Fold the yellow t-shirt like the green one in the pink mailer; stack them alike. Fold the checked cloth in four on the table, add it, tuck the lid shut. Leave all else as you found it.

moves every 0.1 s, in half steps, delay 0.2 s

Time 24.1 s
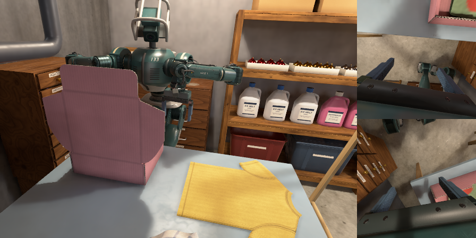C524 R420599477500600500595500468110e367554529 L503599468500600499406500533110e568555503

hold
L509494494499500494500
L524484484496500487500
L539474475493500481500
L548468470492500475500
L555462465491500471500
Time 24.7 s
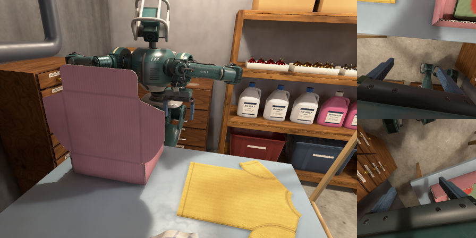C524 R420599477500600500595500468110e367554529 L507596465508600497406509533110e568554503

L561458462489500467500e491476495
L565456461488500465500e494470499
L566452459488500463500e492464499
L566452457488500463500e492460501
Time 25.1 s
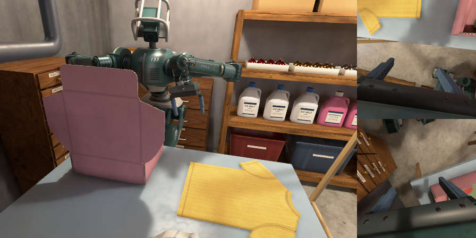C524 R420599477500600500595500468110e367554529 L520587457531595489411533531110e566549502

L564452457488500465500e493456505
L561454462489500467500e493458507
L557456464489500469500e493464507
L550462470492500473500e495474505
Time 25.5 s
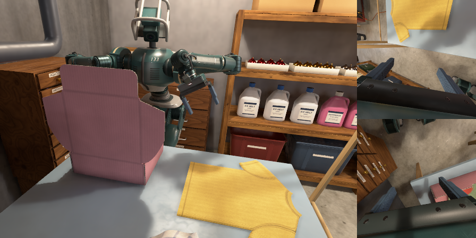C524 R420599477500600500595500468110e367554529 L534577448554582481422557527110e564541503

L538470473492502477500e494482503
L526480484493500485500
L511492492497500492500
L502498498
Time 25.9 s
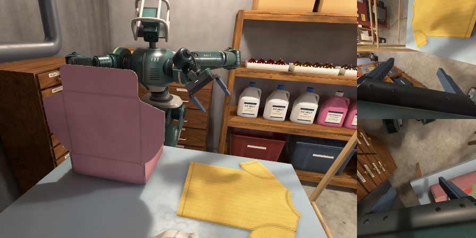C524 R420599477500600500595500468110e367554529 L542571442566571477433570523110e563537504

hold
L498500500500500500496
L489502508501500504500
L475506518499498508495e498492500
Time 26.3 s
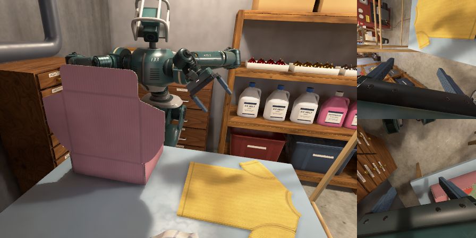C524 R420599477500600500595500468110e367554529 L543570442567570477433571523106e563536503

L462508527498496512500e496488501
L451510532496496515493e494490499
L444512540497494517500e492488499
L438512543497494519492e490480502
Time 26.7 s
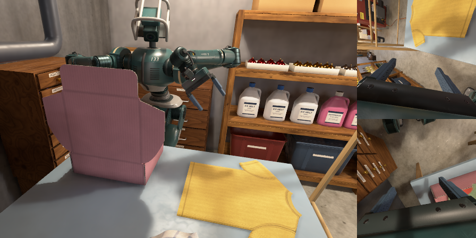C524 R420599477500600500595500468110e367554529 L535572447562575477427566521094e562535503

L432514546498494523500e490484500
L427516548498494523492e488480500
L424516553498494523500e486476500
L422514553498492525491e485482496
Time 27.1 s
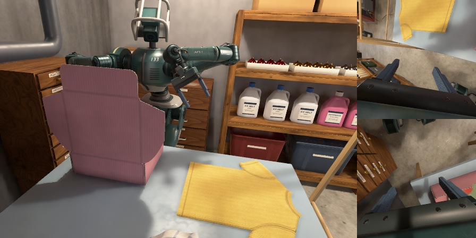C524 R420599477500600500595500468110e367554529 L521575457550583477418554516078e560531504

L420516554498492527500e483488493
L418518554496494527491
L418516556496494525500
L420514554498492525492
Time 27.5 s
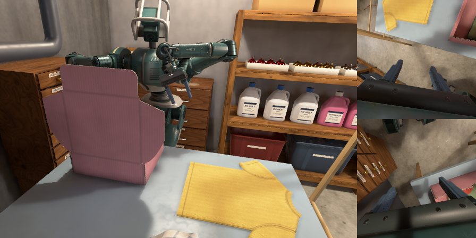C524 R420599477500600500595500468110e367554529 L503578469535591477408538510060e556527502

L419514552498492525500
L421514551496494525493e470484491
L425514549496494523500e470482491
L429512546498494523495e468486489
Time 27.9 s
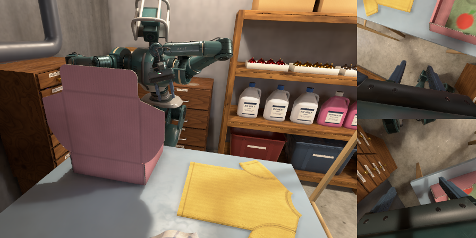C524 R420599477500600500595500468110e367554529 L488581480522595477403524505048e552526500

L434510541497496521500e470490489
L441508538497496519496e470490491
L449508533499496516500e472490492
L456508528500496514500
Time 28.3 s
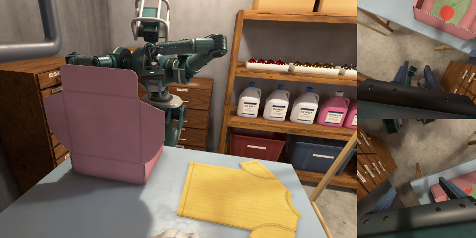C524 R420599477500600500595500468110e367554529 L472584490507596474400507500036e543522497

L471506519500498510500
L487502508
hold
hold
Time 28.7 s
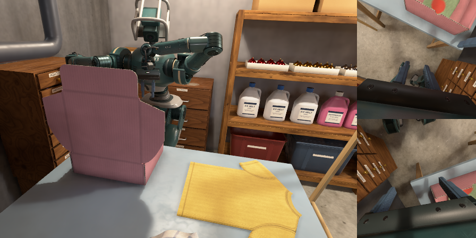C524 R420599477500600500595500468110e367554529 L466585495501597474400500498036e539521496

hold
B501502500
L500500500 B502504501
B502507501
B503510502
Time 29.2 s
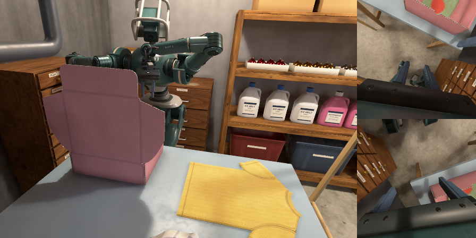C524 R420599476500600500595500468110e367554528 L467585494501597474400500499036e540521496

B504514502
B506516503
B507519503
B507521504
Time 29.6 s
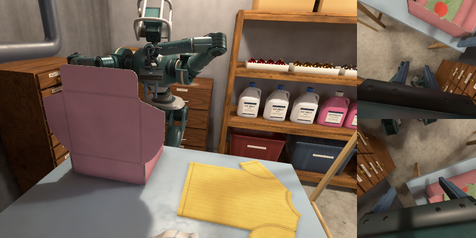C524 R426599472500600500595500468110e372554524 L472585491501597474400500498036e545521493

B508524504
B509526505
B510528505
B510530505
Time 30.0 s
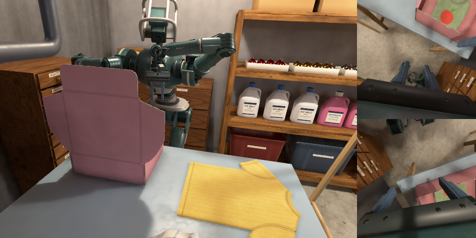C524 R436599465500600500595500470110e382554516 L481585484501597474400500497036e554521487

B511532505
B512534506
B512535506
B512536507
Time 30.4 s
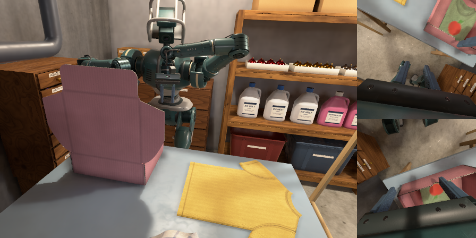C524 R449599456500600500596500471110e394554506 L494585476502597474400500495036e567521480

B513538507
B513539507
B513539506
B514540507
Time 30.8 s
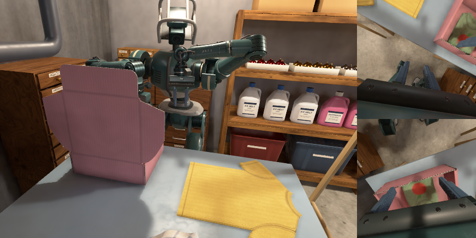C524 R466599445500600500596500473110e409554494 L510585466502597474400500493036e583521472

B514540507
B514540507
B513540507
B513540507
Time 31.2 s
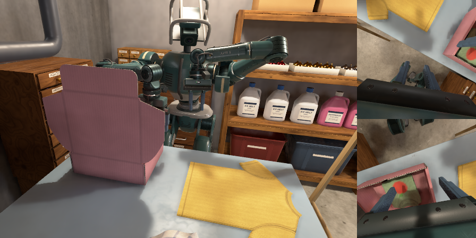C524 R483599434500600500597500475110e426554482 L527585455503597474400500491036e600521463

B513539507
B513538507
B513537506
B513536506
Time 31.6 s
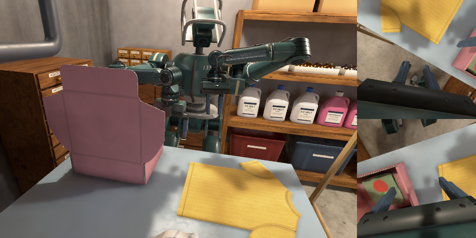C524 R500599424500600500597500477110e442554470 L544585446503597474401500489036e617521455

B512534506
B511532506
B510531505
B510529505
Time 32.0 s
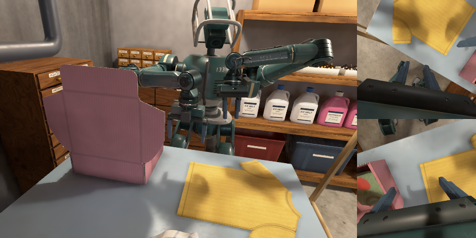C524 R516599414500600500598500479110e457554460 L559585438504597474401500487036e632521448

B509527505
B509525504
B508522504
B507520504
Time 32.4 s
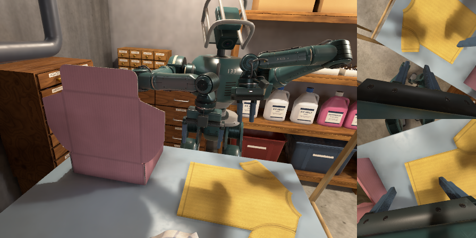C524 R528599408500600500598500480110e469554452 L572585431504597474401500486036e644521443

B506517503
B505514502
B504511502
B503509502
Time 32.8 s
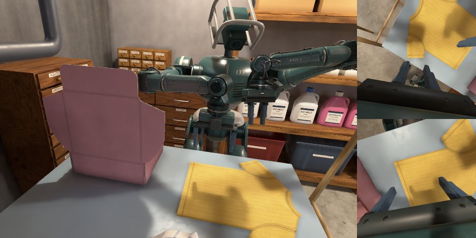C524 R536599403500600500598500481110e476554447 L579585427504597474401500485036e651521439

B502506501
hold
hold
R495508507498500500493 L498514500500498500500
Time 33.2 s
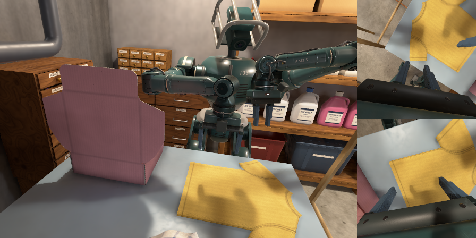C524 R539599402500600500598500481110e479554445 L582585426504597474401500484036e654521438

R490518514494500501482 L500530500500496500500
R485528517492500501500 L500542500500494500500
R481530521490500502483 L498546500500492500500
R480534524490500502500 L498554500500490500500
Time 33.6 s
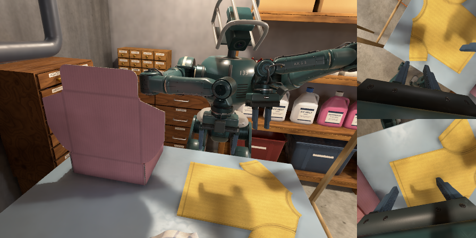C524 R537603404499600496598500482092e475556447 L582590426505597475402500482036e653522436

R478536526490500502483 L498558500500490500500
R476540528488500502500 L498562500500490500500
R476540528486500502482 L498562500500490500500e476518480
R478538528488500502500 L498562500500490500500
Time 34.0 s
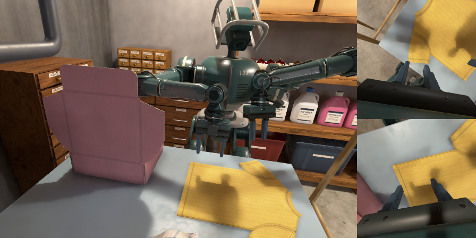C524 R533610410498599488598500482066e467559451 L581603426507597475403500474036e649527432

R478538526490500502485 L498560500500490500500
R480536524490500502500 L498556498500492500500
R481532521490500502491 L500550498500492500500
R483526519492500501500 L500542500498492500500
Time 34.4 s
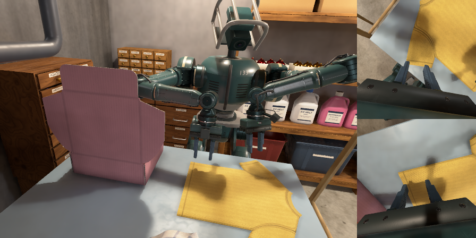C524 R528618415497598479598500482043e461563456 L581616426509597476405501468036e644532427

R488520516494500501500 L498532500498494500500
R493512509496500501500 L498518500
hold
R500500500
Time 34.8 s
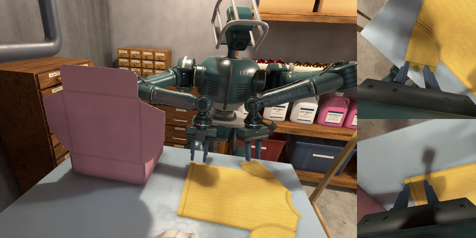C524 R525623419496597475598500482036e457565458 L581623426510596475407500463036e641536425

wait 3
R500502502 L500502500
R500506502 L500506500
R500508502 L498508500
R500508502 L498508500
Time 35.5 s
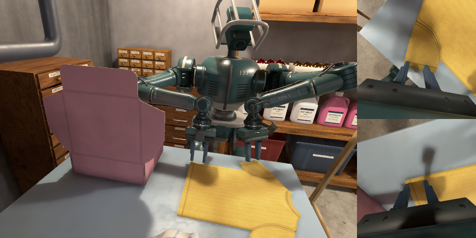C524 R525624419496597475598500482036e457565458 L581623426510596475407500464036e641537425

R501506504 L498508500
R503506504 L498506500
hold
hold
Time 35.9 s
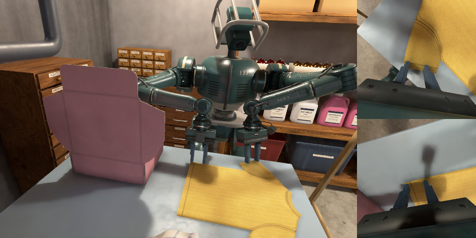C524 R526625420496597474598499482036e457566458 L580625426510596475407500464036e640538424

hold
R500502500 L500502500
L500504500
R500504500 L500504500
R500504500
L500502500
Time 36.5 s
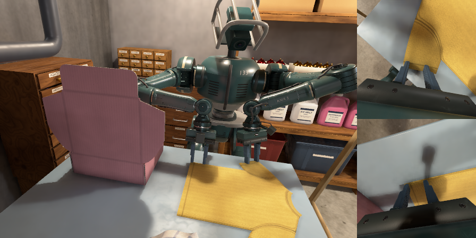C524 R526625420496597474598499482036e457567458 L580626426510596475407500464036e640538424

hold
hold
R500502500
R500504500 L500502500
L500504500
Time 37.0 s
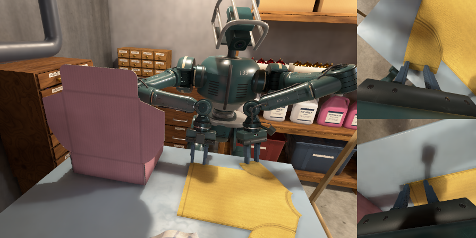C524 R526626420496597474598499482036e457567458 L580626426510596475407500464036e640538424

R500502500 Le498496500
R500502500
hold
hold
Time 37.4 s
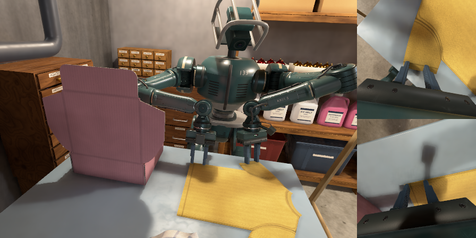C524 R526627420496597474598499482036e457567458 L580626426510596475407500464036e639538424

R500502498
hold
R500502498
R500504498
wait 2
R500502500500500500496 L500504500502500500495
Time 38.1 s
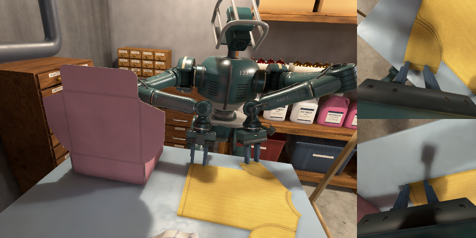C524 R526627420496597474598500482036e458567458 L580626426510596475407500464036e639538424

R502502500500500500490 L500504500502500500490
R504502499
R504502499500500500496 L502504500500500500494
R504502499
R504502499500500500495 L500504502500500500496
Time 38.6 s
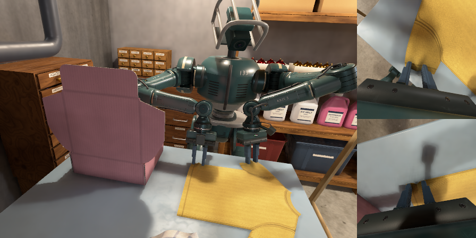C524 R526627420496597474598500482022e458567458 L580626426510596476407500464022e639538424

R504502499
R504502499500500500496 L500504500500500500495
R506502499
R506502499500500500496 L502504500502500500496
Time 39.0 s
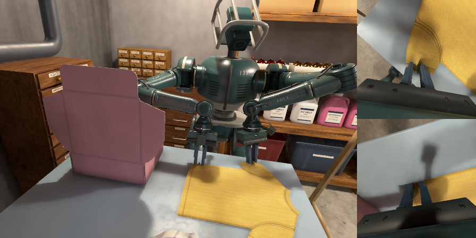C524 R527627419495597474598500482014e459567457 L580626426510596475407500464013e639538424

hold
R502502498500500500497 L500504500500500500497
R504502497
R504502499
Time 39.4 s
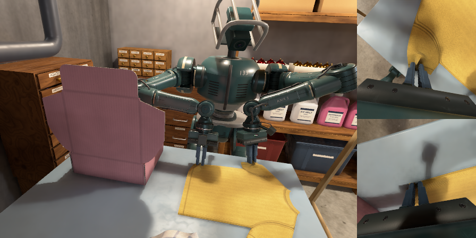C524 R528627419495596474598500482005e459567457 L580626426510596476407500464005e640538424

R504502499
R504502499
hold
hold
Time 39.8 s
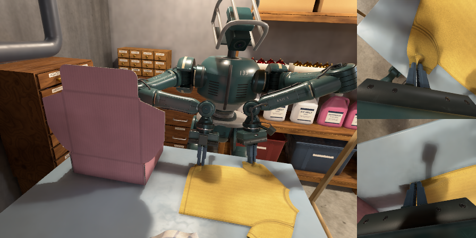C524 R528627419495596474598500482005e460567456 L580626426510596475407500464005e639538424

R502502500
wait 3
R500498498504500499500 L502494500502502502500
R500494498506500499500 L502486500504504501500
R502490498506500497500 L500478498504506501500
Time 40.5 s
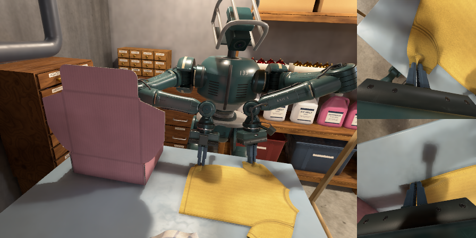C524 R529627419495597474598500482005e460567456 L580626426510596475407500464004e640538424

R502488500506500497500 L497474496504510501500
R500486498508500499500 L499472494504510501500
R499486496508500499500 L499470492504510501500
R499486496508500499500 L498468488506512501500
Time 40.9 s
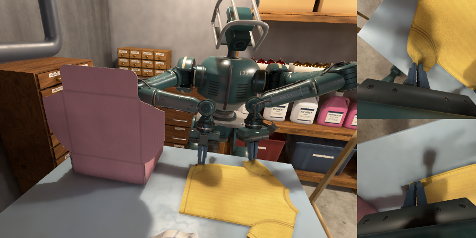C524 R529625419497598479598499482005e460566456 L580621425507597478405500469004e644535426

R499486496510500498500 L497466484506512501500
R499486492512500498500 L497466480507512503500e516482514
R497486492512500498500 L496468478506514501500e514488510
R496486490510500498500 L496468474506514501500e511496506
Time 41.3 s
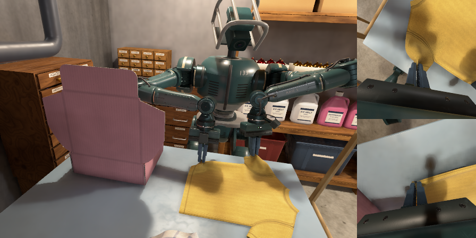C524 R529622418498599486598500482005e461565455 L580614422504598482403500478004e648532429

R498488490510500498500 L495470472506514501500e509498505
R500488488512500498500 L494472466506514501500e505498503
R498488488512500498500 L494476464508514501500
R496490488510500498500 L494480463508514501500
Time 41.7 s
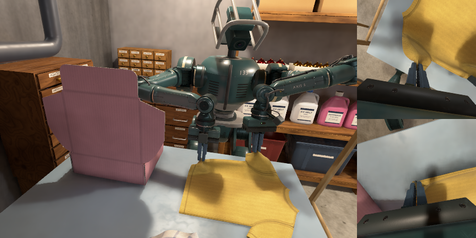C524 R528619416499600494598500482005e463564454 L579607417502599486401500488004e650532430

R498492486510500498500 L494482463506514501500
R498494486512500498500 L492486463506514501500
R498494486510500498500 L492490463506514499500
R498496486510500498500 L494492463506512499500
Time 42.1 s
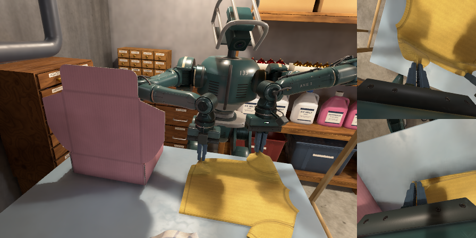C524 R528617413501600503598500482005e465563453 L577602409500600492400500499004e649533429

R498496486510500498500 L494494464504512501500
R498498488508500499500 L494496464504512501500
R496500488508500499500 L494500466504510499500
R496500490508500499500 L495502470504510499500e480504491
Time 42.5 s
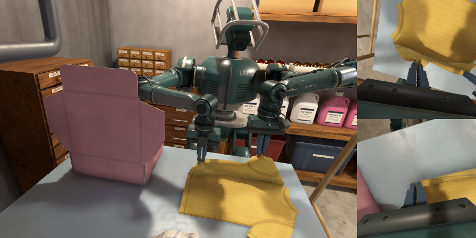C524 R527616410502599510598500481005e467563451 L576601401499600496400500508004e646535427

R498500490506500499500 L496502474504508499500e481500493
R499500492506500499500 L496502478504508499500
R499502492 L497504482502506500500
R499502496502500500500 L496504488
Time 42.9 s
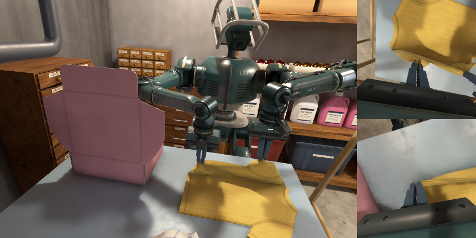C524 R526616408503599515598500481005e470564450 L575601395500600500401500515004e642536425

L499502496500502500500
hold
hold
hold
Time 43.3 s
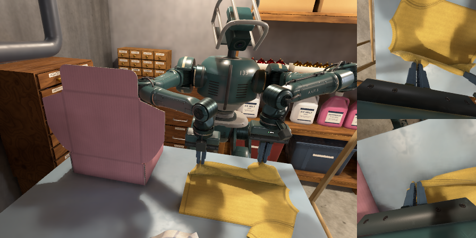C524 R526616407503599517598500481005e470564449 L574601393500600501402500518004e641537425

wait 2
L500500498
R499500496504500499500 L499500492502502500500
R499500494506500499500 L497504484504506499500
R499502492506500499500 L494508477504508499500
R498504490506500499500 L494510475504510499500
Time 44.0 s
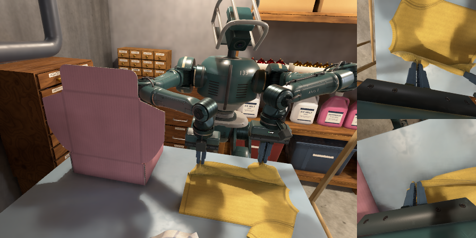C524 R526616406504598519598500481005e471564449 L574601392500600502402500519004e640537424

R498506488508500499500 L495512472506510499500
R498508490510500498500 L495516468506512497500
R498508490510500498500 L495522468506514497500
R498510488510500496500 L493524469506514499500
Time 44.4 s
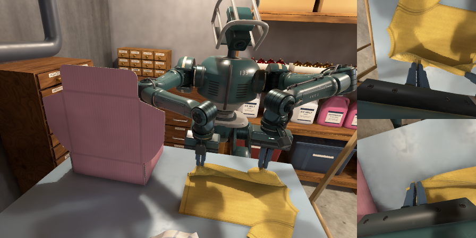C524 R526617404504597524598500481005e474565447 L573604386501600506403500526004e635541422

R498510488512498498500 L495526470506514499500
R496512488512500498500 L495530470506514497500
R498514490512500498500 L496532474506514497500
R499514492512500498500 L496534478506514497500
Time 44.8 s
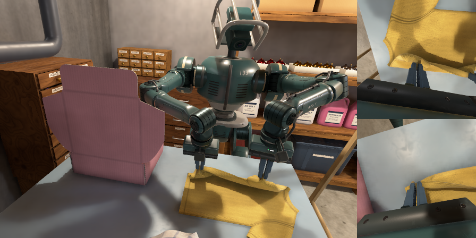C524 R525619402506595532598500482005e479566445 L572609379504599510407500536004e627547420

R499514494510500498500 L497534482506514497500
R499514496510500498500 L498534486506514497500
R500514498510500498500 L496532490504512497500
R500512498508500499500 L499532492504512497500e473518498
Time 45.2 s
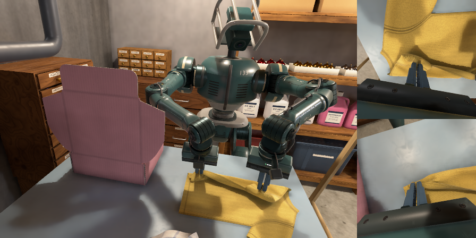C524 R525622400508591540598500481005e484568444 L571616375507599515411500546004e620553418

R500510498506500499500 L499526496504510497500e478512500
R500508498506500499500 L500522498504508497500
R500506500
L500504500
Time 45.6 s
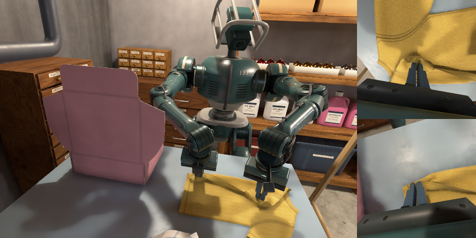C524 R525624400509589545598500481005e488570443 L570623374511598517415500553004e615556418

hold
hold
hold
hold
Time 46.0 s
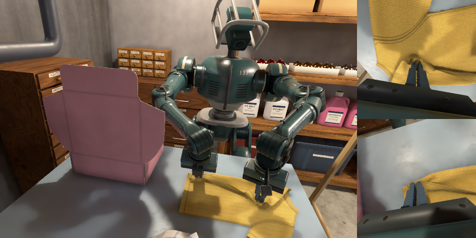C524 R525625400509588546598500481005e489570443 L570624373511598517416500554004e614556418

R500498500 L500492502500498500500
R500496500 L501482504500496500500
R500494500 L501476508500496500500
R500492502 L502474510500496500500
R500490502 L502472512500494500500
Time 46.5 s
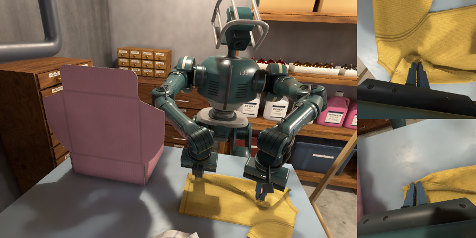C524 R525624400509588546598500481005e489570443 L571621374511598518415500552004e616555418

R501490504 L502472514500492500500
R501490504 L503470516500492500500
R501490504 L503468518502492500500
R501490504 L503468520502492500500
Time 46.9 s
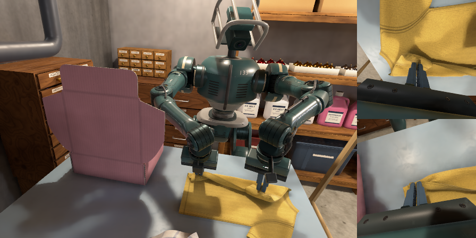C524 R525622401509588546598500481005e487569443 L571614377510598518412500547004e620551419

R501490506 L504470524500492500500e521472505
R501490506 L506472525500490500500
R501490508e492486499 L505470530502490500500
R502490510e490482500 L506470534504488499500
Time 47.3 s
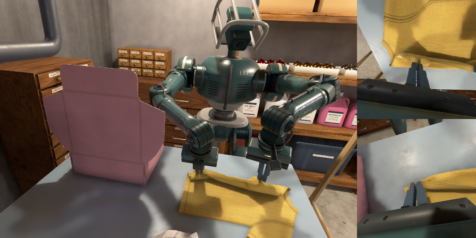C524 R525620402509588546598500481005e486568443 L572608382509598519409500542004e625545420

R500490512e486484502 L506470537504488499500
R500490514 L508472539504488499500
R503492516 L507478543504488497500
R503494516502500500500 L507488543504488497500
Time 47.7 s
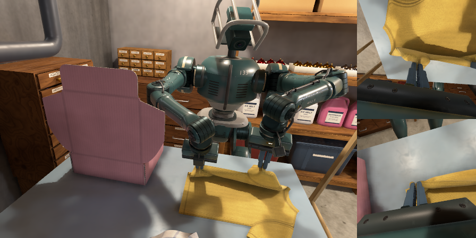C524 R525618404509588546598500481005e483565444 L574601390507597522406500533004e631541421

R501498518e488492502 L507500545506488499500
R502506522504498499500e485492507 L507516545508488499500
R502508524e487496504 L509526545508488499500
R501508518504500499500e490502504 L508528535510490498500
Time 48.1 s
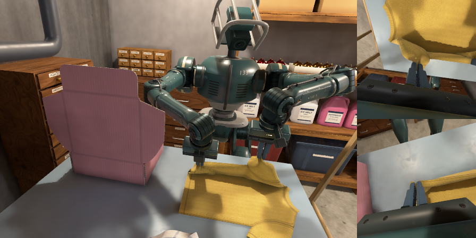C524 R526617408509588547598500482005e480563445 L575601400507596526403500525004e637540422

R502508510506500499500e498502502 L503526520510494498500
R498506502506500499500 L499522496510504496500
R499502494506500497500 L496514474510512496500
R498502490506500497500 L492512463510514498500
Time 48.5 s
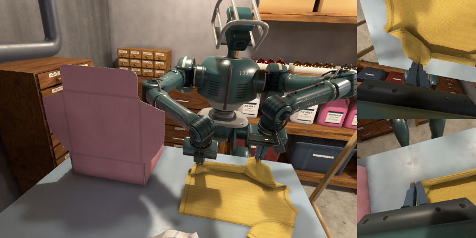C524 R526619411509586550598500482005e479564445 L576607404507594532402500521004e637544422

R498504488504500499500 L491514457510512498500
R498504488504500501500 L494514461508512499500e450512490
R498504490504500499500 L495516468506512497500e452512492
R499506492504500499500 L495518472506512497500
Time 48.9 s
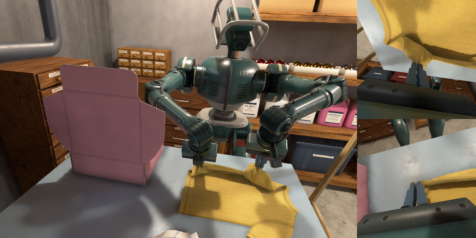C524 R526620409510584553598500482005e483565444 L575610395512592538405500531004e627548419

R499506492 L494520475504510499500
R499506494502500500500 L496518478504508499500
R499506494502500500500 L497518482502508498500
R499506496502500500500 L497518484502506498500
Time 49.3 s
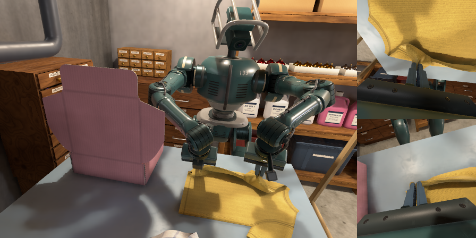C524 R525621407511583555598500482005e486566443 L574613390516590541407499538004e619552418

R499504496 L498516488502506500500
L499510494
L500504498
hold
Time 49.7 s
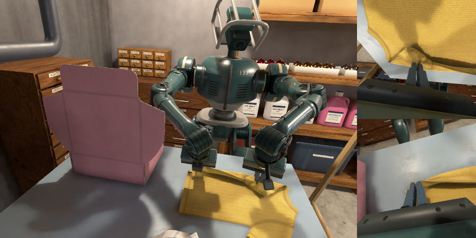C524 R525622406511582556598500482005e487566443 L573617388519589541409499542004e614555418

hold
L506498501500504500500
L513498504498508500500
R498500498 L515498504498512500500
L516498501498514500500
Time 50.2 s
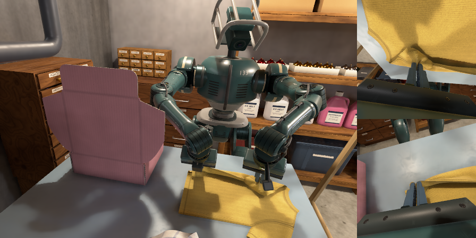C524 R525622406511582556598500482005e487566443 L574617388520589540410500544004e616554418

R500502498502500500500 L516498497498516500500
R499500496 L513500494498516500500
R499502496 L509506490498516500500
R499502494 L508512487498514500500
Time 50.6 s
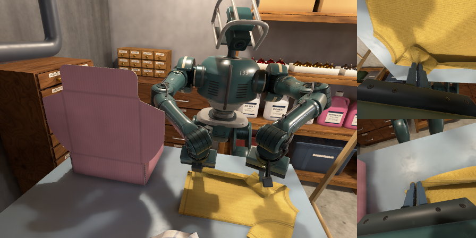C524 R525622406511582557598500481005e488567442 L578616387524590536416500554004e618553418

R499502496 L503514483498512502500
R499502496 L501514484500510502500
L501508492500506500500
R500502498
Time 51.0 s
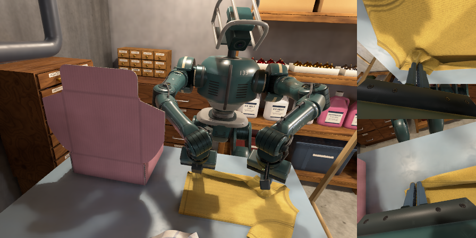C524 R525622405511582557598500481005e489567442 L578619385526591533421500561004e617554418

hold
hold
L498498498500500500516
L497498496498500500527
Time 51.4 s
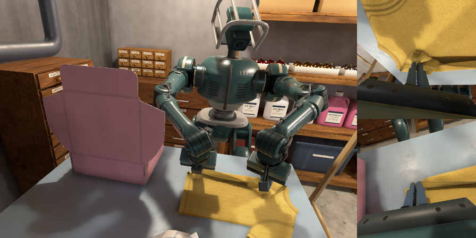C524 R525622404511582557598500481005e490567442 L579619384526591533422500562004e616555418

L495498495496498503500
L490500491495496505515
L485500484491496508500
L480502475487496508500
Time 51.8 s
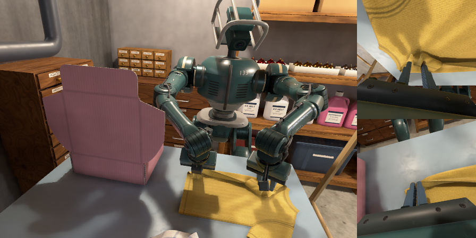C524 R525622404511582557598500481005e490567442 L577619383524592531421500561032e616555418

L479500469485494509500e492490503
L479502469486492510503
L483500472486492510500
L488498478486490510500
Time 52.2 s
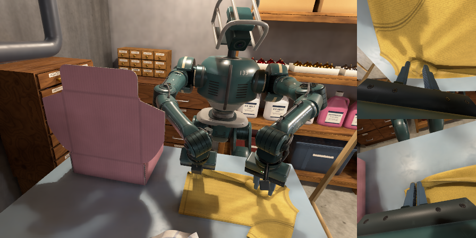C524 R525622404511582557598500481005e490567442 L573619377517596523418501558035e614554418

L491488479483486509500
L491478481483482509500
L493468483483480509500
L495462485483482509500
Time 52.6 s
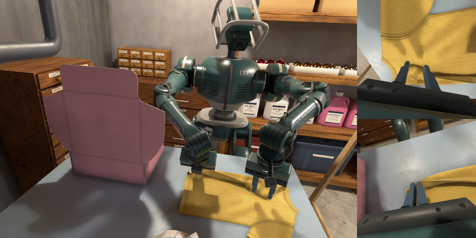C524 R525622404511582557598500481005e490567442 L571617372508599513413501549035e618552418

L498454486483482509500
L496454488485482509500
L497470492
L500490498
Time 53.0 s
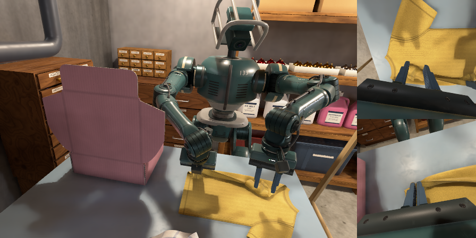C524 R525622404511582557598500481005e490567442 L570607369501600501407500536035e624546419

L500500500500500500500
hold
L502502502
L506510513
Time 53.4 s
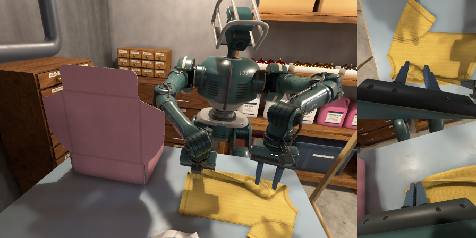C524 R525622404511582557598500481005e490567442 L570606369500600500406500535035e625545420

L513520528500498500500e529490505
L519526539e542492507
L522530547500496500500
L522534549
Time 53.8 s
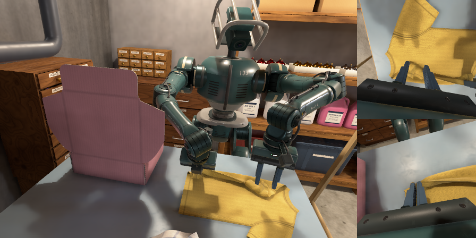C524 R525622404511582557598500481005e490567442 L572610374500600500406500534035e631544420

L520532547500498500500
L519528541500498500500
L516522534
L509512519
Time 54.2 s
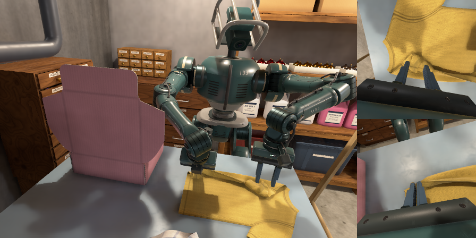C524 R525622404511582557598500481005e490567442 L577616384500600499405500532035e640545422

L501504508
hold
L500500500
hold
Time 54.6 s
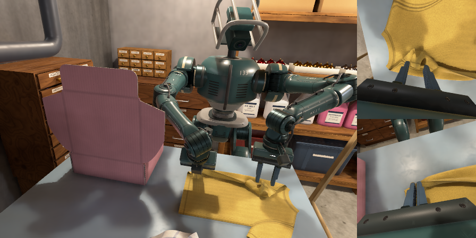C524 R525622404511582557598500481005e490567442 L578618387500600499405500532035e642546422

hold
hold
L500500498
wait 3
L498512500500500500497
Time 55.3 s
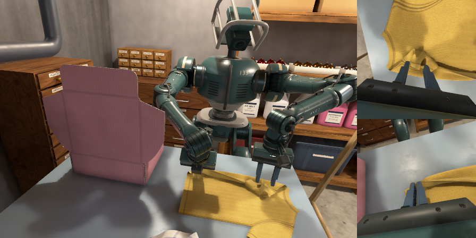C524 R525622404511582557598500481005e490567442 L578618386500600500405500532035e642546422

L494524499
L492524499
L494516501
L498508500e494496499
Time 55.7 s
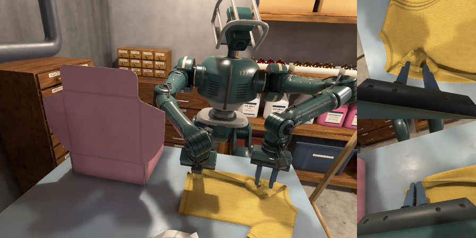C524 R525622404511582557598500481005e490567442 L577622386500600500405500532032e640548422

L500504500500500500497
hold
L500500500500500500494
hold
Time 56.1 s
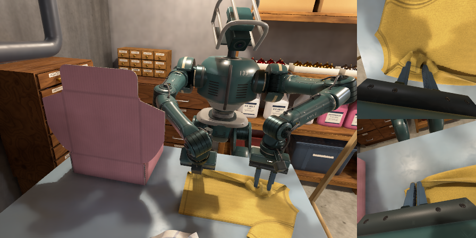C524 R525622404511582557598500481005e490567442 L576623386500600500405500532029e640547422

hold
hold
L500500500500500500491
hold
hold
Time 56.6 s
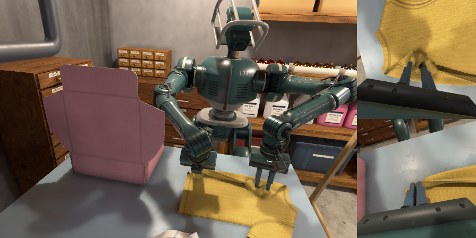C524 R525622404511582557598500481005e490567442 L576623386500600500405500532015e640547422

hold
L500500500500500500494
hold
hold
hold
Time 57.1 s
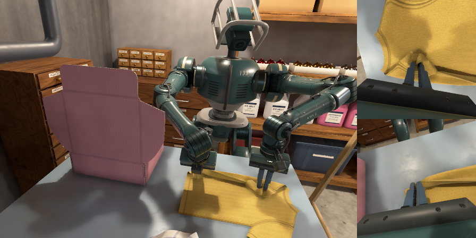C524 R525622404511582557598500481005e490567442 L576623386500600499405500532007e640547422

L500500500500500500495
hold
hold
hold
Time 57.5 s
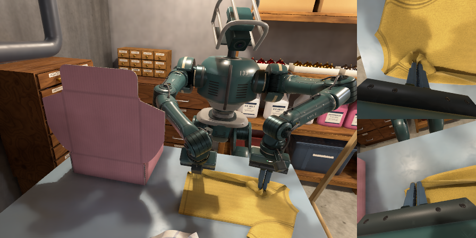C524 R525622404511582557598500481005e490567442 L576623386500600499405500532003e640547422

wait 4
R500496502496500501500 L501486508500496500500
R501492506492500501500 L504472513500490500500
R500488510488500502500 L505462519498488500500
R502490512486500502500 L504460524498488500500
R502490512486500502500 L505462530498486500500
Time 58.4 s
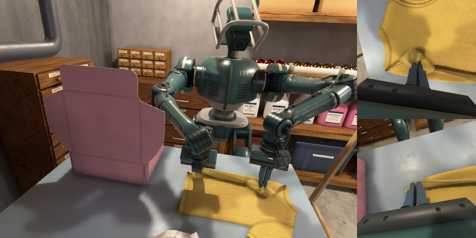C524 R525621405510584553598500482005e485565443 L577619388500600499404500528003e642544423

R504490513484500503500 L506466536496482501500
R505494517480500503500 L509476541496480501500
R506496521478500504500 L508486547496478501500
R504498522476500504500 L505492556496474499500e516476514
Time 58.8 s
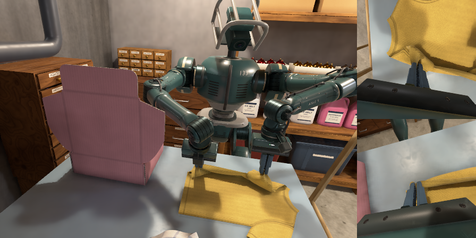C524 R526619408508590543598500482005e477562446 L578611395499600496401500516003e647540426

R506498523476500504500 L504494562496472499500e512474514
R506500523474500504500 L504498562494472499500
R506504523474500504500 L504504560494472501500
R506508521476500504500 L503514554496474499500
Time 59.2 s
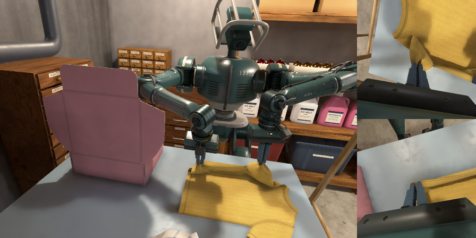C524 R527619413505596526598500482005e468559450 L579609407501600492400500497003e650535429

R505514519478500504500 L503528552496476499500
R505518517478500504500 L502536546496478499500
R505518515478500504500 L503540540496478499500
R504516513482500503500 L502538534498482498500
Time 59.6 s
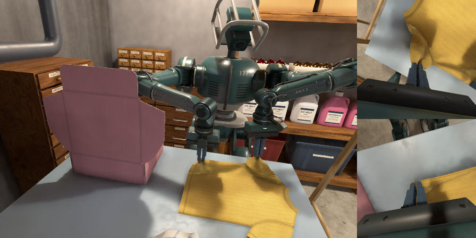C524 R528621418502600508598500482005e464558453 L580614419503599488402500479003e649535428

R502516512484502503500 L501534528498486500500e484506490
R502514512488500502500 L502532522500488500500
R504512510490500502500 L501526516500490500500
R503508506 L501516508
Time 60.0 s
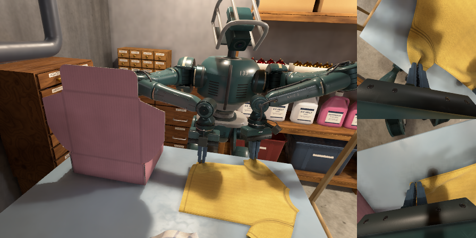C524 R529625421500600495598499481005e462558455 L581622426505599487406500467003e646537426

hold
hold
L500500500
hold
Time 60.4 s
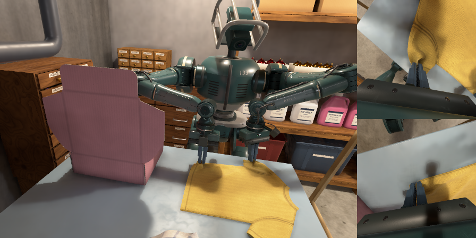C524 R529626422499600492598499482005e462558455 L581625428505599487407500463003e645538426

R500504500 L500504500
R500508500 L502508498
R500510500 L502510498
R500506500500500502504 L502508498500500500510
R498504500 L500504500500500500505
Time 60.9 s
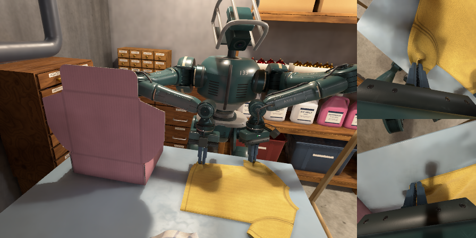C524 R529627422499600492598499482005e462559455 L581626427505599487407500464003e645539425

R498502500500500500508 L500504500500500500507
R498502500
R496502501500500500514 L500502498500500500510
R494502501
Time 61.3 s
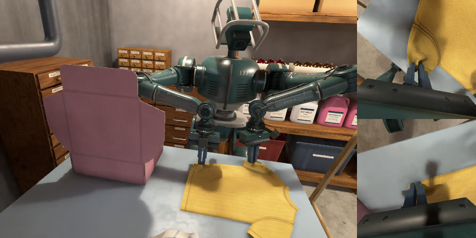C524 R529627422499600491598500482005e462559455 L581626427505599487407500464013e645539425

R494502501500500500513 L500502500500500500507
R494502501
R492502503500500500506 L500502500500500500506
R490502504
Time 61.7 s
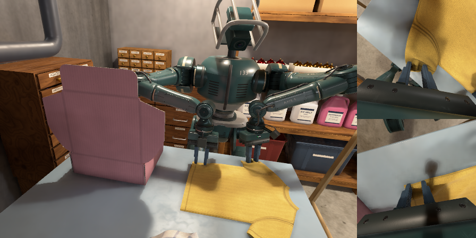C524 R528627422499600491598500482025e461559455 L581626427505599487407500464027e645539425

R490502504500500500507 L498502500500500500507
R490502504
R490502502
hold
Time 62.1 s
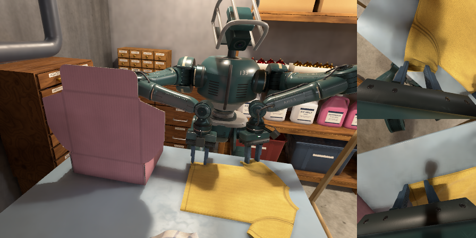C524 R526627423499600491598500482038e459559457 L581626427505599487407500463039e645539425

hold
hold
R498488500502506500500 L500488500502506500500
R498474500502514500500 L500474500504514501500
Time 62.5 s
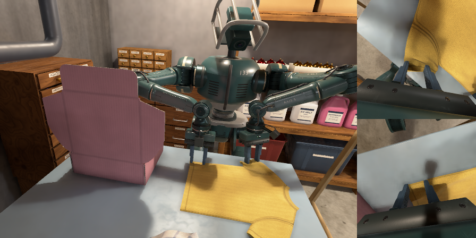C524 R526627423499600491598500482038e459559457 L581626427505599487407500463039e645539425

R500470500502520500500 L498470498507518503500
R502476500502522500500 L500476500506522501500
R500484500504524499500 L500484500504524499500
R500486500504526497497 L500488502504526499497
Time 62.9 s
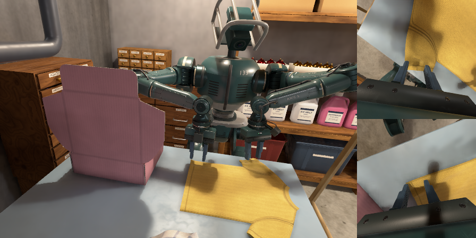C524 R525622423498600493595500469038e459557457 L581621427503599490403500476040e648537427

R500488498502528498500 L500488500504530499500e507494505
R498490498502532498500 L500488500506532501500e507494507
R498490500504534497500e502492500 L500490502506532501500
R498492498504534497500e502490500 L500492502506534499500
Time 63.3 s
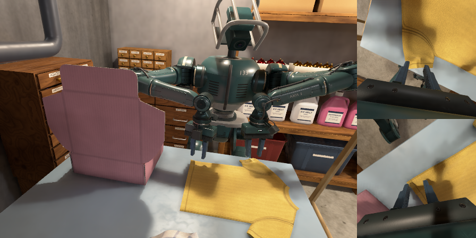C524 R525619423498600495586499449035e459556457 L581618427501600493400501497037e650536428

R498492498502534498500 L500492502504536499500
R498494500502536498497 L500496502506536499496
R498496500504536497500 L500496502506536499500
R498498500504536499500 L500498502506536501497
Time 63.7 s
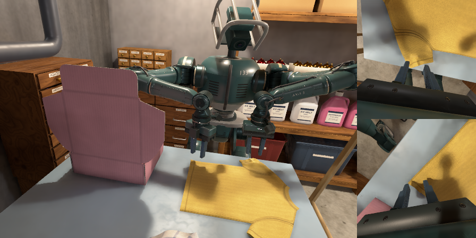C524 R525618422499600498570499428032e459555457 L581616428500600497403501524034e651536429

R498500500502538500500 L500500502504538501500
R498500500502538500500 L500500502502538500500
R498502500500538498500 L500500502500538500500
R498502500500536500497 L500502502500538500500
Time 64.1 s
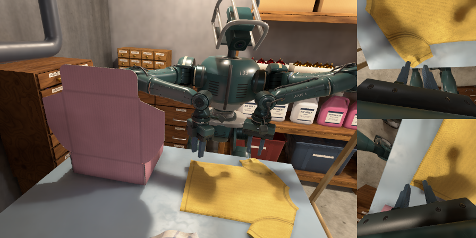C524 R524617422500600500547500412032e458555457 L581616428500600500413500550031e652538429

R498504500500536500500 L500504502500536500500e500498500
R498504500500536500500 L500506500500534500497
R496506501500534500500 L500506502500534500497
R498506500500532500500 L500508502500532500500
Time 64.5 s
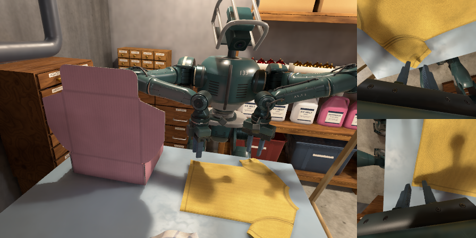C524 R524618423500600500521500402029e458555458 L581617428500600500430500571030e652538429

R498508500500530500500 L500508502500530500500
R498508500500528500500 L500506502500528500500
R498508500500524500500 L500506502500526500500
R500508500500522500500 L500508500500522500500
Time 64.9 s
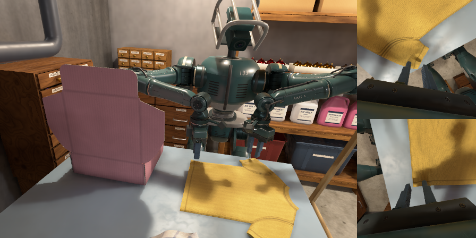C524 R523620423500600500498500400029e458556458 L581618429500600500448500586028e652540428

R500508500500520500500e500496500 L500508500500520500500
R500506500500518500500 L500506502500516500500
L500504502500510500500
hold
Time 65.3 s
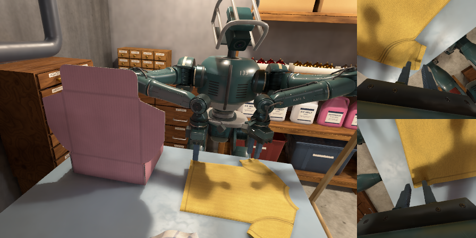C524 R523621423500600500484500401029e458556458 L581620429500600500461500592028e652541428

R498500500500500500500
hold
R500502500500500500497
R498506498498500500497 L500504500498498500500
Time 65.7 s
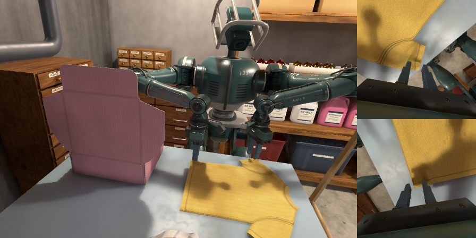C524 R523621423500600500482500402029e458556458 L581620429500600500464500593028e652542428

R494510499 L502508498498498498497
R492512501498500500500 L502512498498496498500
R494514501496500501500 L500514498496494499500
R494514499494500501500 L500516500496494499500e491498495
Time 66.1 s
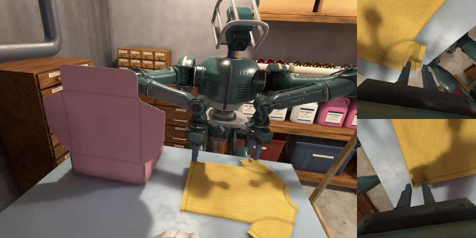C524 R522623423500600499482499402026e457557459 L581622429501600499462502592025e652542427

R496514499496500501497 L500514500496496499500
R498512498498500500497 L500512500
R500510500 L502512500
R500508500 L502508500500500500497
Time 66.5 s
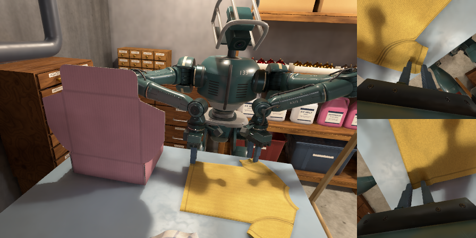C524 R521626423499600496482496402023e456558459 L581625429502600496459505591025e650542426

R500508500 L500506500500498500508
R500506500 L500506500500500500490
R500504500 L500504500500500500500
hold
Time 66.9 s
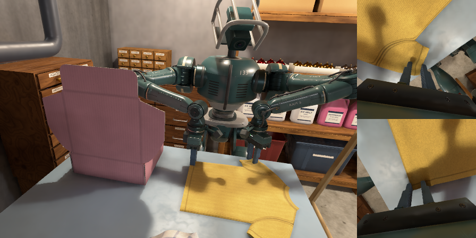C524 R521627423499600496482496402023e456559459 L581626429502600496459505591023e650543426

L500502500500500500510
hold
hold
hold
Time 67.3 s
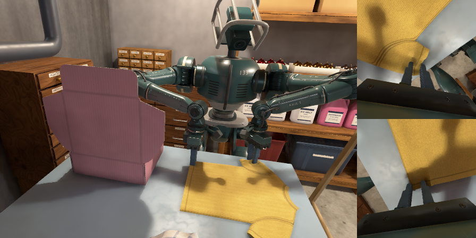C524 R521627423499600496482496402023e456559459 L581626429502600496459505591024e650543426

hold
R500504498500500500497 L500502498500500500496
R500504498500500500492 L502502498500500500490
R500504498 L501502496500500500490
R499504496500500500496 L501502496500500500490
L501502496
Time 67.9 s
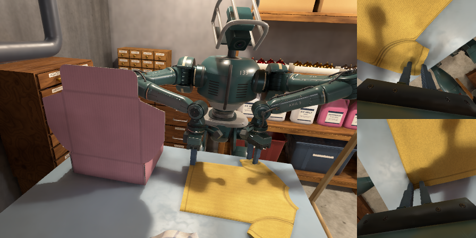C524 R521627422499600495482495402015e456559459 L581626429502600496459505591024e650543426

R498504498500500500497 L501502496500500500490
R497504496 L501502496500500500494
R497504496502500500497 L502502498500500500495
L502502498
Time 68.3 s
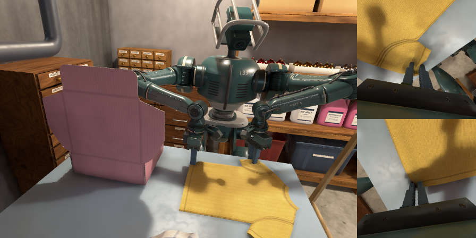C524 R521627422499600495482495402007e456559459 L582626428502600496459504591008e650543426

R500504498 L501502496
R499504496
L501502496
hold
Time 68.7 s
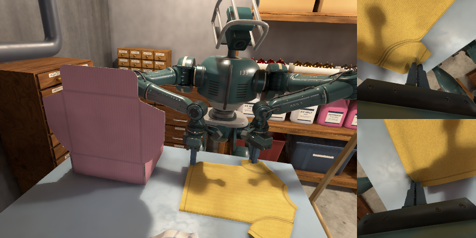C524 R521627421499600496482496402003e457559459 L582626427501600496459505591004e651543426

hold
hold
R500500498 L500492500502504500500
R500496498502500502500 L500484498502508502500
R500492498504500501500 L499478496504512501495
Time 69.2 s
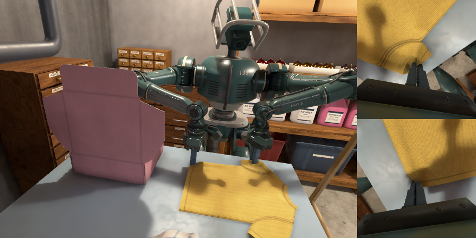C524 R521627421499600496482496402002e457559459 L582626427502600496459504591004e651543426

R500490498506500499500 L499476494504514501500
R498490498506500499500 L499474492504514501500
R500490498506500501500 L498474490507514503500
R499488496506500501500 L498472486507516503500
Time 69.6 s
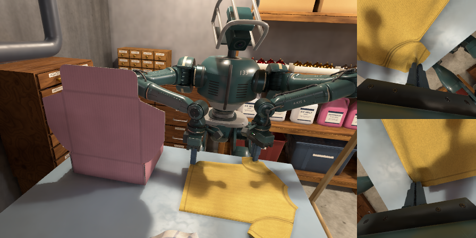C524 R521626420499600499482499402002e457558458 L582621426500600499468501595003e653542428

R499488494506500501500 L497472482506518501500
R499490492506500501500 L494472479506520501500
R501490492508500501500 L496474474506520501500e496490501
R498490490509500503500 L495474468506520501500
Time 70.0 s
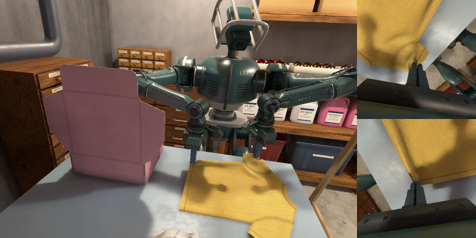C524 R520623419498600504482503402002e459557457 L581615423499600504480496598003e654541428

R498492488509500503500 L494476464508522501500
R498492486508500501500 L494480461508522501500
R498494486508500501500 L493482459508522501500
R498494486508502501500 L493486457508522501500
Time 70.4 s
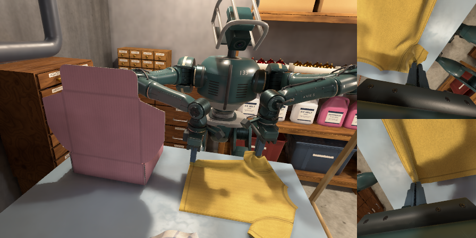C524 R520621417497599510482509402002e462557455 L580610416500600510495490599003e651540428

R497496484508502501500 L495490454508522501500
R497498484508500501500 L493494455506522499500
R497498484509500503500 L493498455506522499500e463504486
R497498484509500503500 L492502453508522499500e459506484
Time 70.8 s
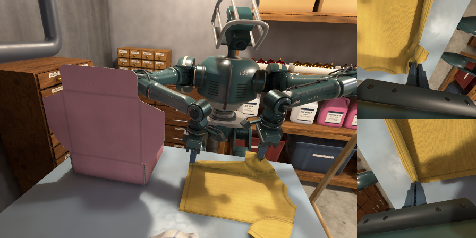C524 R519620414497599516481515403002e465557453 L579607406501599516512484598003e646542425

R497500484508500501500 L494506452508524499500e459510484
R497504484508500501500 L493512455508524497500
R496504487508502501500 L493514457506522497500
R498506486508502501500 L494518461506522497500
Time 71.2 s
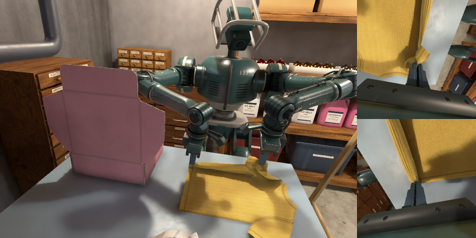C524 R519620410496597523480522404002e469557450 L577607396506598521528478593002e637544421

R498506488508500501500 L494520464506522497500
R498508490509500503500 L495524468506522497500
R498508490507500503500 L495524472506520497500
R499508492506500501500 L496524476506518497500
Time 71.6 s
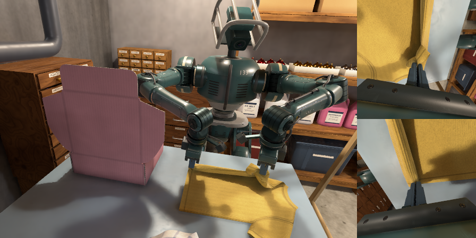C524 R518621407495596529480528406002e473559448 L575611388512596525542472586002e627549419

R499506492506502501500 L497526480506518497500
R499506494506502501500 L497526484503518495500
R499508496506500501500 L500524488503516495500
R500508498506500501500 L499522492504516497500
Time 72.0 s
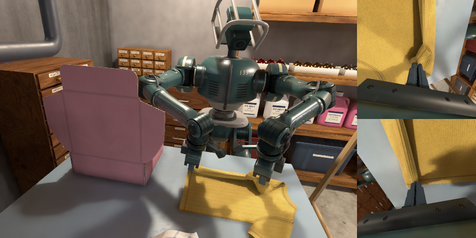C524 R518623406495594534479532408002e477560446 L575617383518595527553467578002e619554418

R500508498504500501500 L499522496504514497500
R500506498504500501500 L499518496504512497500
R500504500 L500516498504510497500
R500502500502500500500 L500510500
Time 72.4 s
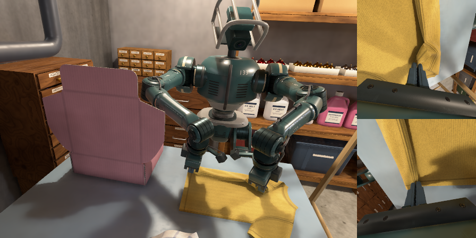C524 R518624405494592538478536409002e479562445 L575622382523593528560464571002e614557418

L500504500500502500500
hold
L500500500
hold
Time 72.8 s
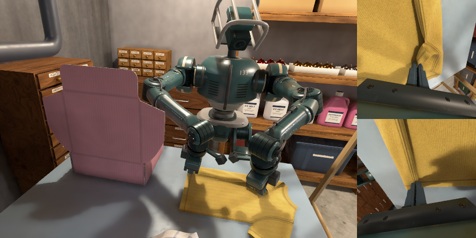C524 R518625405494592539478537410002e479562445 L574623381525593528563463568002e613558418

R499502494 L502500498
R500502490498500502500
R500502488496500503500 L502502498
R500500488496500503500 L502502498
R500500490 L502500498
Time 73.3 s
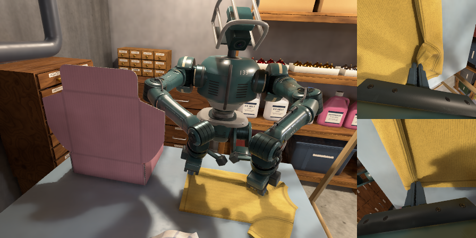C524 R518625403493592538478536409002e481562444 L575623381525593528563463568002e613558418

R501500492498500502507 L502500498500500500510
R499500494 L500500498500500500506
R499500494498500500508 L500498498500500500505
R499498494 L500498498
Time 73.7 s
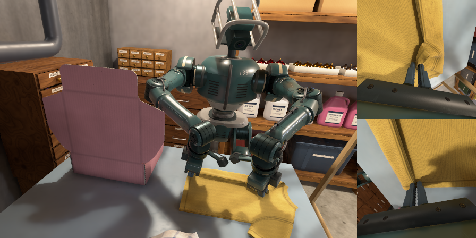C524 R518625402492593537477534409008e482562444 L575624380525593528563463568011e612558418

R499498494 L497498496500500500508
R498498490494500501500 L492498491498500502500
R497498484490498504504 L488498486496500503500
R496496478488498504500 L481498481494500503500
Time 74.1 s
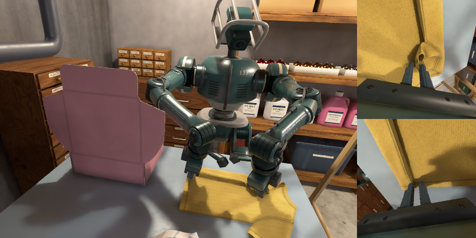C524 R518625400492593535477532408014e483562444 L574623379524593527563463569016e611559418

R498498476488498504500 L476500478495500505504
R500498478488498504500 L480500477495500505500
R503496483488498504503 L485498482495500505500
R506492489488498504500 L490494487491496506500
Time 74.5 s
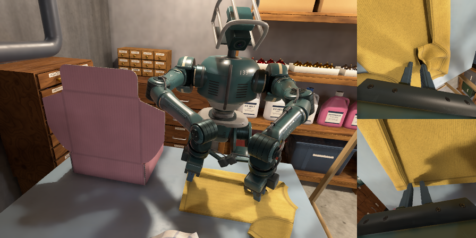C524 R517624395488596527478524405018e484560443 L570623375522595524564468570020e605560419

R507488493488498504500 L494490489487492508500e528478495
R509482494488498504500 L496482490486488510500
R509476494490498504500 L497476494487488510503
R512468496490498504500 L495468495487490510500
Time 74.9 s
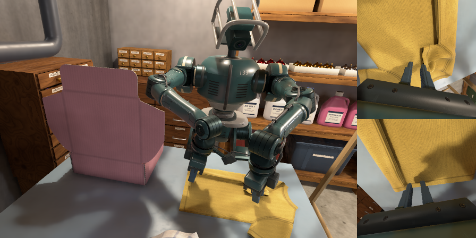C524 R519622393485597518479515403021e483558444 L568621373515597517562477575020e609556419

R515462495490498504504 L495464495487490510500
R516458497488498504500 L497458494486488510500
R518454499488498504500 L499454494486488510500
R518450501490498504500 L497450494487488510500e532464507
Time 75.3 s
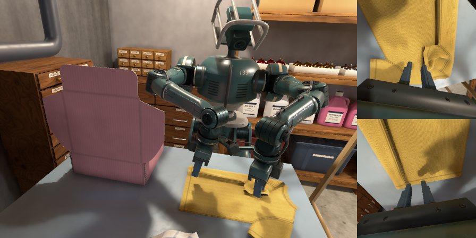C524 R522614392482598510480507402025e484553444 L567613371506599508556490582023e618551419

R520450501490498504500 L497452496489490508503
R512468500 L500468498493494505500
hold
hold
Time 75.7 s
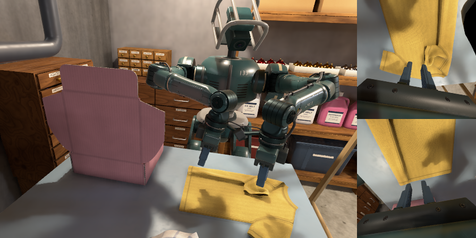C524 R525604392479598503481500402025e485547444 L567603371500600500551500586023e624544420

hold
hold
hold
R500500500
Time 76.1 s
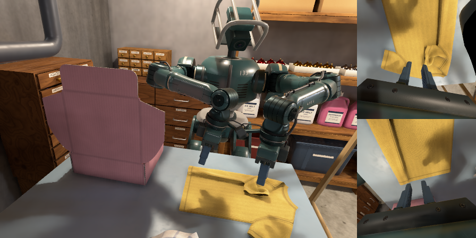C524 R525604392479598504481500402025e485547444 L567604371500600500551500586026e624544420

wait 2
L508504489500504500500
L516506475500506500497
L523508466500508500500
L524508464500512500500
L523508466500510500500
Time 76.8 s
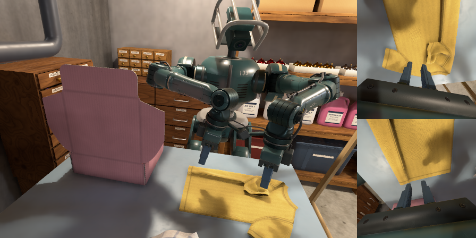C524 R525604392479598504481500402025e485547444 L570605366500600500554500584023e623546419

L520508472498508500500
L512504484
hold
hold
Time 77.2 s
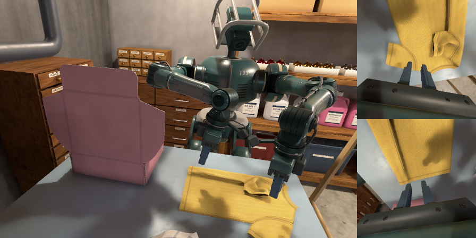C524 R525604392479598504481500402025e485547444 L574606360500600500559500580023e621549419

hold
hold
R502500502500498500500 L504500501 B501501498
R505500503 L507500507500498500500 B502503495
R509500505500496500500 L512500510 B504505492
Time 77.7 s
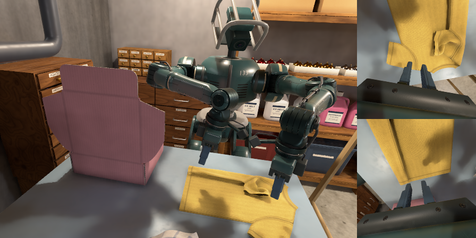C524 R525604392479598504481500402025e485547444 L574606360500600500559500580023e622549419

R513500506500494500500 L516500514500496500500 B506506489
R515500508500494500500 L521500517500494500500 B507507486
R516500510500494500500 L524500522502492500500 B508508484
R518500511500492500500 L527500526502492500500e540486508 B509509482
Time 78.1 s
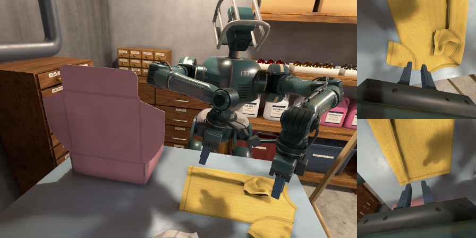C524 R526604392479598504482500402025e485547444 L574606360500600499560501580023e627548415

R520500511500492500500 L529500526500492500500 B510510480
R520500513500492500500e506492499 L529500528500492500500 B510511479
R520500513500490500500e506490499 L531500529502490500500 B511511478
R522500513500490500500 L531500529502490500500 B511511478
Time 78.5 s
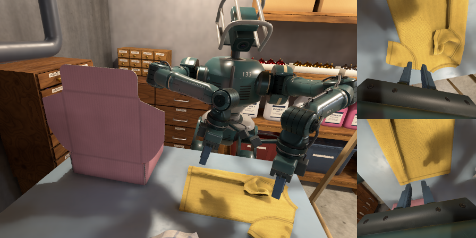C524 R526604392479598504482500402025e485546444 L575606360500600499559501581023e633545408

R520502511500492500500 L529500528500492500500 B511511478
R520500513500492500500 L529500526500492500500 B510511479
R518498511500492500500 L528500524500492500500 B509510481
R516500510500494500500 L524500522500494500500 B508509483
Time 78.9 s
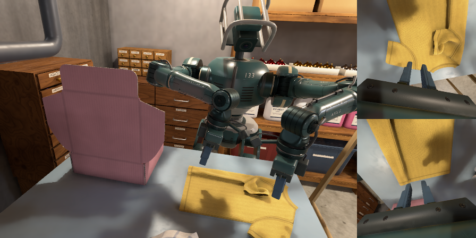C524 R526605392479598503482500402025e485545444 L575606360500600500559501581023e639544399

R514500510500494500500 L519500519500494500500 B507508485
R511500508500494500500 L517500515502494500500 B506507487
R509500505 L514500512 B505505490
R507500503500498500500 L510498509500498500500 B504503494
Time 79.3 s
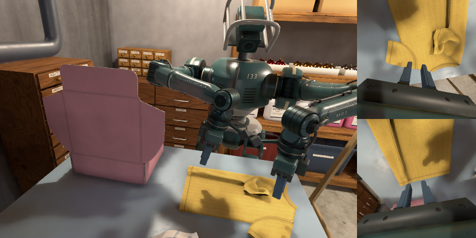C524 R526604392479598503482500402025e485545443 L575606360500600499559501581023e642543393

hold
hold
hold
hold
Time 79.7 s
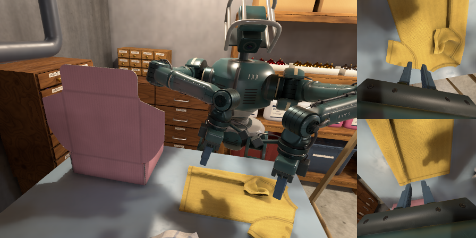C524 R526605392479598503482500402025e485545443 L575606360500600500559500581023e643543392

R492506477 L501502516500504500506
R482510454500500502500 L502504534500506500511
R479514447 L501506540500506500500
R479516449501502504500 L500508538500506500506
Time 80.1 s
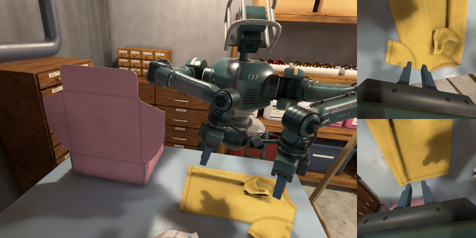C524 R525605388479598503482500402025e487546442 L575606363500600500560500580033e645543392

R480518453 L502510538500508500500
R481518457500500502500 L502512538502508500500
R479522459502500502500 L503514540
R477526461 L501516542e509500503
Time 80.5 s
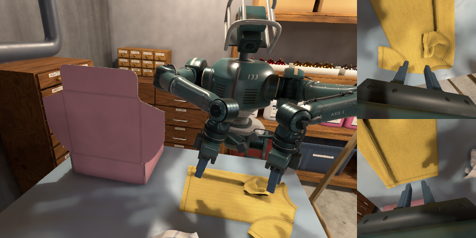C524 R520609378477597504481500402025e494550438 L576608371500600499564501576040e647544393

R476528463502502500500 L503520544500500500500e507498503
R474530468504502499500 L503522542
R480528475 L502524534
R483526483502500500500 L502524524
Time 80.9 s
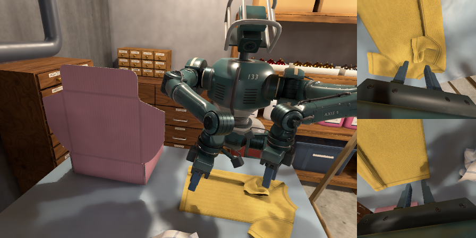C524 R515614370477597507480503402025e502556435 L576612380500600500565500576040e649544394

R488522490 L500524512
R493518495 L501526504
R496516499 L500530500
R496514499 L500530500
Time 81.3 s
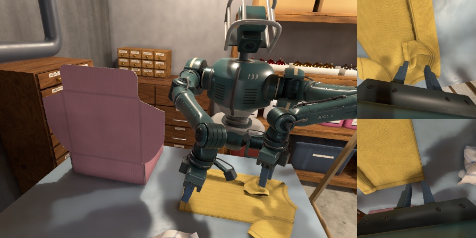C524 R512619366477597509480504402025e507559434 L576617384500600500565500576040e649547393

R496512499 L500528500
R498512498 L500524500
R498510498 L500518500
R500506500 L500512500
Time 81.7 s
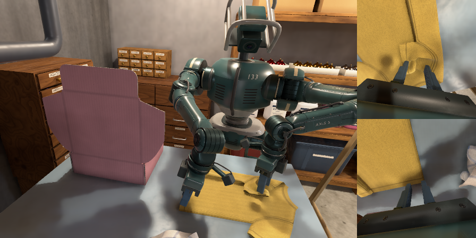C524 R511622366477597509480504402025e507561434 L577623384500600500565500576040e649549392

hold
L500502500
hold
hold
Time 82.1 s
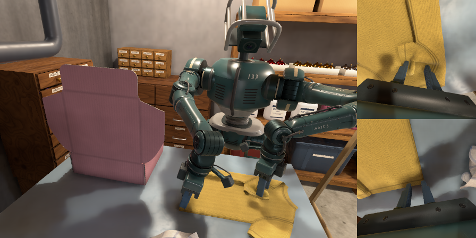C524 R511623366477597509480504402025e507561434 L576626384500600500565500576040e648550392

L500502500
L500504500500500500506
L500504498
L497502496500500500509
L495502495
L495502495500500500506
L495502493
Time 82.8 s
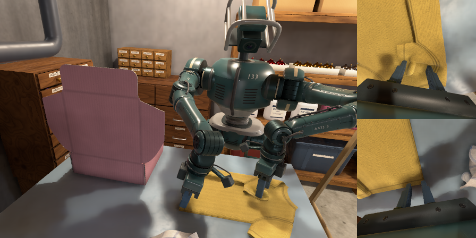C524 R511623366477597509480504402025e507561434 L576626384500600500565500576052e648550392

L493502493500500500506
L493502493e489494498
L495502493500500500506
L495502495
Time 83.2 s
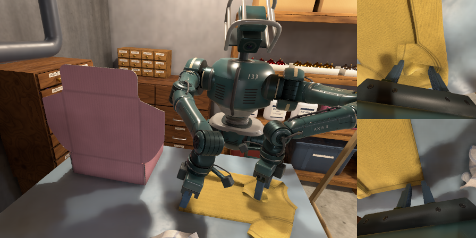C524 R511623366477597509480504402025e507561434 L575626382500600500565500576064e646550392

L497504496
hold
L500502498
hold
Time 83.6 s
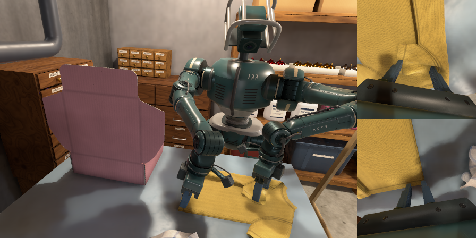C524 R511623366477597509480504402025e507561434 L574626382500600500565500576069e646550391

hold
L498482498500500500497
L498462498500500500493
L497454494
R500500500 L498460488500500500492
L497470468
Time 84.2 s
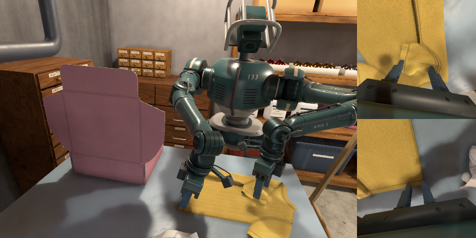C524 R511623366477597509480504402025e507561434 L574622381500600500565501576062e646548392

L496478448500500498490
L492484424e475494494
L491486408500500500490e466500491
L490490404500500500500e460504490
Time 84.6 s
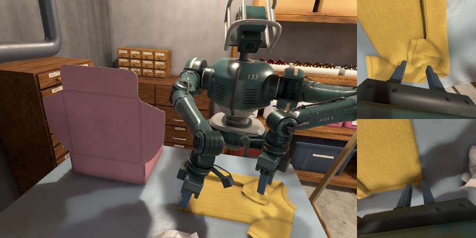C524 R511623366477597509480504402025e507561434 L573614373500600500565500576044e643546391

L489498411500500500494e454510489
L487508421502500498500e445516489
L487520431502500498497e446524491
L488530439502500498500e444526493
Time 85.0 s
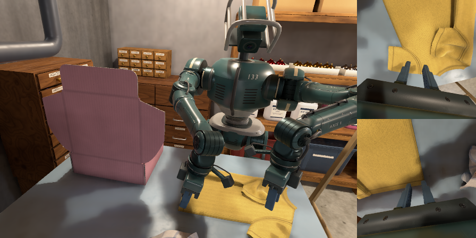C524 R511623366477597509480504402025e507561434 L570613353500600501565499576030e633548389

L489534447502500498497
L489534457
L490530465500500498500
L495520481
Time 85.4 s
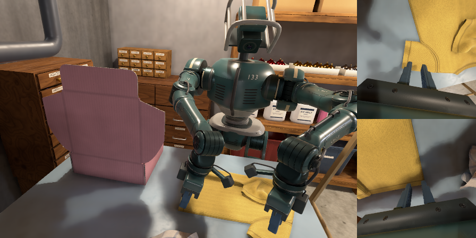C524 R511623366477597509480504402025e507562434 L568619341502600503565496576024e621554388

L497508494
hold
hold
R498504498 L500504498
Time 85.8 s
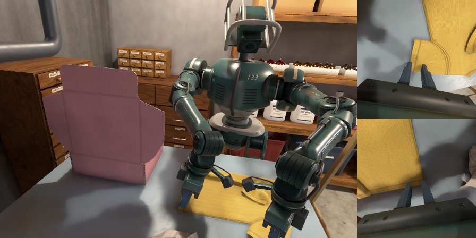C524 R511623366477597509480504402025e507562434 L567622337503600503565496576024e617557388

R497506494 L499508496
R495506495 L497512496
R497506496 L498512498
R497508496 L500510500
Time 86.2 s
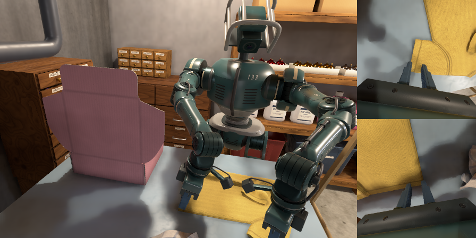C524 R510624365477597509480504402025e509563434 L567624337503600503565496576024e617558388

R500510498 L500510500500498500500
R500508500 L500508500
R498508500 L500506500
R498506500 L500506500
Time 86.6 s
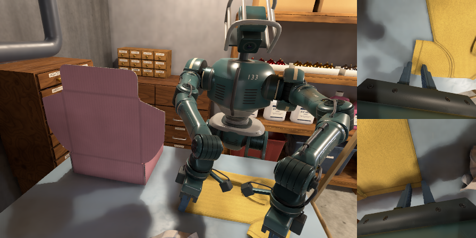C524 R510626365477597509480504402025e510564434 L566626337503600503564496576024e616559388

R500506500500500500497
hold
hold
hold
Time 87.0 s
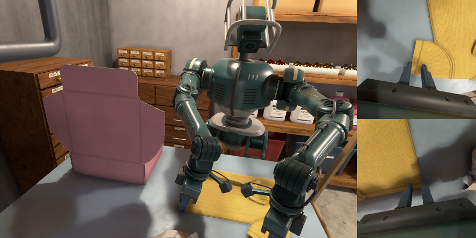C524 R510627365477597509480504402022e510564434 L566626337503600503564496576024e616559388

hold
R500504500500500500497 L502504500500500500496
R500504502500500500493 L502504502500500500490
hold
R501504504502500500496 L503504504502500500497
hold
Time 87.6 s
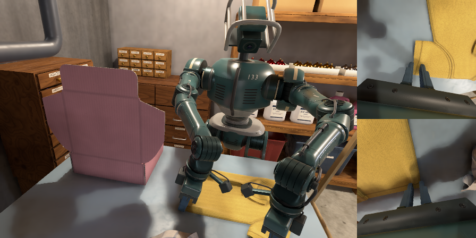C524 R510627365477597508480504402015e509564434 L566626337503600503564496576014e617559388

R501504504500500500497 L503504504500500500497
L505504503
R500504502500500500497 L504504501500500500497
R501504504 L502504502
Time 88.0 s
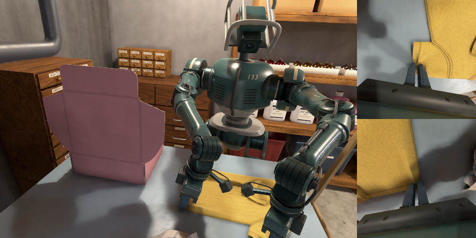C524 R510627366477597508480504402008e507564434 L567626337502600503564496576007e618559388

L503504504
R500506502
R501506504 L504504501
hold
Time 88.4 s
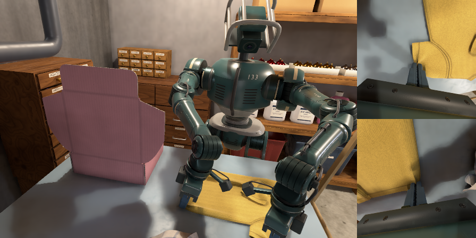C524 R510627366477597508480504402004e506563434 L567626338502600503564496576002e619558388

hold
hold
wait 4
R500502500500500500500 L500494502500498500500
R500498502498500500500 L500484502498494500500
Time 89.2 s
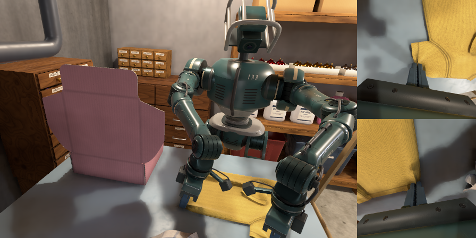C524 R510627367477597508480504402004e506563434 L568626338502600503564497576002e619558388

R500494502494498501500 L502476502494490503500
R498490502494498499500 L501472504495488505500
R498488502494498499500 L502470510495486505500e524472500
R501490504492498501500 L502468512494486503500
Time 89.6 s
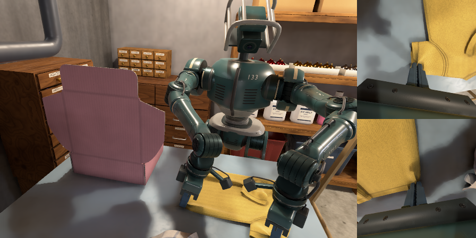C524 R510626367477597505481501402004e501561435 L568622339500600500559500581002e623556388

R501488506492498501500 L505468515492484503500
R501490506492498501500 L505468519493484505500
R501490506492498501500 L506468525493484505500
R502490510492498501500 L505468530493484505500
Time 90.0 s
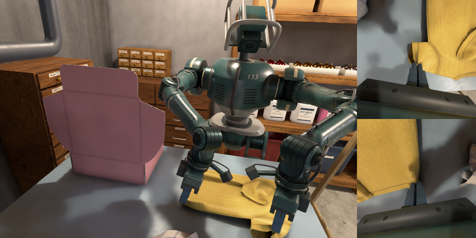C524 R510623368476597499483495402003e495558437 L569615342497600495550506587002e630549389

R502490512492498499500 L506470534492484503500
R502492512492498499500 L507474533492484503500
L506486521494490503500
hold
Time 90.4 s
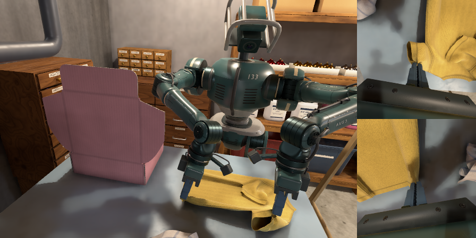C524 R511621370476597493484489402003e489555440 L570608349495599488538513591002e639545391

hold
hold
hold
hold
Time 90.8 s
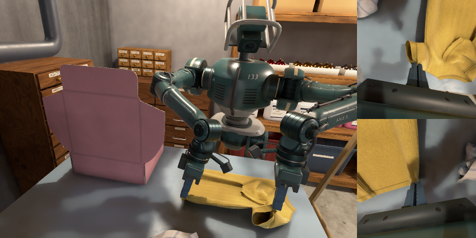C524 R511621371476597492484488402003e489555440 L570608350494599487537514592002e640544391

hold
hold
L498500500
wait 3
R501496506494500501500 L505492519496492501500
R502494514492498501500 L508484537492484501500e526478512
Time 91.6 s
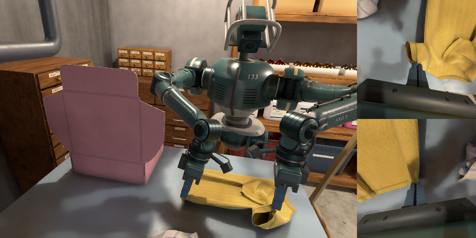C524 R511621371476597492484488402003e489555440 L570608350494599487537514592002e640544391

R501494516490498502500 L509480545490482502500e529474514
R503496516490498502500 L509486545490482504500e529480514
R503498516492498501500 L512492547492482503500
R503498516492498501500 L512496549492482501500
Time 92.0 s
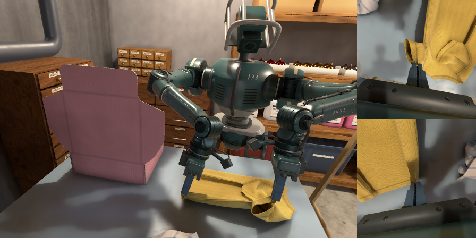C524 R511620373475596486486482403003e484553442 L572605357495598481527520594002e645540393

R503498516490498502500 L510498549490482502500
R503500516490498500500 L510502549490482502500
R503502516492498499500 L510506547490482500500
R501504516492498501500 L509512545492482499500
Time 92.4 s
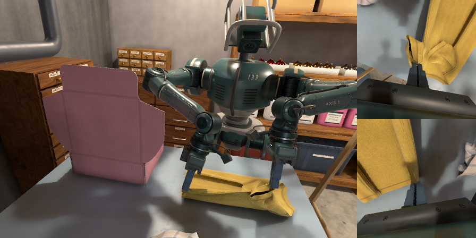C524 R512620377474594479488475404003e479551445 L574604368496596473513528595002e650538395

R502504514490498502500 L509516543492482499500
R502504512490498502500 L509518541490482500500
R502506512492498501500 L506520539490482500500e483492497
R502508512492498501500 L508524535492482499500
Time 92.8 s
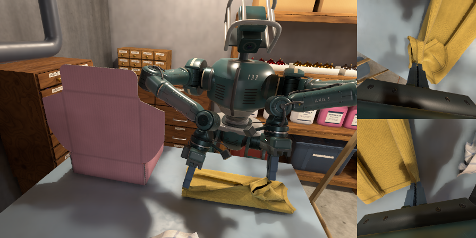C524 R513621380474592472489468406003e476551447 L576607377500594465501535594002e649538395

R502508510490498502500 L507526529492482499500
R502508510490498500500 L506530525491484497500
R501508508492498499500 L504530522491484497500
R499508506492498501500 L503528518491484497500
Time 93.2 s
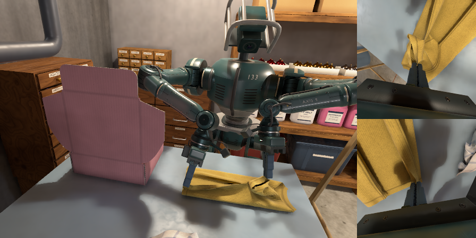C524 R513622382473590465491462408003e473551449 L578612384505591459488541590002e644538394

R501508504492498501500 L502526512491486497500
R500508502494500501500 L501526508492488499500
R500508500494500501500 L501522504494488499500
R500506502e500496500 L502520502496490499500
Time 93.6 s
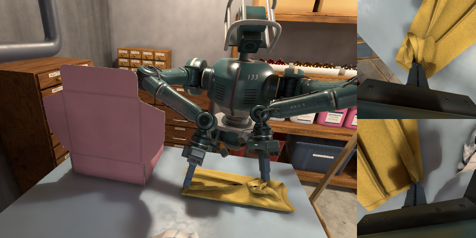C524 R513624384474588460492457410003e472552450 L578618388511588454479547586002e637540392

R500504502498498500500 L500512500
R500500500 L500504502
L500500502500500500500
hold
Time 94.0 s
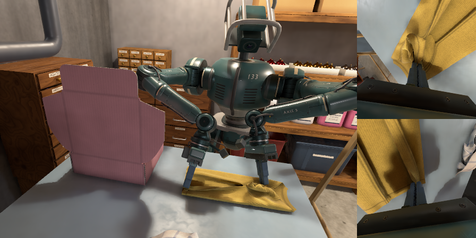C524 R513625384474587458493454411003e472552450 L578621388514587452475550583002e634542391

hold
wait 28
R500504502504502499505 L500502500502498500507
R501506504510502498511 L498502502504498501514
R503506506514502498500 L499502504504500501500
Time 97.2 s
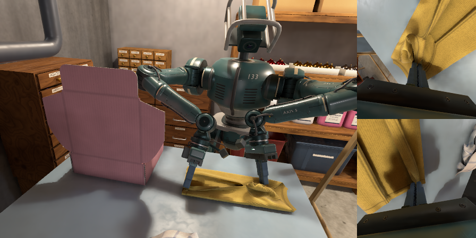C524 R513625384474587458493455411003e472552450 L579621388515587452475550583002e634542391

R504506510514502498500 L499502506504500501504
R504506513514504498500 L497502509504500501500
R503506518516504497500 L495500509507500503500
R504504522516502497500 L496500511507500503500
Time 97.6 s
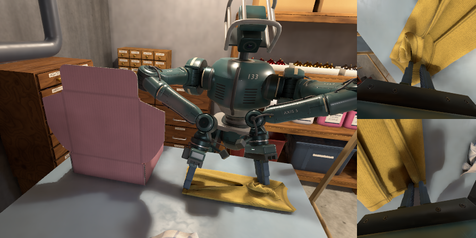C524 R514626385474591466491463408014e473552449 L578622389514588455474547584018e635542391

R504504526514502498500 L496500511507500503500
R505502528514502498500 L496500513506500501500
R504502526514504498500 L496498511506500501504
R503500520514504498500 L497498509507500503500
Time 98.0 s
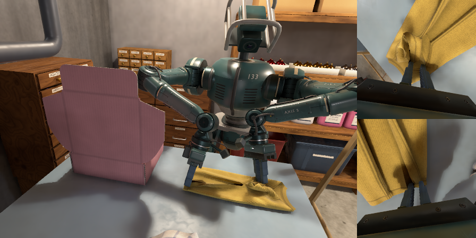C524 R515626390475594477488473404014e473552449 L577622392512591460473542587018e636542391

R505498515514502498503 L499496506509502503500
R504494510512502498500 L499492504511508502500
R503488506510502498500 L498488502514512502500
R504478501510502498500 L500480500514516502500
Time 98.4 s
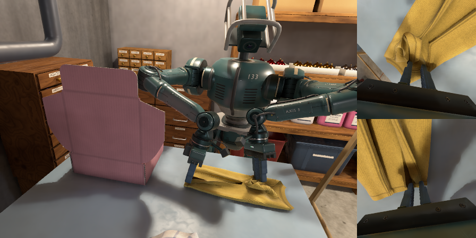C524 R516626394477596487486483403017e474552448 L577621394511593465474537589022e638542391

R506470501510502498504 L500472498515516504500
R506460501508502499500 L501464496517516503500
R508454501508502499500 L505458493517516503500e535482517
R510448500510502498500 L505450491516516501500
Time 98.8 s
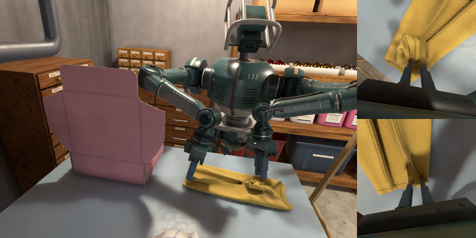C524 R516620395478597494484490402021e476549448 L577616393506597474484526595022e645541393

R512444500510502498503 L506446489514516502500
R512438498508502499500 L506442487515518504500
R512440500508502499500 L508444487514516502500
R508462501 L505464491510510500500
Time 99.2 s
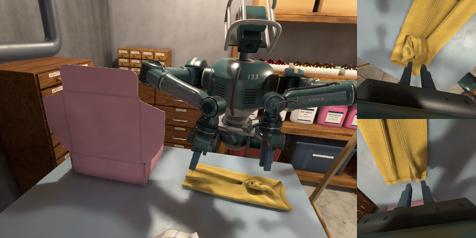C524 R519609394479598501482497402024e478544447 L578605391501599486496514599022e652538396

hold
R500500498502500500500 L500500500500500500500
hold
hold
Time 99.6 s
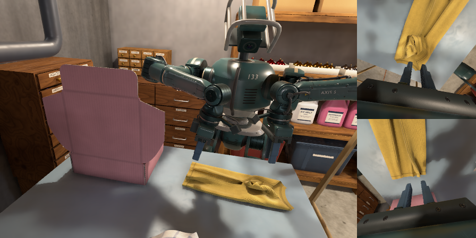C524 R520602394479598504481500402024e480542446 L579599390500600492502508600022e654537397

R499502504498506498500 L499502496500504500503
R499502506497514496500 L497504494502508500500
R499502508497518496500 L495504495502510500500
R502504510497520496500 L495504495502512500500
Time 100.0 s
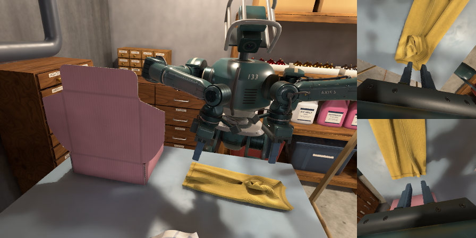C524 R520602395481598504478500402024e479543447 L579599389500600491504509600025e654538397

R502504510497522496500 L497504492502514500500
R500504510497526494503 L495506493502516500500
R500504512495528495500e486496510 L495508493502518500500
R500504514495528495500e486492512 L494508491502518500500
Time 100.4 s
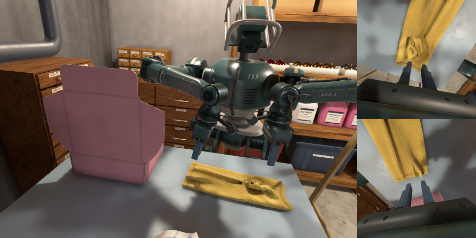C524 R520603397484599505463499407024e477543448 L578600388499600493513507599025e653539396

R500506514495530495500e484498513 L494506491502520500500
R502508514497530492500 L494506491504520499503
R502508514497532492500 L494508491504520499500
R503508516495534493500 L495510493504522497500
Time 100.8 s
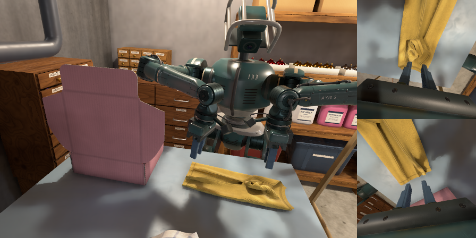C524 R520604400489599504443497418027e473543451 L577601386499600495528505596025e651540395

R503508518495534493503 L494510491502522498500e489500496
R501508516495534493500 L492510491502522500500e493500497
R503510516495536493500 L494510491504522499500e491504495
R503510518495536493500 L494510491504524499500
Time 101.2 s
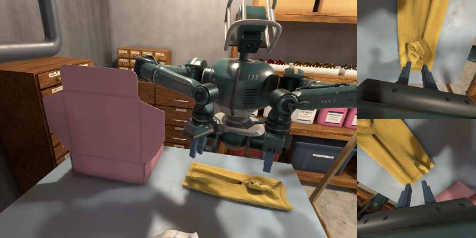C524 R521606403496600502425498434030e469544454 L575603384500600498543502590028e649541394

R503510516491534493500 L495510493502524500500
R503512516487534494500 L495510493500524500500
R503512516485534494500 L494510491500524500500
R503512516485532494500 L492512491500524500500
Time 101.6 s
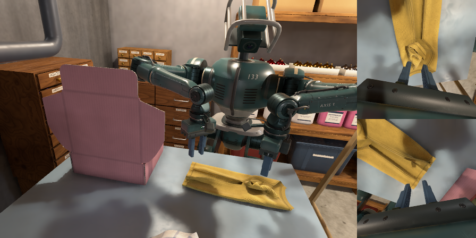C524 R522608407501600497410499456030e465544458 L574606383500600500558500581028e648543393

R502512514485532494500 L494512491500522500500
R502514514485532494503 L495510493500522500500
R503514516485530496500 L495510493500522502500
R503514516485528496500 L495512493500522502500
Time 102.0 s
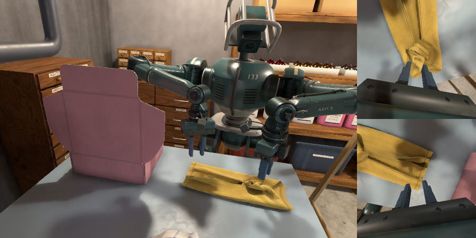C524 R522611410502599484402499480031e461545463 L573608381500600500571500570028e646544393

R502514514487528496500 L497510494500520500500
R502514514487528496500 L497510494500520500500e494498499
R502512512487526496500 L497510494500520500500
R502512512489524496500e498502502 L497508494498518500500
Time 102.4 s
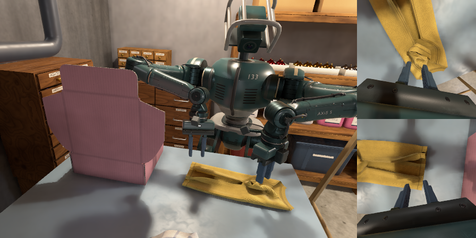C524 R523614413501597474400501501033e459546465 L572610379500600500582500558028e645545392

R502512512489522498500 L495508497498516500500
R502510510489518498500 L497508496500514500500
R502510510491516497500 L499508496500512500500
R501508508493514497500 L498506498500510500500
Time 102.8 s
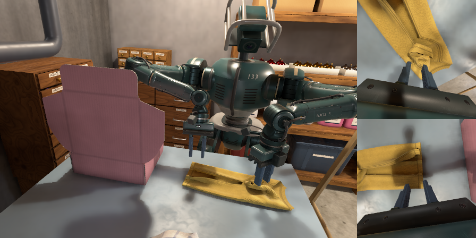C524 R523616416498594465402504518033e458547465 L571612378500600500589500546028e644546392

R501504506496508499500
R500502502
hold
hold
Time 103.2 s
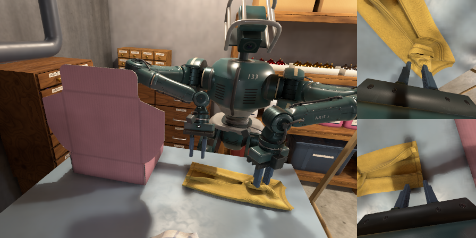C524 R524618417496592462404507526033e458548465 L571613378500600500591500541028e644547391

L503508493500506500500
L504514487500514500497
L502518489500516500500
L501516494500516500497
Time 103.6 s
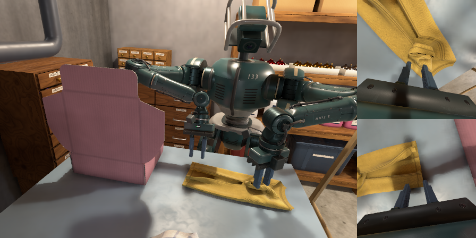C524 R524618417496592462404507526033e458548465 L571615377500600500593500537025e644548391

L501514496500516500500
L502514498500514500500
L501514506500512500500
L500512514500510500500
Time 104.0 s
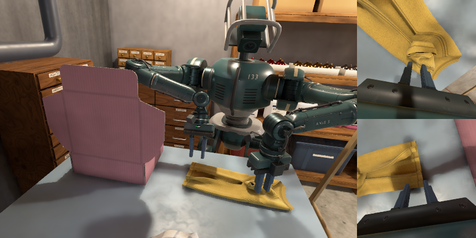C524 R524618417496592462404507526033e458548465 L571618376500600500597500526022e644549391

L502512522500508500500
L503512528500506500500
L503510532500506500500
L501508532500508500500
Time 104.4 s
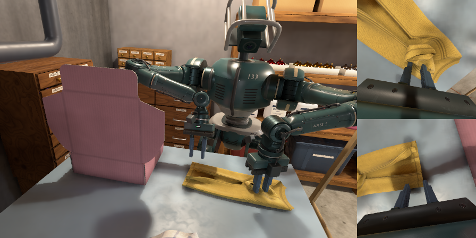C524 R524618417496592462404507526033e458548465 L572621380500600500598500519022e644551391

L501506532
L501506530
L500506526e504492501
L502506522
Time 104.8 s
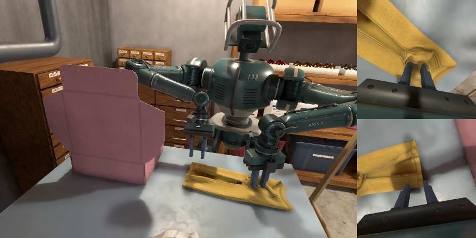C524 R524618417496592462404507526033e458548465 L572622387500600500599500516022e645551391

L500506514
L501508508
L501510504
L500510502
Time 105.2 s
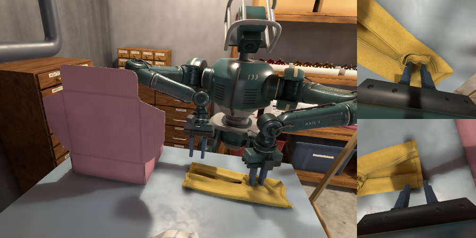C524 R524618417496592462404507526033e458548465 L572624390500600500599500516022e645551391

L500506502
hold
hold
hold
R524492496499500504511 L500488498504504501503
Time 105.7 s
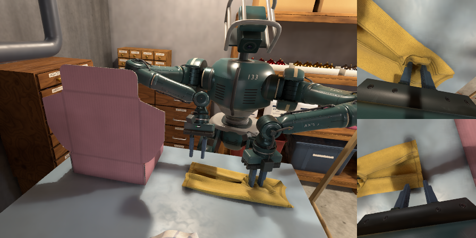C524 R524618417496592462404507526033e458548465 L572625391500600500599500516022e645551391

R547484492497500507522 L500476498506506501506
R559480488495500509500e556476444 L499472494506506501500
R557484487493500509518 L499476494506508501506
R558490484495500507500 L499484494508508501500
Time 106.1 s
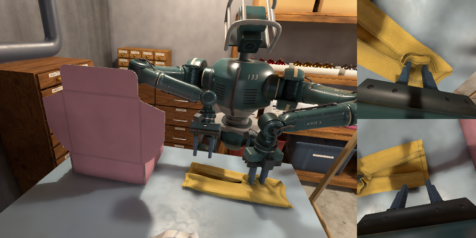C524 R530616416493592460403504526050e463547460 L572622390500600503599500513028e646551391

R562496482497498505508 L499490492508508501507
R565500479496498503500 L500494488510510500500
R571504476496498501507 L500496486510512500507
R575506474496498501500 L499498482510512500500
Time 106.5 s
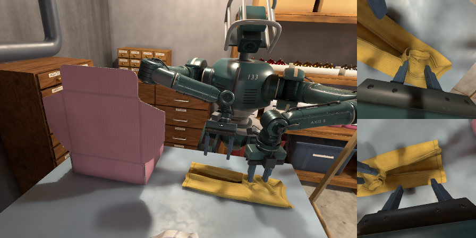C524 R545614411489590457403500525071e479545446 L572618388500600510600500506041e646550391

R577506473496498501507e575504465 L501498480508512501507
R575506474496498501500 L501498480508512501500
R571508474496498499507 L501498480508512501507
R563510475496498499500 L499498482510512498500
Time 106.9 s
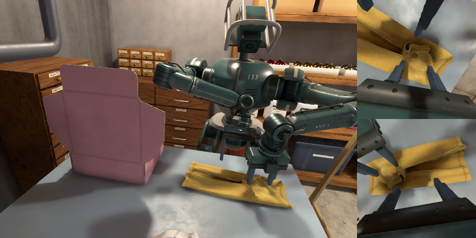C524 R561615405488588454403499524085e495546438 L572618384501599517600500496055e644552391

R553510479496498501507 L499498484510512498508
R538510486496498501500 L500498488508512501500
R525510490 L501500492508510501500
R513512494498498500500 L499502496504506499500
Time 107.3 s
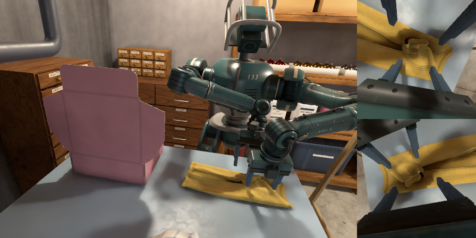C524 R572617401488587452403500523100e507549435 L572617381503597524599500487070e642553390

R505514495 L499506496502504500500
R502516498 L500510498500504500500
R502516498 L500516498
R502518498 L500520500
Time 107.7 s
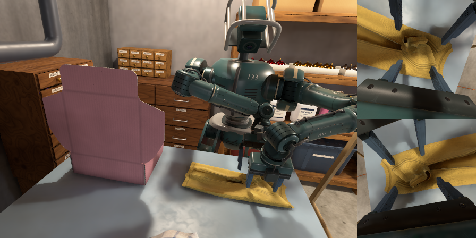C524 R574620400489587451402500522100e509551434 L572618380504597526599500483070e640554390

R500520498 L500522500500502500500e496504499
R499522496 L500524500e496504499
R499522496 L500524500500502500500
R500514500 L500516500
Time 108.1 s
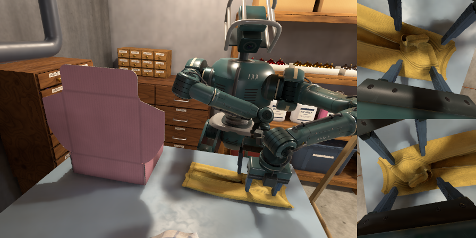C524 R574624399489587451402500522100e510553434 L572623380505597526598500482070e639555389

hold
R500504500
hold
hold
L499502496
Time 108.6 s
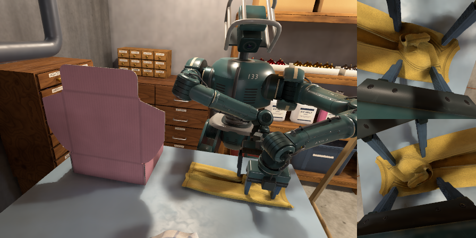C524 R574626399489586451402500522100e510554434 L572625380504597525598500482070e639556389

L499502492
L498502488
L498500486
L498500486
L497502484
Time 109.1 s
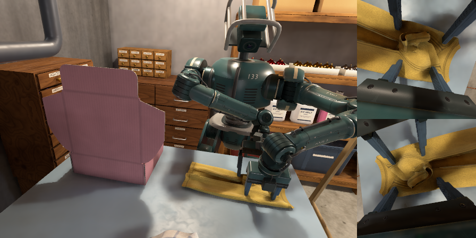C524 R574626399489586451402500522100e510554434 L572625378505597526598500482070e638557389

L497502484
L497502484
L498502486
L498502486
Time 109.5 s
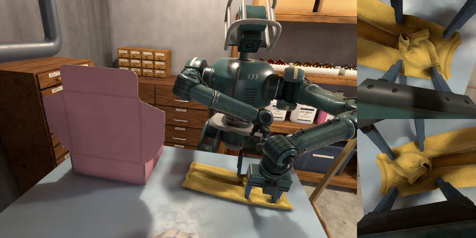C524 R574626399489586451402500522100e510554434 L571625375504597526598500482070e637557389

L498500488
L498500490
L499502494
hold
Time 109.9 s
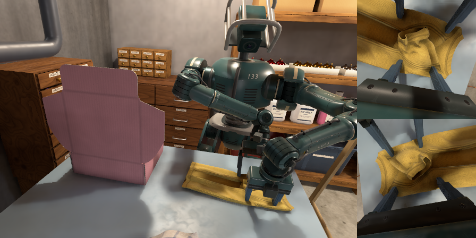C524 R574626399489586451402500522100e510554434 L571625372505597526598500482070e635558389

hold
hold
R499484508500500500497 L500478500498498500490
R500466514500500500505 L500456502498494500490
R499460516 L499452504498490500490e507470503
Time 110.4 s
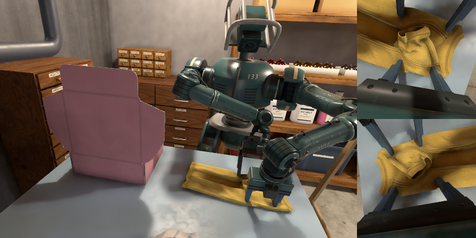C524 R574626399489586451402500522100e510553434 L571625372505597526598500482069e636557389

R492464515500500500490 L497464509498488500481
R476470516500502500500 L497478519496486499500
R459476521500502500487e461474510 L499488533492480499487
R436482529500504500500 L498492547492476499500
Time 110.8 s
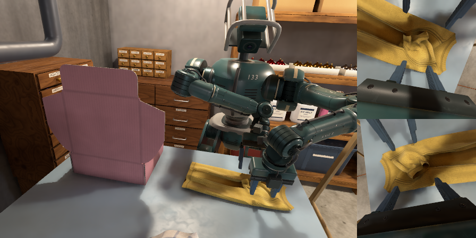C524 R573618402489586451402500522085e506549435 L570616373502597524599500489042e638552389

R418484534498504500486 L498494559492476499490
R412488533 L497496555492476499500
R414492530498502500490 L499498545492478499500
R423498525 L498506527494486501500
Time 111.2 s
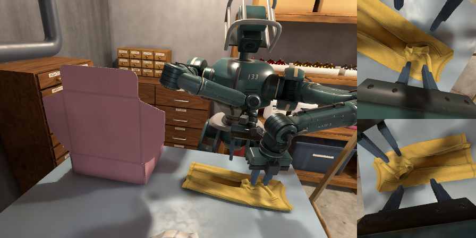C524 R559614409488586450403501524062e491545440 L570614384499598517600500506023e643549391

R434502519500504500494e441492534 L498516511498492500500
R441506512e449494533 L500530502
R443508509498502498493e449498537 L500540502
R448508506e453506534 L500540502
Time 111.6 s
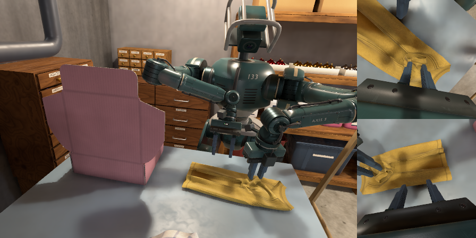C524 R543613414488586450403501526048e477543448 L570616389498599513599500516023e644550391

R454510505498502498497e459508531 L500532500
R462512504 L498512500500502500500
R466512504 L498490500
R472512503500502500500 L498468500500504500500
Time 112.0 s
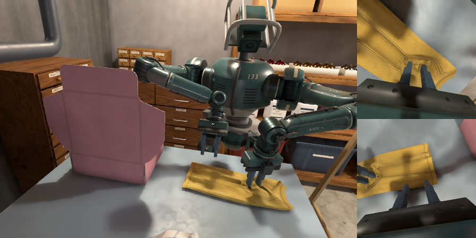C524 R532615416488585448404503527038e468545455 L570624389498599514599500516023e643553390

R476512502500502500496 L500458498500504500500
R482512501500502500500 L498462498500504500500
R486508500 L494474499498506500503
R492506501 L479484497496512501500
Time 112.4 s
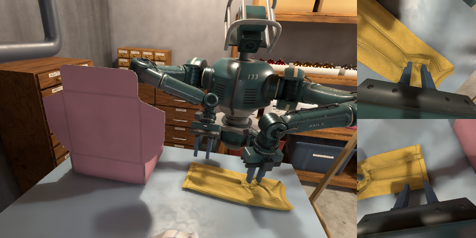C524 R527618416488585448404503528034e463547459 L569617389498599514599500514023e644550391

R496504501 L463492496496516501504e458490493
R498504500 L442496495496518501500e438492490
R496504501 L428496494496518501500e423494490
L414498494496518501500e410498493
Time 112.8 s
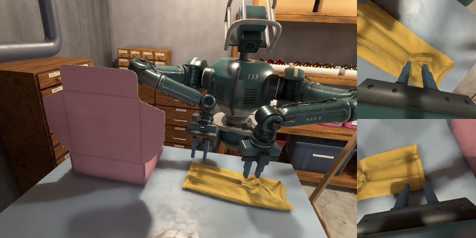C524 R525619417488585448404503528034e463547460 L563614388499599511600500504028e636548390

R498502500 L408498495496518501504e404502497
L406498495494518501500e403506504
R500502500 L410498495494518501500e411502511
R500502500 L418500497494518501500
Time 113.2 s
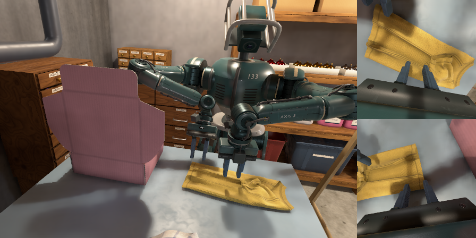C524 R525620417488585448404503528034e462548460 L545613387501600509600500490032e616548389

L431500497494516501500
R500502500 L441504498494514503500
L449510498494510503500
R500502500 L455516499496508503500
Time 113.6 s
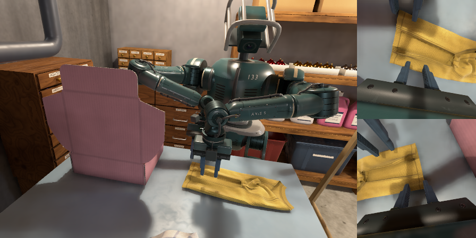C524 R525620417488585448404503528034e462548460 L528613387502600505598500478032e600550393

R500502500 L460520501496506501500
L464524500494506501500
R500502500 L468526501494508503500
L482516501
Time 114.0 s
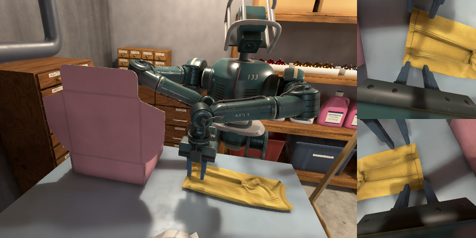C524 R525620417488585448404503528034e462548460 L519617387501600502596500472032e591553396

L494506501
hold
hold
R500504500 L502506498
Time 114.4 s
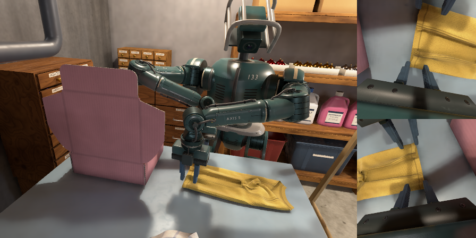C524 R525620417488585448404503528034e462548460 L515620387500600500595500469032e589555397

R500510502 L501512496
R500514502 L503516493
R500514502 L501516496
R500514502e507500493 L502516498e496500503
R500512500e507500493 L500514500e495500505
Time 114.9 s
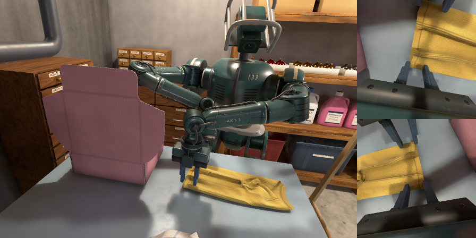C524 R525623417488585448404503528034e462550459 L516622386500600500595500469032e589556397

R500510498e502506498 L500510500
R500510500 L500510500
R500508500 L502508500
R500506500 L500506500
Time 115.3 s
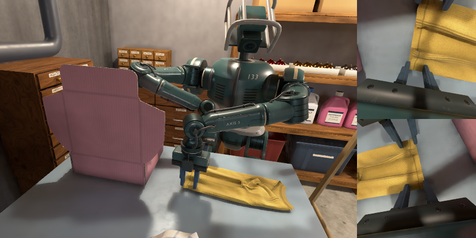C524 R525625417488585448404503528034e463551459 L516625386500600500595500469032e589557397

hold
hold
hold
R500502500500502500495 L502502500500500500497
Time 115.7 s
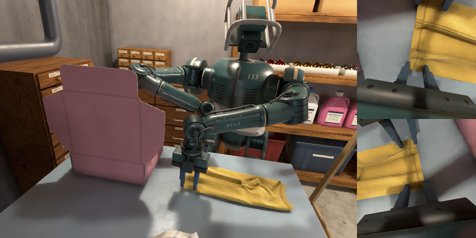C524 R525626417488585448404503528034e463551458 L516626386500600500595500469032e589557397

R502502500500502500490 L504502497500500500492
R504502499 L504504497
R506502499500498500497 L504504499500500498496
L504502499
R504502499500500500496 L504502497500500500496
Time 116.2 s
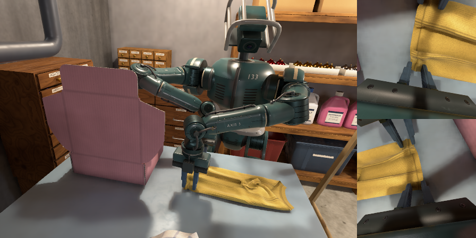C524 R525626417487585448404503529021e464552458 L516626386500600500595500470021e589557397

R504502497 L504504497
R504502497502500500495 L504504499500500500495
R504504497 L504504499
R504504499500500500497 L504504499500500500497
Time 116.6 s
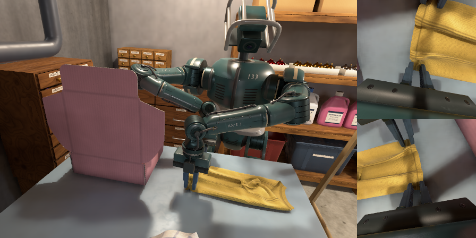C524 R526626417487584448404503529017e464552457 L517626386500600500595500470017e590557396

R504502499 L506504497
R504504499500500498497 L506504497500500500497
R506504497
L504504499
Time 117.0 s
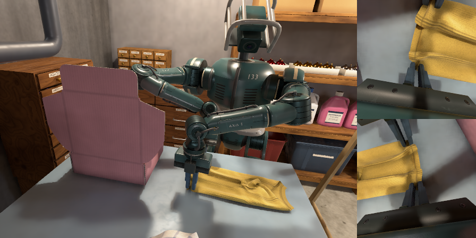C524 R527626417487585448404503529006e465552456 L518626385499600500595501470006e591557396

R504504497
R504504497 L504504497
L504504497
R502504500
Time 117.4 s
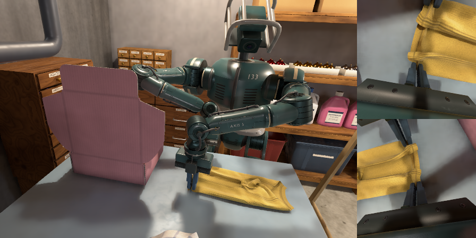C524 R527626416487584448404503529005e465552456 L518626385499600500595501470005e592557395

hold
hold
R502494500502500502500 L502492500
R504482499 L504482499500500502500
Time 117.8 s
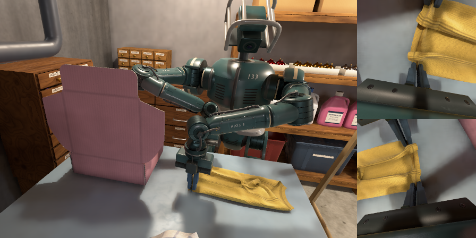C524 R528626416487584448404503529005e465552456 L518626385499600500595501470005e592557395

R504470497501500504500 L504472497503498504500
R506466497501502504500 L506466497503498504500
R510464496503502504500e513468494 L510462496503498504500
R513462496503502506500 L514460498503500506500
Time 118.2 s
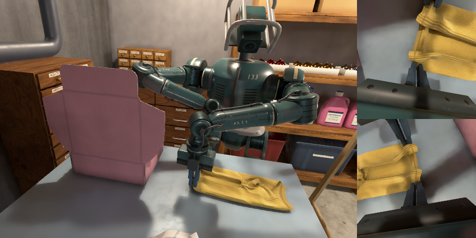C524 R528621416485585449404501530005e467549455 L519620385497600501596503471005e594555394

R517458495503502506500 L517458495503500506500
R521460494503502506500 L523458492503498506500e537472492
R527462493501502506500 L529460491503498506500
R533462493501502506500 L533460493503498506500
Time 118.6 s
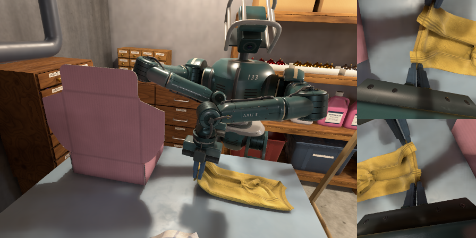C524 R532612415481585451405496531005e472542452 L523611384493600503596507471005e601550392

R537464490503502506500 L537464490503498506500
R538468488503502506500 L541466489503498506500
R543472489503500506500 L544470487503498506500
R545474489501500506500 L546474486503498506500
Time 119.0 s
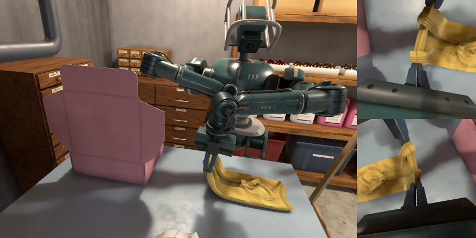C524 R540605413476585453406492532005e481538447 L531603381489599505596512473005e611546390

R545480489501502506500 L546480486503498506500
R544484487501502506500 L549484488503498506500e557494499
R544486487503502504500 L547486488503498506500e555494501
R545490489503502504500 L546488486503498506500e551500502
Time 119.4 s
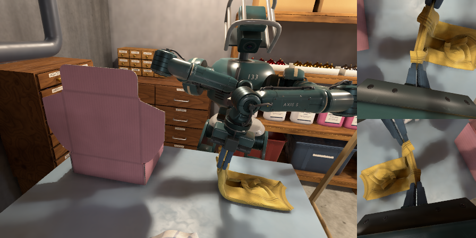C524 R549600410472584454407487533005e492535443 L541599379484599507595517475005e624545389

R543496489501502506500 L544494487503498506500e547504502
R540498487 L541498489503498504500
R535500490501500504500 L537500490503498504500
R531502491 L533502491503498504500
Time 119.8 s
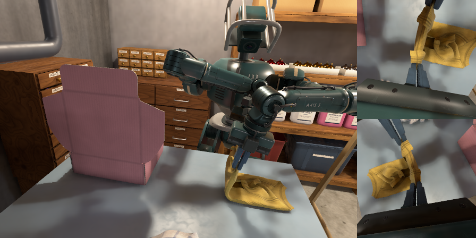C524 R558598407469584456407483534005e503535439 L551597376480598508595521477005e634546390

R529502491500500502500 L529504493
R523502494500502502500 L525504494500500502500
R514502498 L515502495500500502500
hold
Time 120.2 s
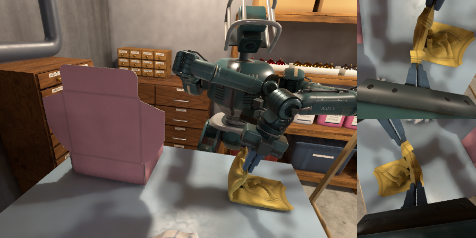C524 R564599405466584456408481535005e510535438 L557598374478597509595524478005e641548391

hold
hold
hold
hold
R496500499 L496500501 B500500501
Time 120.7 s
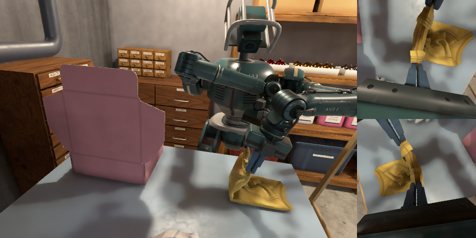C524 R565599405466583456408481535005e511536438 L558598374477597509594524478005e642548391

R494500499 L492500499500502500500 B500500504
R492500499500502502500 L488500500 B499499507
R488500500500504502500 L484500501500504500500 B499499510
R486500500500506500500 L480500501500506500500 B499499512
R482500499502508500500 L476500502500506500500 B499498514
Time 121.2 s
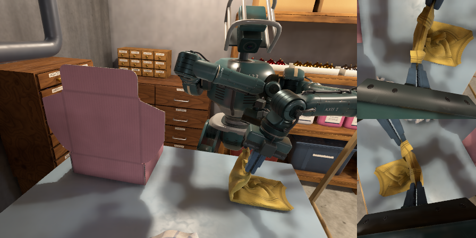C524 R565599405466583456408480534005e511535437 L558598374477597509595524478005e641548392

R480500499502508500500 L472500503500506500500 B499498517
R476500502500508500500 L468500503500508500500 B499498519
R476500500500508500500 L468500501500508500500e467494495 B499498520
R476500500500508500500 L466500502500508502500e467494495 B499498521
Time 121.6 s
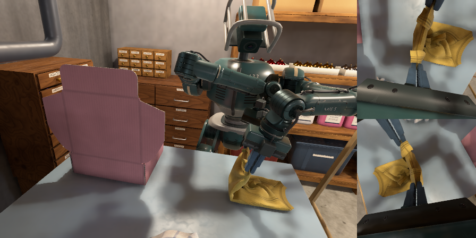C524 R565599405466584457408481535005e511535435 L557597374478597509595524478005e640548394

R472500501500508500500 L462498502500510502500 B499498522
R471500499500510500500 L462502502500510500500 B498498523
R471500499500510500500 L462502502500508500500 B498498523
R474500500500510500500e485492505 L462500502498508500500 B498497523
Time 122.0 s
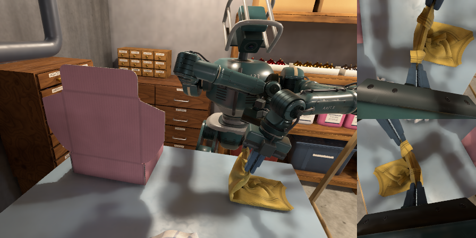C524 R564599405466584457408481535005e510535432 L557597374477597510594524477005e639548398

R474500500500508502500 L462498500498510500500 B499497523
R474500500500508500500 L464498502500510500500 B499498522
R476500500500508500500 L466500502500508500500 B499498521
R478500500500508500500 L470502501500508500500 B499498519
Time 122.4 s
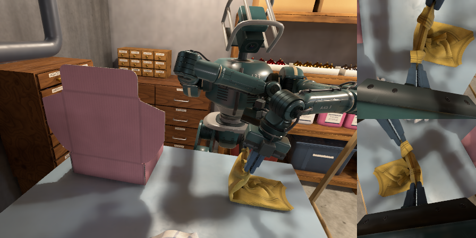C524 R564599405466584457408480535005e510534429 L557597374477597509594524477005e637548402

R478500500500508500500 L470500503500506500500 B499498518
R482500499500508500500 L474500502500506500500 B499499516
R486500498 L480500501500506500500e475494498 B499499513
R488500500500504502500 L484500501 B499499511
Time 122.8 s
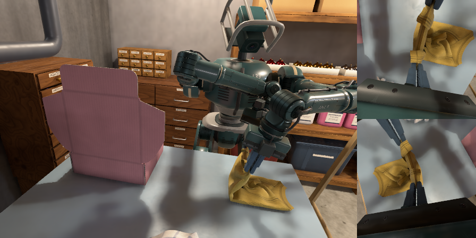C524 R564599405466584457408481535005e511534426 L557598374478597510594524478005e635549406

R490500500 L486500500500502500500 B499499508
R494500501500502500500 L490500500 B500499505
L496500499500502500500 B500500503
hold
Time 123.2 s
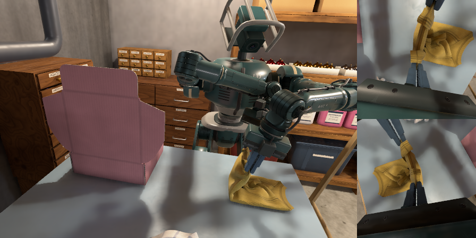C524 R565599405466584457408480535005e511534425 L557598374478597510595524478005e634548407

hold
hold
hold
R512502498 L512502498
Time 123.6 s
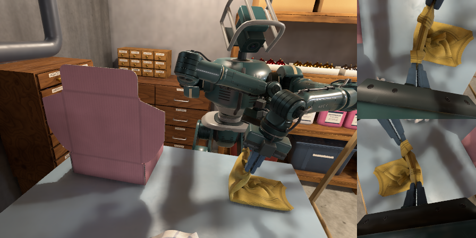C524 R565599405466584457408480535005e511534425 L557598374478597510594524478005e634548407

R523504494502498500500 L524504496500498500500
R533508493504498497500 L534508494
R537510490504498497500 L537512494500498498500
R539514490502498500500 L541516491502498498500
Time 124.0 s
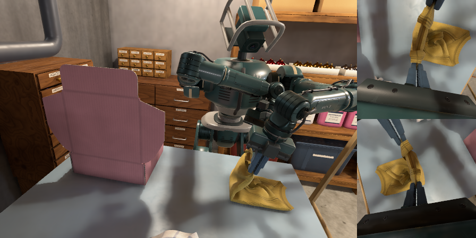C524 R569600404467584458408481534005e514535424 L562598373478597509595524478005e638549408

R541518489502498502500 L545520489502498502500
R541524489 L545524489503498504500
R541530489503500504500 L543530489503498504500e535514506
R537534490 L537536490501498504500e534516507
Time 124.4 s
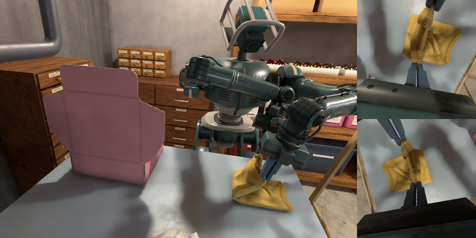C524 R578604402467585459408479532005e523539424 L571603371477597510595525480005e645552408

R533538491501500504500 L535540490501496504500e529520505
R529542491501500504500 L529542493503496504500e525524506
R523542494503500504500 L523542494503498504500e519524505
R517540495 L517542495e513520504
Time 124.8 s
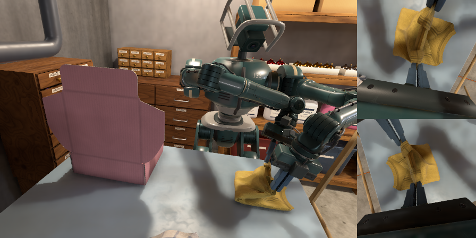C524 R585612400464584460408476532005e533544424 L579611369474596511595528483005e651556410

R512538496500500502500 L512540496500498502500
R506532499501500504500 L508534499503498504500
R502526500 L504526499
R502516500 L500516500500498502500
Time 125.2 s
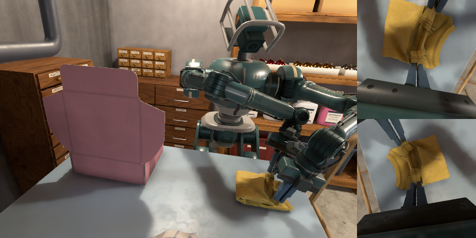C524 R588620399462584462409473532005e538550424 L581620368472595512594530484005e654561410

hold
hold
hold
hold
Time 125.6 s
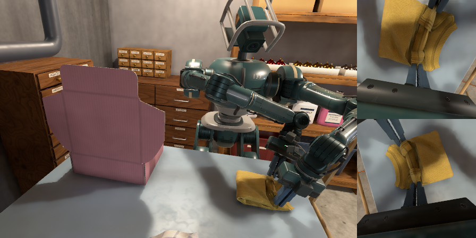C524 R588622399462584461409473532005e538551424 L581622368471595512594531485005e654562410

R500500500502498498505 L502500500500500498505
R502498500502498498513 L502498500499500496513
R502498498499498496500 L502498500499502494500
R504500497497498496500 L504500501499502494500
R506500497499496494500 L506500501499500492500
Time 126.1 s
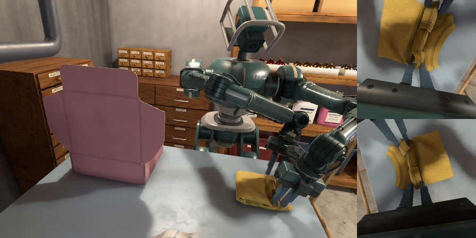C524 R588622399463585462409474531018e538551424 L582621368472595512594529485018e654562410

R510500496498494490500 L510500500498500490500
R513500494498494488500 L516502501498500490500
R517502493498496490500 L520502501498500490500
R521502492498494490500 L524502500498502488500
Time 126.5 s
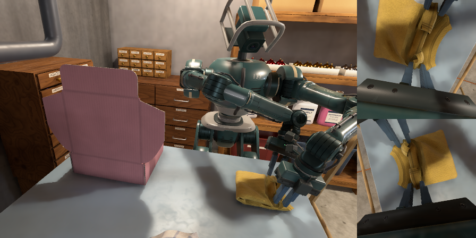C524 R590622398470586459406481528018e535550423 L584622368479597511596522484018e653560410

R521500492498494488503 L525500502498502488500
R519500493498494488500 L523500502498500488500
R519502491498494490500 L520502501498500490500
R515502493498494490500 L516502499498502490500
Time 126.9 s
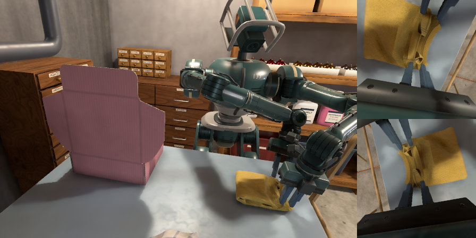C524 R594622396479588457404489524021e535551423 L589622368488599509598514483018e654558410

R509498494498496490500 L512498498498502488505
R502488498499496492500 L504488499500500490500e485480496
R498476500501496492504 L498476502501500492506
R492462501503498493500 L494462501503500491500
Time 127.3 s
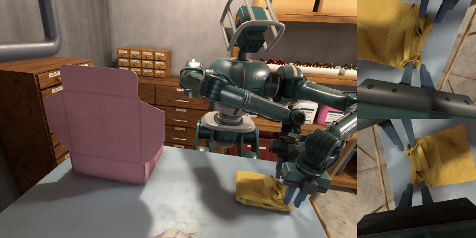C524 R597621395486588455402495521021e532551422 L592621368495600509598506482023e652556410

R486454502503498495500 L488454502503502491500
R482456501503496493500 L484456503503502491500
R480464503503496491504 L480462503502500489503
R471470507504496489500 L470468505502500488500
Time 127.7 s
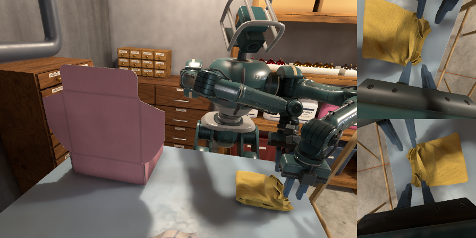C524 R594612395492590457402500518025e525546422 L590612369502599510598500481025e648551409

R459472509504494487500 L459472507504502487500
R447476509504494487500 L445476509504502485500
R439478510502494488503 L435478509504502485504e412484496
R429480514502496488500 L427478510502502486500
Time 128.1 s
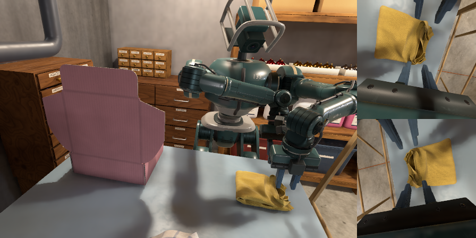C524 R586606397502591459401509515029e511544422 L581606370512599512598491481028e635548408

R429484514504496489500 L427482512502502488500
R453492510503498493500 L453492510
L484498503
L502500500500500500500
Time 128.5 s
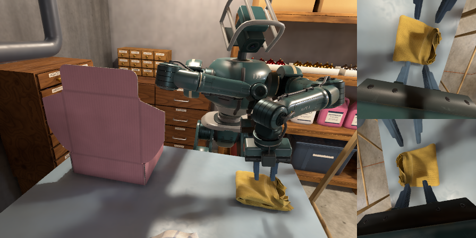C524 R572603400511591460402517512032e492543426 L567602373520597514596483479032e618547408

L500500500
hold
R502502498500500502494 L502502500500500500493
R513510490495502505500 L515512504505500503500
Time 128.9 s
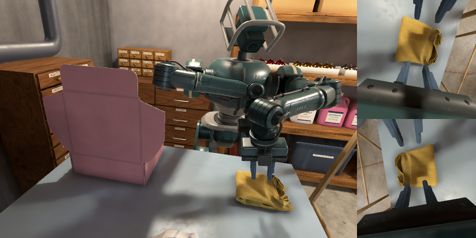C524 R572603400510591460402516512032e492543426 L567602372520597514596483479032e617547408

R524520484489504510487 L528522508510498509492
R527526481488504512500 L530526509510496511500
R523526482488506512481e557496491 L528524508510496511493
R520526485488506512500 L524524508511498508500
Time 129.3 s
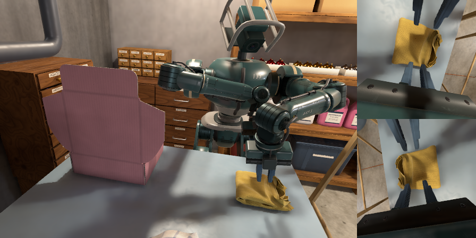C524 R576607397504589455401511513023e500544423 L572606374515597519597489480019e624550407

R518524487488506512494 L521526507511498508496
R512524488488506512500 L513526506512498510500
R507524491490506512500 L507524505510498511500e516512499
R503526495493502507500 L505526503507498505500
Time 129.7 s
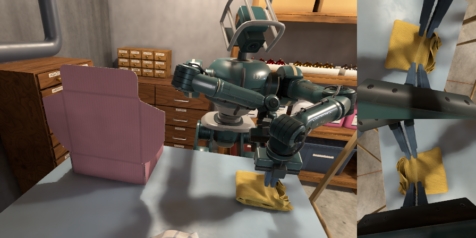C524 R580612394493585447402503517006e512544422 L576611375508596527598497481006e630554407

R502528498 L502528502
R502530498 L500532502
R500530498 L500532502
R500528500 L502530500
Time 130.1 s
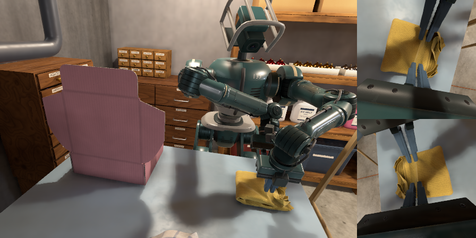C524 R580618393490583445402500518006e515547421 L576618376506595531598500482006e631557406

R500526500 L500526500
R502520500 L500520500
R502512500 L500512500
R502506498 L502506500
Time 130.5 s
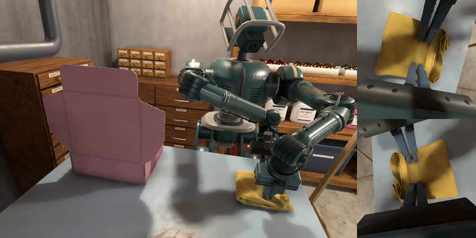C524 R580624393490583445402500518006e516550421 L577623376506595531598500482006e631560406

hold
R500502500
L500504500
hold
hold
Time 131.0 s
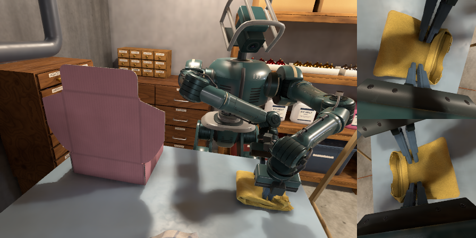C524 R581624393490583445402500518006e516551421 L576624376506595530598500482006e631561406

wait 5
R500504500
R500506500500500500508 L502504500500500500508
R502506500
R504504499502500500515 L504504499500500500516
R504504499 L506504499
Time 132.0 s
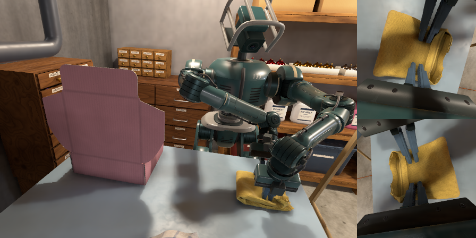C524 R581625393490583444402500518014e517551421 L577624376506595530598500482013e631561406

R506504499500500500509 L508504499500500500509
R510504498 L510504498
R510504496500502500509 L512504498500500500510
R512504498 L514504498
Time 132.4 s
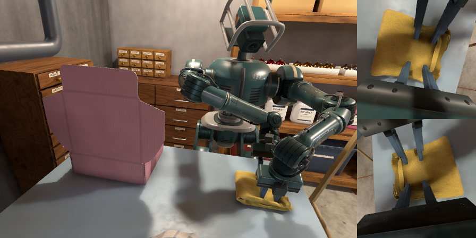C524 R582625393490583444402500518031e518551421 L578624375506595530598500481031e632561406

R514506498502500500509 L514504500500500500509
R514504498 L516504497
R514504498502500500509 L516504497502500500509
R516504497 L516504497
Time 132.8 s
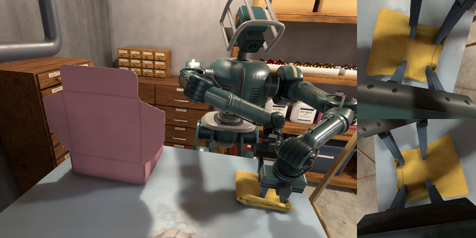C524 R585625392490583445402500519047e520552421 L581624375505595530598500481048e634561406

R514504498500500500509 L514504498500500500509
R512504498 L514504500
R510504498500500500508 L512504500500500498509
R508504499 L508504499
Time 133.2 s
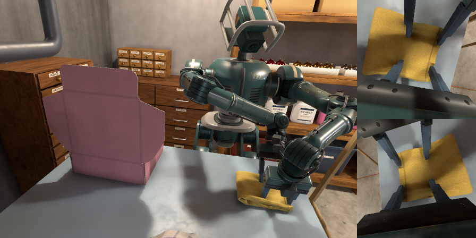C524 R587625392489583445402500519064e523553421 L584624374505595530598501481065e637561407

R506504499 L504502499
hold
L502504500
L502504500
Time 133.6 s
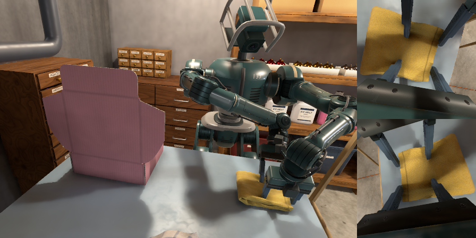C524 R589625391489582445402499519072e524553421 L585624374506595530598500481074e638561407

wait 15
R493484505503498493494 L494482499497500496493e490480500
R484466511506498489490 L485462496495500493490
R472460513508500485492 L471456497492500489490
R464468516507500483488 L461468498490502486487
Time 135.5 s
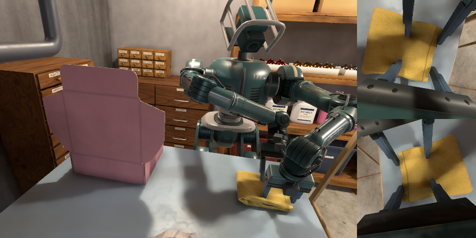C524 R587621393492584446402503518062e520550421 L583620374508596528598498481064e636557407

R452480518509500478500 L449480498487504480500
R443490522508500472493 L441490500486504476490
R435494523508502472500 L432494503486504476500
R435496523508502474495e387508531 L428496506486506478495
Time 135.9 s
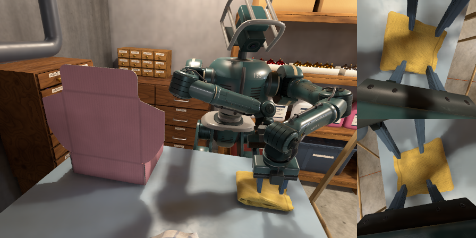C524 R577616397507587451403518519043e501549422 L573615374522596519596482480043e622554407

R441498522506500477500e401506537 L434498505489504482500
R448498519503500483500 L444500503491504485500
R469500511503500491500 L466500504494502491500
L488500502
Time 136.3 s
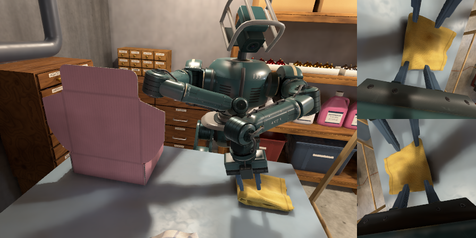C524 R564615402521586454408533520038e480551430 L559614375535593511592467480038e601555412

hold
R500500498
hold
R496506501501498504500 L498508498501498504500
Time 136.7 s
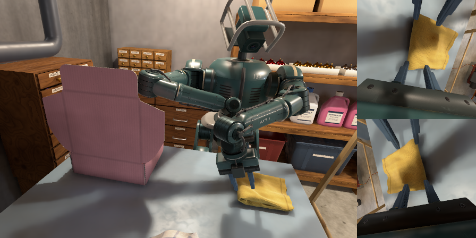C524 R563615402522587455408534520038e478552431 L557614375537592509592465480038e598556413

R494516503503498508497 L496518499501498508497
R492524503504496512500 L494524499502496512500e511504494
R492526503504494512500 L494528499502496514500
R494528503504496512500 L496528499502496514500
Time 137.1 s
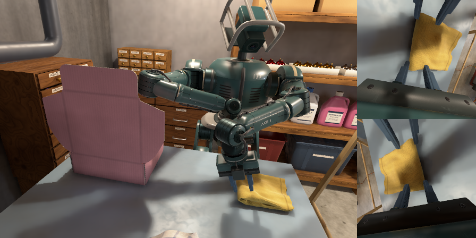C524 R562618403519588457406529519035e479552430 L557617375532594511594470481035e600557412

R498528500504498512500 L498530500504498512500
R500524500501500508500 L498526500501500508500
R500520500501500506500 L500520500501500506500
R500512500
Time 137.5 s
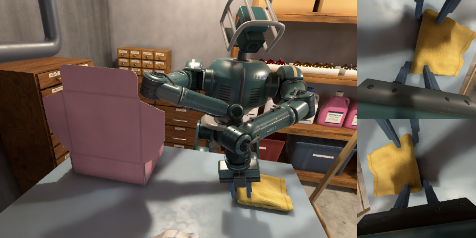C524 R561624403513591460404522518035e482554428 L556623375524596513596479482035e603559411

L500504500
hold
hold
hold
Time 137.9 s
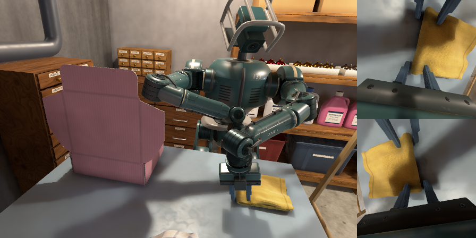C524 R561625403511591460404520518035e483554428 L556625375523596513596480482035e604560411

hold
R500502500501500506500 L500502500501500506500
R498502500502500512500 L500504500502500512500
R500502500502500510500 L500504500502500510500
hold
L500502500
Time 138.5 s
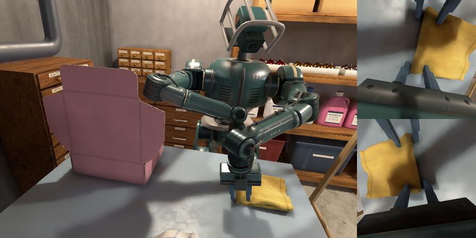C524 R561626403507592461403515518035e486554426 L556625375518597514597485482035e607560410

hold
hold
R502502500500500502495 L502502500500500502495
R504502499500500502491 L504502499500500502491
R504502499 L506502499
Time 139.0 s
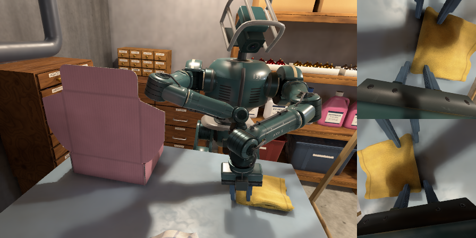C524 R561626403506592461403514518035e486554426 L556625375517597514597486482035e608560409

R504502499500500498495 L504502499500500498495
R504502499499500496500e496498501 L504504499499500496500
R504502499499500494496e498498502 L506504499499500494495
R506502497499500494500 L506504499499500494500
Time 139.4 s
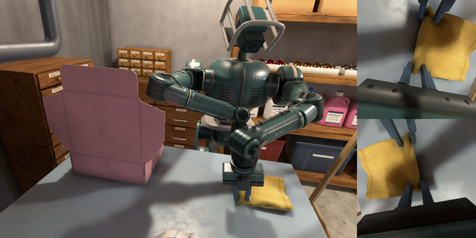C524 R562626403506592460403514518021e487553426 L557625375517597514597485482023e608560409

R504502497501500494495 L504502499499500494495
R504500499501500494500 L506502497499500492500
R504502499499500492495 L506504499499500492495
R506502499498500488500 L508504499498500488500
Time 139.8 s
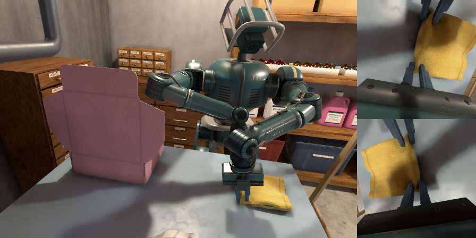C524 R563626402510591460404519518014e485554427 L558625374521597513597481482014e606560410

R506500499498500486500 L508504497498500486500
L506504499500500490500
L504502499
hold
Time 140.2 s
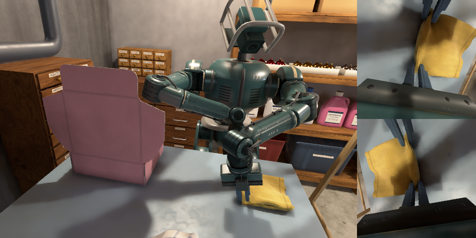C524 R564626402518589459405527518009e482556428 L559625374529595512595473482011e603561411

R502502500500500500497 L502502500500500500496
R502502500500500500504
hold
hold
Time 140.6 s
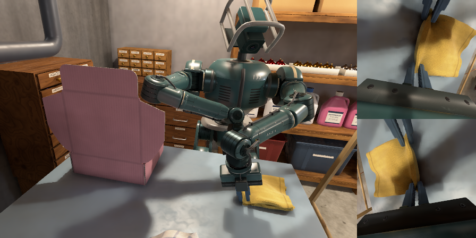C524 R564626403518589459405527518007e482556428 L559625374529595512595473482008e603561411

R500502498500500500490
hold
hold
hold
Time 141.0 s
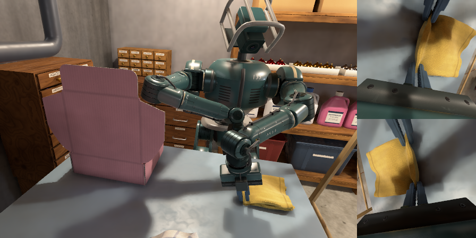C524 R564626402518589458405527518006e482556428 L559625374529595512595473482008e603561411

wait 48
R500490500500500498500 L504492497499500496500
R502478500499500496500 L504480497499500494500e493482505
R502468500499500494500 L504468499499500494500
R504462499499500492500 L504462499497500494500
R506458499499500494500 L504456499499500494500
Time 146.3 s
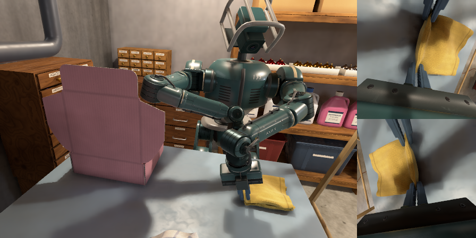C524 R565623402520589458406529518006e481554429 L559622374532594512594470482007e602558411

R506454499499500496500 L506452497499500496500
R508452499500500502500e508464501 L508450499500500502500
R510450498501500508500 L512448498501500508500
R516446497502500512500 L516446497502500512500
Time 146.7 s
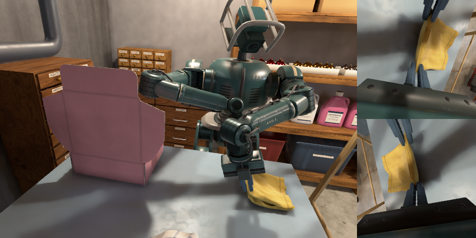C524 R566613402523588458407533518006e480549430 L560612374534593511593468483007e603553411

R516446497504500513500 L516448497502500512500
R516446497504500513500 L515446495504500512500
R516446499502498514500 L514446498504498513500
R512448500502498514500 L514448498505498515500e535470500
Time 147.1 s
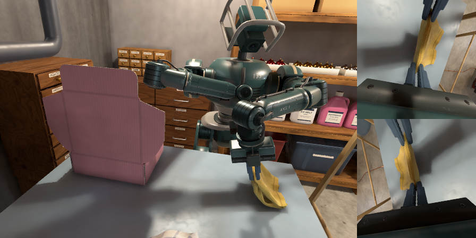C524 R569602401515590459405524518006e487540428 L563601373527596512595476482007e611546410

R510448500505498515500 L514448498505498515500
R510450500507498515500 L512450498505496515500
R510454500507496515500 L510454500504496513500
R508458499504496513500e529466505 L510458498504498512500
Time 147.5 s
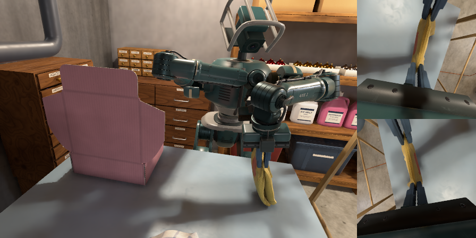C524 R571590401506592462402513517005e494533428 L566589373516598516598487483007e618541410

R506462499504498512500 L508462499504498512500
R504468501504498510500 L508468499504498512500
R504474501502498510500 L506474499504498510500
R502484500 L504484499
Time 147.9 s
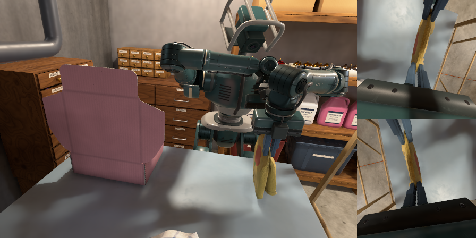C524 R573582401498594466401503516005e500527429 L568580373506598519599497485007e622538410

R500494500500500502500
hold
hold
hold
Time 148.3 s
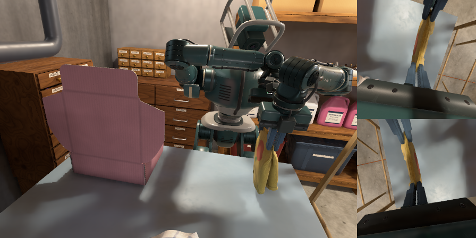C524 R573579401495594466401500515005e502526430 L569578373503598520599500485007e623538410

hold
hold
hold
hold
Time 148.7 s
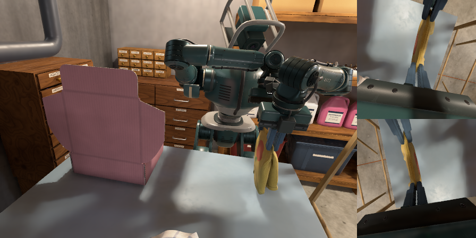C524 R573579401495594466401500515005e502526430 L569578373503598520599500485007e623538410

hold
hold
R494498501500494502500 L498498500500494502500
R488496504501488504500 L498494502501488504500
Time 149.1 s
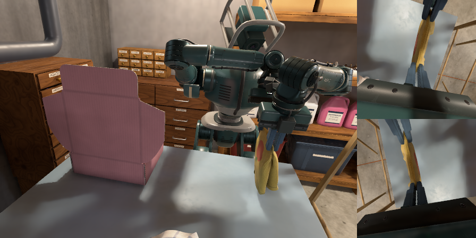C524 R573579401495594466401500515005e502526430 L569578373503598520599500485007e623538410

R483494505501486506500 L498492502501486506500
R481492505501484506500 L500492502501484506500
R478490504501480508500 L499492504501480508500
R478490504501478508500 L497490505501478508500
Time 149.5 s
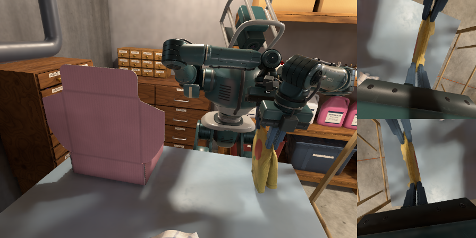C524 R570578402495594466400497505005e498526430 L569576373498598521600503495007e626537410

R477490506501478508500 L499490504501478508500
R475490506501476508500 L497490507501476508500e527492504
R472490505500474510500 L497488509502474510500
R470488503500474510500 L497488509500474510500
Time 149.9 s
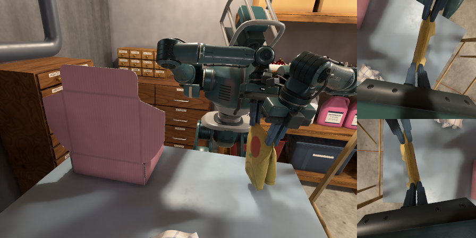C524 R565575403495594466401491488005e493526432 L568574374488597521599509512007e631537410

R470488501500472510500 L497488509500472510500
R468488503500472510500 L497488509500472510500
R468488503498470511500 L496486511498470511500
R468486501496470511500 L496486513498470511500
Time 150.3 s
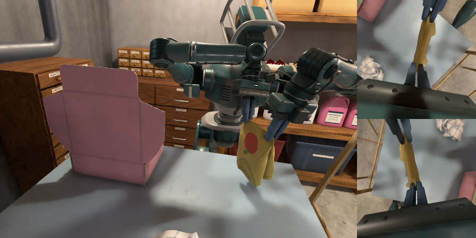C524 R558573404496593464407483468005e487526435 L568572376477596517593517532007e639536411

R467486499496470511500 L496486515498470511500e538488512
R467486499496470511500 L494486515495470509500
R467486497496468511500 L494486515495468509500
R469486497496468511500 L495486517496468511500
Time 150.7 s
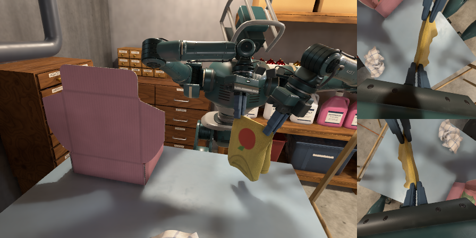C524 R551570404497592461418475449005e479527438 L567569379467594508582525552007e647534413

R469488497495470509500 L495486517494470511500
R469488497493470509500 L493486517493470509500
R471486495493468509500 L491486518493470507500
R473486494493468509500 L493486517493470507500e519476519
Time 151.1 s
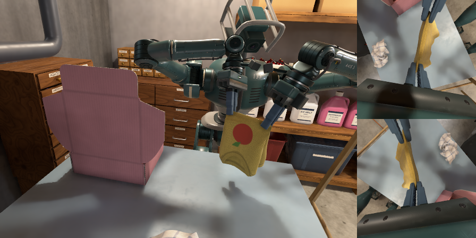C524 R544567403500590457434467432005e472529442 L565566383459591495566533568007e654532416

R473486494491470508500 L493488519493470507500
R473486494491472506500 L491486520493470507500
R475488494493472505500e468510526 L489488518493472507500
R477490494493472505500e470508527 L491488518493474505500
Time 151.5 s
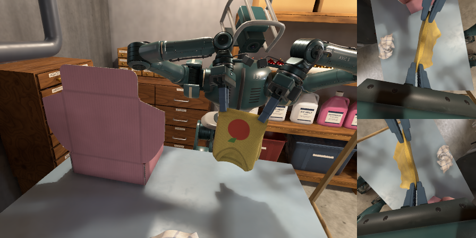C524 R539564402506587452453460422005e464532447 L563563387457588481547540578007e658527420

R479488495493474505500 L491488518493474505500
R481488495493476505500 L489488518492474503500
R483490495492478503500 L490490516492476503500
R483490495492478503500 L490490514492480503500
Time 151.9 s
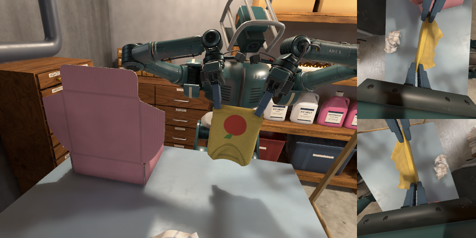C524 R534561401512585449470454416005e459534452 L561560391459585467529546584007e657522423

R485492494492480503500 L492492513494480503500
R487492494494482503500 L492492513494482501500e484470513
R489494496494484501500 L492492511494484501500e484472513
R489494496494486501500 L494494511496488501500e486480510
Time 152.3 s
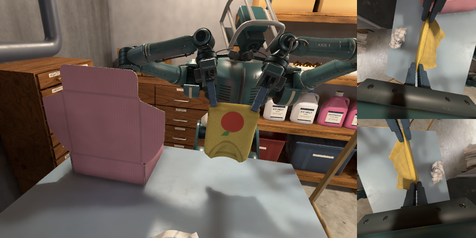C524 R531560399518583447484449415005e455537456 L559558394463582457516551585007e654516425

L497498507498492500500
R498498498
hold
L500500500
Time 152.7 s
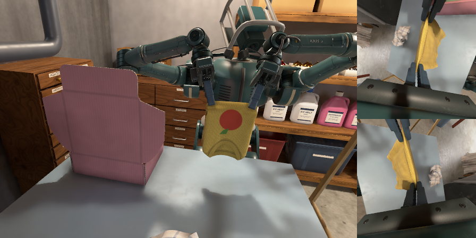C524 R529559399521581446490447416005e453538458 L558558396465581453510553584007e652513427

hold
hold
hold
hold
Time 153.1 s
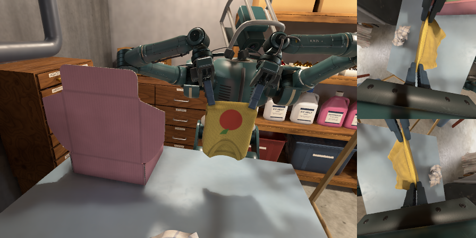C524 R529559399521581446489447416005e453538458 L558558396465581453510553584007e652513427

hold
hold
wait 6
B500498500
B500494499
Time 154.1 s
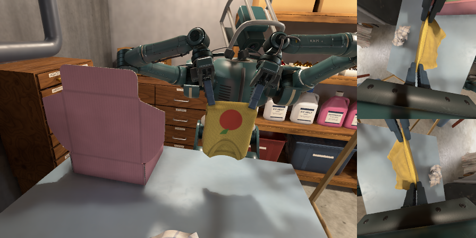C524 R529559399521581446489447416005e453538458 L558558396465581453510553584007e652513427

B499490499
B499487499
B498483498
B498480497
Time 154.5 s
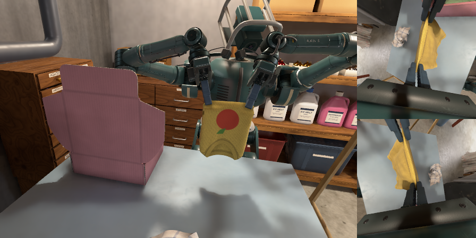C524 R526559400521581446489447416005e449538459 L554558396465581453511553584007e648513427

B498477497
B498474497
B498471497
B498468497
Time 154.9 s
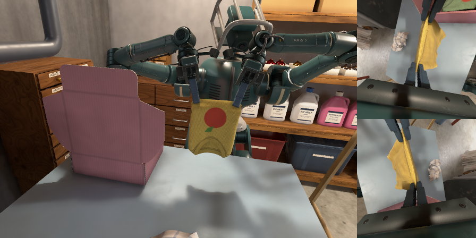C524 R515559402521581446488447416005e439538462 L544558399465581454511553584007e638513429

B497466496
B497465496
B497464496
B497462496
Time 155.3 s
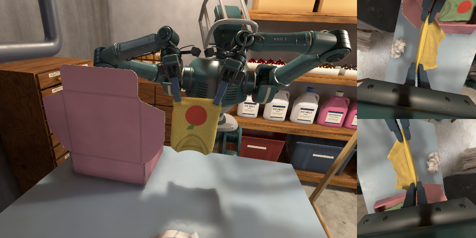C524 R500559406520581445487447416005e425538466 L528558402464581454512553584007e623513431

B497461496
B497461495
B497461495
B497462496
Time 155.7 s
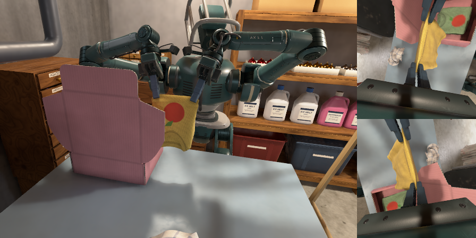C524 R484559410520581445487447416005e412538470 L513558405464581454513553584007e610513433

B497463496
B497464496
B497465496
B497466496
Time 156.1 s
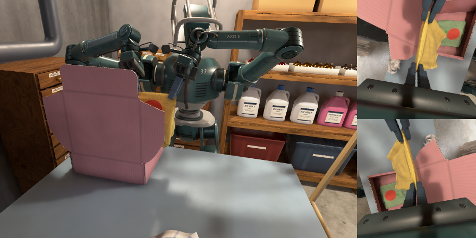C524 R465559415519581445485447417005e391538477 L493558410463581455514553584007e589513436

B497469496
B497472497
B498475497
B499477498
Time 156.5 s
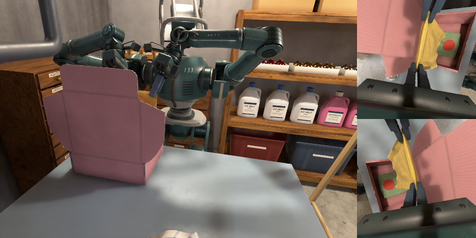C524 R451559419518581445484447417005e378538482 L479558414463581455515553583007e575513439

B499480498
B498484498
B499488498
B499491499
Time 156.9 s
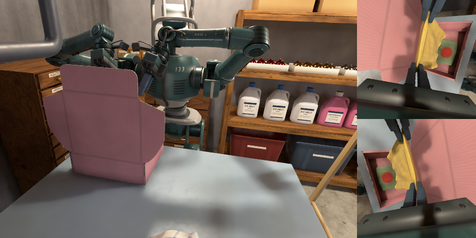C524 R441559421518581445484447417005e369538485 L470558416462581456516553583007e566513441

B500495500
hold
hold
hold
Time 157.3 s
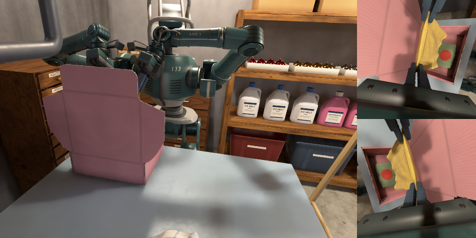C524 R439559422518581445484447417005e366538486 L467558417462581456516553583007e563513441

hold
hold
hold
hold
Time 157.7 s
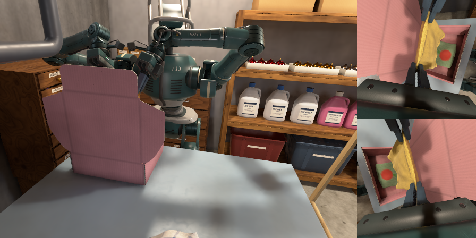C524 R439559422518581445484447417005e367538486 L467558417462581456516553583007e563513441

hold
hold
hold
hold
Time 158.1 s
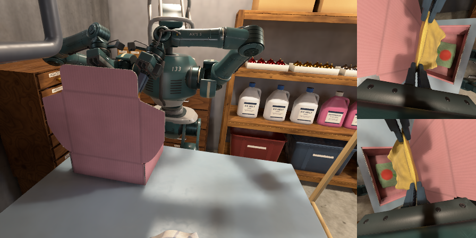C524 R439559422518581445484447417005e367538486 L467558417462581456516553583007e563513441

hold
hold
hold
hold
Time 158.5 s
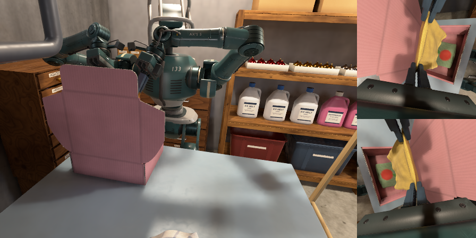C524 R439559422518581445484447417005e367538486 L467558417462581456516553583007e563513441

hold
hold
hold
hold
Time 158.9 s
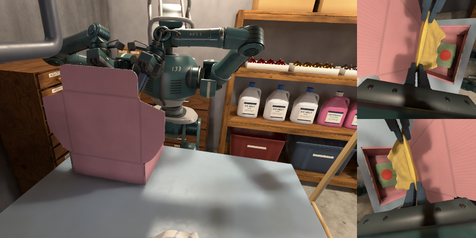C524 R439559422518581445484447417005e367538486 L467558417462581456516553583007e563513441

R497506492496500501500 L497506492496500501500
R495514483494500501500 L495514483494500501500
R492522475492500501500 L492522475492500501500
R491524471490500502500 L491524471490500502500
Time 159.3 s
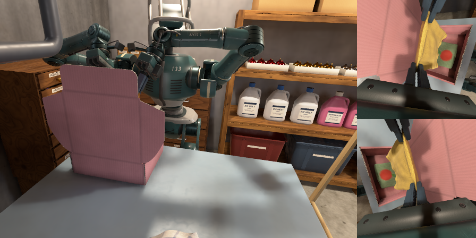C524 R438560420517580443484445418005e366539486 L467559415462580454516555582007e563514441

R491526469488498504500 L491528469488500502500
R491530467488498504500 L491530467488500502500
R491534467486500502500 L491534467487500504500
R491536467486500502500 L491536467487500504500
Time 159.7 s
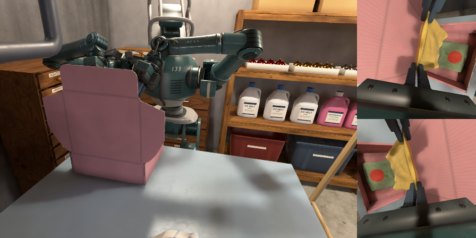C524 R436566414516576437486439422005e365543485 L465565408461576448515561578007e561517438

R491538467488500502500 L493536467488500502500e488512490
R491538467488500502500 L493538467488500502500
R493540471488500502500 L493538473488500502500
R494538477488500502500 L494540479488500502500
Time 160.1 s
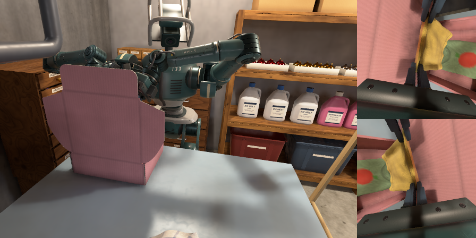C524 R434574406515570430487432428005e364549485 L463573401459570441514569572007e559520435

R495536483490500502500 L497538482490500502500
R496536488494500501500 L498534488494500501500
R499532492496500501500 L499530492496500501500
R499526494496500501500e500506500 L499526496
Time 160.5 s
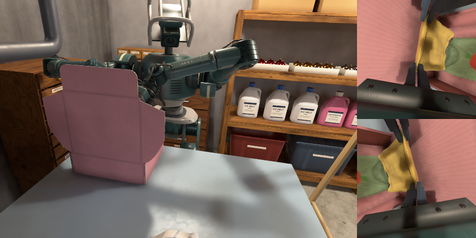C524 R433582402515566426487427433005e364554485 L462581397458565437513573567006e557525432

R500514498 L500516498498500500500
hold
R500500500
hold
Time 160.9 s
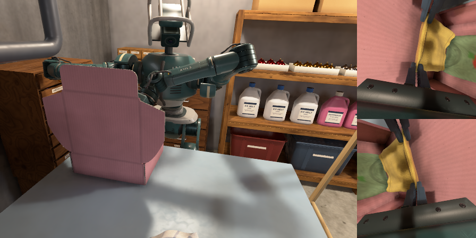C524 R433586402515564425488426434005e363555485 L461585396458564436513574566006e556527431

hold
hold
L502498500
hold
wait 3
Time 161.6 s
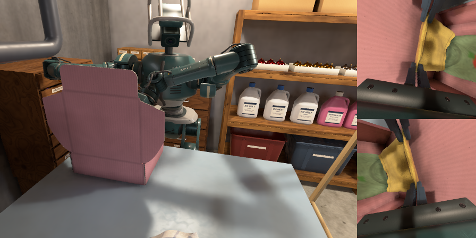C524 R433586402515565425488426434005e363555485 L462585396458564436513574566006e556527431

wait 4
R500502500
R501508504 L503508504
R501516508 L503516508
R502516512 L504518512
R503514516 L503514516e498500500
R504510524 L504510524e498496502
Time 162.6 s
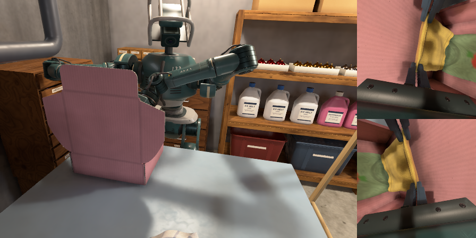C524 R434588403515564425488426434005e363556486 L462587398458564436513574566006e556528430

R505506528 L505506530502500500500e500494502
R506504534502502502500 L507504533
R506506537 L508504537502500500500
R506510539504500499500 L506508539504500499500
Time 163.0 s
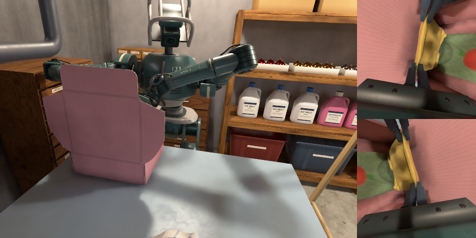C524 R435590409514565425487426434005e362556487 L463589404458565436513574566006e556527431

R506514537506500499500 L506512539506500499500
R506518537508500499500 L506518537508500499500
R506522537508500499500 L508522537508498499500
R506526537512500498500 L506526537512500496500
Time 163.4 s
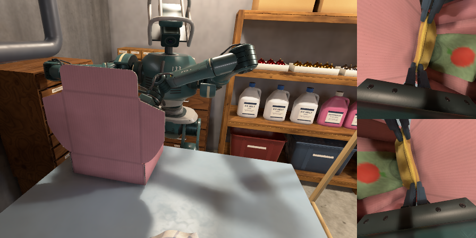C524 R437593417514568428487429431005e361557490 L465591412458567439513571569006e556527431

R506530536514500498500 L506530537516500497500
R506532534516500497500 L506532536516500497500e495506497
R506536534518500497500 L507534533516500497500e495506497
R506536534522500496500 L505534532520500497500
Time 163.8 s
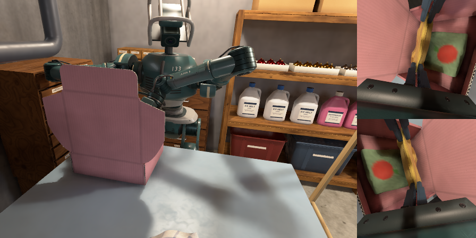C524 R438599425516574435485436424005e360559491 L466598420460574446514563576006e555529430

R505536532524500496500 L507536531524500496500
R505536528526498496500e502498498 L507536529526500496500e503512495
R505536528528498495500 L507536527527500493500e503516493
R504532524526500496500 L504534524527500493500e503522491
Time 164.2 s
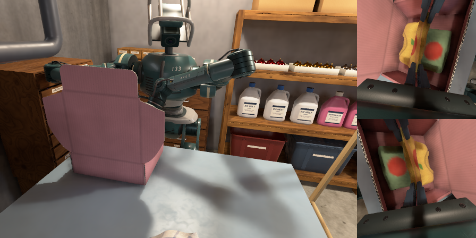C524 R439607432518583448484450415005e360559491 L468606427462583459516550585006e555532429

R504532522526500496500 L504532522526500496500e503520493
R503530520524500496500 L503528520524500496500
R503526518522500496500 L503526518522500496500
R503524516520500497500 L502522514520500497500
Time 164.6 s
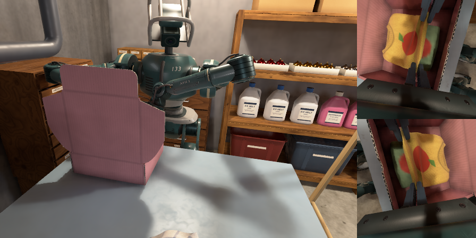C524 R440613436521590463483466408005e361560490 L468612431465590473518534592006e555535427

R502522512518500497500 L504522513518500497500
R502520510516500497500 L502518510516500497500
R501516508514500498500 L501516508514500498500
R501510506510500498500 L501510506
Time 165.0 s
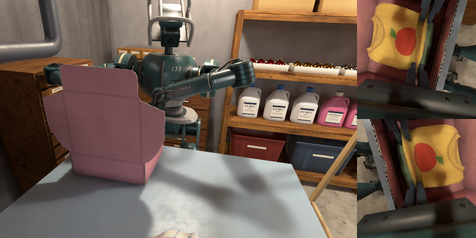C524 R441618439524594476482480404005e362562488 L469617434468594488518519596007e556540426

hold
R500506502
hold
R500504502502500500510 L502504500502500498505
R500500500504500499504 L502500500506500497500
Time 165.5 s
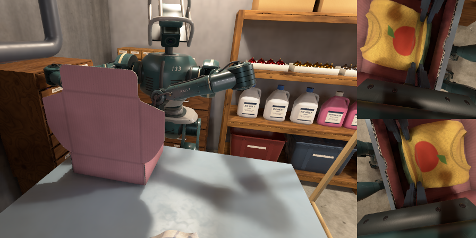C524 R441619440525595480482484403005e362562488 L469618435468594490518516597007e556541426

R500494498508500501506 L500494498508500499505
R499492496510500498500 L499490496508500499500
R499494494510500498507 L499494494510500498507
R499496494510500498500 L499498494512500498500
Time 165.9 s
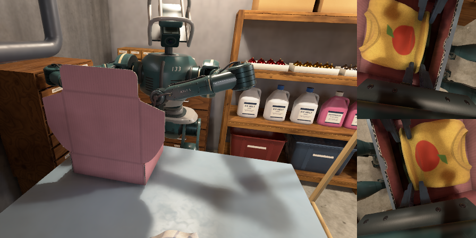C524 R441618440525596485482489402015e362562487 L469617434469595495518511598015e556541426

R501496492512500498500 L499498492512500498500
R499496496510500498500 L499496494508500499500
R500492498506500499500 L500492498506500499500
R500484498504500499500 L500482500506500499500
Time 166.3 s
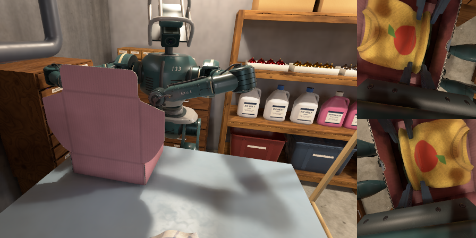C524 R441618439526596492481497402022e363561485 L469616433471596502519504598022e557543425

R500474498504500499500 L500474498e501486504
R500466498 L499468496502500500500e501480506
R499464496 L497464496
R499470496 L499470496
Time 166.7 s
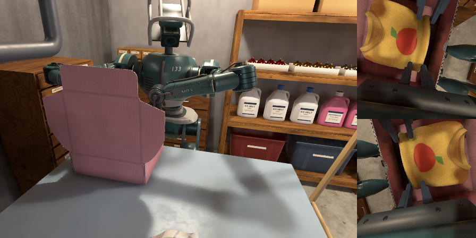C524 R440613438527596495481500402022e364560484 L469612433471596505518500598022e557542426

R499478496 L499478496
L499488496
hold
hold
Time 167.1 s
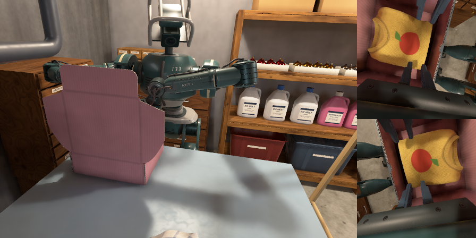C524 R440607437527596495481500402022e364558484 L469606432471596505519500598022e558539427

hold
R500500500
hold
L498502502
hold
L500502500
hold
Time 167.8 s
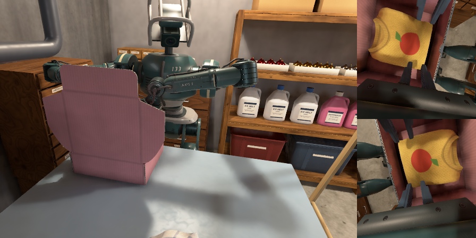C524 R440607437527596495481500402022e364558484 L468606432471596505519500598022e558539427

hold
R498474500496500501505e499484504 L502474500496500499505
R496448499492500503511e499468506 L504446497490500500510
R496432499487504508500 L507432493484500499500
R498430498484510511506 L512432488479500497515
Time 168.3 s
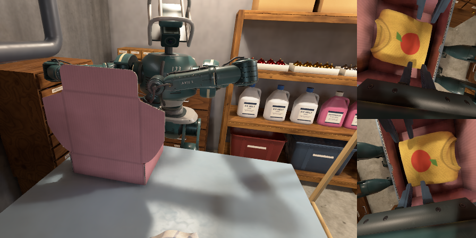C524 R440602437526596492481497402031e364554484 L469601432471596502519504598022e559535428

R500432498482516513500 L517434481473498498500
R502438498482520515503 L524440472471498497505e519452527
R504452499482520515500 L527456469473500496500
R504466501486516512500 L524470472477500498500
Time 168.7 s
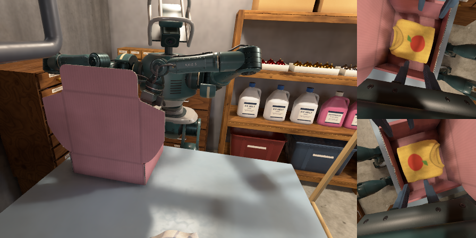C524 R439589437517596479474484405040e365548484 L472588429472595486518519597040e561528431

R502482502493510507500 L514484484
L505494493
hold
hold
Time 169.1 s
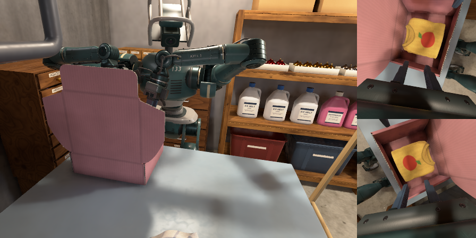C524 R440583437507595470466474410040e368542482 L476582424474593474518531593040e565523435

hold
B500502499
B501506498
B502510497
B502513496
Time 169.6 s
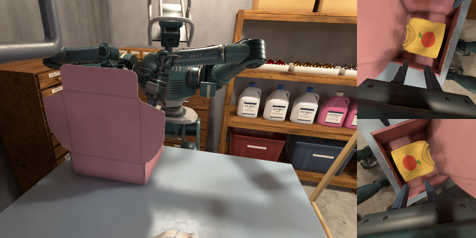C524 R441583437507595470466474410040e369542482 L476582424474593475518531593040e566523435

B502517495
B503521494
B504524493
B504526491
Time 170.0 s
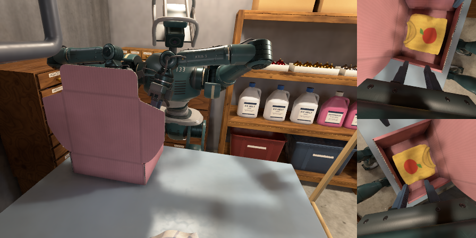C524 R446583435507595470464474410040e375542481 L482582421474593475520531593040e571523431

B504529490
B505532490
B506534490
B506536489
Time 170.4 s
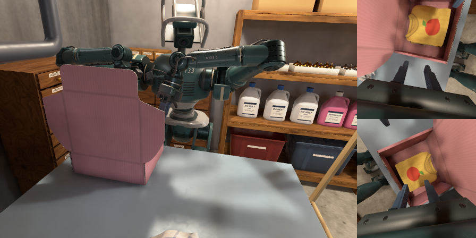C524 R456583432506595470462474411040e385542480 L491582418473593476522531593040e580523425

B505537488
B506538487
B506538488
B506539488
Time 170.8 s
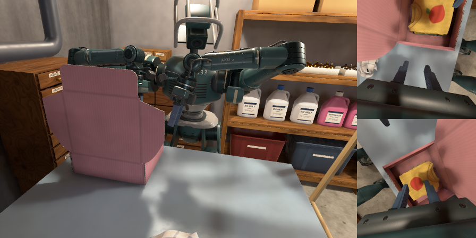C524 R468583428505595470459474413040e399542479 L502582412472593477526531592040e592523416

B506539488
B506538488
B506536488
B505535488
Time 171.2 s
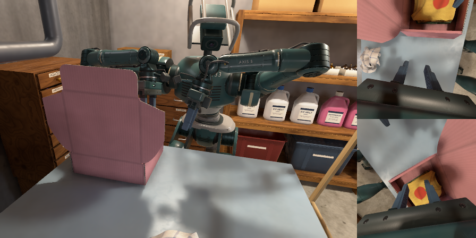C524 R480583423503595470456474414040e414542476 L514582406471593478529531591040e604523407

B505534489
B505532490
B505529491
B504526492
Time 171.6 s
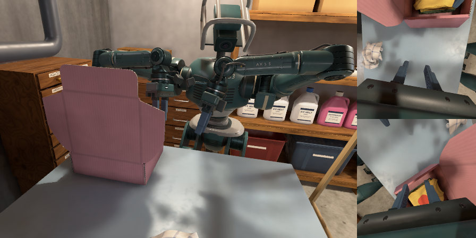C524 R491583418502595470453474416040e426542474 L524582400470593479532531590040e614523398

B503523493
B503519494
B503516495
B502512496
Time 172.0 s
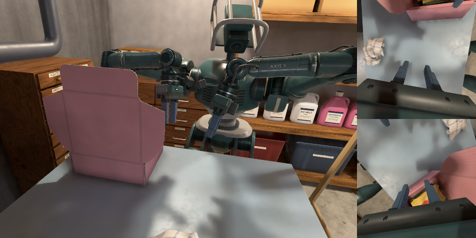C524 R498583415502595470451474417040e435542472 L531582396470593480534531589040e621523392

B501509497
R500500500 B500505498
hold
hold
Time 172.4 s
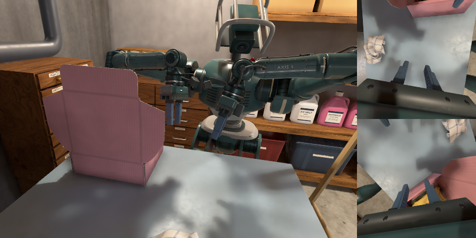C524 R501583413501595470450474417040e438542471 L534582394470593480535531589040e624523389

L494502479500496500500
L489504455498494500500
L484508440498492500500
L480510430498490500500
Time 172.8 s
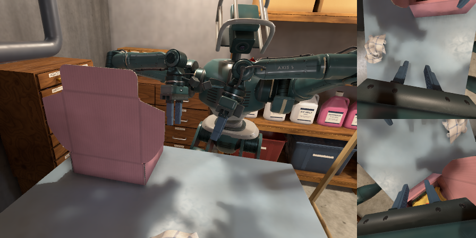C524 R501583414502595470450474417040e438542471 L533583390470593479533531589040e623524389

L477514423498488500500e476512492
L474516417496486501500e472512492
L473518411496486501500e468516491
L473522409496486501500
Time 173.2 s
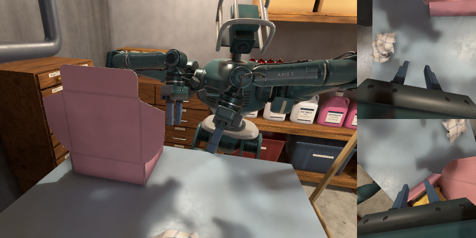C524 R501583413501595470450474417040e438542471 L528586373472593475525532591040e618527387

L469524412496490501500
L466526414494494503500
L462530419
L459534426496500501500e444534495
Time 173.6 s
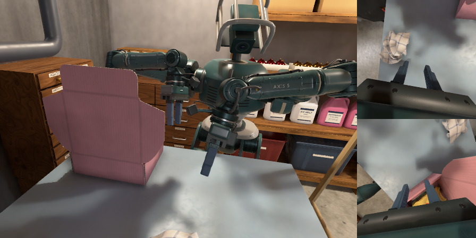C524 R501583413501595470450474417040e438542471 L521591354474592471518534592040e609533384

L457534434496500501500e441532500
L460530442e443534501
L466528451496500501500
L471524462
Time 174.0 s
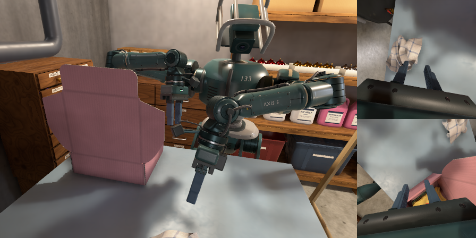C524 R501583413501595470450474417040e438542471 L512598340473591469517536592040e597541384

L482514479
hold
hold
hold
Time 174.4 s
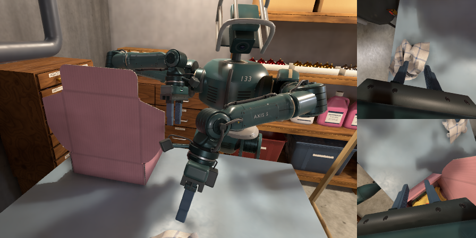C524 R501583413501595470450474417040e438542471 L509601334473591468517537591040e591546384

hold
L500500500
L494500501500496502500
L487500504505490503500
L477502510509486507500
L473504510510480509500
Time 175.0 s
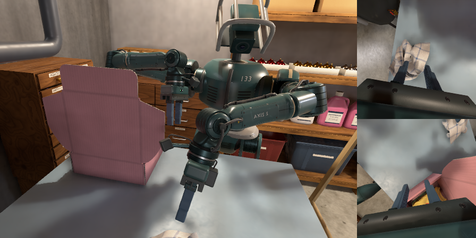C524 R501583413502595470450474417040e438542471 L508601335473591468515537592040e590546385

L471506509511476508497
L469510511514474510500
L469512511514472510500
L471514509514470510500
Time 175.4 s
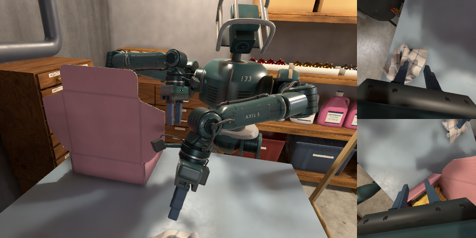C524 R501583413501595470450474417040e438542471 L502602337472592471498529596037e583548387

L473516507514470512500
L477518506514470512500
L482520503514470512500
L486522500512470510500
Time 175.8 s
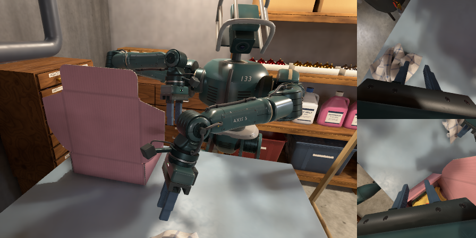C524 R501583413502595470450474417040e438542471 L496605339471592475475518595037e577552390

L488526498512472510497
L489530496510476511500
L491532493508478509500
L494530491505482507500
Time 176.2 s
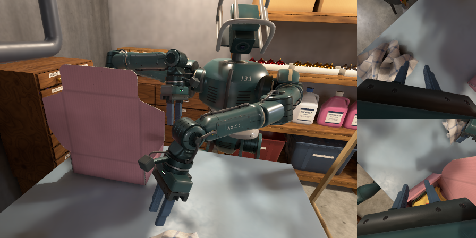C524 R501583413502595470450474417040e438542471 L493611339469592478454506589034e573557391

L497522492503488506500
L498510498501494504500
L498502500
L500500500500500500500
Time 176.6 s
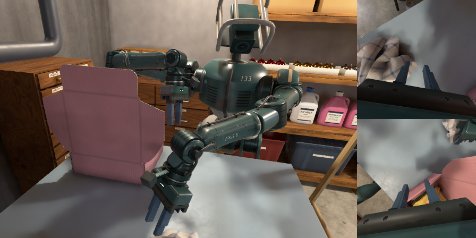C524 R501583413502595470450474417040e438542471 L492616337467591477444500583034e572560392

hold
L500500500
hold
hold
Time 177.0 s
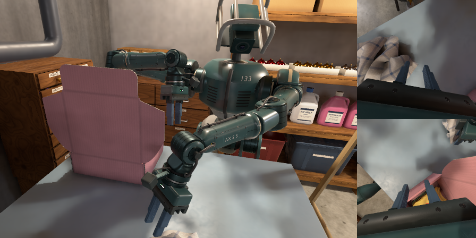C524 R501583413502595470450474417040e438542471 L492616337466591477444500583034e572560392

hold
L500508500
L500514500
Re500500500 L500522502498500498500e496502503
L498524502
L498524500498500498500
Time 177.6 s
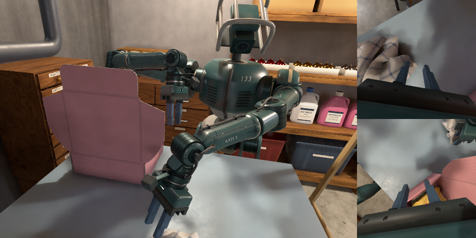C524 R501583413502595470450474417040e438542471 L492618337466591477444500583034e572561392

L500526500498500498500
L500522500498500498500
L500518502498500498500
hold
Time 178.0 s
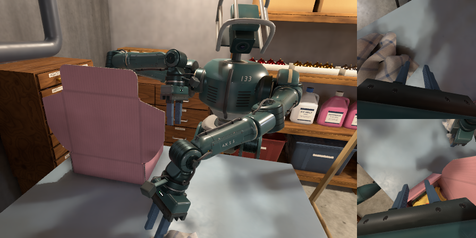C524 R501583413502595470450474417040e438542471 L491624338468591475444503583034e571564393

L500504500
hold
hold
L502502498500500500494
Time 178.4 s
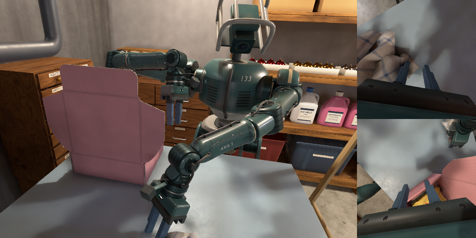C524 R501583414502595470450474417040e438542471 L491625338468591474444504583034e570564393

L503502495498500498488
L503502493
L503502495498500498493
L505502495
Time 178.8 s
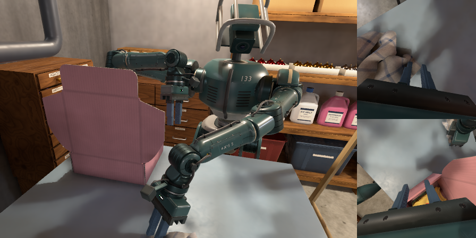C524 R501583414502595470450474417040e438542471 L492625337469591473444505583022e570564393

L503502495498500498494
L505502493
L503502495498500498497
L505502493
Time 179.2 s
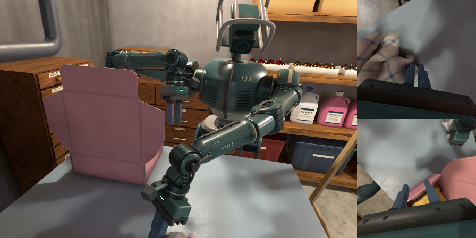C524 R501583414502595470450474417040e438542471 L493625336470591472444507582009e571564393

L503502495498500498495
L503502495
hold
L502502498500500498500
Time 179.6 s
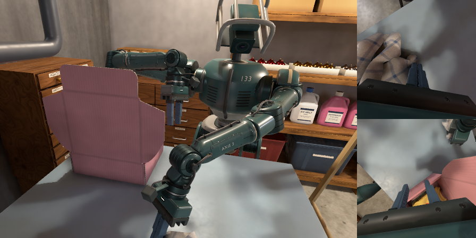C524 R501583414502595470450474417040e438542471 L493625335471591470444509582002e571564393

hold
hold
L502486500500500502500
L502470500
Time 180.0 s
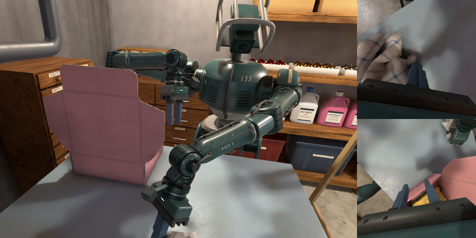C524 R501583414502595470450474417040e438542471 L494625334472591470444509582002e570564393

L504456501502500502500
L505450503
L508446501502500502500
L510442500503500504500
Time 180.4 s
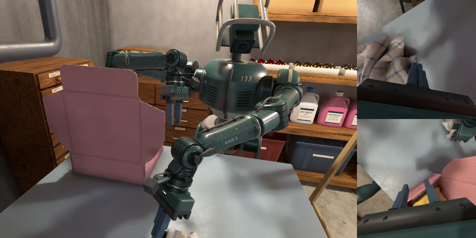C524 R501583413502595470450474417040e438542471 L495617335471591471444508582002e574559391

L514438502503500504500e531456489
L518436501501500504500
L524432500501500504500
L527430502
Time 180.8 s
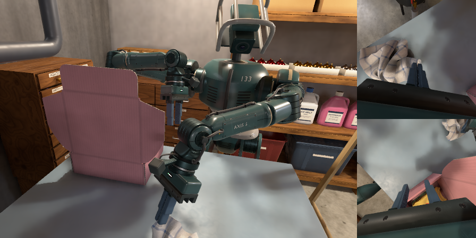C524 R501583414502595470450474417040e438542471 L498604335468591472444506582002e580550388

L529428503503500504500
L529426505
L532424507501500504500e542454497
L534424509499502504500e544452499
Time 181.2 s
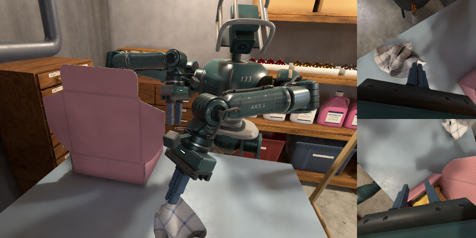C524 R501583413502595470450474417040e438542471 L503590335466590473443504582002e587544386

L536424512499502504500e549456500
L539424516501500506500e549462500
L539422518e550462508
L542424519501500504500
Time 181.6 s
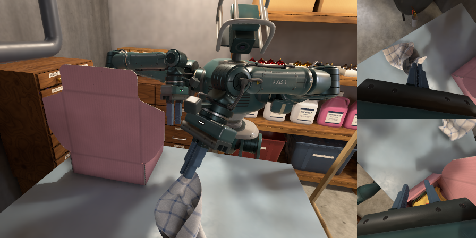C524 R501583413502595470450474417040e438542471 L510574338463589472444503583002e597534386

L542424521499500504500
L540426522499500504500
L540428522501500504500
L540430524501500504500e539470516
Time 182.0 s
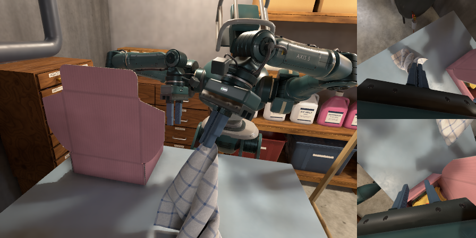C524 R501583413502595470450474417040e438542471 L521555342459587471444501583002e610525388

L538432524499500504500e539468518
L539434526497500505500
L539438528
L537440528498500502500
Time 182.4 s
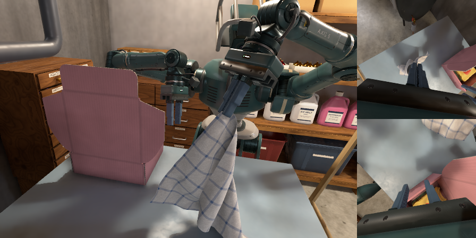C524 R501583413502595469450474417040e438542471 L529540348457585470444500583002e619519391

L533442527498500502500
L531444527499500504500
L529448526499500504500e524480520
L527452526498500502500
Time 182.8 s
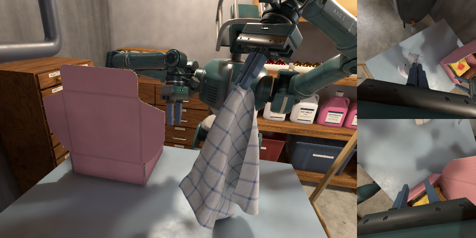C524 R501583413502595470450474417040e438542471 L537528354455584469444500583002e625515394

L522456523498500500500
L520460521498500500500
L517464519498500502500
L513468518
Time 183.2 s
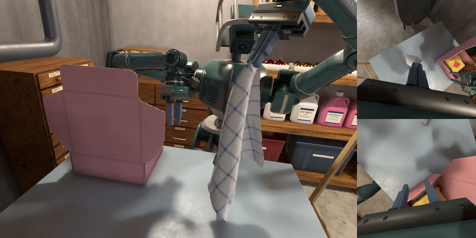C524 R501583413502595470450474417040e438542471 L542518359453583468444500583002e628512398

L508482509
hold
L500500500
hold
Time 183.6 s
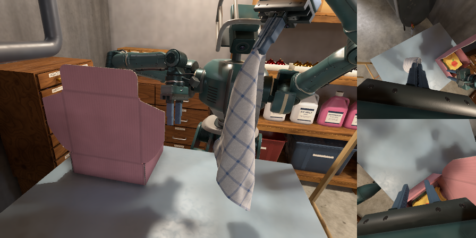C524 R501583414502595470450474417040e438542471 L544514361453582468444500583002e629510399

hold
hold
hold
hold
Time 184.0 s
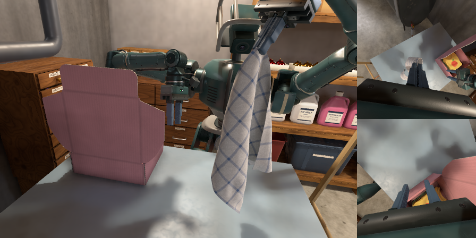C524 R501583413502595470450474417040e438542471 L544514361453582468444500583002e629510399

hold
hold
hold
hold
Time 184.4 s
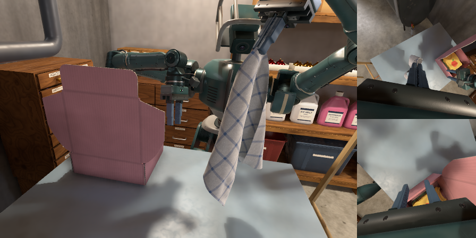C524 R501583413502595470450474417040e438542471 L544514361453582468444500583002e629510399

hold
hold
hold
hold
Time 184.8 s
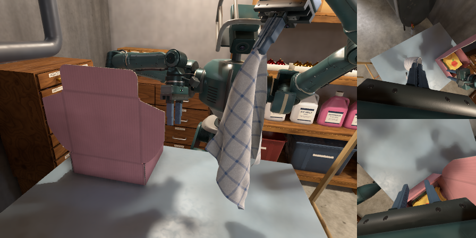C524 R501583413502595470450474417040e438542471 L544514361453582468444500583002e629510399

hold
hold
hold
hold
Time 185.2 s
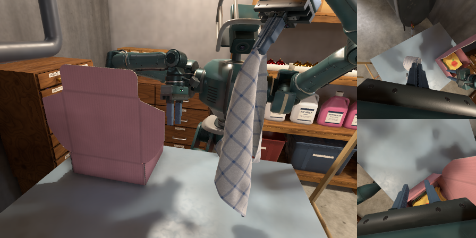C524 R501583413502595470450474417040e438542471 L544514361453582468444500583002e629510399

hold
hold
hold
hold
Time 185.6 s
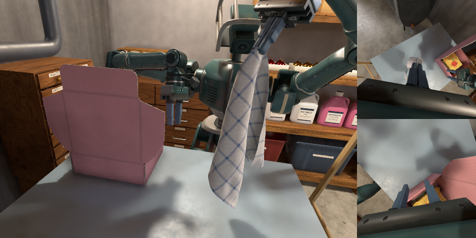C524 R501583413502595470450474417040e438542471 L544514361453582468444500583002e629510399

hold
hold
hold
hold
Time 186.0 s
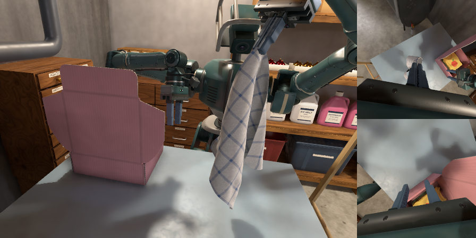C524 R501583413502595470450474417040e438542471 L544514361453582468444500583002e629510399

hold
hold
hold
hold
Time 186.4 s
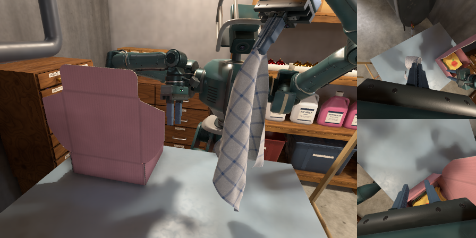C524 R501583413502595470450474417040e438542471 L544514361453582468444500583002e629510399

hold
hold
hold
hold
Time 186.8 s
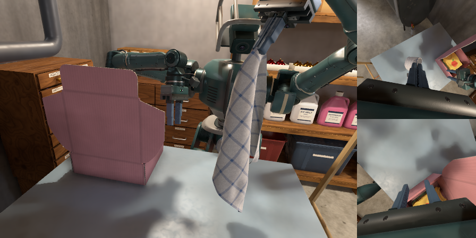C524 R501583413502595470450474417040e438542471 L544514361453582468444500583002e629510399

hold
hold
hold
hold
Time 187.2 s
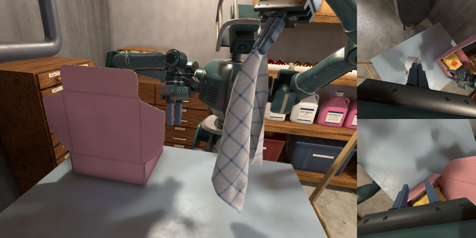C524 R501583413502595470450474417040e438542471 L544514361453582468444500583002e629510399

hold
hold
hold
hold
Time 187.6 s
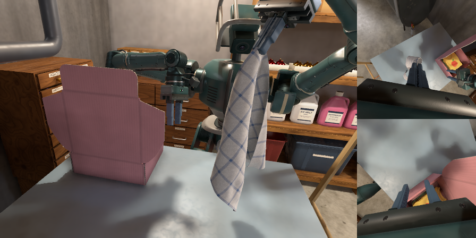C524 R501583413502595470450474417040e438542471 L544514361453582468444500583002e629510399

hold
hold
hold
hold
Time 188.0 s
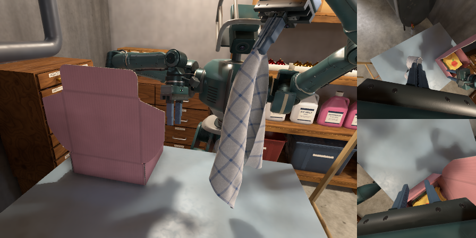C524 R501583413502595470450474417040e438542471 L544514361453582468444500583002e629510399

hold
hold
hold
hold
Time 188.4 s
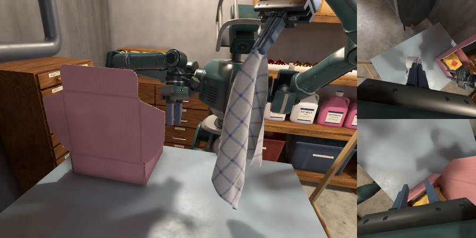C524 R501583413502595470450474417040e438542471 L544514361453582468444500583002e629510399

hold
hold
hold
hold
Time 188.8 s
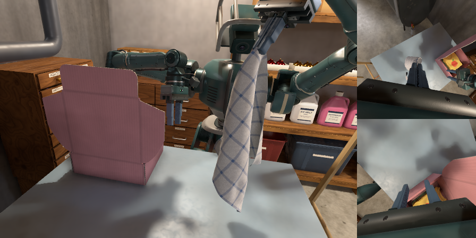C524 R501583413502595470450474417040e438542471 L544514361453582468444500583002e629510399

hold
hold
hold
hold
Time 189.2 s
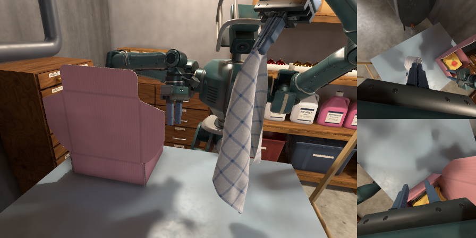C524 R501583413502595470450474417040e438542471 L544514361453582468444500583002e629510399

hold
hold
hold
hold
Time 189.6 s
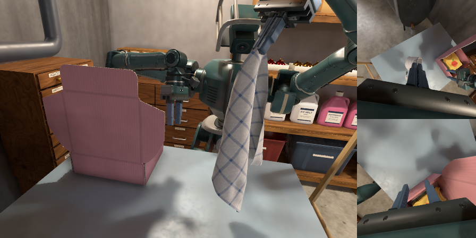C524 R501583413502595470450474417040e438542471 L544514361453582468444500583002e629510399

hold
hold
hold
hold
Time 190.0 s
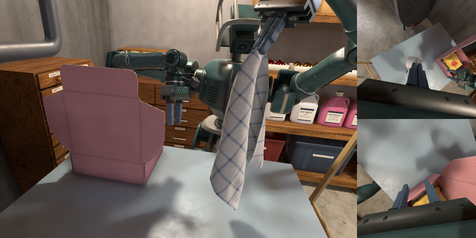C524 R501583413502595470450474417040e438542471 L544514361453582468444500583002e629510399

hold
hold
hold
hold
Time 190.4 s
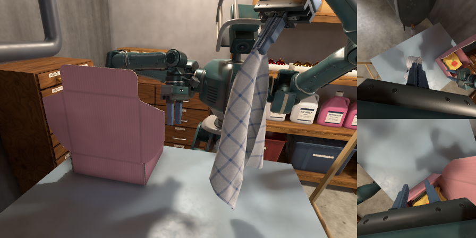C524 R501583413502595470450474417040e438542471 L544514361453582468444500583002e629510399

hold
hold
hold
hold
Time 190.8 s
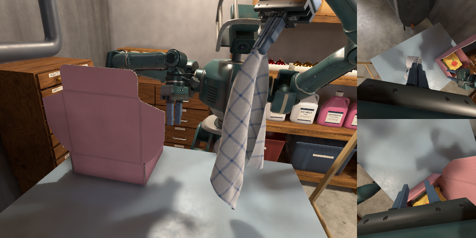C524 R501583413502595470450474417040e438542471 L544514361453582468444500583002e629510399

hold
hold
hold
hold
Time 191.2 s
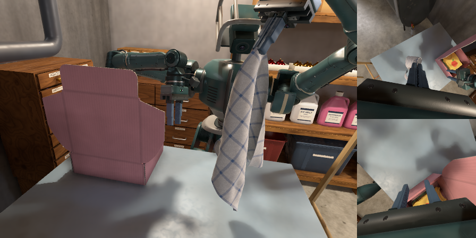C524 R501583413502595470450474417040e438542471 L544514361453582468444500583002e629510399

hold
hold
hold
hold
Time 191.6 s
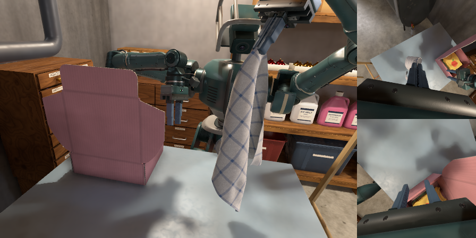C524 R501583413502595470450474417040e438542471 L544514361453582468444500583002e629510399

hold
hold
hold
hold
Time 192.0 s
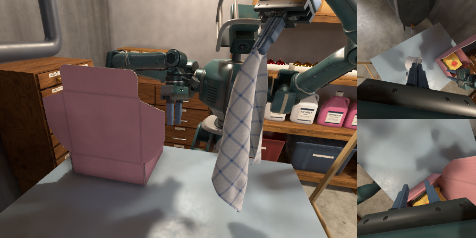C524 R501583413502595470450474417040e438542471 L544514361453582468444500583002e629510399

hold
hold
hold
hold
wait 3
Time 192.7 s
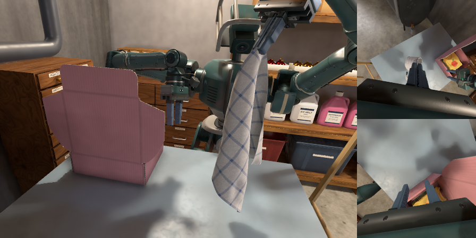C524 R501583413502595470450474417040e438542471 L544514361453582468444500583002e629510399

hold
hold
hold
hold
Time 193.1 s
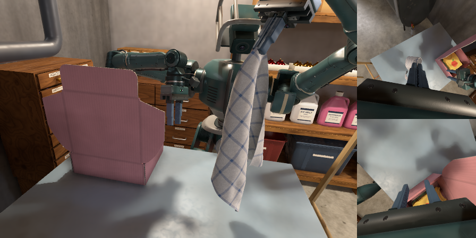C524 R501583413502595470450474417040e438542471 L544514361453582468444500583002e629510399

hold
hold
hold
hold
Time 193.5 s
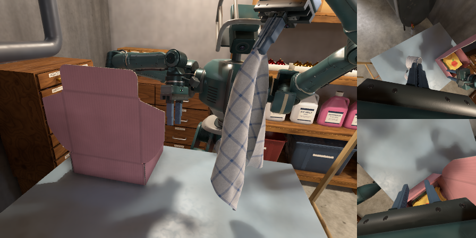C524 R501583413502595470450474417040e438542471 L544514361453582468444500583002e629510399

hold
hold
hold
hold
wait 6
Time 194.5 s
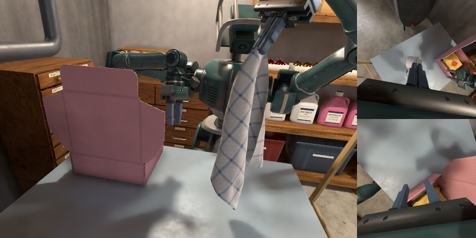C524 R501583413502595470450474417040e438542471 L544514361453582468444500583002e629510399

hold
hold
hold
hold
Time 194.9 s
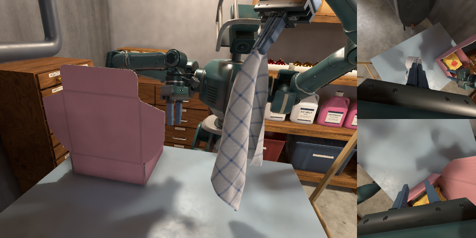C524 R501583413502595470450474417040e438542471 L544514361453582468444500583002e629510399

hold
hold
hold
hold
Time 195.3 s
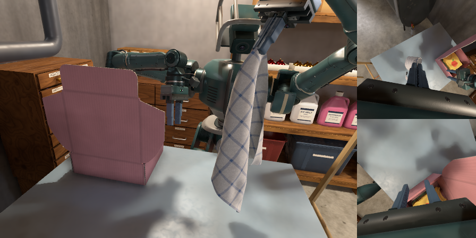C524 R501583413502595470450474417040e438542471 L544514361453582468444500583002e629510399

hold
hold
hold
hold
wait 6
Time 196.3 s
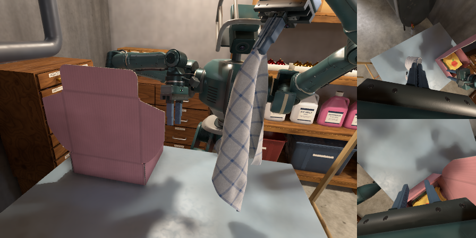C524 R501583413502595470450474417040e438542471 L544514361453582468444500583002e629510399

hold
hold
hold
hold
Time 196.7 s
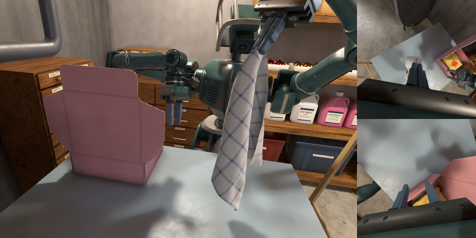C524 R501583413502595470450474417040e438542471 L544514361453582468444500583002e629510399

hold
hold
hold
hold
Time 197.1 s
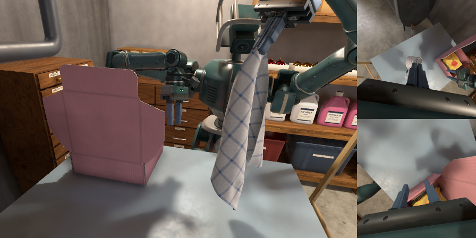C524 R501583413502595470450474417040e438542471 L544514361453582468444500583002e629510399

hold
hold
hold
hold
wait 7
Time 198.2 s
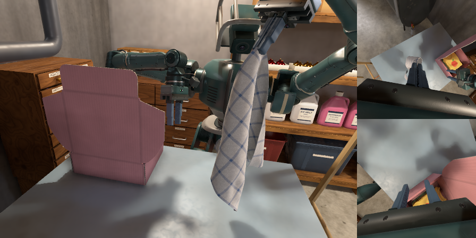C524 R501583413502595470450474417040e438542471 L544514361453582468444500583002e629510399

hold
hold
hold
hold
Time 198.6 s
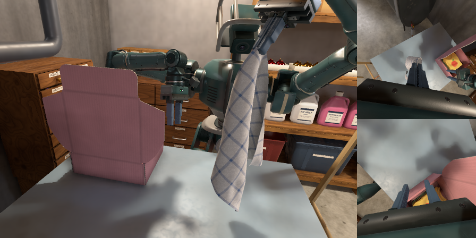C524 R501583413502595470450474417040e438542471 L544514361453582468444500583002e629510399

hold
hold
hold
hold
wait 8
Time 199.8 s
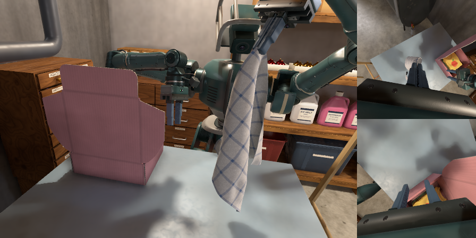C524 R501583413502595470450474417040e438542471 L544514361453582468444500583002e629510399

hold
hold
hold
hold
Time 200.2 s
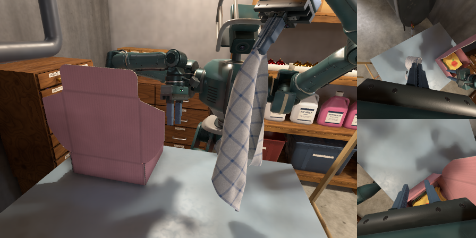C524 R501583413502595470450474417040e438542471 L544514361453582468444500583002e629510399

hold
hold
hold
hold
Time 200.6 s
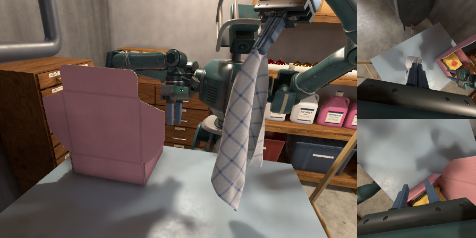C524 R501583413502595470450474417040e438542471 L544514361453582468444500583002e629510399

hold
R506500497497502494500
R511498494494504487500
R517498491493506481500
R520500489492506477500
R522500486490508473500
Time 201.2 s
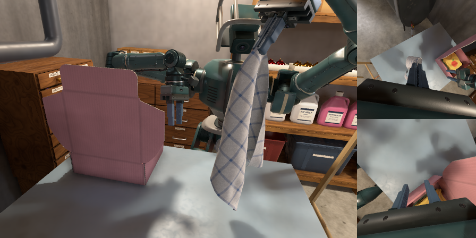C524 R503583412509594466446476420040e437544472 L544514361453582468444500583002e629510399

R522498486489508471500
R524498484489508469500
R525498482487510470500
R527498481487510468500
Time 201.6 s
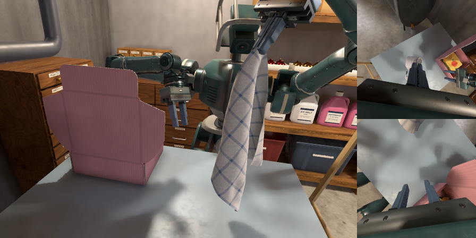C524 R508582409525587458437482425040e435548476 L544514361453582468444500583002e629510399

R527496481487510468500
R525496478483510468500
R524498476479510471500
R522498476477508471500e491522522
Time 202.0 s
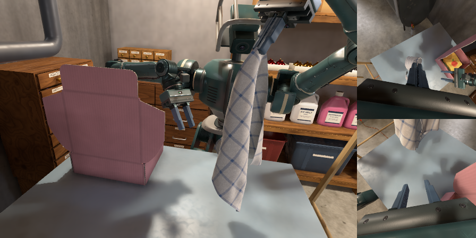C524 R514582405540574446428490432040e433554480 L544514361453582468444500583002e629510399

R520498476477508473500
R521498478478510475500
R519500479480510475500
R517500479482508477500
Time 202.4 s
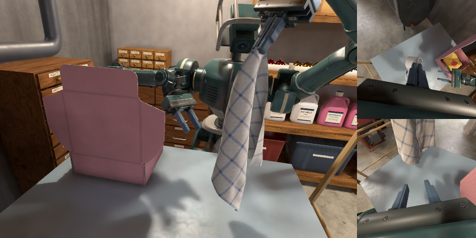C524 R519581400549555432422494438040e432559482 L544514361453582468444500583002e630510399

R513498482485506480500
R512498484485504484500
R510500488488504486500
R505500493
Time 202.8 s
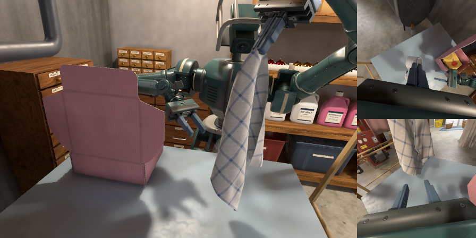C524 R522581396553538424418499442040e433566482 L544514361453582468444500583002e630510399

hold
hold
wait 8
R507500491498506498497
R511498478498512498494
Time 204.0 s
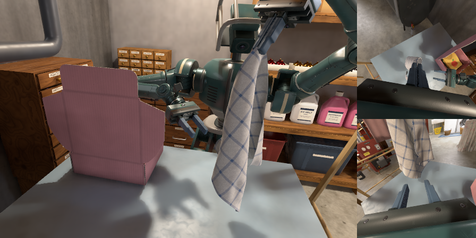C524 R522581395553535423418500443040e433569482 L544514361453582468444500583002e630510399

R515496469496518499500
R517494465495520497496e523528443
R518494463495522497500e526528439
R516494463493522497500e531524440
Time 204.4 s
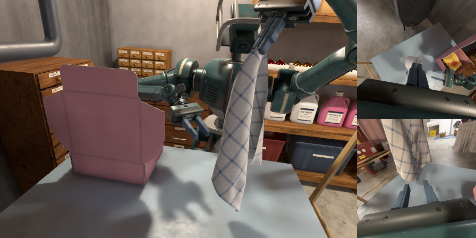C524 R524581391547533418413499450034e435573475 L544514361453582468444500583002e630510399

R515494467495518497500e532522448
R512496476498514498500e528518459
R506498487498510498500e516510477
R501500496498504500497e503502493
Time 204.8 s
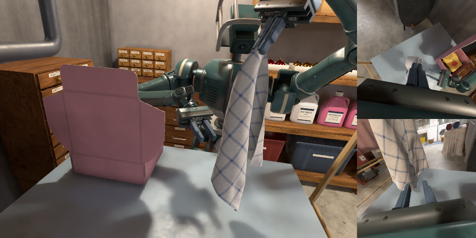C524 R528579382534528410407500464030e443579461 L544514361453582468444500583002e629510399

R500500500
hold
hold
hold
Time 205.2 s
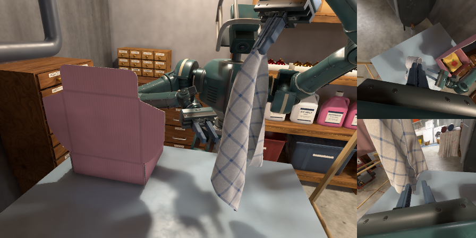C524 R529579381531528409406500467027e444579459 L544514361453582468444500583002e629510399

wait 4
R503502491
R505504483500498500500
R510504476502496500500
R512504472502496500500
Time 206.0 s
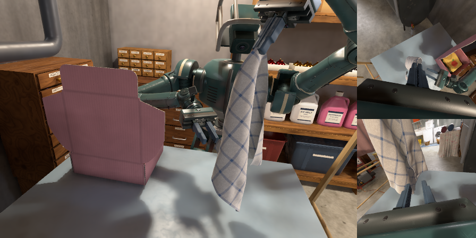C524 R529580379532528409406500467027e444579459 L544514361453582468444500583002e629510399

R511506468
R513508467500496500500
R511506470
R512504472500496500500
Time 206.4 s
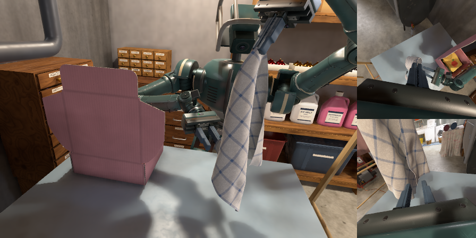C524 R532581373534528411407500464027e447580455 L544514361453582468444500583002e629510399

R510504474
R507504479502498500500
R504502489
hold
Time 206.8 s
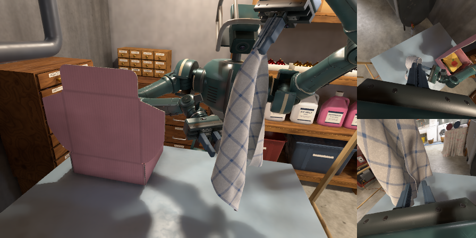C524 R534582367536529411407500462027e449580451 L544514361453582468444500583002e629510399

hold
hold
R498500502500500500494
R499498504500500500487
R497496507
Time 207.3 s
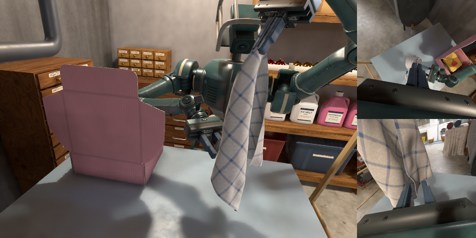C524 R534582367536529412407500462024e449580451 L544514361453582468444500583002e629510399

R497496507500500500494
R497498507
R499498506
R499500504500500500497
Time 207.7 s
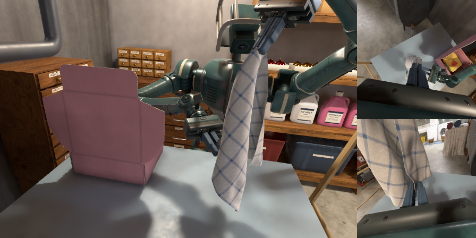C524 R533581368536529412407500462008e449579452 L544514361453582468444500583002e629510399

hold
R500500500500500500507
hold
R500500500500500500495
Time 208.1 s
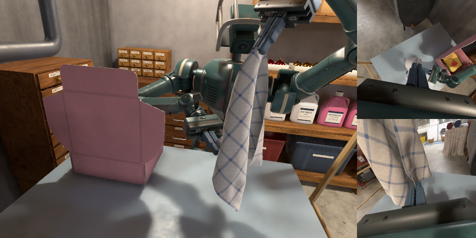C524 R533581369536529412407501462003e448579453 L544514361453582468444500583002e629510399

hold
hold
hold
hold
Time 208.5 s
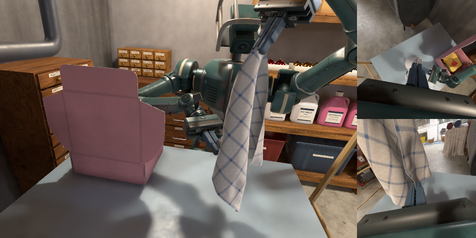C524 R533581369536529412407500462002e448579452 L544514361453582468444500583002e629510399

hold
hold
hold
hold
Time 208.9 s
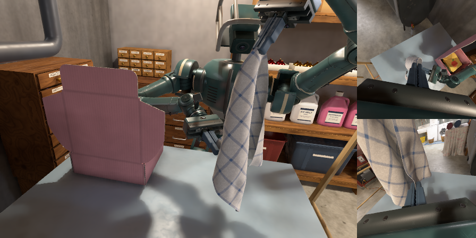C524 R533581369536529412407501462002e448579453 L544514361453582468444500583002e629510399

hold
B498499502
B489495510
B476489522
B463482535
B454476544
R500498502 B449473548
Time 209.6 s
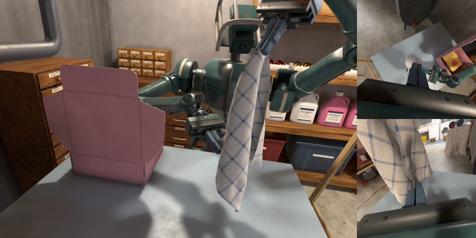C524 R538582374540529413409501458002e450579455 L549514367454582466440500580002e634510413

B449473549
B453475545
B462480537
B473486526
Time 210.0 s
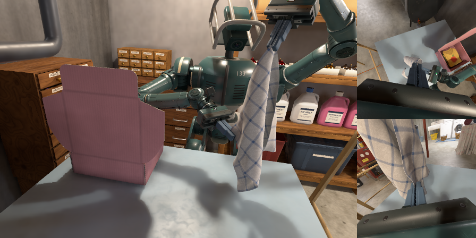C524 R551581396552529420416500446002e453579463 L563514391460582459429500571002e641510448

B487494513
hold
hold
hold
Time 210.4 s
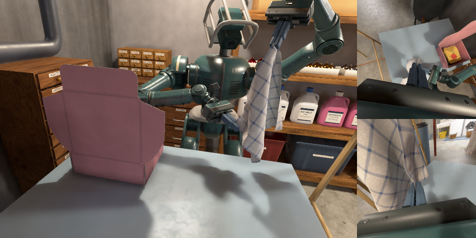C524 R556581407557529423420500440002e453579466 L569513403462582457425500566002e642510460

hold
hold
hold
hold
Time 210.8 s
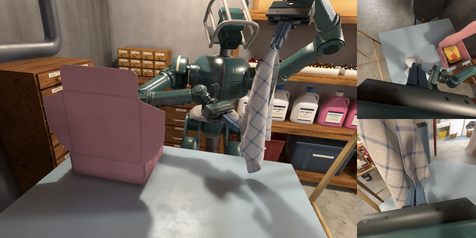C524 R556581406557529423420501440002e453579466 L569514401462582457425500566002e642510459

hold
hold
hold
hold
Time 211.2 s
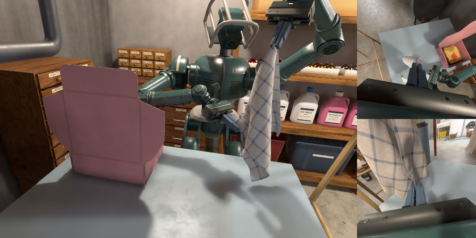C524 R556581406557529423420500440002e453579466 L569514401462582457425500566002e642510460

hold
hold
hold
hold
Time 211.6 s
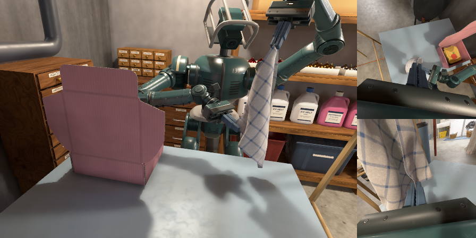C524 R556581406557529423420500440002e453579466 L569514402462582457425500566002e642510460

hold
hold
hold
hold
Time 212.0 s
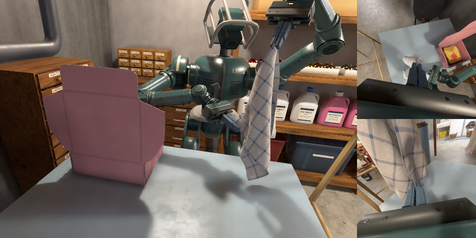C524 R556581406557529423420500440002e453579466 L569514402462582457425500566002e642510460

hold
hold
hold
hold
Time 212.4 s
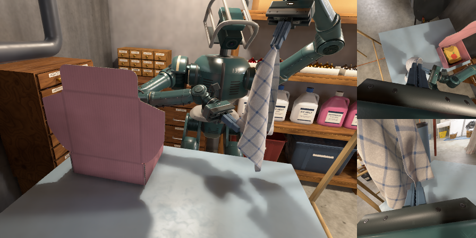C524 R556581406557529423420500440002e453579466 L569514402462582457425500566002e642510460

hold
hold
hold
hold
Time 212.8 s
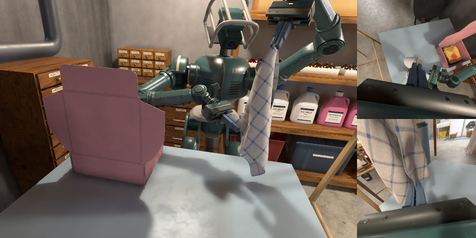C524 R556581406557529423420501440002e453579466 L569514401462582457425500566002e642510460

hold
hold
hold
hold
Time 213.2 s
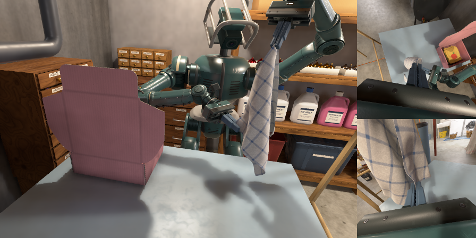C524 R556581406557529423420501440002e453579466 L569514402462582457425500566002e642510460

hold
hold
hold
hold
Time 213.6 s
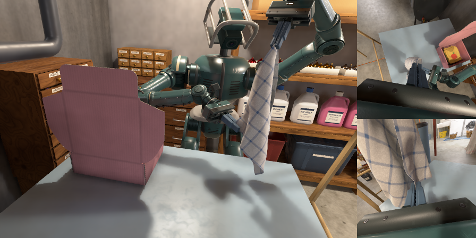C524 R556581406557529423420501440002e453579466 L569514402462582457425500566002e642510460

hold
hold
hold
hold
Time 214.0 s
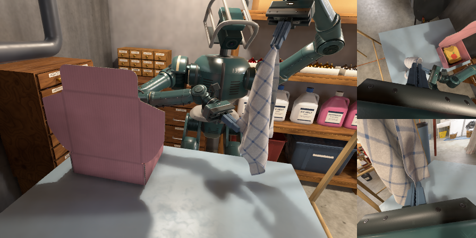C524 R556581406557529423420501440002e453579466 L569514402462582457425500566002e642510460

hold
hold
hold
hold
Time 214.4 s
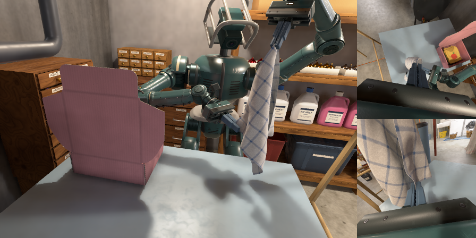C524 R556581406557529423420501440002e453579466 L569514402462582457425500566002e642510460

hold
R492494503501498506500 L506500501500504498500
R483488507504496513500 L512502502497510494500
R478482512505496517500 L517502503495512493500
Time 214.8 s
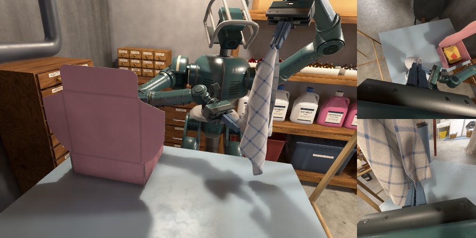C524 R556581406557530424420500440002e453578466 L569514402462582457425500566002e642510460

R476480512505494519500 L519504505495514493500
R474476512506492523500 L521506507494516491500
R470474513506492525500 L523506506494518491500
R470472515507492527500 L521508507494518489500
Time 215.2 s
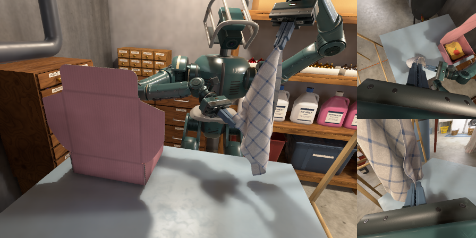C524 R551577408555540427423492437002e449567467 L572514402462582458432507573002e645512460

R468470515507492527500 L521510507494520489500
R468466515507492529500e492436511 L521514507494522489500
R468466515509492531500 L524516508494522487500
R470464515509492533500 L522518509492522487500
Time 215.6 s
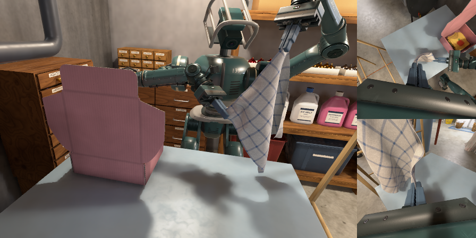C524 R544571412550554432429480432002e446555469 L577516404463583459444515582002e649514460

R470464517507490533500 L520518509492524487500
R470466517507490533500 L520522509492524487500
R470468517509492533500 L518526511492524487500e524512508
R472468517509492533500 L518528511494524487500
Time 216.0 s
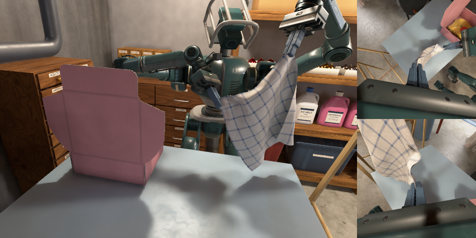C524 R538563415539569439440468426002e447544471 L582520405464585460461525589002e654518461

R474468516507490533500 L518528509494524487500
R474468516507490533500 L514532510492524487500
R476470514507492531500 L512534510492524487500
R480472513507492531500 L514534510494522489500
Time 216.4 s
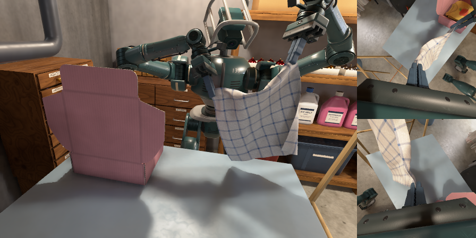C524 R531556419525580446455461420002e451535471 L586526408466586462480533592002e659521462

R482474513509492529500 L512534510494520489500
R482474511507494527500 L510534509494518489500
R484476511506494525500 L506532509494518491500
R487478510506494523500 L504530510494518491500
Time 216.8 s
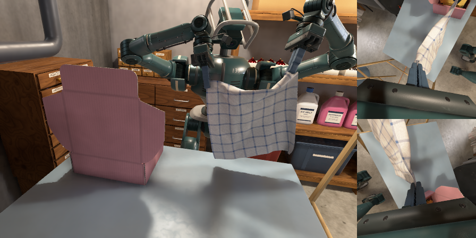C524 R527550422510587452469457415002e456528470 L588534410467587462498539592002e663526463

R491480508506494521500 L503528508494516491500
R491482508505494519500e517470507 L503524508495514493500e511508508
R493484505503496516500e514470512 L503520506497510494500
R497490505e507484507 L503512504499506496500
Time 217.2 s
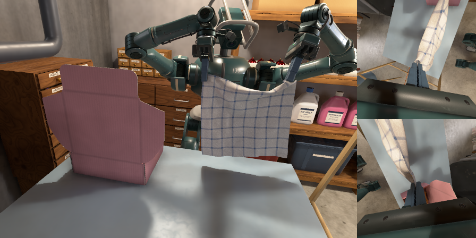C524 R524545424497590456480457412002e460522470 L589540411468587462512543589002e665528463

Re502496502
hold
hold
hold
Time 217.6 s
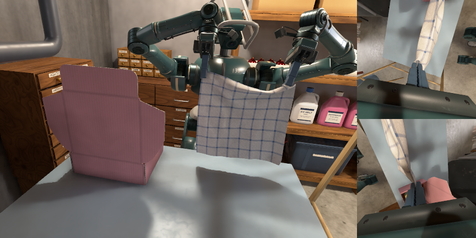C524 R524544424492590457483456412002e461520471 L590543412469588463517543589002e666529464

hold
R500500498
hold
R500500498
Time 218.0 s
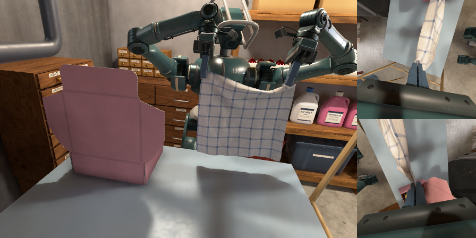C524 R524544424492590457483456412002e461520471 L590543412469588463517543589002e666529464

hold
hold
hold
hold
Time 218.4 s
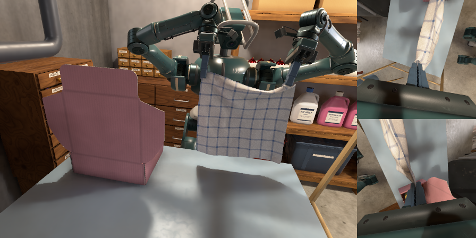C524 R524544424492590457483456412002e461520471 L590542412469587463517543589002e666529464

hold
hold
hold
hold
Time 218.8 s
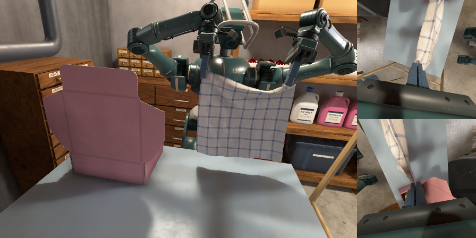C524 R524544424492590457483456412002e461520471 L590542412469587463517543589002e666529464

hold
hold
hold
R502506510498500502500e495494507 L501504508496500501500
R503512520494500503500e490488516 L505510517492500501500
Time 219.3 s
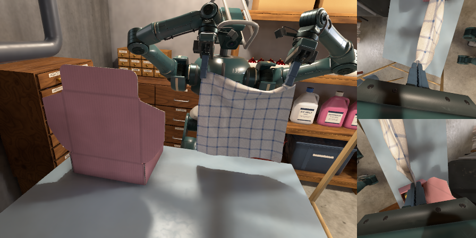C524 R524544424492590457483456412002e461520471 L590542412469587463517543589002e666529464

R504514526492500501500e487484522 L506514525492500501500
R504518526492498501500e487490518 L508518525492500501500
R502524524492500501500 L506524525492500501500
R502528524492500501500 L506528525492502501500
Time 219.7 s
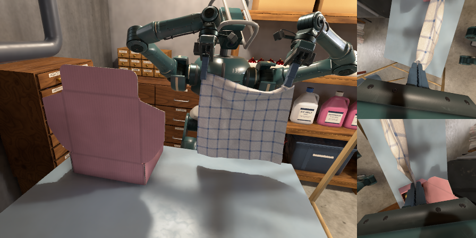C524 R524546428491588453484452414002e459517475 L590545416468585459516548586002e670531467

R501532518494500501500 L505532517
R499532506 L503532508
R495526481504500499500 L499528480504500499500
R491520459508500499500 L495522456506500499500
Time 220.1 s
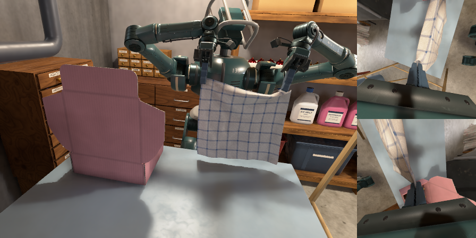C524 R525553432491585448485448416002e457519475 L592551420467583455516552584002e674536470

R489520447508500499500 L493520446508500499500
R489520447508500499500 L491518447508500499500
R492520449508500499500 L492520449508500499500e475494474
R492524449508500501500 L492524449506500499500
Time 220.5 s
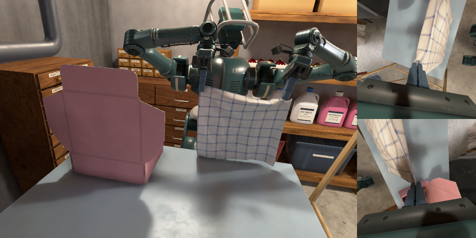C524 R523557424491588453484452414002e457523472 L591556411468585459516548586002e670536465

R492528449507500503500 L492528451506500499500
R492532451505502503500 L492532451506500499500
R492534451504502501500 L490534451504498499500
R492536451504502501500 L490536451504498499500
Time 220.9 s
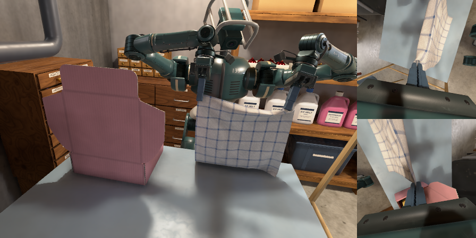C524 R521563413490590459484457411002e460527467 L589561400468588464517542589002e665536459

R492538453505502503500 L492538453504500499500
R492538453505500503500 L493540455
R493540455 L493542457502500500500e478508479
R493542457502502502500 L493542457
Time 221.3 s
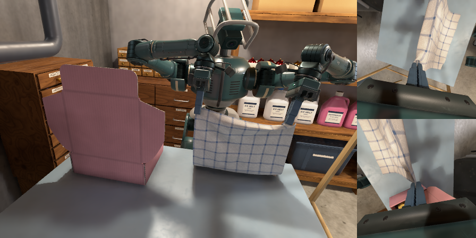C524 R519571402488592462483461410002e463532463 L587569390469589467517539590002e660539453

R493542459502502502500 L493542457502500500500
R493542459 L493542459502500500500
R494540461501500504500 L494542461
R492540463499502504500 L494540461
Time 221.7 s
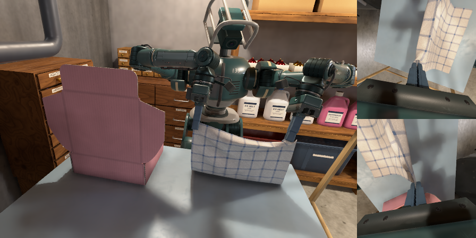C524 R517580393487593464483463409002e467537459 L585579380469590469517538591002e655542448

R494538463499502504500 L494538463498500500500
R494538463499502504500 L494538464
R494536466 L494536466498500500500
R495536468498500502500 L495534468
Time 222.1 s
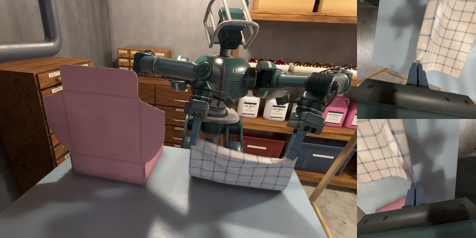C524 R516589384484592465483462409002e471541456 L583587372469590468517538591002e650547444

R495532468499500504500 L493532471498500500500
R495530470 L495530472e480508489
R496526474498502502500 L495526472496500499500
R496524476 L494522475
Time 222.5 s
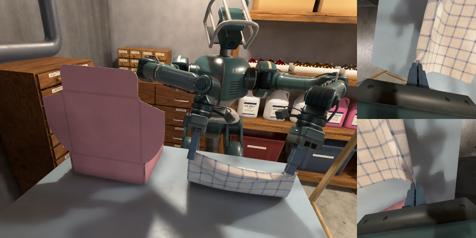C524 R514596377481591464484461409002e475545453 L582595365469589468517539591002e645550441

R496522478498500502500 L497524480498500500500
R497520482498500502500 L497520482
R498510490 L498510490
hold
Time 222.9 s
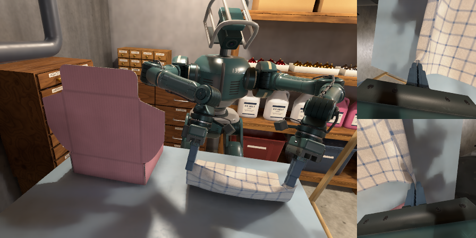C524 R513601373479591464484460410002e478548451 L581600360469589466517540590002e642552440

hold
hold
hold
hold
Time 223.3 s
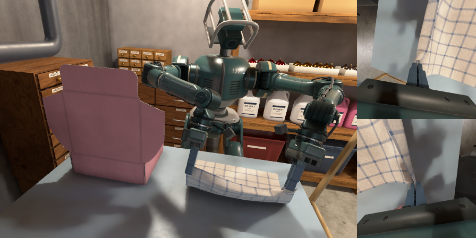C524 R513602372479591463483459410002e479548451 L581601359469589466517540590002e641553440

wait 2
R502496510 L502496510500502500500
R504492522500500498500 L503492520500506500500
R505488530 L507488527502508500500
R506488534 L507488533504510501500
R508492539500500498500 L508492537504512501500
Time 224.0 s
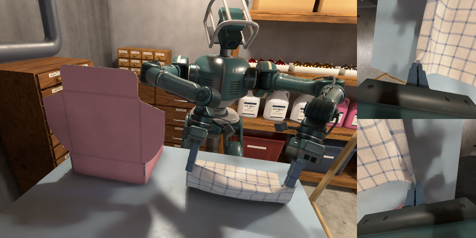C524 R514601376480591463483459410002e475547453 L582599363468589467520540589002e645552441

R509494545 L509494541504514501500
R508496549500500498500 L509496545504518499500
R510498551499500496500 L512498549504520499500e534498521
R511502553499500496500 L512502551504520501500e532496519
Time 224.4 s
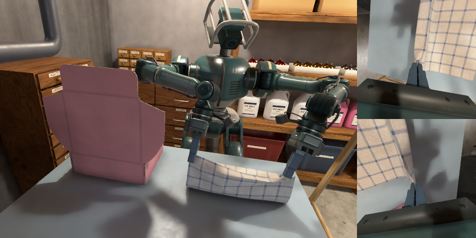C524 R516599385481590462483459411002e470545455 L584598372464590473529538588002e651552444

R511506555499500496500 L512506551506520501500
R511512555499500496500 L512512551506522499500
R511518553499500496500 L512518551506524499500
R510522551 L512522549506524499500
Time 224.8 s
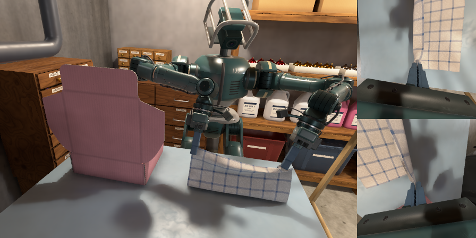C524 R518600397484590461481458411002e464544458 L587599383461590482542535584002e658552449

R510526549498500498500 L513524544506524499500
R510530547497500496500 L511528543508522499500
R509532543499498496500 L510530539506522499500
R508532539499500496500 L509532533506520499500
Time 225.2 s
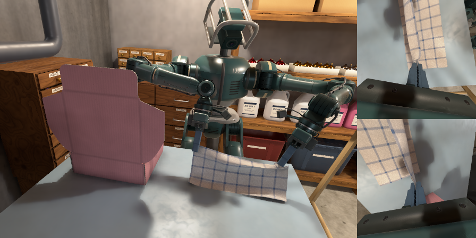C524 R521606408486590459480457412002e460546460 L589604393459591493557531576002e663556452

R507530533 L509530531506518499500
R507530529500500498500 L507530527504516499500
R506530525500498498500 L508530521502516500500
R503528520 L505528517504514497500e503502504
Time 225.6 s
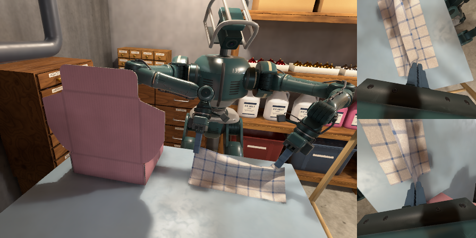C524 R523612415488590459479457412002e459549460 L591611399460591502567528569002e665559453

R503524516500500498500 L505522515504510497500
R502514510 L501510508
L501506504500502500500
L500500500
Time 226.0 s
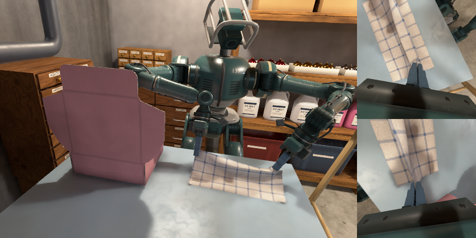C524 R523617419489590458479457412002e458552460 L592615402461592506572526564002e665560453

hold
hold
hold
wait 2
R503506506498500500500 L501506504500502502500
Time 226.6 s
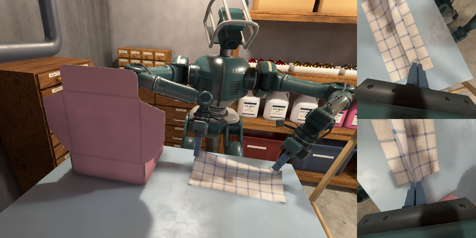C524 R523617419489590458479457412002e458552460 L592615402461592506572526564002e665560454

R504512512496500499500 L504514510498504502500
R505518515494500501500 L506520513498506502500
R505522515494500501500 L506522513498508502500
R504526513496500501500 L504524513499506504500
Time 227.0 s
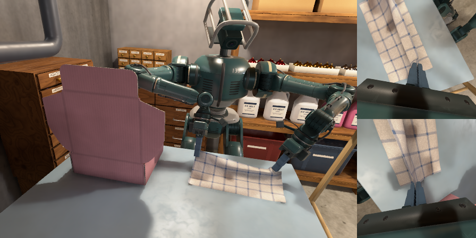C524 R524619421489589455479454414002e458553460 L593618404460591507574528562002e666561455

R504526512496500501500 L504524512496504503500
R504524510496500501500 L503522508498504502500
R503520508496500501500 L503518506
L501510504
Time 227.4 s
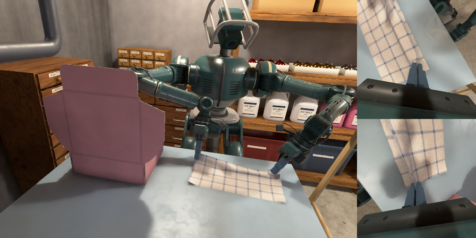C524 R525625423489587453479451415002e459557459 L594623406458591507575531558002e668563456

L500504502
R500500500
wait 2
R500498502504500499510 L502498502500500498510
R501498504512500498515 L505496503501500496515
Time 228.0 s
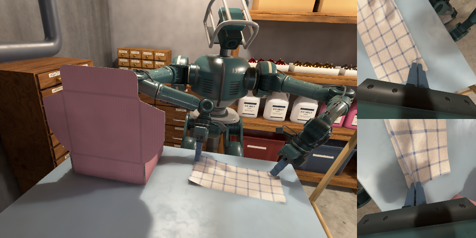C524 R525626424489587452479451416002e460557459 L594624407458590507575531558002e668564457

R501496508517500495500 L507496505505500493500
R502498510521498494511e493490505 L507498505509500490510
R502498510521498494500 L507498505509500490500
R504500510523500494507 L507498507509500490507
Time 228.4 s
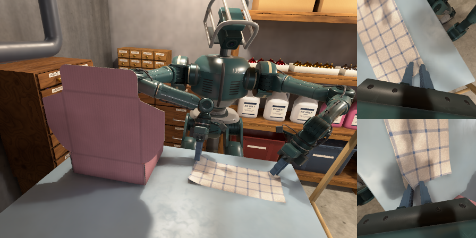C524 R525626425491591460478459411021e459556459 L595624407461592509576526559021e668563456

R504500510522500496500 L507500505507500491500
R501500508518500497500 L507498503505500491500
R501488504510500498500 L505488503503500495500
R500474500504502499500 L500476502502502498500
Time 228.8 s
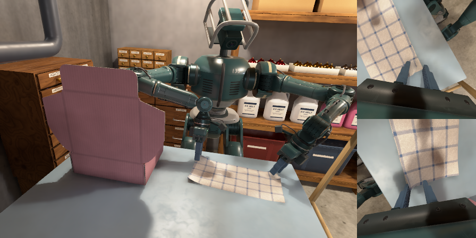C524 R526625427494597475478475406032e458556460 L597624409468594514578518560032e666562454

R500462500502506498500e500490502 L498462498500504498500e495478495
R502454500503510493500e497480505 L497454496499506494500
R502452500505514491500e493476507 L495452495499510492500
R502456498505514491500e493480507 L493458495497512492500
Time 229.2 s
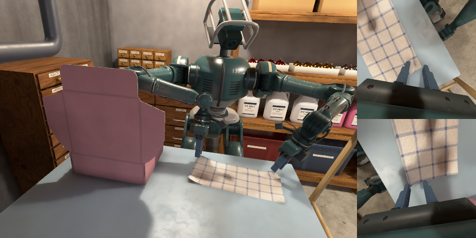C524 R526619427495598479474479406032e457553460 L597617409471594515580515559032e665558453

R500476498503510493500 L495474497497508494500
hold
R500500500
hold
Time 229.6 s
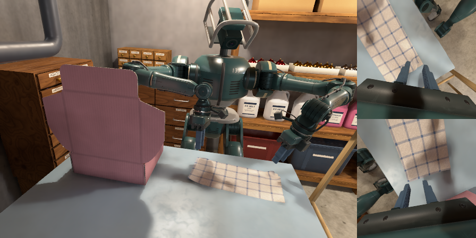C524 R526612427499598482465482408032e456551461 L596610408476596515584512553032e663555452

L498500498
R498498502500506498500 L493498497500504500500
R496496503499514496500 L485496494500508498500
R497496505499518494500 L479494493500512498500
R497496507499522494497 L474492492500514498497
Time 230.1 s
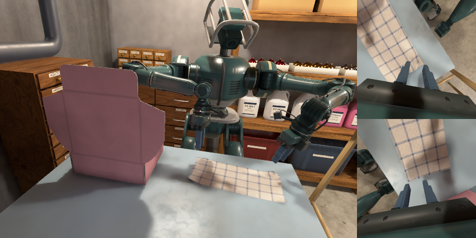C524 R526612427500598482462483409032e456551462 L595610407477596516585512552032e661555450

R495494507501524492500 L470492491499514496500
R495492507501526492500 L466492491499516496500
R495494509499528492500 L462490492499518496500
R496494511499530492500 L460492492499518496500
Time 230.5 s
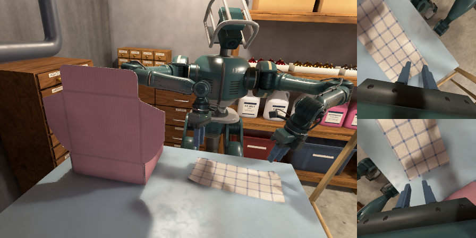C524 R525610428502598481447485417029e453551463 L589608406481597518590510543029e654554446

R494496513498532490500 L457494495499520496500
R494496513498534490500 L451494498499520496500
R496496513498534490500 L449496500499520496500e445492477
R496498515496534490500 L447498501499520496500e446490480
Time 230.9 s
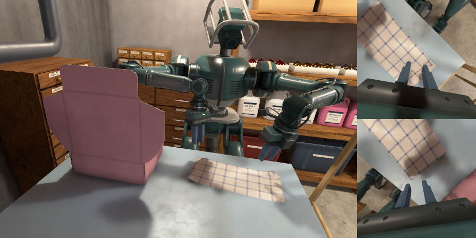C524 R524609431503598480430488429029e451551465 L581607405486597520595508531029e647554442

R496500515494536491500 L444498503497520496500e442490481
R496500515494536491497e495496507 L440500506497520496497
R497500517495536493500 L437500508497518496497
R497500517495536493500 L435502509495518497500
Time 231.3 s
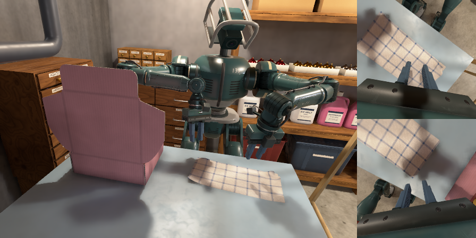C524 R523609434504597475412492453029e448551468 L568606405493598521599504514028e632551437

R497502519495536493500 L433502509495518497500
R497500519495534493500 L433502509497518496500
R497502519495532495500 L433502513497516496500
R497502519495532495500 L434502515495516497500
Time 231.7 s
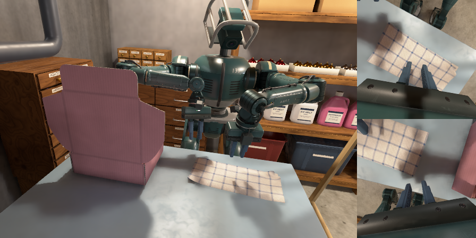C524 R523609438502595470402496479026e448551468 L554606407498598519600502500026e617552434

R499502518495530495500 L435502513495514497500e434496503
R499502518495528495500 L437502512497514496500e432494507
R499504516497524494500 L441502514498514498500e438498508
R500504514497522496500 L446502515498512498500e443502509
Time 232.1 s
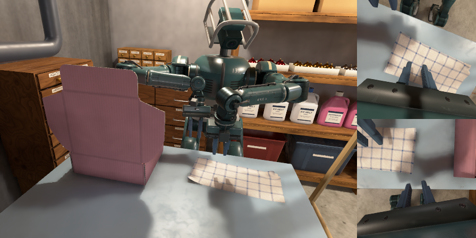C524 R522609442499594466400500502026e449552467 L539607410503599517599498489026e603551435

R500504514497520496500 L453502512498510498500e449502510
R500504512497516496500 L461502510498508498500e459502511
R499502506498510498500 L477502506e479500508
L492500503
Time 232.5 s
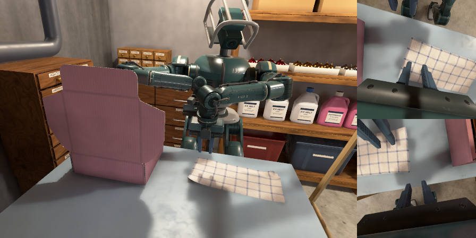C524 R522610445496593464402503518026e449553466 L528607413507599515598497480026e592552438

hold
hold
B501501499
B505505497
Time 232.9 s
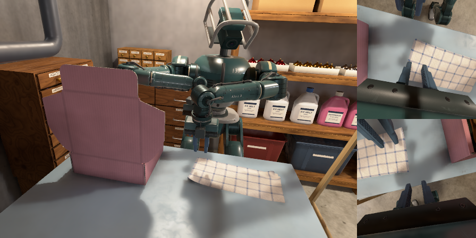C524 R522610446496593464402504521026e450553466 L526607414507599515598496479026e591551438

B512512493
B520520489
B527526486
B530529484
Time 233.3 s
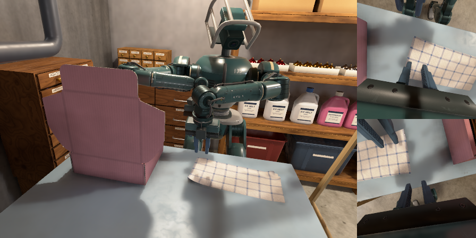C524 R525610441495593464403504523026e453553463 L528607410507599514597496478026e593551432

B529529484
B526526485
B520521488
B512513493
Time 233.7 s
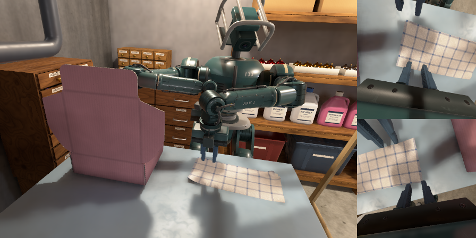C524 R531610429493593464404503527026e460553454 L533607397508599514596496473026e599551417

hold
hold
hold
hold
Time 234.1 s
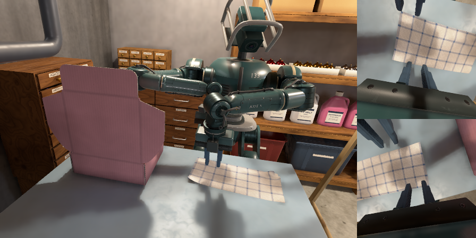C524 R533610426493593464404504528026e462553452 L534607394508599514596496472026e601551413

hold
R496508503 L483510505
R490516504 L465520510
R487522506 L451528512498500500500
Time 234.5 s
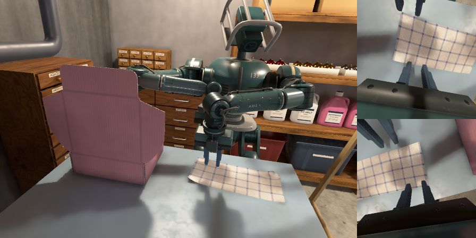C524 R533611426493593464404503528026e462553452 L533608394508599514596496472026e599552413

R487524506 L449530512
R487522506 L451528512
R489520506 L459522509498502500500
R494512503 L477512506
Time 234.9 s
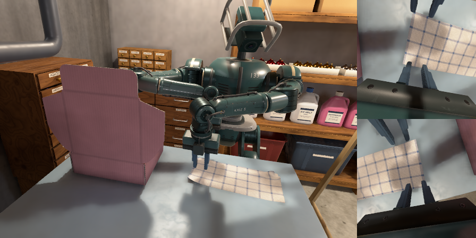C524 R530616427493593464404504528026e459556454 L523614397508599513596496472026e588557419

L492504501498500502500
hold
hold
hold
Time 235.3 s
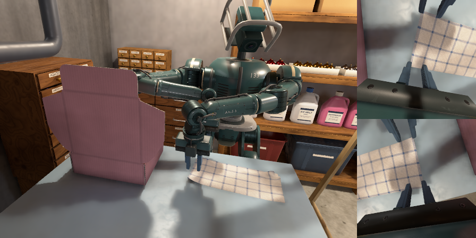C524 R529617428493593464404504528026e459557455 L520616398507599512596497472026e585558420

hold
L500500502
hold
R500498502
hold
R498500500
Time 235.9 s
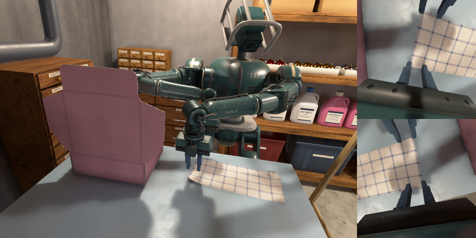C524 R529617428493593464404504528026e459557455 L520616398507599512596497471026e585558420

hold
R500504500 L498504500
R500512500 L498512500
R500520500502502500500 L496522501
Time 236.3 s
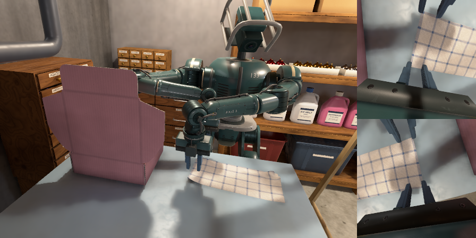C524 R529617428493593464404504528026e459557455 L520616398507599512596497472026e585558420

R500524500 L494526499500502500500
R500526500500502500497 L494528499
R500528502 L494530499
R500526502 L494528499500502500500
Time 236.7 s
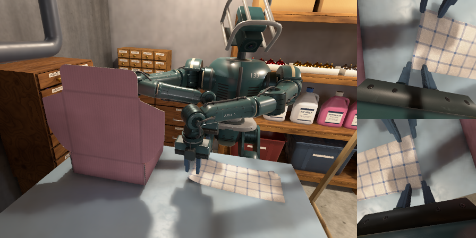C524 R529621428493593465404503529026e459560455 L519620398507599512596497471026e583561422

R500522500 L496522499
R500514500 L498516498
R500506500
R498504500
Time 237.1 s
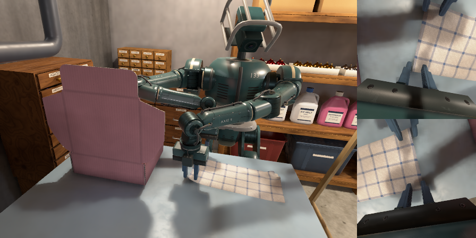C524 R529626428493593465405503530023e459563454 L518626398507599513595497470026e581564423

hold
hold
R500504500500502502497 L500502500
R500504500500502502494 L500502500500500500494
R502504500500500500500 L504502499
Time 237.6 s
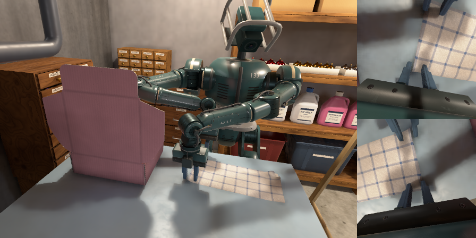C524 R529627428492593465405503530021e460563454 L518626398507599512595497470026e581565423

R504504499500500498496 L506502499500500498492
R506504499e500498498 L506502497
R506504499501500496496e498494500 L506504497500500498494
R506504497e498500500 L506504499
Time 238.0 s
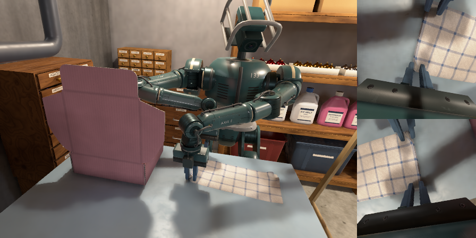C524 R529626428492593464405503530014e460563454 L519626397508599512595496470015e581564423

R504502497500500498497e500504500 L506502499500500498497
R506502497500500498500e500500498 L506504497
R506502499500500498495 L508504499500500498500e502494498
R504502499500500498500e498502500 L506504499499500496500e498492502
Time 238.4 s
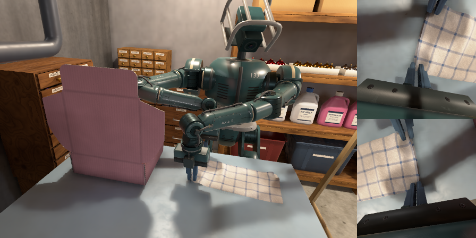C524 R530627427494593464405505530004e460563453 L519626397509599511595495470008e582564422

R504504497499500496500 L504506499e498496502
R500502500 L500502500500500498495e500504502
hold
hold
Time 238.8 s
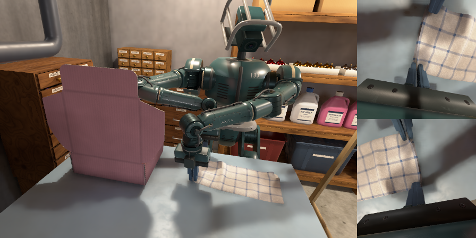C524 R531627427495593464405507530000e460563454 L520626397511599511595493470002e582563423

hold
hold
R500496500502500502510
R500490498507500503514
R499488494509500503500
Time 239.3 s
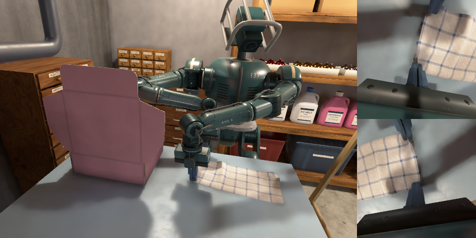C524 R531627427495593464405507530000e460563454 L520626397511599511595493470002e582563423

R496490490509500503511
R496494490511498502500
R496500490510498500500
R497508492506500501500
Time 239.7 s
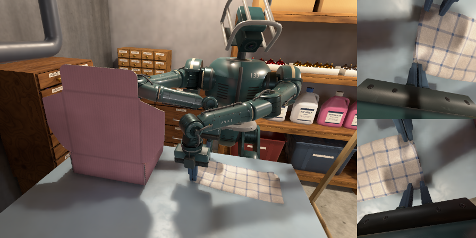C524 R531624426493595470405503530024e461561453 L520626397511599511595493470002e582563423

R497512496
R500512498
R500510500
R500508500
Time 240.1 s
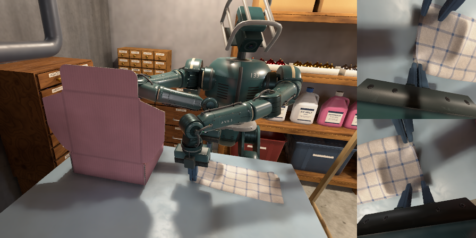C524 R530626425493596473405501530024e461562452 L520626397511599511595493470002e582563423

hold
hold
R502504500500500500497
R502504500500500500493
R504504499
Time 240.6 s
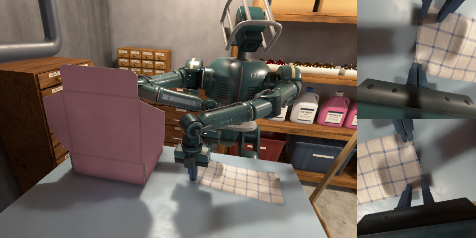C524 R530627425493596473405501530024e461562452 L520626397511599511595493470002e582563423

R504504499500500500496
R504504497
R504504497500500498496
R504504499
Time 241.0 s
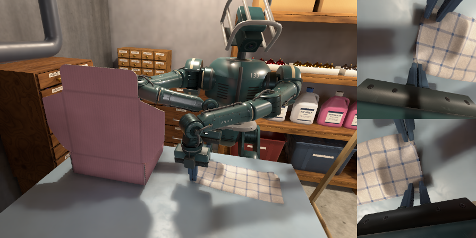C524 R531627425492596473405501530014e462562452 L520626397511599511595493470002e582563423

R504504499500500500497
R504504499
R504504497500500500497
R506504497
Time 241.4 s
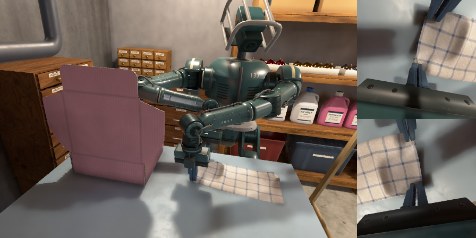C524 R532627424493596473405501530006e463562451 L520626397511599511595493470002e582563423

R504504497502500500506
R502504500
R502504500500500498500
hold
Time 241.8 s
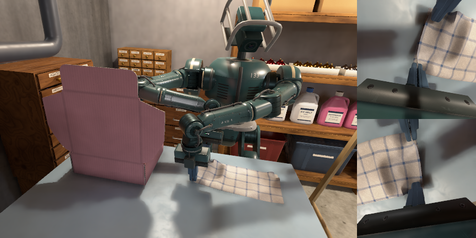C524 R532627424493596474405501530002e463562450 L520626397511599511595493470002e582563423

hold
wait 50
R500496500 L502494498502500502500
R500488500498500500500 L502484498
R502478500 L504474497502500502500
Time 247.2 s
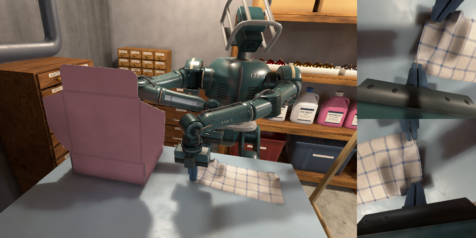C524 R533627424493596473405502530002e463562451 L520626397511599511595493470002e582563423

R504472499498500500495 L504470499502500502500
R504472499498500502500 L506470497504500501500
R504472499498500502500e505478495 L508470497504500501500
R506474499498500500500e502478498 L510474496504500501500
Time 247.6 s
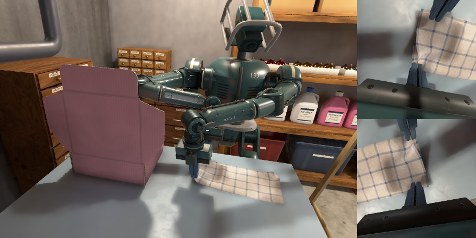C524 R533622424493596472405502530000e463560450 L521621396510599513595495470002e584560421

R504480499498500500500 L508480499
R502490500498500500500 L504490499
L502496500
hold
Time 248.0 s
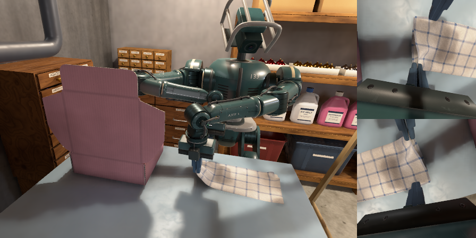C524 R534617424492595470405501530000e464556450 L523616396509598515595496470002e586559420

hold
R500500500
hold
R496506499502500500518 L500500500
R492514499504498501500 L500500500502500500500
R488522500508496501534 L500498500
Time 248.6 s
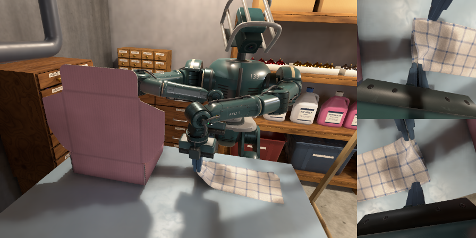C524 R534617424492595470405502530000e464556450 L523616396509598515595496470002e586559420

R486526500512494498500 L500498500502500500500
R488526502517494495524 L500498500502500500500
R492524499521496494500 L498500500504500499500
R496520499519496495500 L500500500
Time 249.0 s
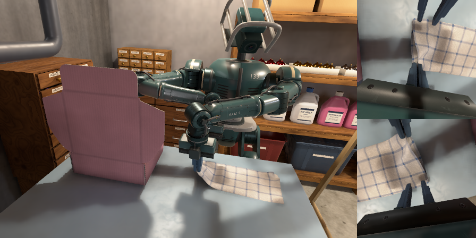C524 R531622424494597477404500527034e461559452 L523615396509598517595496470002e585559420

R498520500515494495500 L500500500502500500500
R500516500512496498500 L500498500
R500512500508498499500 L500498500502500500500
R500508500504500499500
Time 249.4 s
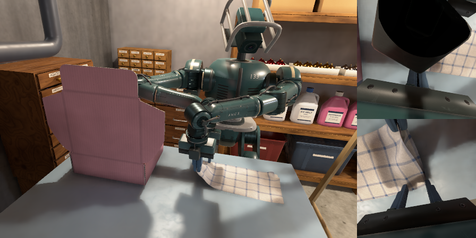C524 R530626424498599490403500524044e461562452 L523615396509598519595497470002e584559421

R500504500 L500500500
hold
hold
R502502500502500500493
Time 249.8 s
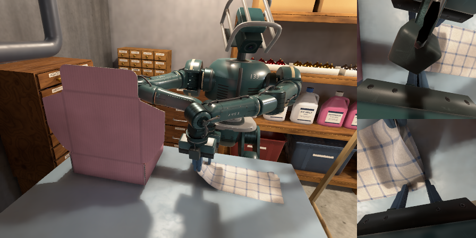C524 R530627424498600493403500524044e461562452 L523615396509598519595497470002e583559421

R504502499502500500490
R504504497500500500490
R504502497500500502490
hold
R504504497502498502496
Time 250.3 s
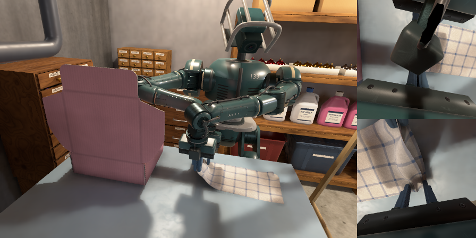C524 R531627423499600493403501524028e462563452 L523615396509598520595497470002e583560421

hold
R504502499502500500493
R504504497
R504504497502500500496
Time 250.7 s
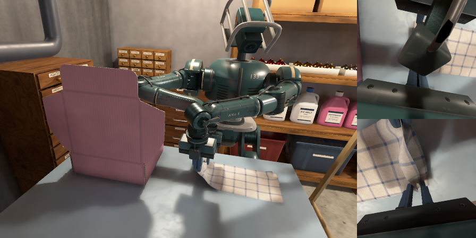C524 R532627423498600493403500523016e462563451 L523615396509598520595497470002e583560421

R504502497
R504502497502498502497
R504504497
R504504499502500502504
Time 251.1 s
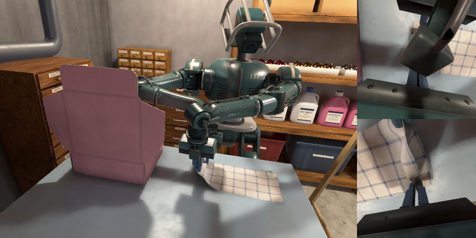C524 R533627423499600493403501524005e463563451 L523615396509598520595497470002e583560421

hold
hold
R500502500502498500500
R500504500502498500495
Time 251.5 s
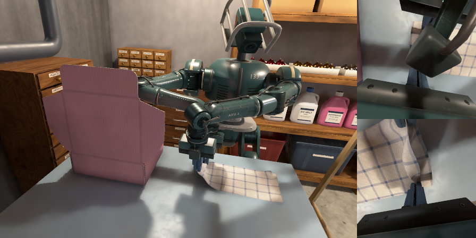C524 R533627422498600493403500524003e463563450 L523615396509598520595497470002e583560421

hold
hold
hold
hold
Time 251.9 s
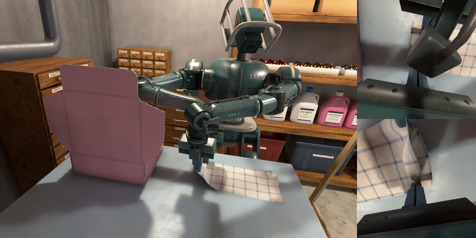C524 R533627422499600492403500524002e463563450 L523615396509598520595497470002e583560421

hold
R498502500502500502510
R494502501503500504517
R492502501
R490502502503500504513
R488502502503500506500
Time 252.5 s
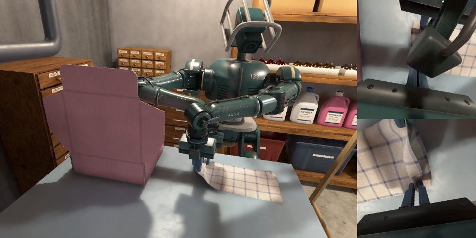C524 R532627423497600493403499524019e463562450 L523615396510598520595497470002e583560422

R488502502503500504509 L500500498500500500500
R488502502503500504500
R488502502502502502510 L500502500
R488502502
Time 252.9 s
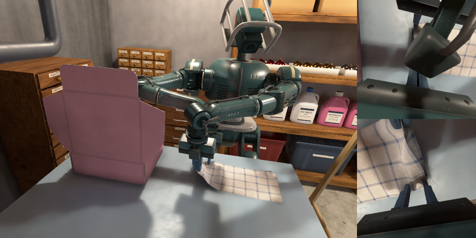C524 R530627423494600494403496523037e463562450 L523615396510597520595496470002e583560422

R488502502502500500504
R490504502501500496500
R492504501499502492500
R496506501498502490500
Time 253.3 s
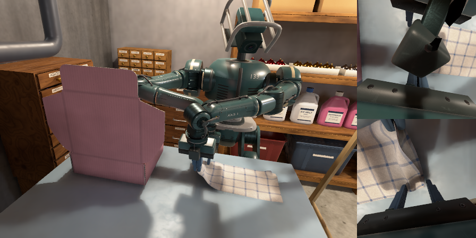C524 R528627424494600494403495523049e461562452 L523615396510597520595496470002e582560422

R498506500500502488500
hold
hold
hold
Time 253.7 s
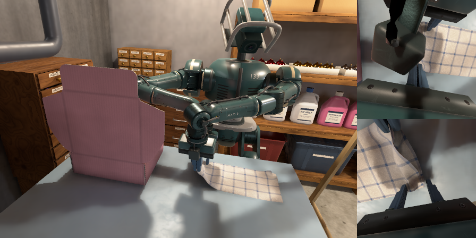C524 R528627424501600492403503524049e458563456 L523615396510598520595497470002e583560422

R500502500500500498496
R502502498500500498492
R506504497500500498500
R508504499500500498495
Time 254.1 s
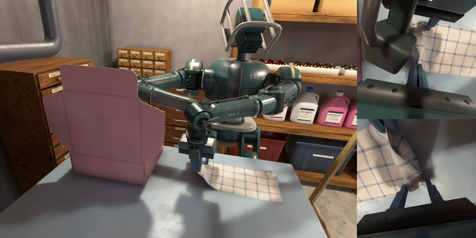C524 R528627424502600492403504524042e458563456 L523615396510598520595497470002e583560422

R508502499
R508504499500500498494
R508504499
R508502499500500498494e500496498
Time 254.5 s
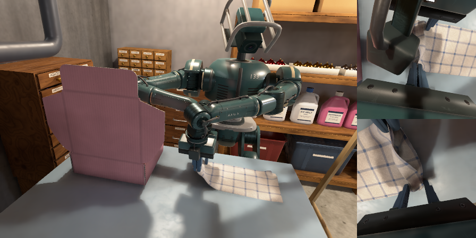C524 R529627423503600492403504524033e458563455 L523615396510598520595497470002e583560422

R508502499499500496500e504494497
R506502499499500496495e502500500
R508502497
R508504497
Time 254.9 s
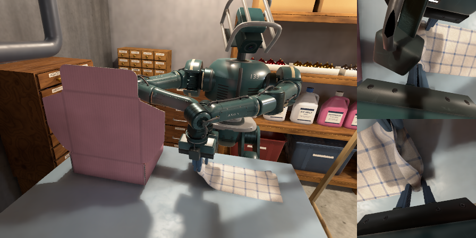C524 R530627423504600492403506524022e459563455 L523615396510598520595497470002e583560422

R506504497498500498500
hold
hold
R506504499499500496494
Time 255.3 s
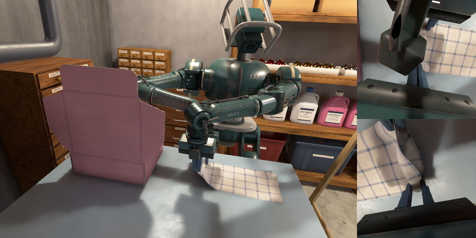C524 R530627423504600492403506524023e459563455 L523615396510598520595497470002e583560422

R508502499499500496490
R508502499
R508502497500500498495
R508502497
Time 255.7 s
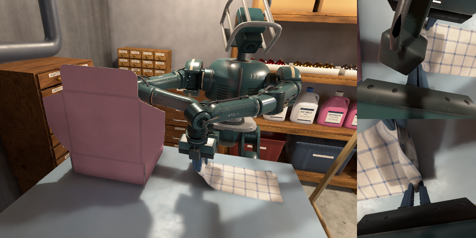C524 R531627423506599492403508524013e459563455 L523615396510598520595497470002e583560422

R508502499500498500495
hold
R506502499
hold
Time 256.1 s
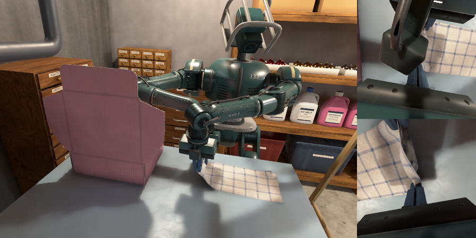C524 R533627422508599491404510524003e459564455 L523615396509598520595497469002e584560421

R504502501
hold
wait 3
R502498502497498505500
R502494502491498508500
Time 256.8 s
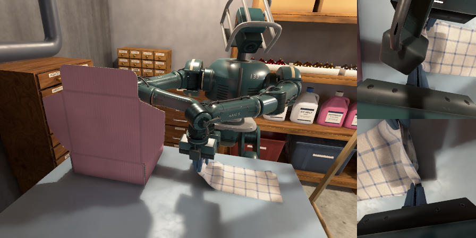C524 R533627422508599491404510525003e459564455 L523615396509598520595497469002e584560421

R502490502487500510500 L498498500
R503486504485502509500
R502480502483504507500 L502498500
R504476501483504505500 L502498500
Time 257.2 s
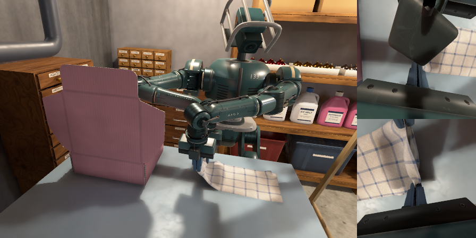C524 R534625423503598483403507524003e461562453 L523615396510598520595497470002e583560422

R504476501485504505500 L502496498498500500500
R504476501487502506500 L502496500
R504476501489502506500 L504496499
R504480501492502503500
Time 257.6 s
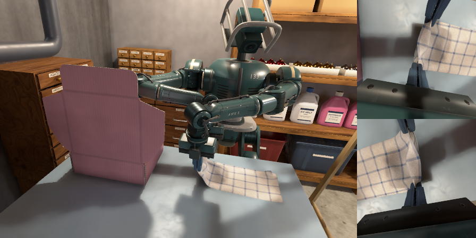C524 R534620423498596471404506526003e462559452 L523614396510598519595496470002e584559421

R502488500496502503500
hold
hold
hold
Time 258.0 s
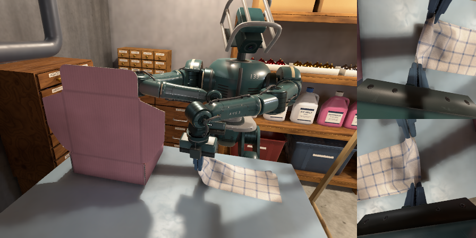C524 R535617423496595468404505527003e463558450 L524614395510598519595496470002e584559421

hold
hold
R500502502
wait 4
R508492499 L506490497500500502500
R514484498500500502500 L512480496
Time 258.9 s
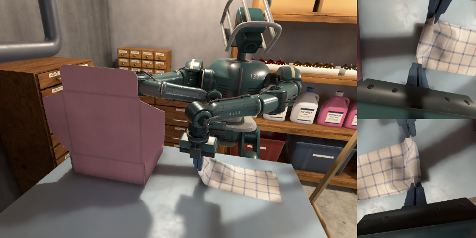C524 R535618423496595468404505527003e463558450 L524614395510598519595496470002e584559421

R520478497501502504500e527480479 L517476495500498502500
R521478494501502506500e529474477 L521476494501498504500
R523478494501502506500 L525476492503498504500
R526480496501502506500 L527474492503498504500
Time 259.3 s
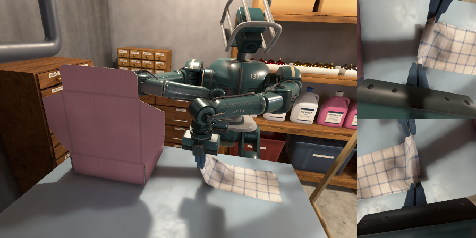C524 R538614423494595468404503528003e468554446 L526610395508598519596498470002e590556417

R527478493501502506500 L531474491503498504500
R531478493 L537476488501500504500
R533480493503500504500 L542478487501500506500
R535484492503500506500 L544480487503500506500e556486483
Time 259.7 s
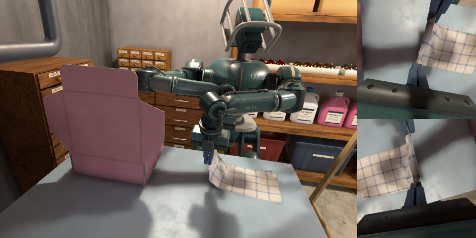C524 R544610421489594469404498529003e476551441 L533604393505598520596501472002e599554413

R539486492501500506500 L546484486503500506500
R541488491501500506500 L548488486503500506500
R543492491503500508500 L550492486503500508500
R545494491505500507500 L552494485503500508500
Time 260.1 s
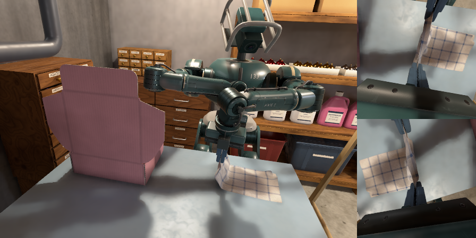C524 R552606419485594470404494529003e486548436 L542600390501598521596506472002e611552409

R545496491505500507500 L554498485501500508500
R545500491503500508500 L552500485501500508500e562500496
R545506491503500508500 L552506483503500508500
R545512491505500505500 L552512485505500507500
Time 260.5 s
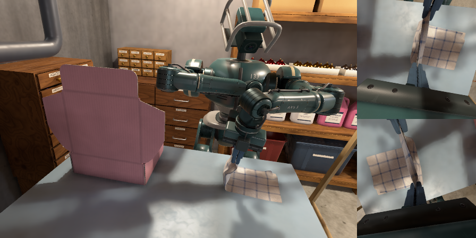C524 R561605417480594474405488529003e499547432 L554600386495597523595512472002e625552407

R543516493505500505500 L550518486505500507500
R541518493503500506500 L546520486503500506500
R539520494503500506500 L542522487503500506500
R536522494503500506500 L540524487503500506500
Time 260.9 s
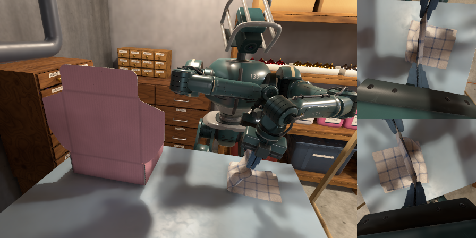C524 R571608415475594477406482529003e511549430 L565602383490596526594518472002e636556407

R534522494503500504500 L538528488503500506500
R532524495503500504500 L537530488e531514505
R528524497503500504500 L531530489501500504500e525512504
R524524498503498504500 L527528490501500504500e521512503
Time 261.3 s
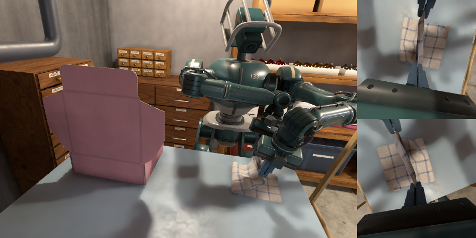C524 R578612413472593479407478528003e521551430 L573608381486595529594522472002e643560408

R520522499 L525528490501500504500e519512503
R518520499502500502500 L521526491
R514518500 L515522491500500502500
R512516500502500502500 L511520492
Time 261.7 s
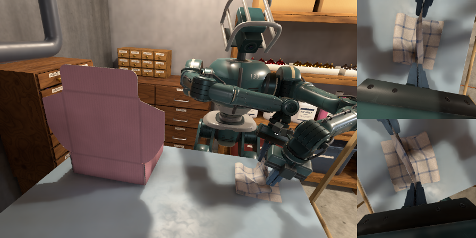C524 R583617412469593480407475528003e527555430 L579614379484594531593525472002e648562409

R506510501 L507512495
hold
L499500496
R501500504
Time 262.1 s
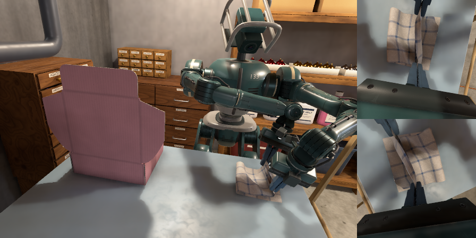C524 R585620411468593480407474528003e529556430 L582617379483593531593526472002e649564409

R501502504
R503508504500500502500 L501506496498498502500
R502514502503498504500 L504514497499498504500
R504518501503498504500 L506522497499498506500
R505520503503498504500 L508524497499498506500
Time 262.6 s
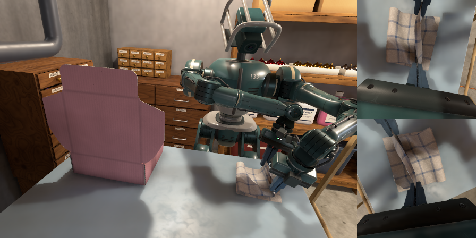C524 R585621411467592480408473527003e530557431 L582619379482593531592527473002e650565410

R504518501501498506500 L508522499501498504500
R504516501 L506518497501498504500
R502510502
R500506502502500500500 L500504498
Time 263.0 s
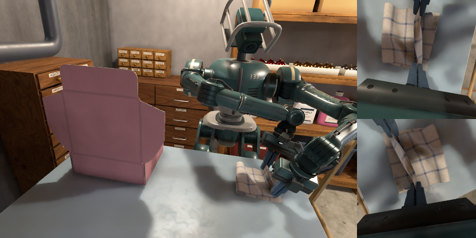C524 R586624411464591481408469526003e534558431 L584623379479592532592530474002e652568411

hold
hold
hold
R502498500499500494510 L501498496497498496510
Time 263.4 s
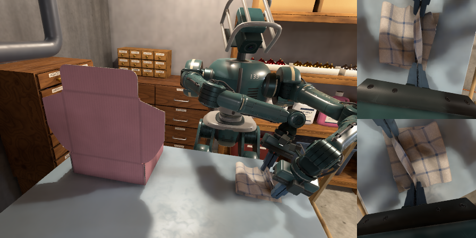C524 R587625411464591481408469526003e534559431 L584624379478592532591531474002e652568411

R508496499496500488521 L505498495497498492515
R512496498495500483500 L506498497496500487500
R513496496495500481525 L508498499495502483513
R513498494494500479500 L510498496495500485500
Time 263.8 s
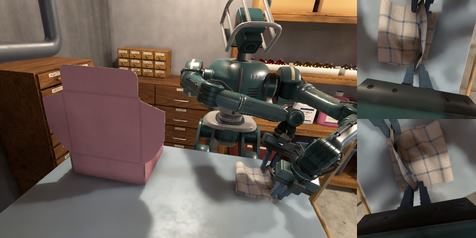C524 R588625411471593479406477526024e531559431 L585624378483594530593526474017e651567410

R517500495494500477522 L510498496496500487506
R517500495495500481500 L508500497496500488500
R513500496495500485500 L506500499498500490500
R510500496 L504500499499500494500
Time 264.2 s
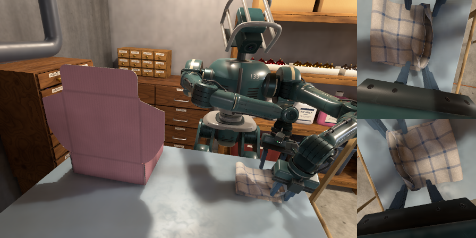C524 R592624410486596475404492527054e526559430 L587623377493596527595515473031e649565410

hold
hold
hold
R498506500501500494500 L500502500497500494500
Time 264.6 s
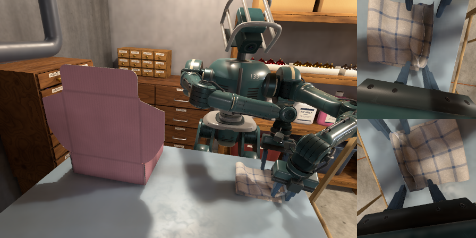C524 R593624409489596474404496527054e525560430 L587623377495596526596512473031e649565409

R496510501502500488500 L500504500492500489500
R496508501502500488500 L498504498492500487500
R500506500500500490500 L500504498492500489500e491484497
R500504498501500494500 L508502497492500491500
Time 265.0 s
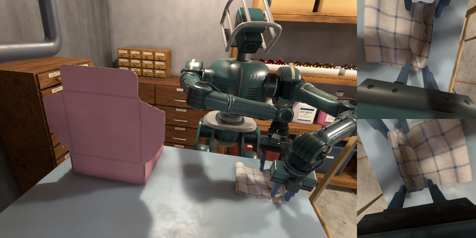C524 R592626410496597475404502527054e521561429 L587624377501597522596505473031e647564409

L513500496492500491500
L515500495495500493500
L515500495495500497500
L515500495497500496500
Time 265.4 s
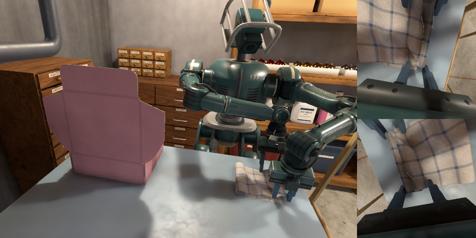C524 R592626409498597476404505527054e519562429 L589624376507598517596497473031e647561409

L515500495497500496500
L510504496
R500500500500500500497 L504506499
R500496500 L500506500
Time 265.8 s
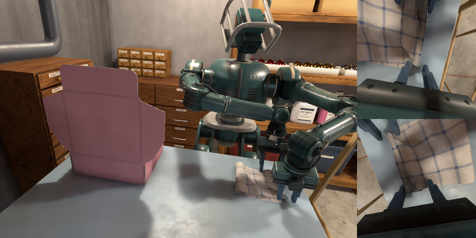C524 R592626409498597476404505527054e519562429 L592624375509598515596495473031e649561409

R502494500500500500496 L500502500
R506496499
R512498496500500500496
R515500495
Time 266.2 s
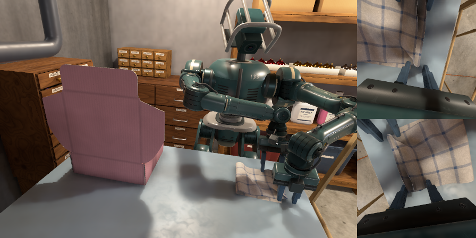C524 R593625409498597476404505527047e520562429 L592625375509598515596495473031e649562409

R517500495500500500497
R517500495
R517500495500500500495
R520500497
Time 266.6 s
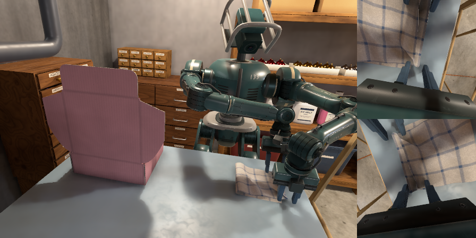C524 R596625408498597476404505527040e523562429 L592625375509598515596495473031e649562409

R517500495
R515502495
R514502498
R508504499
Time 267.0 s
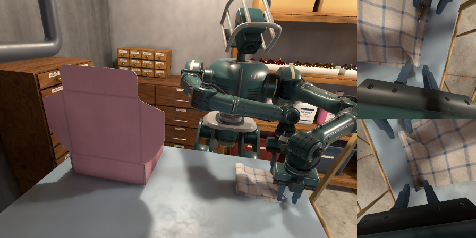C524 R600625407498597476404505527035e527562430 L592625375509598515596495473031e649562409

R502506500500500498497
hold
hold
hold
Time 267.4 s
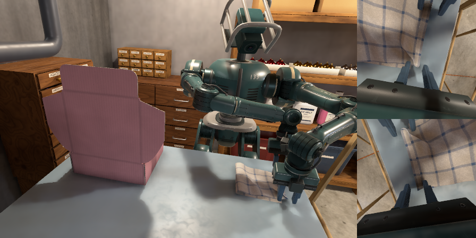C524 R601626407499597476404505527032e528563430 L592625375509598515596495473031e649562409

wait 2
R500488500500500502500 L500488500e500486500
R500476500501500504500 L498476500500500502500
R496468501499500504500 L496468501503500504500
R490470504497500507500 L492468501503500506500
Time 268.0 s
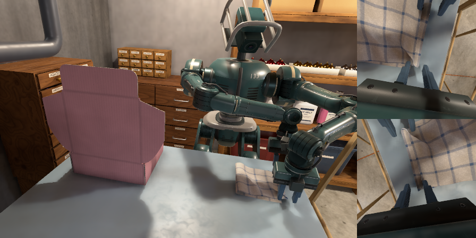C524 R601624407497597476404504527032e529560430 L592622375509598515596496473031e649559409

R481468505497500509500 L480466503503500508500
R471470511497500509500 L473472510503500508500
R465478510497500509500 L469480509503500506500
R467486509497500507500 L469486509503500504500
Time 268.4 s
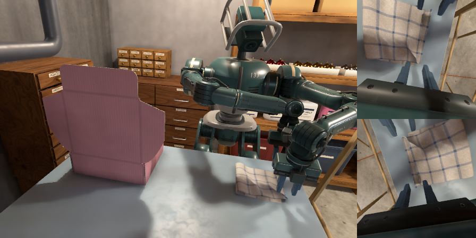C524 R597617408492596474404499527032e527556430 L589616376504598518596501473031e648558409

R481492505499500504500 L481492505502500502500
hold
R500500500
hold
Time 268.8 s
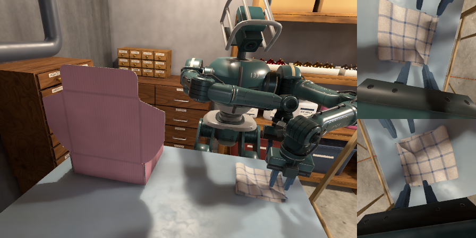C524 R593615409489596473404496527032e524554430 L584614378502598519596503473031e646557409

R496502501 L498500500
R485502505500500498500 L485502505
R469502507501498496503 L469502509500498498503
R453502510501498494500 L456504513499498494500
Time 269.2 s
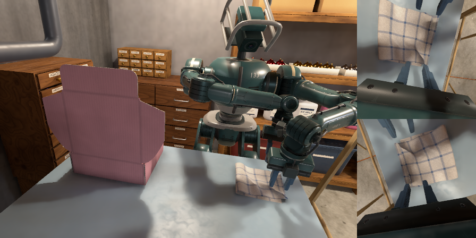C524 R591615410489596473404497527032e523554430 L583614378502598519596503473031e645557409

R445504511501498494500 L450504516499496494504e452492492
R439506512503496493500 L444504517499496494500
R437504512503496493500 L442502518497496494500
R439504512501496494500 L442504518497498492500
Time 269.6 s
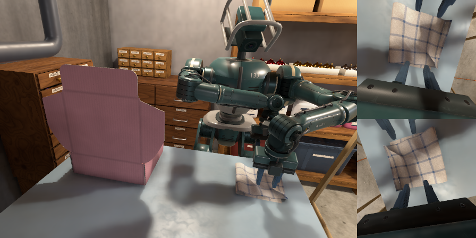C524 R580616412495596474403501524035e508555430 L573615381506598519597499476036e635557407

R443504511501498494503 L446504517499498494500
R449504510503498493500 L454504514499498496500
R461502508 L463502510499498496503
R479502506 L479500508
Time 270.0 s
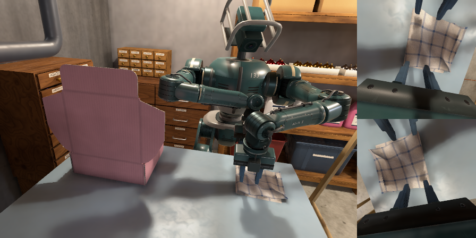C524 R568617415500597475403506522038e493556433 L561616385510598518597494477036e624557407

R492502503500500500500
hold
hold
hold
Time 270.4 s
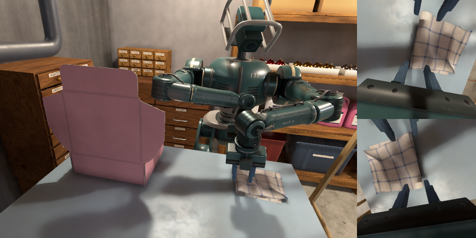C524 R565617416501597475403507522038e490556434 L559616386511598517597493478039e621557407

hold
R500506498 L500508500
R500516498 L500518500
R500524498 L500524500
R500526500 L498526502
R500526500500500502500 L498528502500500502500e500510500
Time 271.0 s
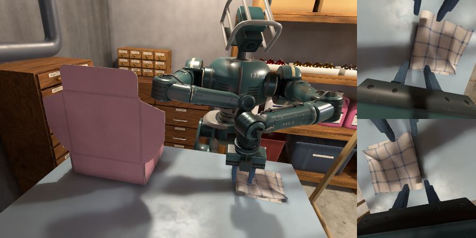C524 R565619416501597475403507522038e490558434 L559618386511598517597493478039e621559407

R500528500 L500528500e500508500
R500524498 L500524500
R500518498 L498520502
R500510500
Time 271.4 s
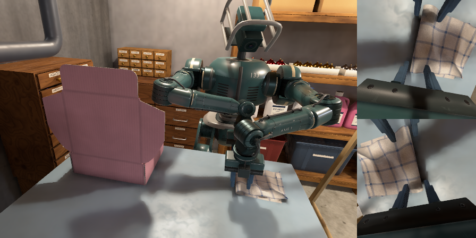C524 R565625416500597475403506522038e491561434 L559624386510598518597494478039e621561407

L500504500
hold
hold
hold
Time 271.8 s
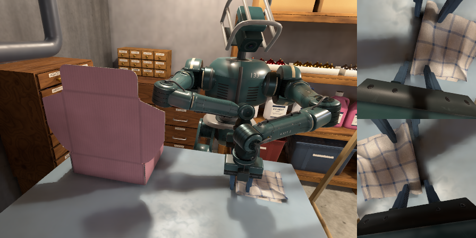C524 R565627416500597475403506522039e491561434 L558626386510598518597494478039e621562407

R500504500501500504500 L500500500501500504500
R500504500501500506497 L502502500501500506496
R502504500
R502504500502500502494 L502502500500500500495
R504504499 L504502499
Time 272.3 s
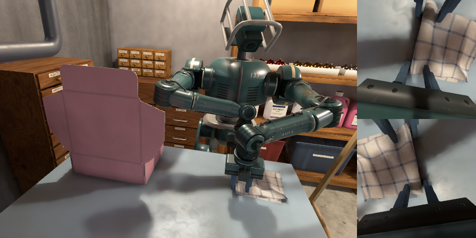C524 R565627415498597475403504522035e492561433 L559626386507598518597497478035e622563407

R504506499500500500495 L506502499500500500494
R504506499 L508502497
R504506499500500500495 L506502497500500498495
R506506499 L506502499
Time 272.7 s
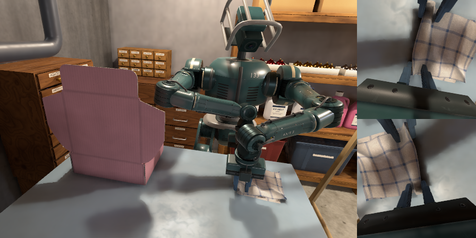C524 R566627415499597475403504522025e493561433 L560626386508598518597496478024e623563407

R506506499500500498500 L506502499500500498500
hold
hold
hold
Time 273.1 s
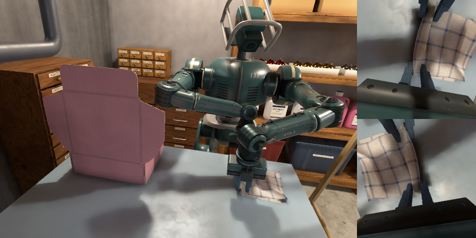C524 R567627415500597475403506522020e493562433 L560626386509598517597495478020e623562407

R502504500502500500494 L504502497500500498494
R506504499502500498490 L506502497499500496490
R508504499 L506502499
R506504499499498496493 L506502499499500496495
R506504499499498494500 L508502499499500494500
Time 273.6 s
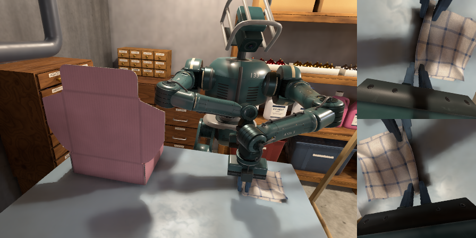C524 R568627415501597475403507522014e493562433 L561626386511598517597493478011e623562407

R506504499499500492500 L506502497499500492500
hold
R502504500500500498500
L502502500500498498496
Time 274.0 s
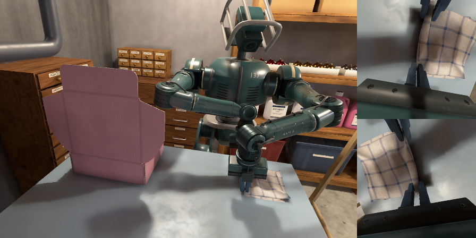C524 R569627415505596474403511522013e492563433 L562626386515598516597489478005e622562407

hold
L500502500500500500500
hold
hold
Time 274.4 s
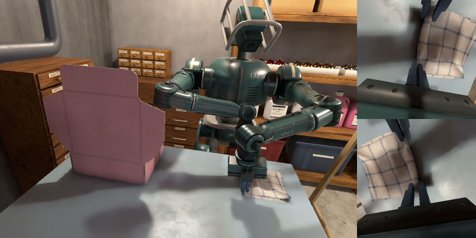C524 R569627415505596474403511522013e492563433 L562626386515597516597488479003e622562407

hold
R502492500 L502488500
R502478500 L502474500
R502462500 L502462500500500502500
R502454500500500502500 L502456500
R504450499e508464499 L504448499500500502500e508466501
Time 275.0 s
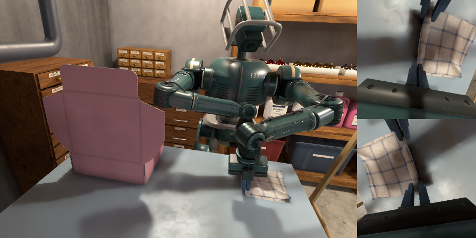C524 R569624415505596474403511522012e492561433 L563622386515598516597489479003e623560407

R506446499500500502500 L504444499
R508442499499500504500 L506442499502500502500
R512440498499500504500 L510440498505500503500
R512438498499500504500 L512440498503500504500
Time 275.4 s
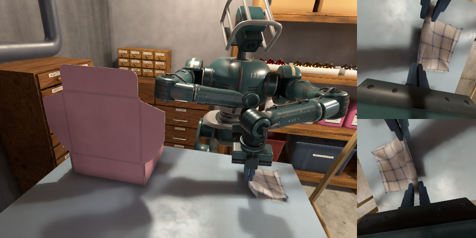C524 R570612414504597474403510522012e494553433 L564611386514598517597490479003e625553407

R508440499499500504500 L510440498503500504500
R504442499499498506500 L506442499503498506500
R502444500501496508500 L506444499503496506500
R500448500501496508500 L504448499503496506500e507474505
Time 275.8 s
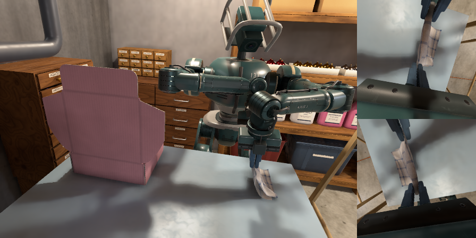C524 R572599414501596473403507521013e497545433 L566598385511598519597493478003e628548408

R500452500499498506500 L502452500503498506500e505474505
R500460500499498504500 L502460500503498506500
R500468500499498504500 L502468500503498504500
R498482498 L500482500
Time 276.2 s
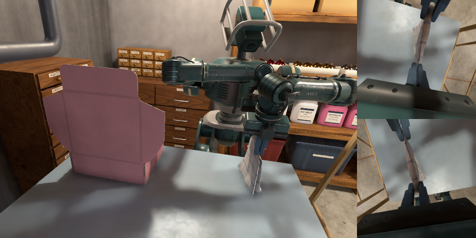C524 R572588414496596473402502519013e499539434 L566587385506598521598498481003e629543409

R500494500500500502500
hold
R500502500
hold
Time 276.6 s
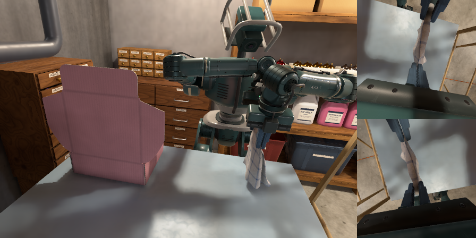C524 R572585414495596473402500518013e500538434 L566584385505597522598499481003e629543409

hold
hold
hold
hold
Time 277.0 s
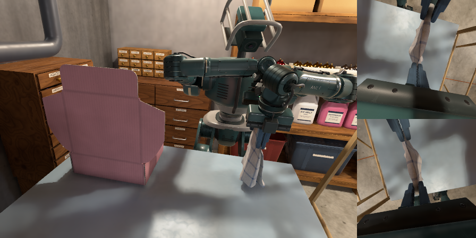C524 R572585414494596473402500519013e500538434 L566584385505597522598499481003e629543409

hold
hold
hold
hold
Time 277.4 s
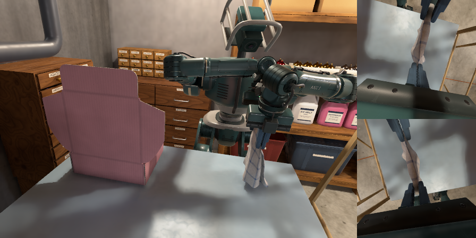C524 R572585414495596473402500519013e500538434 L566584385505597522598499481003e629543409

hold
hold
hold
hold
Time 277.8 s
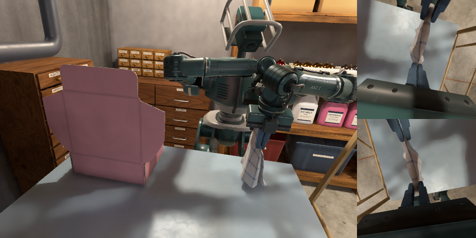C524 R572585414495596473402500519013e500538434 L566584385505597522598499481003e629543409

hold
hold
hold
hold
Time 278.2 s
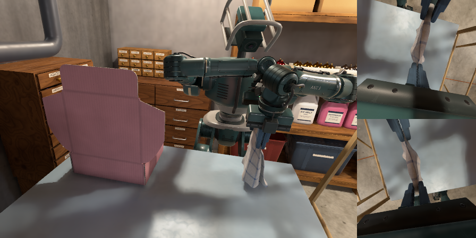C524 R572585414495596473402500519013e500538434 L566584385505597522598499481003e629543409

hold
hold
hold
hold
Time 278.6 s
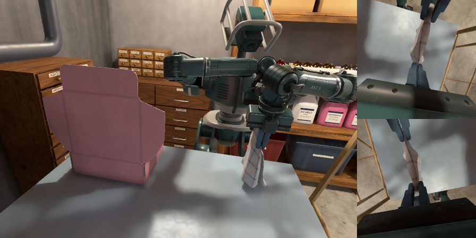C524 R572585414495596473402500519013e500538434 L566584385505597522598499481003e629543409

R500500500500498500500 L500500500500498502500
R494500501500494502500 L500500500501494504500
R488500502501488504500 L500500500501488504500
R482500501501484504500 L500500500501484504500
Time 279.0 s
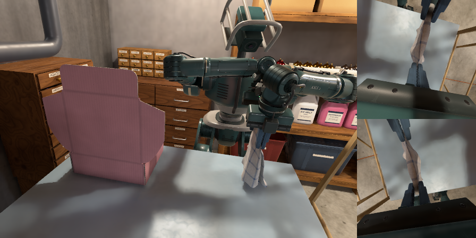C524 R571585414495596473401499517013e500538434 L566584385503597522599501483003e630543409

R480500501501482506500 L498500500501482506500
R478500500501480508500 L498500500501480508500
R476500502499478508500 L498500500501478508500
R472498501499476508500 L498500500501476508500
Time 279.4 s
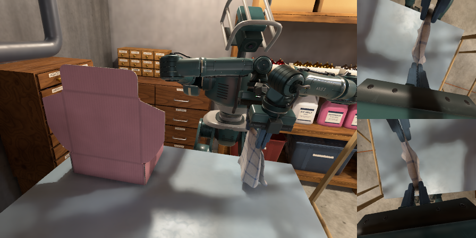C524 R567585414494596473400495503012e496538435 L566584385496597523600505496003e633544409

R472498501499474508500 L496498503501474508500
R469500499500474510500 L498498502500472510500e533498505
R469500499498472511500 L499500504500472510500
R467500497498472511500 L497500505498470511500
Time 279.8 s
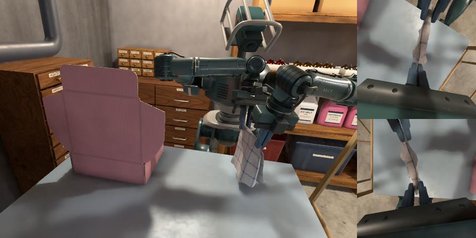C524 R561585414493595471402488484012e490538437 L566584386485597521598511516003e639545409

R467500497498470511500 L495500505498470511500
R467500495498468511500 L497498507498470511500
R467500495495468509500 L497498509498468511500
R466500493493468509500 L495500509498468511500
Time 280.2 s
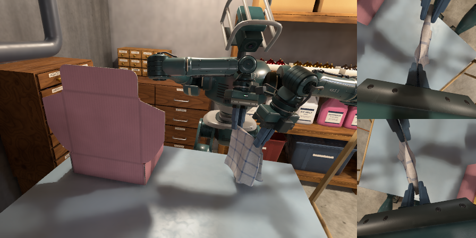C524 R554585414493594468409481463012e484539440 L565584387474595515591519537003e646545410

R466498493493468509500 L496500511495468509500
R466498493495468509500 L496500511495468509500e533490513
R468500491493468509500 L494500511493468509500
R468500491493468509500 L492498511493468509500
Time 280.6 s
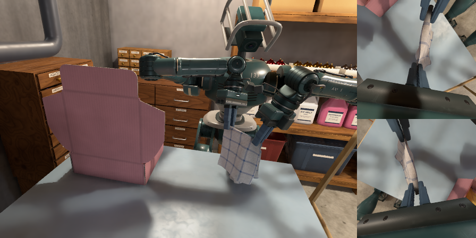C524 R547585412496592462422473443012e475541444 L564584389464593505578527557003e653545412

R470500491493468507500 L492500513493468509500
R470500489491470508500 L492500513493468507500
R472500488491470508500 L492500513493470507500
R474500488493470505500 L492498513493470507500
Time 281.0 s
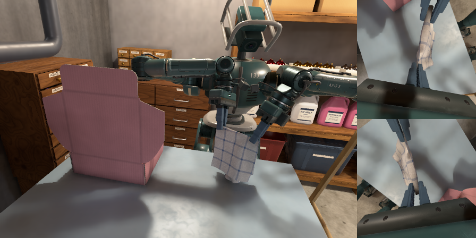C524 R540585410500590456440465428012e467543449 L562583392459591490560535572003e658543414

R476498488492472503500 L492498513493472505500
R476498490490472504500 L490500514493472505500
R478500489491474506500e467508532 L490500514493474505500
R480500489492476503500 L492500511492476503500e488478502
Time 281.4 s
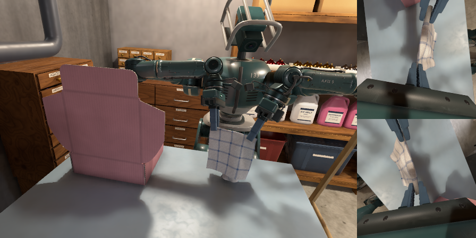C524 R535585408506588452456459420012e462545454 L561583394458588478544541580003e658542415

R482500491494478503500 L492500511492476503500
R482500491494480503500 L490500512494478503500
R487500492492480501500 L491500510494480501500
R489500492494482501500 L493500509494484501500
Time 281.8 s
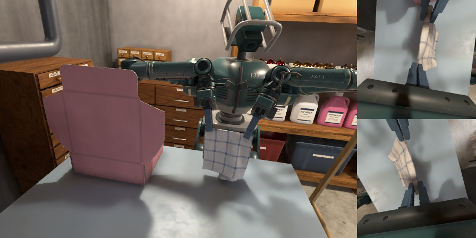C524 R531585406513585449474453416012e455548462 L558583397461585465526547584003e655537415

R489500494496486501500 L493500509496486503500
L497500505498492502500
R498500498498498500500 L498500500
hold
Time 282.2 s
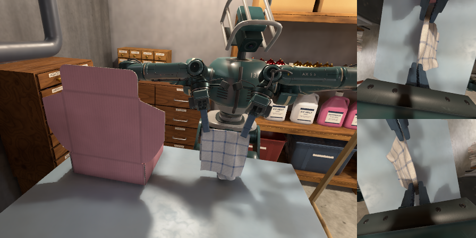C524 R529585405518583448482450415012e452550465 L557583399463583459517550585003e653535415

hold
hold
hold
R500498500
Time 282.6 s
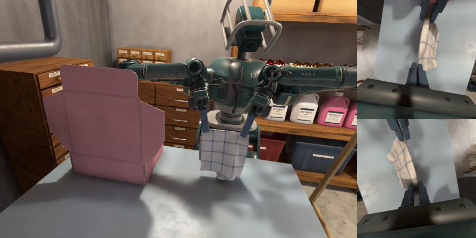C524 R529585405518583447483450415012e452550465 L557583399463583458517550585003e652535415

R500492500e500490500 L500492500e500490502
R500478500e500476500 L500478500e500476502
R500464500e500464500 L500462500e500464500
R500452500e502456498 L500450500e500456500
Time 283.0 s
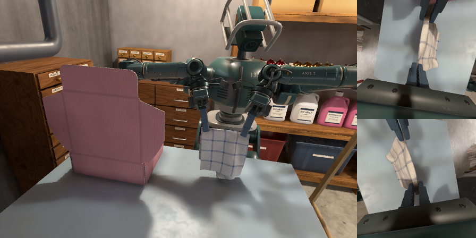C524 R529582405518583447483450415012e452548465 L557581399463583459517550585003e652533415

R500446500e502452498 L500446500e500452502
R500452502e500454500 L500454500e500454502
R500458500e500458500 L500458500e500458500
R500460500e500458500 L500458500e500458500
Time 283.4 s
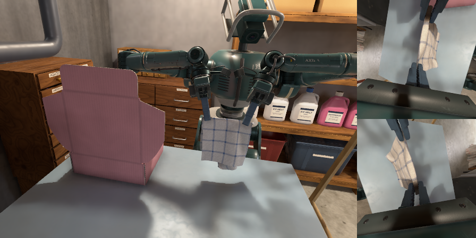C524 R529572405518583447483450415012e452538465 L557570399463583459517550585003e652523415

R500458500e500458500 L500458500e500458500
R500460500e500458500 L500460500e500458500
R500464500e500460500 L500464500e500460498
R500476500e500468500 L500476500e500468498
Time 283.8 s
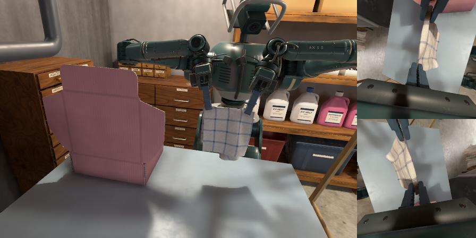C524 R529563405518583447483450415012e452529465 L557561399463583458517550585003e652514415

hold
hold
hold
hold
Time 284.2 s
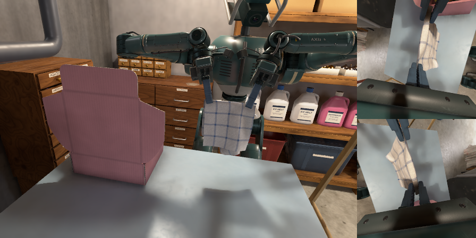C524 R529560405518583447483450415012e452525465 L557558399463583459517550585003e652510415

hold
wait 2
B500499500
B500497500
B500494500
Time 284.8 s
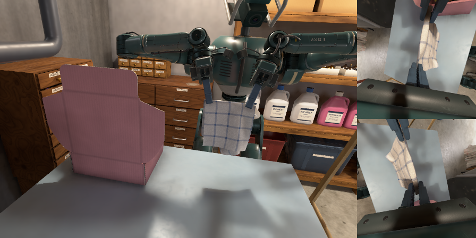C524 R529560405518583447483450415012e452525465 L557558399463583458517550585003e652510415

B500490500
B500486500
B500483500
B500480500
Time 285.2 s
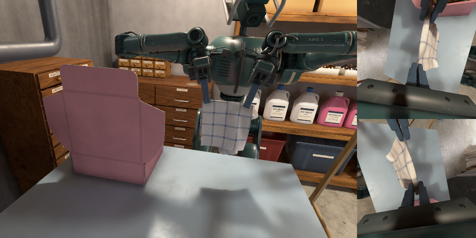C524 R526560405518583447483450415012e448525466 L554558399463583459517550585003e648510416

B499478501
B499475501
B500472500
B500469500
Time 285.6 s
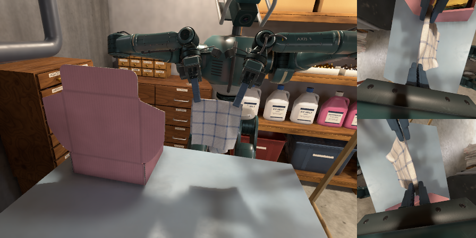C524 R517560407518583447483450415012e439525468 L545558401463583458517550585003e639510418

B500467500
B500465501
B500464501
B500463500
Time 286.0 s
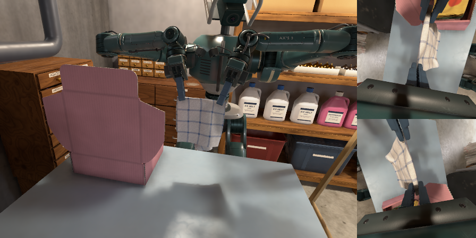C524 R504560410518583447483450415012e425525471 L532558404463583458517550585003e625510421

B500462500
B500461500
B499461501
B499461501
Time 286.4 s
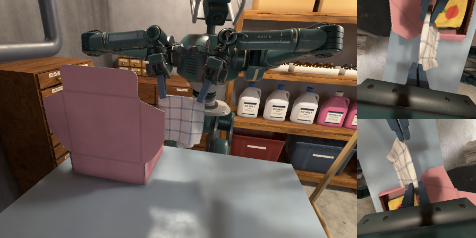C524 R488560413518583447483450415012e409525474 L516558407463583458517550585003e609510424

B500461501
B500462500
B500463500
B500464500
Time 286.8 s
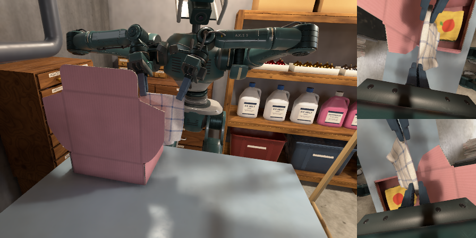C524 R471560416518583447483450415012e392525477 L500558411464583458517550585003e593510428

B500465501
B500467501
B500469500
B500472500
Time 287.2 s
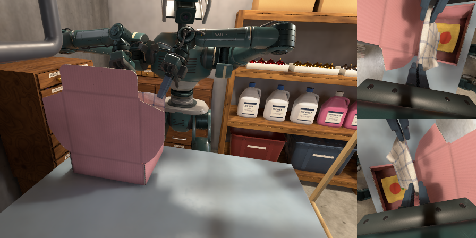C524 R456560419518583447483450415012e377525480 L485558413464583458516550585003e578510431

B499474500
B499477500
B500480500
B500483501
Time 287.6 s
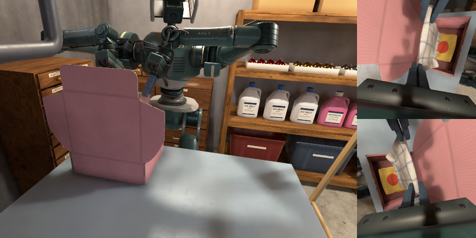C524 R445560421518583447483450415012e366525482 L473558416464583458516550585003e567510433

B500486501
B500490500
B500494499
B500497500
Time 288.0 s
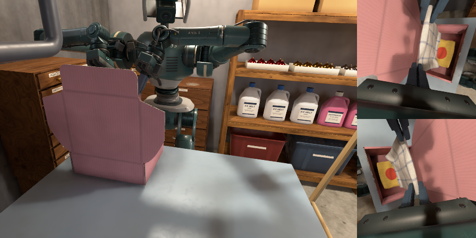C524 R438560423518583447484450415012e360525483 L466558417464583458516550585003e561510434

hold
hold
hold
hold
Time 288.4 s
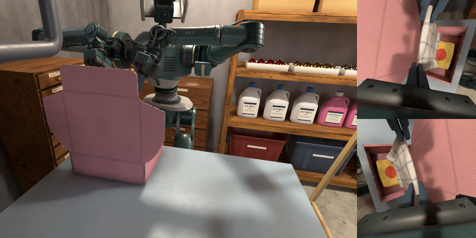C524 R437560423518583447484450415012e359525483 L465558417464583458516550585003e560510434

hold
hold
hold
hold
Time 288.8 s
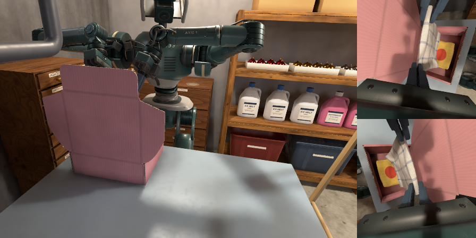C524 R437560423518583447484450415012e359525483 L465558417464583458516550585003e560510434

hold
R498510490496500501500 L498508490496498499500
R496520476492500501500 L496518478492498499500
R496530466490500502500 L497526468490498500500
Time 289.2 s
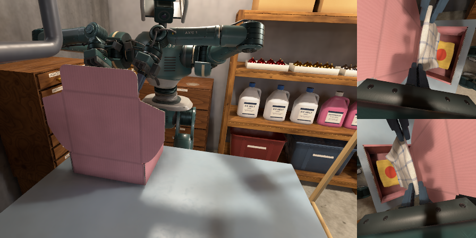C524 R437560423518583447484449415012e359525483 L465558417464583458516550585003e560510434

R496534462488500502500 L496528464488496498500
R495538458486500502500 L495532460484496499500
R495542456484498503500 L495534456482496499500
R496542452480500503500 L494534452480498501500
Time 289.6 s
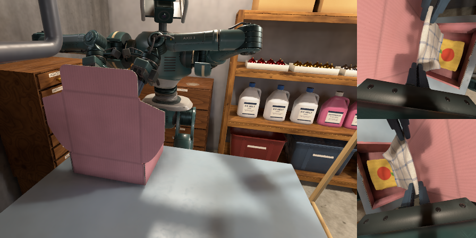C524 R436566415517579441485443420012e360530481 L464564410466580450515557581003e557513432

R496540452478500504500 L494532452480500503500
R495540458480500503500 L495532460480500503500
R496538466482500503500 L497532468482500503500e493522493
R498536478488500502500 L496532476486500502500e495516495
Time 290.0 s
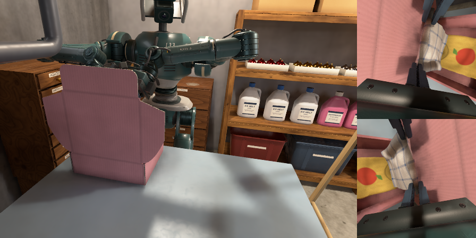C524 R435575405515570430487432428012e361537480 L463571400466571439513568572003e556519430

R500530486492500501500 L497528484492500501500e495518495
R501518492 L499516494
hold
hold
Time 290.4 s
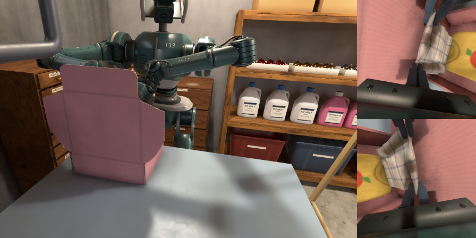C524 R435583401514565425488426434012e362541479 L462578395465565433513574566003e554522429

hold
hold
hold
hold
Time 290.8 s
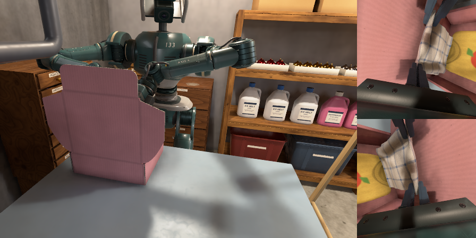C524 R435583401514565425488426434012e362542479 L462578396465565433513574566003e554522429

R500500498
hold
hold
hold
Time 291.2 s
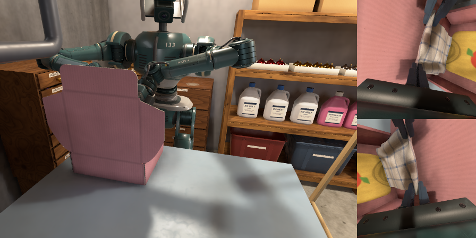C524 R435583401514565425488426434012e362541479 L462578396465565433513574566003e554522429

hold
hold
R496504503 L498510500
R492510503 L494520503
R491516506 L493526505
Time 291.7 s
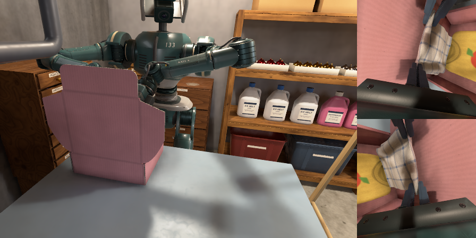C524 R434583401514565425488426434012e362542479 L462578396465565433513574566003e554523429

R493516509 L495524509
R500514522 L501518520
R504510534 L506512536
R505508540502500500500e492498511 L507506541502498500500
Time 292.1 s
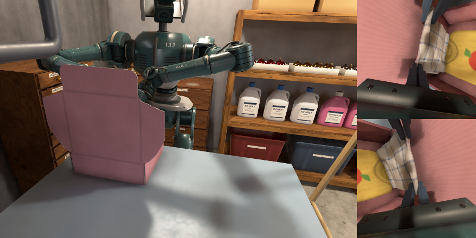C524 R433586403514565425488426434012e360543481 L461583398465566433513574566003e553526428

R506508539 L507506541
R506508537504498499500 L506508539504498499500
R506510536506498499500 L508510537506498499500
R507512533506498499500 L508512535506498499500e496500499
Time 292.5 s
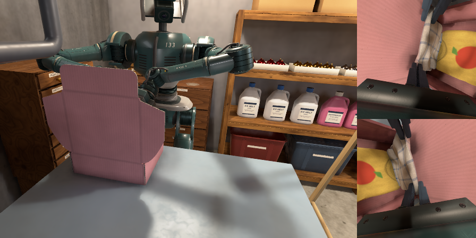C524 R435588412515566426488427433012e359544484 L463585407466567434512573567003e552527428

R507514529506498499500 L507516531506498499500e494502499
R504514524506498499500 L504516526504498499500e494504499
R503512518 L503512520504498499500
R502506510 L502506512
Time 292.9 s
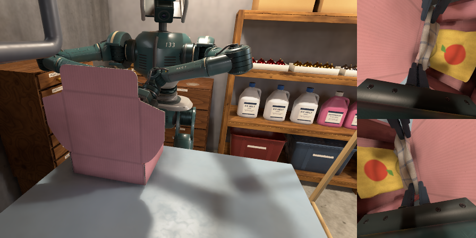C524 R436591418517569429489430429012e358545485 L465588414467569436511570570003e551528428

hold
hold
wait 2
R504502510504500499500 L502502510504500499500
R505506519508498499500 L503504520506498499500
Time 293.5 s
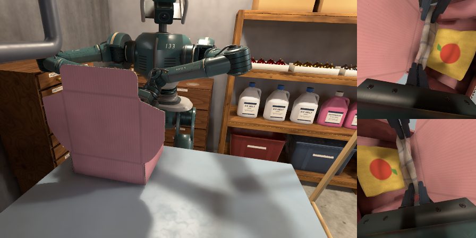C524 R436592420517569430489430429012e358546486 L465589415467570437511569571003e551528428

R506510525510498500500 L507508527508498499500
R505514530510498500500 L507512533510498500500
R507518533512496498500 L508514535514496500500
R507522533516496497500 L508518537516496497500
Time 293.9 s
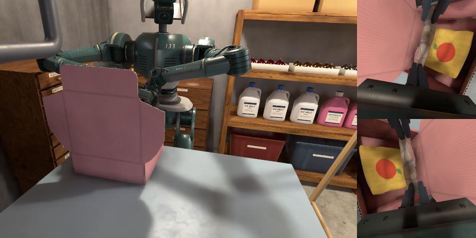C524 R437593424518573434489435425012e357546486 L466590420469573440511566574003e551529428

R507526533518496497500 L507524541518496497500
R508530535520494499500 L509528541520494499500
R507534531520494499500 L508532535520494499500
R506534525520496499500 L507536527518496497500e498516498
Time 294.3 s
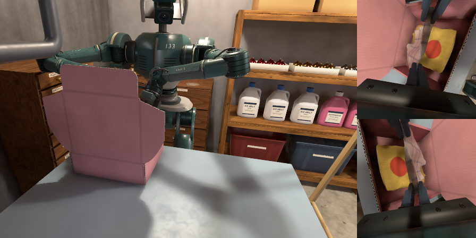C524 R439598431521579443490444418012e357546487 L468595428471581448509556582003e550532427

R505534519518498497500 L504540522518498497500e500514498
R502534514516498497500 L503540518516498499500
R501532508512498498500 L504540512514498500500
R501528504510498500500 L503536506510498500500
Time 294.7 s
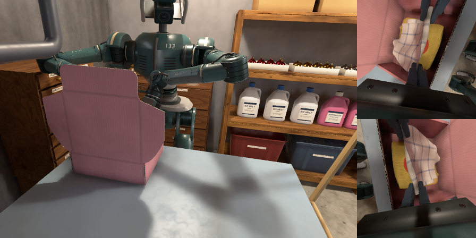C524 R440605436524586455492456411012e357548487 L469603434474587459508544589003e550536427

R502522502 L500530502506500499500
R500518502504500499500 L500522500504500499500
R500510500 L500514502
R500504500
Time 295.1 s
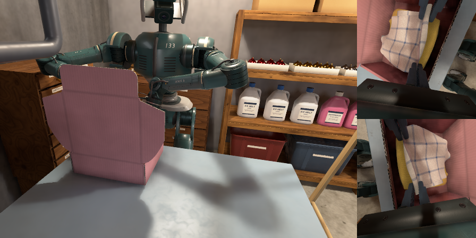C524 R441611437524589461493462408012e358550486 L469610435475590465508538592003e550540427

R500500500
hold
R498500500500500500516 L500498498500500500511
L499498496
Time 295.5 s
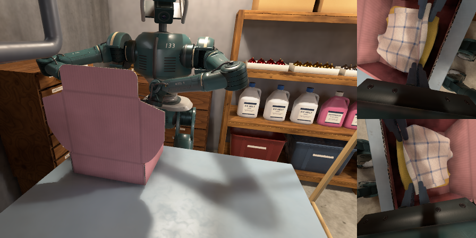C524 R440612437525589462493462408012e358550486 L469611435475590465507538592003e550541427

R500500500 L499500496
L499500496
R500498500 L500498498
R500494500 L500494500
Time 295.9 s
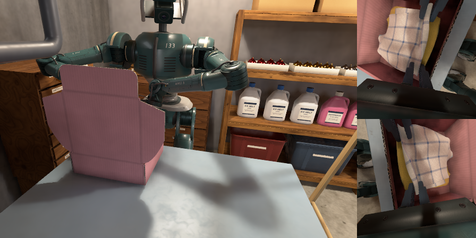C524 R440612437525589462493462408017e358550486 L469611434475590465507538592014e550541427

R500490502 L500490502
R501486506 L501486504
R501482508e498484498 L501484506
R502478510 L501478508
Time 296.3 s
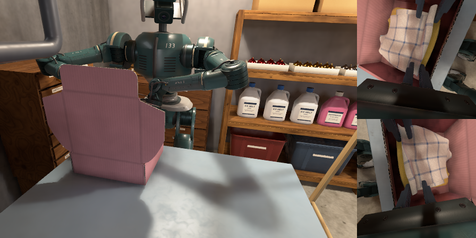C524 R440610438525589462493462408028e358549486 L469609435475590465507538592014e551539427

R502474512 L501474508
R503468516 L504468510498500500500
R501466516496500501500 L504466510496500501500
R500462512492500501500 L504462510494500499500e498470498
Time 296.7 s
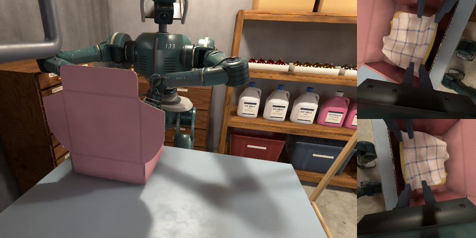C524 R441605440525589462493462408028e357546487 L470603436474590465507538592014e551537427

R497460507492500501500 L505460507492500499500e494470501
R496460501 L505462505e502472502
R496466499 L504468501
R498480498 L502480498
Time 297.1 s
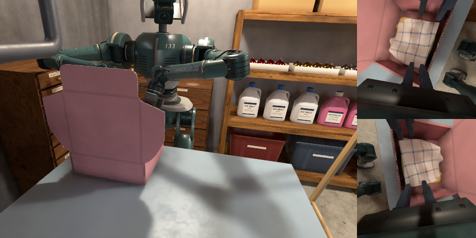C524 R440596442524587458493458410028e356542488 L471595438474588461507542590014e551531428

hold
L500498500
hold
L500500500
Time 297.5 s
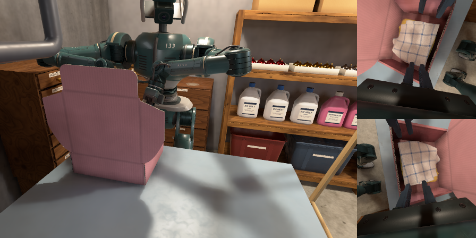C524 R440594442524587458493458410028e355541489 L471592438474588461507542590014e552529428

R499500494498494502500
R498500486497486507500
R495500483497482509500
R494502479496480511500
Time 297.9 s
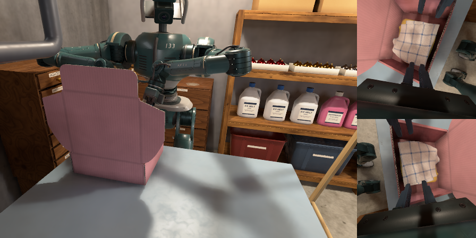C524 R440594441524587458499457410028e356540488 L471592438474588461507542590014e552529428

R496502476496476511500
R498502474496474511500
R497502472494472513500
R497504470494470515503
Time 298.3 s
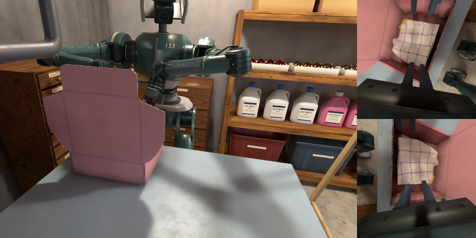C524 R439594436525588460517455412028e356539487 L471592438474588461507542590014e552529428

R499506468494470515500
R500506465492468513500
R500506464490468512500
R502506463487468510500e506492489
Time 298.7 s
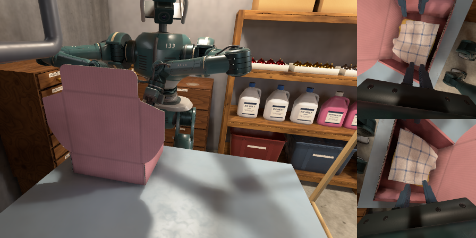C524 R438595429524589461542454422031e358538483 L471592438474588461507542590014e552529428

R504510463483466507500
R506512461483466505500
R508516460483468505500
R512518462483468505500
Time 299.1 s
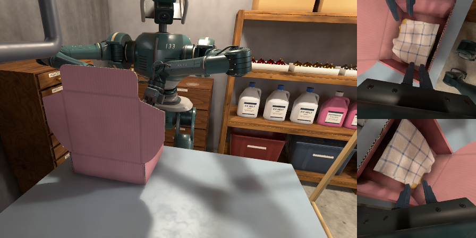C524 R439597420529586458562449440031e359538482 L471592438474588461507542590014e552529428

R512520462483470505500
R512518460485472505500
R514520461486474502500
R516526463488478500500
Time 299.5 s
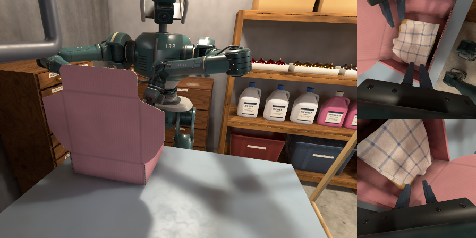C524 R441601412536582455575446462031e362541479 L471592438474588461507542590014e552529428

R514530463488482500500
R514528463490484500500
R515526467492486499500
R514522473492490499500
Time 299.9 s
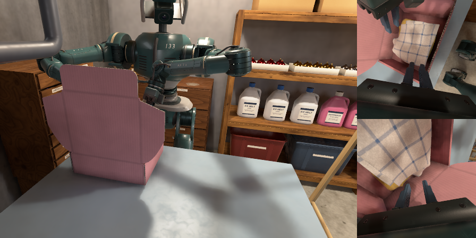C524 R445607404543578454580444479031e365544475 L471592438474588461507542590014e552529428

R508514487496494499500
R501506496
hold
R500500500
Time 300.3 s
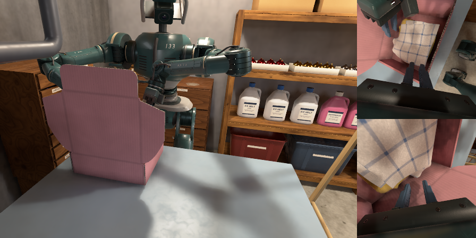C524 R446611400545576454581443485031e367546473 L471592438474588461507542590014e552529428

hold
R502504500
R506510497
R508516497
R508518497
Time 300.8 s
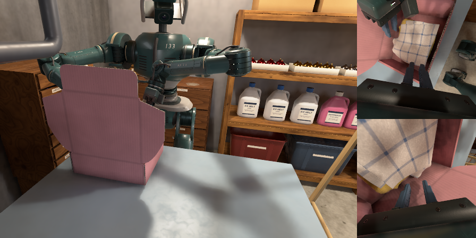C524 R447612400545576454581443485031e368547472 L471592438474588461507542590014e552529428

R510520496
R513522496
R515520495e514506488
R515516495
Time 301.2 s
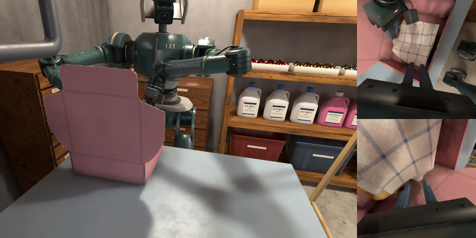C524 R449616399546576454581443485031e370550470 L471592438474588461507542590014e552529428

R518508497
R520506499
R518506497500500500500
R516504499
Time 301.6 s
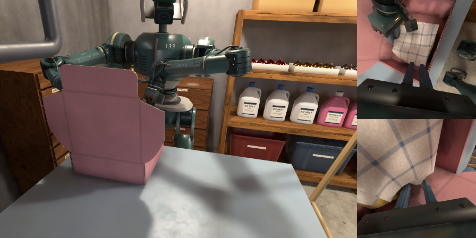C524 R453618398545576453581443485031e373550468 L471592438474588461507542590014e552529428

R510504500500500500497
hold
R502504500502500500490
hold
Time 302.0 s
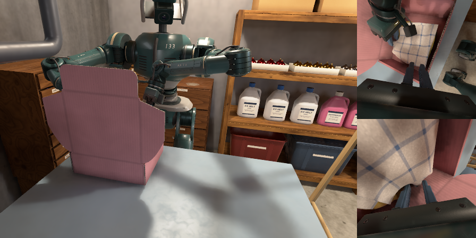C524 R455618398545576453581443485028e374551467 L471592438474588461507542590014e552529428

R500500500500500500510
hold
R500500500
R498504500500500500500
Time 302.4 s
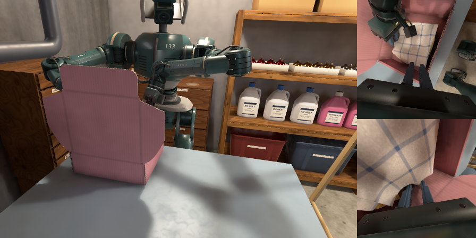C524 R455618398545576454581443485030e374551467 L471592438474588461507542590014e552529428

hold
R498504500
hold
R498504500500500502500
R500504500502500512500
R500504502506500521500
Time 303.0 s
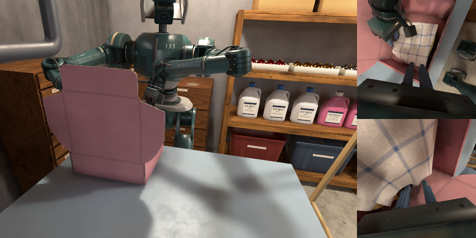C524 R455618398546576453581443485030e374551467 L471592438474588461507542590014e552529428

R503504504507500527500
R503504504505500530500
R502502502504500522500
R500500500501502508495
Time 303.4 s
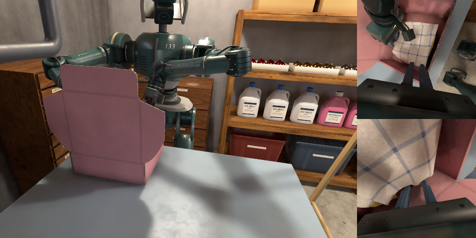C524 R456618398533584456589456484030e380548462 L471592438474588461507542590014e552529428

R498498500
R496500501500500500493
R496500501
R496502501500500500496
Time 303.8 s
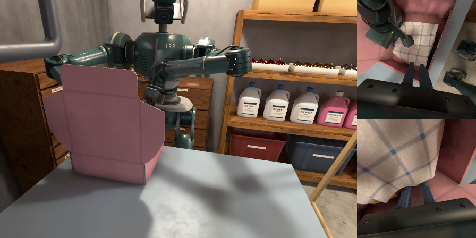C524 R455618398527586457591462483021e381547461 L471592438474588461507542590014e552529428

R496502501
R494502503500500500494
R494502503
R494502501500500500495
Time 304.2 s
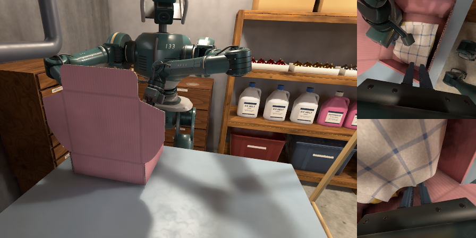C524 R454619398527586457591463483013e380547462 L471592438474588461507542590014e552529428

R494504501
hold
R496502501
R496502499
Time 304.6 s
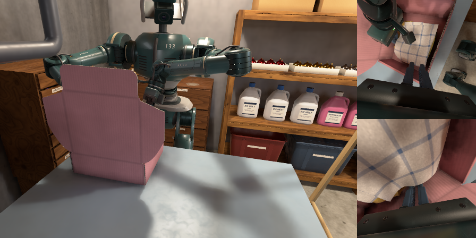C524 R453619399527586457591463483009e379547462 L471592438474588461507542590014e552529428

R496502501
hold
hold
hold
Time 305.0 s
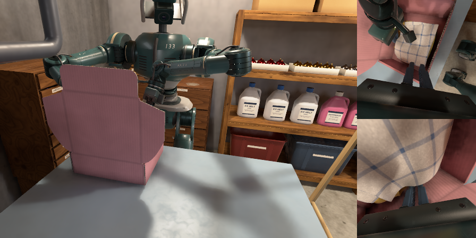C524 R452619399527586457591463483009e379547463 L471592438474588461507542590014e552529428

hold
R498492498
R495486497
R493482497
R492482499
R488486500
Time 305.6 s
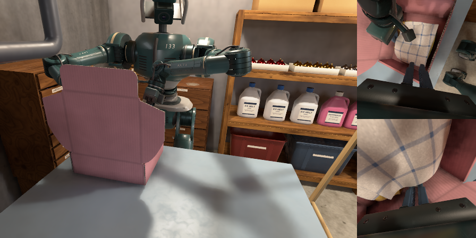C524 R452618399527586457591463483009e379546463 L471592438474588461507542590014e552529428

R488490498
R492494499
hold
hold
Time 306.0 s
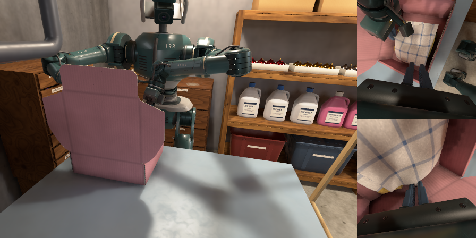C524 R449615398527586457591463483009e376544464 L471592438474588461507542590014e552529428

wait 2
R502500500500500500509
R504500499
R504498499
R504498499
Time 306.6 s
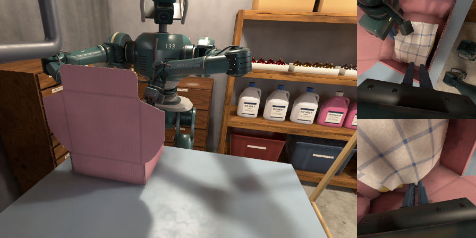C524 R450615398527586457591463483017e377544464 L471592438474588461507542590014e552529428

R504498499
hold
hold
hold
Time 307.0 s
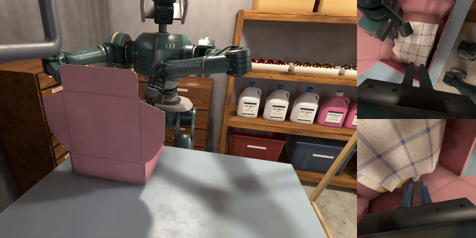C524 R450614398527586457591463483018e377544464 L471592438474588461507542590014e552529428

hold
R496504499499500496503
R491508497496500490507
R489510498496500487500
R493512497495500485504
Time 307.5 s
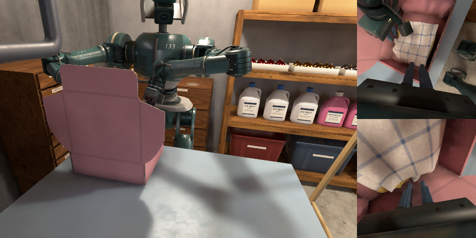C524 R450615398529585456590461483025e377545464 L471592438474588461507542590014e552529428

R500520498495500485500
R504524497495500485500
R508520497498500488500
R512518500501500492500
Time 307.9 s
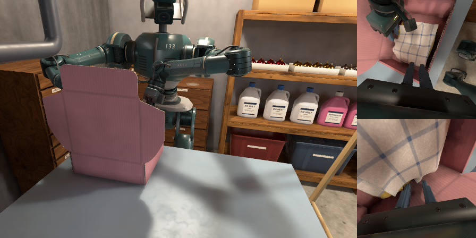C524 R449618397539579453585449485029e373550468 L471592438474588461507542590014e552529428

R520516501
R524512500502500498500
R522508500
R516506499
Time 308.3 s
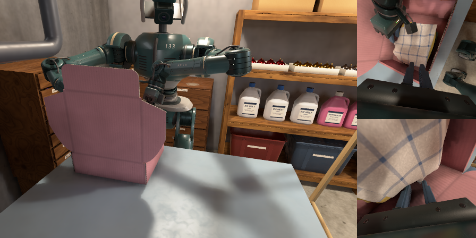C524 R452620397542577452583446485029e374552467 L471592438474588461507542590014e552529428

hold
hold
hold
hold
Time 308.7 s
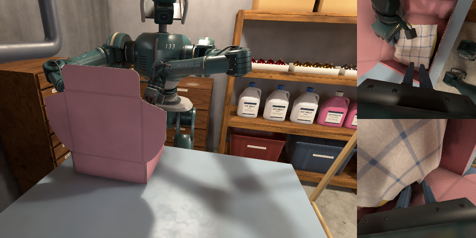C524 R454621396542577453583446485029e376553466 L471592438474588461507542590014e552529428

R500500502502500512500
R500500502504500524500
R502500502505500528500
R500498500504502526495
R498500500503502516500
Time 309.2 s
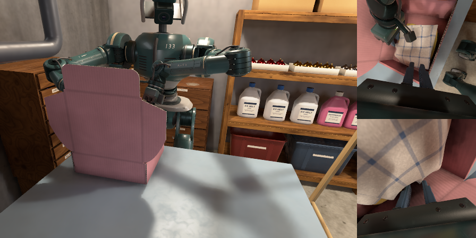C524 R454621397531583455589458484029e380551463 L471592438474588461507542590014e552529428

R496500501501500506493
R494502501
R494502501500500500493e498494500
R492504501
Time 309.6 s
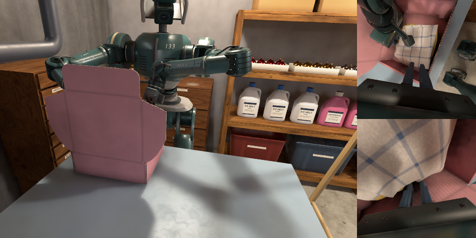C524 R454621397525586456592465483019e381549461 L471592438474588461507542590014e552529428

R492502501500500498496
R492502501
R494502501500500500495
R494502501
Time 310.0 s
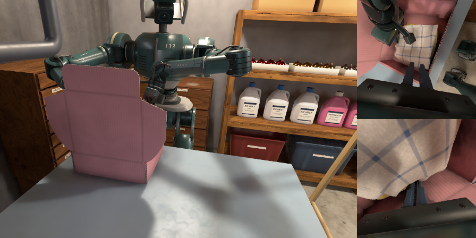C524 R452622397526586455592464483005e380549462 L471592438474588461507542590014e552529428

R494502501
R494502501
hold
R498502500
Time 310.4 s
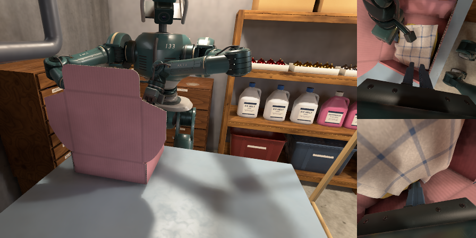C524 R451622397525586455592464483000e380549462 L471592438474588461507542590014e552529428

hold
R498500500
hold
hold
hold
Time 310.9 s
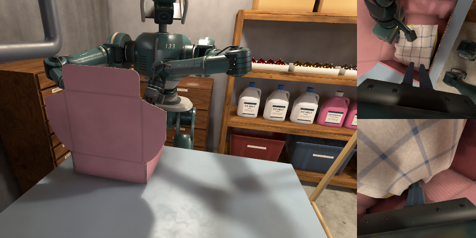C524 R450622397525586455592464483000e379549463 L471592438474588461507542590014e552529428

R498492500502500502500 L503500508
R498484502503498504510 L509500515
R501478504505498507507 L511500520
R503478506508498509511 L512500522
R513478506510498511500 L510500523
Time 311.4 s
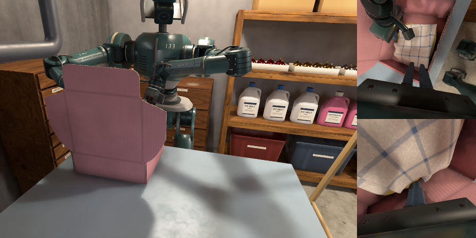C524 R450620398524587457593466483002e380546462 L472592440474588461507542590014e552529428

R521478507512496510511 L507500519
R527486506512498510500 L506500511
R531494505510498511506
R533500505508498511500
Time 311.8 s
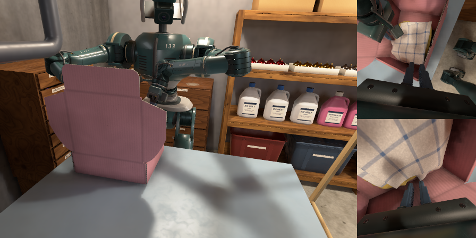C524 R453616399518592464595475483017e385542458 L474592444474588461507542590014e551529428

R529502505506498511500
R521508507506500511500
R513514506506500511500
R507518503
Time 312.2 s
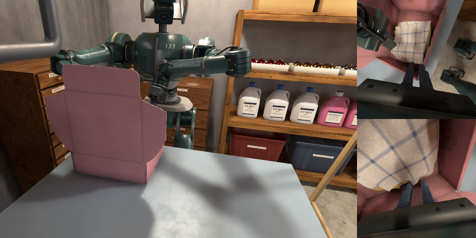C524 R460616400510595470597484482023e394541454 L474592445474588461507542590014e552529428

R500518500502500502500
R498512500
hold
hold
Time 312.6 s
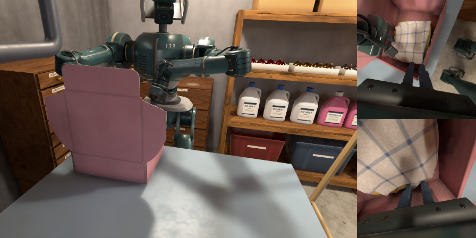C524 R461619400507596472598488482023e396543453 L474592445474588461507542590014e552529428

hold
hold
R500502500501500506496
R500504500502500510492
R500504500501500508500
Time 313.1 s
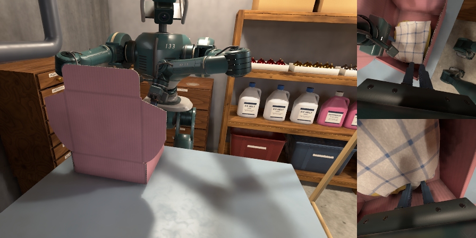C524 R461619401506596472598488482022e397543452 L474592445474588461507542590014e552529428

hold
hold
R498500500500500500496
hold
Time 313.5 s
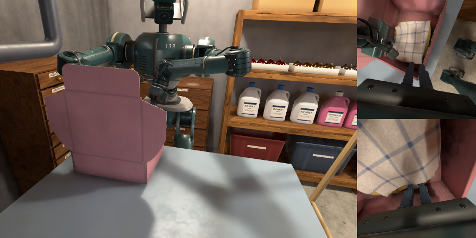C524 R461620401502596473598493482016e399542452 L474592445474588461507542590014e552529428

hold
R500502500500500500497
R498502500500500500497
R498502500500500500497
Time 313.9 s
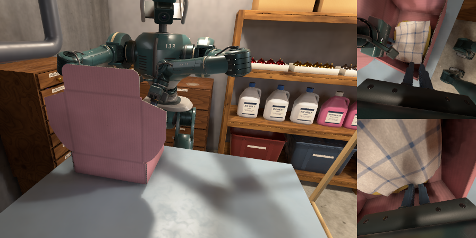C524 R460620401502596473598493482008e398542452 L474592445474588461507542590014e552529428

hold
hold
R500500500500500500504
R500500500500500500495
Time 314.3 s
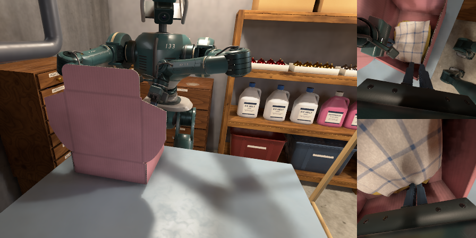C524 R460620401502596473598493482004e398542452 L474592445474588461507542590014e552529428

hold
hold
R498502500
hold
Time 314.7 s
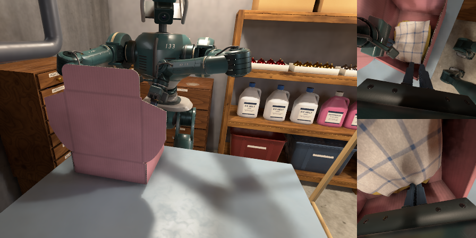C524 R460620401502596473598493482003e398542452 L474592445474588461507542590014e552529428

hold
hold
R498500500
hold
hold
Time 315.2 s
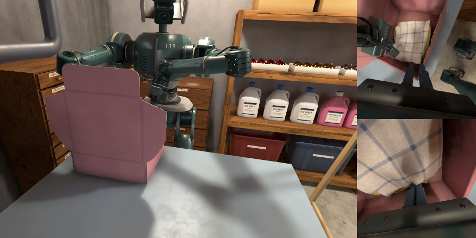C524 R460620401502596473598493482003e398542452 L474592445474588461507542590014e552529428

hold
R500500500492496499500
R500498500482490501500
R498494500474486500500
R498490498469486499500
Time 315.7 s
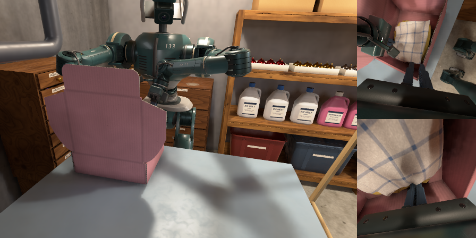C524 R460620401503595469598492484003e396542453 L474592445474588461507542590014e552529428

R496488499471488499500
R494486499475490498500
R491486497483494497500
R491488497491498495500
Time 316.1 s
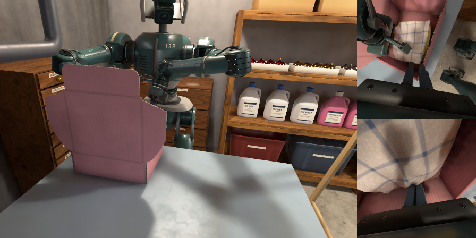C524 R459618401507587451599490496003e391541455 L474592445474588461507542590014e552529428

R493492497
hold
R500500500
hold
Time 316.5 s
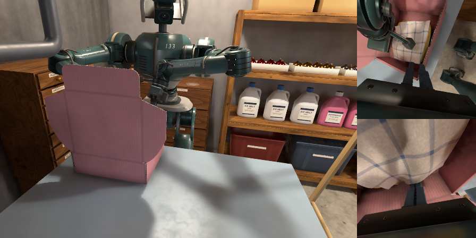C524 R458615400510583446599487498003e388541456 L474592445474588461507542590014e552529428

hold
hold
hold
R500502500
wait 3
R494500501504506499500
R486500502508510497500
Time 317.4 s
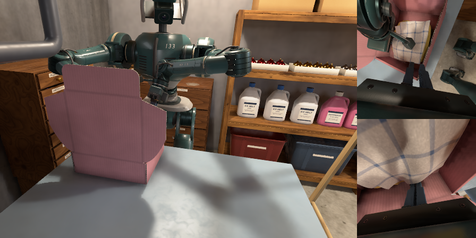C524 R458616401510583446599487498003e388541456 L474592445474588461507542590014e552529428

R480498503512514496500
R476498504513516496500
R472500505513514496500
R471502507514512498500
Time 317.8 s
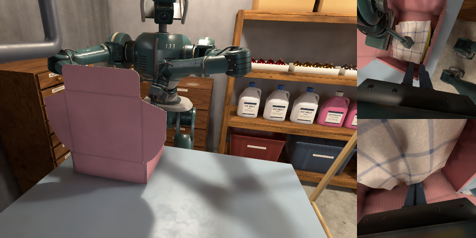C524 R455615401507587451598486489003e387540457 L474592445474588461507542590014e552529428

R471502509514512500500
R473502510512512500500
R475500510510512500500e494490503
R477500510506512501500
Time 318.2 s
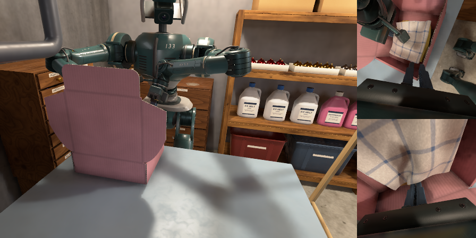C524 R448616403504591459597486478003e384539459 L474592445474588461507542590014e552529428

R479500509504510501500
R484500511504508501500
hold
R498500500
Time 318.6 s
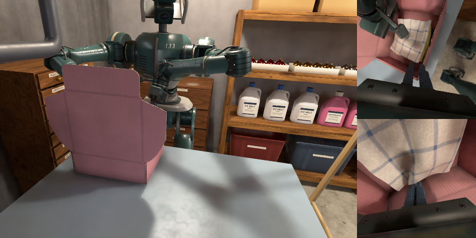C524 R444616405501593463595487470003e382538460 L474592445474588461507542590014e552529428

hold
hold
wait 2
R500490502500504498500
R500480502497506496500
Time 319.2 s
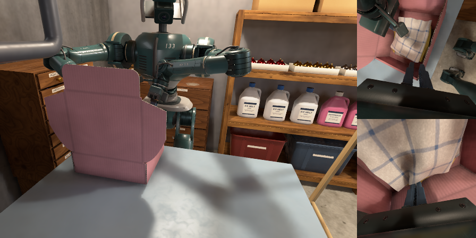C524 R443616405500593464594488469003e382538460 L474592445474588461507542590014e552529428

R500474502495508495500
R501472504493508493500
R501472504493506493500
R501476506495506493500
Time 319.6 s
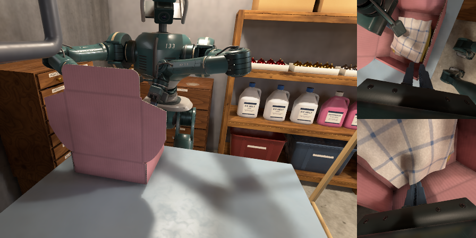C524 R443611406502592460592483464003e380536461 L474592445474588461507542590014e552529428

hold
R500498502
R500500500
hold
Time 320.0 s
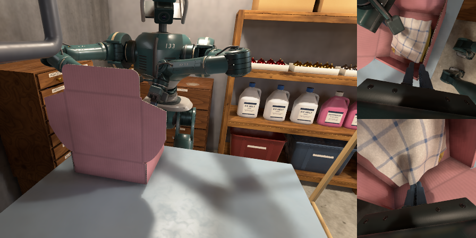C524 R443608407504591458590479462003e378535463 L474592445474588461507542590014e552529428

L500500498500500500497
R498504500498502498500 L496504487503502504500
R496508503497502494500 L490508473505504505500
R494510503497504492500 L488510462509508507500
R494512501496504490500 L485512456510510511497
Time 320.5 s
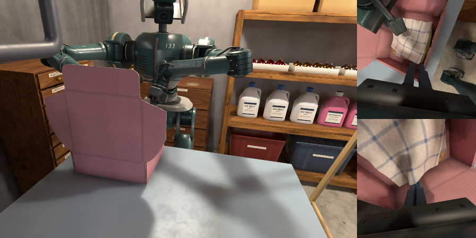C524 R443608407505590457590477462003e377536463 L473593442472588463508541591011e554530428

R496512501496504490500 L482516450510510513500
R496514503496504490500 L479520447512510512500
R496514503494502491500 L476520443512510512500
R496514503497502492500 L476522439512510514494e513512506
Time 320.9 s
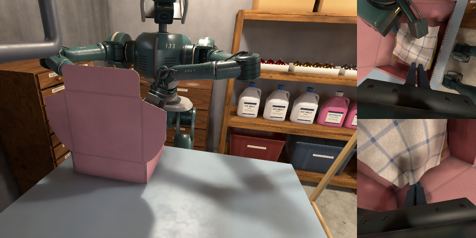C524 R442611407510589455587470460003e374539466 L469597431463589473512533593006e562534430

R496512503497502494500 L474524437512510514500e504514501
R498510500497502494500 L471526436512508512500
L471528444512506510500
L475532458510506511500
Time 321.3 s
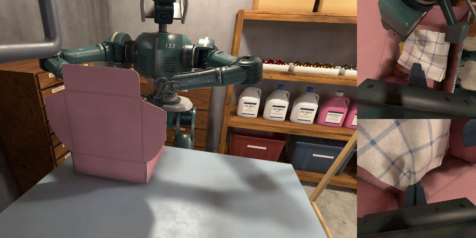C524 R442614408513587452584465460003e372542468 L464602418453587484516526595000e562538430

L482538475508504509500
L488542488503502506500
L493540495
L497534496500500500500
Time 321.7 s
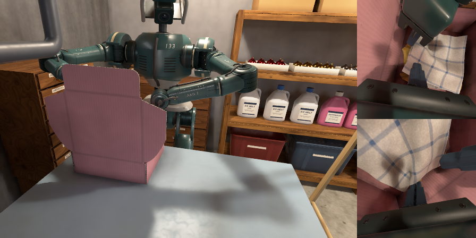C524 R442614408514587452584464460003e371542468 L459610411448585491518521596000e559545430

L500520498
hold
hold
hold
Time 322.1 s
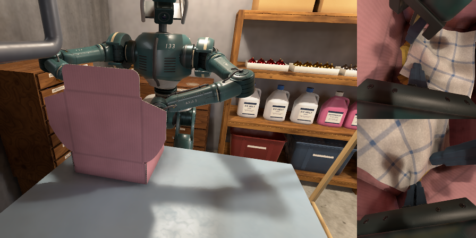C524 R442614408514587452584464460003e371542468 L459615411448585491518521596000e558547430

L500500500
L502502500
L506502499
L510504496
L512502496
L515502495
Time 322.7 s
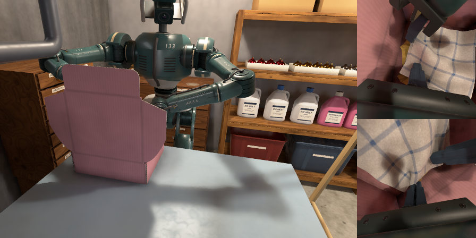C524 R442614408514587452584464460003e371542468 L460615411448585491518521596000e559547430

L515500495
L515500495
L516500497
L516502497
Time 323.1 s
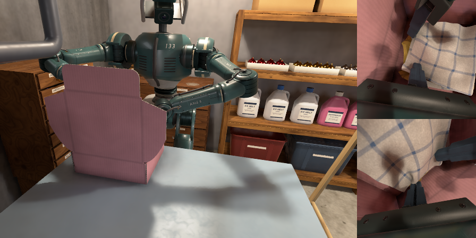C524 R442614408514587452584464460003e371542468 L463615410448585491518521596000e562547431

L512502496
L508500497e502492500
hold
hold
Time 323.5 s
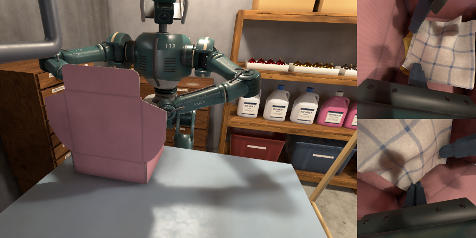C524 R442614408514587452584464460003e371542468 L466615409448585491518521596000e564547432

hold
R500498500500500500512
R500496498500500500513
R499494496
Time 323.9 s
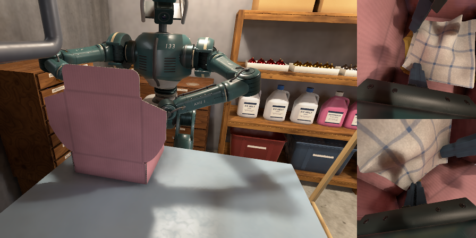C524 R442614408514587452584464460011e371542468 L466615409448585491518521596000e564546432

R499494494
R499490492
R497486492 L500498500
R495482493 L500486500
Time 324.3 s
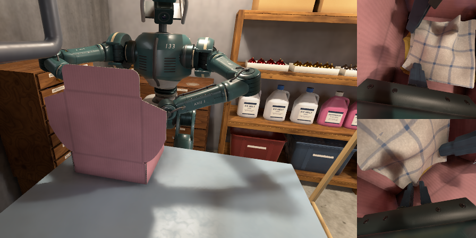C524 R441612407514587452584464460016e371541468 L466615409448585491518521596000e564546432

R493478493 L502470502
R494472499 L507458505497500496500
R495466505 L511452508494498491500
R494460511 L513448516494498489500
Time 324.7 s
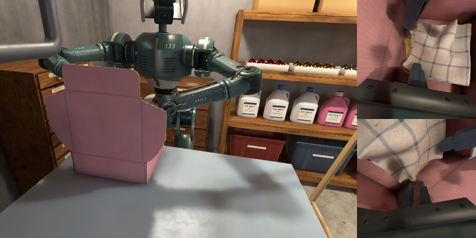C524 R440607406514587452584464460016e370538469 L467610409449585491518521596000e565543432

R495458517e488472512 L514448522494498489500e504478501
R495460521e488472514 L514452526492496489500e502460500
R495468521 L515458528492496489500
R496480513 L510464527494498489500
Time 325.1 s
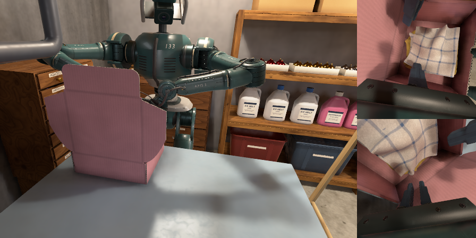C524 R439599409514587452584464460016e368533471 L470599414456589485517525595000e567536432

L510474523496498490500
L504486513
hold
L500500500500500500500
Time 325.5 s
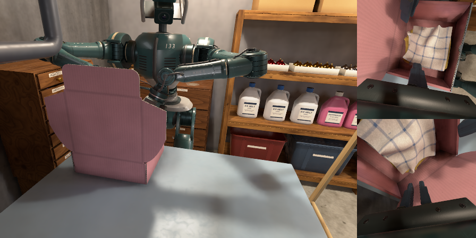C524 R438596411514587452584464460016e367532473 L472593418462590481517527595000e567530432

hold
R498500502
R495502507505502495500
R490502512509506492500
R486502516513508490500
R485502521516510487500
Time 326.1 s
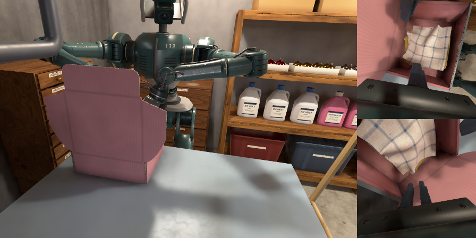C524 R438596412515587454583463458016e366532474 L472593418462590481517527595000e567530432

R483502521518510485500
R481502521518510485500
R480502524520512485500
R480502524521514482500
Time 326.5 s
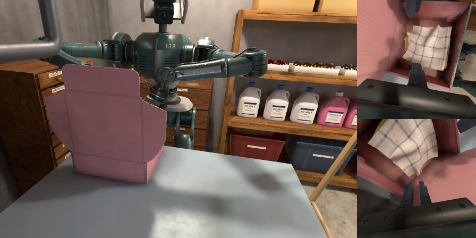C524 R434597416521590463576461448016e362533479 L472593418462590481517527595000e567530432

R478502524521514482500
R475500522523514480500 L498500500500500500510
R473500519523514480500 L486504502504500497507
R472500517523516478500 L470508503507500495510
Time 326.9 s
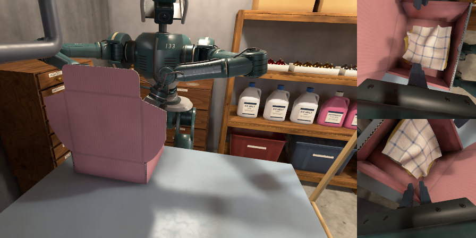C524 R430597421529592474565461434016e357535485 L472593418462590481517527595000e567530432

R470498515522516476500 L458512501511498492500
R470496515522516476503 L451516500513498490516
R470496513520518476500 L445520501513498490500
R472494513520518474500 L443522501515498491500
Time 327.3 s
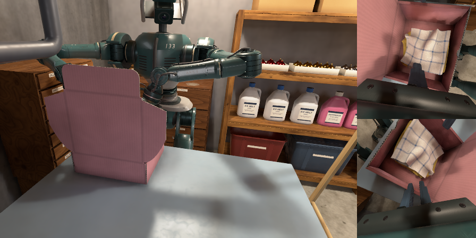C524 R423597425543589485549463421016e354537492 L465595419466593486518521596001e556531429

R470492513520518474500 L439526500515500491500e423514488
R469492511522518476500 L437530498515500493500e422518493
R469492511520516476500e492502524 L441534498515500493500e424528494
R471490511518516477503 L451538496515500493500e433532501
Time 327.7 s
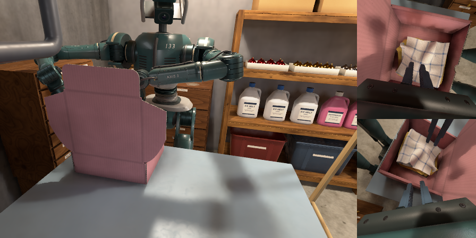C524 R417595428557582492531469410019e351540499 L452600419473596497518509598016e539535426

R468488505516520475500 L465542496513500496500e452534504
R467488497512520476500 L477546498512500498500e464532504
R466484489511520478500 L488544498
R465480483509520478500 L496536499502500500500
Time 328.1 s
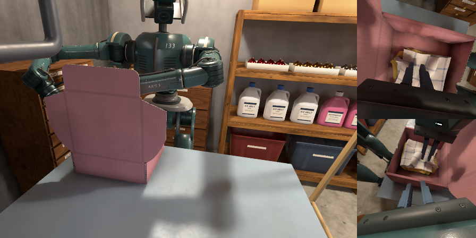C524 R410593429570571493513477404022e349540504 L442609418477597508518497598016e527542427

R464476480509520480500 L500520500
R464480478509518480500
R468480475507516483500
R470480477506514485500
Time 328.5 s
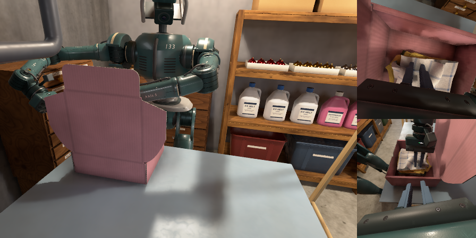C524 R403588426579560486495483402022e349542506 L441615418477597510519495598016e526545427

R474482480506512487500
R477486482504510489500
R488492488503506493500
hold
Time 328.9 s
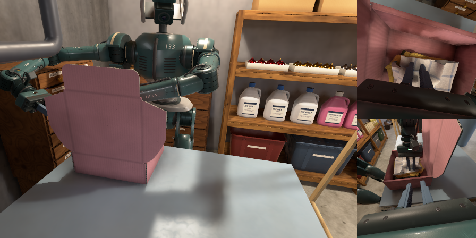C524 R396585421584551480484489402022e349543505 L441615418477597509519495598016e526545427

R500500500
hold
hold
L500502500504500499500
L500504500508500499508
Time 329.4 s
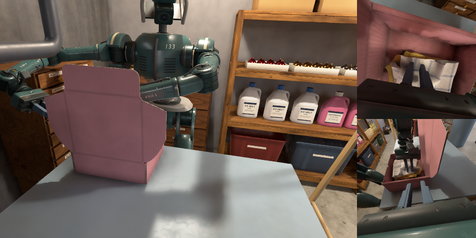C524 R395584420584550479482490402022e349543505 L441615418477597509519495598016e526545427

L500504502508500499500
L501502504506500499517
L501500508
L502498510500500500511
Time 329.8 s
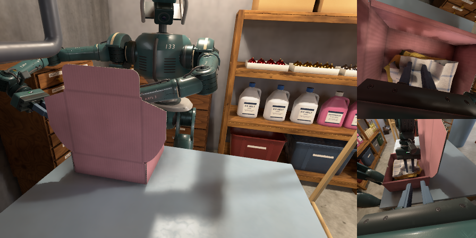C524 R395584420584550479482490402022e349543505 L442616419478596514518490598033e525546427

L502498512
L504500512500500500511
L504500510
L502498510500500500512
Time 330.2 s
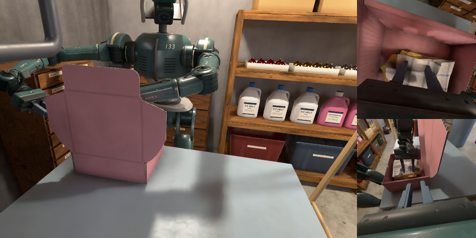C524 R395584420584550479482490402022e349543505 L442615421478596514518490598052e526546427

L502498512
L502500512500500500512
L502500512
L502498512500500500511
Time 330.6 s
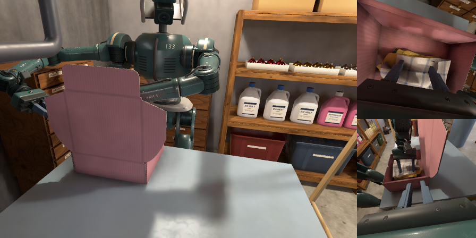C524 R395584420584550479482490402022e349543505 L443615423478596514518490598073e527546427

L502498512
L502498510500500500509
L502500510
L502500510
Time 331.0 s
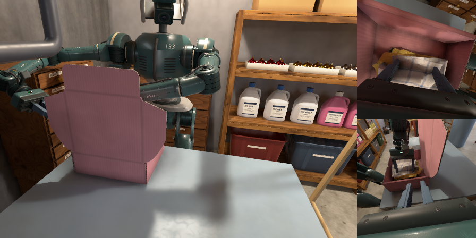C524 R395584420584550479482490402022e349543505 L443615426478596514518490598092e528545427

L501500508
hold
hold
hold
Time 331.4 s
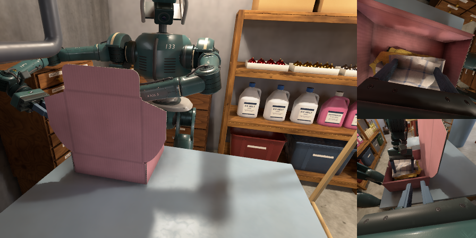C524 R395584420584550479482490402022e349543505 L443615427478596514518490598092e528545427

Re500492502 L502480500495500495490
L502462498490498487490
L501452494487492480490
L500454490488484476478
L495458485488480476500
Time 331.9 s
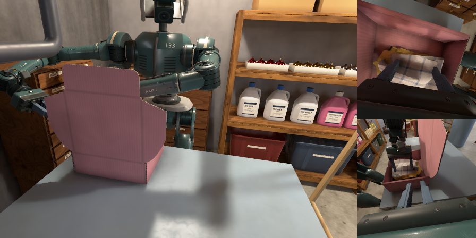C524 R395584420584550479482490402022e349542505 L444609427484598509517493598082e525538427

L493470485491472479486
L496484488496444487500e467478507
L499494494499416494496e487484504
L500500498500402498500
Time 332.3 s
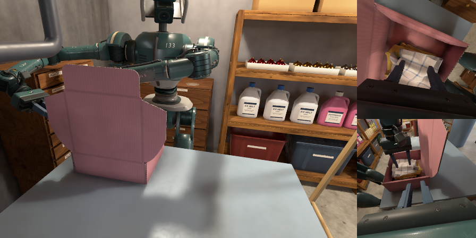C524 R395584420584550479482490402022e349541505 L443602424499600500496500600057e516531429

L500502502500398500496
L500498500500398500500e498492500
L500500500500398500496
L500500500500398500500e500486502
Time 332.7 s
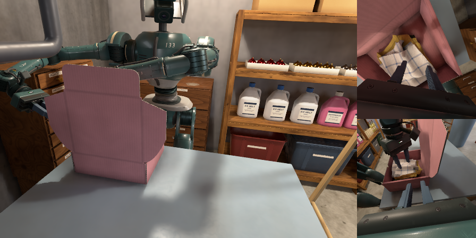C524 R395584420584550479482490402022e349542505 L443601424500600500438500578049e516531429

L500502500500398500497
L498498500500398500500
L500500500500400500496
L500500500500400500500e498486502
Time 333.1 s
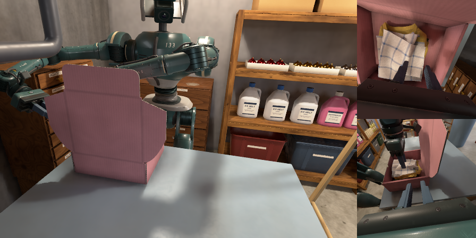C524 R395584420584550479482490402022e349542505 L443601424500600500400500504042e515528429

L500500500500398498496
L500498500500398498500
L500502500500404502500
L497508494506430509500e512500496
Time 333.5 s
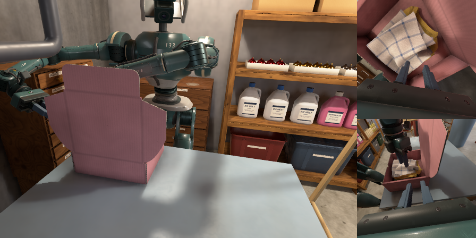C524 R395584420584550479482490402022e349542505 L442601424500600500424500435034e514526430

L494514487509460517500
R500500500 L493518483508476521500
L495518483506482521500
L496510488502490514500
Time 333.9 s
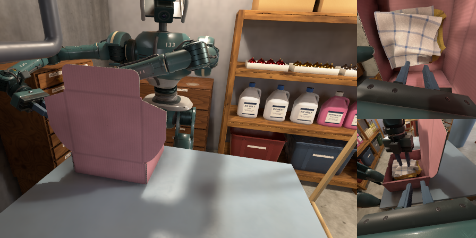C524 R395584420584550479482490402022e349541505 L442603422491600503461500408034e519528428

hold
L498500500
hold
L500502500
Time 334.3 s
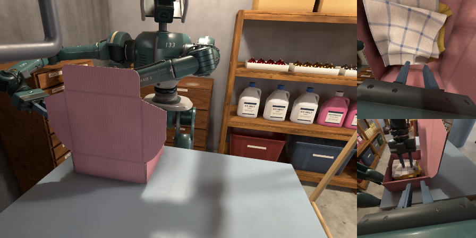C524 R395584420584550479482490402022e349541505 L441605420483598504467498406034e522530428

L500512500500498498500
L498524500499494496500
L498532500501492494500
L500536502501492494500
L500536502499492494500
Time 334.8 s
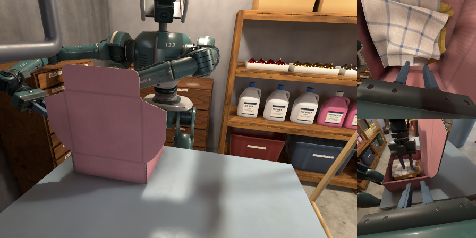C524 R395584420584550479482490402022e349541505 L441609420485599504469499405034e519532428

L500528500499492494500
L500516500
L500506500500498498500
hold
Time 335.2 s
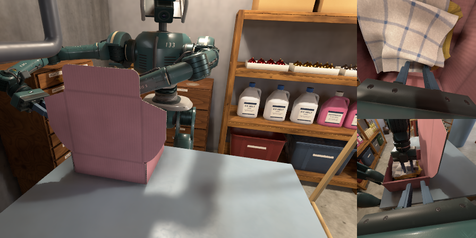C524 R395584420584550479482490402022e349541505 L441615420489599503475500403034e516535429

L500500500498500500495
hold
L500500500500500500500
hold
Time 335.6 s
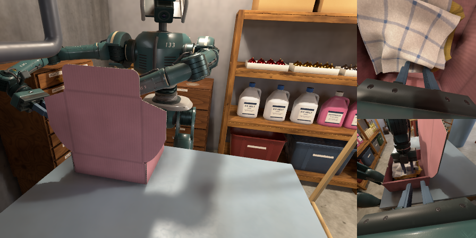C524 R395584420584550479482490402022e349541505 L441616420489599502475500403029e516535429

hold
L500500500500500500495
hold
hold
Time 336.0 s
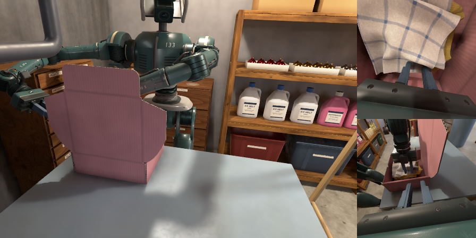C524 R395584420584550479482490402022e349541505 L441616420490599503475500403025e516535429

hold
L500500500500500500495
hold
hold
hold
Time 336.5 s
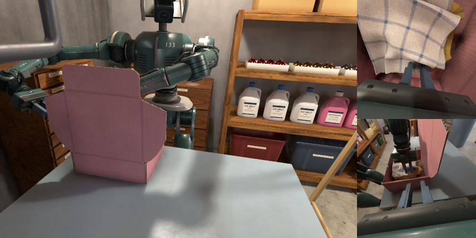C524 R395584420584550479482490402022e349541505 L441616420490599503475500403019e516535429

L500500500500500500495
hold
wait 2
L500500500500500500495
hold
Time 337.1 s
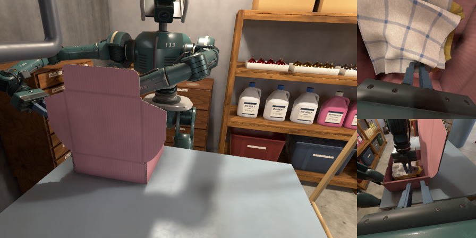C524 R395584420584550479482490402022e349541505 L441616420490599503475500403014e516535429

hold
hold
L500500500500500500495
hold
hold
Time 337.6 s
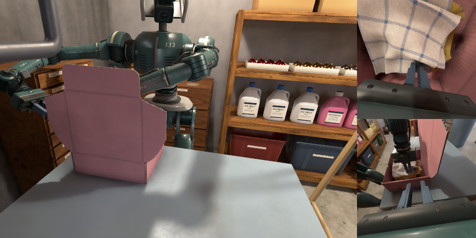C524 R395584420584550479482490402022e349541505 L441616420490599503475500403004e516535429

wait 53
L502494498500500500512
L502488498500500500524
L501488496
L499492496500500500526
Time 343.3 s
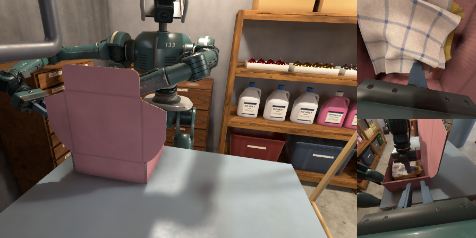C524 R395584420584550479482490402022e349541505 L441615420490599503475500403004e517534429

L499496494
L499500496
L500504498
L500508498
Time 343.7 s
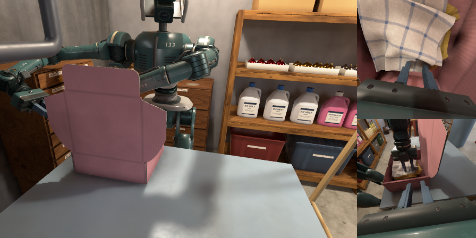C524 R395584420584550479482490402022e349541505 L441613419490599503475500403034e517534428

L500512498
L500514500
L500512500
L500510500
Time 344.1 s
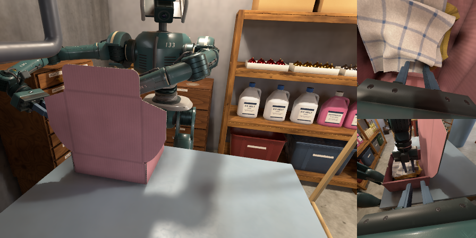C524 R395584420584550479482490402022e349541505 L441615419490599503475500403034e516536429

hold
hold
L500502500500500500496
hold
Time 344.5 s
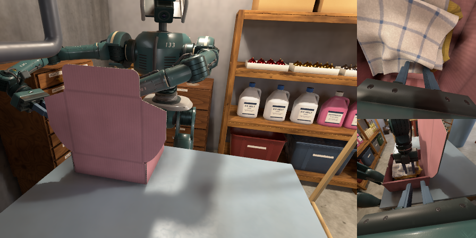C524 R395584420584550479482490402022e349541505 L441617419490599503475500403034e516536429

hold
hold
L500502500500500500496
hold
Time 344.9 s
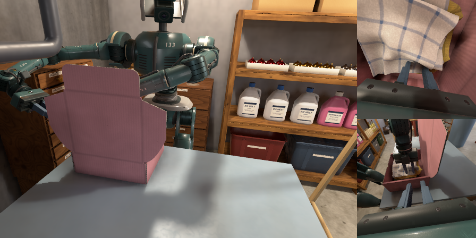C524 R395584420584550479482490402022e349541505 L441617419490599503475500403030e516537429

hold
hold
L500500500500500500496
hold
hold
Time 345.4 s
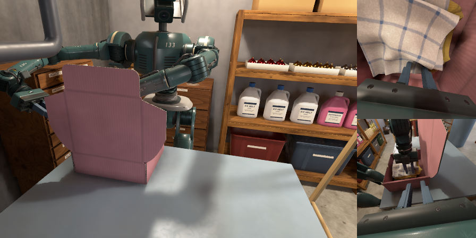C524 R395584420584550479482490402022e349541505 L441617419490599503475500403023e516537429

hold
L500502498500500500496
hold
hold
hold
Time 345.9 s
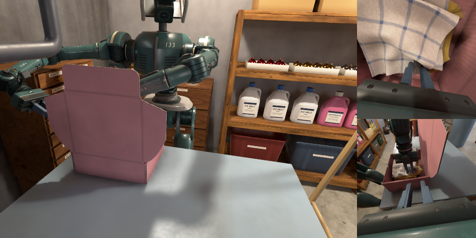C524 R395584420584550479482490402022e349541505 L441617419490599503475500403019e516537429

L500500500500500500496
Le498492500
hold
hold
hold
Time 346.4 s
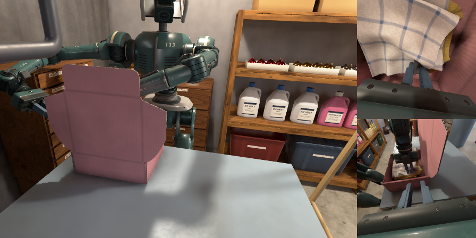C524 R395584420584550479482490402022e349542505 L441617419490599503475500403015e516536429

L500500500500500500495
hold
hold
hold
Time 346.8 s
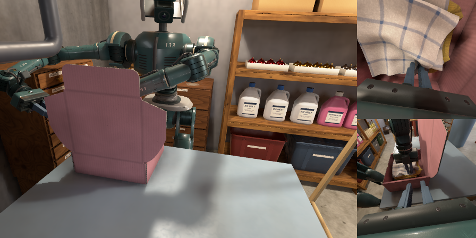C524 R395584420584550479482490402022e349542505 L441617419490599503475500403010e516536429

L500502500500500500497
L500502500500500500497
hold
hold
L500500500500500500495
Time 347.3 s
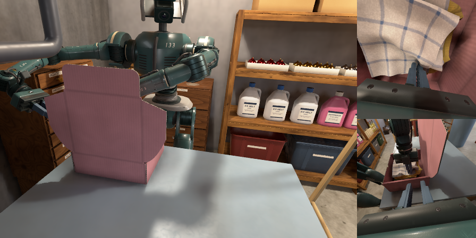C524 R395584420584550479482490402022e349542505 L441617419490599503475500403004e516536429

hold
hold
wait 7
L500494500
L502484500
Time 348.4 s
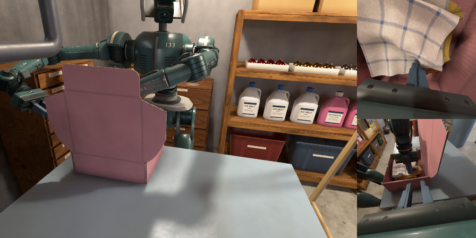C524 R395584420584550479482490402022e349542505 L441617419490599503475500403002e516536429

L504478499500502502500
L506476499501506504500
L508474497501510504500
L510474496501510504500
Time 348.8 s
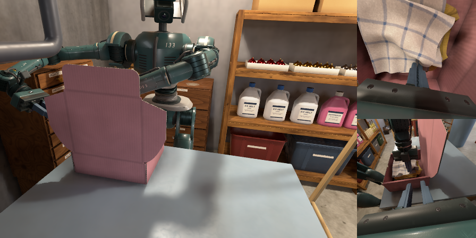C524 R395584420584550479482490402022e349542505 L442613419488599503473500404002e518534428

L508484497500506502500
L502494500
hold
hold
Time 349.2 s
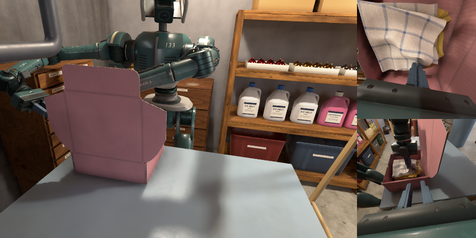C524 R395584420584550479482490402022e349542505 L443609418487599504469500405002e521532428

hold
hold
L502496502502508500500
L506492501502516500500
L508488501502520500500
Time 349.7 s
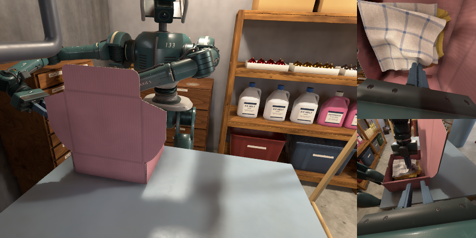C524 R395584420584550479482490402022e349542505 L443609418487599505467500406002e521532428

L509486505502522500500
L511484504504526497500
L513482504504530497500
L513482504504532497500e502492500
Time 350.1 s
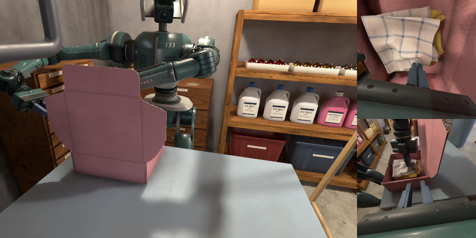C524 R395584420584550479482490402022e349542505 L445606419489599509451502413002e522532427

L513482506504532497500e506488501
L515482506504534497500
L515482508504534497500
L517482505501536496500
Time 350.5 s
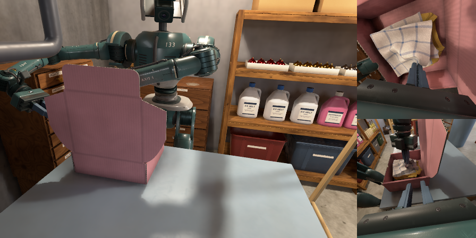C524 R395584420584550479482490402022e349542505 L448602420494599513432505427002e523530427

L517484505501536494500
L517484507501536494500
L517484507501534494500
L517486507501534494500
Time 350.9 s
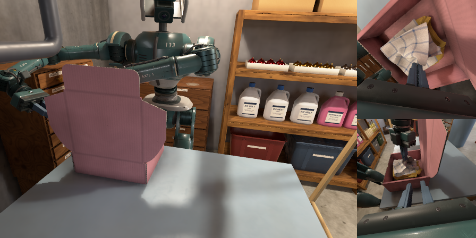C524 R395584420584550479482490402022e349542505 L452598421501599515415509448002e523529427

L517488507501532494500e492486501
L515490508501530494500
L515490508501530494500
L513490508501528494500
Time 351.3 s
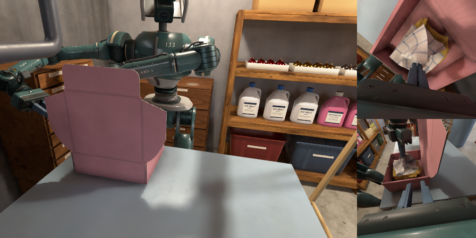C524 R395584420584550479482490402022e349541505 L455595423509599514406513470002e523526428

L511492506501524496500
L511494504501520496500
L509494505499516496500
L505496503500510498500
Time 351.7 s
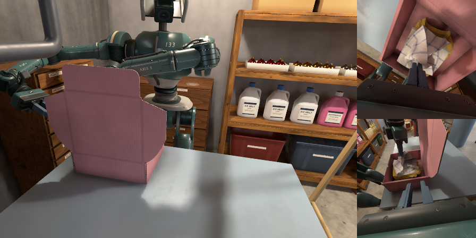C524 R395584420584550479482490402022e349541505 L458594424515598513402517488002e523525428

hold
hold
hold
hold
L502490500500508498500
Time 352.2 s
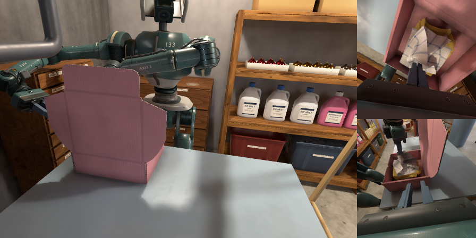C524 R395584420584550479482490402022e349541505 L459593425517598512402518492002e523525428

L506480499500514498500
L506472499497518496500
L508470499497520496500
L508466499497522494500
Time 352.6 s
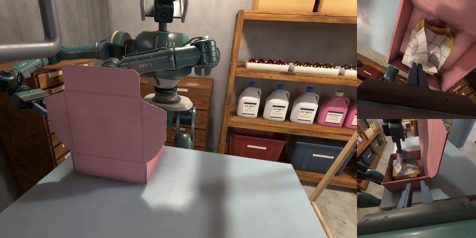C524 R395584420584550479482490402022e349541505 L460590424519598509402519500002e523523428

L512464498497524494500
L512462498499528494500e501468508
L513458496499530494500e501468508
L516456497497530492500
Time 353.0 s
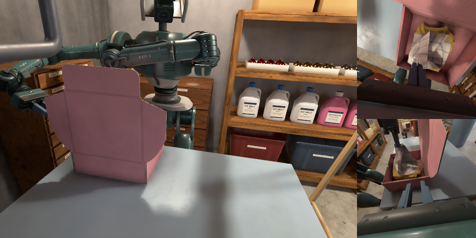C524 R395584420584550479482490402022e349541505 L462582424524597504404523518002e523518429

L518456497497530492500
L518452497497532492500
L519452495497534492500
L522452496495536493500
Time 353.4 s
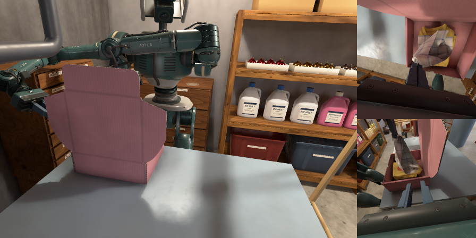C524 R395584420584550479482490402022e349542505 L465572423529596495412528539002e524512431

L524450496492536491500e517450517
L526448496490534491500e516440524
L527448493490534491500e526448522
L532448495490536491500
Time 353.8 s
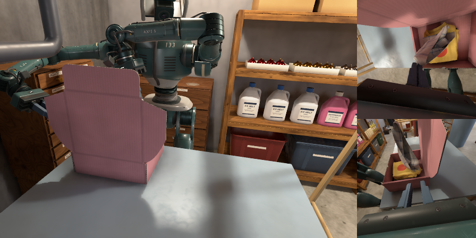C524 R395584420584550479482490402022e349541505 L470561422531593482427536559002e528502434

L534448494490536491500e536456522
L534450494490536491500e537450530
L534452494490536491500e541460528
L534454494490534491500e544474521
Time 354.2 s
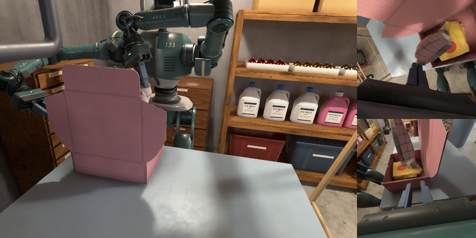C524 R395584420584550479482490402022e349541505 L477550421530589466448545573002e536492439

L531456493490534491500
L529458493489534494500
L527460493489532494500
L525464494487530496500
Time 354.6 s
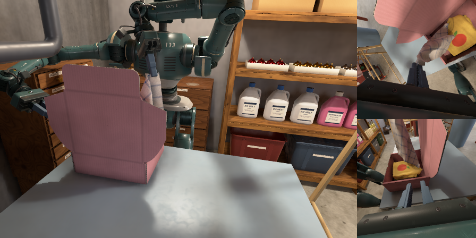C524 R395584420584550479482490402022e349542505 L484540420524585452471553580002e546488443

L525466494488530498500
L523470494488530498500
L523472492488528498500
L521474492488524498500
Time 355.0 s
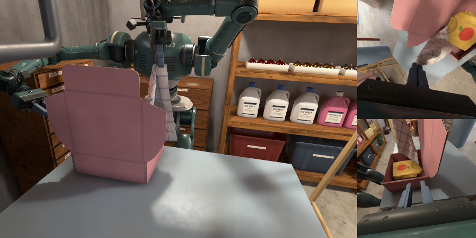C524 R395584420584550479482490402022e349542505 L490533418514579440490561579002e557487446

L519476495490524500500
L517480495490522500500
L517482495491520497500e539508518
L513484496491518497500e535506517
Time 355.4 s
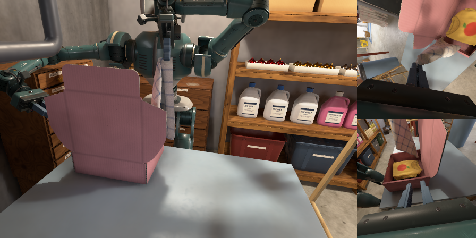C524 R395584420584550479482490402022e349542505 L494528417503574432505568574002e568490449

L512486496494514499500
L508492499496508501500
L502498500
hold
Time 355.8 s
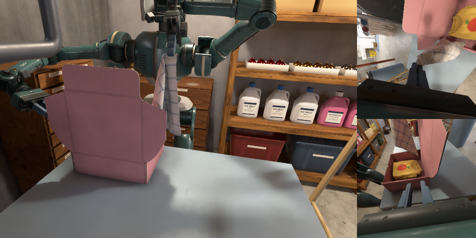C524 R395584420584550479482490402022e349541505 L497525416496570429513571569002e574491452

hold
hold
hold
hold
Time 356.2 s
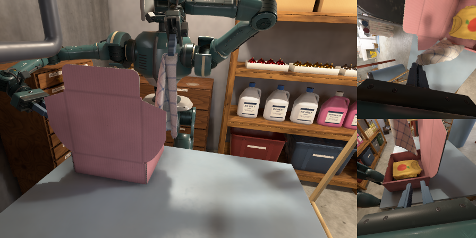C524 R395584420584550479482490402022e349542505 L497525416496570429513571569002e574491452

hold
hold
hold
hold
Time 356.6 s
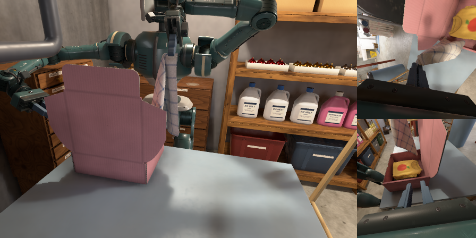C524 R395584420584550479482490402022e349542505 L497525416496570429513571569002e574491452

hold
hold
hold
hold
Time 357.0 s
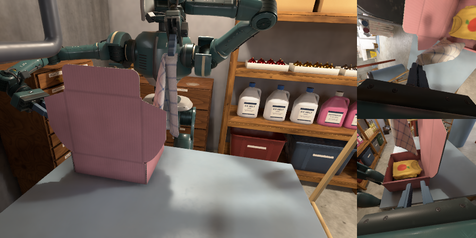C524 R395584420584550479482490402022e349542505 L497525416496570429513571569002e574491452

hold
hold
hold
hold
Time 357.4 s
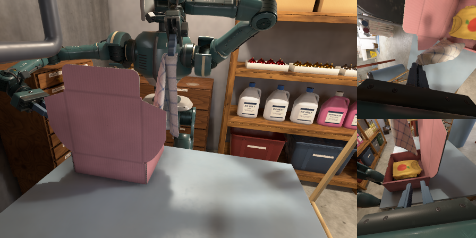C524 R395584420584550479482490402022e349542505 L497525416496570429513571569002e574491452

hold
hold
hold
hold
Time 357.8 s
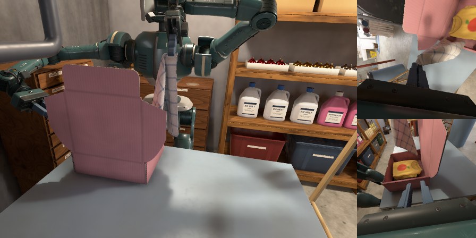C524 R395584420584550479482490402022e349542505 L497525416496570429513571569002e574491452

hold
hold
hold
hold
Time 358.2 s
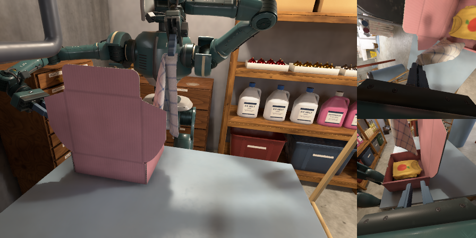C524 R395584420584550479482490402022e349542505 L497525416496570429513571569002e574491452

hold
B499501500
B497504500
B495508500
B493512500
B492515500
B490518500
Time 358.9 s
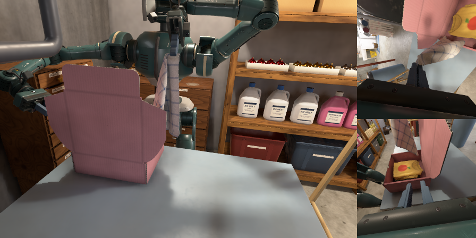C524 R398584421584550479482490402022e353542506 L500525418496570429513571569002e577491453

B488521500
B486524500
B484527500
B482529501
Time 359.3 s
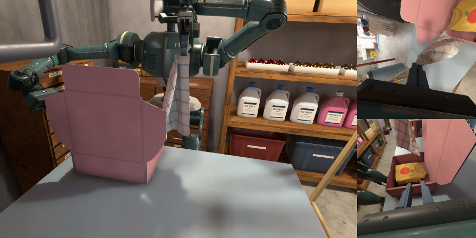C524 R408584424584550479482490402022e362542509 L509525421496570429513571569002e587491456

B481531501
B481533500
B480535500
B479536500
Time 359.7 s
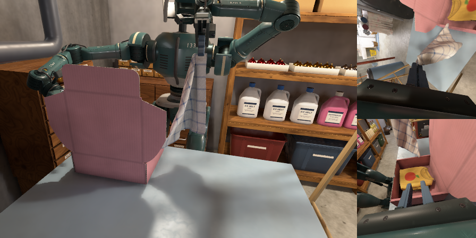C524 R423584430584550479482490402022e377542515 L524525426496570429513571569002e601491462

B477538500
B477539500
B477539500
B477539501
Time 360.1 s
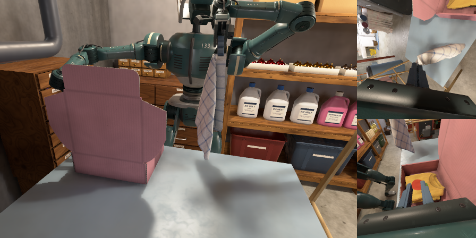C524 R441584436584550479482490402022e395542521 L542525433496570429513571569002e619491468

B477539501
B477539500
B477538500
B478537500
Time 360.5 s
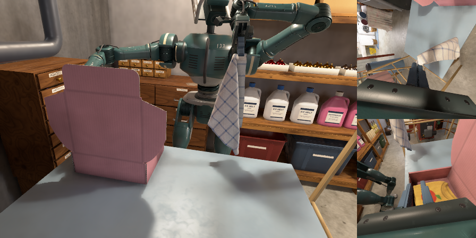C524 R459584443584550480482490402022e413542528 L561525439496570429512571569002e638491475

B479536500
B480535500
B481533500
B482530500
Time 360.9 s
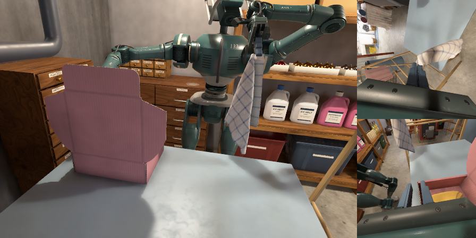C524 R477584449584550480482490402022e430542534 L578525446496570429512571569002e655491481

B483528500
B484526501
B486523501
B488520500
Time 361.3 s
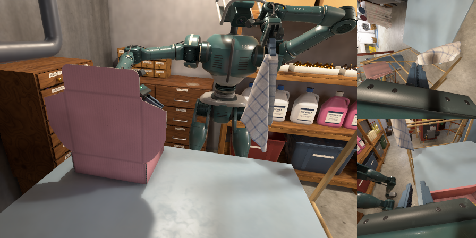C524 R490584454584550480482490402022e444542539 L592525451496570429512571569002e669491487

B490517500
B492514500
B494510500
B496507500
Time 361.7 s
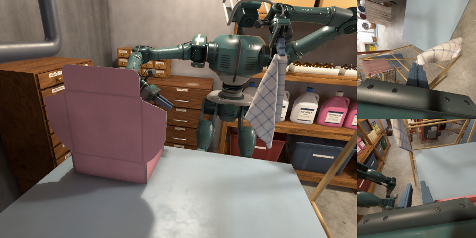C524 R499584457584550480483490402022e452542542 L600525454496570429512571569002e677491490

hold
hold
hold
hold
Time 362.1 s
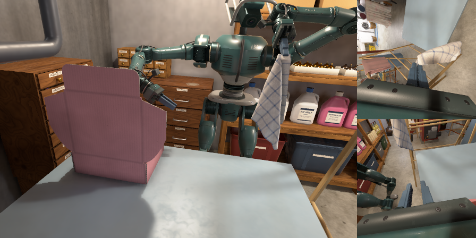C524 R501584458584550480483490402022e454541542 L602525454496570429512571569002e679491490

hold
hold
hold
hold
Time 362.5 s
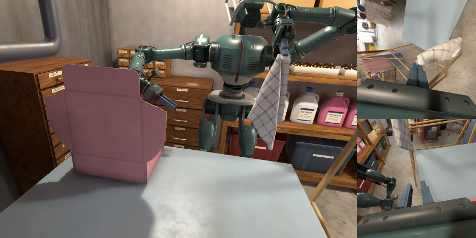C524 R500584457584550480483490402022e454542542 L602525454496570429512571569002e679491490

hold
hold
hold
hold
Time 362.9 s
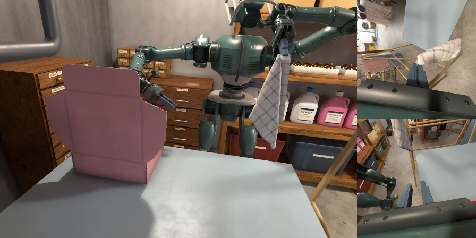C524 R500584457584550480483490402022e454542542 L602525454496570429512571569002e679491490

hold
hold
hold
hold
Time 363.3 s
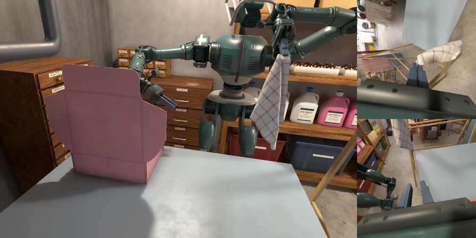C524 R500584457584550480483490402022e454542542 L602525454496570429512571569002e679491490

hold
hold
hold
hold
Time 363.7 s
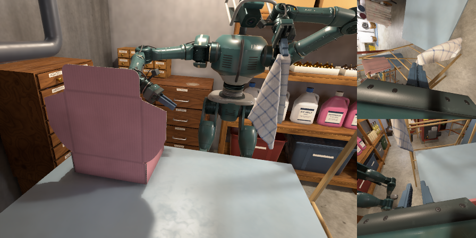C524 R500584458584550480483490402022e454542542 L602525454496570429512571569002e679491490

hold
hold
hold
hold
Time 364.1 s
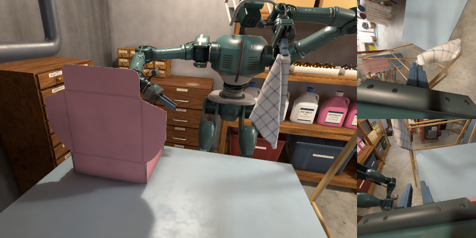C524 R500584458584550480483490402022e454542542 L602525454496570429512571569002e679491490

hold
hold
hold
hold
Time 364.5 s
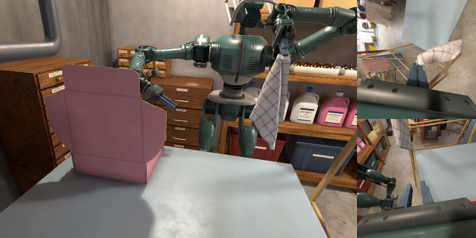C524 R500584458584550480483490402022e454542542 L602525454496570429512571569002e679491490

hold
hold
hold
hold
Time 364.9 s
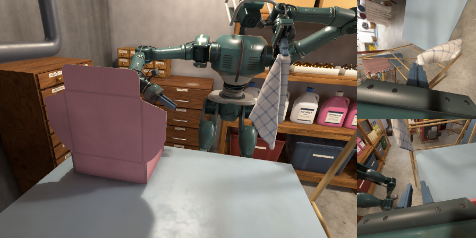C524 R500584458584550480483490402022e454542542 L602525454496570429512571569002e679491490

hold
hold
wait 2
R504500499502502498500
R513500496505506495500
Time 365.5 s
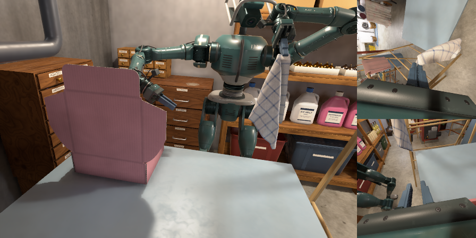C524 R500584458584550480483490402022e454542542 L602525454496570429512571569002e679491490

R525498492511510490500
R538498488516516485500
R550496484523522480500
R560496482530526473500
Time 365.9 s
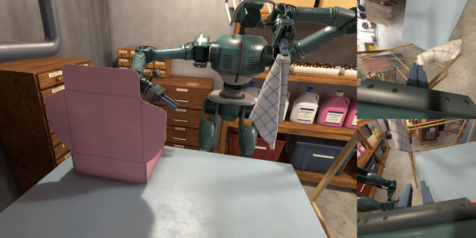C524 R504584456586547478477496403022e454542542 L602525454496570429512571569002e679491490

R570494482537530468500
R574492484544534462500e504522497
R577490485552536457500e504528499
R577492489559538452500e504528501
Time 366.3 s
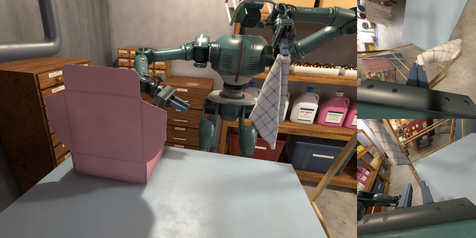C524 R518583452589534469460526412022e455545540 L602525454496570429512571569002e679491490

R578492493567538449500e506524497
R577496498574538445500e506528499
R571500502580538442500e506530501
R564504510585538439500e507530503
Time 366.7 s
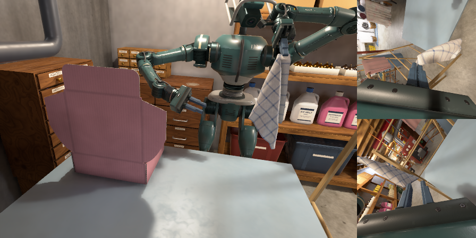C524 R535581450588519456458575449022e456551540 L602525454496570429512571569002e679491490

R559510517587536439500e507528503
R557518525590534441500e509532503
R552522530588530445500e509532505
R545526537587528447500
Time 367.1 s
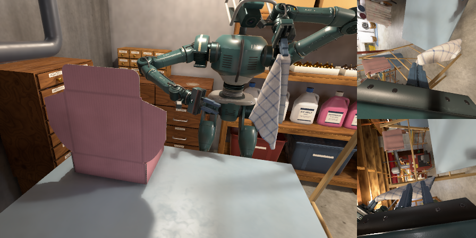C524 R549582453580513442495599515022e458558540 L602525454496570429512571569002e679491490

R540526544583528452500
R536530549580526456500e507524507
R533528551573524464500e507518503
R529526552566522469500e507518503
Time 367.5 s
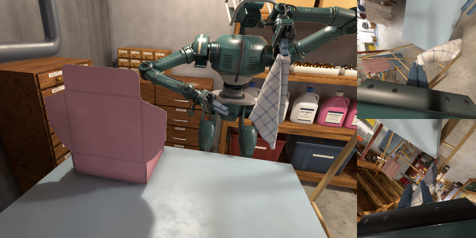C524 R559588461573523436537565566022e460564542 L602525454496570429512571569002e679491490

R522522549559520474500e505516505
R517520544549516478500e505512505
R514514536538512484500
R510510527527508490500
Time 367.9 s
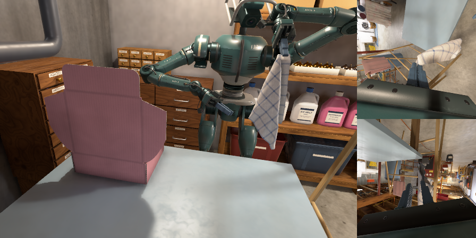C524 R564593472569537438560519578022e461568543 L602525454496570429512571569002e679491490

R507506517517504493500
R503504508508502497500
hold
hold
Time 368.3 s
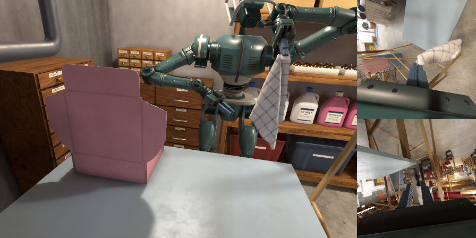C524 R566595477569542441565500576022e462569544 L602525454496570429512571569002e679491490

hold
L502502500503500493500
L502502500506502487500
R500500500 L502504500509502480500
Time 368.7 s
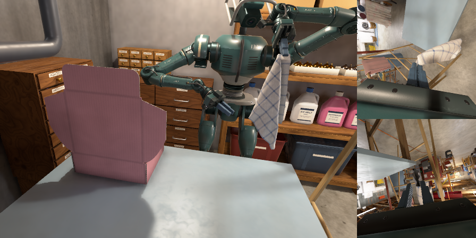C524 R566595477569542441565500576022e462569544 L602525454498571429513570570002e679491490

L504506499511502478500
L506506499510502476500
L506506499512502474500
L506508499513502469500
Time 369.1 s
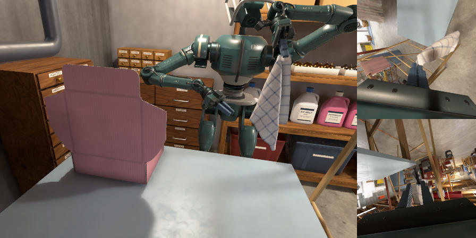C524 R566595477569542441565500576022e462569544 L603526454508575435525562574002e674489489

L506508499513504467500e464476502
L508510501513504467500e463466512
L509508503513504467500e462464516
L506508501509510466500e462468516
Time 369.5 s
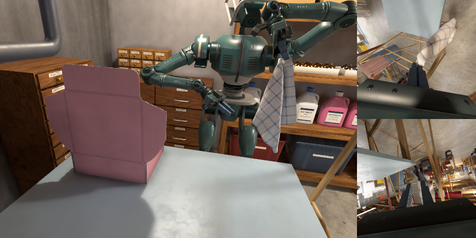C524 R566595477569542441565500576022e462569544 L604528454525577442540547579002e666484489

L506508499502514465500e465470520
L506508499500516465500e465470522
L506508499501516467500e470480513
L506510499501516469500e472490503
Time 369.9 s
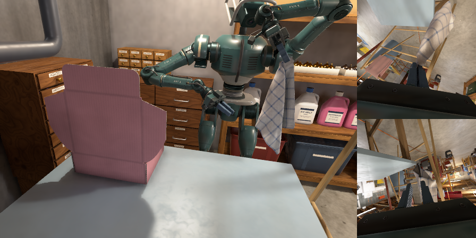C524 R566595477569542441565500576022e462569544 L606530454539571441557531576002e658477493

R500500500 L506512499501516469500
L504512501499514470500
L504510501499514472500e471488509
L504510499500512476500e469480521
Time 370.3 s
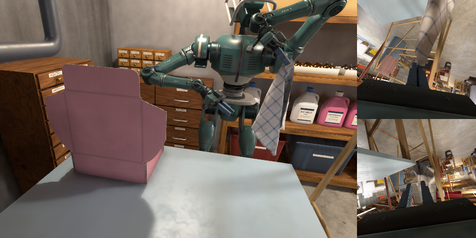C524 R566595477569542441565500576022e462569544 L607533454548561437571516569002e652476493

L504508501500510478500e472484517
L502508502501510480500
L502508502501508484500
L502504500501504492500
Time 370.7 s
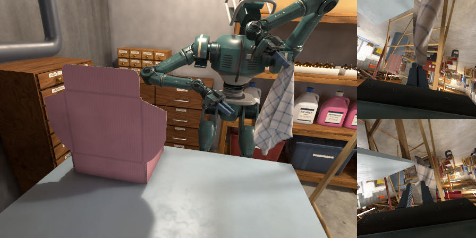C524 R566595477569542441565500576022e462569544 L608534454552552432578503563002e646473496

hold
L500500500
hold
hold
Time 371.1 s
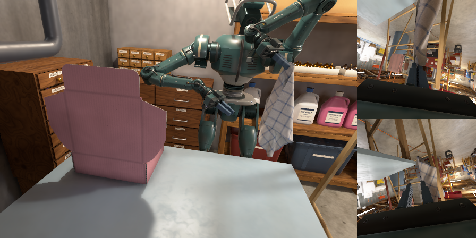C524 R566595477569542441565500576022e462569544 L608535454553550432579500561002e646473496

hold
hold
hold
hold
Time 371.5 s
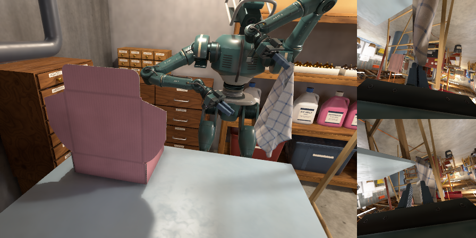C524 R566595477569542441565500576022e462569544 L608535454553550432579500561002e646473496

hold
hold
hold
hold
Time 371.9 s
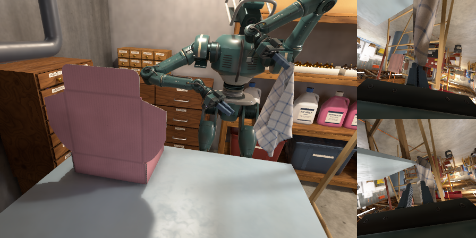C524 R566595477569542441565500576022e462569544 L608535454553550432579500561002e646473496

hold
hold
hold
hold
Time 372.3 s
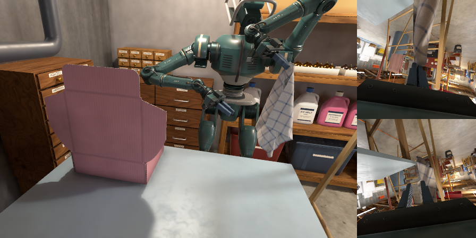C524 R566595477569542441565500576022e462569544 L608535454553550432579500561002e646473496

hold
hold
hold
hold
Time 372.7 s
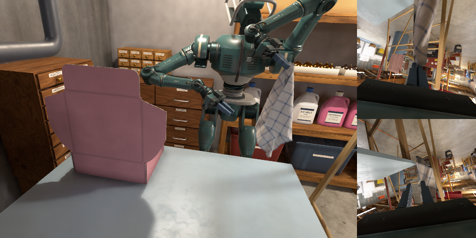C524 R566595477569542441565500576022e462569544 L608535454553550432579500561002e646473496

hold
hold
hold
hold
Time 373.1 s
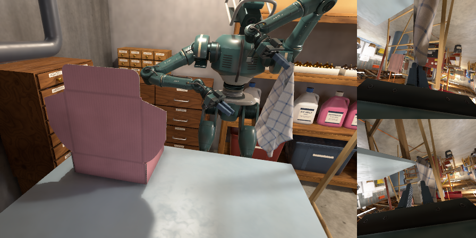C524 R566595477569542441565500576022e462569544 L608535454553550432579500561002e646473496

hold
hold
hold
hold
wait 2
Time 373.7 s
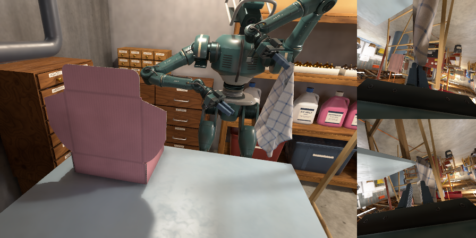C524 R566595477569542441565500576022e462569544 L608535454553550432579500561002e646473496

hold
hold
hold
R498498502500500502505 L498500500500496502500
R498496502502502502509 L498498500503490504500
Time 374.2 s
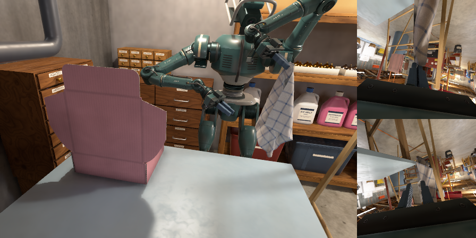C524 R566595477569542441565500576022e462569544 L608535454553550432579500561002e646473496

R496494503502502502500 L496496501505486507500
R497494505502502502505 L496496499506482509500
R497492507 L496496499506480509500
R497492507502502502505 L496496499506480509500
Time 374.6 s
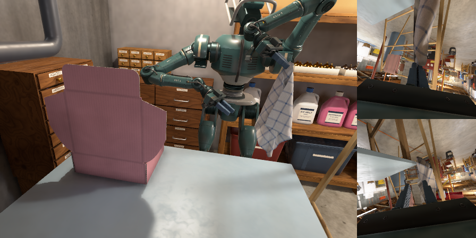C524 R566594478568544441566500575036e461568544 L607534454557555439572502569002e644474495

R495492505503504504500 L496494501506478511500
R495490505503504504506 L494494501506476511500e487496504
R495488507503502504500 L494494499506474513500
R495490507503502504506 L492494499506474513500
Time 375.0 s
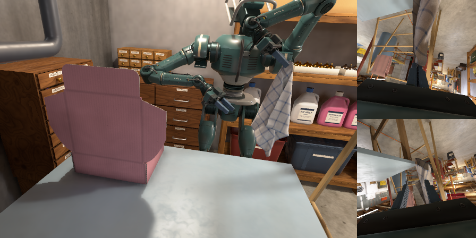C524 R565592479566546440567500574047e461567544 L606533454561562451560504580002e642474494

R497492505 L494496499508474513500e491506493
R498494502502502502500 L494496501508476511500
L494496501503486508500
hold
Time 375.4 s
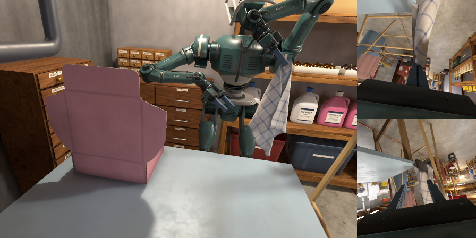C524 R564590480564548440568500573053e460566543 L605532454563570465545504589002e641475493

hold
hold
hold
hold
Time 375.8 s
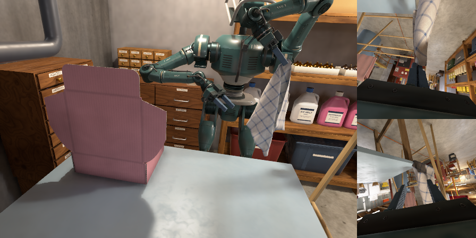C524 R564590480564549440569500573053e460566543 L604532454562572468541504591002e640475493

hold
hold
hold
hold
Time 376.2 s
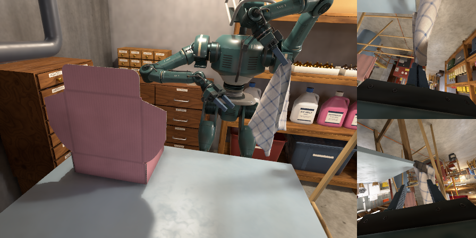C524 R564590480564549440569500573053e460566543 L604532454562571468541504591002e640475493

hold
hold
hold
hold
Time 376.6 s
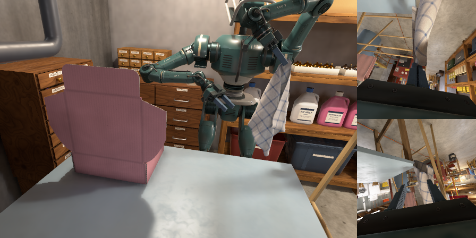C524 R564590480564549440569500573053e460566543 L604532454562571468541504591002e640475493

hold
hold
hold
hold
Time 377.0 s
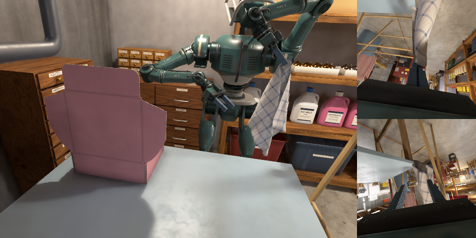C524 R564590480564549440569500573053e460566543 L604532454562571468541504591002e640475493

hold
hold
hold
hold
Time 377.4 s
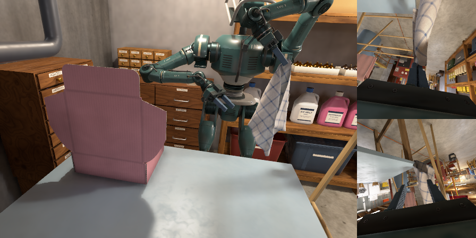C524 R564590480564549440569500573053e460566543 L604532454562571468541504591002e640475493

hold
hold
hold
hold
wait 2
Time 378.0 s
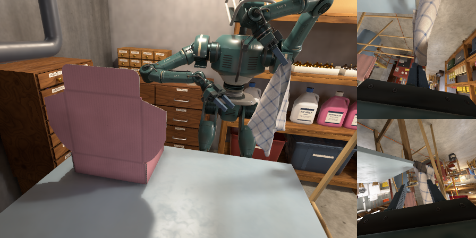C524 R564590480564549440569500573053e460566543 L604532454562571468541504591002e640475493

L500500500500498500500
hold
hold
hold
hold
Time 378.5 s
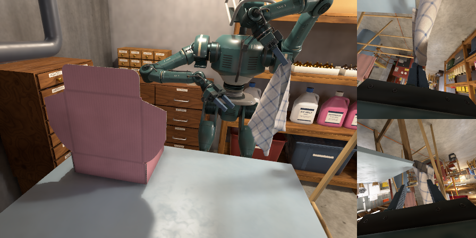C524 R564590480564549440569500573053e460566543 L604532454562571469541504591002e640475493

hold
R502500498500502500500 L500498500500494502500
R501498496 L500498498499488506500
R503498493500504500500 L497498496499484508500
R503498493500504500500 L497496496499482508500
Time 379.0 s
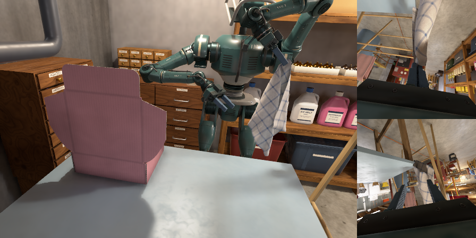C524 R564590480563549440569500572053e461567543 L604532454563572470538505592002e640476492

R505498493500504500500 L498496498497480509500
R505498491500506500500 L498496498498476511500
R505498491500506500500 L497496496498474511500
R507498491500506498503 L495496495498474511500e494500499
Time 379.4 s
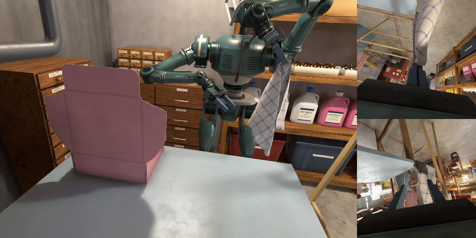C524 R565589478561549438571500570053e462569541 L604531454561576478524508597002e639477491

R507498491498506500500 L495496497498472512500
R507496491498506500500 L493494497496472515500
R506496489500508500500 L495494495496470515500
R506498489500508500500 L495494495498468512500
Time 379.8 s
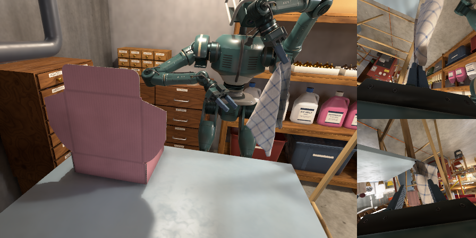C524 R566589477559548435574500567056e465572538 L603530453557581489503511599002e639477491

R506496489500506500500 L495496495498468512500
R507496491500506498500 L493496495496468515500e502502500
R507496491500508500500 L493494495496468515500
R508496489500508500500 L493492495496468515500
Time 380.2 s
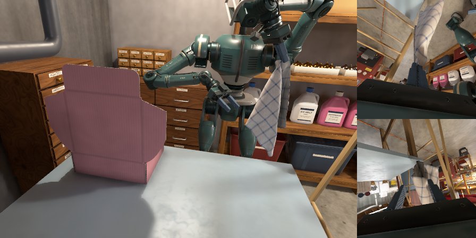C524 R568588474555548432578500563056e468575536 L602529452550587500479512597002e639478489

R508496489500508500500 L493494493498470514500
R506498489500506500503 L493494493498470514500
R504498489500506500500 L491494495496470513500
R507496491498506500500 L493496495496470513500e506498501
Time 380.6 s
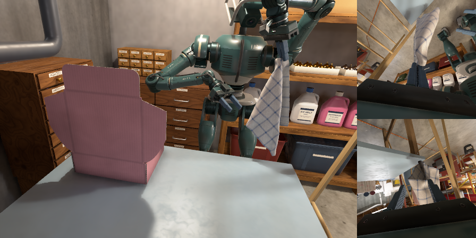C524 R569587472551548429581500558056e471578532 L600528450538592509455510589002e641479488

R507496491498508500500 L493496493498472512500
R507498491500506500500 L493494495498472512500
R505498491500506498500 L493494495498474512500
R505498493500506498500 L495494495498476511500
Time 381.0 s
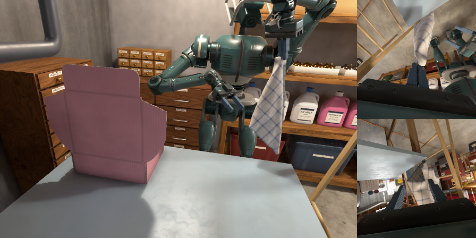C524 R571587470548547426584501554059e475580530 L598526449527595514436506577002e642479488

R505498493500504500500 L495496495497478509500
R505498493500504500500 L495496495497480509500
R503498493500504500500 L495496495499484508500e513506494
R501500496500504500500 L495496497499486506500
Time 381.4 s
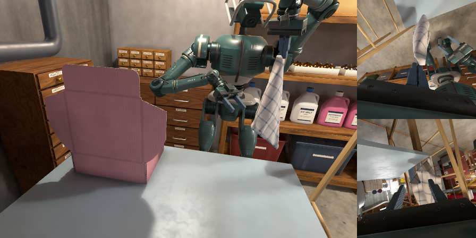C524 R572586468545547424586500551059e478582528 L597525448517597517423502564002e645480488

R502500498 L498500498499492504500
hold
hold
hold
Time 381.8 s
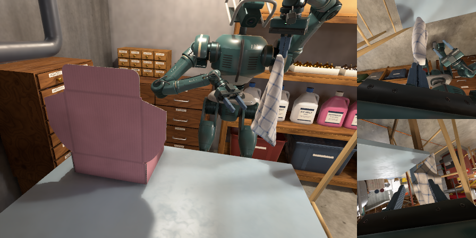C524 R572586467544547423587500549059e479583527 L597525448511598517418499558002e646480487

hold
hold
hold
hold
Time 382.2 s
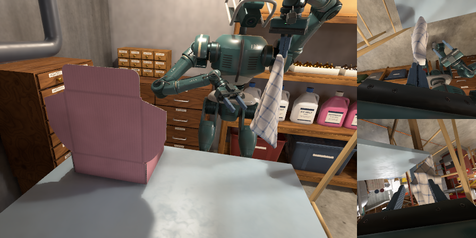C524 R572586467544547423587500549059e479583527 L597525448511598517419499558002e646480487

hold
hold
hold
hold
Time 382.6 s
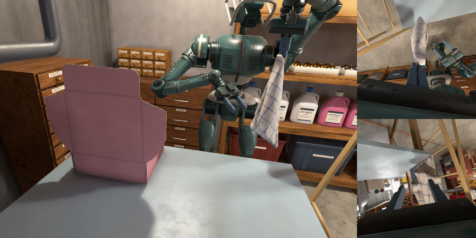C524 R572586467544547423587500549059e479583527 L597525448511598517419499558002e646480487

hold
hold
hold
hold
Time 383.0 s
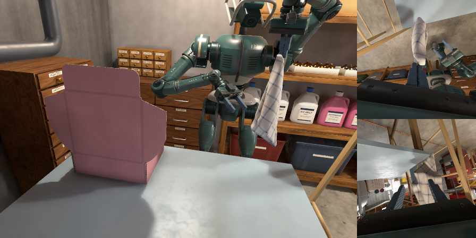C524 R572586467544547423587500549059e479583527 L597525448511598517419499558002e646480487

hold
hold
hold
hold
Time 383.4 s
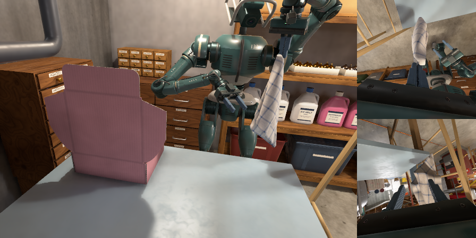C524 R572586467544547423587500549059e479583527 L597525448511598517419499558002e646480487

hold
hold
hold
hold
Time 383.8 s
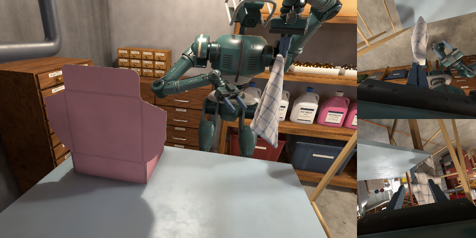C524 R572586467544547423587500549059e479583527 L597525448511598517419499558002e646480487

hold
hold
hold
hold
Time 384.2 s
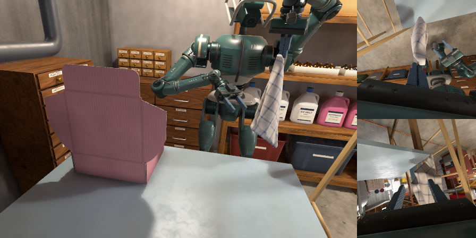C524 R572586467544547423587500549059e479583527 L597525448511598517419499558002e646480487

hold
hold
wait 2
L500500498500494500500
R502498500 L500498498500488500500
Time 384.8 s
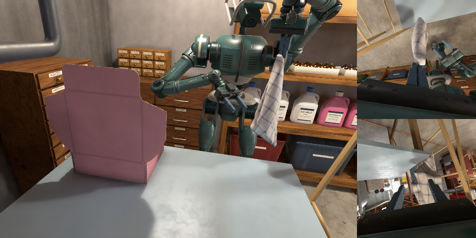C524 R572586467544547423587500549059e479583527 L597525448511598517419499558002e646480487

R502498498498500500500 L500500498500486500500e503508493
R502498498 L500500500500484500500
R502498498498502498500 L500500500500482500500e509510490
R504496499 L500498500500480500500
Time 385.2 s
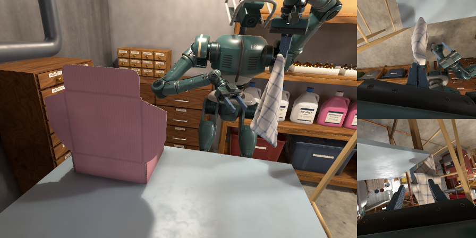C524 R572586467544546423587500549059e479583527 L596525447510598518414499551002e647481487

R504496499 L500500498502480500500
L500500498500478500500
R502498498498502498500 L498500498500478500500
R504496497 L500498498500476500500
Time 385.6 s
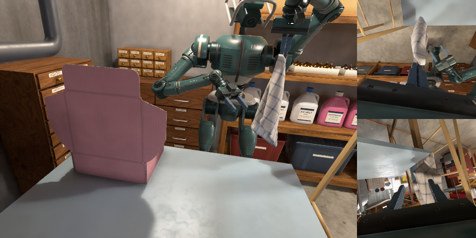C524 R573585467543545422587500549059e480584526 L596525447507598520407499538002e648482486

R504496499498502498500 L500500498500474500500
R504496497 L499500496500474500500
R504496499498502498500 L500498498500474500500e511508492
R504496497 L500498498500472500500
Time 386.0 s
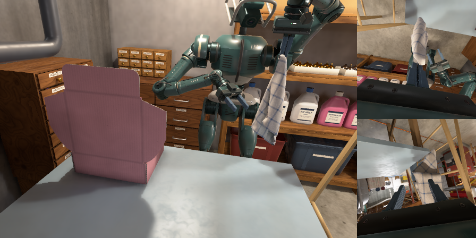C524 R574585466543544421588500547059e481585526 L596525447503598520402499520002e649482486

R506496497498500500500 L499500496500472500500
R504496497496502499500 L497500496500470500500
R504496499 L497500496500470500500
R504496499498502498500 L500498498500470500500e513508496
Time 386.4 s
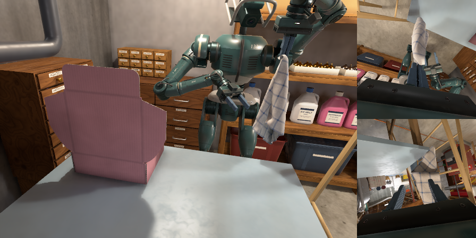C524 R575584466542542420588500547059e483585526 L596525446499598521400499499002e651483485

R504496497 L500498498500470500500
R504498497498502498500 L499500496500470500500
R504496497 L499500496500470500500
R504496499498502498500 L500500498500470500500
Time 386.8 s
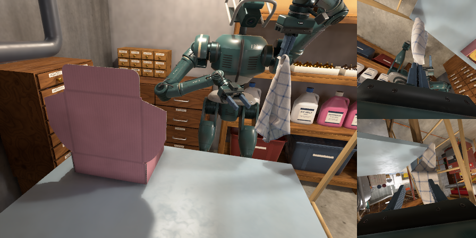C524 R575583465541540418589500545059e484586526 L596524445494598520403499477002e653484485

R504494497 L499500496500468500500e514506498
R504496497498502498500 L499498496500468500500e515512493
R504496497496502499500 L499500496500470500500
R504498499 L499500496500470500500
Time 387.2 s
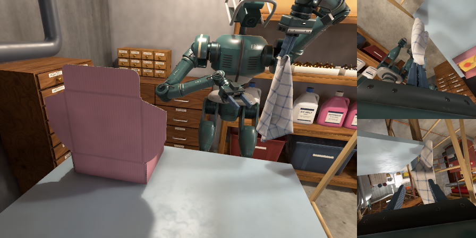C524 R576582465541538417590500544059e485587525 L596524444490598518411499455002e655485485

R504496499498502500500 L499498496500470500500
R506496497498502498500 L499498496500472500500e511502502
R506496497 L499500496500472500500e512506498
R504496497498500498500 L499500496500472500500
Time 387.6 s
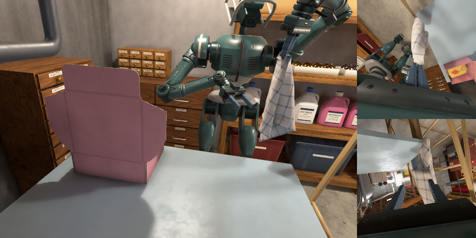C524 R577581465540536416590500543059e487588525 L595524444486598516423499436002e657485485

R502496498496502499500 L499500496500472500500
R504496499498502498497e503500493 L499498496500474498500
R504496499498502500500 L499498496500474500500
R504496497 L499498496500476500500e510504500
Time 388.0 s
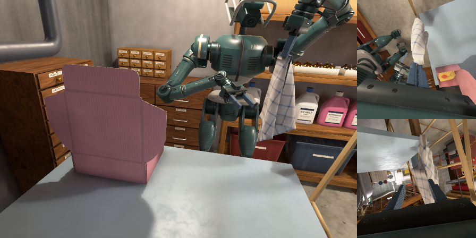C524 R578580464540534415591500542059e488589525 L595524443483598513436499423002e659485486

R504498497498500498500 L502500498500478500500
R504498497498502498500 L502500498500478500500e510504498
R502498500 L500500498500478500500
R502496500 L499500496500480500500
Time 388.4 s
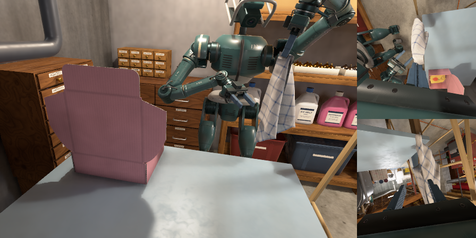C524 R579580463539533414591500541056e489589524 L595524442481598509453500412002e661485486

R502496500498500498500 L499498496500482500500
L502498498500484500500
R502498500 L502500498500486500500
R502498498 L500500498500488500500
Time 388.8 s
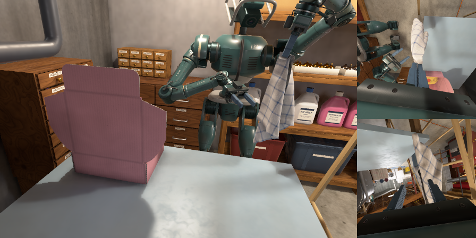C524 R579579463539531413591500541056e489589524 L595524441480598507467500406002e662485487

R502500498498502500500 L500500500500492500500
R500500500
R500500500500500500500 L500500500
hold
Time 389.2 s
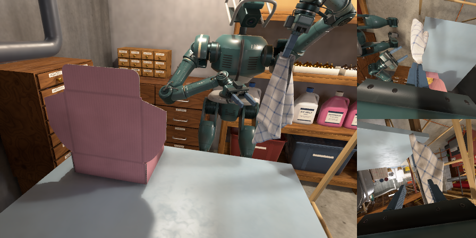C524 R579579463538531413592500540056e490590523 L595524441480598505474500404002e662484487

R500500500
hold
hold
hold
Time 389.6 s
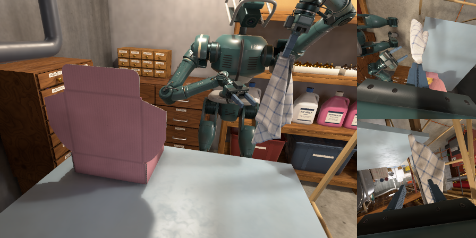C524 R579579463538531413592500540056e490590523 L595524441480598505474500404002e662484487

hold
hold
hold
hold
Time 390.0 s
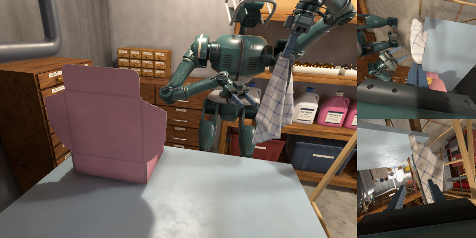C524 R579579463538531413592500540056e490590523 L595524441480598505474500404002e662484487

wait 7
R500510498500500500497
R497520494
R497526492500500500495
R498530490500502500491
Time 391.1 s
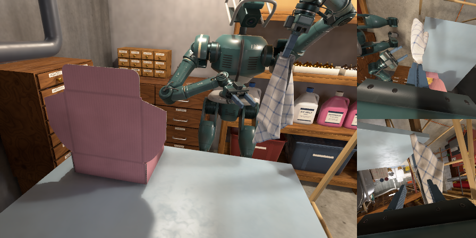C524 R579581463538531413592500540053e490590525 L595524441480598505474500404002e662484487

R498532488
R498532486500500500495
R499532484500500500500
R499532480500502500494
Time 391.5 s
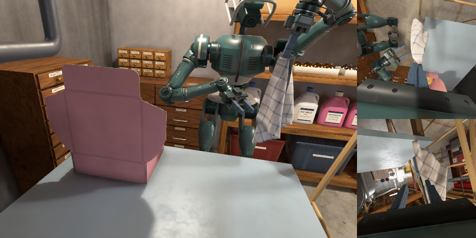C524 R579587460537531413592500539039e489592528 L595524441480598505474500404002e662484487

R500532478e500502500
R500530478
R502526473
R505522469500500500497
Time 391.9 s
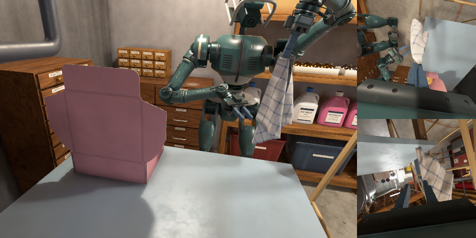C524 R579594455537531412592500539033e489593528 L595524441480598505474500404002e662485487

R510518464
R512514462
R514508461
R514506463500500500508
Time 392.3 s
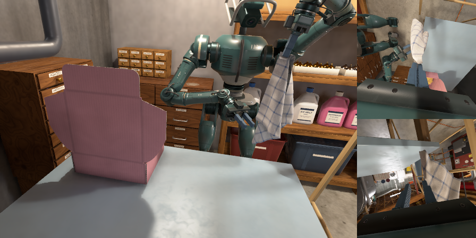C524 R581598448537531412592500539030e492593526 L595524441480598505474500404002e662484487

R520504472
R522500484500500500520
R524498496e518500487
R523500504500500500513e518502489
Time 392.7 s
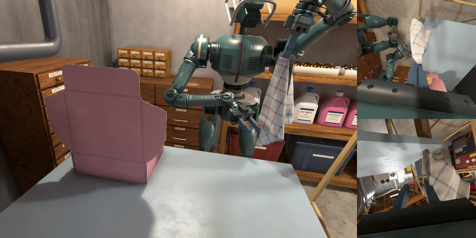C524 R584599442536531412592500538047e497593522 L595524441480598505474500404002e662484487

R522502511
R520500511
R511500508
R505500503
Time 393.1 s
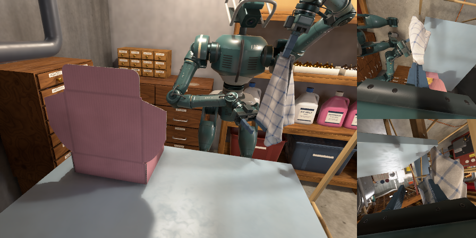C524 R589599443536531412592500538060e501594520 L595524441480598505474500404002e662485487

hold
hold
hold
hold
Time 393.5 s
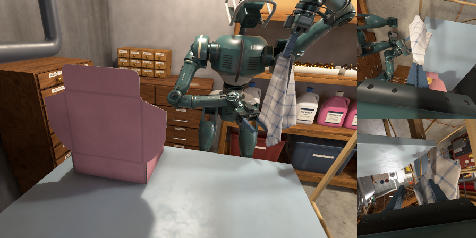C524 R590599444536531412592500538060e501595520 L595524441480598505474500404002e662485487

hold
hold
hold
hold
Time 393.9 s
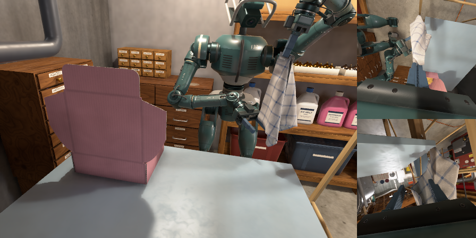C524 R590599444536531412592500538060e501595520 L595524441480598505474500404002e662485487

hold
hold
hold
hold
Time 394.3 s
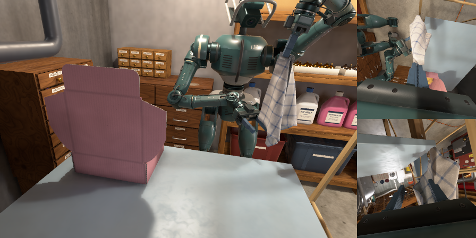C524 R590599444536531412592500538060e501595520 L595524441480598505474500404002e662485487

hold
hold
hold
hold
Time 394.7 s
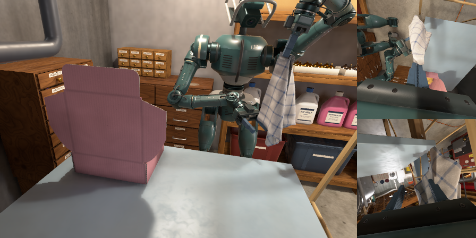C524 R590599444536531412592500538060e501595520 L595524441480598505474500404002e662485487

hold
hold
R500490500
R500480500
R502470500498500498500
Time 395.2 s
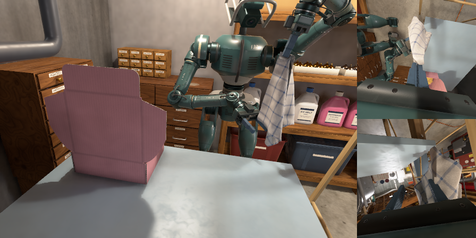C524 R590599444536531412592500538060e501594520 L595524441480598505474500404002e662485487

R502466500498500498489
R500464500498500498500
R500464502496500499480
R500468502494500499500e498490490
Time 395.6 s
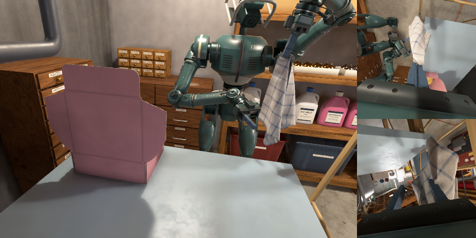C524 R590593444537529412592500538060e502593518 L595524441480598505474500404002e662485487

R500474502496500499500
R500486502498500498500
R500494500
hold
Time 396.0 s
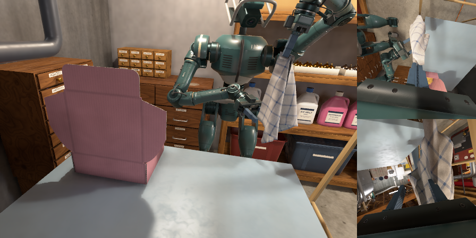C524 R590586444537526411592500538049e501592517 L595524441480598505474500404002e662484487

hold
hold
hold
hold
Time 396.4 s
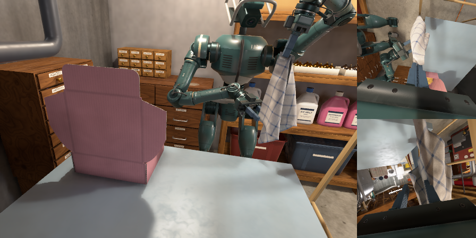C524 R590586444537526411592500538040e501592517 L595524441480598505474500404002e662484487

hold
hold
hold
hold
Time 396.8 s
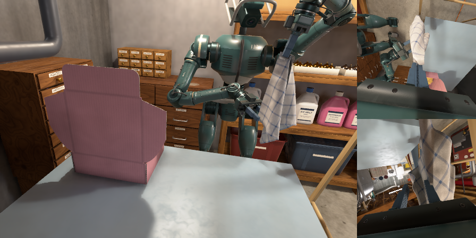C524 R590586444537526411592500538040e501592517 L595524441480598505474500404002e662484487

hold
hold
hold
hold
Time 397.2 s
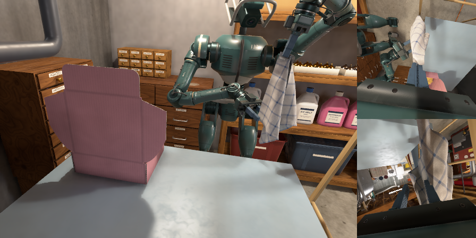C524 R590586444537526411592500538040e501592517 L595524441480598505474500404002e662484487

hold
hold
hold
hold
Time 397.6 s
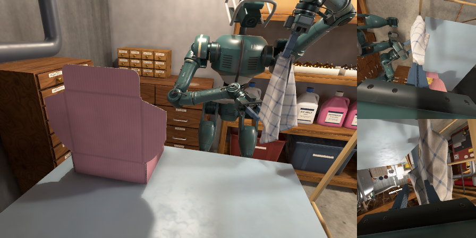C524 R590586444537526411592500538040e501592517 L595524441480598505474500404002e662484487

R500500500500500500460
hold
hold
hold
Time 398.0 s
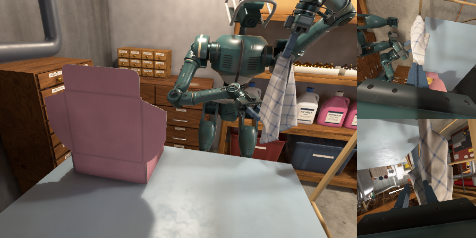C524 R590586444537526411592500538025e501592517 L595524441480598505474500404002e662484487

hold
hold
hold
hold
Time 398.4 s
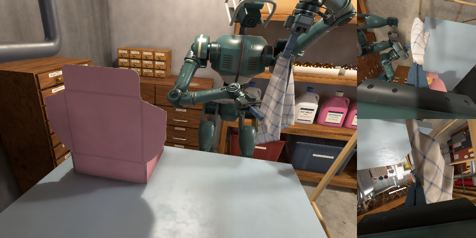C524 R590586444537526411592500538002e501592517 L595524441480598505474500404002e662484487

hold
hold
hold
hold
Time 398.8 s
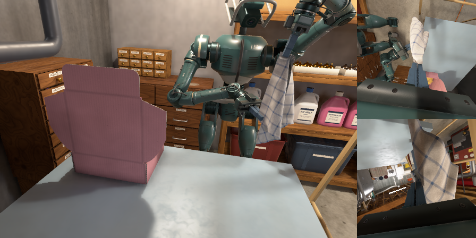C524 R590586444537526411592500538002e501592517 L595524441480598505474500404002e662484487

hold
hold
hold
hold
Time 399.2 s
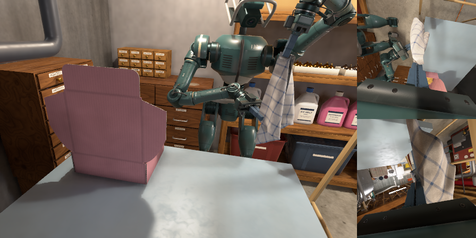C524 R590586444537526411592500538002e501592517 L595524441480598505474500404002e662484487

hold
hold
hold
hold
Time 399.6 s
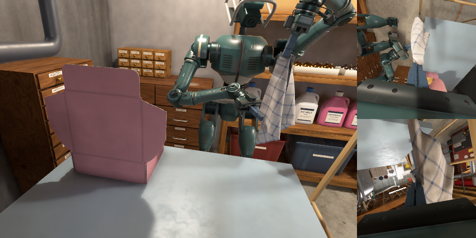C524 R590586444537526411592500538002e501592517 L595524441480598505474500404002e662484487

R487496508503498504500 L501502504498500502500
R474490514505494507500 L499504508499500504500
R464486518508492509500 L498506512499498506500
R459486521510490511500 L498508512499498508500
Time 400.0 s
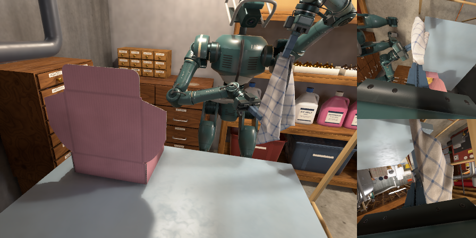C524 R587585446538528412592502540002e498590517 L595524442478597504474499404002e664485487

R455484524510488513500 L498508514499500508500e528514499
R451482524512488514500 L498508514499500508500e530520497
R447482523513488516500 L498512514500498510500
R447482523513486516500 L496514515500498512500
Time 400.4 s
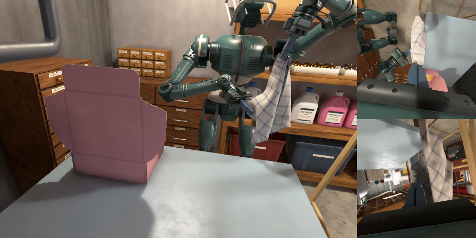C524 R578582451542539418588506548002e486581517 L595526445472596504474496403002e669487488

R447480525515486516500 L496514515498498512500
R447480523515486518500 L496516513498498512500
R447482521515484520500e448430515 L495518509498498512500
R451482520515484520500e452432516 L493520507498500512500
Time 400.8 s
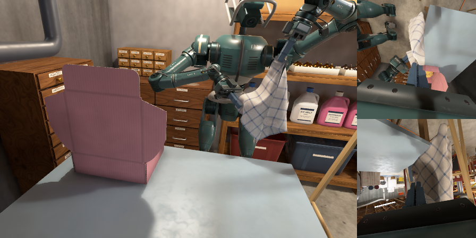C524 R566577456544552427581511557002e473568520 L594529448464593502476493403002e675490489

R455482520514486522500e463438512 L493520505498500512500
R456484517512486524500 L492520503496500515500
R456484515510486527500 L490524502494500515500
R455484511510486527500 L490526502494500515500
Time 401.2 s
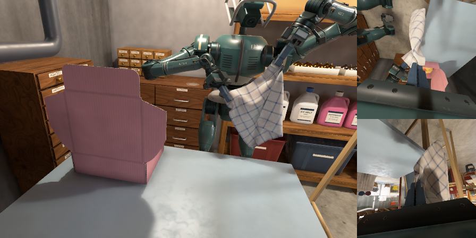C524 R556574460542566438572518567002e465555523 L593534449455589501477489403002e680494489

R455484509509486529500 L490526502494500513500
R457484507509486529500 L490526500494502515500
R458484505508486527500 L490528500494502515500
R460484503508486527500 L492530499494502515500
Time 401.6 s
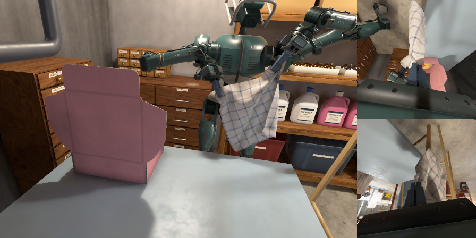C524 R546570463533578447560526576002e463546524 L590539449445584497478482404002e685499489

R460484501507488527500 L492530499494500513500
R461486498507488527500 L491530497494500513500
R465488496508488527500 L489530498494500513500
R468490493508488525500 L491532497494502513500e510518500
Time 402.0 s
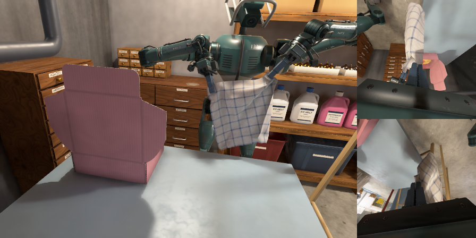C524 R538567463523586454548532582002e462542523 L589545449438578495479477405002e688503489

R470490491506488523500 L491532497496502513500
R472490492506490523500 L491530497496500513500
R476490490506490523500 L491528497496500511500
R480492489506490521500 L491528497496500511500
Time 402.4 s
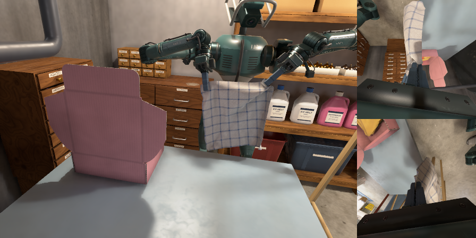C524 R531564461509592461532534588002e464537520 L586553448430571492481471406002e691509488

R484494488505492517500 L493526495495500509500
R484494490505494517500 L493524495495500509500
R488494490503494516500 L493520495497502507500
R490494491502494512500 L495518497497500507500
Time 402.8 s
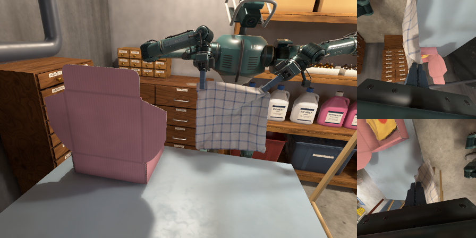C524 R527563459498594465522534591002e467534516 L585558448425565490483467407002e692513487

R495498495 L498510498
R500500498500498502500
R500500500
hold
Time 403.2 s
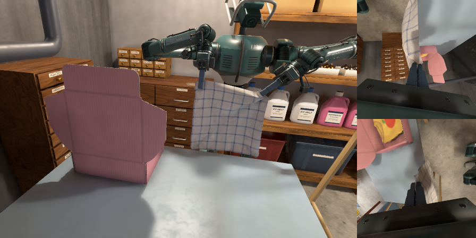C524 R526562458494594466517534592002e468533514 L584561447423563490484465408002e693516487

hold
hold
hold
hold
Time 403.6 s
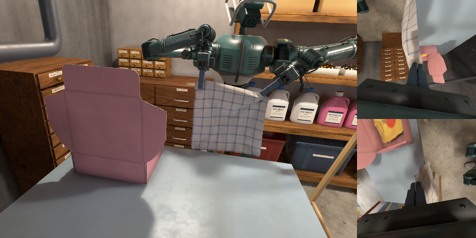C524 R525562458494594466517534592002e468533514 L584561447423563490484465408002e693515487

hold
hold
hold
hold
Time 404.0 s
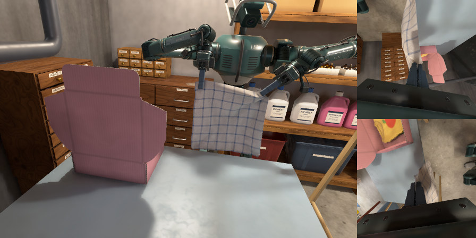C524 R525562458494594466517534592002e468533514 L584561447423563490484465408002e693515487

hold
hold
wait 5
R498510498 L500510498
R497520496 L499520496
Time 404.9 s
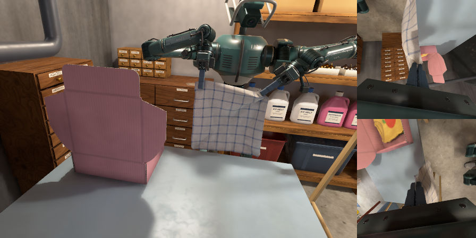C524 R525562458494594466517534592002e468533514 L584561447423563490484465408002e693515487

R497524494 L501524492
R496522490 L500524490
R495520485 L500520486
R495516481 L497516480
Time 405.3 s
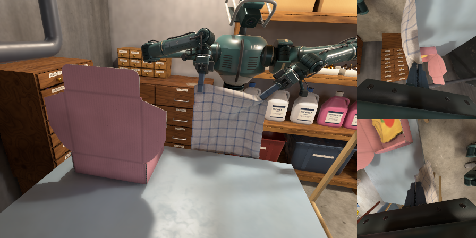C524 R525567457494594466517534592002e468535515 L584565446423563490484465408002e692518486

R493514473 L495512472
R494512464 L494512466
R494510461e510500488 L494512461
R494510461496500501500e509498490 L493512459498500500500
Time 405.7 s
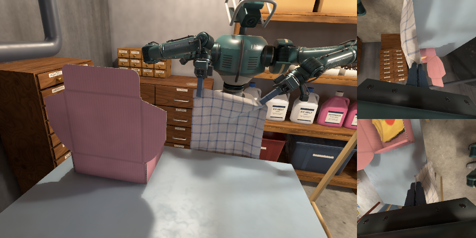C524 R524570451494594466517534592002e469537513 L583568440423563490484465408002e689520483

R493510459 L493512459496500501500
R493512457494500501500 L493512457494500501500
R491512455494500501500 L493512455494500501500
R491512455494500501500 L493512455494500501500
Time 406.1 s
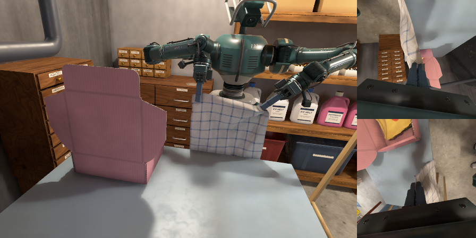C524 R522572442493593464517536592002e471537511 L581571431422562489484463408002e685523479

R491514455494500501500 L493514455494500501500
R493514455492500501500 L495516454494498501500e477512485
R493516457492500501500 L493518457492498501500
R494520461494500501500e511504490 L493520459492500501500
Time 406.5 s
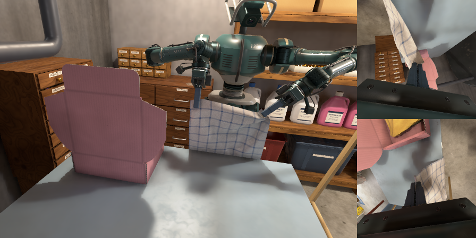C524 R520575432493591460517540590002e474539508 L579574421422561486484460410002e680527475

R494524463492500501500 L494526463494500501500
R492530463492500501500 L496530464492500501500
R492536465492500501500 L494536466492500501500
R494538466492500501500 L494538466492498501500
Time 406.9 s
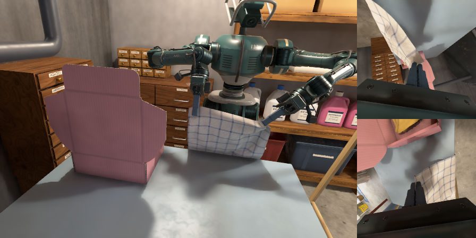C524 R518581424492589456516545588002e476541506 L578579413421559483484455412002e675533472

R495538468492500501500 L495538468492498501500
R495538470492500501500 L495536468492500501500
R495536470492500501500 L495536468494500501500
R495534470492500501500 L495536468494500501500
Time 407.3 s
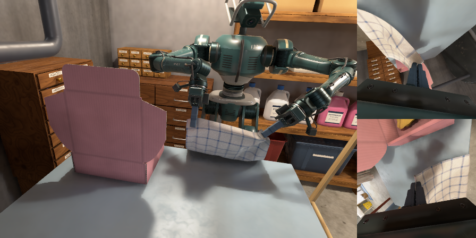C524 R517588417491587452516549586002e478544505 L577586407421558480485450414002e672538471

R493532471492500501500 L495534470492498501500
R493534473494500501500 L495534472492498501500
R495532472494500501500 L498532474492500501500
R496530474492500501500 L496530474494500501500
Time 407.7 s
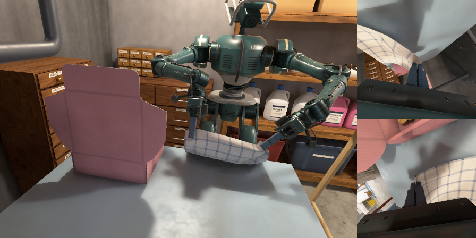C524 R516596410490584447515554583002e481549503 L575595399420556477486446417002e665547469

R496528476492500501500 L496530474494500499500
R494526477494500501500 L496528474494500499500
R496526476496500501500 L496524476494498501500
R496524478494500501500 L496524478494498501500
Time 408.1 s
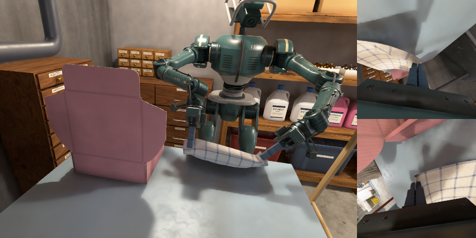C524 R515603405490582443515558580002e484553502 L574601394420555475485442420002e659554468

R495520481494500501500 L496520478
R497520482496500501500 L497518480496500501500
R497518482496500501500 L497516482496500501500
R497514484 L500516486496500501500
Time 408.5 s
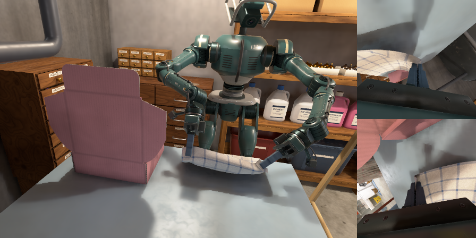C524 R514608400489580441514560578002e488555500 L573606389420553473486439422002e652558468

R499506492498500500500 L499510492
hold
hold
hold
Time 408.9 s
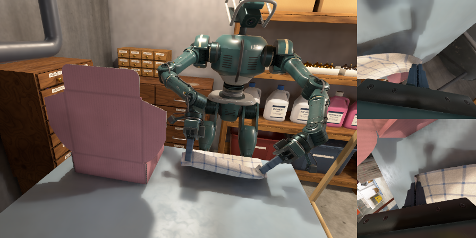C524 R514609398489579439514562578002e489556499 L573608388419552472486438423002e648560468

hold
hold
hold
R498498498
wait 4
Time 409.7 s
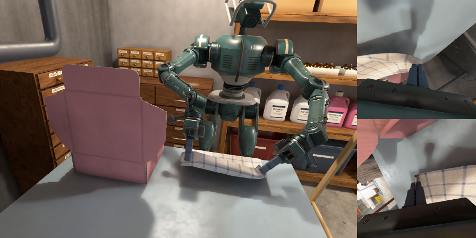C524 R514609398489579439514562578002e489556499 L573608388419552472486438423002e649560468

R499496496498500500500 L501494496498500500500
R499490494494500501500 L501488492496500501500
R498484490492500501500 L498484490494500501500
R498480488492500501500 L496482490492500501500
R498480488492500501500 L498480488490500502500
R498480488492500501500 L500480488490500502500
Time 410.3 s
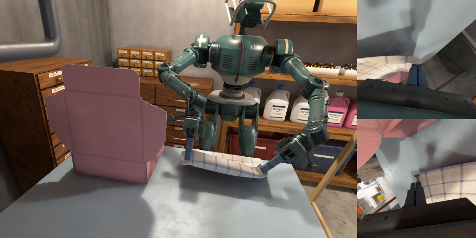C524 R513607397489576436514565575002e489556499 L573606386419551471487436425002e648559468

R496484490492500501500 L498482490492500501500
R499488492494500501500 L499486492494500501500
R499494496496500501500 L499492494
hold
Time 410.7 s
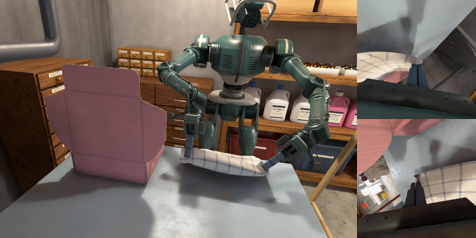C524 R513603394488573432513569571002e488555499 L572602384418548468487431429002e648558468

hold
hold
hold
R501492506502500500500e494488501 L501494506
R502486514504500499500 L502486514504500499500
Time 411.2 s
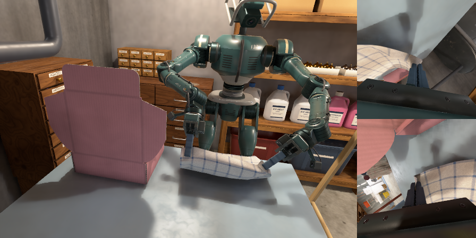C524 R513602394488572431513570571002e488555499 L572601383418548467488430429002e648558468

R503480520504500499500 L505480517
R503480520504500499500 L504480522506500499500
R503478520506500499500 L506480521506500499500
R504478522506500499500 L506478523506500499500
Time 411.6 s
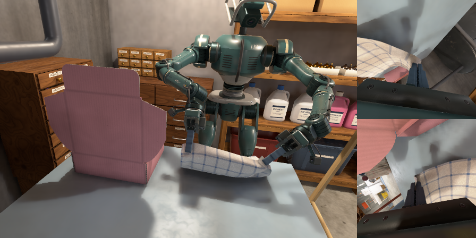C524 R514599398488574434513568573002e486552500 L573597387419549469487432427002e654556468

R504476526506500499500 L504478526506500499500
R504474526506500499500 L504474526506500499500
R504472526508500499500 L505472528508500499500
R505472528508500499500 L507472527508500499500
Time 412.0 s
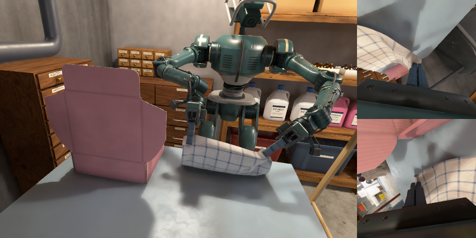C524 R515594403489577437514564575002e483550502 L574592392419551470487436424002e662551469

R505470530508500499500 L507472529508500499500
R505470532508500499500 L505470532506500499500
R505470532508500499500 L505468532508500499500
R506468534508500499500 L506468534510502496500
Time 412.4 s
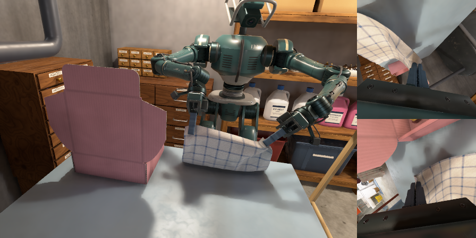C524 R516587409489580441515560579002e480546504 L575586399420553473487440421002e668545470

R506466534510500498500 L506466534510502498500
R506466536512500498500 L507464533510500498500e521462507
R508464535512500498500 L508464535510500498500e521460507
R506462537512500498500 L506462537512500498500
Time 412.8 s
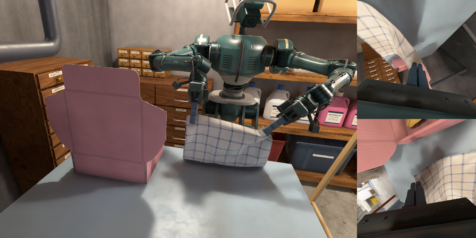C524 R517580417490584447515554583002e477543505 L577579406420556477486446417002e673538471

R506462537512500498500 L506464537512500498500
R506464539512500498500 L506464539512500498500
R507466541512500498500 L509464541512500498500
R507466543512500498500 L507464543512502496500
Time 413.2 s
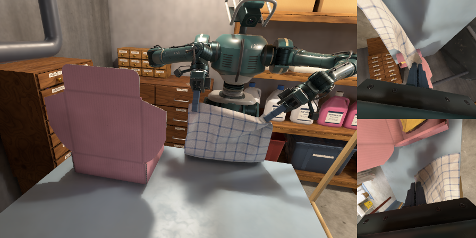C524 R519572425492588454516547587002e476538506 L578571414421559482485453413002e678530473

R507464545510500498500 L507464545510502496500
R508464547510500498500 L508464547510500498500
R508466549510500498500e491476510 L510466549510500498500e514490510
R510472551510500498500 L510472551508500499500e522474521
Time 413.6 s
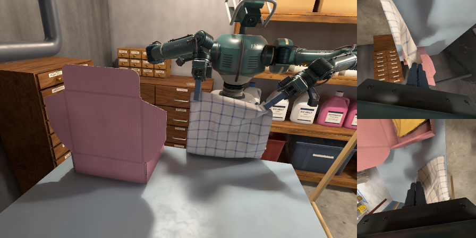C524 R520564435493592461517540590002e474534508 L580563424422561486484460410002e682525477

R509482555508500499500 L511482557506500499500e527470526
R510490559506500499500 L510490561506500499500e529480526
R510498561 L510498561e526488524
R509508557 L511506555
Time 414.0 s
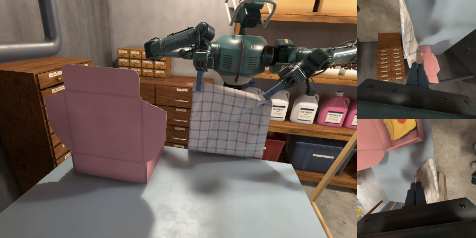C524 R523560447494594465517535592002e471532511 L582559436423563489484465408002e688520482

R506528537 L506524537
R504542513 L502542514
R497540484 L497542484
R492528461 L494528463
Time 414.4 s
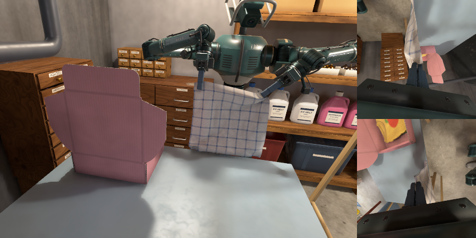C524 R524565455494594466517535592002e468534514 L584563444423563490484465408002e692521485

R491518447498500500500 L492518449498500500500
R490518441496500501500 L490518441496500501500
R490518441494500501500 L490518441494500501500
R490518441492498501500 L490518441492500501500
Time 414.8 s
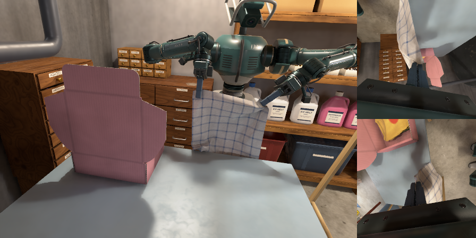C524 R522570445494594465517535592002e471537511 L582569434423563490484465408002e687525480

R489518445492500501500 L491520445492500501500e472512480
R489520447492500501500 L491522447492498501500e472516480
R492522449492500501500 L492524449492498501500e475522482
R492526453492500501500 L492526453492500501500
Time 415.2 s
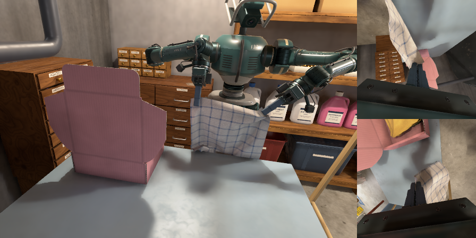C524 R520574434493592461517539590002e473538509 L580572423422561487484460410002e682528476

R493532457492500501500 L495532456492500501500
R494534461490500502500 L494534461492498501500
R494536463490500502500 L494538463492498501500
R492538465492500501500 L494538463492500501500
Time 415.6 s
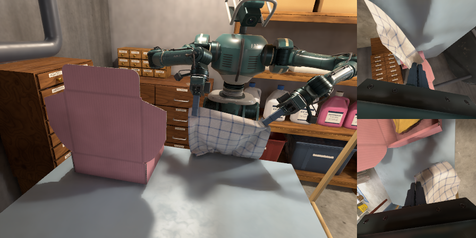C524 R519580424492590457516544588002e476541506 L578579413421560484484455412002e677534473

R494538464492500501500 L494540464492500501500
R494538466492500501500 L494538466492500501500
R495536468492500501500 L495536468492500501500
R495534470492500501500 L495536470492498501500
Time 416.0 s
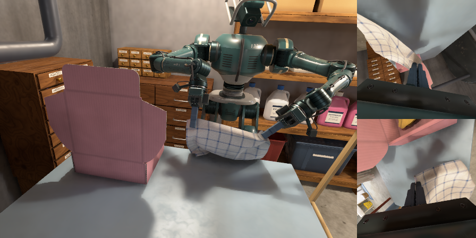C524 R517589415491587451515550585002e479546504 L576588405421557480485449415002e670543470

R495534470490500502500 L495534470490498502500
R493534473490500502500 L495534470490500502500
R493532473492500501500 L495532472492500501500
R495530472492500501500 L496530474492500501500
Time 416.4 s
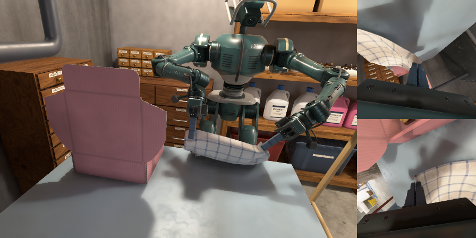C524 R516597409490583445515556582002e482550503 L575595398420555476486444418002e664550469

R496528474490500502500 L496528474492500501500
R496526474490500502500 L496526474490498500500
R496522474488500502500 L496524474488498500500
R496522476488500502500 L498522474488500502500
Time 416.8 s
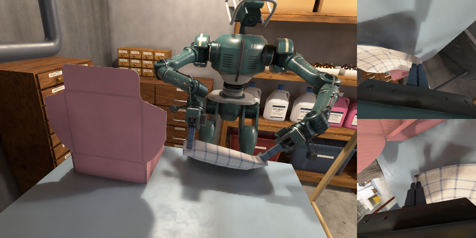C524 R515603403489579440514561578002e485553502 L574602393420553473486439422002e658556469

R494520479490500502500e507508495 L496520476490500502500
R497518482492500501500 L496518478490498502500e475514498
R498510488494500501500 L498510486
hold
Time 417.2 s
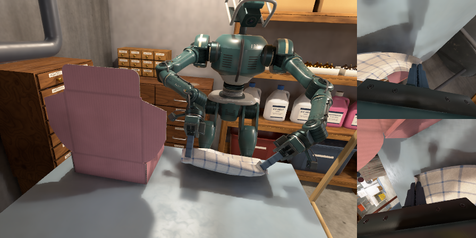C524 R514607398488575435513566574002e487556501 L573606388419550469487433427002e652561469

hold
hold
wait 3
R499506492496500501500 L501506492496500501500
R498512486494500501500 L498512486494500501500
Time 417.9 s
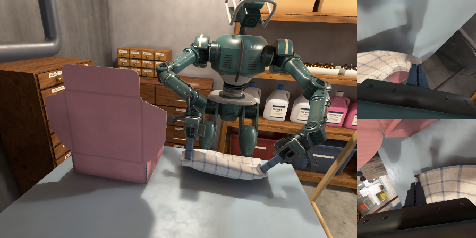C524 R514608398488574434513567573002e487556501 L573607387419549468488432427002e651561469

R498510490 L496510490
R499502496498500500500 L499504496498500500500
hold
hold
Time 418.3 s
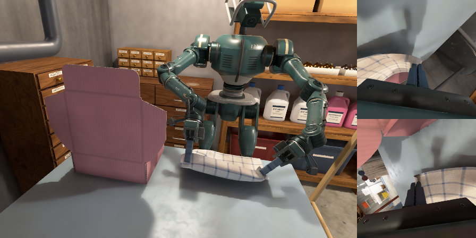C524 R513609396488572432513569571002e489557500 L573608385419548467488430429002e648562469

R501492506502500500500 L501490504502500500500
R502482512504500499500 L502480510504500499500
R502472514504500499500 L503474516504500499500
R501472516506500499500 L505474517506500499500
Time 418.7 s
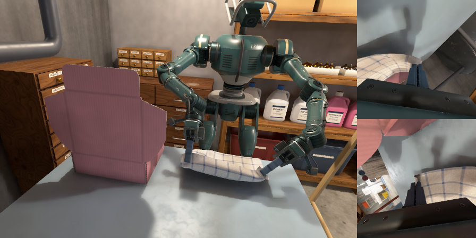C524 R514608396488573432513569572002e487556500 L573607386419548467488431429002e650561469

R503470518506500499500 L505470517506500499500
R503466520506500499500 L503466520506500499500
R504464522508500499500 L504464522508500499500
R504462522508500499500 L504462524508502499500
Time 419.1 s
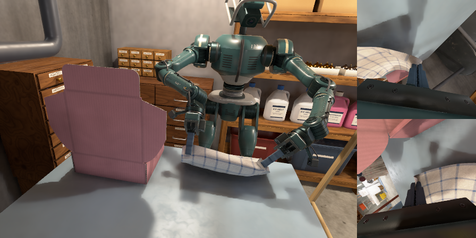C524 R514602400488575435513566574002e485553502 L574601389419550469488434426002e658556469

R504462524508500499500 L504460526508502499500
R505460528508500499500 L507460527508500499500e530458499
R505456530508500499500 L505460530510500498500
R507458531510500498500 L507458531510500498500
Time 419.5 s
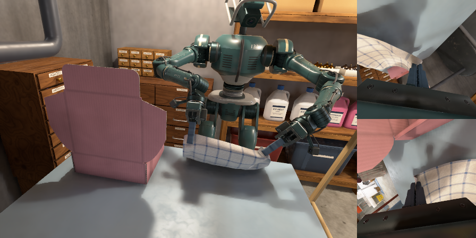C524 R515594405489579440514561578002e482549503 L574592395419552472487438422002e664549469

R505456532510500498500 L507456531510500498500
R506456534510500498500 L506456534510500498500
R506454536512500498500 L504454536510502496500
R506456537512500498500e489468506 L506454537512502496500
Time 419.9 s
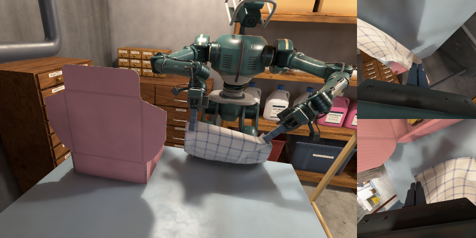C524 R517584412490583445515556582002e479544504 L576583401420555476486444418002e670540470

R506454539512500498500 L508454539512500498500
R506454539512500498500 L509454541510500498500
R507454541512500498500 L507454541512500498500
R507456543512500498500 L507454541512500498500e521458515
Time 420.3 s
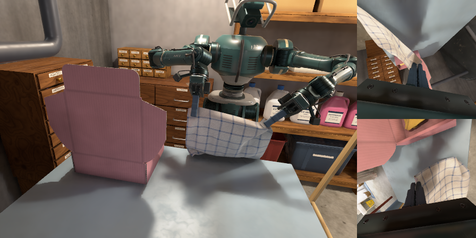C524 R518574420491587452516549586002e477538505 L577573410421558480485451414002e676532472

R507454543510500498500 L507454543510500498500
R509454543510500498500 L507454545510502498500
R509452543508500499500 L509452543508502499500
R507450543508500499500 L507450543508500499500
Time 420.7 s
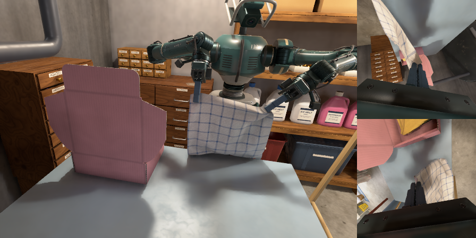C524 R520564430492591459516542589002e475533507 L579563419422561485485458411002e680524476

R505456546508500499500 L507456545508500499500
R508466547508500499500 L508464547508500499500
R510480551506500499500 L508478549506500499500
R509490553504500499500 L509490553
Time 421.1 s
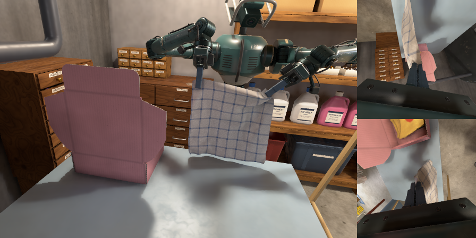C524 R521554439493593464517537591002e474529508 L581553429422562488484463408002e685519480

R510496559504500499500 L510498561e529488528
R510500563 L512498563e529488530
R509500555 L511500555e524494524
R507502541 L507502541502502500500e517496517
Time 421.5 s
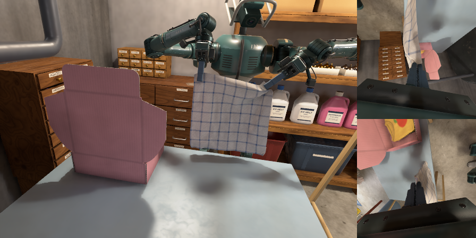C524 R524552452494594466517535592002e470529512 L583551441423563489484465408002e691516486

R504508522 L504508522e510500509
R501516508 L501514508
R500526502 L501526504
R500536502 L500536502
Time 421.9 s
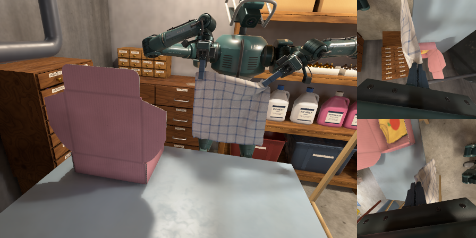C524 R525553459494594466517534592002e469529514 L584552448423563490484465408002e694516488

R500542500 L500540500
R500544500 L500544500
R502542500 L500542502
R500536500 L502536502
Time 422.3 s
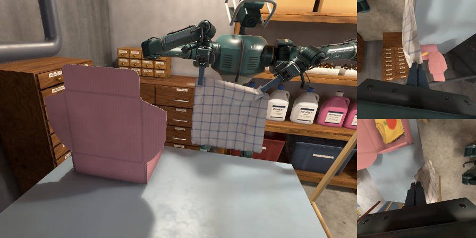C524 R525561459494594466517534592002e468533515 L584560449423563490483465408002e694520487

R500522500 L502522500
hold
hold
hold
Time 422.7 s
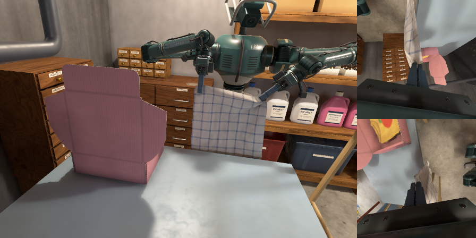C524 R525567459494594466517534592002e467536516 L585566449423563490483465408002e694522487

hold
hold
hold
hold
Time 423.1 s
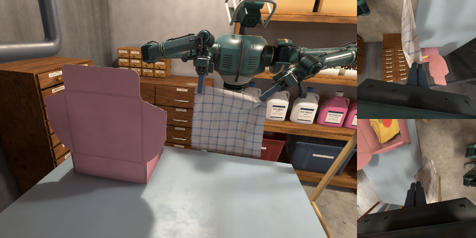C524 R525567459494594466517534592002e467536516 L585566449423563490483465408002e694522487

hold
hold
hold
hold
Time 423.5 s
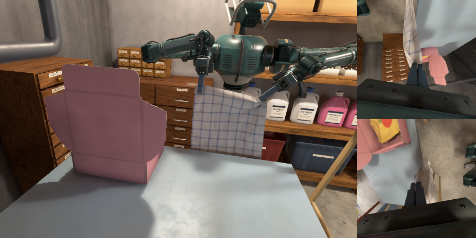C524 R525567459494594466517534592002e467536516 L585566449423563490483465408002e694522487

hold
hold
hold
hold
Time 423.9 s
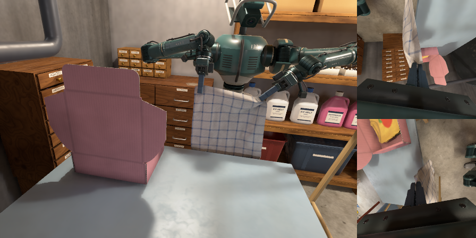C524 R525567459494594466517534592002e467536516 L585566449423563490483465408002e694522487

hold
hold
hold
hold
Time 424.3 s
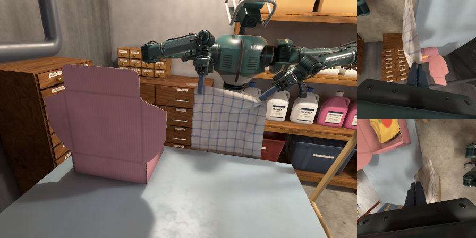C524 R525567459494594466517534592002e467536516 L585566449423563490483465408002e694522487

hold
R499502492 L499502492
R497504484e501496496 L497504484
R496506478e503494495 L496506478
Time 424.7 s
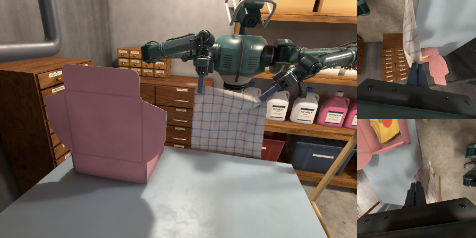C524 R525567459494594466517534592002e467536516 L584566448423563490484465408002e694522486

R496504476 L496506476
R496506474 L496506474
R495508472 L495508472
R495508470 L495508470
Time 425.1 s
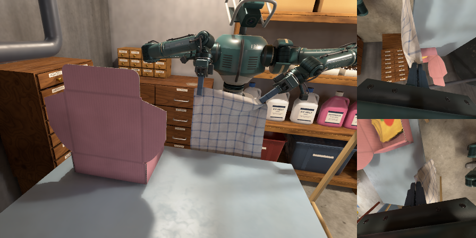C524 R524569454494594467517534593002e468536514 L584568443423563490483465408002e692523484

R493508469 L495510468
R493510467498500500500 L494510466498498500500
R494510464496500501500 L494510463e481504485
R494510463494500501500 L494510461496500501500e481506485
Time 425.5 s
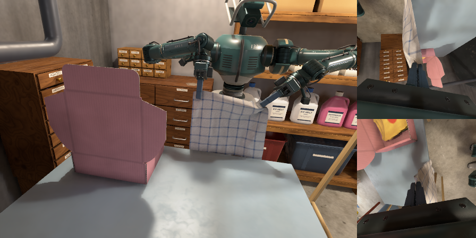C524 R523571447494594466517534592002e470537512 L582570436423562490484465408002e688525481

R494510461494500501500 L494510461494500501500e481510485
R493510459494500501500 L494512461494500501500e481514485
R493510457 L493512459494500501500e479512485
R491512457494500501500 L493514457494500501500
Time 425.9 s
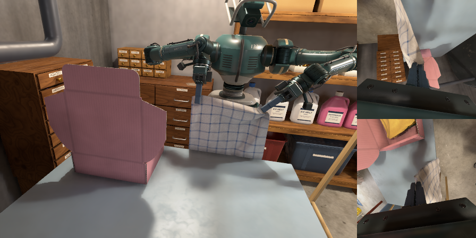C524 R521573438493593463516538591002e472538510 L581572428422562488484462409002e684527478

R491516459494500501500 L493514459494498501500
R494518461494500501500 L494516461494498501500
R494520463494500501500 L494520461494500501500
R494522464492500501500 L494524463494500501500
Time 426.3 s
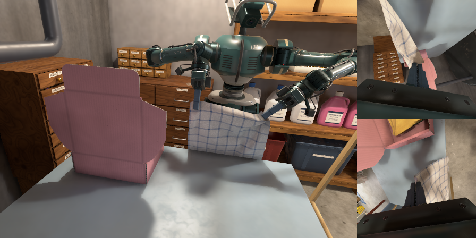C524 R520576429493591460516541590002e475540507 L579575419422560485485458411002e680531474

R494528466492500501500 L494528466494500501500
R495532468492500501500 L495532468492500501500
R495534468494500501500 L495538468492498501500
R493536469494500501500 L495538468494498501500
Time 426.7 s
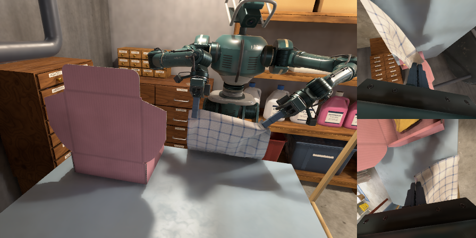C524 R518582422492589455516546587002e477543505 L578581411421559483484454413002e675537472

R493536469492500501500 L495536470494500501500
R495536470492500501500 L495534470492500501500
R495534472492500501500 L497534470492500499500
R495534472490500502500 L495534472492500501500
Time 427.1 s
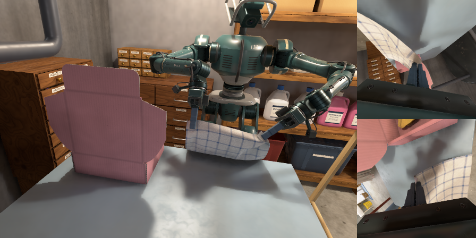C524 R517590415491587451515550585002e479547504 L576589405421557480485449415002e670544470

R495534472490500502500e508510497 L495534472492498501500
R496532474492502501500 L495534472492498501500
R494528475492502501500 L496530474490500502500
R496530474492500501500 L496530474490500502500
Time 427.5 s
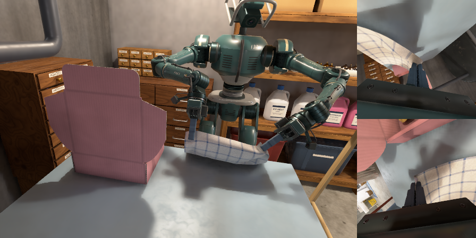C524 R516597409490583445515556582002e482549503 L575596399420555476486444418002e665550469

R495526472490500502500 L496526474492500501500
R496524474490500502500 L496524474492500501500
R496522476490500502500 L496522474490500502500
R496520474490500502500 L496520474488498502500
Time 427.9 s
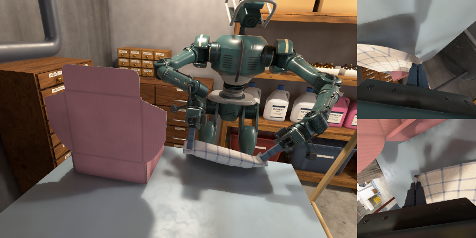C524 R515603404489580440514561578002e484553502 L574602393419553473486439422002e659556469

R494518475490500502500 L496518474490498502500
R494516479490500502500 L496514476490500502500
R497514480492500501500 L496514478492500501500
R497512482492500501500 L497512480492500501500
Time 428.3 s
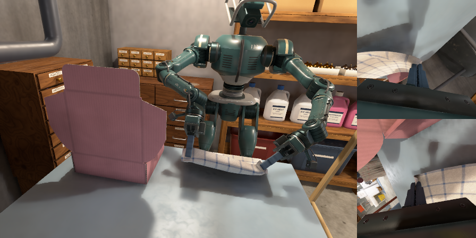C524 R514607398488575435513566574002e487556501 L573606388419549469487433426002e652561469

R497510484494500501500 L497510484494498501500
R498506490496500501500 L498506490
hold
hold
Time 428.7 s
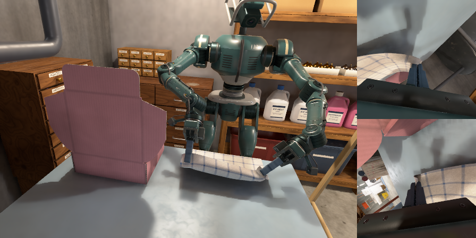C524 R513609395487572432513569571002e489557500 L573608385419548467488431429002e647563470

hold
hold
hold
hold
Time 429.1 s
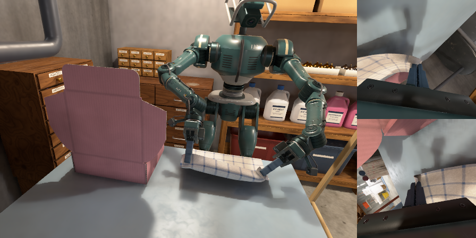C524 R513609395487572432513569571002e489557500 L573608385419548467488431429002e647563470

hold
hold
hold
hold
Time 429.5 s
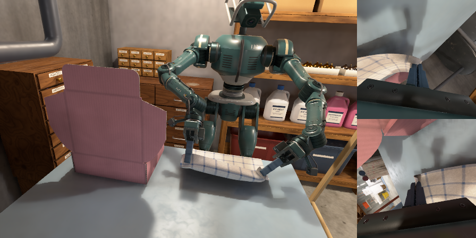C524 R513609395487572432513569571002e489557500 L573608385419548467488431429002e647563469

L499500496
R500500498 L499500494
L499500494
R500498498 L499500494
R501494504 L500494502498502500500
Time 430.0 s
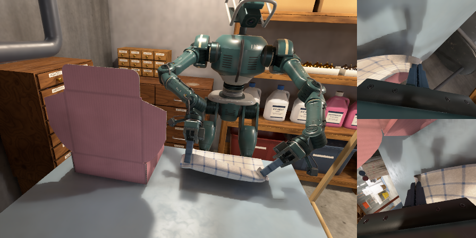C524 R513609395487572432513569571002e489557500 L573608384419548467488430429002e646563469

R502488512498500500500 L502486512
R503482520 L505484519e549490502
R504480522498500500500 L504482524498500500500e553484501
R502480524498500500500 L505480528e553484503
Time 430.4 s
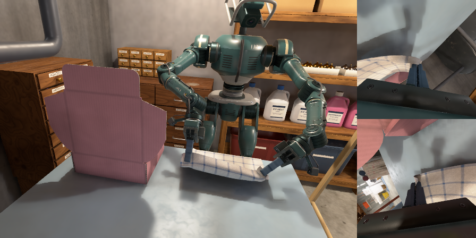C524 R514608397487572431513570570002e487557501 L573606385418547467488430430002e650562469

R505480528 L505478532498500500500e554484507
R505476532498500500500 L506476534e550484508
R506474534496500501500 L508476535498500500500
R506476536 L508474537496500501500
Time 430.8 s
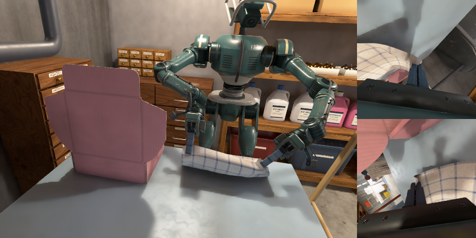C524 R515603402487571430513571570002e482555504 L574602391418547466488429431002e661558470

R506476537498500500500 L507474541
R507482541496500501500 L507482543496500501500
R507490543496500501500 L507490545
R507502545496500501500 L508500547496502501500
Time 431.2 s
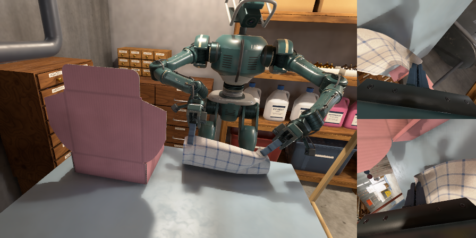C524 R516598410487569429512573568002e476555509 L575597400418546465489427432002e672553473

R508510547494500501500 L508508549494502501500
R508516549494500501500e482506523 L508516549494500501500
R508520547494500501500 L508518547496500501500
R507522545 L509520545494500501500
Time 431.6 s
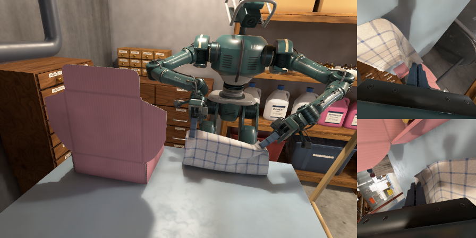C524 R518598420487566426512575565002e472556514 L577597410418544463489425435002e679551476

R507526543496500501500 L509524543494500501500
R506528539494500501500 L507528541496500501500
R506530537494500503500 L506530539496500501500
R506532536496500503500 L506532536494500501500
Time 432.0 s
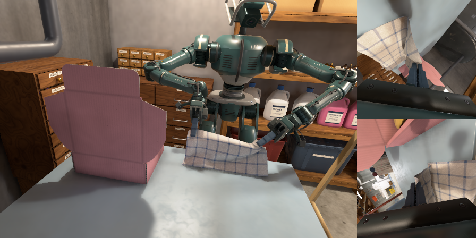C524 R520603430486563424512578562002e469560520 L579602420418542461489422438002e683551478

R507532533496500501500 L506532534
R505532532494500501500 L505532532496500501500
R503532530494500501500 L505530530494500501500
R504530526494500501500 L507530527494500501500e512538522
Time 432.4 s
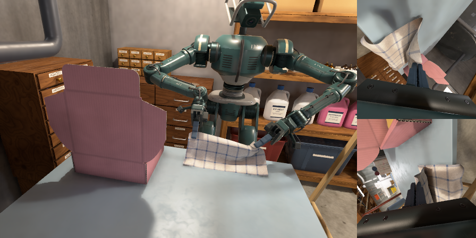C524 R521610438486560421511580559002e468564524 L580609427417540460490420441002e686554481

R504530522494500501500 L504528524494500501500e510542525
R503528518496500501500 L503528518494500501500e505536519
R502526514496500501500 L502526514e503532518
R502524510496500501500 L502524510496500501500e503534520
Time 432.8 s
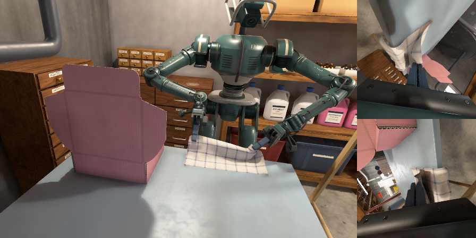C524 R522616443485557419510582556002e468568527 L581615433417538459490417444002e688561485

R503522508 L503520508e501530518
R501514504498500500500 L501512504e502518512
Le501506504
Le500500500
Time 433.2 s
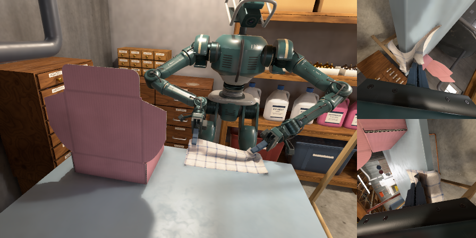C524 R523621445485555418510584554002e469570528 L582620435417536458491416446002e688567489

Le500498498
Le500500500
Le500500500
Le500500500
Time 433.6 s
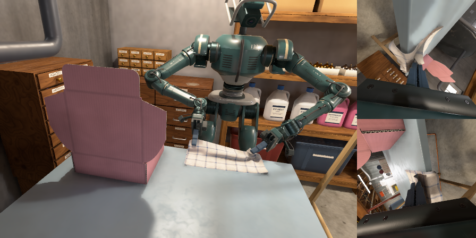C524 R523622445485554417510584554002e469571528 L582620435417536458491416446002e688567489

Le500500500
hold
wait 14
R499492494502500500500 L499494494
R498486486 L498486486502500500500
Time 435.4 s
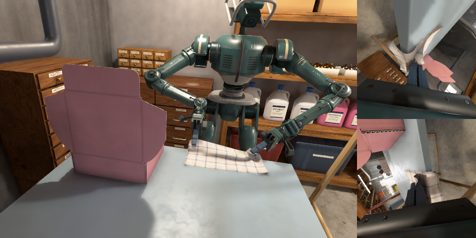C524 R523621445485554417510584554002e469571528 L582620435417536458491416446002e688567489

R497480480504500499500 L497480480504500499500
R496478478504500499500 L496478478504500499500
R496474474504500499500 L496478474504500499500
R495474472506500499500 L495476472506500499500
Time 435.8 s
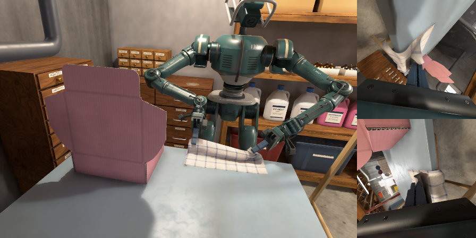C524 R522618442485557419510582556002e469568526 L581616431417537459490417445002e687564486

R495472470506500499500 L495472470506500499500
R495470468506500499500 L497470468506500499500
R494468466506500499500 L494470466506500499500
R492468465504500499500 L494468464504500499500
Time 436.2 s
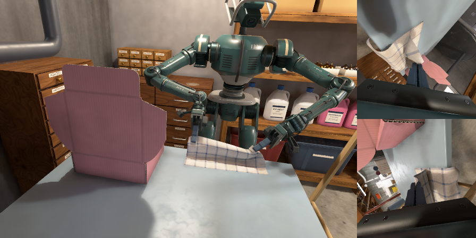C524 R521612435486560421511580559002e469564522 L580611425417540460490420441002e685558482

R492466463504500499500 L494468463504500499500
R494468461506500499500 L493468459506500499500
R493470459 L493470457506500499500
R493474457504500497500 L493474455504500499500
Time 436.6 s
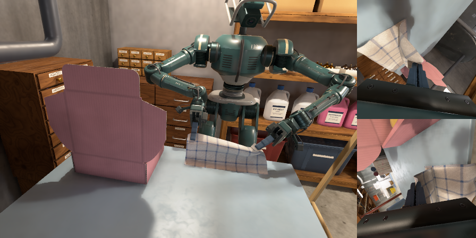C524 R519605427486563424511577562002e471560518 L578604417417542462489422438002e682555478

R492476453504500499500 L492476453504498499500
R492478451504500499500 L492480451
R490484451504500499500e518480473 L492486451504500499500
R490492453 L492494453
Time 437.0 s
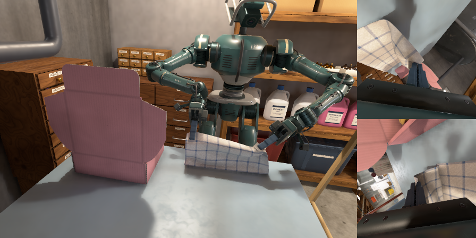C524 R517600417487566426512575565002e474557512 L577598407418543463489424435002e676554475

R493504455502500500500 L492506453502500498500
R493516457 L492516453
R494522461502500500500 L493522455502498500500
R492526463 L493526459
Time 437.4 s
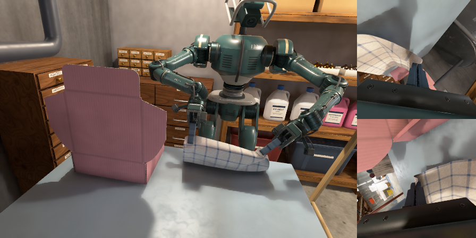C524 R516600407487567427512574566002e479555507 L575599396418545465488426434002e667558472

R493524467 L494524463
R495522468 L494522466
R495520472500500500500 L495518470
R496518476 L495520472
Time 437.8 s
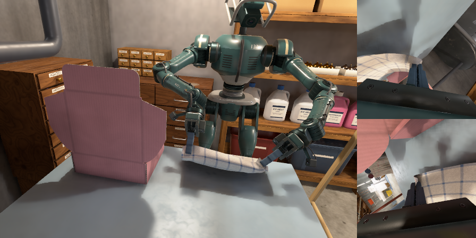C524 R514605399487568428512573567002e484557503 L573604388418545464489426433002e656563471

R496516478 L498518474
R497514482 L497514480
R496508490 L498508490
L499502496
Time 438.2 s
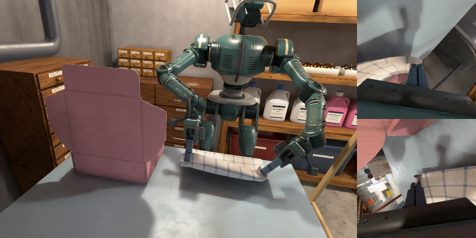C524 R513609394487568428512573567002e488559501 L572608383418545465489427433002e645564470

R500500500
hold
hold
hold
L502500500
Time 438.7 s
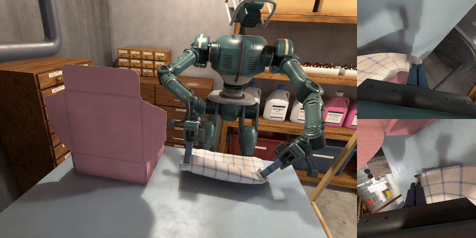C524 R513609394487568428512573567002e489559501 L572608383418545464489426433002e644564470

hold
L502500500
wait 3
R501494508 L501494506
R502488514 L502488514
R503484518 L505484519
R504482522 L506482521e544488499
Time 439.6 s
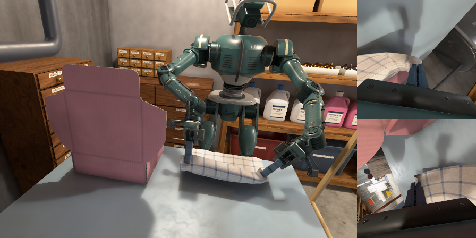C524 R513609395487568428512573567002e487558501 L572607383418545464489426433002e648564470

R504480524 L504480524
R504478526 L505480528
R505476530 L505480532
R503476532 L505478532
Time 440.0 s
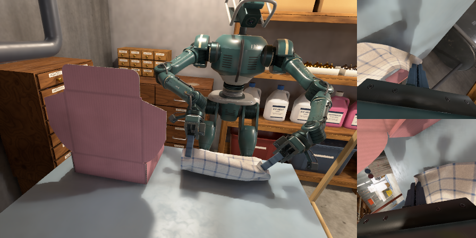C524 R514605400487568428512573567002e483557504 L573603388418545464489426433002e658561471

R506474534 L506478534
R506476536e478484514 L506480536
R506484539 L508486537
R507496543502500500500 L508496539502502500500
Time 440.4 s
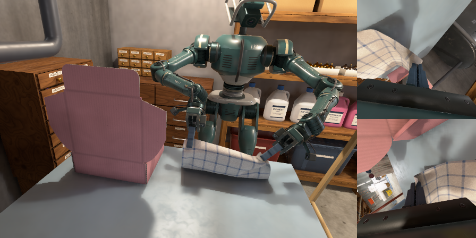C524 R515599407487568428512574567002e478555508 L575599395418545464489426433002e668557472

R507508545 L507506541
R507514545 L507510541500500500500
R507520543 L507516541498498498500
R506526539498500500500 L508522537498498498500
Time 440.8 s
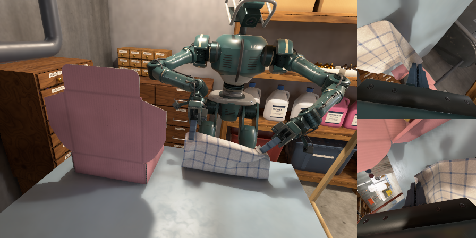C524 R517599416487568428512573567002e474555512 L576599404418545465488427433002e675555475

R506532537 L506526534498498498500
R506534536498500500500 L507532533497496496500
R506534536 L506530534
R506532536 L506530534499496496500
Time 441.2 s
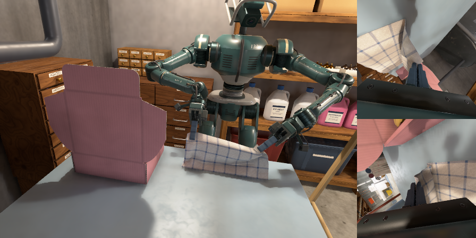C524 R519604425487567427512574566002e471559516 L578603412419545462489426434002e679553476

R506530534 L507532531501496496500
R505530532 L507530529499496496500
R505530532 L505530532e490472489
R505528530e496508511 L505528530499496496500e490480491
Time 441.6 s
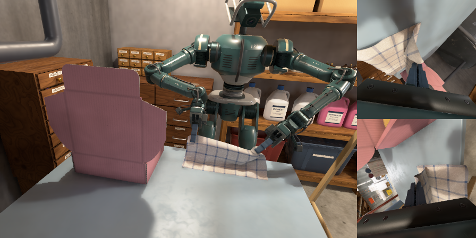C524 R520611432487567427512574566002e470563520 L579610419422547460489425434002e678546474

R505528528 L507526527e489484492
R504524526 L508524525499496496500e491484493
R504522524 L506522523e495492497
R504520522 L503520520e493502497
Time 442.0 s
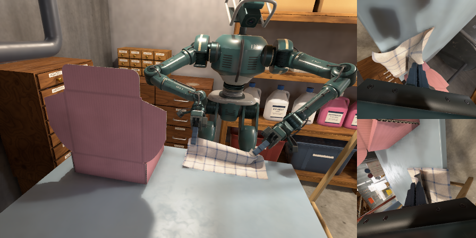C524 R521617439487567427512574566002e469565523 L580616425423548458489425435002e676543473

R501520518 L503516518
R500516514 L503514516
R502510510
hold
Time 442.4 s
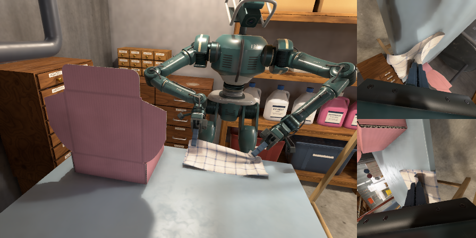C524 R522621443487567427512574566002e469567525 L581620430424549457489425435002e676544473

L502500500
hold
hold
R500502498 L500502500
R500504498 L500504500
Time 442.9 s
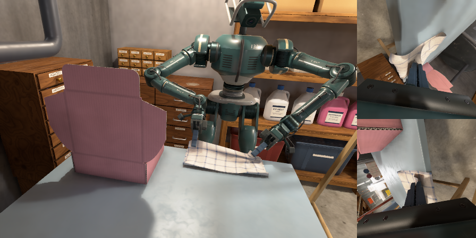C524 R522622444487567427512574566002e469567525 L581620430424549457489425435002e676544473

R498508500 L500506500
R498508502500500500510 L502504500500500500510
R500504500500500500505 L502500498500500500506
R502498498 L500496498500500500508
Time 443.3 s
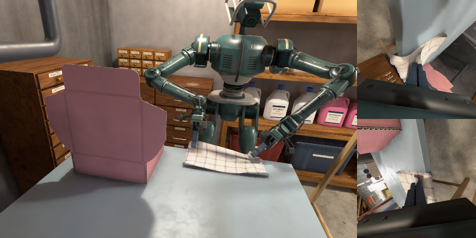C524 R522624444487567427512574566008e469568525 L581621430424549457489425435006e676545473

R499496496500500500503 L497494496
R499496496500500500510 L497494496500500500513
R499496496 L499494496
R500496498 L500494498
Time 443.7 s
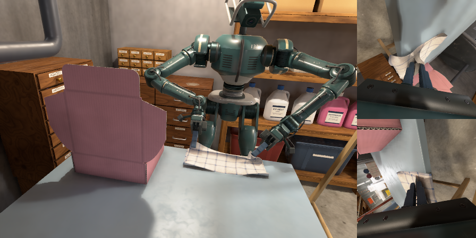C524 R522623443487567427512574566013e469567525 L581620430424549457489425434020e676544473

R501494506 L504494501
R502492514 L509494507
R504490522 L514494512
R504488526 L516492514
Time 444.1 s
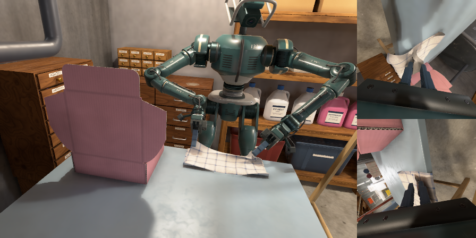C524 R522622444487567427512574566014e469567525 L582619430424549457489425434020e677543473

R505484528 L519488515
R507482527 L519486515
R505480528 L521484515
R504478526 L519482515
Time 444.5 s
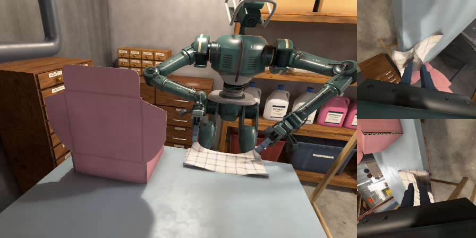C524 R523618450487567427512574566014e467566527 L586617433424549457489425435020e681540475

R504476526 L519478515
R504474524 L518476513
R504472524 L518476513
R506470521 L516476512
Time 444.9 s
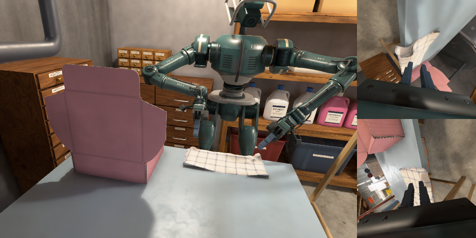C524 R524613456487567427512574566014e465565529 L590612436424549457489425435020e686536478

R505472517 L514476510
R502474514 L513478508
R502478512e495486497 L511480506
R502482510 L509484505
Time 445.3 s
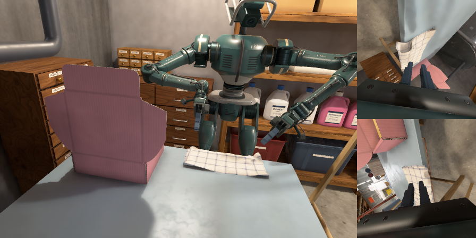C524 R525607460487567427512574566014e464563530 L593607438424549457489425435020e690532481

R501490506 L504490501
hold
hold
hold
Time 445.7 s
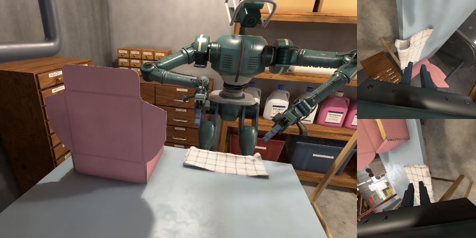C524 R525605461487567427512574566014e463561530 L595605439424549457489425434020e691530482

hold
hold
R502502500
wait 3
R508504501498500500503 L495498493503504495500
R519510503496498501505 L491496483509508492503
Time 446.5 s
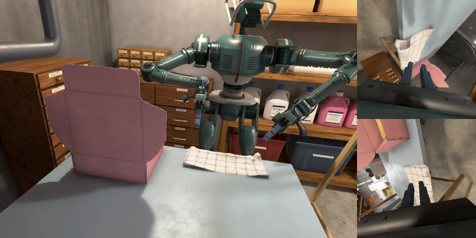C524 R526605461487567427512574566014e464561530 L595605439424549457489425435020e691530482

R527516504494498501500 L488494476511512490500
R531518505494498501503 L488494474512512488500
R535522506494498501500 L483494472514514486500
R537522506492498501503 L481492471514516486500
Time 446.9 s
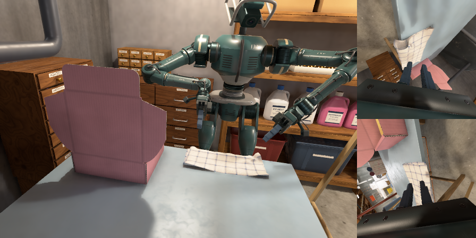C524 R530607462487564425511576564022e467566527 L593604435425556465480430431023e687528480

R540524508492496501500 L481494471516518485500e470512479
R544524507492496501504 L479494469517518483504e468520477
R544526507492496501500 L479494471517518481500
R542526507490496502503 L478494475519520481504
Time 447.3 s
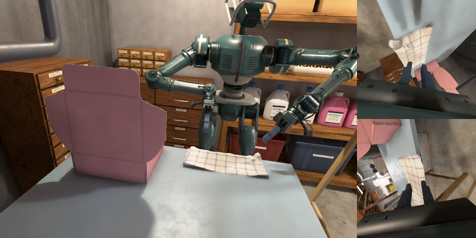C524 R538612463489560421509580560028e473572524 L588602429428567481464441427023e681529475

R540526508492498501500 L479496481519522481500
R539522506492498499503 L477498485517522481500
R537520506492496501500 L480500489507522481500
R534520507494496501500 L478502491496522478503
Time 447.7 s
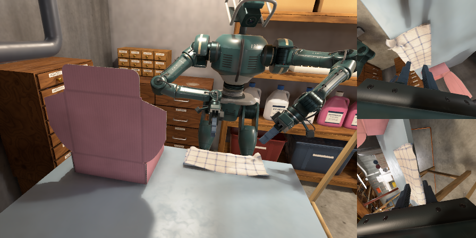C524 R546617464490555417507583555032e479578522 L584601424437577499448456427030e671530470

R527516506494498501500e523516490 L478502491486524478500
R521514505496498501500 L476502490482526479500
R512506502 L474504492481526481500
L470504493481524481504
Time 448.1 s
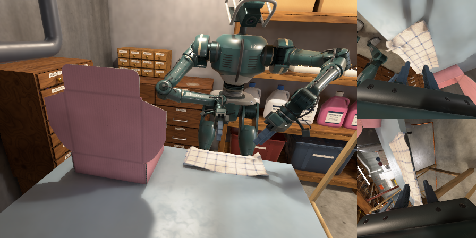C524 R554621465491550414505586550035e485583520 L579602422452587508428465440033e655528466

R500500500 L469504495480524479500
L469502495480526479500
L467504497481526481500
L465504500481524483503
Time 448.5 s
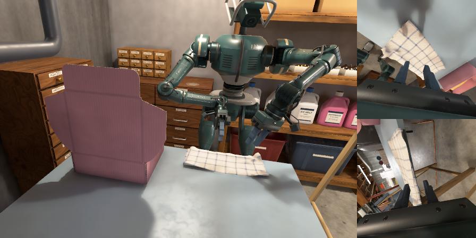C524 R555622466492550414505586550035e486584520 L572602421467594502413470460037e643525465

L466504502481522483500
L466502502483522483500
L464504502483522483500
L464504504483520485500
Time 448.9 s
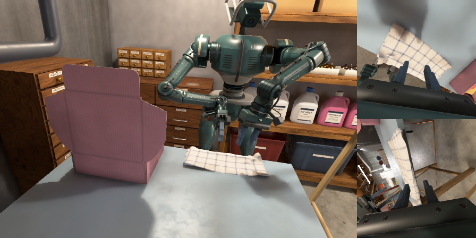C524 R555622466492550414505586550035e486584520 L565603421479598494404478480040e632523466

L468504505485518484500
L470504505486518486504
L470504505488518488500e465508508
L472504505488516488500e471514507
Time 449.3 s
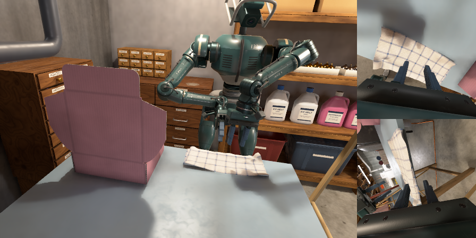C524 R555622466492550414505586550035e486584520 L558604422490598485401489497040e622523468

L475504506490512489500
L479502506492510491500
L488502502495506495500
L496502501
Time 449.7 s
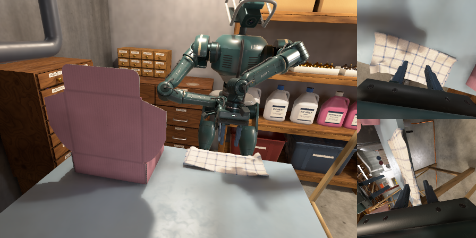C524 R555622466492550414505586550035e486584520 L552605423496597477400498508044e615525470

hold
hold
hold
hold
B503495497
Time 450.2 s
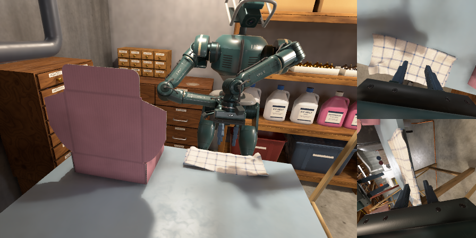C524 R555622466492550414505586550035e486584520 L551605423497597476400499510044e615525470

B508487492
B512479487
B516474484
B517471483
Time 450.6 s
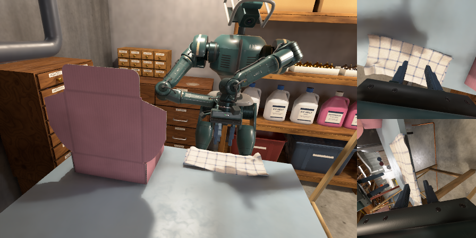C524 R548622464490550414506586550035e480584520 L543605422496597476401499512044e607525467

B517471483
B514475485
B511482489
B506491494
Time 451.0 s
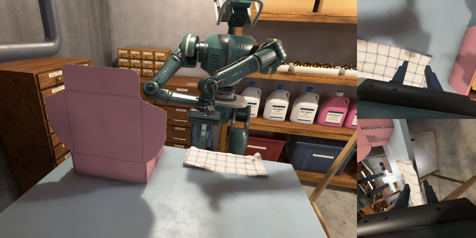C524 R529622462486550415508586550035e464584521 L522605420495597476401499517044e589525462

hold
hold
hold
hold
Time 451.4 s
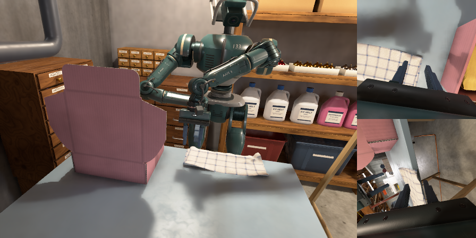C524 R526622461485550415509586550035e461584521 L519605419495597476402499518044e586525461

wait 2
R499506496500500500503 L496504499
R497514494500500500504 L494510499
R494520491 L490516500502500500500
R494520489 L489518498
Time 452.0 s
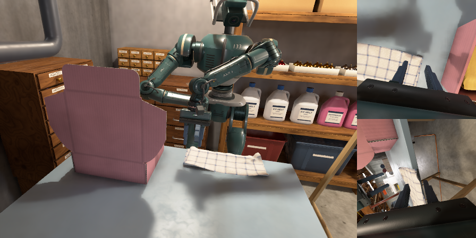C524 R526623461484550415509586550039e462584521 L518606419495597476402499518044e585526461

R494520487 L489520496502500502500
R495518485500500500503 L489522498
R495514481 L489522498e492528503
R492508477 L489524498500500502500e492532501
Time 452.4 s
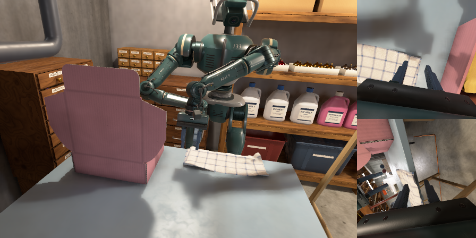C524 R525627458484550415509586550042e462584522 L516610419494597478402498518044e582531462

R493502471 L489526498502500502500e491534506
R493500467 L491526497e489534506
R494500466 L494524499
R495500468 L498524498502500502500
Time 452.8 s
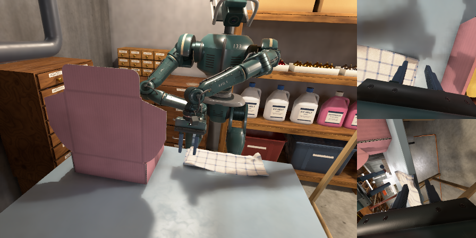C524 R523629453484550415509587549042e462583520 L514615418494598479402497518044e580538463

R496500476 L498524500
R498498486500500500492 L498524500
R501492494 L498522500
R502484500500500500487 L500520500
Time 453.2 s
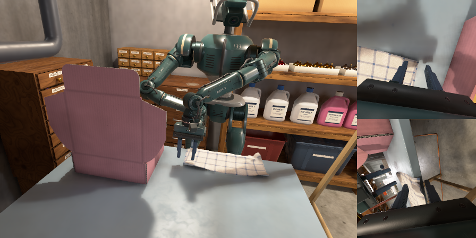C524 R522629447484550415509586550042e462582518 L513620418493598480402497518044e579543464

R501480504 L500516500
R498478502 L500514500
R500488502
hold
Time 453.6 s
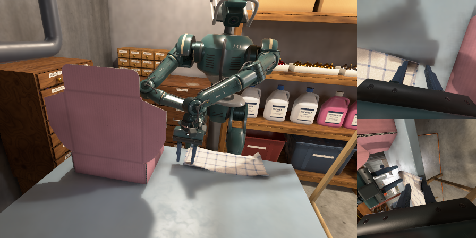C524 R522625447484550415509587549028e462581518 L513624418493598480402497518044e578546465

L500500500
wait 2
R500504502500500498494 L500502500500500498500
R500506502500500498489 L500504500
R499506504 L500504500499502496500
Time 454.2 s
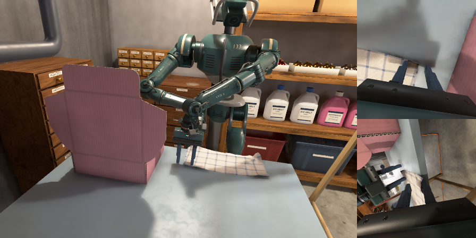C524 R522624447484550415509586549028e462581518 L513625418493598480402497518044e577546465

R501504504500500502493e501498496 L500504500499502494500
R501506504e501498496 L500506500499500494500
R500506502500500500497 L500506500499498494500
R501506504 L500506500499500496500
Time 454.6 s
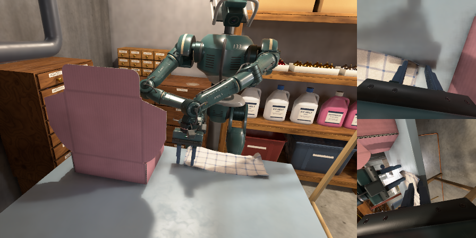C524 R522626448484550415509587549011e462581518 L513626418496598480402500519044e575548467

R500506502500500500495 L500506500499500496500
R500506502
R501508504
R501510504
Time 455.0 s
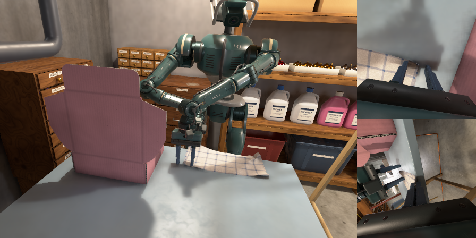C524 R522626448484549415509587549002e462582518 L513626418500598479402504518043e572549469

R501510504
hold
hold
R500506502 L502506500500500502496
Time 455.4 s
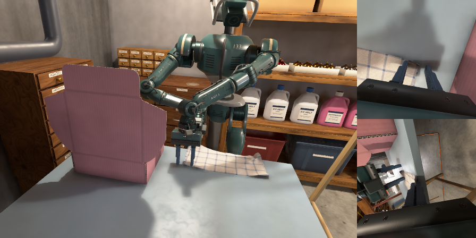C524 R523626448484549414509587548003e462582518 L513626418500598479402503518043e572549469

R500504502 L504504499500500502491
R500504502 L508504499500500502500
R500502502 L506504499500500502495
L508504499
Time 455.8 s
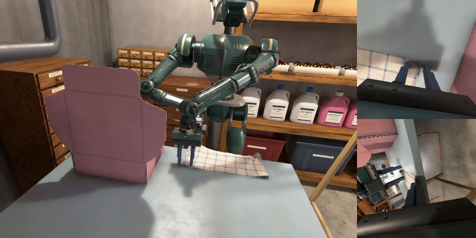C524 R523626448484549414509587548002e462582518 L513626418499598479402503518034e574548468

L506504499500500502494
L508504499
L508504499502500500495
L508504499
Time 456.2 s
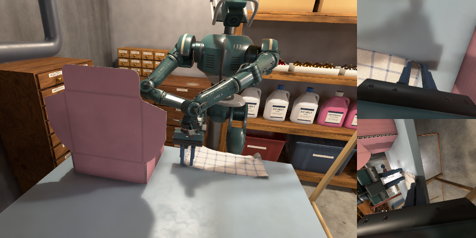C524 R523626448484550415509587549002e462582518 L515626418498598479402502518024e577547466

L506504499500500500494
L508504499
L508504499500500500496
L508504497
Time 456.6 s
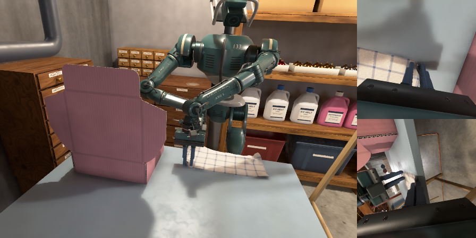C524 R523626448484550415509587549002e462582518 L516626418498598479402502518014e578546465

L506504499500500500497
L506504499
L506506499
L506506497
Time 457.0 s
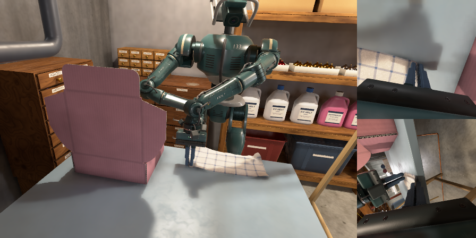C524 R523626448484550415509587549002e462582518 L517626417498598479402502518005e579546464

hold
hold
hold
hold
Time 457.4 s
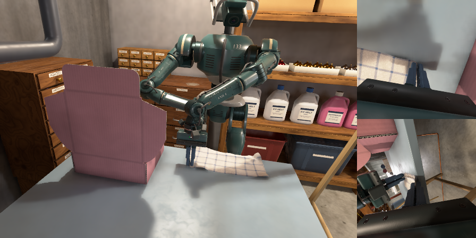C524 R523626448484550415509587549002e462582518 L518626417498598479402502518005e580546464

L506506499
hold
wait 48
R502498500501498504500 L504500499
R502492500502494510500 L504492499500500502500
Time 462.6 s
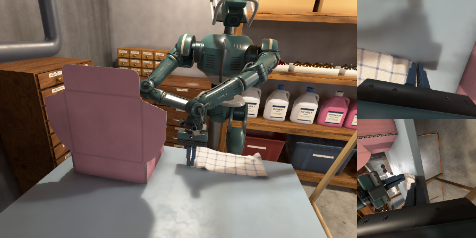C524 R523626448484550415509587549002e462582518 L518626417498598479402502518005e580545464

R504488499500492514500 L504486497500500502495
R506486499498492514500 L504482499500500502500
R506486499498492514500 L506482499
R506484499499490516500 L506482499500500502500
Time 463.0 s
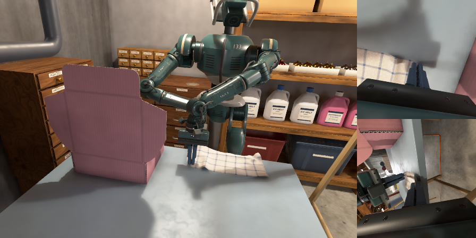C524 R523624448484548414499587549002e462581517 L519623417497598479402501518002e582543462

R508482499499490518500 L506482499503500504500
R510482498499490520500 L508480499
R510484498499488520500 L508480499500500502500
R508484499500488522500 L508482499500500502500
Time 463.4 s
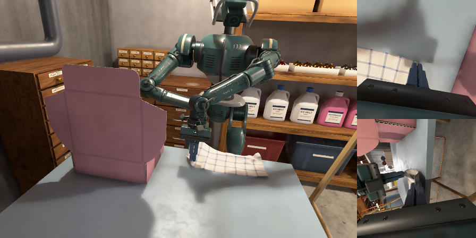C524 R525620448484546412483586548002e463579514 L520619417495598480402499518002e586540460

R510482498500490522500e507482479 L510482498501500504500
R512482498500490522500 L512482498
R512484500500488524500 L512482498503500504500
R514484500498488527500 L512482500503500504500
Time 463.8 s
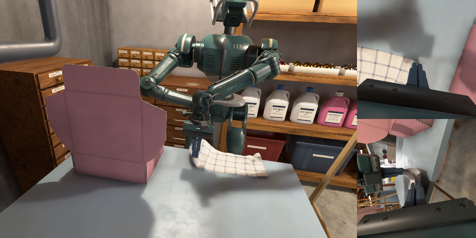C524 R527616448484543411465582546002e464575510 L523615416493598480402497518002e590536458

R516482497498488527500 L516482497501500504500
R518480497498486527500 L516482497501500504500
R518480497498486527500 L516482497
R520478497499486529500 L518480497503500504500e523480494
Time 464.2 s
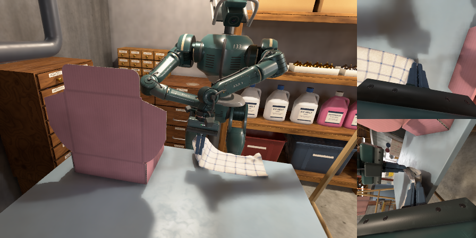C524 R530613447485539409445573541002e466572506 L526611416490598481402494518002e596533456

R522478496499488529500 L522478496503500506500
R526476496499488529500 L526476496501500508500
R530474495499488531500 L528474497502500510500
R532472495499488533500 L532474497504500510500
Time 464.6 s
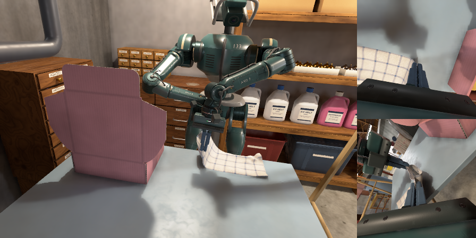C524 R535608446486535407428560534002e471568501 L530606415487598482402490518002e602529455

R536472494497488531500e537474468 L536474494504500510500
R538476496497488531500 L536476494504500510500
R536478494499488533500 L534480496504500510500
R536480494501486532500 L534482496504500510500
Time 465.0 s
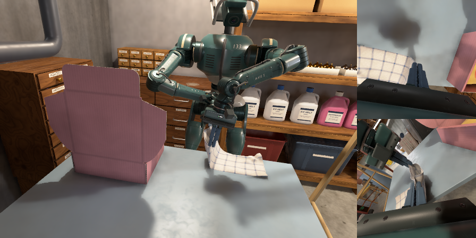C524 R543602445487530406413541526002e478563494 L537601414479597485403482518002e614527453

R536482494503486532500 L534484494504500510500
R536486496503486532500 L536484494504500512500e547496502
R536488494503486532500 L536488496504500512500e547496504
R534492494501488530500 L532492497502500510500
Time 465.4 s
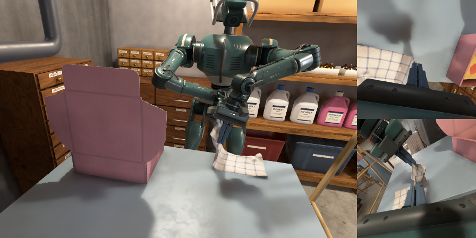C524 R550598444489529405403518517002e485558489 L545597413472595487405474517002e625526454

R522496496501492518500 L518496497501500506500
hold
hold
L500502500
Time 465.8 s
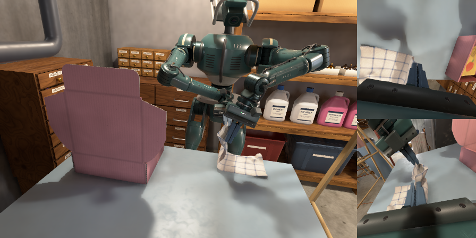C524 R555597443490529405401504511002e490555487 L549596413467594488406470517002e631526454

hold
hold
hold
hold
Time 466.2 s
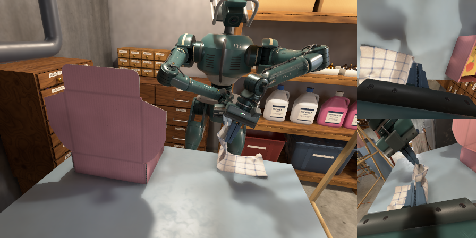C524 R555597443491529405401504511002e490555487 L549596413468594488406470517002e631526454

L502502500
hold
L500500500
hold
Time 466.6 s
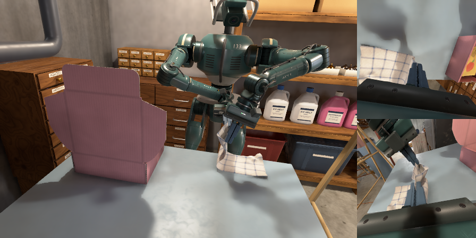C524 R555597443491529405401504511002e490555487 L549596413468594488406470517002e631526454

hold
hold
hold
R514502498502492514500 L514502500501500506500
R528504497506486525500 L526504498502500510500
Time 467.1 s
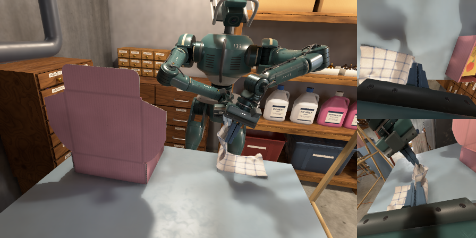C524 R555597443491529405401504511002e490555487 L549596413468594488406470517002e631526454

R534506496507484529500 L532508495504502510500
R530508495509484529500 L530510495504502510500
R528512495509482529500 L528512495504500510500
R530514497508482527500 L528514497502500510500
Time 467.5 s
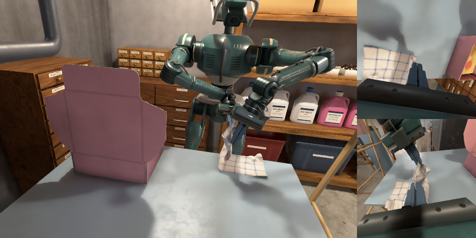C524 R561598442495532405401484500002e495551485 L555598412461592490409463517002e638529456

R530516495507482527500 L528516497502500510500
R530520495505482528500 L528520497504500512500
R528524495504484526500 L528524495504500512500
R528526495506484525500 L528528495502500510500
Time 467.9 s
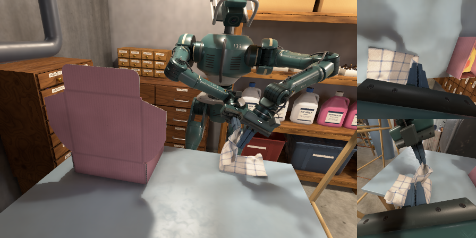C524 R567602441500536407408464486002e501548484 L561601411454589492412456516002e645534458

R528526495506484523500e520500499 L526526498502500510500
R526524496504484522500e512518502 L526526498502500510500e520518511
R526526498503486520500e507530505 L526526496504500510500
R526524498503488516500e509532507 L526524496503500508500
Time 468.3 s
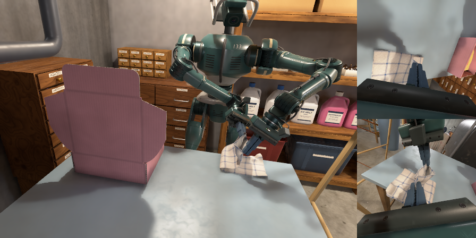C524 R572607440504540408417451475002e505547484 L566606410449586493415450516002e650538459

R526524496503490516500e515524506 L526524496501500508500
R526522496503488516500e515522506 L524524498502500510500
R524522496502488514500e509526507 L522524498502500510500
R522522496502490512500e508532509 L522520496501502508500
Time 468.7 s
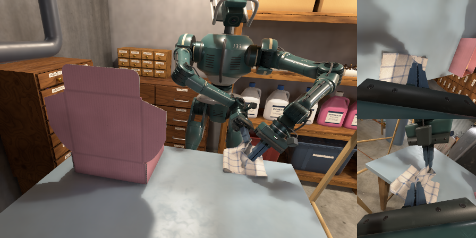C524 R579613439507543410428440466002e508555485 L573612409443582495419444515002e655543462

R520520497500490512500e510528509 L520518497501502508500
R520518499500490512500e511518506 L520520497503500508500
R520518499502492512500e513516506 L518520497503500508500
R518518497502492512500e513516506 L518518497501500506500
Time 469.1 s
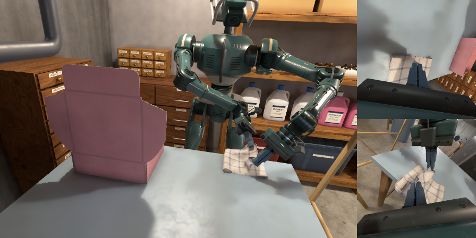C524 R582617438509544411435434461002e510559487 L576616409438579497422439515002e656547464

R516516497502492510500e511516506 L518516499501500506500
R516512497501492508500e509514507 L516514499501500506500
R516512499501492508500e509514507 L514510498501500506500
R514510498499494508500e509514507 L514510498501500506500
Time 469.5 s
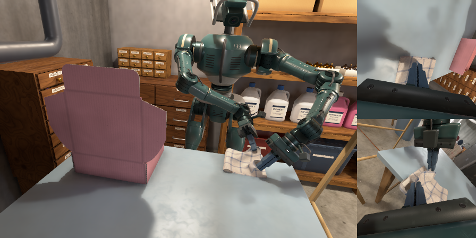C524 R587621438511546412444430456002e513564488 L581620408434575498425435514002e658551466

Re505510503 L508506499
R502502500500498502500
hold
hold
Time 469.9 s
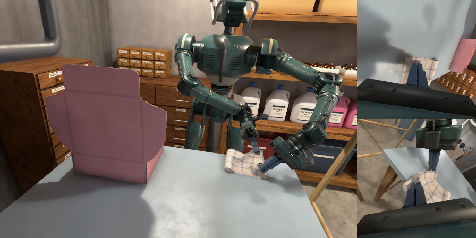C524 R589622438512547412448428454002e514566489 L583622408432573498427433514002e659553467

hold
L502500498
R500500498e497510505 L505500493
Re493520509 L507502491
L509502490
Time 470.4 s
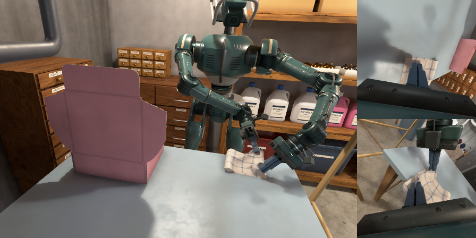C524 R589622437512547413448428454002e514566489 L583622407432574498427433514002e659553466

R500504500 L509504492
L507504493
R500506502 L505506493
R498506502 L505506495
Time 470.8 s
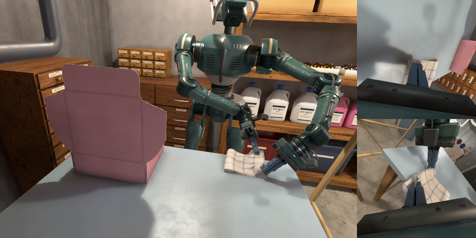C524 R589622437512547412448428454002e513568490 L585622405432574498427433514002e658554466

hold
hold
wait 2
R500500502500500500510 L499498496500500500510
R500498500500500500508 L499498496500500500508
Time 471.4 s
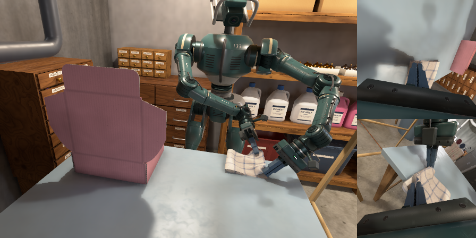C524 R588623437512547412448428455002e513568490 L585623405432574499427433514002e657554466

R498496498 L500498498
R495496497500500500505 L500498502500500500504
R496496499 L500496502
R498496500
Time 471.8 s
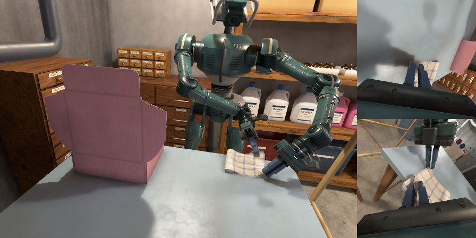C524 R588623437512547412448428455011e512568490 L585623405432574499427433514009e657554466

R499496506 L506494499
R498494514 L512490498
R500492524 L518486499
R501492528 L520484501
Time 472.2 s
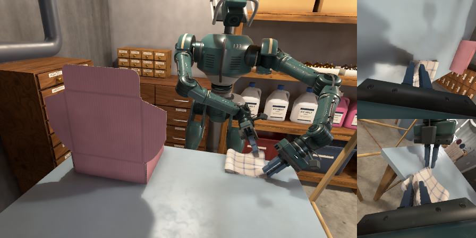C524 R588622438512547412448428455015e512568490 L587621405432574499427433514013e658553466

R499492531501504496500 L522480500498502498500
R495492531502508489500 L522478500497504494500
R495490531501510484500 L523474502494506491500
R495488529503512481500 L523474504494508491500
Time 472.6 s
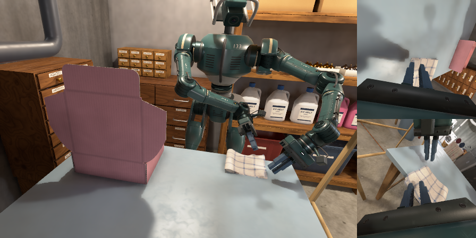C524 R587620445511547412444430455015e510569490 L591617405434575499426435516013e661551468

R495488529503514479500 L523472506494510491500
R494488527503514479500 L521472507494510489500
R494488525501512482500 L517470505494508491500
R491490522501512484500 L515472506494506491500
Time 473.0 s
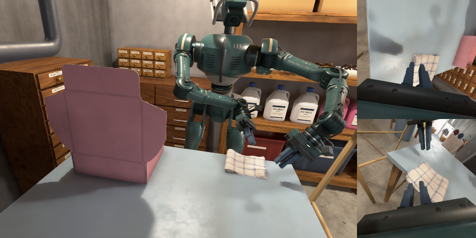C524 R586617451510547412430440460015e508572492 L596611406439580499423441524013e665546469

R493492517502510486500 L513476506495506493500
R496492511502508489500 L509480505497506494500
R497496507501504494500 L507488503
hold
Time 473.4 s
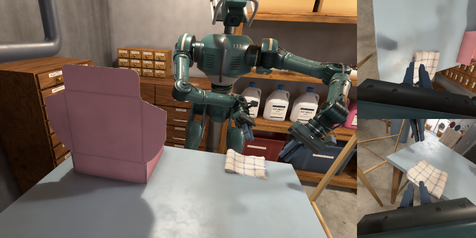C524 R585615455508547412422449465015e507575493 L599606407444583499421447529013e667543471

hold
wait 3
L498500500
hold
hold
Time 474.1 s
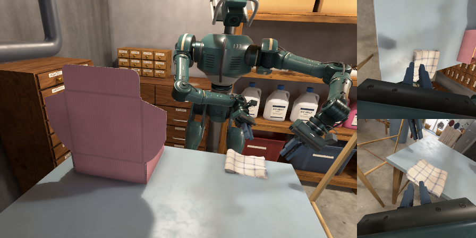C524 R585615455508547412421449465015e507575494 L599605407444583499421447529013e667543471

hold
R498500498501504494500 L501498506495504497500
R496502499500506490500 L502498514491510493503
R494504499502508486500 L505498519490512489500e511484508
R494504499501510484503 L508498521490514489500e511482508
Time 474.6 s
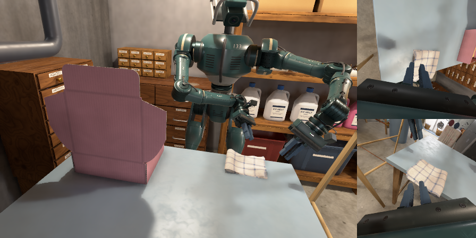C524 R584615455508547412419452467015e506576494 L599605408445584498420449532013e668542471

R491504497501510482500 L506496521488516490500
R492506499503512479503 L506498523486518488500
R492506499502512477500 L506498525486518486500
R489506498502512477500 L504496526486520486504
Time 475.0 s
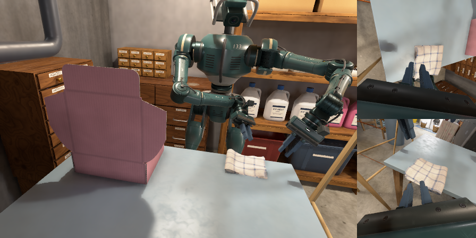C524 R583616455508547412411463472020e504579496 L601605413452588497421458545016e671539474

R489506498502514477500 L507498527485520484500
R489506498502514475503 L507498527485522484503
R489506498504516473500 L505498528483522485500
R488506498504516473500 L505500528483522483500
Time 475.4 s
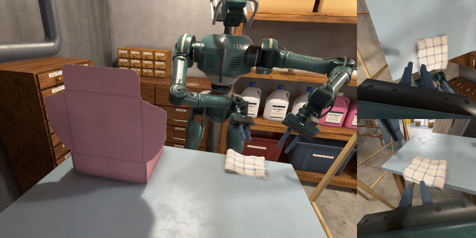C524 R581617455508547412404480481023e502583499 L602604418461592492425473561023e674537476

R490506500503516471500 L505500530481524483500
R488508498503516471503 L505500530481526483504
R488508498503516471500 L503500528481526481500
R488508498501518469500 L502498526481524481500
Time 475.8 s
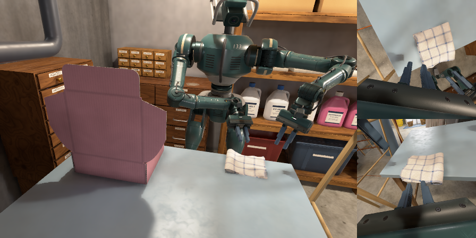C524 R578619454507548412400501493026e499587503 L603604424471595485435492576026e677536479

R488508498503518469500 L502498524481524481500
R488508498503518469504 L502500524481526481504
R488506498503518469500 L500502522479526483500
R488508498503518467500 L497502521475526486500
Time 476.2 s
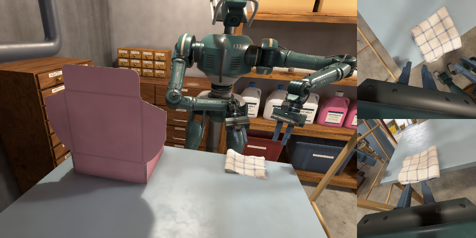C524 R576620454507548413403524506029e497591508 L604604430481595475450512586030e678536480

R488508498503518467500 L495504521472524488500
R488508498503518469504 L495508521472522490504
R488508498503516469500 L495514519472522492500
R488508498503518469500 L495520517470522493500
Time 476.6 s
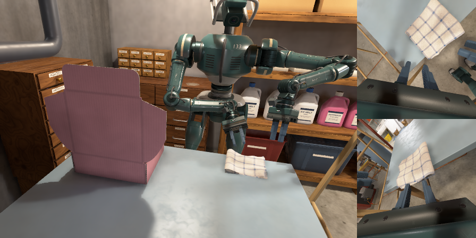C524 R573622454506548413413546519033e495596513 L603604434485591460469534589034e680537483

R488508498503518469500 L493524517470522493500e505512507
R488508498503518469503 L491526518473522494504e503514506
R488508498503516469500 L490526516473522494500e503518506
R488506498503516471500 L490528516472522492500e500522502
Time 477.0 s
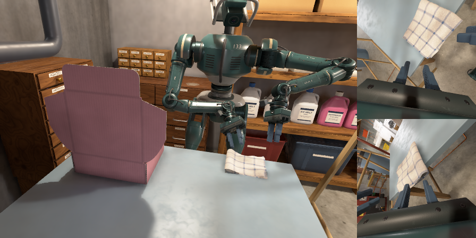C524 R570624453506549413430564531037e494599518 L602609438482581445486554583038e681540485

R488508498503516471500 L490530514474520492500e495524497
R489508498503516471503 L490532512475520494500e493524495
R489506498504516473500 L492532511477518494500
R492506499502514475500 L490532512477518496504
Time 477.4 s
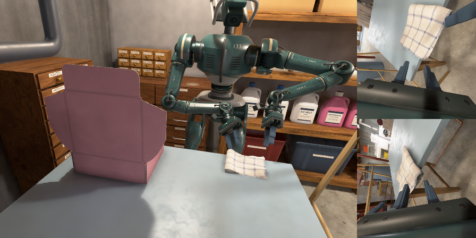C524 R568625453507549413447576539037e493601522 L600614441477572434500568574038e681544485

R490506500502514477500 L490530512479516495500
R489506498502514477503 L491530510481516495500
R491506497502512477500 L489526510481514495500
R492506499503510479500 L491526510483514497500
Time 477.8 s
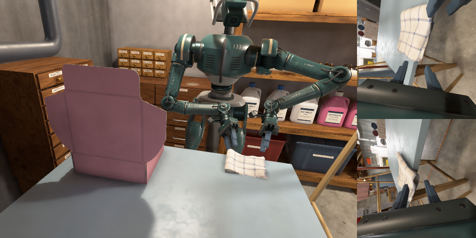C524 R566627453506550414470584546043e492604527 L598622444469560426513580559042e678551483

R492504499501510482500 L493522507485512496500
R494504499501510484500 L493518505487510496500
R494504499501510484500 L496512503
R496504499502508486500
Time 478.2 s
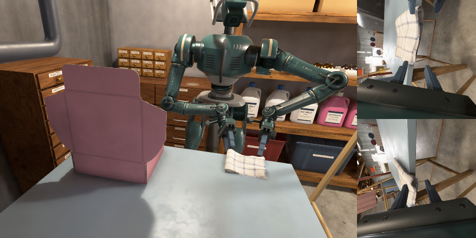C524 R564628452507550414487586549043e492605530 L596627446464551422520586547042e676556482

R498502500
hold
hold
R500500498500500500505 L497500496500500500505
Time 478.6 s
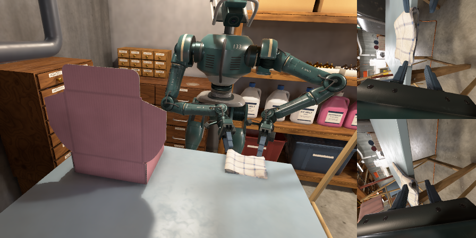C524 R563628452507550414496587550043e492606532 L595628446463550422522587545042e676556482

R501500494500500500509 L494500491500500500510
R501500492 L492502487
R500500490500500500506 L493502485500500500507
R500500488 L493500483
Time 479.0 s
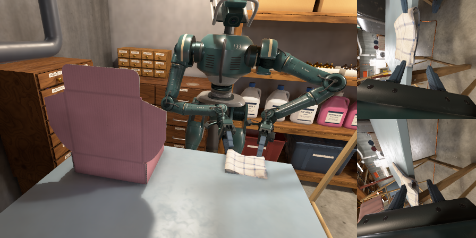C524 R563628451507550414496587550052e492606531 L594629445463550422522587545052e675556481

R502500488500500500506 L491500481500500500506
R502500486 L491500481
R501498482 L491500479
R502498477 L490500475
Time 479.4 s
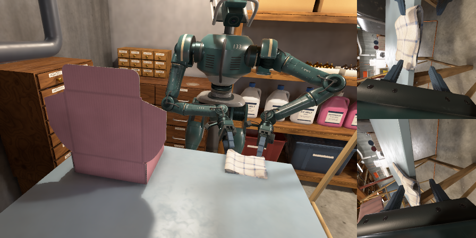C524 R564628448507550414496586550064e493605530 L593629441463550422522586545066e673556480

R502500473 L488500474e485498484
R501500471 L487500472e483496483
R503500469 L487500472
R503500471 L488500476
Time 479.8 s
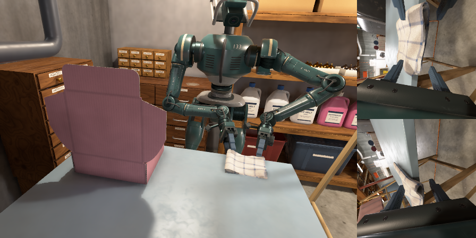C524 R564628443507550414496586550064e495604527 L590629435463550422522587545066e671556477

R502500475500500500497 L492500479500500500496
R501496484 L496498488
R501494494500500500488 L499494496500500500490
R500490502 L501488506
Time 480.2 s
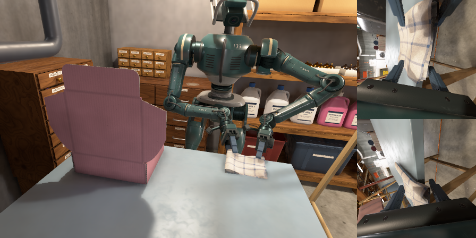C524 R564628437507550414496587550061e496603524 L588629431463550422522586545062e669556475

R501482504498500500487 L504484512500500500486
R499476504 L506478511
R499464504496500499490 L504468510496500501485
R499456506494500499490 L503464506
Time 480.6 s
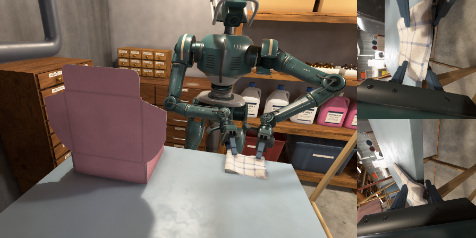C524 R564629438507552415496585552044e496603524 L589628432462552423522585548042e670555476

R499450506492500501490 L502460500
R498462502 L500486500
hold
hold
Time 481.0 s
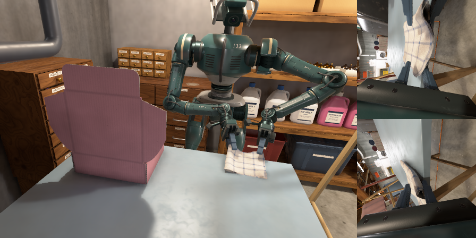C524 R564623439507550414496587550031e495602524 L589623433463550422521586545030e672553477

R500498500500500500500
hold
R500500500
hold
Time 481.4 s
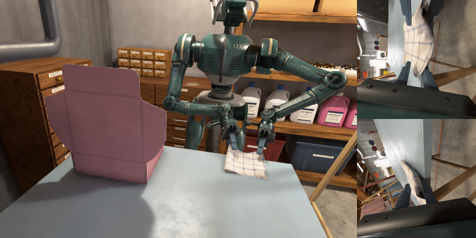C524 R564623439507550414496587550031e496602523 L589623433462550422521587545030e672553477

hold
R500504502500500500493 L500502502500500500493
R499506504500500500485 L502504502500500500486
R499508506 L503504504
R501508504500500500490 L503504504500500500491
R501508504 L501506504
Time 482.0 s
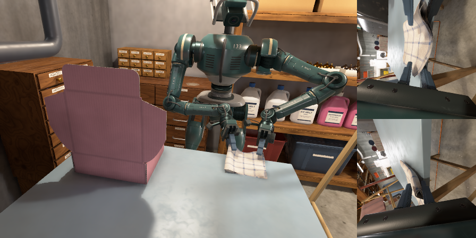C524 R564624440507550414496586550016e495603524 L589624434462550422522587545016e672554477

R499506504500500500497 L503506504500500500497
R499504504 L501506504
R500504502
L500502500
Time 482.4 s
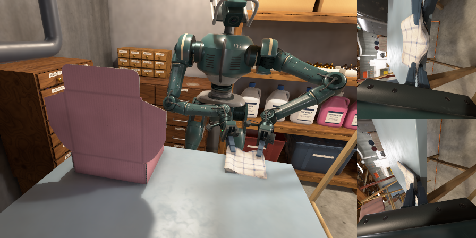C524 R564625441507550414496586550005e495603525 L590625434462550422521587545004e672554478

hold
R500500500500500500495 L500500500502500500495
hold
hold
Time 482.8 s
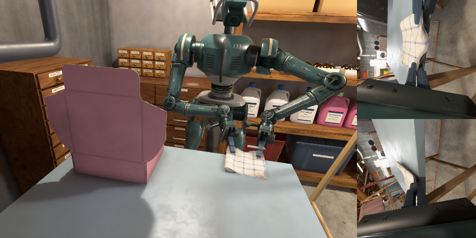C524 R564626441507550414496586550004e495603525 L590625435462550422521587545004e672554478

L502504502
hold
hold
L500504502
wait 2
R500490498502500500500 L500494500
R499480496504500499500 L500484498506500499500
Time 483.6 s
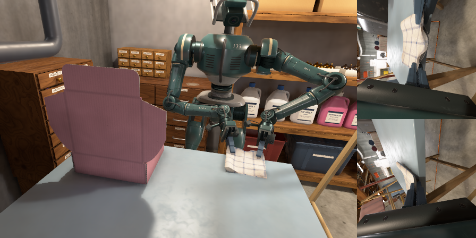C524 R564626441507550414496587550003e495603525 L590625435462550422521587545003e672554478

R499474492504500499500 L499476494506500499500
R499472492504500499500 L498472490506500499500
R499468492506500499500 L498470490506500499500
R498466488506500499500 L498468488506500499500
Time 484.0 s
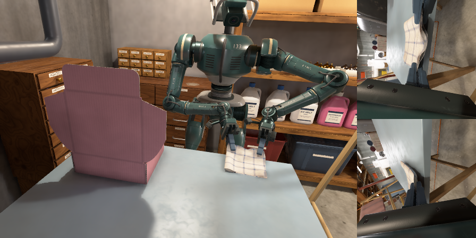C524 R564621440507552415497585552003e495602523 L590621434463553424522585548003e674551478

R498464486506500499500 L496466487506500499500
R497466484508500499500 L495464485506500497500
R497462480508500499500 L495462481506500497500e499472494
R494460479506500499500 L494462479506500499500e499470494
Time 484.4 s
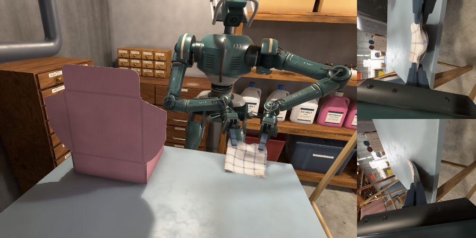C524 R563613437507557418497582557003e496600519 L589613431463557426523582552003e675546478

R494460479506500499500 L494460479508500499500e501468496
R494458479508500499500 L494458479508500499500e499470496
R491456481508500499500 L491456481508500499500
R487452482506500497500 L489454482506500499500
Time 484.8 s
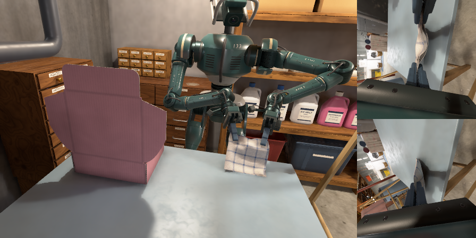C524 R562605432508561421498579561003e497596513 L588604426464561429524579556003e675540477

R483450485506500497500 L483452485506500499500
R479450485506500499500 L479452485506500499500
R476454490506500501500 L476454488506500499500
R475456494506500499500 L474456492506500499500
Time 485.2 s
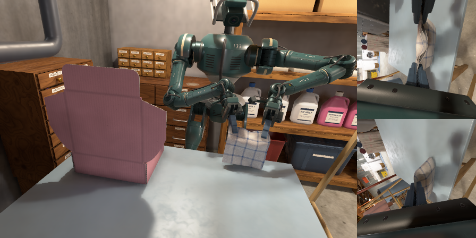C524 R558594429509564424499577564003e497591507 L584594423464564432524576560003e673534475

R469456499506502499500 L471456499506500499500
R466458504504502499500 L466458502
R463462508504502499500 L460460505504502497500e470468477
R457462509504502499500 L457464507506502499500e464466476
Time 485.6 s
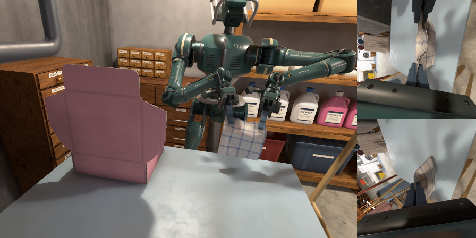C524 R552585428509567426500574567003e494587504 L578585422465567435525574563003e669529472

R453466512504502499500 L455468509
R451472512504500499500 L451470512504500499500
R453478512504500499500 L454476514
R455480511 L453480512502502500500
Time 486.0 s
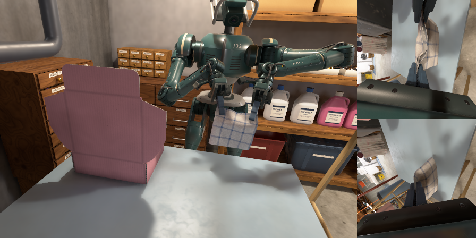C524 R542577431509569428501572569003e488585504 L568577424465570437526571565003e660523466

R455484511 L455484511
R455486511 L457486511
R458486513 L457488511
R457488511 L457488511
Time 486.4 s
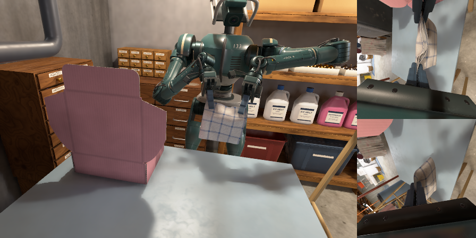C524 R533574434509570429501571570003e482584506 L558574427464570438526571565003e652520462

R457490511 L459490511e453486485
R459492511 L459492511e455484487
R462494512 L462492512
R463496510 L463494512
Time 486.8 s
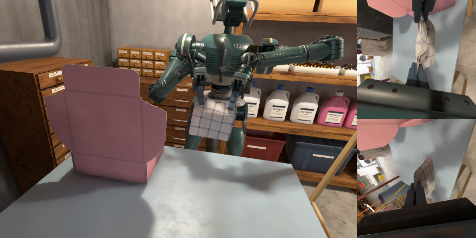C524 R524571436509570429501571570003e475584509 L549571430464570438527571565003e642517459

R465496510 L467496509
R469496509 L469498509
R473498508 L473498508
R477500508 L477498508
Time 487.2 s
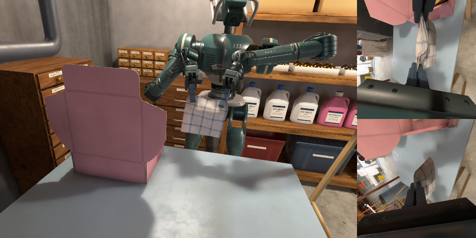C524 R516570439509570429501571570003e470584513 L542570432464570438526571565003e635516457

R485500505 L487500504
L494500503
L500500500
hold
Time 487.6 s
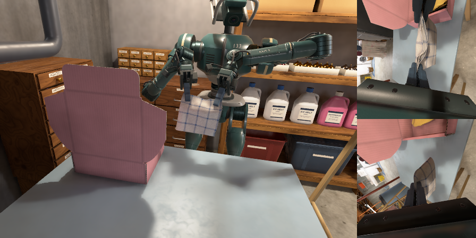C524 R513570440509570429501571570003e468584515 L539570433464570438526571565003e631516456

hold
hold
hold
hold
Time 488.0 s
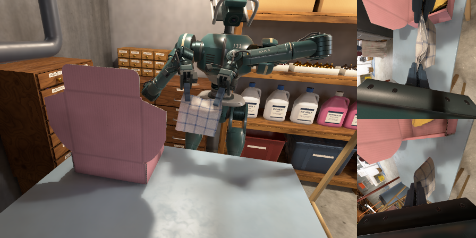C524 R513570440509570429501571570003e468584515 L539570433464570438526571565003e631516456

hold
B501498500
B503494501
B506490502
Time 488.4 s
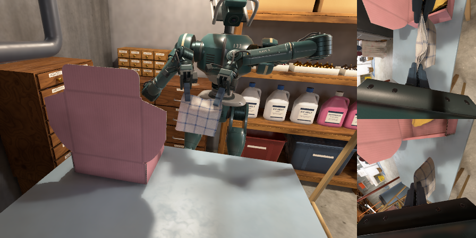C524 R513570439509570429501571570003e468584515 L539570433464570438526571565003e631516456

B508486503
B510482503
B512478503
B514475504
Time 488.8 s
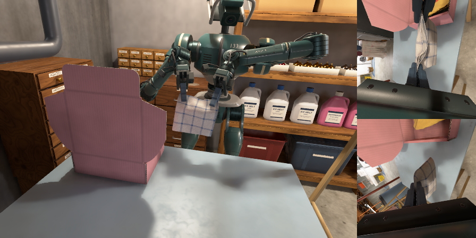C524 R507570437509570429501571570003e462584513 L533570431465570438526571566003e625516455

B516473505
B518470506
B519467506
B520465506
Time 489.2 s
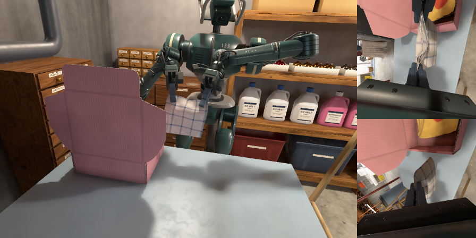C524 R496570433510570429500571570003e449584508 L522570427465570438525571566003e614516452

B521464506
B521463506
B522462507
B522461507
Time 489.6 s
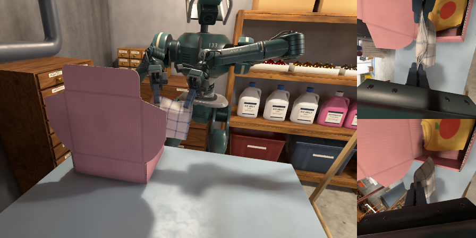C524 R481570427512570429498571570003e433584501 L507570422467570437524571566003e598516449

B522462507
B521463506
B521464506
B520465506
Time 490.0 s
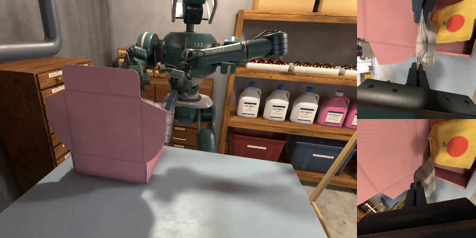C524 R465570421513570430497571570003e416584493 L491570416468570436522571567003e582516444

B519467506
B518469506
B516472505
B514475504
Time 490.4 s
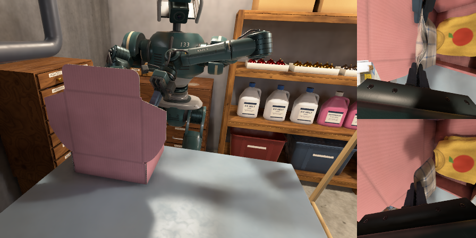C524 R451570415514570430496571570003e401584486 L478570410469570436521571567003e568516440

B512478504
B510482503
B508486502
B506490502
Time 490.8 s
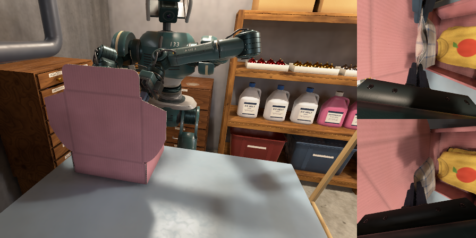C524 R442570410515570430495571570003e391584482 L468570406470570435521571567003e559516438

B504494502
hold
hold
hold
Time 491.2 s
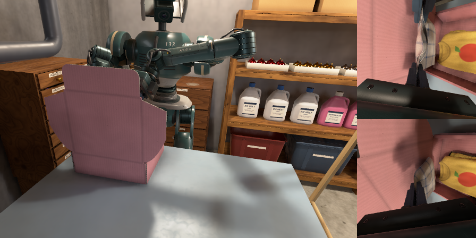C524 R439570409515570430495571570003e388584480 L466570405470570435520571568003e556516437

hold
hold
hold
R500506500 L500506498
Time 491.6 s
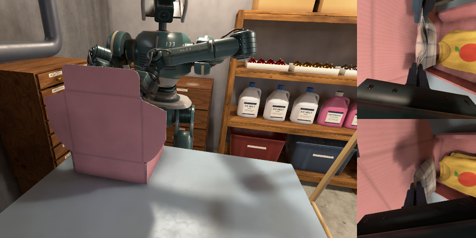C524 R440570409515570430495571570003e388584480 L466570405470570435520571568003e556516437

R500512498500502500500 L500512498
R498518498 L498518498500502500500
R498520500500502500500 L497520496
R498522500500502500500 L497524496500502500500
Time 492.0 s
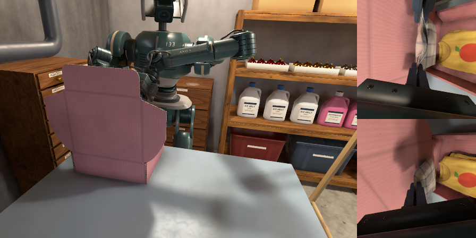C524 R439572409515570430495571570003e388585481 L466573405470570435521571567003e556518436

R500524498 L500526498500504500500
R500526498500504500500 L500528498
R500530500 L500528498500502500500
R500532500 L498532498
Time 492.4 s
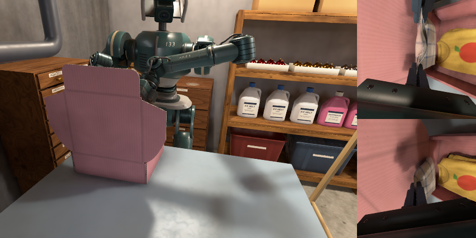C524 R439578409513570430497571570003e387587484 L465578404468570436522571567003e556521436

R500536500 L500536500
R498536500500502500500 L500536500500502500500
R498532502 L500532502
R501524508 L501524508
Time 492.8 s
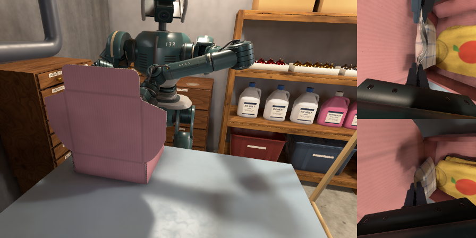C524 R439585409513570429497571570003e387590488 L465585404468570436523571566003e555526435

R503518516 L503516516e494504499
R504512524500498500500 L504512524500498498500
R505510530 L505512532
R505512532502498502500 L507512533502498500500
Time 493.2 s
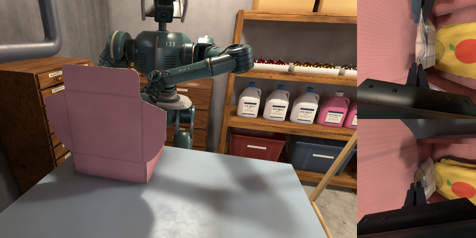C524 R440589412513570429497571570003e386592492 L466589407468570436523571566003e554527434

R505514530 L507512531
R507514527504500499500 L505512528504498499500
R504514526504500499500 L505514528
R504514524504498499500 L504514524504500499500
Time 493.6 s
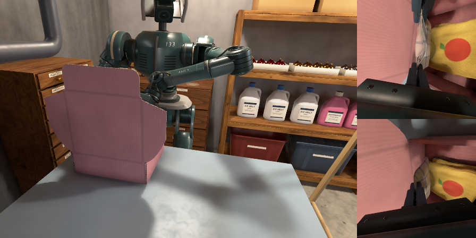C524 R441592418513571431497570571003e385594496 L467592413469571437522570568003e554530434

R504514522504498499500 L504516522504500499500
R503514520 L505514519504498499500
R503514518504500499500 L503514520
R502512514 L503512516502500500500
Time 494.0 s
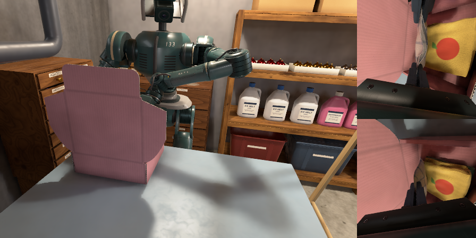C524 R442595423514572432496569572003e384595499 L468595418470572438522569569003e554532434

R502510512 L502510512502500500500
R501506506 L503506506
hold
L500500500
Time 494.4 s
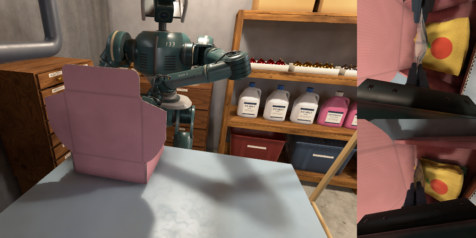C524 R442597425514573433496568573003e383596501 L468597421470573439522568570003e553533434

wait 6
R501504504502500500500 L501504504502500500500
R502508510504498499500 L502510510504500499500
R501514516506498501500 L503514516506498499500e498502498
R501518518508500501500 L503518518508498499500e496504499
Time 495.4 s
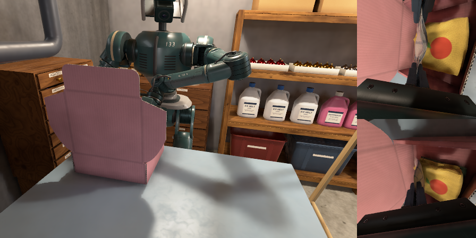C524 R442598426515574434496567574003e383596502 L469598421470574440522567571003e553534434

R503522518508500499500 L503520520508500499500e496506499
R505522517508500499500e505506517 L503522520508500499500
R503524518508500499500 L503524520508500499500
R503526518508500499500 L503528518508500499500
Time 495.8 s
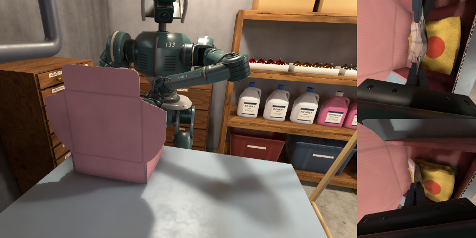C524 R443601429515576437496564577003e383597503 L469601425471577443522564574003e552535434

R503526516508500499500 L503526518508500499500
R503526516506500501500 L503526516506500499500
R502524514 L502524514
R502522510502500500500 L502522512
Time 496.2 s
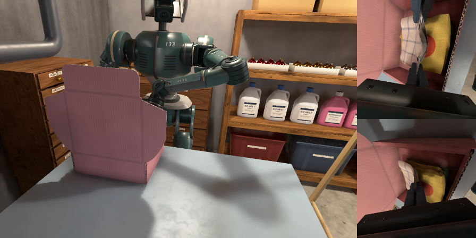C524 R444607433516580442497559581003e384598508 L470607429472580448522559578003e552539434

R501520508 L503518508
R501516506 L503514506
R501508504 L501508504
L500504502
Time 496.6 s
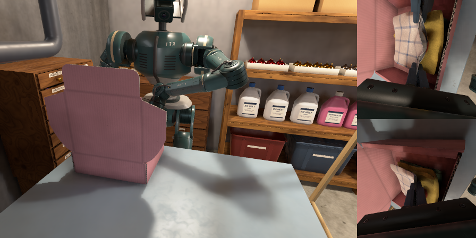C524 R444611435516581443496558581003e383599511 L470612431471580448522558578003e551542434

hold
hold
hold
hold
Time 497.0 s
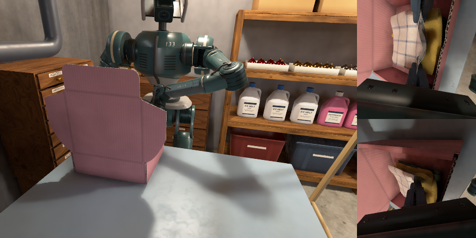C524 R444612436516581443496558581003e383599511 L470613432471580448522558578003e551542434

hold
R500500498500500500510 L500498498500500500510
R499498496500500500508 L499496496500500500508
R499496496 L499496494
R501496496500500500505 L499496494500500500504
R501496496 L497498496
L498498498
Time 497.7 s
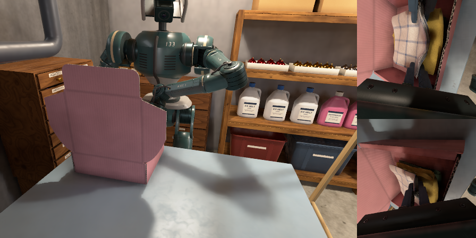C524 R444612435516581443496558581011e383599510 L470612431471580448522558578011e552542434

R498496500 L500496502
R499492506 L503492506
R498488511 L506488509
R498488512 L506488511
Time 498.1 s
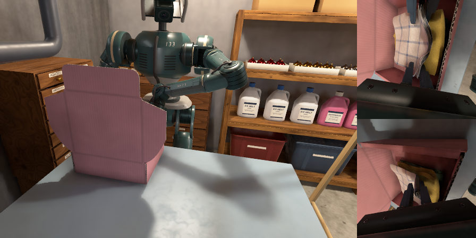C524 R444611435516581443496558581016e383598510 L470611431471580448522558578016e552541434

R498486512 L506486511
R498484514 L504484513
R496484515 L504482513
R496484513 L506482513
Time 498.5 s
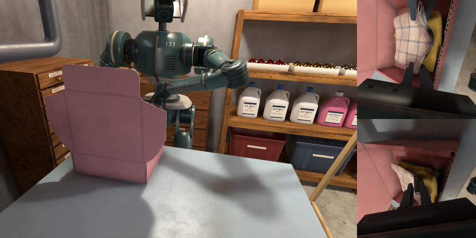C524 R444608438516581443496558581016e382598510 L471608433471580448522558578016e553540434

R496484513 L506484513e500486500
R498482512e500500500 L506484511e500484500
R498484512e501504496 L506484509
R498486511 L506486509
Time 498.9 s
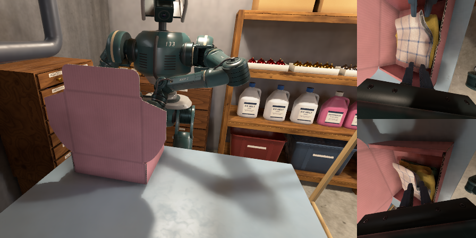C524 R443604440516581443496558581016e382597510 L473604436471580448522558578016e553537434

R497486507 L503486508
R499490506 L503490506
R499494504
L500498502
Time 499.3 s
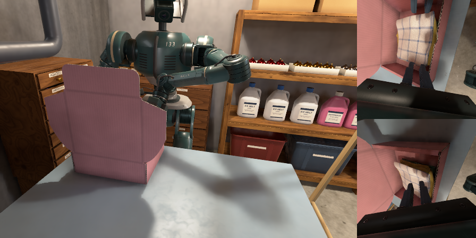C524 R442601443516581443497558581016e381597509 L474602438471580448522558578016e554535434

hold
hold
L508482497501500504500
L515462493501502508503
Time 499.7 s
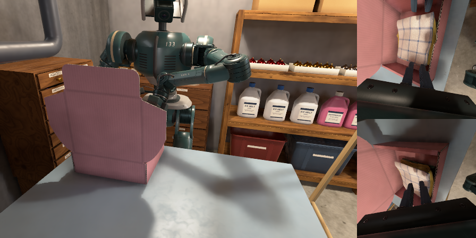C524 R442601443516581443496558581016e381597509 L474601438471580448522558578016e553535434

L521448491500504512500
L521442491500506514500
L522436488500506514500
L524430486500506514503
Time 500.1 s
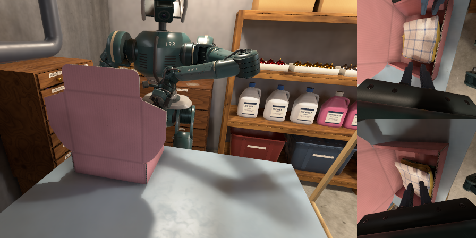C524 R442601443516581443496558581016e381597509 L478591436464578449520560578019e566530438

L523426482501506516500e579462552
L521424480501508518503
L517422483501508520500
L516418485501508520500
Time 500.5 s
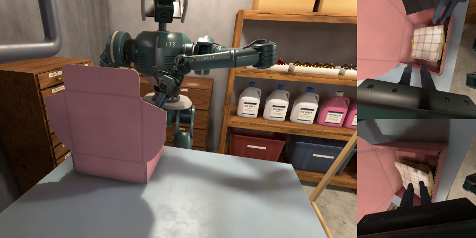C524 R442601443516581443496558581016e381598509 L483575433452573452516561577025e582523448

L511418482505506515500
L507418479510504511504
L501416469517504503500
L499412458524504498500e483458497
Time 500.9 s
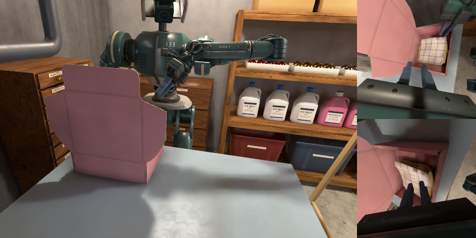C524 R442601443516581443496558581016e381598509 L485557429442569457513560579029e592519458

L494412448526504496500
L489416443526504496503
L484426438526504496500
L481436434526502496500
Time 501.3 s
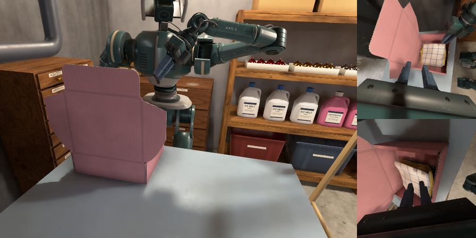C524 R442601443516581443496558581016e381597509 L484538419443577472516545588032e587511455

L481456434524502496500
L481474436522502496503e435484464
L482488440524500496500e434486468
L483496444525498494500
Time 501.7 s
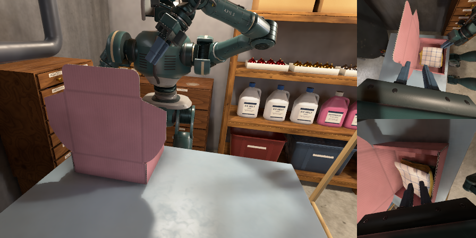C524 R442601443516581443496558581016e381597509 L480528405445582488520527594035e572507447

L483506448525496492500
L484510450521496492500
L487510456519496495500
L488510463515496495500
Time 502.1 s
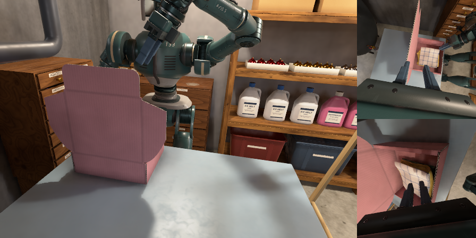C524 R442601443516581443496558581016e381597509 L476528394449586503520508598035e556506440

L492508477508498497500
hold
hold
hold
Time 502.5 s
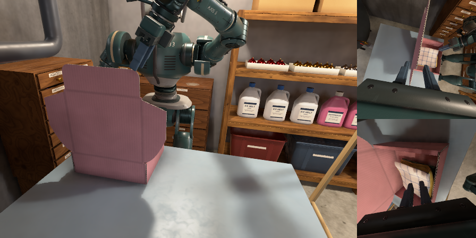C524 R442601443516581443496558581016e381597509 L474530389451587509519500598035e547507438

L498506500
L492512501500500500496
L488518502
L486522502500500500494
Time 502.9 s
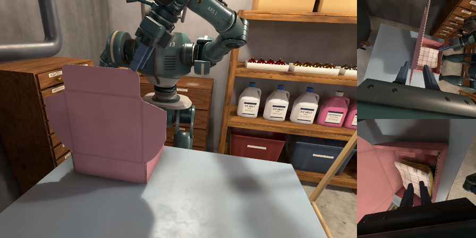C524 R442601443516581443496558581016e381597509 L474531389451587509518500598033e548508438

L486524502
L486526502500500500493
L485526505e500506498
L484526503500500500494e500504500
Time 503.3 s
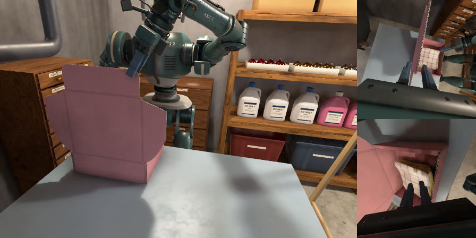C524 R442601443516581443496558581016e381597509 L471536389451587509519500598020e547510437

L484524503
L486524502500500502496
L490520502
L492514501
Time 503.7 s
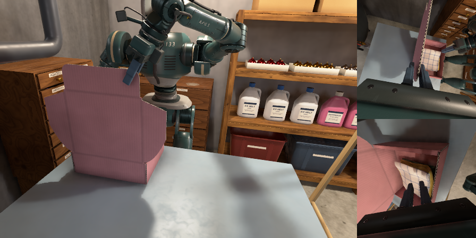C524 R442601443516581443496558581016e381597509 L467542390451587509519500598009e547512436

L496508501
hold
L500500500
hold
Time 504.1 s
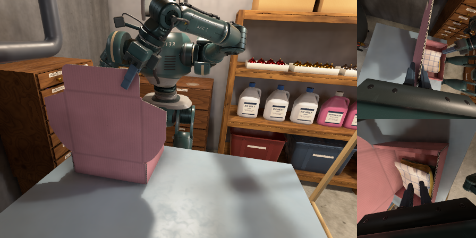C524 R442601443516581443496558581016e381597509 L467544390450586509519500598009e547513436

hold
L500500502494500499500
L501500504488500502500
L503500504484500503500
L501500506482500503500
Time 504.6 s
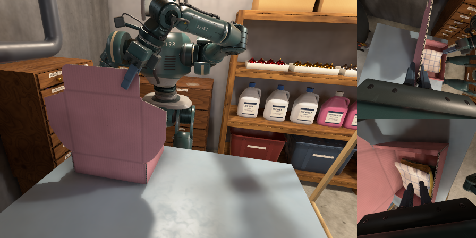C524 R442601443516581443496558581016e381597509 L466544391450587505519505598009e549512436

L501500506480500503500
L501500506478500504500
L501502506474500504500e537490514
L501502506472500505497
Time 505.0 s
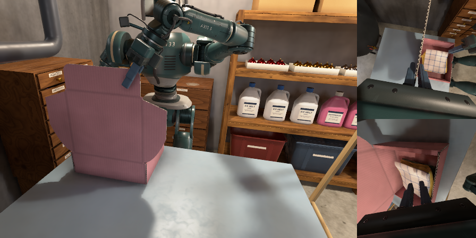C524 R442601443516581443496558581016e381597509 L467544392448585493518519596010e556512438

L503504506472500505509
L503504504473500507500
L503504506471500507500
L501506506470500505500
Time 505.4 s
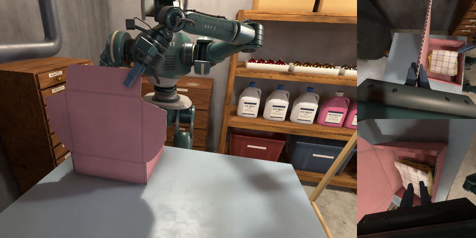C524 R442601443516581443496558581016e381597509 L467544393445580476517539590011e563510441

L501508504470500505500
L503510504470500505500e523494515
L503510504472498505500
L502512502472498505500
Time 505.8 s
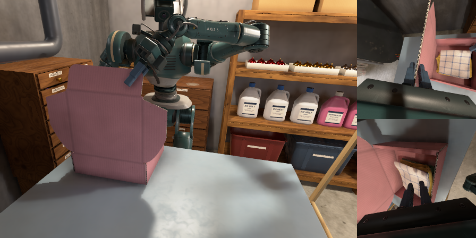C524 R442601443516581443496558581016e381597509 L467544395441570460515558580011e570510444

L502512502474500504500
L502512502476500504500
L502512500478500504500
L502510500480500503500
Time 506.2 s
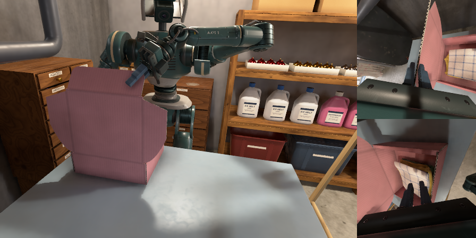C524 R442601443516581443496558581016e381597509 L467545396439559447513573567010e573510446

L500510498482498503500
L502510498486498502500
L502508498492498501500
hold
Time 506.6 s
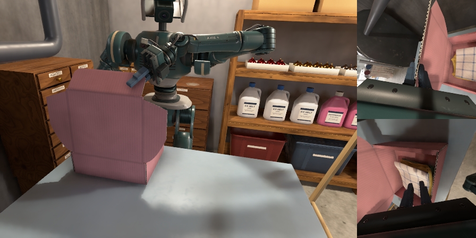C524 R442601443516581443496558581016e381597509 L468546397438551440511581558010e575513446

hold
L499506496494500499500
L500506498488500500500
L502506500486500502500
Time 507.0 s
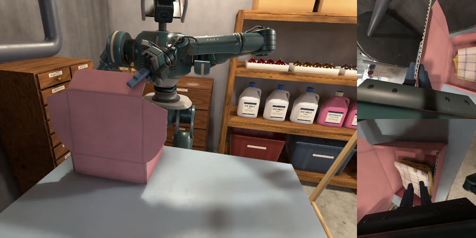C524 R442601443516581443496558581016e381597509 L468546397438549439511583555010e575514446

L502506500484498503500
L502506500480498503500
L500506498478498504500e505526495
L500506498476500504500
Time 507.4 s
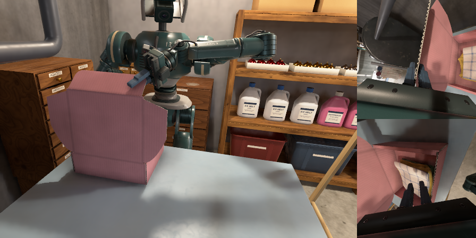C524 R442601443516581443496558581016e381597509 L468547398437540434509589545010e577519445

L500508498476500504500
L502508498475498506500
L502508500473498507500
L502508498472498505500
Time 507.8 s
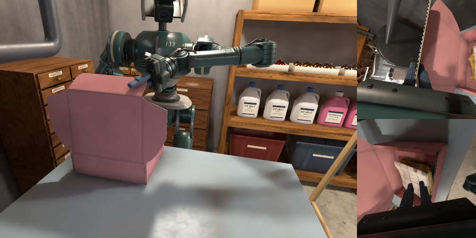C524 R442601443516581443496558581016e381597509 L468548398436528429506595531010e578523445

L502508498472500505500
L500508498472500505500
L502508498472498505500
L502508498472498505500e494538499
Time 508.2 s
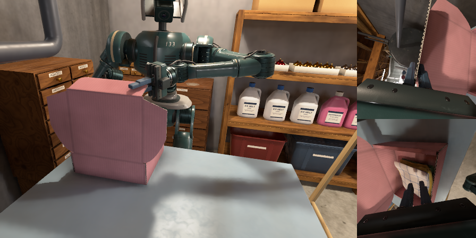C524 R442601443516581443496558581016e381597509 L468549399435508425502600509010e578535444

L501508496474498504500
L500508498474500504500
L502508498475500506500
L501508496477498506500
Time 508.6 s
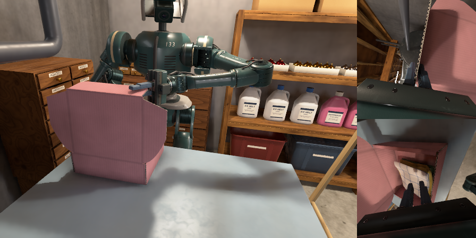C524 R442601443516581443496558581016e381597509 L468550399435491425498599490010e578543445

L501506496478498504500
L501506496480498503500
L501506496482498503500
L501504496484500503500
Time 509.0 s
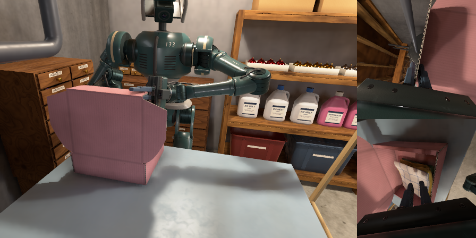C524 R442601443516581443496558581016e381597509 L468551399435477427495596474010e577550445

L501504496486500502500
hold
hold
hold
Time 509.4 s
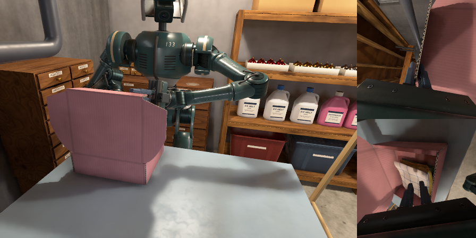C524 R442601443516581443496558581016e381597509 L468551399436469430494594465010e576552445

L502498500498500500506
L500496502498500500515
L500492502
L501488504500500500526
L501486504e500488498
L501486504498500502535e500492498
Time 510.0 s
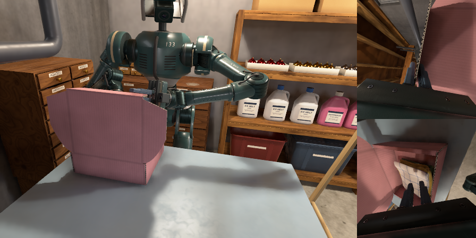C524 R442601443516581443496558581016e381597509 L468551399436470430494594465010e577552446

L501488504e500494498
L501490504498500500527
L501492504
L501494504
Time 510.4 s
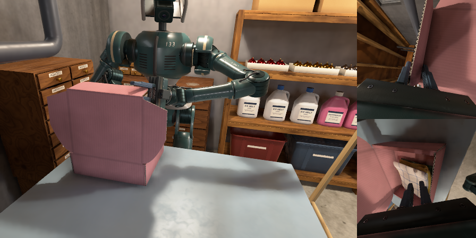C524 R442601443516581443496558581016e381598509 L468548400436469430493593465038e577550445

hold
hold
hold
L501492504500500500506
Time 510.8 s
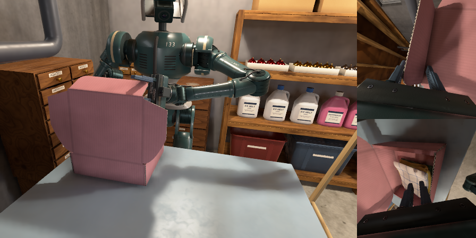C524 R442601443516581443496558581016e381598509 L468547400436469430493593465052e577549445

L503486508500500500514
L506480511
L509480515
L511480516
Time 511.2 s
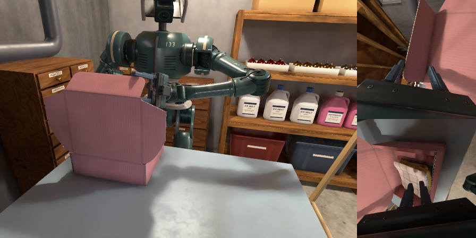C524 R442601443516581443496558581016e381598509 L469545402436469430494593465066e578548446

L513482518
L516484522
L520484523
L522486523
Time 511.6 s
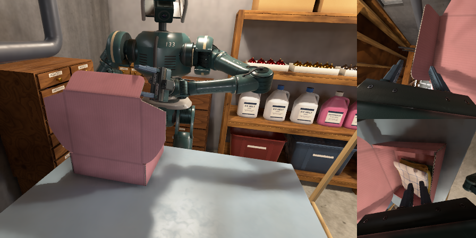C524 R442601443516581443496558581016e381598509 L471541405436469430494593465066e582547448

L524488522
L524490520
L522492521
L519496519e517490515
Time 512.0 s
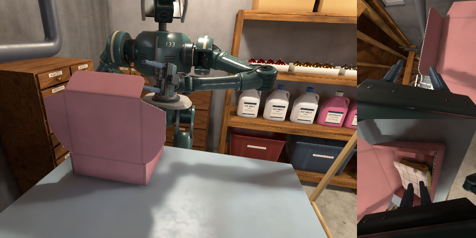C524 R442601443516581443496558581016e381598509 L476538410436469430494593465066e587545452

L517498515
L510500509
hold
hold
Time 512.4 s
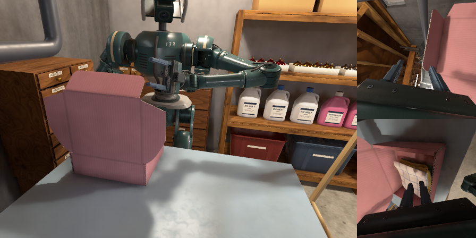C524 R442601443516581443496558581016e381597509 L480537414436469430494593464066e590544454

hold
B496501500
B485506500
B470513500
B459517500
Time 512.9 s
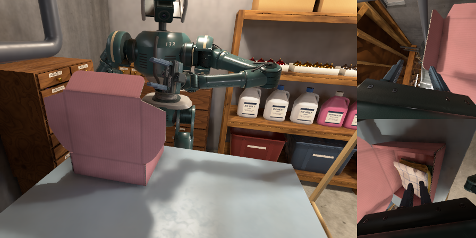C524 R443601444516581443497558582016e383597511 L481537415436469430494593465066e591544457

B458517500
B466514500
B481508500
hold
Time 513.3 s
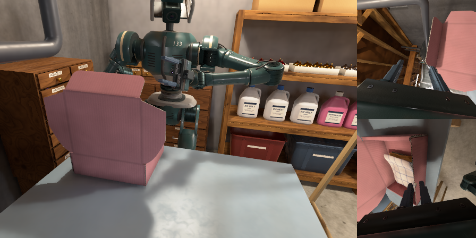C524 R452600459516581443496558581016e392597527 L491537431436469430493593464066e601544472

hold
hold
hold
hold
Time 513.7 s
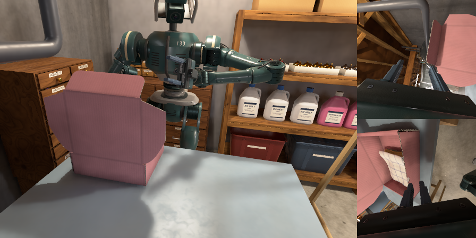C524 R454601461516581443497558581016e393597528 L492537432436469430494593465066e602544473

hold
R497492492497498507500 L508506497497500496500
R494484487494496511503 L515512495493500493500
R493480481492494513500 L521518492492500491500
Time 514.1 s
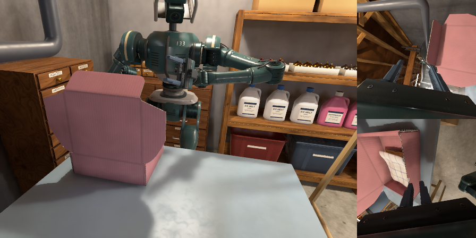C524 R454600461516581443496558581016e393597527 L492537433436469430494593464066e602544474

R491478479492494515500 L523520490492500491500
R488476478491494518500 L523520490490500489500
R486474476491494520503 L523522490488500490500
R486474476489494522500 L522522488488498488500
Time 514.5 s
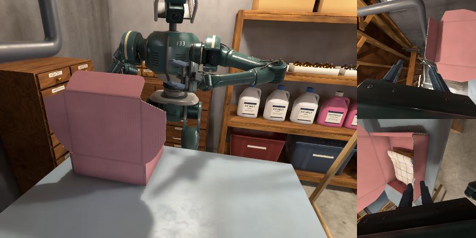C524 R452596457509579439486562577019e393594521 L497541431434469432500591459066e607544479

R486472474489492522500 L522522488488498488500
R483470472490492524500 L524522486486500486500
R481468471488492524504 L522524484486500486500
R479468471486490525500 L519524483486500486500
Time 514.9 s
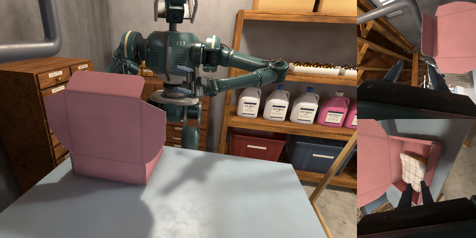C524 R449590452500575434472564572022e391590514 L502546428432468434508586450066e610545483

R477468471486490527500 L517522483485498484497
R477468471486490529500 L517522481485498484500
R477468471486490529505 L517522479483500485500
R473468470484490529500 L513522478483500483500
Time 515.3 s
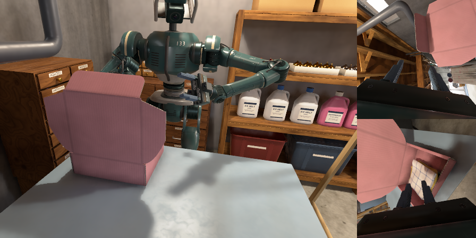C524 R444583446491567426454563563026e388584509 L506551425429469437518579441063e612545485

R472468468484490529500 L511520478483498483500
R470470468485490531500 L508518476483498483500
R471470470485490531505 L506520475483500483500e494492489
R471470470485488531500 L504518475483500483500
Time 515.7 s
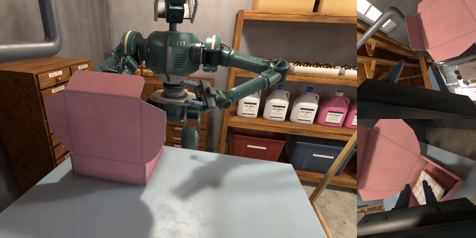C524 R438576439484556419436557552031e383577508 L509555420425470441528567431063e612545485

R469472471483488531500 L504514473483498483500
R469474471483488531500 L502514473483498483500
R469474471483488533505 L500514474483500483500
R467476471483488533500 L497512472483500483500
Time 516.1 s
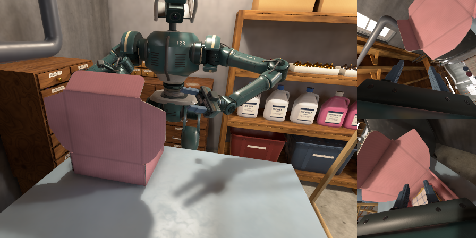C524 R432570433479541411420545540036e377571510 L509559414422473444536554424063e610544482

R467478473483488531500 L495512470483498483500
R468480475485490531500 L493510473483498483500
R468482475485490533505 L493508473483498483500
R468484475483488533500 L493508471483500483500
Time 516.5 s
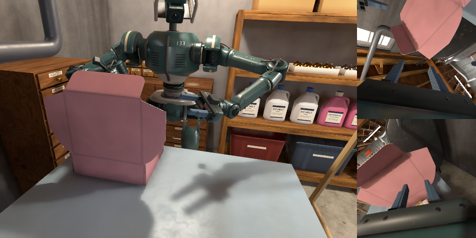C524 R424565426479525406408528528041e372566515 L508562408419476447543538418063e607544479

R468488475483488531500 L493506471483500483497
R469492475486486527500 L492506473485498484500
R468492477488482524505 L492506473485498484500
R464496480492474515500 L490504473485500484500
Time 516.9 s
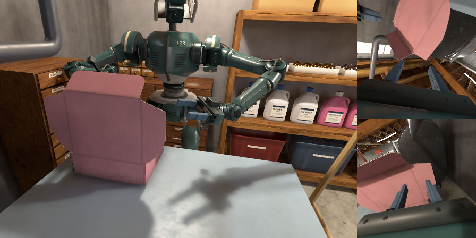C524 R418562421483510402402508518046e367562521 L507563402416480450547521414060e604543475

R463500484499468504500 L492502473486500486500
R460498488502466500500 L492502475486498488500
R456498491502466500504 L492502477488498488500
R448498494502468502500 L486498478490500491500
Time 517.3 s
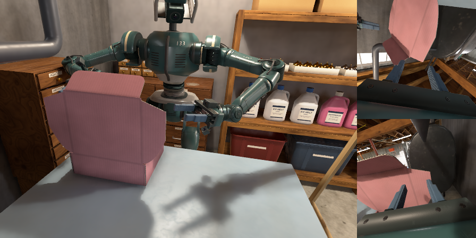C524 R410562417503505400400500497051e362555531 L505564396414483451549506413060e600543471

R447500499502468502500 L475492482493500497500
R449500498502472502500 L471492484
R467506495502470500504 L465490485498500502500
R481508485504472499500 L468494479
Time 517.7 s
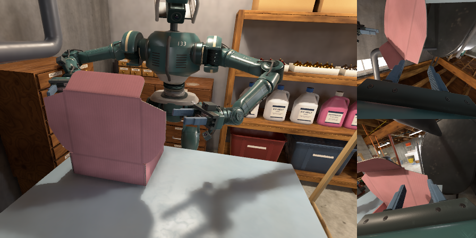C524 R404561414524507403403498476055e360551536 L504564391414484452549499413060e597543469

R494500499500500500500 L504500510500500498500
R494500501
hold
hold
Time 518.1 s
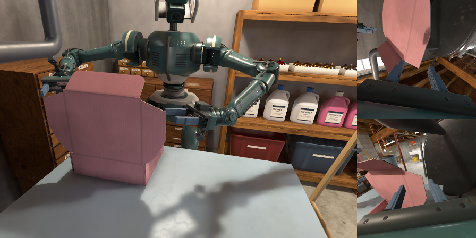C524 R401560414529507405404498471059e360550537 L501564390414483452549499413060e595543467

hold
R496496499
R496490499
R496486499
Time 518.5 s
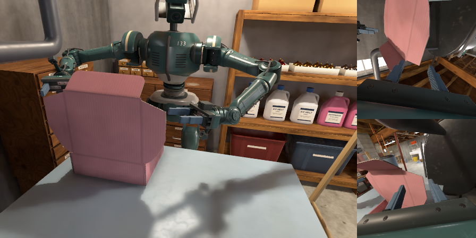C524 R401560414529507405404498471059e359550537 L501563391414483452549499413060e595543467

R496482499
R494504499
hold
hold
hold
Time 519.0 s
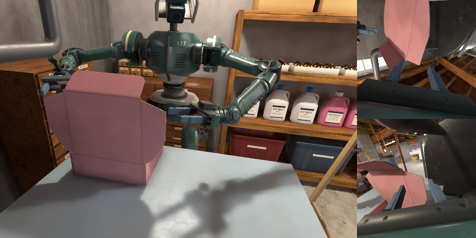C524 R401560414529507405404498471059e359550537 L501563391414483452549499413060e595543467

hold
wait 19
R495504495502494500503
R494506489504488501500
R493502483507484503500
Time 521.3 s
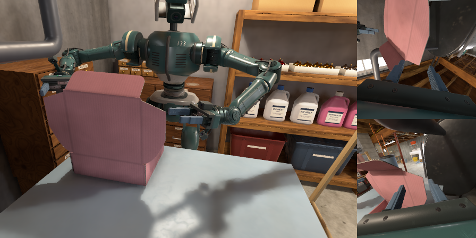C524 R401560414531508405405498469062e359550536 L501563391414483452549499413060e595543467

R496506499500500500500
hold
hold
hold
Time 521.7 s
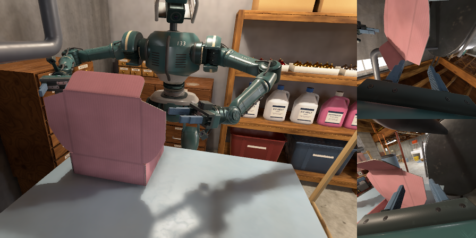C524 R401561413531508405405498469062e359549536 L501563390414483452549499413060e595543467

hold
R495500470503490504500
R495498444504482510500
R496494438504480513500
R501500469510480509500
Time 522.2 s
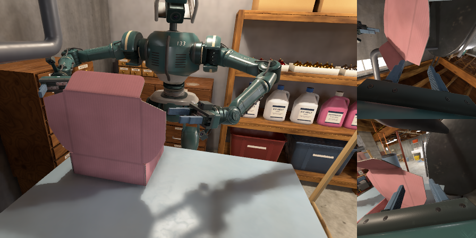C524 R400561409535509407407497464062e360547530 L500563391414484452549499413060e595543467

R498504498511482502500
R498506511512482500500
R500506510512480500500
R499504508510482500500
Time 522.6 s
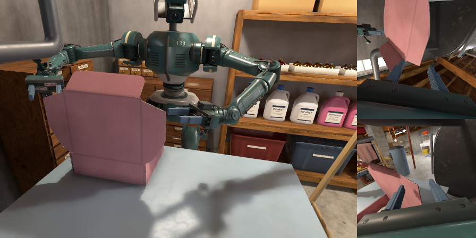C524 R400561404548517414413495451062e361542525 L500563391414483452549499413060e595543467

R499506508510484500500
R499504506506490499500
R500500502502496500500
hold
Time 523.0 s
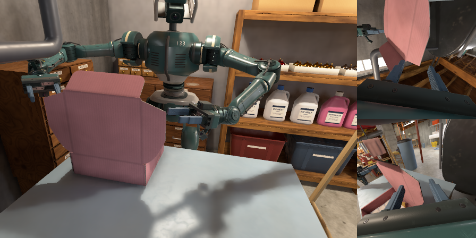C524 R399562406559523422420499440062e361540523 L500563390414484452549499413060e595543467

hold
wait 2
R498502500 L498500500
R492502501 L492500501 B500503500
R484500503 L486500502 B500506501
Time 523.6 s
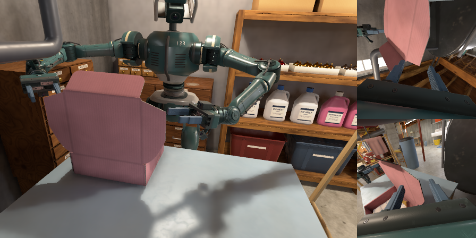C524 R400562406559523423421499439062e362540523 L500563390414484452549499413060e595543467

R480498503 L482502503 B500510501
R476500504 L476502504 B501512501
R473502507 L472500505 B501513500
R471500507 L470500505 B500514500
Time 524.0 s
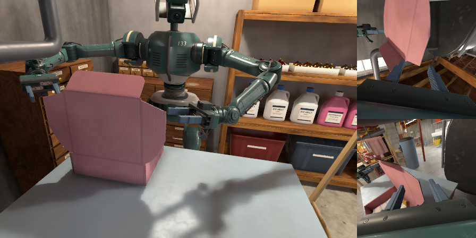C524 R399562406559523423421499439062e365541523 L500564391414484452549499413060e598544466

R471498507 L469500507 B500514501
R473498507 L473500507 B500514501
R474502504500502500500 L474502504 B500513501
R478502504 L476502504 B500511500
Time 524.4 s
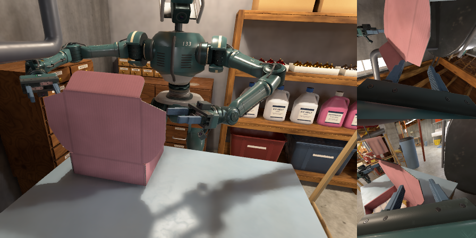C524 R399562406559523423421499439062e370541523 L500563391414483451549499413060e601546463

R483500505 L482498503 B500508500
R486500502 L490500502 B500505500
hold
L498500500
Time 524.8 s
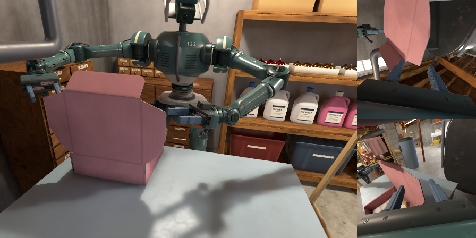C524 R399562406559523423420499439062e374541523 L500563390414483451549499413060e603548462

hold
hold
hold
R503502495498500498500 L493498495
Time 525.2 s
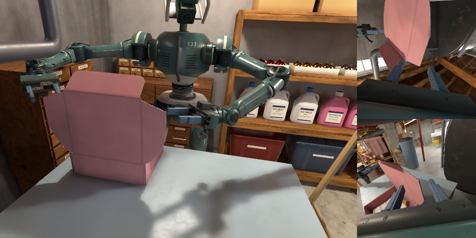C524 R399562406559523423420499439062e374541523 L500564391414483451549499413060e603548462

R507504491495498497500 L486496488
R510506488495498495500 L479492483
R514508486495498495500 L477492482500500502500
R519506481493498495500 L470492481
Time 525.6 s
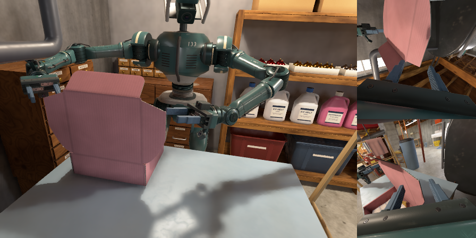C524 R400562405560521423421499439062e375543521 L498563389414484451549499413060e600548460

R521506478491496495496 L468492481498500502497
R523504478493496495500 L468490481498500502497
R523504478495498495491 L469492483500500500491
R525504478495500497500 L467492485500500500500
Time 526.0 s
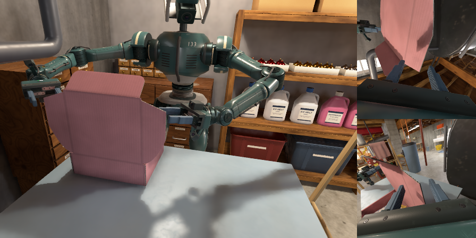C524 R404564401562515423422499437058e377546516 L492561385414482452549499413057e593548456

R525504480498500498490 L470494489500500500491
R522502488 L477496496
R516500497 L484498503
R508500501
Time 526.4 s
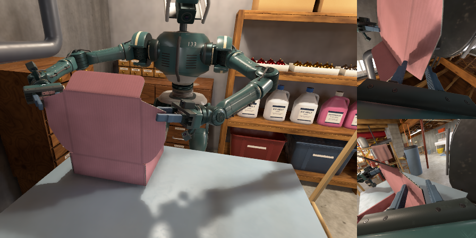C524 R409564396563511423423499436041e379548512 L485560382414482452549499413041e588548454

hold
hold
hold
R500500502500504500497 L500500502500496500496
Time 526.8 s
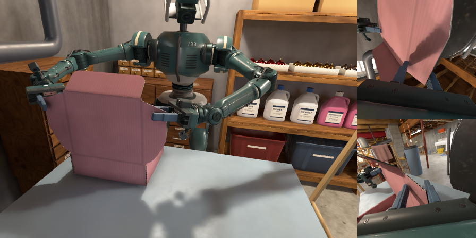C524 R411564396563511423423499436041e379548513 L484559383414482452549499413041e587549454

R499500506500508500491 L503500506500494500490
R497500509500510500495 L504500510500490500492
R500502510500510500495 L503500508500488500494
R500502510500512500500 L505500507500486502494
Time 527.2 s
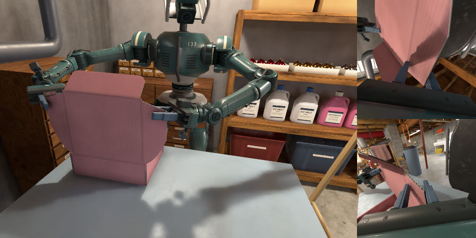C524 R411564397560511421421499439033e378548515 L484559383416482449552499414033e589552456

R500502510500514500494 L506500509500486502493
R500500510500516500500 L504498512498486500500
R500500510500516500495 L504500510498484500495e504526512
R502500510500516500500 L502498510500484500500e501514506
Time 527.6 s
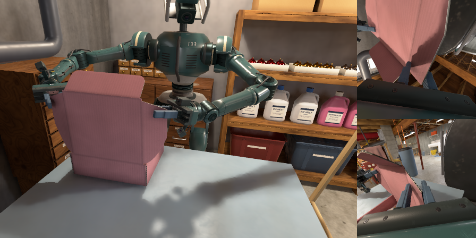C524 R411565399553511416416499446026e376548520 L485559386421482441560500420025e591560459

R499502508500518500496 L502500510500484500496e500500500
R502500510502516500500 L499500508500484500500e497494496
R501502508502516500496 L501502506500484500496
R501500508500514500500 L499500506500486500500
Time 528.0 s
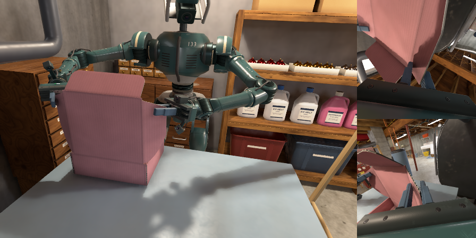C524 R412565401543511410410499457021e375548524 L485559388428481433568500427020e591561459

R501502506500512500496 L499500506500486500496
R501500504500512500500 L499500506500488498500
R501500504500510500500 L501502504500490498500
hold
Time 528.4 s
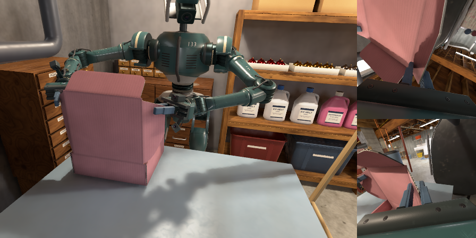C524 R412565403535511407406499465017e374549526 L485559389435481426575500434016e589560458

hold
hold
hold
R500500500500506500500 L500500500502494500500
R502502502502510500496 L498502502504490499497
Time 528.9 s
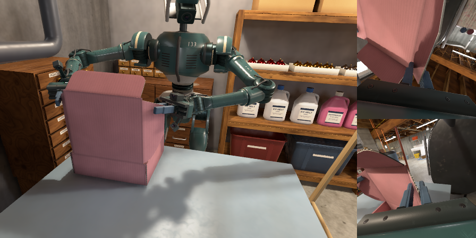C524 R413565403532511406405499468017e374549526 L485559390437481425577499436016e589560458

R505502503502512500500 L497502505504488497500
R505502503502514500505 L497502505506488497495
R505502503502516500500 L497502505506484497500
R503502504502518500500 L497504505505482495500
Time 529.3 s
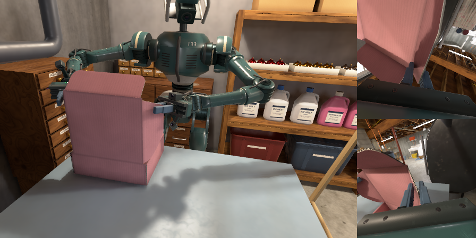C524 R413565404526512404404499474014e374549527 L484560391442484420581500441013e587560457

R505502503502518500500e504514497 L495506505507482495500
R507502503502518500500 L495506505509482494500
R509504503502518500500 L493506505509482494500
R511504502502518500500 L491506506510482496500
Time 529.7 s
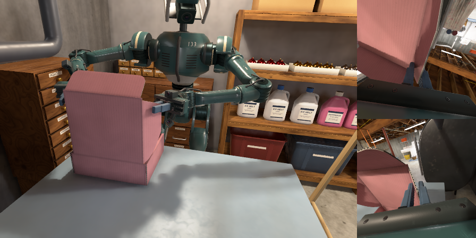C524 R414565405514513402401499486013e375551526 L483560392451489413587500451012e583559455

R511504502504520499500 L489506506512480496500
R512504500504520499490 L489506506512480496500
R512502500502518498500 L489504506512482496500
R514500500502518498500 L488502504512482496500
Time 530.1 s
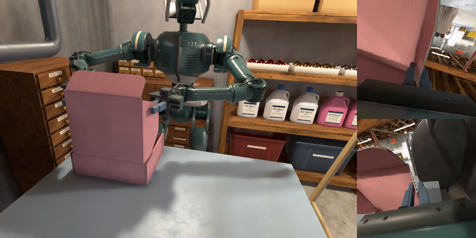C524 R416565405499515401400499501012e376553522 L482562393464498407593500464011e575559453

R508500499502518500508 L490502502510482498500
hold
hold
R500500500500500500500 L500500500500500500500
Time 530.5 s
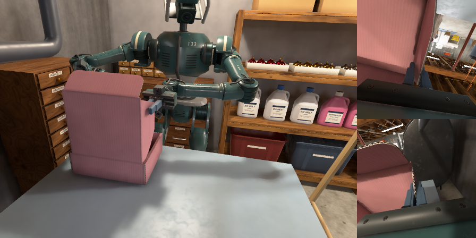C524 R418565405487517402401500513012e378555518 L480563393476506403597500476011e568559452

R500500500500504500500 L498500500502496500500
R498500500500506500497 L496502503504492499503
R500500500502508500500 L494502503506490499500
R500500500502512500500 L492502501508488499497
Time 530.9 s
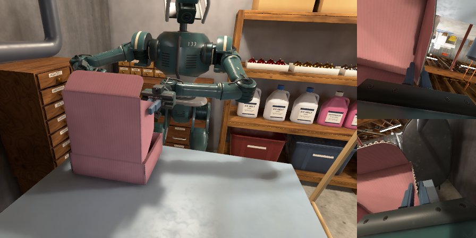C524 R418565405485517403401499515011e379555517 L480563394478507403598500478011e567559452

R502500500502514498500 L492500501508486499500
R500500500502516498500 L494500503506486499500
R502502500502516500500 L496500503506484501500
R502502500502516500500 L496502503506484501500
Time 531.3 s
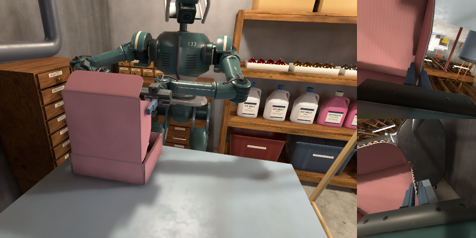C524 R417565406477518404403500524009e381557514 L479563394488513402599500487008e560559452

R504502499502514500500 L494502501506484499497
R506500499500514500500 L496502501506486499500
R504500499500514500497 L502502500506488499506
R504500499502510500507 L502502500504490501500
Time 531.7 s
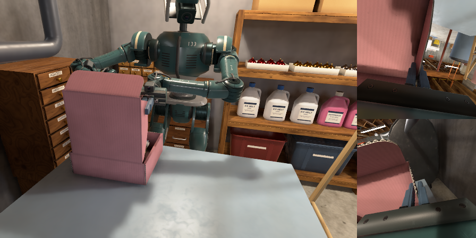C524 R418566406467519408406500534010e384559509 L478564394499517401600500499003e553559453

R500500500502506500500 L500502500
R500500500 L498500500500498500497
hold
L500500500
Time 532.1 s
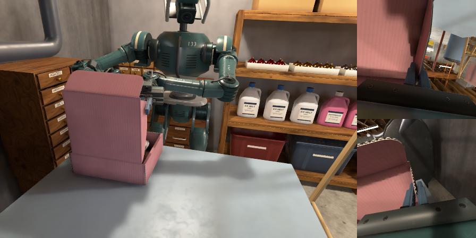C524 R418566406461520410408500540007e385560506 L478564394504519402600501504008e551559453

L502500500500498500505
hold
R500500500500500500500 L500500500500500500500
R502500500500500500490
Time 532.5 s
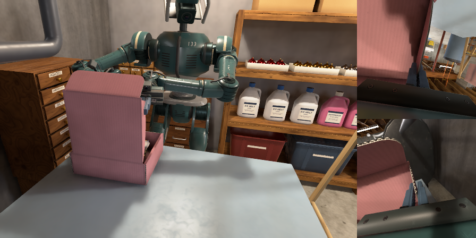C524 R419566406461520410408500539008e385560506 L478564395504519402600500504007e551559453

hold
R500500500500500500503
hold
hold
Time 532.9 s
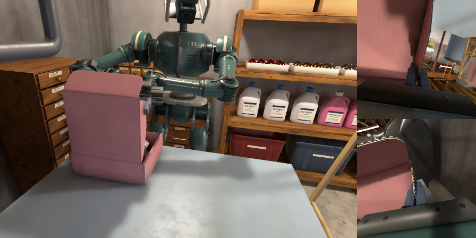C524 R419566405462520410408500539003e385559506 L478564395503519402600500503007e551559453

hold
R503502506 L501502506
R504504512498500498500 L502504512498500502500
R503506516496500499500 L503506516496500503500
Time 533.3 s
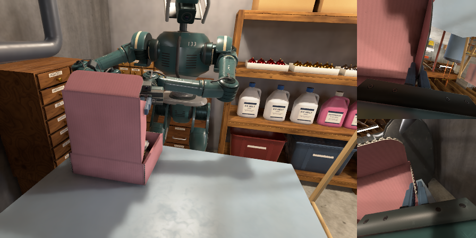C524 R419566406461520410408500539008e385560507 L478564395503519402600500503007e551559453

R503508518494502499500 L503508518496498503500
R503510520494502499500 L503510520496498503500
R506510521495500497500 L504512522496498503500
R506512521495500497500 L504514522496500503500
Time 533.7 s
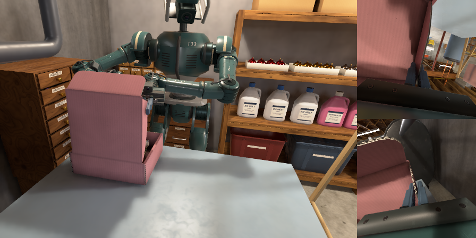C524 R419567410461517409408502540008e384561509 L479565399503516401600503504007e552561454

R506514523493500497500 L504514522496500503500
R506516523 L504516524497500505500
R504518524496500499500 L504516524497500505500
R504518522494500499500 L504518522496500503500
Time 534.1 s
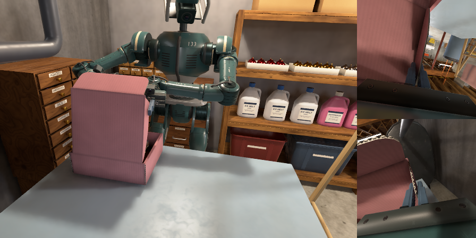C524 R420570415462514409408505539008e383563512 L479568404502513401600505503007e553564454

R506518521494498499500 L504518522496500503500
R506518521495498497500 L504520522497500505500
R505518519495500497500 L503518520497500505500
R505518517494500499500 L503520520494500503500
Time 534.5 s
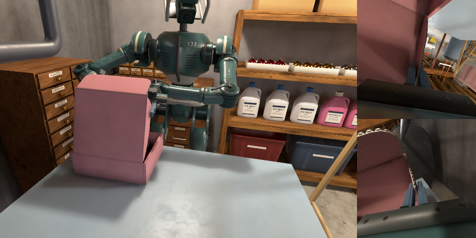C524 R421574419463511408408508538008e383565516 L480572408502511401600508503007e554567456

R505518515494498499500 L503518518494500503500
R503518516496498499500 L503518516496500503500
R502516514496500499500 L502516512496500503500
R502514510496500501500 L502514510496500503500
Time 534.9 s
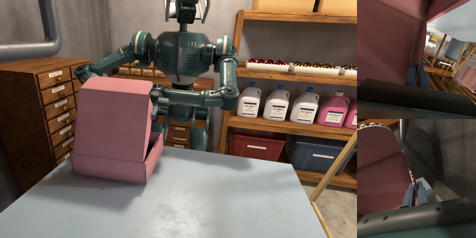C524 R422578423464507407408511537008e382567519 L481576412501507400599510502007e555570457

R503510508496500501500 L501512508496500503500
R501506504
L500504502
hold
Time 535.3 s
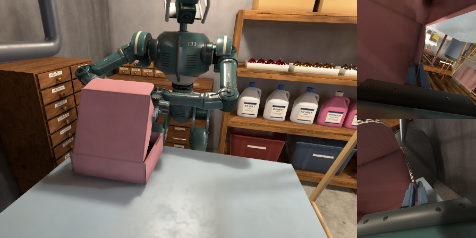C524 R423580425463505407408512537008e383568520 L481578414501504400599512501007e555572458

hold
L498500500502504498497
L498500500501508494500
L502500500499510492500
R500500500500500500497 L500500500499512492500
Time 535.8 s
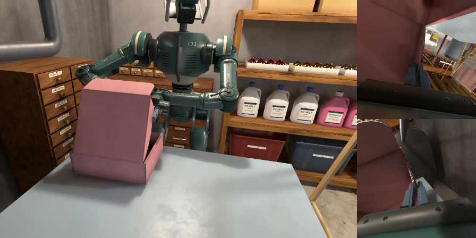C524 R422580425464505407408512537009e383568520 L481578414499505400599510499003e556571458

L498500498499512494500
R498500500 L500500498499508496500
R498500500500500498503 L500500500500504498500
hold
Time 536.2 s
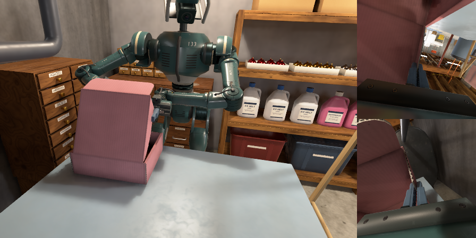C524 R423580425464505407407511536005e383568520 L481578414490504401599504491003e560569456

hold
R502500500500502500500
hold
hold
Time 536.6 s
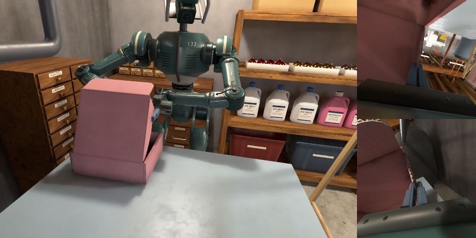C524 R422580425464505407408512536007e382568520 L481578414489504401599503489003e560569456

hold
R500504502 L501504504
R501508506500498500500 L501508506
R502512510500498502500 L502512510
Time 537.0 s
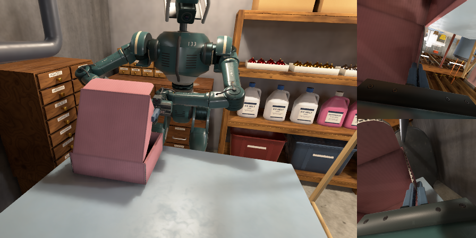C524 R423580425463505407408512537007e383568520 L481578414489504401599504490003e560569456

R504514512 L502516512500500502500
R504516512500498500500 L502518512
R504518512 L502518512
R502518512500498498500 L502520512502502502500
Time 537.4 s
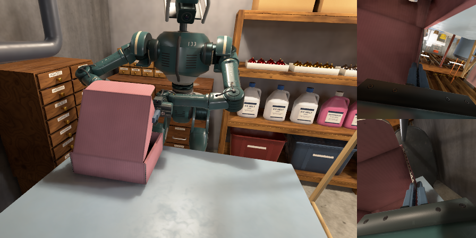C524 R423583427465505407407511536007e382569522 L481581417489503401599504489003e561571457

R502520512500498498500 L502522514503502504500
R504520512500498498500 L502524514
R504520512499498496500 L502522512
R502520510 L502522512502502502500
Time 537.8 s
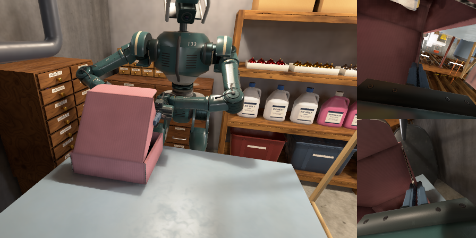C524 R424587430466505406407512534007e382570524 L482585419489503401599505489003e561574459

R502520510500498498500 L502522510
R501518508 L501522508
R501516506500498498500 L501520508503502504500
R501514504 L501518506
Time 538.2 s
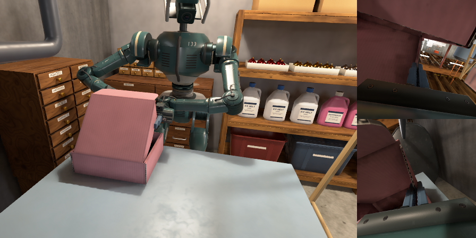C524 R424591432467505406407514533007e382571526 L482589421488503401599505488003e561576460

R501512504500498498500 L501514504
hold
L500504500
hold
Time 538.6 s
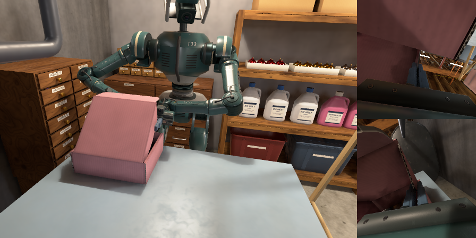C524 R424594433469505405406516532007e382571527 L482591422487503401599506488003e561577461

hold
R496500501500500500508
R492500501500500500516
R492500501
R492500503
R495500507 L500502500
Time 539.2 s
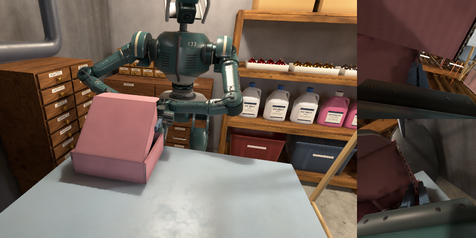C524 R423593433469505405406516532021e381570528 L482591422487503401599506488003e561577461

R498500512
R502500522
R505500530e495494509
R509498533e495494509
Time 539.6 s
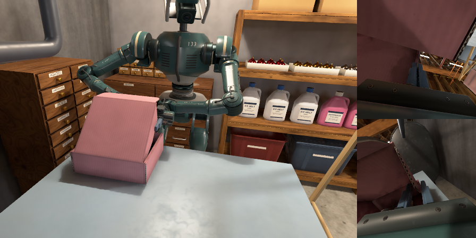C524 R422593436469505405406516532023e381570530 L482591422487503401599506488003e561577461

R509496533e496496511
R509500531
R508500527
R507500515
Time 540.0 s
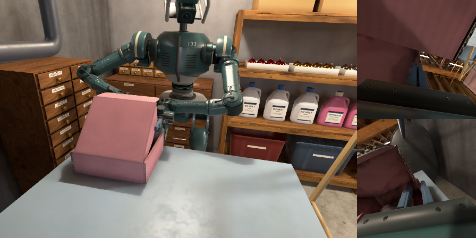C524 R424593443469505405407516532023e380569532 L482592422487503401599506488003e561577461

hold
R500500500
hold
hold
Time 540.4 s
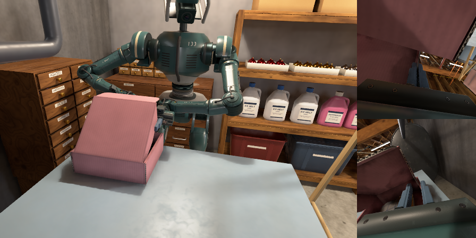C524 R425593446469505405407516532023e380569533 L482592422487503401599506488003e561577461

R495502505503502495500
R491502508507506491500
R487500510508508487500
R486500510508508485500
R484500513510510484500
R484498513511510482500
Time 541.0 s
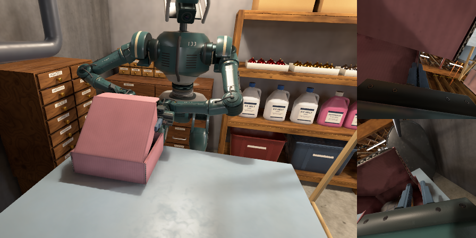C524 R423593447465512407409521536023e379567534 L482592422487503401599506488003e561577461

R484494513511510480500
R484494513513512480500
R486492510513514480500
R485492509515514477503
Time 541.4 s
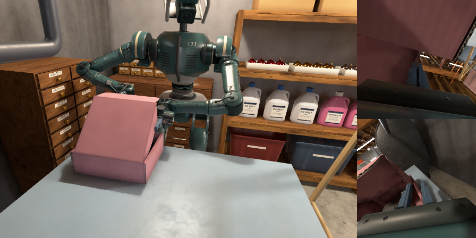C524 R420592450461524411416530545023e377564535 L482592422487503401599506488003e561577461

R485490509514514475500
R487488510514514475500
R489486510516514475500
R491486506516514473500
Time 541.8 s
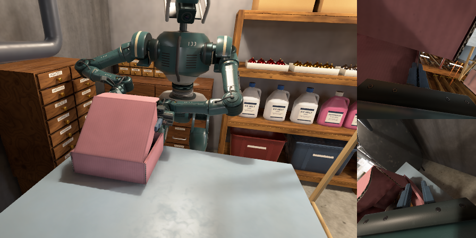C524 R417590452458540419428539557026e376560535 L482592422487503401599506488003e561577461

R492484503516516473500
R497482505518516473504
R501478506519514470500
R503474504519514470506
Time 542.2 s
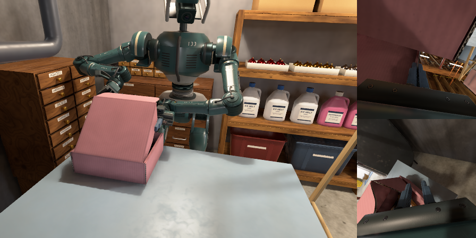C524 R415587454459557429443544569026e375557533 L482592422487503401599506488003e562577461

R502468500520514472500
R503460493522512472506
R504452487522510472500
R507448483522510472506
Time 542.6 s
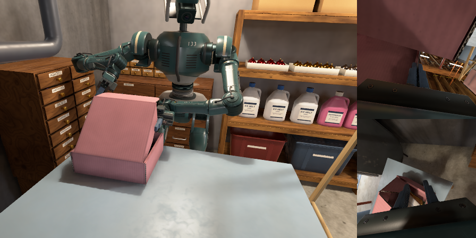C524 R415580454466575443460544581039e375554528 L482592422487503401599506488003e562577461

R509450482524512472500e512482447
R511452482524512472505e508468452
R514456484522510472500e509464458
R518464485520510472509e512470462
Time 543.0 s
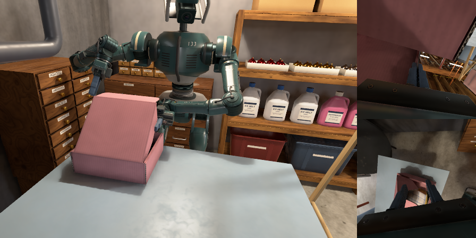C524 R417569451479589459476536590051e377549518 L482592422487503401599506488003e562577461

R522476488521510478500e512474464
R531486489523508482512e519474456
R546492486524504488500e527470445
R562496484525502494514e534462436 Le497496496
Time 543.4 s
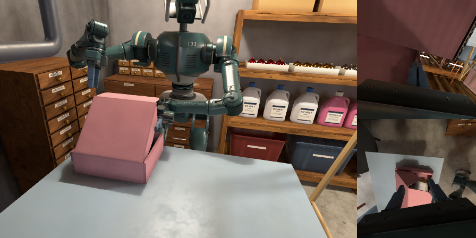C524 R421563448494597475489524596065e380543509 L482592422487503401599506488003e561577461

R572498480526502496500e544458432
R569498478525502494503e545460438
R562502480519508495500e541464451 Le504500499
R553506479514518498500e536470462
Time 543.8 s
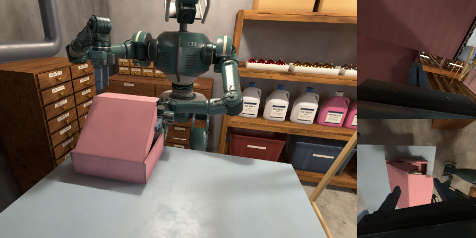C524 R434562444499600494492506600084e388535495 L482592422487503401599506488003e561576460

R545512476512520500500e533474468
R540518475510520500500e534478470
R537520476510518498500e534482472
R533520476508516499500e531482477
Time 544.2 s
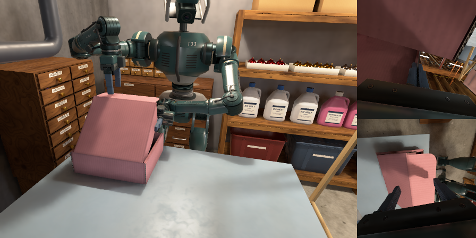C524 R445563439500600506504494600084e396529487 L482592422487503401599506488003e561576460

R529518479508514499500
R523516482506512499500
R513512490504508499500
R503504495
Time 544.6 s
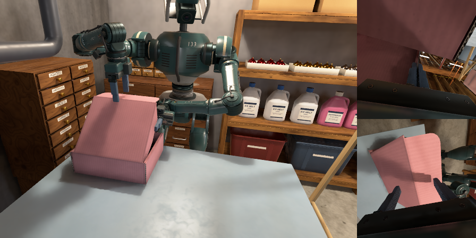C524 R451567434502599511515488598084e401527483 L482592422487503401599506488003e561576460

hold
R500500500
hold
R501504504
R502506510
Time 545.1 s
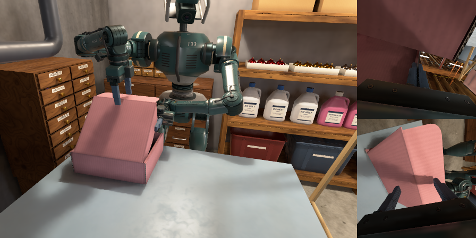C524 R453568433502599513518487597084e403528482 L482592422487503401599506488003e561576460

R502508512
R502510512
R502514510
R501516506
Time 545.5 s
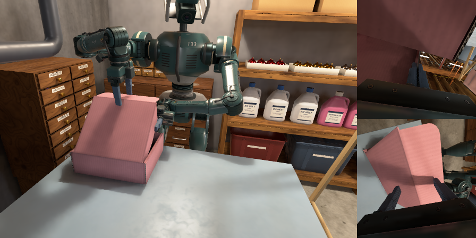C524 R453570435503599513518487597084e402529483 L482592422487503401599506488003e561576460

R500518500
R500520498
R499520496498500500500
R499518494
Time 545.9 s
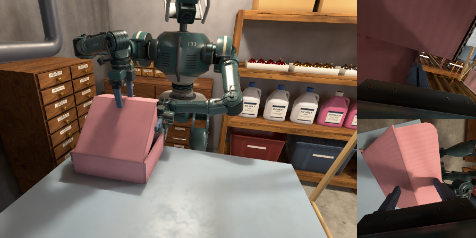C524 R454573436502599513518487597084e401531483 L482592422487503401599506488003e561576460

R499514494
R499512494
R499510496
hold
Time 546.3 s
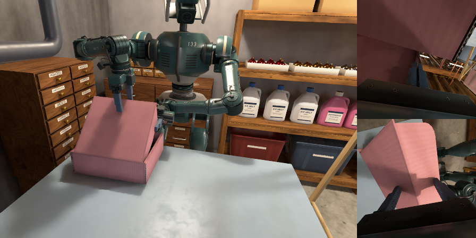C524 R453576435502599512518488598084e402532483 L482592422487503401599506488003e561576460

hold
hold
R500506498502500500508
R499508494506500499516
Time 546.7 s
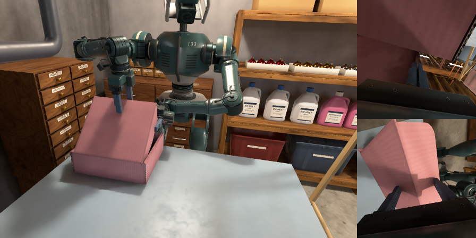C524 R453577435502599512518488598084e402532483 L482592422487503401599506488003e561576460

R499510492508500499500
R499508492508500499505
R499510492508500499500
R499512494508500499493
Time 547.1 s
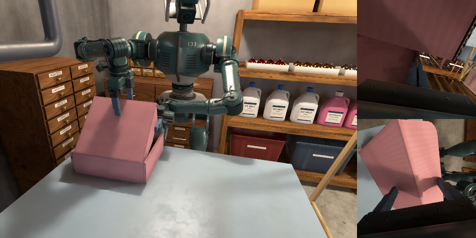C524 R453578433503599516518483597101e404533481 L482592422487504401599506488003e561576460

R499512496502500500500
R500514498496500501489
R500512500494500501500
R500512500494500501500
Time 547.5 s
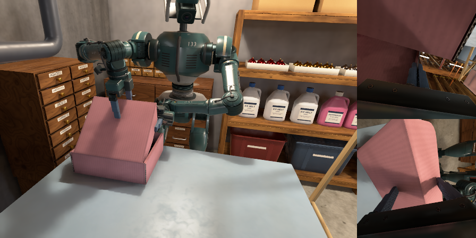C524 R453579432503598519518481596092e405533480 L482592422487504401599506488003e561576460

hold
hold
hold
R500506500498500500497
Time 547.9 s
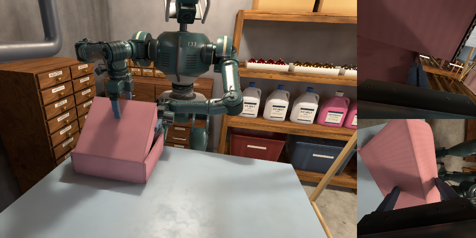C524 R453580432503599515518484597091e404534481 L482592422487504401599506488003e561576460

R500506500496500501492
R500506498492500501500
R500504498492500501494
R499504496492500501500e493496505
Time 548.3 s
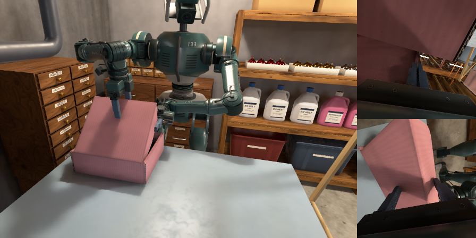C524 R453580431502599512518488598083e403534481 L482592422487504401599506487003e561576460

R499504496492500501495e493496505
R499504496492500501500e491496508
R500504498494500501500
hold
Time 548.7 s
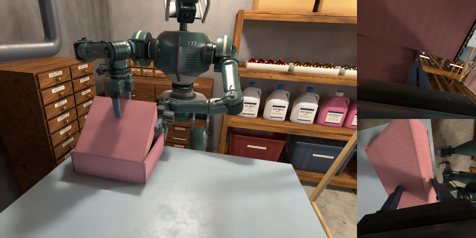C524 R453580431501600507518493598076e402533482 L482592422487504401599506487003e561576460

hold
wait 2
L500500500500500500506
L502500500500500500513
L504500499
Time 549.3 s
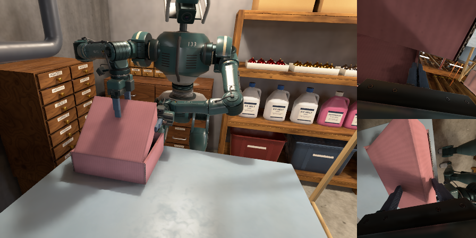C524 R453580430501600506518494598076e402533483 L482592422487504401599506487003e561576460

L506500499500500500511
L506502499
L504502499
hold
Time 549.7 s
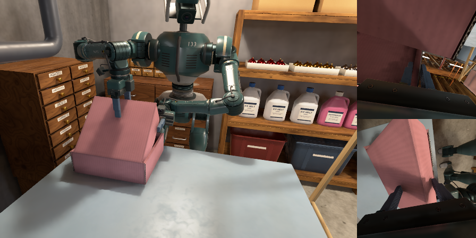C524 R453581430501600505518494598076e402533483 L483591422487504401599506487022e563576460

hold
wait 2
L500500512
L501500528
L502500538
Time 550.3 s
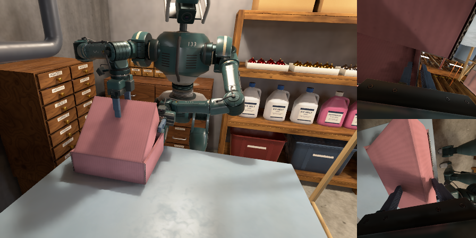C524 R453581430501600505518495598076e402533483 L484592422487504401599506488022e563576460

L505498540
L506498539e500520514
L508498539e508530523
L512498537502506500500e522528523
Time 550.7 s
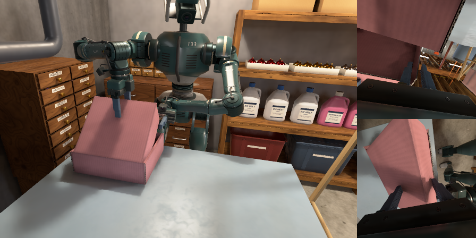C524 R453581430501600505518495598076e402533483 L484591431487504401599506487022e562579462

L511498531504514497500e537520518
L518498525505522495500e556502507
L528496520505526493500
R500506500496500501500 L536496512507528493500
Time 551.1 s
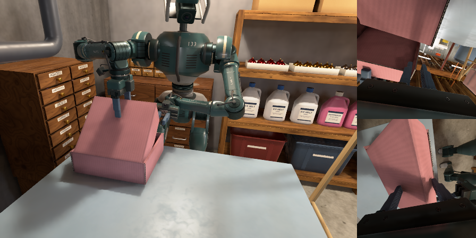C524 R453581430501600505518495598076e402533483 L487591438480506402598505480022e570583466

R501508504494500501500 L540494508507528493500
R501512506492500501500 L543494503507524495500
R501514506492500501500 L544494499507522495500
R499516506490500502500 L540494495505520495500
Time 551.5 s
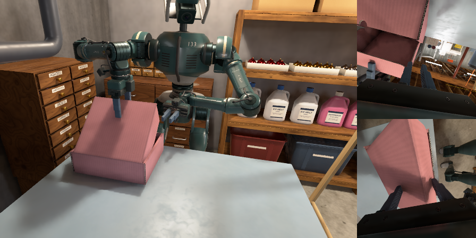C524 R453581431500600503518497598076e400533484 L495590441461512409592501461022e589575465

R499516508490500502500 L534496494503516495500
R501518508488500502500 L520498497
R501520508488500502500
R501520508488500502500
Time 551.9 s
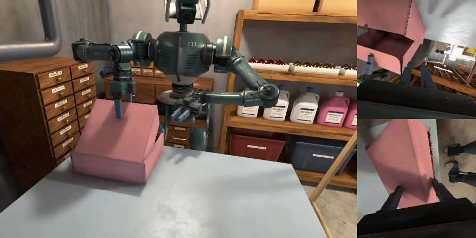C524 R453584432499600496518504598076e398534485 L502589440451517415587500450022e601567468

R499520508488500502500
R501520506488500502500
R501520506490500502500
R501518506490500502500
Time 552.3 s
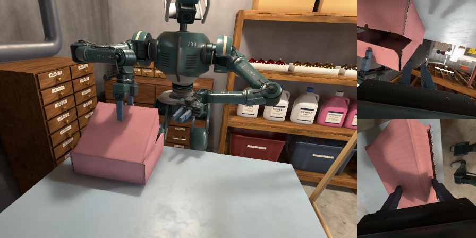C524 R453588435497599485518515597076e395536488 L503589440450517415586500449022e602566468

R501518506490500502500
R501516506490500502500
R501516504492500501500
R500514502494500501500
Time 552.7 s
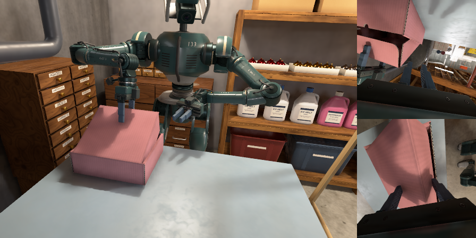C524 R454591436496598478518522596076e394538490 L503589440450517415586500450022e602566468

R500512502494500501500
hold
hold
hold
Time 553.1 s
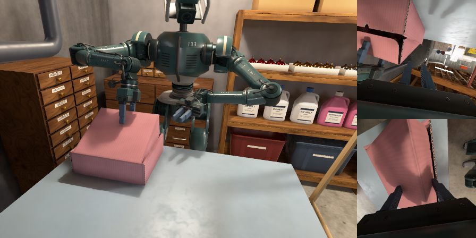C524 R454594437495596472518528594076e392539491 L503589440450517415586500450022e602567468

R500502498498500500495
R497504496496500501500
R498506498496500501500
R498508500496500501500
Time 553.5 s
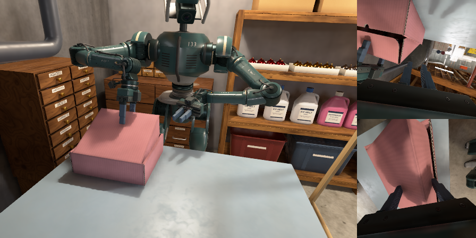C524 R454594436495595470517530594073e392539491 L503589440450517415586500450022e602567468

R500510500496500501500
R500512502494500501500
R500514502494500501500
R500514502494500501500
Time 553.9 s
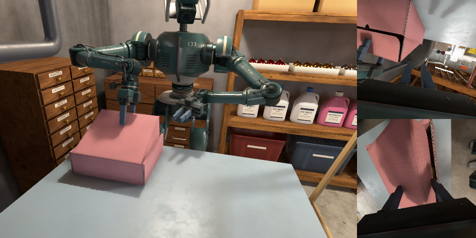C524 R454596437494594467517534593072e392540492 L503589440450517415586500450022e602567468

R500512502494500501500
R500512502494500501500
R500512502494500501500
R498512500496500501500
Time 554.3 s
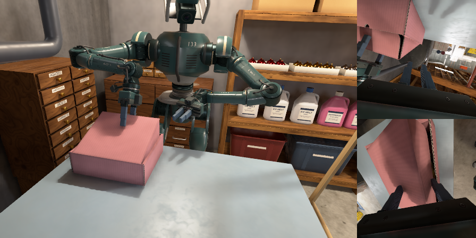C524 R454598437493592462517539591072e391542492 L503589440450517415586500450022e602567468

R498508500496500501500
R498508500
hold
hold
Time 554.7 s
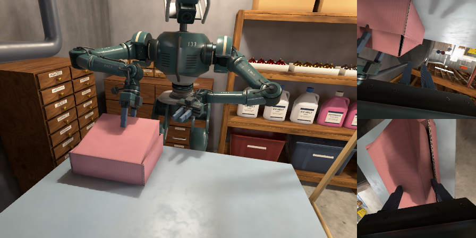C524 R454600437493591459516542589072e391543493 L503589440450517415586500450022e602566468

hold
R500502502506500499505
R501500506510500498512
R501498506516500497500e505486493
R501496508520500497506
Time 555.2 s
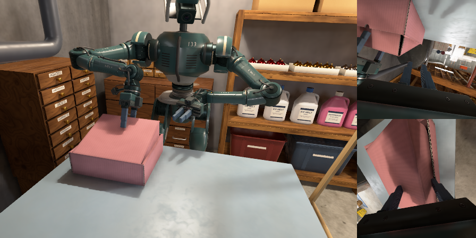C524 R454600438493592461517540590082e391543493 L503589440450517415586500450022e602567468

R504494510522500496500
R504494512522500496504
R502498510520500497500
R501502506516500497500
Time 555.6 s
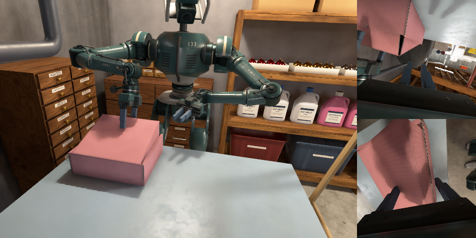C524 R454599440495597475518526595094e392540491 L503589440450517415586500450022e602566468

R501506506512500498500
R501508506510500498500
R501512506510500498500
R501516504
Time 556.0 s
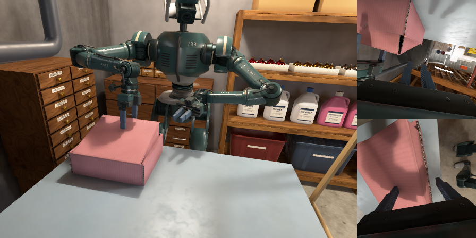C524 R455599441497599485518516597095e393541490 L503589440450517415586500450022e602566468

R501516504504500499500
R500516502
R500516502
R500514502
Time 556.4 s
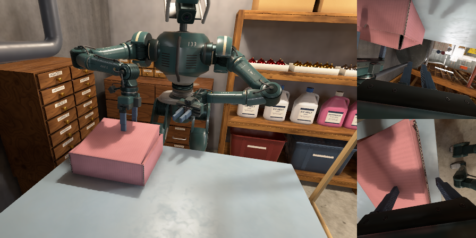C524 R455602442498599488518512598095e394542490 L503589440450517415586500450022e602566468

R500512500
R500512500
R500512500
R500510500
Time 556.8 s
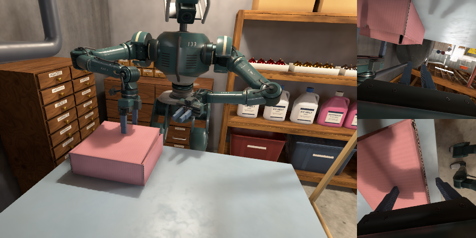C524 R455604442498599488518512598094e394543490 L503589440450517415586500450022e602566468

hold
hold
hold
R500504500
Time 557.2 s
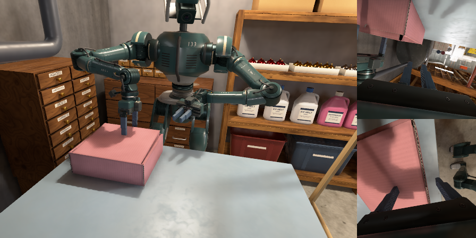C524 R455605442498599488518512598094e394544490 L503589440450517415586500450022e602566468

R500506500
R500508500
R500508500
R500510500
R500510500
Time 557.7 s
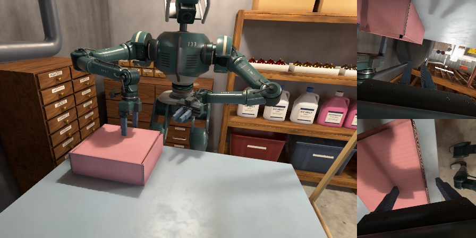C524 R455606442498599488518512598095e394544490 L503589440450517415586500450022e602566468

R500508500
R500506500
hold
hold
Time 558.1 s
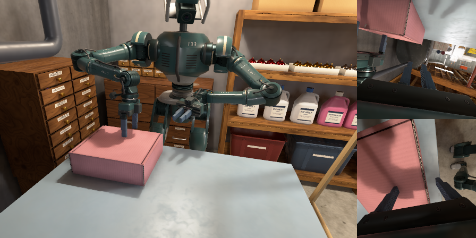C524 R455608442498599488518512598095e394545490 L503589440450517415586500450022e602566468

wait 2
R500498500
R500494500
R500486500
R500482500
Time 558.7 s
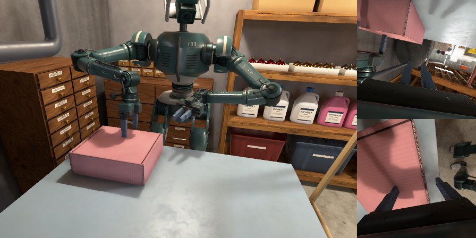C524 R455607442498599489518512598095e394545490 L503589440450517415586500450022e602567468

R500482500
R500484500
R500486500
R500488500
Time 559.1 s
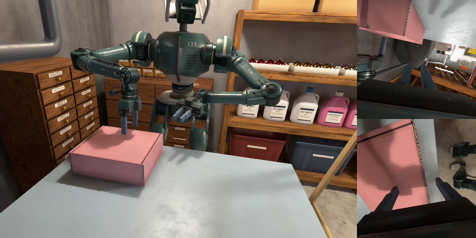C524 R455604442498599489518511598095e394543490 L503589440450517415586500450022e602566468

hold
hold
hold
hold
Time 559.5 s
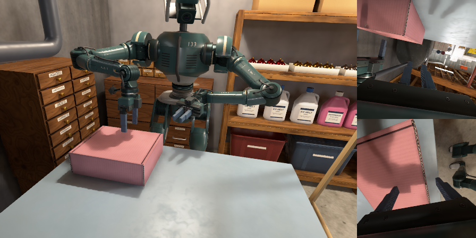C524 R455602442498599489518512598095e394542490 L503589440450517415586500450022e602566468

hold
R500500502
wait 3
R501490506 L504498497500500500509
R500476512500500500503 L507496495500500500522
R501464516 L511492494
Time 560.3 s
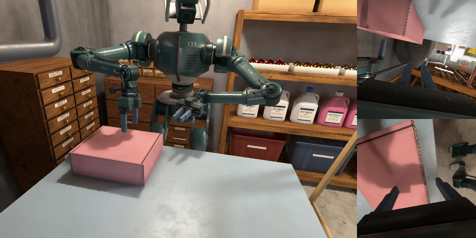C524 R455602443498599489518511598095e393542490 L503589440450517415586500450027e602566468

R499458520 L513492494500500500525
R500454522 L515490493
R500452524500500500504e491472508 L515490491500500500524
R500450524e491470508 L515490491
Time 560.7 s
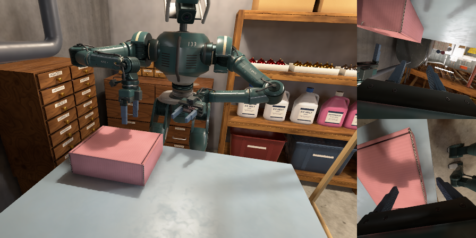C524 R455593447498599489518512598098e391539492 L506587438450517415586500450061e606564469

R498450525 L515490491500500500522
R498454523 L515490491
R499458520502500500504 L513492492500500500514
R501464516 L511492494
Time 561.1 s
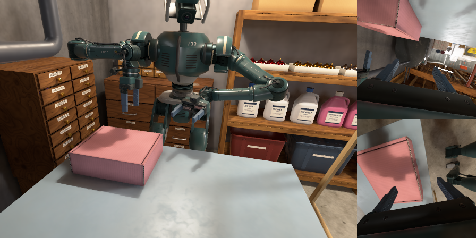C524 R455582453498599488518512598102e390533494 L509584436450517415586500449091e609561471

R500472514 L509494494
R499484508 L506496497
hold
R500500500
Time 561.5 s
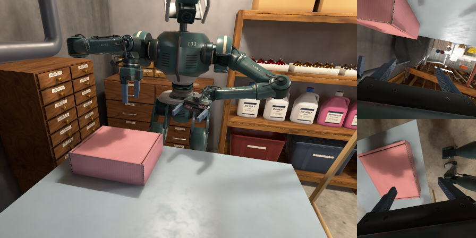C524 R455576455498599489518511598106e389530495 L511583435450517415586500450100e612559472

hold
hold
hold
hold
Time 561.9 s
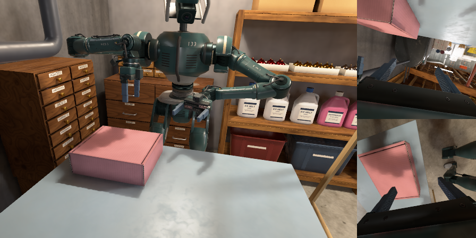C524 R455576455498599489518511598106e389530495 L511583435450517415586500450100e612559472

hold
hold
hold
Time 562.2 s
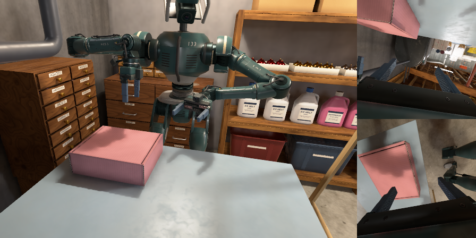C524 R455576455498599489518511598106e389530495 L511583435450517415586500450100e612559472

hold
hold
hold
hold
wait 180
done
